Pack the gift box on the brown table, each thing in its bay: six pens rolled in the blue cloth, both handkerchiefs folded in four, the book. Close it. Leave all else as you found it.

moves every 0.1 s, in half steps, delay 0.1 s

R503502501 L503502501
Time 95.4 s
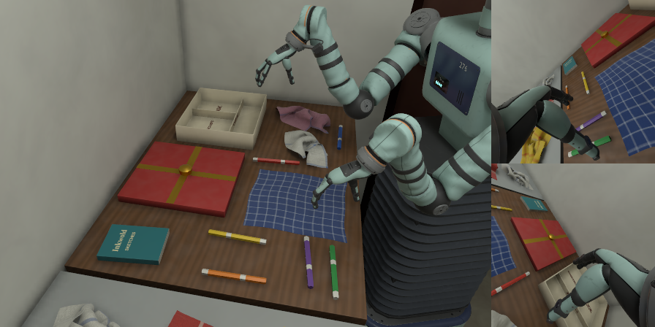C537 R526626526500600500401500485081t513490603i518589604m503590605e590641520 L556650421500600500599500515080t513510603i518411604m503410605e621662439

Re495504509
Re491508524
R501500502e490510531 L500500500
Re490508531
R503502501
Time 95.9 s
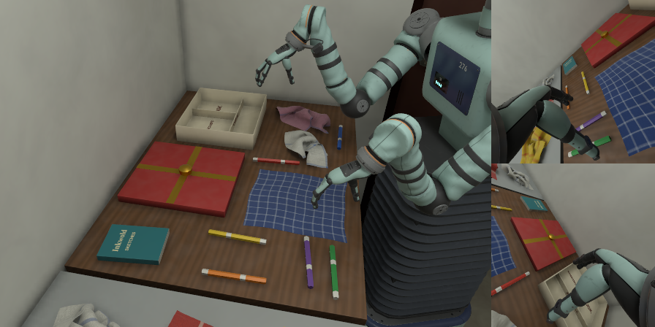C537 R526626526500600500401500485081t513490603i518589604m503590605e588642524 L556650421500600500599500515080t513510603i518411604m503410605e621662439

hold
hold
B500502498
B502510491
B505523479
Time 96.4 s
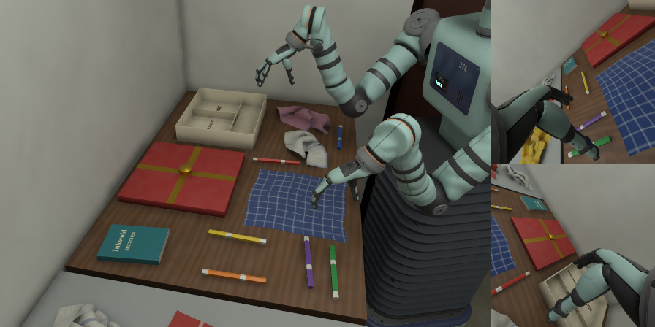C537 R526626526500600500401500486081t513490603i518589604m503590605e588643526 L555650421500600500599500514080t513510603i518411604m503410605e621662439

B507536467
B510547458
B512554452
B513557448
B513558447
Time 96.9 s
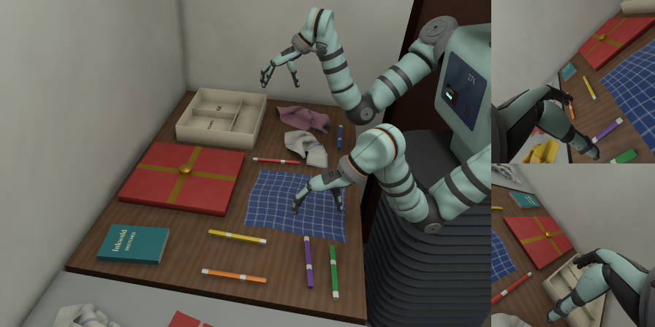C537 R529626522500600500400500501081t513490603i518589604m503590605e590643514 L543650413500600500600500499080t513510603i518411604m503410605e612662424

B512555450
B511549455
L504500503 B509540463
B506528474
B502515487
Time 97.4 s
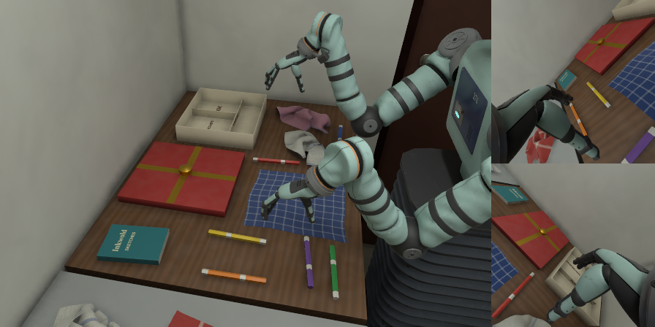C537 R532626516500600500402500518081t513490603i518589604m503590605e591643498 L527650407500600500598500482080t513510603i518411604m503410605e596662405

hold
hold
hold
hold
hold
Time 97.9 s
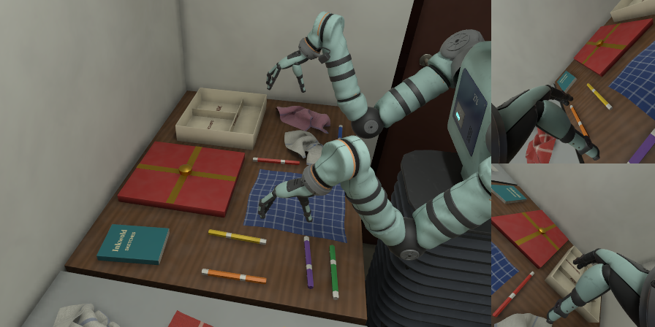C537 R533626517500600500402500519081t513490603i518589604m503590605e591643496 L526650408500600500598500481080t513510603i518411604m503410605e594662403

hold
hold
R503502501 L503502501
R500514500e498514514 L500514500e494514474
R500530500e495532513 L500530500e487534449
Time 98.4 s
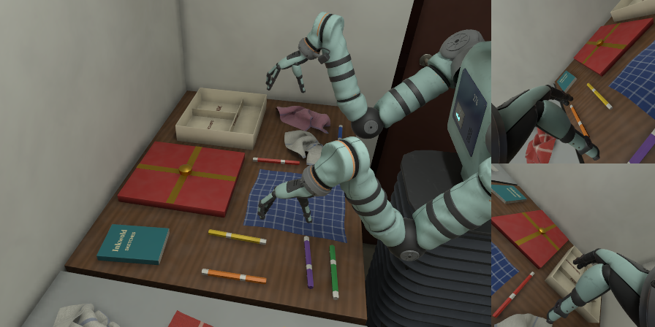C537 R533626516500600500402500519081t513490603i518589604m503590605e591643496 L526650408500600500598500481080t513510603i518411604m503410605e594662403

R500546500499500498500e489542492 L500546500499500498500e484548439
R500554500e490546474 L500554500e485550432
R500552500e489544468 L502552499e485546436
R502544499e485538467 L504544498e483542450
R500548500501500497500e486540476 L502538499e479540457
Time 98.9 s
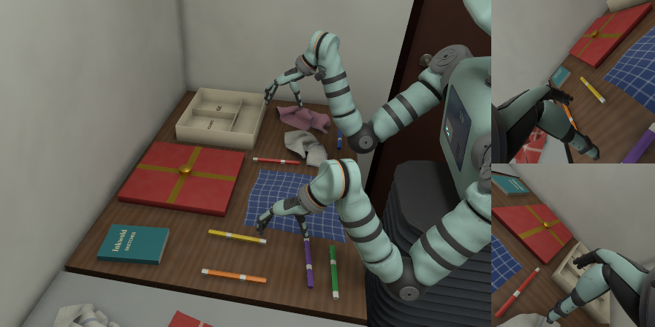C537 R532640517501600499402501519081t513490603i518589604m503590605e590655494 L526663408501600499598499481080t513510603i518411604m503410605e591674386

R496560500500500496500e490548489 L500536500e474534446
R494558501500500496500e487546491 L503528501503500501500e467524434
R498534501e482526486 Le461502423
Le474486441
R504498500500500500500
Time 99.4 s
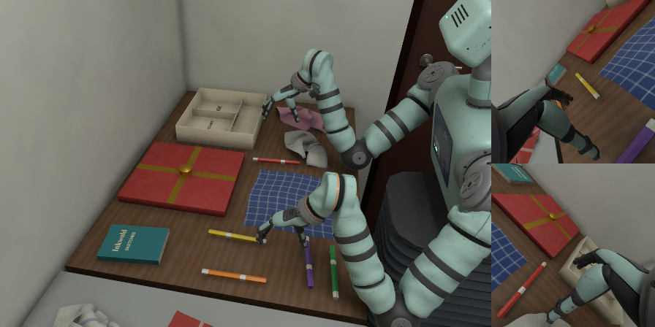C537 R531652517504600499402504519081t513490603i518589604m503590605e586666489 L526670408500600500598499481080t513510603i518411604m503410605e583681369

hold
R501504502
hold
R500506500 L500506500
Re511504515 Le513494500
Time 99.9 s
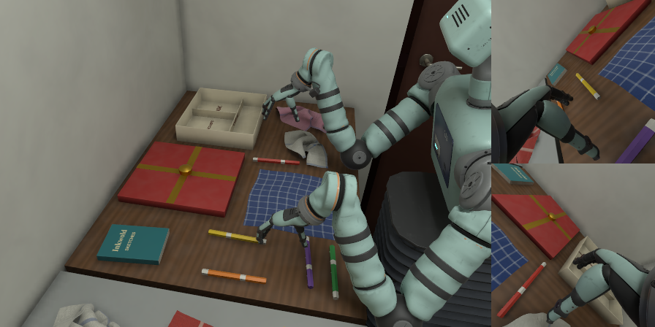C537 R531652517504600499402504519081t513490603i518589604m503590605e586666489 L526670408501600500598499481080t513510603i518411604m503410605e582680366

R503504501e522500527 Le522486500
Re530498535 L504502500e531480501
Re534494539 Le534476497
Re538490542 Le535468495
R502504499e538486539 Le534466493
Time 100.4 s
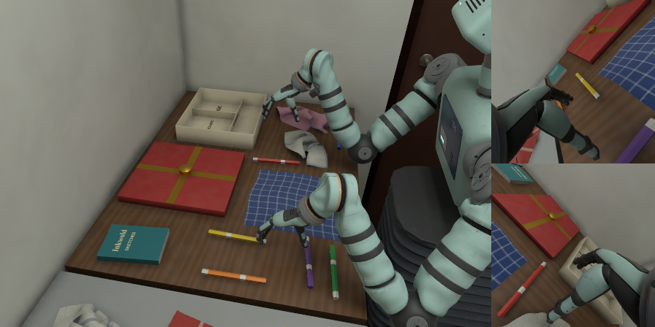C537 R531652517504600500402504519081t513490603i518589604m503590605e591665495 L526670408501600500598499481080t513510603i518411604m503410605e588676366

Re536484534 L503502501e529466491
R503502501e528484527 Le523470493
Re520486519 L502502499e517478494
L500500500e510486498
hold
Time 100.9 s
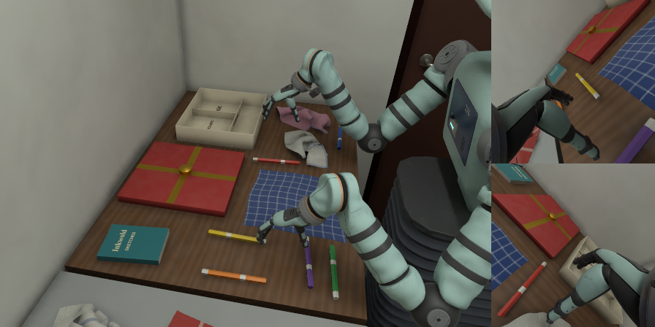C537 R531652517504600500402504519081t513490603i518589604m503590605e600661504 L526670408501600500598499481080t513510603i518411604m503410605e596667364

hold
hold
hold
hold
R502502499500496500500t500505501i500495501m500494500 L504502500t500495501i500505501m500506500
R501504497500488500500t500511501i500489501m500489500e502502519 L506502499t500489501i500511501m500511500
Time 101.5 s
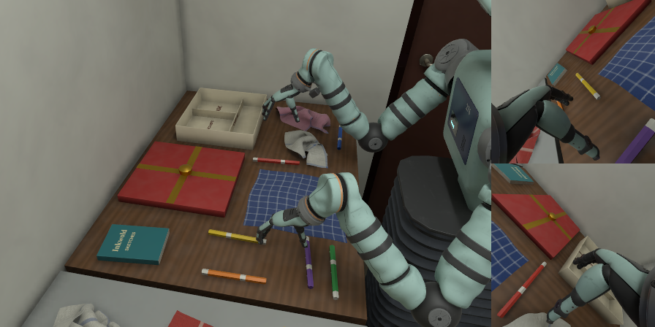C537 R531652517504600499402504519081t513490603i518589604m503590605e601661504 L526670408501600500598499481080t513510603i518411604m503410605e596667364

R502506495499480503500t500511501i500488501m500488500e506504537 L509504500t500489501i500512501m500512500
R502508495499476503500t500512500i500489500m500488500e510504544 L511504499498498501500t500488500i500511500m500512500
R499510494498472501500t500511500i500489500m500488500e508502549 L512506501498496501500t500489500i500511500m500512500
R499512494498468501500t500511500i500489500m500488500e510500553 L513506500t500488500i500511500m500512500
R501514493499468503500t500512500i500489500m500488500e512498554 L513506498501498502500t500488500i500511500m500512500
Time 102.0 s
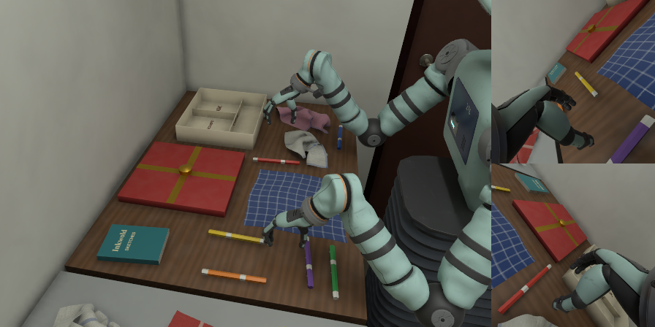C537 R531654515503600500400503500055t513505605i518572606m503573605e603661514 L528671408500600499598500483055t513495605i518427606m504427605e598668364

R500512491499468503500t500504500i500499500m500499500e510496553 L513506498501498502500t500496500i500501500m500501500
R501512493498466501500t501514498i500493499m500496499e507492548 L513506500500496500500t501487498i500508499m500504499
R501512493498466501500t500501500i500496500m500497500e504494531 L513508500t500499500i500504500m500503500
R499512494499468503500i500498500m500498500 L513508498500498500500i500502500m500501500
R498512492498468501500t500509498i500493498m500496499 L513506498500498500500t500490498i500508498m500505499
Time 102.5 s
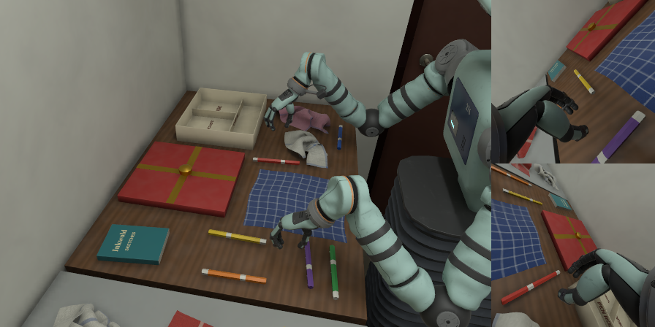C537 R530657513502600500404503471032t513518604i518563605m503564605e605660526 L531672408500600500599500485032t513482604i518438605m504436605e601669364

R500512491498468501500t500501500i500499500m500499500 L513506498500498500500t500499500i500500499m500502500
R501514493499468503500t500506499i500495499m500498500 L513508498500496500500t500494499i500504499m500503500
R501516493499468503500t500496501i500503501m500500501 L513506500t500505501i500496501m500499501
R499516494498470501500 L512506501500498500500
R499516494500470500500 L511506499500498500500m500499500
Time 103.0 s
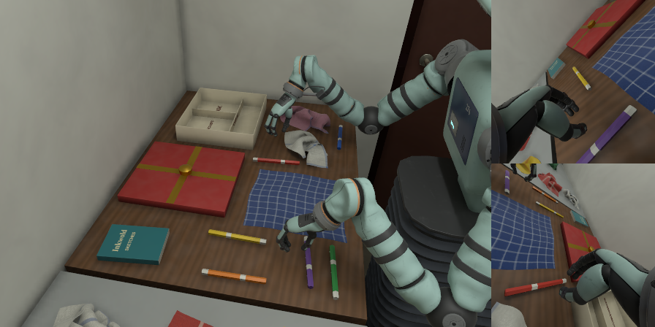C537 R530660511501600500418501443025t513522604i518557605m504560605e605660528 L534674407500600500599500488024t513478604i518442604m504440605e605670363

R501516493501468502500e492494497 L513506498500498500500
R501518493501468502500e493494494 L513508498500496500500
R501520493500468500500e490494498 L513508500
R500522496500468500500e490494498 L513506500500498500500
R500526496498468501500 L513508498500498500500
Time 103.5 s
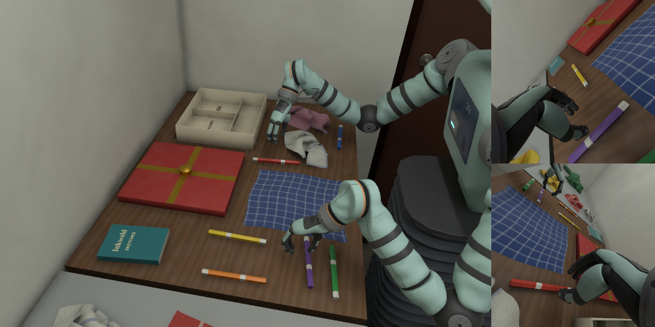C537 R529665509500600500441500419029t513519604i518560605m504561606e603658528 L537675407500600500600500490030t513482605i518439605m504439605e608671363

R500526496498468501500 L513506498500498500500
R500528496500468500500 L513506500500498500500
R500530496502468499500 L513506500500496500500
R502528495501470502500 L513508498
R501524497501474502500 L511506499500498500500
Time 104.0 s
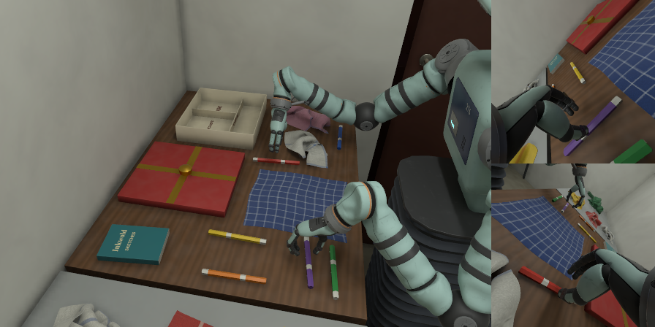C537 R529673508500600500469500405029t513519604i518560605m504561606e600656528 L540677407500600500600500493030t513482605i518439605m504439605e611672364

R501520497500478500500 L509504500
R501514497500484500500 L506504499
R502510499500490500500 L504504500
hold
hold
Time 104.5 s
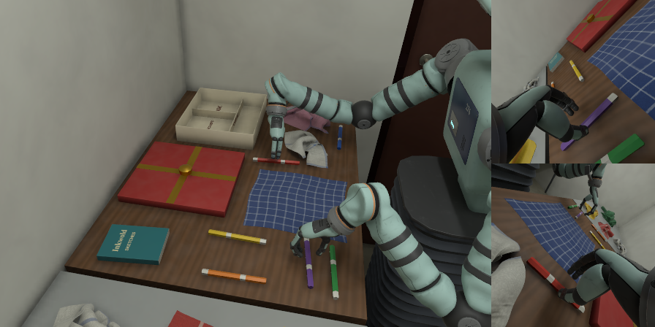C537 R529678507500600500488500401029t513519604i518560605m504561606e598654527 L542678407500600500600500494030t513482605i518439605m504439605e613672363

hold
hold
R502502499 L502502499
L504502498
hold
R503502501
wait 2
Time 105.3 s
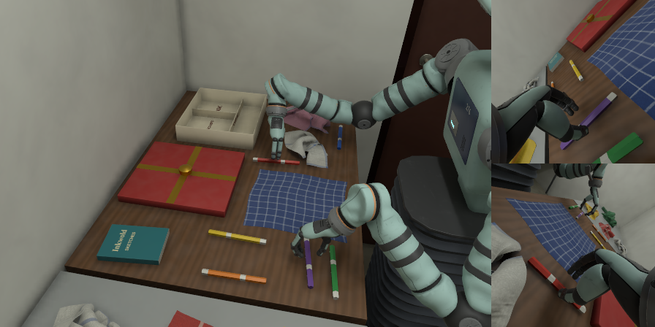C537 R529678507500600499488499401029t513519604i518560605m504561606e598654527 L542678407500600500600500494030t513482605i518439605m504439605e614672363

R502504499 L502506499
R502508499 L502508499
R502512499 L500512500
R502516499 L500516500
R501518497e500506487 L500518500
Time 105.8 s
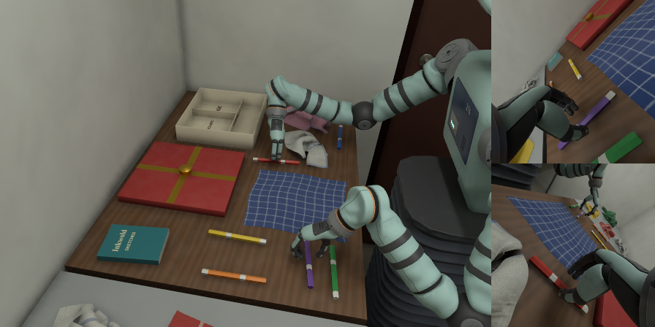C537 R529680507500600500488500401029t513519604i518560605m504561606e598655527 L542680407500600500600500494030t513482605i518439605m504439605e614672362

R501518497 L500520500
R502518499 L500518500
R502514499 L503514501
R502510499 L503510501
R502506499 L500508500
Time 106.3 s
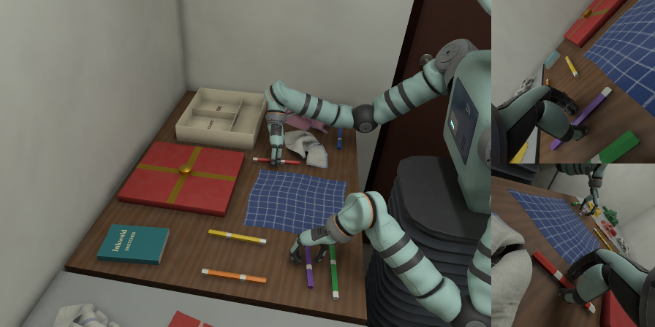C537 R529684507500600499488499401029t513519604i518560605m504561606e599656525 L542684407500600500600500494030t513482605i518439605m504439605e616672361

R502504499
hold
L502500499
hold
Rt500503500i500497500m500497500 Lt500497500i500502500m500503500
Rt500505500i500495500m500494500 Lt500494500i500504500m500505500
Rt500505500i500495500 Li500504500
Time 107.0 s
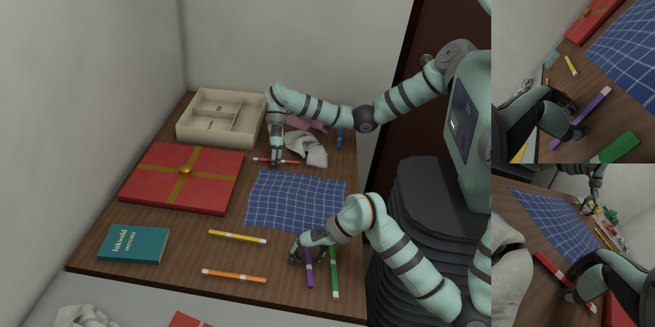C537 R529685507500600500488500401029t513519605i518560605m504560606e599656524 L542685407500600500600500494029t513482605i518440605m504440605e616672360

Rt500505500i500495500m500494500 Lt500495500i500505500m500505500
Rt500504500i500495500m500494500 Lt500496500i500505500m500505500
Rt500504500i500495500m500494500 Lt500496500i500505500m500505500
Rt500504500i500494500m500494500 Lt500496500i500505500m500505500
Ri500494500 Lt499496500i500505500m500505500
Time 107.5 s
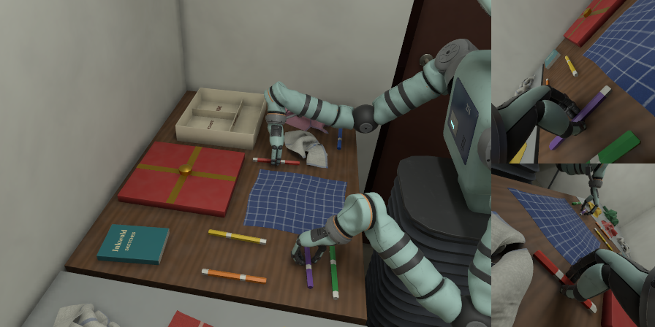C537 R529685507500600500488500401013t513526605i518552606m504551606e599656524 L542685407500600500600500494014t513474605i518447605m504448605e616672360

Rt499500500i500494500m500500499 Lt499500500i500503500m500500499
Rt500505499i500498499m500498499 Lt500495498i500502499m500501499
Rt500509497i500497498m500497498 Lt501491497i500504498m500502499
Rt501510497 Lt501488496i500506498m500503499
Ri499495499m500496499 Lm500504499
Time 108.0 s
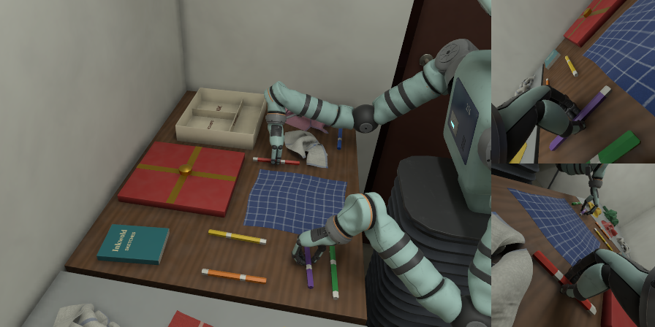C537 R529684507500600500488500401010t513526605i518549606m503549605e599656524 L542685407500600500600500494010t513473604i518449605m504449605e616672360

Ri499495499 Li499506498
Lt500494499i499504499m500503499
Ri500495498
hold
R503500501
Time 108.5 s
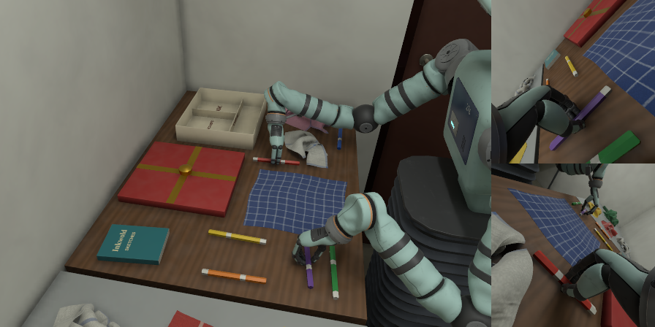C537 R529684507500600499488499401009t513527604i517548606m503548606e599656524 L542685407500600500600500494009t513472604i517450605m503450605e616672360

R503490501 L502496499
R502478499 L502486499
R504462500500506500500t500506499m500497499 L502474499t501493498i500504499m500503499
R507452501500514500500i500498499 L502464504i500503499
R510462502500522500500t500503499i500498499m500499499 L502460513t500496499i500502499
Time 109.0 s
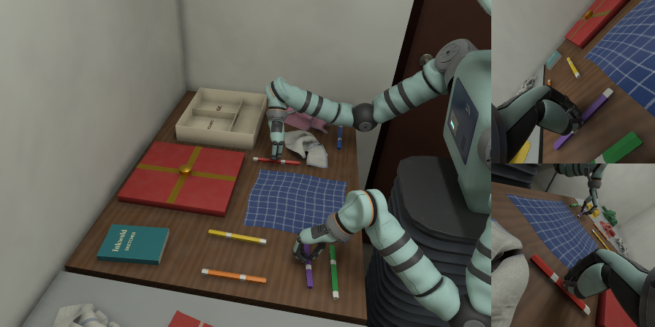C537 R529679507500600500486500401000t514534603i517544604m503545605e599655526 L542681407500600500600500494001t513467603i517453605m503452604e615672362

R512478503500530500500t499499501i500498501m500497500e521516501 L501464522t500497499i500503499m500501500e473504533
R514488502500532500500t499500502m500497501 L500476533498502501500t499501502i500501501m500503501
R516492501500534500500i500497501m500498501 L498488543500504500500t499501502
R515496504500534500500t500503501 L498496547500504500500t499500501i500502501m500503501
R514498502498530501500t500504499i500496499m500499500 L499500545500504500500t500499500m500499500
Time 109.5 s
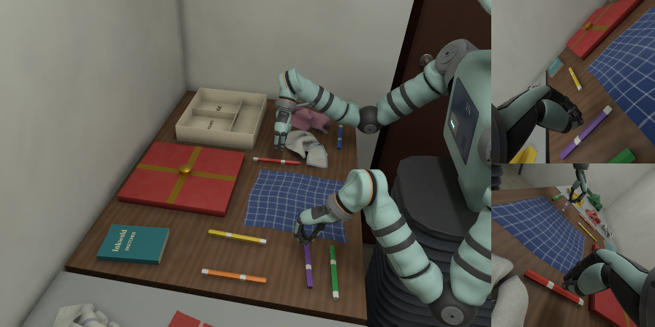C537 R532673507500600500459500409000t513533605i518543606m503542605e605659528 L541673414500600500600500492000t513466604i517455605m503455605e608673371

R509498500498518501500t501508497i499494498m500498499 L499500527t501495498i500503499m500501499
Rt501506498i500496498 Lt501491497i500506498m500503499
Rt500503499i500497499m500499500 L502502499t501489496i500507497m500504499
Rt501503499 L502502499t500497499i500502499m500501500
hold
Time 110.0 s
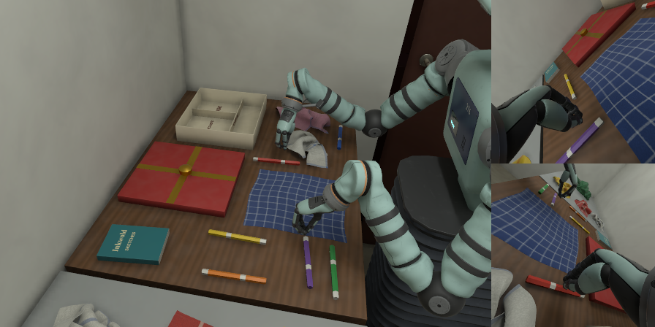C537 R534672508500600499446499416000t512534605i518541605m503541605e608662527 L541673420500600500600500491000t512463604i518456605m503457605e606674376

Ri500499500
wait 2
Ri499497499m500500499
Rt501504499
hold
Rt501505499m500499500
hold
Rt501504499
Rt501503499i500498499
Rt500502499m501500500
Ri500499500
hold
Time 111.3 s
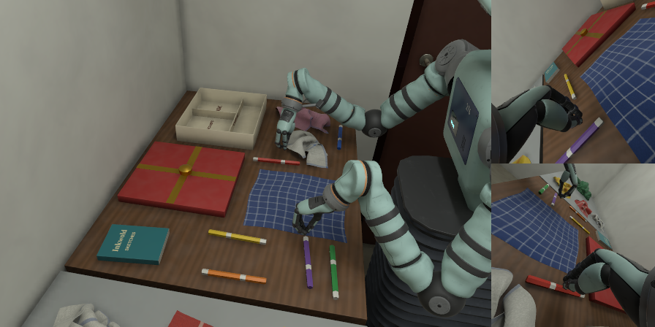C537 R534672508500600500447499415000t512534605i518542605m503541605e608662527 L541673420500600500600500491000t512463604i518456605m503457605e606674376

Rt501504499
Rt501504498i500499499
hold
Ri500498499 Lt501499500i499500500
Rt501505498m499499499 Lt500509503i500489503m501504495
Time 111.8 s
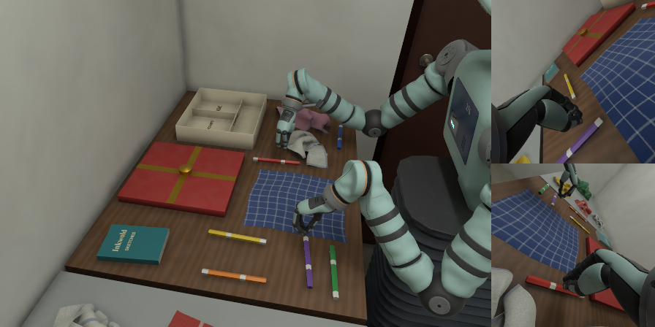C537 R534672508500600500447499415000t512534604i518541605m504541605e608662527 L541673420500600500600500491000t512463604i518456605m503457605e606674376

Lt500522503i499474503m501511479
Rt501505499 Lt499533501i498466500m501508466
Lt501537498i497467496m501502467
Lt501528496i496478495
Lt501517497i497489497
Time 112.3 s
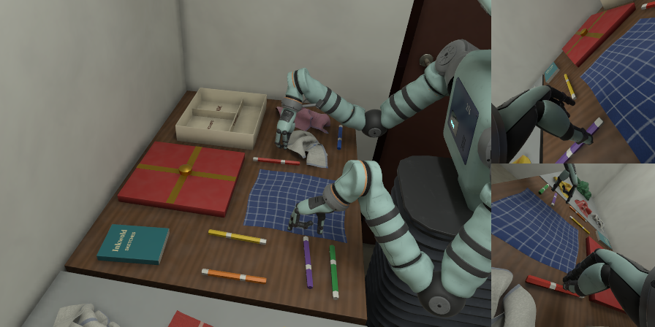C537 R534672508500600500447499415000t512534604i518540605m503541605e608662527 L541673420500600500600500491045t512499606i515418606m505466568e606674376

Lt500507498m500499497
Ri500501500 Lm500499498
Rt501504498 Lm500499498
Rt500503499i500502501
Rt500495501i502511503m501496496
Rt500478503i500529504m502491483
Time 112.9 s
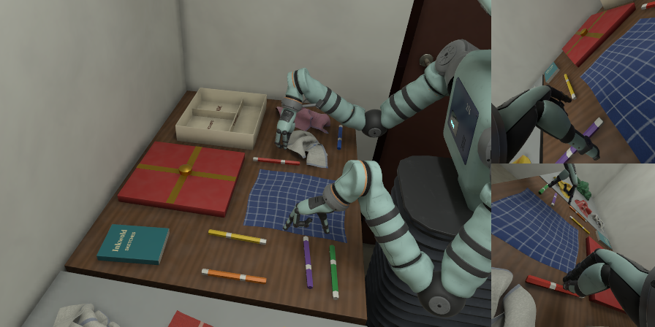C537 R534672508500600500447499415000t512534604i518540605m503541605e608662527 L541673420500600500600500491060t513510603i513411604m505464563e606674376

Rt499470502i497541500m502492468
Rt501465498i497537496m501499465
Rt501472496i496523496m500503478
Ri497512496m500503491
Ri497506498m500502497
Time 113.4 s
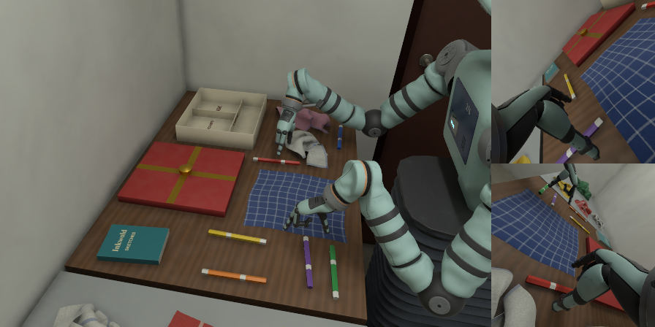C537 R534672508500600500447499415049t512498605i516584606m505534566e608662527 L541673420500600500600500491060t513510603i513411604m505464562e606674376

Rm500502497
Rt500499500i499500500
Rt500504501i499491500 Lt500496501i500504501
R500502500500498500500t501509501i500488497 L502502495t500492501i500509500
R500502500500494500500t501512497i500488493 L502502490t500489496i500511496
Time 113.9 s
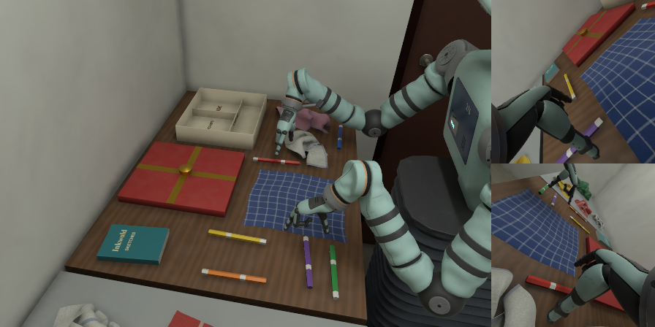C537 R534672508500600499447499415057t512491603i513584605m505537562e608662527 L541673420500600500600500491057t513508604i513414605m505464562e606674376

R497504499500488500500t500511494i500489488 L502504486500498500500t500487490i500513489
R495506498500484500500i500489490 L502504481t500488487i500511487
R496506500500484500500t501503493i501490494 L502504477500498500500t500490490i500510491
R496504500500484500500t496497492i501490498 L502506477500498500500t501489494i501510496
R493504499501484502500i501495500 L503506479500498500500t501490497i501509499
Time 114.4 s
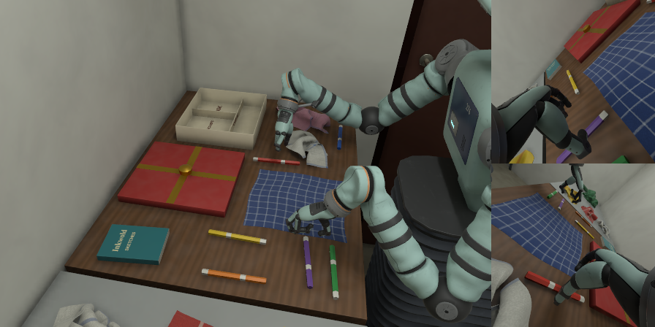C537 R533673508500600499457499410029t514510606i513566592m505537562e606660528 L541673416500600500600500492030t513491593i513432592m505464562e608674373

R493506499501482502500t498499488i500495500 L503506479500498500500t501494499i501505500
R495506498500482500500t500506492 L501506479500498500500t500498500i501503500
R495506498500484500500t501510495i500498500 L501508479500498500500
R495508498500482500500t501510498 L503510479i500501500
R496510500502482499500t500505499 L503512483500498500500t500499500
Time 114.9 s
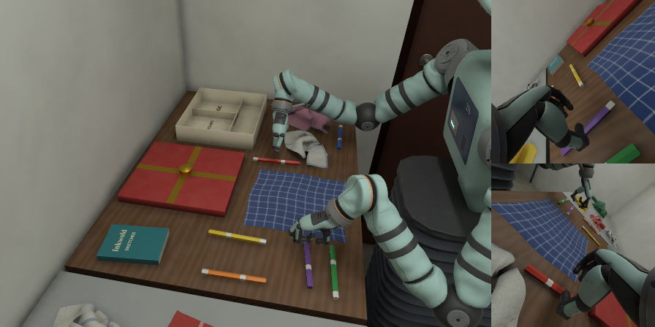C537 R530674507500600499474499404021t513514591i514559592m505537562e602657529 L541675410500600500600500494017t514482591i515441591m505464562e610673368

R496514500500484500500 L503518488t500499499i500503499m500500499
R496520500500486500500t500502500 L503520492t500499500i500501500m500499500
R497522499t500499500i500499500 L501518497t500499500i500501500m500499500
R500520500501498502500t501502499i501497499m500500499e500506487 L502516499t500499500i500499500m500500501
R502514499t501501500i500500499m500500501 L502510499t500499500i500499500
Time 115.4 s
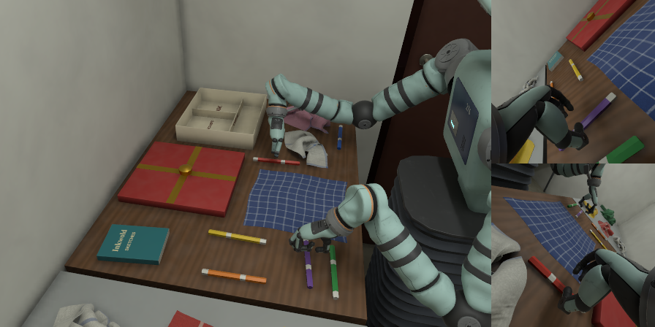C537 R529679507500600500485500401017t513518591i514558592m505537562e599654528 L542680407500600500600500495015t514481591i514442591m505463562e613672364

R502508499i500501500m500500501 L502506499
Rt500501500
hold
R502502499
hold
L501502502
R502506499 L501506502
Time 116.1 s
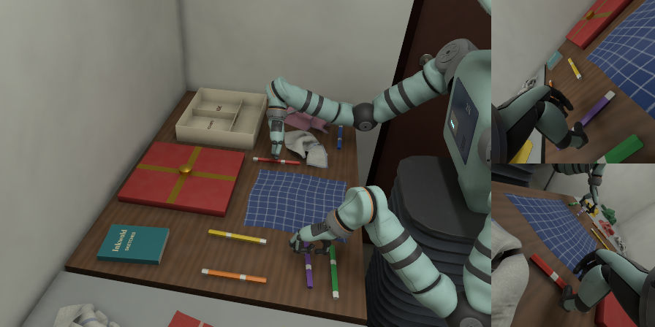C537 R529681507500600500485500401015t514520590i514559591m505537563e599655526 L542681407500600500600500495015t514480591i514441591m505463563e614672363

R502510499 L502510499
R502516499 L502516499e504496485
R502520499 L500520500
R502522499 L500524500
R503522501 L502522499
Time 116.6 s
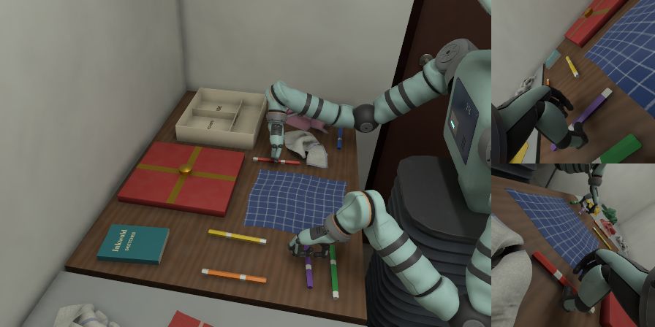C537 R529684507500600500485500401015t514520590i514559591m505537563e599656525 L541684407501600500600499495015t514480591i514441591m505463563e615672361

R500518500 L502518499
R500514500 L500516500
R502510499 L500512500
R502506499 L503506501
hold
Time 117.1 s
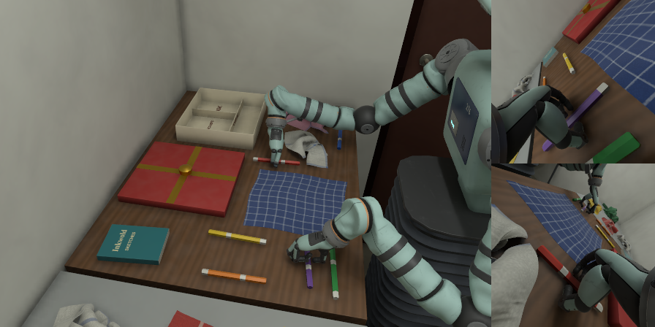C537 R529688507500600500485500401015t514520590i514559591m505537563e600657524 L541688407501600500600499495015t514480591i514441591m505463563e616671360

R502502499
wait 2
L500502500
R502502499 L502504499
L502504499
L502504499
R500502500
hold
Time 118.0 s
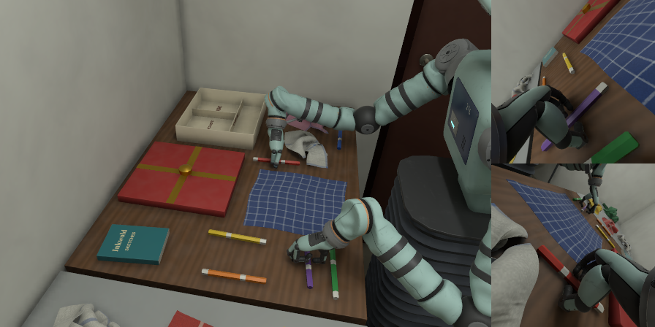C537 R529689507500600500485500401015t514520590i514559591m505537563e600657524 L541689407500600500600500495015t514480590i514442591m505463563e616671360

Li499500501
R503502501
Rt500502500i500497500 Lt501497500i500502501
Rt500505500i500495500 Lt501495500i501504501
Li501505501
Ri501495500 Li500505500
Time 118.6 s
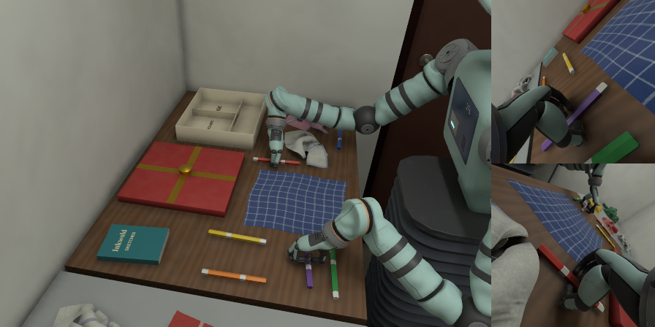C537 R529689507500600500485500401011t514523590i514556591m505537563e600657524 L541689407500600500600500495011t515477591i515444591m505463563e616671360

Ri501495500 Lt500498500i500505500
Rt500501500 Li500505500
Rt500502500i500495500 Lt500498500
Rt501500500i499500500 Lt500501500i500500501
Rt500501499i500499499m500500499 Lt500500499i500501499m500500499
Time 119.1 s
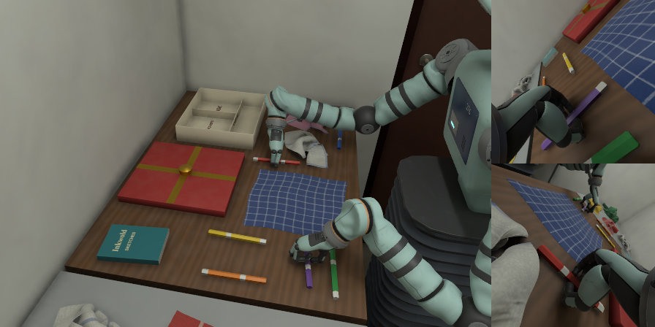C537 R529689507500600500485500401005t514526591i515550592m505537563e600657524 L541689407500600500600500495005t515474591i515449591m505463563e616671360

Rt501502498i501498498m500500497 Lt500498498i501503498m500500497
Rt500502499 Li500503499
Rt500503499i500496499m500500497 Lt500497499m500500497
Rm500500497 Lm500500497
Lt500497500i500503500
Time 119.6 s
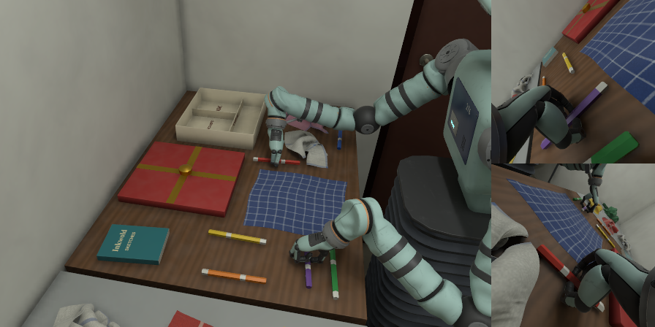C537 R529689507500600500485500401004t514526590i515549591m505537559e600657524 L541689407500600500600500495004t515474590i515450591m505463559e616671360

Rt500504499m500500497 Lt500497499m500500497
R502500499 Lt500496499
R502496499t501504499m500500497 L502500499
R502494499i501497499 L502496499i501504499m500500498
R500490500 L502490499
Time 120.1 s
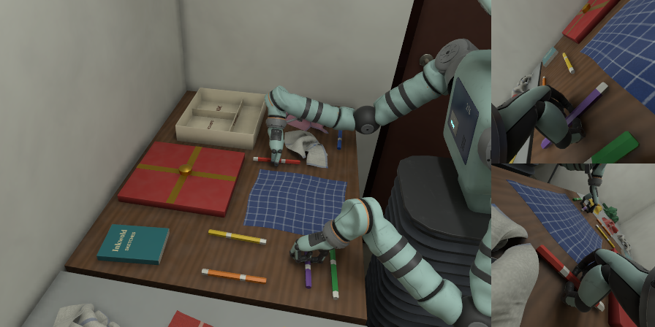C537 R529688507500600500485500401004t514526590i515549591m505537555e600657524 L541689407500600500600500495004t514474590i515450592m505463556e616671360

R500486500 L501486502
R502484499 L501484502
R503484501 L502484499
R503482501 L502484499
R502482499 L503482501
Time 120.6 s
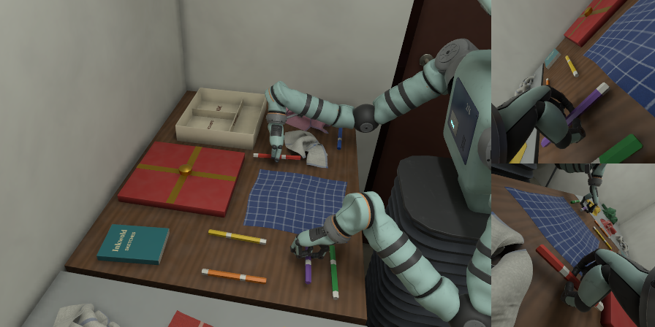C537 R529684507500600500485500401004t515526590i516549591m505537554e600656525 L541684407500600500600500495003t514474590i516451591m505463554e615672361

R502484499 L502482499
R502486499 L502484499
R502486499 L500488500
R503488501e495496498 L501490502t501496499m500499500
hold
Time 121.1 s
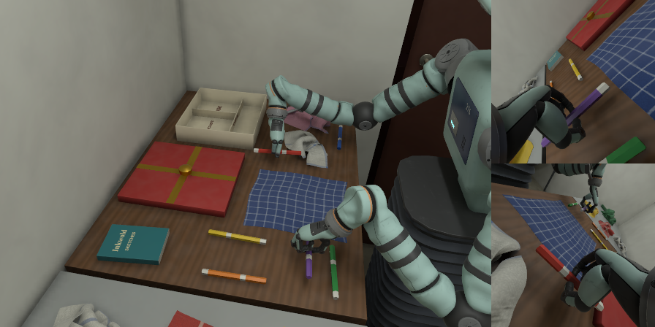C537 R529679507500600500485500401004t515526590i516549591m505537554e599655527 L541680407500600500600500495003t514474590i516451591m505463554e613672363

L502500499
hold
hold
R503500501500504500500 L503500505
R505498502500510500500 L502500514
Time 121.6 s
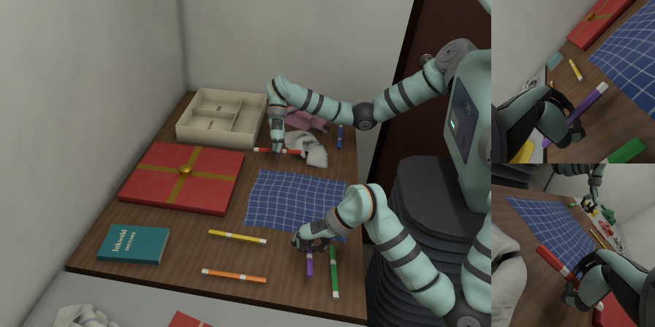C537 R529679507500600500485500401004t515526590i516549591m505537554e599655526 L541679407501600500600499495004t515474591i516451591m505462554e613672364

R508496503500518500500 L502500523
R511496504500524500500 L503500530501502502500
R513494505500528500500 L504500536
R515494504500530500500 L503502539500502500500
R514494507500530500500 L503502539e483504526
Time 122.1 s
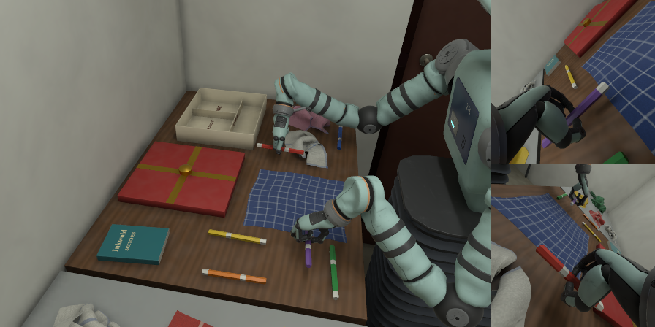C537 R531677508500600500464500407004t515526590i516549591m505537554e603659527 L541679415500600500600500494004t515474591i516451591m505462554e611673369

R514494507500530500500 L503500539500502500500
R513494505500530500500e523518492 L503500539
R513494505498530501500e521516488 L505500538
R513496505500530500500 L504500536500502500500
R515496504500530500500 L503500539
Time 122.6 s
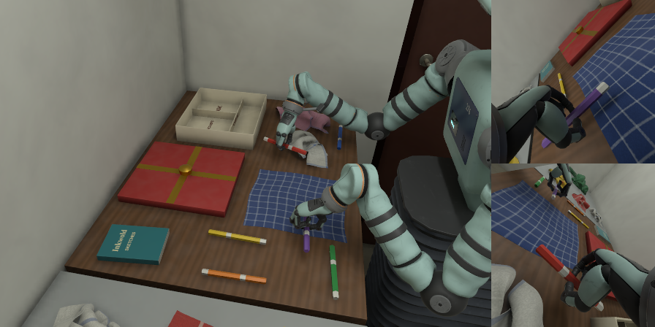C537 R534675510500600500441500419004t515526590i516549591m505537554e611664526 L542679425500600500600500493004t515474591i516451591m505462554e608674377

R515496504500530500500 L503500539501502502500e480496514
R513496505500530500500 L503500539503502501500e471492505
R513496505500528500500e521510503 L502500537502502499500e475494512
R515496504500528500500t500505498i500497500m500501500e523506516 L502500537500502500500e476494514
R515498504500530500500e522506509 L505500538500502500500e474490510
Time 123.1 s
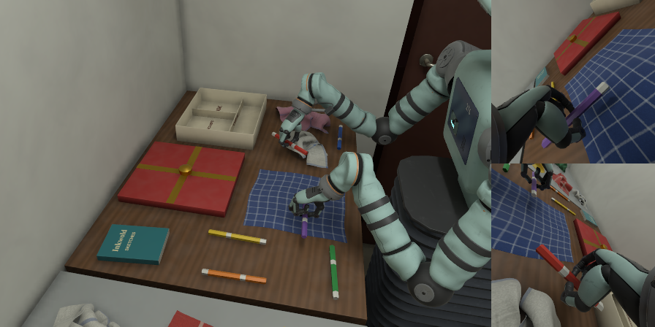C537 R538674511500600500419500442004t515526590i516549591m505537554e617668525 L542679437500600500600500491004t515474591i516451591m505462554e602673382

R515498504500530500500 L505500538e476492516
R514498502500530500500 L503500539500502500500e475492516
R515498504500530500500 L502502537e470488512
R515498504500530500500e516506501 L502500537503502501500t502496498e469486508
R515500504500530500500e518502514 L503500539503504501500e469486510
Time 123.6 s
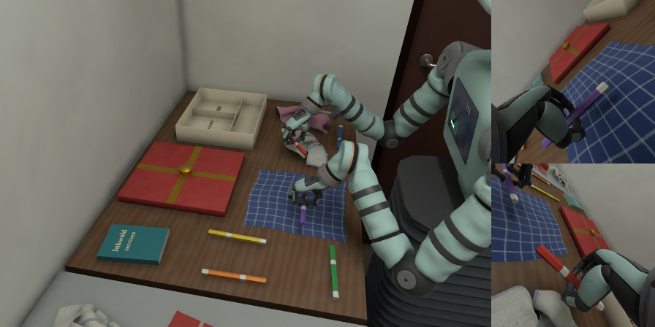C537 R542673512500600500406500465004t514527590i516549592m505538554e623670524 L542678447500600499599500489004t515474591i516451591m505462554e595671386

R515500504500530500500e515504504 L505500538e475488518
R514500502500530500500 L505502538e476486520
R514500502500530500500 L504508536500502500500e471484514
R515500504500530500500i501496498e509504496 L502514532e477486513
R514500502500530500500e509502509 L501524522e487494506
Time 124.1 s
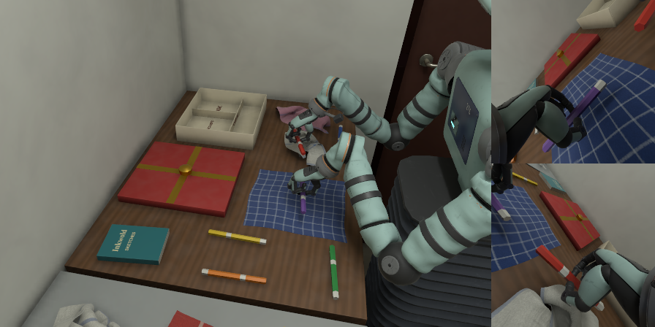C537 R546672513500600500400500497004t514527590i516549592m505538554e627672523 L543679458500600500599500487004t516474590i516451591m505462554e587667390

R515500504500528500500e507502501 L502532513e494496496
R514500502500524500500e504500500 L501532506
R511500499502520499500e502498508 L503526501
R507500501502514499500e501498506 L502518499
R505502502500510500500 L502512499e510506502
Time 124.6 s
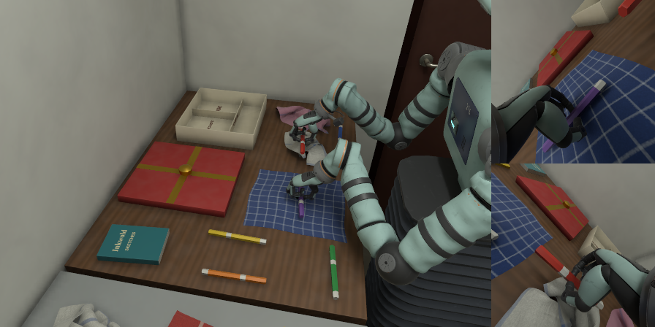C537 R549672514500600500402500520004t514527590i516549592m505538554e629672525 L543687461500600500599500487004t516474590i516451591m505462554e586666389

L502506499e511508504
Le505504502
R502500499
hold
L502502499t500497499
Lt500499500i500501500
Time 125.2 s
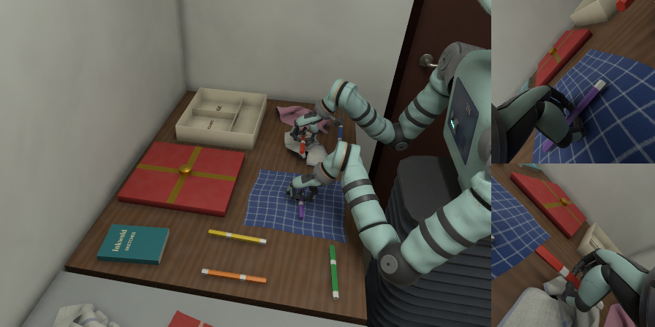C537 R549672514500600500403500523004t514527590i516549592m505538554e629673524 L543688461500600500599500487004t516474590i516451591m505462554e587667389

Lt500501500i500499500
Lt500501500
Lt500502500i500498500
Lt500503500i500497500
Lt499506500i499493500m500500501
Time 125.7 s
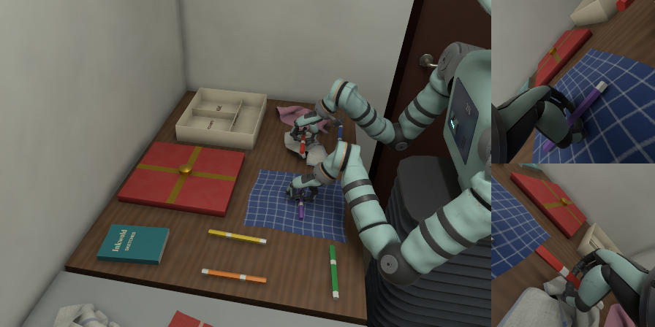C537 R549672514500600500403500523004t514527590i516549592m505538554e629673524 L543688461500600500599500487006t516475591i516450592m505462554e587667389

Lt499503500i499493500m500501504
Lm500500505
Lt499500500i499498500m500500505
Rt502504499i500496498 Lm500500504
hold
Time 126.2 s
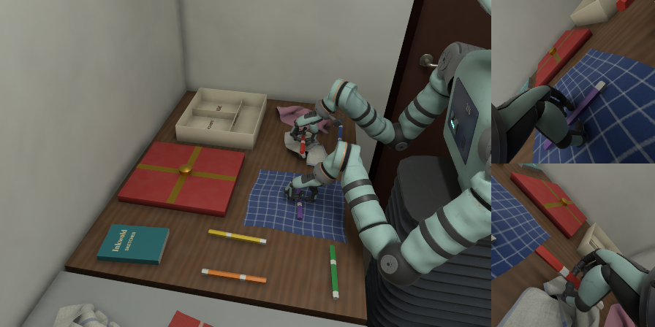C537 R549672514500600500403500523004t514527590i516549592m505538554e629673524 L543688461500600500599500487014t515479591i514442592m505463560e587667389

hold
R503502492 L502492499t499501500i500499500m500500501
R503502483500498500500 L502480499
R505502473500494500500 L501466497e489492505
R506504462500494500500 L503458492e480488500
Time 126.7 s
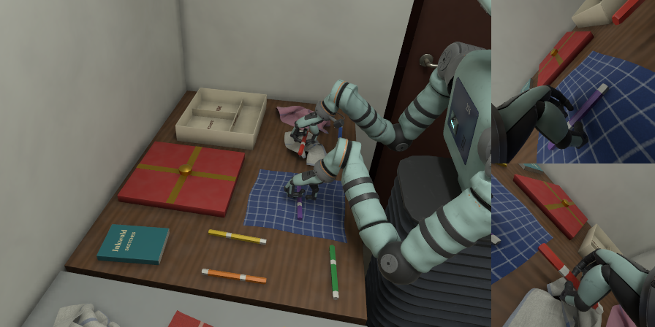C537 R550672512500600500402500522004t516527591i515549592m505538554e629673523 L543684461500600500599500487015t514480591i514442592m505463562e587667390

R504504456500496500500e494500496 L506462475e493496490
R502504453e488496508 L511472457e519512484
R499504452500498500500e486496498 L513486447e529516473
R498504454e484496494 L514498440e525512459
R497504453498498501500e482494500 L513502439e522508452
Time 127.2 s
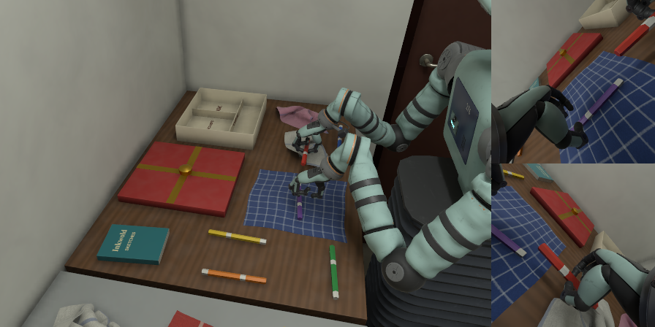C537 R550673500500600501402500519004t516527591i515549592m505538554e627672522 L545677451500600500599500487015t514480591i514441592m505463562e589667386

R497506453t499504498e483496492 L514502440e522506452
R498506454e481496492 L515502442e523502450
R498504454e477492498 L515504442e523500450
R497504453500498500500e473488499 L512504441e522496448
R497504453e471488500 L512502441e523492445
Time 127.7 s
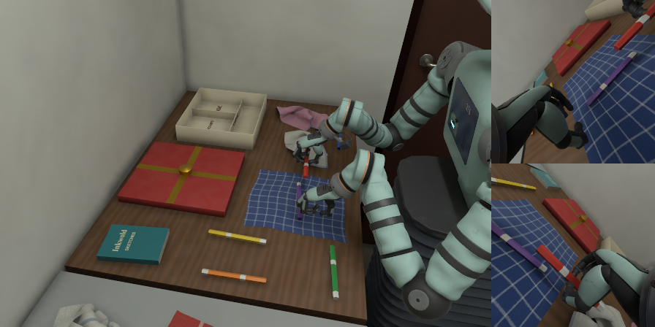C537 R549674487500600500402500518004t514527591i515549592m505538554e622671521 L549677434500600500599500487015t514480591i514441592m505463562e595669371

R498504454e471486498 L514502440500498500500e524490444
R498504454e470486497 L515502442e525486442
R497504455e469486495 L515502442e525482442
R497504455e468484493 L515502442e527478441
R497506453e468484493 L514504440
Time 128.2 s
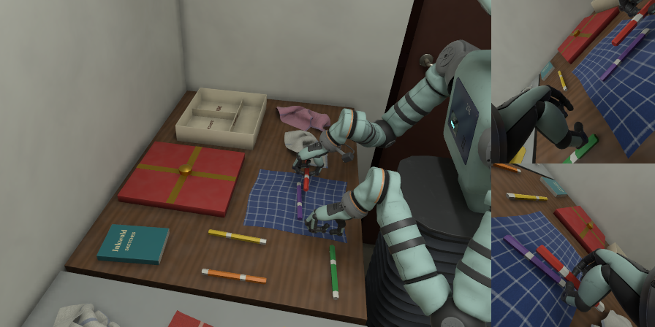C537 R547675474500600501402500517004t514527591i515549592m505538554e614667520 L552677418500600501599500487015t514480591i514441592m505463562e602665354

R497506453498498501500e469484490 L514504440
R497508455e476488482 L513508443
R498510459e484494476 L513516447
R500516471 L510524460
R501522484 L507530477
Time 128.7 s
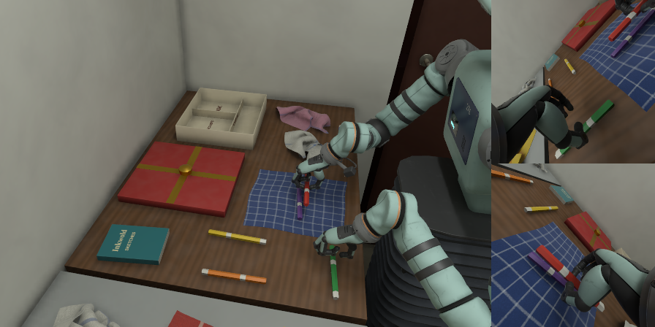C537 R546677461500600500401500517004t514527591i515549592m505538554e607664516 L555679403500600501599500487015t514480591i514441592m505463562e613656337

R502520495 L506526488
R502514499 L504518494
R501508502
R501504502
hold
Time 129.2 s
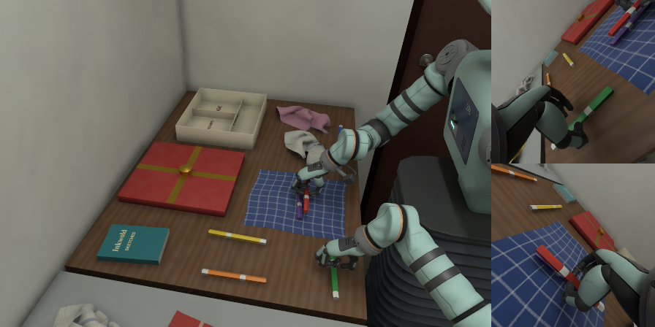C537 R546681460500600500401500517004t514527591i515549592m505538554e606664516 L556684400500600500599500487015t514480591i514441592m505463562e617654334

hold
R503502501501498502500 L503504501
R503504501501498506500 L503506501
R502508499501500511500 L500510500
R502510499502500513500 L500514500
R501510502502498514500 L503514501
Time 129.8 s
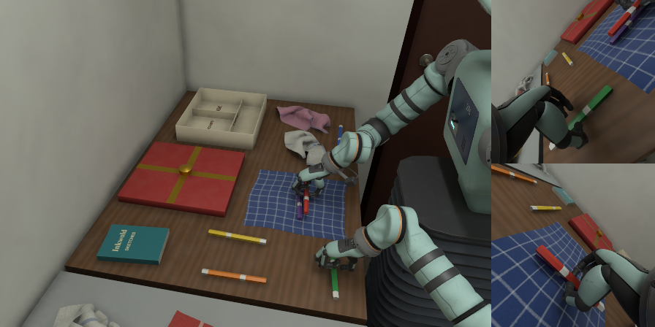C537 R546682460494600501401494516004t514527591i515549592m505538554e607664518 L556685400500600500599500487015t514480591i514441592m505463562e618654334

R501512502503498516500 L503514501
R501510502502498514500 L502514499
R502508499502498513500 L502512499
R502506499500500509500 L501508502
R501506502500500504500 L501506502
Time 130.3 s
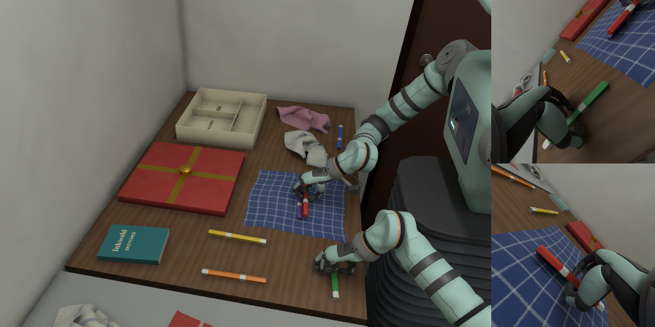C537 R545684460481598503403481514004t514527591i515549592m505538554e607663522 L556689400500600500599500487015t514480591i514441592m505463562e619655334

R501504502501500502500
hold
hold
Rt500502499i500498499 Lt501495500i501504501
Rt499500500i500499500
Rt500499500i500501500 Li500505500
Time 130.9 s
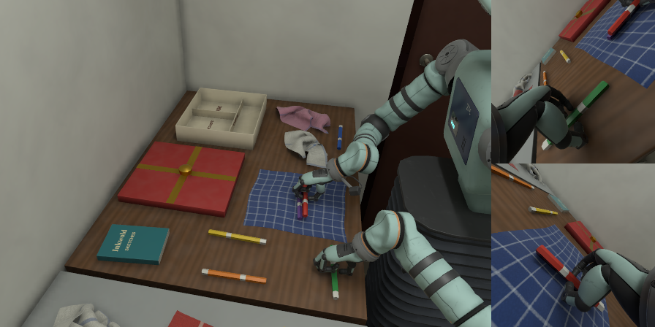C537 R545685460480598503403479514004t514527591i515549592m505538554e608663522 L556689400500600500599500487015t514480591i514442591m505463562e619655334

Rt500498500i500502500 Li500505500
Ri500503500 Lt500498500i500505500
Rt500497500i500503500 Li501504501
Rt500496500i499506500m500499503 Lt500498500i501504501
Rt500498500m500500505 Lt500501500i500501500
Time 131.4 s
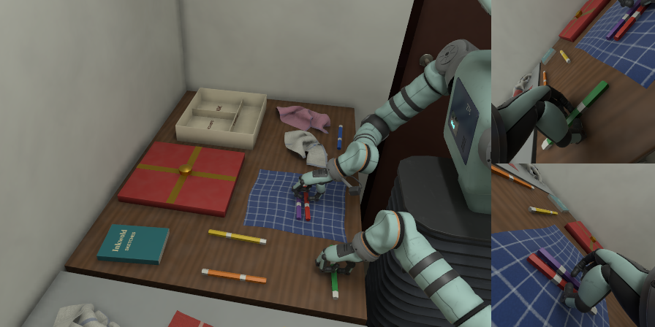C537 R545685460480598503403479514008t514524591i515552592m505538554e608663522 L556689400500600500599500487006t515475591i515449591m505463562e619655334

Rm500499506 Lt500498498i500502498m500500498
Rm500500505 Li500502498m500500497
Lt500496499i500503499
Lm500500497
hold
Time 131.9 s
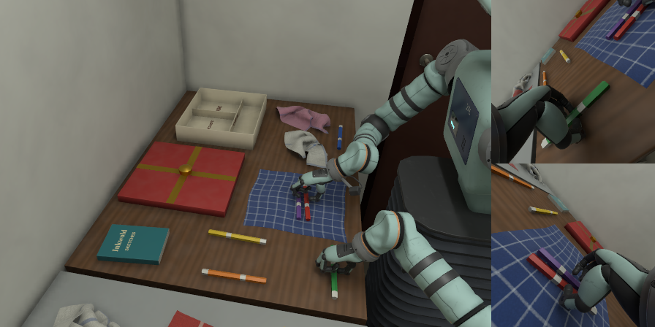C537 R545685460480598503403479514012t514522591i514557592m505537561e608663522 L556689400500600500599500487005t515474590i515450591m505463560e619655334

Lt501497499i501504499m500500497
hold
R502498499t500498500i500502500 L502500499
R502494499 L502496499t500496499i500503499m500500498
R503488501 L503492501
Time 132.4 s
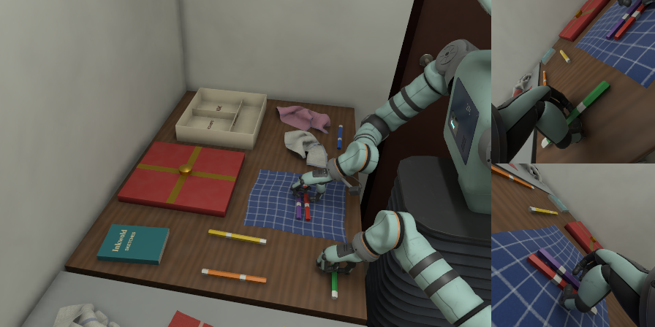C537 R545685460480598503403479514012t514522591i514557592m505537562e608663522 L556689400500600500599500487004t515474590i516451591m505463556e619655334

R503484501e496496500 L501488502
R503478501 L501484502
R500474500 L503484501
R500474500 L502484499
R503472501 L502482499
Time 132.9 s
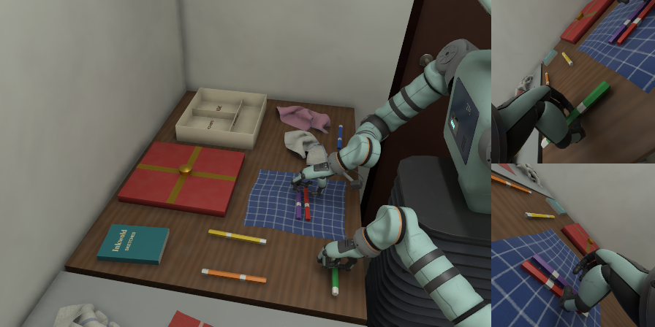C537 R545680460480598503403479514015t514520591i514559592m505537562e607663521 L556685400500600500599500487004t514474590i515451591m505463555e618654334

R504476514499500498500 L496482511500498500500
R506488537499502494500e508500521 L488484526
R508498554499502489500e513500532 L482486537
R508500558498502487500e517502532 L481488540498498501500
R507498557497504488500e517502532 L484488541
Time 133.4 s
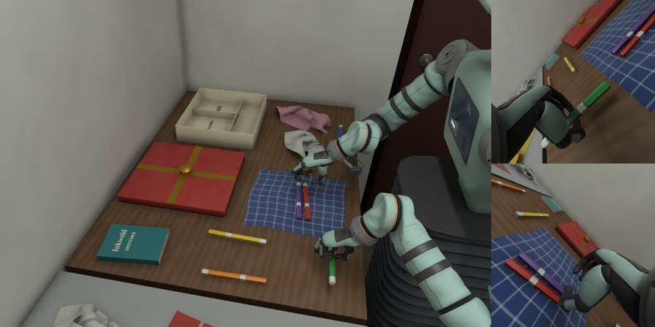C537 R546674467484599502402484515015t514520591i514559592m505537562e609663524 L553680404500600500599500488004t514474590i515451591m505463555e612658339

R509498557499504489500e517500532 L484488541500498500500
R509498557499502489500 L487492542
R509500556498502487500 L490494545
R510500555499502489500 L493496545500498500500
R513502556498502492500 L495498546
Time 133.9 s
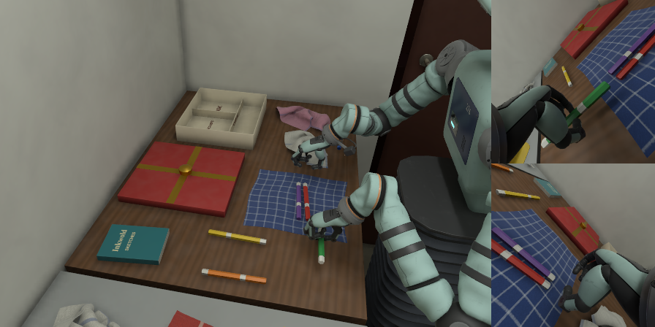C537 R549673483496600500402496517015t514520591i514559592m505537562e614663533 L549677416500600500599500490004t514474590i515451591m505463555e602664353

R515502555499502494500e522492538 L497500546e479512545
R517502554499502494500e523490540 L497500546501498502500e480508543
R519504553499502494500e530490539 L496500544
R521504554500502496500e531490538 L497500546
R523504553500502496500 L499502545
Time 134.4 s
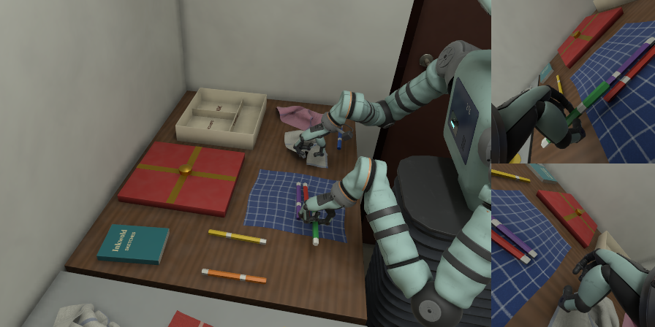C537 R553673498502600499402503519015t514520591i514559592m505537562e621661543 L547677429500600500600500492004t514474590i515451591m505463555e597668366

R520504552500502496500 L497500546500498500500
R520502552500500496500 L497500546
R520504552498500496500 L497500546
R520504552498502496500 L496500544501498502500
R520504552500502496500 L498500543e486496540
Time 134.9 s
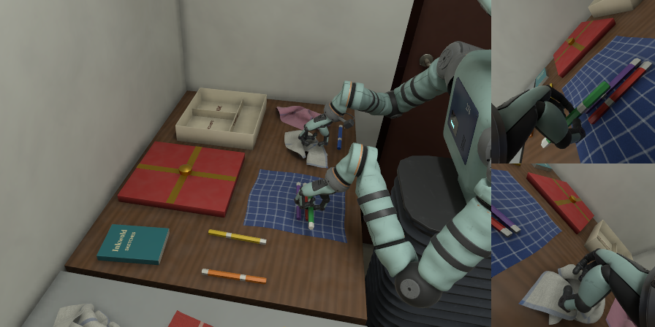C537 R558674513506600498402507520015t514520591i514559592m505537562e631658554 L546677442500600500600500493004t514474590i515451591m505463555e594670380

R520504552500502496500 L498500543502498499500t501496498e485494538
R520504552500502496500 L497502546
R520502552500500496500 L496502544
R520504552500500496500 L496504544
R519504549500502496500 L497508537501498502500
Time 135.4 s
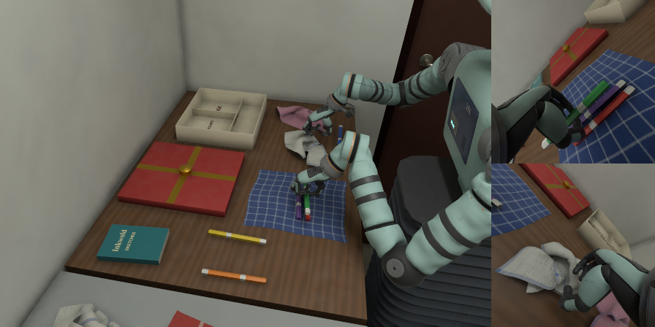C537 R564675528511599497403511521015t514520591i514559592m505537562e642652562 L545677454500600500600500494003t515474590i515451591m505463555e590668391

R517502541 L500516524
R514502529 L501518511
R509502518499500498500 L502516504
R505502511 L500512500
hold
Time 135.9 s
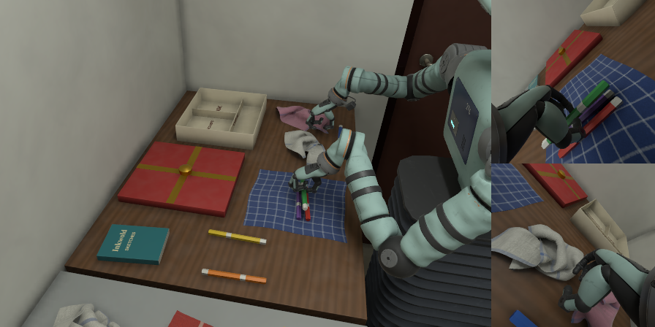C537 R568675538513599497403514522015t514520591i514559592m505537562e649648566 L544680461500600500600500495003t515474590i515451591m505463555e589667395

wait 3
R501500497
hold
hold
Re498510492
Re497536470 Le496498500
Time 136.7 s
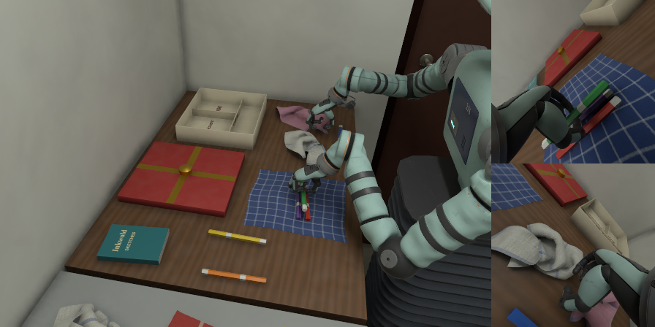C537 R568675539513599497403514522015t514520591i514559592m505537562e649648566 L544681461500600500600500495003t515474590i515451591m505463555e589667394

R501502497e496558449
Re492564435
Re488562428
Re483558422
Re479552417
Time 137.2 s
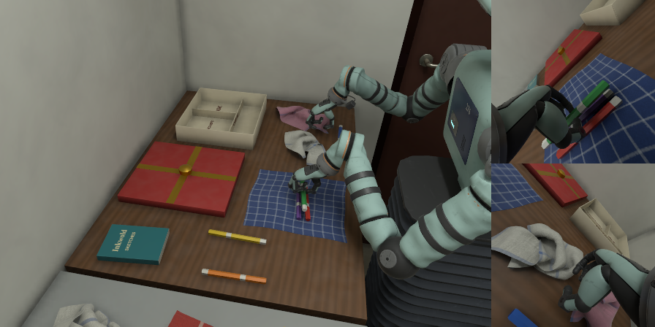C537 R568675539513599496403514522015t514520591i514559592m505537562e648662552 L544681461500600500600500495003t515474590i515451591m505463555e588667394

Re481536436
hold
hold
R507502501
R512504503 L502502499
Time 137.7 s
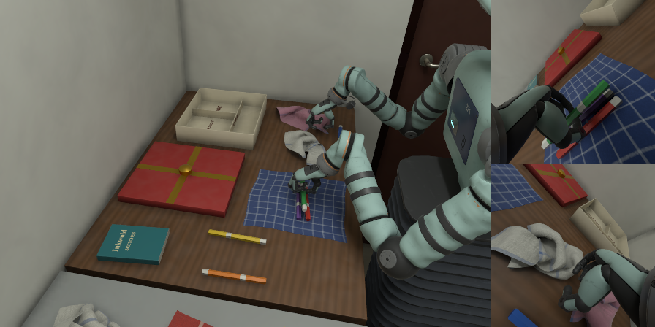C537 R568675539513599496403514522015t514520591i514559592m505537562e645670539 L544681461500600500600500495003t515474590i515451591m505463555e588667394

R520508506501500502500 L504504498
R528510507 L504506498
R531510510501500502500 L502506499
R531512510502500504500
R533512509 L502504499500502500500
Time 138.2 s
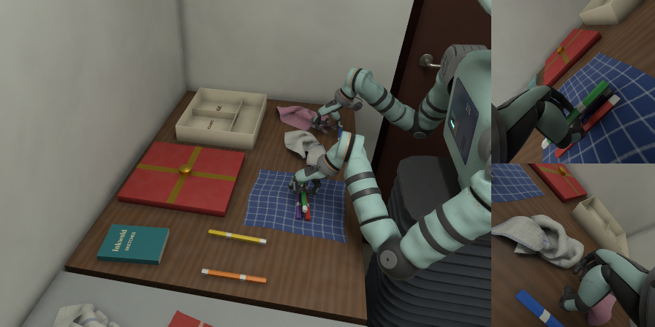C537 R573677541512599497403513522015t514520591i514559592m505537562e652670539 L544682461500600500600500495003t515474590i515451591m505463555e588667393

R534512511501500502500 L502506499
R534512511501500502500 L501506497
R534512511502502504500e541500483 L501506497
R531514510501502506500e543500478 L502506499
R529518506501500506500e546498476 L502506499
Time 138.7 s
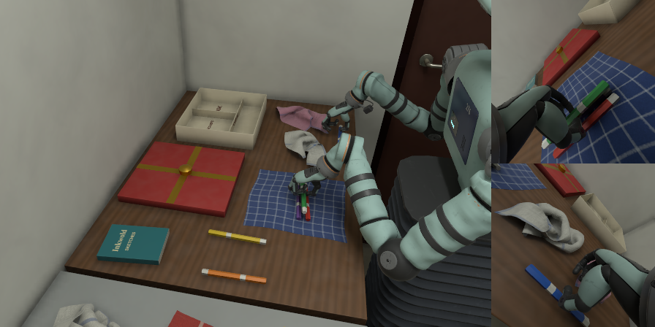C537 R583680544508600498403509523015t514520591i514559592m505537562e665670537 L544683461500600500600500494003t515474590i515451591m505463555e588667393

R525526501502500510500 L502506499
R517530499504500514500 L502506499500502500500
R511528499 L501506497
R504524500502500504500
R502518499 L502504499
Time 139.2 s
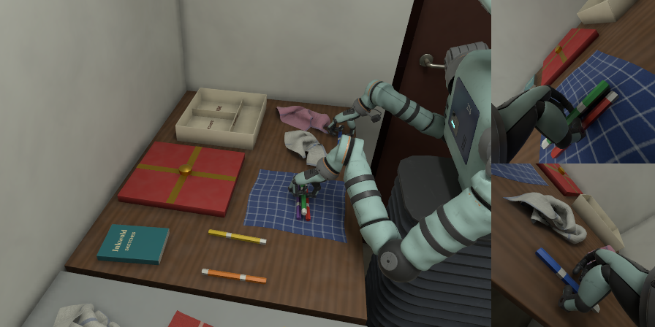C537 R587686545501600500403501522015t514520591i514559592m505537562e676670528 L544684460500600500600500493003t515474590i515451591m505463555e588667392

R501512497
hold
hold
Rt500503500i500497500 L500502500t501497499i500502499
Rt501505500i501495500 Lt500499500i500501500
Lt500501500i500499500
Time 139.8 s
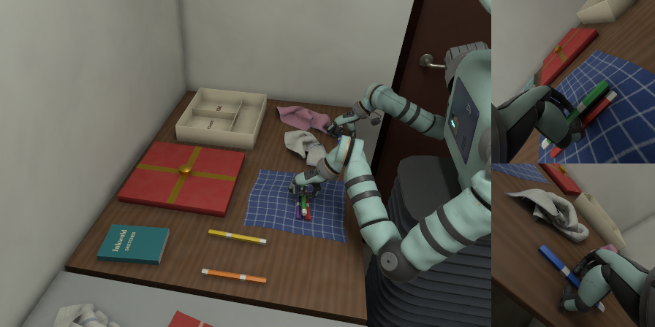C537 R587689545500600500403500523015t514521591i514558592m505537562e678670527 L544684461500600500600500493004t515474590i515451591m505463555e588667391

Ri500495500 Lt500501500i500499500
Rt500502500i500495500 Lt500502500i500498500
Lt500503500i500498500
Rt500502500i501495501 Lt499504500i499495500m500500501
Rt500499500i500499500 Lt499502500i499495500m500500504
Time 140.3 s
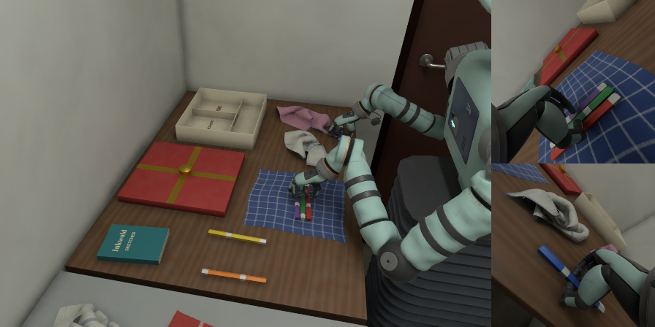C537 R587689545500600500403500523006t515525591i515551591m505537562e678670527 L544684461500600500600500493007t515476591i515449591m505463555e588667391

Rt500501498i500498498m500500499 Lm500500505
Rt500503498i500498498m500500497 Lt500499500m500500505
Rt501504498i501496498 Lm500500504
Ri501497499m500500497
Rm500500497
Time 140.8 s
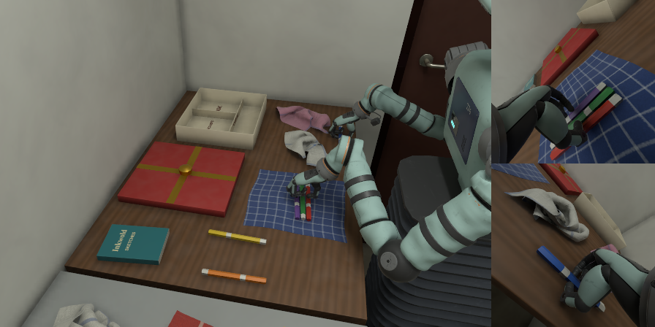C537 R587689545500600500403500523005t515526590i515549591m505537560e678670527 L544684461500600500600500493011t514478591i514444591m505463561e588667391

Lm500500501
Rt500504499m500500497
Lt500502500i500497500
R500498500 L502496499
R500494500 L502492499t500502500
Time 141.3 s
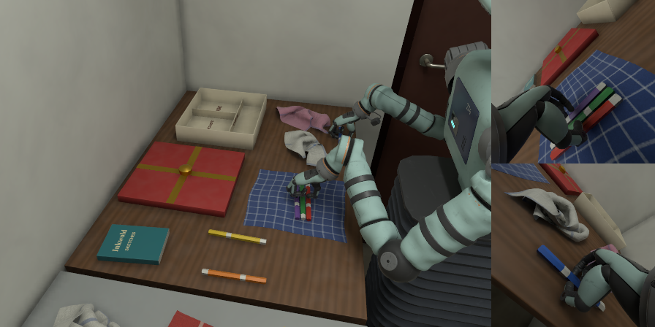C537 R587689545500600500403500523004t515526590i516549591m505537555e678670527 L544684461500600500600500493012t514478591i514443591m505463562e588667391

R502488499 L502486499
R502486499 L501480497
R502484499 L502476499
R502484499 L502474499e499498516
R502482499 L502474499e498498514
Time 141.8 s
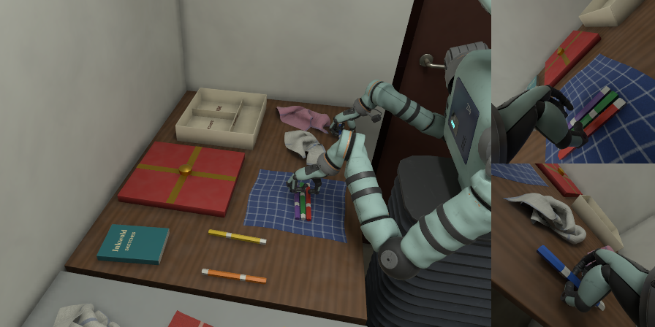C537 R587686545500600500403500523004t515526590i516549591m505537555e677669529 L544680460500600500600500493014t514480591i514441592m505463562e589667394

R497480499 L498476496500502500500
R480478496498500496500 L489486485500512500500
R463476493498500490500 L479494474500520500500
R454476491498500490500e421506533 L476498467500524500500
R455474488498500492500e422504526 L476500467500526500500
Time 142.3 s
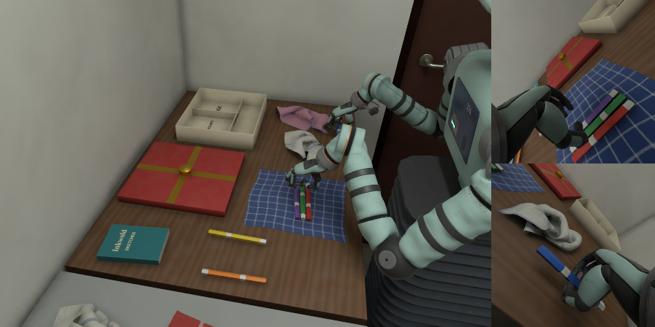C537 R583679544503600499403503522004t515526590i516549591m505537555e668670534 L542674458500600500599500485015t514480591i514441592m505463562e585665391

R457476480499498494500e430500520 L476498467500526500500
R460482472500498496500 L476498467500526500500
R467488463499498498500 L477498466500526500500
R472494456499496503500 L478500468500526500500
R475498452 L476498467500526500500
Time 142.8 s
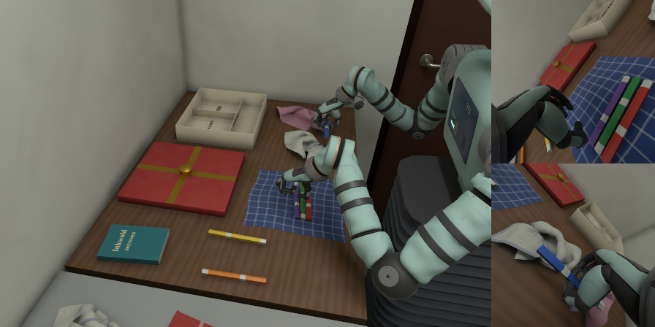C537 R572674539509600498403509522004t515526590i516549591m505537555e650670538 L536673450500600500593500463015t514480591i514441592m505463562e579659375

R480498452500498504500 L476498467500526500500
R480498452500496504500 L477500469500526500500
R479500450500496504500 L477500469502526499500
R479500450500496504500 L477498471502526499500
R478498453 L477500475500526500500
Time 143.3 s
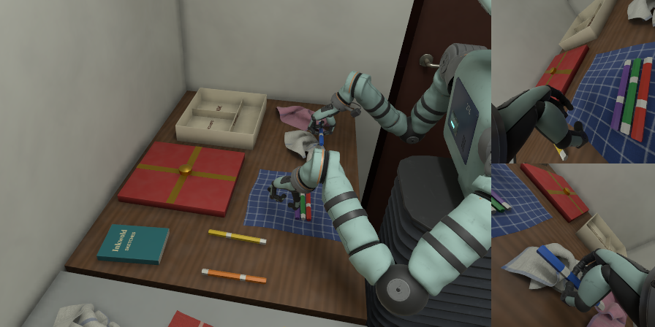C537 R565673524506600499402506518004t515526590i516549591m505537555e643672533 L528673440500600500579500439015t514480591i514441592m505463562e577653363

R478500453500498504500 L477500480500526500500
R480500452500496504500 L478502482500524500500
R480500452500496504500 L479504483500524500500
R480500452500498504500 L478504486500526500500
R481500451500498504500 L478504486500526500500
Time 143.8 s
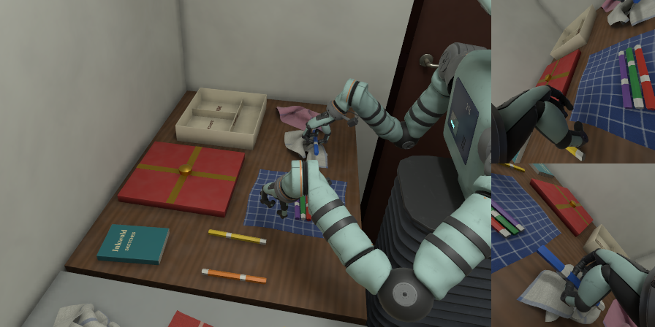C537 R558672511502600500401502515004t515526590i516549591m505537555e636673527 L521673435500600500562500421015t514480591i514441592m505463562e575648357

R483500450 L479504488501526502500
R485502450501498502500e473496486 L480504490501526502500
R487502449e471492500 L481504492500526500500
R489504450498498501500e473494495 L479504492500526500500
R491504449498498501500e474494492 L479506492498526501500
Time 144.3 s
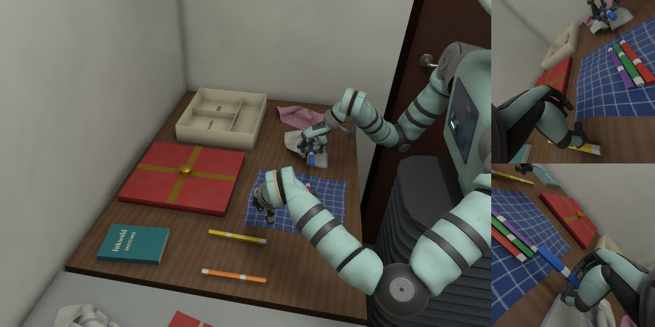C537 R553672497500600500401500514004t515526590i516549591m505537555e628673523 L515674431500600501540500408015t514480591i514441592m505463562e571645358

R493504448e471492496 L481506492498526501500
R493504448500498500500e468488498 L480504490500526500500
R491504449e466486498 L478504491500526500500
R491504449t502504499i500497500m500501499e465486497 L478504491500524500500
R491506449498498501500e464486495 L481504492501524502500
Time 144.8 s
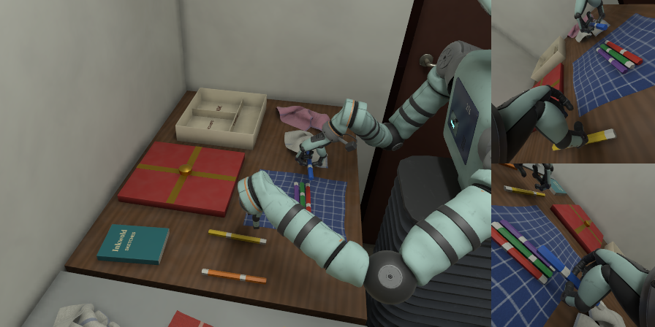C537 R550673482500600501401500513004t515526590i516549591m505537555e620670521 L508675429500600500516500401015t514480591i514441592m505463562e567641363

R493506448e462484494 L481506492499526503500
R493504448e461482492 L479506492498526501500
R491504449e461480488 L479508492500526500500
R491508449i501496498e462478489 L478514491500526500500
R493512452500498500500e463476493 L481522492498524501500
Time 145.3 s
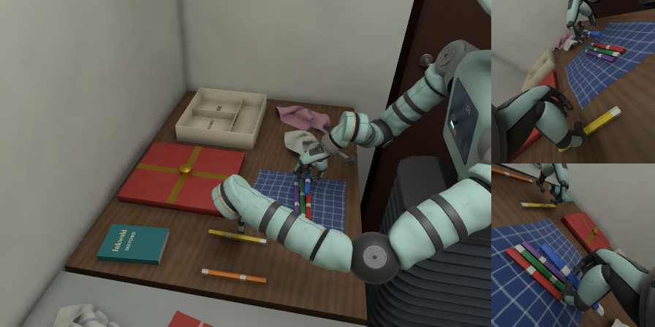C537 R548674469500600500401500512004t516527590i515549592m505538554e610666519 L503676427500600500493500400015t514480591i514441592m505463562e561637370

R495520467e471478505 L488530494498516501500
R499526483e485488510 L496532497
R502522495e495496509 L500526500
R502516499 L503518501
L503508501
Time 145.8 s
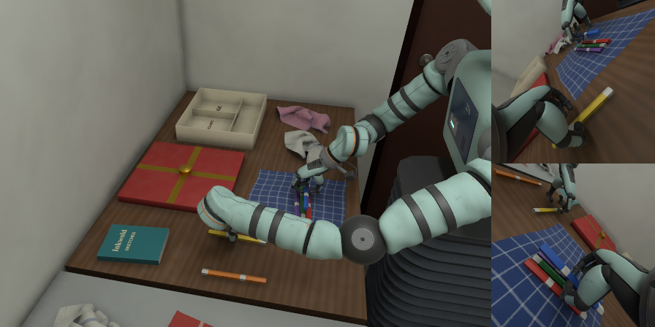C537 R546680460500600500401500511004t516527590i516549592m505538554e604661519 L499684425500600500478500402015t514480591i514441592m505463562e558635378

hold
hold
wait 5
R503502501 L503504501
R503504501 L503506501
R503508501500498500500 L502508499
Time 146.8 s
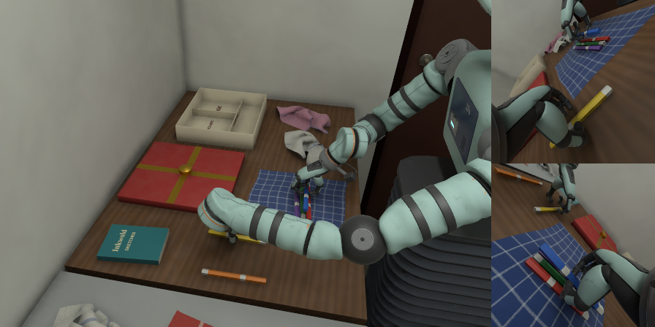C537 R546681460500600500401500511004t516527590i516549592m505538554e604661519 L499685425500600500479500402015t514480591i514441592m505463562e558636378

R501510502 L502510499
R501512502500498500500 L501512502
R503512501500496500500t499504499i500496498 L501512502
R503510501 L503510501
R502508499 L503508501
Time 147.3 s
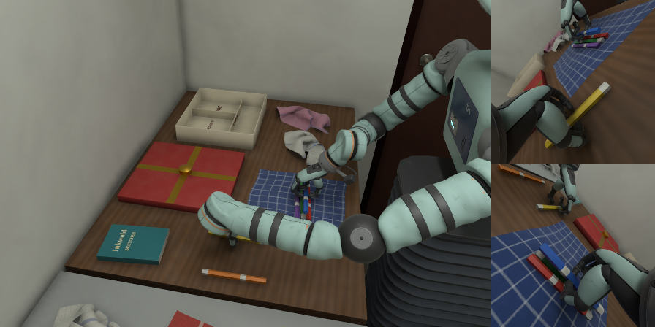C537 R546683460500600500400500509004t516527591i516549591m505538554e604661521 L499688425500600500479500402015t514480591i514441592m505463562e558636379

R502506499 L502506499
R501504502 L502504499
hold
R502502499
hold
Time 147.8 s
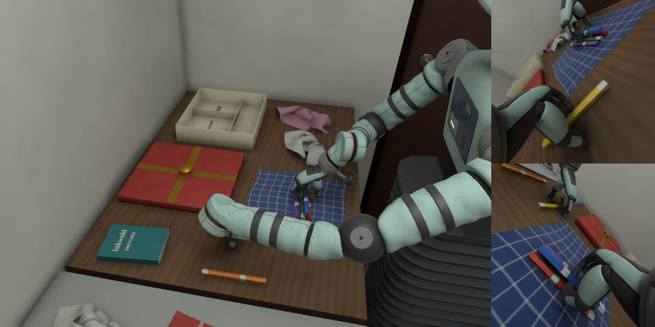C537 R546684460500600500400500508004t515526591i515548591m505538554e604661522 L499689425500600500479500402015t514480591i514441591m505463562e559637380

R502502499500498500500
Li499500501
hold
Rt500503498i500497499 Lt500497500i500502501
Rt500501500i500499500 Lt500495500i500505500
Rt500499500i500501500
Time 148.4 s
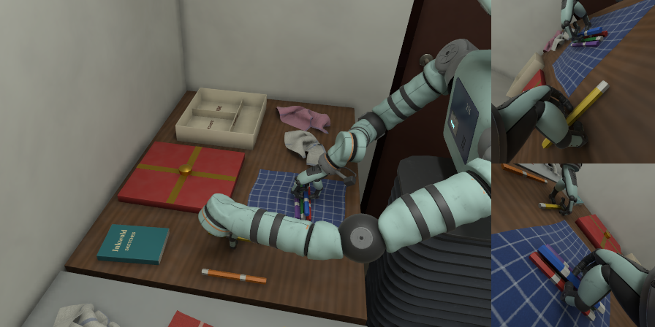C537 R546684460500600500400500507004t515526591i515548591m505538554e604661522 L499689425500600500479500402014t514479591i514441592m505463562e559637380

Rt500499500 Li500505500
Rt500498500i500502500 Li500505500
Rt500497500i500503500 Lt500499500
Rt500496500i500504500 Lt500498500i500504501
Rt500498500i500505500m500499503 Lt500499500i500500501
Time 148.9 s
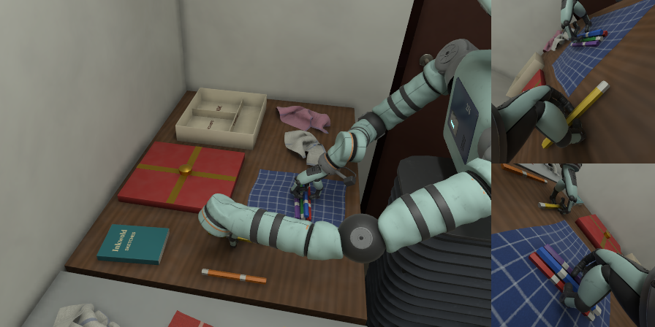C537 R546684460500600500400500507009t515523591i515551591m505538554e604661522 L499689425500600500479500402006t514474591i515449591m505463562e559637380

Ri499503500m500500505 Lt500500499i500501499
Rt499501499i499502500m500500505 Lt501498498i501503498m500500497
Rm500500505
Rm500499504 Lt501497499i501504499
Lm500500497
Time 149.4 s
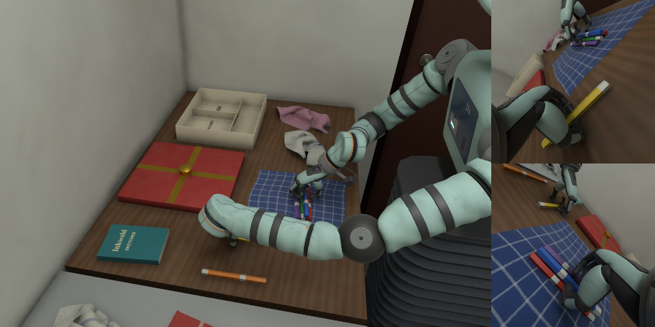C537 R546684460500600500400500507011t514523590i514556591m505537560e604661522 L499689425500600500479500402004t515474590i516450591m505463560e559637380

Lt500497499
Lt500496499m500500497
R503500501 Lm500500497
R503496501 L503498501
R500494500 L503494501
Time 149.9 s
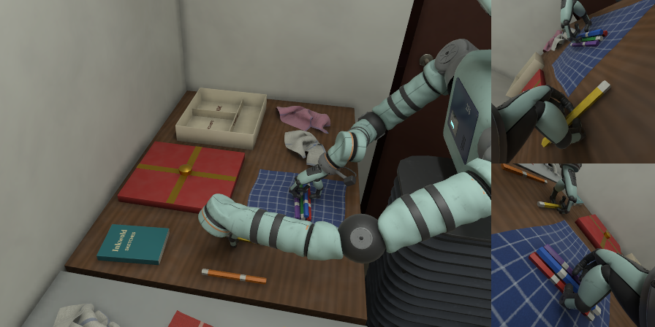C537 R546684460500600500400500507011t514523590i514556591m505536562e604661522 L499689425500600500479500402004t515474590i516451591m505463556e559637380

R500488500 L502488499
R503484501 L500486500
R503480501 L500484500
R502476499 L503482501
R502472499 L503482501
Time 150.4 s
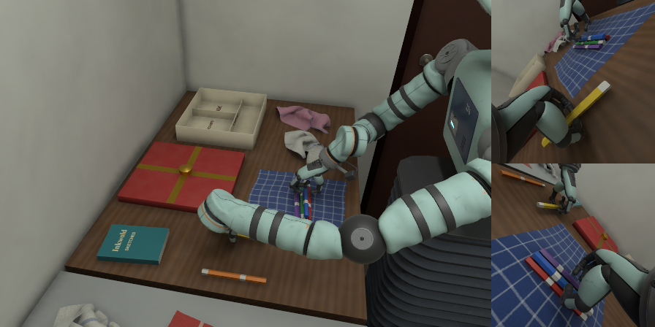C537 R546679460500600500400500507011t514523590i514556591m505536562e604661521 L499685425500600500479500402004t515473590i516451591m505463555e558636379

R504472503 L504482500
R508480521500502500500e501498511 L511484504500490500500
R512490539 L519488508500480500500
R513494547500502500500 L525488510500476500500
R515494546500502500500 L525486510500474500500
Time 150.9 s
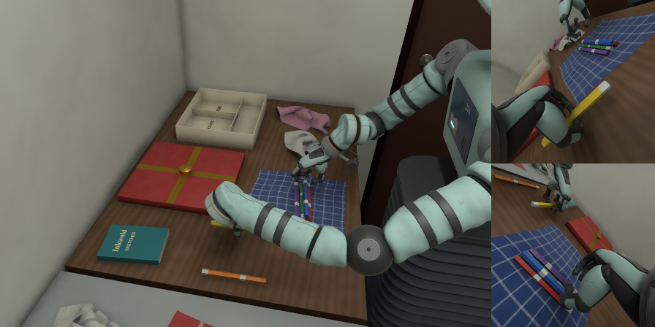C537 R547674466500600500400500508011t514523590i514556591m505536562e604661522 L501680427500600500488500401004t515473590i516451591m505463555e560637373

R515494546500502500500 L526488512502474499500
R513494547500502500500 L525488510502476499500
R511494548501504502500 L523488511500476500500
R514494549e519496535 L523490511500476500500
R516494548502502499500e518494538 L524490513500476500500
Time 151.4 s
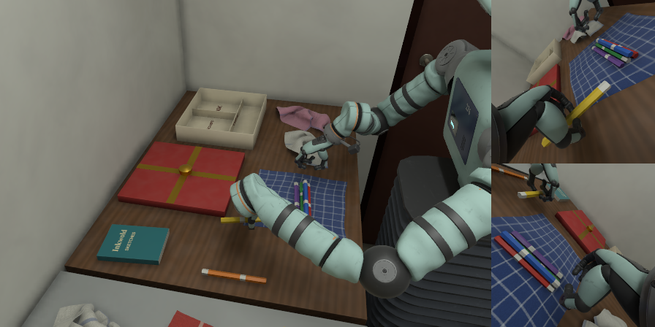C537 R550672478499600500401500511011t514523590i514556591m505536562e611662531 L507677429500600500511500401004t515473590i516451591m505463555e566641365

R513496547 L524492513499474498500
R513498547500504500500 L524492513499476498500
R513498547 L525494515498476496500
R513500547500504500500 L523496516497476495500
R513500547 L521496517497476495500
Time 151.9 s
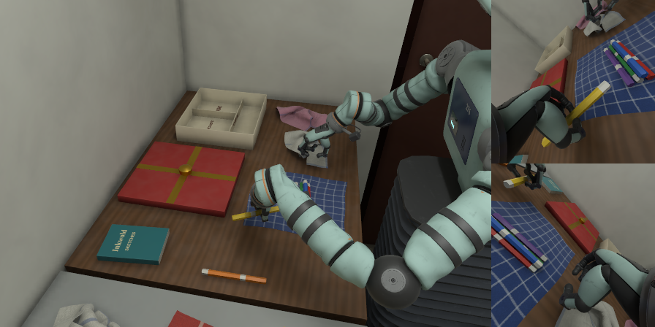C537 R554670492499600500401500513011t514523590i514556591m505536562e617661541 L514674433502600498536498407004t515473590i516451591m505463555e569643360

R511500548502504499500 L522498518496476495500
R513500547502504499500 L523500520495478494500
R513500547500504500500 L521500521495478494500
R513500547500504500500 L520500519495476494500
R510500540500504500500 L522502518495476494500
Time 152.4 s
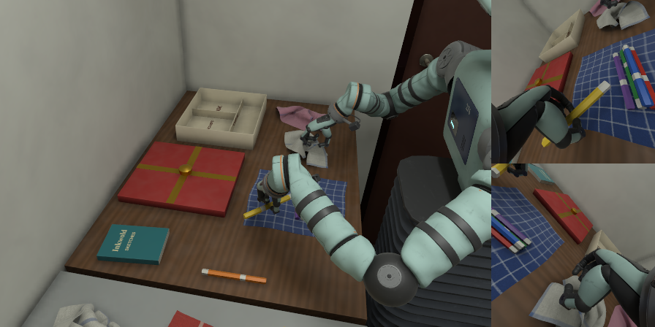C537 R557670506500600500401500517011t514523590i514556591m505536562e626658551 L520674439509599495556491418004t515473590i516451591m505463555e568643361

R508500531 L523502520495478494500
R506500522 L521502521495478494500
R504502514500502500500 L521502521494476492500
R503502507 L520502519494476492500
L521500521495478494500
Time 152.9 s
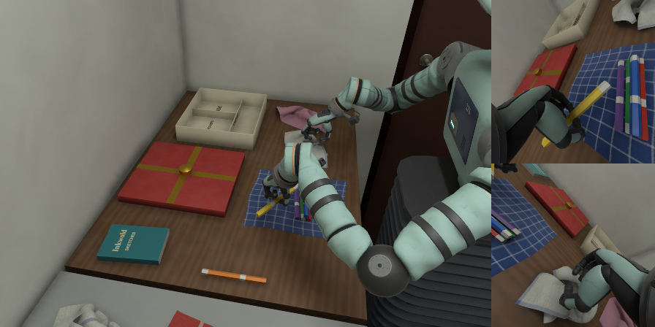C537 R559670512500600500402500519011t514523590i514556591m505536562e631656556 L526674444517598492572482433004t515473590i516451591m505463555e566642366

L523500520495478494500
L522502518495476494500
L520502519497476493500
L520502519496478491500
L523502520494478492500
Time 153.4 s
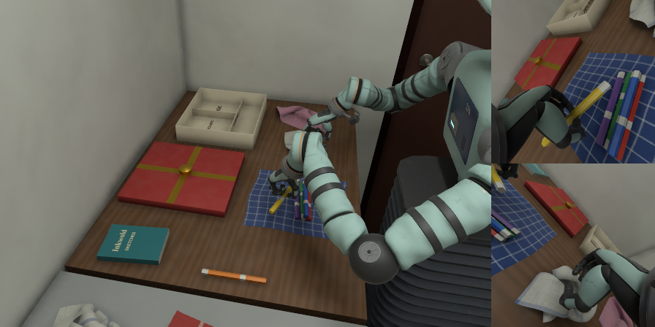C537 R559670513500600500402500519011t514523590i514556591m505536562e631656556 L531674450525596493584474452004t515473590i516451591m505463555e563642372

L522502518495476494500
L520502519495476494500
L520502519495478494500e493498532
L522502518495478494500
L523502520494476492500
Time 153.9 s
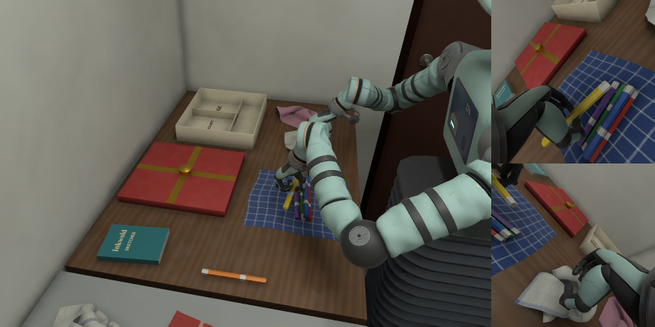C537 R559670513500600500402500519011t514523590i514556591m505536562e631656556 L537674455533594494590467471004t515473590i516451591m505463555e561641380

L523504520494476492500
L519506517495478494500
L516514515497484495500t501496498i500503499m500499499
L513520509498488496500
L508520503
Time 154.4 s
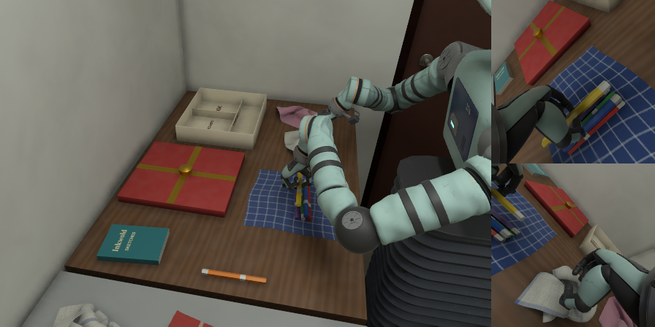C537 R559670513500600500402500519011t514523590i514556591m505536562e631656556 L542676461540591497591460492004t515473590i516451591m505463554e559639387

L503516501
hold
hold
hold
L502504499
L502508499
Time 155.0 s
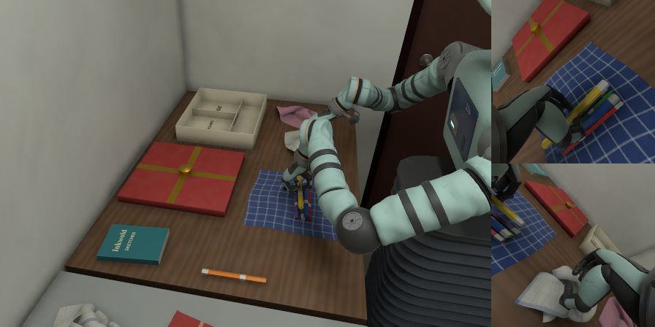C537 R559670513500600500402500519011t514523590i514556591m505536562e631656556 L543679461541591497591459494004t515473590i515451591m505462554e560640388

L504510498
L504512498500502500500
L504512498
L504512498500502500500
L502510499
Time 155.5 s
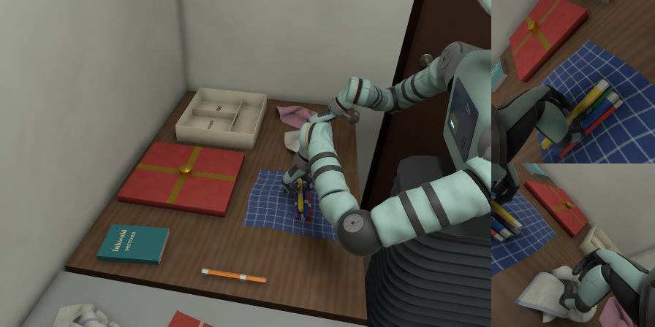C537 R559670513500600500402500519011t514523590i514556591m505536562e631656556 L543681461541591497591459493004t515473590i515451591m505462554e561642387

L502506499
hold
hold
hold
Lt500498500i500502500
Lt501500500i500501500
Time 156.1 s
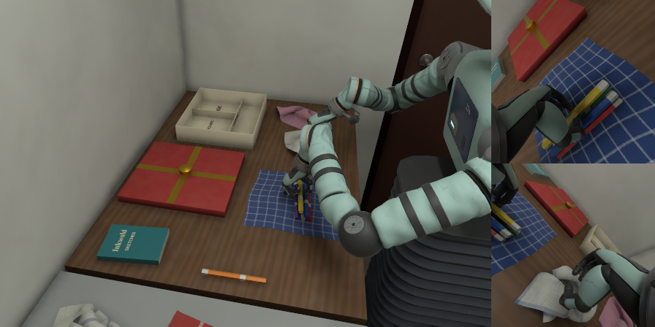C537 R559670513500600500402500519011t514523590i514556591m505536562e631656556 L543683461541591497591459492004t515473590i515451591m505462554e561642387

Lt500501500i500499500
Lt500502499i500498499
Lt500502500i500497500
Lt500503500i500497500
Lt499502500i499496500m500501503
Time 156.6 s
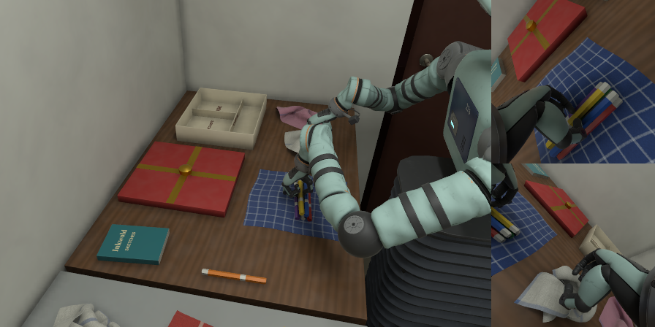C537 R559670513500600500402500519011t514523590i514556591m505536562e631656556 L543683461541591497591459492006t515475590i515449591m505462554e561642387

Lt499501500m500501505
Lm500501506
Lm500500505
hold
Lm500500502
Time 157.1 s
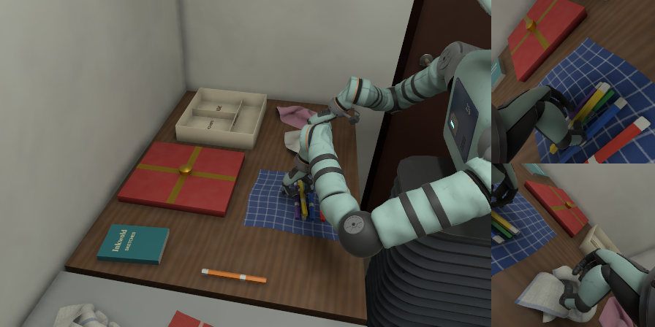C537 R559670513500600500402500519011t514523590i514556591m505536562e631656556 L543683461541591497591459492010t514477590i515445591m505464559e561642387

hold
L500494500t500503500i500497500
L500482500
L497466495501504502500
L491452486502508504500e488478488
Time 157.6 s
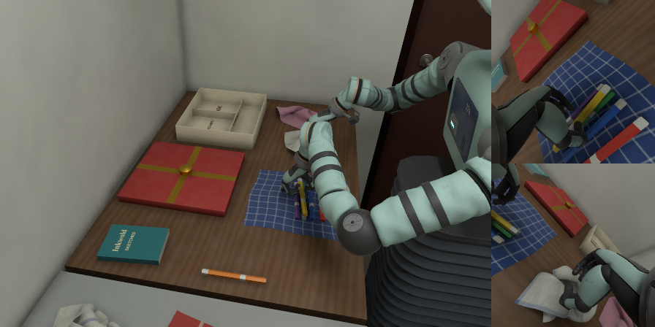C537 R559670513500600500402500519011t514523590i514556591m505536562e631656556 L543680461540591496591459492014t514480590i514442591m505464562e560641387

L484454475504514505500e493486477
L476474463505522506500
L474492455506528508500
L472500451507530510500
L472502451508530512500
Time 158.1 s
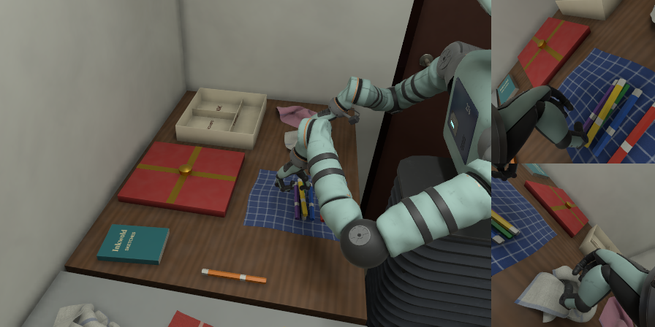C537 R559670513500600500402500519011t514523590i514556591m505536562e631656556 L537672452534594494590466472015t514480590i514442591m505464562e560639379

L472502451508530512500
L472504451507530510500
L472504451507530510500
L472502451507530510500
L472502451505528511500
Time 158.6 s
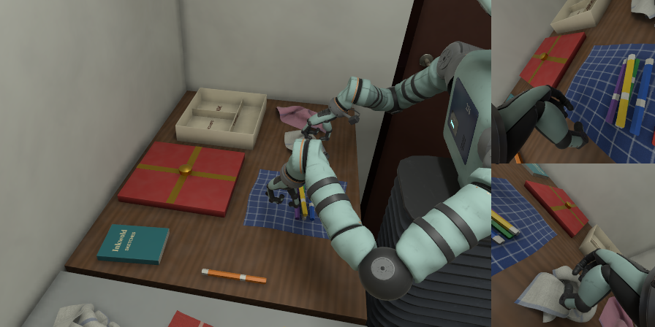C537 R559670513500600500402500519011t514523590i514556591m505536562e631656556 L528672438522597493581478445015t514480590i514442591m505464562e566642364

L472504451505528511500
L472504451507530510500e526506466
L472502451508530512500
L474502450508530512500
L474504450507530510500
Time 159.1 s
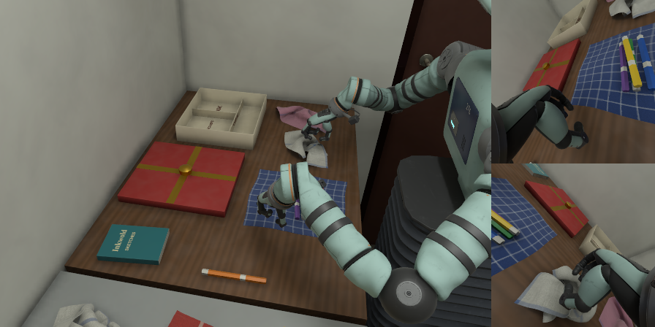C537 R559669513500600500402500519011t514523590i514556591m505536562e631656556 L521672426511599495566488426015t514480590i514442591m505464562e573643353

L472504451507530510500
L472504456506530508500
L472506456503532507500
L474508459503532505500
L473508462502532504500
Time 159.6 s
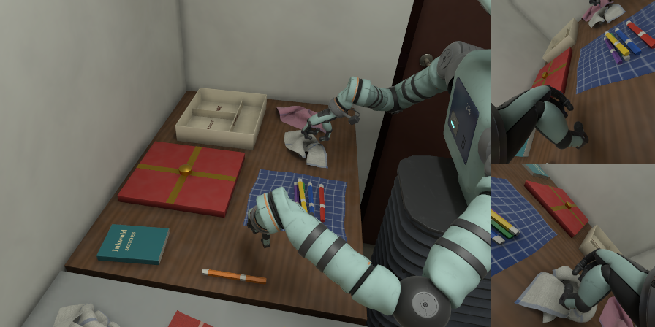C537 R559669513500600500402500519011t514523590i514556591m505536562e631656556 L512674412502600499539499408015t514480590i514442591m505464562e576641348

L472508464501532502500
L474508468501532502500
L477508469499532503500
L476510467498532501500
L474512468498532501500
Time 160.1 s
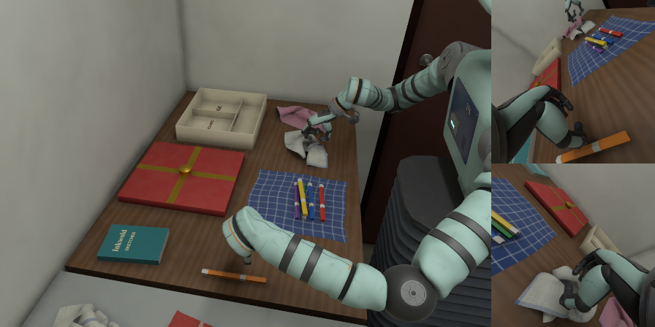C537 R559669513500600500402500519011t514523590i514556591m505536562e631656556 L504676402500600500509500400015t514480590i514442591m505464562e571638352

L474514468498532501500
L478520473498528501500
L484530481500520500500
L492532488498510501500
L500526496498504501500
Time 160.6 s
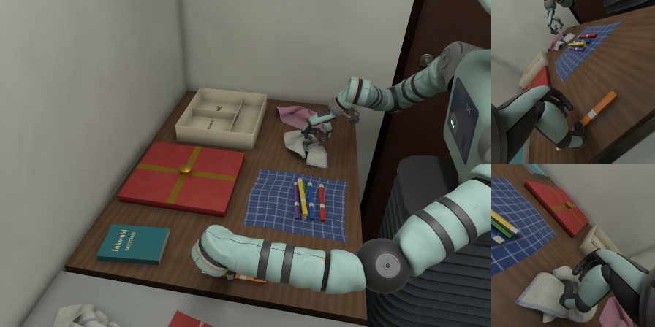C537 R559670513500600500402500519011t514523590i514556591m505536562e631656556 L498682395500600501484501401015t514480590i514442591m505464562e562634361

L502518499
hold
hold
hold
L502502499
L502506499
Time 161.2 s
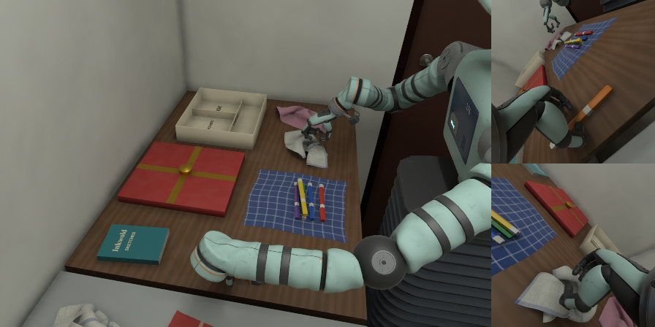C537 R559669513500600500402500519011t514523590i514556591m505536562e631656556 L497685395500600500483500401015t514480590i514442591m505464562e562634364

L502508499
L503510501
L503512501
L502514499
L502512499
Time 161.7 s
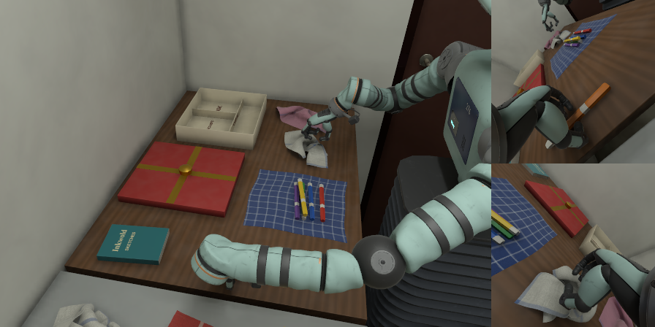C537 R559669513500600500402500519011t514523590i514556591m505536562e631656556 L498687395500600500483500401015t514480590i514442591m505464562e562635364

L501508502
L501506502
L503504501
hold
hold
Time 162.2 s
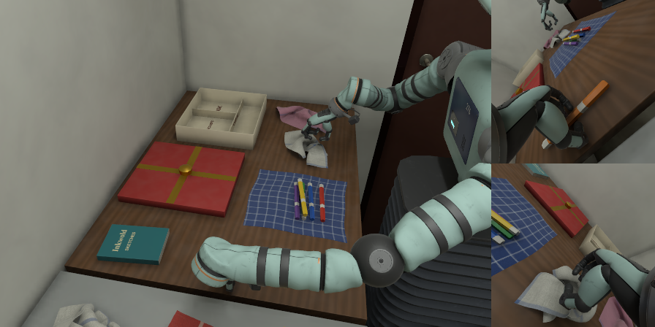C537 R559669513500600500402500519011t514523590i514556591m505536562e631656556 L498689395500600500483500401015t514480590i515442591m505464562e561635366

Lt500498500i500502501
Lt500495501i500504501
hold
Lt500496500i500505500
Li500505500
Li500505500
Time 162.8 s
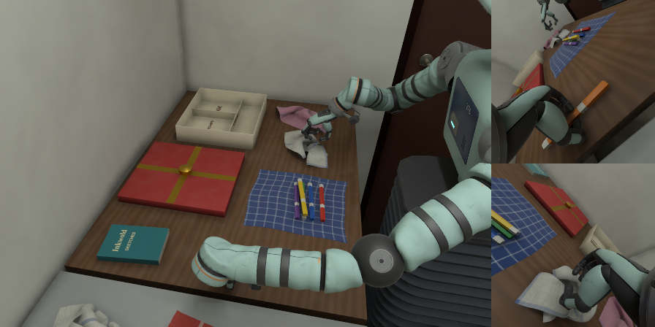C537 R559670513500600500402500519011t514523590i514556591m505536562e631656556 L498689395500600500483500401007t514475591i515447591m505464562e562635365

Lt500498500i500504501
Lt500502500i500500501
Lt500499499i500501499m500500499
Lt501497498i501502498m500500497
hold
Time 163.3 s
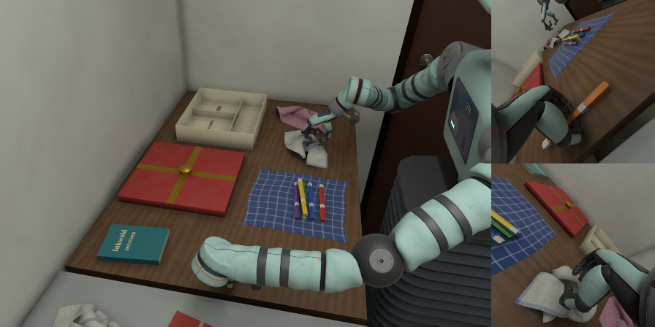C537 R559670513500600500402500519011t514523590i514556591m505536562e631656556 L498689395500600500483500401006t514475590i515450591m505464561e561635365

L502502499i500503499m500500497
Lm500500497
hold
Lt500497499m500500497
Li501503499
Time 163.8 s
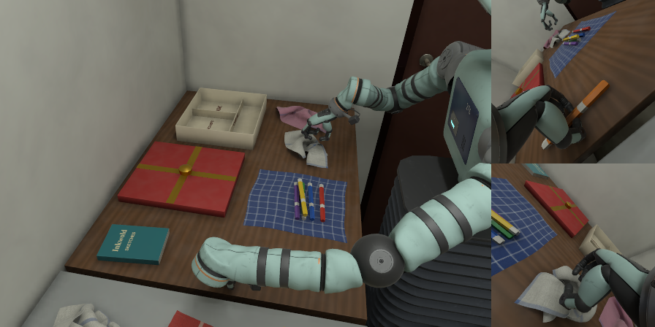C537 R559669513500600500402500519011t514523590i514556591m505536562e631656556 L498689395500600500483500401004t515474590i515450591m506463557e562635365

L502498499
L502494499
L500488500
L503486501t500496499m500499499
L503484501
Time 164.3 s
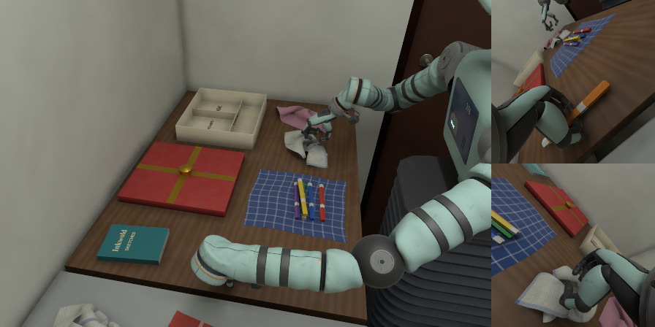C537 R559669513500600500402500519011t514523590i514556591m505536562e631656556 L497687395500600500483500401004t515474590i516451591m506463555e562635365

L502482499
L502482499
L504482503500498500500
L514484516500486500500
L527484529500474500500
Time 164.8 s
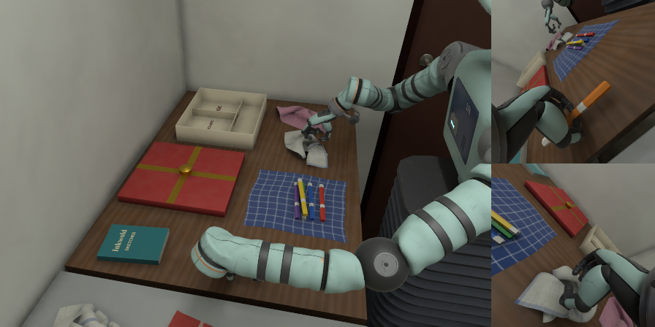C537 R559670513500600500402500519011t514523590i514556591m505536562e631656556 L498682396500600500486500401004t514473590i516451591m506462554e562634362

L535484532500470500500
L536486534502468499500
L535486537502468499500
L534486535500468500500
L535488537500468500500
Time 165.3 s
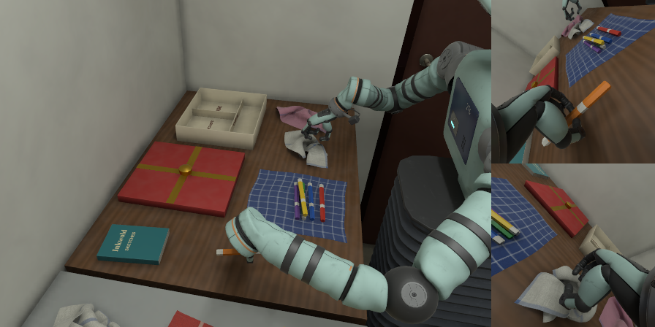C537 R559670513500600500402500519011t514523590i514556591m505536562e631656556 L507677405500600499515499401004t514473590i516451591m506462554e572639352

L535488537503468501500
L535488537503468501500e521514488
L536490538502470499500e517514494
L538494542502470499500e513514498
L541498545502468499500
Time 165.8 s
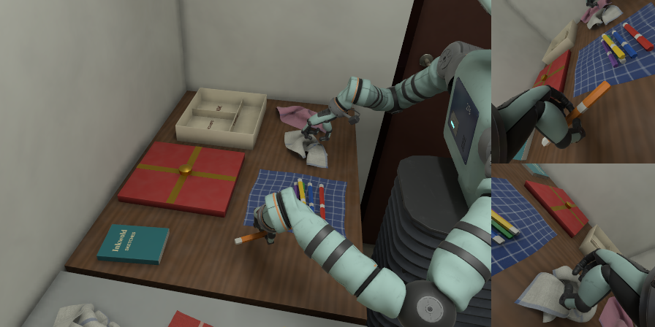C537 R559669513500600500402500519011t514523590i514556591m505536562e631656556 L516674416500600500544500410004t514473590i516451591m506462554e578643347

L541502545500468500500
L542502547500468500500
L542502547502468499500
L544504546502468499500
L544504546499470498500
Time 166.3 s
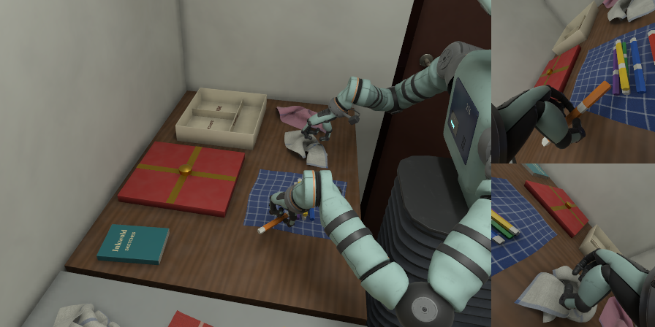C537 R559669513500600500402500519011t514523590i514556591m505536562e631656556 L527674429500600500570500428004t514473590i516451591m506462554e580648350

L543504548499470498500e501534548
L543502548500468500500
L542502547500468500500
L542502547500468500500
L542504547500468500500
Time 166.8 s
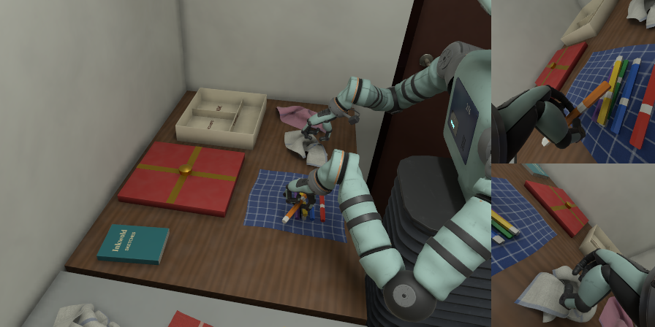C537 R559670513500600500402500519011t514523590i514556591m505536562e631656556 L538674441500600500586500450004t514473590i516451591m506462554e581657363

L542504547500468500500
L542502547500468500500
L542504547500468500500
L541508545500470500500t502496499i500503500
L532518536500476500500
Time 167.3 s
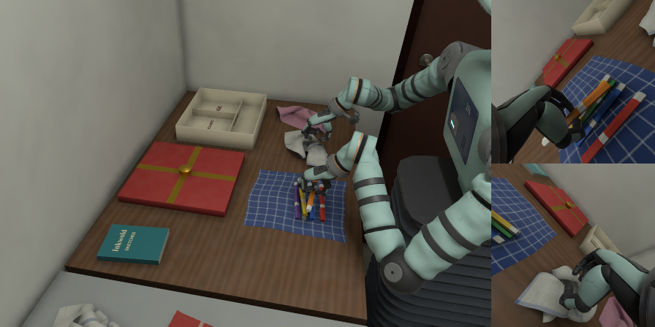C537 R559670513500600500402500519011t514523590i514556591m505536562e631656556 L550675455500600500598500481004t514473590i516451591m506462554e587667385

L522528523500484500500
L511526510
L504522500500498500500
L501514497
hold
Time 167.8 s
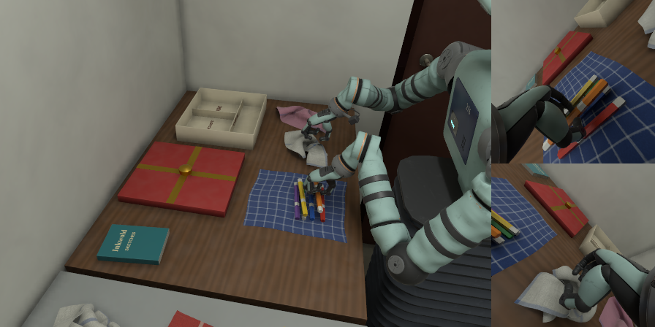C537 R559670513500600500402500519011t514523590i514556591m505536562e631656556 L554681459501600500600499492004t516473591i516451592m506462554e593670392

hold
L502502499
L502506499501502502500
L502510499501504502500t500496498i501504498
L504510498500506500500
L504510498500506500500e488494488
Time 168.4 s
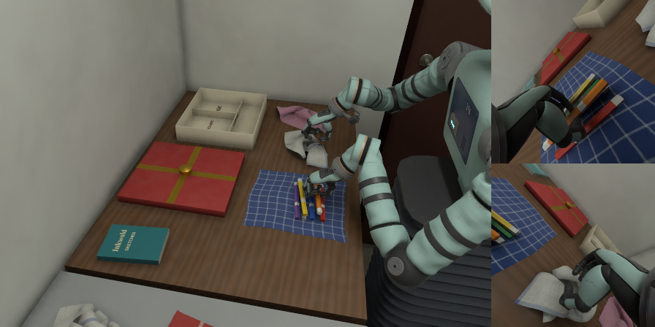C537 R559670513500600500402500519011t514523590i514556591m505536562e631656556 L554682459500600500599500490004t516473590i516451592m506462554e592669390

L502510499500504500500e488494488
L502508499500504500500
hold
L502502499
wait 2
Lt500498499i500502499
Lt501500500i500501500
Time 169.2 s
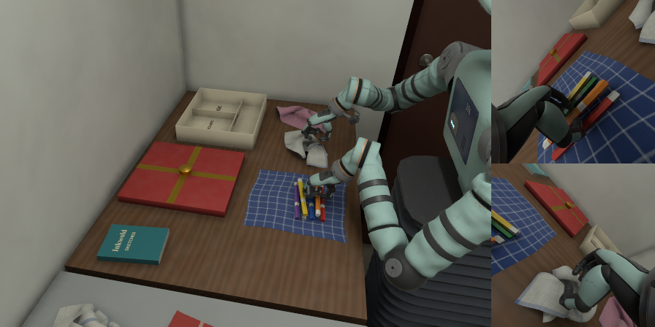C537 R559670513500600500402500519011t514523590i514556591m505536562e631656556 L554684460500600500599500486004t516473590i516451591m506462554e590668388

Lt500501500i500499500
Lt500502500i500498500
Lt500502500i500497500
Lt500503500i500497500
Lt499501500i499496500m500501503
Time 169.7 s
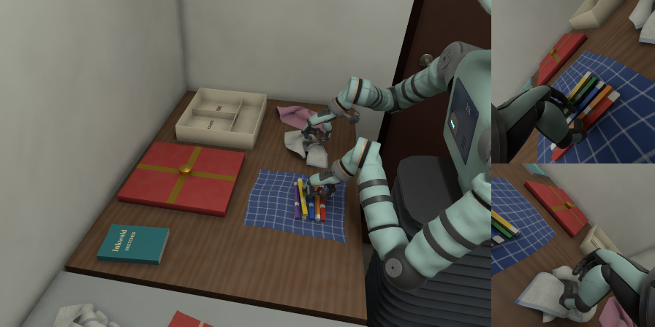C537 R559670513500600500402500519011t514523590i514556591m505536562e631656556 L554684460500600500599500486007t516475591i516449592m506462554e590668388

Lm500500505
Lm500501506
Lm500500505
hold
hold
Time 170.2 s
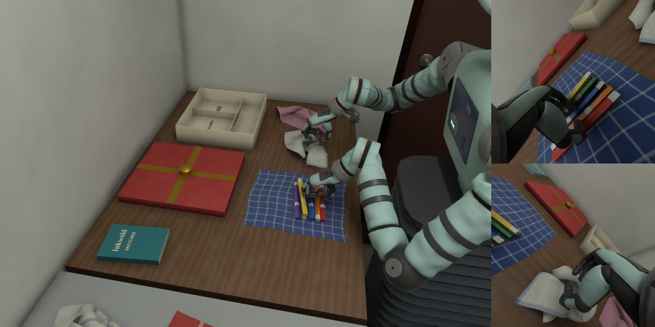C537 R559670513500600500402500519011t514523590i514556591m505536562e631656556 L554684460500600500599500486009t515476591i515445592m506463561e590668388

L502494499m500500501
L501482497
L501470497
L501462493
L500464476499502498500
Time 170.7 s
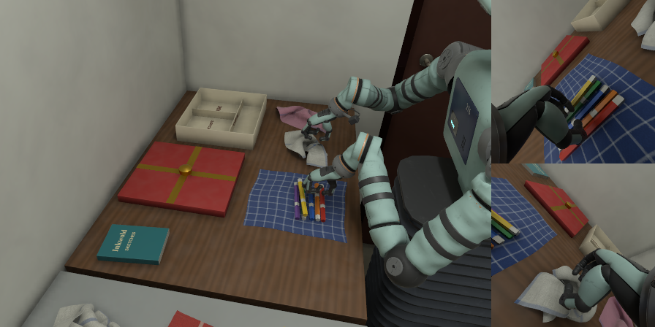C537 R559670513500600500402500519011t514523590i514556591m505536562e631656556 L554680459500600500599500486009t515477591i515445592m506463562e591669390

L500474458498502496500e510506489
L500486449497502495500e510504473
L497494446499504494500e511504468
L499498445499504494500e513504463
L499500445497502495500e512504465
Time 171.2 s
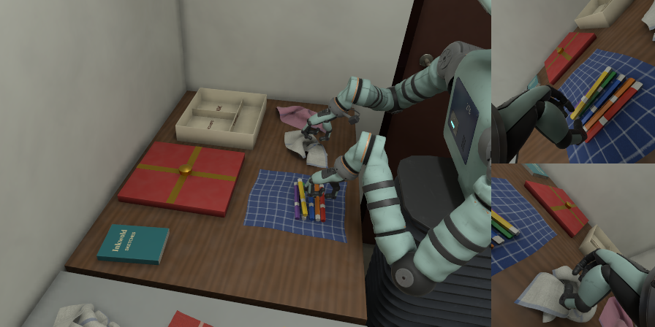C537 R559670513500600500402500519011t514523590i514556591m505536562e631656556 L554673447505600500598495483009t515477591i515445592m506463562e594670386

L497500453498502496500
L498502463498502496500
L501502473
L501500484499500498500
L501502493
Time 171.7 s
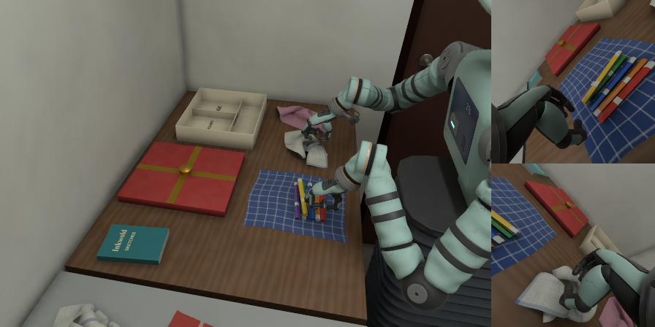C537 R559670513500600500402500519011t514523590i514556591m505536562e631656556 L553673437508600499598492482009t515477591i515445592m506463562e597671378

L501502497
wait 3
Lt500502504i499496505m500500504
Lt500511511i499486512m499496519
Lt499523514i501474513m498476537
Lt499527509i502474507m498456537
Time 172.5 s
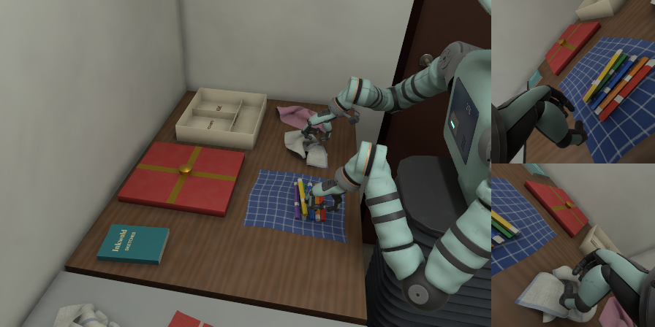C537 R559670513500600500402500519011t514523590i514556591m505536562e631656556 L553673436509600498598491482015t515480595i514440598m506464568e597671377

Lt499523502i504481500m498456523
Lt499513499m501471508
Lt499507498i502496499m501484500
Lt499503499
Lm500495499
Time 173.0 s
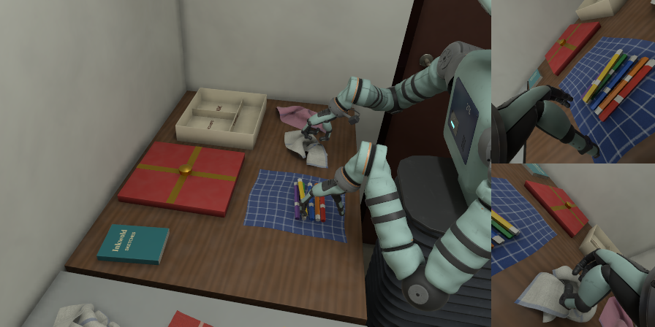C537 R559670513500600500402500519011t514523590i514556591m505536562e631656556 L553673436509600498598491482080t513510604i518412604m503415606e597671377

hold
Rt501498504i500504505m500500504
Rt501489511i498514512m499502517
Rt501480514i501526513m498519535
Rt500473510i502528507m498546538
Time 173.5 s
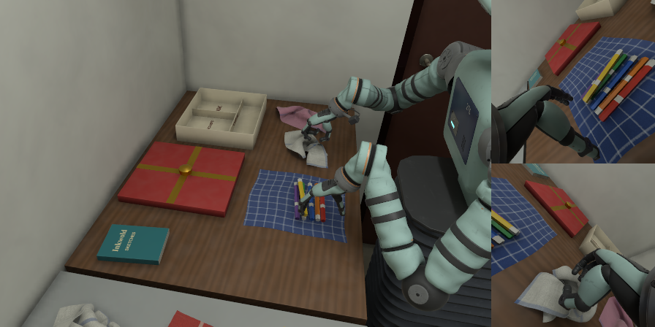C537 R559670513500600500402500519016t515520595i514561598m505536568e631656556 L553673436509600498598491482080t513511603i518411604m504410605e597671377

Rt499478503i503516501m499545525
Rt498487499i503508499m500534508
Rt498493498m500517500
Ri502502500
hold
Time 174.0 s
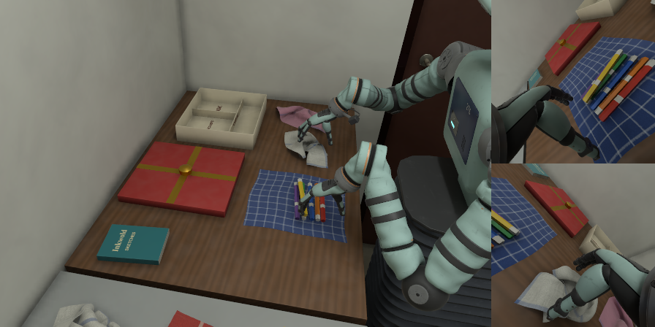C537 R559670513500600500402500519081t513491604i517589604m503586606e631656556 L553673436509600498598491482080t513511603i518411604m504410605e597671377

hold
hold
hold
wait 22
R503502492t500505502i500495501m500495500 L504502498t500490501i500509501m500505500
R504502485t500510502i500489501m500490500 L505504497t500484501i500515501m500511500
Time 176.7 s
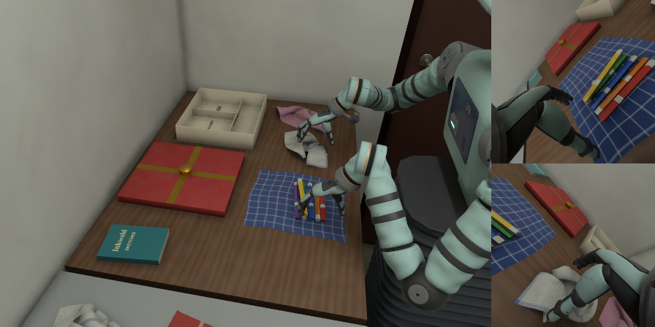C537 R559670513500600500402500519081t513489603i518588605m503589605e631656556 L553673436509600498598491482080t513511603i518411604m504410605e597671377

R507502477t500511501i500489500m500488500 L510504498501500502500t500484501i500515501m500512500
R508502470t500511500m500488500 L512504497502500504500t500487500i500513500m500512500
R510502464t500509500i500493499m500488500 L514504496t500487500i500513500m500512500
R509504463i500489500m500488500 L514506496500500504500t500493500i500511500m500512500
R509504463t500503498i500488500m500488500 L514506496t500495500i500505500m500512500
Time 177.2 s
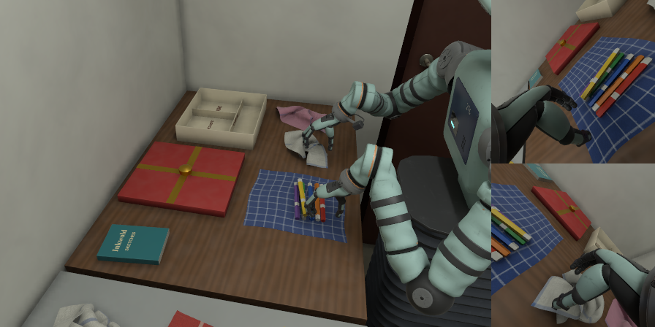C537 R560670506500600500402500519057t513504606i518574605m503573605e628658552 L556674435507600499598493482048t513490604i518432605m504427605e599671375

R509504463t500507499i500495500m500495500 L514506496501502502500t500497500i500503500m500505500
R508504461t500510500i500496500m500496500e484512475 L514506496502500504500t500497500i500501500m500504500
R510504460t500503500i500497499 L514506498502500504500t500499500i500502500m500501500
R509504463t501511499i500489498m500494499 L514506496t500492499i500507499m500504499
R509502463t500503500i500499500m500499500 L514508496501500502500t500499500i500501500m500501500
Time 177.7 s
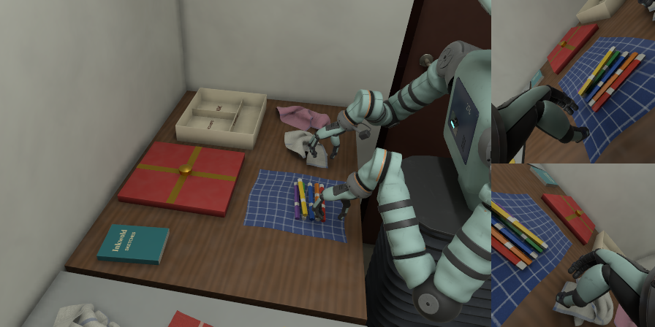C537 R563671495500600500402500519037t513513605i518563605m503563606e624662544 L559675435503600500598497481034t513485604i518439605m504437605e601671371

R512504464t500506499i500498500m500498499 L514508496500500504500t500492499i500504499m500503499
R512506464t499500500i500504501m500502500 L514508496t500502501i500496501m500499501
R514508465 L512510497501500502500
R520512468 L510512498501500502500
R525516473 L508512498501500502500t500502500i500499500e497494484
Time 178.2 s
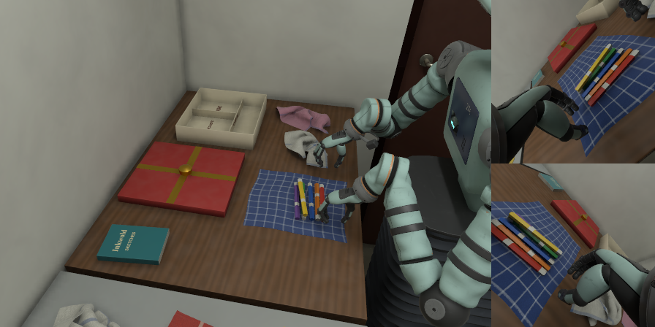C537 R565672485500600500402500519030t513518604i518560605m503561605e623667534 L562677434501600500598499481029t513481605i518440606m504439605e603671368

R527520478 L506514499
R525524484e512502506 L503514501
R523528487 L502514499
R514534493 L502516499
R505536497 L502516499
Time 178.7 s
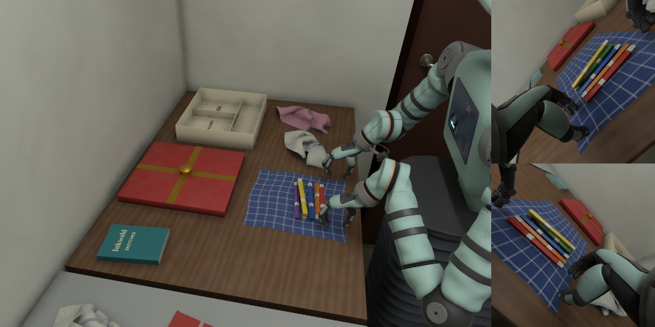C537 R572677480500600500402500519031t512517604i518561605m503561605e626669533 L563680433500600500598500481032t513483605i518439606m504438606e603669364

R503530501 L500514500
R502520499 L500514500
R502514499 L502512499
R500510500 L503510501
R502508499 L503508501
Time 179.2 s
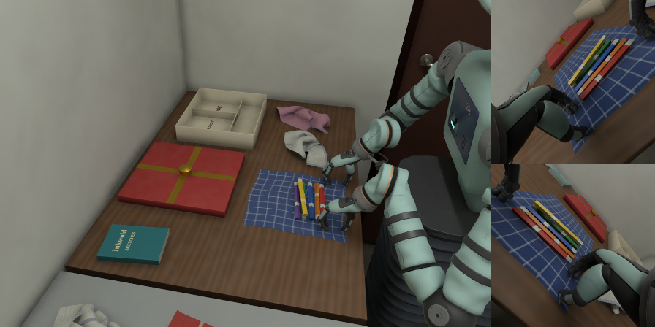C537 R572684479500600500402500519031t512517604i518561605m503562605e627667537 L563684433500600500598500481032t513483605i518439606m504438606e603669362

R502506499 L502506499
hold
hold
L500504500
R503504501
L502504499
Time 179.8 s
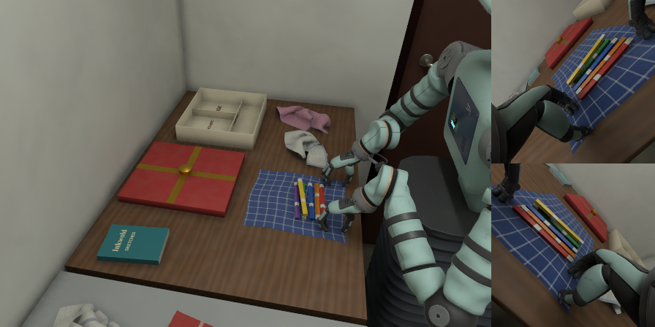C537 R572685479500600500402500519032t512517604i518561605m503562605e627667537 L563685433500600500598500481032t513483605i518439606m504439605e603668361

R500504500 Lm499500500
R500504500
Li500499500
Rt500502500i500497500m500498500 Lt500497500i500503500m500503500
Rt500505500i500495500m500495500 Lt500495500i500506500m500505500
Lt500495500
Rt500504500i500495500m500495500 Lt500495500i500506500m500505500
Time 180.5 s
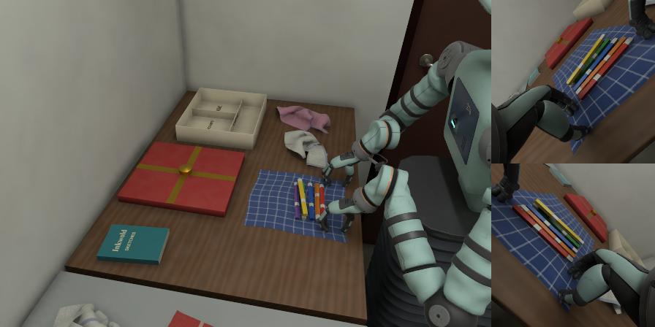C537 R572685479500600500402500519030t512518604i518560605m503561605e627667538 L563685433500600500598500481029t513482605i518440606m503440605e603668361

Rt500504500i500495500m500495500 Lt500495500i500506500m500505500
Ri500495500m500495500 Li500506500m500505500
Rt500504500i500494500m500495500 Lt500496500i500507500m500505500
Rt500504500i500494500m500495500 Lt500495500i500507500m500505500
Rt500504500i500494500m500495500 Lt500495500i500507500m500505500
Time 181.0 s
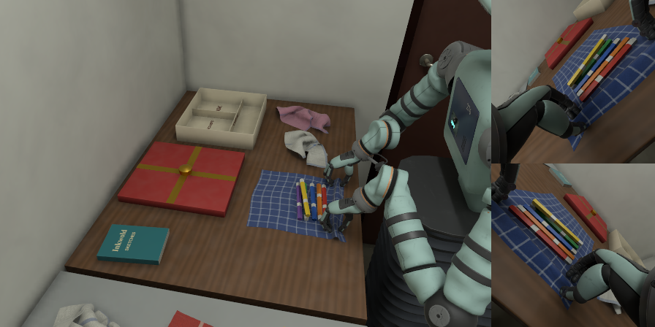C537 R572685479500600500402500519016t513524604i518553606m503552605e627667538 L563685433500600500598500481014t513475605i518449606m503448605e603668361

Rt500504500i500493499m500495500 Lt500495500i500508499m500505500
Rt500504500i500493499m500495500 Lt500495500i500508499m500506500
Rt500504500i500494500m500495500 Lt500495500i500507498m500506500
Rt500504500i500495500m500495500 Lt499494500m500506500
Rt500504500i500495499m500495500 Lt499497499i500503499m500506499
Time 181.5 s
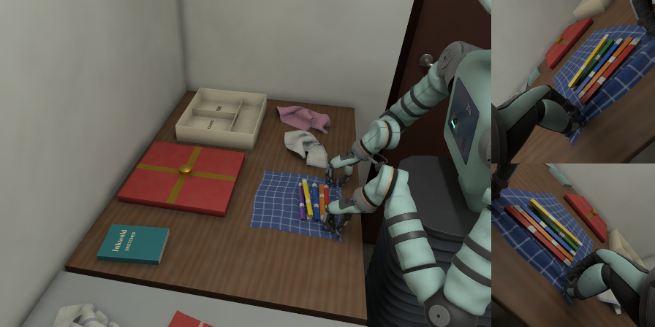C537 R572685479500600500402500519004t513529604i518545605m503545605e627667538 L563685433500600500598500481000t513469605i518457606m503455606e603668361

Rt500505500i500495498m500495500 Lt500490497i499507497m501503498
Rt500505500m500496500 Lt501482494i498513495m501505497
Rt500505499m500498499 Lt502476490i497516492m501506496
Rt501512495i498491496m501496497
Rt502519492i497486494m501494496
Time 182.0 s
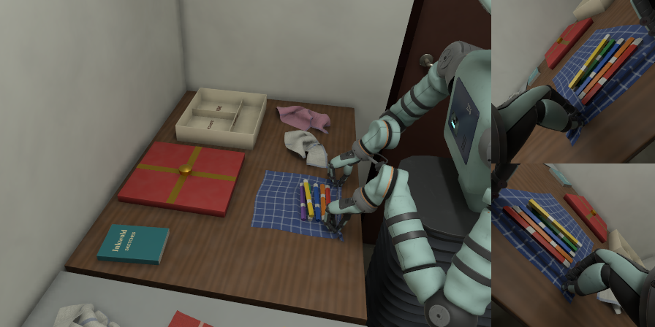C537 R572685479500600500402500519000t513531605i519542605m503540606e627667537 L563685433500600500598500481000t512468605i517458605m504460605e603668361

Rt502521491i497485493m501493496
hold
Li497515493
hold
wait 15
R498502501 L500502500
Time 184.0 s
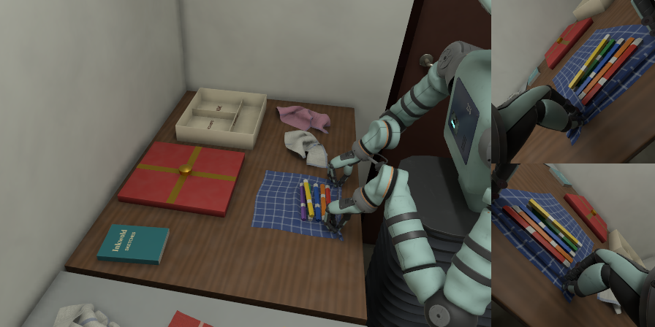C537 R572685479500600500402500519000t513532605i519541605m504540605e627667538 L563685433500600500598500481000t513467605i519459605m504460605e603668361

R496496502501500497500e491498500 L497496499499500498500
R492488502500500496500 L494490501498500496500
R488484503499500494500 L492484502499500494500
R486482504498500492500 L487482502498500492500
R484482503498500492500 L486484502498500492500e486504527
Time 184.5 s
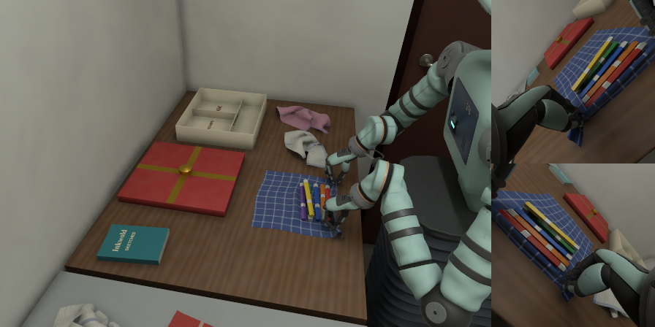C537 R570682480504600499402504519000t513532605i519541605m504540605e625667536 L561682434504600500598496481000t513467605i519459605m504460605e602669364

R482482504498500492500 L484484503498500492500e484502527
R480484505498500492500 L482484504498500492500
R480484505498500492500 L482484504498500492500
R482484504498500492500 L483484501498500492500
R482484504498500492500 L483484501498500492500
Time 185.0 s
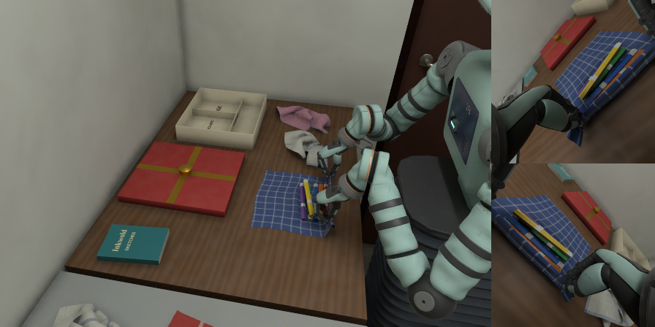C537 R565677481513599497403513519000t513532605i519541605m504540605e621668530 L556677435513599498597487481000t513467605i519459605m504460605e599671373

R481484502498500492500 L482486504496500491500
R482484504500500491500e473492484 L482486504496500491500e483498535
R482484504500500491500e469486495 L484486503498500492500e474492521
R479482503498500492500e466480503 L484484503499500494500e462482505
R480484505498500492500e463476511 L482484504498500492500e448472489
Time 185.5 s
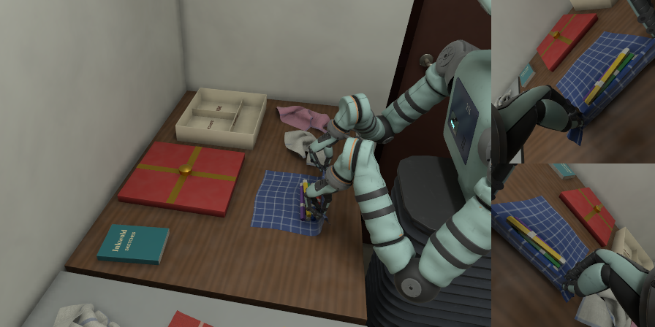C537 R560672481521598496404521519000t513532605i519541605m504540605e614666525 L552673436521598496596479482000t513467605i519459605m504460605e595670382

R482484504498500492500e462470518 L481486502498500492500e442464481
R482484504498500492500e460466523 L483486501498500492500
R484486503499500494500e465466525 L486486502498500492500
R488488503497500495500e473470522 L489490501499500494500
R493492503498500496500e482476517 L494494501500500496500e473476486
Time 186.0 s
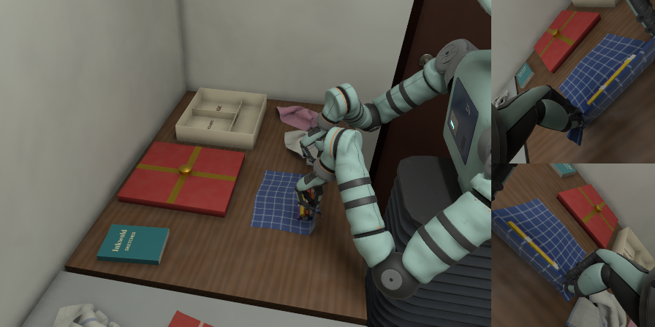C537 R554667482529596495406529518000t513532605i519541605m504540605e604658530 L547668436529596494594471482000t513467605i519459605m504460605e580661378

R496496502499500498500e486482513 L496496502e478478486
Re493490508 L500498500e488488493
Le496496497
hold
hold
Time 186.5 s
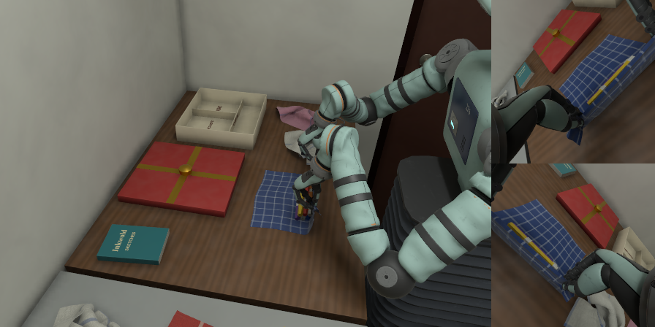C537 R553666483530595494406531518000t513532605i519541605m504540605e601654533 L546667437530595494594469482000t513467605i519459605m504460605e576657375

hold
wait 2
R498502501501500497500 L497502499499500498500
R492504502499500494500e491488504 L492504502499500494500e488490499
R486508504498500490500e488486503 L486506502498500492500e484484499
R480510505497500488500e487488500 L481508502498500490500e482484504
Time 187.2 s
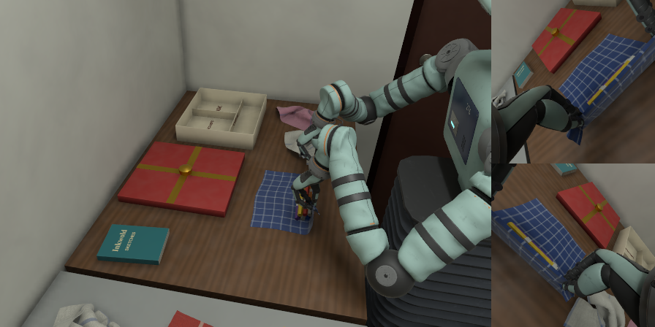C537 R553666483531595494407532518000t513532605i519540605m504540605e600653533 L545667437531595494593468482000t513467605i519459605m504460605e575656375

R480514505497500488500e486488498 L478512504498500487500e483486506
R480516505498500487500e487490495 L478514504498500487500e485486510
R480518505498500487500e488492493 L479516503497500488500e487490510
R482520504497500488500e490492494 L481520502497500488500e489492510
R486522502497500488500e491494495 L483522501498500487500e491492509
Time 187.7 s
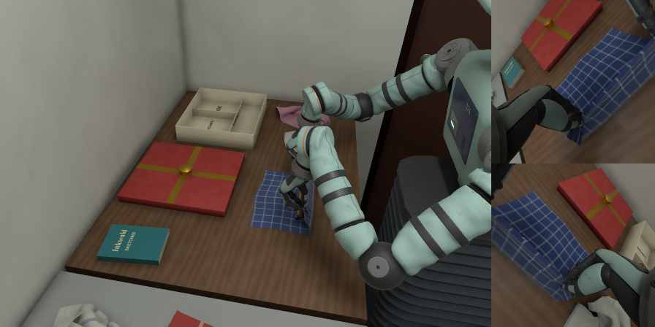C537 R547670484543590492412543517000t513532605i519541605m504540605e596650532 L540670438542590492589457483000t513467605i519459605m504460605e571652377

R487524502497500488500e490494494 L486522502498500487500e492494511
R488526503497500488500e493494494 L487524502498500487500e492494511
R490526502498500490500e493494494 L490526502497500488500e493494508
R495522503498500492500e496498491 L494524501498500492500e494494505
R496518502499500494500 L496518500499500494500e495494503
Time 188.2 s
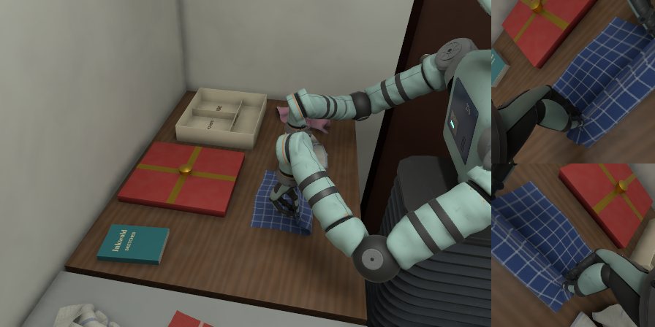C537 R543676485554583489418555515000t513532605i519541605m504540605e594648531 L535677439554583490582445485000t513467605i519459605m504460605e568650380

R498514501500500496500 L497512499500500496500e494492501
R500510500 L500510500498500496500e494492496
R503506501499500498500 L502506499499500498500
R503502501
hold
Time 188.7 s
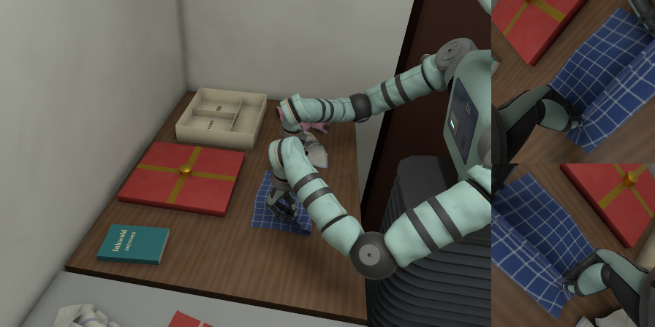C537 R542679485558581489420559515000t513533605i520541605m504540605e594649529 L534680439558581489579441485000t513467605i519459605m504460605e567649380

hold
Rt502519492 Lt502479491
Rt501512495i498494497m499500498 Lt501487495i498507497m500499499
Rt500496499i499509500m499511500 Lt500503498i500491500m500489500
Rt500486500i500520501m499520500 Lt500515500i500483501m500478502
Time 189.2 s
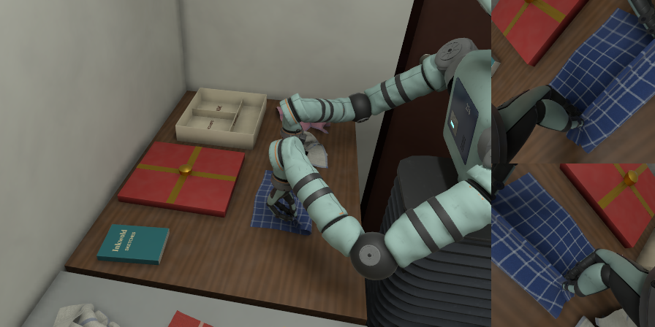C537 R542679485558581489421559515000t513533605i520541605m504540605e594649529 L534680439558581489579441485000t513467605i519459605m504460605e567649380

Rt500482500i498519500m500518500 Lt501517500i499480500m500481501
Rt500486501i498514500m500513500
Rt500494500 Lt500506500i499493499
Ri500502500m500502500
hold
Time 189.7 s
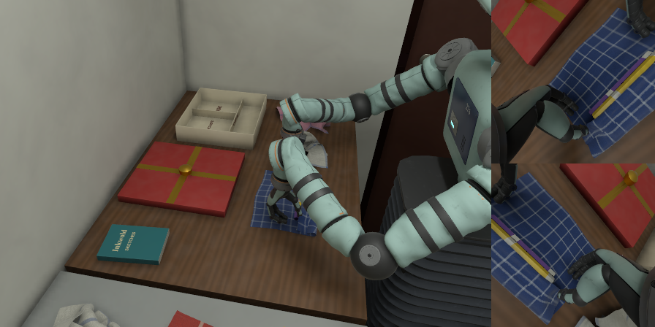C537 R542679485558581489421559515031t513517604i518561605m503561605e594649529 L534680439558581489579441485030t513482605i517439606m503439605e567649380

hold
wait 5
R500502500 L500500500
R498502501 L498500501
R496500502 L496500502
R494498501 L494500501
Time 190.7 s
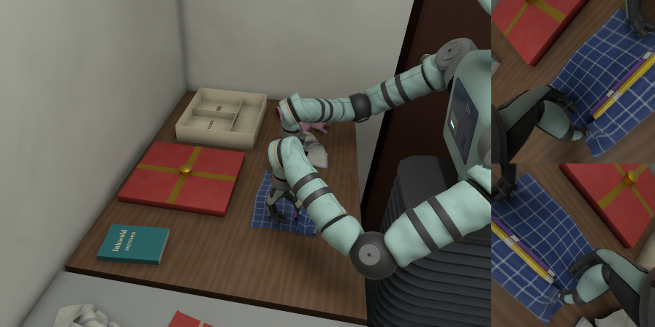C537 R542679485558581489421559515033t513517604i518562605m503562605e593649529 L534679439558581489579441485032t513483605i517438605m503438605e567649380

R494498501 L494498501
R494500501 L495498503
L496500502
R500500500
hold
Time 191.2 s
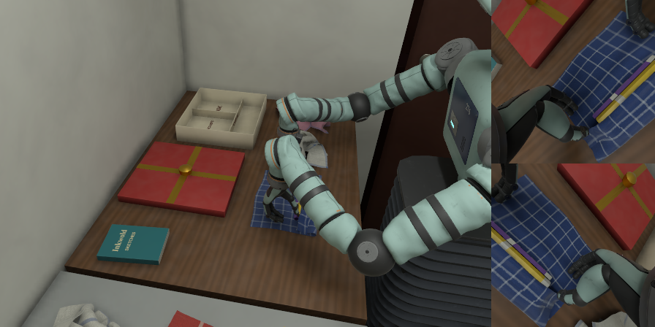C537 R540679485558581489421559515033t513517604i518562605m503562605e592648528 L532679439558581489579441485032t513483605i517438605m503438605e566648381

hold
R496498502501500506500 L498498501500500504500
R491496504502500510500 L490496502502500510500
R485492505502500514500 L482492504503500516500
R478488506503500521500 L475490503503500521500
R478490506505500524500 L473490504505500524500
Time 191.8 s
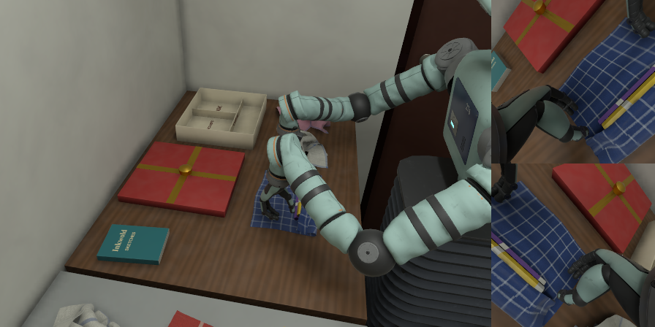C537 R537678486552585490417553516033t513517604i518562605m503562605e593648528 L529678440552585490583447484032t513483605i517438605m503438605e566648381

R479496508506500526500 L476494505506500526500
R483500506506500526500 L480498505506500526500
R485502505506500526500 L482504504504500527500
R486506504506500526500 L484506503504500527500
R488508503504500527500 L486506502506500526500
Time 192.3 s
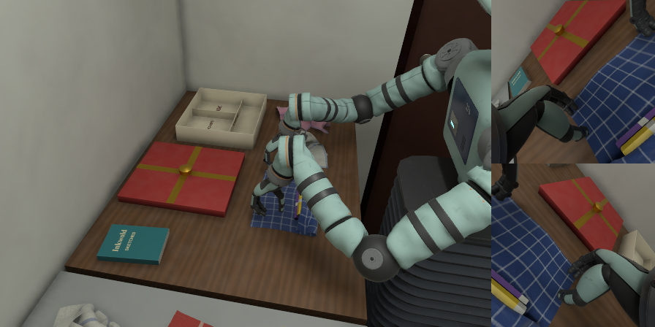C537 R530677488528596495406528518033t513517604i518562605m503562605e596651530 L521677441528596494594472482032t513483605i517438605m503438605e569651380

R488508503504500527500 L486510502506500526500
R490510502506500526500 L486510504506500526500
R491508504504500522500 L490508502504500522500
R493508503504500518500 L492506502504500518500
R496506500502500513500 L496506500503500512500
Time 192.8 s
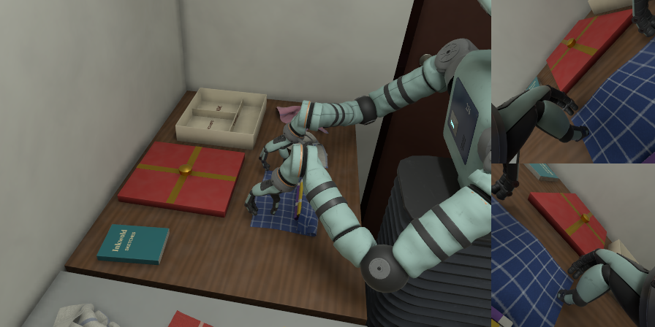C537 R526679489507600499402507519033t513517604i518562605m503562605e600653533 L516679442507600499598493482032t513483605i517438605m503438605e572654376

R498504501502500508500 L497504499502500508500
hold
hold
hold
R505500497499496498500 L505500502500504500500
R510498493501490497500 L512498501499510498500
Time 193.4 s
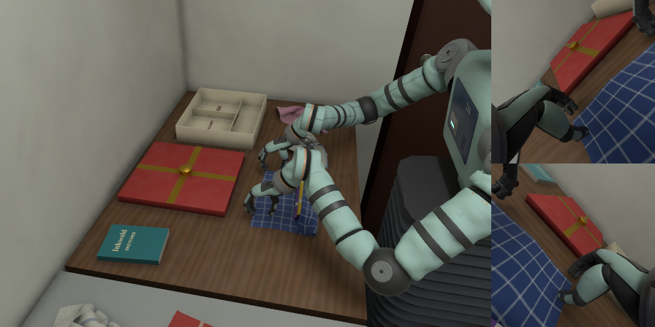C537 R525679490500600500402500519033t513517604i518562605m503562605e602654534 L515679442500600500598500481032t513483605i517438605m503438605e573654375

R515494489502484495500 L519496502496516495500
R520492486501478493500 L524494504495522494500
R524492484500476491500 L527492505496526491500
R525490482501474488500 L529490504496526491500
R525490482502472490500 L530490503496526491500
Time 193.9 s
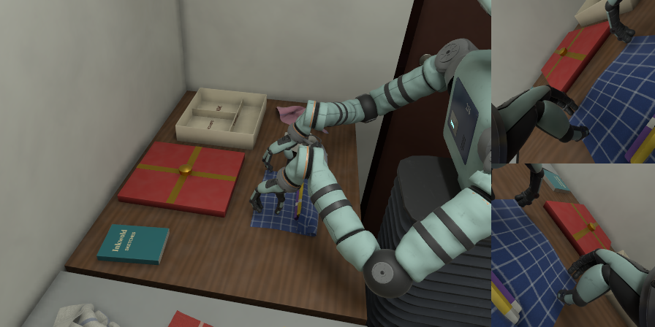C537 R530678487505600502400505502033t513517604i518562605m503562605e601653536 L520678443505600496594494465032t513483605i517438605m503438605e573653373

R523490483502472490500 L531492505496528491500
R523490483501472488500 L529492506494528492500
R525492482501474488500 L529490506494526492500
R525492482502474490500 L529490504495526489500
R525490484502472490500 L530490503495528489500
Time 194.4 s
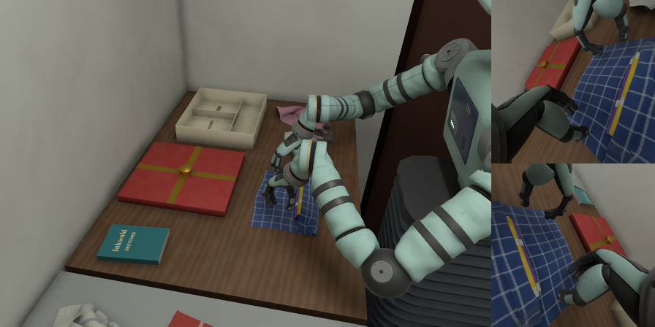C537 R535675482514599506403515479033t513517604i518562605m503562605e599650537 L528675444510599490582486445032t513483605i517438605m503438605e571651371

R525490484500472491500 L531492505494528492500
R527492483500474491500 L533492504494526492500
R535494481502478490500 L540494501497522493500e497498499
R544496481501482493500 L547496497497518493500e504502494
R550500485500490496500 L553500495498510496500
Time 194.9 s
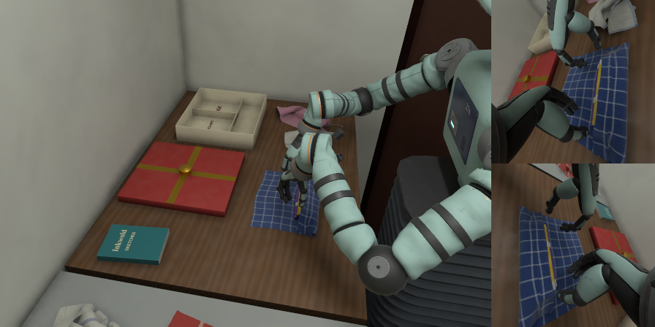C537 R544672477521597512415524454033t513517604i518562605m503562605e597648538 L538672445515597481563476426032t513483605i517438605m503438605e569648370

R552506489 L552506493
R539516493 L539516493
R524524495 L524524495499500498500
R513522498 L512522497
R504516500 L506516499
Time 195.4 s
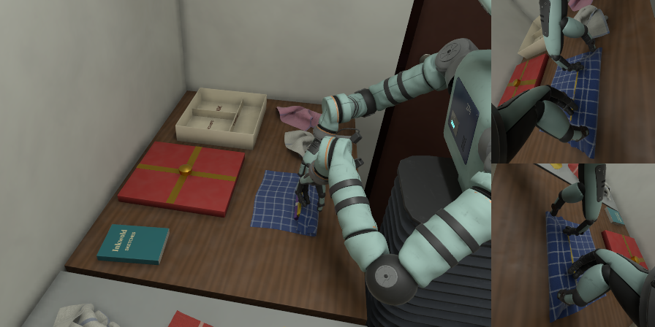C537 R555675474522597513417526450033t513517604i518562605m503562605e601650540 L549675444515597479559474423032t513483605i517438605m503438605e572651367

L503508501
R502504499
L502502499
hold
hold
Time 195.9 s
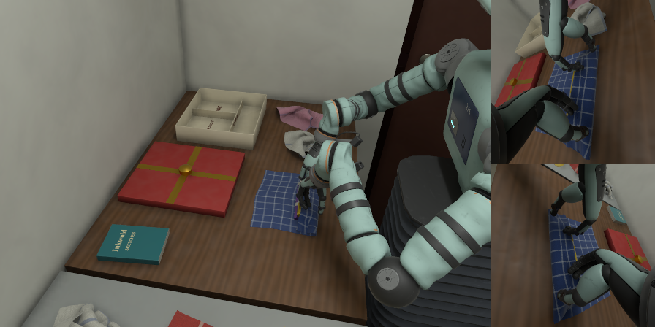C537 R555677474522597513417526450033t513517604i518562605m503562605e602652539 L549677444516597479559474423032t513483605i517438605m503438605e573652367

L500502500
R500502500 L498502501
R496502502 L496502502
R494502501 L494502501
R492502502 L492502502
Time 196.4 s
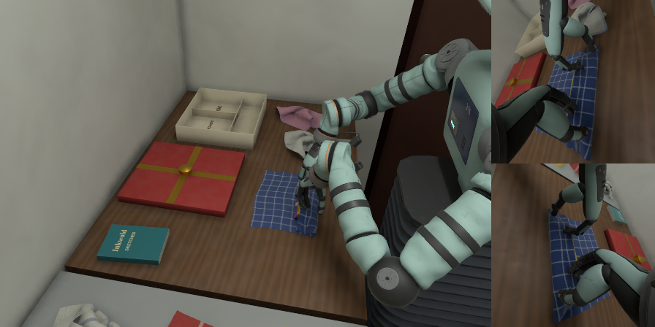C537 R555677474522597513417526450033t513517604i518562605m503562605e602652539 L549677444516597479559474423032t513483605i517438605m503438605e573652367

R490500502e497502495 L492502502
R490500502 L490500502i501500501
R492500502 L490500502
R490500502 L489502501
R490500502 L491502500
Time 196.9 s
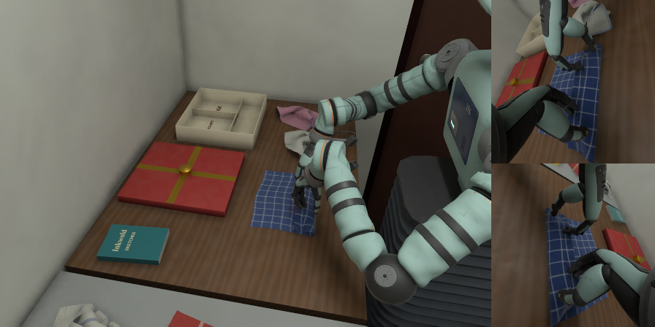C537 R552677475522597513417526450033t513517604i518562605m503562605e601651538 L546677444516597479559474423032t513483605i518439605m503438605e572651368

R492502502 L492502502
R492502502 L492502502
hold
hold
Li499499500
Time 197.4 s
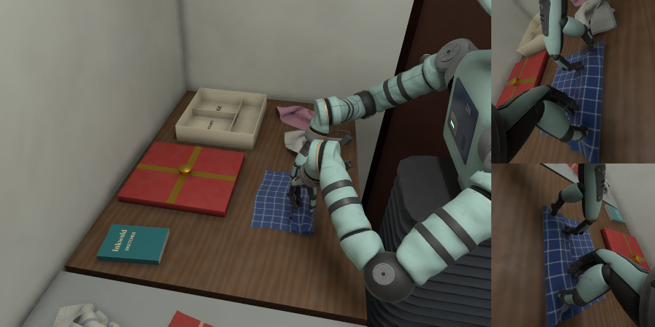C537 R549677475522597513417526450033t513517604i518562605m503562605e600651538 L543677445516597479559474423032t513483605i518439606m503438605e571651369

hold
L500502500i499499499
R500502500
R498504501 L498502501
R498506501 L496504502i501500500
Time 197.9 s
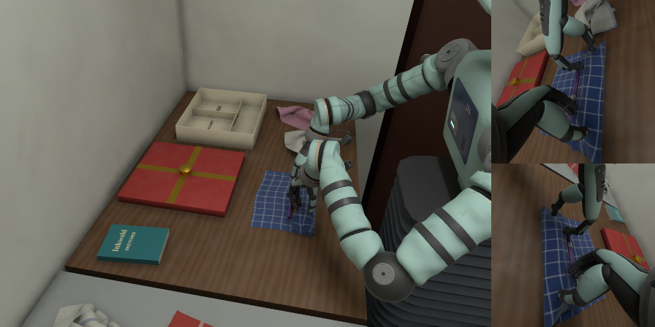C537 R549677475522597513417526450033t513517604i518562605m503562605e600651538 L543677445516597479559474423032t513483605i517438605m503438605e571651369

R496506500 L496506500e505508506
R494508501 L496508500e507508506
R494510501 L496510502e502504504
R494510501 L494510501
R492508502 L492508502
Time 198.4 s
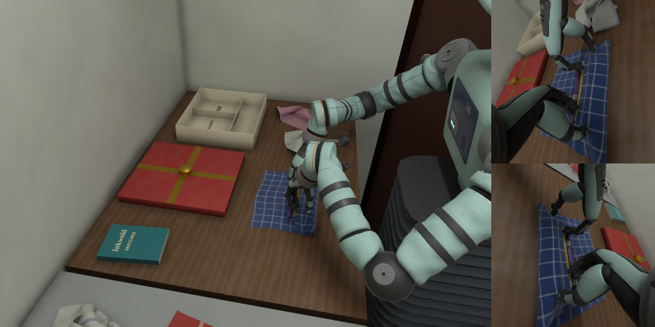C537 R547679476522597513417526450033t513517604i518562605m503562605e600651537 L542679445516597479559474423032t513483605i518438605m503438605e572652370

R492506502 L490506502
R490504502 L490504502
R488502503 L489502501
R488500503 L488500503
R489500501 L488500503
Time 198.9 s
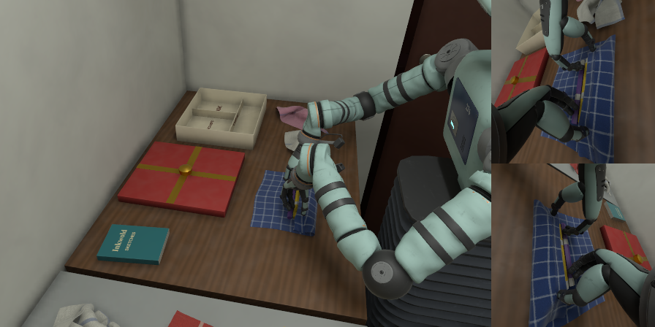C537 R544680476522597513417526450033t513517604i518562605m503562605e600651537 L538680445516597479559474423032t513483605i518438605m503438605e571652371

R494500501
hold
hold
R497496504t500502500i500497500m500498500 L495496498t500497500i500501500m500502500
R493490508t500503500i500498500m501500500 L489490496m500501500
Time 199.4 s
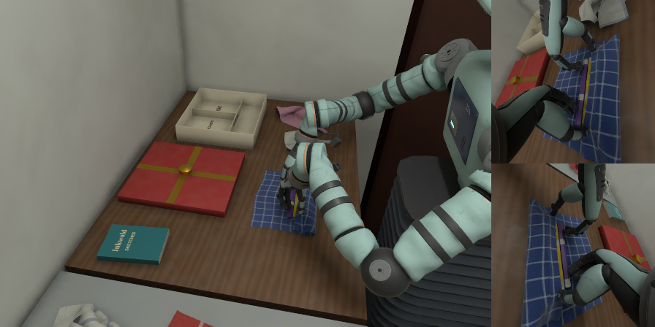C537 R543680477522597513417526450033t513517604i518562605m503562605e599651536 L537680446516597479559474423032t513483605i518438605m503438605e571651372

R489488514501508497500t500509499i500494499m500498500 L483488492498492496500t501491498i499504499m500503499
R486488518501518493500t500501500i500499500m500500501 L480488490497482493500t500499500i500503500m500502500
R486492518502524490500t500506499i500495499m500497500 L481492489494476492500t500494499i500503500m500502500
R490496516503526488500t500498500i500501500m500498500 L484496490493474490500t499503501i500500501
R492498515503528488500t500498501 L487498491493472490500
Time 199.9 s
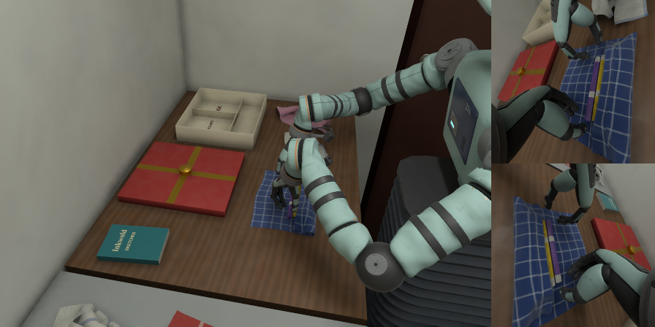C537 R540677480527596512414529458025t513522604i518558605m503560605e596647537 L532677444521595479564470429024t513478604i518441605m503441605e567647372

R493500514501528488500 L489500490493472490500
R493502512501528488500e489492492 L490500489493472490500
R493502512503528488500 L490502489493472490500
R495500513503528488500 L489502490493472490500e492490511
R495502513504528489500 L489502492493472490500
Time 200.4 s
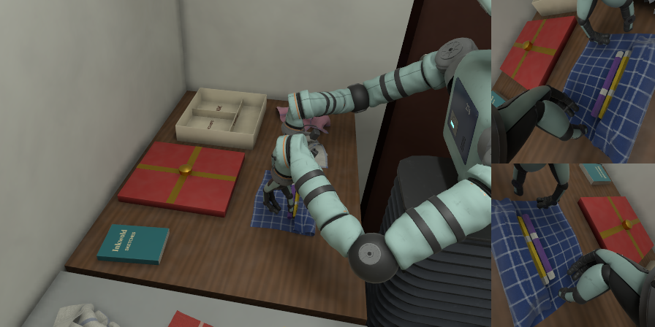C537 R537676484542591503410542485026t513520605i518558605m503558605e592644536 L529676441538591481578458453026t512480605i518441605m503442605e564643374

R495502513504528489500 L491500491493472490500
R495502513501528488500 L491502491494472492500
R494502512502524490500 L492502493494476492500
R495502509503518492500 L495500494495482494500
R498500505502514495500 L497500495497486495500
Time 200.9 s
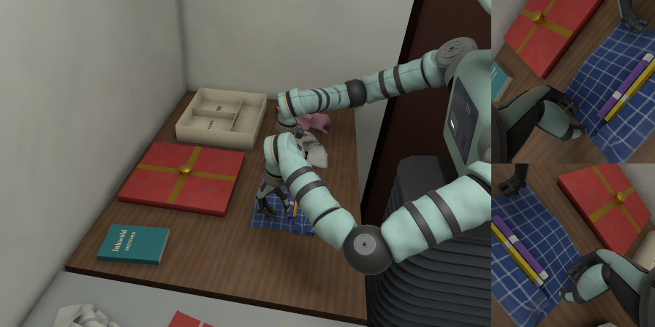C537 R536676487551586493415552509026t513520605i518558605m503558605e589640535 L526676439551585487582448477026t512480605i518441605m503442605e561640376

R500500504501508497500 L498502496499492498500
R501502502499504498500 L499502498500496500500
hold
hold
R505502497 L504502500
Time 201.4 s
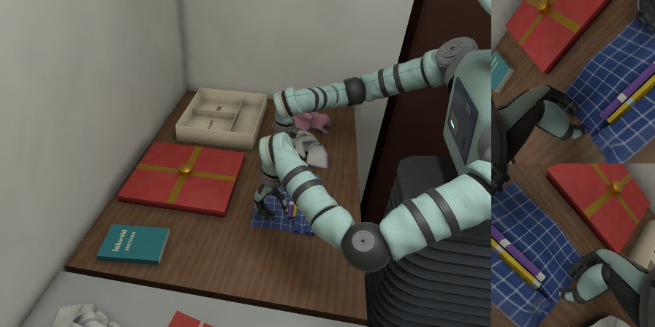C537 R535676488554584489418555516026t513520605i518558605m503558605e588638535 L525676438554584490582446484026t512480605i518441605m503442605e560638376

R507504497 L509504500
R511510495 L512508503499500498500
R514512493499500498500 L515512504
R516514492 L517514503499500498500
R516514492501500497500 L519514502499500498500
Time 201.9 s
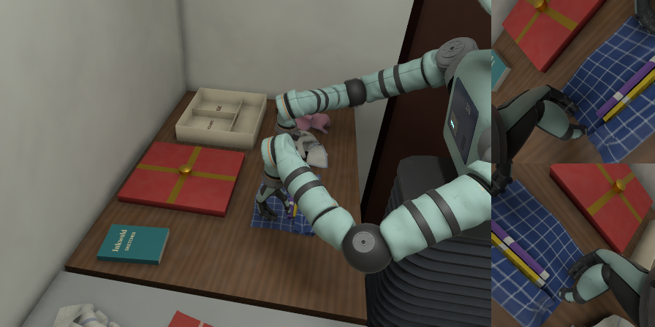C537 R537678487554583489418555516026t513520605i518558605m503558605e589640536 L528678439554583490582445484026t512480605i518441605m503442605e561639376

R515514490 L519514502499500498500
R517514490499500498500 L519514502499500498500
R519512493 L520512504501500497500
R522510494499500498500 L521510501
R522506494e507510501 L522506499
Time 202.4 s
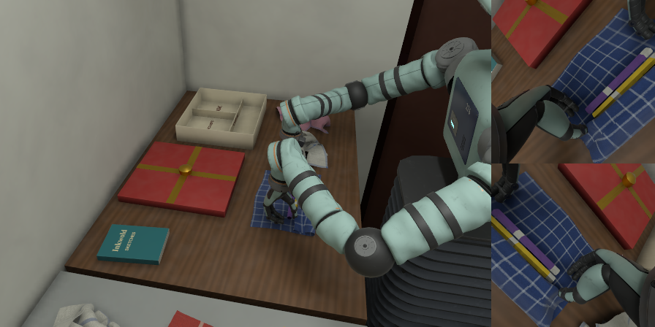C537 R541681485555583489419556516026t513520605i518558605m503558605e591642536 L532681439556582490581443485026t512480605i518441605m503442605e562641375

R522502494 L521504497
R520502495 L519504498
R516502497 L516502497e505506497
R511502499 L512500497
R508500498 L508502498
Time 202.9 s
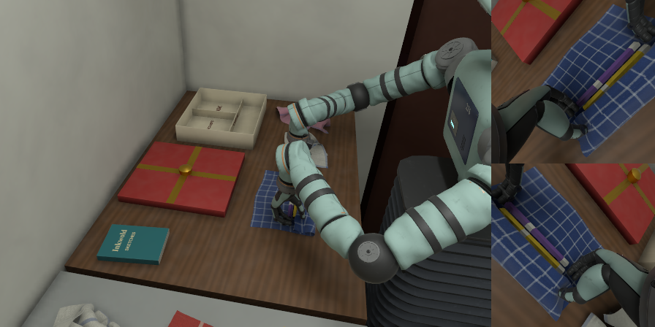C537 R547682484556582489419557516026t513520605i518558605m503558605e593644537 L537682439556582490581443485026t512480605i518441605m503442605e564643373

hold
hold
hold
Rt500506499i500496500m500495500 Lt500494500i500505500m500505500
hold
Rt500506500m500495500 Lt500494500i500506500m500505500
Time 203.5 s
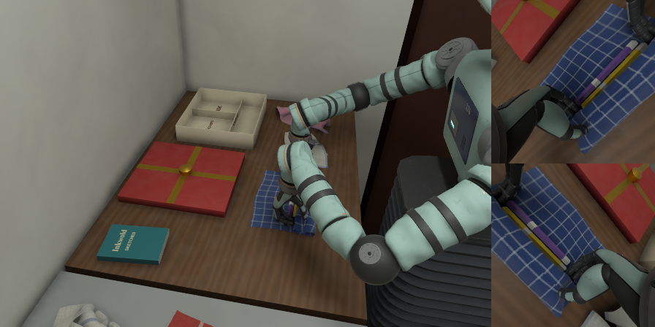C537 R547682483556582489419557516024t513521605i518558605m503557605e593644538 L538682439556582490581443485024t512479605i518442605m503443605e564643373

Ri500496500m500495500 Lt500494500i500506500m500505500
Rt500503500i500496500m500495500 Lt500495500i500506500m500505500
Rt500504500m500495500 Lt500495500i500506500m500505500
Rt500505500i500496500m500495500 Lt500494500i500506500m500505500
Ri500496500m500495500 Lt500494500i500506500m500505500
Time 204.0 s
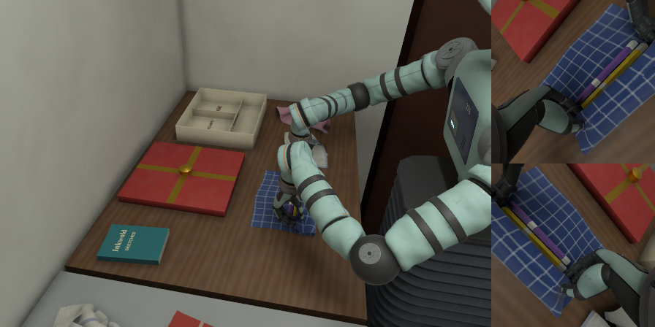C537 R547682483556582489419557516010t513528604i518551605m503549605e593643538 L538682439556582490581443485007t513470605i518451606m504451605e564643373

Rt500505500i500496500m500495500 Lt500494499i500507499m500505500
Rt500505500i500496500m500495500 Lt500494500i500507499m500505500
Rt499505500i500496500m500495500 Lt500493499i500507498m500505500
Rt499505500i500495500m500494500 Lm500506500
Rt500506500i500495500 Lt501489497i499507497m500504498
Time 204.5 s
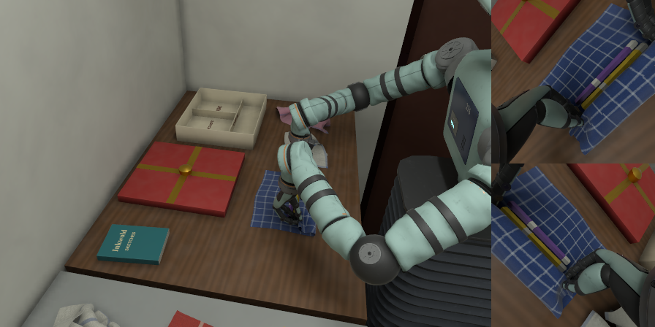C537 R547682483556582489419557516000t513534605i518547605m503543606e593643538 L538682439556582490581443485000t512467606i518456606m503457606e564643373

Rt500507499i500494499 Lt502481494i498512495m501506496
Rt500505499i500494498 Lt503474490i497516493m501508495
Rt500513496i499492497m501495497 Lt503474490i497517492m501509495
Rt501520493i498488495m501493496
Rt502526489i497485493m501491494
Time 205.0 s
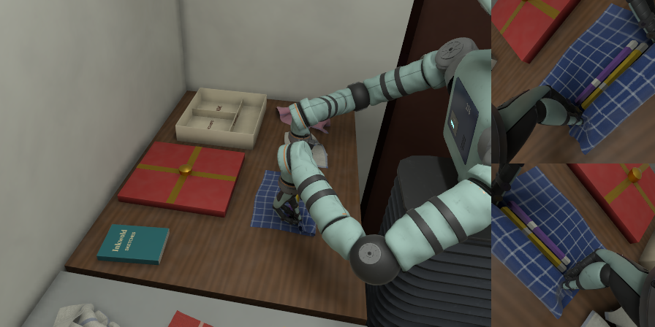C537 R547682483556582489419557516000t513534606i519543606m503540607e593643538 L538682439556582490581443484000t512464606i519457606m504458606e564643373

Rt502526490
hold
hold
Rm501492496
hold
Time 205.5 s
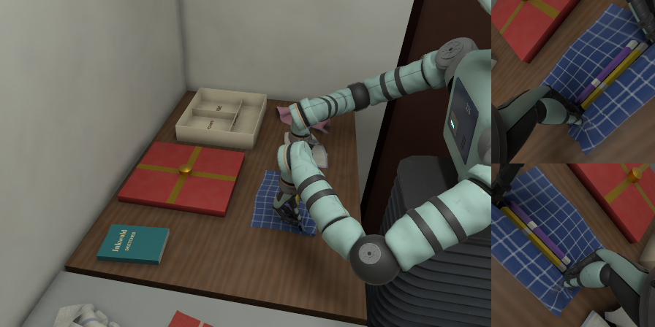C537 R547682483556582489419557516000t514537605i520544606m504537604e593643538 L538682439556582490581443485000t512464605i519457606m505457606e564643373

hold
Rm501498499
hold
hold
Rt501518492i495484493
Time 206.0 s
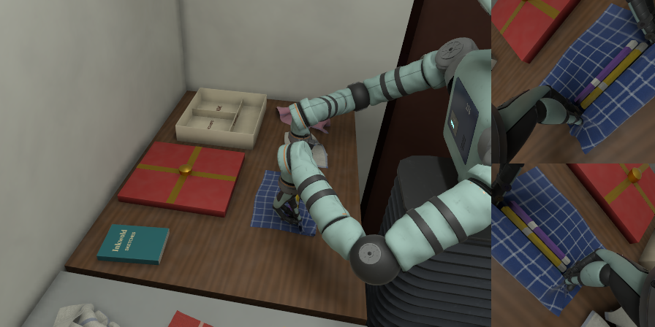C537 R547682483556582489419557516000t514542604i521544606m505535604e593643537 L538682439556582490581443484000t512464605i519457606m505457606e564643373

hold
hold
hold
hold
hold
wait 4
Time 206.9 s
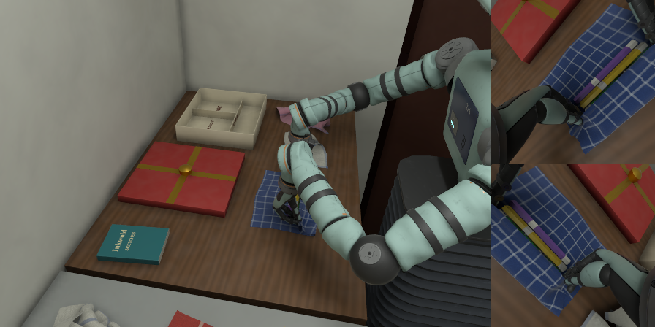C537 R547682483556582489419557516000t514542604i521545606m504532602e593643538 L538682439556582490581443485000t512464605i519457606m505457606e564643373

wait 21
R502498499 L504496500
R504494500501500502500 L504492500499500503500
R506486499501500506500 L504486498501500506500
R506482499502500508500 L506482499502500508500
R506480499502500510500 L508480498502500510500
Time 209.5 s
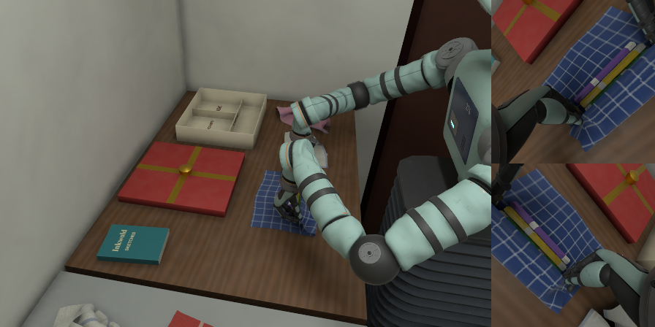C537 R548681483555583489419556516000t514542604i521545606m504532602e593643538 L538681439555583490581444485000t512464605i519457606m505457606e564642372

R508478498502500510500 L508478498502500510500
R510478498501500511500 L510478498502500510500
R511478499502500513500 L513478498501500511500
R513478498503500512500 L513478498502500513500
R512480497502500510500e501496506 L512478497503500512500
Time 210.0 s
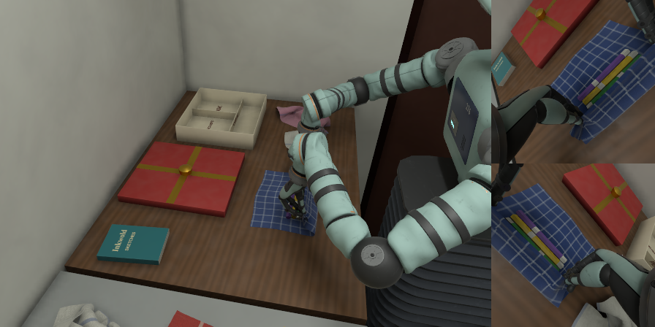C537 R549674483545589491413546517000t514542604i521545606m504532602e594640542 L540674438546589491587454484000t512464605i519457606m505457606e563640368

R510484498502500510500 L510482498502500510500
R510486498502500508500 L508488498502500508500
R508490498501500506500 L506492499
R506494499 L504494500499500503500e500502500
hold
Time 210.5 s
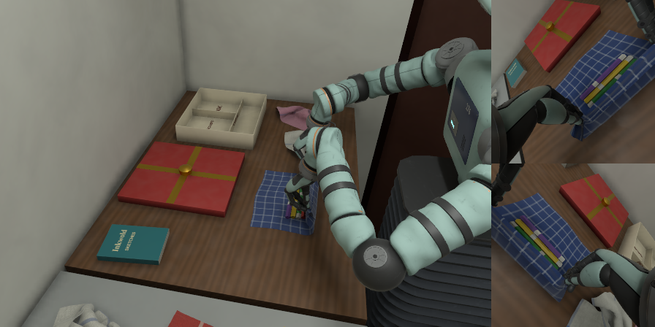C537 R552669483537593493409538517000t514542604i521545606m504532602e594639544 L542670438538592493591462483000t512464605i519457606m505457606e563638366

hold
hold
hold
R500498500 L502498499
R498494501 L500494500
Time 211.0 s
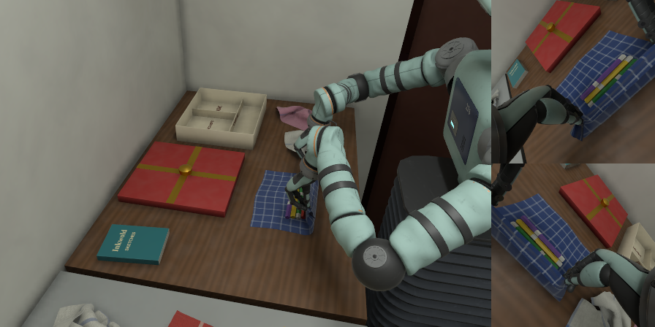C537 R552669483537593493409538517000t514542604i521545606m504532602e594639544 L542669438537593493591462483000t512464605i519457606m505457606e563639366

R496490502 L496490502
R494488501 L494488501
R492486502 L494486501
R492484502 L494484501
R492482502 L494482501
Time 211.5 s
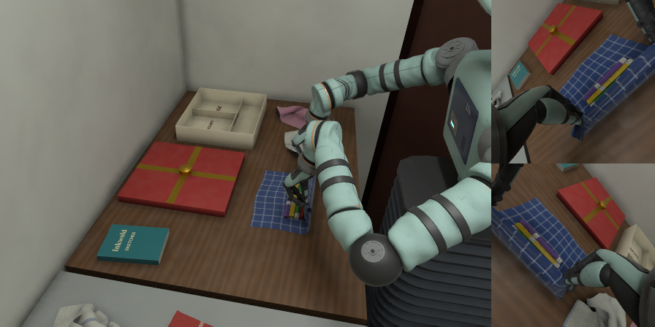C537 R550666483537593493409538517000t514542604i521545606m504532602e592636544 L541666438537593493591462483000t512464605i519457606m505457606e561636367

R494484501 L494484501
R494486501 L494486501501500502500
R495488503 L496488502
R498492501 L498492501
R500496500501500502500 L500496500
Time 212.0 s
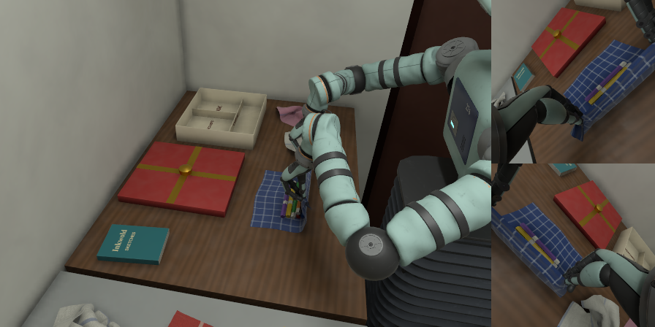C537 R548662483537593493409538517000t514542604i521545606m504532602e590632544 L539662439537593493591463483000t512464605i519457606m505457606e559632367

hold
hold
hold
R506504499 L506504499
R513506498 L513506498
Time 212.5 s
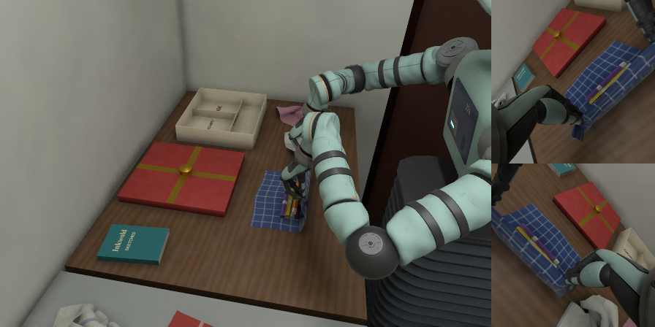C537 R547661483537593493409537518000t514542604i521545606m504532602e590632544 L539661439537593493591463483000t512464605i519457606m505457606e559632367

R522508496499500503500e508512503 L522508496501500502500
R528512493e511514504 L528512493
R532514494501500502500e511512504 L532514494501500502500
R532516494502500504500 L532514494501500502500
R532518494 L532516494500500504500e514516491
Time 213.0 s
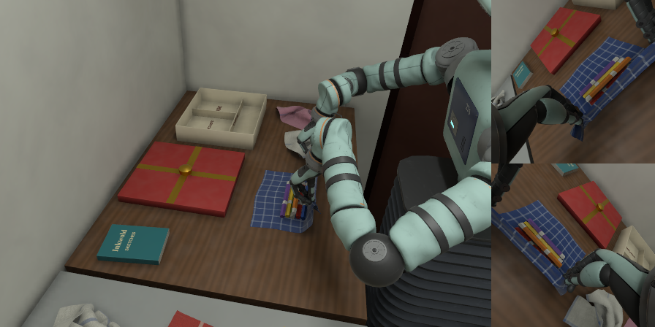C537 R554664482535594493408535518000t514542604i521545606m504532602e592634545 L545664437535593494592464482000t512464605i518457606m505457606e561634365

R533518495502500504500 L532520494500500504500
R533520495500500504500 L532520494500500504500
R532522494500500504500 L532522494500500504500
R530522493501500506500 L531524494501500506500
R528524493502500508500 L529524495503500507500
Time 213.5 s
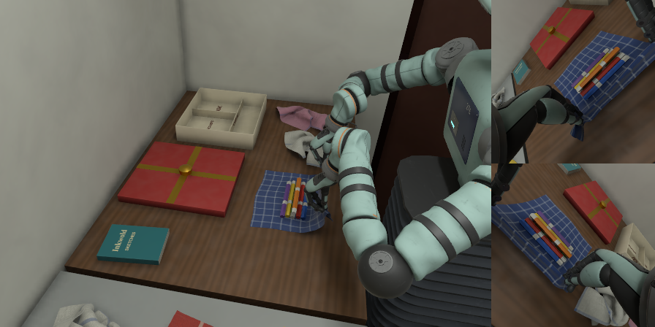C537 R562669481531595494407531518000t514542604i521545606m504532602e596638547 L554669436531595494593469482000t512464605i518457606m505458606e565638362

R528526493502500508500 L529524495502500508500
R529526495501500506500 L527526496502500508500
R527528496502500508500 L526528494502500508500
R524528495502500510500e524532495 L526528494502500508500e528532493
R524530495502500510500 L524530495502500510500
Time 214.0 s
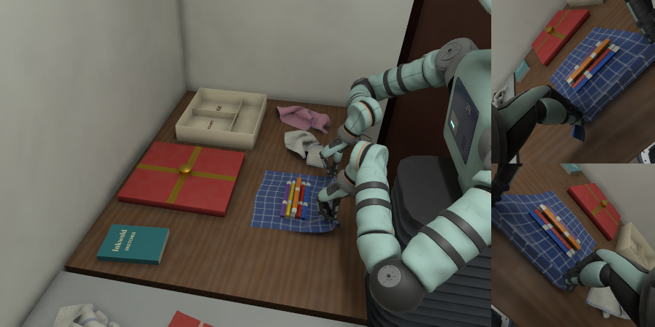C537 R569675479524597495405524518000t514542604i521545606m504532602e601644547 L560675435524597496595476482000t512464605i518457606m505458606e570644359

R522530496502500510500 L522530496501500511500
R518526496502500510500 L519526498501500511500
R514522498502500508500 L514522498502500508500
R513516498500500504500 L510516498
R508510498500500504500 L508510498502500504500
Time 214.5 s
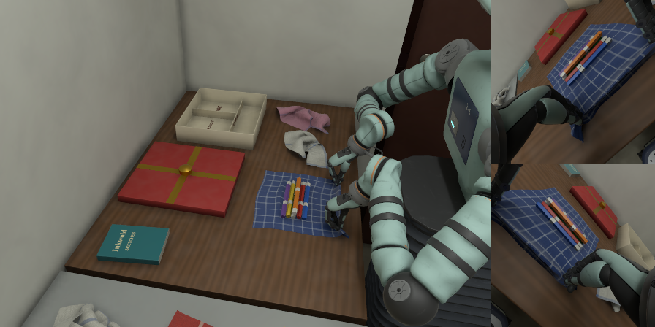C537 R574683478515599497403515518000t514542604i521545606m504532602e608651546 L565683434515599497597485482000t512464605i518457606m505458606e578651357

hold
hold
R502502499
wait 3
Rt501515493i496485494m500501500 Lt503479492i498514494m499507496
Rt500502498i497494497m499508502 Lt502491496i499505497m499500498
Rt499486501i498504499m500517504 Lt501506499i500494499m499492499
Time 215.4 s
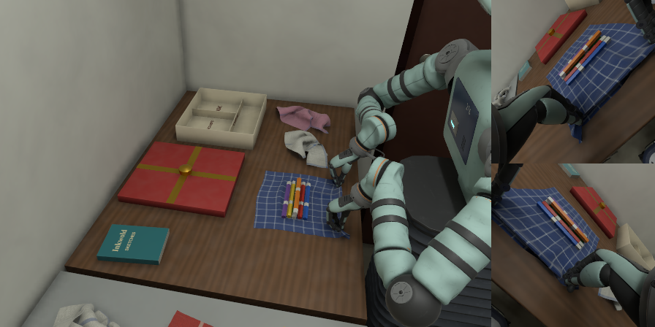C537 R574684478513599497403514518000t513542604i520545606m504532602e609652546 L566684434514599498597486482000t511464605i518457606m504458606e579652357

Rt500484501i500507500m500521506 Lt502510500i501491500m501489500
Rt501483501i499509498m499518505 Lt502512499i500489500m501490500
Rt500479502i499507498 Lt501508499m500495500
Rt500492500i499503499m499506500 Lt500503500i500497500
Rt500498500m500503500
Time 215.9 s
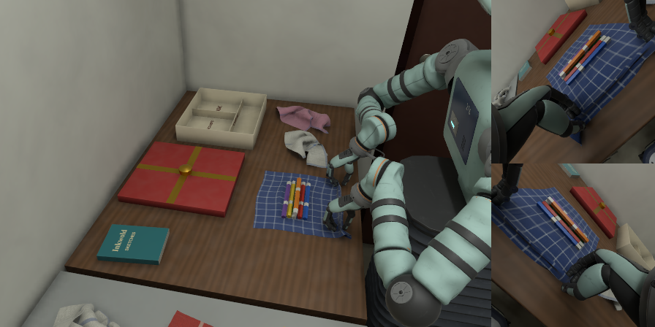C537 R574684478513599497403514518013t513527604i518553605m503550605e609652546 L566684434514599498597486482015t513474604i518447605m504446605e579652357

Li500501500
Rt500502500i500499500
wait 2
R500490500 L500492500
R498476501 L498478501
R492462502 L492460502
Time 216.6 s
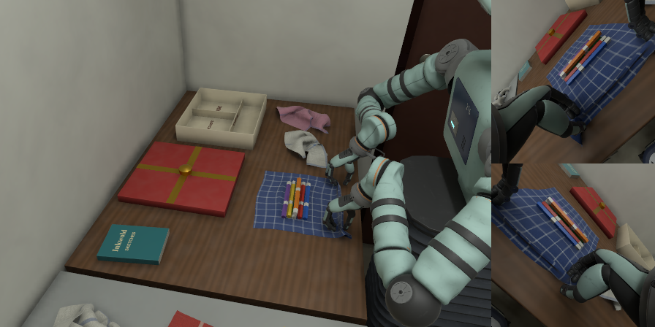C537 R574683478513599497403514518015t513525604i518553605m503553605e608652546 L566683434514599498597486482015t512475605i518447605m503446605e579652357

R482454504 L481452502
R460464510501500502500 L460464508499500503500
R442480512 L440482513
R433492514502500504500 L433494512501500502500
R433498516 L430498511502500504500
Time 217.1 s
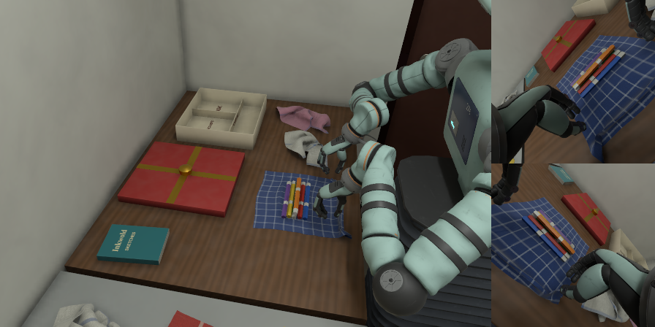C537 R565673480513599497403513518015t513525604i518553605m503553605e602646546 L556673435513599497597487482015t512475605i518447605m503446605e572647360

R432498515500500504500 L431498513501500506500
R432498515500500504500 L431498513
R433500516500500504500 L429500514500500504500
R432502515501500506500 L431502513501500506500
R433506514502500508500 L433506512503500507500
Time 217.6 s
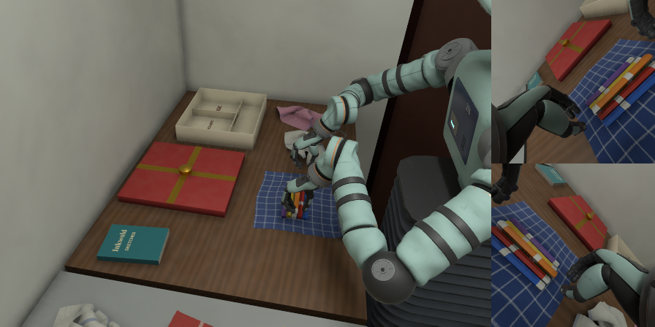C537 R546672484510599498402511519015t513525604i518553605m503553605e598643546 L536672439510599498598489482015t512475605i518447605m503446605e567643364

R434510516502500508500 L433510512502500510500
R434516516502500510500 L433514512502500510500
R438520514502500513500 L437520512502500510500
R452526511501500511500 L450526511502500510500
R470530507501500506500 L468530506502502508500
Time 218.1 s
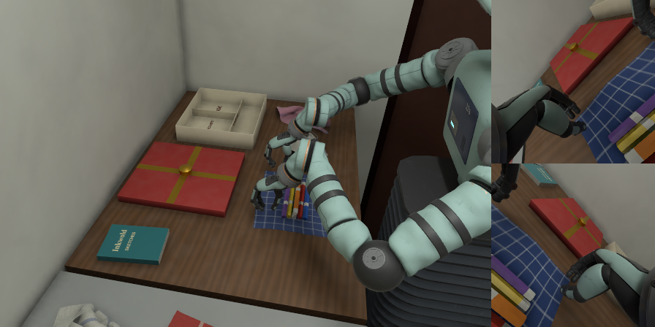C537 R527675488503600499402503519015t513525604i518553605m503553605e595641542 L517675442504600499598496482015t512475605i518447605m503446605e565642369

R486526504 L486526502
R498520501 L498520501
R502512499501500502500 L502512499
L502506499
hold
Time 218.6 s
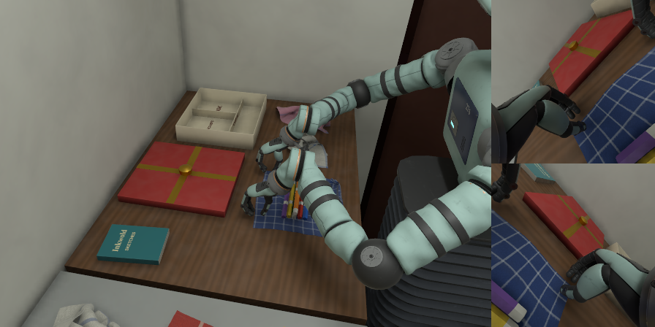C537 R522681490500600500402500519015t513525604i518553605m503553605e595643541 L512681444500600500598500481015t512475605i518447605m503446605e565644370

hold
R502502499 L504502500
R504506498 L506504499
R504510498 L508506498
R503510501 L508510498
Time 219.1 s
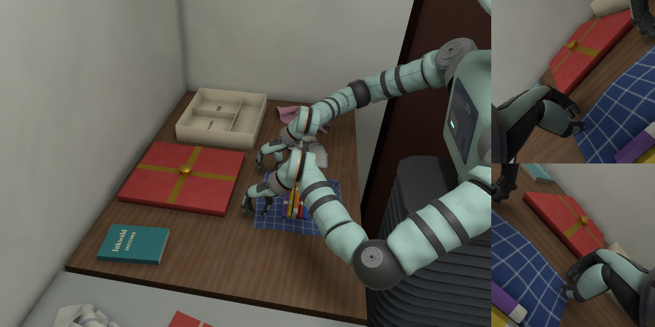C537 R522681489500600500402500519015t513525604i518553605m503553605e595643541 L513682443500600500598500481015t512475605i518447605m503446605e565644370

R503512501 L508512498
R503514501 L506514499
R502512499 L504512498
R502508499 L502510499
R502506499
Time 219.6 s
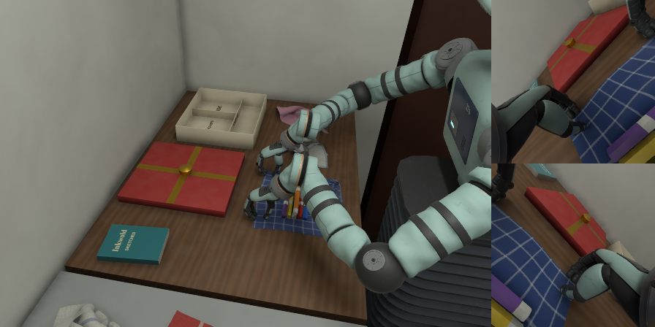C537 R522684490500600500402500519015t513525604i518553605m503553605e596644541 L514684443500600500598500481015t512475605i518447605m503446605e567645370

L503504501
R500504500i500501500
Rt500504499i500498500m500499500 L502506499t501500499
Rt500509498i500495499m500497499
Rt501511497i500494498m500496499
Ri500495498
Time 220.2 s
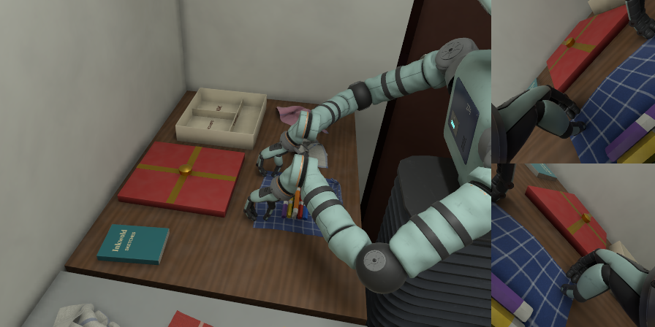C537 R522685489500600500402500519011t513528603i518552605m503552605e596644540 L514685443500600500598500481015t512474604i518447605m503447605e567646370

Rt499493502i500504502m500503501 L502504499i500501500
Rt499491503i500506502m500503502 Lt500496499i500503499m500501500
Rt499497503i500500502m500498502 Lt501490497i500507498m500503499
Ri500498501 Lt501484495i499510496m500505498
Rt500504500m500495500 Lt501486495i499509497m500505498
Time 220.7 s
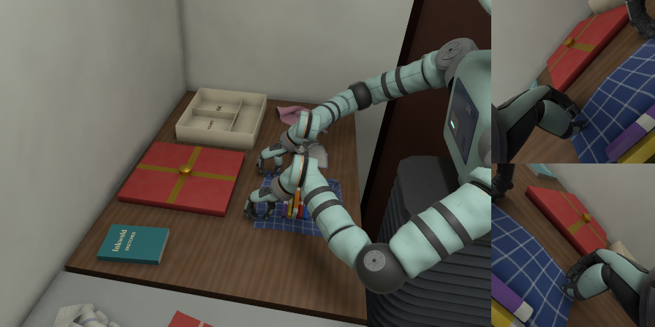C537 R522685489500600500402500519009t513529604i517551605m504550605e596644540 L514685443500600500598500481009t513471603i518450604m503448605e567646370

Rt500506500i500495500m500495500
Rt500506500i500495500m500495500 Lt499507504i501497503m500501502
Rt500505500i500494500m500495500 Lt500507504i501498502m500501502
Rt500507499i500494499m500494500 Lt500504503i501499502m500501502
Rt500507499i500494498 Lt500498501i500502501m500503501
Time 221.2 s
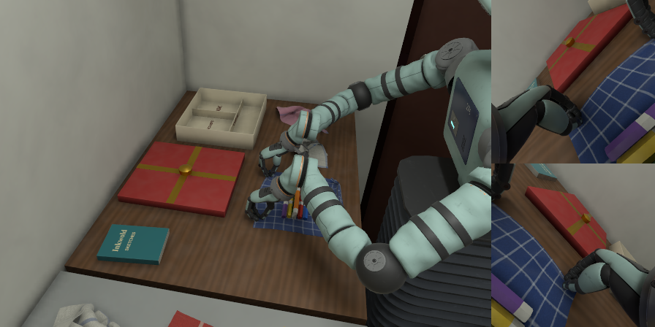C537 R522685489500600500402500519000t513534605i518545606m504543606e596644540 L514685443500600500598500481001t513467603i518454604m503452604e567646370

Rt500508498m500498499 Li500503501m500504501
R503506501t501516495i499492497m500496497 Lt500496500i500504500m500505500
Rt502524491i498487495m501492496 Lt500496500i500505499m500505500
Rt503524490i498486494m501492496 Lt500495500i500505499m500505500
Lt500495500i500505499m500504500
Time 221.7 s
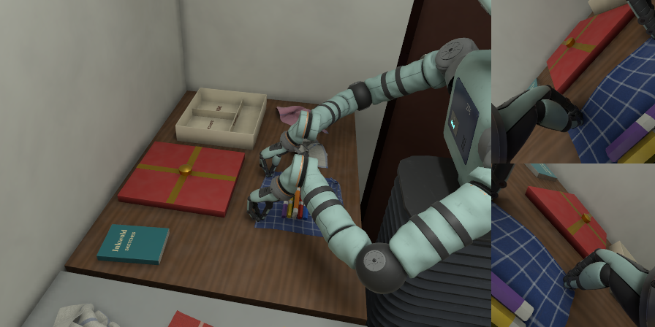C537 R522685489500600500402500519000t511538605i518542605m503539605e596644540 L514685443500600500598500481000t513466605i518457606m503458605e567646370

Rt503520491 Lt500494499i499502499m500501499
Rm500493497 Lt501489496i499507497m501504498
Lt502481493i498513495m501507497
Lt503477490i498516493m501508496
Lt503478491i498515493
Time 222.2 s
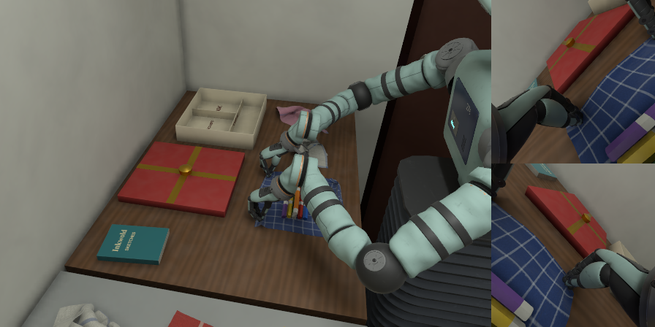C537 R522685490500600500402500519000t512540604i519540605m504538605e596644540 L514685443500600500598500481000t512463605i518458605m504461605e567646370

hold
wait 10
R502502499 L502502499
R502498499 L502498499501498502500
R504492498499500503500 L502494499
R504488500500500504500 L504488500500500504500
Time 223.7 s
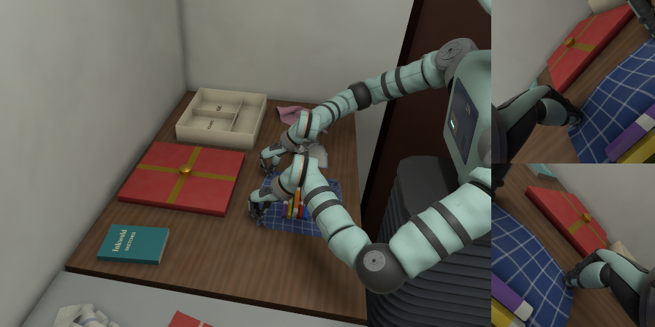C537 R522685489500600500402500519000t512540604i519540605m504538605e596644541 L514685443500600500598500481000t512461605i518458605m504462605e567646370

R506486499501500506500 L506486499
R508486498501500506500 L508486498500500504500
R508488498502500504500 L508486498501500506500
R508488498502500504500 L508488498501500506500t501502500i499500500m500496500
R508486498501500506500 L508488498503500505500i499500500
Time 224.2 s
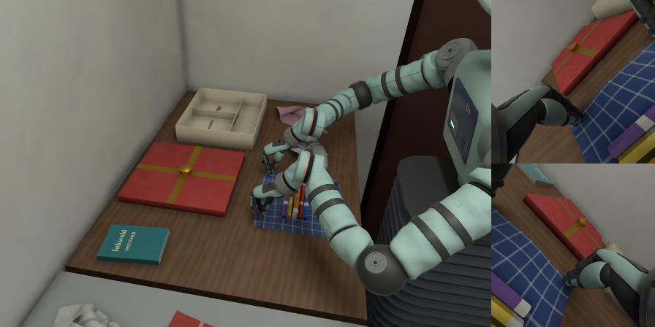C537 R524681489496600501402495519000t512540604i519540605m504538605e597644542 L515681443495600501598505481000t512461605i518458605m504462605e567646369

R510486498501500506500 L508488498503500505500i500501500
R508490498503500505500t501497500i499501500m499504500 L508490498501500506500t501498499i500503499
R506492499502500504500t500496500i500502501 L506492499t500498499
R504496500499500503500m498504501 L504494500501500502500i500502499
R504498500t499499499
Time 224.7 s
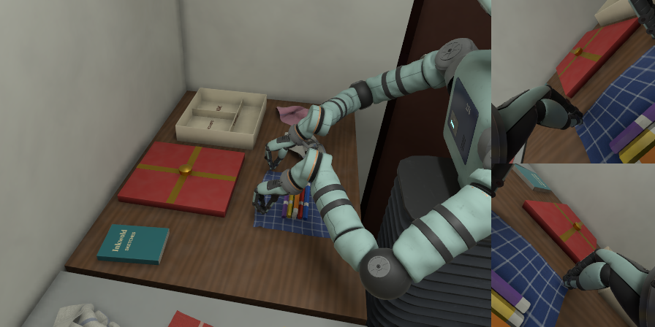C537 R525677489491600502402491519000t512539605i519543606m504539605e598645543 L517678443491600502598509482000t512464605i518457606m504459605e568646367

R504498498501500502500t499500499i500498499 L502500499m500500501
R502500499 L502500499
Rt500501499i500497499m500501500 Lm500501500
Rt500502499 Lt501497499
Lt501498499i501499500
hold
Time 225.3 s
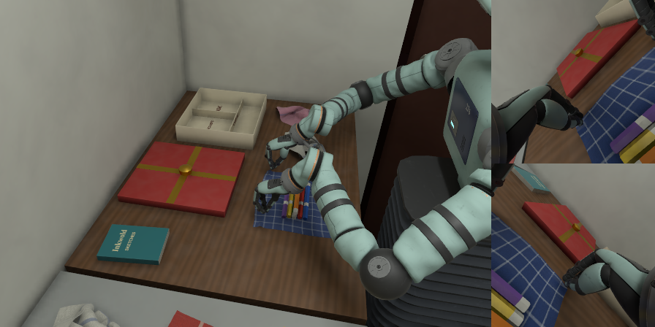C537 R525677489489599502402489519000t512538603i520543606m503540605e598645543 L517677443490600502598510482000t511465605i518459605m504459605e568646367

Lt500497499
Lt500497499
hold
hold
hold
hold
Rm499502501
Rt500501499
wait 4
Lt500498499
R500502500500500496500t501500500i500499500 L500502500498500496500t500499499i500497501m500498500
R496502500498500486500t500492501i500507501m500507501e485486496 L498502501497500488500t500506500i501491502m500492501
R494502501497500484500t500483502i501515502m500516501 L496502502498500486500t500515500i501483502m500485501
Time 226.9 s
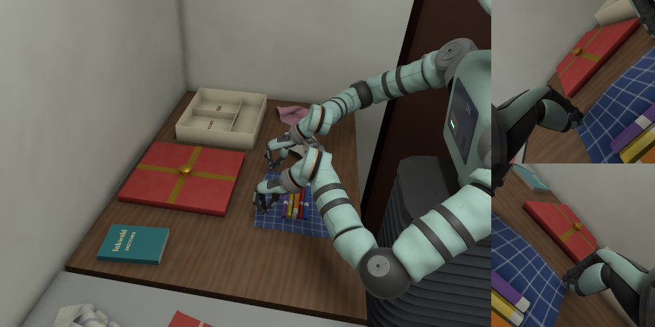C537 R525677489491600502402491519000t511538603i520542606m502542605e598644543 L517677443491600502598509482000t512466604i519459605m503459605e568646367

R496504502t500480501i501518501m500517500 L498506501t500517500i501480501m500483501
R500508500499500498500i500516499m501513499 L500508500i500485499m500488499
R502510499i499509498 L502508499i499492498m500493500
R503510501t501498500i498504498m501503500 L502510499t501502500i499497498m500497500
R503512501 L502512499
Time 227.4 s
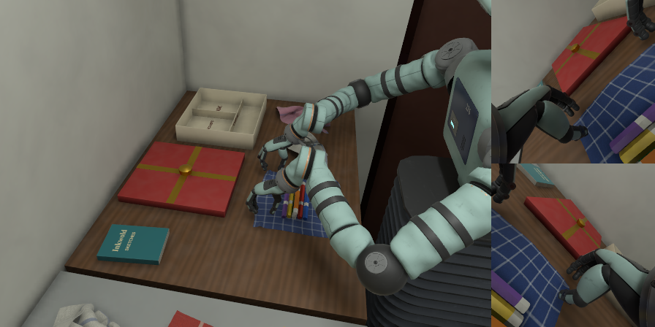C537 R524679489498600500402498519031t512517604i520561606m503560605e596643542 L516679443498600501598502482030t512483604i519439606m503440605e567645369

R502512499 L502512499
R502514499i499500500 L502514499t501499500i499500500
R502514499 L502514499
R502514499 L503514501
R502514499 L503514501
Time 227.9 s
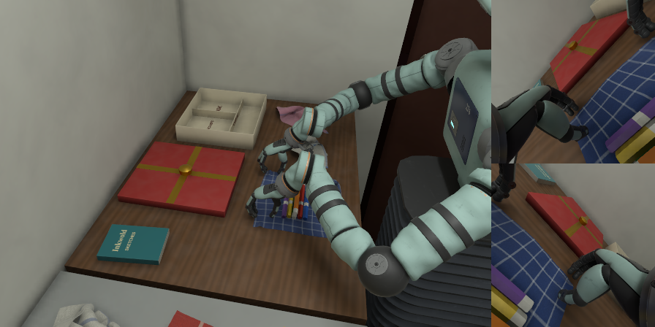C537 R524682489498600501402498519031t512518604i518561605m503561606e597644542 L516682443498600501598502482030t513482604i517439605m503439606e568646369

R502514499 L502514499
R502512499 L502512499
R503510501 L502510499
R503508501 L500506500e496494500
R500506500 L500504500
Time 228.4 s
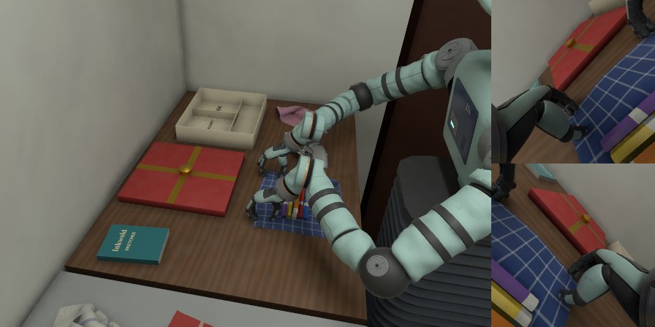C537 R525685489498600500402498519031t512518604i518561605m503561606e597645541 L516685443498600501598502482030t513482604i517439606m503439606e569647369

L502506499
Rm501500500
Rt501501501
hold
Lm500500499
R503506501t501505500i500494500m500495500 Lt500496501i500506500m500506500
Rt501506500 Lt500496500m500505500
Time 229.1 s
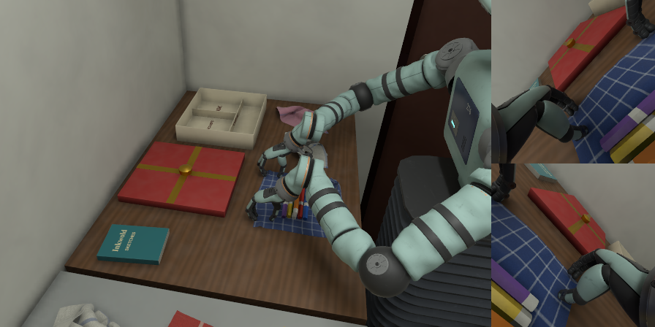C537 R524685489498600500402498519031t512518605i518561605m504561605e597645541 L516685443498600501598502482029t513482604i517439606m503440605e568647369

Rt500506500i500494500m500494500 Lt500496500i500506500m500505500
Rt500506500i500494500m500494500 Lt500494500i500506500m500505500
Rt500506500i500494500m500494500 Li500506500m500505500
Rt500507500i500494500m500494500 Li500506500m500505500
Rt500508500i500494500m500494500 Lt500493500i500506500m500505500
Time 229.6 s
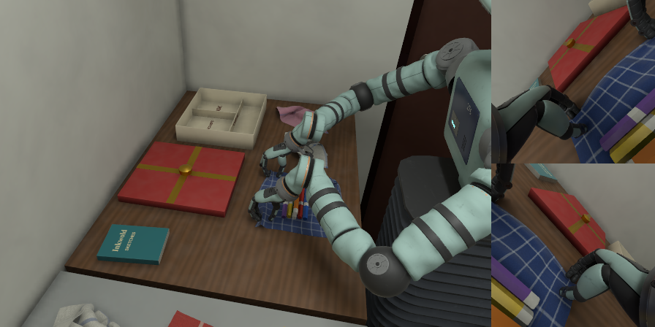C537 R525685489498600500402498519016t512523605i518551606m504552606e597645541 L517685443498600501598502482017t513478605i517449606m503448605e568646369

Rt500508499i500494500m500494500 Lt500493500i500506500m500505500
Rt501509499i500493500m500494500 Lt500492500i500507500m500505500
Rt501509499i500493499m500494500 Lt500491499i500507499m500506500
Ri500493498m500494499 Lt500490499i500507498m500506500
R500506500t500505499m500494499 Lt500491499m500506500
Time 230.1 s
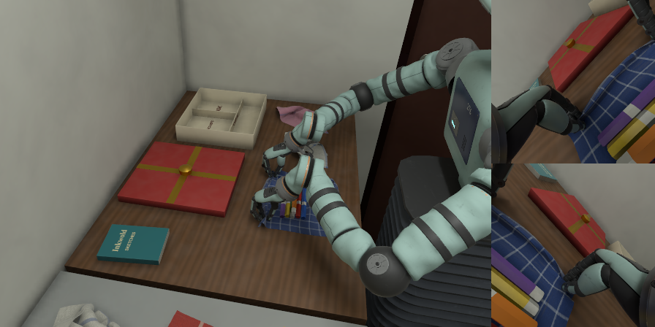C537 R525685489498600500402498519000t513531605i518543606m504543606e597645541 L517685443498600501598502481002t512472605i517458605m503456606e568646369

Rt501510497i499494498m500497498 Lt500492499m500506499
Rt502517494i498490496m500496497 Lt501492498i500502499m500502499
Rt503523490i498486494m500494496 Lt501484495i499508497m500504498
Lt502478491i498513494m501506496
Lt503476490i498515493
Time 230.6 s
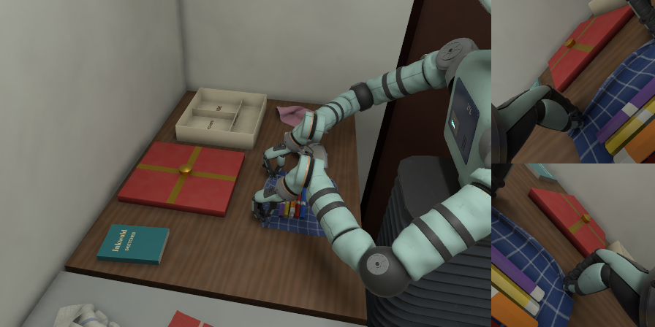C537 R525685489498600500402498519000t512532605i517541605m503539604e597645541 L517685443498600501598502481000t512469606i518458605m503461605e568647369

hold
Lm500506496
hold
hold
Lm501506497
hold
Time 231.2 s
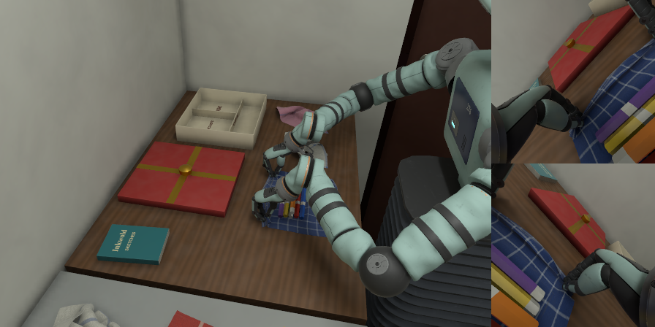C537 R525685489498600500402498519000t512532605i517541605m503539604e597645541 L517685443498600501598502482000t512468605i518459605m503461604e568647369

hold
hold
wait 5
R498504501 L497504499
R496500502 L496502500
R493494503 L492496502
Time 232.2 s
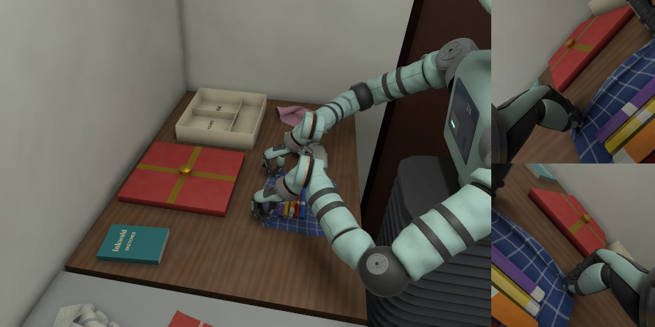C537 R524685489498600500402498519000t512532605i517541605m503539604e597645541 L516685443498600501598502482000t512468605i518459605m504461605e568646369

R490490502 L489492501
R488490503501500502500t503522491 L487492502
R486494504 L486494502
R484498503500500504500 L484496503501500502500
R484498503 L482498504500500504500
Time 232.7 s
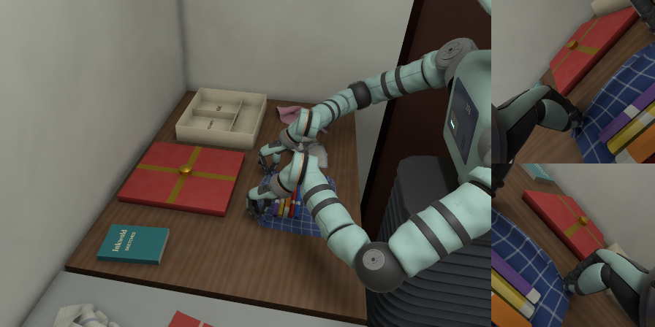C537 R521683490497600501402497519000t512532605i517541605m503539604e596644541 L512683444498600501598502482000t512468605i518459605m504461605e566645370

R486496502500500504500 L486496502501500506500
R488492503501500506500 L490492502501500506500
R498486501502500508500 L496488500501500506500
R506484499502500508500 L504484498502500508500
R509484500501500506500 L510482498502500508500
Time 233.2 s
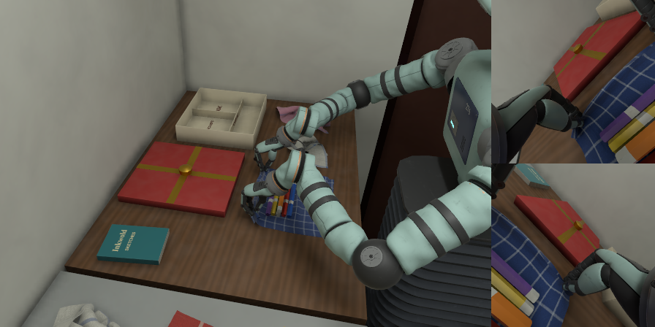C537 R518680490492600501402492519000t512532605i517541605m503539604e595643540 L509680444492600501598508482000t512468605i518459605m504461605e565644371

R511484499503500505500e502494508 L512484497501500506500
R512484497503500507500e502496508 L512486497501500506500
R512486497502500508500 L513486498502500508500
R514486498501500506500 L514486498502500508500
R514486498501500506500 L514484498501500506500
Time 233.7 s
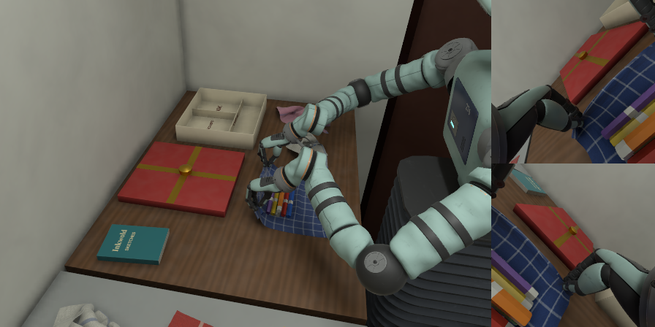C537 R520675490485599503403485518000t512532605i517541605m503539604e596643543 L512675444485599503597515482000t512468605i518459605m504461605e567645368

R514488498502500508500 L514486498501500506500
R516488497502500508500 L516488497502500508500
R516486497501500506500 L516488497502500508500
R517488499501500506500 L516488497501500506500
R516490497501500506500 L516488497501500506500
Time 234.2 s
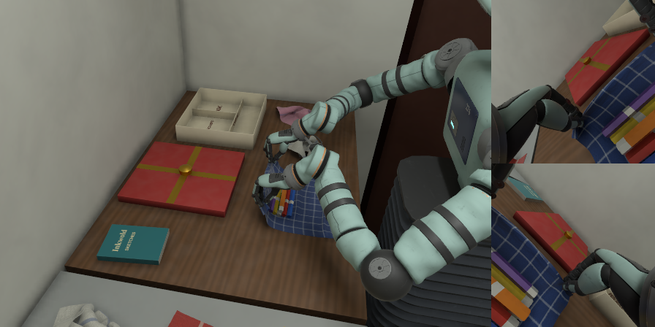C537 R524671489479598504404478518000t512532605i517541605m503539604e598644544 L515671443478598504596522482000t512468605i518459605m504461605e568646366

R516490497503500505500 L516490497501500506500e504498489
R514490498503500505500 L514492496503500505500
R513492498501502506500 L512492497502500504500
R510496498 L510496498499500503500
R506498499501500502500 L506498499499500503500
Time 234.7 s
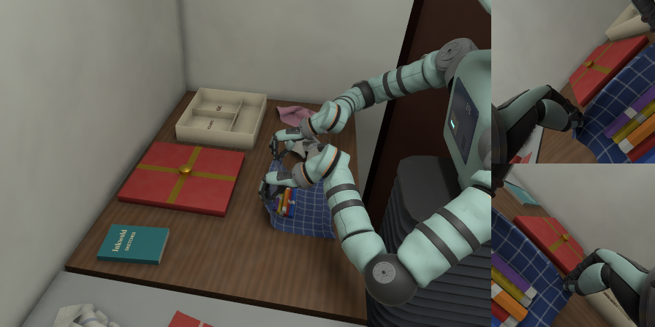C537 R527668489474596505405473518000t512532605i517541605m503539604e600645545 L518669442474596505595526482000t512468605i518459605m504461605e570646364

hold
hold
hold
hold
R504500500 L506498499501500502500
R508498498501500502500 L510496498502500504500
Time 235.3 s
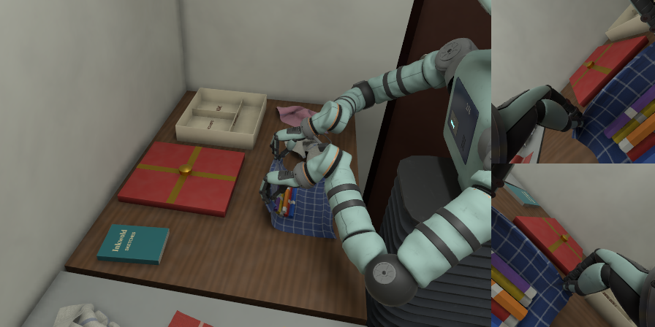C537 R527668489473596505406472518000t512532605i517541605m503539604e600646545 L519668442473596505595527482000t512468605i518459605m504461605e570647364

R514494498501500506500 L514494496500500504500
R518492496501500506500 L518494496501500506500
R522494496501500506500e507502506 L521494497502500508500
R522496496502500508500 L522494496502500508500
R522496496502500508500 L524498495501500506500
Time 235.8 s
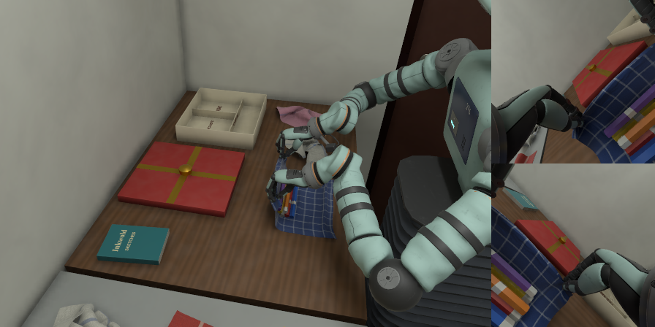C537 R531666488469595506407468518000t512532605i517541605m503539604e602647546 L522666442468595506593532483000t512468605i518459605m504461605e572648363

R524498495502500508500 L524500495501500506500
R524504495502500508500 L522502496502500508500
R524508495501500506500 L522506496502500508500
R522508496501500506500 L524508495501500506500e510506489
R522510496503500505500 L524510495501500506500
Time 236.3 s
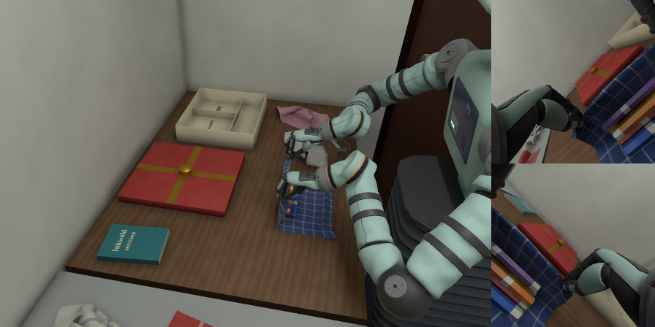C537 R537666486461592507410461517000t512532605i517541605m503539604e606650546 L529666440461592507590539483000t512468605i518459605m504461605e576651360

R522512496503500505500 L521512497501500506500
R521512497501500506500 L521512497501500506500
R517512499501500506500 L518512496
R514510498e506502504 L514512496502500504500
R510508498501500502500e501500502 L508508498
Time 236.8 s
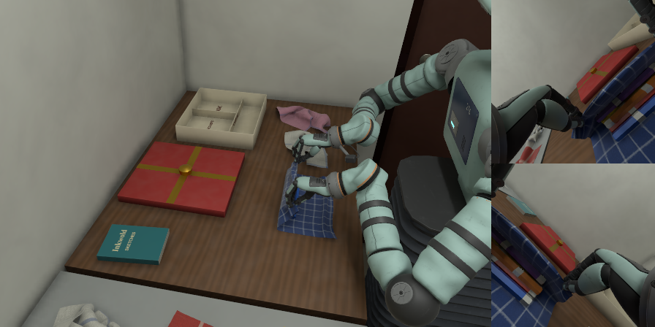C537 R542669486456590508412455517000t512532605i517541605m503539604e610653547 L534669439457590508588544483000t512468605i518459605m504461605e579653358

R506506499501500502500 L506506499501500502500
R504504500
hold
hold
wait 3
R504504498 L504504498
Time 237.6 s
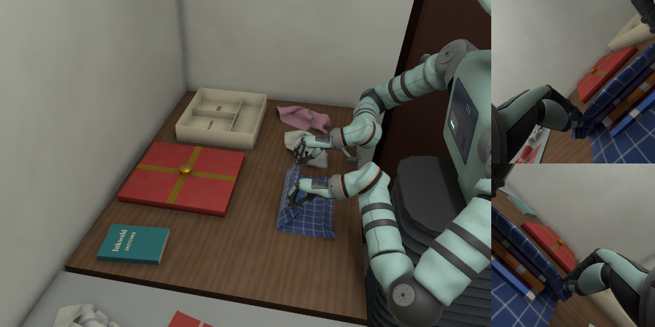C537 R543670486455589509412455517000t512532605i517541605m503539604e611653547 L535670439456589509588545484000t512468605i518459605m504461605e580654358

R506506499501500502500 L506506499499500503500
R508510498500500504500 L508510498500500504500
R510514498501500506500 L510514498501500506500
R511516499503500505500 L510516498501500506500
R511516499501500506500 L510518498501500506500
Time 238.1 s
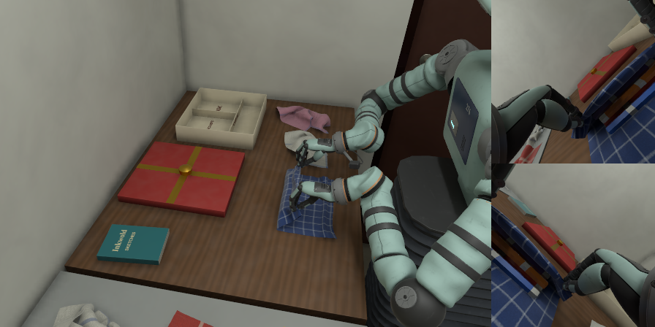C537 R545672485453588509414452517000t512532605i517541605m503539604e612654547 L536672439453588509586548484000t512468605i518459605m504461605e582655357

R508518498501500506500 L508518498503500505500
R506520499501500506500 L506518499503500505500
R504520500501500506500 L504520498501500506500e500496496
R503518501501500506500 L502520499501500506500
R502520499503500505500 L500518500501500506500
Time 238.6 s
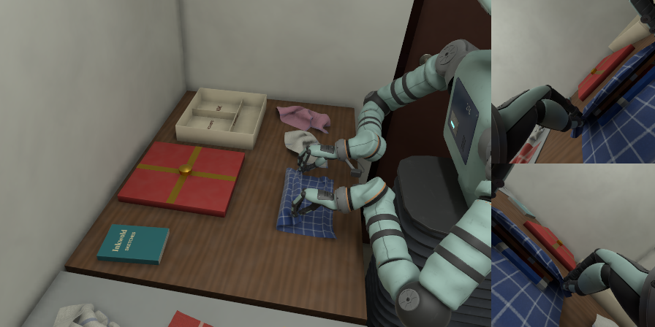C537 R546677485448585510417447516000t512532605i517541605m503539604e614655547 L537677439448585510583553484000t512468605i518459605m504461605e584655356

R500520500503500505500 L500518500501500506500
R500516500500500504500e496496502 L500518500
R498512501500500504500 L500514500501500502500
R500510500 L500510500501500502500
R500506500 L500506500
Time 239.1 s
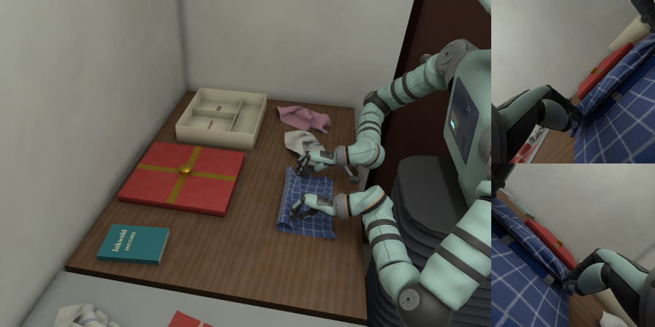C537 R545680485444582511419443516000t512532605i517541605m503539604e615655547 L537681439444582510581557485000t512468605i518459605m504461605e585656356

hold
hold
R503502501 L502502499
hold
hold
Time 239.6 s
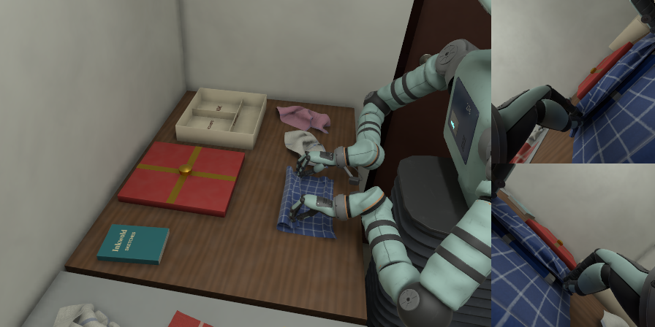C537 R545681485444582511419443515000t512532605i517541605m503539604e615655547 L537681439444582511581557485000t512468605i518459605m504461605e585656356

hold
hold
Rt502517493i500491496m501499499 Lt502482493i498510496m500502498
Rt501505497i501502499m500507500 Lt501494497i499499499m499494500
Rt501495499i501509501m500513501 Lt501505499i500490501m499487501
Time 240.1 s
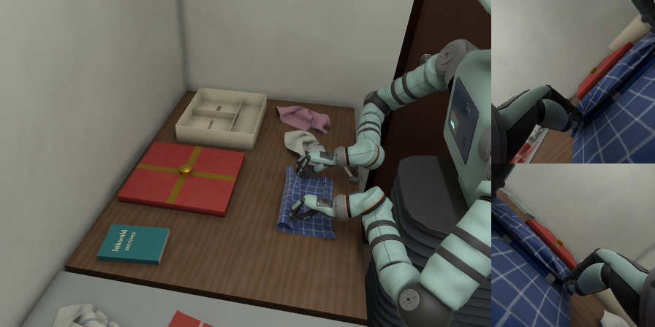C537 R545681485444582511419443515000t512532605i517540605m504539604e615655547 L537681439444582511581557485000t512468605i517458605m504461604e585656356

Rt501492499i500508499m500513501 Lt501507499i501488500m500486501
Rt501490500i500513499m500510501 Lt501508499i501486499m500489500
Rt500495501i500508500m500504501 Lt500505500i501492499m500495500
Ri500504501 Lt500502500i500497499
hold
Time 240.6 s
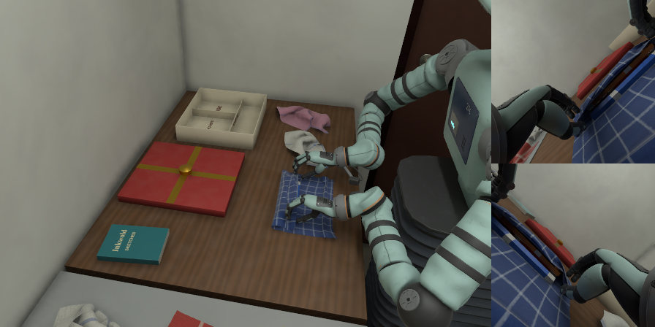C537 R545681485444582511419443515017t513524605i518555605m503554605e615655547 L537681439444582511581557485017t513476604i518445605m503446605e585656356

Li500501500
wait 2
R506500499t500497500i500503500m500504500 L506500499t500505500i500495500m500495500
R512498497t500493500i500507500m500507500 L514498498t500507500i500493500m500494500
R522494494499500498500 L522494496i500494500
R529492495499500494500 L526492494498500496500t500503500
R527494496498500486500 L526492494496500486500
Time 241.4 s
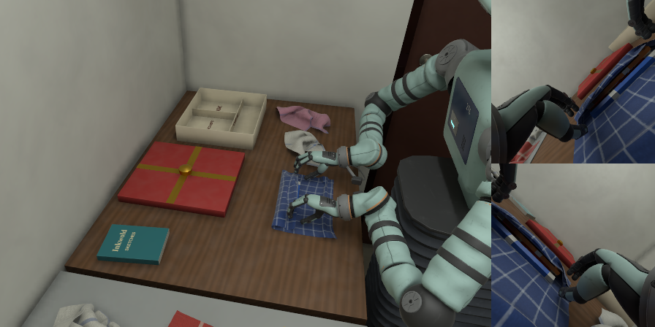C537 R548680484444582510419443516027t513520605i518559606m503559605e616656547 L539681438444582511581557485028t513481604i518440605m503441605e586657355

R523492493497500479500 L526494494496500478500e504502498
R519492493496500478500 L522494496495500476500
R515494495495500476500e498506492 L517492499495500476500
R514496498495500476500e496506491 L517494499495500476500
R512496497495500476500e498508487 L516496497495500476500
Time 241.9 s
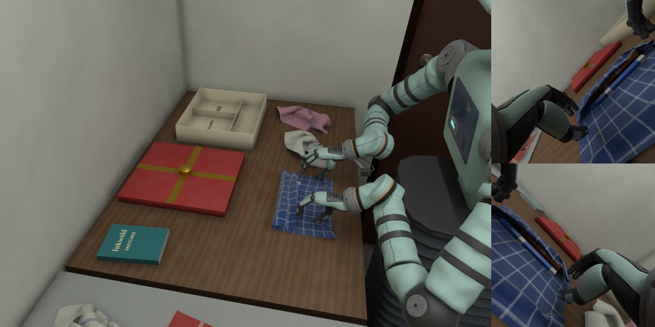C537 R554678483461592507410460517030t513518605i518561606m503561606e618658546 L546678437461592507590540483030t513482604i518439605m503440605e588658356

R512496497495500476500 L516496497495500476500
R514498496495500476500 L518498496495500476500
R514502496495500476500 L518502496495500476500
R512504497495500476500 L519504498495500476500e506512517
R510506498497500479500 L518506496497500479500e504510514
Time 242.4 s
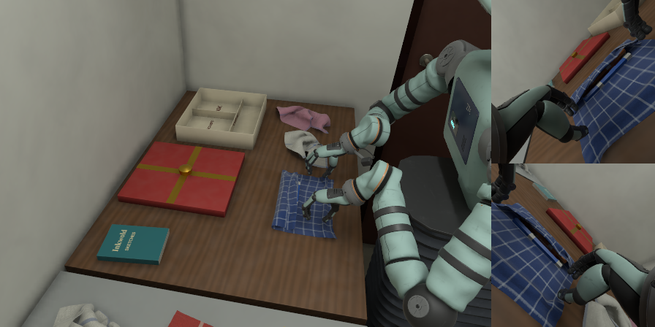C537 R558678482481598503404481518030t513518605i518561606m503561606e619662541 L551678436481598504596519481030t513482604i518439605m503440605e590662359

R510506498499500483500 L516508497497500484500e506510513
R507506497499500489500 L513506498497500488500
R504504500499502494500 L508504498498500492500
hold
hold
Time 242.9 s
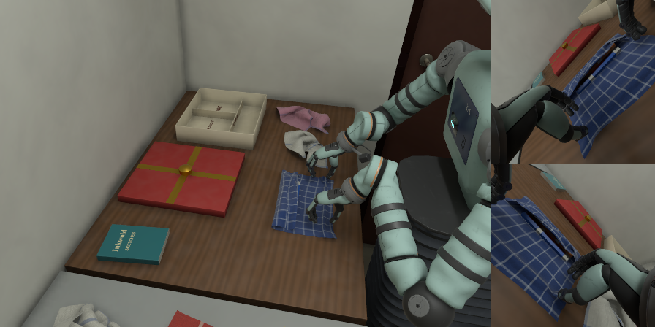C537 R560679481498600501402498519030t513518605i518561606m503561606e619664537 L555679435498600501598502481030t513482604i518439605m503440605e591664362

R502502499500500500500
hold
R502502499500498500500
R502502499500494500500 L503502501500504500500
R503500501500488500500 L503502501500510500500
R504500500500480500500e492476535 L504502498500518500500
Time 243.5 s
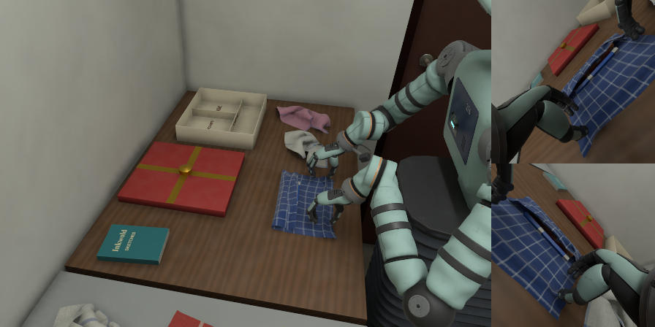C537 R560679481498600500401498517030t513518605i518561606m503561606e619664538 L555679435499600500598501480030t513482604i518439605m503440605e591664362

R506502499500472500500 L505502497500524500500
R508502498500468500500 L505500497501528502500
R506502499498466501500 L505500497501530502500
R506502499498466501500 L505502497500530500500
R509502500500466500500 L505502497500530500500
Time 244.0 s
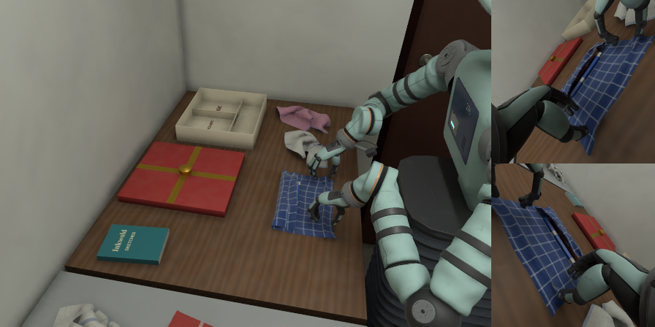C537 R562679481498600500401498487030t513518605i518561606m503561606e618656548 L556679435498600501589502455030t513482604i518439605m503440605e588657353

R509502500500466500500 L505502497500530500500
R506502499500464500500 L505502497502530499500
R506502499499464498500 L505502497502530499500
R508502498499466498500 L505502497500530500500
R508502498500466500500 L505504497500532500500
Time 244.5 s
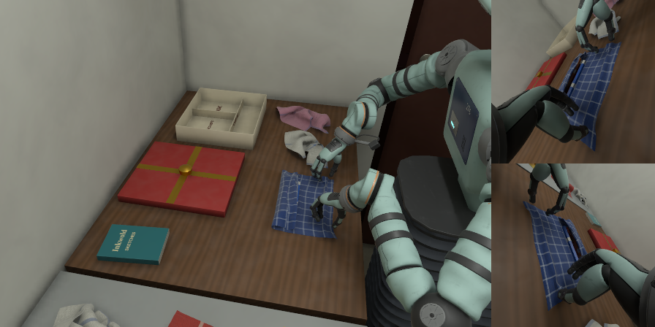C537 R563679481498600500409498458030t513518605i518561606m503561606e618648557 L557679434498600502575502434030t513482604i518439605m503440605e586649345

R506502499500466500500 L505502497500532500500
R506502499498466501500 L505502497500530500500
R508502498498466501500 L505502497500530500500
R509502500500466500500 L505502497500530500500
R507502501500464500500 L505502497499530498500
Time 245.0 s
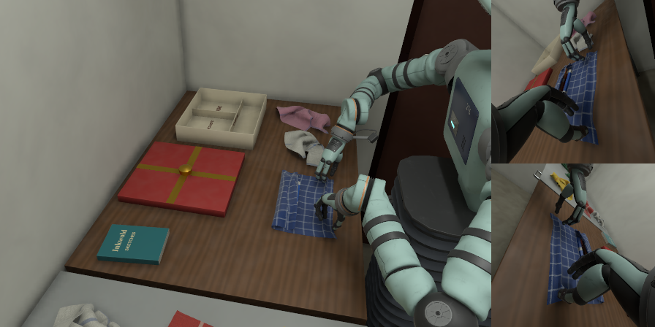C537 R565680481498600499430498428030t513518605i518561606m503561606e617642562 L558680434498600502549502413030t513482604i518439605m503440605e583642340

R506502499499464498500 L506502499501530497500
R508502498499466498500 L505502497502530499500
R508502498500466500500 L505502497500530500500
R508502498500464500500 L507504497500530500500
R506506499500464500500 L505506497500530500500
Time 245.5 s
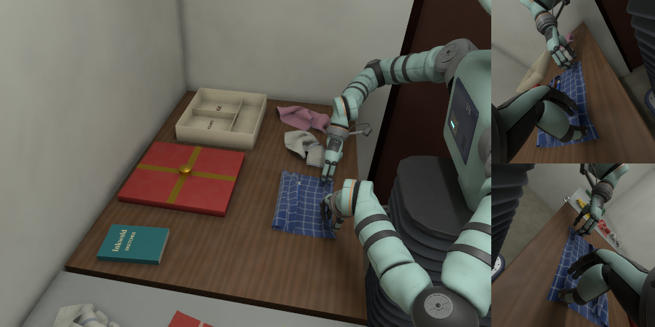C537 R567680480499600498455498411030t513518605i518561606m503561606e614635565 L559680433500600502525502403030t513482604i518439605m503440605e580635338

R506508499500466500500 L505508497500530500500
R506514499500474500500 L505514497500522500500
R506518499500484500500 L506520499500512500500
R506520499 L504520500
R504518500502498499500 L502516499
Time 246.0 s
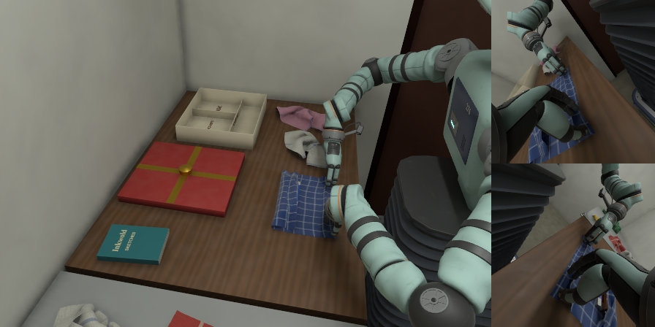C537 R568682480500600498480498402030t513518605i518561606m503561606e612634564 L561683433500600502502502400030t513482604i518439605m503440605e578633339

R504514500 L502512499
R502510499 L502508499
hold
hold
hold
R501506497t500507500i500494500m500494500 L502506504t500496501i500505500m500505500
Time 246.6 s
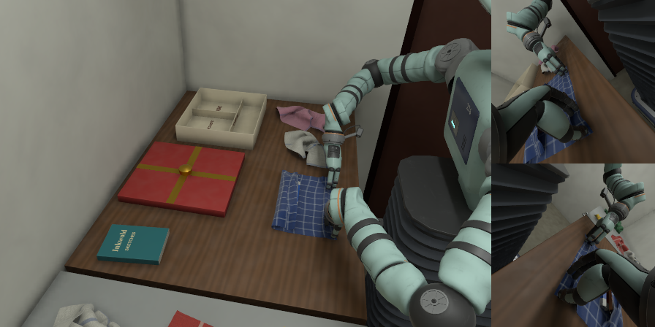C537 R569685480500600499481499402030t512518605i518561605m503560605e612635563 L561685433500600502502502400029t512482604i518439605m503440605e579634339

R500506496 L501506506
R499506494i500494500m500494500 L502506508i500505500m500505500
R498506492t501507500i500494500m500494500 L502506508t501493500i500506500m500505500
R498506492t501507500i500494500m500494500 L502508508t501491499i500505500m500505500
R499506494t501507500i500494500m500494500 L501508506i500506500m500505500
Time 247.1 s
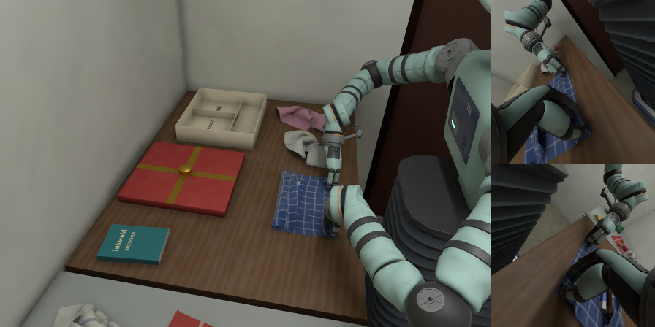C537 R568685479500600499481499402018t512522605i518553606m503552606e611635562 L561685434500600502502502400021t512481605i518446606m503447605e578635340

R499506494498500501500t500508499i500494499m500494499 L501508506t501491499i500506500m500505500
R498506492t500509499i500494500m500494500 L502506508i500506500m500505500
R498506492t500508499i500494500m500494500 L502506508t501493500i500506500m500505500
R501506493t500507500i500495500m500495500 L502506508t501494500i500506500m500505500
R502506495t500506499i500493498m500494499 L501506506t500494500i500506499m500505500
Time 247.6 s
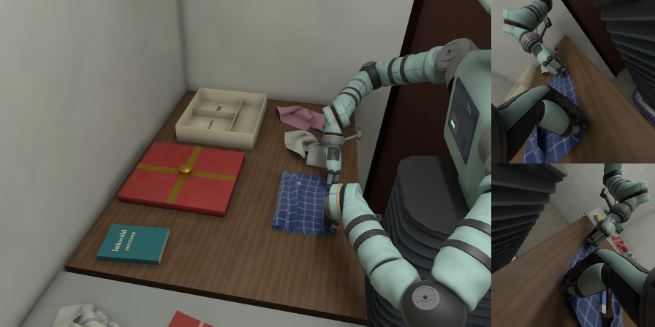C537 R568685477500600498482498402001t512531605i518545606m503543606e610636561 L561685436500600502502502400006t512473605i518455606m503454605e577636342

R500506496t501508499 L501506506t500492499i500506498m500506499
Rt501509499m500496500 Lt500491499m500506500
Rt502511497i499495498m500498499 Lt501492499
Rt502519493i498489496m501495497 Lt501492499
Rt503525489i497485493m501492495 Lt501491497m501503498
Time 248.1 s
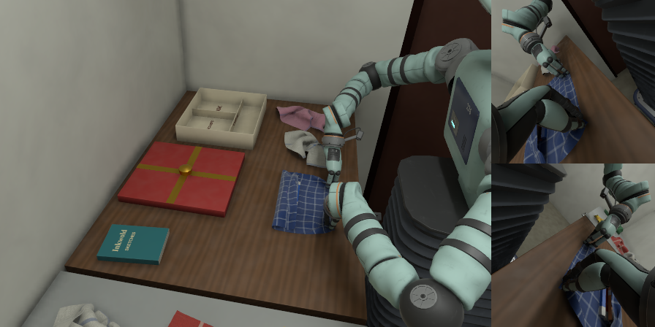C537 R568685476500600498482498402000t512532606i519542605m503540606e609636561 L561685437500600502502502400000t512470606i518459605m503460606e576636343

Lt502484494i499507497m501506497
Rt503524490 Lt503477491i498512495m501508496
Lt503476490m501509495
hold
Li498512494
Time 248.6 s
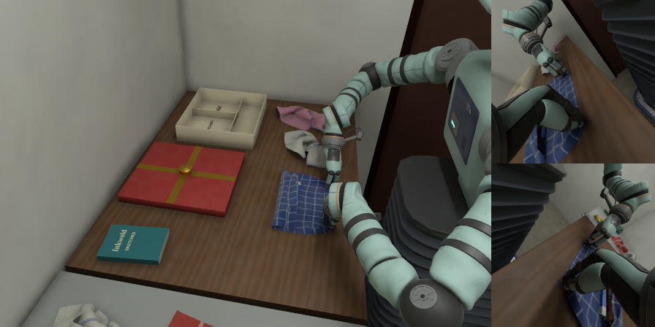C537 R568685476500600498482498402000t512534605i519541605m502540605e609636561 L561685437500600502502502400000t512468605i518460605m503461606e577636343

hold
R500500500 L500502500500504500500
R499494498502500499500 L498496501498508501500
R496486497 L495486504497512499500
R493478499502500499500 L491478504496512497500
R490474502501500497500 L486474504498508496500
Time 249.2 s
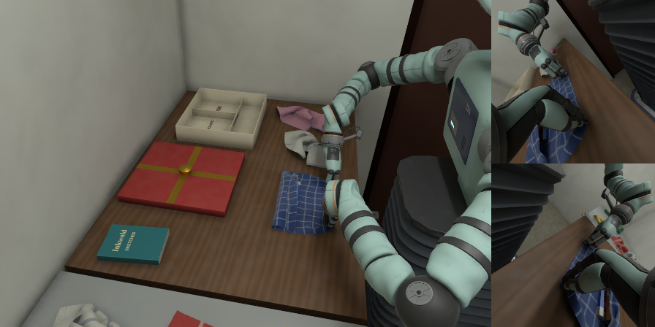C537 R567684476500600499482499402000t511534605i519541605m502540605e608635561 L560684437500600501498501400000t513468605i519460605m503461606e574634344

R486474502500500496500 L485474505498506496500
R484474503499500494500 L485474505498502496500
R484474503499500494500 L484474503499500494500
R482476504499502494500 L481476502499500494500
R480478505499502494500 L480478505499500494500
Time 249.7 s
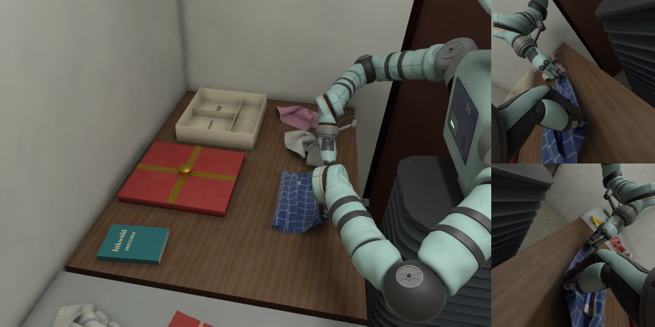C537 R563675477505600499482500402000t511534605i519541605m502540605e603629560 L555676439505600499492500400000t513468605i519460605m503461606e569629346

R478478504497500495500 L480478505499500494500
R478480504497498495500 L478480504499500494500
R478482504499500494500 L476482505498500492500
R476482505498500492500 L476482505498500492500
R474484506498500492500 L476484505498500492500
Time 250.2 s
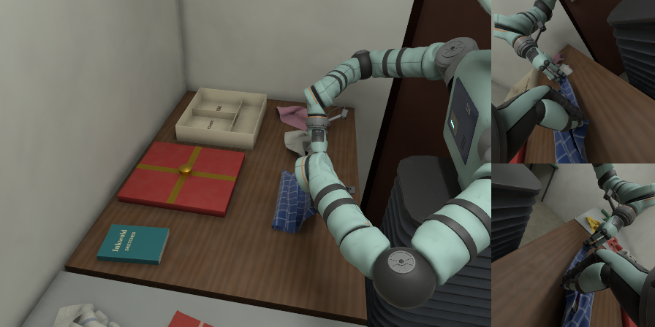C537 R557669478511599498481500402000t511534605i519541605m502540605e599625559 L549669440512599498492499400000t513468605i519460605m503461606e565624349

R474484506498500492500 L474486506498500492500
R471486505498500492500 L472488507498500492500
R471490505498500492500 L471490505498500492500
R471494505498500492500 L471492505498500492500
R470494507498500492500 L471494505498500492500
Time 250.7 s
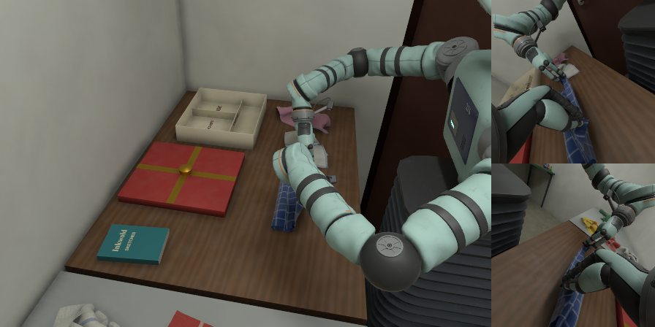C537 R549665479520598496482500402000t511534605i519541605m502540605e594622555 L541665441520598497491498400000t513468605i519460605m503461606e560622355

R474496506498500492500 L474496506497500493500
R480498505499500494500 L480498505497500495500
R488498503 L486498502
R494500501501502497500 L492500502499500498500
R497500499
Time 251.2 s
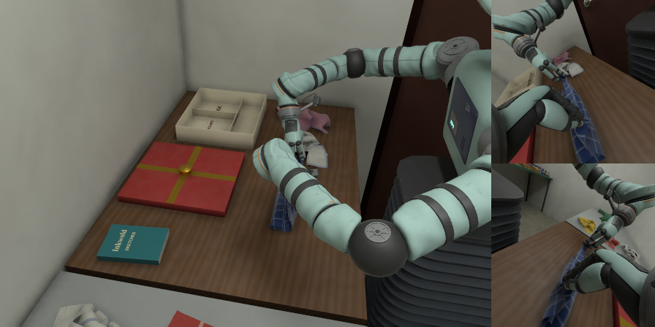C537 R542664481526596495482500402000t511535605i519541605m502540606e590621551 L535664442526596495491497400000t513468605i519460605m503461606e557621360

R500500500500500500500
hold
hold
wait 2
R500502500502504499500 L500502500499496498500
R496504502504510498500 L497502499497490499500
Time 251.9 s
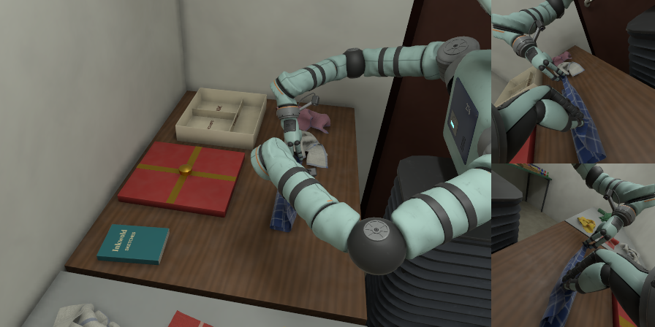C537 R542663481527596495481500402000t511535605i519541605m502540606e589621551 L534664443527596495491497400000t513468605i519460605m503461606e557620361

R495504503505516497500 L494504501496484500500
R492504502506522495500 L492504502493480499500
R490506502506526495500 L492504502492478497500
R490506502509526496500 L490506502490476498500
R490506502509526496500 L490506502490474498500
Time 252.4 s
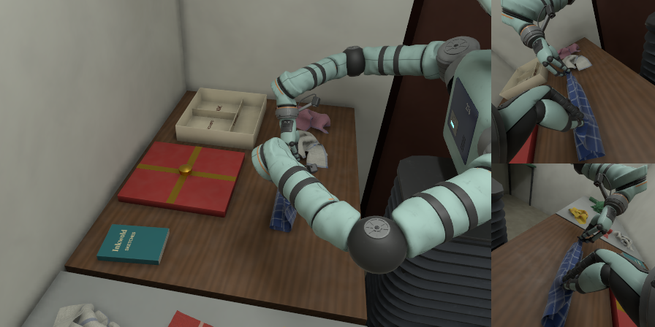C537 R539664481530595495465506407000t511535605i519541605m502540606e589619551 L532664443530595494507492401000t513468605i519460605m503461606e557619360

R490506502509528496500 L489506501490474498500
R490504502508528494500 L489506501491474500500
R491506504508528494500 L489506501491474500500
R488506503509528496500 L489506501490476498500
R488506503509526496500 L490506502490476498500
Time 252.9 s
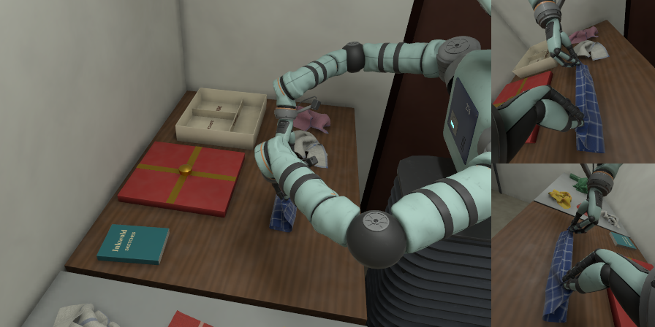C537 R536665482534594494442516420000t511535605i519541605m502540606e588616552 L529666443533594493531482407000t513467605i519460605m503461606e556616361

R490508502508526494500 L490508502490476498500
R493508503510528493500 L489508501490476498500
R490506502511528495500 L491508500490474498500
R490508502511526495500 L492508502488474497500
R493510503510526493500t503522491 L492508502488476497500
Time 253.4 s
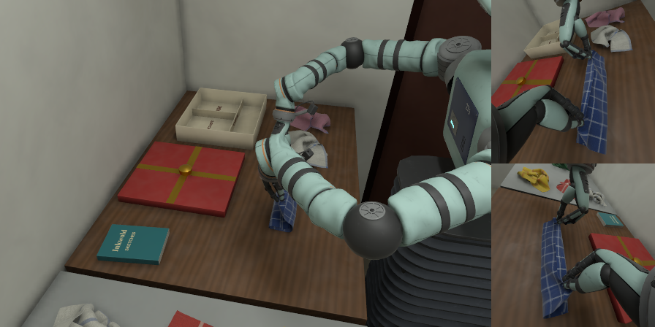C537 R533667483538592494425526440000t511535605i519541605m502540606e587612550 L526667444537592492551473419000t513467605i519460605m503461606e554613363

R493510503510526493500 L492508502488476499500
R492508502512526492500 L491508500488476499500
R492510502512526492500 L491510500488476497500
R493510503512526492500t503522491 L491510500488476497500
R493510503512526492500 L494512501488478497500
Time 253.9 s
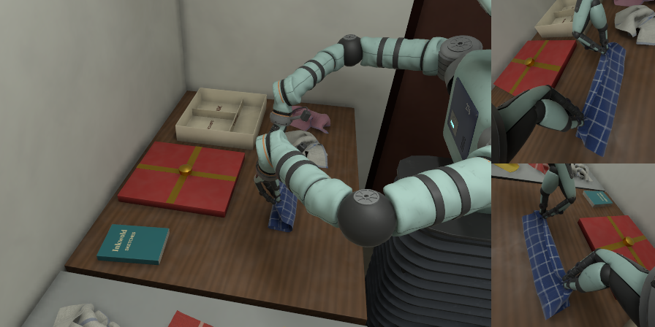C537 R530669483543590493415538463000t512536605i519541605m502540606e583609547 L523669444542590491568462437000t513467605i519460605m503461606e552610367

R493510503512524492500 L494512501488478497500
R493510503512524492500 L491510500488476497500
R495510503510522493500i496485493 L493508499489480496500
R495508503507518497500 L496506500492484497500
R497506504505512497500 L498506501493488499500
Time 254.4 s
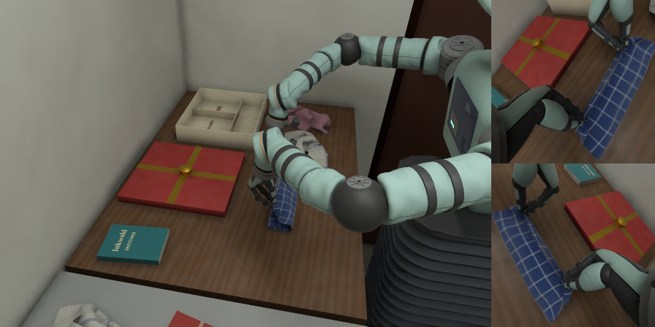C537 R528672484548587491413547488000t512536605i519542605m502540606e580606542 L520672444548587491577453457000t513467605i519460605m503461606e550608373

R500504500504508498500 L500504500496494500500
R502502499
hold
L502500499500500500500
hold
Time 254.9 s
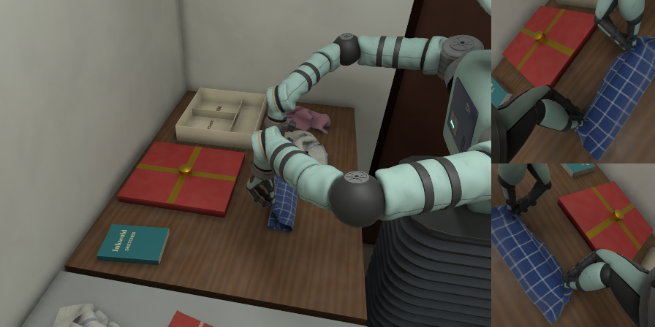C537 R528673484549587490413549496000t512536605i520541605m502540606e579606540 L520673444549587491579451463000t513467605i519460605m503461606e550608375

L500502500
R501504502502502499500 L500504500498498501500
R498508501504504498500 L499508498498494501500
R496512502504506500500 L497512499496492502500
R496516502506510499500 L496516500494490501500
R496518502506512499500 L496518500494490501500
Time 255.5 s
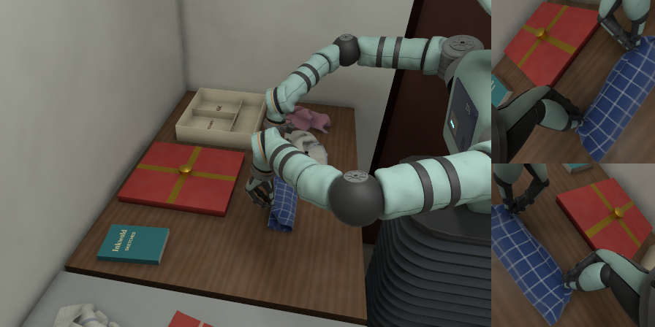C537 R527674485549587491413549499000t512536605i520541605m502540606e578606539 L519674444549587491581451467000t513467605i519460605m503461606e550608376

R496518502506512499500 L496520500493488503500
R498520501506512499500 L498520501493488503500
R498520501506510499500 L500520500494490501500
R501518502506508499500 L499518498496492500500
R503516501504506500500 L502516499496494502500
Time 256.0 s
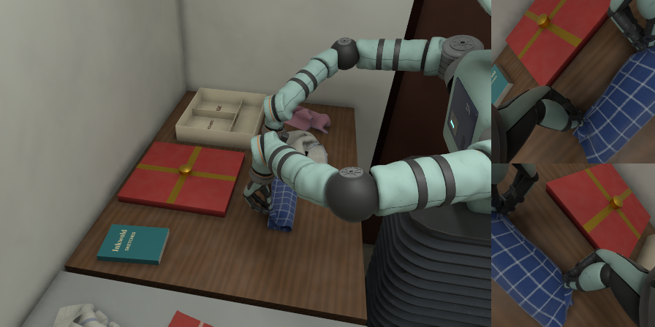C537 R526679485549587490414550512000t512536605i520541605m502540606e577608535 L518679445549587491584450479000t513467605i519460605m503461606e549610380

R502512499503504501500 L502512499496496502500
R503506501502504499500 L502506499498498501500
R503504501
L502502499500498500500
hold
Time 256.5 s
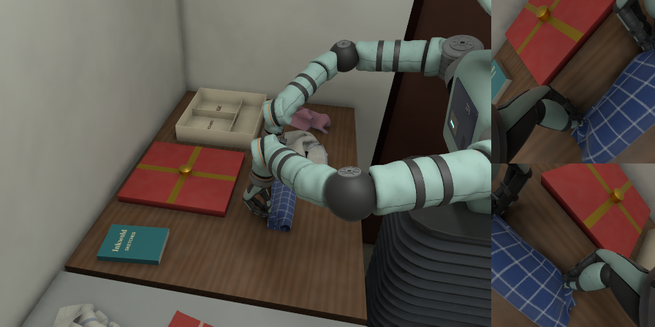C537 R526682485549586490415550517000t512536605i520541605m502540606e576609534 L518682445549587491585450483000t513467605i519460605m503461606e549611381

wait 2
Lt502478491m501507496
Rt502514494i497492496m502497497 Lt501485494i498506497m501502497
Rt501499498i499503499m501507499 Lt500499498i499495500m500491500
Rt501489499i499510500m501512500 Lt500508500i500489501m501486500
Rt501487500i500515501m501512500 Lt500511500i499485501m501488500
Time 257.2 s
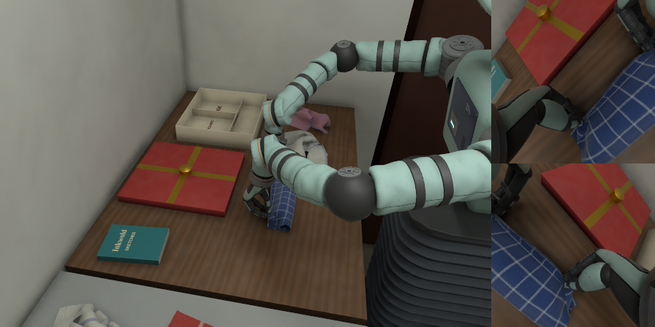C537 R526682485549586490415550516000t512536605i519543605m502543606e576609534 L518682445549587491585450484000t513466605i518458605m503458606e549611381

Rt501487500i498513500m501510500 Lt500511501i499488500m501491500
Rt500494500i499506500m501504500 Lt500505500i499495500m500496500
Rt500499500i499500500 Lt500501500
Li500501500
hold
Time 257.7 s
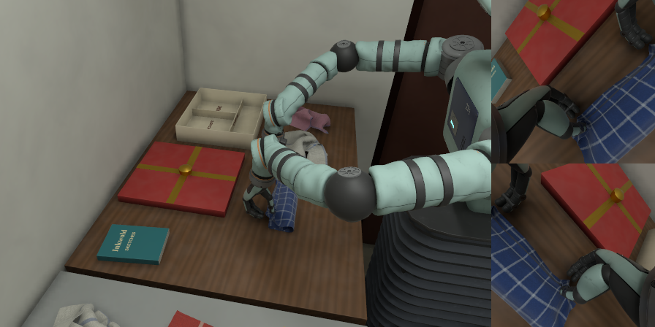C537 R526682485549586490415550517019t513523604i518556606m504555605e576609534 L518682444549587491585450484019t513476605i517445606m503445606e549611381

hold
R496496502 L497496499
R494490505 L493490499
R491484509502500504500 L488484494499500503500
R491478513501500506500 L486478489501500506500
R502474519502500513500 L492474479502500514500
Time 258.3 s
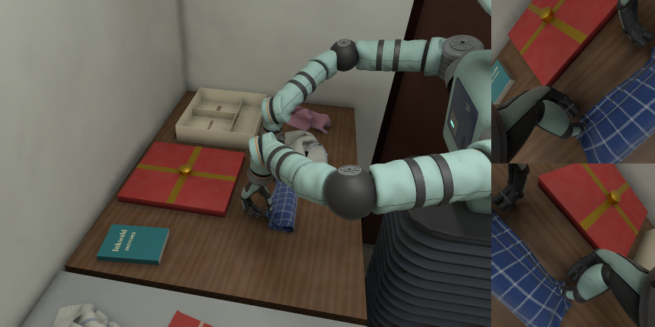C537 R524680486549587491415550517018t513524604i518555606m504555605e576607534 L516680444549587491585450484018t513476605i517445606m503445606e549609381

R512472521504500518500 L500472471504500518500
R517472523505500520500 L504472467505500520500
R520474524503500521500 L506474466503500521500
R520476524504500522500 L507476468503500521500
R518476525505500520500 L506476471503502521500
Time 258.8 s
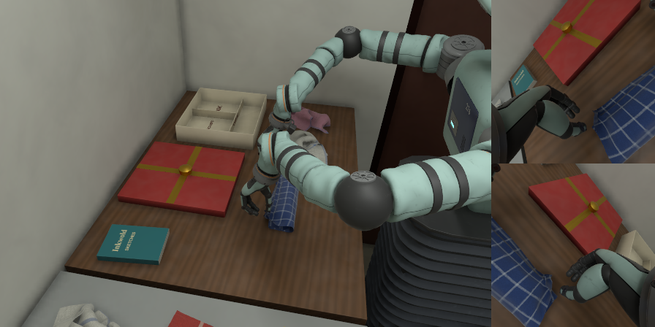C537 R526672492533594493408534518018t513524604i518555606m504555605e581601544 L515672436533594494593466483018t513476605i517445606m503445606e551604369

R517480521503500516500e520476528 L504480471504500518500
R514484516502500514500 L504484476502500514500
R511488510502500510500 L504490485502500508500
R507494506503498505500 L503494492500500504500
R504498503 L502498495
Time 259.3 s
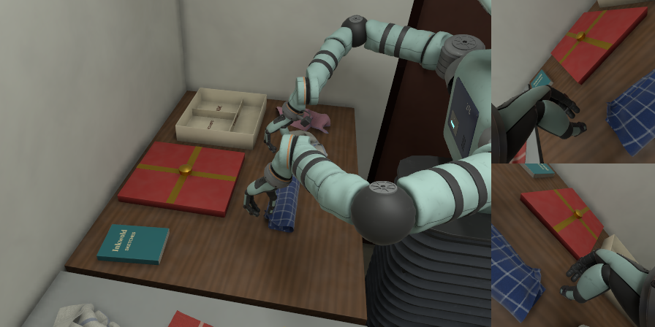C537 R529667497519598496404519519018t513524604i518555606m504555605e586596552 L515667430519598496596481481018t513476605i517445606m503445606e555601359

L503500496501500502500
hold
hold
hold
Re507538510 L501502502
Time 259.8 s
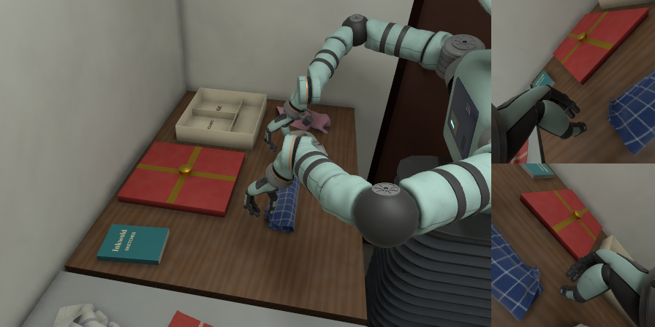C537 R529666498517598497403518518018t513524604i518555606m504555605e587595552 L515666429517599497597483482018t513476605i517445606m503445606e555600358

Re514576516
Re518588509
Re519590502
Re519594493
Re519596484
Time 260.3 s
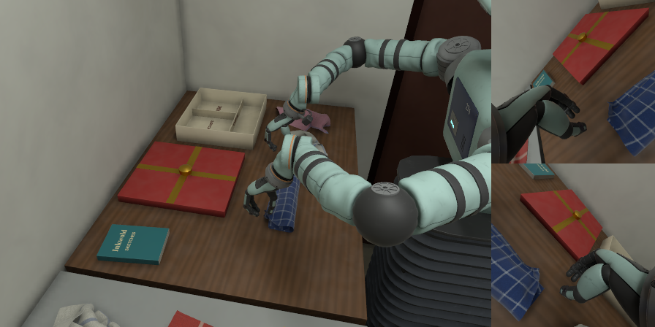C537 R529666498518598497403518518018t513524604i518555606m504555605e590613554 L515667429517599497597483482018t513476605i517445606m503445606e555600358

Re520594473
R502502499e521594461
Re521592450
R502502499501500502500e519578447
Re511544466
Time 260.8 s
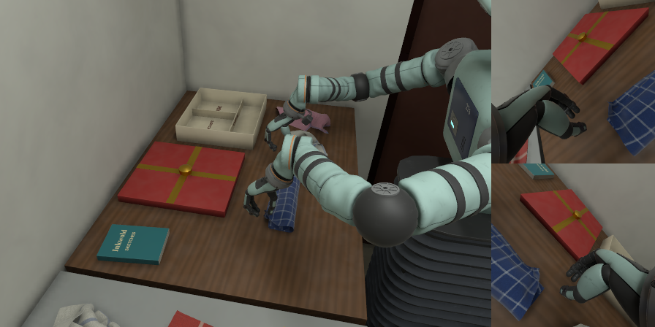C537 R529666498518598497403518518018t513524604i518555606m504555605e596639546 L515667429517599497597483482018t513476605i517445606m503445606e555600358

R502502499
hold
hold
L502500499
R504500494t500494500i500506500m500506500 L503500496
R503500488t500488500i500511500m500512500 L506500493
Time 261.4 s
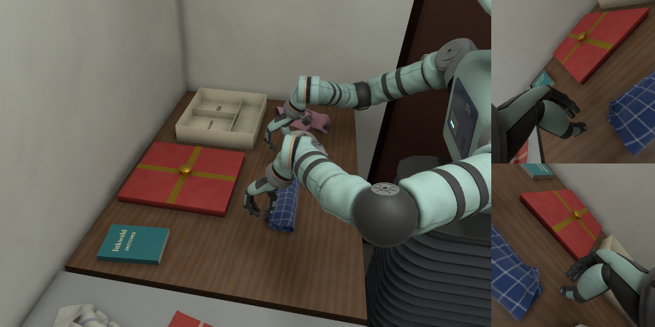C537 R529666498517598497403517518018t513524604i518555606m504555605e597645542 L515666429517599497597483482018t513476605i517445606m503445606e555600358

R504502480499500503500t500484500i500516500m500514500 L507500488501500502500
R505502473500500504500t500482500i500517499m500516500 L508500483500500504500
R508500470503500505500t500481500i500518499m500518499 L507500481500500504500
R507500468t500483499i500517499m500518499 L508500481502500504500
R506502466500500504500t500488499m500513500 L509500482502500504500
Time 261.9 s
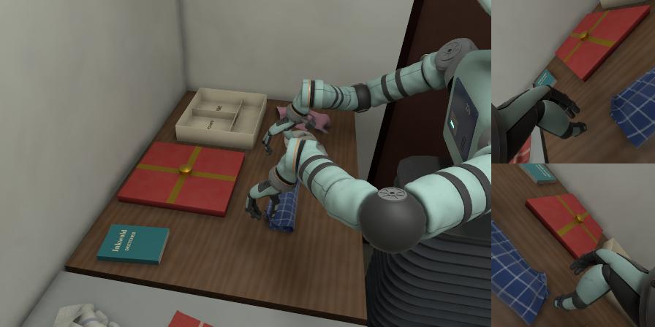C537 R530666492514599498403514518060t513503605i518576605m504575606e596646539 L516666426515599497597485482018t513476605i517445606m503445606e557600354

R507502468 L508500481500500504500
R507500468500500504500 L508500481500500504500
R507500468501500506500 L508500481
R507502468 L508500481502500504500
R507502468500500504500 L510500480500500504500e512492483
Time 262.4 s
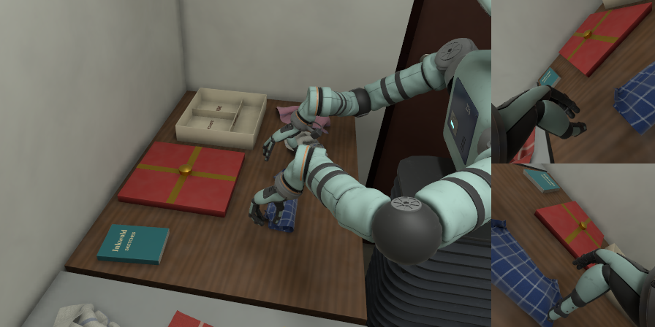C537 R531666483510599498402510519081t512491604i518588605m504588606e594647534 L518666420511599498598489481018t513476605i517445606m503445606e560599349

R507500468 L510500480500500504500e512490483
R507500468500500504500 L508500481502500504500
R506504466501500506500 L508502481502500504500
R504504467 L508500481500500504500
R503506470502500504500 L508500481500500504500
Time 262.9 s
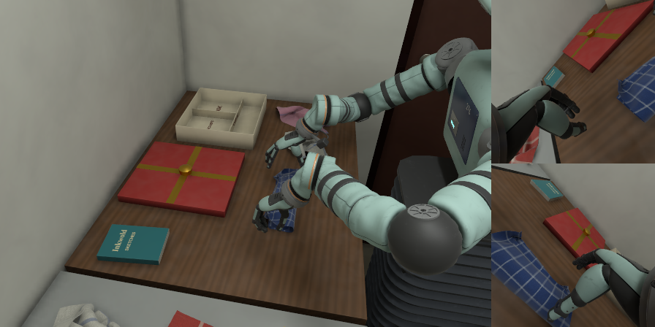C537 R533666475506600498402507519081t512491604i518587605m504588606e593648528 L520666415507600499598493481018t513476605i517445606m503445606e564598343

R503508470501500506500 L509500482
R503510470501500506500 L508500481500500504500
R502514471500500504500 L508500481
R501520475500500504500 L508500481502500504500
R502524481 L509500482502500504500
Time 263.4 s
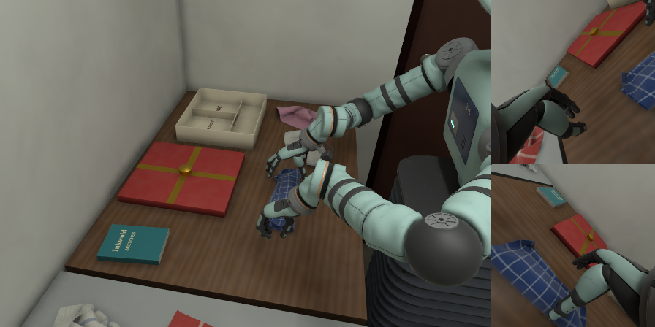C537 R533669465502600499402502519081t512491604i518587605m504588606e592649522 L522665409503600499598497481018t513476605i517445606m503445606e568597339

R502524490 L508500485500500504500
R501522497 L507500488
R500516500 L505500491
R503510501 L504500494501500502500
R503506501501500502500
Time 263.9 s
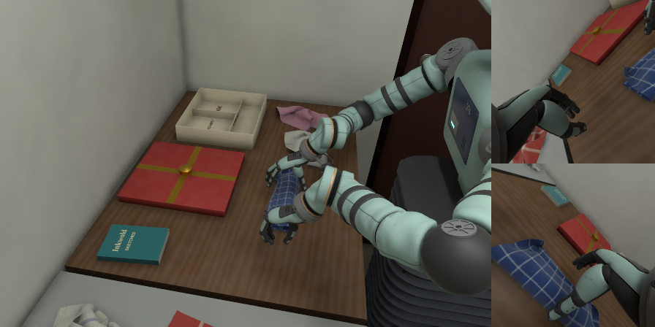C537 R532674462500600500402501519081t512491604i518587605m504588606e592651520 L523665405500600500598499481018t513476605i517445606m503445606e572596335

hold
hold
R501506502
R501510502
R503518501
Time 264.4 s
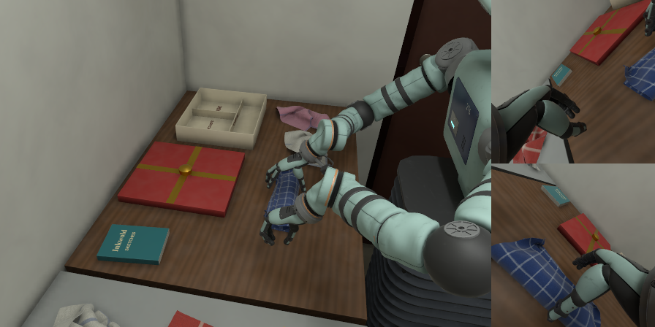C537 R532675462500600500402500519081t512491604i518587605m504588606e593651521 L523665405500600500598500481018t513476605i517445606m503445606e572596335

R503524501
R503526501
R503528501
R503526501
R503520501e499498507
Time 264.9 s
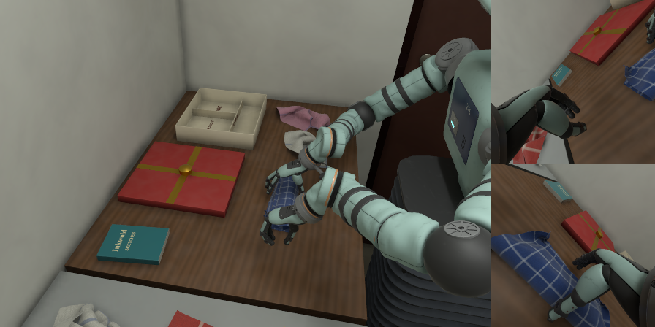C537 R533682462500600500402500519081t512491604i518587605m504588606e594652521 L523665405500600500598500481018t513476605i517445606m503445606e572596335

R503514501
R503508501
R503504501
hold
hold
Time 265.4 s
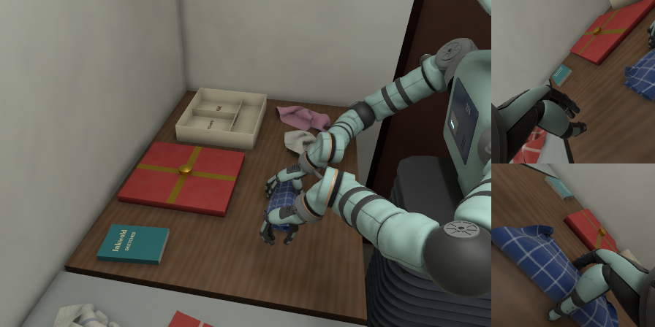C537 R533685463500600500402500519081t512491604i518587605m504588606e594652522 L523665405500600500598500481018t513476605i517445606m503445606e572596335

Rt500508501i500493501m500495500
Rt500514501i500488501m500490500
Rt500513500i500488500m500489499
Rt500510500i500490500m500489500
Rt500504500i500491500m500489500
Rt500506500i500497500m500497500
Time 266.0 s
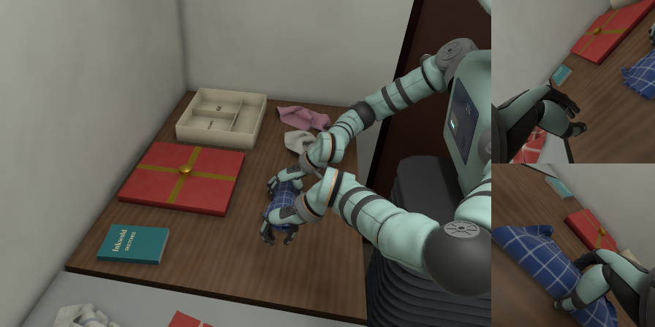C537 R533685463500600500402500519056t513505605i518573606m504575605e594652522 L523665405500600500598500481018t513476605i517445606m503445606e572596335

Rt501511500i500495500m500498500
Rt501515499i500494500m500498500
hold
Ri500492499
Rm500496499
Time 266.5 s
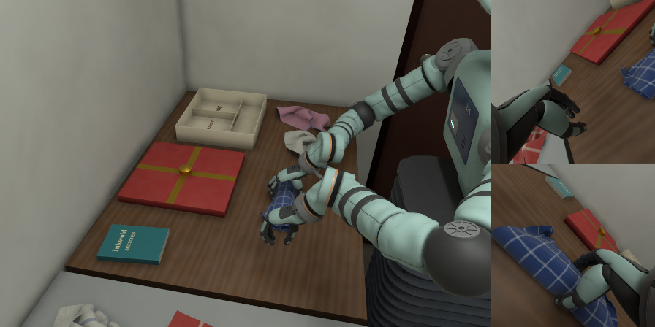C537 R533685463500600500402500519051t513509605i518572606m504573606e594652522 L523665405500600500598500481018t513476605i517445606m503445606e572596335

hold
Rt500513498
hold
Ri500491500m500496500
Rt501514499m500495500
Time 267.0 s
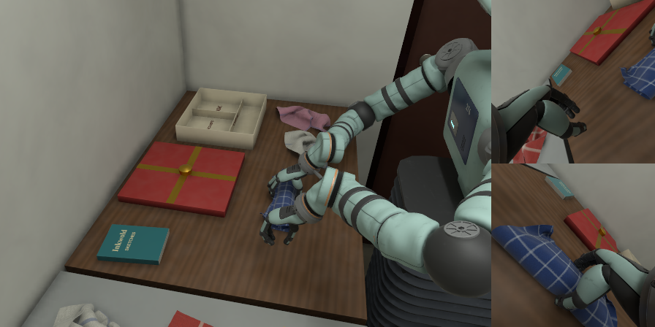C537 R533685463500600500402500519051t512509604i518572605m504572605e594652522 L523665405500600500598500481018t513476605i517445606m503445606e572596335

hold
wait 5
Rt501517498i499489499m500494499
Rt501518498i499488499
hold
Rm500494499
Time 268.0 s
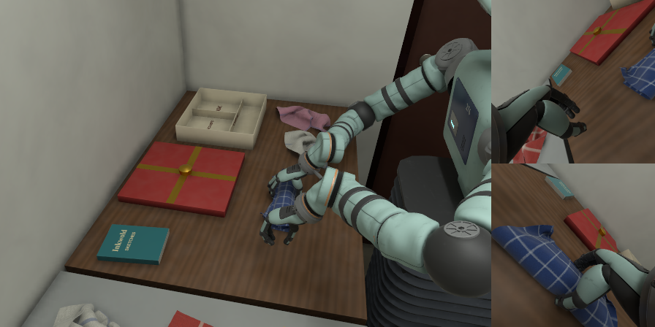C537 R533685463500600500402500519050t512509605i518571605m504572605e594652522 L523665405500600500598500481018t513476605i517445606m503445606e572596335

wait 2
Rm500494499
hold
R503498501
R503496501
hold
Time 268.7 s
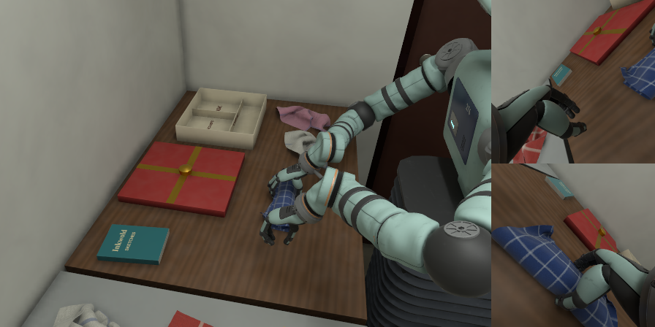C537 R533685463500600500402500519050t512509605i517571605m504572605e594652522 L523665405500600500598500481018t513476605i517445606m503445606e572596335

R500496500
R500496500
R503496501
R503496501
R503496501
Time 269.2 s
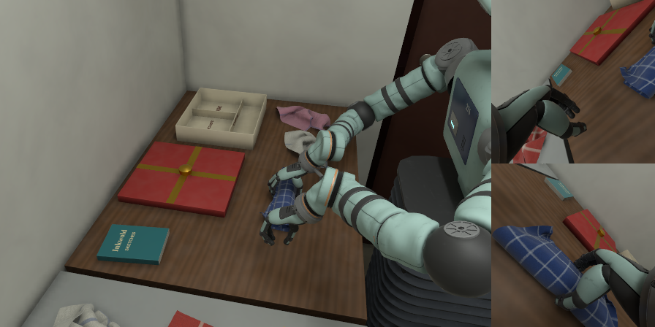C537 R533683463500600500402500519050t512509605i517571605m504572605e594652522 L523665405500600500598500481018t513476605i517445606m503445606e572596335

R502496499
R502496499
R501496502
hold
hold
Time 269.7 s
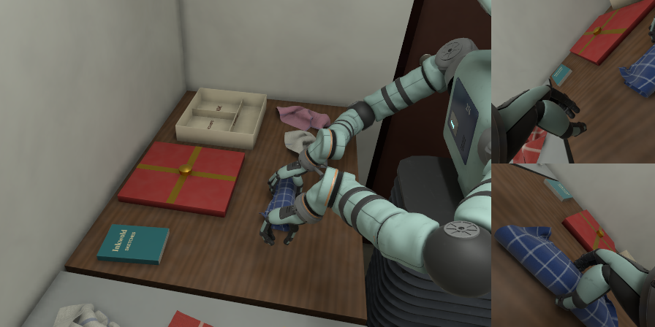C537 R533682463500600500402500519050t512509605i517571605m504572605e594652522 L523665405500600500598500481018t513476605i517445606m503445606e572596335

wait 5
R503496501
R502490504
R500484504
R499478507
R499474512
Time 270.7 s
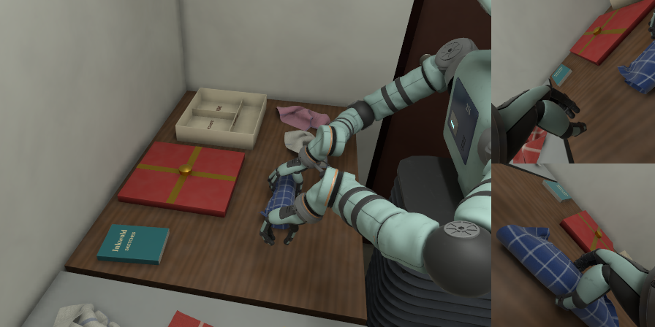C537 R532679463500600500402500519050t512509605i517571605m504572605e593652522 L523665405500600500598500481018t513476605i517445606m503445606e572596335

R500476513
R500478518
R500480522
R499484527
R501486526
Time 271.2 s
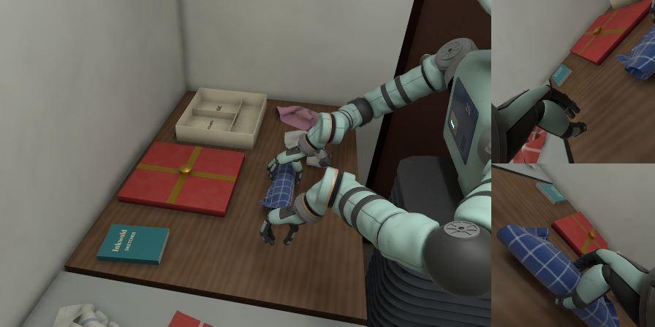C537 R532673468500600500402500519050t512509605i517571605m504572605e593650525 L523665405500600500598500481018t513476605i517445606m503445606e572596335

R501488526
R499486527e500490522
R500486529
R500488529
R501490522
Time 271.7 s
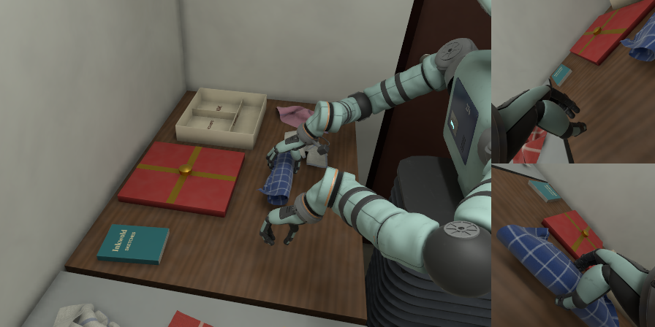C537 R531669475500600500402500519050t512509605i517571605m504572605e594649530 L523665405500600500598500481018t513476605i517445606m503445606e572596335

R501490517
R502494513
R502496508
hold
R501500502
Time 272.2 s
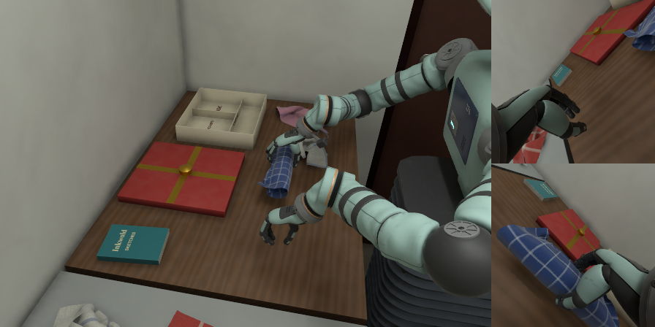C537 R531667479500600500402500519050t512509605i517571605m504572605e595648533 L523665405500600500598500481018t513476605i517445606m503445606e572596335

hold
hold
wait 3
B501498500
B501497500
B501496500
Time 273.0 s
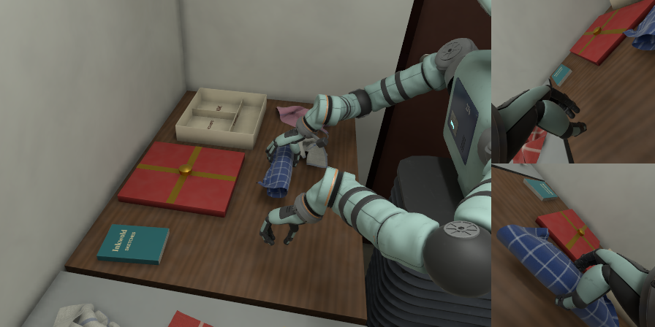C537 R531667480500600500402500519050t512509605i517571605m504572605e594648534 L523665405500600500598500481018t513476605i517445606m503445606e572596335

B502494500
B502493500
B502493500
B502492500
B503491501
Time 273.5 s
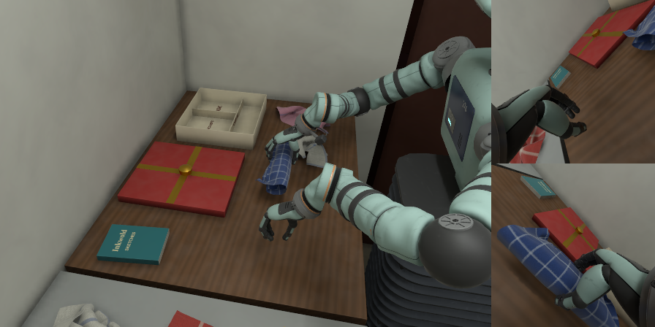C537 R531667483500600500402500519050t512509605i517571605m504572605e594648537 L523665408500600500598500481018t513476605i517445606m503445606e572596338

B503491501
B503491500
B503490500
B503490500
B503490500
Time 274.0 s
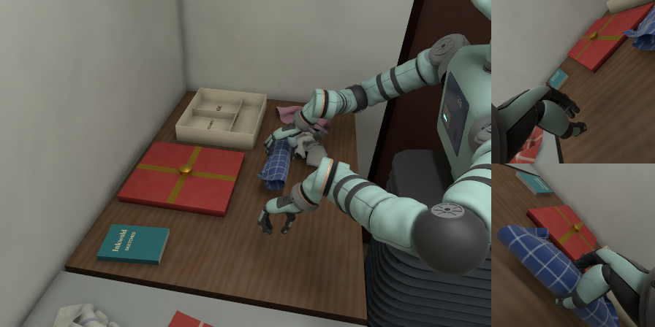C537 R530667488500600500402500519050t512509605i517571605m504572605e593648542 L522665413500600500598500481018t513476605i517445606m503445606e571596343

B503491500
B503491500
B502492500
B502492500
B502493500
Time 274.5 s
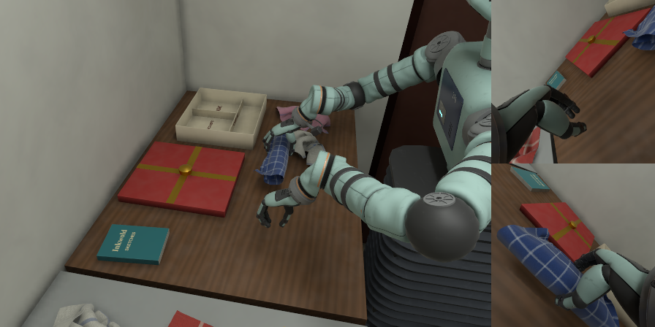C537 R529667494500600500402500519050t512509605i517571605m504572605e593648548 L522665419500600500598500481018t513476605i517445606m503445606e571596349

B502494500
B502495500
B501496500
B501497500
hold
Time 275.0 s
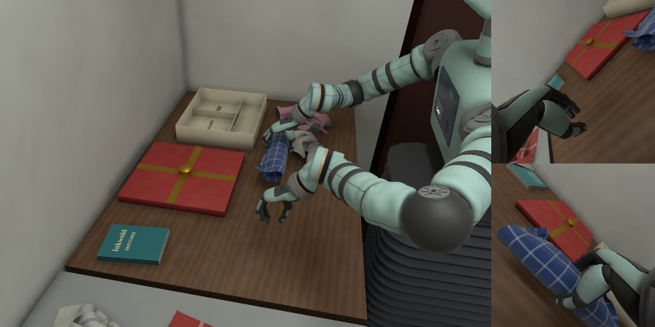C537 R529667497500600500402500519050t512509605i517571605m504572605e593648551 L521665422500600500598500481018t513476605i517445606m503445606e570596352

hold
B500499500
B501498501
B501497501
B501495500
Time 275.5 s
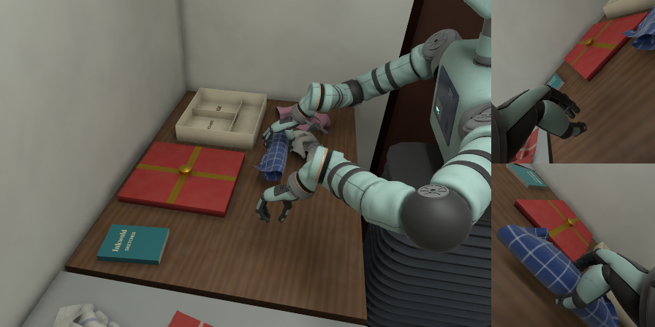C537 R529667497500600500402500519050t512509605i517571605m504572605e592648552 L521665423500600500598500481018t513476605i517445606m503445606e570596353

B502494500
B502493500
B502492500
B503492500
B503491500
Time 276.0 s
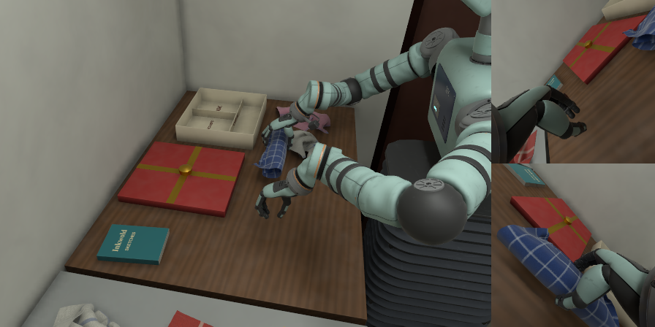C537 R529667501500600500402500518050t512509605i517571605m504572605e592648555 L521665426500600500598500482018t513476605i517445606m503445606e570596356

B503491500
B503490500
B503490500
B503490500
B503491500
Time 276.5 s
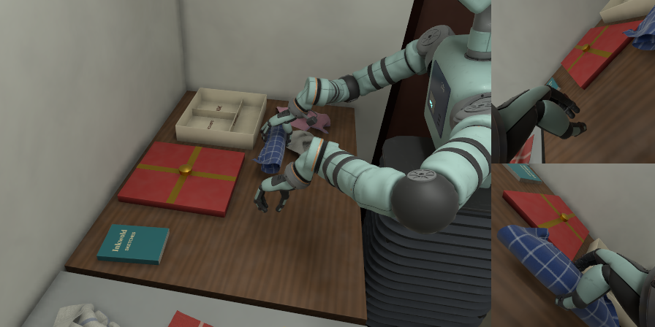C537 R528667506500600500402500518050t512509605i517571605m504572605e591648561 L520665431500600500598500482018t513476605i517445606m503445606e569596362

B503491501
B502491501
B502492500
B502493500
B502494500
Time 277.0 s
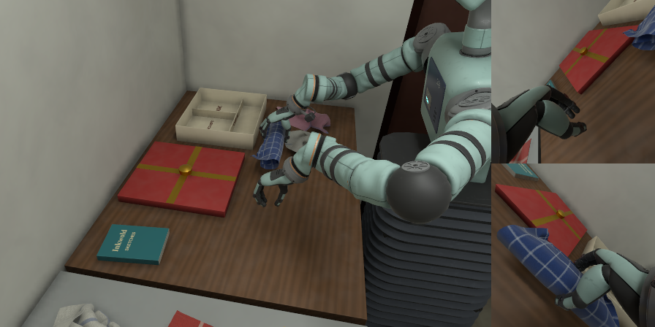C537 R527667511500600500402500518050t512509605i517571605m504572605e591648566 L520665436500600500598500482018t513476605i517445606m503445606e569596367

B502495500
B502496500
B501497500
hold
hold
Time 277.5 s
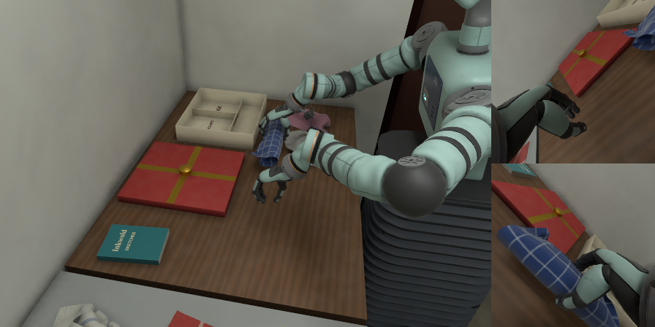C537 R527667514500600500402500518050t512509605i517571605m504572605e590648569 L519665439500600500598500482018t513476605i517445606m503445606e569596369

B500498500
B501495500
B502493500
B503492500
B503492500
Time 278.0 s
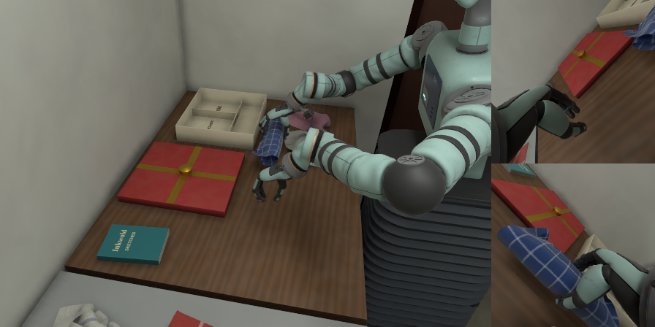C537 R527667515500600500402500518050t512509605i517571605m504572605e590648570 L519665440500600500598500482018t513476605i517445606m503445606e568596371

B503492500
B502493500
B501495500
B501497500
hold
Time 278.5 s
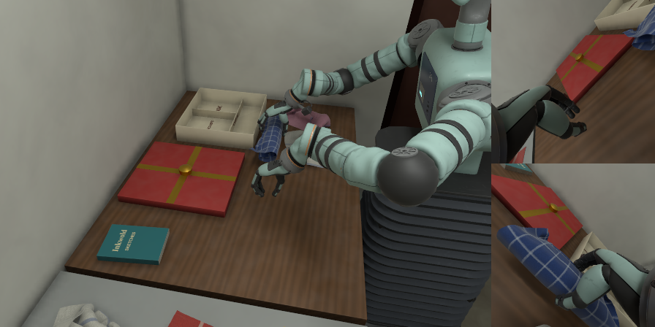C537 R526667520500600500402500518050t512509605i517571605m504572605e590648575 L519665446500600500598500482018t513476605i517445606m503445606e568596375

hold
hold
hold
hold
Re507516486
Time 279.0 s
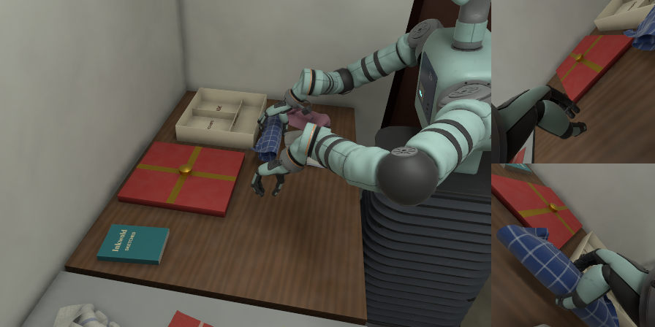C537 R526667521500600500402500518050t512509605i517571605m504572605e589648575 L519665446500600500598500482018t513476605i517445606m503445606e568596376

Re518536467
Re522540458
Re517526470
hold
hold
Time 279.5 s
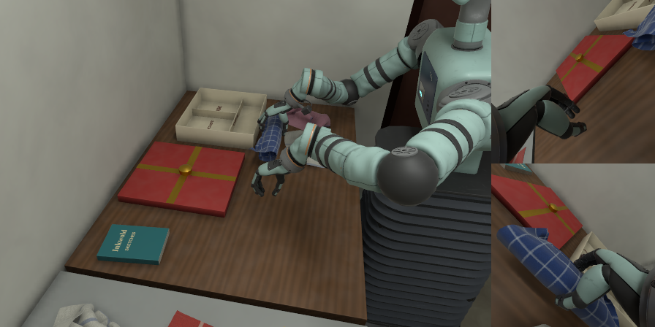C537 R526667520500600500402500518050t512509605i517571605m504572605e593655568 L519665446500600500598500482018t513476605i517445606m503445606e568596376

hold
hold
hold
R500498509
R497494517
R495492527
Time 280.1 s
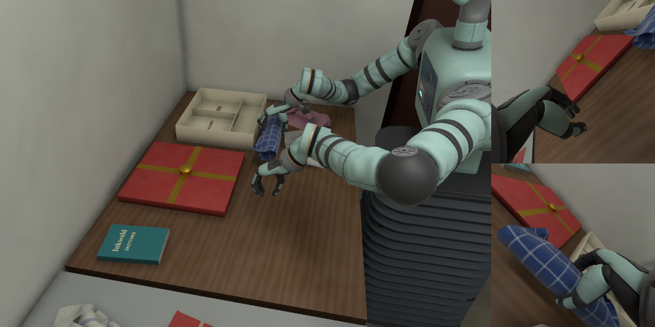C537 R526667521500600500402500518050t512509605i517571605m504572605e594655568 L519665446500600500598500482018t513476605i517445606m503445606e568596376

R493490537
R492486544
R491484546
R488486545
R486490546
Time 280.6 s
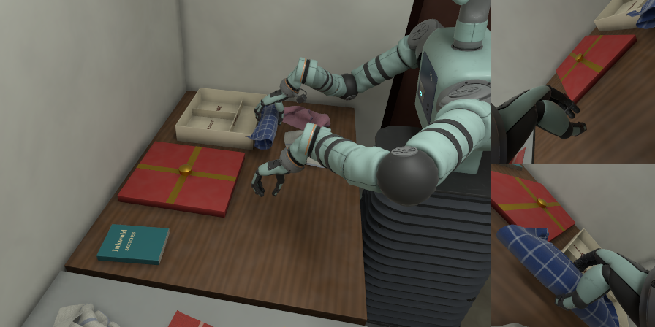C537 R523663533500600500402500518050t512509605i517571605m504572605e594653574 L519665446500600500598500482018t513476605i517445606m503445606e568596376

R482492546500502500500
R479496545
R478500543
R476500542
R476500542
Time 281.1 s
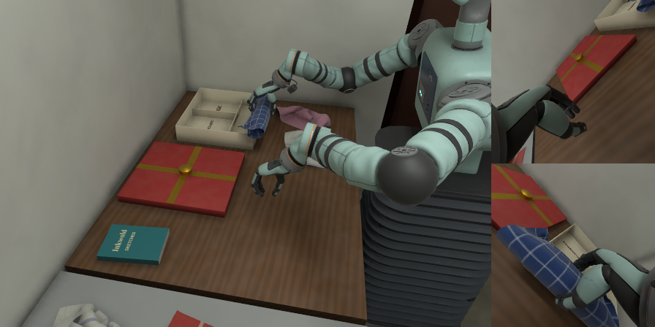C537 R518662544500600500402500519050t512509605i517571605m504572605e595649581 L519665446500600500598500482018t513476605i517445606m503445606e568596376

R476502542
R476502542
R476502542
R476504542
R478508542
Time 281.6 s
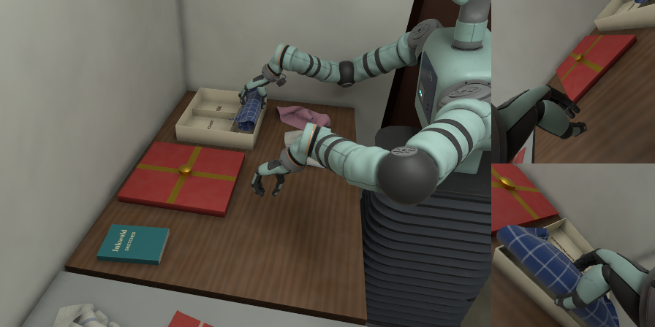C537 R510662557500600500402500519050t512509605i517571605m504572605e594645585 L519665446500600500598500482018t513476605i517445606m503445606e568596376

R482520533
R489534523
R494536512
R499532503
R502524499
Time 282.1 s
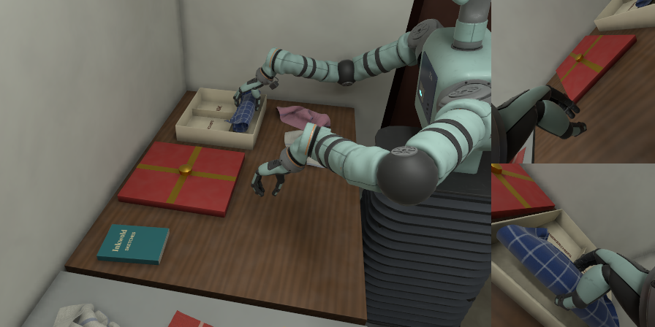C537 R505669563500600500402500519050t512509605i517571605m504572605e595645587 L519665446500600500598500482018t513476605i517445606m503445606e568596376

R502516499
R502508499
hold
hold
R502502499
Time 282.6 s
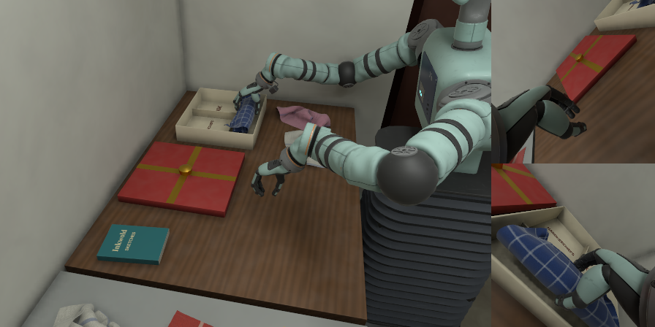C537 R505672563500600500402500519050t512509605i517571605m504572605e596646586 L519665446500600500598500482018t513476605i517445606m503445606e568596376

R502506499
R503510501
R503512501
R500512500
R500512500
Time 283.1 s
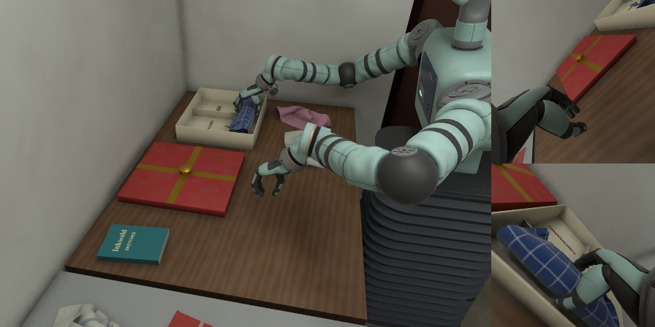C537 R505674563500600500402500519050t512509605i517571605m504572605e596647586 L519665446500600500598500482018t513476605i517445606m503445606e568596376

R500512500
R502510499
R503508501
hold
R500502500
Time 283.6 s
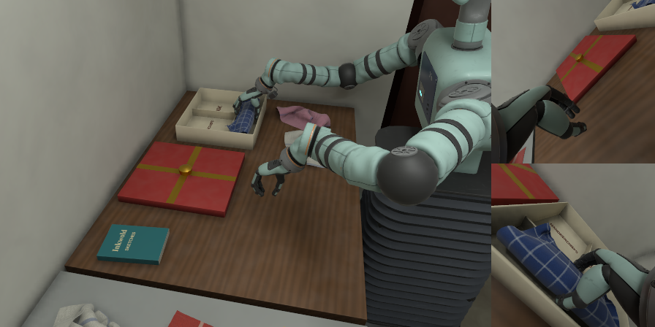C537 R505677563500600500402500519050t512509605i517571605m504572605e596647585 L519665446500600500598500482018t513476605i517445606m503445606e568596376

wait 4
Rt501516498i500489499
Rt501508500i500495500m500498500
Rt500498500i500501500m500502500
Rt500495500i500503500m500503500
Rt500495500i500504500m500503500
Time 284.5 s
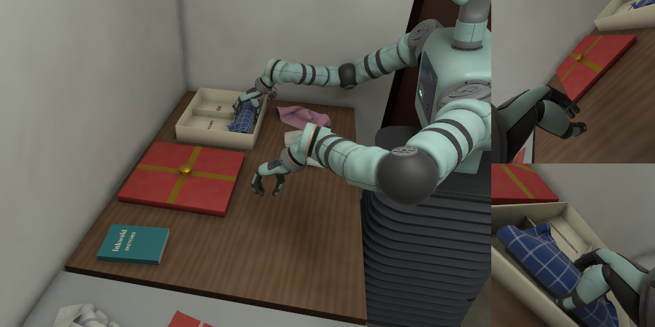C537 R505677563500600500402500519052t512508605i518572605m504572605e596647585 L519665446500600500598500482018t513476605i517445606m503445606e568596376

Rt500496500i500503500
Rt500499500i500501500
hold
hold
R500502500
hold
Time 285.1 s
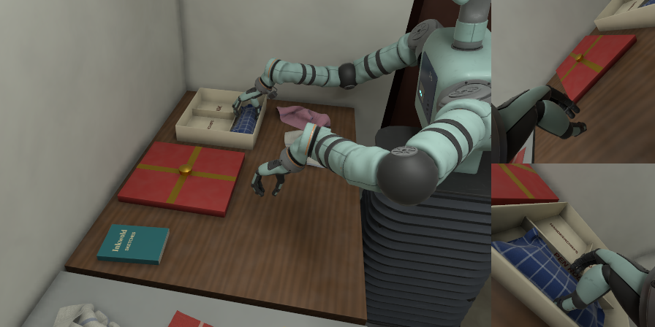C537 R505677563500600500402500519058t512504605i518575605m503575605e596647585 L519665446500600500598500482018t513476605i517445606m503445606e568596376

hold
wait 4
R503490501
R503478501
R503464501
R503452496
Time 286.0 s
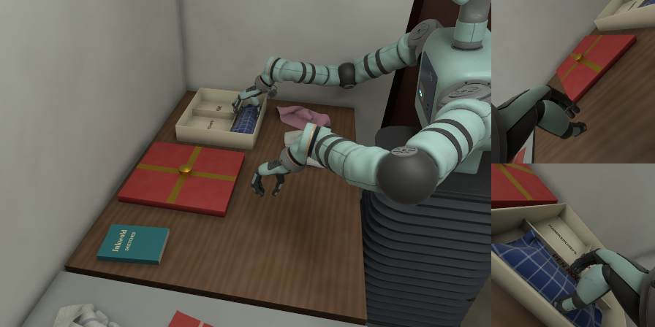C537 R505675564500600500402500519058t512504605i518575605m503575605e596647586 L519665446500600500598500482018t513476605i517445606m503445606e568596376

R507450488
R516452477
R522462463
R526476452
R525486455
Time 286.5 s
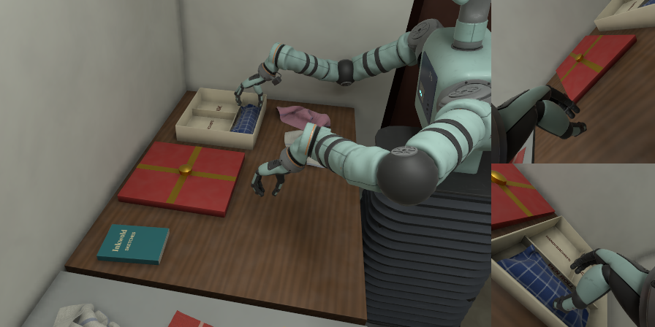C537 R508662559500600500402500519058t512504605i518575605m503575605e593644585 L519665446500600500598500482018t513476605i517445606m503445606e568596376

R521490466e495502494
R518492476
R511496486
R506498493
R503500496
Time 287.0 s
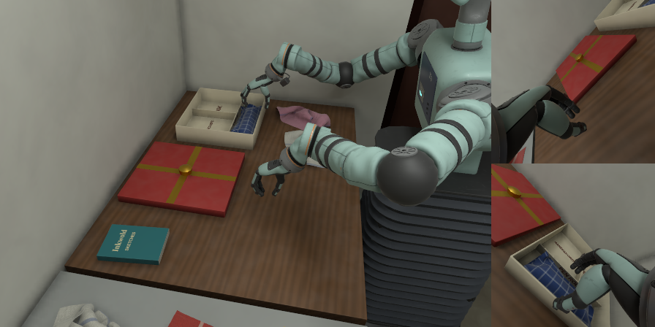C537 R513659550500600500402500519058t512504605i518575605m503575605e593645583 L519665446500600500598500482018t513476605i517445606m503445606e568596376

hold
hold
hold
B496507500
B490520500
B485534499
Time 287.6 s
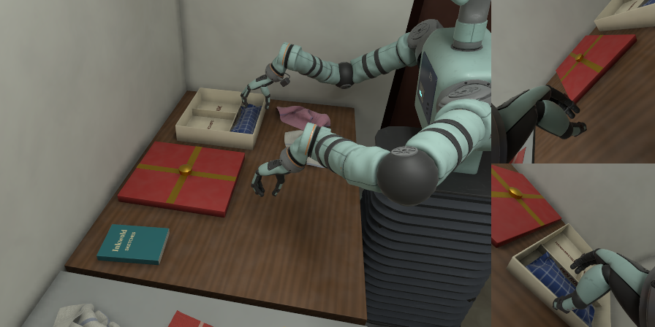C537 R513659549500600499402500519058t512504605i518575605m503575605e593645582 L519665445500600500598500482018t513476605i517445606m503445606e568596375

B480544499
B477549500
B477549500
B479545499
B483537499
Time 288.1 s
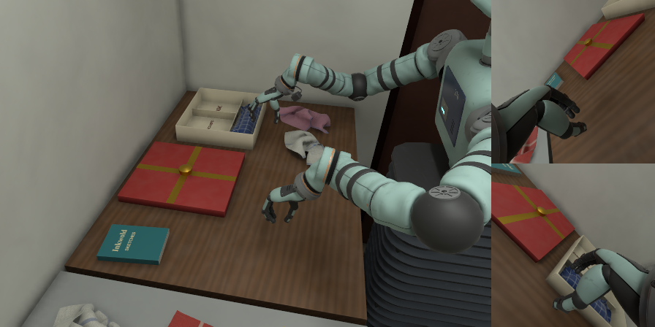C537 R520658523500600500402500519058t512504605i518575605m503575605e599645557 L526665419500600500598500482018t513476605i517445606m503445606e574596350

B488526500
B495512500
hold
hold
hold
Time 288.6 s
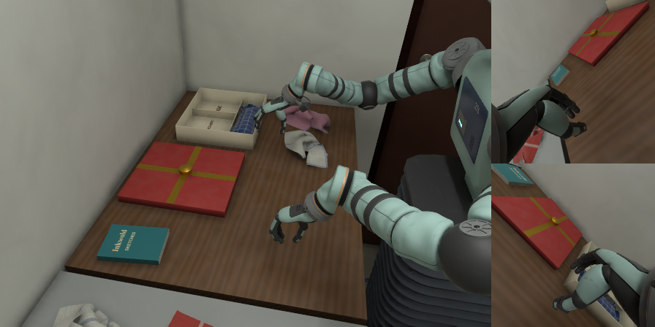C537 R523659511500600500402500519058t512504605i518575605m503575605e603645544 L528665407500600500598500481018t513476605i517445606m503445606e577596337

hold
hold
hold
hold
hold
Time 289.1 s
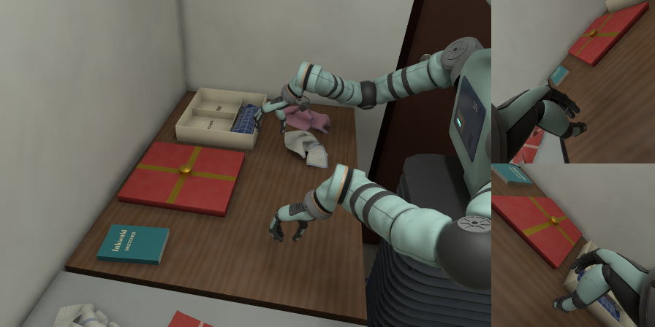C537 R523659511500600500402500519058t512504605i518575605m503575605e602645544 L528665407500600500598500481018t513476605i517445606m503445606e577596337

hold
R512502497501502502500t500501500i500499500m500498500 L505502506501504502500t500501500i500499500m500499500
R524506495501504506500t500507500i500493500m500493500 L506502517502510504500t500506500i500494500m500494500
R537510494502506510500t500511500i500488500m500488500 L508502527504518505500
R550512489504508514500t500511500i500488500m500488500 L511502537505524506500
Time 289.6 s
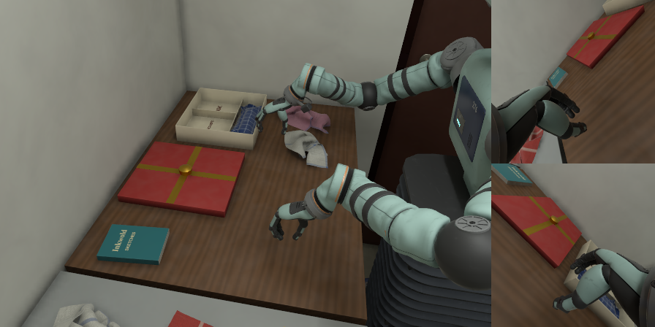C537 R524659511499600500402499520057t512505605i518574605m503574605e604647545 L529665409499600501598501479019t512477605i517445605m503445606e577597338

R558512488505508515500t500510500i500490500m500490500 L513502542506526508500
R562514486505508515500t500503500i500498500m500499500 L514502544508528507500
R562516486505510515500t500499500i500498500m500498500 L515502546508530507500
R562516486505510515500t500503500i500498500m500498500 L513502547506530508500
R560516487505510515500t501506499i500495499m500497499 L512504545506530508500
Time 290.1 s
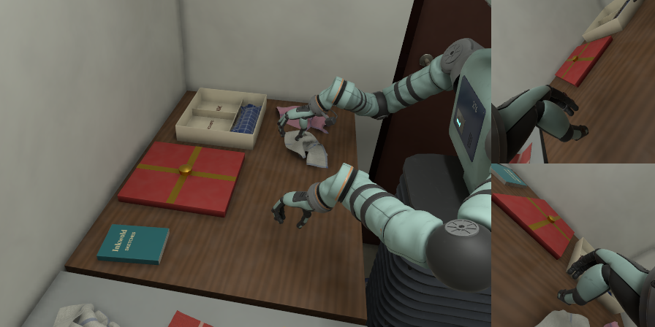C537 R540662508483598505406482528032t512517605i518561606m504562605e617657546 L531665421493599508588510454030t512482605i517439606m503439606e575600339

R560518487505510515500t500502500i500498500m500498500e548526499 L512504545508530507500
R561520489506510517500t500503500i500498500e547522502 L512502545508528507500
R559520490509510518500t499500500i500501500e548520499 L512502545508528507500
R557522493509512518500t500501500e547518497 L513502547508530507500
R553522495508512516500t500499500e546514498 L512502545506530508500
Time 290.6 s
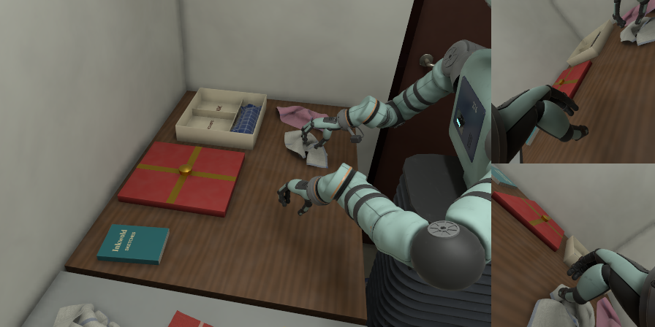C537 R556667504468594513413465536025t513520605i517557605m504559605e631664546 L534666434489598517571519432030t512482605i517439606m503439606e572604343

R553524495510512515500e543514497 L512504545506528508500
R552524493510510517500 L513504547508528507500
R552526493509510518500 L512502545508530507500
R550530494508510516500 L512502543508530507500
R536534496505508511500 L509504538505524506500
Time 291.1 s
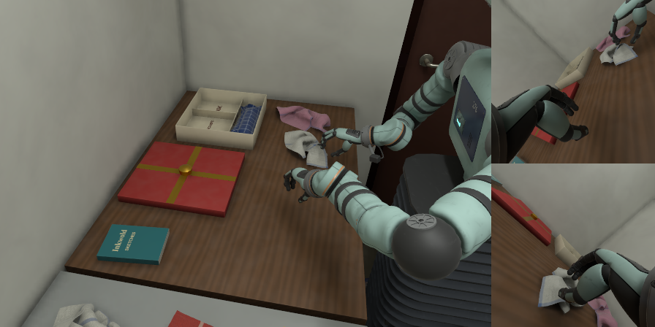C537 R568672503456586524424450540026t512520605i518558605m504558605e644667545 L537666446488596525550528418030t512482605i517439606m503439606e567606349

R522534499503504505500 L507504530505518506500
R511528499e506498504 L508502521504514505500
R504520500e499498503 L506502513501510502500
R503510501e498500501 L503500507
R503504501500500500500
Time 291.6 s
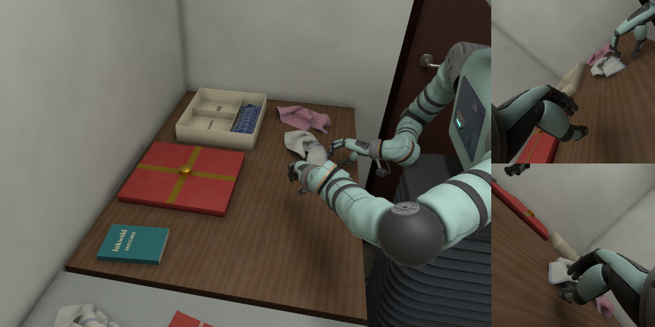C537 R575679503451582529430443542026t512520605i518558605m504558605e649668546 L539667455488594532532534411030t512482605i517439606m503439606e564606354

hold
hold
R498502501
R495504504500496500500
R494506510500492500500
R491506513500490500500
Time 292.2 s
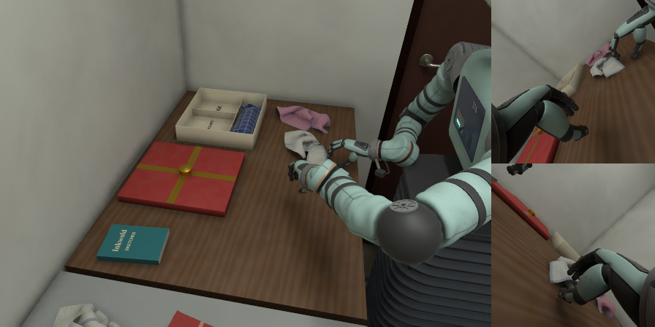C537 R575680503451582528429443541026t512520605i518558605m504558605e648668547 L539667455489594532531534411030t512482605i517439606m503439606e564605354

R487506515501488502500
R487508515500486500500
R486506513500490500500
R483504510500494500500
R481502507500496500500e480484514
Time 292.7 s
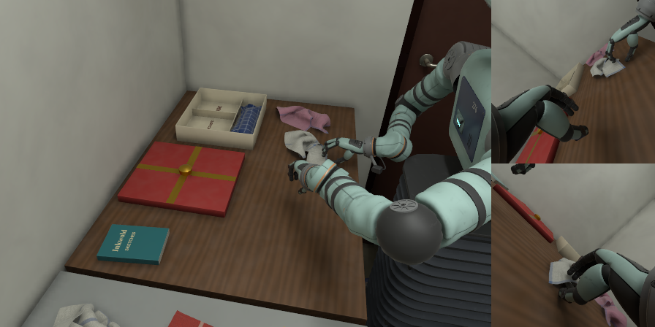C537 R571682507448582523425443534026t512520605i518558605m504558605e645661556 L539667455489594532531534411030t512482605i517439606m503439606e564605354

R481502502
R487502495
R493502490
R498500490
R499500494
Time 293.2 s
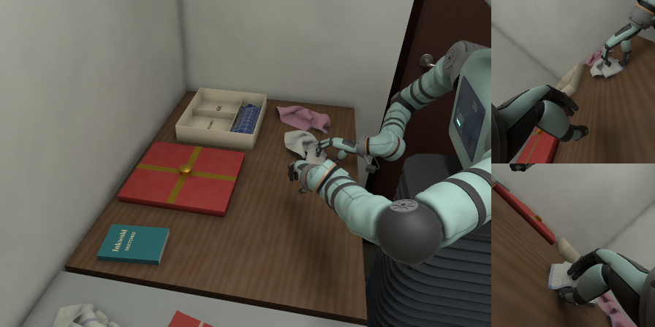C537 R566682507447582522425443532026t512520605i518558605m504558605e641660556 L539667455489594532531534411030t512482605i517439606m503439606e564605354

hold
hold
R503500501502500504500t500497500i500503500m500503500
R507500506503500505500
R510500511504500509500
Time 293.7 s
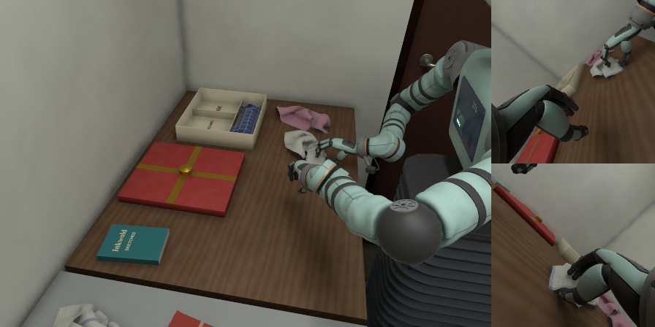C537 R566682506446581523425442532027t512519605i518559605m504559605e641660556 L539667455489594532531534411030t512482605i517439606m503439606e564605354

R509498514506500513500
R502500513505500511500
R491502509
R484502503499500503500
R485502496
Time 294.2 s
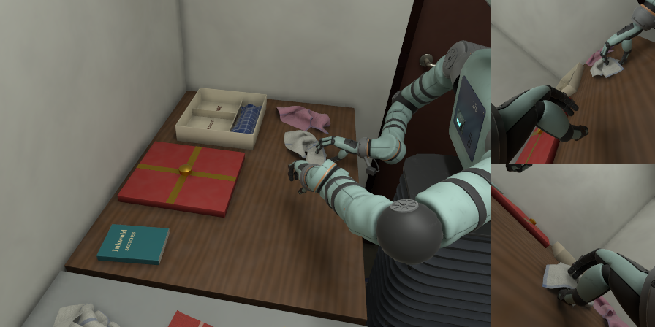C537 R566681509440576526430435529032t512517605i518561605m504561605e642659558 L539667455489594532531534411030t512482605i517439606m503439606e564605354

R493502490501500502500
R498500487e489504492
R501500488
R501502493
hold
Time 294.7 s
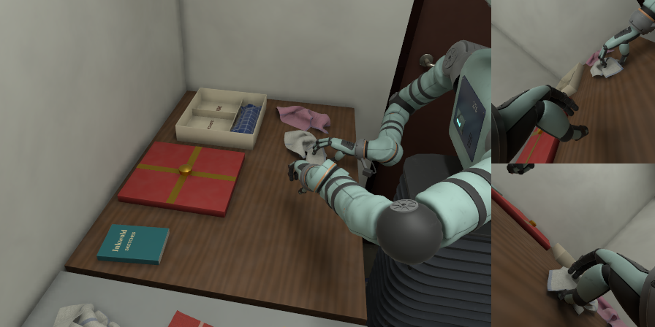C537 R563681507439575526431434529032t512517605i518561605m504561605e640660556 L539667455489594532531534411030t512482605i517439606m503439606e564605354

hold
R502500499t500504500i500498500m500497500 L504502509503504501500
Rt500506500i500496500m500495500 L505504520507508501500
R504502498t500506500i500496500m500495500 L506508532510512502500
R504502498t500505500i500496500m500495500 L510510544510516502500
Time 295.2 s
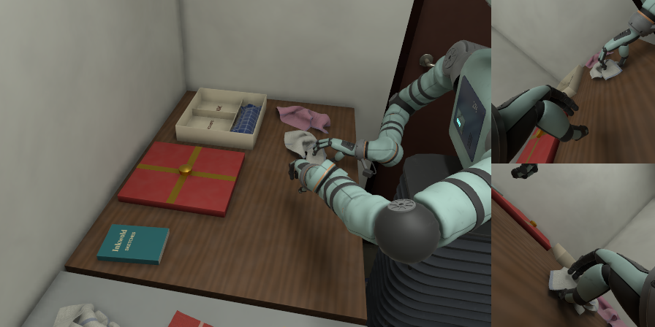C537 R563681507439575526431434529027t512520605i518560605m504559605e640660556 L539667457490593534528536411030t512482605i517439606m503439606e563606356

R504500498t500505500i500496500m500495500 L511512550512520503500
R504500498t500504500i500496500m500495500 L510510553514522502500
R503500496t500505500i500496500m500495500 L510510555514520502500
R505500496t500505500i500496500m500495500 L510512555514520502500
Rt500505500i500496500m500495500 L511514557514520502500
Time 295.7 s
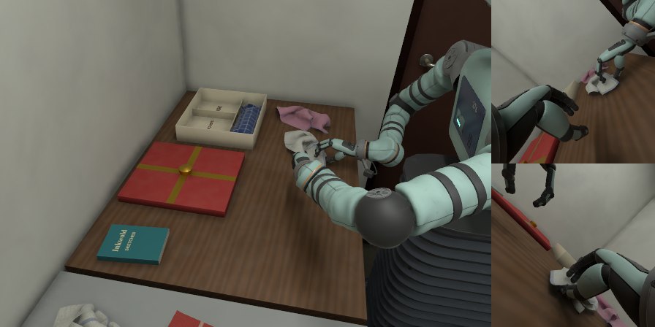C537 R564681506439575526431434529015t513526605i518554605m504552605e640660555 L542669470495589545513546412030t512482605i517439606m503439606e558610367

Rt500505500i500496500m500494500 L511516561514520502500
R502502499t500505500i500495500m500494500 L512522563514518502500
Rt500505500i500495500m500494500 L512524558512514501500
Rt500505500i500495500m500494500 L511522550509510500500
Rt500506500i500495500m500494500 L510518540507506501500
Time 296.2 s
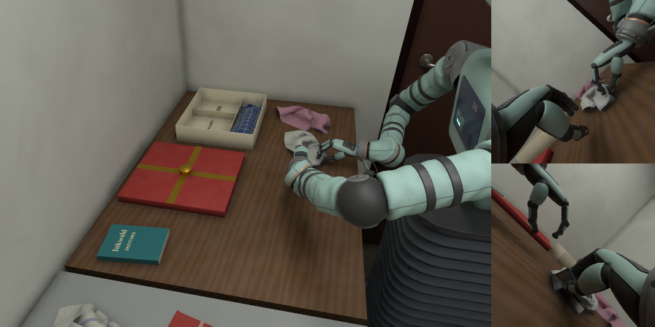C537 R564681506439575526431434529000t513534605i518547605m504543606e640661555 L545674489504582558495558419030t512482605i517439606m503439606e556617384

Rt500507499i500494499m500495499 L508514527504504500500
Ri500493498 L506508517504502500500
Rt500506498i500495499 L502504508
Rt501515496i499493498m501494497 L501502502
Rt502522492i498489495m501492495
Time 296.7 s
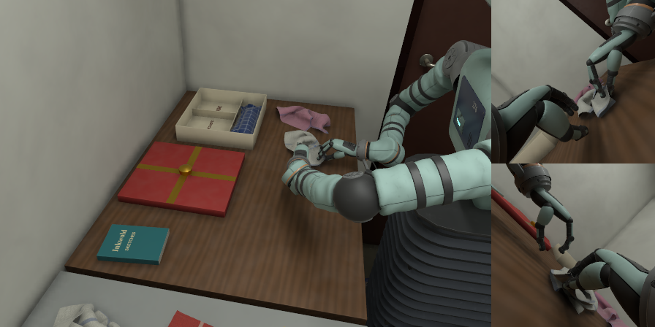C537 R564681506439575526431434529000t513534606i518544606m503541607e640661555 L546677496506579561492562422030t512482605i517439606m503439606e556621391

Rt503527489i498486493m501491494
hold
Ri499485494
hold
Ri498486494m501492496
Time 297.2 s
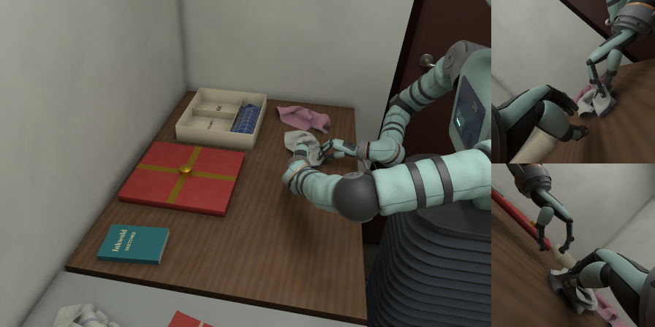C537 R564681506439575526431434529000t513537605i518543606m504539606e640661555 L546677496506579561492562422030t512482605i517439606m503439606e556621391

hold
hold
hold
hold
L502502504502498499500t500501500i500499500m500499500
L504504509503494501500
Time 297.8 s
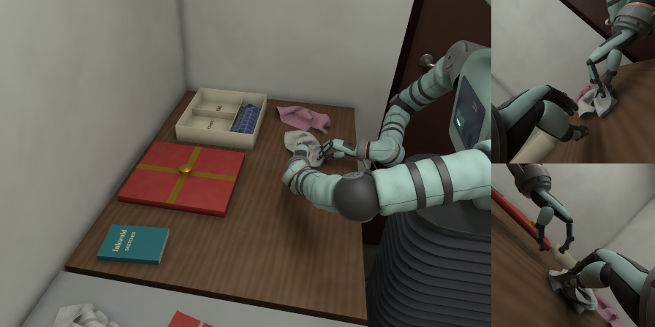C537 R564681506439575526431434529000t514537605i519544606m502538605e640661555 L546677496506579561492562422030t512482605i517439606m503439606e556621391

L506506517504490500500
L506506522507488501500
L507508523509486500500
L508508527509484500500
L507508528510482502500
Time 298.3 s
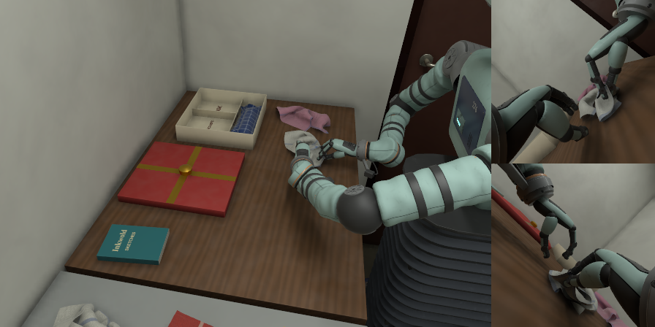C537 R564681506439575526431434529000t514537605i519544606m502538605e640661555 L547678501500576565500565424032t512483605i517438606m503438606e560631391

L507508528510484502500
L504508527507488501500
L502506528504492500500
L500504529
L500502529
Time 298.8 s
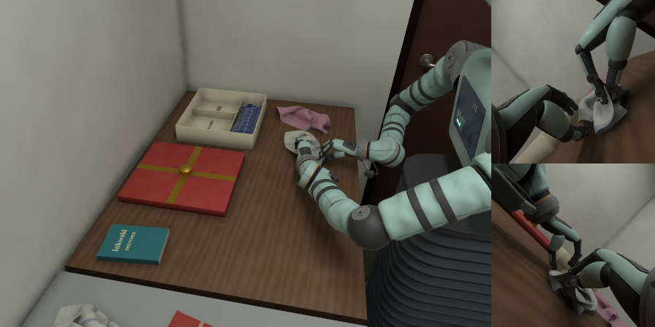C537 R564681506439575526431434529000t514537605i519544606m502538605e640661555 L548680510492571570508570429032t512483605i517438606m503438606e568645395

L503502525
L505500520
L504500514
L505500506
hold
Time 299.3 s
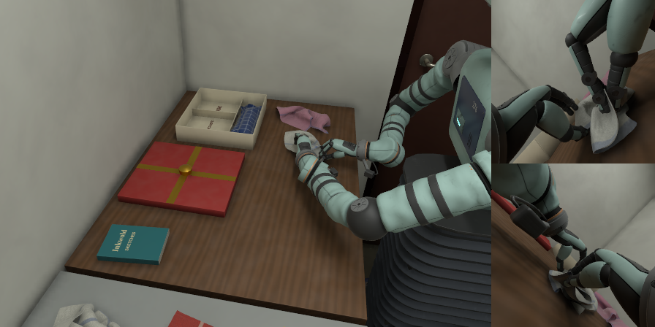C537 R564681506439575526431434529000t514537605i519544606m502538605e640661555 L548680516491571570509571430032t512483605i517438606m503438606e569645401

hold
L502502499
hold
Lt500496500i500504500m500504500
Lt500494500i500506500m500506500
Li500506500
Lt500495500i500506500m500506500
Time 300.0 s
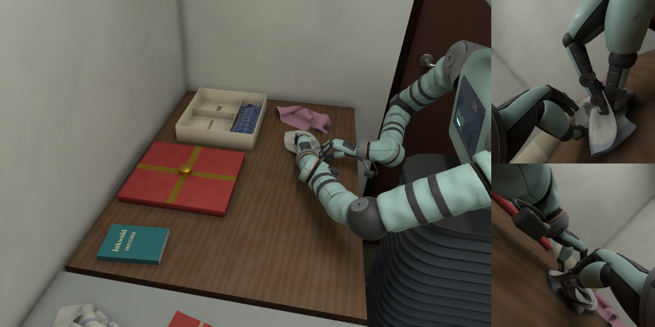C537 R564681506439575526431434529000t514537605i519544606m502538605e640661555 L548680516491571570509571430026t512480605i517441606m503441606e569645402

Lt500495500i500506500m500506500
Li500506500m500506500
Lt500495500i500506500m500506500
Lt500495500i500506500m500506500
Lt500495500i500507500m500506500
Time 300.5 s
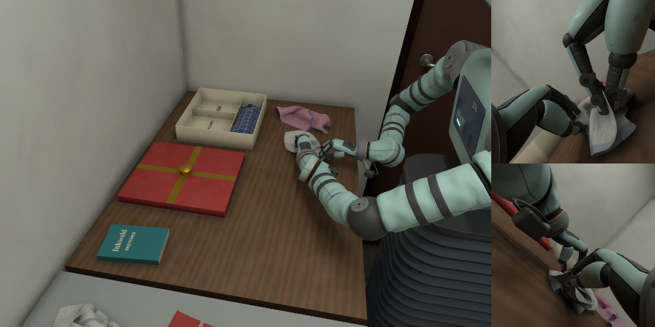C537 R564681506439575526431434529000t514537605i519544606m502538605e640661555 L548680516491571570509571430012t513474605i517449606m503449606e569645402

Lt500495499i500507499m500506499
Lt500495499i500508498m500506499
Lt500495500i500506498m500506500
Lm500505500
Lt500494500
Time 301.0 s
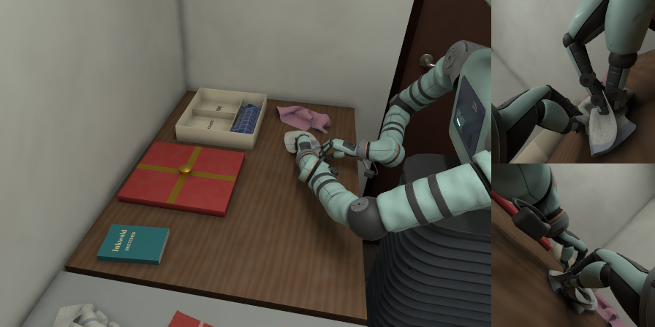C537 R564681506439575526431434529000t514537605i519544606m502538605e640661555 L548680516491571570509571430000t512468605i518457606m503459606e569645402

Lt501493497m501504498
Lt502485494i499510496m501506496
Lt503478491i498514494m501509495
Lt502477490i498514493
hold
L503500496
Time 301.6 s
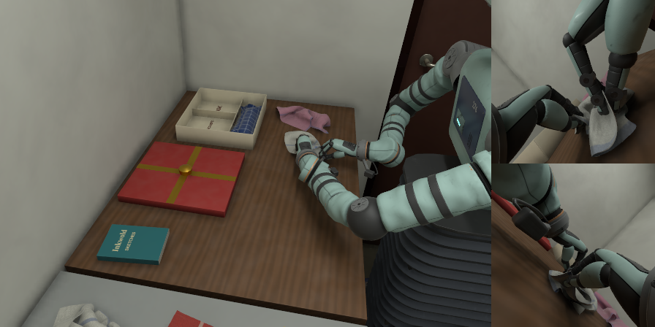C537 R564681506439575526431434529000t514537605i519544606m502538605e640661555 L548680516491571570509571430000t513467605i518458605m505461606e569645402

hold
L503500496t503478491
L502500495
L502500495
L503500496
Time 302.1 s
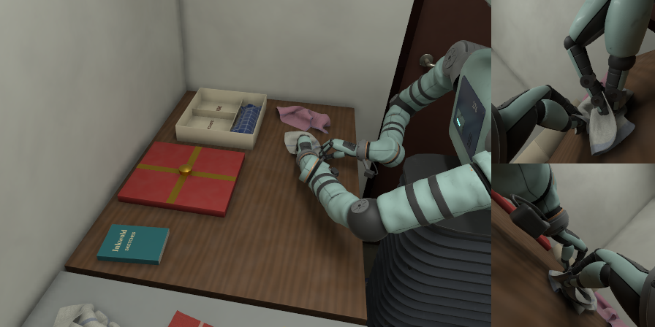C537 R564681506439575526431434529000t514537605i519544606m502538605e640661555 L549680516491571570509571430000t512467605i517457605m505461606e569646401

L503500496
hold
L501500497
hold
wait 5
R503496496500496496500 L498494496497498499500
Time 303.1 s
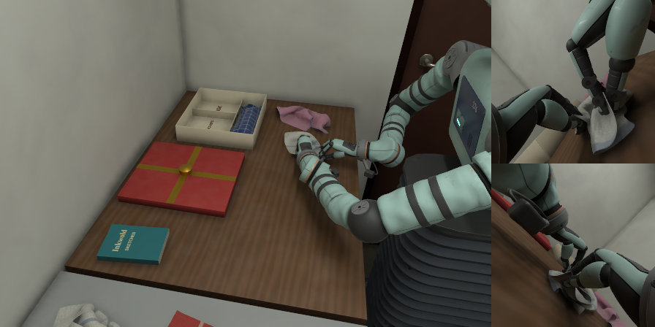C537 R564681506439575526431434529000t514537605i519544606m502538605e640661555 L549680515491571570509571430000t512467605i517457605m505461606e569646400

R503488496498490492500 L492486493496498500500
R500480496498486490500 L482476491491498500500
R497474495498482486500 L477468489486496498500
R497470493496476482500e475456536 L473464486483494497500
R498468490495474480500e471450538 L472460487483494497500
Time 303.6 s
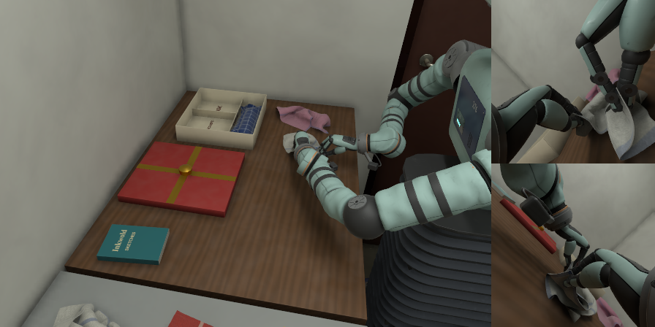C537 R564677505444581518423441523000t514537605i519544606m502538605e638656559 L545675513490576565511565425000t512467605i517457605m505461606e565640398

R499466489497474479500e472448535 L471460485486496498500
R499466489498474481500e472446533 L470462483486496498500
R498464487498474481500e470444530 L470462483485494496500
R499464483498474481500e477454522 L471462481485494496500
R499464478501472484500e513514494 L472462478486496498500
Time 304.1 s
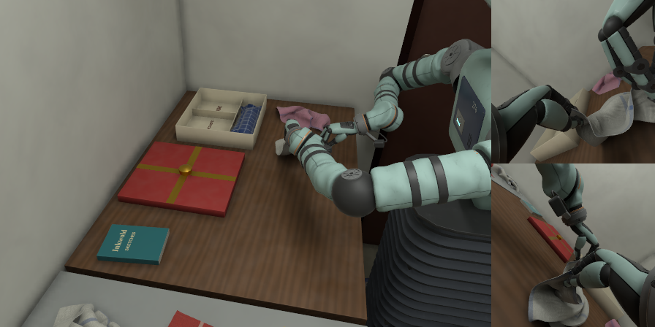C537 R564668501457590503410457503000t514538605i519543606m502538605e630642569 L536664508490585552517553417000t512467605i517457605m505461606e556622397

R499464478502472486500e540576459 L472462478488496497500
R499464478500472487500e525576450 L472464478488496497500
R498464477503470488500e485526474 L472464478488494497500
R499466474504468489500 L472464478488494497500
R498464472504470489500 L472466478488496497500
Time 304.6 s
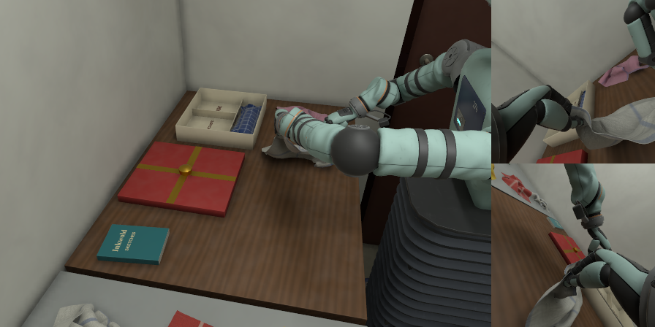C537 R564657495471596495407471477000t514538605i519544606m502538605e632651562 L528654502490591541522542412000t512466605i517457605m505461606e553597398

R499464474504470489500 L474464477488496499500
R501464473504470489500 L473462475488494499500i499516493
R500462471504470489500 L477462475488494497500
R498458472505470491500 L479458474488494497500
R499454470504468494500 L482456475488496497500e539440537
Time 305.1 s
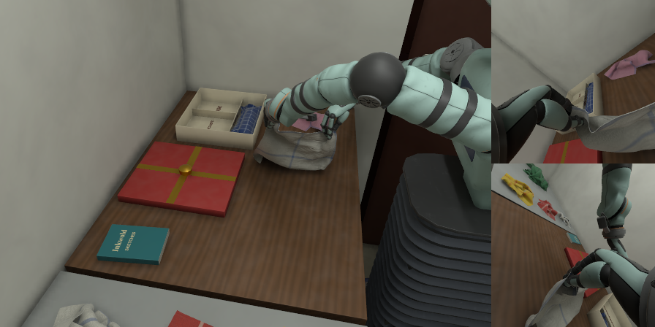C537 R563647488483598492415482450000t513538605i519543606m502538605e618639564 L520643496491595531527532409000t513466605i518458606m505460606e561568411

R501452469505468496500 L484456476488496497500i497514493e535452528
R499450470506470499500 L488458475489496496500e533458518
R499446470505470502500 L489456476490496498500e529464515
R499446470504470503500 L489456476490494498500e525468510
R500448471504472503500 L490456478489496496500e520474500
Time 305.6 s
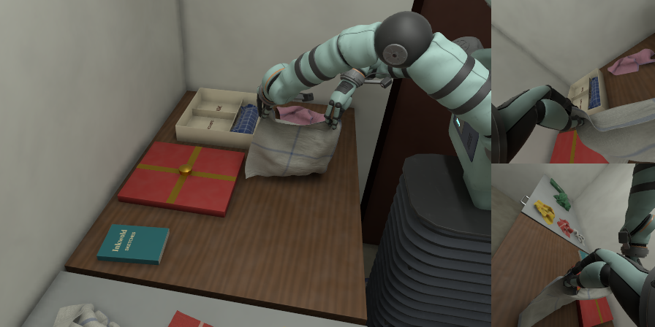C537 R563635480488599493431487429000t513538605i519543606m502538605e604626562 L516632490493597522531523408000t513466605i519458605m505460606e570555417

R501454475504474503500 L493462481490496498500e511482495
R501464479504480503500 L494472483493496499500e506488493
R500476487504486503500 L497480488495498498500e504492494
R502486490501490502500 L498488492
R502494495 L500494496
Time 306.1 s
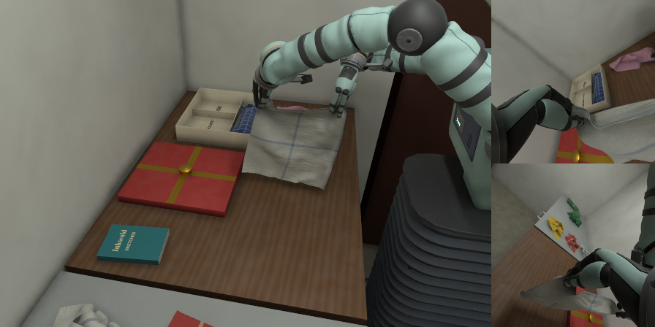C537 R562621474487599494451489414000t513538605i519543606m502538605e596617557 L513621484495599513536514408000t513466605i519458605m505460606e573550416

hold
hold
hold
hold
hold
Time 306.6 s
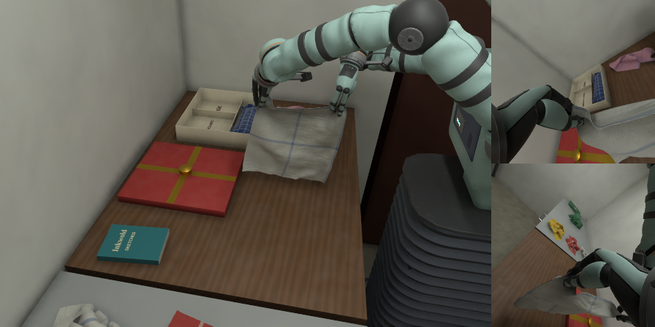C537 R562620473487599494453488413000t513538605i519543606m502538605e596617557 L513621484495599513536514408000t513466605i519458605m505460606e573549415

hold
hold
L502500499
hold
hold
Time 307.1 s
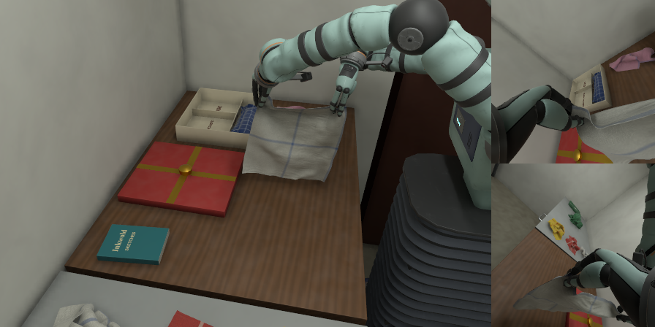C537 R562620473487599494453488413000t513538605i519543606m502538605e596617557 L513620484495599513536514408000t513466605i519458605m505460606e573549416

hold
hold
hold
hold
hold
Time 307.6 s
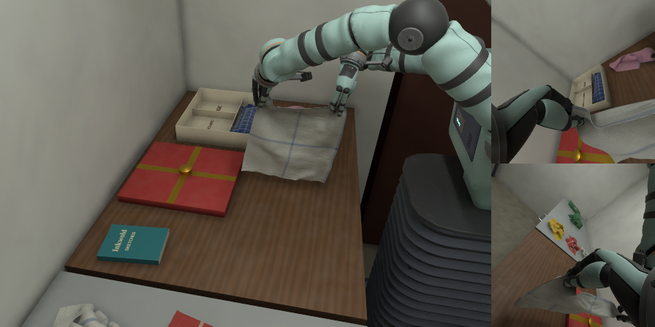C537 R562620473487599494453488413000t513538605i519543606m502538605e596617557 L513620484495599513536514408000t513466605i519458605m505460606e573549416

hold
hold
hold
hold
hold
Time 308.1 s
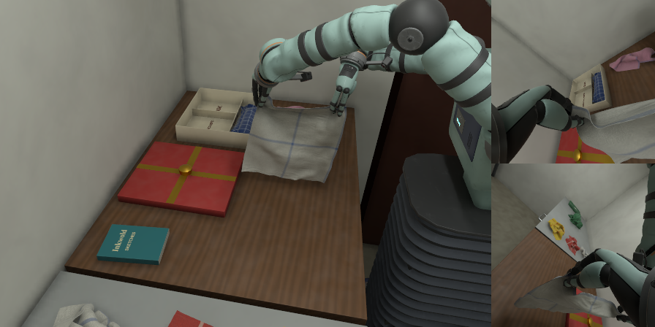C537 R562620473487599494453488413000t513538605i519543606m502538605e596617557 L513620484495599513536514408000t513466605i519458605m505460606e573549416

hold
R504506498501500497500 L504508500
R508514498502500495500 L504516500
R512522501502500495500 L506524499501502497500e483516484
R512528503502500495500 L509534500501504497500e475524479
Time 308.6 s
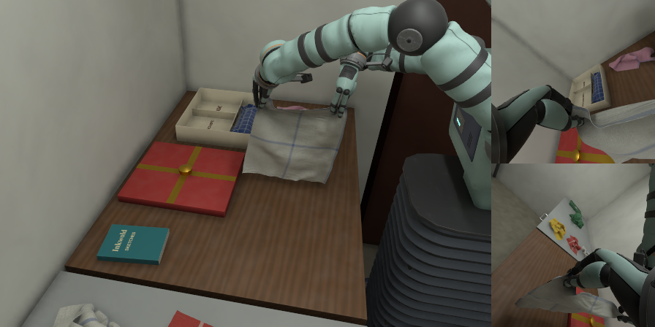C537 R563622473489599494453490413000t513538605i519543606m502538605e596617557 L513622484495599513536514408000t513466605i519458605m505460606e572550415

R512532507504500494500 L511538504502504499500e476526482
R513532514504500494500 L512538506502504499500e480526494
R513532518 L510540513502504499500
R511530524502500499500 L511536519
R510530526504500498500e527524514 L510534522502502499500
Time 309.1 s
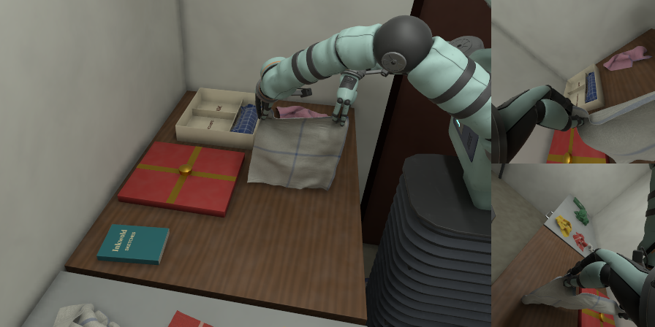C537 R566630476494600496452494412000t513538605i519543606m502538606e600622560 L515632486497599514532515407000t513466605i519458605m505460606e567557412

R507530525504500498500e526522512 L509534524
R507530523 L507532525503500501500
R507530525504500500500 L507530528
R507530525 L508530527501502502500
R509528524 L508530527
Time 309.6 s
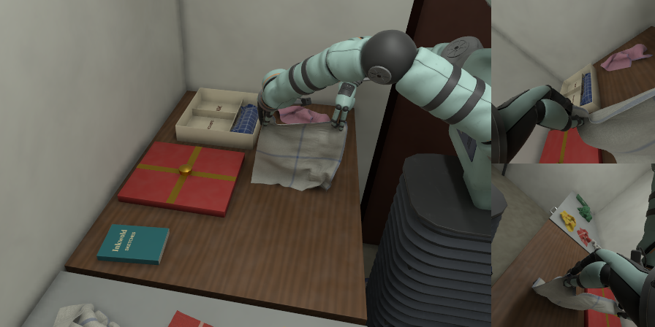C537 R568638484494600499452497412000t513538605i519543606m502538606e608627564 L517641493497599516532516406000t513466605i519458605m505460606e564564417

R507528525504500498500 L508530527501500502500
R507530525 L508530527504500503500
R507530525 L508532527
R507530525504502500500 L508530527501502502500
R508528523e528518507 L508530527
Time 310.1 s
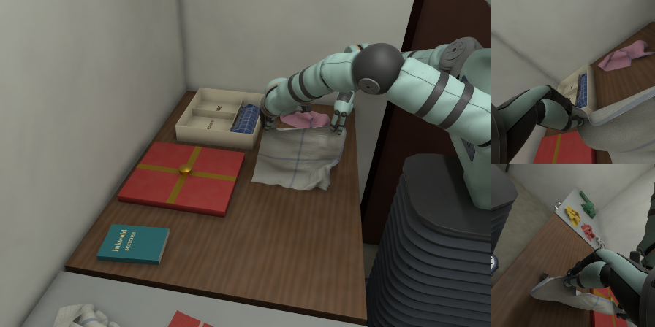C537 R569645490495600501452499412000t513538605i519543606m502538606e617632568 L519648500496598517531517406000t513466605i519458605m505460606e563572422

R508528523 L508530527
R507528525504500498500 L508530527503500501500
R507530525 L507530525
R507530523503500501500 L507532525501502502500
R507528523504500500500 L508530527501502502500
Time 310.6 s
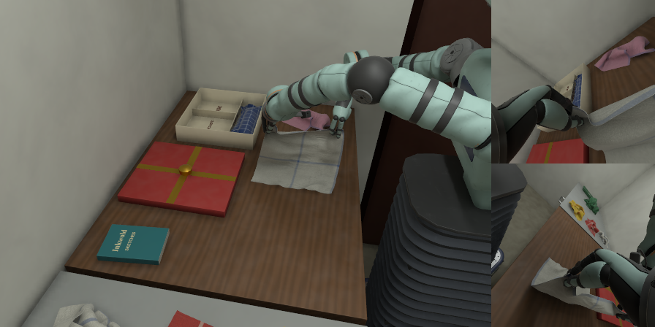C537 R571654498496600504451501413000t513538605i519543606m502538606e625635571 L521657509496598518530518406000t513466605i519458605m505460606e564580429

R508524521 L507526523
R506520517 L506520517503500501500
R505514511 L505514511
R503510505 L503510507501500502500
hold
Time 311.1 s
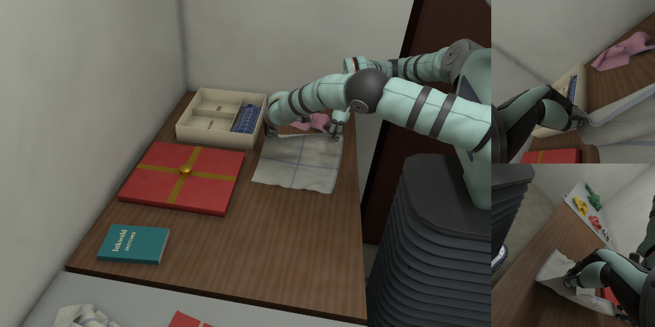C537 R572660504496600506451503413000t513538605i519543606m502538606e632637572 L522663515495598519529519406000t513466605i519458605m505460606e565588434

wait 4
R503500496 L501500497
hold
hold
hold
R501504493504500498500 L501502493502502499500
R498506486506500499500 L498504487504502500500
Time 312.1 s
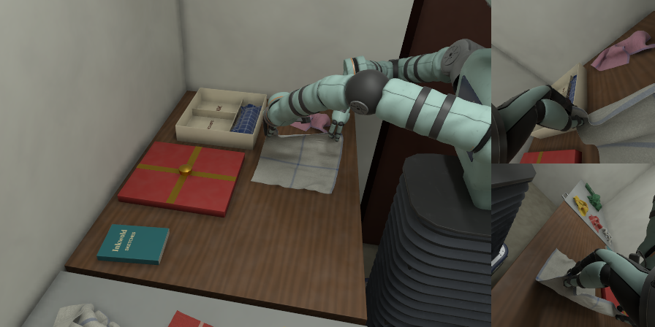C537 R572660504496600506451503413000t513538605i519543606m502538606e632637572 L522664515495598519528519406000t513466605i519458605m505460606e565589434

R493510477508498498500 L495508480510502498500
R493512470512498497500 L493510477512502497500
R491514467514498496500e450506475 L493512475514504498500
R491516467514498496500 L493514472516504497500
R491516467514498496500 L493514470516504497500
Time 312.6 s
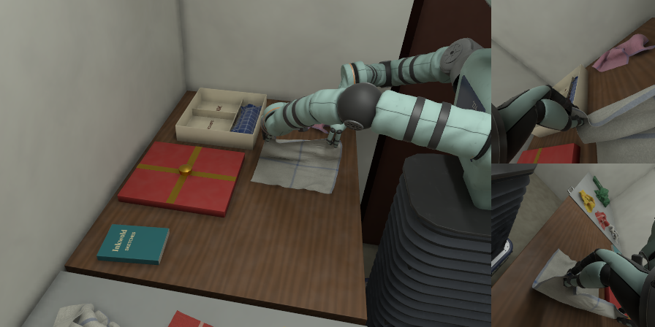C537 R570663498498599515453512413000t513538605i519543606m502538606e623638568 L520666511497596527527527408000t513466605i519458605m505460606e560593424

R491516467515498495500 L492514473516504497500
R491520467516498497500 L493516475514504496500
R491520467514498498500 L492518473514504496500
R490520469514498496500 L493518475516504497500
R492522469514498496500 L493518475516502497500
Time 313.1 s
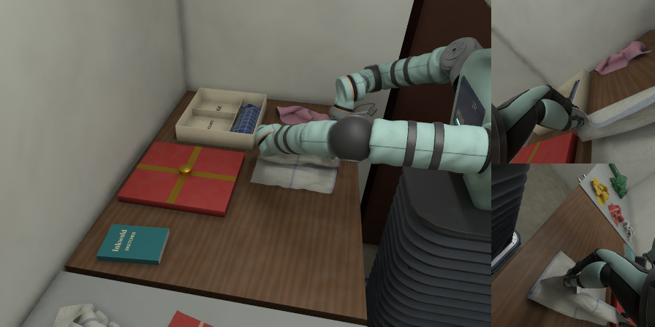C537 R567668490502596529455527415000t513538605i519544606m502538606e609638559 L518670504502591541524539411000t513466605i519458605m505460606e555604412

R492524469514498498500 L493520475514502498500
R491524471514498498500 L493522477514504498500
R491524471514498498500e471506458 L494522478517504499500
R492526473515498495500 L494522478517504499500
R492528473515498495500 L494522478517504499500
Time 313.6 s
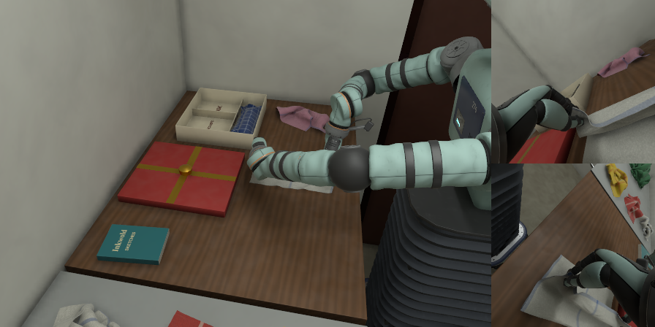C537 R565674482505591542458540419000t513538605i519544606m502538606e600638548 L515675498505584554523551417000t513466605i519458605m505460606e556617405

R493528475514498498500 L495522480515504499500
R494524478513496498500 L496518482513502498500
R497520484512496497500 L498514486513502498500
R499514489507498497500 L498512492509502500500
R501510493504500498500 L500508496504502500500
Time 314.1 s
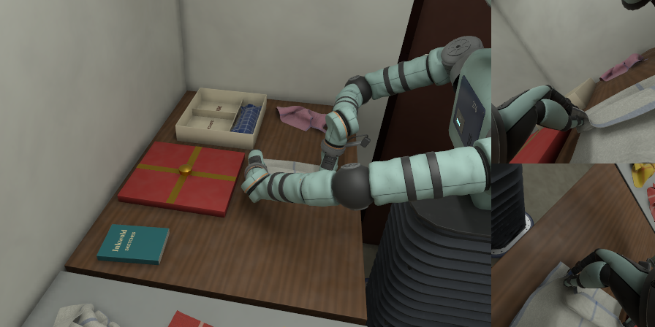C537 R562680476507584554462552424000t513539605i519544606m502538606e593638538 L514680493508576565521562424000t513466605i519458605m505460606e559627405

R501506497 L501504497503500501500
hold
L502500499
hold
hold
hold
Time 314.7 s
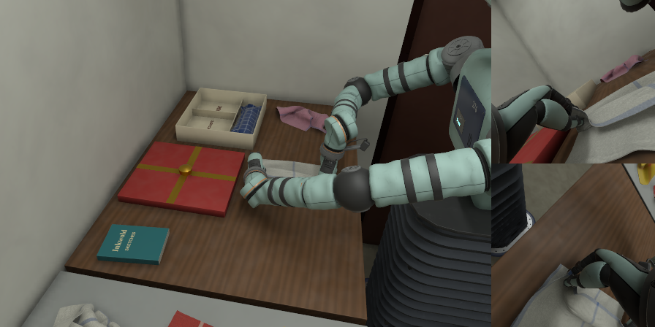C537 R562682476508583555462554425000t513539605i519544606m502538606e593639537 L513681492508574566521564426000t513466605i519458605m505460606e560628406

hold
R501502502 L503500501
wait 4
R501500497502500499500 L501500497502502499500
R502500495504500500500 L497500493504502500500
R503502492504500500500 L492502488505502502500
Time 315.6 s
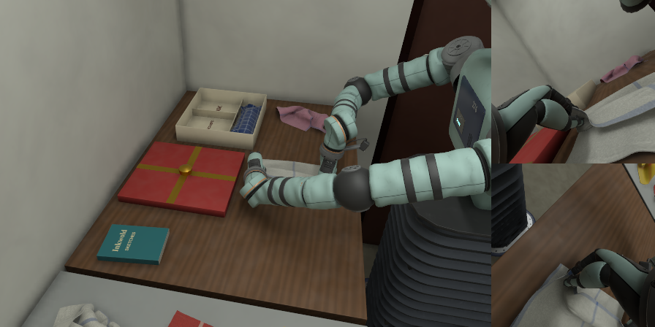C537 R562682476508583556462554425000t513539605i519544606m502538606e592638536 L513681493509574567520564426000t513466605i519458605m505460606e560629406

R502502490506500499500 L490500485505502502500
R501500493506500499500 L490500485507502501500
R502500495506500499500 L494500487507502501500
R502502495 L496500491
R502502495502500499500 L497500495
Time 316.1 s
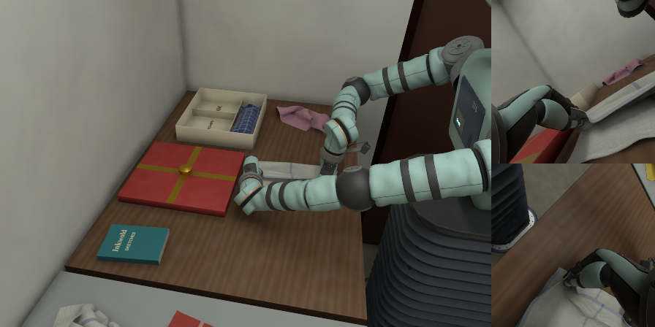C537 R562682474508580560463558428000t513539605i519544606m502538606e590637533 L511681489510570570518568429000t513466605i519458605m505460606e563632410

hold
hold
hold
Rt502519492i498488495m502495497 L501498497t502481492i498512495m499507496
R504500498t500505497i499498498m501503498 Lt501493496i499502498m499498498
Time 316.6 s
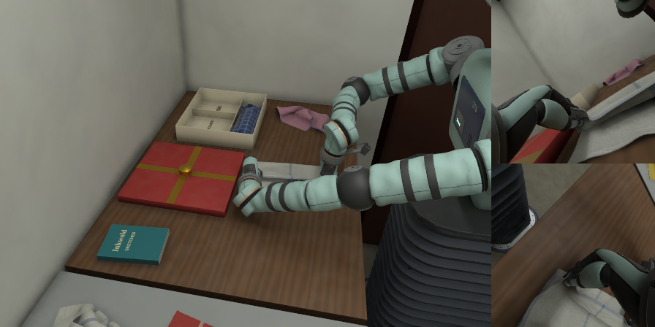C537 R562682473509579561463559429000t513539605i519544606m502538606e589637532 L510681489510570571518569430000t513466605i519458605m505460606e563632411

R503500496t499491500i499507500m501513500 L500498496t500506499i500489501m499488499
R501500493t499487499i498511499m500513500 L501500493t501510500i502486501m499484500
R498500486t500483499i498511499m501514500 L499500485502502499500t501512500i501486500m499485500
R497500479t500489500i499507500m501508500 L498500472t500507500i500493499m499493500
R497498475t500495500m500504500 L499498470500500500500m500498500
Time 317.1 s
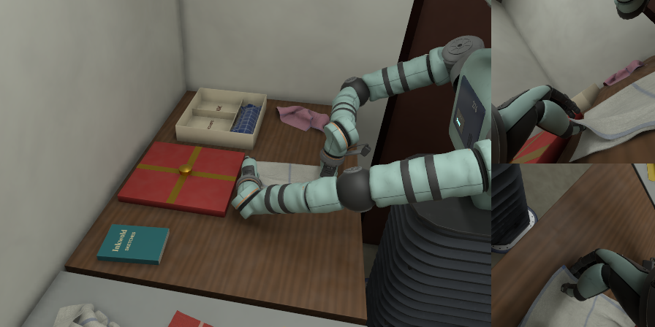C537 R562681472509579561463559429012t513528604i518553605m503552605e589636530 L510680486510569571518569430015t513474604i518446606m503446606e563632409

R499498474 L498496468i500501500
R499496474i500499500m500499500 L498496468i500501500
R496494478498502501500e495502480 L498496468
R497488479493504503500 L499492470497498499500
R498484481490504507500 L500488471493496499500
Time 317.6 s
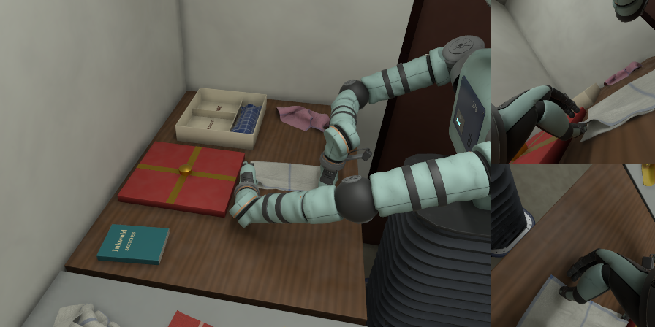C537 R560680464509579560462559428020t513523604i518556605m504556605e586636524 L508679477510570571518569430020t512477604i518445605m503444605e560630399

R498480486488506508500 L501482475490494498500
R498478490486508509500 L501480479488494497500
R498476492486508507500 L501476479485492496500
R499476494486506507500 L504476480484492494500
R499480494488506508500 L503480483487492495500
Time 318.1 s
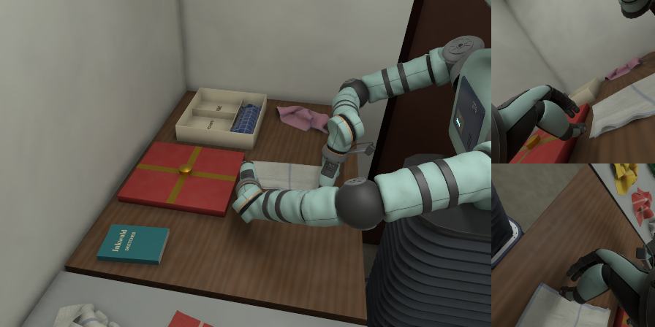C537 R559674461507586550455548425020t513523604i518555605m504555605e586635526 L508674471507576564524561425020t512477604i518445605m503444605e556620385

R500486496490506507500 L500484487490494498500
R501490497493504503500 L500490491493496499500
R501494497495502503500 L502492495495498498500
hold
hold
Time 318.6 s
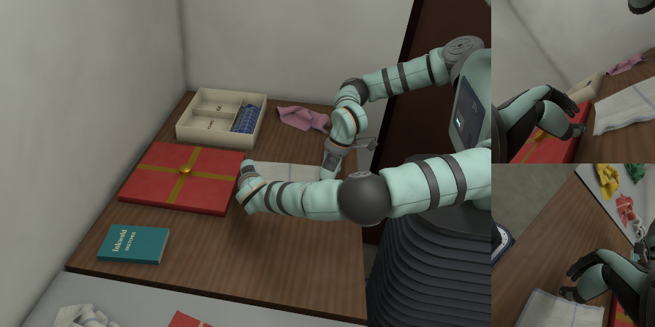C537 R559670459505591542449538423020t513523604i518555605m504555605e587635528 L508670467507582557530553421020t512477604i518445605m503444605e555612380

hold
R501502506498502501500t500497500i500503500m500503500 L504500500496498502500t500503501i500496501m500497500
R499500516496506500500t500493500i500508500m500508500 L506500499493494503500t500507501i500492501m500493500
R495500527492510502500 L509500500489490505500t500507500i500493500
R492500535490512502500 L511500499485486505500
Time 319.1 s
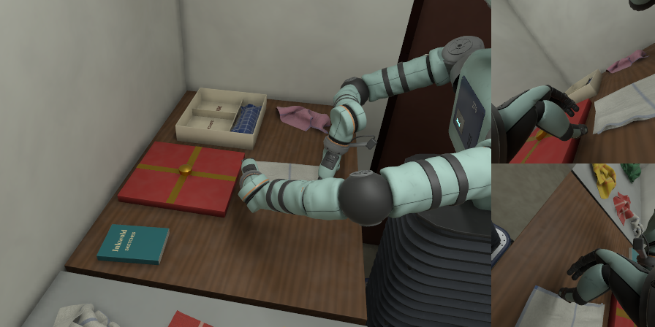C537 R558670460505591540448537423026t513520604i518558605m504558605e588636530 L508670467505583555531551420026t512480605i518441606m503441606e555610379

R492500539488514503500e527516538 L513498500483486506500
R491500542487514502500e530518539 L513498500483484506500
R492500544487514502500 L513500500483482506500
R490500545486514504500 L513500500481484507500
R489500543486516504500 L516500501482484504500
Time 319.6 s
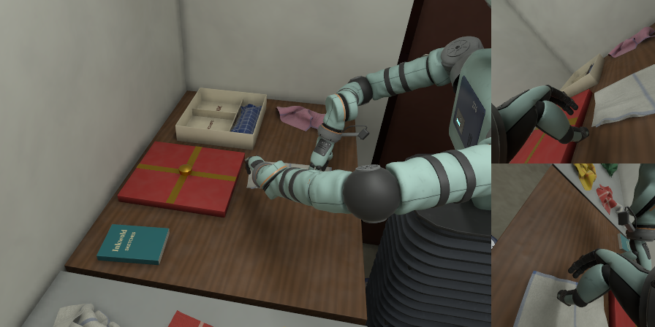C537 R555670472508596527436526428035t513516604i518563605m504563605e595640540 L511670466491591540542539418034t512485604i518437605m503437606e555605375

R491502542487516502500 L519502502483482501500
R491500542487514502500 L522502505483480501500
R492500544488514503500 L528504507486478498500
R492502544488516503500 L531506510488478494500
R489502543486516504500 L535510512491478491500
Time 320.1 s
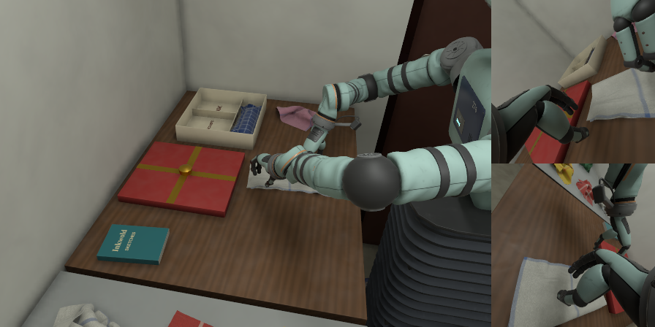C537 R552670484509599514425516435035t513516604i518563605m504563605e604642551 L517671467486596523557527423035t512485604i518437605m503437606e555600377

R485506538489518505500 L535510514493478490500
R481510531491522504500 L535510514493478490500
R479512525492522506500 L534510515491478491500
R477516522493522508500e522522496 L535510514493478490500
R478516519494524510500 L535510514493478490500
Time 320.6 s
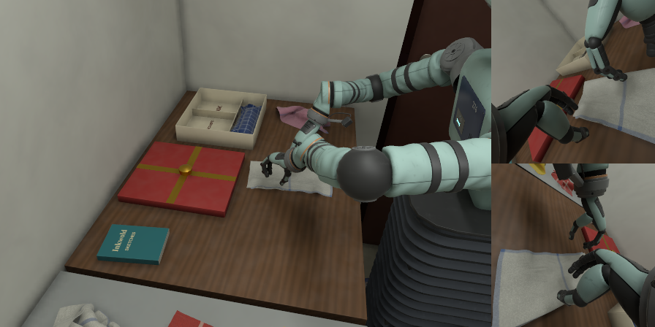C537 R548671492506600503415507448035t513516604i518563605m504563605e612645556 L525673471491599514573517434035t512485604i518437605m503437606e554601383

R478516519495524509500 L535512514493478490500
R478520519494524507500 L534514515493478490500
R479524517494522507500 L532516516494480492500
R485530511496516506500 L524526513495486494500
R492536506497510504500 L516534510496492497500
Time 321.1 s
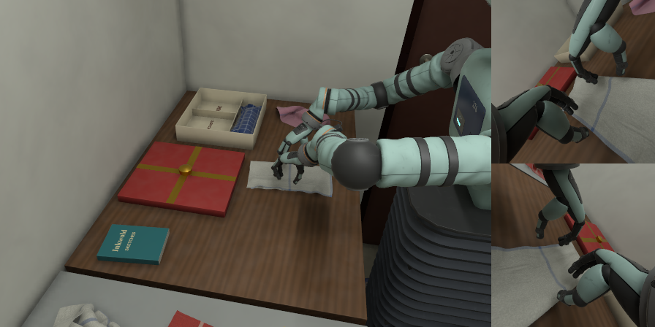C537 R541676497499600496405498468035t513516604i518563605m504563605e617650554 L535677475498600507586506450035t512485604i518437605m503437606e553603392

R497534499499504503500 L510534506
R501530497 L506530504500498500500
R501522497 L504520503
R501514497 L503514501
hold
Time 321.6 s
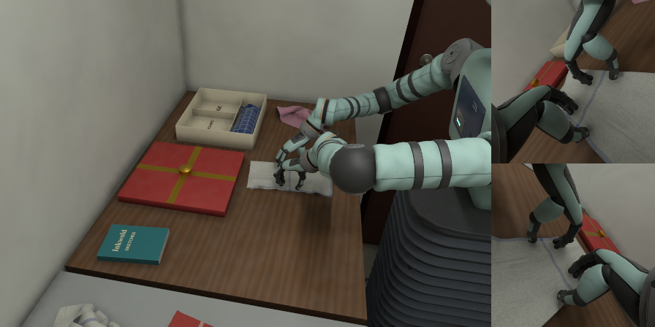C537 R539685498497600495404496472035t513516604i518563605m504563605e620654552 L537684477499600505589503454035t512485604i518437605m503437606e554609396

L502506499
R500504500
Rt500499501 Lt501500501
Rt500502501i500497500m500497500 Lt501498501i500502500m500503500
Rt500505500i500495500m500495500 Lt501495500i500505500m500505500
R502506499i500495500m500495500 Lt501495500m500505500
Rt500506500i500494500m500495500 Lt501494500i500505500m500505500
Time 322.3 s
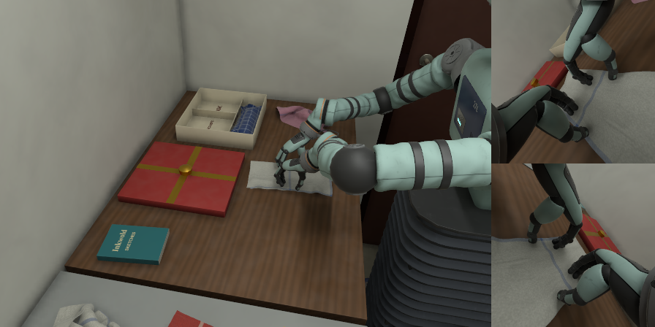C537 R539685498497600495404496472033t512516605i518562605m504562605e620654552 L537685477499600505589503454033t512484605i518438605m503438605e554609397

Ri500494500m500495500 Li500505500m500505500
Ri500494500m500495500 Lt501495500i500505500m500506500
Rt500505500i500494500m500495500 Lt500495500i500505500m500506500
Rt500506500i500494500m500495500 Lt500494500i500505500m500506500
Rt500506500i500494500m500495500 Li500505500m500506500
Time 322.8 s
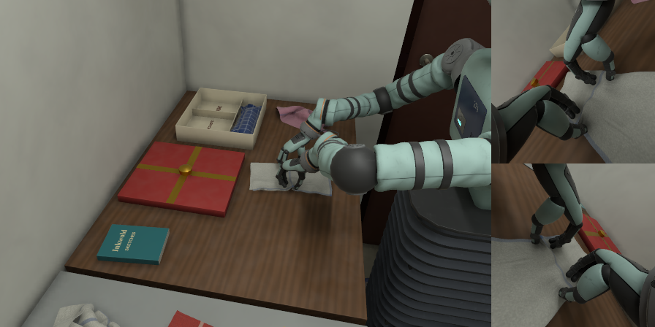C537 R539685498497600495404496472019t512521605i518552606m504553605e620654552 L537685477499600505589503454019t512479605i518447605m503447606e554609397

Rt500506500i500494500m500495500 Lt500494500i500505500m500506500
Rt500507500i500493500m500495500 Lt500494500i500505500m500506500
Rt500507500i500493499m500494500 Lt500494500i500505500m500506500
Rt500508499i500493498m500494499 Lt500493500i500506500m500506500
Rt500508499i500494498m500494499 Lt500492499i500506499m500506499
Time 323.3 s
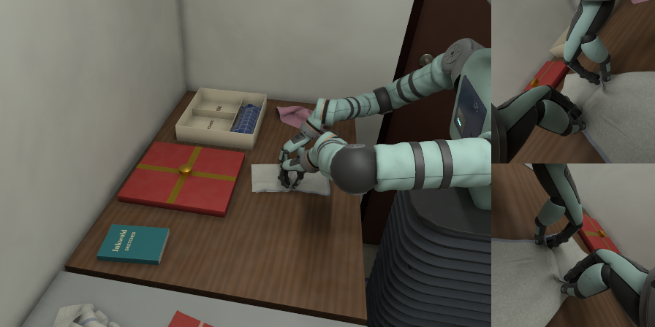C537 R539685498497600495404496472004t512529605i518544606m504546606e620654552 L537685477499600505589503454005t512472605i518454606m503455606e554609397

Rt500506500m500494500 Lt500492499i500506498m500505499
Rt500503499 Lt500492497m500503498
Rt501512496i499495498m500496498 Lt501484495i499509497m501505497
Rt502520493i498490496m500494496 Lt502478491i498514495m501508496
Rt503526490i498487494m501492495 Lt502476491i498515494
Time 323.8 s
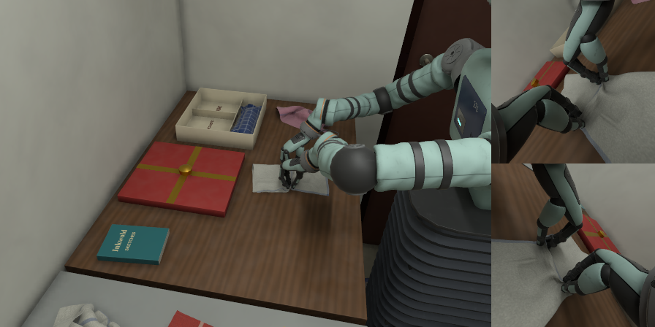C537 R539685497497600495404496472000t512530606i518540605m504541606e620654552 L537685477499600505589504454000t513470605i518457606m503458606e554609397

hold
Lt502475490m501509495
Li497514494
hold
Rm497492496
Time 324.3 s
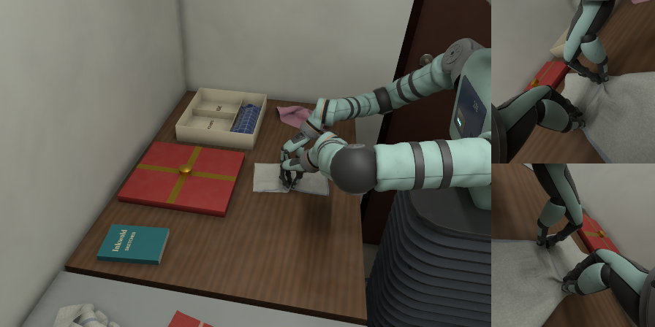C537 R539685498497600495404496472000t512531606i518540605m507541606e620654552 L537684477499600505589504454000t514470606i519458605m506459606e554609396

hold
hold
hold
hold
Rt504525490
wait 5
R501502502 L502504499
R501498502 L502500499
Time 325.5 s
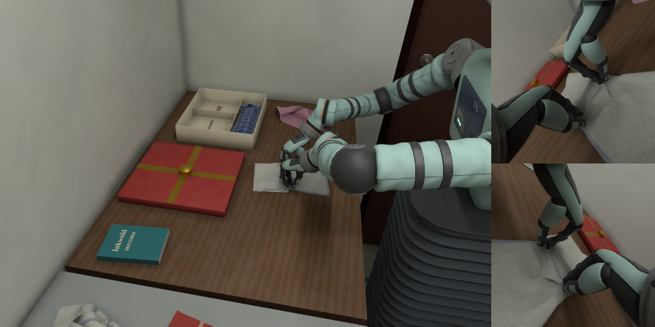C537 R539685497497600495404496472000t510531606i518539604m502541606e620654552 L537684477499600505589504454000t514470606i520459605m507458606e554609396

R500492500i498488494 L500492500
R502484499 L502484499
R502478499m503492496 L504480498m497510495
R502478499 L502478499
R502478499 L500478500
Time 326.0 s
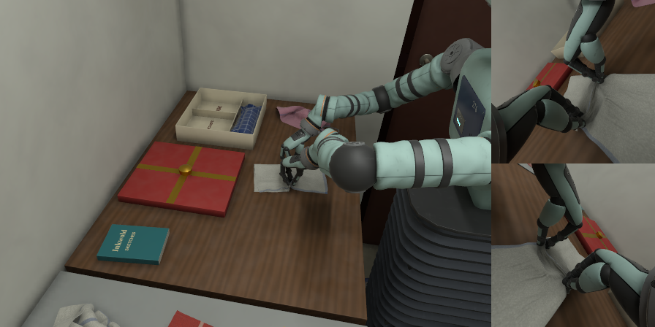C537 R539681498497600495404496472000t511539604i518536603m502542606e619653552 L537681477499600505589504454000t514470606i519459605m506458607e553607396

R502480499 L502480499
R502482499m499489494 L502484499e497480499
R502486499 L502486499
R502490499 L502490499
R500494500 L502494499
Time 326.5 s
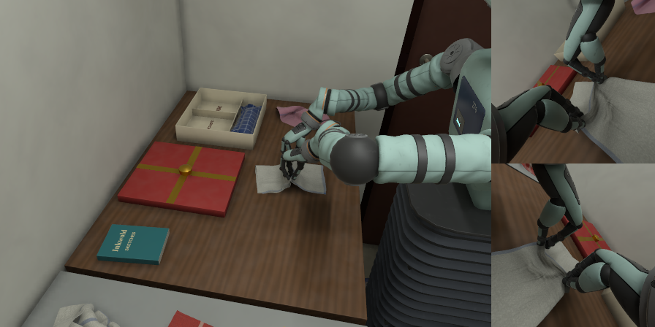C537 R539676498497600495404496472000t512539604i518537604m505543607e617651553 L537676477499600505588504454000t513470606i519459605m504458607e553602395

hold
hold
hold
R504494498 L502494499
R504484498501502502500 L502484499501502502500
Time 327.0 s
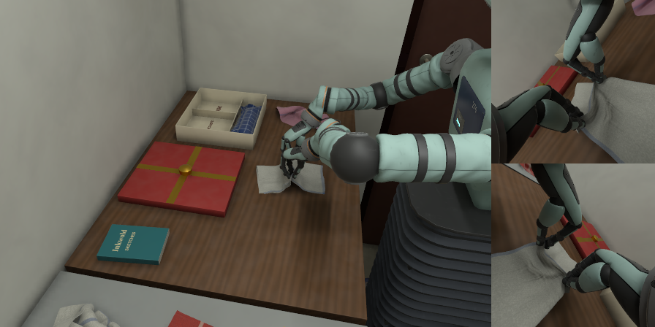C537 R539675498497600495404496472000t512539604i518537604m505543607e616651554 L537675477499600505589503454000t513470606i519459605m504458607e553602395

R502474499502502504500 L501474497500502504500
R502466499500502504500 L501464497500502504500
R504458500500502504500 L502458499502502504500
R504454500501502506500 L502456499501504506500
R504454498501502506500 L502456499501504506500
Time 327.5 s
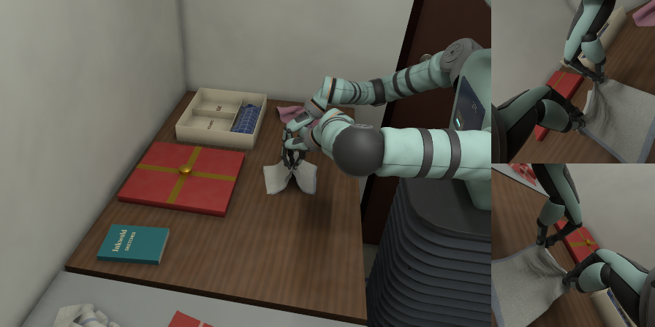C537 R539666498494600496404493474000t512539604i518537604m505543607e615648555 L537666477496600506588507452000t513470606i519459605m504458607e553596393

R504456498502504504500 L502454499500502504500e503464496
R504456500502504504500 L500454500500502504500e504460494
R503454501501504506500 L500456500501504506500
R504454498501504506500 L502456499501504506500
R504454498501502506500 L501454497501502506500
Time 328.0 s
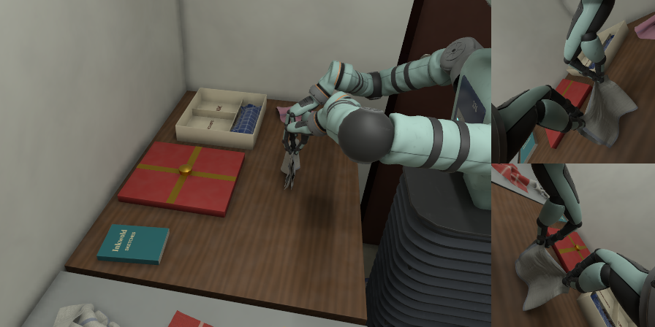C537 R540653498489599497403488477000t512539604i518537604m505543607e611643556 L537653477490599507585512449000t513470606i519459605m504458607e554587392

R504456500501502506500 L499454498501502506500
R504456500500504504500 L502456499501504506500
R503462501500504504500e484484499 L502462499500504504500
R502470499502502504500e488490497 L502470499500502504500
R502480499501502502500 L501480497
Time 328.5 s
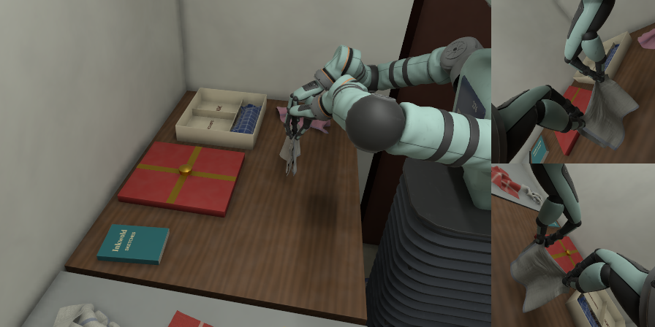C537 R540640498483599498404483480000t512539604i518537604m505543607e607637558 L536640476485599508583517447000t513470606i519459605m504458607e555580389

R502486499501502502500 L499488498501502502500
R504494498501500502500 L502496499
R502500499
L502500499
hold
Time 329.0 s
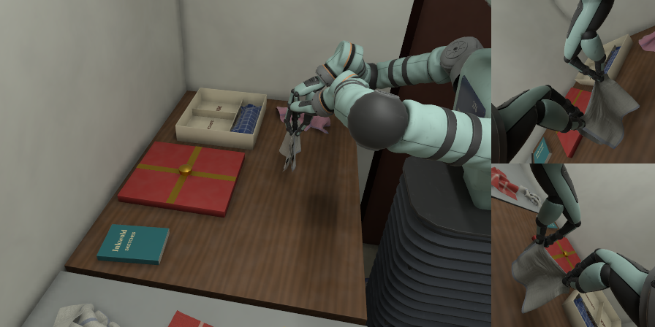C537 R540637498482598498404482480000t512539604i518537604m505543607e606636557 L536638476484598508582518446000t513470606i519459605m504458607e555578388

hold
hold
hold
hold
hold
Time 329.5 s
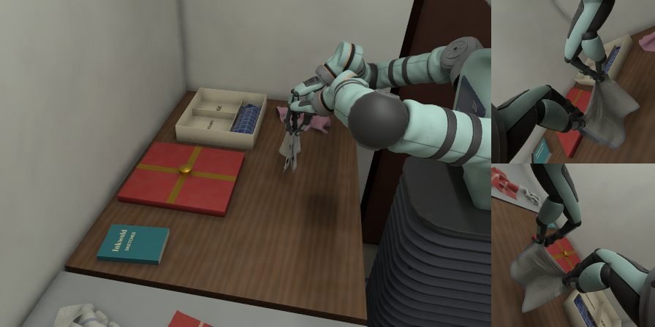C537 R540638498482598498404482480000t512539604i518537604m505543607e606636557 L536637476484598508582518446000t513470606i519459605m504458607e555578388

hold
hold
hold
hold
R494498501 L494500501
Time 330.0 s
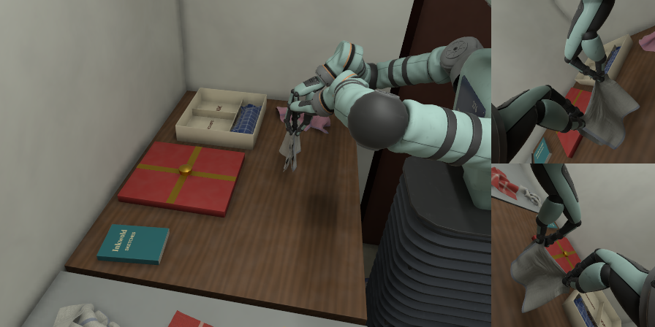C537 R540638498482598498404482480000t512539604i518537604m505543607e606636557 L536637476484598508582518446000t513470606i519459605m504458607e555578388

R483496501499500503500 L483498501501498502500
R468496502500498504500 L470494501502498504500
R455492503503498505500 L457492503501498506500
R449490504501498506500 L451490503501498506500e501496506
R447490505501498506500 L449490504501498506500e500498504
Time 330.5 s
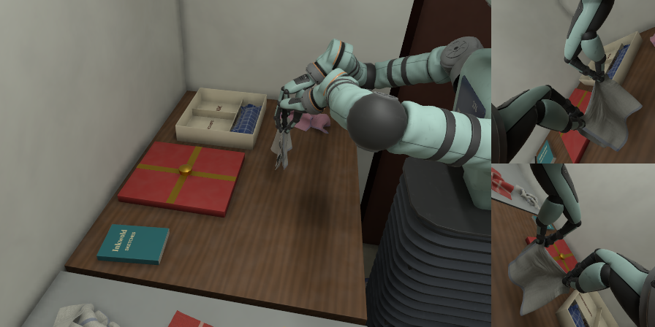C537 R531636499479598499404480479000t512539604i518537604m505543607e603635555 L528636477481598508582521447000t513470606i519459605m504458607e555579388

R447490505502498508500 L446490503501498506500
R444490504502498508500 L446490503501496506500
R444488504502498508500 L446488503502496508500
R447490505501498506500 L449490504502498508500
R447490505501498506500 L449490504501498506500
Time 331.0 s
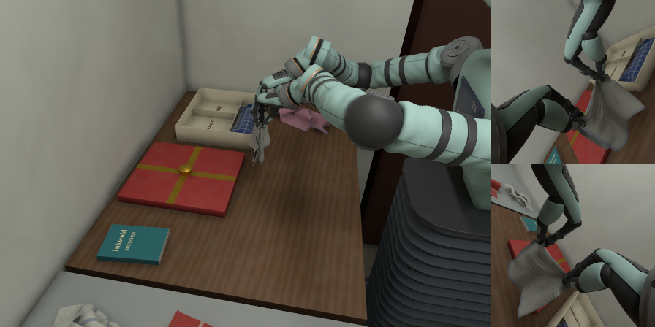C537 R515633500474597499406475477000t512539604i518537604m505543607e597632551 L512633478475597508582526450000t513470606i519459605m504458607e555580391

R444488504500498509500 L446490503501498506500
R444490504500496509500 L447492505502498508500
R445490506502496508500 L447490505502498508500e500504522
R447488505502498508500 L448490502501496506500
R447488505502498508500 L448490502501496506500
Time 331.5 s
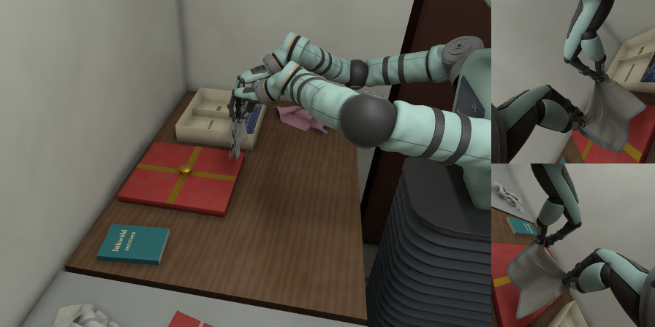C537 R501630502469595498408470474000t512539604i518537604m505543607e591628545 L498630480470595509582530451000t513470606i519459605m504458607e554582395

R444490504501498506500 L449490504502498508500
R444490504501498506500 L449490504502498508500
R453492504501498506500 L455492503503498505500
R466492503501498506500 L466492503503498505500
R477494502 L478494501
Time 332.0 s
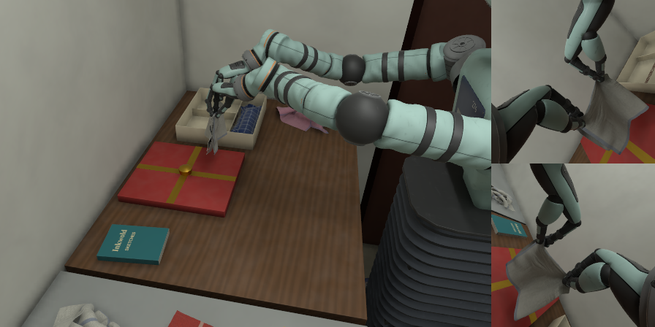C537 R484627503464593498411465471000t512539604i518537603m505543607e585621538 L482627481465593509581535454000t513470606i519459605m504459606e554585402

R486496502500500504500 L487498502
R494498501 L493500499
hold
hold
hold
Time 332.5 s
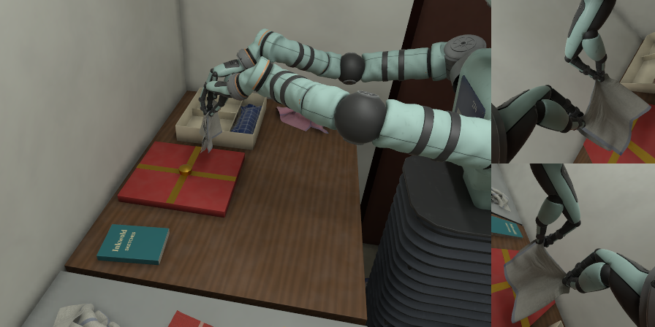C537 R481626503462592498412463471000t512539604i518537603m505543607e583619535 L479626481464593509581536454000t513470606i519459605m504459606e555586405

hold
hold
R502502499
R502514499e496516495 L503514501e492538497
R502534499501500497500e491542495 L503534501e482588491
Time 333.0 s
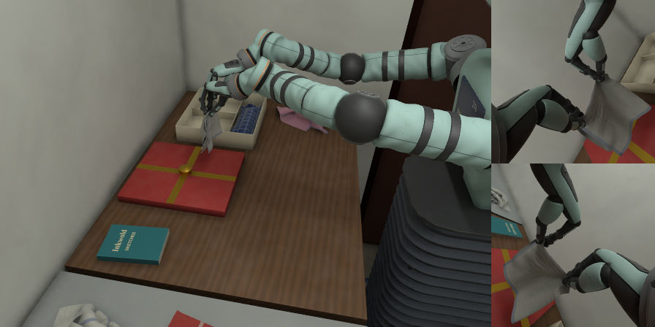C537 R481626503462592498412463471000t512539604i518537603m505543607e583619535 L479626481464593509581536454000t513470606i519459605m504459606e554586405

R499548498e488558499 L500548500e480616490
R497544499500500500500e488560503 L497544499e482618495
R502528499e489552505 L502528499e487608502
R508506498e492532502 L505508497e495584509
R508494498501500502500 L505496496e502546510
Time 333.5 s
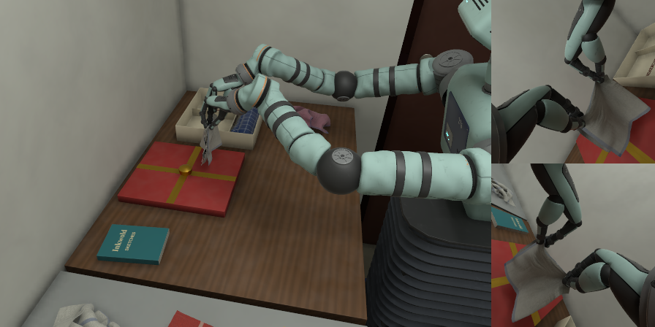C537 R481637503463593498411464471000t512539604i518537603m505543607e581633536 L479637482464593509581536454000t513470606i519459605m504459606e550615403

L505494497e503514507
hold
hold
hold
hold
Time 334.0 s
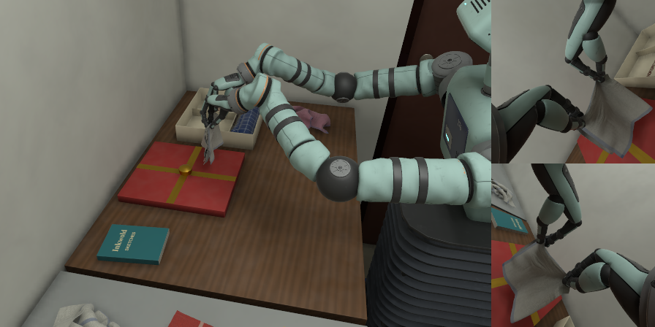C537 R481636503463593499411464471000t512539604i518537603m505543607e580635536 L479636481464593509581536454000t513470606i519459605m504459606e550621404

hold
hold
hold
hold
L502502499
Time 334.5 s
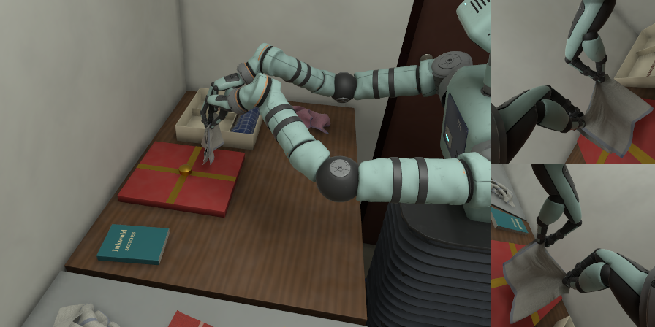C537 R481636503463593499411464471000t512539604i518537603m505543607e580635536 L479636481464593509581536454000t513470606i519459605m504459606e550621404

R502500499
hold
hold
hold
B502497499
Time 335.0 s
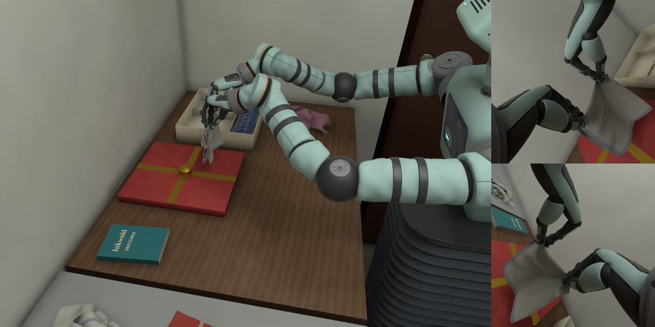C537 R481636503463593499411464471000t512539604i518537603m505543607e580635536 L479636482464593509581536454000t513470606i519459605m504459606e550621404

B506488496
B512475493
R501504511498500501500 L500504509498500501500 B518463490
B522454487
B524449485
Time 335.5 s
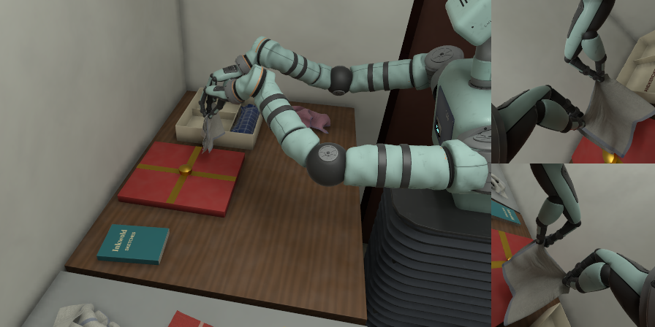C537 R479636521462593500411463473000t512539604i518537603m505543607e579635548 L476636499464593510580537452000t513470606i519459605m504459606e547621417

B525448484
B524450485
B521455487
R503500496 B517464489
B513475492
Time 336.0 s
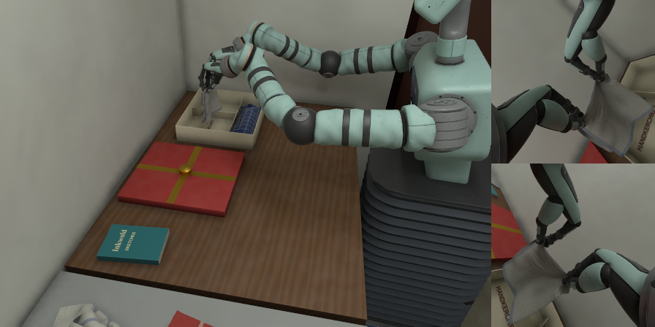C537 R476636561462593501409463479000t512539604i518537603m505543607e578635582 L472636539464593511577536448000t513470606i519459605m504459606e538621453

B506488496
hold
hold
hold
hold
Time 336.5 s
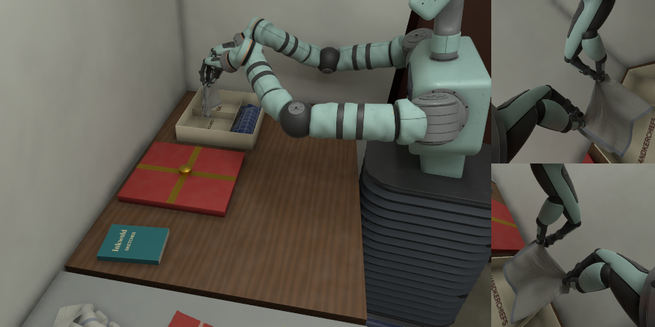C537 R476636566462592502409463479000t512539604i518537603m505543607e578635590 L472636545464592512576537447000t513470606i519459605m504459606e536621462

hold
hold
hold
hold
hold
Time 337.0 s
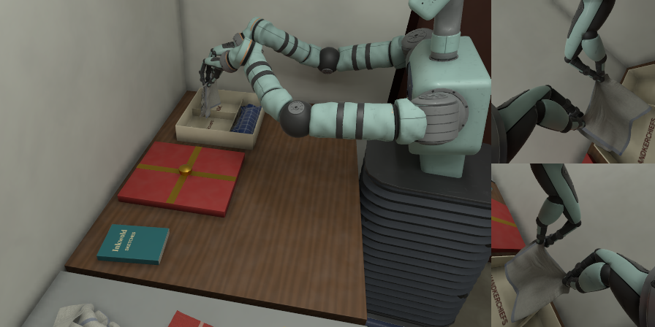C537 R476636567462593502409463479000t512539604i518537603m505543607e578635590 L472636546464593512576537447000t513470606i519459605m504459606e536621462

hold
hold
hold
hold
hold
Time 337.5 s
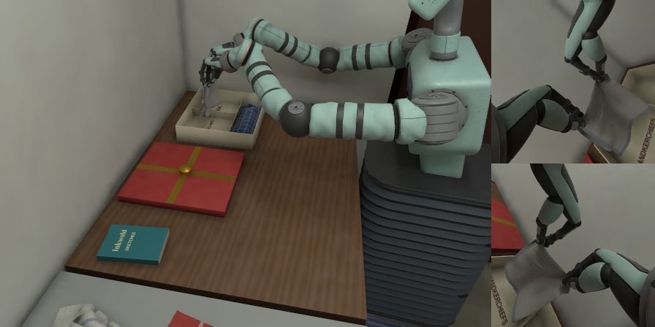C537 R476636567462593502409463479000t512539604i518537603m505543607e578635590 L472636546464593512577537447000t513470606i519459605m504459606e536621462

hold
hold
hold
hold
hold
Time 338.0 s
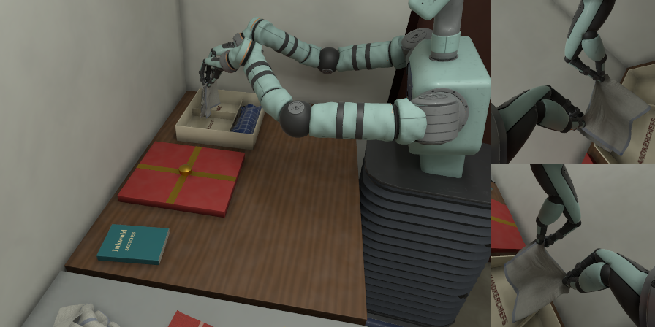C537 R476636567462593502409463479000t512539604i518537603m505543607e578635590 L472636546464593512577537447000t513470606i519459605m504459606e536621462

hold
R502502499 L502502499
R497504499501500502500 L497504499501500502500
R492510502502500504500 L492508502
R484516503501500506500 L484516503500500504500
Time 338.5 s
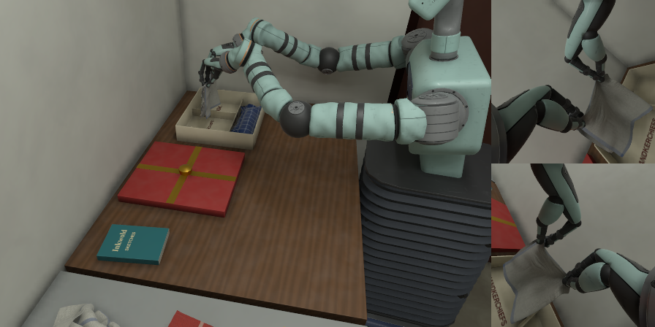C537 R476637567462592502409463479000t512539604i518537603m505543607e578635590 L471637546464592512576537447000t513470606i519459605m504459606e536621462

R476520505501500506500 L478520504502500508500
R474524506502500508500 L475522503502500510500
R473526504502500510500 L475526503502500508500
R473528504502500510500 L476528505502498508500
R476530505502498510500 L478528504502498510500
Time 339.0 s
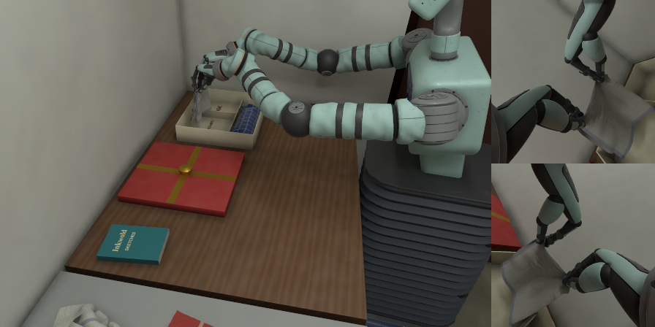C537 R469642569456590503412457478000t512539604i518537603m505543607e576635587 L465642547458590513574542448000t513470606i519459605m504459606e537623465

R478532504503498512500 L479530503503498512500
R476532505502498513500 L478532501502498513500
R474528506501496511500 L478530504502498513500
R471524505502496510500 L474526506502496510500
R473516504502496508500 L476518505502496508500
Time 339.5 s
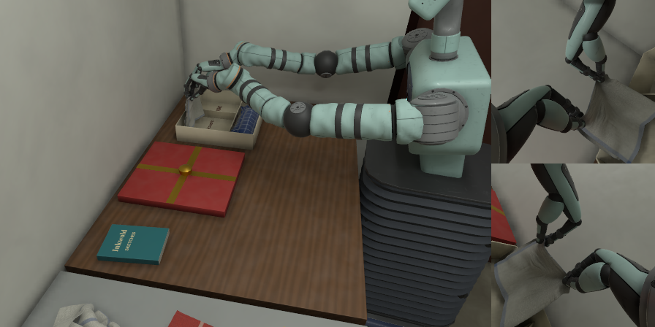C537 R460651570446584503418449475000t512539604i518536603m505543607e575635583 L456651549448584514570551450000t513470606i519459605m504459606e539626470

R478510504501498506500 L479510503501496506500
R486504502501498506500 L486506502501496506500
R495502503 L493506499
R500506500 L499504498
R505508497 L505508497
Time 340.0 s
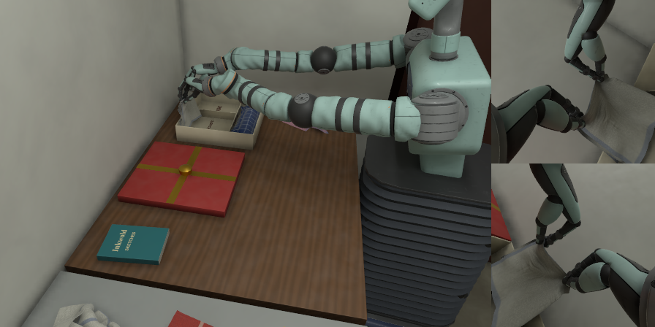C537 R454653571442582502421445473000t512539604i518536603m505543607e571629576 L452653549444582513569555453000t513470606i519459605m504459606e543624479

R510512498 L510512498
R514516498 L514514496
R521514497 L518514496
R526508494499500498500 L522512494501500497500
R528506493 L526508494
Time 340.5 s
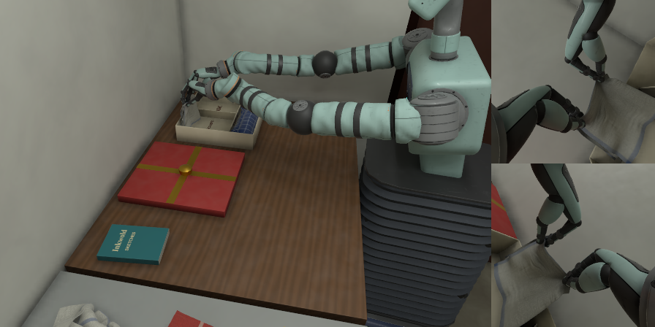C537 R457656571442582503421445473000t512539604i518536603m505543607e573634579 L454656549444582513569555453000t513470606i519459605m504459606e542628476

R526506494501502497500 L526504494499502498500
R526506494 L526506494499502498500
R526504494499500498500e517518521 L525506493499502498500
R522504496499500498500 L522504494
R518504496499502498500 L517502494501500497500e496500486
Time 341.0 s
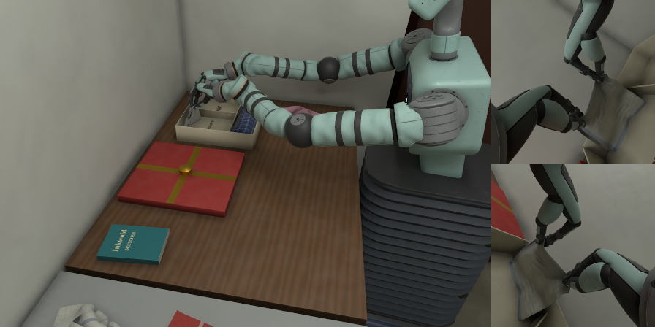C537 R464658570445583503419447474000t512539604i518536603m505543607e578642585 L461658548446583513570553452000t513470606i519459605m504459606e541633468

R514504498 L514502496
R510500498 L508502498
R506502499
hold
hold
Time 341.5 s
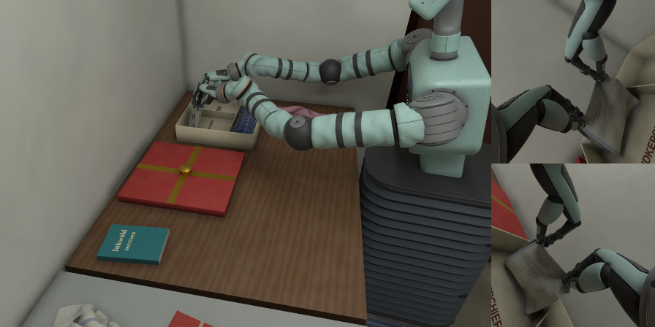C537 R466658569445584503419448475000t512539604i518536603m505543607e580644587 L463658547447584514570552452000t513470606i519459605m504459606e540633466

L504500498
hold
hold
hold
R505504497 L505504497
R510508498 L510508498500502500500
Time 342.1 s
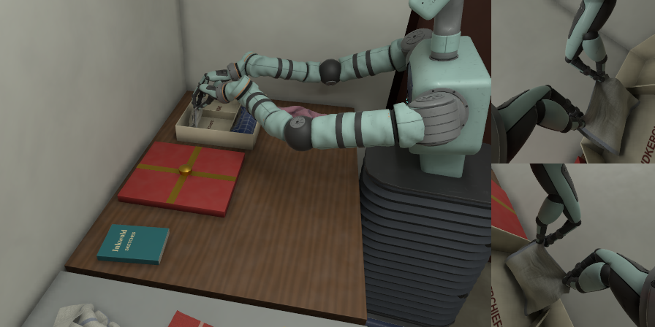C537 R466658569445584503419448475000t512539604i518536603m505543607e580644587 L463658547447584514570552452000t513470606i519459605m504459606e540634465

R515512495499500498500 L514512496499502498500
R520516495 L519518493
R522520496 L522522494
R523520493501502497500 L522522496499502498500
R523522493 L524522495
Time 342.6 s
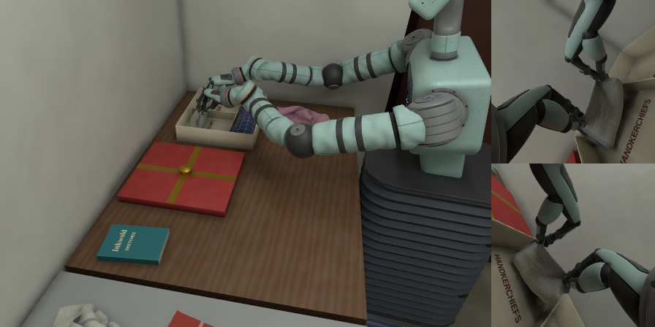C537 R471663568446584503418448475000t512539604i518536603m505543607e584649588 L467663546448584514570551451000t513470606i519459605m504459606e541637463

R523524493499502498500 L523522493501502497500
R523524493498502496500 L521524492500502496500
R523524493500502496500 L522524494497502495500
R522522496500502496500 L522524494497502495500
R522522494497500495500 L520524495499502494500
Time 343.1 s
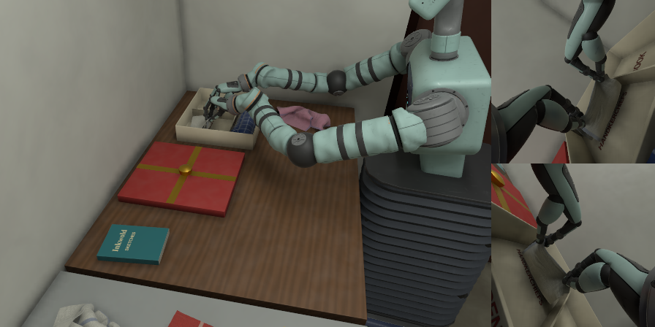C537 R477669567449586504416451477000t512539604i518536603m505543607e588655588 L473669545451586514571548449000t513470606i519459605m504459606e542642459

R520524495498500492500 L520524495499502494500
R518524496499502494500 L518524496499500494500
R518522496499502494500 L516520497499500494500
R514518498499500494500 L514518498499500494500
R510512498 L510512498
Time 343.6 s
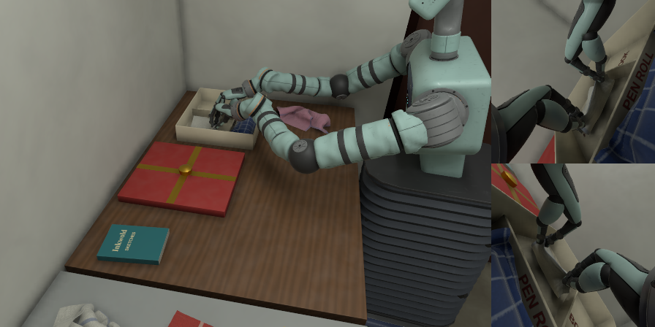C537 R482675566455589504413456479000t512540603i518537603m505543607e592659588 L478675544457589514574544448000t513470606i519459605m504459606e543645457

R506508499499500498500 L505508497499500498500
R504504500 L504504498
hold
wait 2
Rt503516493 Li497512494
Rt502509496i499496498m499495496 Lt501483493i498506497m499503497e495494498
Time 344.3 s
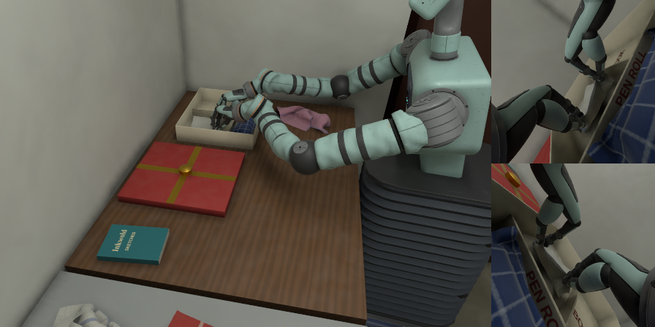C537 R483677565456590503412457479000t512540603i518537603m505543607e593660588 L479677544458590513574542448000t513470606i519459605m504459606e543646457

R504500498t501494500i500508501m498505498 L504500498t500497497i499494500m499493498
Rt501484501i500517502m499511499 Lt500507499i500487501m499486499
R502500499t501481502i500517502m500511498 Lt500510500i499486500m500486500
Rt503481502m500510499 Lt500510500i499488499m500490500
Rt501492500i499507500m500505499 Lt500505500i500495499m500496500
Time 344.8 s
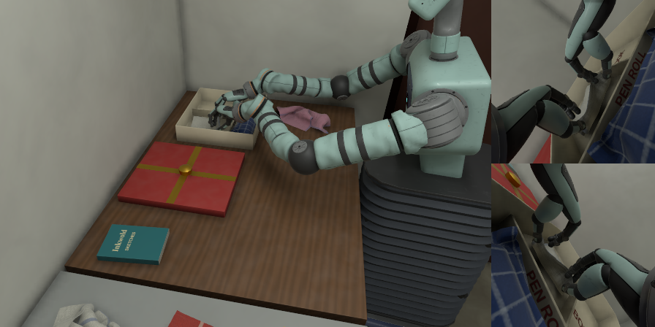C537 R483677565456590503412457479014t512526604i519552605m503554605e593660588 L479677544458590513574542448017t513475604i518446606m503445605e543646456

Rt500498500m500502500
hold
Rm500499500
hold
R504500498 L504500498
R506500499 L506500499
R506500499 L506500499
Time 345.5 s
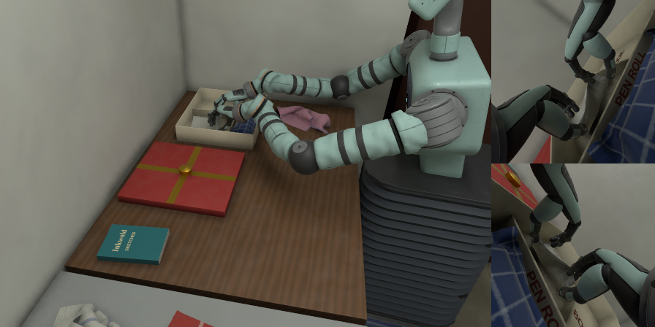C537 R483677565456590503412457479022t513522605i518556605m503557605e593660588 L479677544458590513574542448023t513479604i518443605m503443605e543646456

R508498498 L507498497
R514488498 L513488494
R521478497 L519478493
R522472499 L521474492
R522472499 L521472492
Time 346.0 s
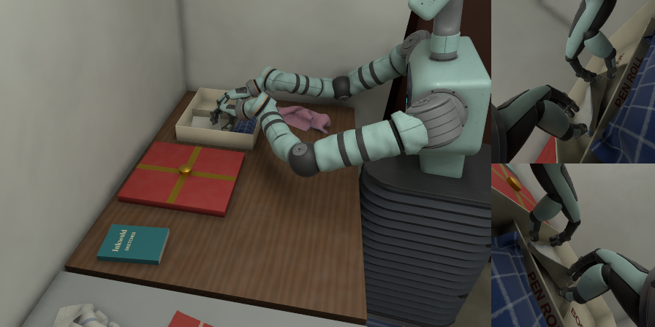C537 R486675565456590503412457479022t513522605i518556605m503556605e595661590 L482675543458590513574542448023t513479604i518443605m503443605e543646454

R522472499499500498500 L521470492499500498500
R522470499500500496500 L521470492498500496500
R522470505500500496500 L521472497498500496500
R521470508498500496500 L522472499498500496500e494488492
R502506508498500501500 L500508509498500501500e501500502
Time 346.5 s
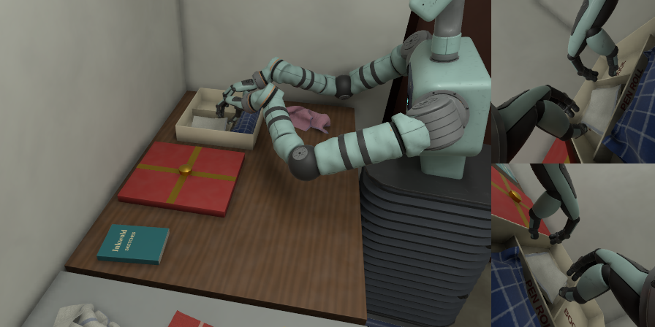C537 R492666563458591503411459478022t513522605i518556605m503556605e596661592 L487665539460591513575541448023t513479604i518443605m503443605e542646451

hold
hold
L503502507500500500500
hold
R503502507 L503500507
Re499506489
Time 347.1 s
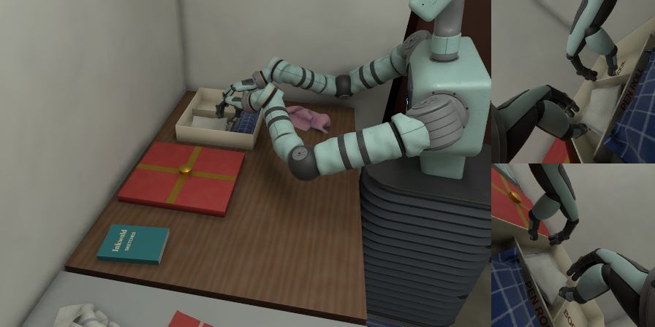C537 R491666563457590503411459478022t513522605i518556605m503556605e596661592 L487666540460591513575541448023t513479604i518443605m503443605e542646452

Re499510483
Re499510483
hold
hold
hold
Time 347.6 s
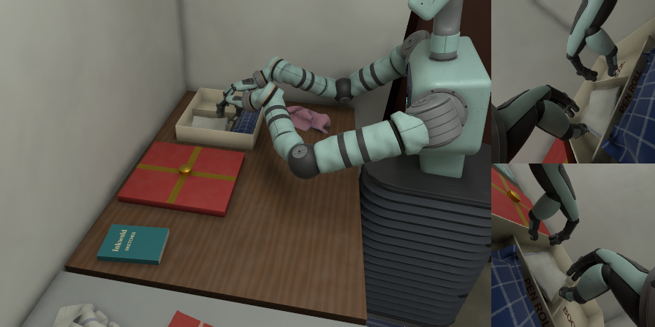C537 R492666564457590502411459479022t513522605i518556605m503556605e596663589 L487666541460591513575541448023t513479604i518443605m503443605e542646452

hold
R502498499 L503500501
R502486499e500484500 L503486501e519512511
R502466499501500502500e504462498 L502466499501500502500e539514521
R504452498e505444497 L504452498e548500526
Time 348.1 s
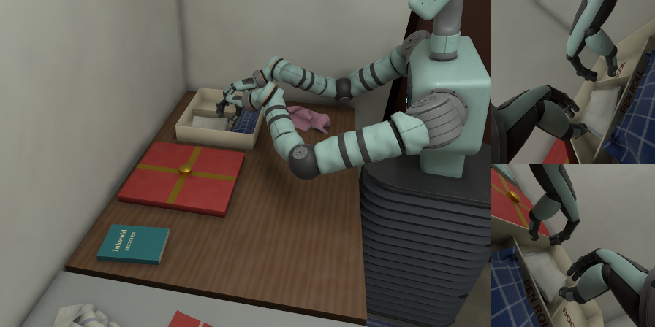C537 R492666564458590502411459479022t513522605i518556605m503556605e596662589 L487666541460591513575541448023t513479604i518443605m503443605e544647453

R505450497e505440497 L505450497e548490531
R502456499e505444496 L502456499e546486531
R500466500e505448496 L500468500e543482530
R500480500e508452494 L499482498e542480529
R502496499499500498500e506470495 L500496500e536492525
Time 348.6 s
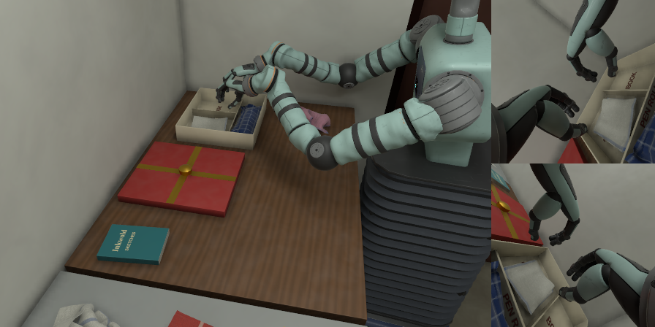C537 R492651564457590503412458479022t513522605i518556605m503556605e597647588 L487651541459590513575541448023t513479604i518443605m503443605e556644461

R502504499 L502504499500500500500e518502516
hold
hold
R502498499 L502498499
L505498497t500503500i500497500m500497500
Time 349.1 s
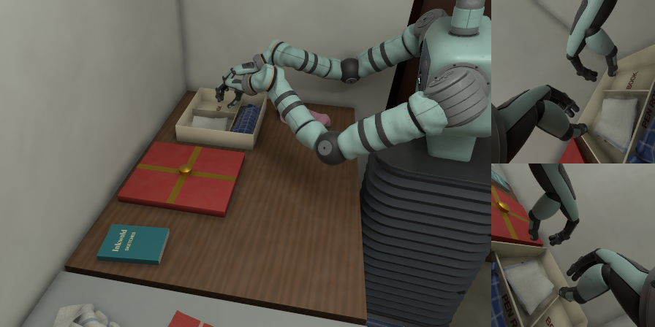C537 R492651564458591502411459479022t513522605i518556605m503556605e598643587 L487651541460591513575541448023t513479604i518443605m503443605e561644464

L516498497500504500500t500504500i500495500m500495500e496502486
L526500494503508501500t500504500m500496500e492502469
L544500490506514499500e496510453
L561498489508520498500e506522451
L571500486508524498500e514530451
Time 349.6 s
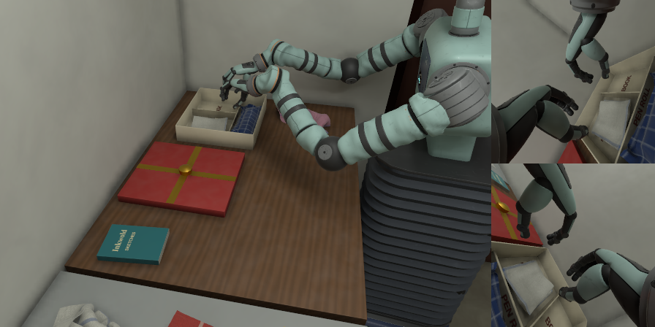C537 R492651564458591502411459479022t513522605i518556605m503556605e598643587 L491651540460590516572542445031t513482604i518438605m503439605e560645458

L575498486508524498500e518528449
L578498487509524500500
L577500486509526500500
L575502486508526498500
L577504490510526498500
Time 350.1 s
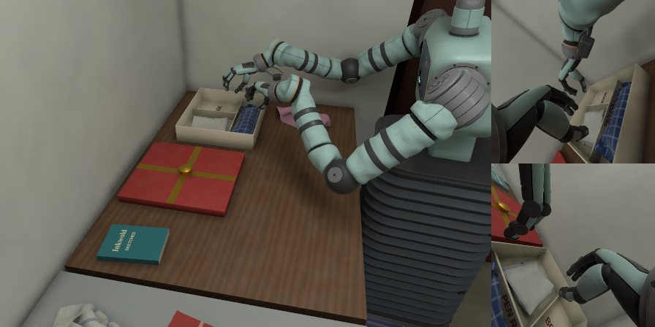C537 R492651564458591502411459479022t513522605i518556605m503556605e598643588 L513650537466588533557547433032t513483604i518438605m503438605e566653444

L575512495511528499500
L575520500510530502500
L572526503511532504500
L570532507512534503500
L569534510512532501500
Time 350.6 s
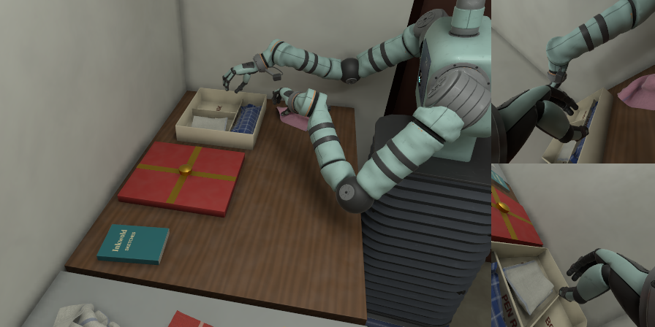C537 R492651564458591502411459479022t513522605i518556605m503556605e598643587 L534654537476584549538554425032t513483604i518438605m503438605e571657432

L569534510512532501500
L569534510511534504500
L569536510511532504500
L564538514510530502500
L560540520510526502500
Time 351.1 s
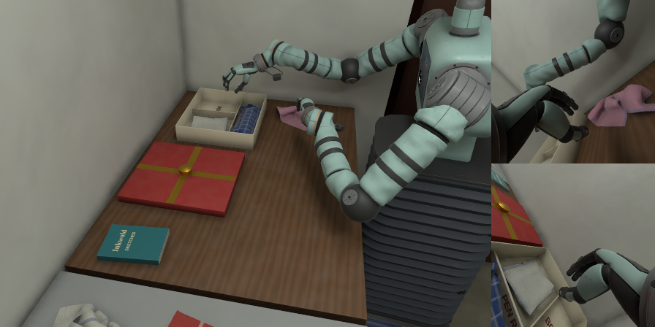C537 R492651564458591502411459479022t513522605i518556605m503556605e598643587 L551662540489578561515562423032t513483604i518438605m503438605e571655424

L552548526507518501500
L544552532503512501500
L532546531500508500500
L525538526
L517528518500502500500
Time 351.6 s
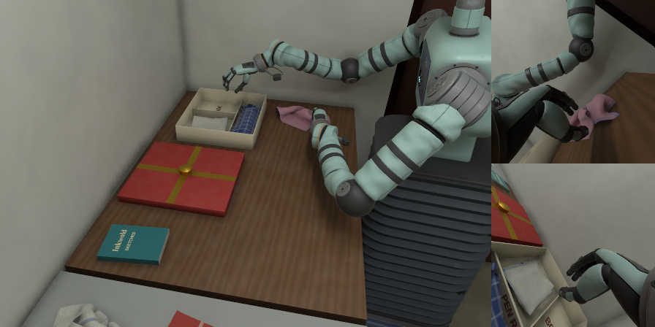C537 R492651564458591502411459479022t513522605i518556605m503556605e598643587 L566674547499574567500567426032t513483604i518438605m503438605e569655429

L510518513500502500500
hold
hold
hold
L504502503t500505500i500495500m500495500
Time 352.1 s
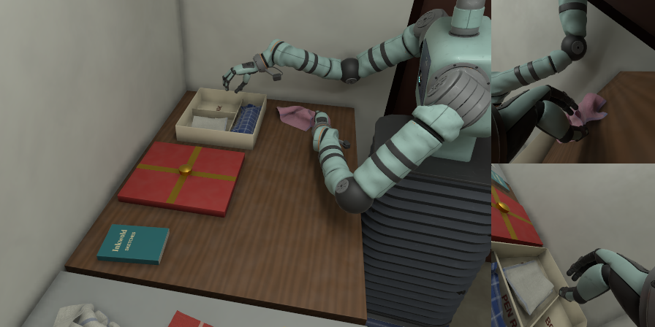C537 R492651564458591502411459479022t513522605i518556605m503556605e598643587 L569679551501574567499567426032t513483604i518438605m503438605e570656432

L503504507503500501500
L505506511504500500500
L507506514506500499500
L507506519506500499500
L508504521504500500500
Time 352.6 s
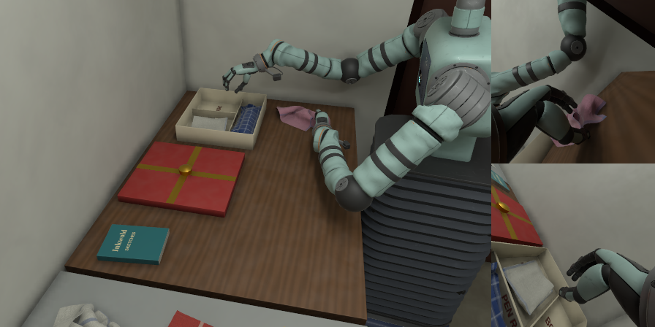C537 R492651564458591502411459479022t513522605i518556605m503556605e598643587 L569680553501572569499569428041t513487604i518433605m503434605e570656434

L506502522
L506502522
L508502521
L508502521
L510502513
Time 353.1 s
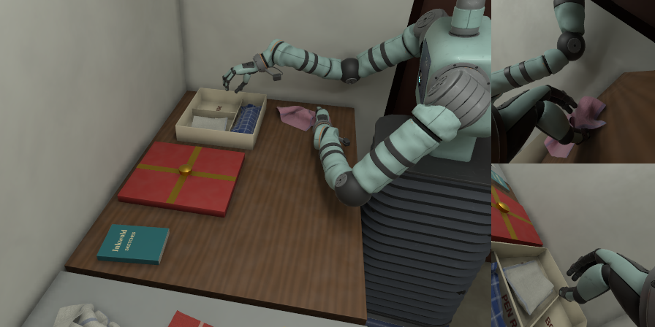C537 R492651564458591502411459479022t513522605i518556605m503556605e598643587 L571681560501571571499571429041t513487604i518433605m503434605e572658440

L514502502
L513502498
L508500498
L506500499t500502501
Lt500501500
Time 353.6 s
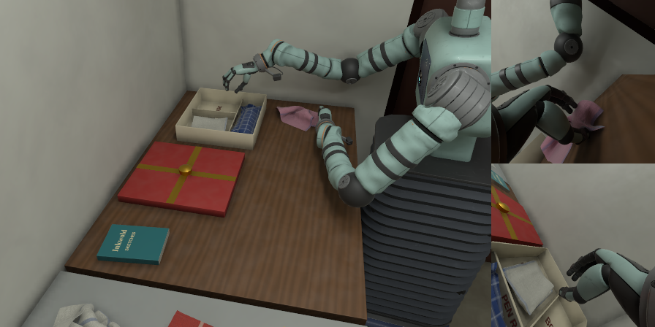C537 R492651564458591502411459479022t513522605i518556605m503556605e598643587 L573681561501571570499570429041t513487604i518433605m503434605e574660441

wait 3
Lt500497500i500502500m500503500
Lt500495500i500505500m500505500
Lm500505500
Lt500496500i500504500m500505500
Lt500496500i500504500m500505500
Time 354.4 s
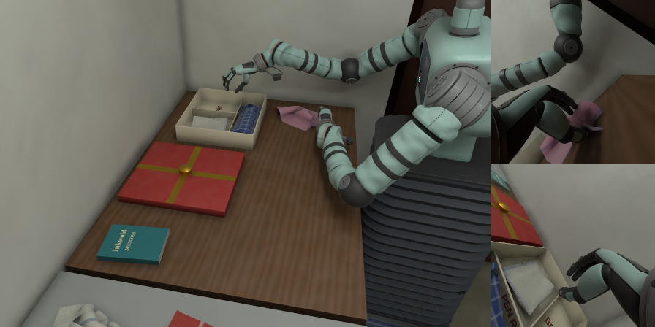C537 R492651564458591502411459479022t513522605i518556605m503556605e598643587 L574681561501571570499571429035t513485604i518436605m503437605e574660441

Li500504500m500505500
Lt500496500i500504500m500505500
Lt500496500i500504500m500505500
Lt500496500i500504500m500505500
Lt500496500i500504500m500505500
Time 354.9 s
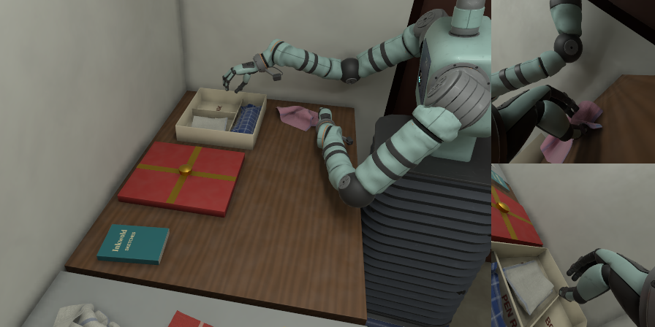C537 R492651564458591502411459479022t513522605i518556605m503556605e598643587 L574681561501571570499571429024t513480604i518442605m503444605e574660441

Lt500496500i500504500m500505500
Lt500496500i500504500m500505500
Lt500496500i500504500m500506500
Lt500496500i500504500m500506500
Lt500496500i500504500m500506500
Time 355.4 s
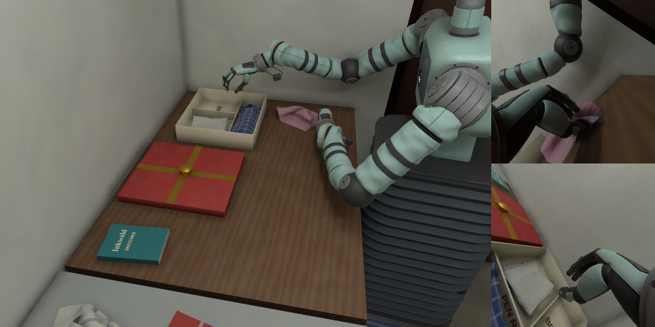C537 R492651564458591502411459479022t513522605i518556605m503556605e598643587 L574681561501571570499571429010t513474604i518448605m503453606e574660441

Lt500495500i500504500m500506499
Lt500495500i500504500m500506499
Lt500495500i500504500
Lt500495500i500505500
Lt499494500i500505500
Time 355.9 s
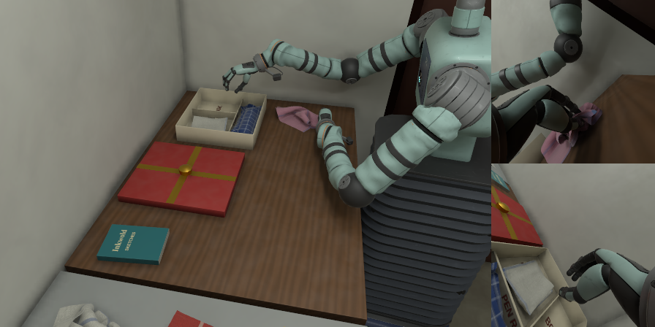C537 R492651564458591502411459479022t513522605i518556605m503556605e598643587 L574681561501571571499571429000t513468605i518454605m503461605e574660441

Lt499493499i500505499
Lt500492499i499506498
Lt501489496i499507497m501504498
Lt502482493i498511496m501507497
L501502497t502475490i498516493m501509495
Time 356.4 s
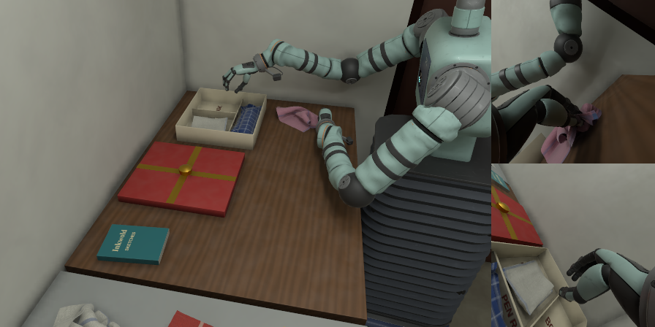C537 R492651564458591502411459479022t513522605i518556605m503556605e598643587 L574681561501571571499571429000t513466606i518456606m503460606e574660441

hold
L501500497
L501500497
L503500496
L502500495
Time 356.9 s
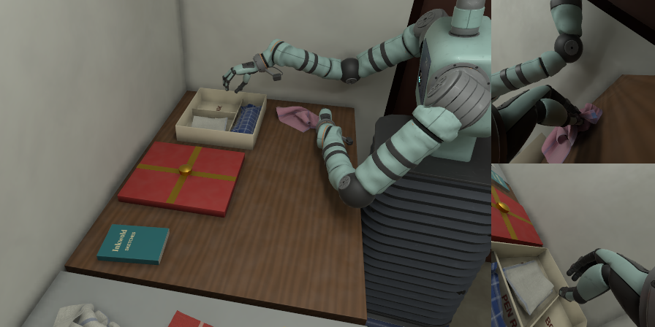C537 R492651564458591502411459479022t513522605i518556605m503556605e598643587 L573681561501571571499571429000t513465606i517457606m506460606e574660441

hold
L501500497
L503498496
hold
L501500497
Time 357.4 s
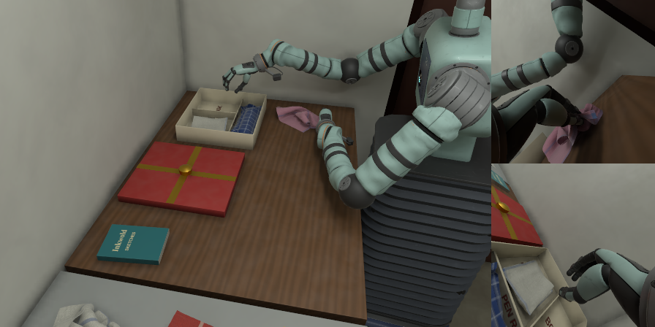C537 R492651564458591502411459479022t513522605i518556605m503556605e598643587 L573680560501571570499570429000t513465606i517457606m506460606e575660440

hold
L501502497
hold
hold
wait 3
L497492495498500501500
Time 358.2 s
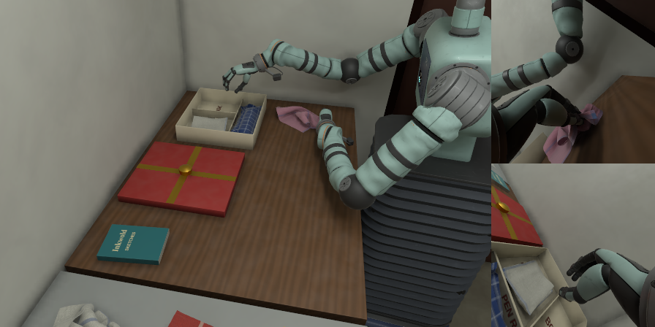C537 R492651564458591502411459479022t513522605i518556605m503556605e598643587 L573680559501571571499571429000t513465606i517457606m506460606e574660440

L492482488496498502500
L486470480494498501500
L481460474491498500500
L479454470488496499500
L476450467487496500500
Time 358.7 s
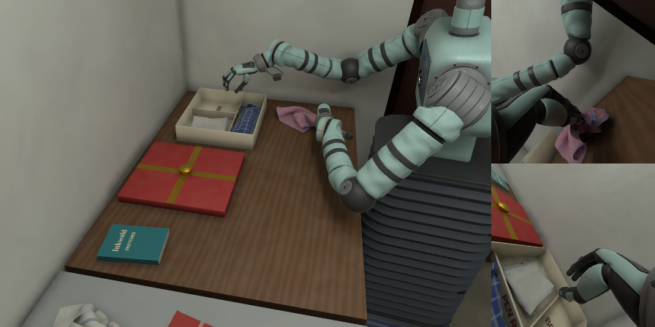C537 R492651564458590502411459479022t513522605i518556605m503556605e598643587 L570674555500574567500567426000t513465606i517457606m506460606e574659436

L473452466487496500500
L473452466487496500500
L472454464487494500500
L470456465487494500500
L469456466488494499500
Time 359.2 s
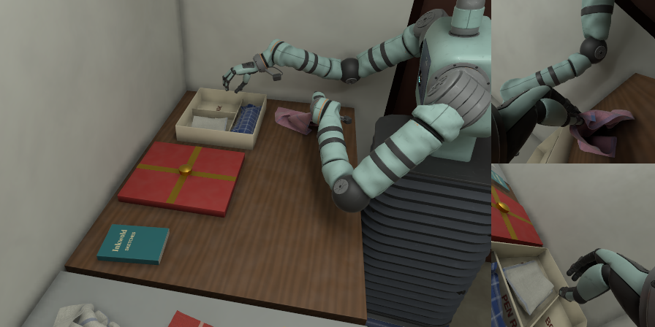C537 R492651564458591502411459479022t513522605i518556605m503556605e598643587 L562660545497582557504557418000t513465606i517457606m506460606e567653430

L469454466488492499500
L470456465486492498500e469460486
L470456465486494498500e466456485
L469456466487494500500
L469456466487492500500
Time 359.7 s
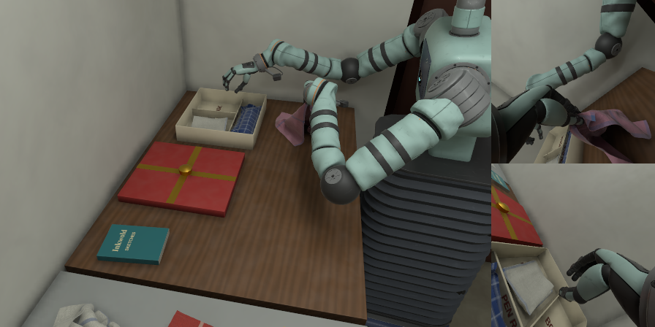C537 R492651564458591502411459479022t513522605i518556605m503556605e598643587 L552646534495589545511545411000t513465606i517457606m506460606e558642425

L469454466486492498500
L472452469486492498500
L471448472488492499500
L472448473490490498500
L473448475490490498500
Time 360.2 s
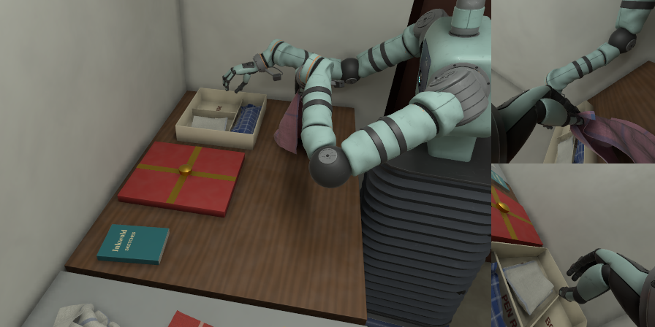C537 R492651564458590502411459479022t513522605i518556605m503556605e598643587 L543632525493594533519534408000t513465606i517457606m506460606e549626421

L473446475490490498500
L473446475489490496500
L474448477489490496500
L479456479490490498500
L483464484493492499500
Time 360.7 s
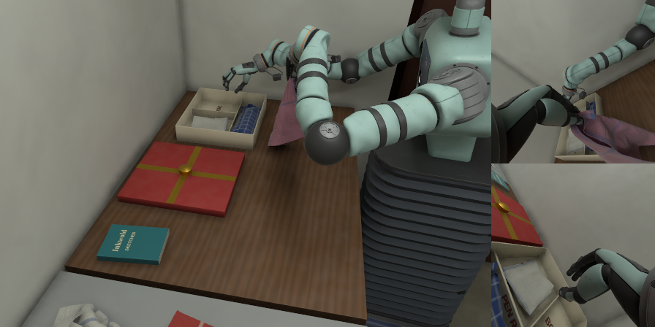C537 R492651564458591502411459479022t513522605i518556605m503556605e598643587 L535618518493597523529524407000t514465606i517457606m506460606e545609418

L489476490496494500500
L492486493
L498494496498498501500
L501498497498500501500
L502500499
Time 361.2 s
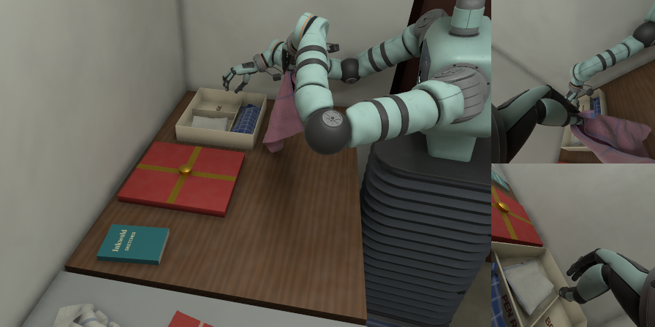C537 R492651564458591502411459479022t513522605i518556605m503556605e598643587 L533613516493598519532521408000t514465606i517457606m506460606e544602417

hold
hold
hold
L503502501
hold
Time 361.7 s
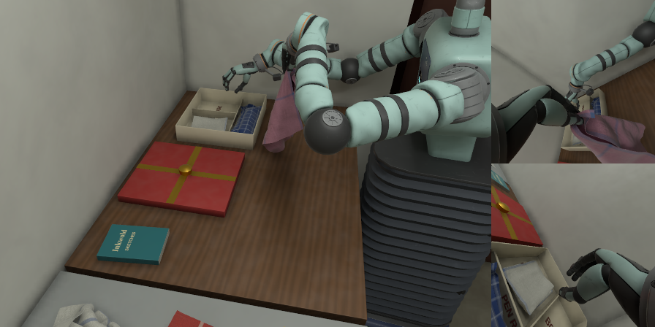C537 R492651564458591502411459479022t513522605i518556605m503556605e598643587 L533612516493598519532521408000t514465606i517457606m506460606e544602417

hold
hold
hold
B497505502
B490516506
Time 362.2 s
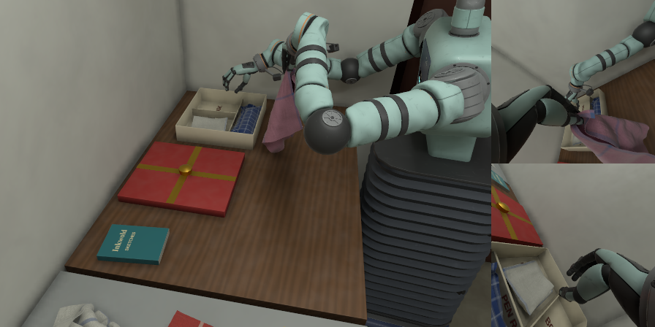C537 R492651564458591502411459479022t513522605i518556605m503556605e598643587 L533613516493598519532521408000t514465606i517457606m506460606e544602417

B482528511
B475538514
B471545517
B470547518
B471544517
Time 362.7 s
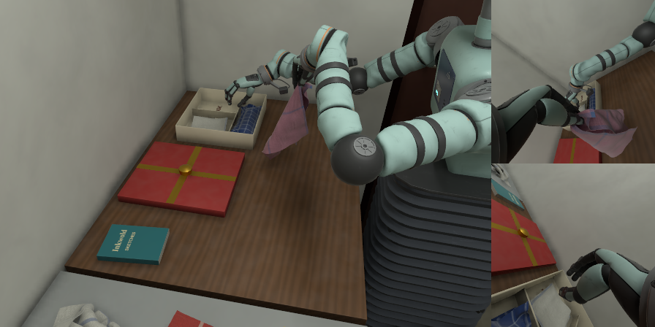C537 R495651534457590500413459474022t513522605i518556605m503556605e600643566 L539612488492598519537521409000t514465606i517457606m506461606e553602394

B475538514
B482528511
B490516507
hold
L499504512
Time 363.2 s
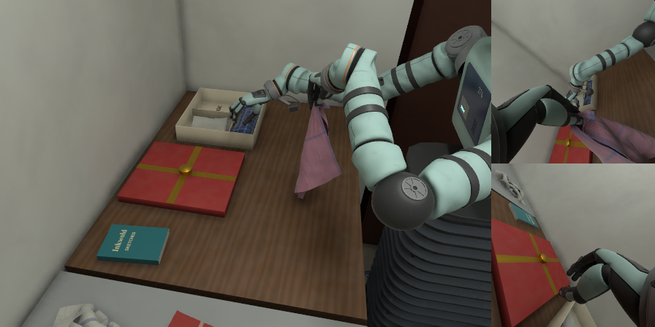C537 R499651509457590499414459470022t513522605i518556605m503556605e603643544 L545612465491598519541521411000t514465606i517457606m506461606e564602369

hold
hold
hold
hold
hold
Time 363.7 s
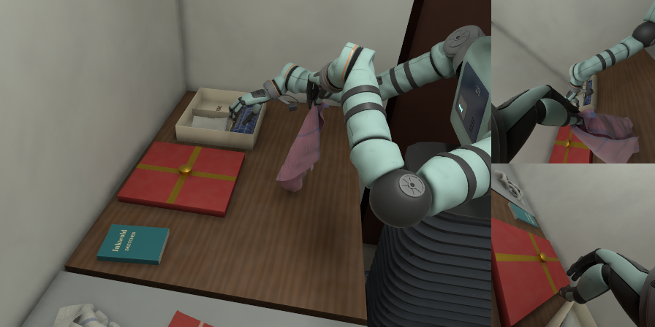C537 R499651510457590498414459471022t513522605i518556605m503556605e603643544 L544613466491598519541521411000t514465606i517457606m506461606e564602369

hold
hold
hold
hold
hold
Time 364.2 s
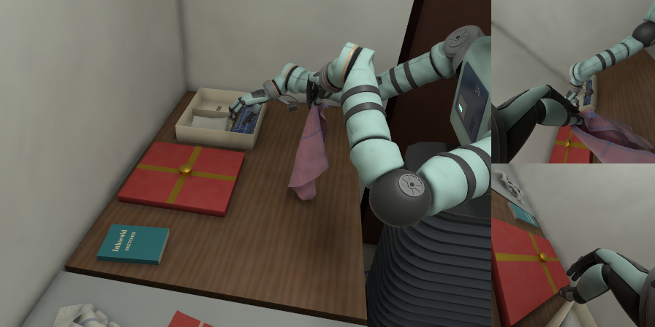C537 R499651510457591498414459471022t513522605i518556605m503556605e603643544 L544613466491598519541521411000t514465606i517457606m506461606e564602369

hold
hold
hold
hold
hold
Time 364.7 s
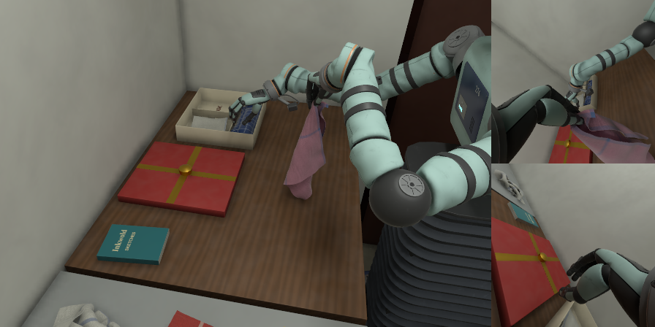C537 R499651510458591498414459471022t513522605i518556605m503556605e603643544 L544613466491598519541521411000t514465606i517457606m506461606e564602369

hold
hold
hold
hold
hold
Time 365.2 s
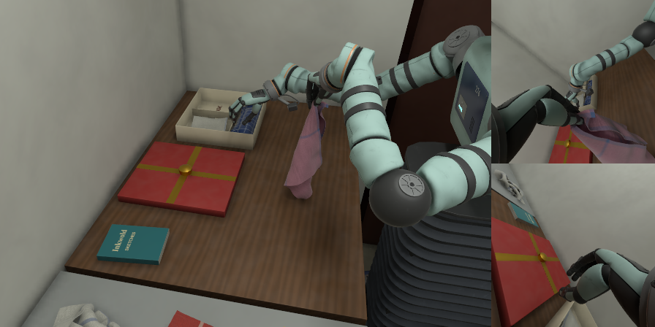C537 R499651510458591498414459471022t513522605i518556605m503556605e603643544 L544613466491598519541521411000t514465606i517457606m506461606e564602369

hold
hold
hold
hold
hold
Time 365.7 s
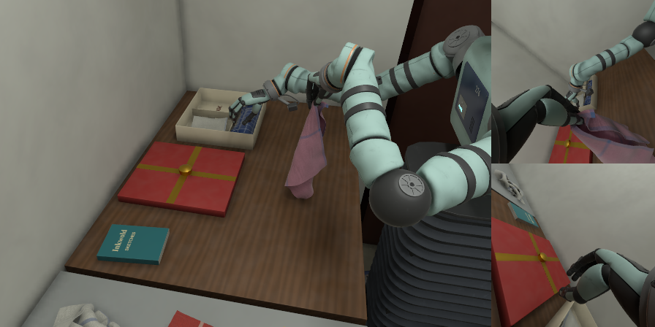C537 R499651510458591498414459471022t513522605i518556605m503556605e603643544 L544613467491598519541521411000t514465606i517457606m506461606e564602369

hold
hold
hold
hold
hold
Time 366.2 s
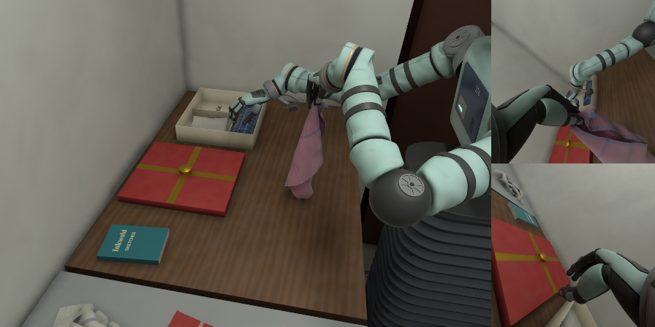C537 R499651510458591498414459471022t513522605i518556605m503556605e603643544 L544613466491598519541521411000t514465606i517457606m506461606e564602369

hold
hold
hold
hold
hold
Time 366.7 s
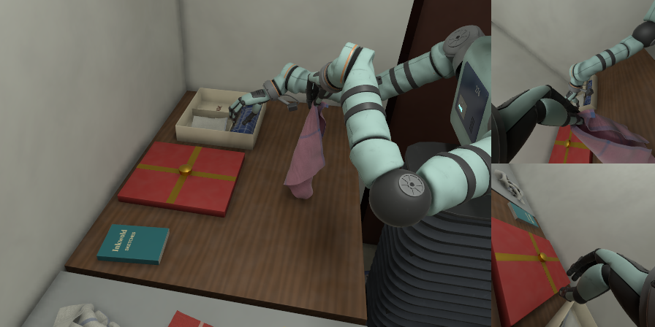C537 R499651510458591498414459471022t513522605i518556605m503556605e603643544 L544613466491598519541521411000t514465606i517457606m506461606e564602369

hold
hold
hold
hold
hold
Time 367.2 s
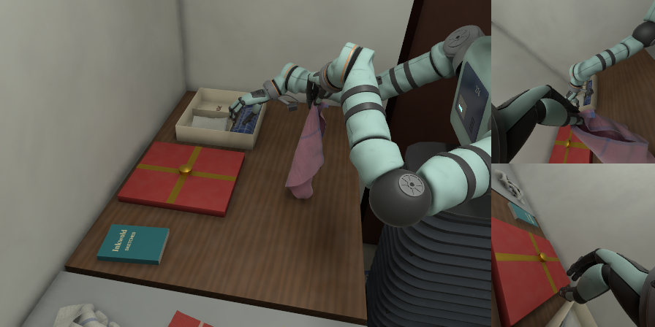C537 R499651510458591498414459471022t513522605i518556605m503556605e603643544 L544613466491598519541521411000t514465606i517457606m506461606e564602369

hold
hold
hold
hold
hold
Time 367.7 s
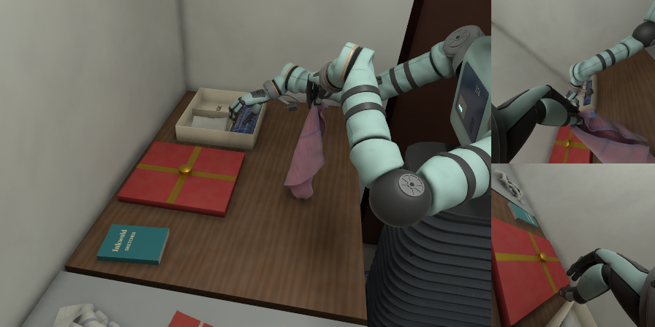C537 R499651510458591498414459471022t513522605i518556605m503556605e603643544 L544613466491598519541521411000t514465606i517457606m506461606e564602369

hold
hold
hold
hold
hold
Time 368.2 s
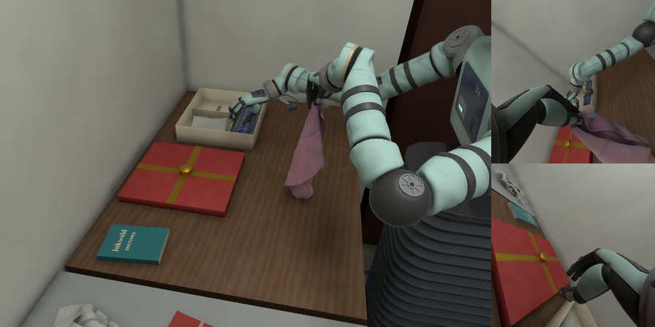C537 R499651510458591498414459471022t513522605i518556605m503556605e603643544 L544613466491598519541521411000t514465606i517457606m506461606e564602369

hold
hold
hold
hold
R509500500496502500500t500499500i500501500m500502500 L500500500
R516500501489504501500t500498500i500502500 L496500502
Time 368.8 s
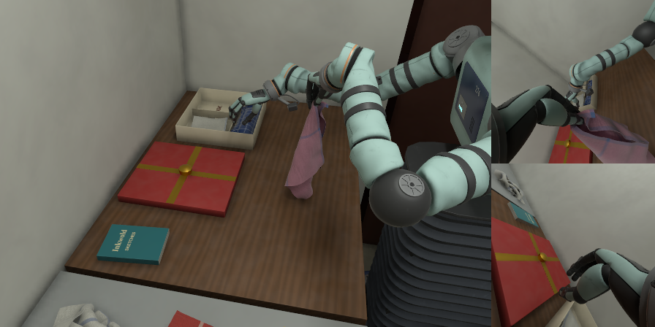C537 R499651510458591498414459471022t513522605i518556605m503556605e603643544 L544613466491598519541521411000t514465606i517457606m506461606e564602369

R525498501482506500500 L492498502
R536498501476508500500t500499500 L490496502
R539496499473510499500 L488496503
R542496500471510498500 L486496504
R542498500471510500500 L486496502
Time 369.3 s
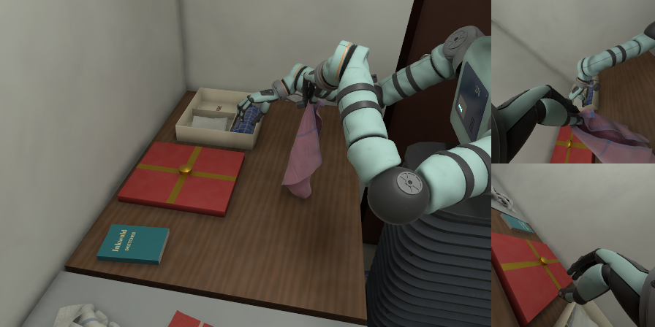C537 R505650510457589487412455482026t512520605i518558605m503558605e610649544 L542612467491598519541521411000t514465606i517457606m506461606e564602371

R542498500471512500500 L486496502
R543498502471512498500 L484496503
R543500502469510499500 L486496502
R542500500470510501500 L486496502
R542498500471510500500 L486496502
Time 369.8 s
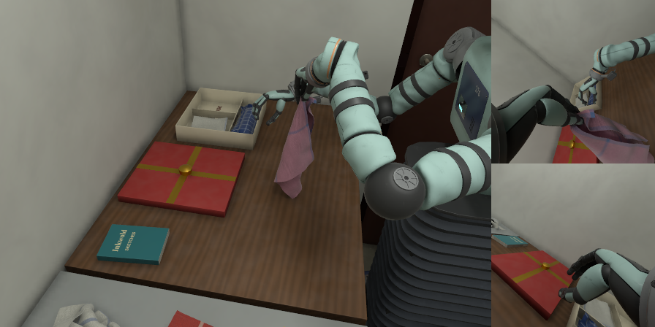C537 R518649510455582464411454507026t512520605i518558605m503558605e621658542 L537610468491598519541521411000t514465606i517457606m506461606e563601373

R541498498471510498500 L486496502
R542500496471510498500 L486496504
R539502493471510498500 L486496502
R537502489471510498500e538520478 L486496502
R533502485471512500500e538516487 L486496502
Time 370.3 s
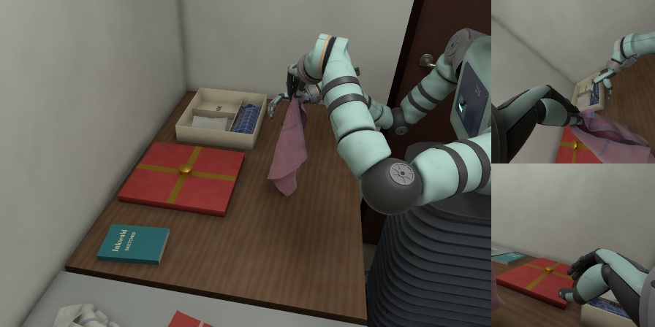C537 R528648509452571449413459526026t512520605i518558605m503558605e633666536 L533609469491598519540521411000t514465606i517457606m506461606e562600375

R530502479471512500500e534512488 L486496502
R527502474469510499500e533512485 L486496504
R524504471469510499500e530512479 L486496504
R523504469471510500500e529512473 L486496502
R523504469471510500500e530510470 L484496503
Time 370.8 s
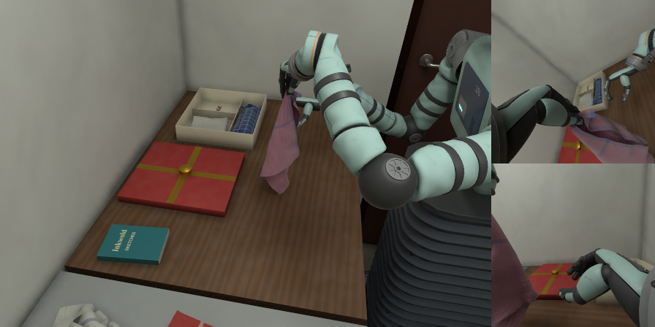C537 R536648503446554436416471546026t512520605i518558605m503558605e643670531 L528608470491598519540521411000t514465606i517457606m506461606e561600377

R524504467471510500500e529508468 L486496502
R524504467471510498500e529508464 L486494502
R522504467469510499500e530508461 L486494502
R520504468471510500500e530504461 L486496504
R519502471476510500500e526502470 L488498503
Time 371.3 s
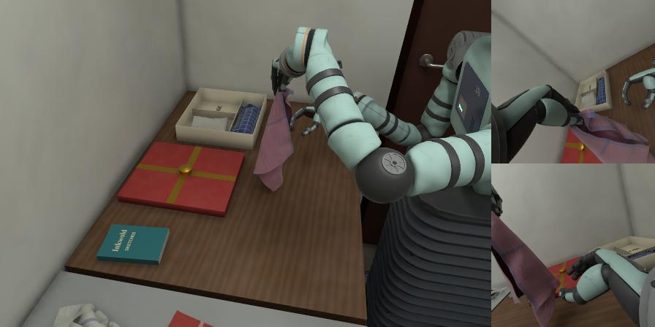C537 R542648493438533429422488562026t512520605i518558605m503558605e651672521 L523606471491598519541521411000t514465606i517457606m506461606e560599380

R517502479480508500500e520502482 L492498502
R513504485485504501500e513502490 L494498501
R508502489491502500500e506500495
Re502500499 L500500500
hold
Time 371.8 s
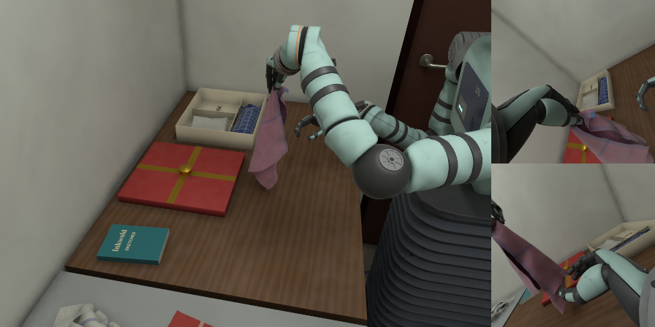C537 R545648487434521428427499568026t512520605i518558605m503558605e657673516 L520605471491598519540521411000t514465606i517457606m506461606e560599382

R502502499500500500500
hold
hold
hold
hold
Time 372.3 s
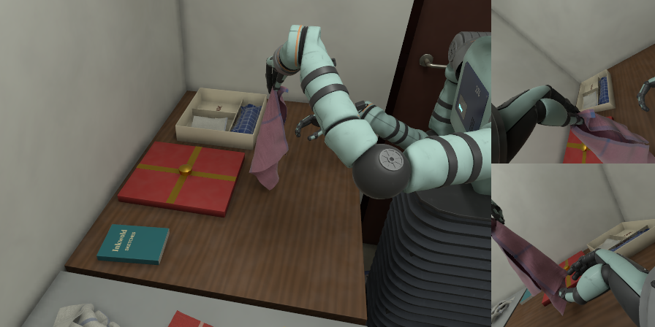C537 R546648487434521428427500568026t512520605i518558605m503558605e657673516 L520605471491598519541521411000t514465606i517457606m506461606e560599382

L502500499
hold
hold
R501502502500502500500e498500505 L503500501500496500500
R500502504498504501500e499500507 L502500504500490500500
R499504507498506501500e500500504 L503500507500484500500
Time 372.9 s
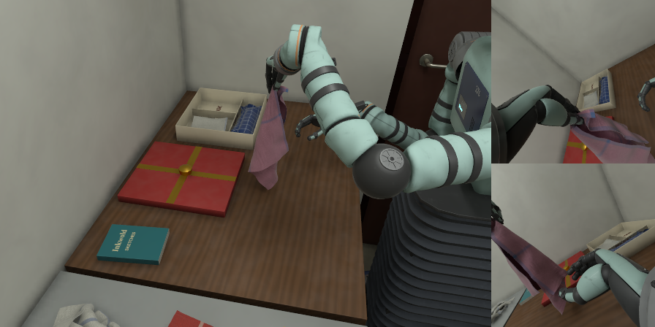C537 R545648488433521429427500569026t512520605i518558605m503558605e657673516 L520605471491598518543521412000t514465606i517457606m506461606e560598382

R498504510500508500500 L502502510500480500500
R498504510500508500500e501500497 L502502510500476500500
R497506512501508502500 L502500510500474500500
R495506513501510502500e500500496 L502500510501474502500
R497506512498510501500e499500494 L502500510501474502500
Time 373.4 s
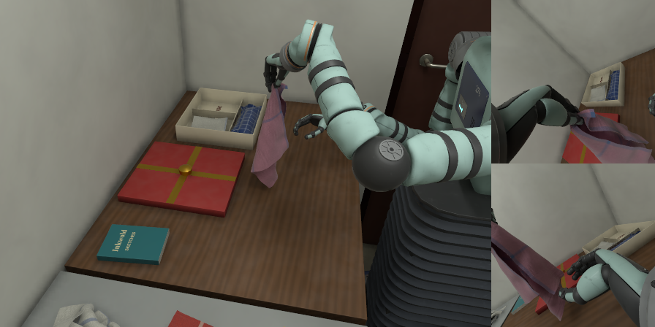C537 R544649491428520434433499574026t512520605i518558605m503558605e657673516 L520605474487598516560521423000t514465606i517456606m506461606e559595383

R496506511498510501500e499500494 L502500510500472500500
R497506512500510500500e499500494 L501500511500472500500m498508496
R497504512500510500500e497500495 L501500511500474500500
R494504512499510503500e497500495 L503500512500474500500
R494506512499510503500e497500493 L502502510498474501500
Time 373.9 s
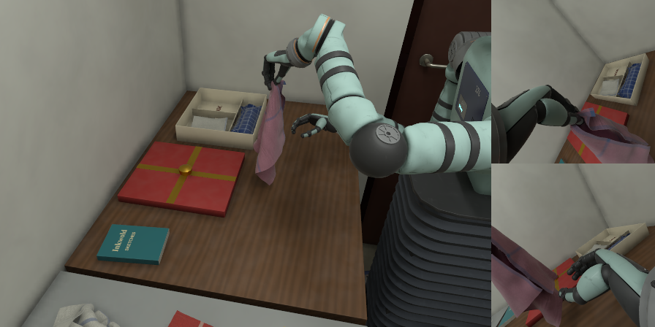C537 R542650494422519441440500580026t512520605i518558605m503558605e657673515 L519605476484598513578521441000t514465606i517457606m506461606e558592387

R497506512500510500500e498500492 L501500511498474501500
R497504512500510500500e497500493 L503500512500474500500
R496504511500510500500e497498495 L502500510500474500500
R496506511500510500500e497498495 L501500511501474502500
R496506511499510503500e497500495 L501500511501472502500
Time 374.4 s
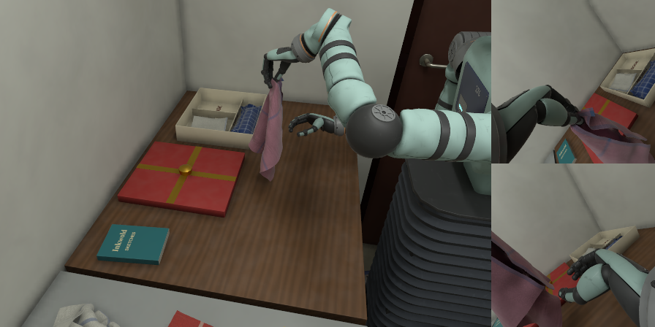C537 R540651498416519449448500585026t512520605i518558605m503558605e656673513 L519605479481598508590521463000t515465606i517457606m506461606e557587394

R495506513499510503500e496500495 L502502510500472500500
R495504513500510500500e494500496 L502500510500474500500
R498504510500510500500e495500498 L502500510500478500500
R498504505498508501500e494500501 L501500506500482500500
R497502504e494500505 L503500505500488500500
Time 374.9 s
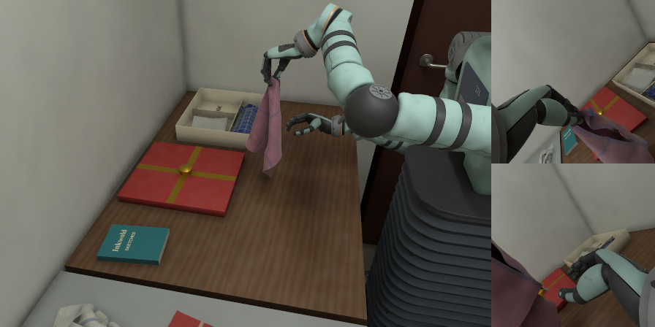C537 R539652501412518457456500590026t512520605i518558605m503558605e655673513 L519605482479598503597521485000t515465606i517457606m506462606e557582403

R499502503500502500500e495500509 L502500504500492500500
Re496500506 L503502501
hold
R503500501
hold
hold
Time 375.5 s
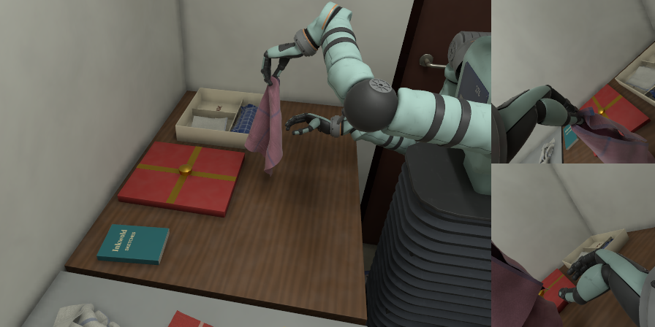C537 R538652502411518458457500590026t512520605i518558605m503558605e654673514 L519605483479598502597521490000t515465606i517457606m506462606e558581406

hold
R502502499
hold
hold
hold
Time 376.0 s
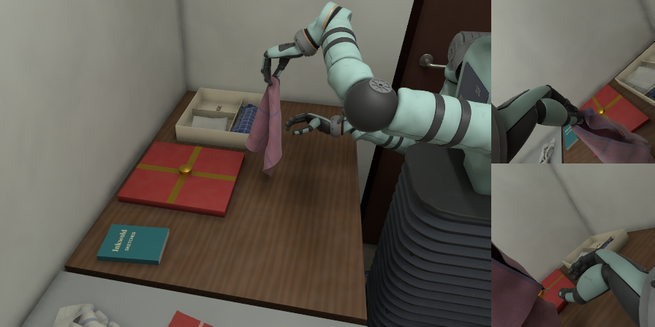C537 R538652502411518458457500590026t512520605i518558605m503558605e654673514 L519605483479598502597521490000t515465606i517457606m506462606e558581406

hold
hold
hold
hold
hold
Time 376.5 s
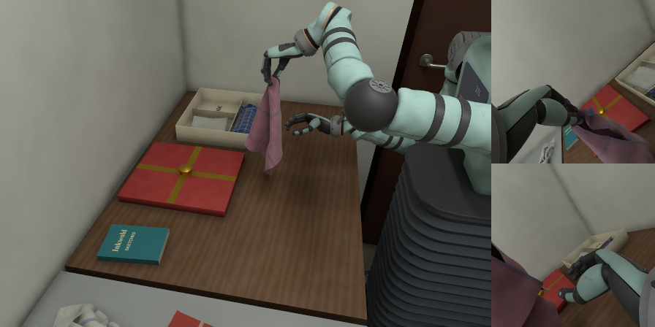C537 R538652502411518458457500590026t512520605i518558605m503558605e654673514 L519605483479598502597521490000t515465606i517457606m506462606e558581406

hold
hold
hold
hold
hold
hold
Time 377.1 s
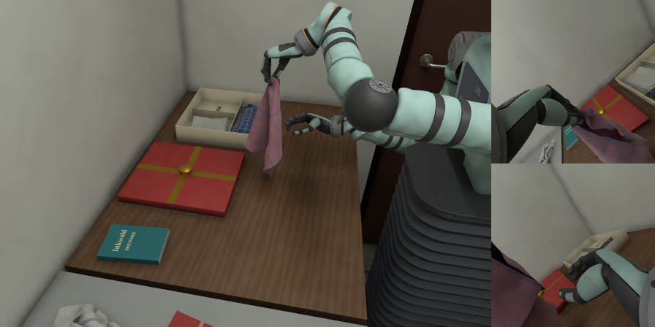C537 R538652502411518458457500590026t512520605i518558605m503558605e654673514 L519605483479598502597521490000t515465606i517457606m506462606e558581406

hold
R496502497499502503500e494500501
R491506495e490500502
R486510493498504505500e484498503
R480510490497506508500e478498504
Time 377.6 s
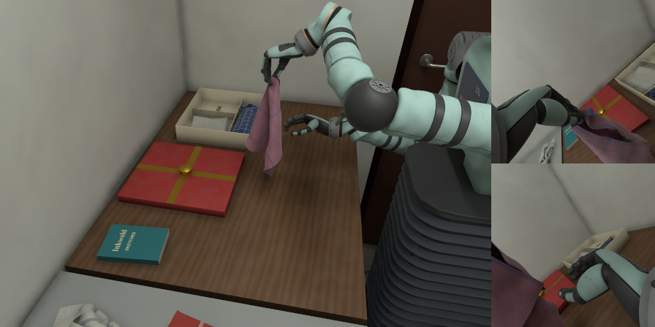C537 R537653501410516459458500591026t512520605i518558605m503558605e653673514 L519605483479598502597521490000t515465606i517457606m506462606e558581406

R475512490497508508500e472496502
R473512489497508508500e470496501
R473512489497506508500e468496502
R474510488496504506500e470496497
R472504487498504505500e467494500
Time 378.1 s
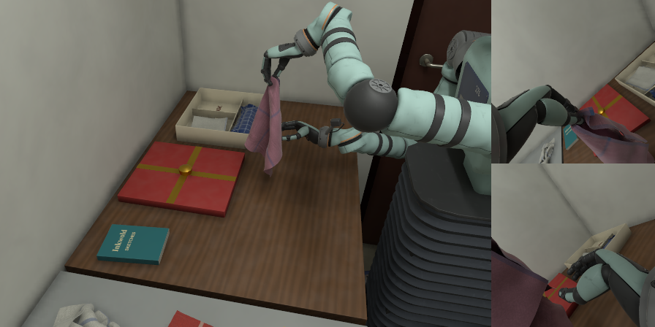C537 R529656499407508465464500593026t512520605i518558605m503558605e646672515 L519605483479598502597521490000t515465606i517457606m506462606e558581406

R472502487498502505500e465492501
R473502489e467490505
R473500489499500503500e467490505
R478494491e472492502
R486490493e478494504
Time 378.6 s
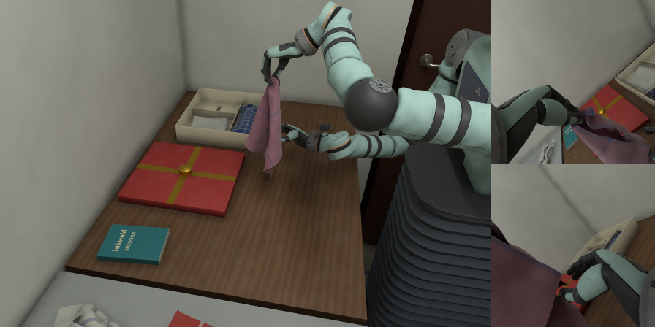C537 R521656495406503466466500594026t512520605i518558605m503558605e637669515 L519605483479598502597521490000t515465606i517457606m506462606e558581406

R493490494
R496492497
hold
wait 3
Rt500506500i500495500m500496500
hold
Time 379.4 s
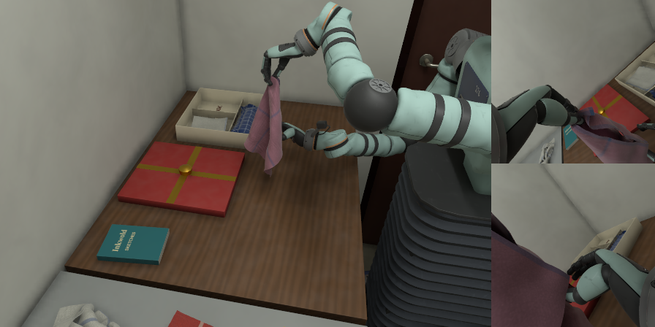C537 R519654495406504466466500594026t512520605i518558605m503558605e633669515 L519605483479598502597521490000t515465606i517457606m506462606e558581406

Ri500495500m500496500
Rt500505500i500495500m500496500
Rt500505500i500495500m500496500
Rt500505500i500495500m500496500
Rt500505500i500495500m500495500
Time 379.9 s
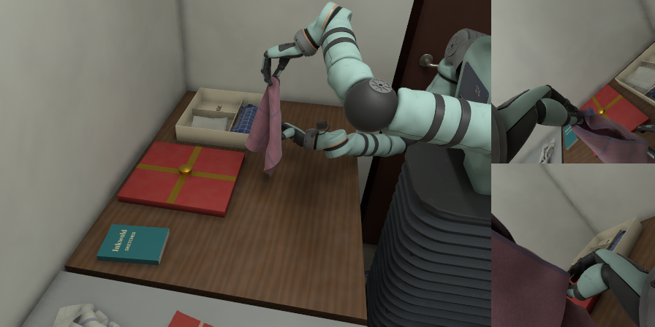C537 R519654495406504466466500594011t513528605i518551605m503552605e633669515 L519605483479598502597521490000t515465606i517457606m506462606e558581406

Rt500505500i500495500m500495500
Rt500505500i500494500m500495500
Rt500505500i500494500m500495500
Rt500505500i500494499m500495500
Rt500507499i500494498m500495500
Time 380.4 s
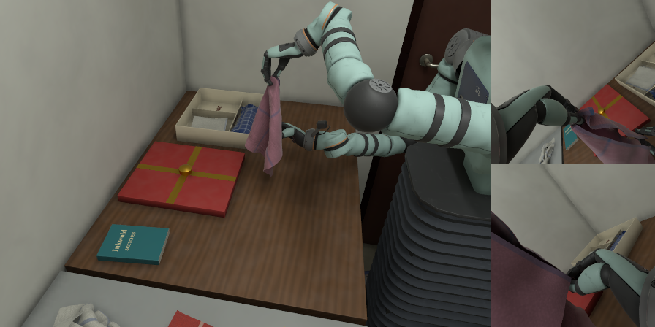C537 R519654495406504466466500594000t513534605i518544606m503545605e633669515 L519605483479598502597521490000t515465606i517457606m506462606e558581406

Rm500495500
Rt501505499i499496499m500499500
Rt501512496i498492497m500497498
Rt502519492i498487494m501495496
Rt503525490i497483492m501492495
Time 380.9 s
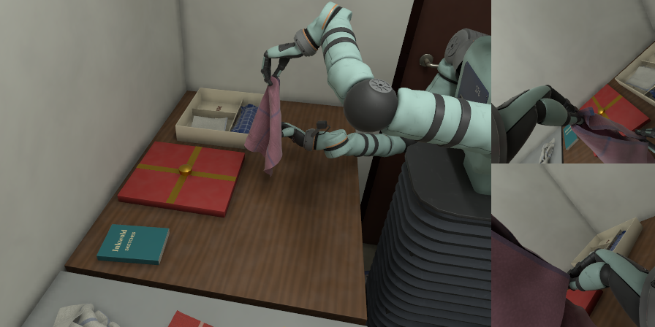C537 R519654495406504466466500594000t512534606i518543606m503543606e633669515 L519605483479598502597521490000t515465606i517457606m506462606e558581406

Rm501492496
hold
Ri498485493
hold
hold
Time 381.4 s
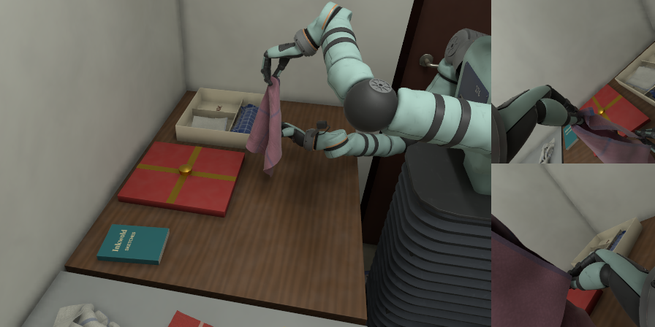C537 R519654495406504466466500594000t512535606i519541605m504541605e633669515 L519605483479598502597521490000t515465606i517457606m506462606e558581406

hold
Rt503524490
hold
hold
hold
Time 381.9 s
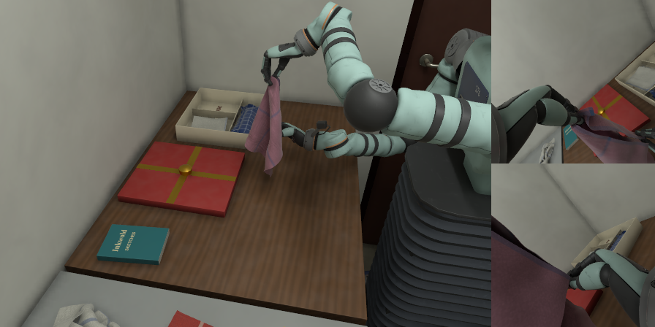C537 R519654495406504466466500594000t512535606i518541605m504541605e633669515 L519605483479598502597521490000t515465606i517457606m506462606e558581406

hold
hold
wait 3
R502498499504498500500
R501498502510496498500 L504502498
R502496504516494497500
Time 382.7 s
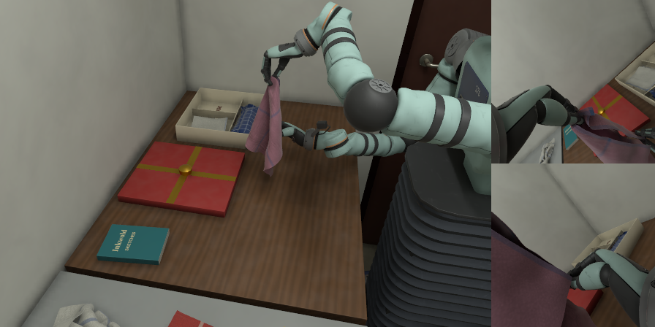C537 R519653495406505465465498594000t512536606i518541605m504541605e633669516 L519605482479598502597521490000t515465606i517457606m506462606e558581406

R502492504521492497500
R500492504524490495500 L506500499
R499490503526490494500 L507500497
R499490503526488494500e486490544 L507502497
R500492504527488496500e484488550 L507502497
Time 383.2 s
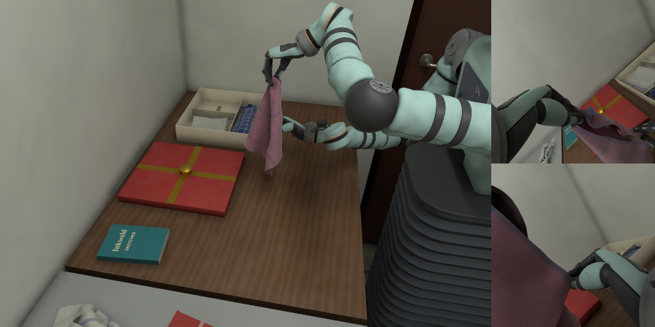C537 R518651496410517460457480588000t512536605i518541605m504541605e632668523 L520605482479598502597521490000t515465606i517457606m506462606e558581405

R499492507527490496500e484486545 L507502497
R500492504528490493500 L509502496
R499490503528488493500 L510502493
R499490503526488494500 L514502491
R499490503527490496500 L516504492
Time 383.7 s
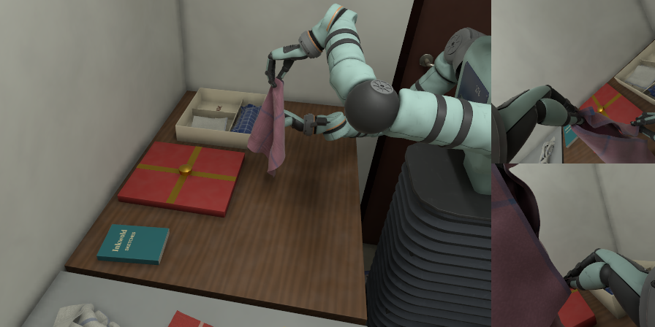C537 R518649497416533457446461575000t511536605i518541605m504541605e628664536 L522605481479598502597521490000t515465606i517457606m506462606e558581404

R500492504527490496500 L516504492500502500500
R499490503526488494500 L518504491
R501490502528488493500e477468544 L520504491
R501490502528490493500e476466542 L523504492
R499490503526490494500e479466539 L523506493499502498500
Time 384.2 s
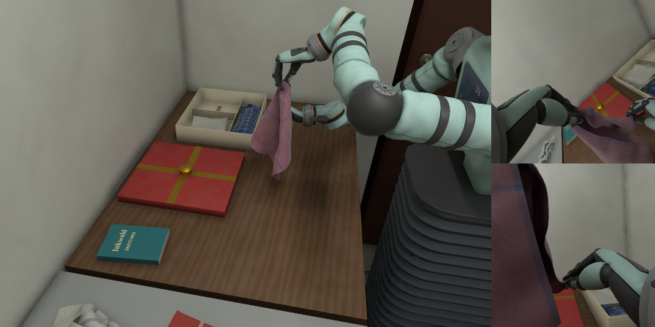C537 R517647498422548460437446556000t511536605i518541605m504541605e623657547 L526606479479598503597521489000t515465606i517457606m506462606e558580401

R500492504526488494500e480464536 L525506497
R500490504526488494500e480462536 L528506498
R499490503527488496500e477460535 L529508502
R499490503526488494500 L531508505499500498500
R499490503526488494500 L532508507499502498500
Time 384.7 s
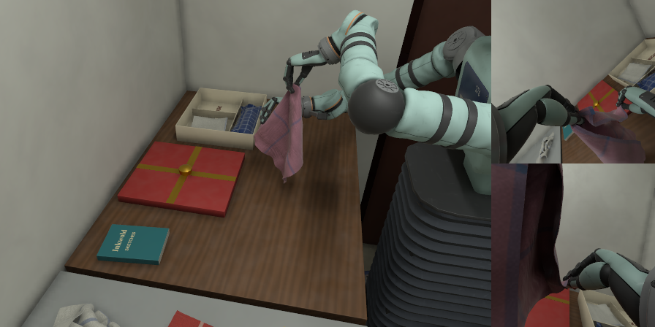C537 R517645499429561466430438534000t511536605i518541605m504541605e617648557 L533608479480598502597520488000t515465606i517457606m506462606e558579400

R500488504526486494500 L532510507
R500488504526486494500 L533510509499502498500
R499488503526486494500 L536508510
R499488503526484494500 L536510510501502497500
R500486504524484495500 L536510512
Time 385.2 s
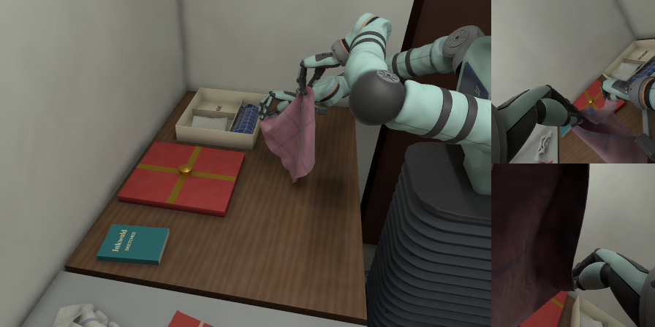C537 R516642500436572473424436511000t511536605i518541605m504541605e612635565 L541610481481598502597519486000t515465606i517457606m506462606e559576403

R500486504523484493500 L536510512e502494519
R502486504523482493500 L537512513499502498500e502498523
R501484506521480492500 L536512516
R499482507519480493500 L533512518
R500480509516478492500 L531510519
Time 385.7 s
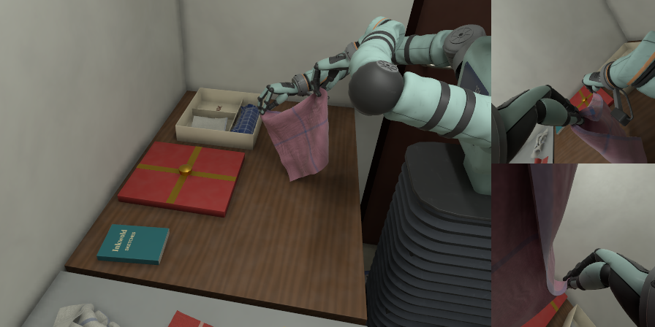C537 R516637502445581481421441482000t511536605i518541605m504541605e608619571 L552613485482598503597518485000t515465606i517457606m506462606e559574409

R502478510514474491500 L530512521499502498500
R501476511511472490500 L529512524
R501476511508472489500e494402507 L527512525502502499500
R502476510506472488500e496390500 L525512526
R503476512506472488500e494380487 L525512524500502500500
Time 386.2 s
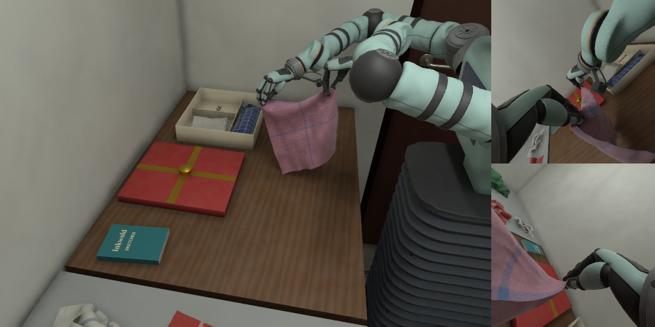C537 R516631505457587477425451456000t511536605i518540605m504541605e606597575 L559616492483599503597517484000t515465606i517457606m506462606e561572417

R502478513505478491500e493404481 L522510518
R497478512504484494500e498446487 L517508512
R500482509506484493500e499496498 L514506511
R503482505507480492500e498530505 L516508515
R505480506506474490500e495536503 L517508516500502500500
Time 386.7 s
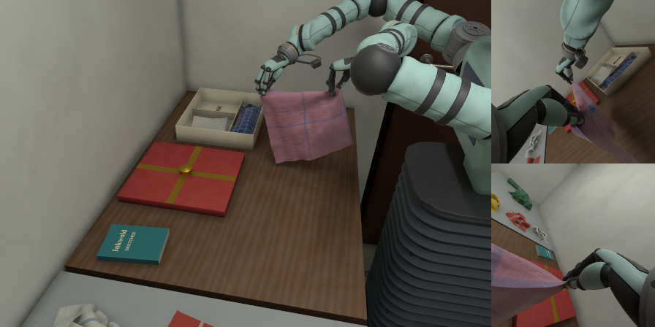C537 R516626509467591474430458442000t511536605i518540605m504541605e605579573 L563618497483599503597517483000t515465606i517457606m506462606e563572424

R506478508508472489500e492528497 L518508516
R504476509511474490500e487520491 L518508514
R503480507511478490500 L514508511
R504484505507482492500 L511506510
R504488503506486495500 L510504506
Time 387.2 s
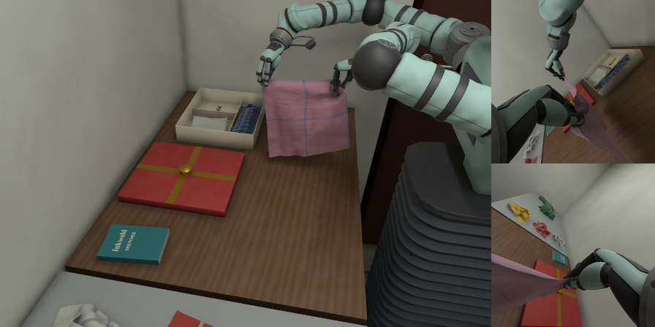C537 R517619512482596477444471423000t511536605i518540605m504541605e603585571 L568620502483599503597517482000t515465606i517457606m506462606e565572429

R504494503505492496500 L508502503
R503498501504496498500
L504502498
hold
hold
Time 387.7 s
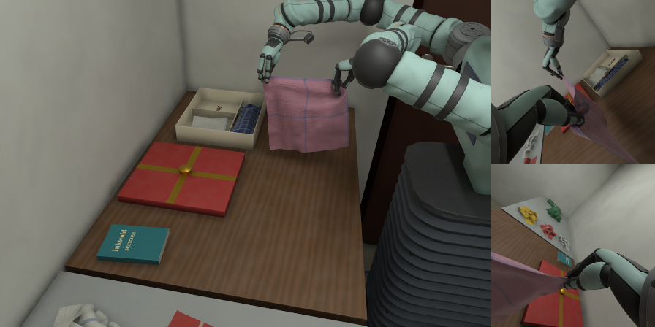C537 R517618513486597479448474419000t511536605i518540605m504541605e601585570 L568621502483599503597517482000t515465606i517456606m506462606e565572431

hold
hold
hold
hold
hold
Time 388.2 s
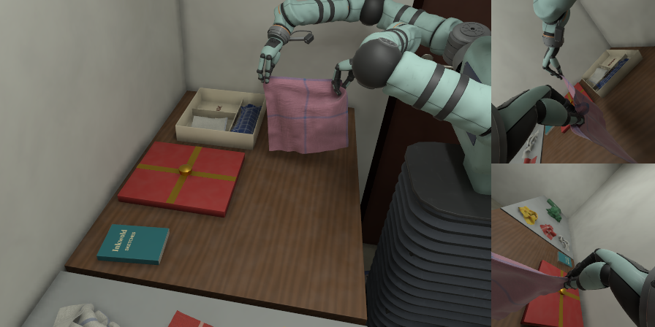C537 R517618513486597479448474419000t511536605i518540605m504541605e601585570 L569621502483599503597517482000t515465606i517456606m506462606e565572431

hold
hold
hold
hold
hold
hold
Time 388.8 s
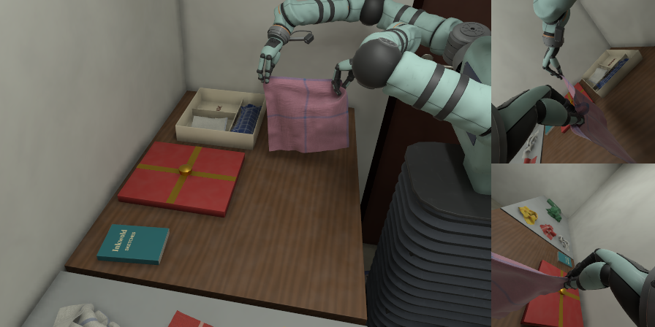C537 R517618513486597479448474419000t511536605i518540605m504541605e601585570 L569621502483599503597517482000t515465606i517456606m506462606e565572431

hold
R501506497 L504508498
R503514496 L504516498
R502524495 L503526496
R503530492 L503536496501498502500e495526504
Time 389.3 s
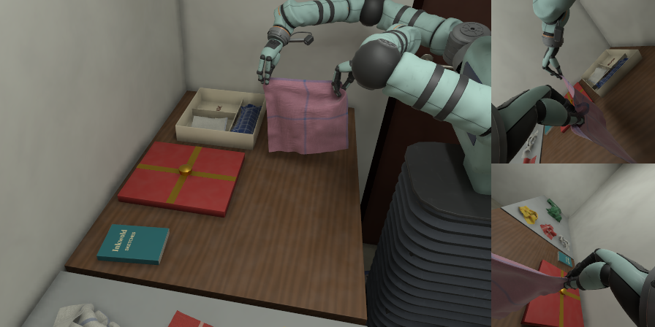C537 R518619512486597479448474419000t511536605i518540605m504541605e601585570 L569622502483599503597517482000t515465606i517456606m506462606e565573431

R501534488 L503542496502496499500
R499534485502500499500 L503542496500496500500
R500534480 L503544492500496500500
R498532477502500499500 L502542490500496500500
R497530475 L502542486500496500500
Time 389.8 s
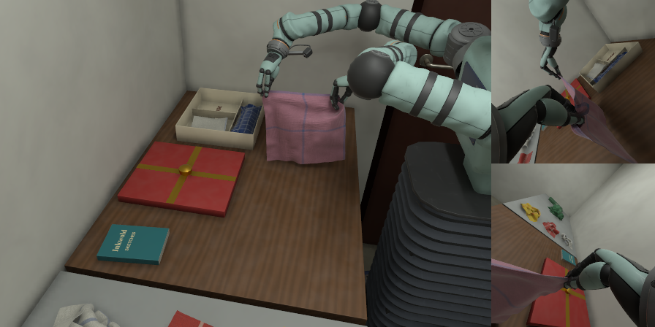C537 R517628509486597479447475419000t511536605i518540605m504541605e599589569 L569633502483598503597518485000t515465606i517456606m506462606e564579433

R496528473502500499500 L502540481500496500500
R496528473 L500538476500496500500e493524490
R495528471 L498536472500496500500e490524485
R495526471 L499534470500496500500e493518486
R495526471502500499500 L498532468500496500500e491514482
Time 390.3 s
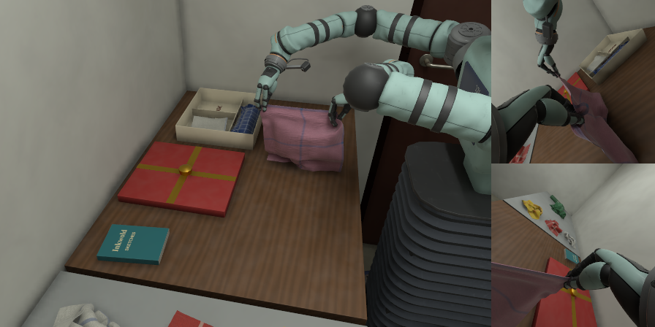C537 R516636502487597480447476418000t511536605i518540605m504541605e596593565 L568644496482598502598518489000t515465606i517456606m506462606e563585431

R496526473 L495530467501496502500e491514480
R496526473 L498530468e491508482
R495520476 L499524474e505468502
R498516481 L502520481e502482499
R499514485 L505518487e486616456
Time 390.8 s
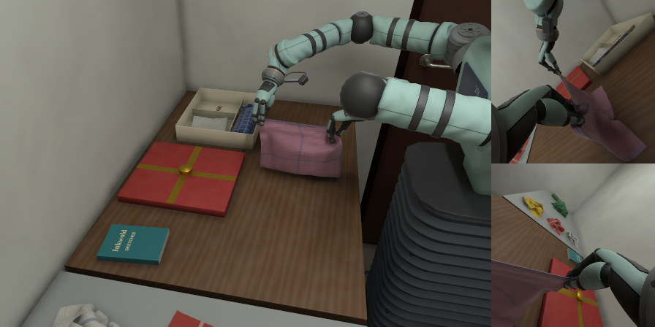C537 R514643495488597481447477418000t511536605i518540605m504541605e592596560 L567652488481598502598519491000t515465606i517456606m506462606e562585428

R497518484 L501520484e500738425
R495518480502500499500 L489522472500496500500e547762427
R497518479 L489524468501494502500e553670448
R497518479 L496526469500496504500e529570464
R498524477 L501528469500496504500e509522467
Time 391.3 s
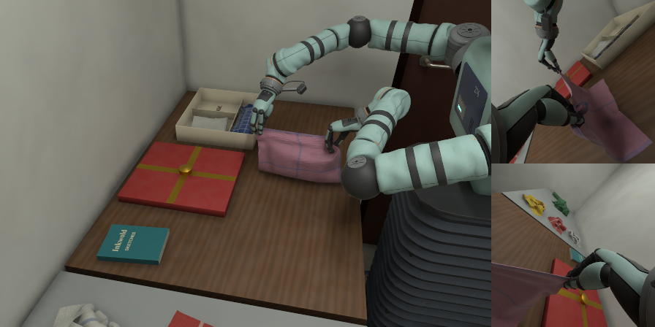C537 R513648490488598482447478418000t511536605i518540605m504541605e590598556 L565657483482598502598518494000t515465606i517456606m506462606e567630414

R496528473 L498530468e502510466
R495528471502500499500 L495532467499498503500
R495528471 L496532464498496501500
R496524473 L497530466500496500500
R496522478 L498528472
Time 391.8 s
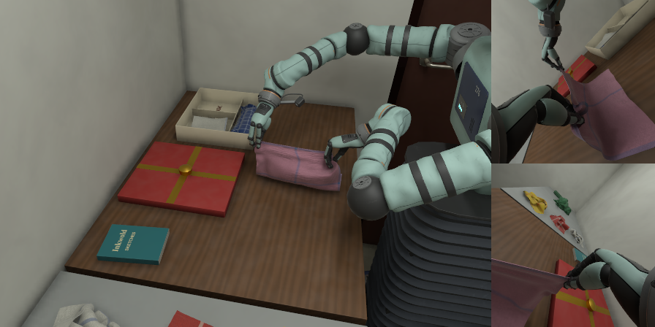C537 R512655483489598482447479418000t511536605i518540605m504541605e587602550 L564664474480598501598520497000t515465606i517456606m506462606e568634404

R497520479e492506477 L498524477500498500500
R498514486 L500518480
R498508490 L500512487
R500504496 L501508493
L501504497498500501500
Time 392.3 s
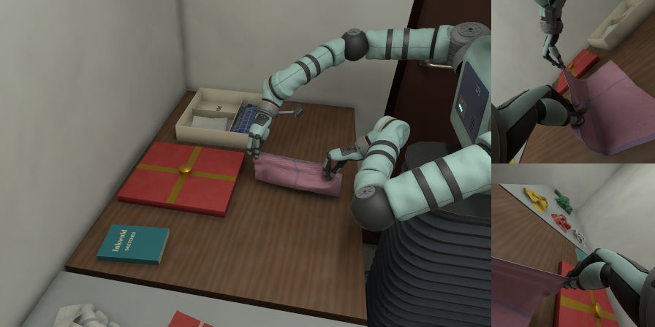C537 R511660478489598482447479418000t511536605i518540605m504541605e585604545 L563670469480598501598520498000t515465606i517456606m506462606e569635398

hold
hold
R503502505 L505502502501500502500
R506504513497498504500 L505502506502502504500e506514504
R508506521494498505500 L507504510500504504500e510518506
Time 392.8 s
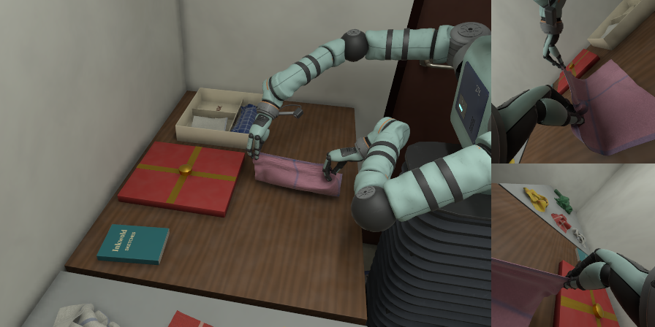C537 R511660478489598482447479418000t511536605i518540605m504541605e585605545 L563670469479598501598521498000t515465606i517456606m506462606e569635398

R510510531490498507500 L510506515499506507500e510516511
R512512534488496508500 L510506517500508509500e509512514
R513514536488496508500 L511506519500508509500e506510513
R513514536488496508500 L511508519501508511500e507508514
R513516536488496508500 L510508517501508511500e506506513
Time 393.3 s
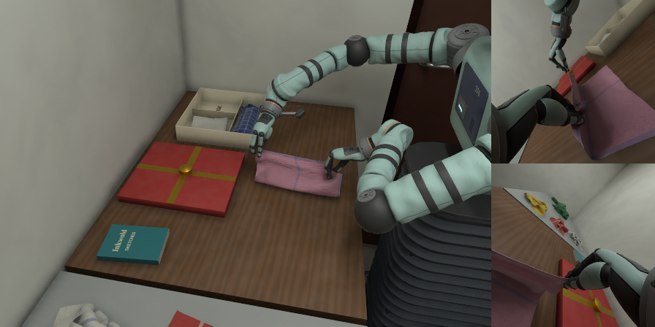C537 R513663486483595473450469419000t511536605i518540605m504541605e591613553 L565671473472596502596528493000t515465606i517456606m506462606e572640401

R514520533487498506500 L510510517502508510500e506506513
R514520533486498507500 L508512516502508513500e506506513
R513522532486496509500 L510514515502506514500e504506514
R513524532486498509500 L510512515502506514500e504506514
R512524530486498509500 L510514515502508513500e505506511
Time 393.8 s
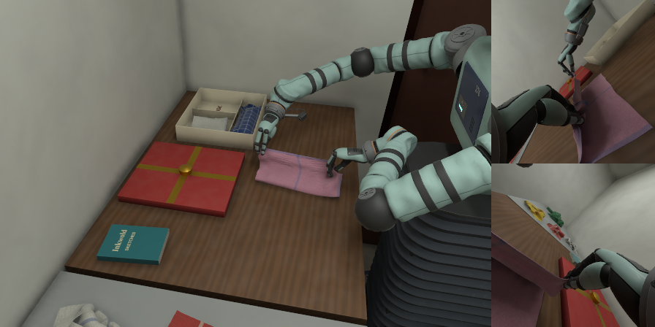C537 R516667494479590463454457422000t511536605i518540605m504541605e599625559 L566673477463593505592537488000t515465606i517456606m506462606e573642405

R511526528488498508500 L511514515502508513500t500476490e507506510
R511526528488498508500e528550489 L510516513503506512500e507506510
R511526528486498509500e527554483 L509516514504506514500e505506511
R511528528486498509500e524548480 L509516514502508514500e507506510
R511528524486500509500e520540477 L510516513502508513500e507506510
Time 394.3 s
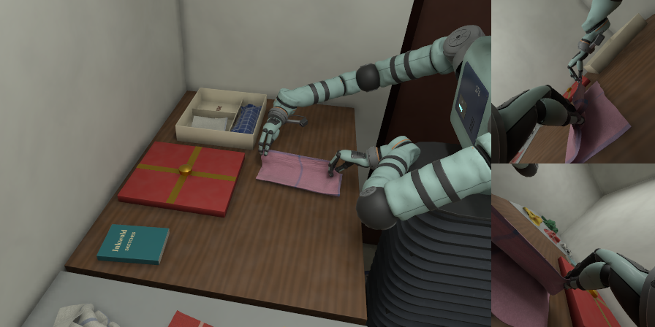C537 R519675502472582450460443428000t511536605i518540605m504540605e607638558 L568677482451587511585550483000t516465606i517456606m506462605e575644408

R509524520487500506500e515530480 L509514509502506510500e508506507
R508520516491500504500e508522483 L508512507502504510500e509508505
R505514511494500505500e504516485 L506510504e507508501
R503510507e501510488 L505506502502502504500e506506499
R502506504498500501500 Le504504498
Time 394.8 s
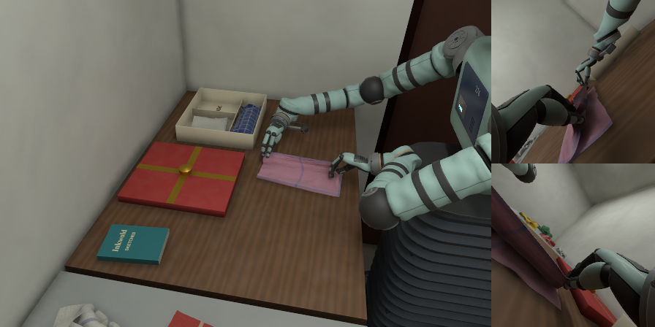C537 R521680508468575442464434434000t511536605i518540605m504540605e611646553 L570681485444581514579558480000t516465606i517456606m506463605e578646410

hold
hold
hold
Rt504521492i498489495m500496498 L502500499t499480492i500514494m498504497
R500498500t502508497i500501500m500504500 L503500501t498492496i501504498m498496499e505506496
R501498502t502493499i500511501m500511500e500504496 L503500501t497507498i501492500m499485501e509510496
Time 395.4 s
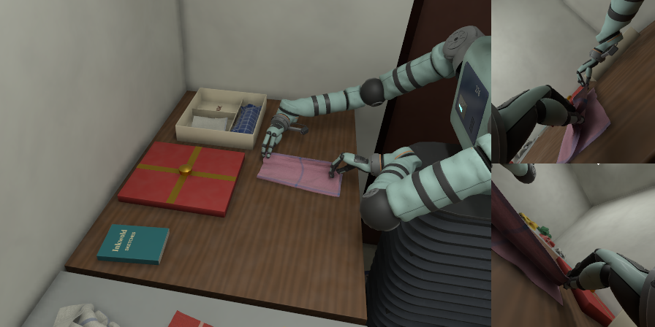C537 R521681508468574441464433435000t511536605i519540605m504540605e611646552 L570681486443581515578559480000t516464606i516456606m505463605e578647410

R503498505t501488499i498515500m500511500e502506495 L504498503t497513499i502488500e510510498
R506498513t501485499i498514499m500513500 L508500512498500496500t496515499i502488499m500487500e515514504
R509500520t500490499i499509499m500508500 L515500522497500495500t498510500i501493499m500491500e521518512
R511500524502500499500t500496500i499503500m500504500 L516498525499500494500t500504500i501499499m500495500e519514517
R511498524504500498500 L516498524498500492500i500501500
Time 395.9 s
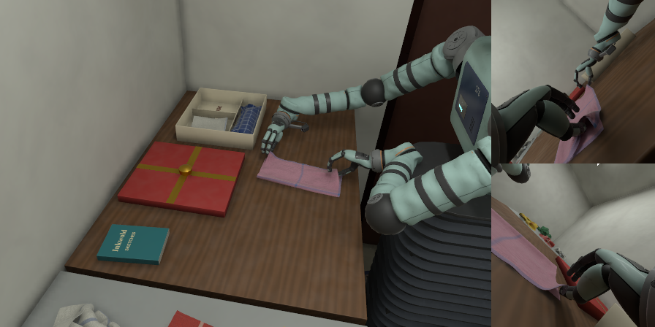C537 R522680512468574441464433435021t513523604i518557605m503556605e612647552 L572680489446583514580556479020t512478604i518443605m504446605e582651411

R510494522504500498500 L516498525498500490500t500499500
R510492522504502498500i500499500 L516498524498500490500
R509488520506504495500 L515494522498502490500
R510484517508506494500 L515488522498502487500
R510480513509508496500 L510482517496502486500
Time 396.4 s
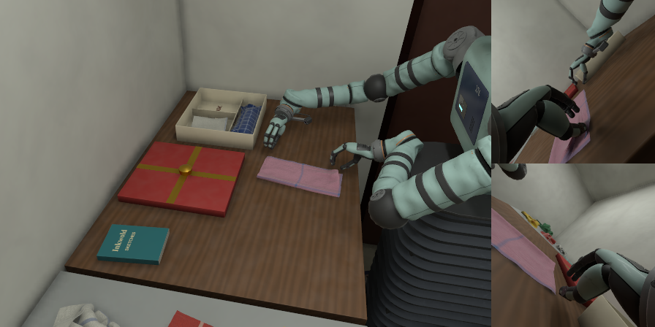C537 R525678518469578446461438432021t513523604i517556605m503556605e615645558 L576679496454588512585548477020t512477604i518444605m504445605e586652417

R511478508511508495500 L504476514496502486500e495492513
R510476506510508493500 L501472511497502488500
R510476506508510494500 L502472508497504488500
R509480505508508494500 L501476506498504487500
R508484503507506497500 L501482506498502490500
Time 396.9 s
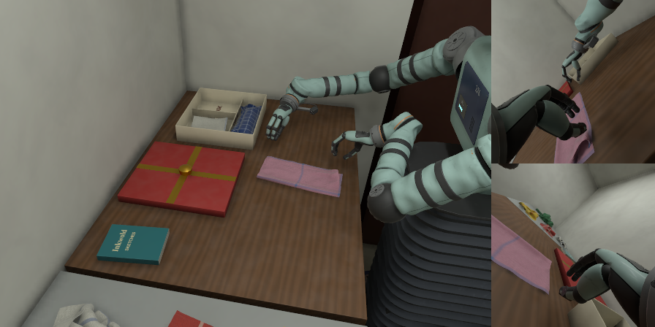C537 R527672522469585456451447431021t513523604i517556605m503556605e621641567 L577672500466594510590535473020t512477604i518444605m504445605e586651420

R505490502505504497500 L502488504497500495500
R504494503 L503494501499500498500
L502498499
hold
R503500496500502500500
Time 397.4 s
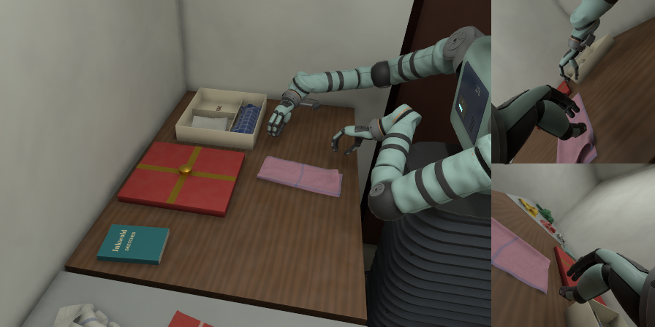C537 R528670522470586460449450430021t513523604i517556605m503556605e622639570 L578670501470595509591531473020t512477604i518444605m504445605e587651422

hold
R502500499
Rt500497500i500504500m500503500 L501500497499500498500t500504500i500497500m500496500
R503502496502502499500t500492500i500508500m500508500 L497500495499502498500t500508500i500492500m500492500
R507502492503506496500 L493502490499504498500
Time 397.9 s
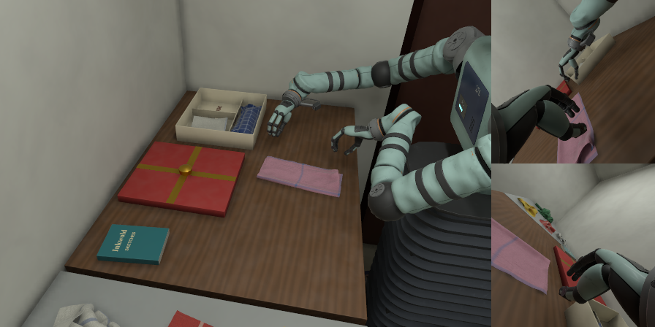C537 R528670522470587460448450431024t513521605i517557605m503558605e622638570 L577669501471595508591531472023t512479604i518443605m504443605e587651422

R511502490506512493500 L486502480498506496500e473486475
R514500487507518492500 L481502474497508495500
R516500483509520491500 L479502470498510492500
R518502483509520491500 L477502471498510492500
R518502483506522490500 L477502469497510493500
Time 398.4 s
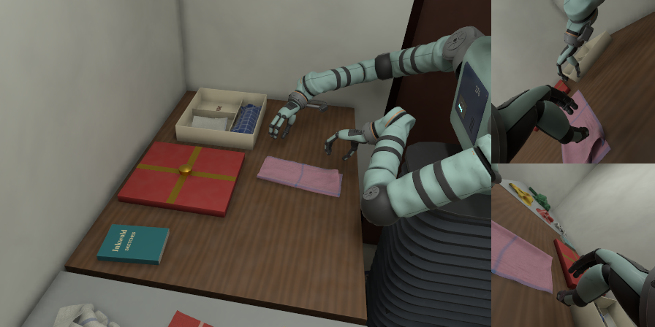C537 R531670520471590469436457436036t513515604i517564605m503564605e624633575 L573670495475596509590526466035t512485604i518436605m504437605e580648414

R518502483506522490500 L476502467497510493500e466468456
R516500483508520489500e500490504 L477502469497512493500
R516502483508520489500e501508497 L477502469497512493500
R516502483506522490500e504522489 L477502469497510493500
R516504483506524490500e504528485 L475504470497510493500
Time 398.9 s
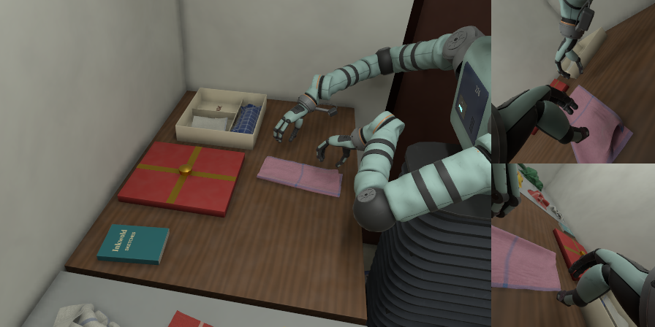C537 R536670516475595481421469447036t513515604i517564605m503564605e625629578 L567670487483598508588519456035t512485604i518436605m504437605e572639402

R517504481506522490500 L473504475497510495500
R518506478504522489500 L468508480497510493500
R519508475501522488500 L465510486498510492500
R519512475501522488500 L465512492499508494500
R520512477501522488500 L464512495499506494500
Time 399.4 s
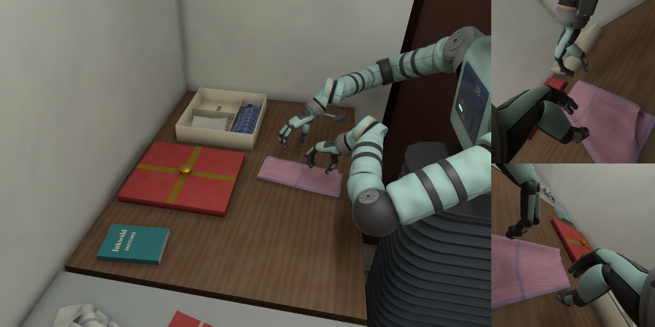C537 R541672510482598491408480467036t513515604i517564605m503564605e625637573 L557672481491599507584511446035t512485604i518436605m504437605e567632392

R520510477501522488500 L464512495499508494500
R519510475501522488500 L464512495499508494500
R518510474501522488500 L464512495499508494500
R519514475501522488500 L467516496500506496500
R520518477502520490500 L471520496498506496500
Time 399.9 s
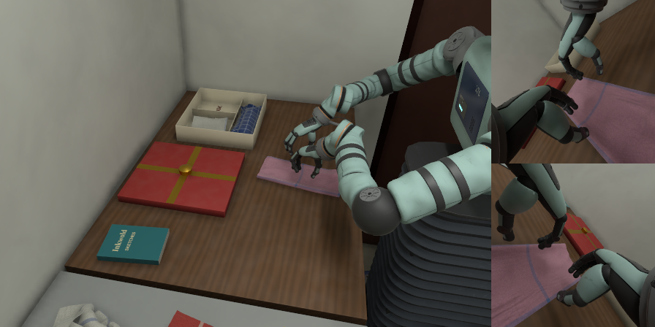C537 R546675504492599494401491487036t513515604i517564605m503564605e622644565 L547675480498600506580505440035t512485604i518436605m504437605e566627388

R516528482501514493500 L481528498498504496500
R509536487502508495500 L491534500
R505536491501504497500 L496532502
R502528495 L501528502e503506505
R503520496 L503520501e500502504
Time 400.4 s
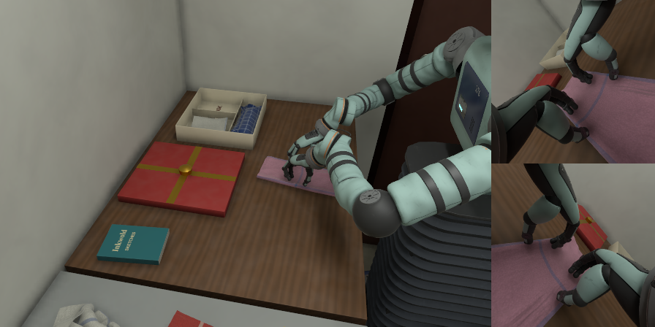C537 R549682500496600496400496497036t513515604i517564605m503564605e622649559 L543682479500600505579503438035t512485604i518436605m504437605e567629389

R502514499 L501512502e501504502
R502508499
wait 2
Rt500503500i500498500m500498500 Lt501497500i500503500m500503500
R501506502500500500500t500505500i500496500m500496500 Lt501495500i500505500m500505500
Ri500496500
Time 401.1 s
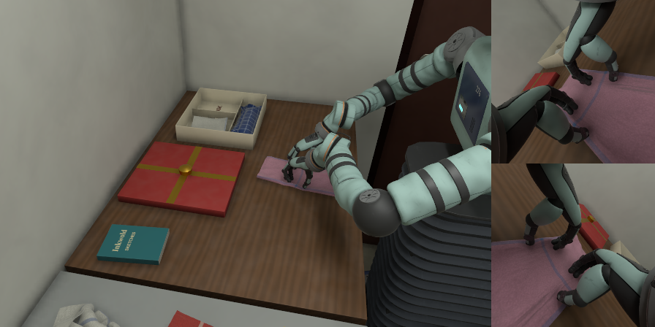C537 R549685500497600496400496497036t512515604i517563605m503564605e622650558 L543685480500600505579503438035t512485604i518437605m504437605e567630389

Ri500496500m500496500 Li500505500m500505500
Rt500504500i500496500m500496500 Lt500496500i500505500m500505500
Rt500504500i500496500m500496500 Li500505500m500505500
Rt500504500i500496500m500496500 Li500505500m500505500
Rt500505500i500496500m500496500 Lt500496500i500505500m500505500
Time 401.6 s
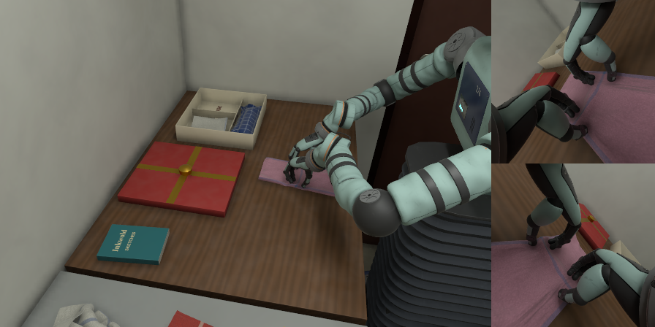C537 R549685500497600496400497497027t512519604i517558605m503558605e622650558 L543685480500600505579503438024t513481604i518444605m504444605e567630389

Rt500505500i500496500m500496500 Lt500496500i500505500m500505500
Rt500505500i500496500m500496500 Lt500496500i500505500m500505500
Rt500505500i500496500m500496500 Lt500496500i500505500m500505500
Rt500505500i500496500m500496500 Lt500495500i500506500m500505500
Rt500505500i500495500m500496500 Lt500495500i500506500m500505500
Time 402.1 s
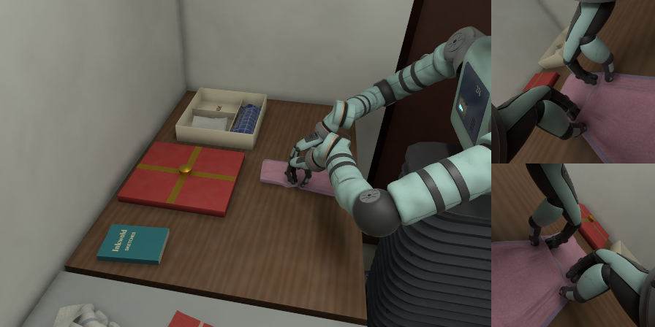C537 R549685500497600496400497497015t512523605i517551605m503552605e622650558 L543685480500600506579503438012t513476604i518452606m504452605e567630389

Rt500506500i500495500m500496500 Lt500495500i500506499m500505500
Rt500506500i500495500m500496500 Lt500495500i500507499m500505500
Rt500506500i500495500m500496500 Lt500494500m500506500
Rt500506499i500495499m500496500 Lt500493500i500504499
Rt500506500i500494499m500496501 L501506497t500496499m500502499
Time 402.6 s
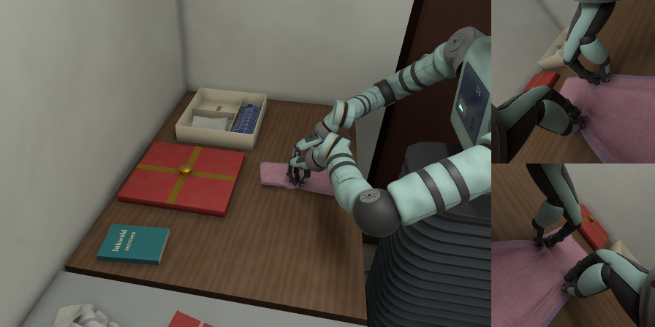C537 R549685500497600496400497497002t512530605i517544606m503546605e622650558 L543685480500600506579504438000t513472605i518459605m504458606e567630390

Rt500506500m500495500 Lt500488496i499507497m500505497
Rt500506500m500495500 Lt501480493i498511495m500508496
Rt500508499i500498499m500497499 Lt502476490i497514493m501509495
Rt501511496i499495498m500497498 Lt502476491
Rt502520493i499489495m501494497 Lm502508496
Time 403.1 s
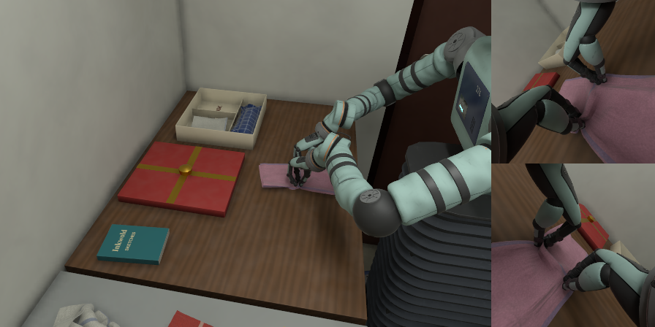C537 R549685500497600496400496497000t512534606i518542605m503540606e622650558 L543685480500600506579504438000t513471605i517460605m502460606e567630389

Rt503524490i498485493m501492496
hold
Ri496487494m500494497
Rm499493497
Ri497486493
hold
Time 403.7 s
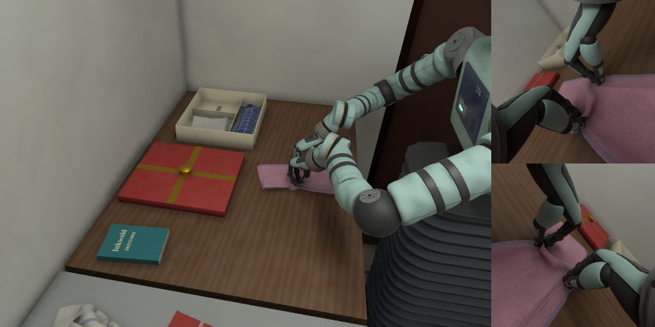C537 R549685500497600496400496497000t513538605i519541605m506538605e623650558 L543685480500600506579504438000t514471605i518461605m504461605e567630389

hold
R502504499
hold
Rt502522491
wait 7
Rt502518493i498488495m498497498 L502504499
R501500502t500501498i500504500m498508500 L502502499
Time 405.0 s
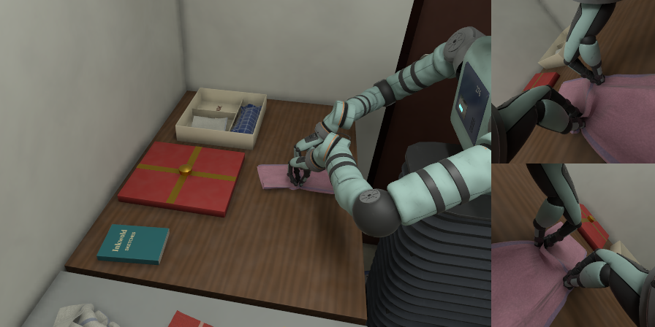C537 R549685500497600496400496497000t513538605i518541605m506537605e623650558 L543685480500600506579503438000t514471605i518461605m504461605e567629389

R501496502t500484500i500518501m499523501 L500500500
R502494499t500474500i499523501m500526501 L500496500
R502492499t500477500i499519499 L502492499
R502490499t500486499i499512498m500511499 L504490498
R502490499i499505499 L502492499
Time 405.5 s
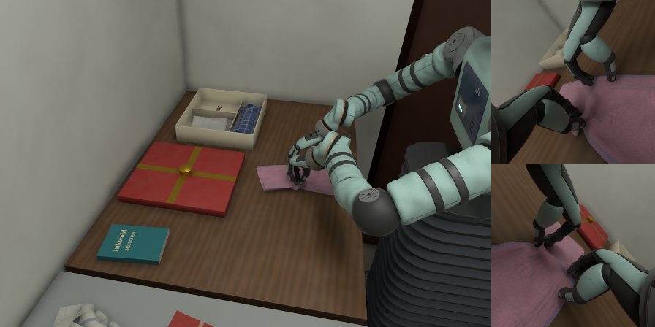C537 R549683500497600496400497497029t513519605i519560606m504561606e622650559 L543683480500600505579503438000t514470605i518460605m504461605e566629389

R500492500t500497500 L502492499
R496494500 L502492499
R494496501 L502492499
R494498501 L502494499
R494500501 L502496499
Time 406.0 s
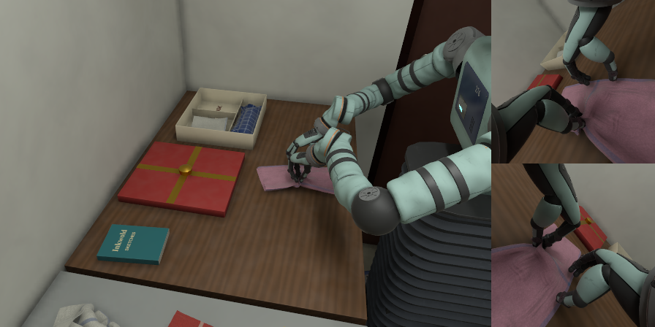C537 R548681500497600496400497497041t512513605i518565605m504566605e621649559 L543680480500600505579503438000t514470605i518460605m504462605e566628389

L502496499
R500500500
R500500500
hold
hold
R499502498500498500500
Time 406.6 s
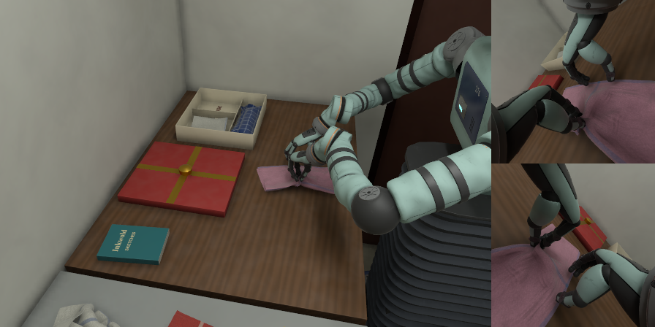C537 R547681500497600496400497497041t512513605i518565605m504566605e620649558 L543680480500600506579503438000t514470605i518460605m504462605e565627389

R497502495499496498500
R494504492499492498500
R490506489499490498500
R491510491499492498500
R495516494
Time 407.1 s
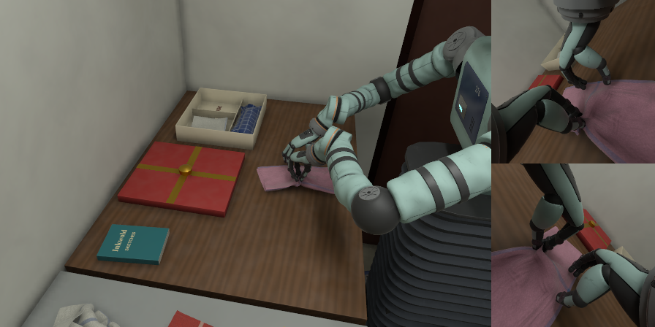C537 R545682498499600495400498491041t512513605i518565605m504566605e618648558 L543680480500600505579503438000t514470605i518460605m504462605e565627389

R498516496500498500500
R502514499
R502512499
R502508499
hold
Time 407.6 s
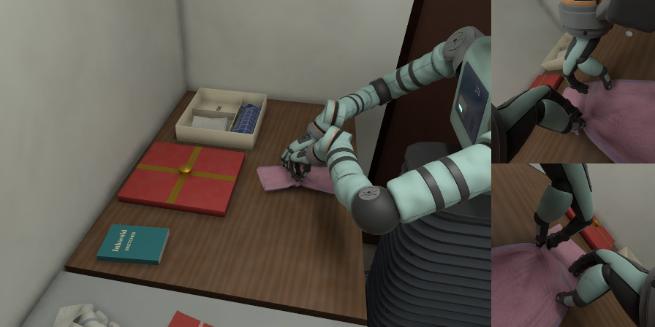C537 R544685498499600495401498489041t512513605i518565605m504566605e618648557 L543680480500600505579503438000t514470605i518460605m504462605e565627389

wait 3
Rt500506500i500495500m500496500
hold
Ri500495500m500496500
Rt500505500i500495500m500496501
Rt500505500i500495500m500496501
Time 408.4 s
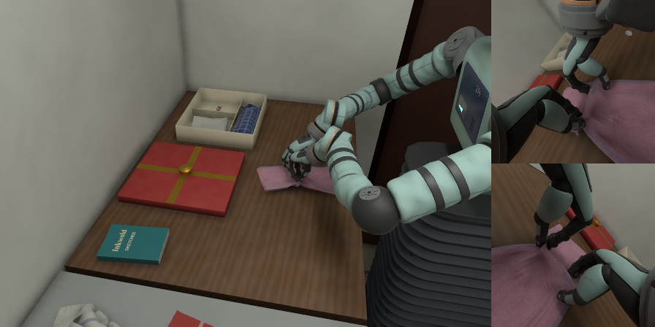C537 R544685498499600495401499489033t512516605i518561605m504562605e618648557 L543680480500600506579503438000t514470605i518460605m504462605e565627389

Ri500495500m500495500
Rt500505500i500495500m500495500
Rt500505500i500495500m500495500
Rt500506500i500495500m500495500
Rt500506500i500495500m500495500
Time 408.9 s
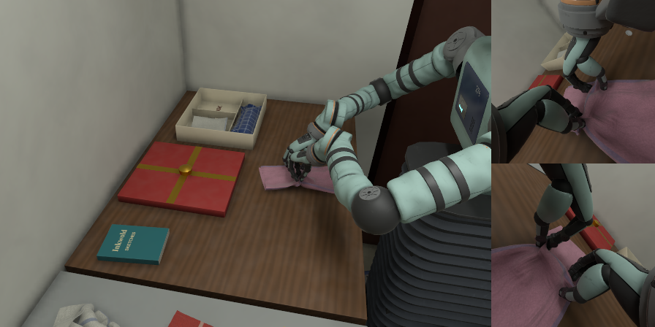C537 R544685498499600495401498489020t512522605i518553605m504555605e618648557 L543680480500600506579503438000t514470605i518460605m504462605e565627389

Rt500506500i500494500m500495500
Rt500506500i500494500m500495500
Rt500507500i500494500m500495500
Rt500507499i500494499m500495500
Rt500508499i500493499m500495500
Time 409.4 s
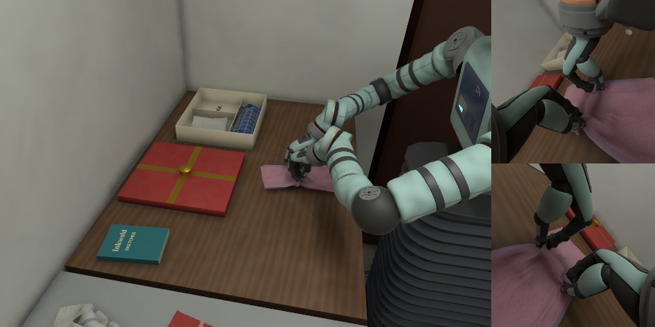C537 R544685498499600495401498489006t512528605i518545606m504548605e618648557 L543680480500600506579503438000t514470605i518460605m504462605e565627389

Rt500508499i500494498m500495500
Rt500503499i499494498m500494499
Ri499498500m500494500
Rm500494500
Rt501511497i499495498m500498498
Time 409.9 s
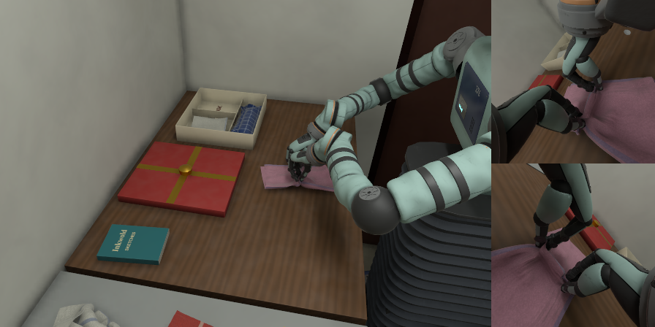C537 R544685498499600495401498489001t512529605i518543606m504542606e618648557 L543680480500600506579503438000t514470605i518460605m504462605e565627389

Rt502519494i499491496m500497497
Rt503526490i498487494m500495496
hold
Rt503525490
hold
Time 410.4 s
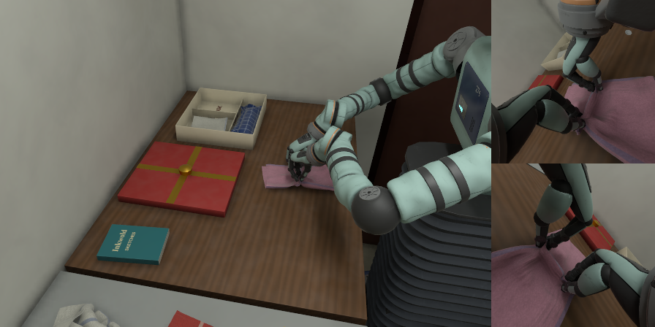C537 R544685498499600495401498489000t512530605i520540605m503543606e618648557 L543680480500600506579503438000t514470605i518460605m504462605e565627389

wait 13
R503502501500498500500 L500498500
R503496501 L500494500500498500500
R503488501501496502500m501492496 L500490500501496502500
R503480501502494504500 L501488497501494502500
R503476501500494504500 L501486497501492502500
R503476501499494503500 L499484498499492503500
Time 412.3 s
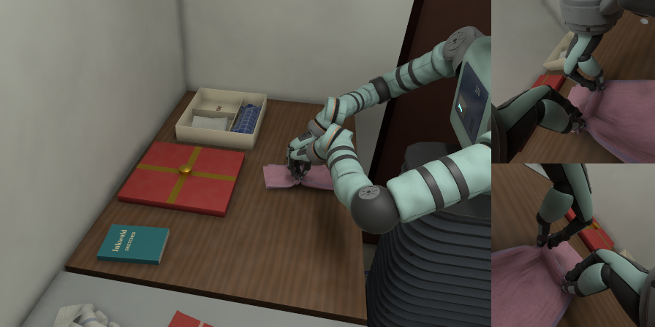C537 R544682498498600495401497486000t512530605i520540605m504543606e618647558 L543678479499600506580504441000t514470605i518460605m504462605e565627389

R504476503501494502500e493482512 L499484498499492503500
R504474503501494502500e493482512 L501486497501490502500
R503474501501494502500e494486512 L500486496501490502500
R503476501502494504500e494486510 L500484496501492502500
R503478501 L501486497501494502500
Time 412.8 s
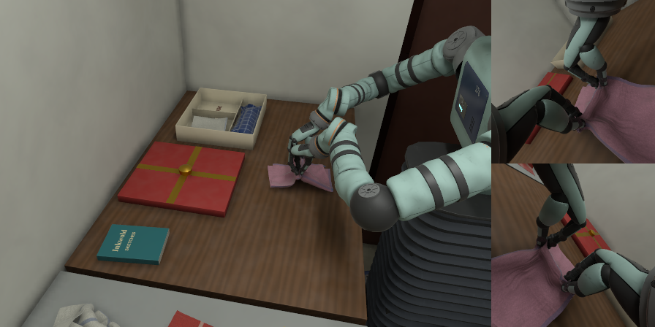C537 R545675499496600495402495481000t512530605i520540605m504543606e617643561 L542673479497600506585506447000t514470605i518460605m504462605e565626389

R501484502499496503500 L501490497499494503500
R501488502 L501494497
R503492501500498500500 L500498500500498500500
L500500500
L501500497
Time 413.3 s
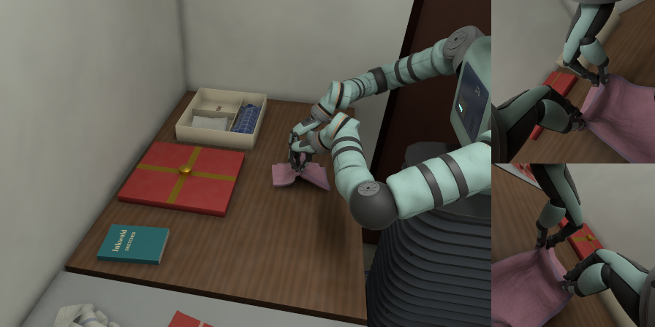C537 R545670499494600496403493477000t512530605i520540605m504543606e616641563 L542670479495600506587507452000t514470605i518460605m504462605e564625390

hold
hold
R501494502501500502500 L502496499
R501486502 L502488499499500503500
R501476502501500502500 L501476497
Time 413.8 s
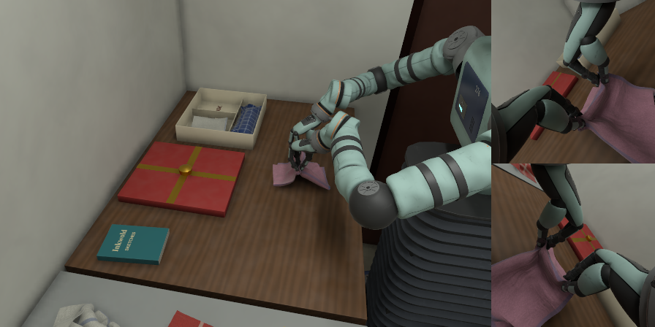C537 R545669499494600496403493477000t512530605i520540605m504543606e616641563 L542669479495600506587507452000t514470605i518460605m504462605e564625390

R503468501500502504500 L499468498500502504500
R503462501500502504500 L499462498
R501460502502502504500 L499460498502502504500
R499458503502502504500 L497458499500502504500
R498458501500502504500 L496458497501502506500e490470498
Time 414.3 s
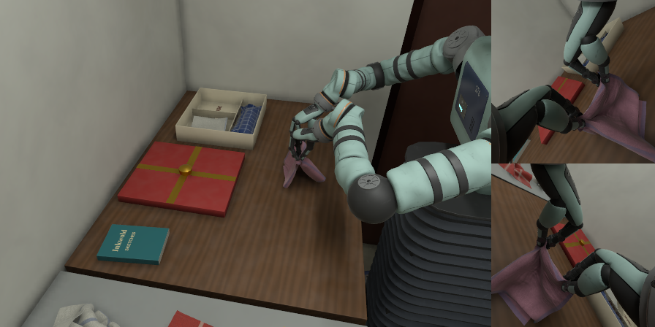C537 R545660499491599496403490478000t513530605i520540605m504543606e613638564 L541660479492599507587510451000t514470605i518460605m504462605e563620389

R498458501501502506500t502525490 L495458498501502506500
R496458502501502506500 L495460498500502504500
R495460503501502506500 L493460499501504506500
R495460503501502506500 L491462500501504506500
R495466503503502505500 L491466500500502504500
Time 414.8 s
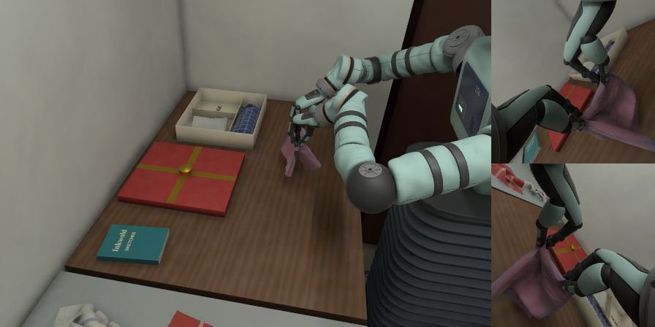C537 R543648499485599497403485480000t513530605i520541605m504543606e610633565 L540648479487599508585515449000t514470605i518460605m504462605e560613389

R495472503502502504500 L493472499500502504500
R497480504501502502500 L497482499
R499488503501502502500 L499488498501502502500
R501496502 L499494498
hold
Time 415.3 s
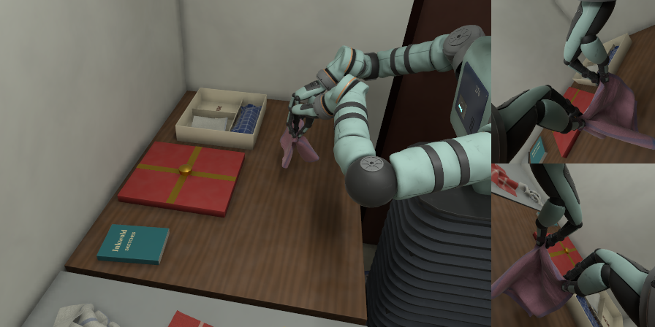C537 R541641500482598498403482482000t513530605i520541605m504543606e607629565 L538641479484598509583518448000t514470605i518460605m504462605e560610389

hold
hold
hold
hold
hold
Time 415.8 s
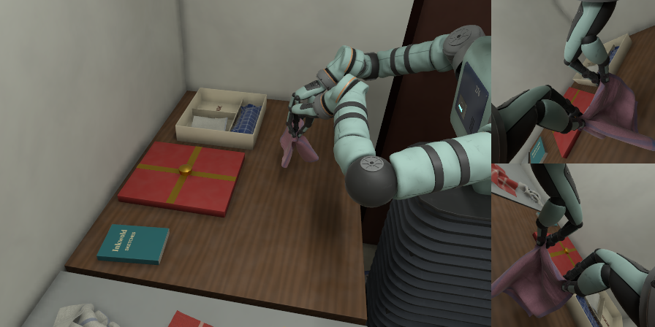C537 R541641500482598498403482482000t513530605i520541605m504543606e607629565 L538641479484598509583518448000t514470605i518460605m504462605e560609389

hold
hold
hold
R495498503501500502500 L493500499501498502500
R484492503503498501500 L483496501504498503500
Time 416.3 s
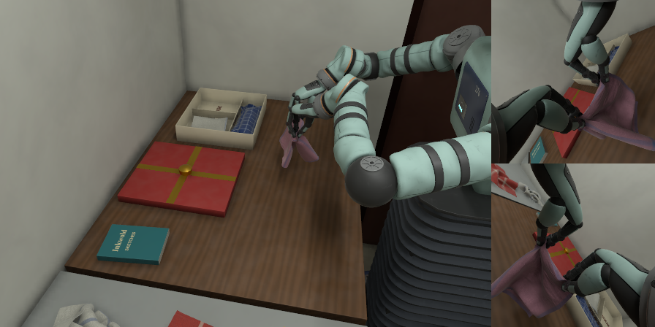C537 R541641500482598498403482482000t513530605i520541605m504543606e607629565 L537641479484598509583518448000t514470605i518460605m504462605e560609389

R471486505505498502500 L470492503505498502500
R461482507508498503500 L461490503506498504500
R453480509509496505500 L456486505509498505500
R451478508510496506500 L452484505509496505500
R449476509512496506500 L450484506509496505500
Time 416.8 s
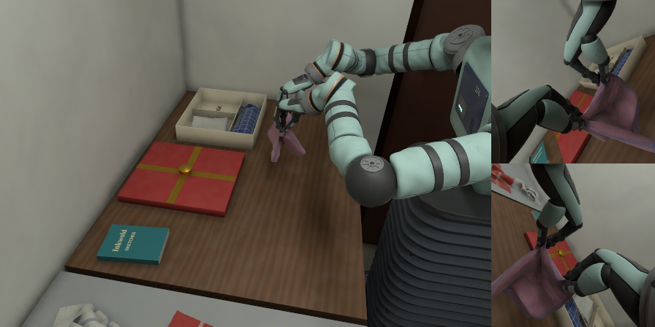C537 R531636501479598504404481478000t513530605i520541605m504543606e602625562 L527637481481597514584523451000t514470605i518460605m504462605e560609389

R449476509511496504500 L450484506510498506500
R449478509509498505500 L452484505512496506500
R449478509509498505500 L452486505512496506500
R451476510510496506500 L450486506509496505500
R451476508510496506500 L450484506509496505500e496490511
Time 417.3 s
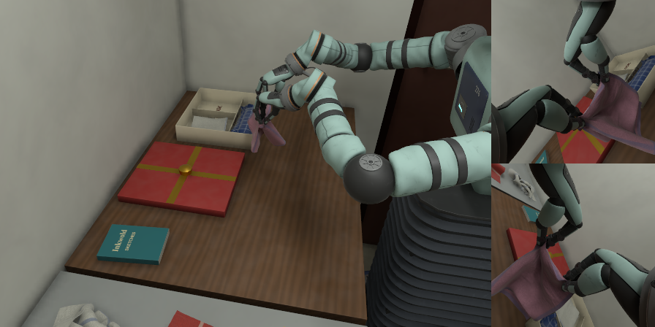C537 R516630504476596512406480474000t513530605i520541605m504543606e595619557 L513633483477595523585531457000t514470605i518460605m504462605e559609390

R449476509510496506500 L451484508510498506500
R450476511511496504500 L450484506510498506500
R450476511511496504500 L452484505512496506500
R449476509510498506500 L452484505510496506500
R451476508510498506500 L452484505509496505500
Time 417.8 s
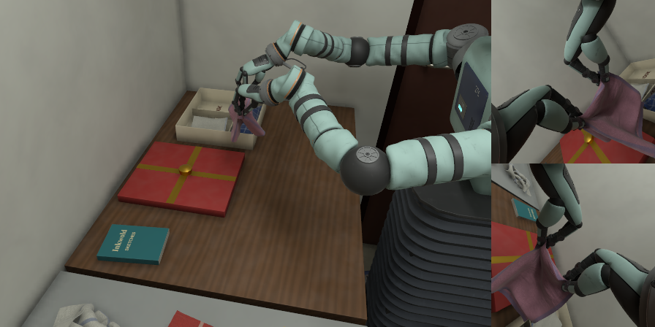C537 R502623506472594520408479468000t513530605i520541605m504543606e589612551 L499628486472591530584538462000t514470605i518460605m504462605e558608394

R450476511510496506500 L450484506509496505500
R450476511512496506500 L450486506510496506500
R451476510512496506500 L452486505510496506500
R459480506509498505500 L458488504509496505500
R468484506506498504500 L466490503506498504500
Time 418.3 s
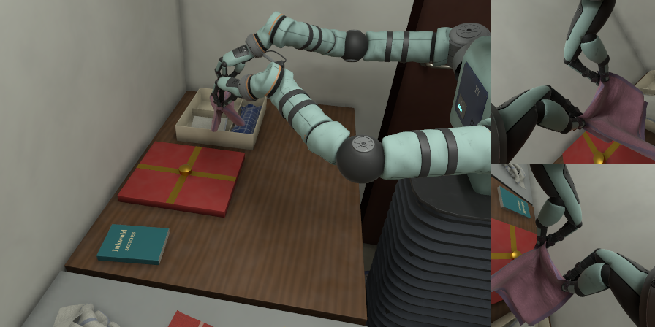C537 R489617508467591527409478463000t513530605i520541605m504543606e584604542 L487624488468587537584544468000t514470605i518460605m504462605e558606401

R477488507504498505500 L478494500504498505500
R487492506 L486496498504498503500
R495494504503500501500 L493498499
Rt502525490
hold
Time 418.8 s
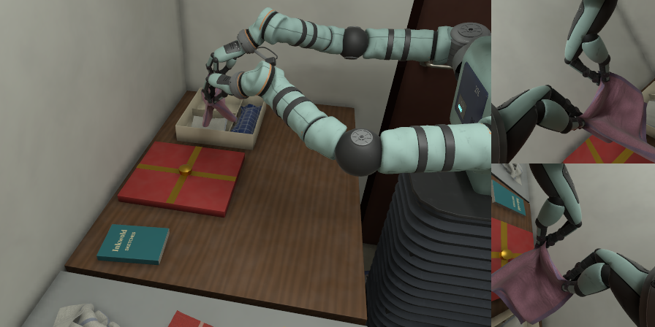C537 R482614509465589530410478462000t513530605i520541605m504543606e582600537 L481621489466585540584546471000t514470605i518460605m504462605e558605405

hold
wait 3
R504504503497500499500 L503504496496500500500
R506508504492500497500 L505504497492500497500
R509512505486502493500 L508504498486502493500
R512514506482502491500 L511504499481502492500
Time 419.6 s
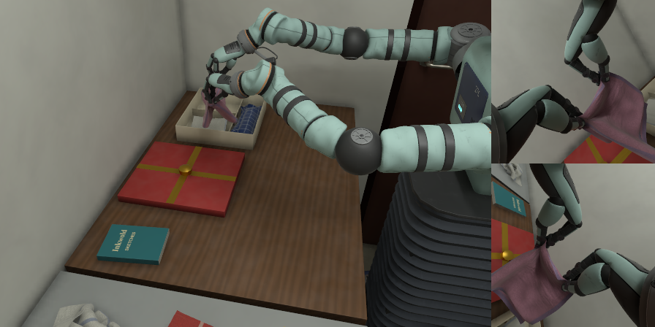C537 R483615509466590528410478462000t513531606i520541605m504543606e582600537 L481621489467586538584546471000t514470605i518460605m504462605e558604405

R514516507480502490500 L513502498478502491500
R516518506477502489500 L514502498477502489500
R516520506477502489500 L514502498475502490500e500468524
R513520505478502491500 L513504498475502490500
R512518506481502492500 L511504499480502490500
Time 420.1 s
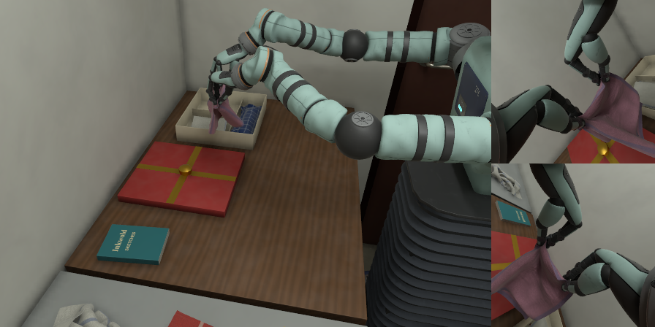C537 R486619510476597510407480468000t513531606i520541605m504543606e583603540 L484622489476595520587530461000t514470605i518460605m504462605e557598410

R512514506483502492500 L510504498483502492500
R508510503488502494500 L508502498487502495500
R505508502493502494500 L505502497492500497500
hold
hold
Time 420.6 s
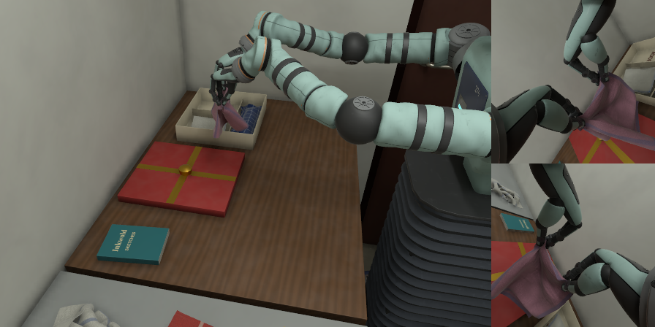C537 R488623510482598497406482472000t513531606i520541605m504543606e584605542 L486623489483598507588519457000t514470605i518460605m504462605e558594416

R504502503
hold
hold
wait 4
B496496498
B486488494
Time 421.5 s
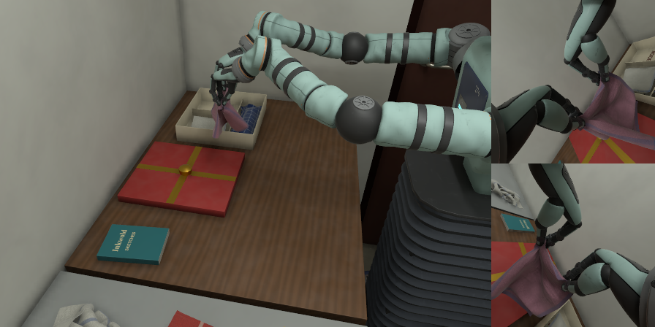C537 R488623510482598497405482473000t513531606i520541605m504543606e584605542 L486623489483598507588519457000t514470605i518460605m504462605e558594416

B476478489
B467470484
B460464481
B457462480
B459463480
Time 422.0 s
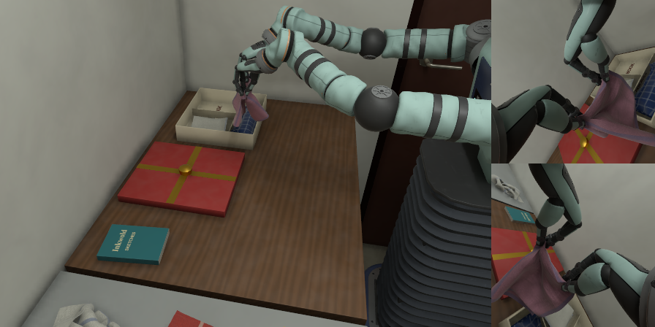C537 R508623528482598497404482477000t513531606i520541605m504543606e605606556 L505623507483598508586519452000t514470605i518460605m504462605e573594430

R499504498500500500500 B462466482
B469471485
B478480489
B489490494
hold
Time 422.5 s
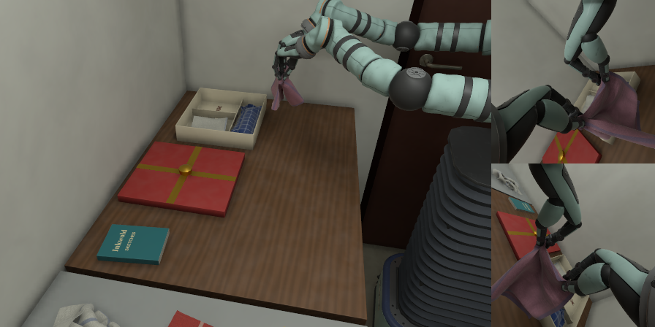C537 R535622551481598498403481483000t513531606i520541605m504543606e633606571 L531622530483598509583519447000t514470605i518460605m504462605e593594449

hold
hold
hold
R509498505
hold
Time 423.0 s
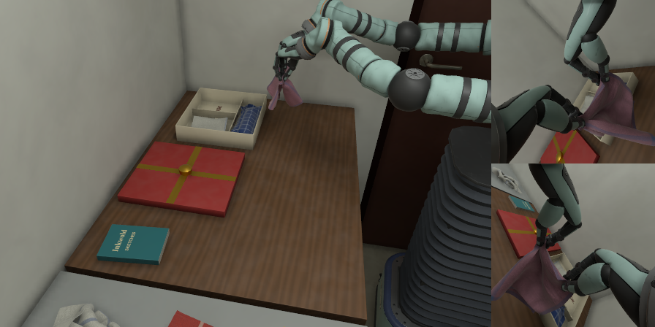C537 R535623551482598498403482483000t513531606i520541605m504543606e634606572 L531623530484598509583518447000t514470605i518460605m504462605e594594450

hold
hold
hold
R504500500 L504500498
hold
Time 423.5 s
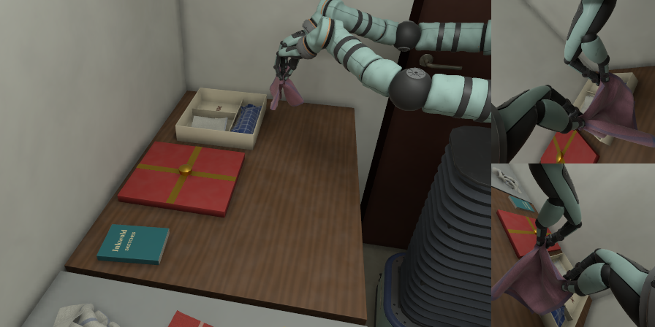C537 R535623551482598498403482483000t513531606i520541605m504543606e634606572 L531623530484598509583518447000t514470605i518460605m504462605e594594450

R502502499
Re494516483
Re493530470
Re494530468
Re493526466
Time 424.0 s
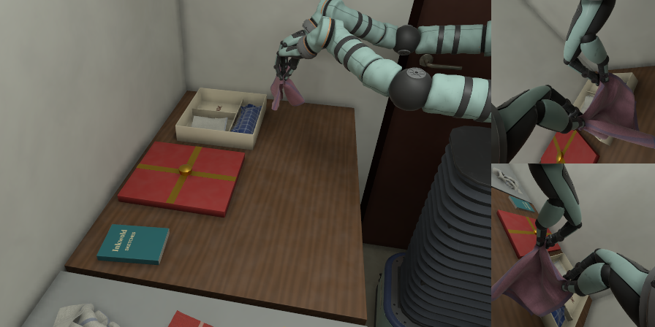C537 R535623551482598498403482483000t513531606i520541605m504543606e633609569 L531623530484598509583518447000t514470605i518460605m504462605e594594450

R503500501e494520469
Re496510482
hold
hold
hold
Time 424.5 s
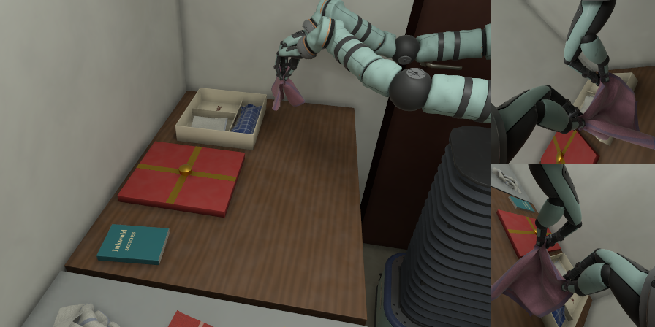C537 R535623551482598498403482483000t513531606i520541605m504543606e632614563 L531623530484598509583518447000t514470605i518460605m504462605e594594450

hold
R502504499 L502504499
R502516499e498514501 L502516499e497526504
R500530500e494534505 L499532498e493552503
R498546501499500498500e490552507 L497548499499500498500e487568502
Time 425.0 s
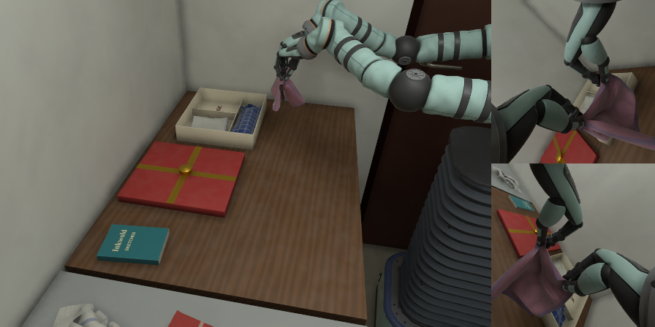C537 R535624551482598498403482483000t513531606i520541605m504543606e632615563 L531624530484598509583519447000t514470605i518460605m504462605e594596450

R499554503e490564507 L497556499e485576501
R501556502e491568509 L499558498e486578498
R504548498e492560511 L504548498e486568498
R504538498e489554510 L504538498e486560498
R504538498e489554510 L501540497500500500500e484560499
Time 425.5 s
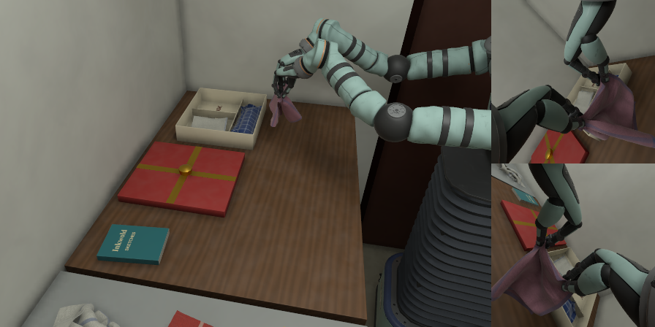C537 R535639551483599498403483484000t513531606i520541605m504543606e630632565 L531639531485598509583517447000t514470605i518460605m504462605e590617450

R503540501e487554510 L501540497e485562501
R503538501e487552510 L502538499e485560501
R503534501e487550510 L504534498e483558501
R504532500e486552513 L504532498e484562503
R505526497e484550514 L504528498501500502500e483562506
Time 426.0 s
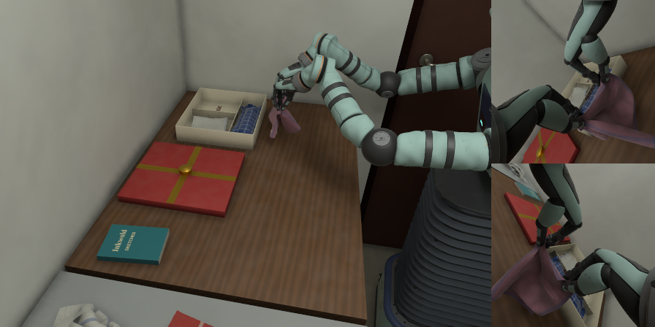C537 R535649551483599498403483484000t513531606i520541605m504543606e627648568 L531649531485598509583517447000t514470605i518460605m504462605e586634449

R504512498501500502500e484536514 L504514498e486552507
R504496500e492512511 L505498497499500503500e494526507
hold
hold
hold
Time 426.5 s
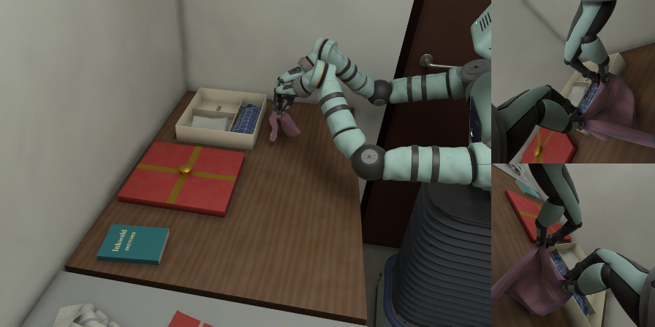C537 R535652551482598498403482484000t513531606i520541605m504543606e624656571 L531652530483598509583519447000t514470605i518460605m504462605e583644451

R500506500
hold
hold
hold
hold
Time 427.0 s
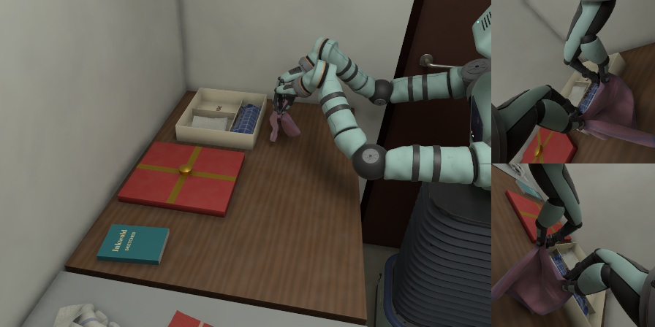C537 R535653551482598498403482484000t513531606i520541605m504543606e624656571 L531652530483598509583519447000t514470605i518460605m504462605e583644451

hold
hold
hold
hold
hold
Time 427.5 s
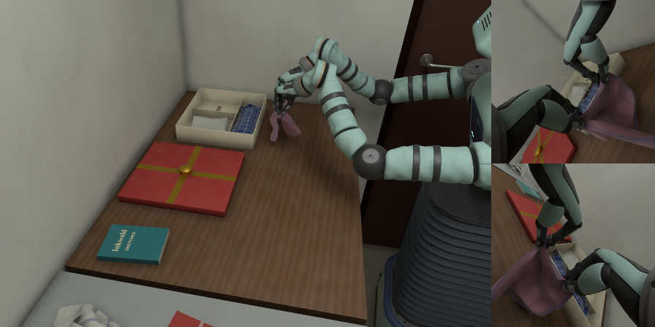C537 R535653551482598498403482484000t513531606i520541605m504543606e624656571 L531652530483598509583519447000t514470605i518460605m504462605e583644451

hold
hold
hold
hold
hold
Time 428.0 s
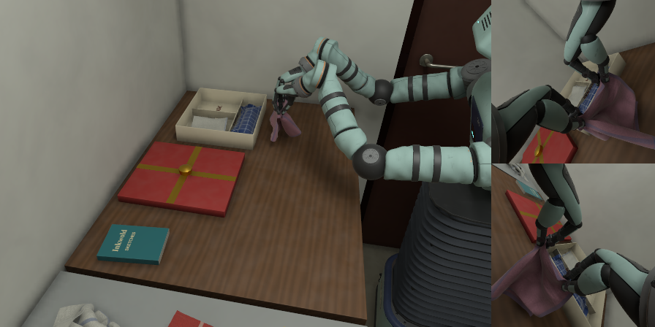C537 R535653551482598498403482484000t513531606i520541605m504543606e624656571 L531652530483598509583519447000t514470605i518460605m504462605e583644451

hold
hold
hold
hold
hold
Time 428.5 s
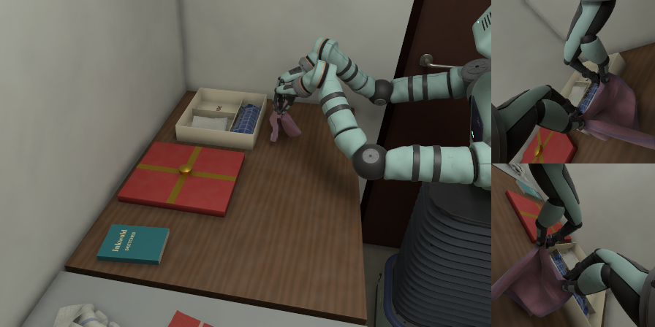C537 R535653551482598498403482484000t513531606i520541605m504543606e624656571 L531653530483598509583519447000t514470605i518460605m504462605e583644451

hold
R503504501 L502506499
R500516500e498510510 L500518500e503530512
R498530501e496520520 L500530500499500498500e505560524
R499530503e493524523 L499532498e505568529
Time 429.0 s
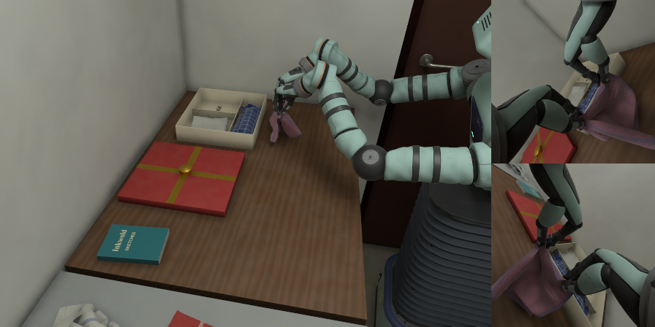C537 R535653551482598498403482484000t513531606i520541605m504543606e624656572 L531653530483598509583519447000t514470605i518460605m504462605e583647452

R503510501e496508524 L501510497501500502500e509550529
R505494497e500492518 Le510524522
L505494497
hold
hold
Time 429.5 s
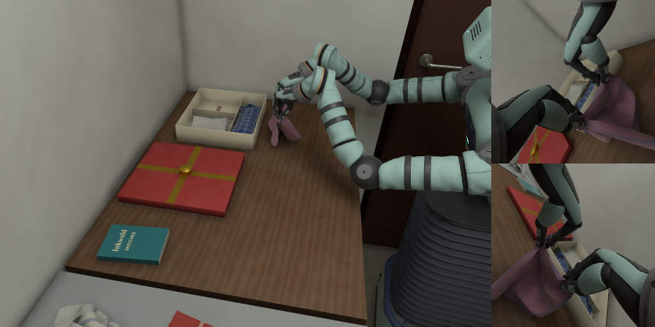C537 R535657551482598499403482484000t513531606i520541605m504543606e623659576 L531656530484598509583519447000t514470605i518460605m504462605e585658457

hold
hold
R504500500 B502500500
B508501500
B518502500
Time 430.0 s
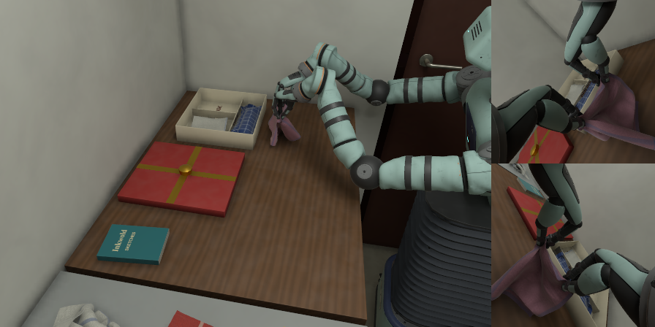C537 R535657551482598498403482484000t513531606i520541605m504543606e623659576 L531657530483598509583519447000t514470605i518460605m504462605e585658458

B529503500
B538503500
B545504500
B550505500
B553505500
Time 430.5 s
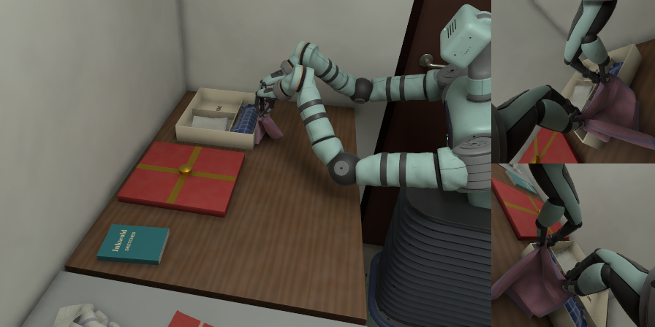C537 R518657555482598498403482484000t513531606i520541605m504543606e606659580 L514657534484598509583519447000t514470605i518460605m504462605e568658461

B553505500
B550505500
B546504500
B539504501
B530503501
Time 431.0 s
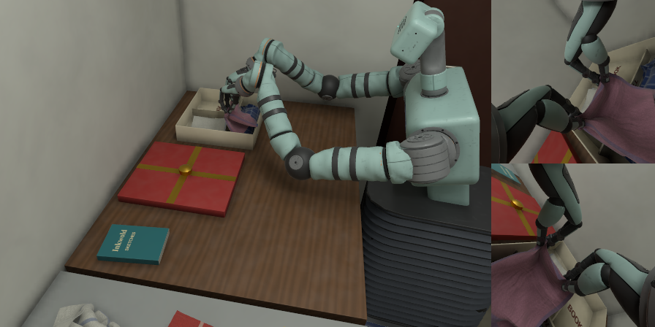C537 R493657560482598498403482484000t513531606i520541605m504543606e579659586 L489657539484598509583519447000t514470605i518460605m504462605e540658467

B521502500
B510501500
hold
hold
hold
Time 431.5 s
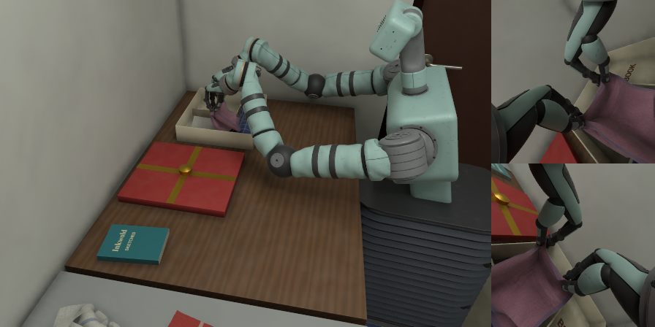C537 R481657562482598498403482484000t513531606i520541605m504543606e569659588 L477657541484598509583519447000t514470605i518460605m504462605e531658469

hold
hold
hold
hold
hold
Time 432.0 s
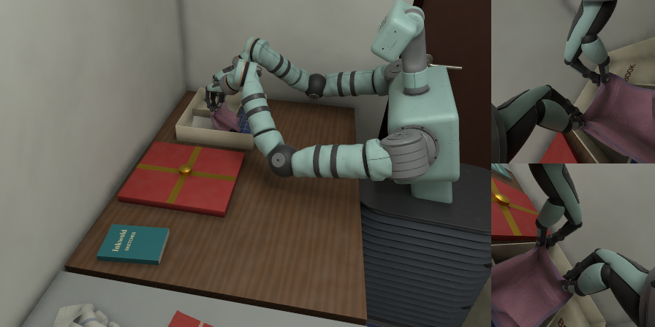C537 R481657562482598498403482484000t513531606i520541605m504543606e569659588 L477657541484598509583519447000t514470605i518460605m504462605e531658469

hold
R498504501 L497504499
R494506501 L494506501
R487510502 L487512502
R482514504 L482516504
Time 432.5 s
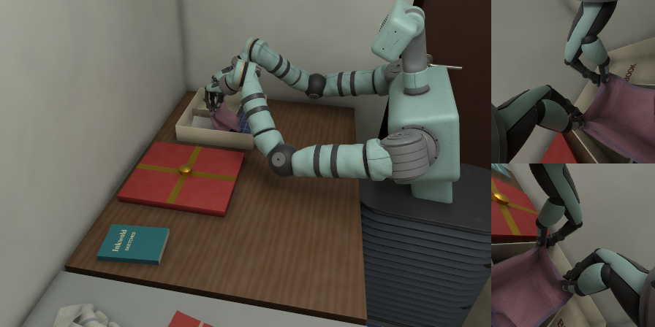C537 R480658562482598498403482484000t513531606i520541605m504543606e569659587 L476658542484598509583519447000t514470605i518460605m504462605e531658469

R478518506500498500500 L478518504
R478518504 L478520504
R478518504 L478520504499498498500
R478518504 L478520504
R478520504500498500500 L478520504
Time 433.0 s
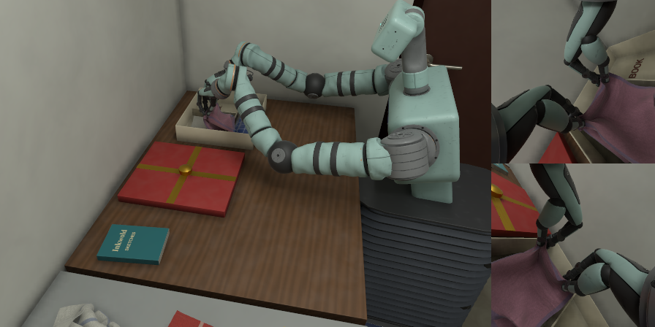C537 R473662564482598498403482483000t513531606i520541605m504543606e567657585 L470662543485598509583518448000t514470605i518460605m504462605e531656470

R478520504 L477522502500500500500
R478520504499500498500 L477524502499500498500
R480520505 L479522503
R480520505501500497500 L479522503499500498500
R480522505501500497500 L479522503
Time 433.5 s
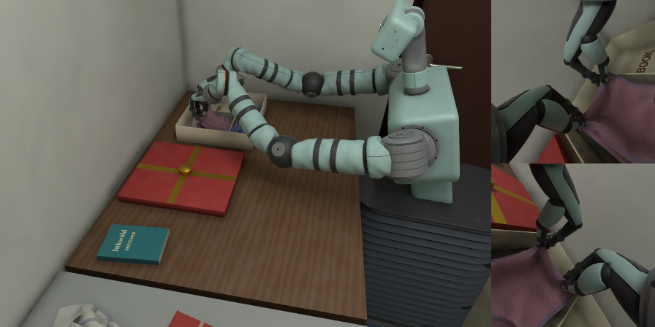C537 R467668565484599497403484482000t513531606i520541605m504543606e565654581 L463668545486599508584516448000t514470605i518460605m504462605e531653472

R479520503499500498500 L478522501499500498500
R479520503499500498500 L478522501499500498500
R484516503 L481518502499500498500
R488514503 L486514502
R492510502500500500500 L491510500500500500500
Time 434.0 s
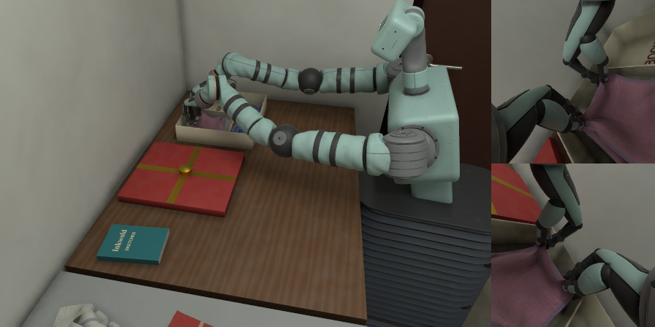C537 R461673566486599497403486482000t513531606i520541605m504543606e561648575 L457673546489599507584513447000t514470605i518460605m504462605e532647477

R496506500 L495508498
hold
hold
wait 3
R504498500
hold
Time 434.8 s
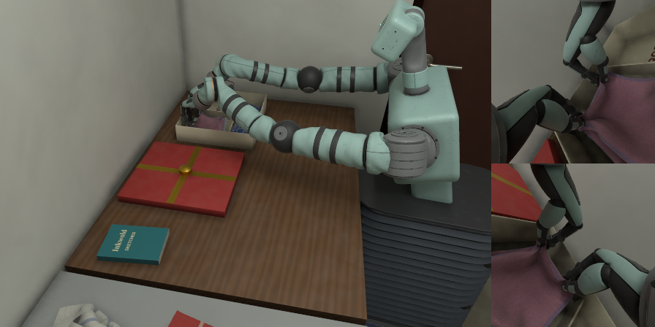C537 R460674566487599497403486482000t513531606i520541605m504543606e560646573 L456674546489599507584513447000t514470605i518460605m504462605e532645479

R504500500
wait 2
Lt501478491
Rt502518493i497493496m500496497 L501500497t501484494i498508496m500501498
R502500499t501506497i498502499m500504498 Lt500495498i499496500m500492500
Rt500496499i499510501m500509500 Lt499504499i500488501m500487500
Rt500494500i499510500m500509500 Lt499506500i500488500m500488500
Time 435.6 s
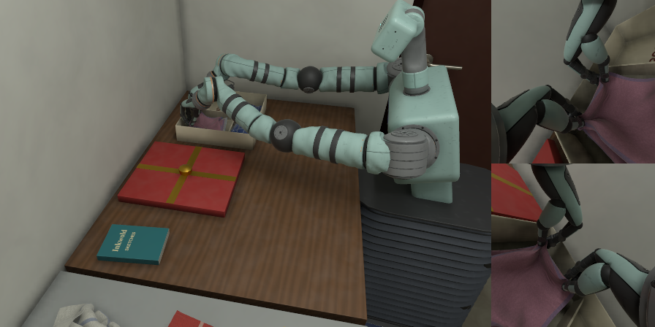C537 R460674566487599497403486482000t513532605i519544606m504545605e560646573 L456674546489599507584513447000t513468605i517458605m504459605e532644479

Rt500492500i498509499m500507500 Lt499507500i500490500m500491500
Rt500496500i499504499m500503500 Lt500503500i500496500m500496500
Rt500499500i499501500m500501500 Li501500500m500499500
Rm500499500 Li500501500
R502500499 L502502499
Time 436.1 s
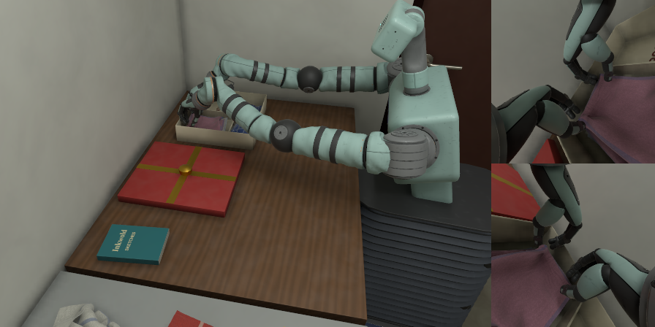C537 R460674566487599497403486482016t513525605i517553605m504554605e560645573 L456674546489599507584513447014t513474604i518447605m504447605e532644479

R500500500i500499500 L497500499
R496498500502500504500 L496498500502500504500
R492496502502500508500 L494496501503500507500
R494492501502500508500 L493492499502500510500
R496488500502500508500 L496486500502500510500
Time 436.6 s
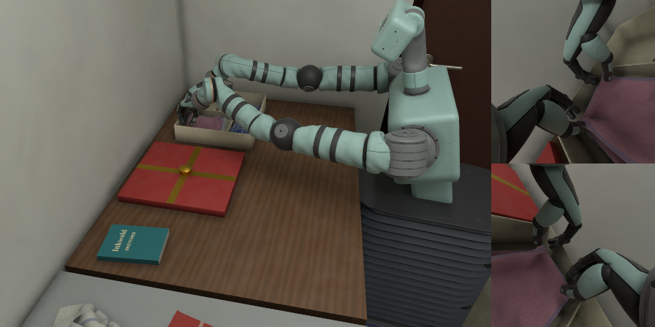C537 R458674567484599498403484482014t513526605i517552605m504552605e560644572 L454674546486599508584516447014t513474604i518447605m504448605e532643480

R497484499502500510500 L496486500502500508500
R498484501502500510500 L496486500502500508500
R496486502502500510500 L496486500502500510500
R494488501502500510500 L496486500502500510500
R496486500502500508500 L496486500502500508500
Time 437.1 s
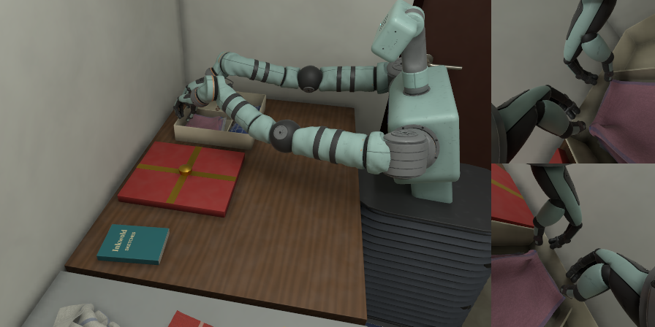C537 R455669567475597500405475482014t513526605i517552605m504552605e560645574 L451669547477597510582525448014t513474604i518447605m504448605e532644478

R497484499502500508500 L497486499502500508500
R500484500501500506500 L501484497501500506500
R504486498 L504484498500500504500
R505486497499500503500 L504486498
R504488500 L504490498
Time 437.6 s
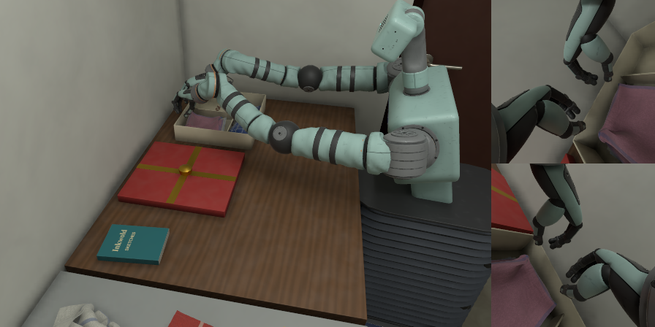C537 R454665567470595501406470481014t513526605i517552605m504552605e560645575 L450665547471595511580530448014t513474604i518447605m504448605e531644477

R504492500 L504492498
R504496498 L504496498
L504498498501500502500
hold
hold
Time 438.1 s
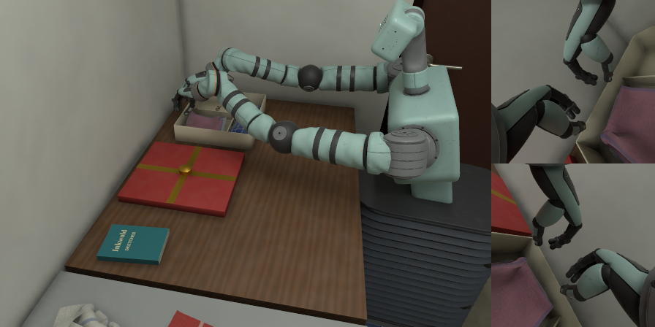C537 R454663567469595500407470481014t513526605i517552605m504552605e561645575 L450663547471595511580531448014t513474604i518447605m504448605e531644477

R509488500t500498500i500503500m500503500 L506488495t500503500i500497500m500496500
R516478501503500501500t500492500i500509500m500509500 L512474488t500509500i500491500m500491500
R519478502505492502500t500487500i500514500m500514500 L518460478t500514500i500486500m500486500
R520484504509484500500t500483500i500517500m500515500 L524450467t500517500i500483500m500485500
R518490505513480498500t500481500i500518500m500517500 L526458448502498499500t500519500i500482500m500483500
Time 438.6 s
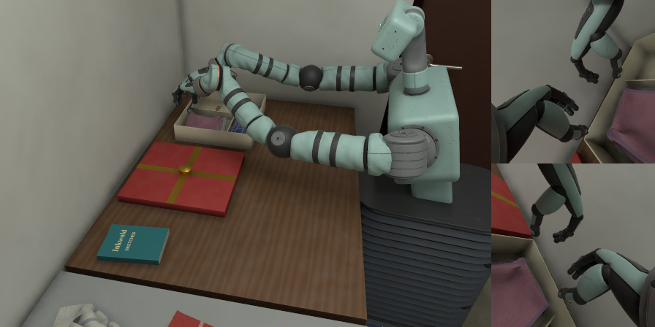C537 R457660568468595502407469478029t513519605i517560605m504560605e562646578 L452658545470595511580531448029t513481604i518439605m504439605e530645473

R516496506514476498500t500481500i500517500m500518500 L528468434t500518500i500482500m500482500
R513500505514476498500t500483499i500514500m500519500 L528476425501498497500t501516499i500484499m500481500e489528439
R513502505515476499500t500487498i500509499m500514500 L528480423501496497500t500513499i500489499e491524438
R514504507513476500500i500507499 L528482423
R512506507513476498500 L528482423501498497500
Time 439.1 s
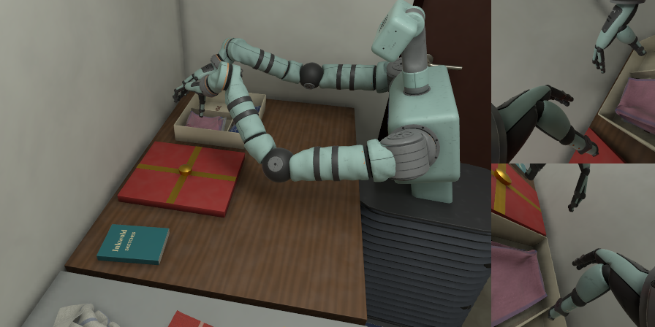C537 R461659570468595508415476453081t512492604i518586605m503588605e562645580 L460648525471595512581531451080t513509604i518412605m504412605e527653458

R512504506514478498500 L528480423501496497500
R513504505515478499500 L528480423501496497500
R514506507515476499500 L528482423501498497500
R512506507515476499500 L528482425501498497500
R512506506514476498500 L528480425501498497500
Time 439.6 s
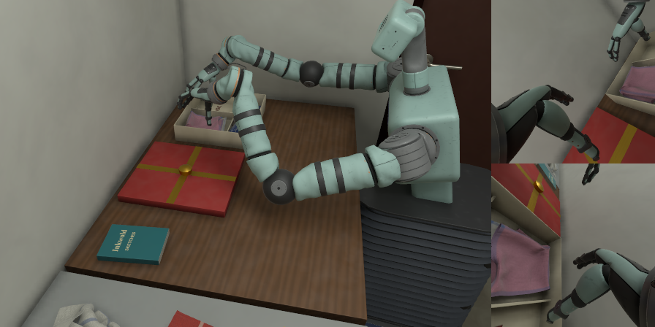C537 R463660572467593514428485432081t512490603i518589604m503590605e562644581 L468643504471595513583531453080t512511603i518413605m504411605e527659443

R512506506514476498500 L528480423501498497500
R513506505513478500500 L528482423501496497500
R513506505513478500500 L527482425502496499500
R512506506513480498500 L523484436502498499500
R511504504510484498500 L520488449501498497500
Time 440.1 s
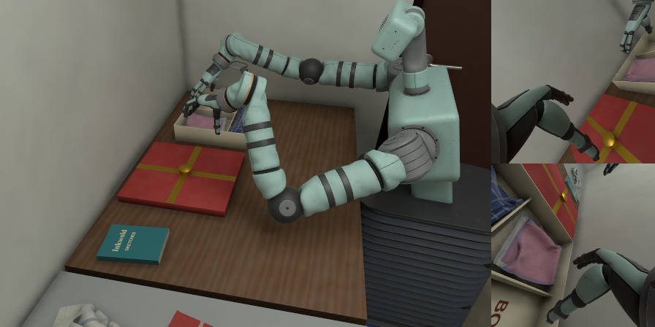C537 R465661574464591518444494418081t512490603i518589604m503590605e562641581 L474637485471595514584532456080t512511603i518413605m504411605e529660427

R508502503506490499500 L514492465
R505502502504494500500 L509494478
L506498488
hold
L502500499
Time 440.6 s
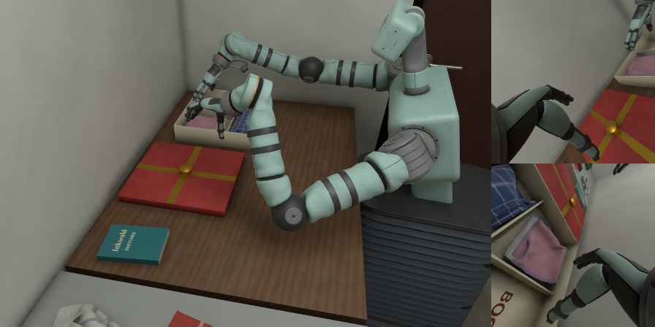C537 R466662575463591520451500413081t512490603i518589604m503590605e561640580 L477635476472595514585531457080t512511603i518413605m504411605e530659420

hold
R504500500
hold
Rt500498499i500503499
Rt500492497i500509496m500506497
Rt498486492i500516490m500513492
Rt500483488i500515489m500515490
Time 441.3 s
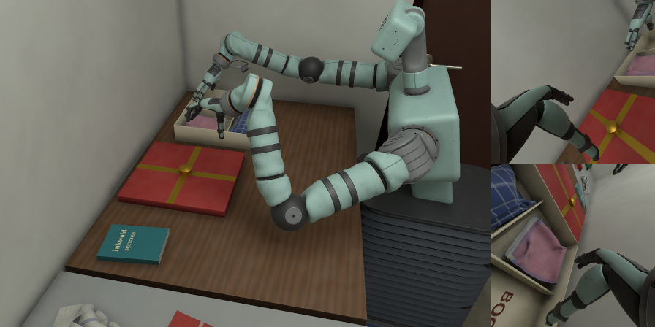C537 R467662575463591520451500413081t512487602i518593603m503591605e562640580 L477635476472595514585531457080t512511603i518413605m504411605e530659420

Rt500487489i500510492m500515489
Rt503492492i500506493m500510492
Rt505496496i500505495
Rt500499499
Rt501500499
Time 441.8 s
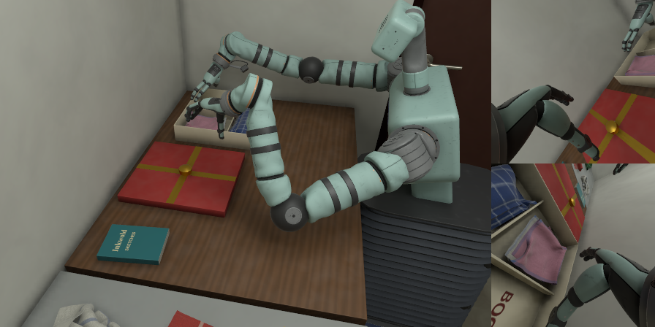C537 R467662575463591520451500413081t515468590i518609591m503610591e562640580 L477635476472595514585531457080t512511603i518413605m504411605e530659420

Rt496500499
Rt499500500 B500505504
Rt499500500 B501514511
B501525519
B501536528
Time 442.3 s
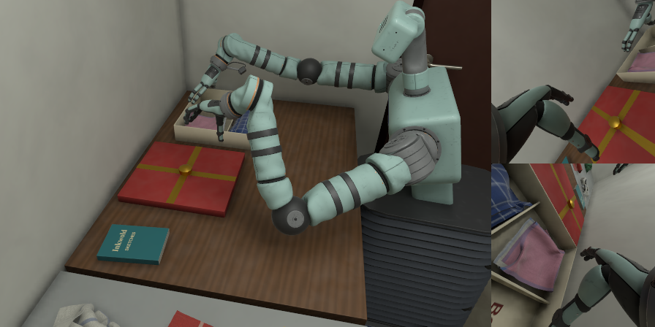C537 R465662571463591519453499412081t513469589i518610590m503611591e559640577 L477635472472595513585531458080t512511603i518413605m504411605e531659415

B501546536
B501554542
B501559546
B501562548
B501564550
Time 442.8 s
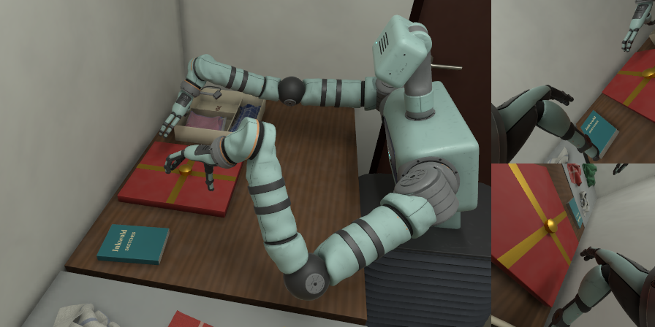C537 R446662511460591513468500405081t513469589i518610590m503611591e540640538 L473635415470595509591531472080t512511603i518413605m504411605e535659375

B501563550
B501561548
B500555543
B500548538
B501540531
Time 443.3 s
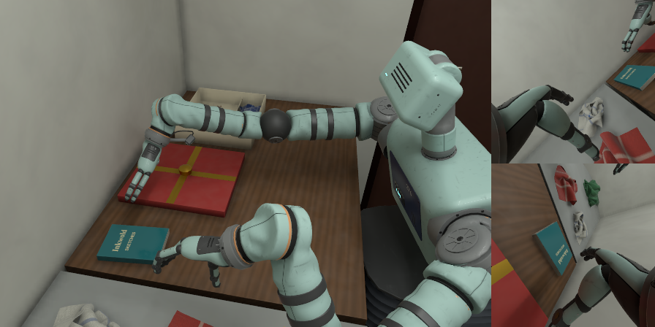C537 R437662448459591507483500401081t513469589i518610590m503611591e524640485 L480635358469595504594531488080t512511603i518413605m504411605e549659324

B501530523
B501518515
B501508506
hold
hold
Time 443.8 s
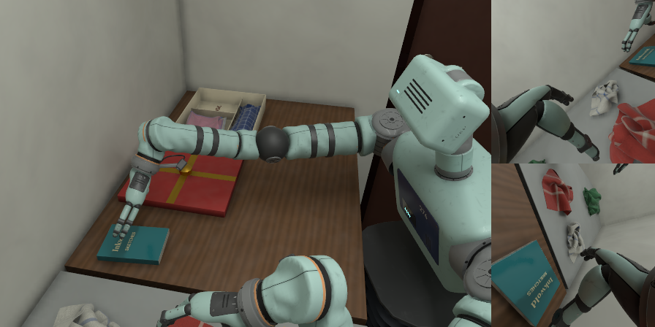C537 R436662418458591504491500400081t513469589i518610590m503611591e521640462 L486635332469595502595531495080t512511603i518413605m504411605e558659303

hold
hold
hold
hold
R503508501t500502502i500497502m500497502
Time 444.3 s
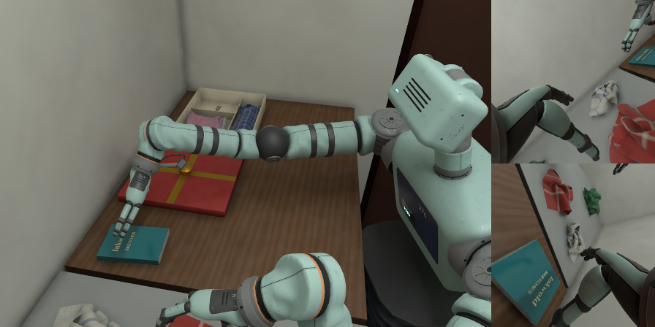C537 R436662419458591504491500400081t513469589i518610590m503611591e521640463 L486635333469595501595531495080t512511603i518413605m504411605e558659303

R504518498t500504504i500495504m500495504
R504530498t500504504i500495504m500495504
R502540499t500504503i500496503m500496503
R502546499m500498502
R503548496t500501500i501500500m500501500
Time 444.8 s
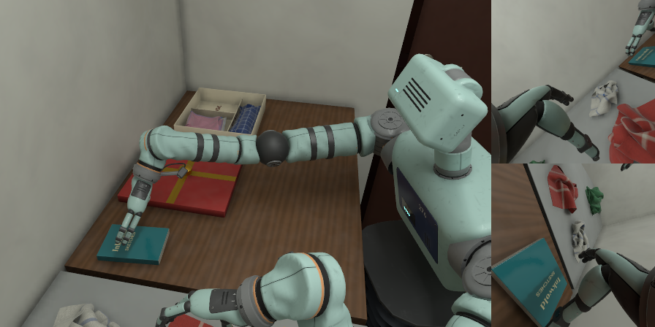C537 R436669418458591504491500400081t513474593i518604594m503605595e521643463 L486635333469595501595531495080t512511603i518413605m504411605e558659303

R504550498t500501501i500497502m500499501
R504550498t500499500i500500501
R502542499t500501501i500499501m500498501
R503534501t500507504i500495503m500496502
R504524503t500500501i500500499m500501500
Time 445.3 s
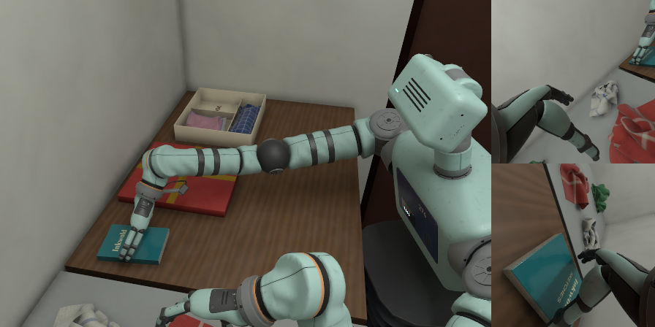C537 R436682418458591504491500400081t513475595i518603596m503604596e522649462 L486635333469595501595531495080t512511603i518413605m504411605e558659303

R503514501t500499499m500501499
R504506500t500497498i500503498m500502499
R504502500
hold
hold
R503502501t500502501i500498501m500497502
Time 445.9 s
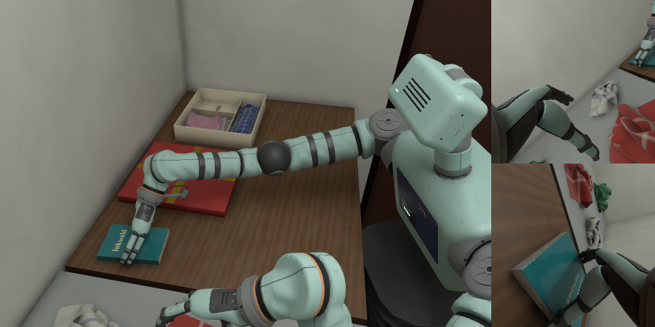C537 R436685418458591504491500400081t513475595i518604595m503604596e523651462 L486635333469595501595531495080t512511603i518413605m504411605e558659303

Rt500505503i500496503m500495503
Rm500495504
Ri500497502m500495503
Ri500496503m500495503
Rt500496498i500496503m500495503
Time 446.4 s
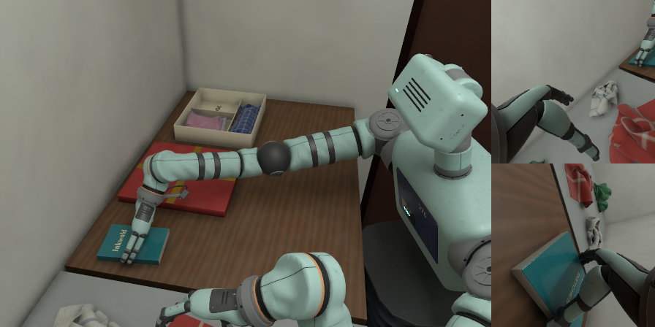C537 R436685418458591504491500400081t513479597i518599598m503598600e523651462 L486635333469595501595531495080t512511603i518413605m504411605e558659303

Ri500496503m500499501
R503502501t500506502i500496501m500498500
Rt500516506i500492502m500495500
Rt501523508i500487503m500492501
hold
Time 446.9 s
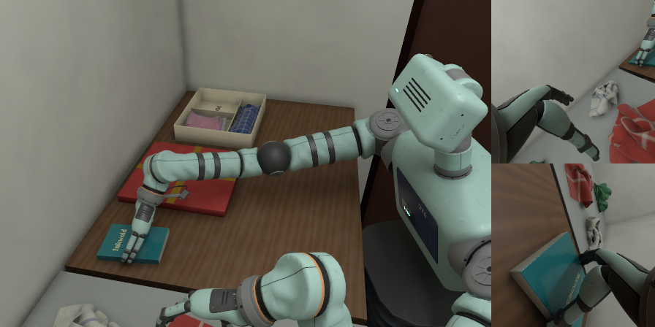C537 R436685418458591504491500400081t512481598i518595600m503595601e523651462 L486635333469595501595531495080t512511603i518413605m504411605e558659303

Rt501520506i499486504m500491502
R503500501
R503498501
R503496501
R503492501
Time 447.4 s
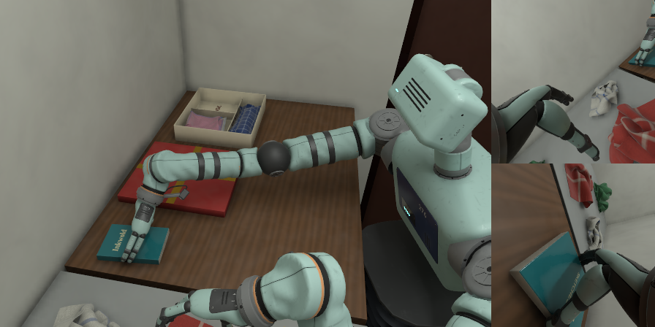C537 R436685418458591504491500400081t513482599i518595600m504595602e523651462 L486635333469595501595531495080t512511603i518413605m504411605e558659303

R503490501
R503486501t499518505m500491502
R503486501
R504484500
R504486500
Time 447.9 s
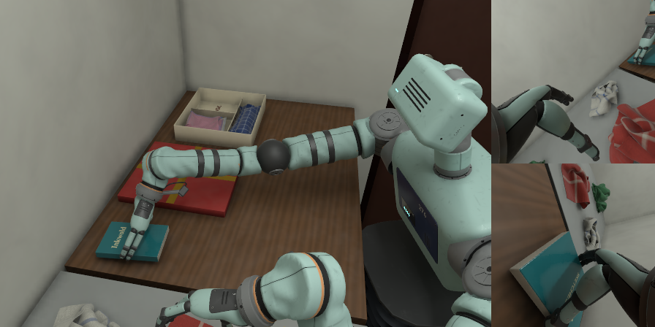C537 R436682418458591504491500400081t514482599i517595600m503595602e522650462 L486635333469595501595531495080t512511603i518413605m504411605e558659303

R503488501t498517505i500485505
R504490503
hold
R503496501
hold
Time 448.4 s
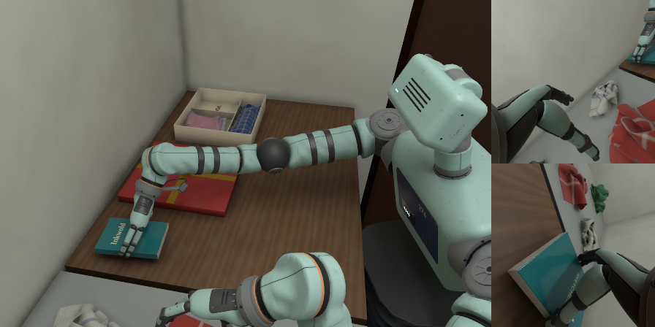C537 R436679418458591504491500400081t513481599i518594601m504594602e522649462 L486635333469595501595531495080t512511603i518413605m504411605e558659303

R504498500
hold
Rt498517505
R503498501
R504490503
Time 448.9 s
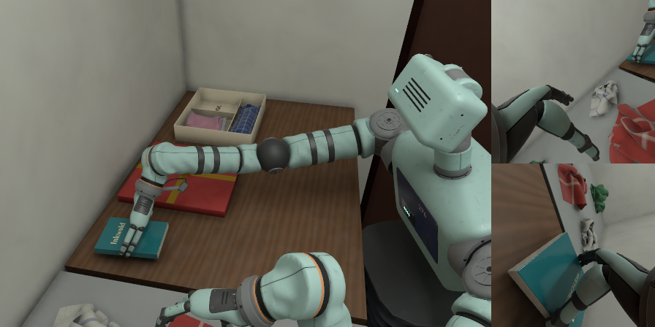C537 R436679418458591504491500400081t513481599i518594601m504594602e522649462 L486635333469595501595531495080t512511603i518413605m504411605e558659303

R505478506
R506462513
R506450517t498516505m500491502
R510452531500498500500
R513462547500496500500
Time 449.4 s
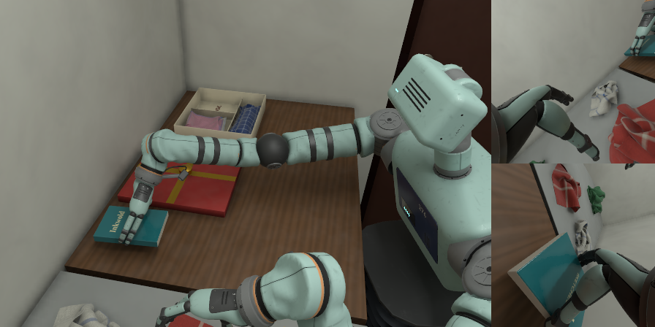C537 R436670421458591503491500400081t513481599i518594601m504594602e521646464 L486635333469595501595531495080t512511603i518413605m504411605e558659303

R512476558500496500500
R512486563500496500500t499516505
R513492565500496500500
R516494566500494500500
R516496566500494500500
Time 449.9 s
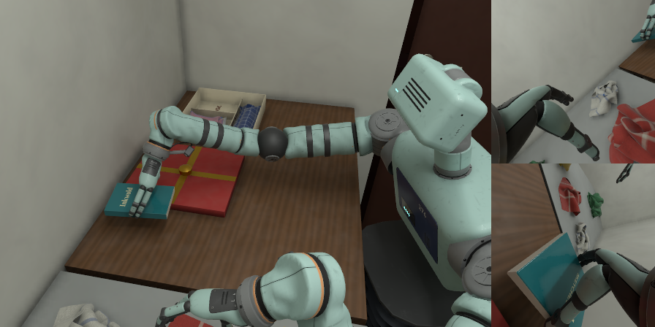C537 R439665436458591502495500400081t512480599i518594601m504594603e522649475 L486635333469595501595531495080t512511603i518413605m504411605e558659303

R513496565500496500500
R513494565500496500500t500515505i499485504
R515496564500494500500
R513496565500494500500
R513496565502496499500
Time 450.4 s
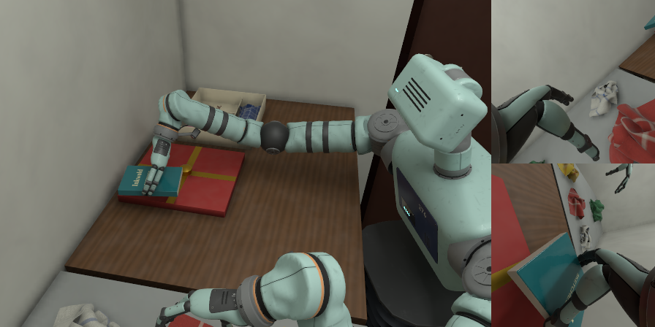C537 R443663455457590499501500400081t513480599i518593601m504593603e525650486 L486635333469595501595531495080t512511603i518413605m504411605e558659303

R515494564501496497500
R514494562500496500500
R512496554500496500500t498514504
R510498544500496500500
R507498530
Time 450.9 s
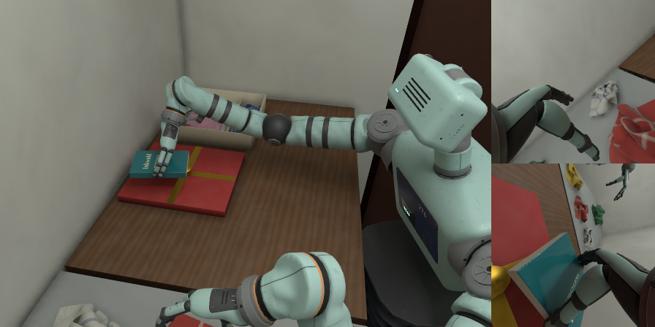C537 R445662471458591498505500400081t513480599i518593601m504593603e527649495 L486635333469595501595531495080t512511603i518413605m504411605e558659303

R507498519
hold
R503498501
hold
hold
hold
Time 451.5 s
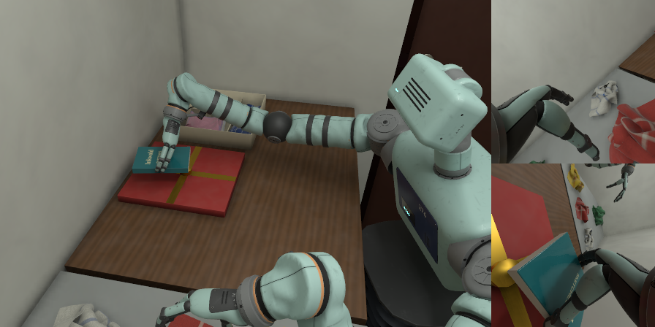C537 R446662475458591497506500400081t513480599i518593601m504593603e527648497 L486635333469595501595531495080t512511603i518413605m504411605e558659303

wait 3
R504500498
hold
hold
R502498499
B500497498
Rt497514504i500484504m500491502 B498488492
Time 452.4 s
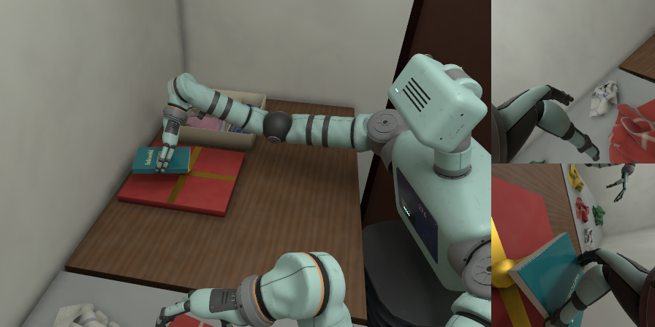C537 R446662475458591497505500400081t513480599i518593601m504593603e527648497 L486635333469595501595531495080t512511603i518413605m504411605e558659303

B496475484
B495462477
B494452471
B492445465
B491441462
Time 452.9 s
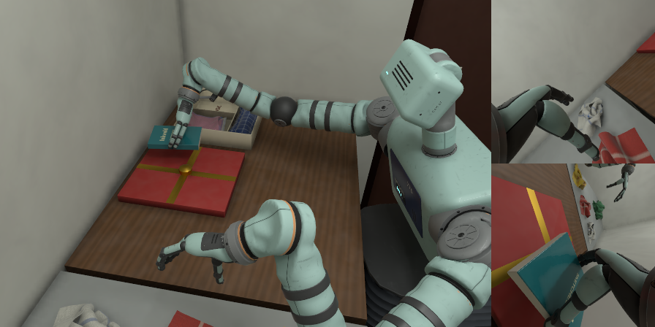C537 R452662510458591501497500400081t513481599i518593601m504594603e534648520 L480635365469595504594531487080t512511603i518413605m504411605e550659325

B491441462
B491443463
B492447466
B493454471
B495465478
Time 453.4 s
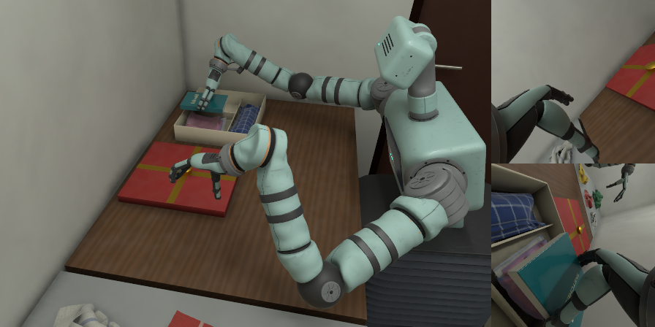C537 R470662566458591507483499401081t513481599i518593601m504594603e552648565 L477635419470595508591531474080t512511603i518413605m504411605e541659370

B497477485
hold
hold
Rt499514504i499483504
hold
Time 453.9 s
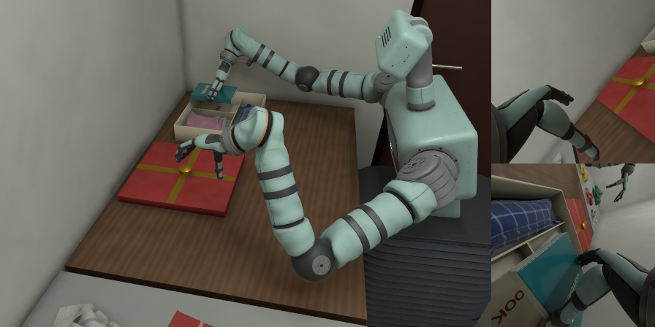C537 R475662579458591508480500402081t513481599i518593601m504594603e560648580 L478635432471595509591531471080t512511603i518413605m504411605e539659385

hold
hold
hold
hold
hold
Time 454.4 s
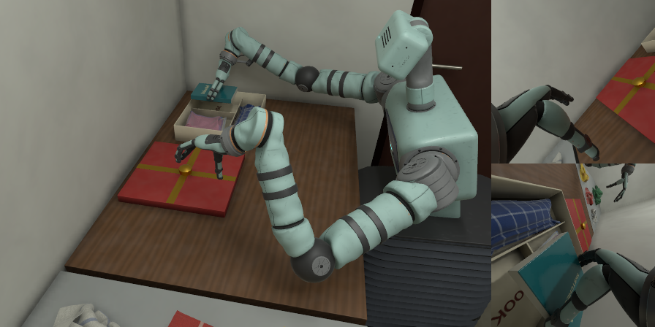C537 R475662580458591508480500402081t513480599i518593601m504593603e560648580 L478635432471595509590531471080t512511603i518413605m504411605e539659385

hold
R504502503
R503504507
R504506514
R504508518
R504510522
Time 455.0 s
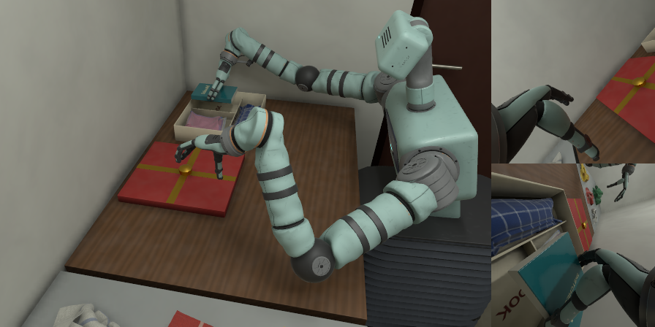C537 R475663582458591508480500402081t513480599i518593601m504593603e560648580 L478635432471595509590531471080t512511603i518413605m504411605e539659385

R504512522
R504516518
R504518514
R504518509
R504516505
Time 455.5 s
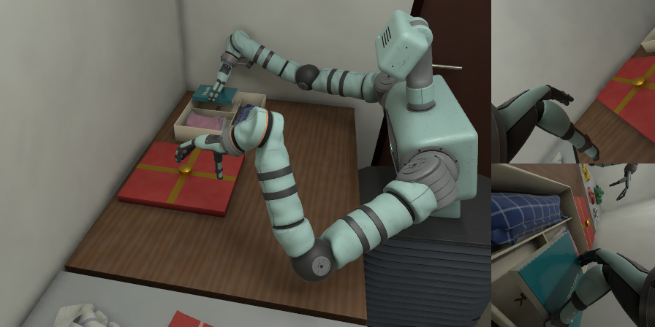C537 R476667587458591508480499402081t513480599i518593601m504593603e560647580 L478635432471595509590531471080t512511603i518413605m504411605e539659385

R503512501
R502508499
hold
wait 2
R504500498
R504504498
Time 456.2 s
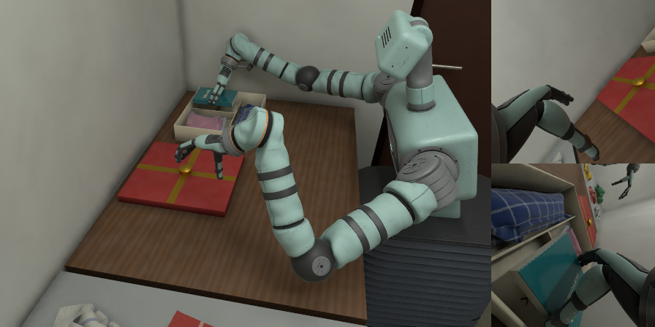C537 R476670588458591508480500402081t513480599i518593601m504593603e560648580 L478635432471595509590531471080t512511603i518413605m504411605e539659385

R504508500
R504510500
R504510498
R502512499
R502512499
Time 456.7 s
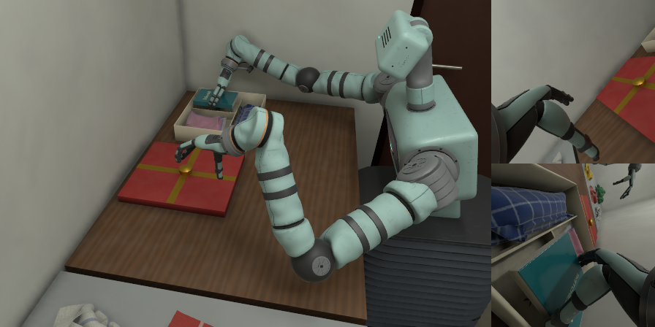C537 R476672588458591508480500402081t513480599i518593601m504593603e561649580 L478635432471595509590531471080t512511603i518413605m504411605e539659385

R504510498
R504508498
R504508498
R504506498
hold
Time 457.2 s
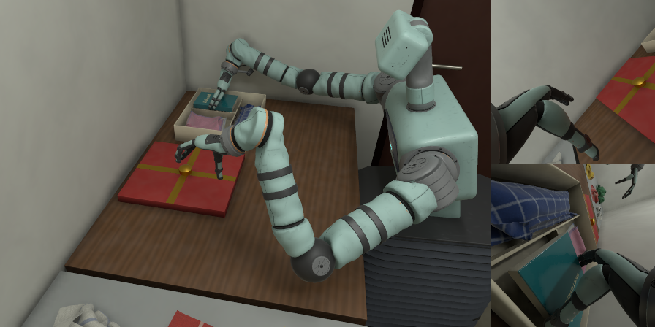C537 R476675588458591508480500402081t513480599i518593601m504593603e561651580 L478635432471595509590531471080t512511603i518413605m504411605e539659385

R503500501
hold
R504500498
R504500498
Rt500511504i499487503m500492501
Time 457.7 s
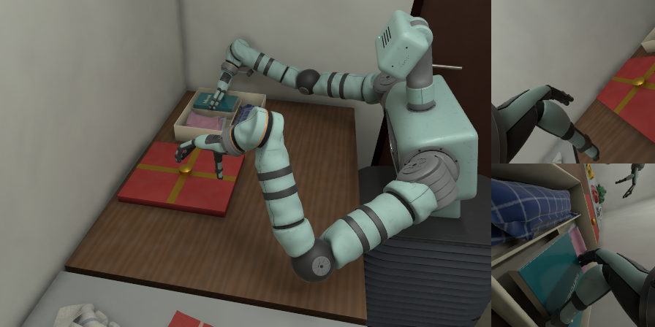C537 R476676588458591508480500402081t513480599i518593601m504593603e561651580 L478635432471595509590531471080t512511603i518413605m504411605e539659385

Rt500503502i500496502m500497501
Rt500499500i500501500m500501500
Rt498500499i500502499m500502499
R502502499t499497498i500506497m500507496
Rm500506496
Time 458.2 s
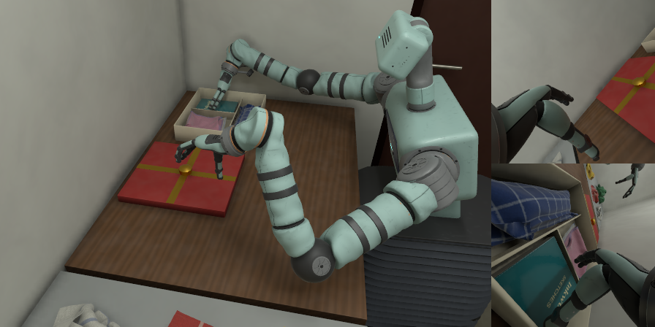C537 R476676588458590508480500402081t513480599i518593601m504593603e561651580 L478635432471595509590531471080t512511603i518413605m504411605e539659385

Rt500499499i500503498
Ri500502499
Ri500502499
hold
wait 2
R504486498t500505503i500495503m500495503
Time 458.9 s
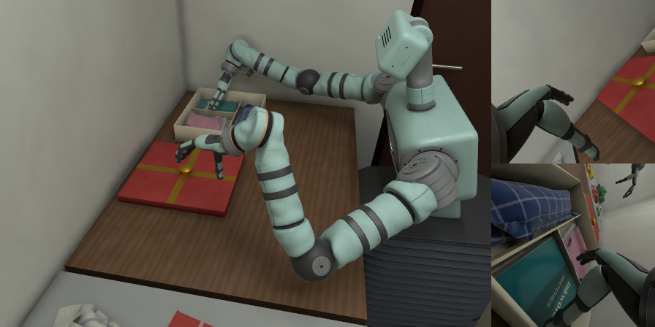C537 R476676588458591508480500402081t513479597i518599598m504599599e561651580 L478635432471595509590531471080t512511603i518413605m504411605e539659385

R503470496t500511506i500490506m500490506
R500452487500502500500t500511506i500489506m500489506
R499440474499504498500i500489504m500489503
R496450449496510497500t500509502i500489502m500489501
R490468427496516497500t500511501i500492501m500489500
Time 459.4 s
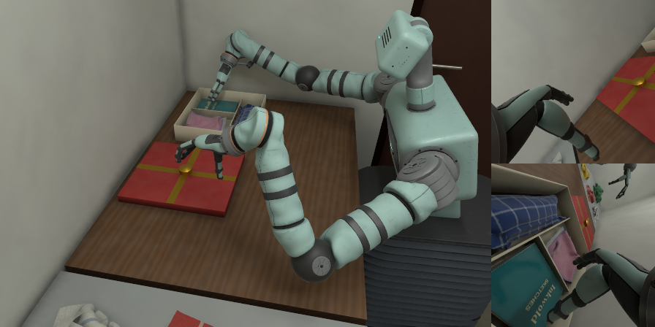C537 R476666585459591509478500402081t512489603i518588604m504588605e560648580 L478635432471595509590531471080t512511603i518413605m504411605e539659385

R489482417496518495500i500494500m500495500
R489486412496518495500t500506500i500495500m500496500
R489488412496518495500
R488490415494518496500t500510501i500493501m500495500
R488492413494520496500t500501500i500499500m500499500
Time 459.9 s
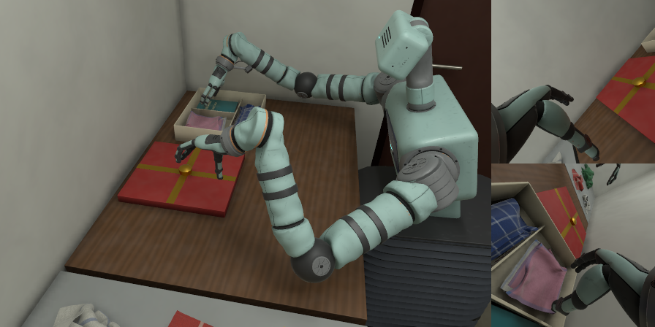C537 R472660560466593513460498408063t513501604i518576605m504578605e558652576 L478635432471595509590531471080t512511603i518413605m504411605e539659385

R488494413494520496500i500501500
R488498413494522496500
R488502413494522496500
R487504416494522496500
R487504416494522496500
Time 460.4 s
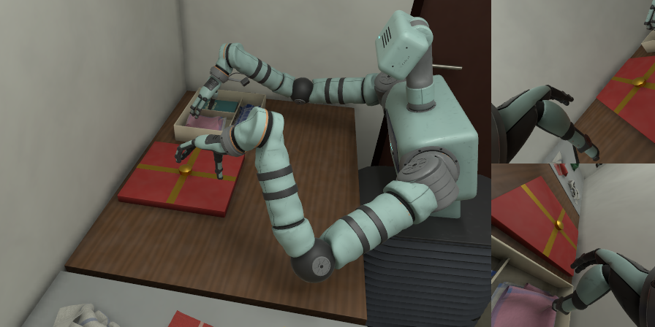C537 R468659539472595514444496418062t513502604i518576605m504577605e553654567 L478635432471595509590531471080t512511603i518413605m504411605e539659385

R486504414495522498500
R488506413492524497500
R488506415492524497500
R487504416495522498500
R487506416494522496500
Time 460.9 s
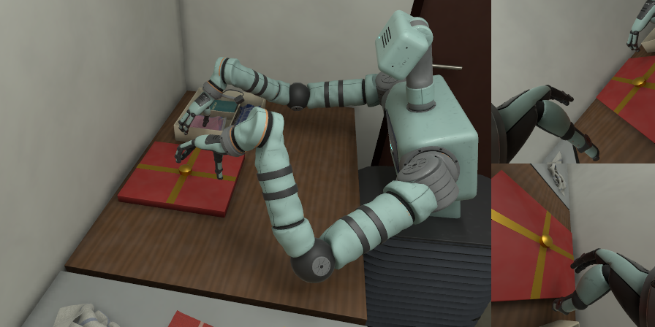C537 R464660512479597514425493434062t513502604i518576605m504577605e548652553 L478635432471595509591531471080t512511603i518413605m504411605e539659385

R488506413494524496500
R488508415495524498500
R489514421495522498500
R491528440496516500500
R495538462496512502500
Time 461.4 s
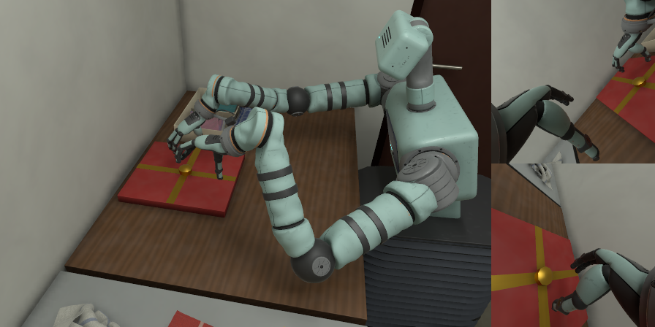C537 R460663491486598513413494451062t513502604i518576605m504577605e544647535 L478635432471595509591531471080t512511603i518413605m504411605e539659385

R498536481498508501500
R501524493
R504512498
R503504501500500500500
hold
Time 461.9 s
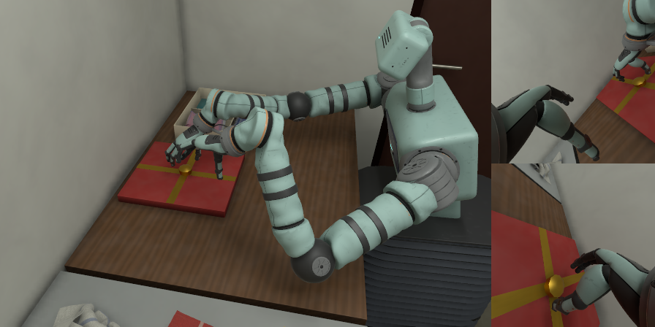C537 R459670485486598513410493457062t513502604i518576605m504577605e545649530 L478635432471595509590531471080t512511603i518413605m504411605e539659385

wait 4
R502500504
hold
hold
hold
R503504501t500505500i500495500m500495500
R504510500t500507500i500496500m500498500
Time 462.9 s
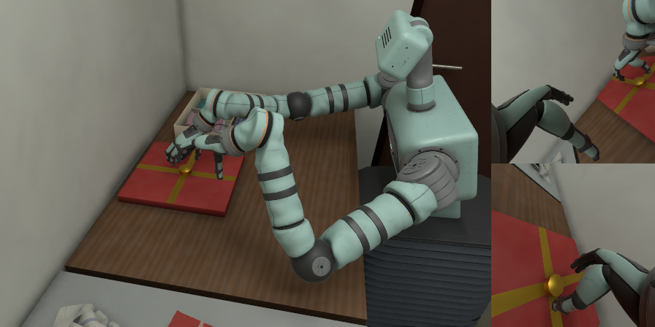C537 R459670485486598513410493457062t513502604i518576605m504577605e545649530 L478635432471595509590531471080t512511603i518413605m504411605e539659385

R504514500t500502500i500498500m500498500
R502518499t500503500i500498500m500498500
R502522499t501511500i500492500m500495500
R503524501t500503500i500498500m500499500
R503520501t500498500i500501500m500499500
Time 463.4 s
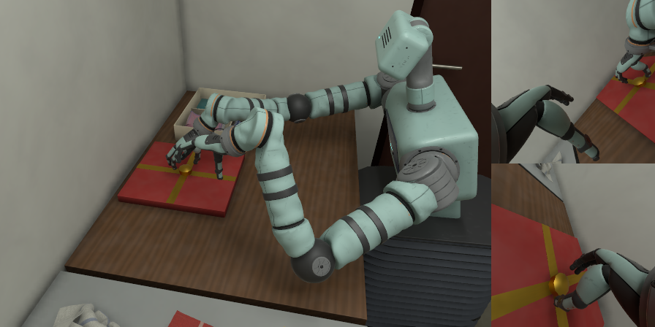C537 R459673485486598513410493457053t513507604i518572605m504573605e545651530 L478635432471595509590531471080t512511603i518413605m504411605e539659385

R502516499m500501500
R502512499
R503508501
hold
hold
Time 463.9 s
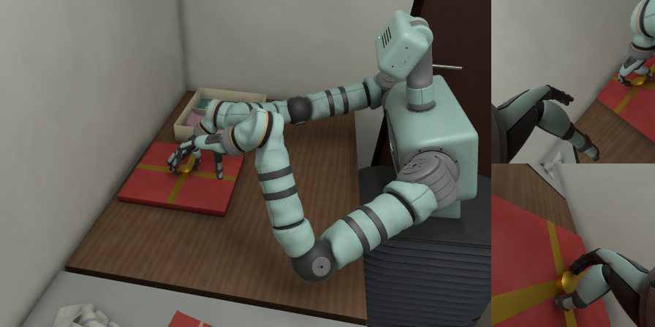C537 R459678485486598513410493457051t513508605i518571605m504572605e546653530 L478635432471595509590531471080t512511603i518413605m504411605e539659385

hold
Rt500505500i500495500m500495500
hold
Rt500505500i500495500m500495500
Rt500504500i500495500m500495500
Rt500504500i500495500m500495500
Rt500504500i500495500m500495500
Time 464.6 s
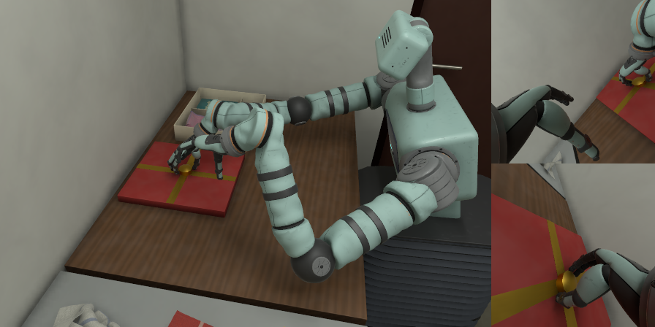C537 R459678485486598513410493457042t513512605i518566605m504567605e546653530 L478635432471595509590531471080t512511603i518413605m504411605e539659385

Rt500499500i500497500m500495500
Rt500505499i500496499m500499499
Rt501518496i500489497m500496498
Rt502530491i499483495m500493497
Rt503531490i499481494m500491497
Rt503531490i499480494m500490497
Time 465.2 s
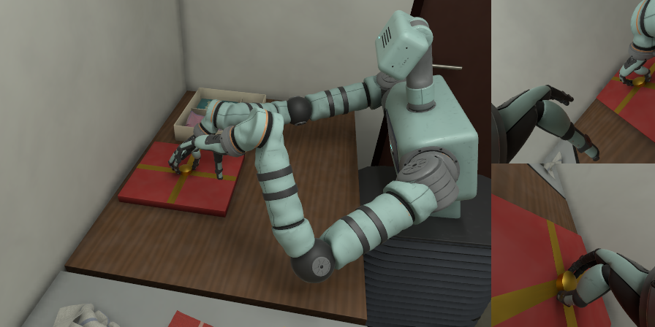C537 R459678485486598513410493457034t513515604i518561605m504562605e546653530 L478635432471595509590531471080t512511603i518413605m504411605e539659385

Rm500489497
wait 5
R504498500
R504496500
R504494500
R505490502
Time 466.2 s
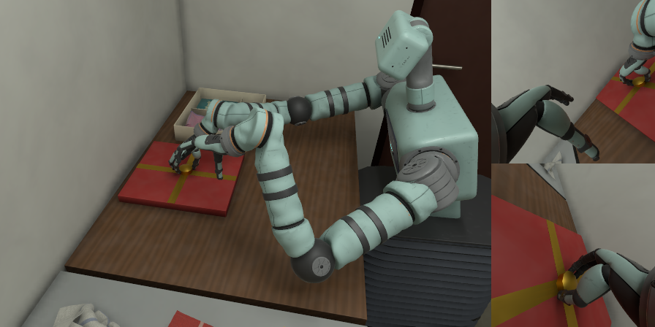C537 R460678485486598513410493457033t513516604i517561605m503561605e546653530 L478635432471595509590531471080t512511603i518413605m504411605e539659385

R507488501
R507488501
R506486499
R506488499
R507490501
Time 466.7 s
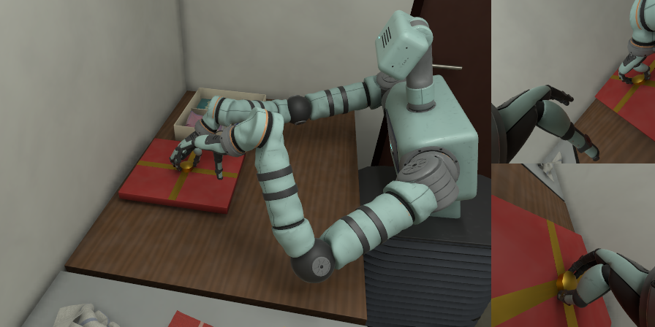C537 R460675485486598513410493457033t513516604i517561605m503561605e545652531 L478635432471595509590531471080t512511603i518413605m504411605e539659385

R507492501
R504494500
R503496501
hold
hold
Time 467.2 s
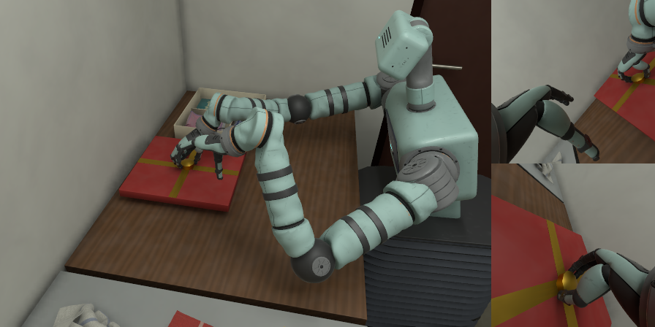C537 R461673485486598513410493457033t513516604i517561605m503561605e545652531 L478635432471595509590531471080t512511603i518413605m504411605e539659385

hold
R504492500 L504492500e506480484
R504472500501500502500e510478484 L507474501501500502500e521438455
R506452499e518458474 L509456500e533404444
R507446501e520442473 L508446498e535394452
R505450502e519438475 L504450500e529402468
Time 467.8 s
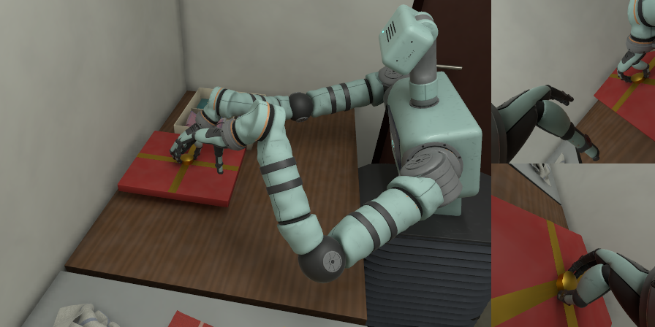C537 R461668485486598513410493457033t513516604i517561605m503561605e547647528 L478631432470595509590531471080t512511603i518413605m504411605e543647377

R501462502e518440476 L499462503e526420479
R498474501e518442478 L496474502e523436487
R500482500e519444475 L498480501e522442490
R503494501e516456477 L500494500499500498500e520454491
R503504501499500498500e509478487 L500504500e509478496
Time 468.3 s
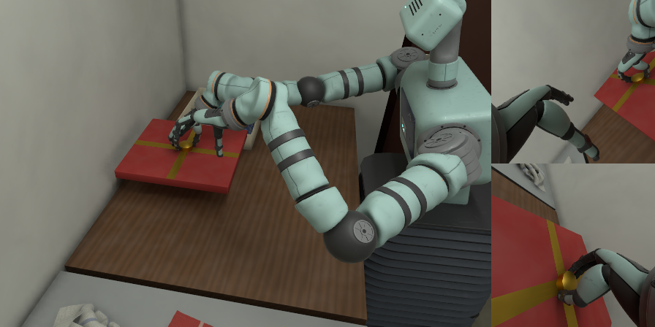C537 R461656485486598513410493457033t513516604i517561605m503561605e552631521 L478619432470595509590531471080t512511603i518413605m504411605e550624371

Le501496497
L499502503
hold
hold
R510496506501504502500
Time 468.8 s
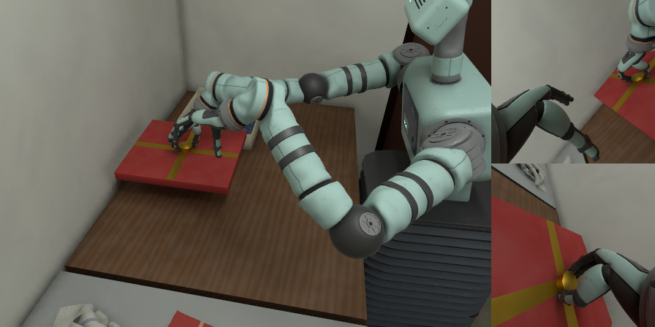C537 R461657485487598513410494457033t513516604i517561605m503561605e553628520 L477620432471595509591530471080t512511603i518413605m504411605e552621370

R516500515501508502500
R524502526498512501500
R531500538498518501500
R537498546500524500500e512544534
R536498549500528500500e510532544
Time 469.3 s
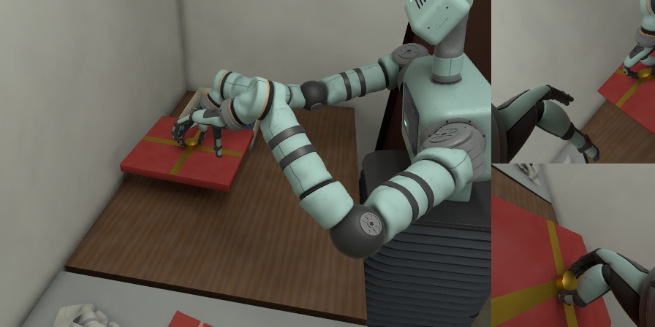C537 R466657490487598514406492466033t513516604i517561605m503561605e555638525 L478619432471595509591530471080t512511603i518413605m504411605e552621370

R534500548500528500500e506522546
R528502549499526498500e504514540
R522500547499526498500e503506534
R519500544502528499500e503506525
R516500543502528499500e502508514
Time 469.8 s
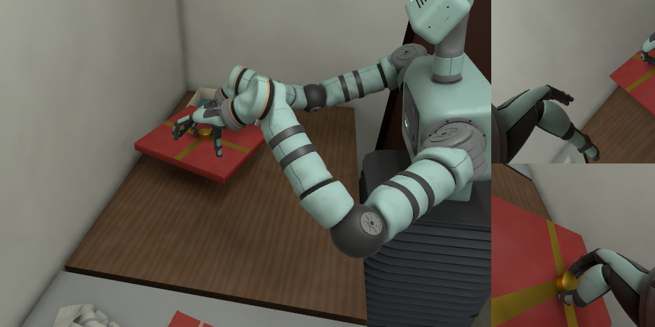C537 R473657502490598516401492488033t513516604i517561605m503561605e557645537 L478619432471595509591531471080t512511603i518413605m504411605e552621370

R514500544499528498500e503508507
R512498543500528500500
R510498544500526500500
R509500542500526500500
R509500542500528500500
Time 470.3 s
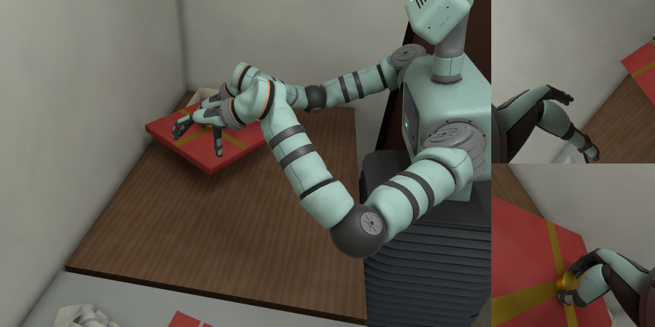C537 R477657516496598517402493517033t513516604i517561605m503561605e559648539 L478619432471595509591531471080t512511603i518413605m504411605e552621370

R511500541500528500500
R511500541502526499500
R510500544502526499500t502530490m501490497
R510500544500528500500
R509500542500528500500
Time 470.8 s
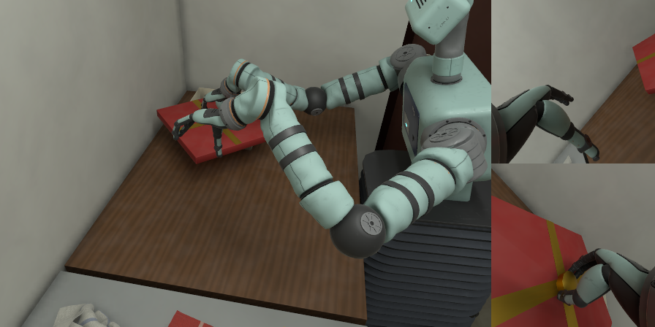C537 R479657526500598518408493539033t513516604i517561605m503561605e559649540 L478619432471595509591531471080t512511603i518413605m504411605e552621370

R509500542500526500500
R510500544500526500500
R511500546500528500500e497494508
R509502547500528500500
R509502551502526499500
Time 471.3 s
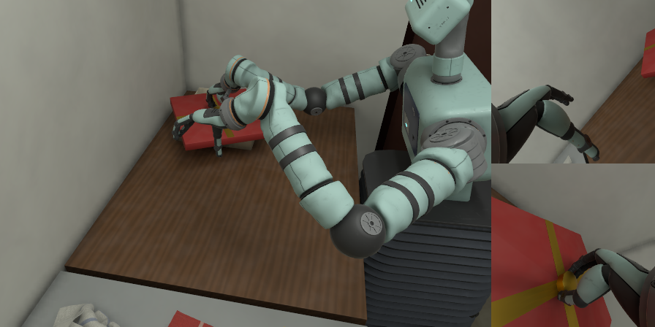C537 R481657538505598517422494562033t512516604i518561605m503561605e559649540 L478619432471595509591531471080t512511603i518413605m504411605e552621370

R509500551503526501500
R509502556501528502500
R506504559500528500500
R505504562500526500500
R506502555500524500500
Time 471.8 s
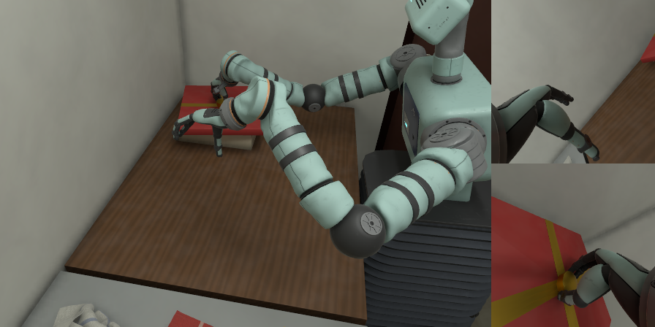C537 R483658553509598515441493581033t512516604i518561605m503561605e559647543 L478619432471595509591531471080t512511603i518413605m504411605e552621370

R506502546500520500500
R505502533500514500500
R504502522500508500500
R504500514501504502500
hold
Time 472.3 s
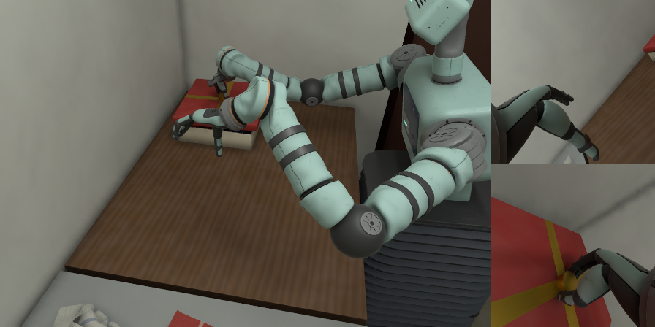C537 R484658566512598512457494590033t512516604i518561605m503561605e558644546 L478619432471595509591531471080t512511603i518413605m504411605e552621370

Rt504531490
hold
hold
hold
R502500499
hold
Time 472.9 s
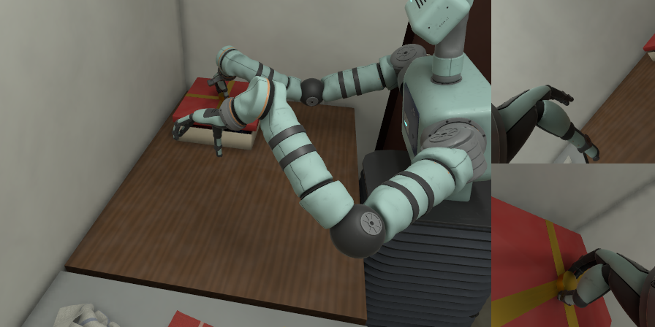C537 R484658567512599513458493591033t512516604i518561605m503561605e558644546 L478619432471595509591531471080t512511603i518413605m504411605e552621370

R502502499
hold
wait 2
R502502499499502498500
R500504500
R499506503500502500500
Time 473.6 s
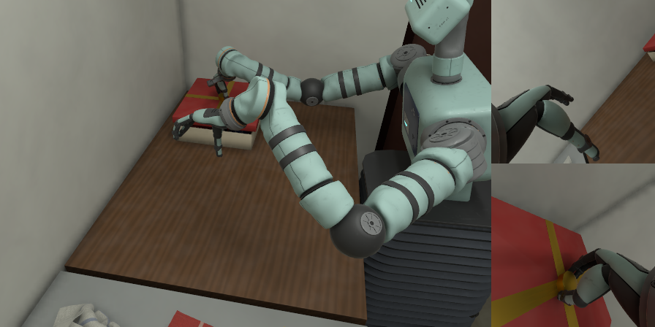C537 R484659566512598512459494591033t512516604i518561605m503561605e558644546 L478619432471595509591531471080t512511603i518413605m504411605e552621370

R499506503
R501506502500502500500
R501506502
R501506502500502500500
R501504502
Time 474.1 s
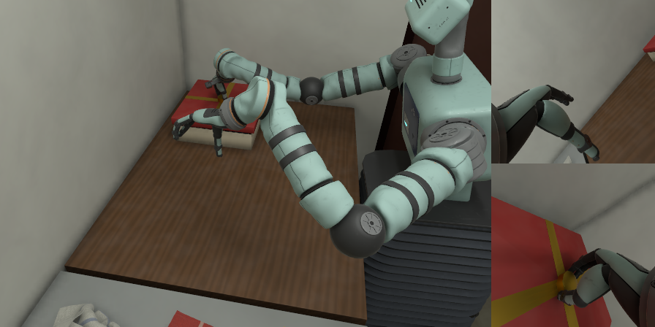C537 R483661567513598512460494591033t512516604i518561605m503561605e557643546 L478619432471595509591531471080t512511603i518413605m504411605e552621370

hold
hold
R502500499
R502502499
R502504499t505531490
R503506501
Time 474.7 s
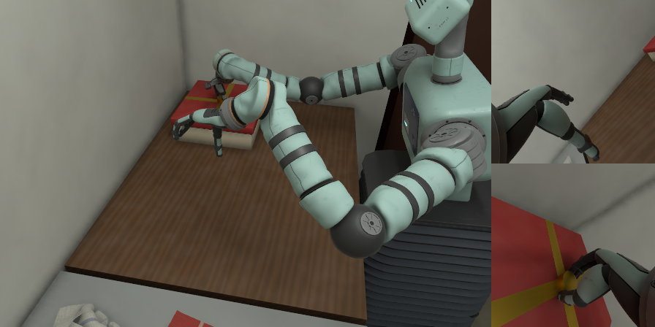C537 R482662567513598512461494592033t512516604i518561605m503561605e557643546 L478619432471595509591531471080t512511603i518413605m504411605e552621370

R503508501
R503508501
R502506499
R502508499
R503510501
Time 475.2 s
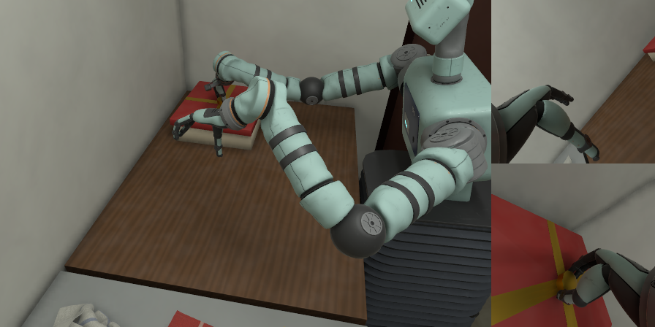C537 R482663567513598512461494592033t514516604i518561605m503561605e558643546 L478619432471595509591531471080t512511603i518413605m504411605e552621370

R503510501
R501512502
hold
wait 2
R503506501
R503502501
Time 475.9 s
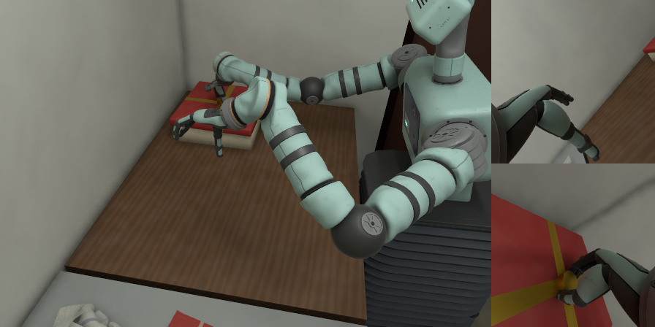C537 R482663567513598512461494592033t513516604i517561605m503561605e557643546 L478619431471595509591531471080t512511603i518413605m504411605e552621370

R503500501
R503496501t502531489
hold
hold
R503500501500498500500
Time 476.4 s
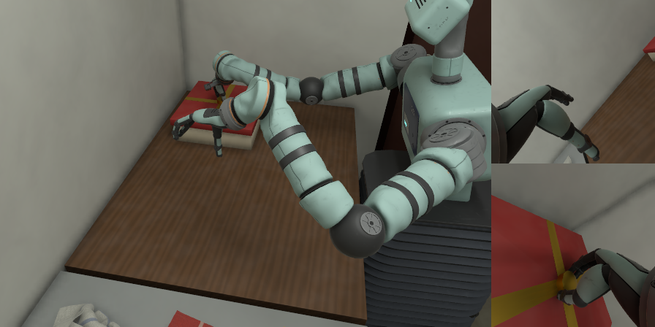C537 R482663567513598512461494592033t513516604i517561605m503561605e557643546 L478619432471595509591531471080t512511603i518413605m504411605e552621370

hold
R502500499501498502500
R502500499501496502500
R504500500
hold
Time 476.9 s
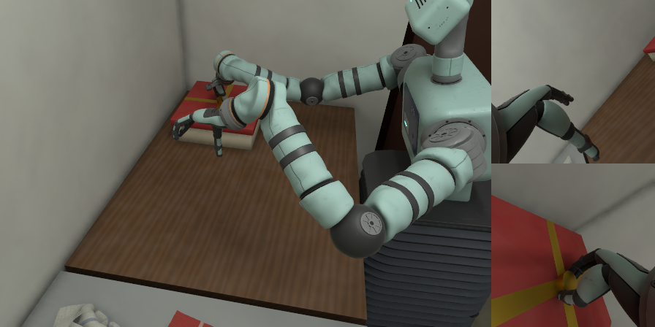C537 R482662567512598513458494591033t513516604i518561605m503561605e558644546 L478619432471595509591531471080t512511603i518413605m504411605e552621370

R503500501
R503500501500498500500
hold
hold
hold
R502500499499502498500
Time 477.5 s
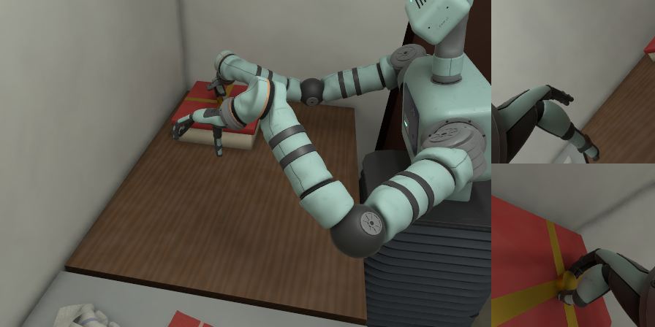C537 R483662567512598513458494590033t513516604i518561605m503561605e558645547 L478619432471595509591531471080t512511603i518413605m504411605e552621370

hold
R502500499500502500500
hold
hold
hold
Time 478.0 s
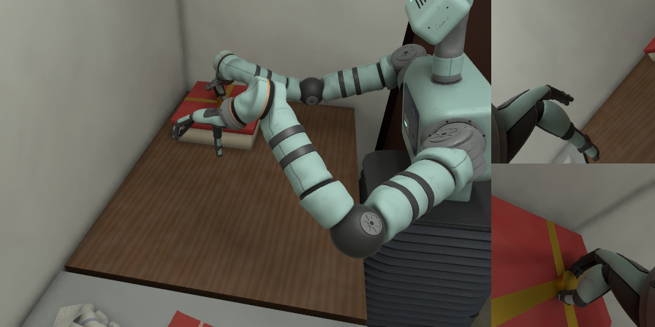C537 R482662567513598512459494591033t513516604i518561605m503561605e558644546 L478619432471595509591531471080t512511603i518413605m504411605e552621370

R503500501500502500500
hold
hold
R502502499
hold
hold
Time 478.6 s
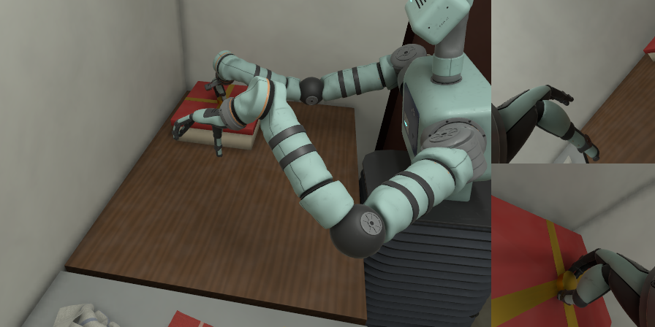C537 R482663567514598512460494591033t513516604i518561605m503561605e558643546 L478619432471595509591531471080t512511603i518413605m504411605e552621370

R504502500
R504504500
R502504499
R502504499
hold
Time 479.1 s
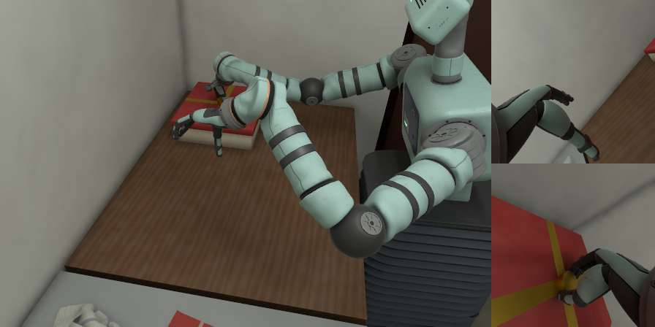C537 R482663567514598512460494591033t513516604i518561605m503561605e558644546 L478619432471595509591531471080t512511603i518413605m504411605e552621370

hold
R503502501
hold
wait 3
R503502501
R503504501
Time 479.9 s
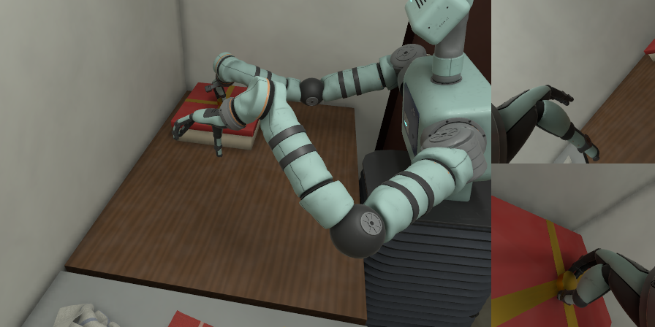C537 R482664567514598512460494591033t513516604i518561605m503561605e558644546 L478619432471595509591531471080t512511603i518413605m504411605e552621370

R502506499
R502508499
R504508500
R503508501
R502506499
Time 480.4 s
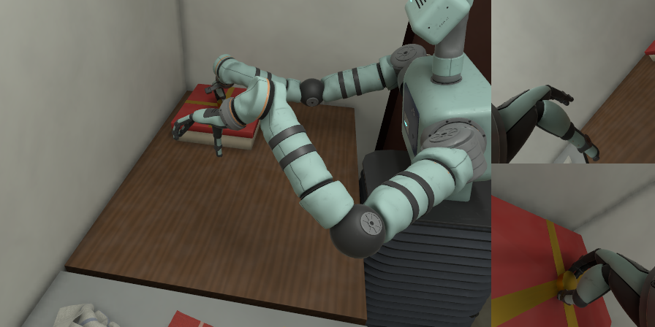C537 R483666567514598512460494591033t513516604i518561605m503561605e558645546 L478619432471595509591531471080t512511603i518413605m504411605e552621370

R502506499
R503508501
R503506501
R503504501
hold
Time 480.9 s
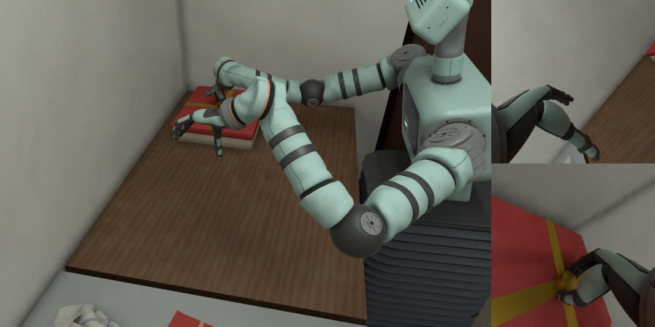C537 R482668567514598512460494591033t513516604i518561605m503561605e558645546 L478619432471595509591531471080t512511603i518413605m504411605e552621370

R503502501
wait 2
Rt501516497i499490498m501495499
Rt500499500i500499500m500499500
Ri500501500m500501500
Rt500499500i500502500m500502500
Rt500499500i500502500m500502500
R502502499t500498500i500503500m500503500
Rt500492500i500508500m500508500
Rt500488500i500513500m500513500
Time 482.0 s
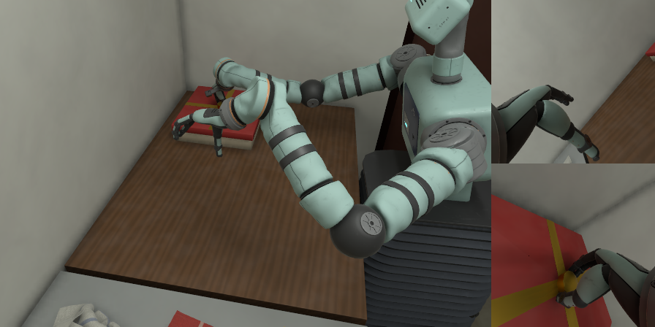C537 R482668567514598512460494591041t512512604i518565605m503565605e559645546 L478619432471595509591531471080t512511603i518413605m504411605e552621370

Rt500485500i500517500m500517500
Rt500484499i500514500m500518500
Rt501484496i500517496m500518497
Rt501485495i500518493m500516495
Rt501483491i500518490m500518490
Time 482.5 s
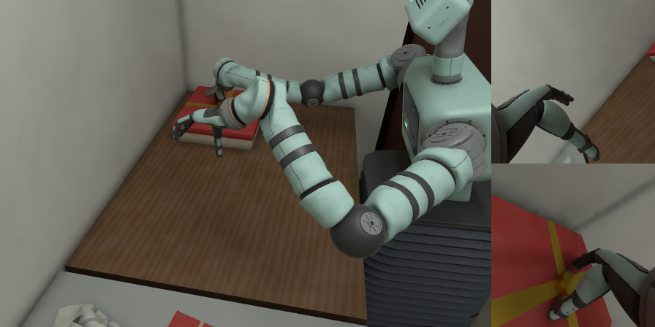C537 R482668567514598512460494591081t513490603i518589604m503590604e559645546 L478619432471595509591531471080t512511603i518413605m504411605e552621370

Rt498483489i500515490m500515489
Rt499487490i500512490
Rt500493493m500507494
Rt501497496
hold
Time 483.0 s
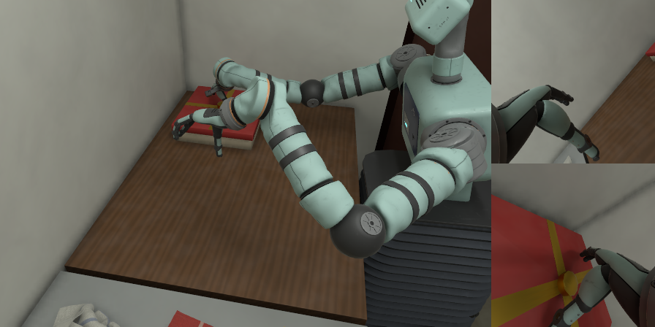C537 R482668567514598512460494591081t513470590i518609590m503609592e559645546 L478619432471595509591531471080t512511603i518413605m504411605e552621370

Rt500499499
Rm500501500
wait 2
R503496501
R503486501
R504470500
R504456498500498500500
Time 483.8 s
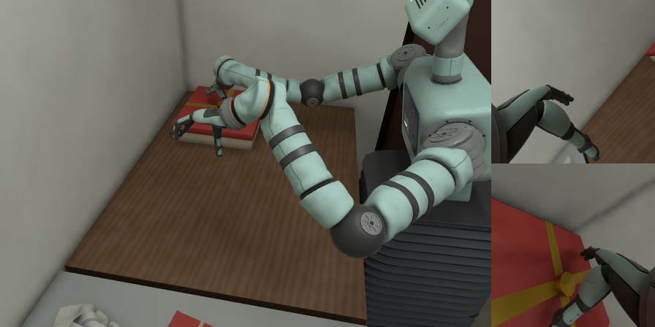C537 R483666567514598512460494591081t513469589i518610589m503611591e558645546 L478619432471595509591531471080t512511603i518413605m504411605e552621370

R505448491501494502500
R511446481500488504500e499498498
R514452469501482506500e506512499
R518462458502474510500
R520470453503470512500
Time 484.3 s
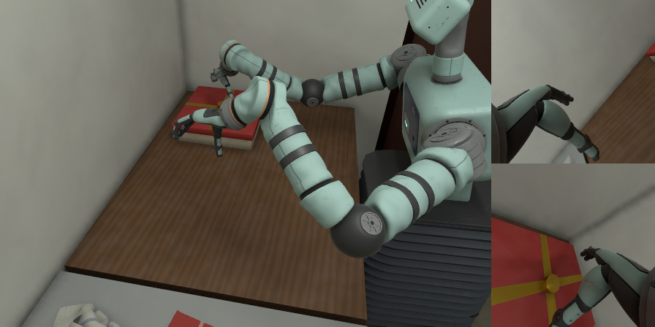C537 R484652562508599514449492586081t513469589i518610589m503611591e558644545 L478619432471595509591531471080t512511603i518413605m504411605e552621370

R522474452503470512500
R522476452501470511500
R520476453501470511500
R519476451503470512500
R521476450502470513500
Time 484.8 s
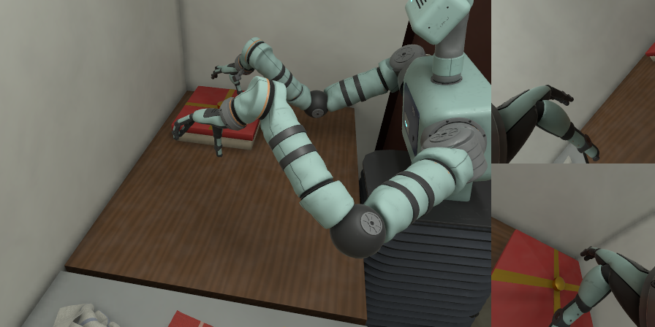C537 R489644548491598516428482567081t513469589i518610589m503611591e562654543 L478619432471595509591531471080t512511603i518413605m504411605e552621370

R522476452501470511500e509512505
R520474453502470510500
R520476453503470512500
R520476453502468513500
R518478458501472511500
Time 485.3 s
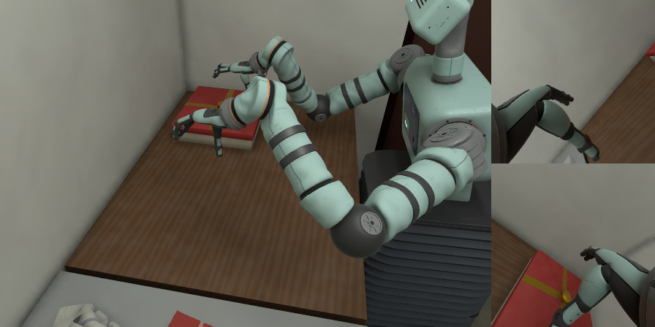C537 R493637536477596515415473546081t513469589i518610589m503611591e565658544 L478619432471595509591531471080t512511603i518413605m504411605e552621370

R516482464500476509500
R514486473501482506500
R509490482500488504500
R505496491499494503500
hold
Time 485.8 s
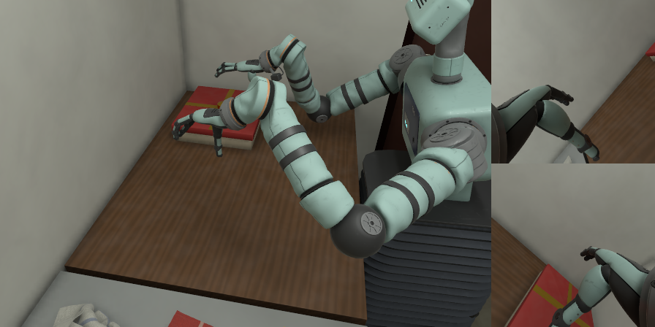C537 R497632527467594510410465527081t513469589i518610589m503611591e566659544 L478619432471595509591531471080t512511603i518413605m504411605e552621370

hold
hold
hold
hold
hold
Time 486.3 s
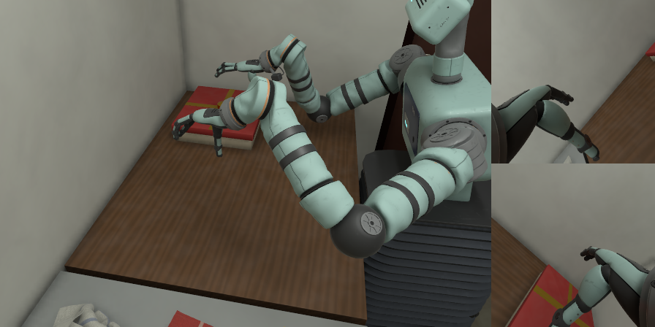C537 R497632526466594509410465527081t513469589i518610589m503611591e566659545 L478619432471595509591531471080t512511603i518413605m504411605e552621370

hold
hold
hold
hold
hold
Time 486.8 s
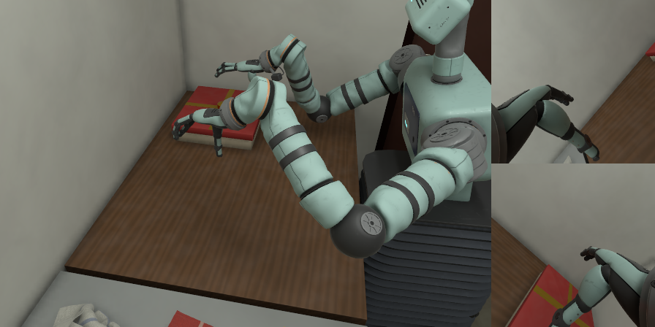C537 R497632526466594509410465527081t513469589i518610589m503611591e566659545 L478619432471595509591531471080t512511603i518413605m504411605e552621370

done
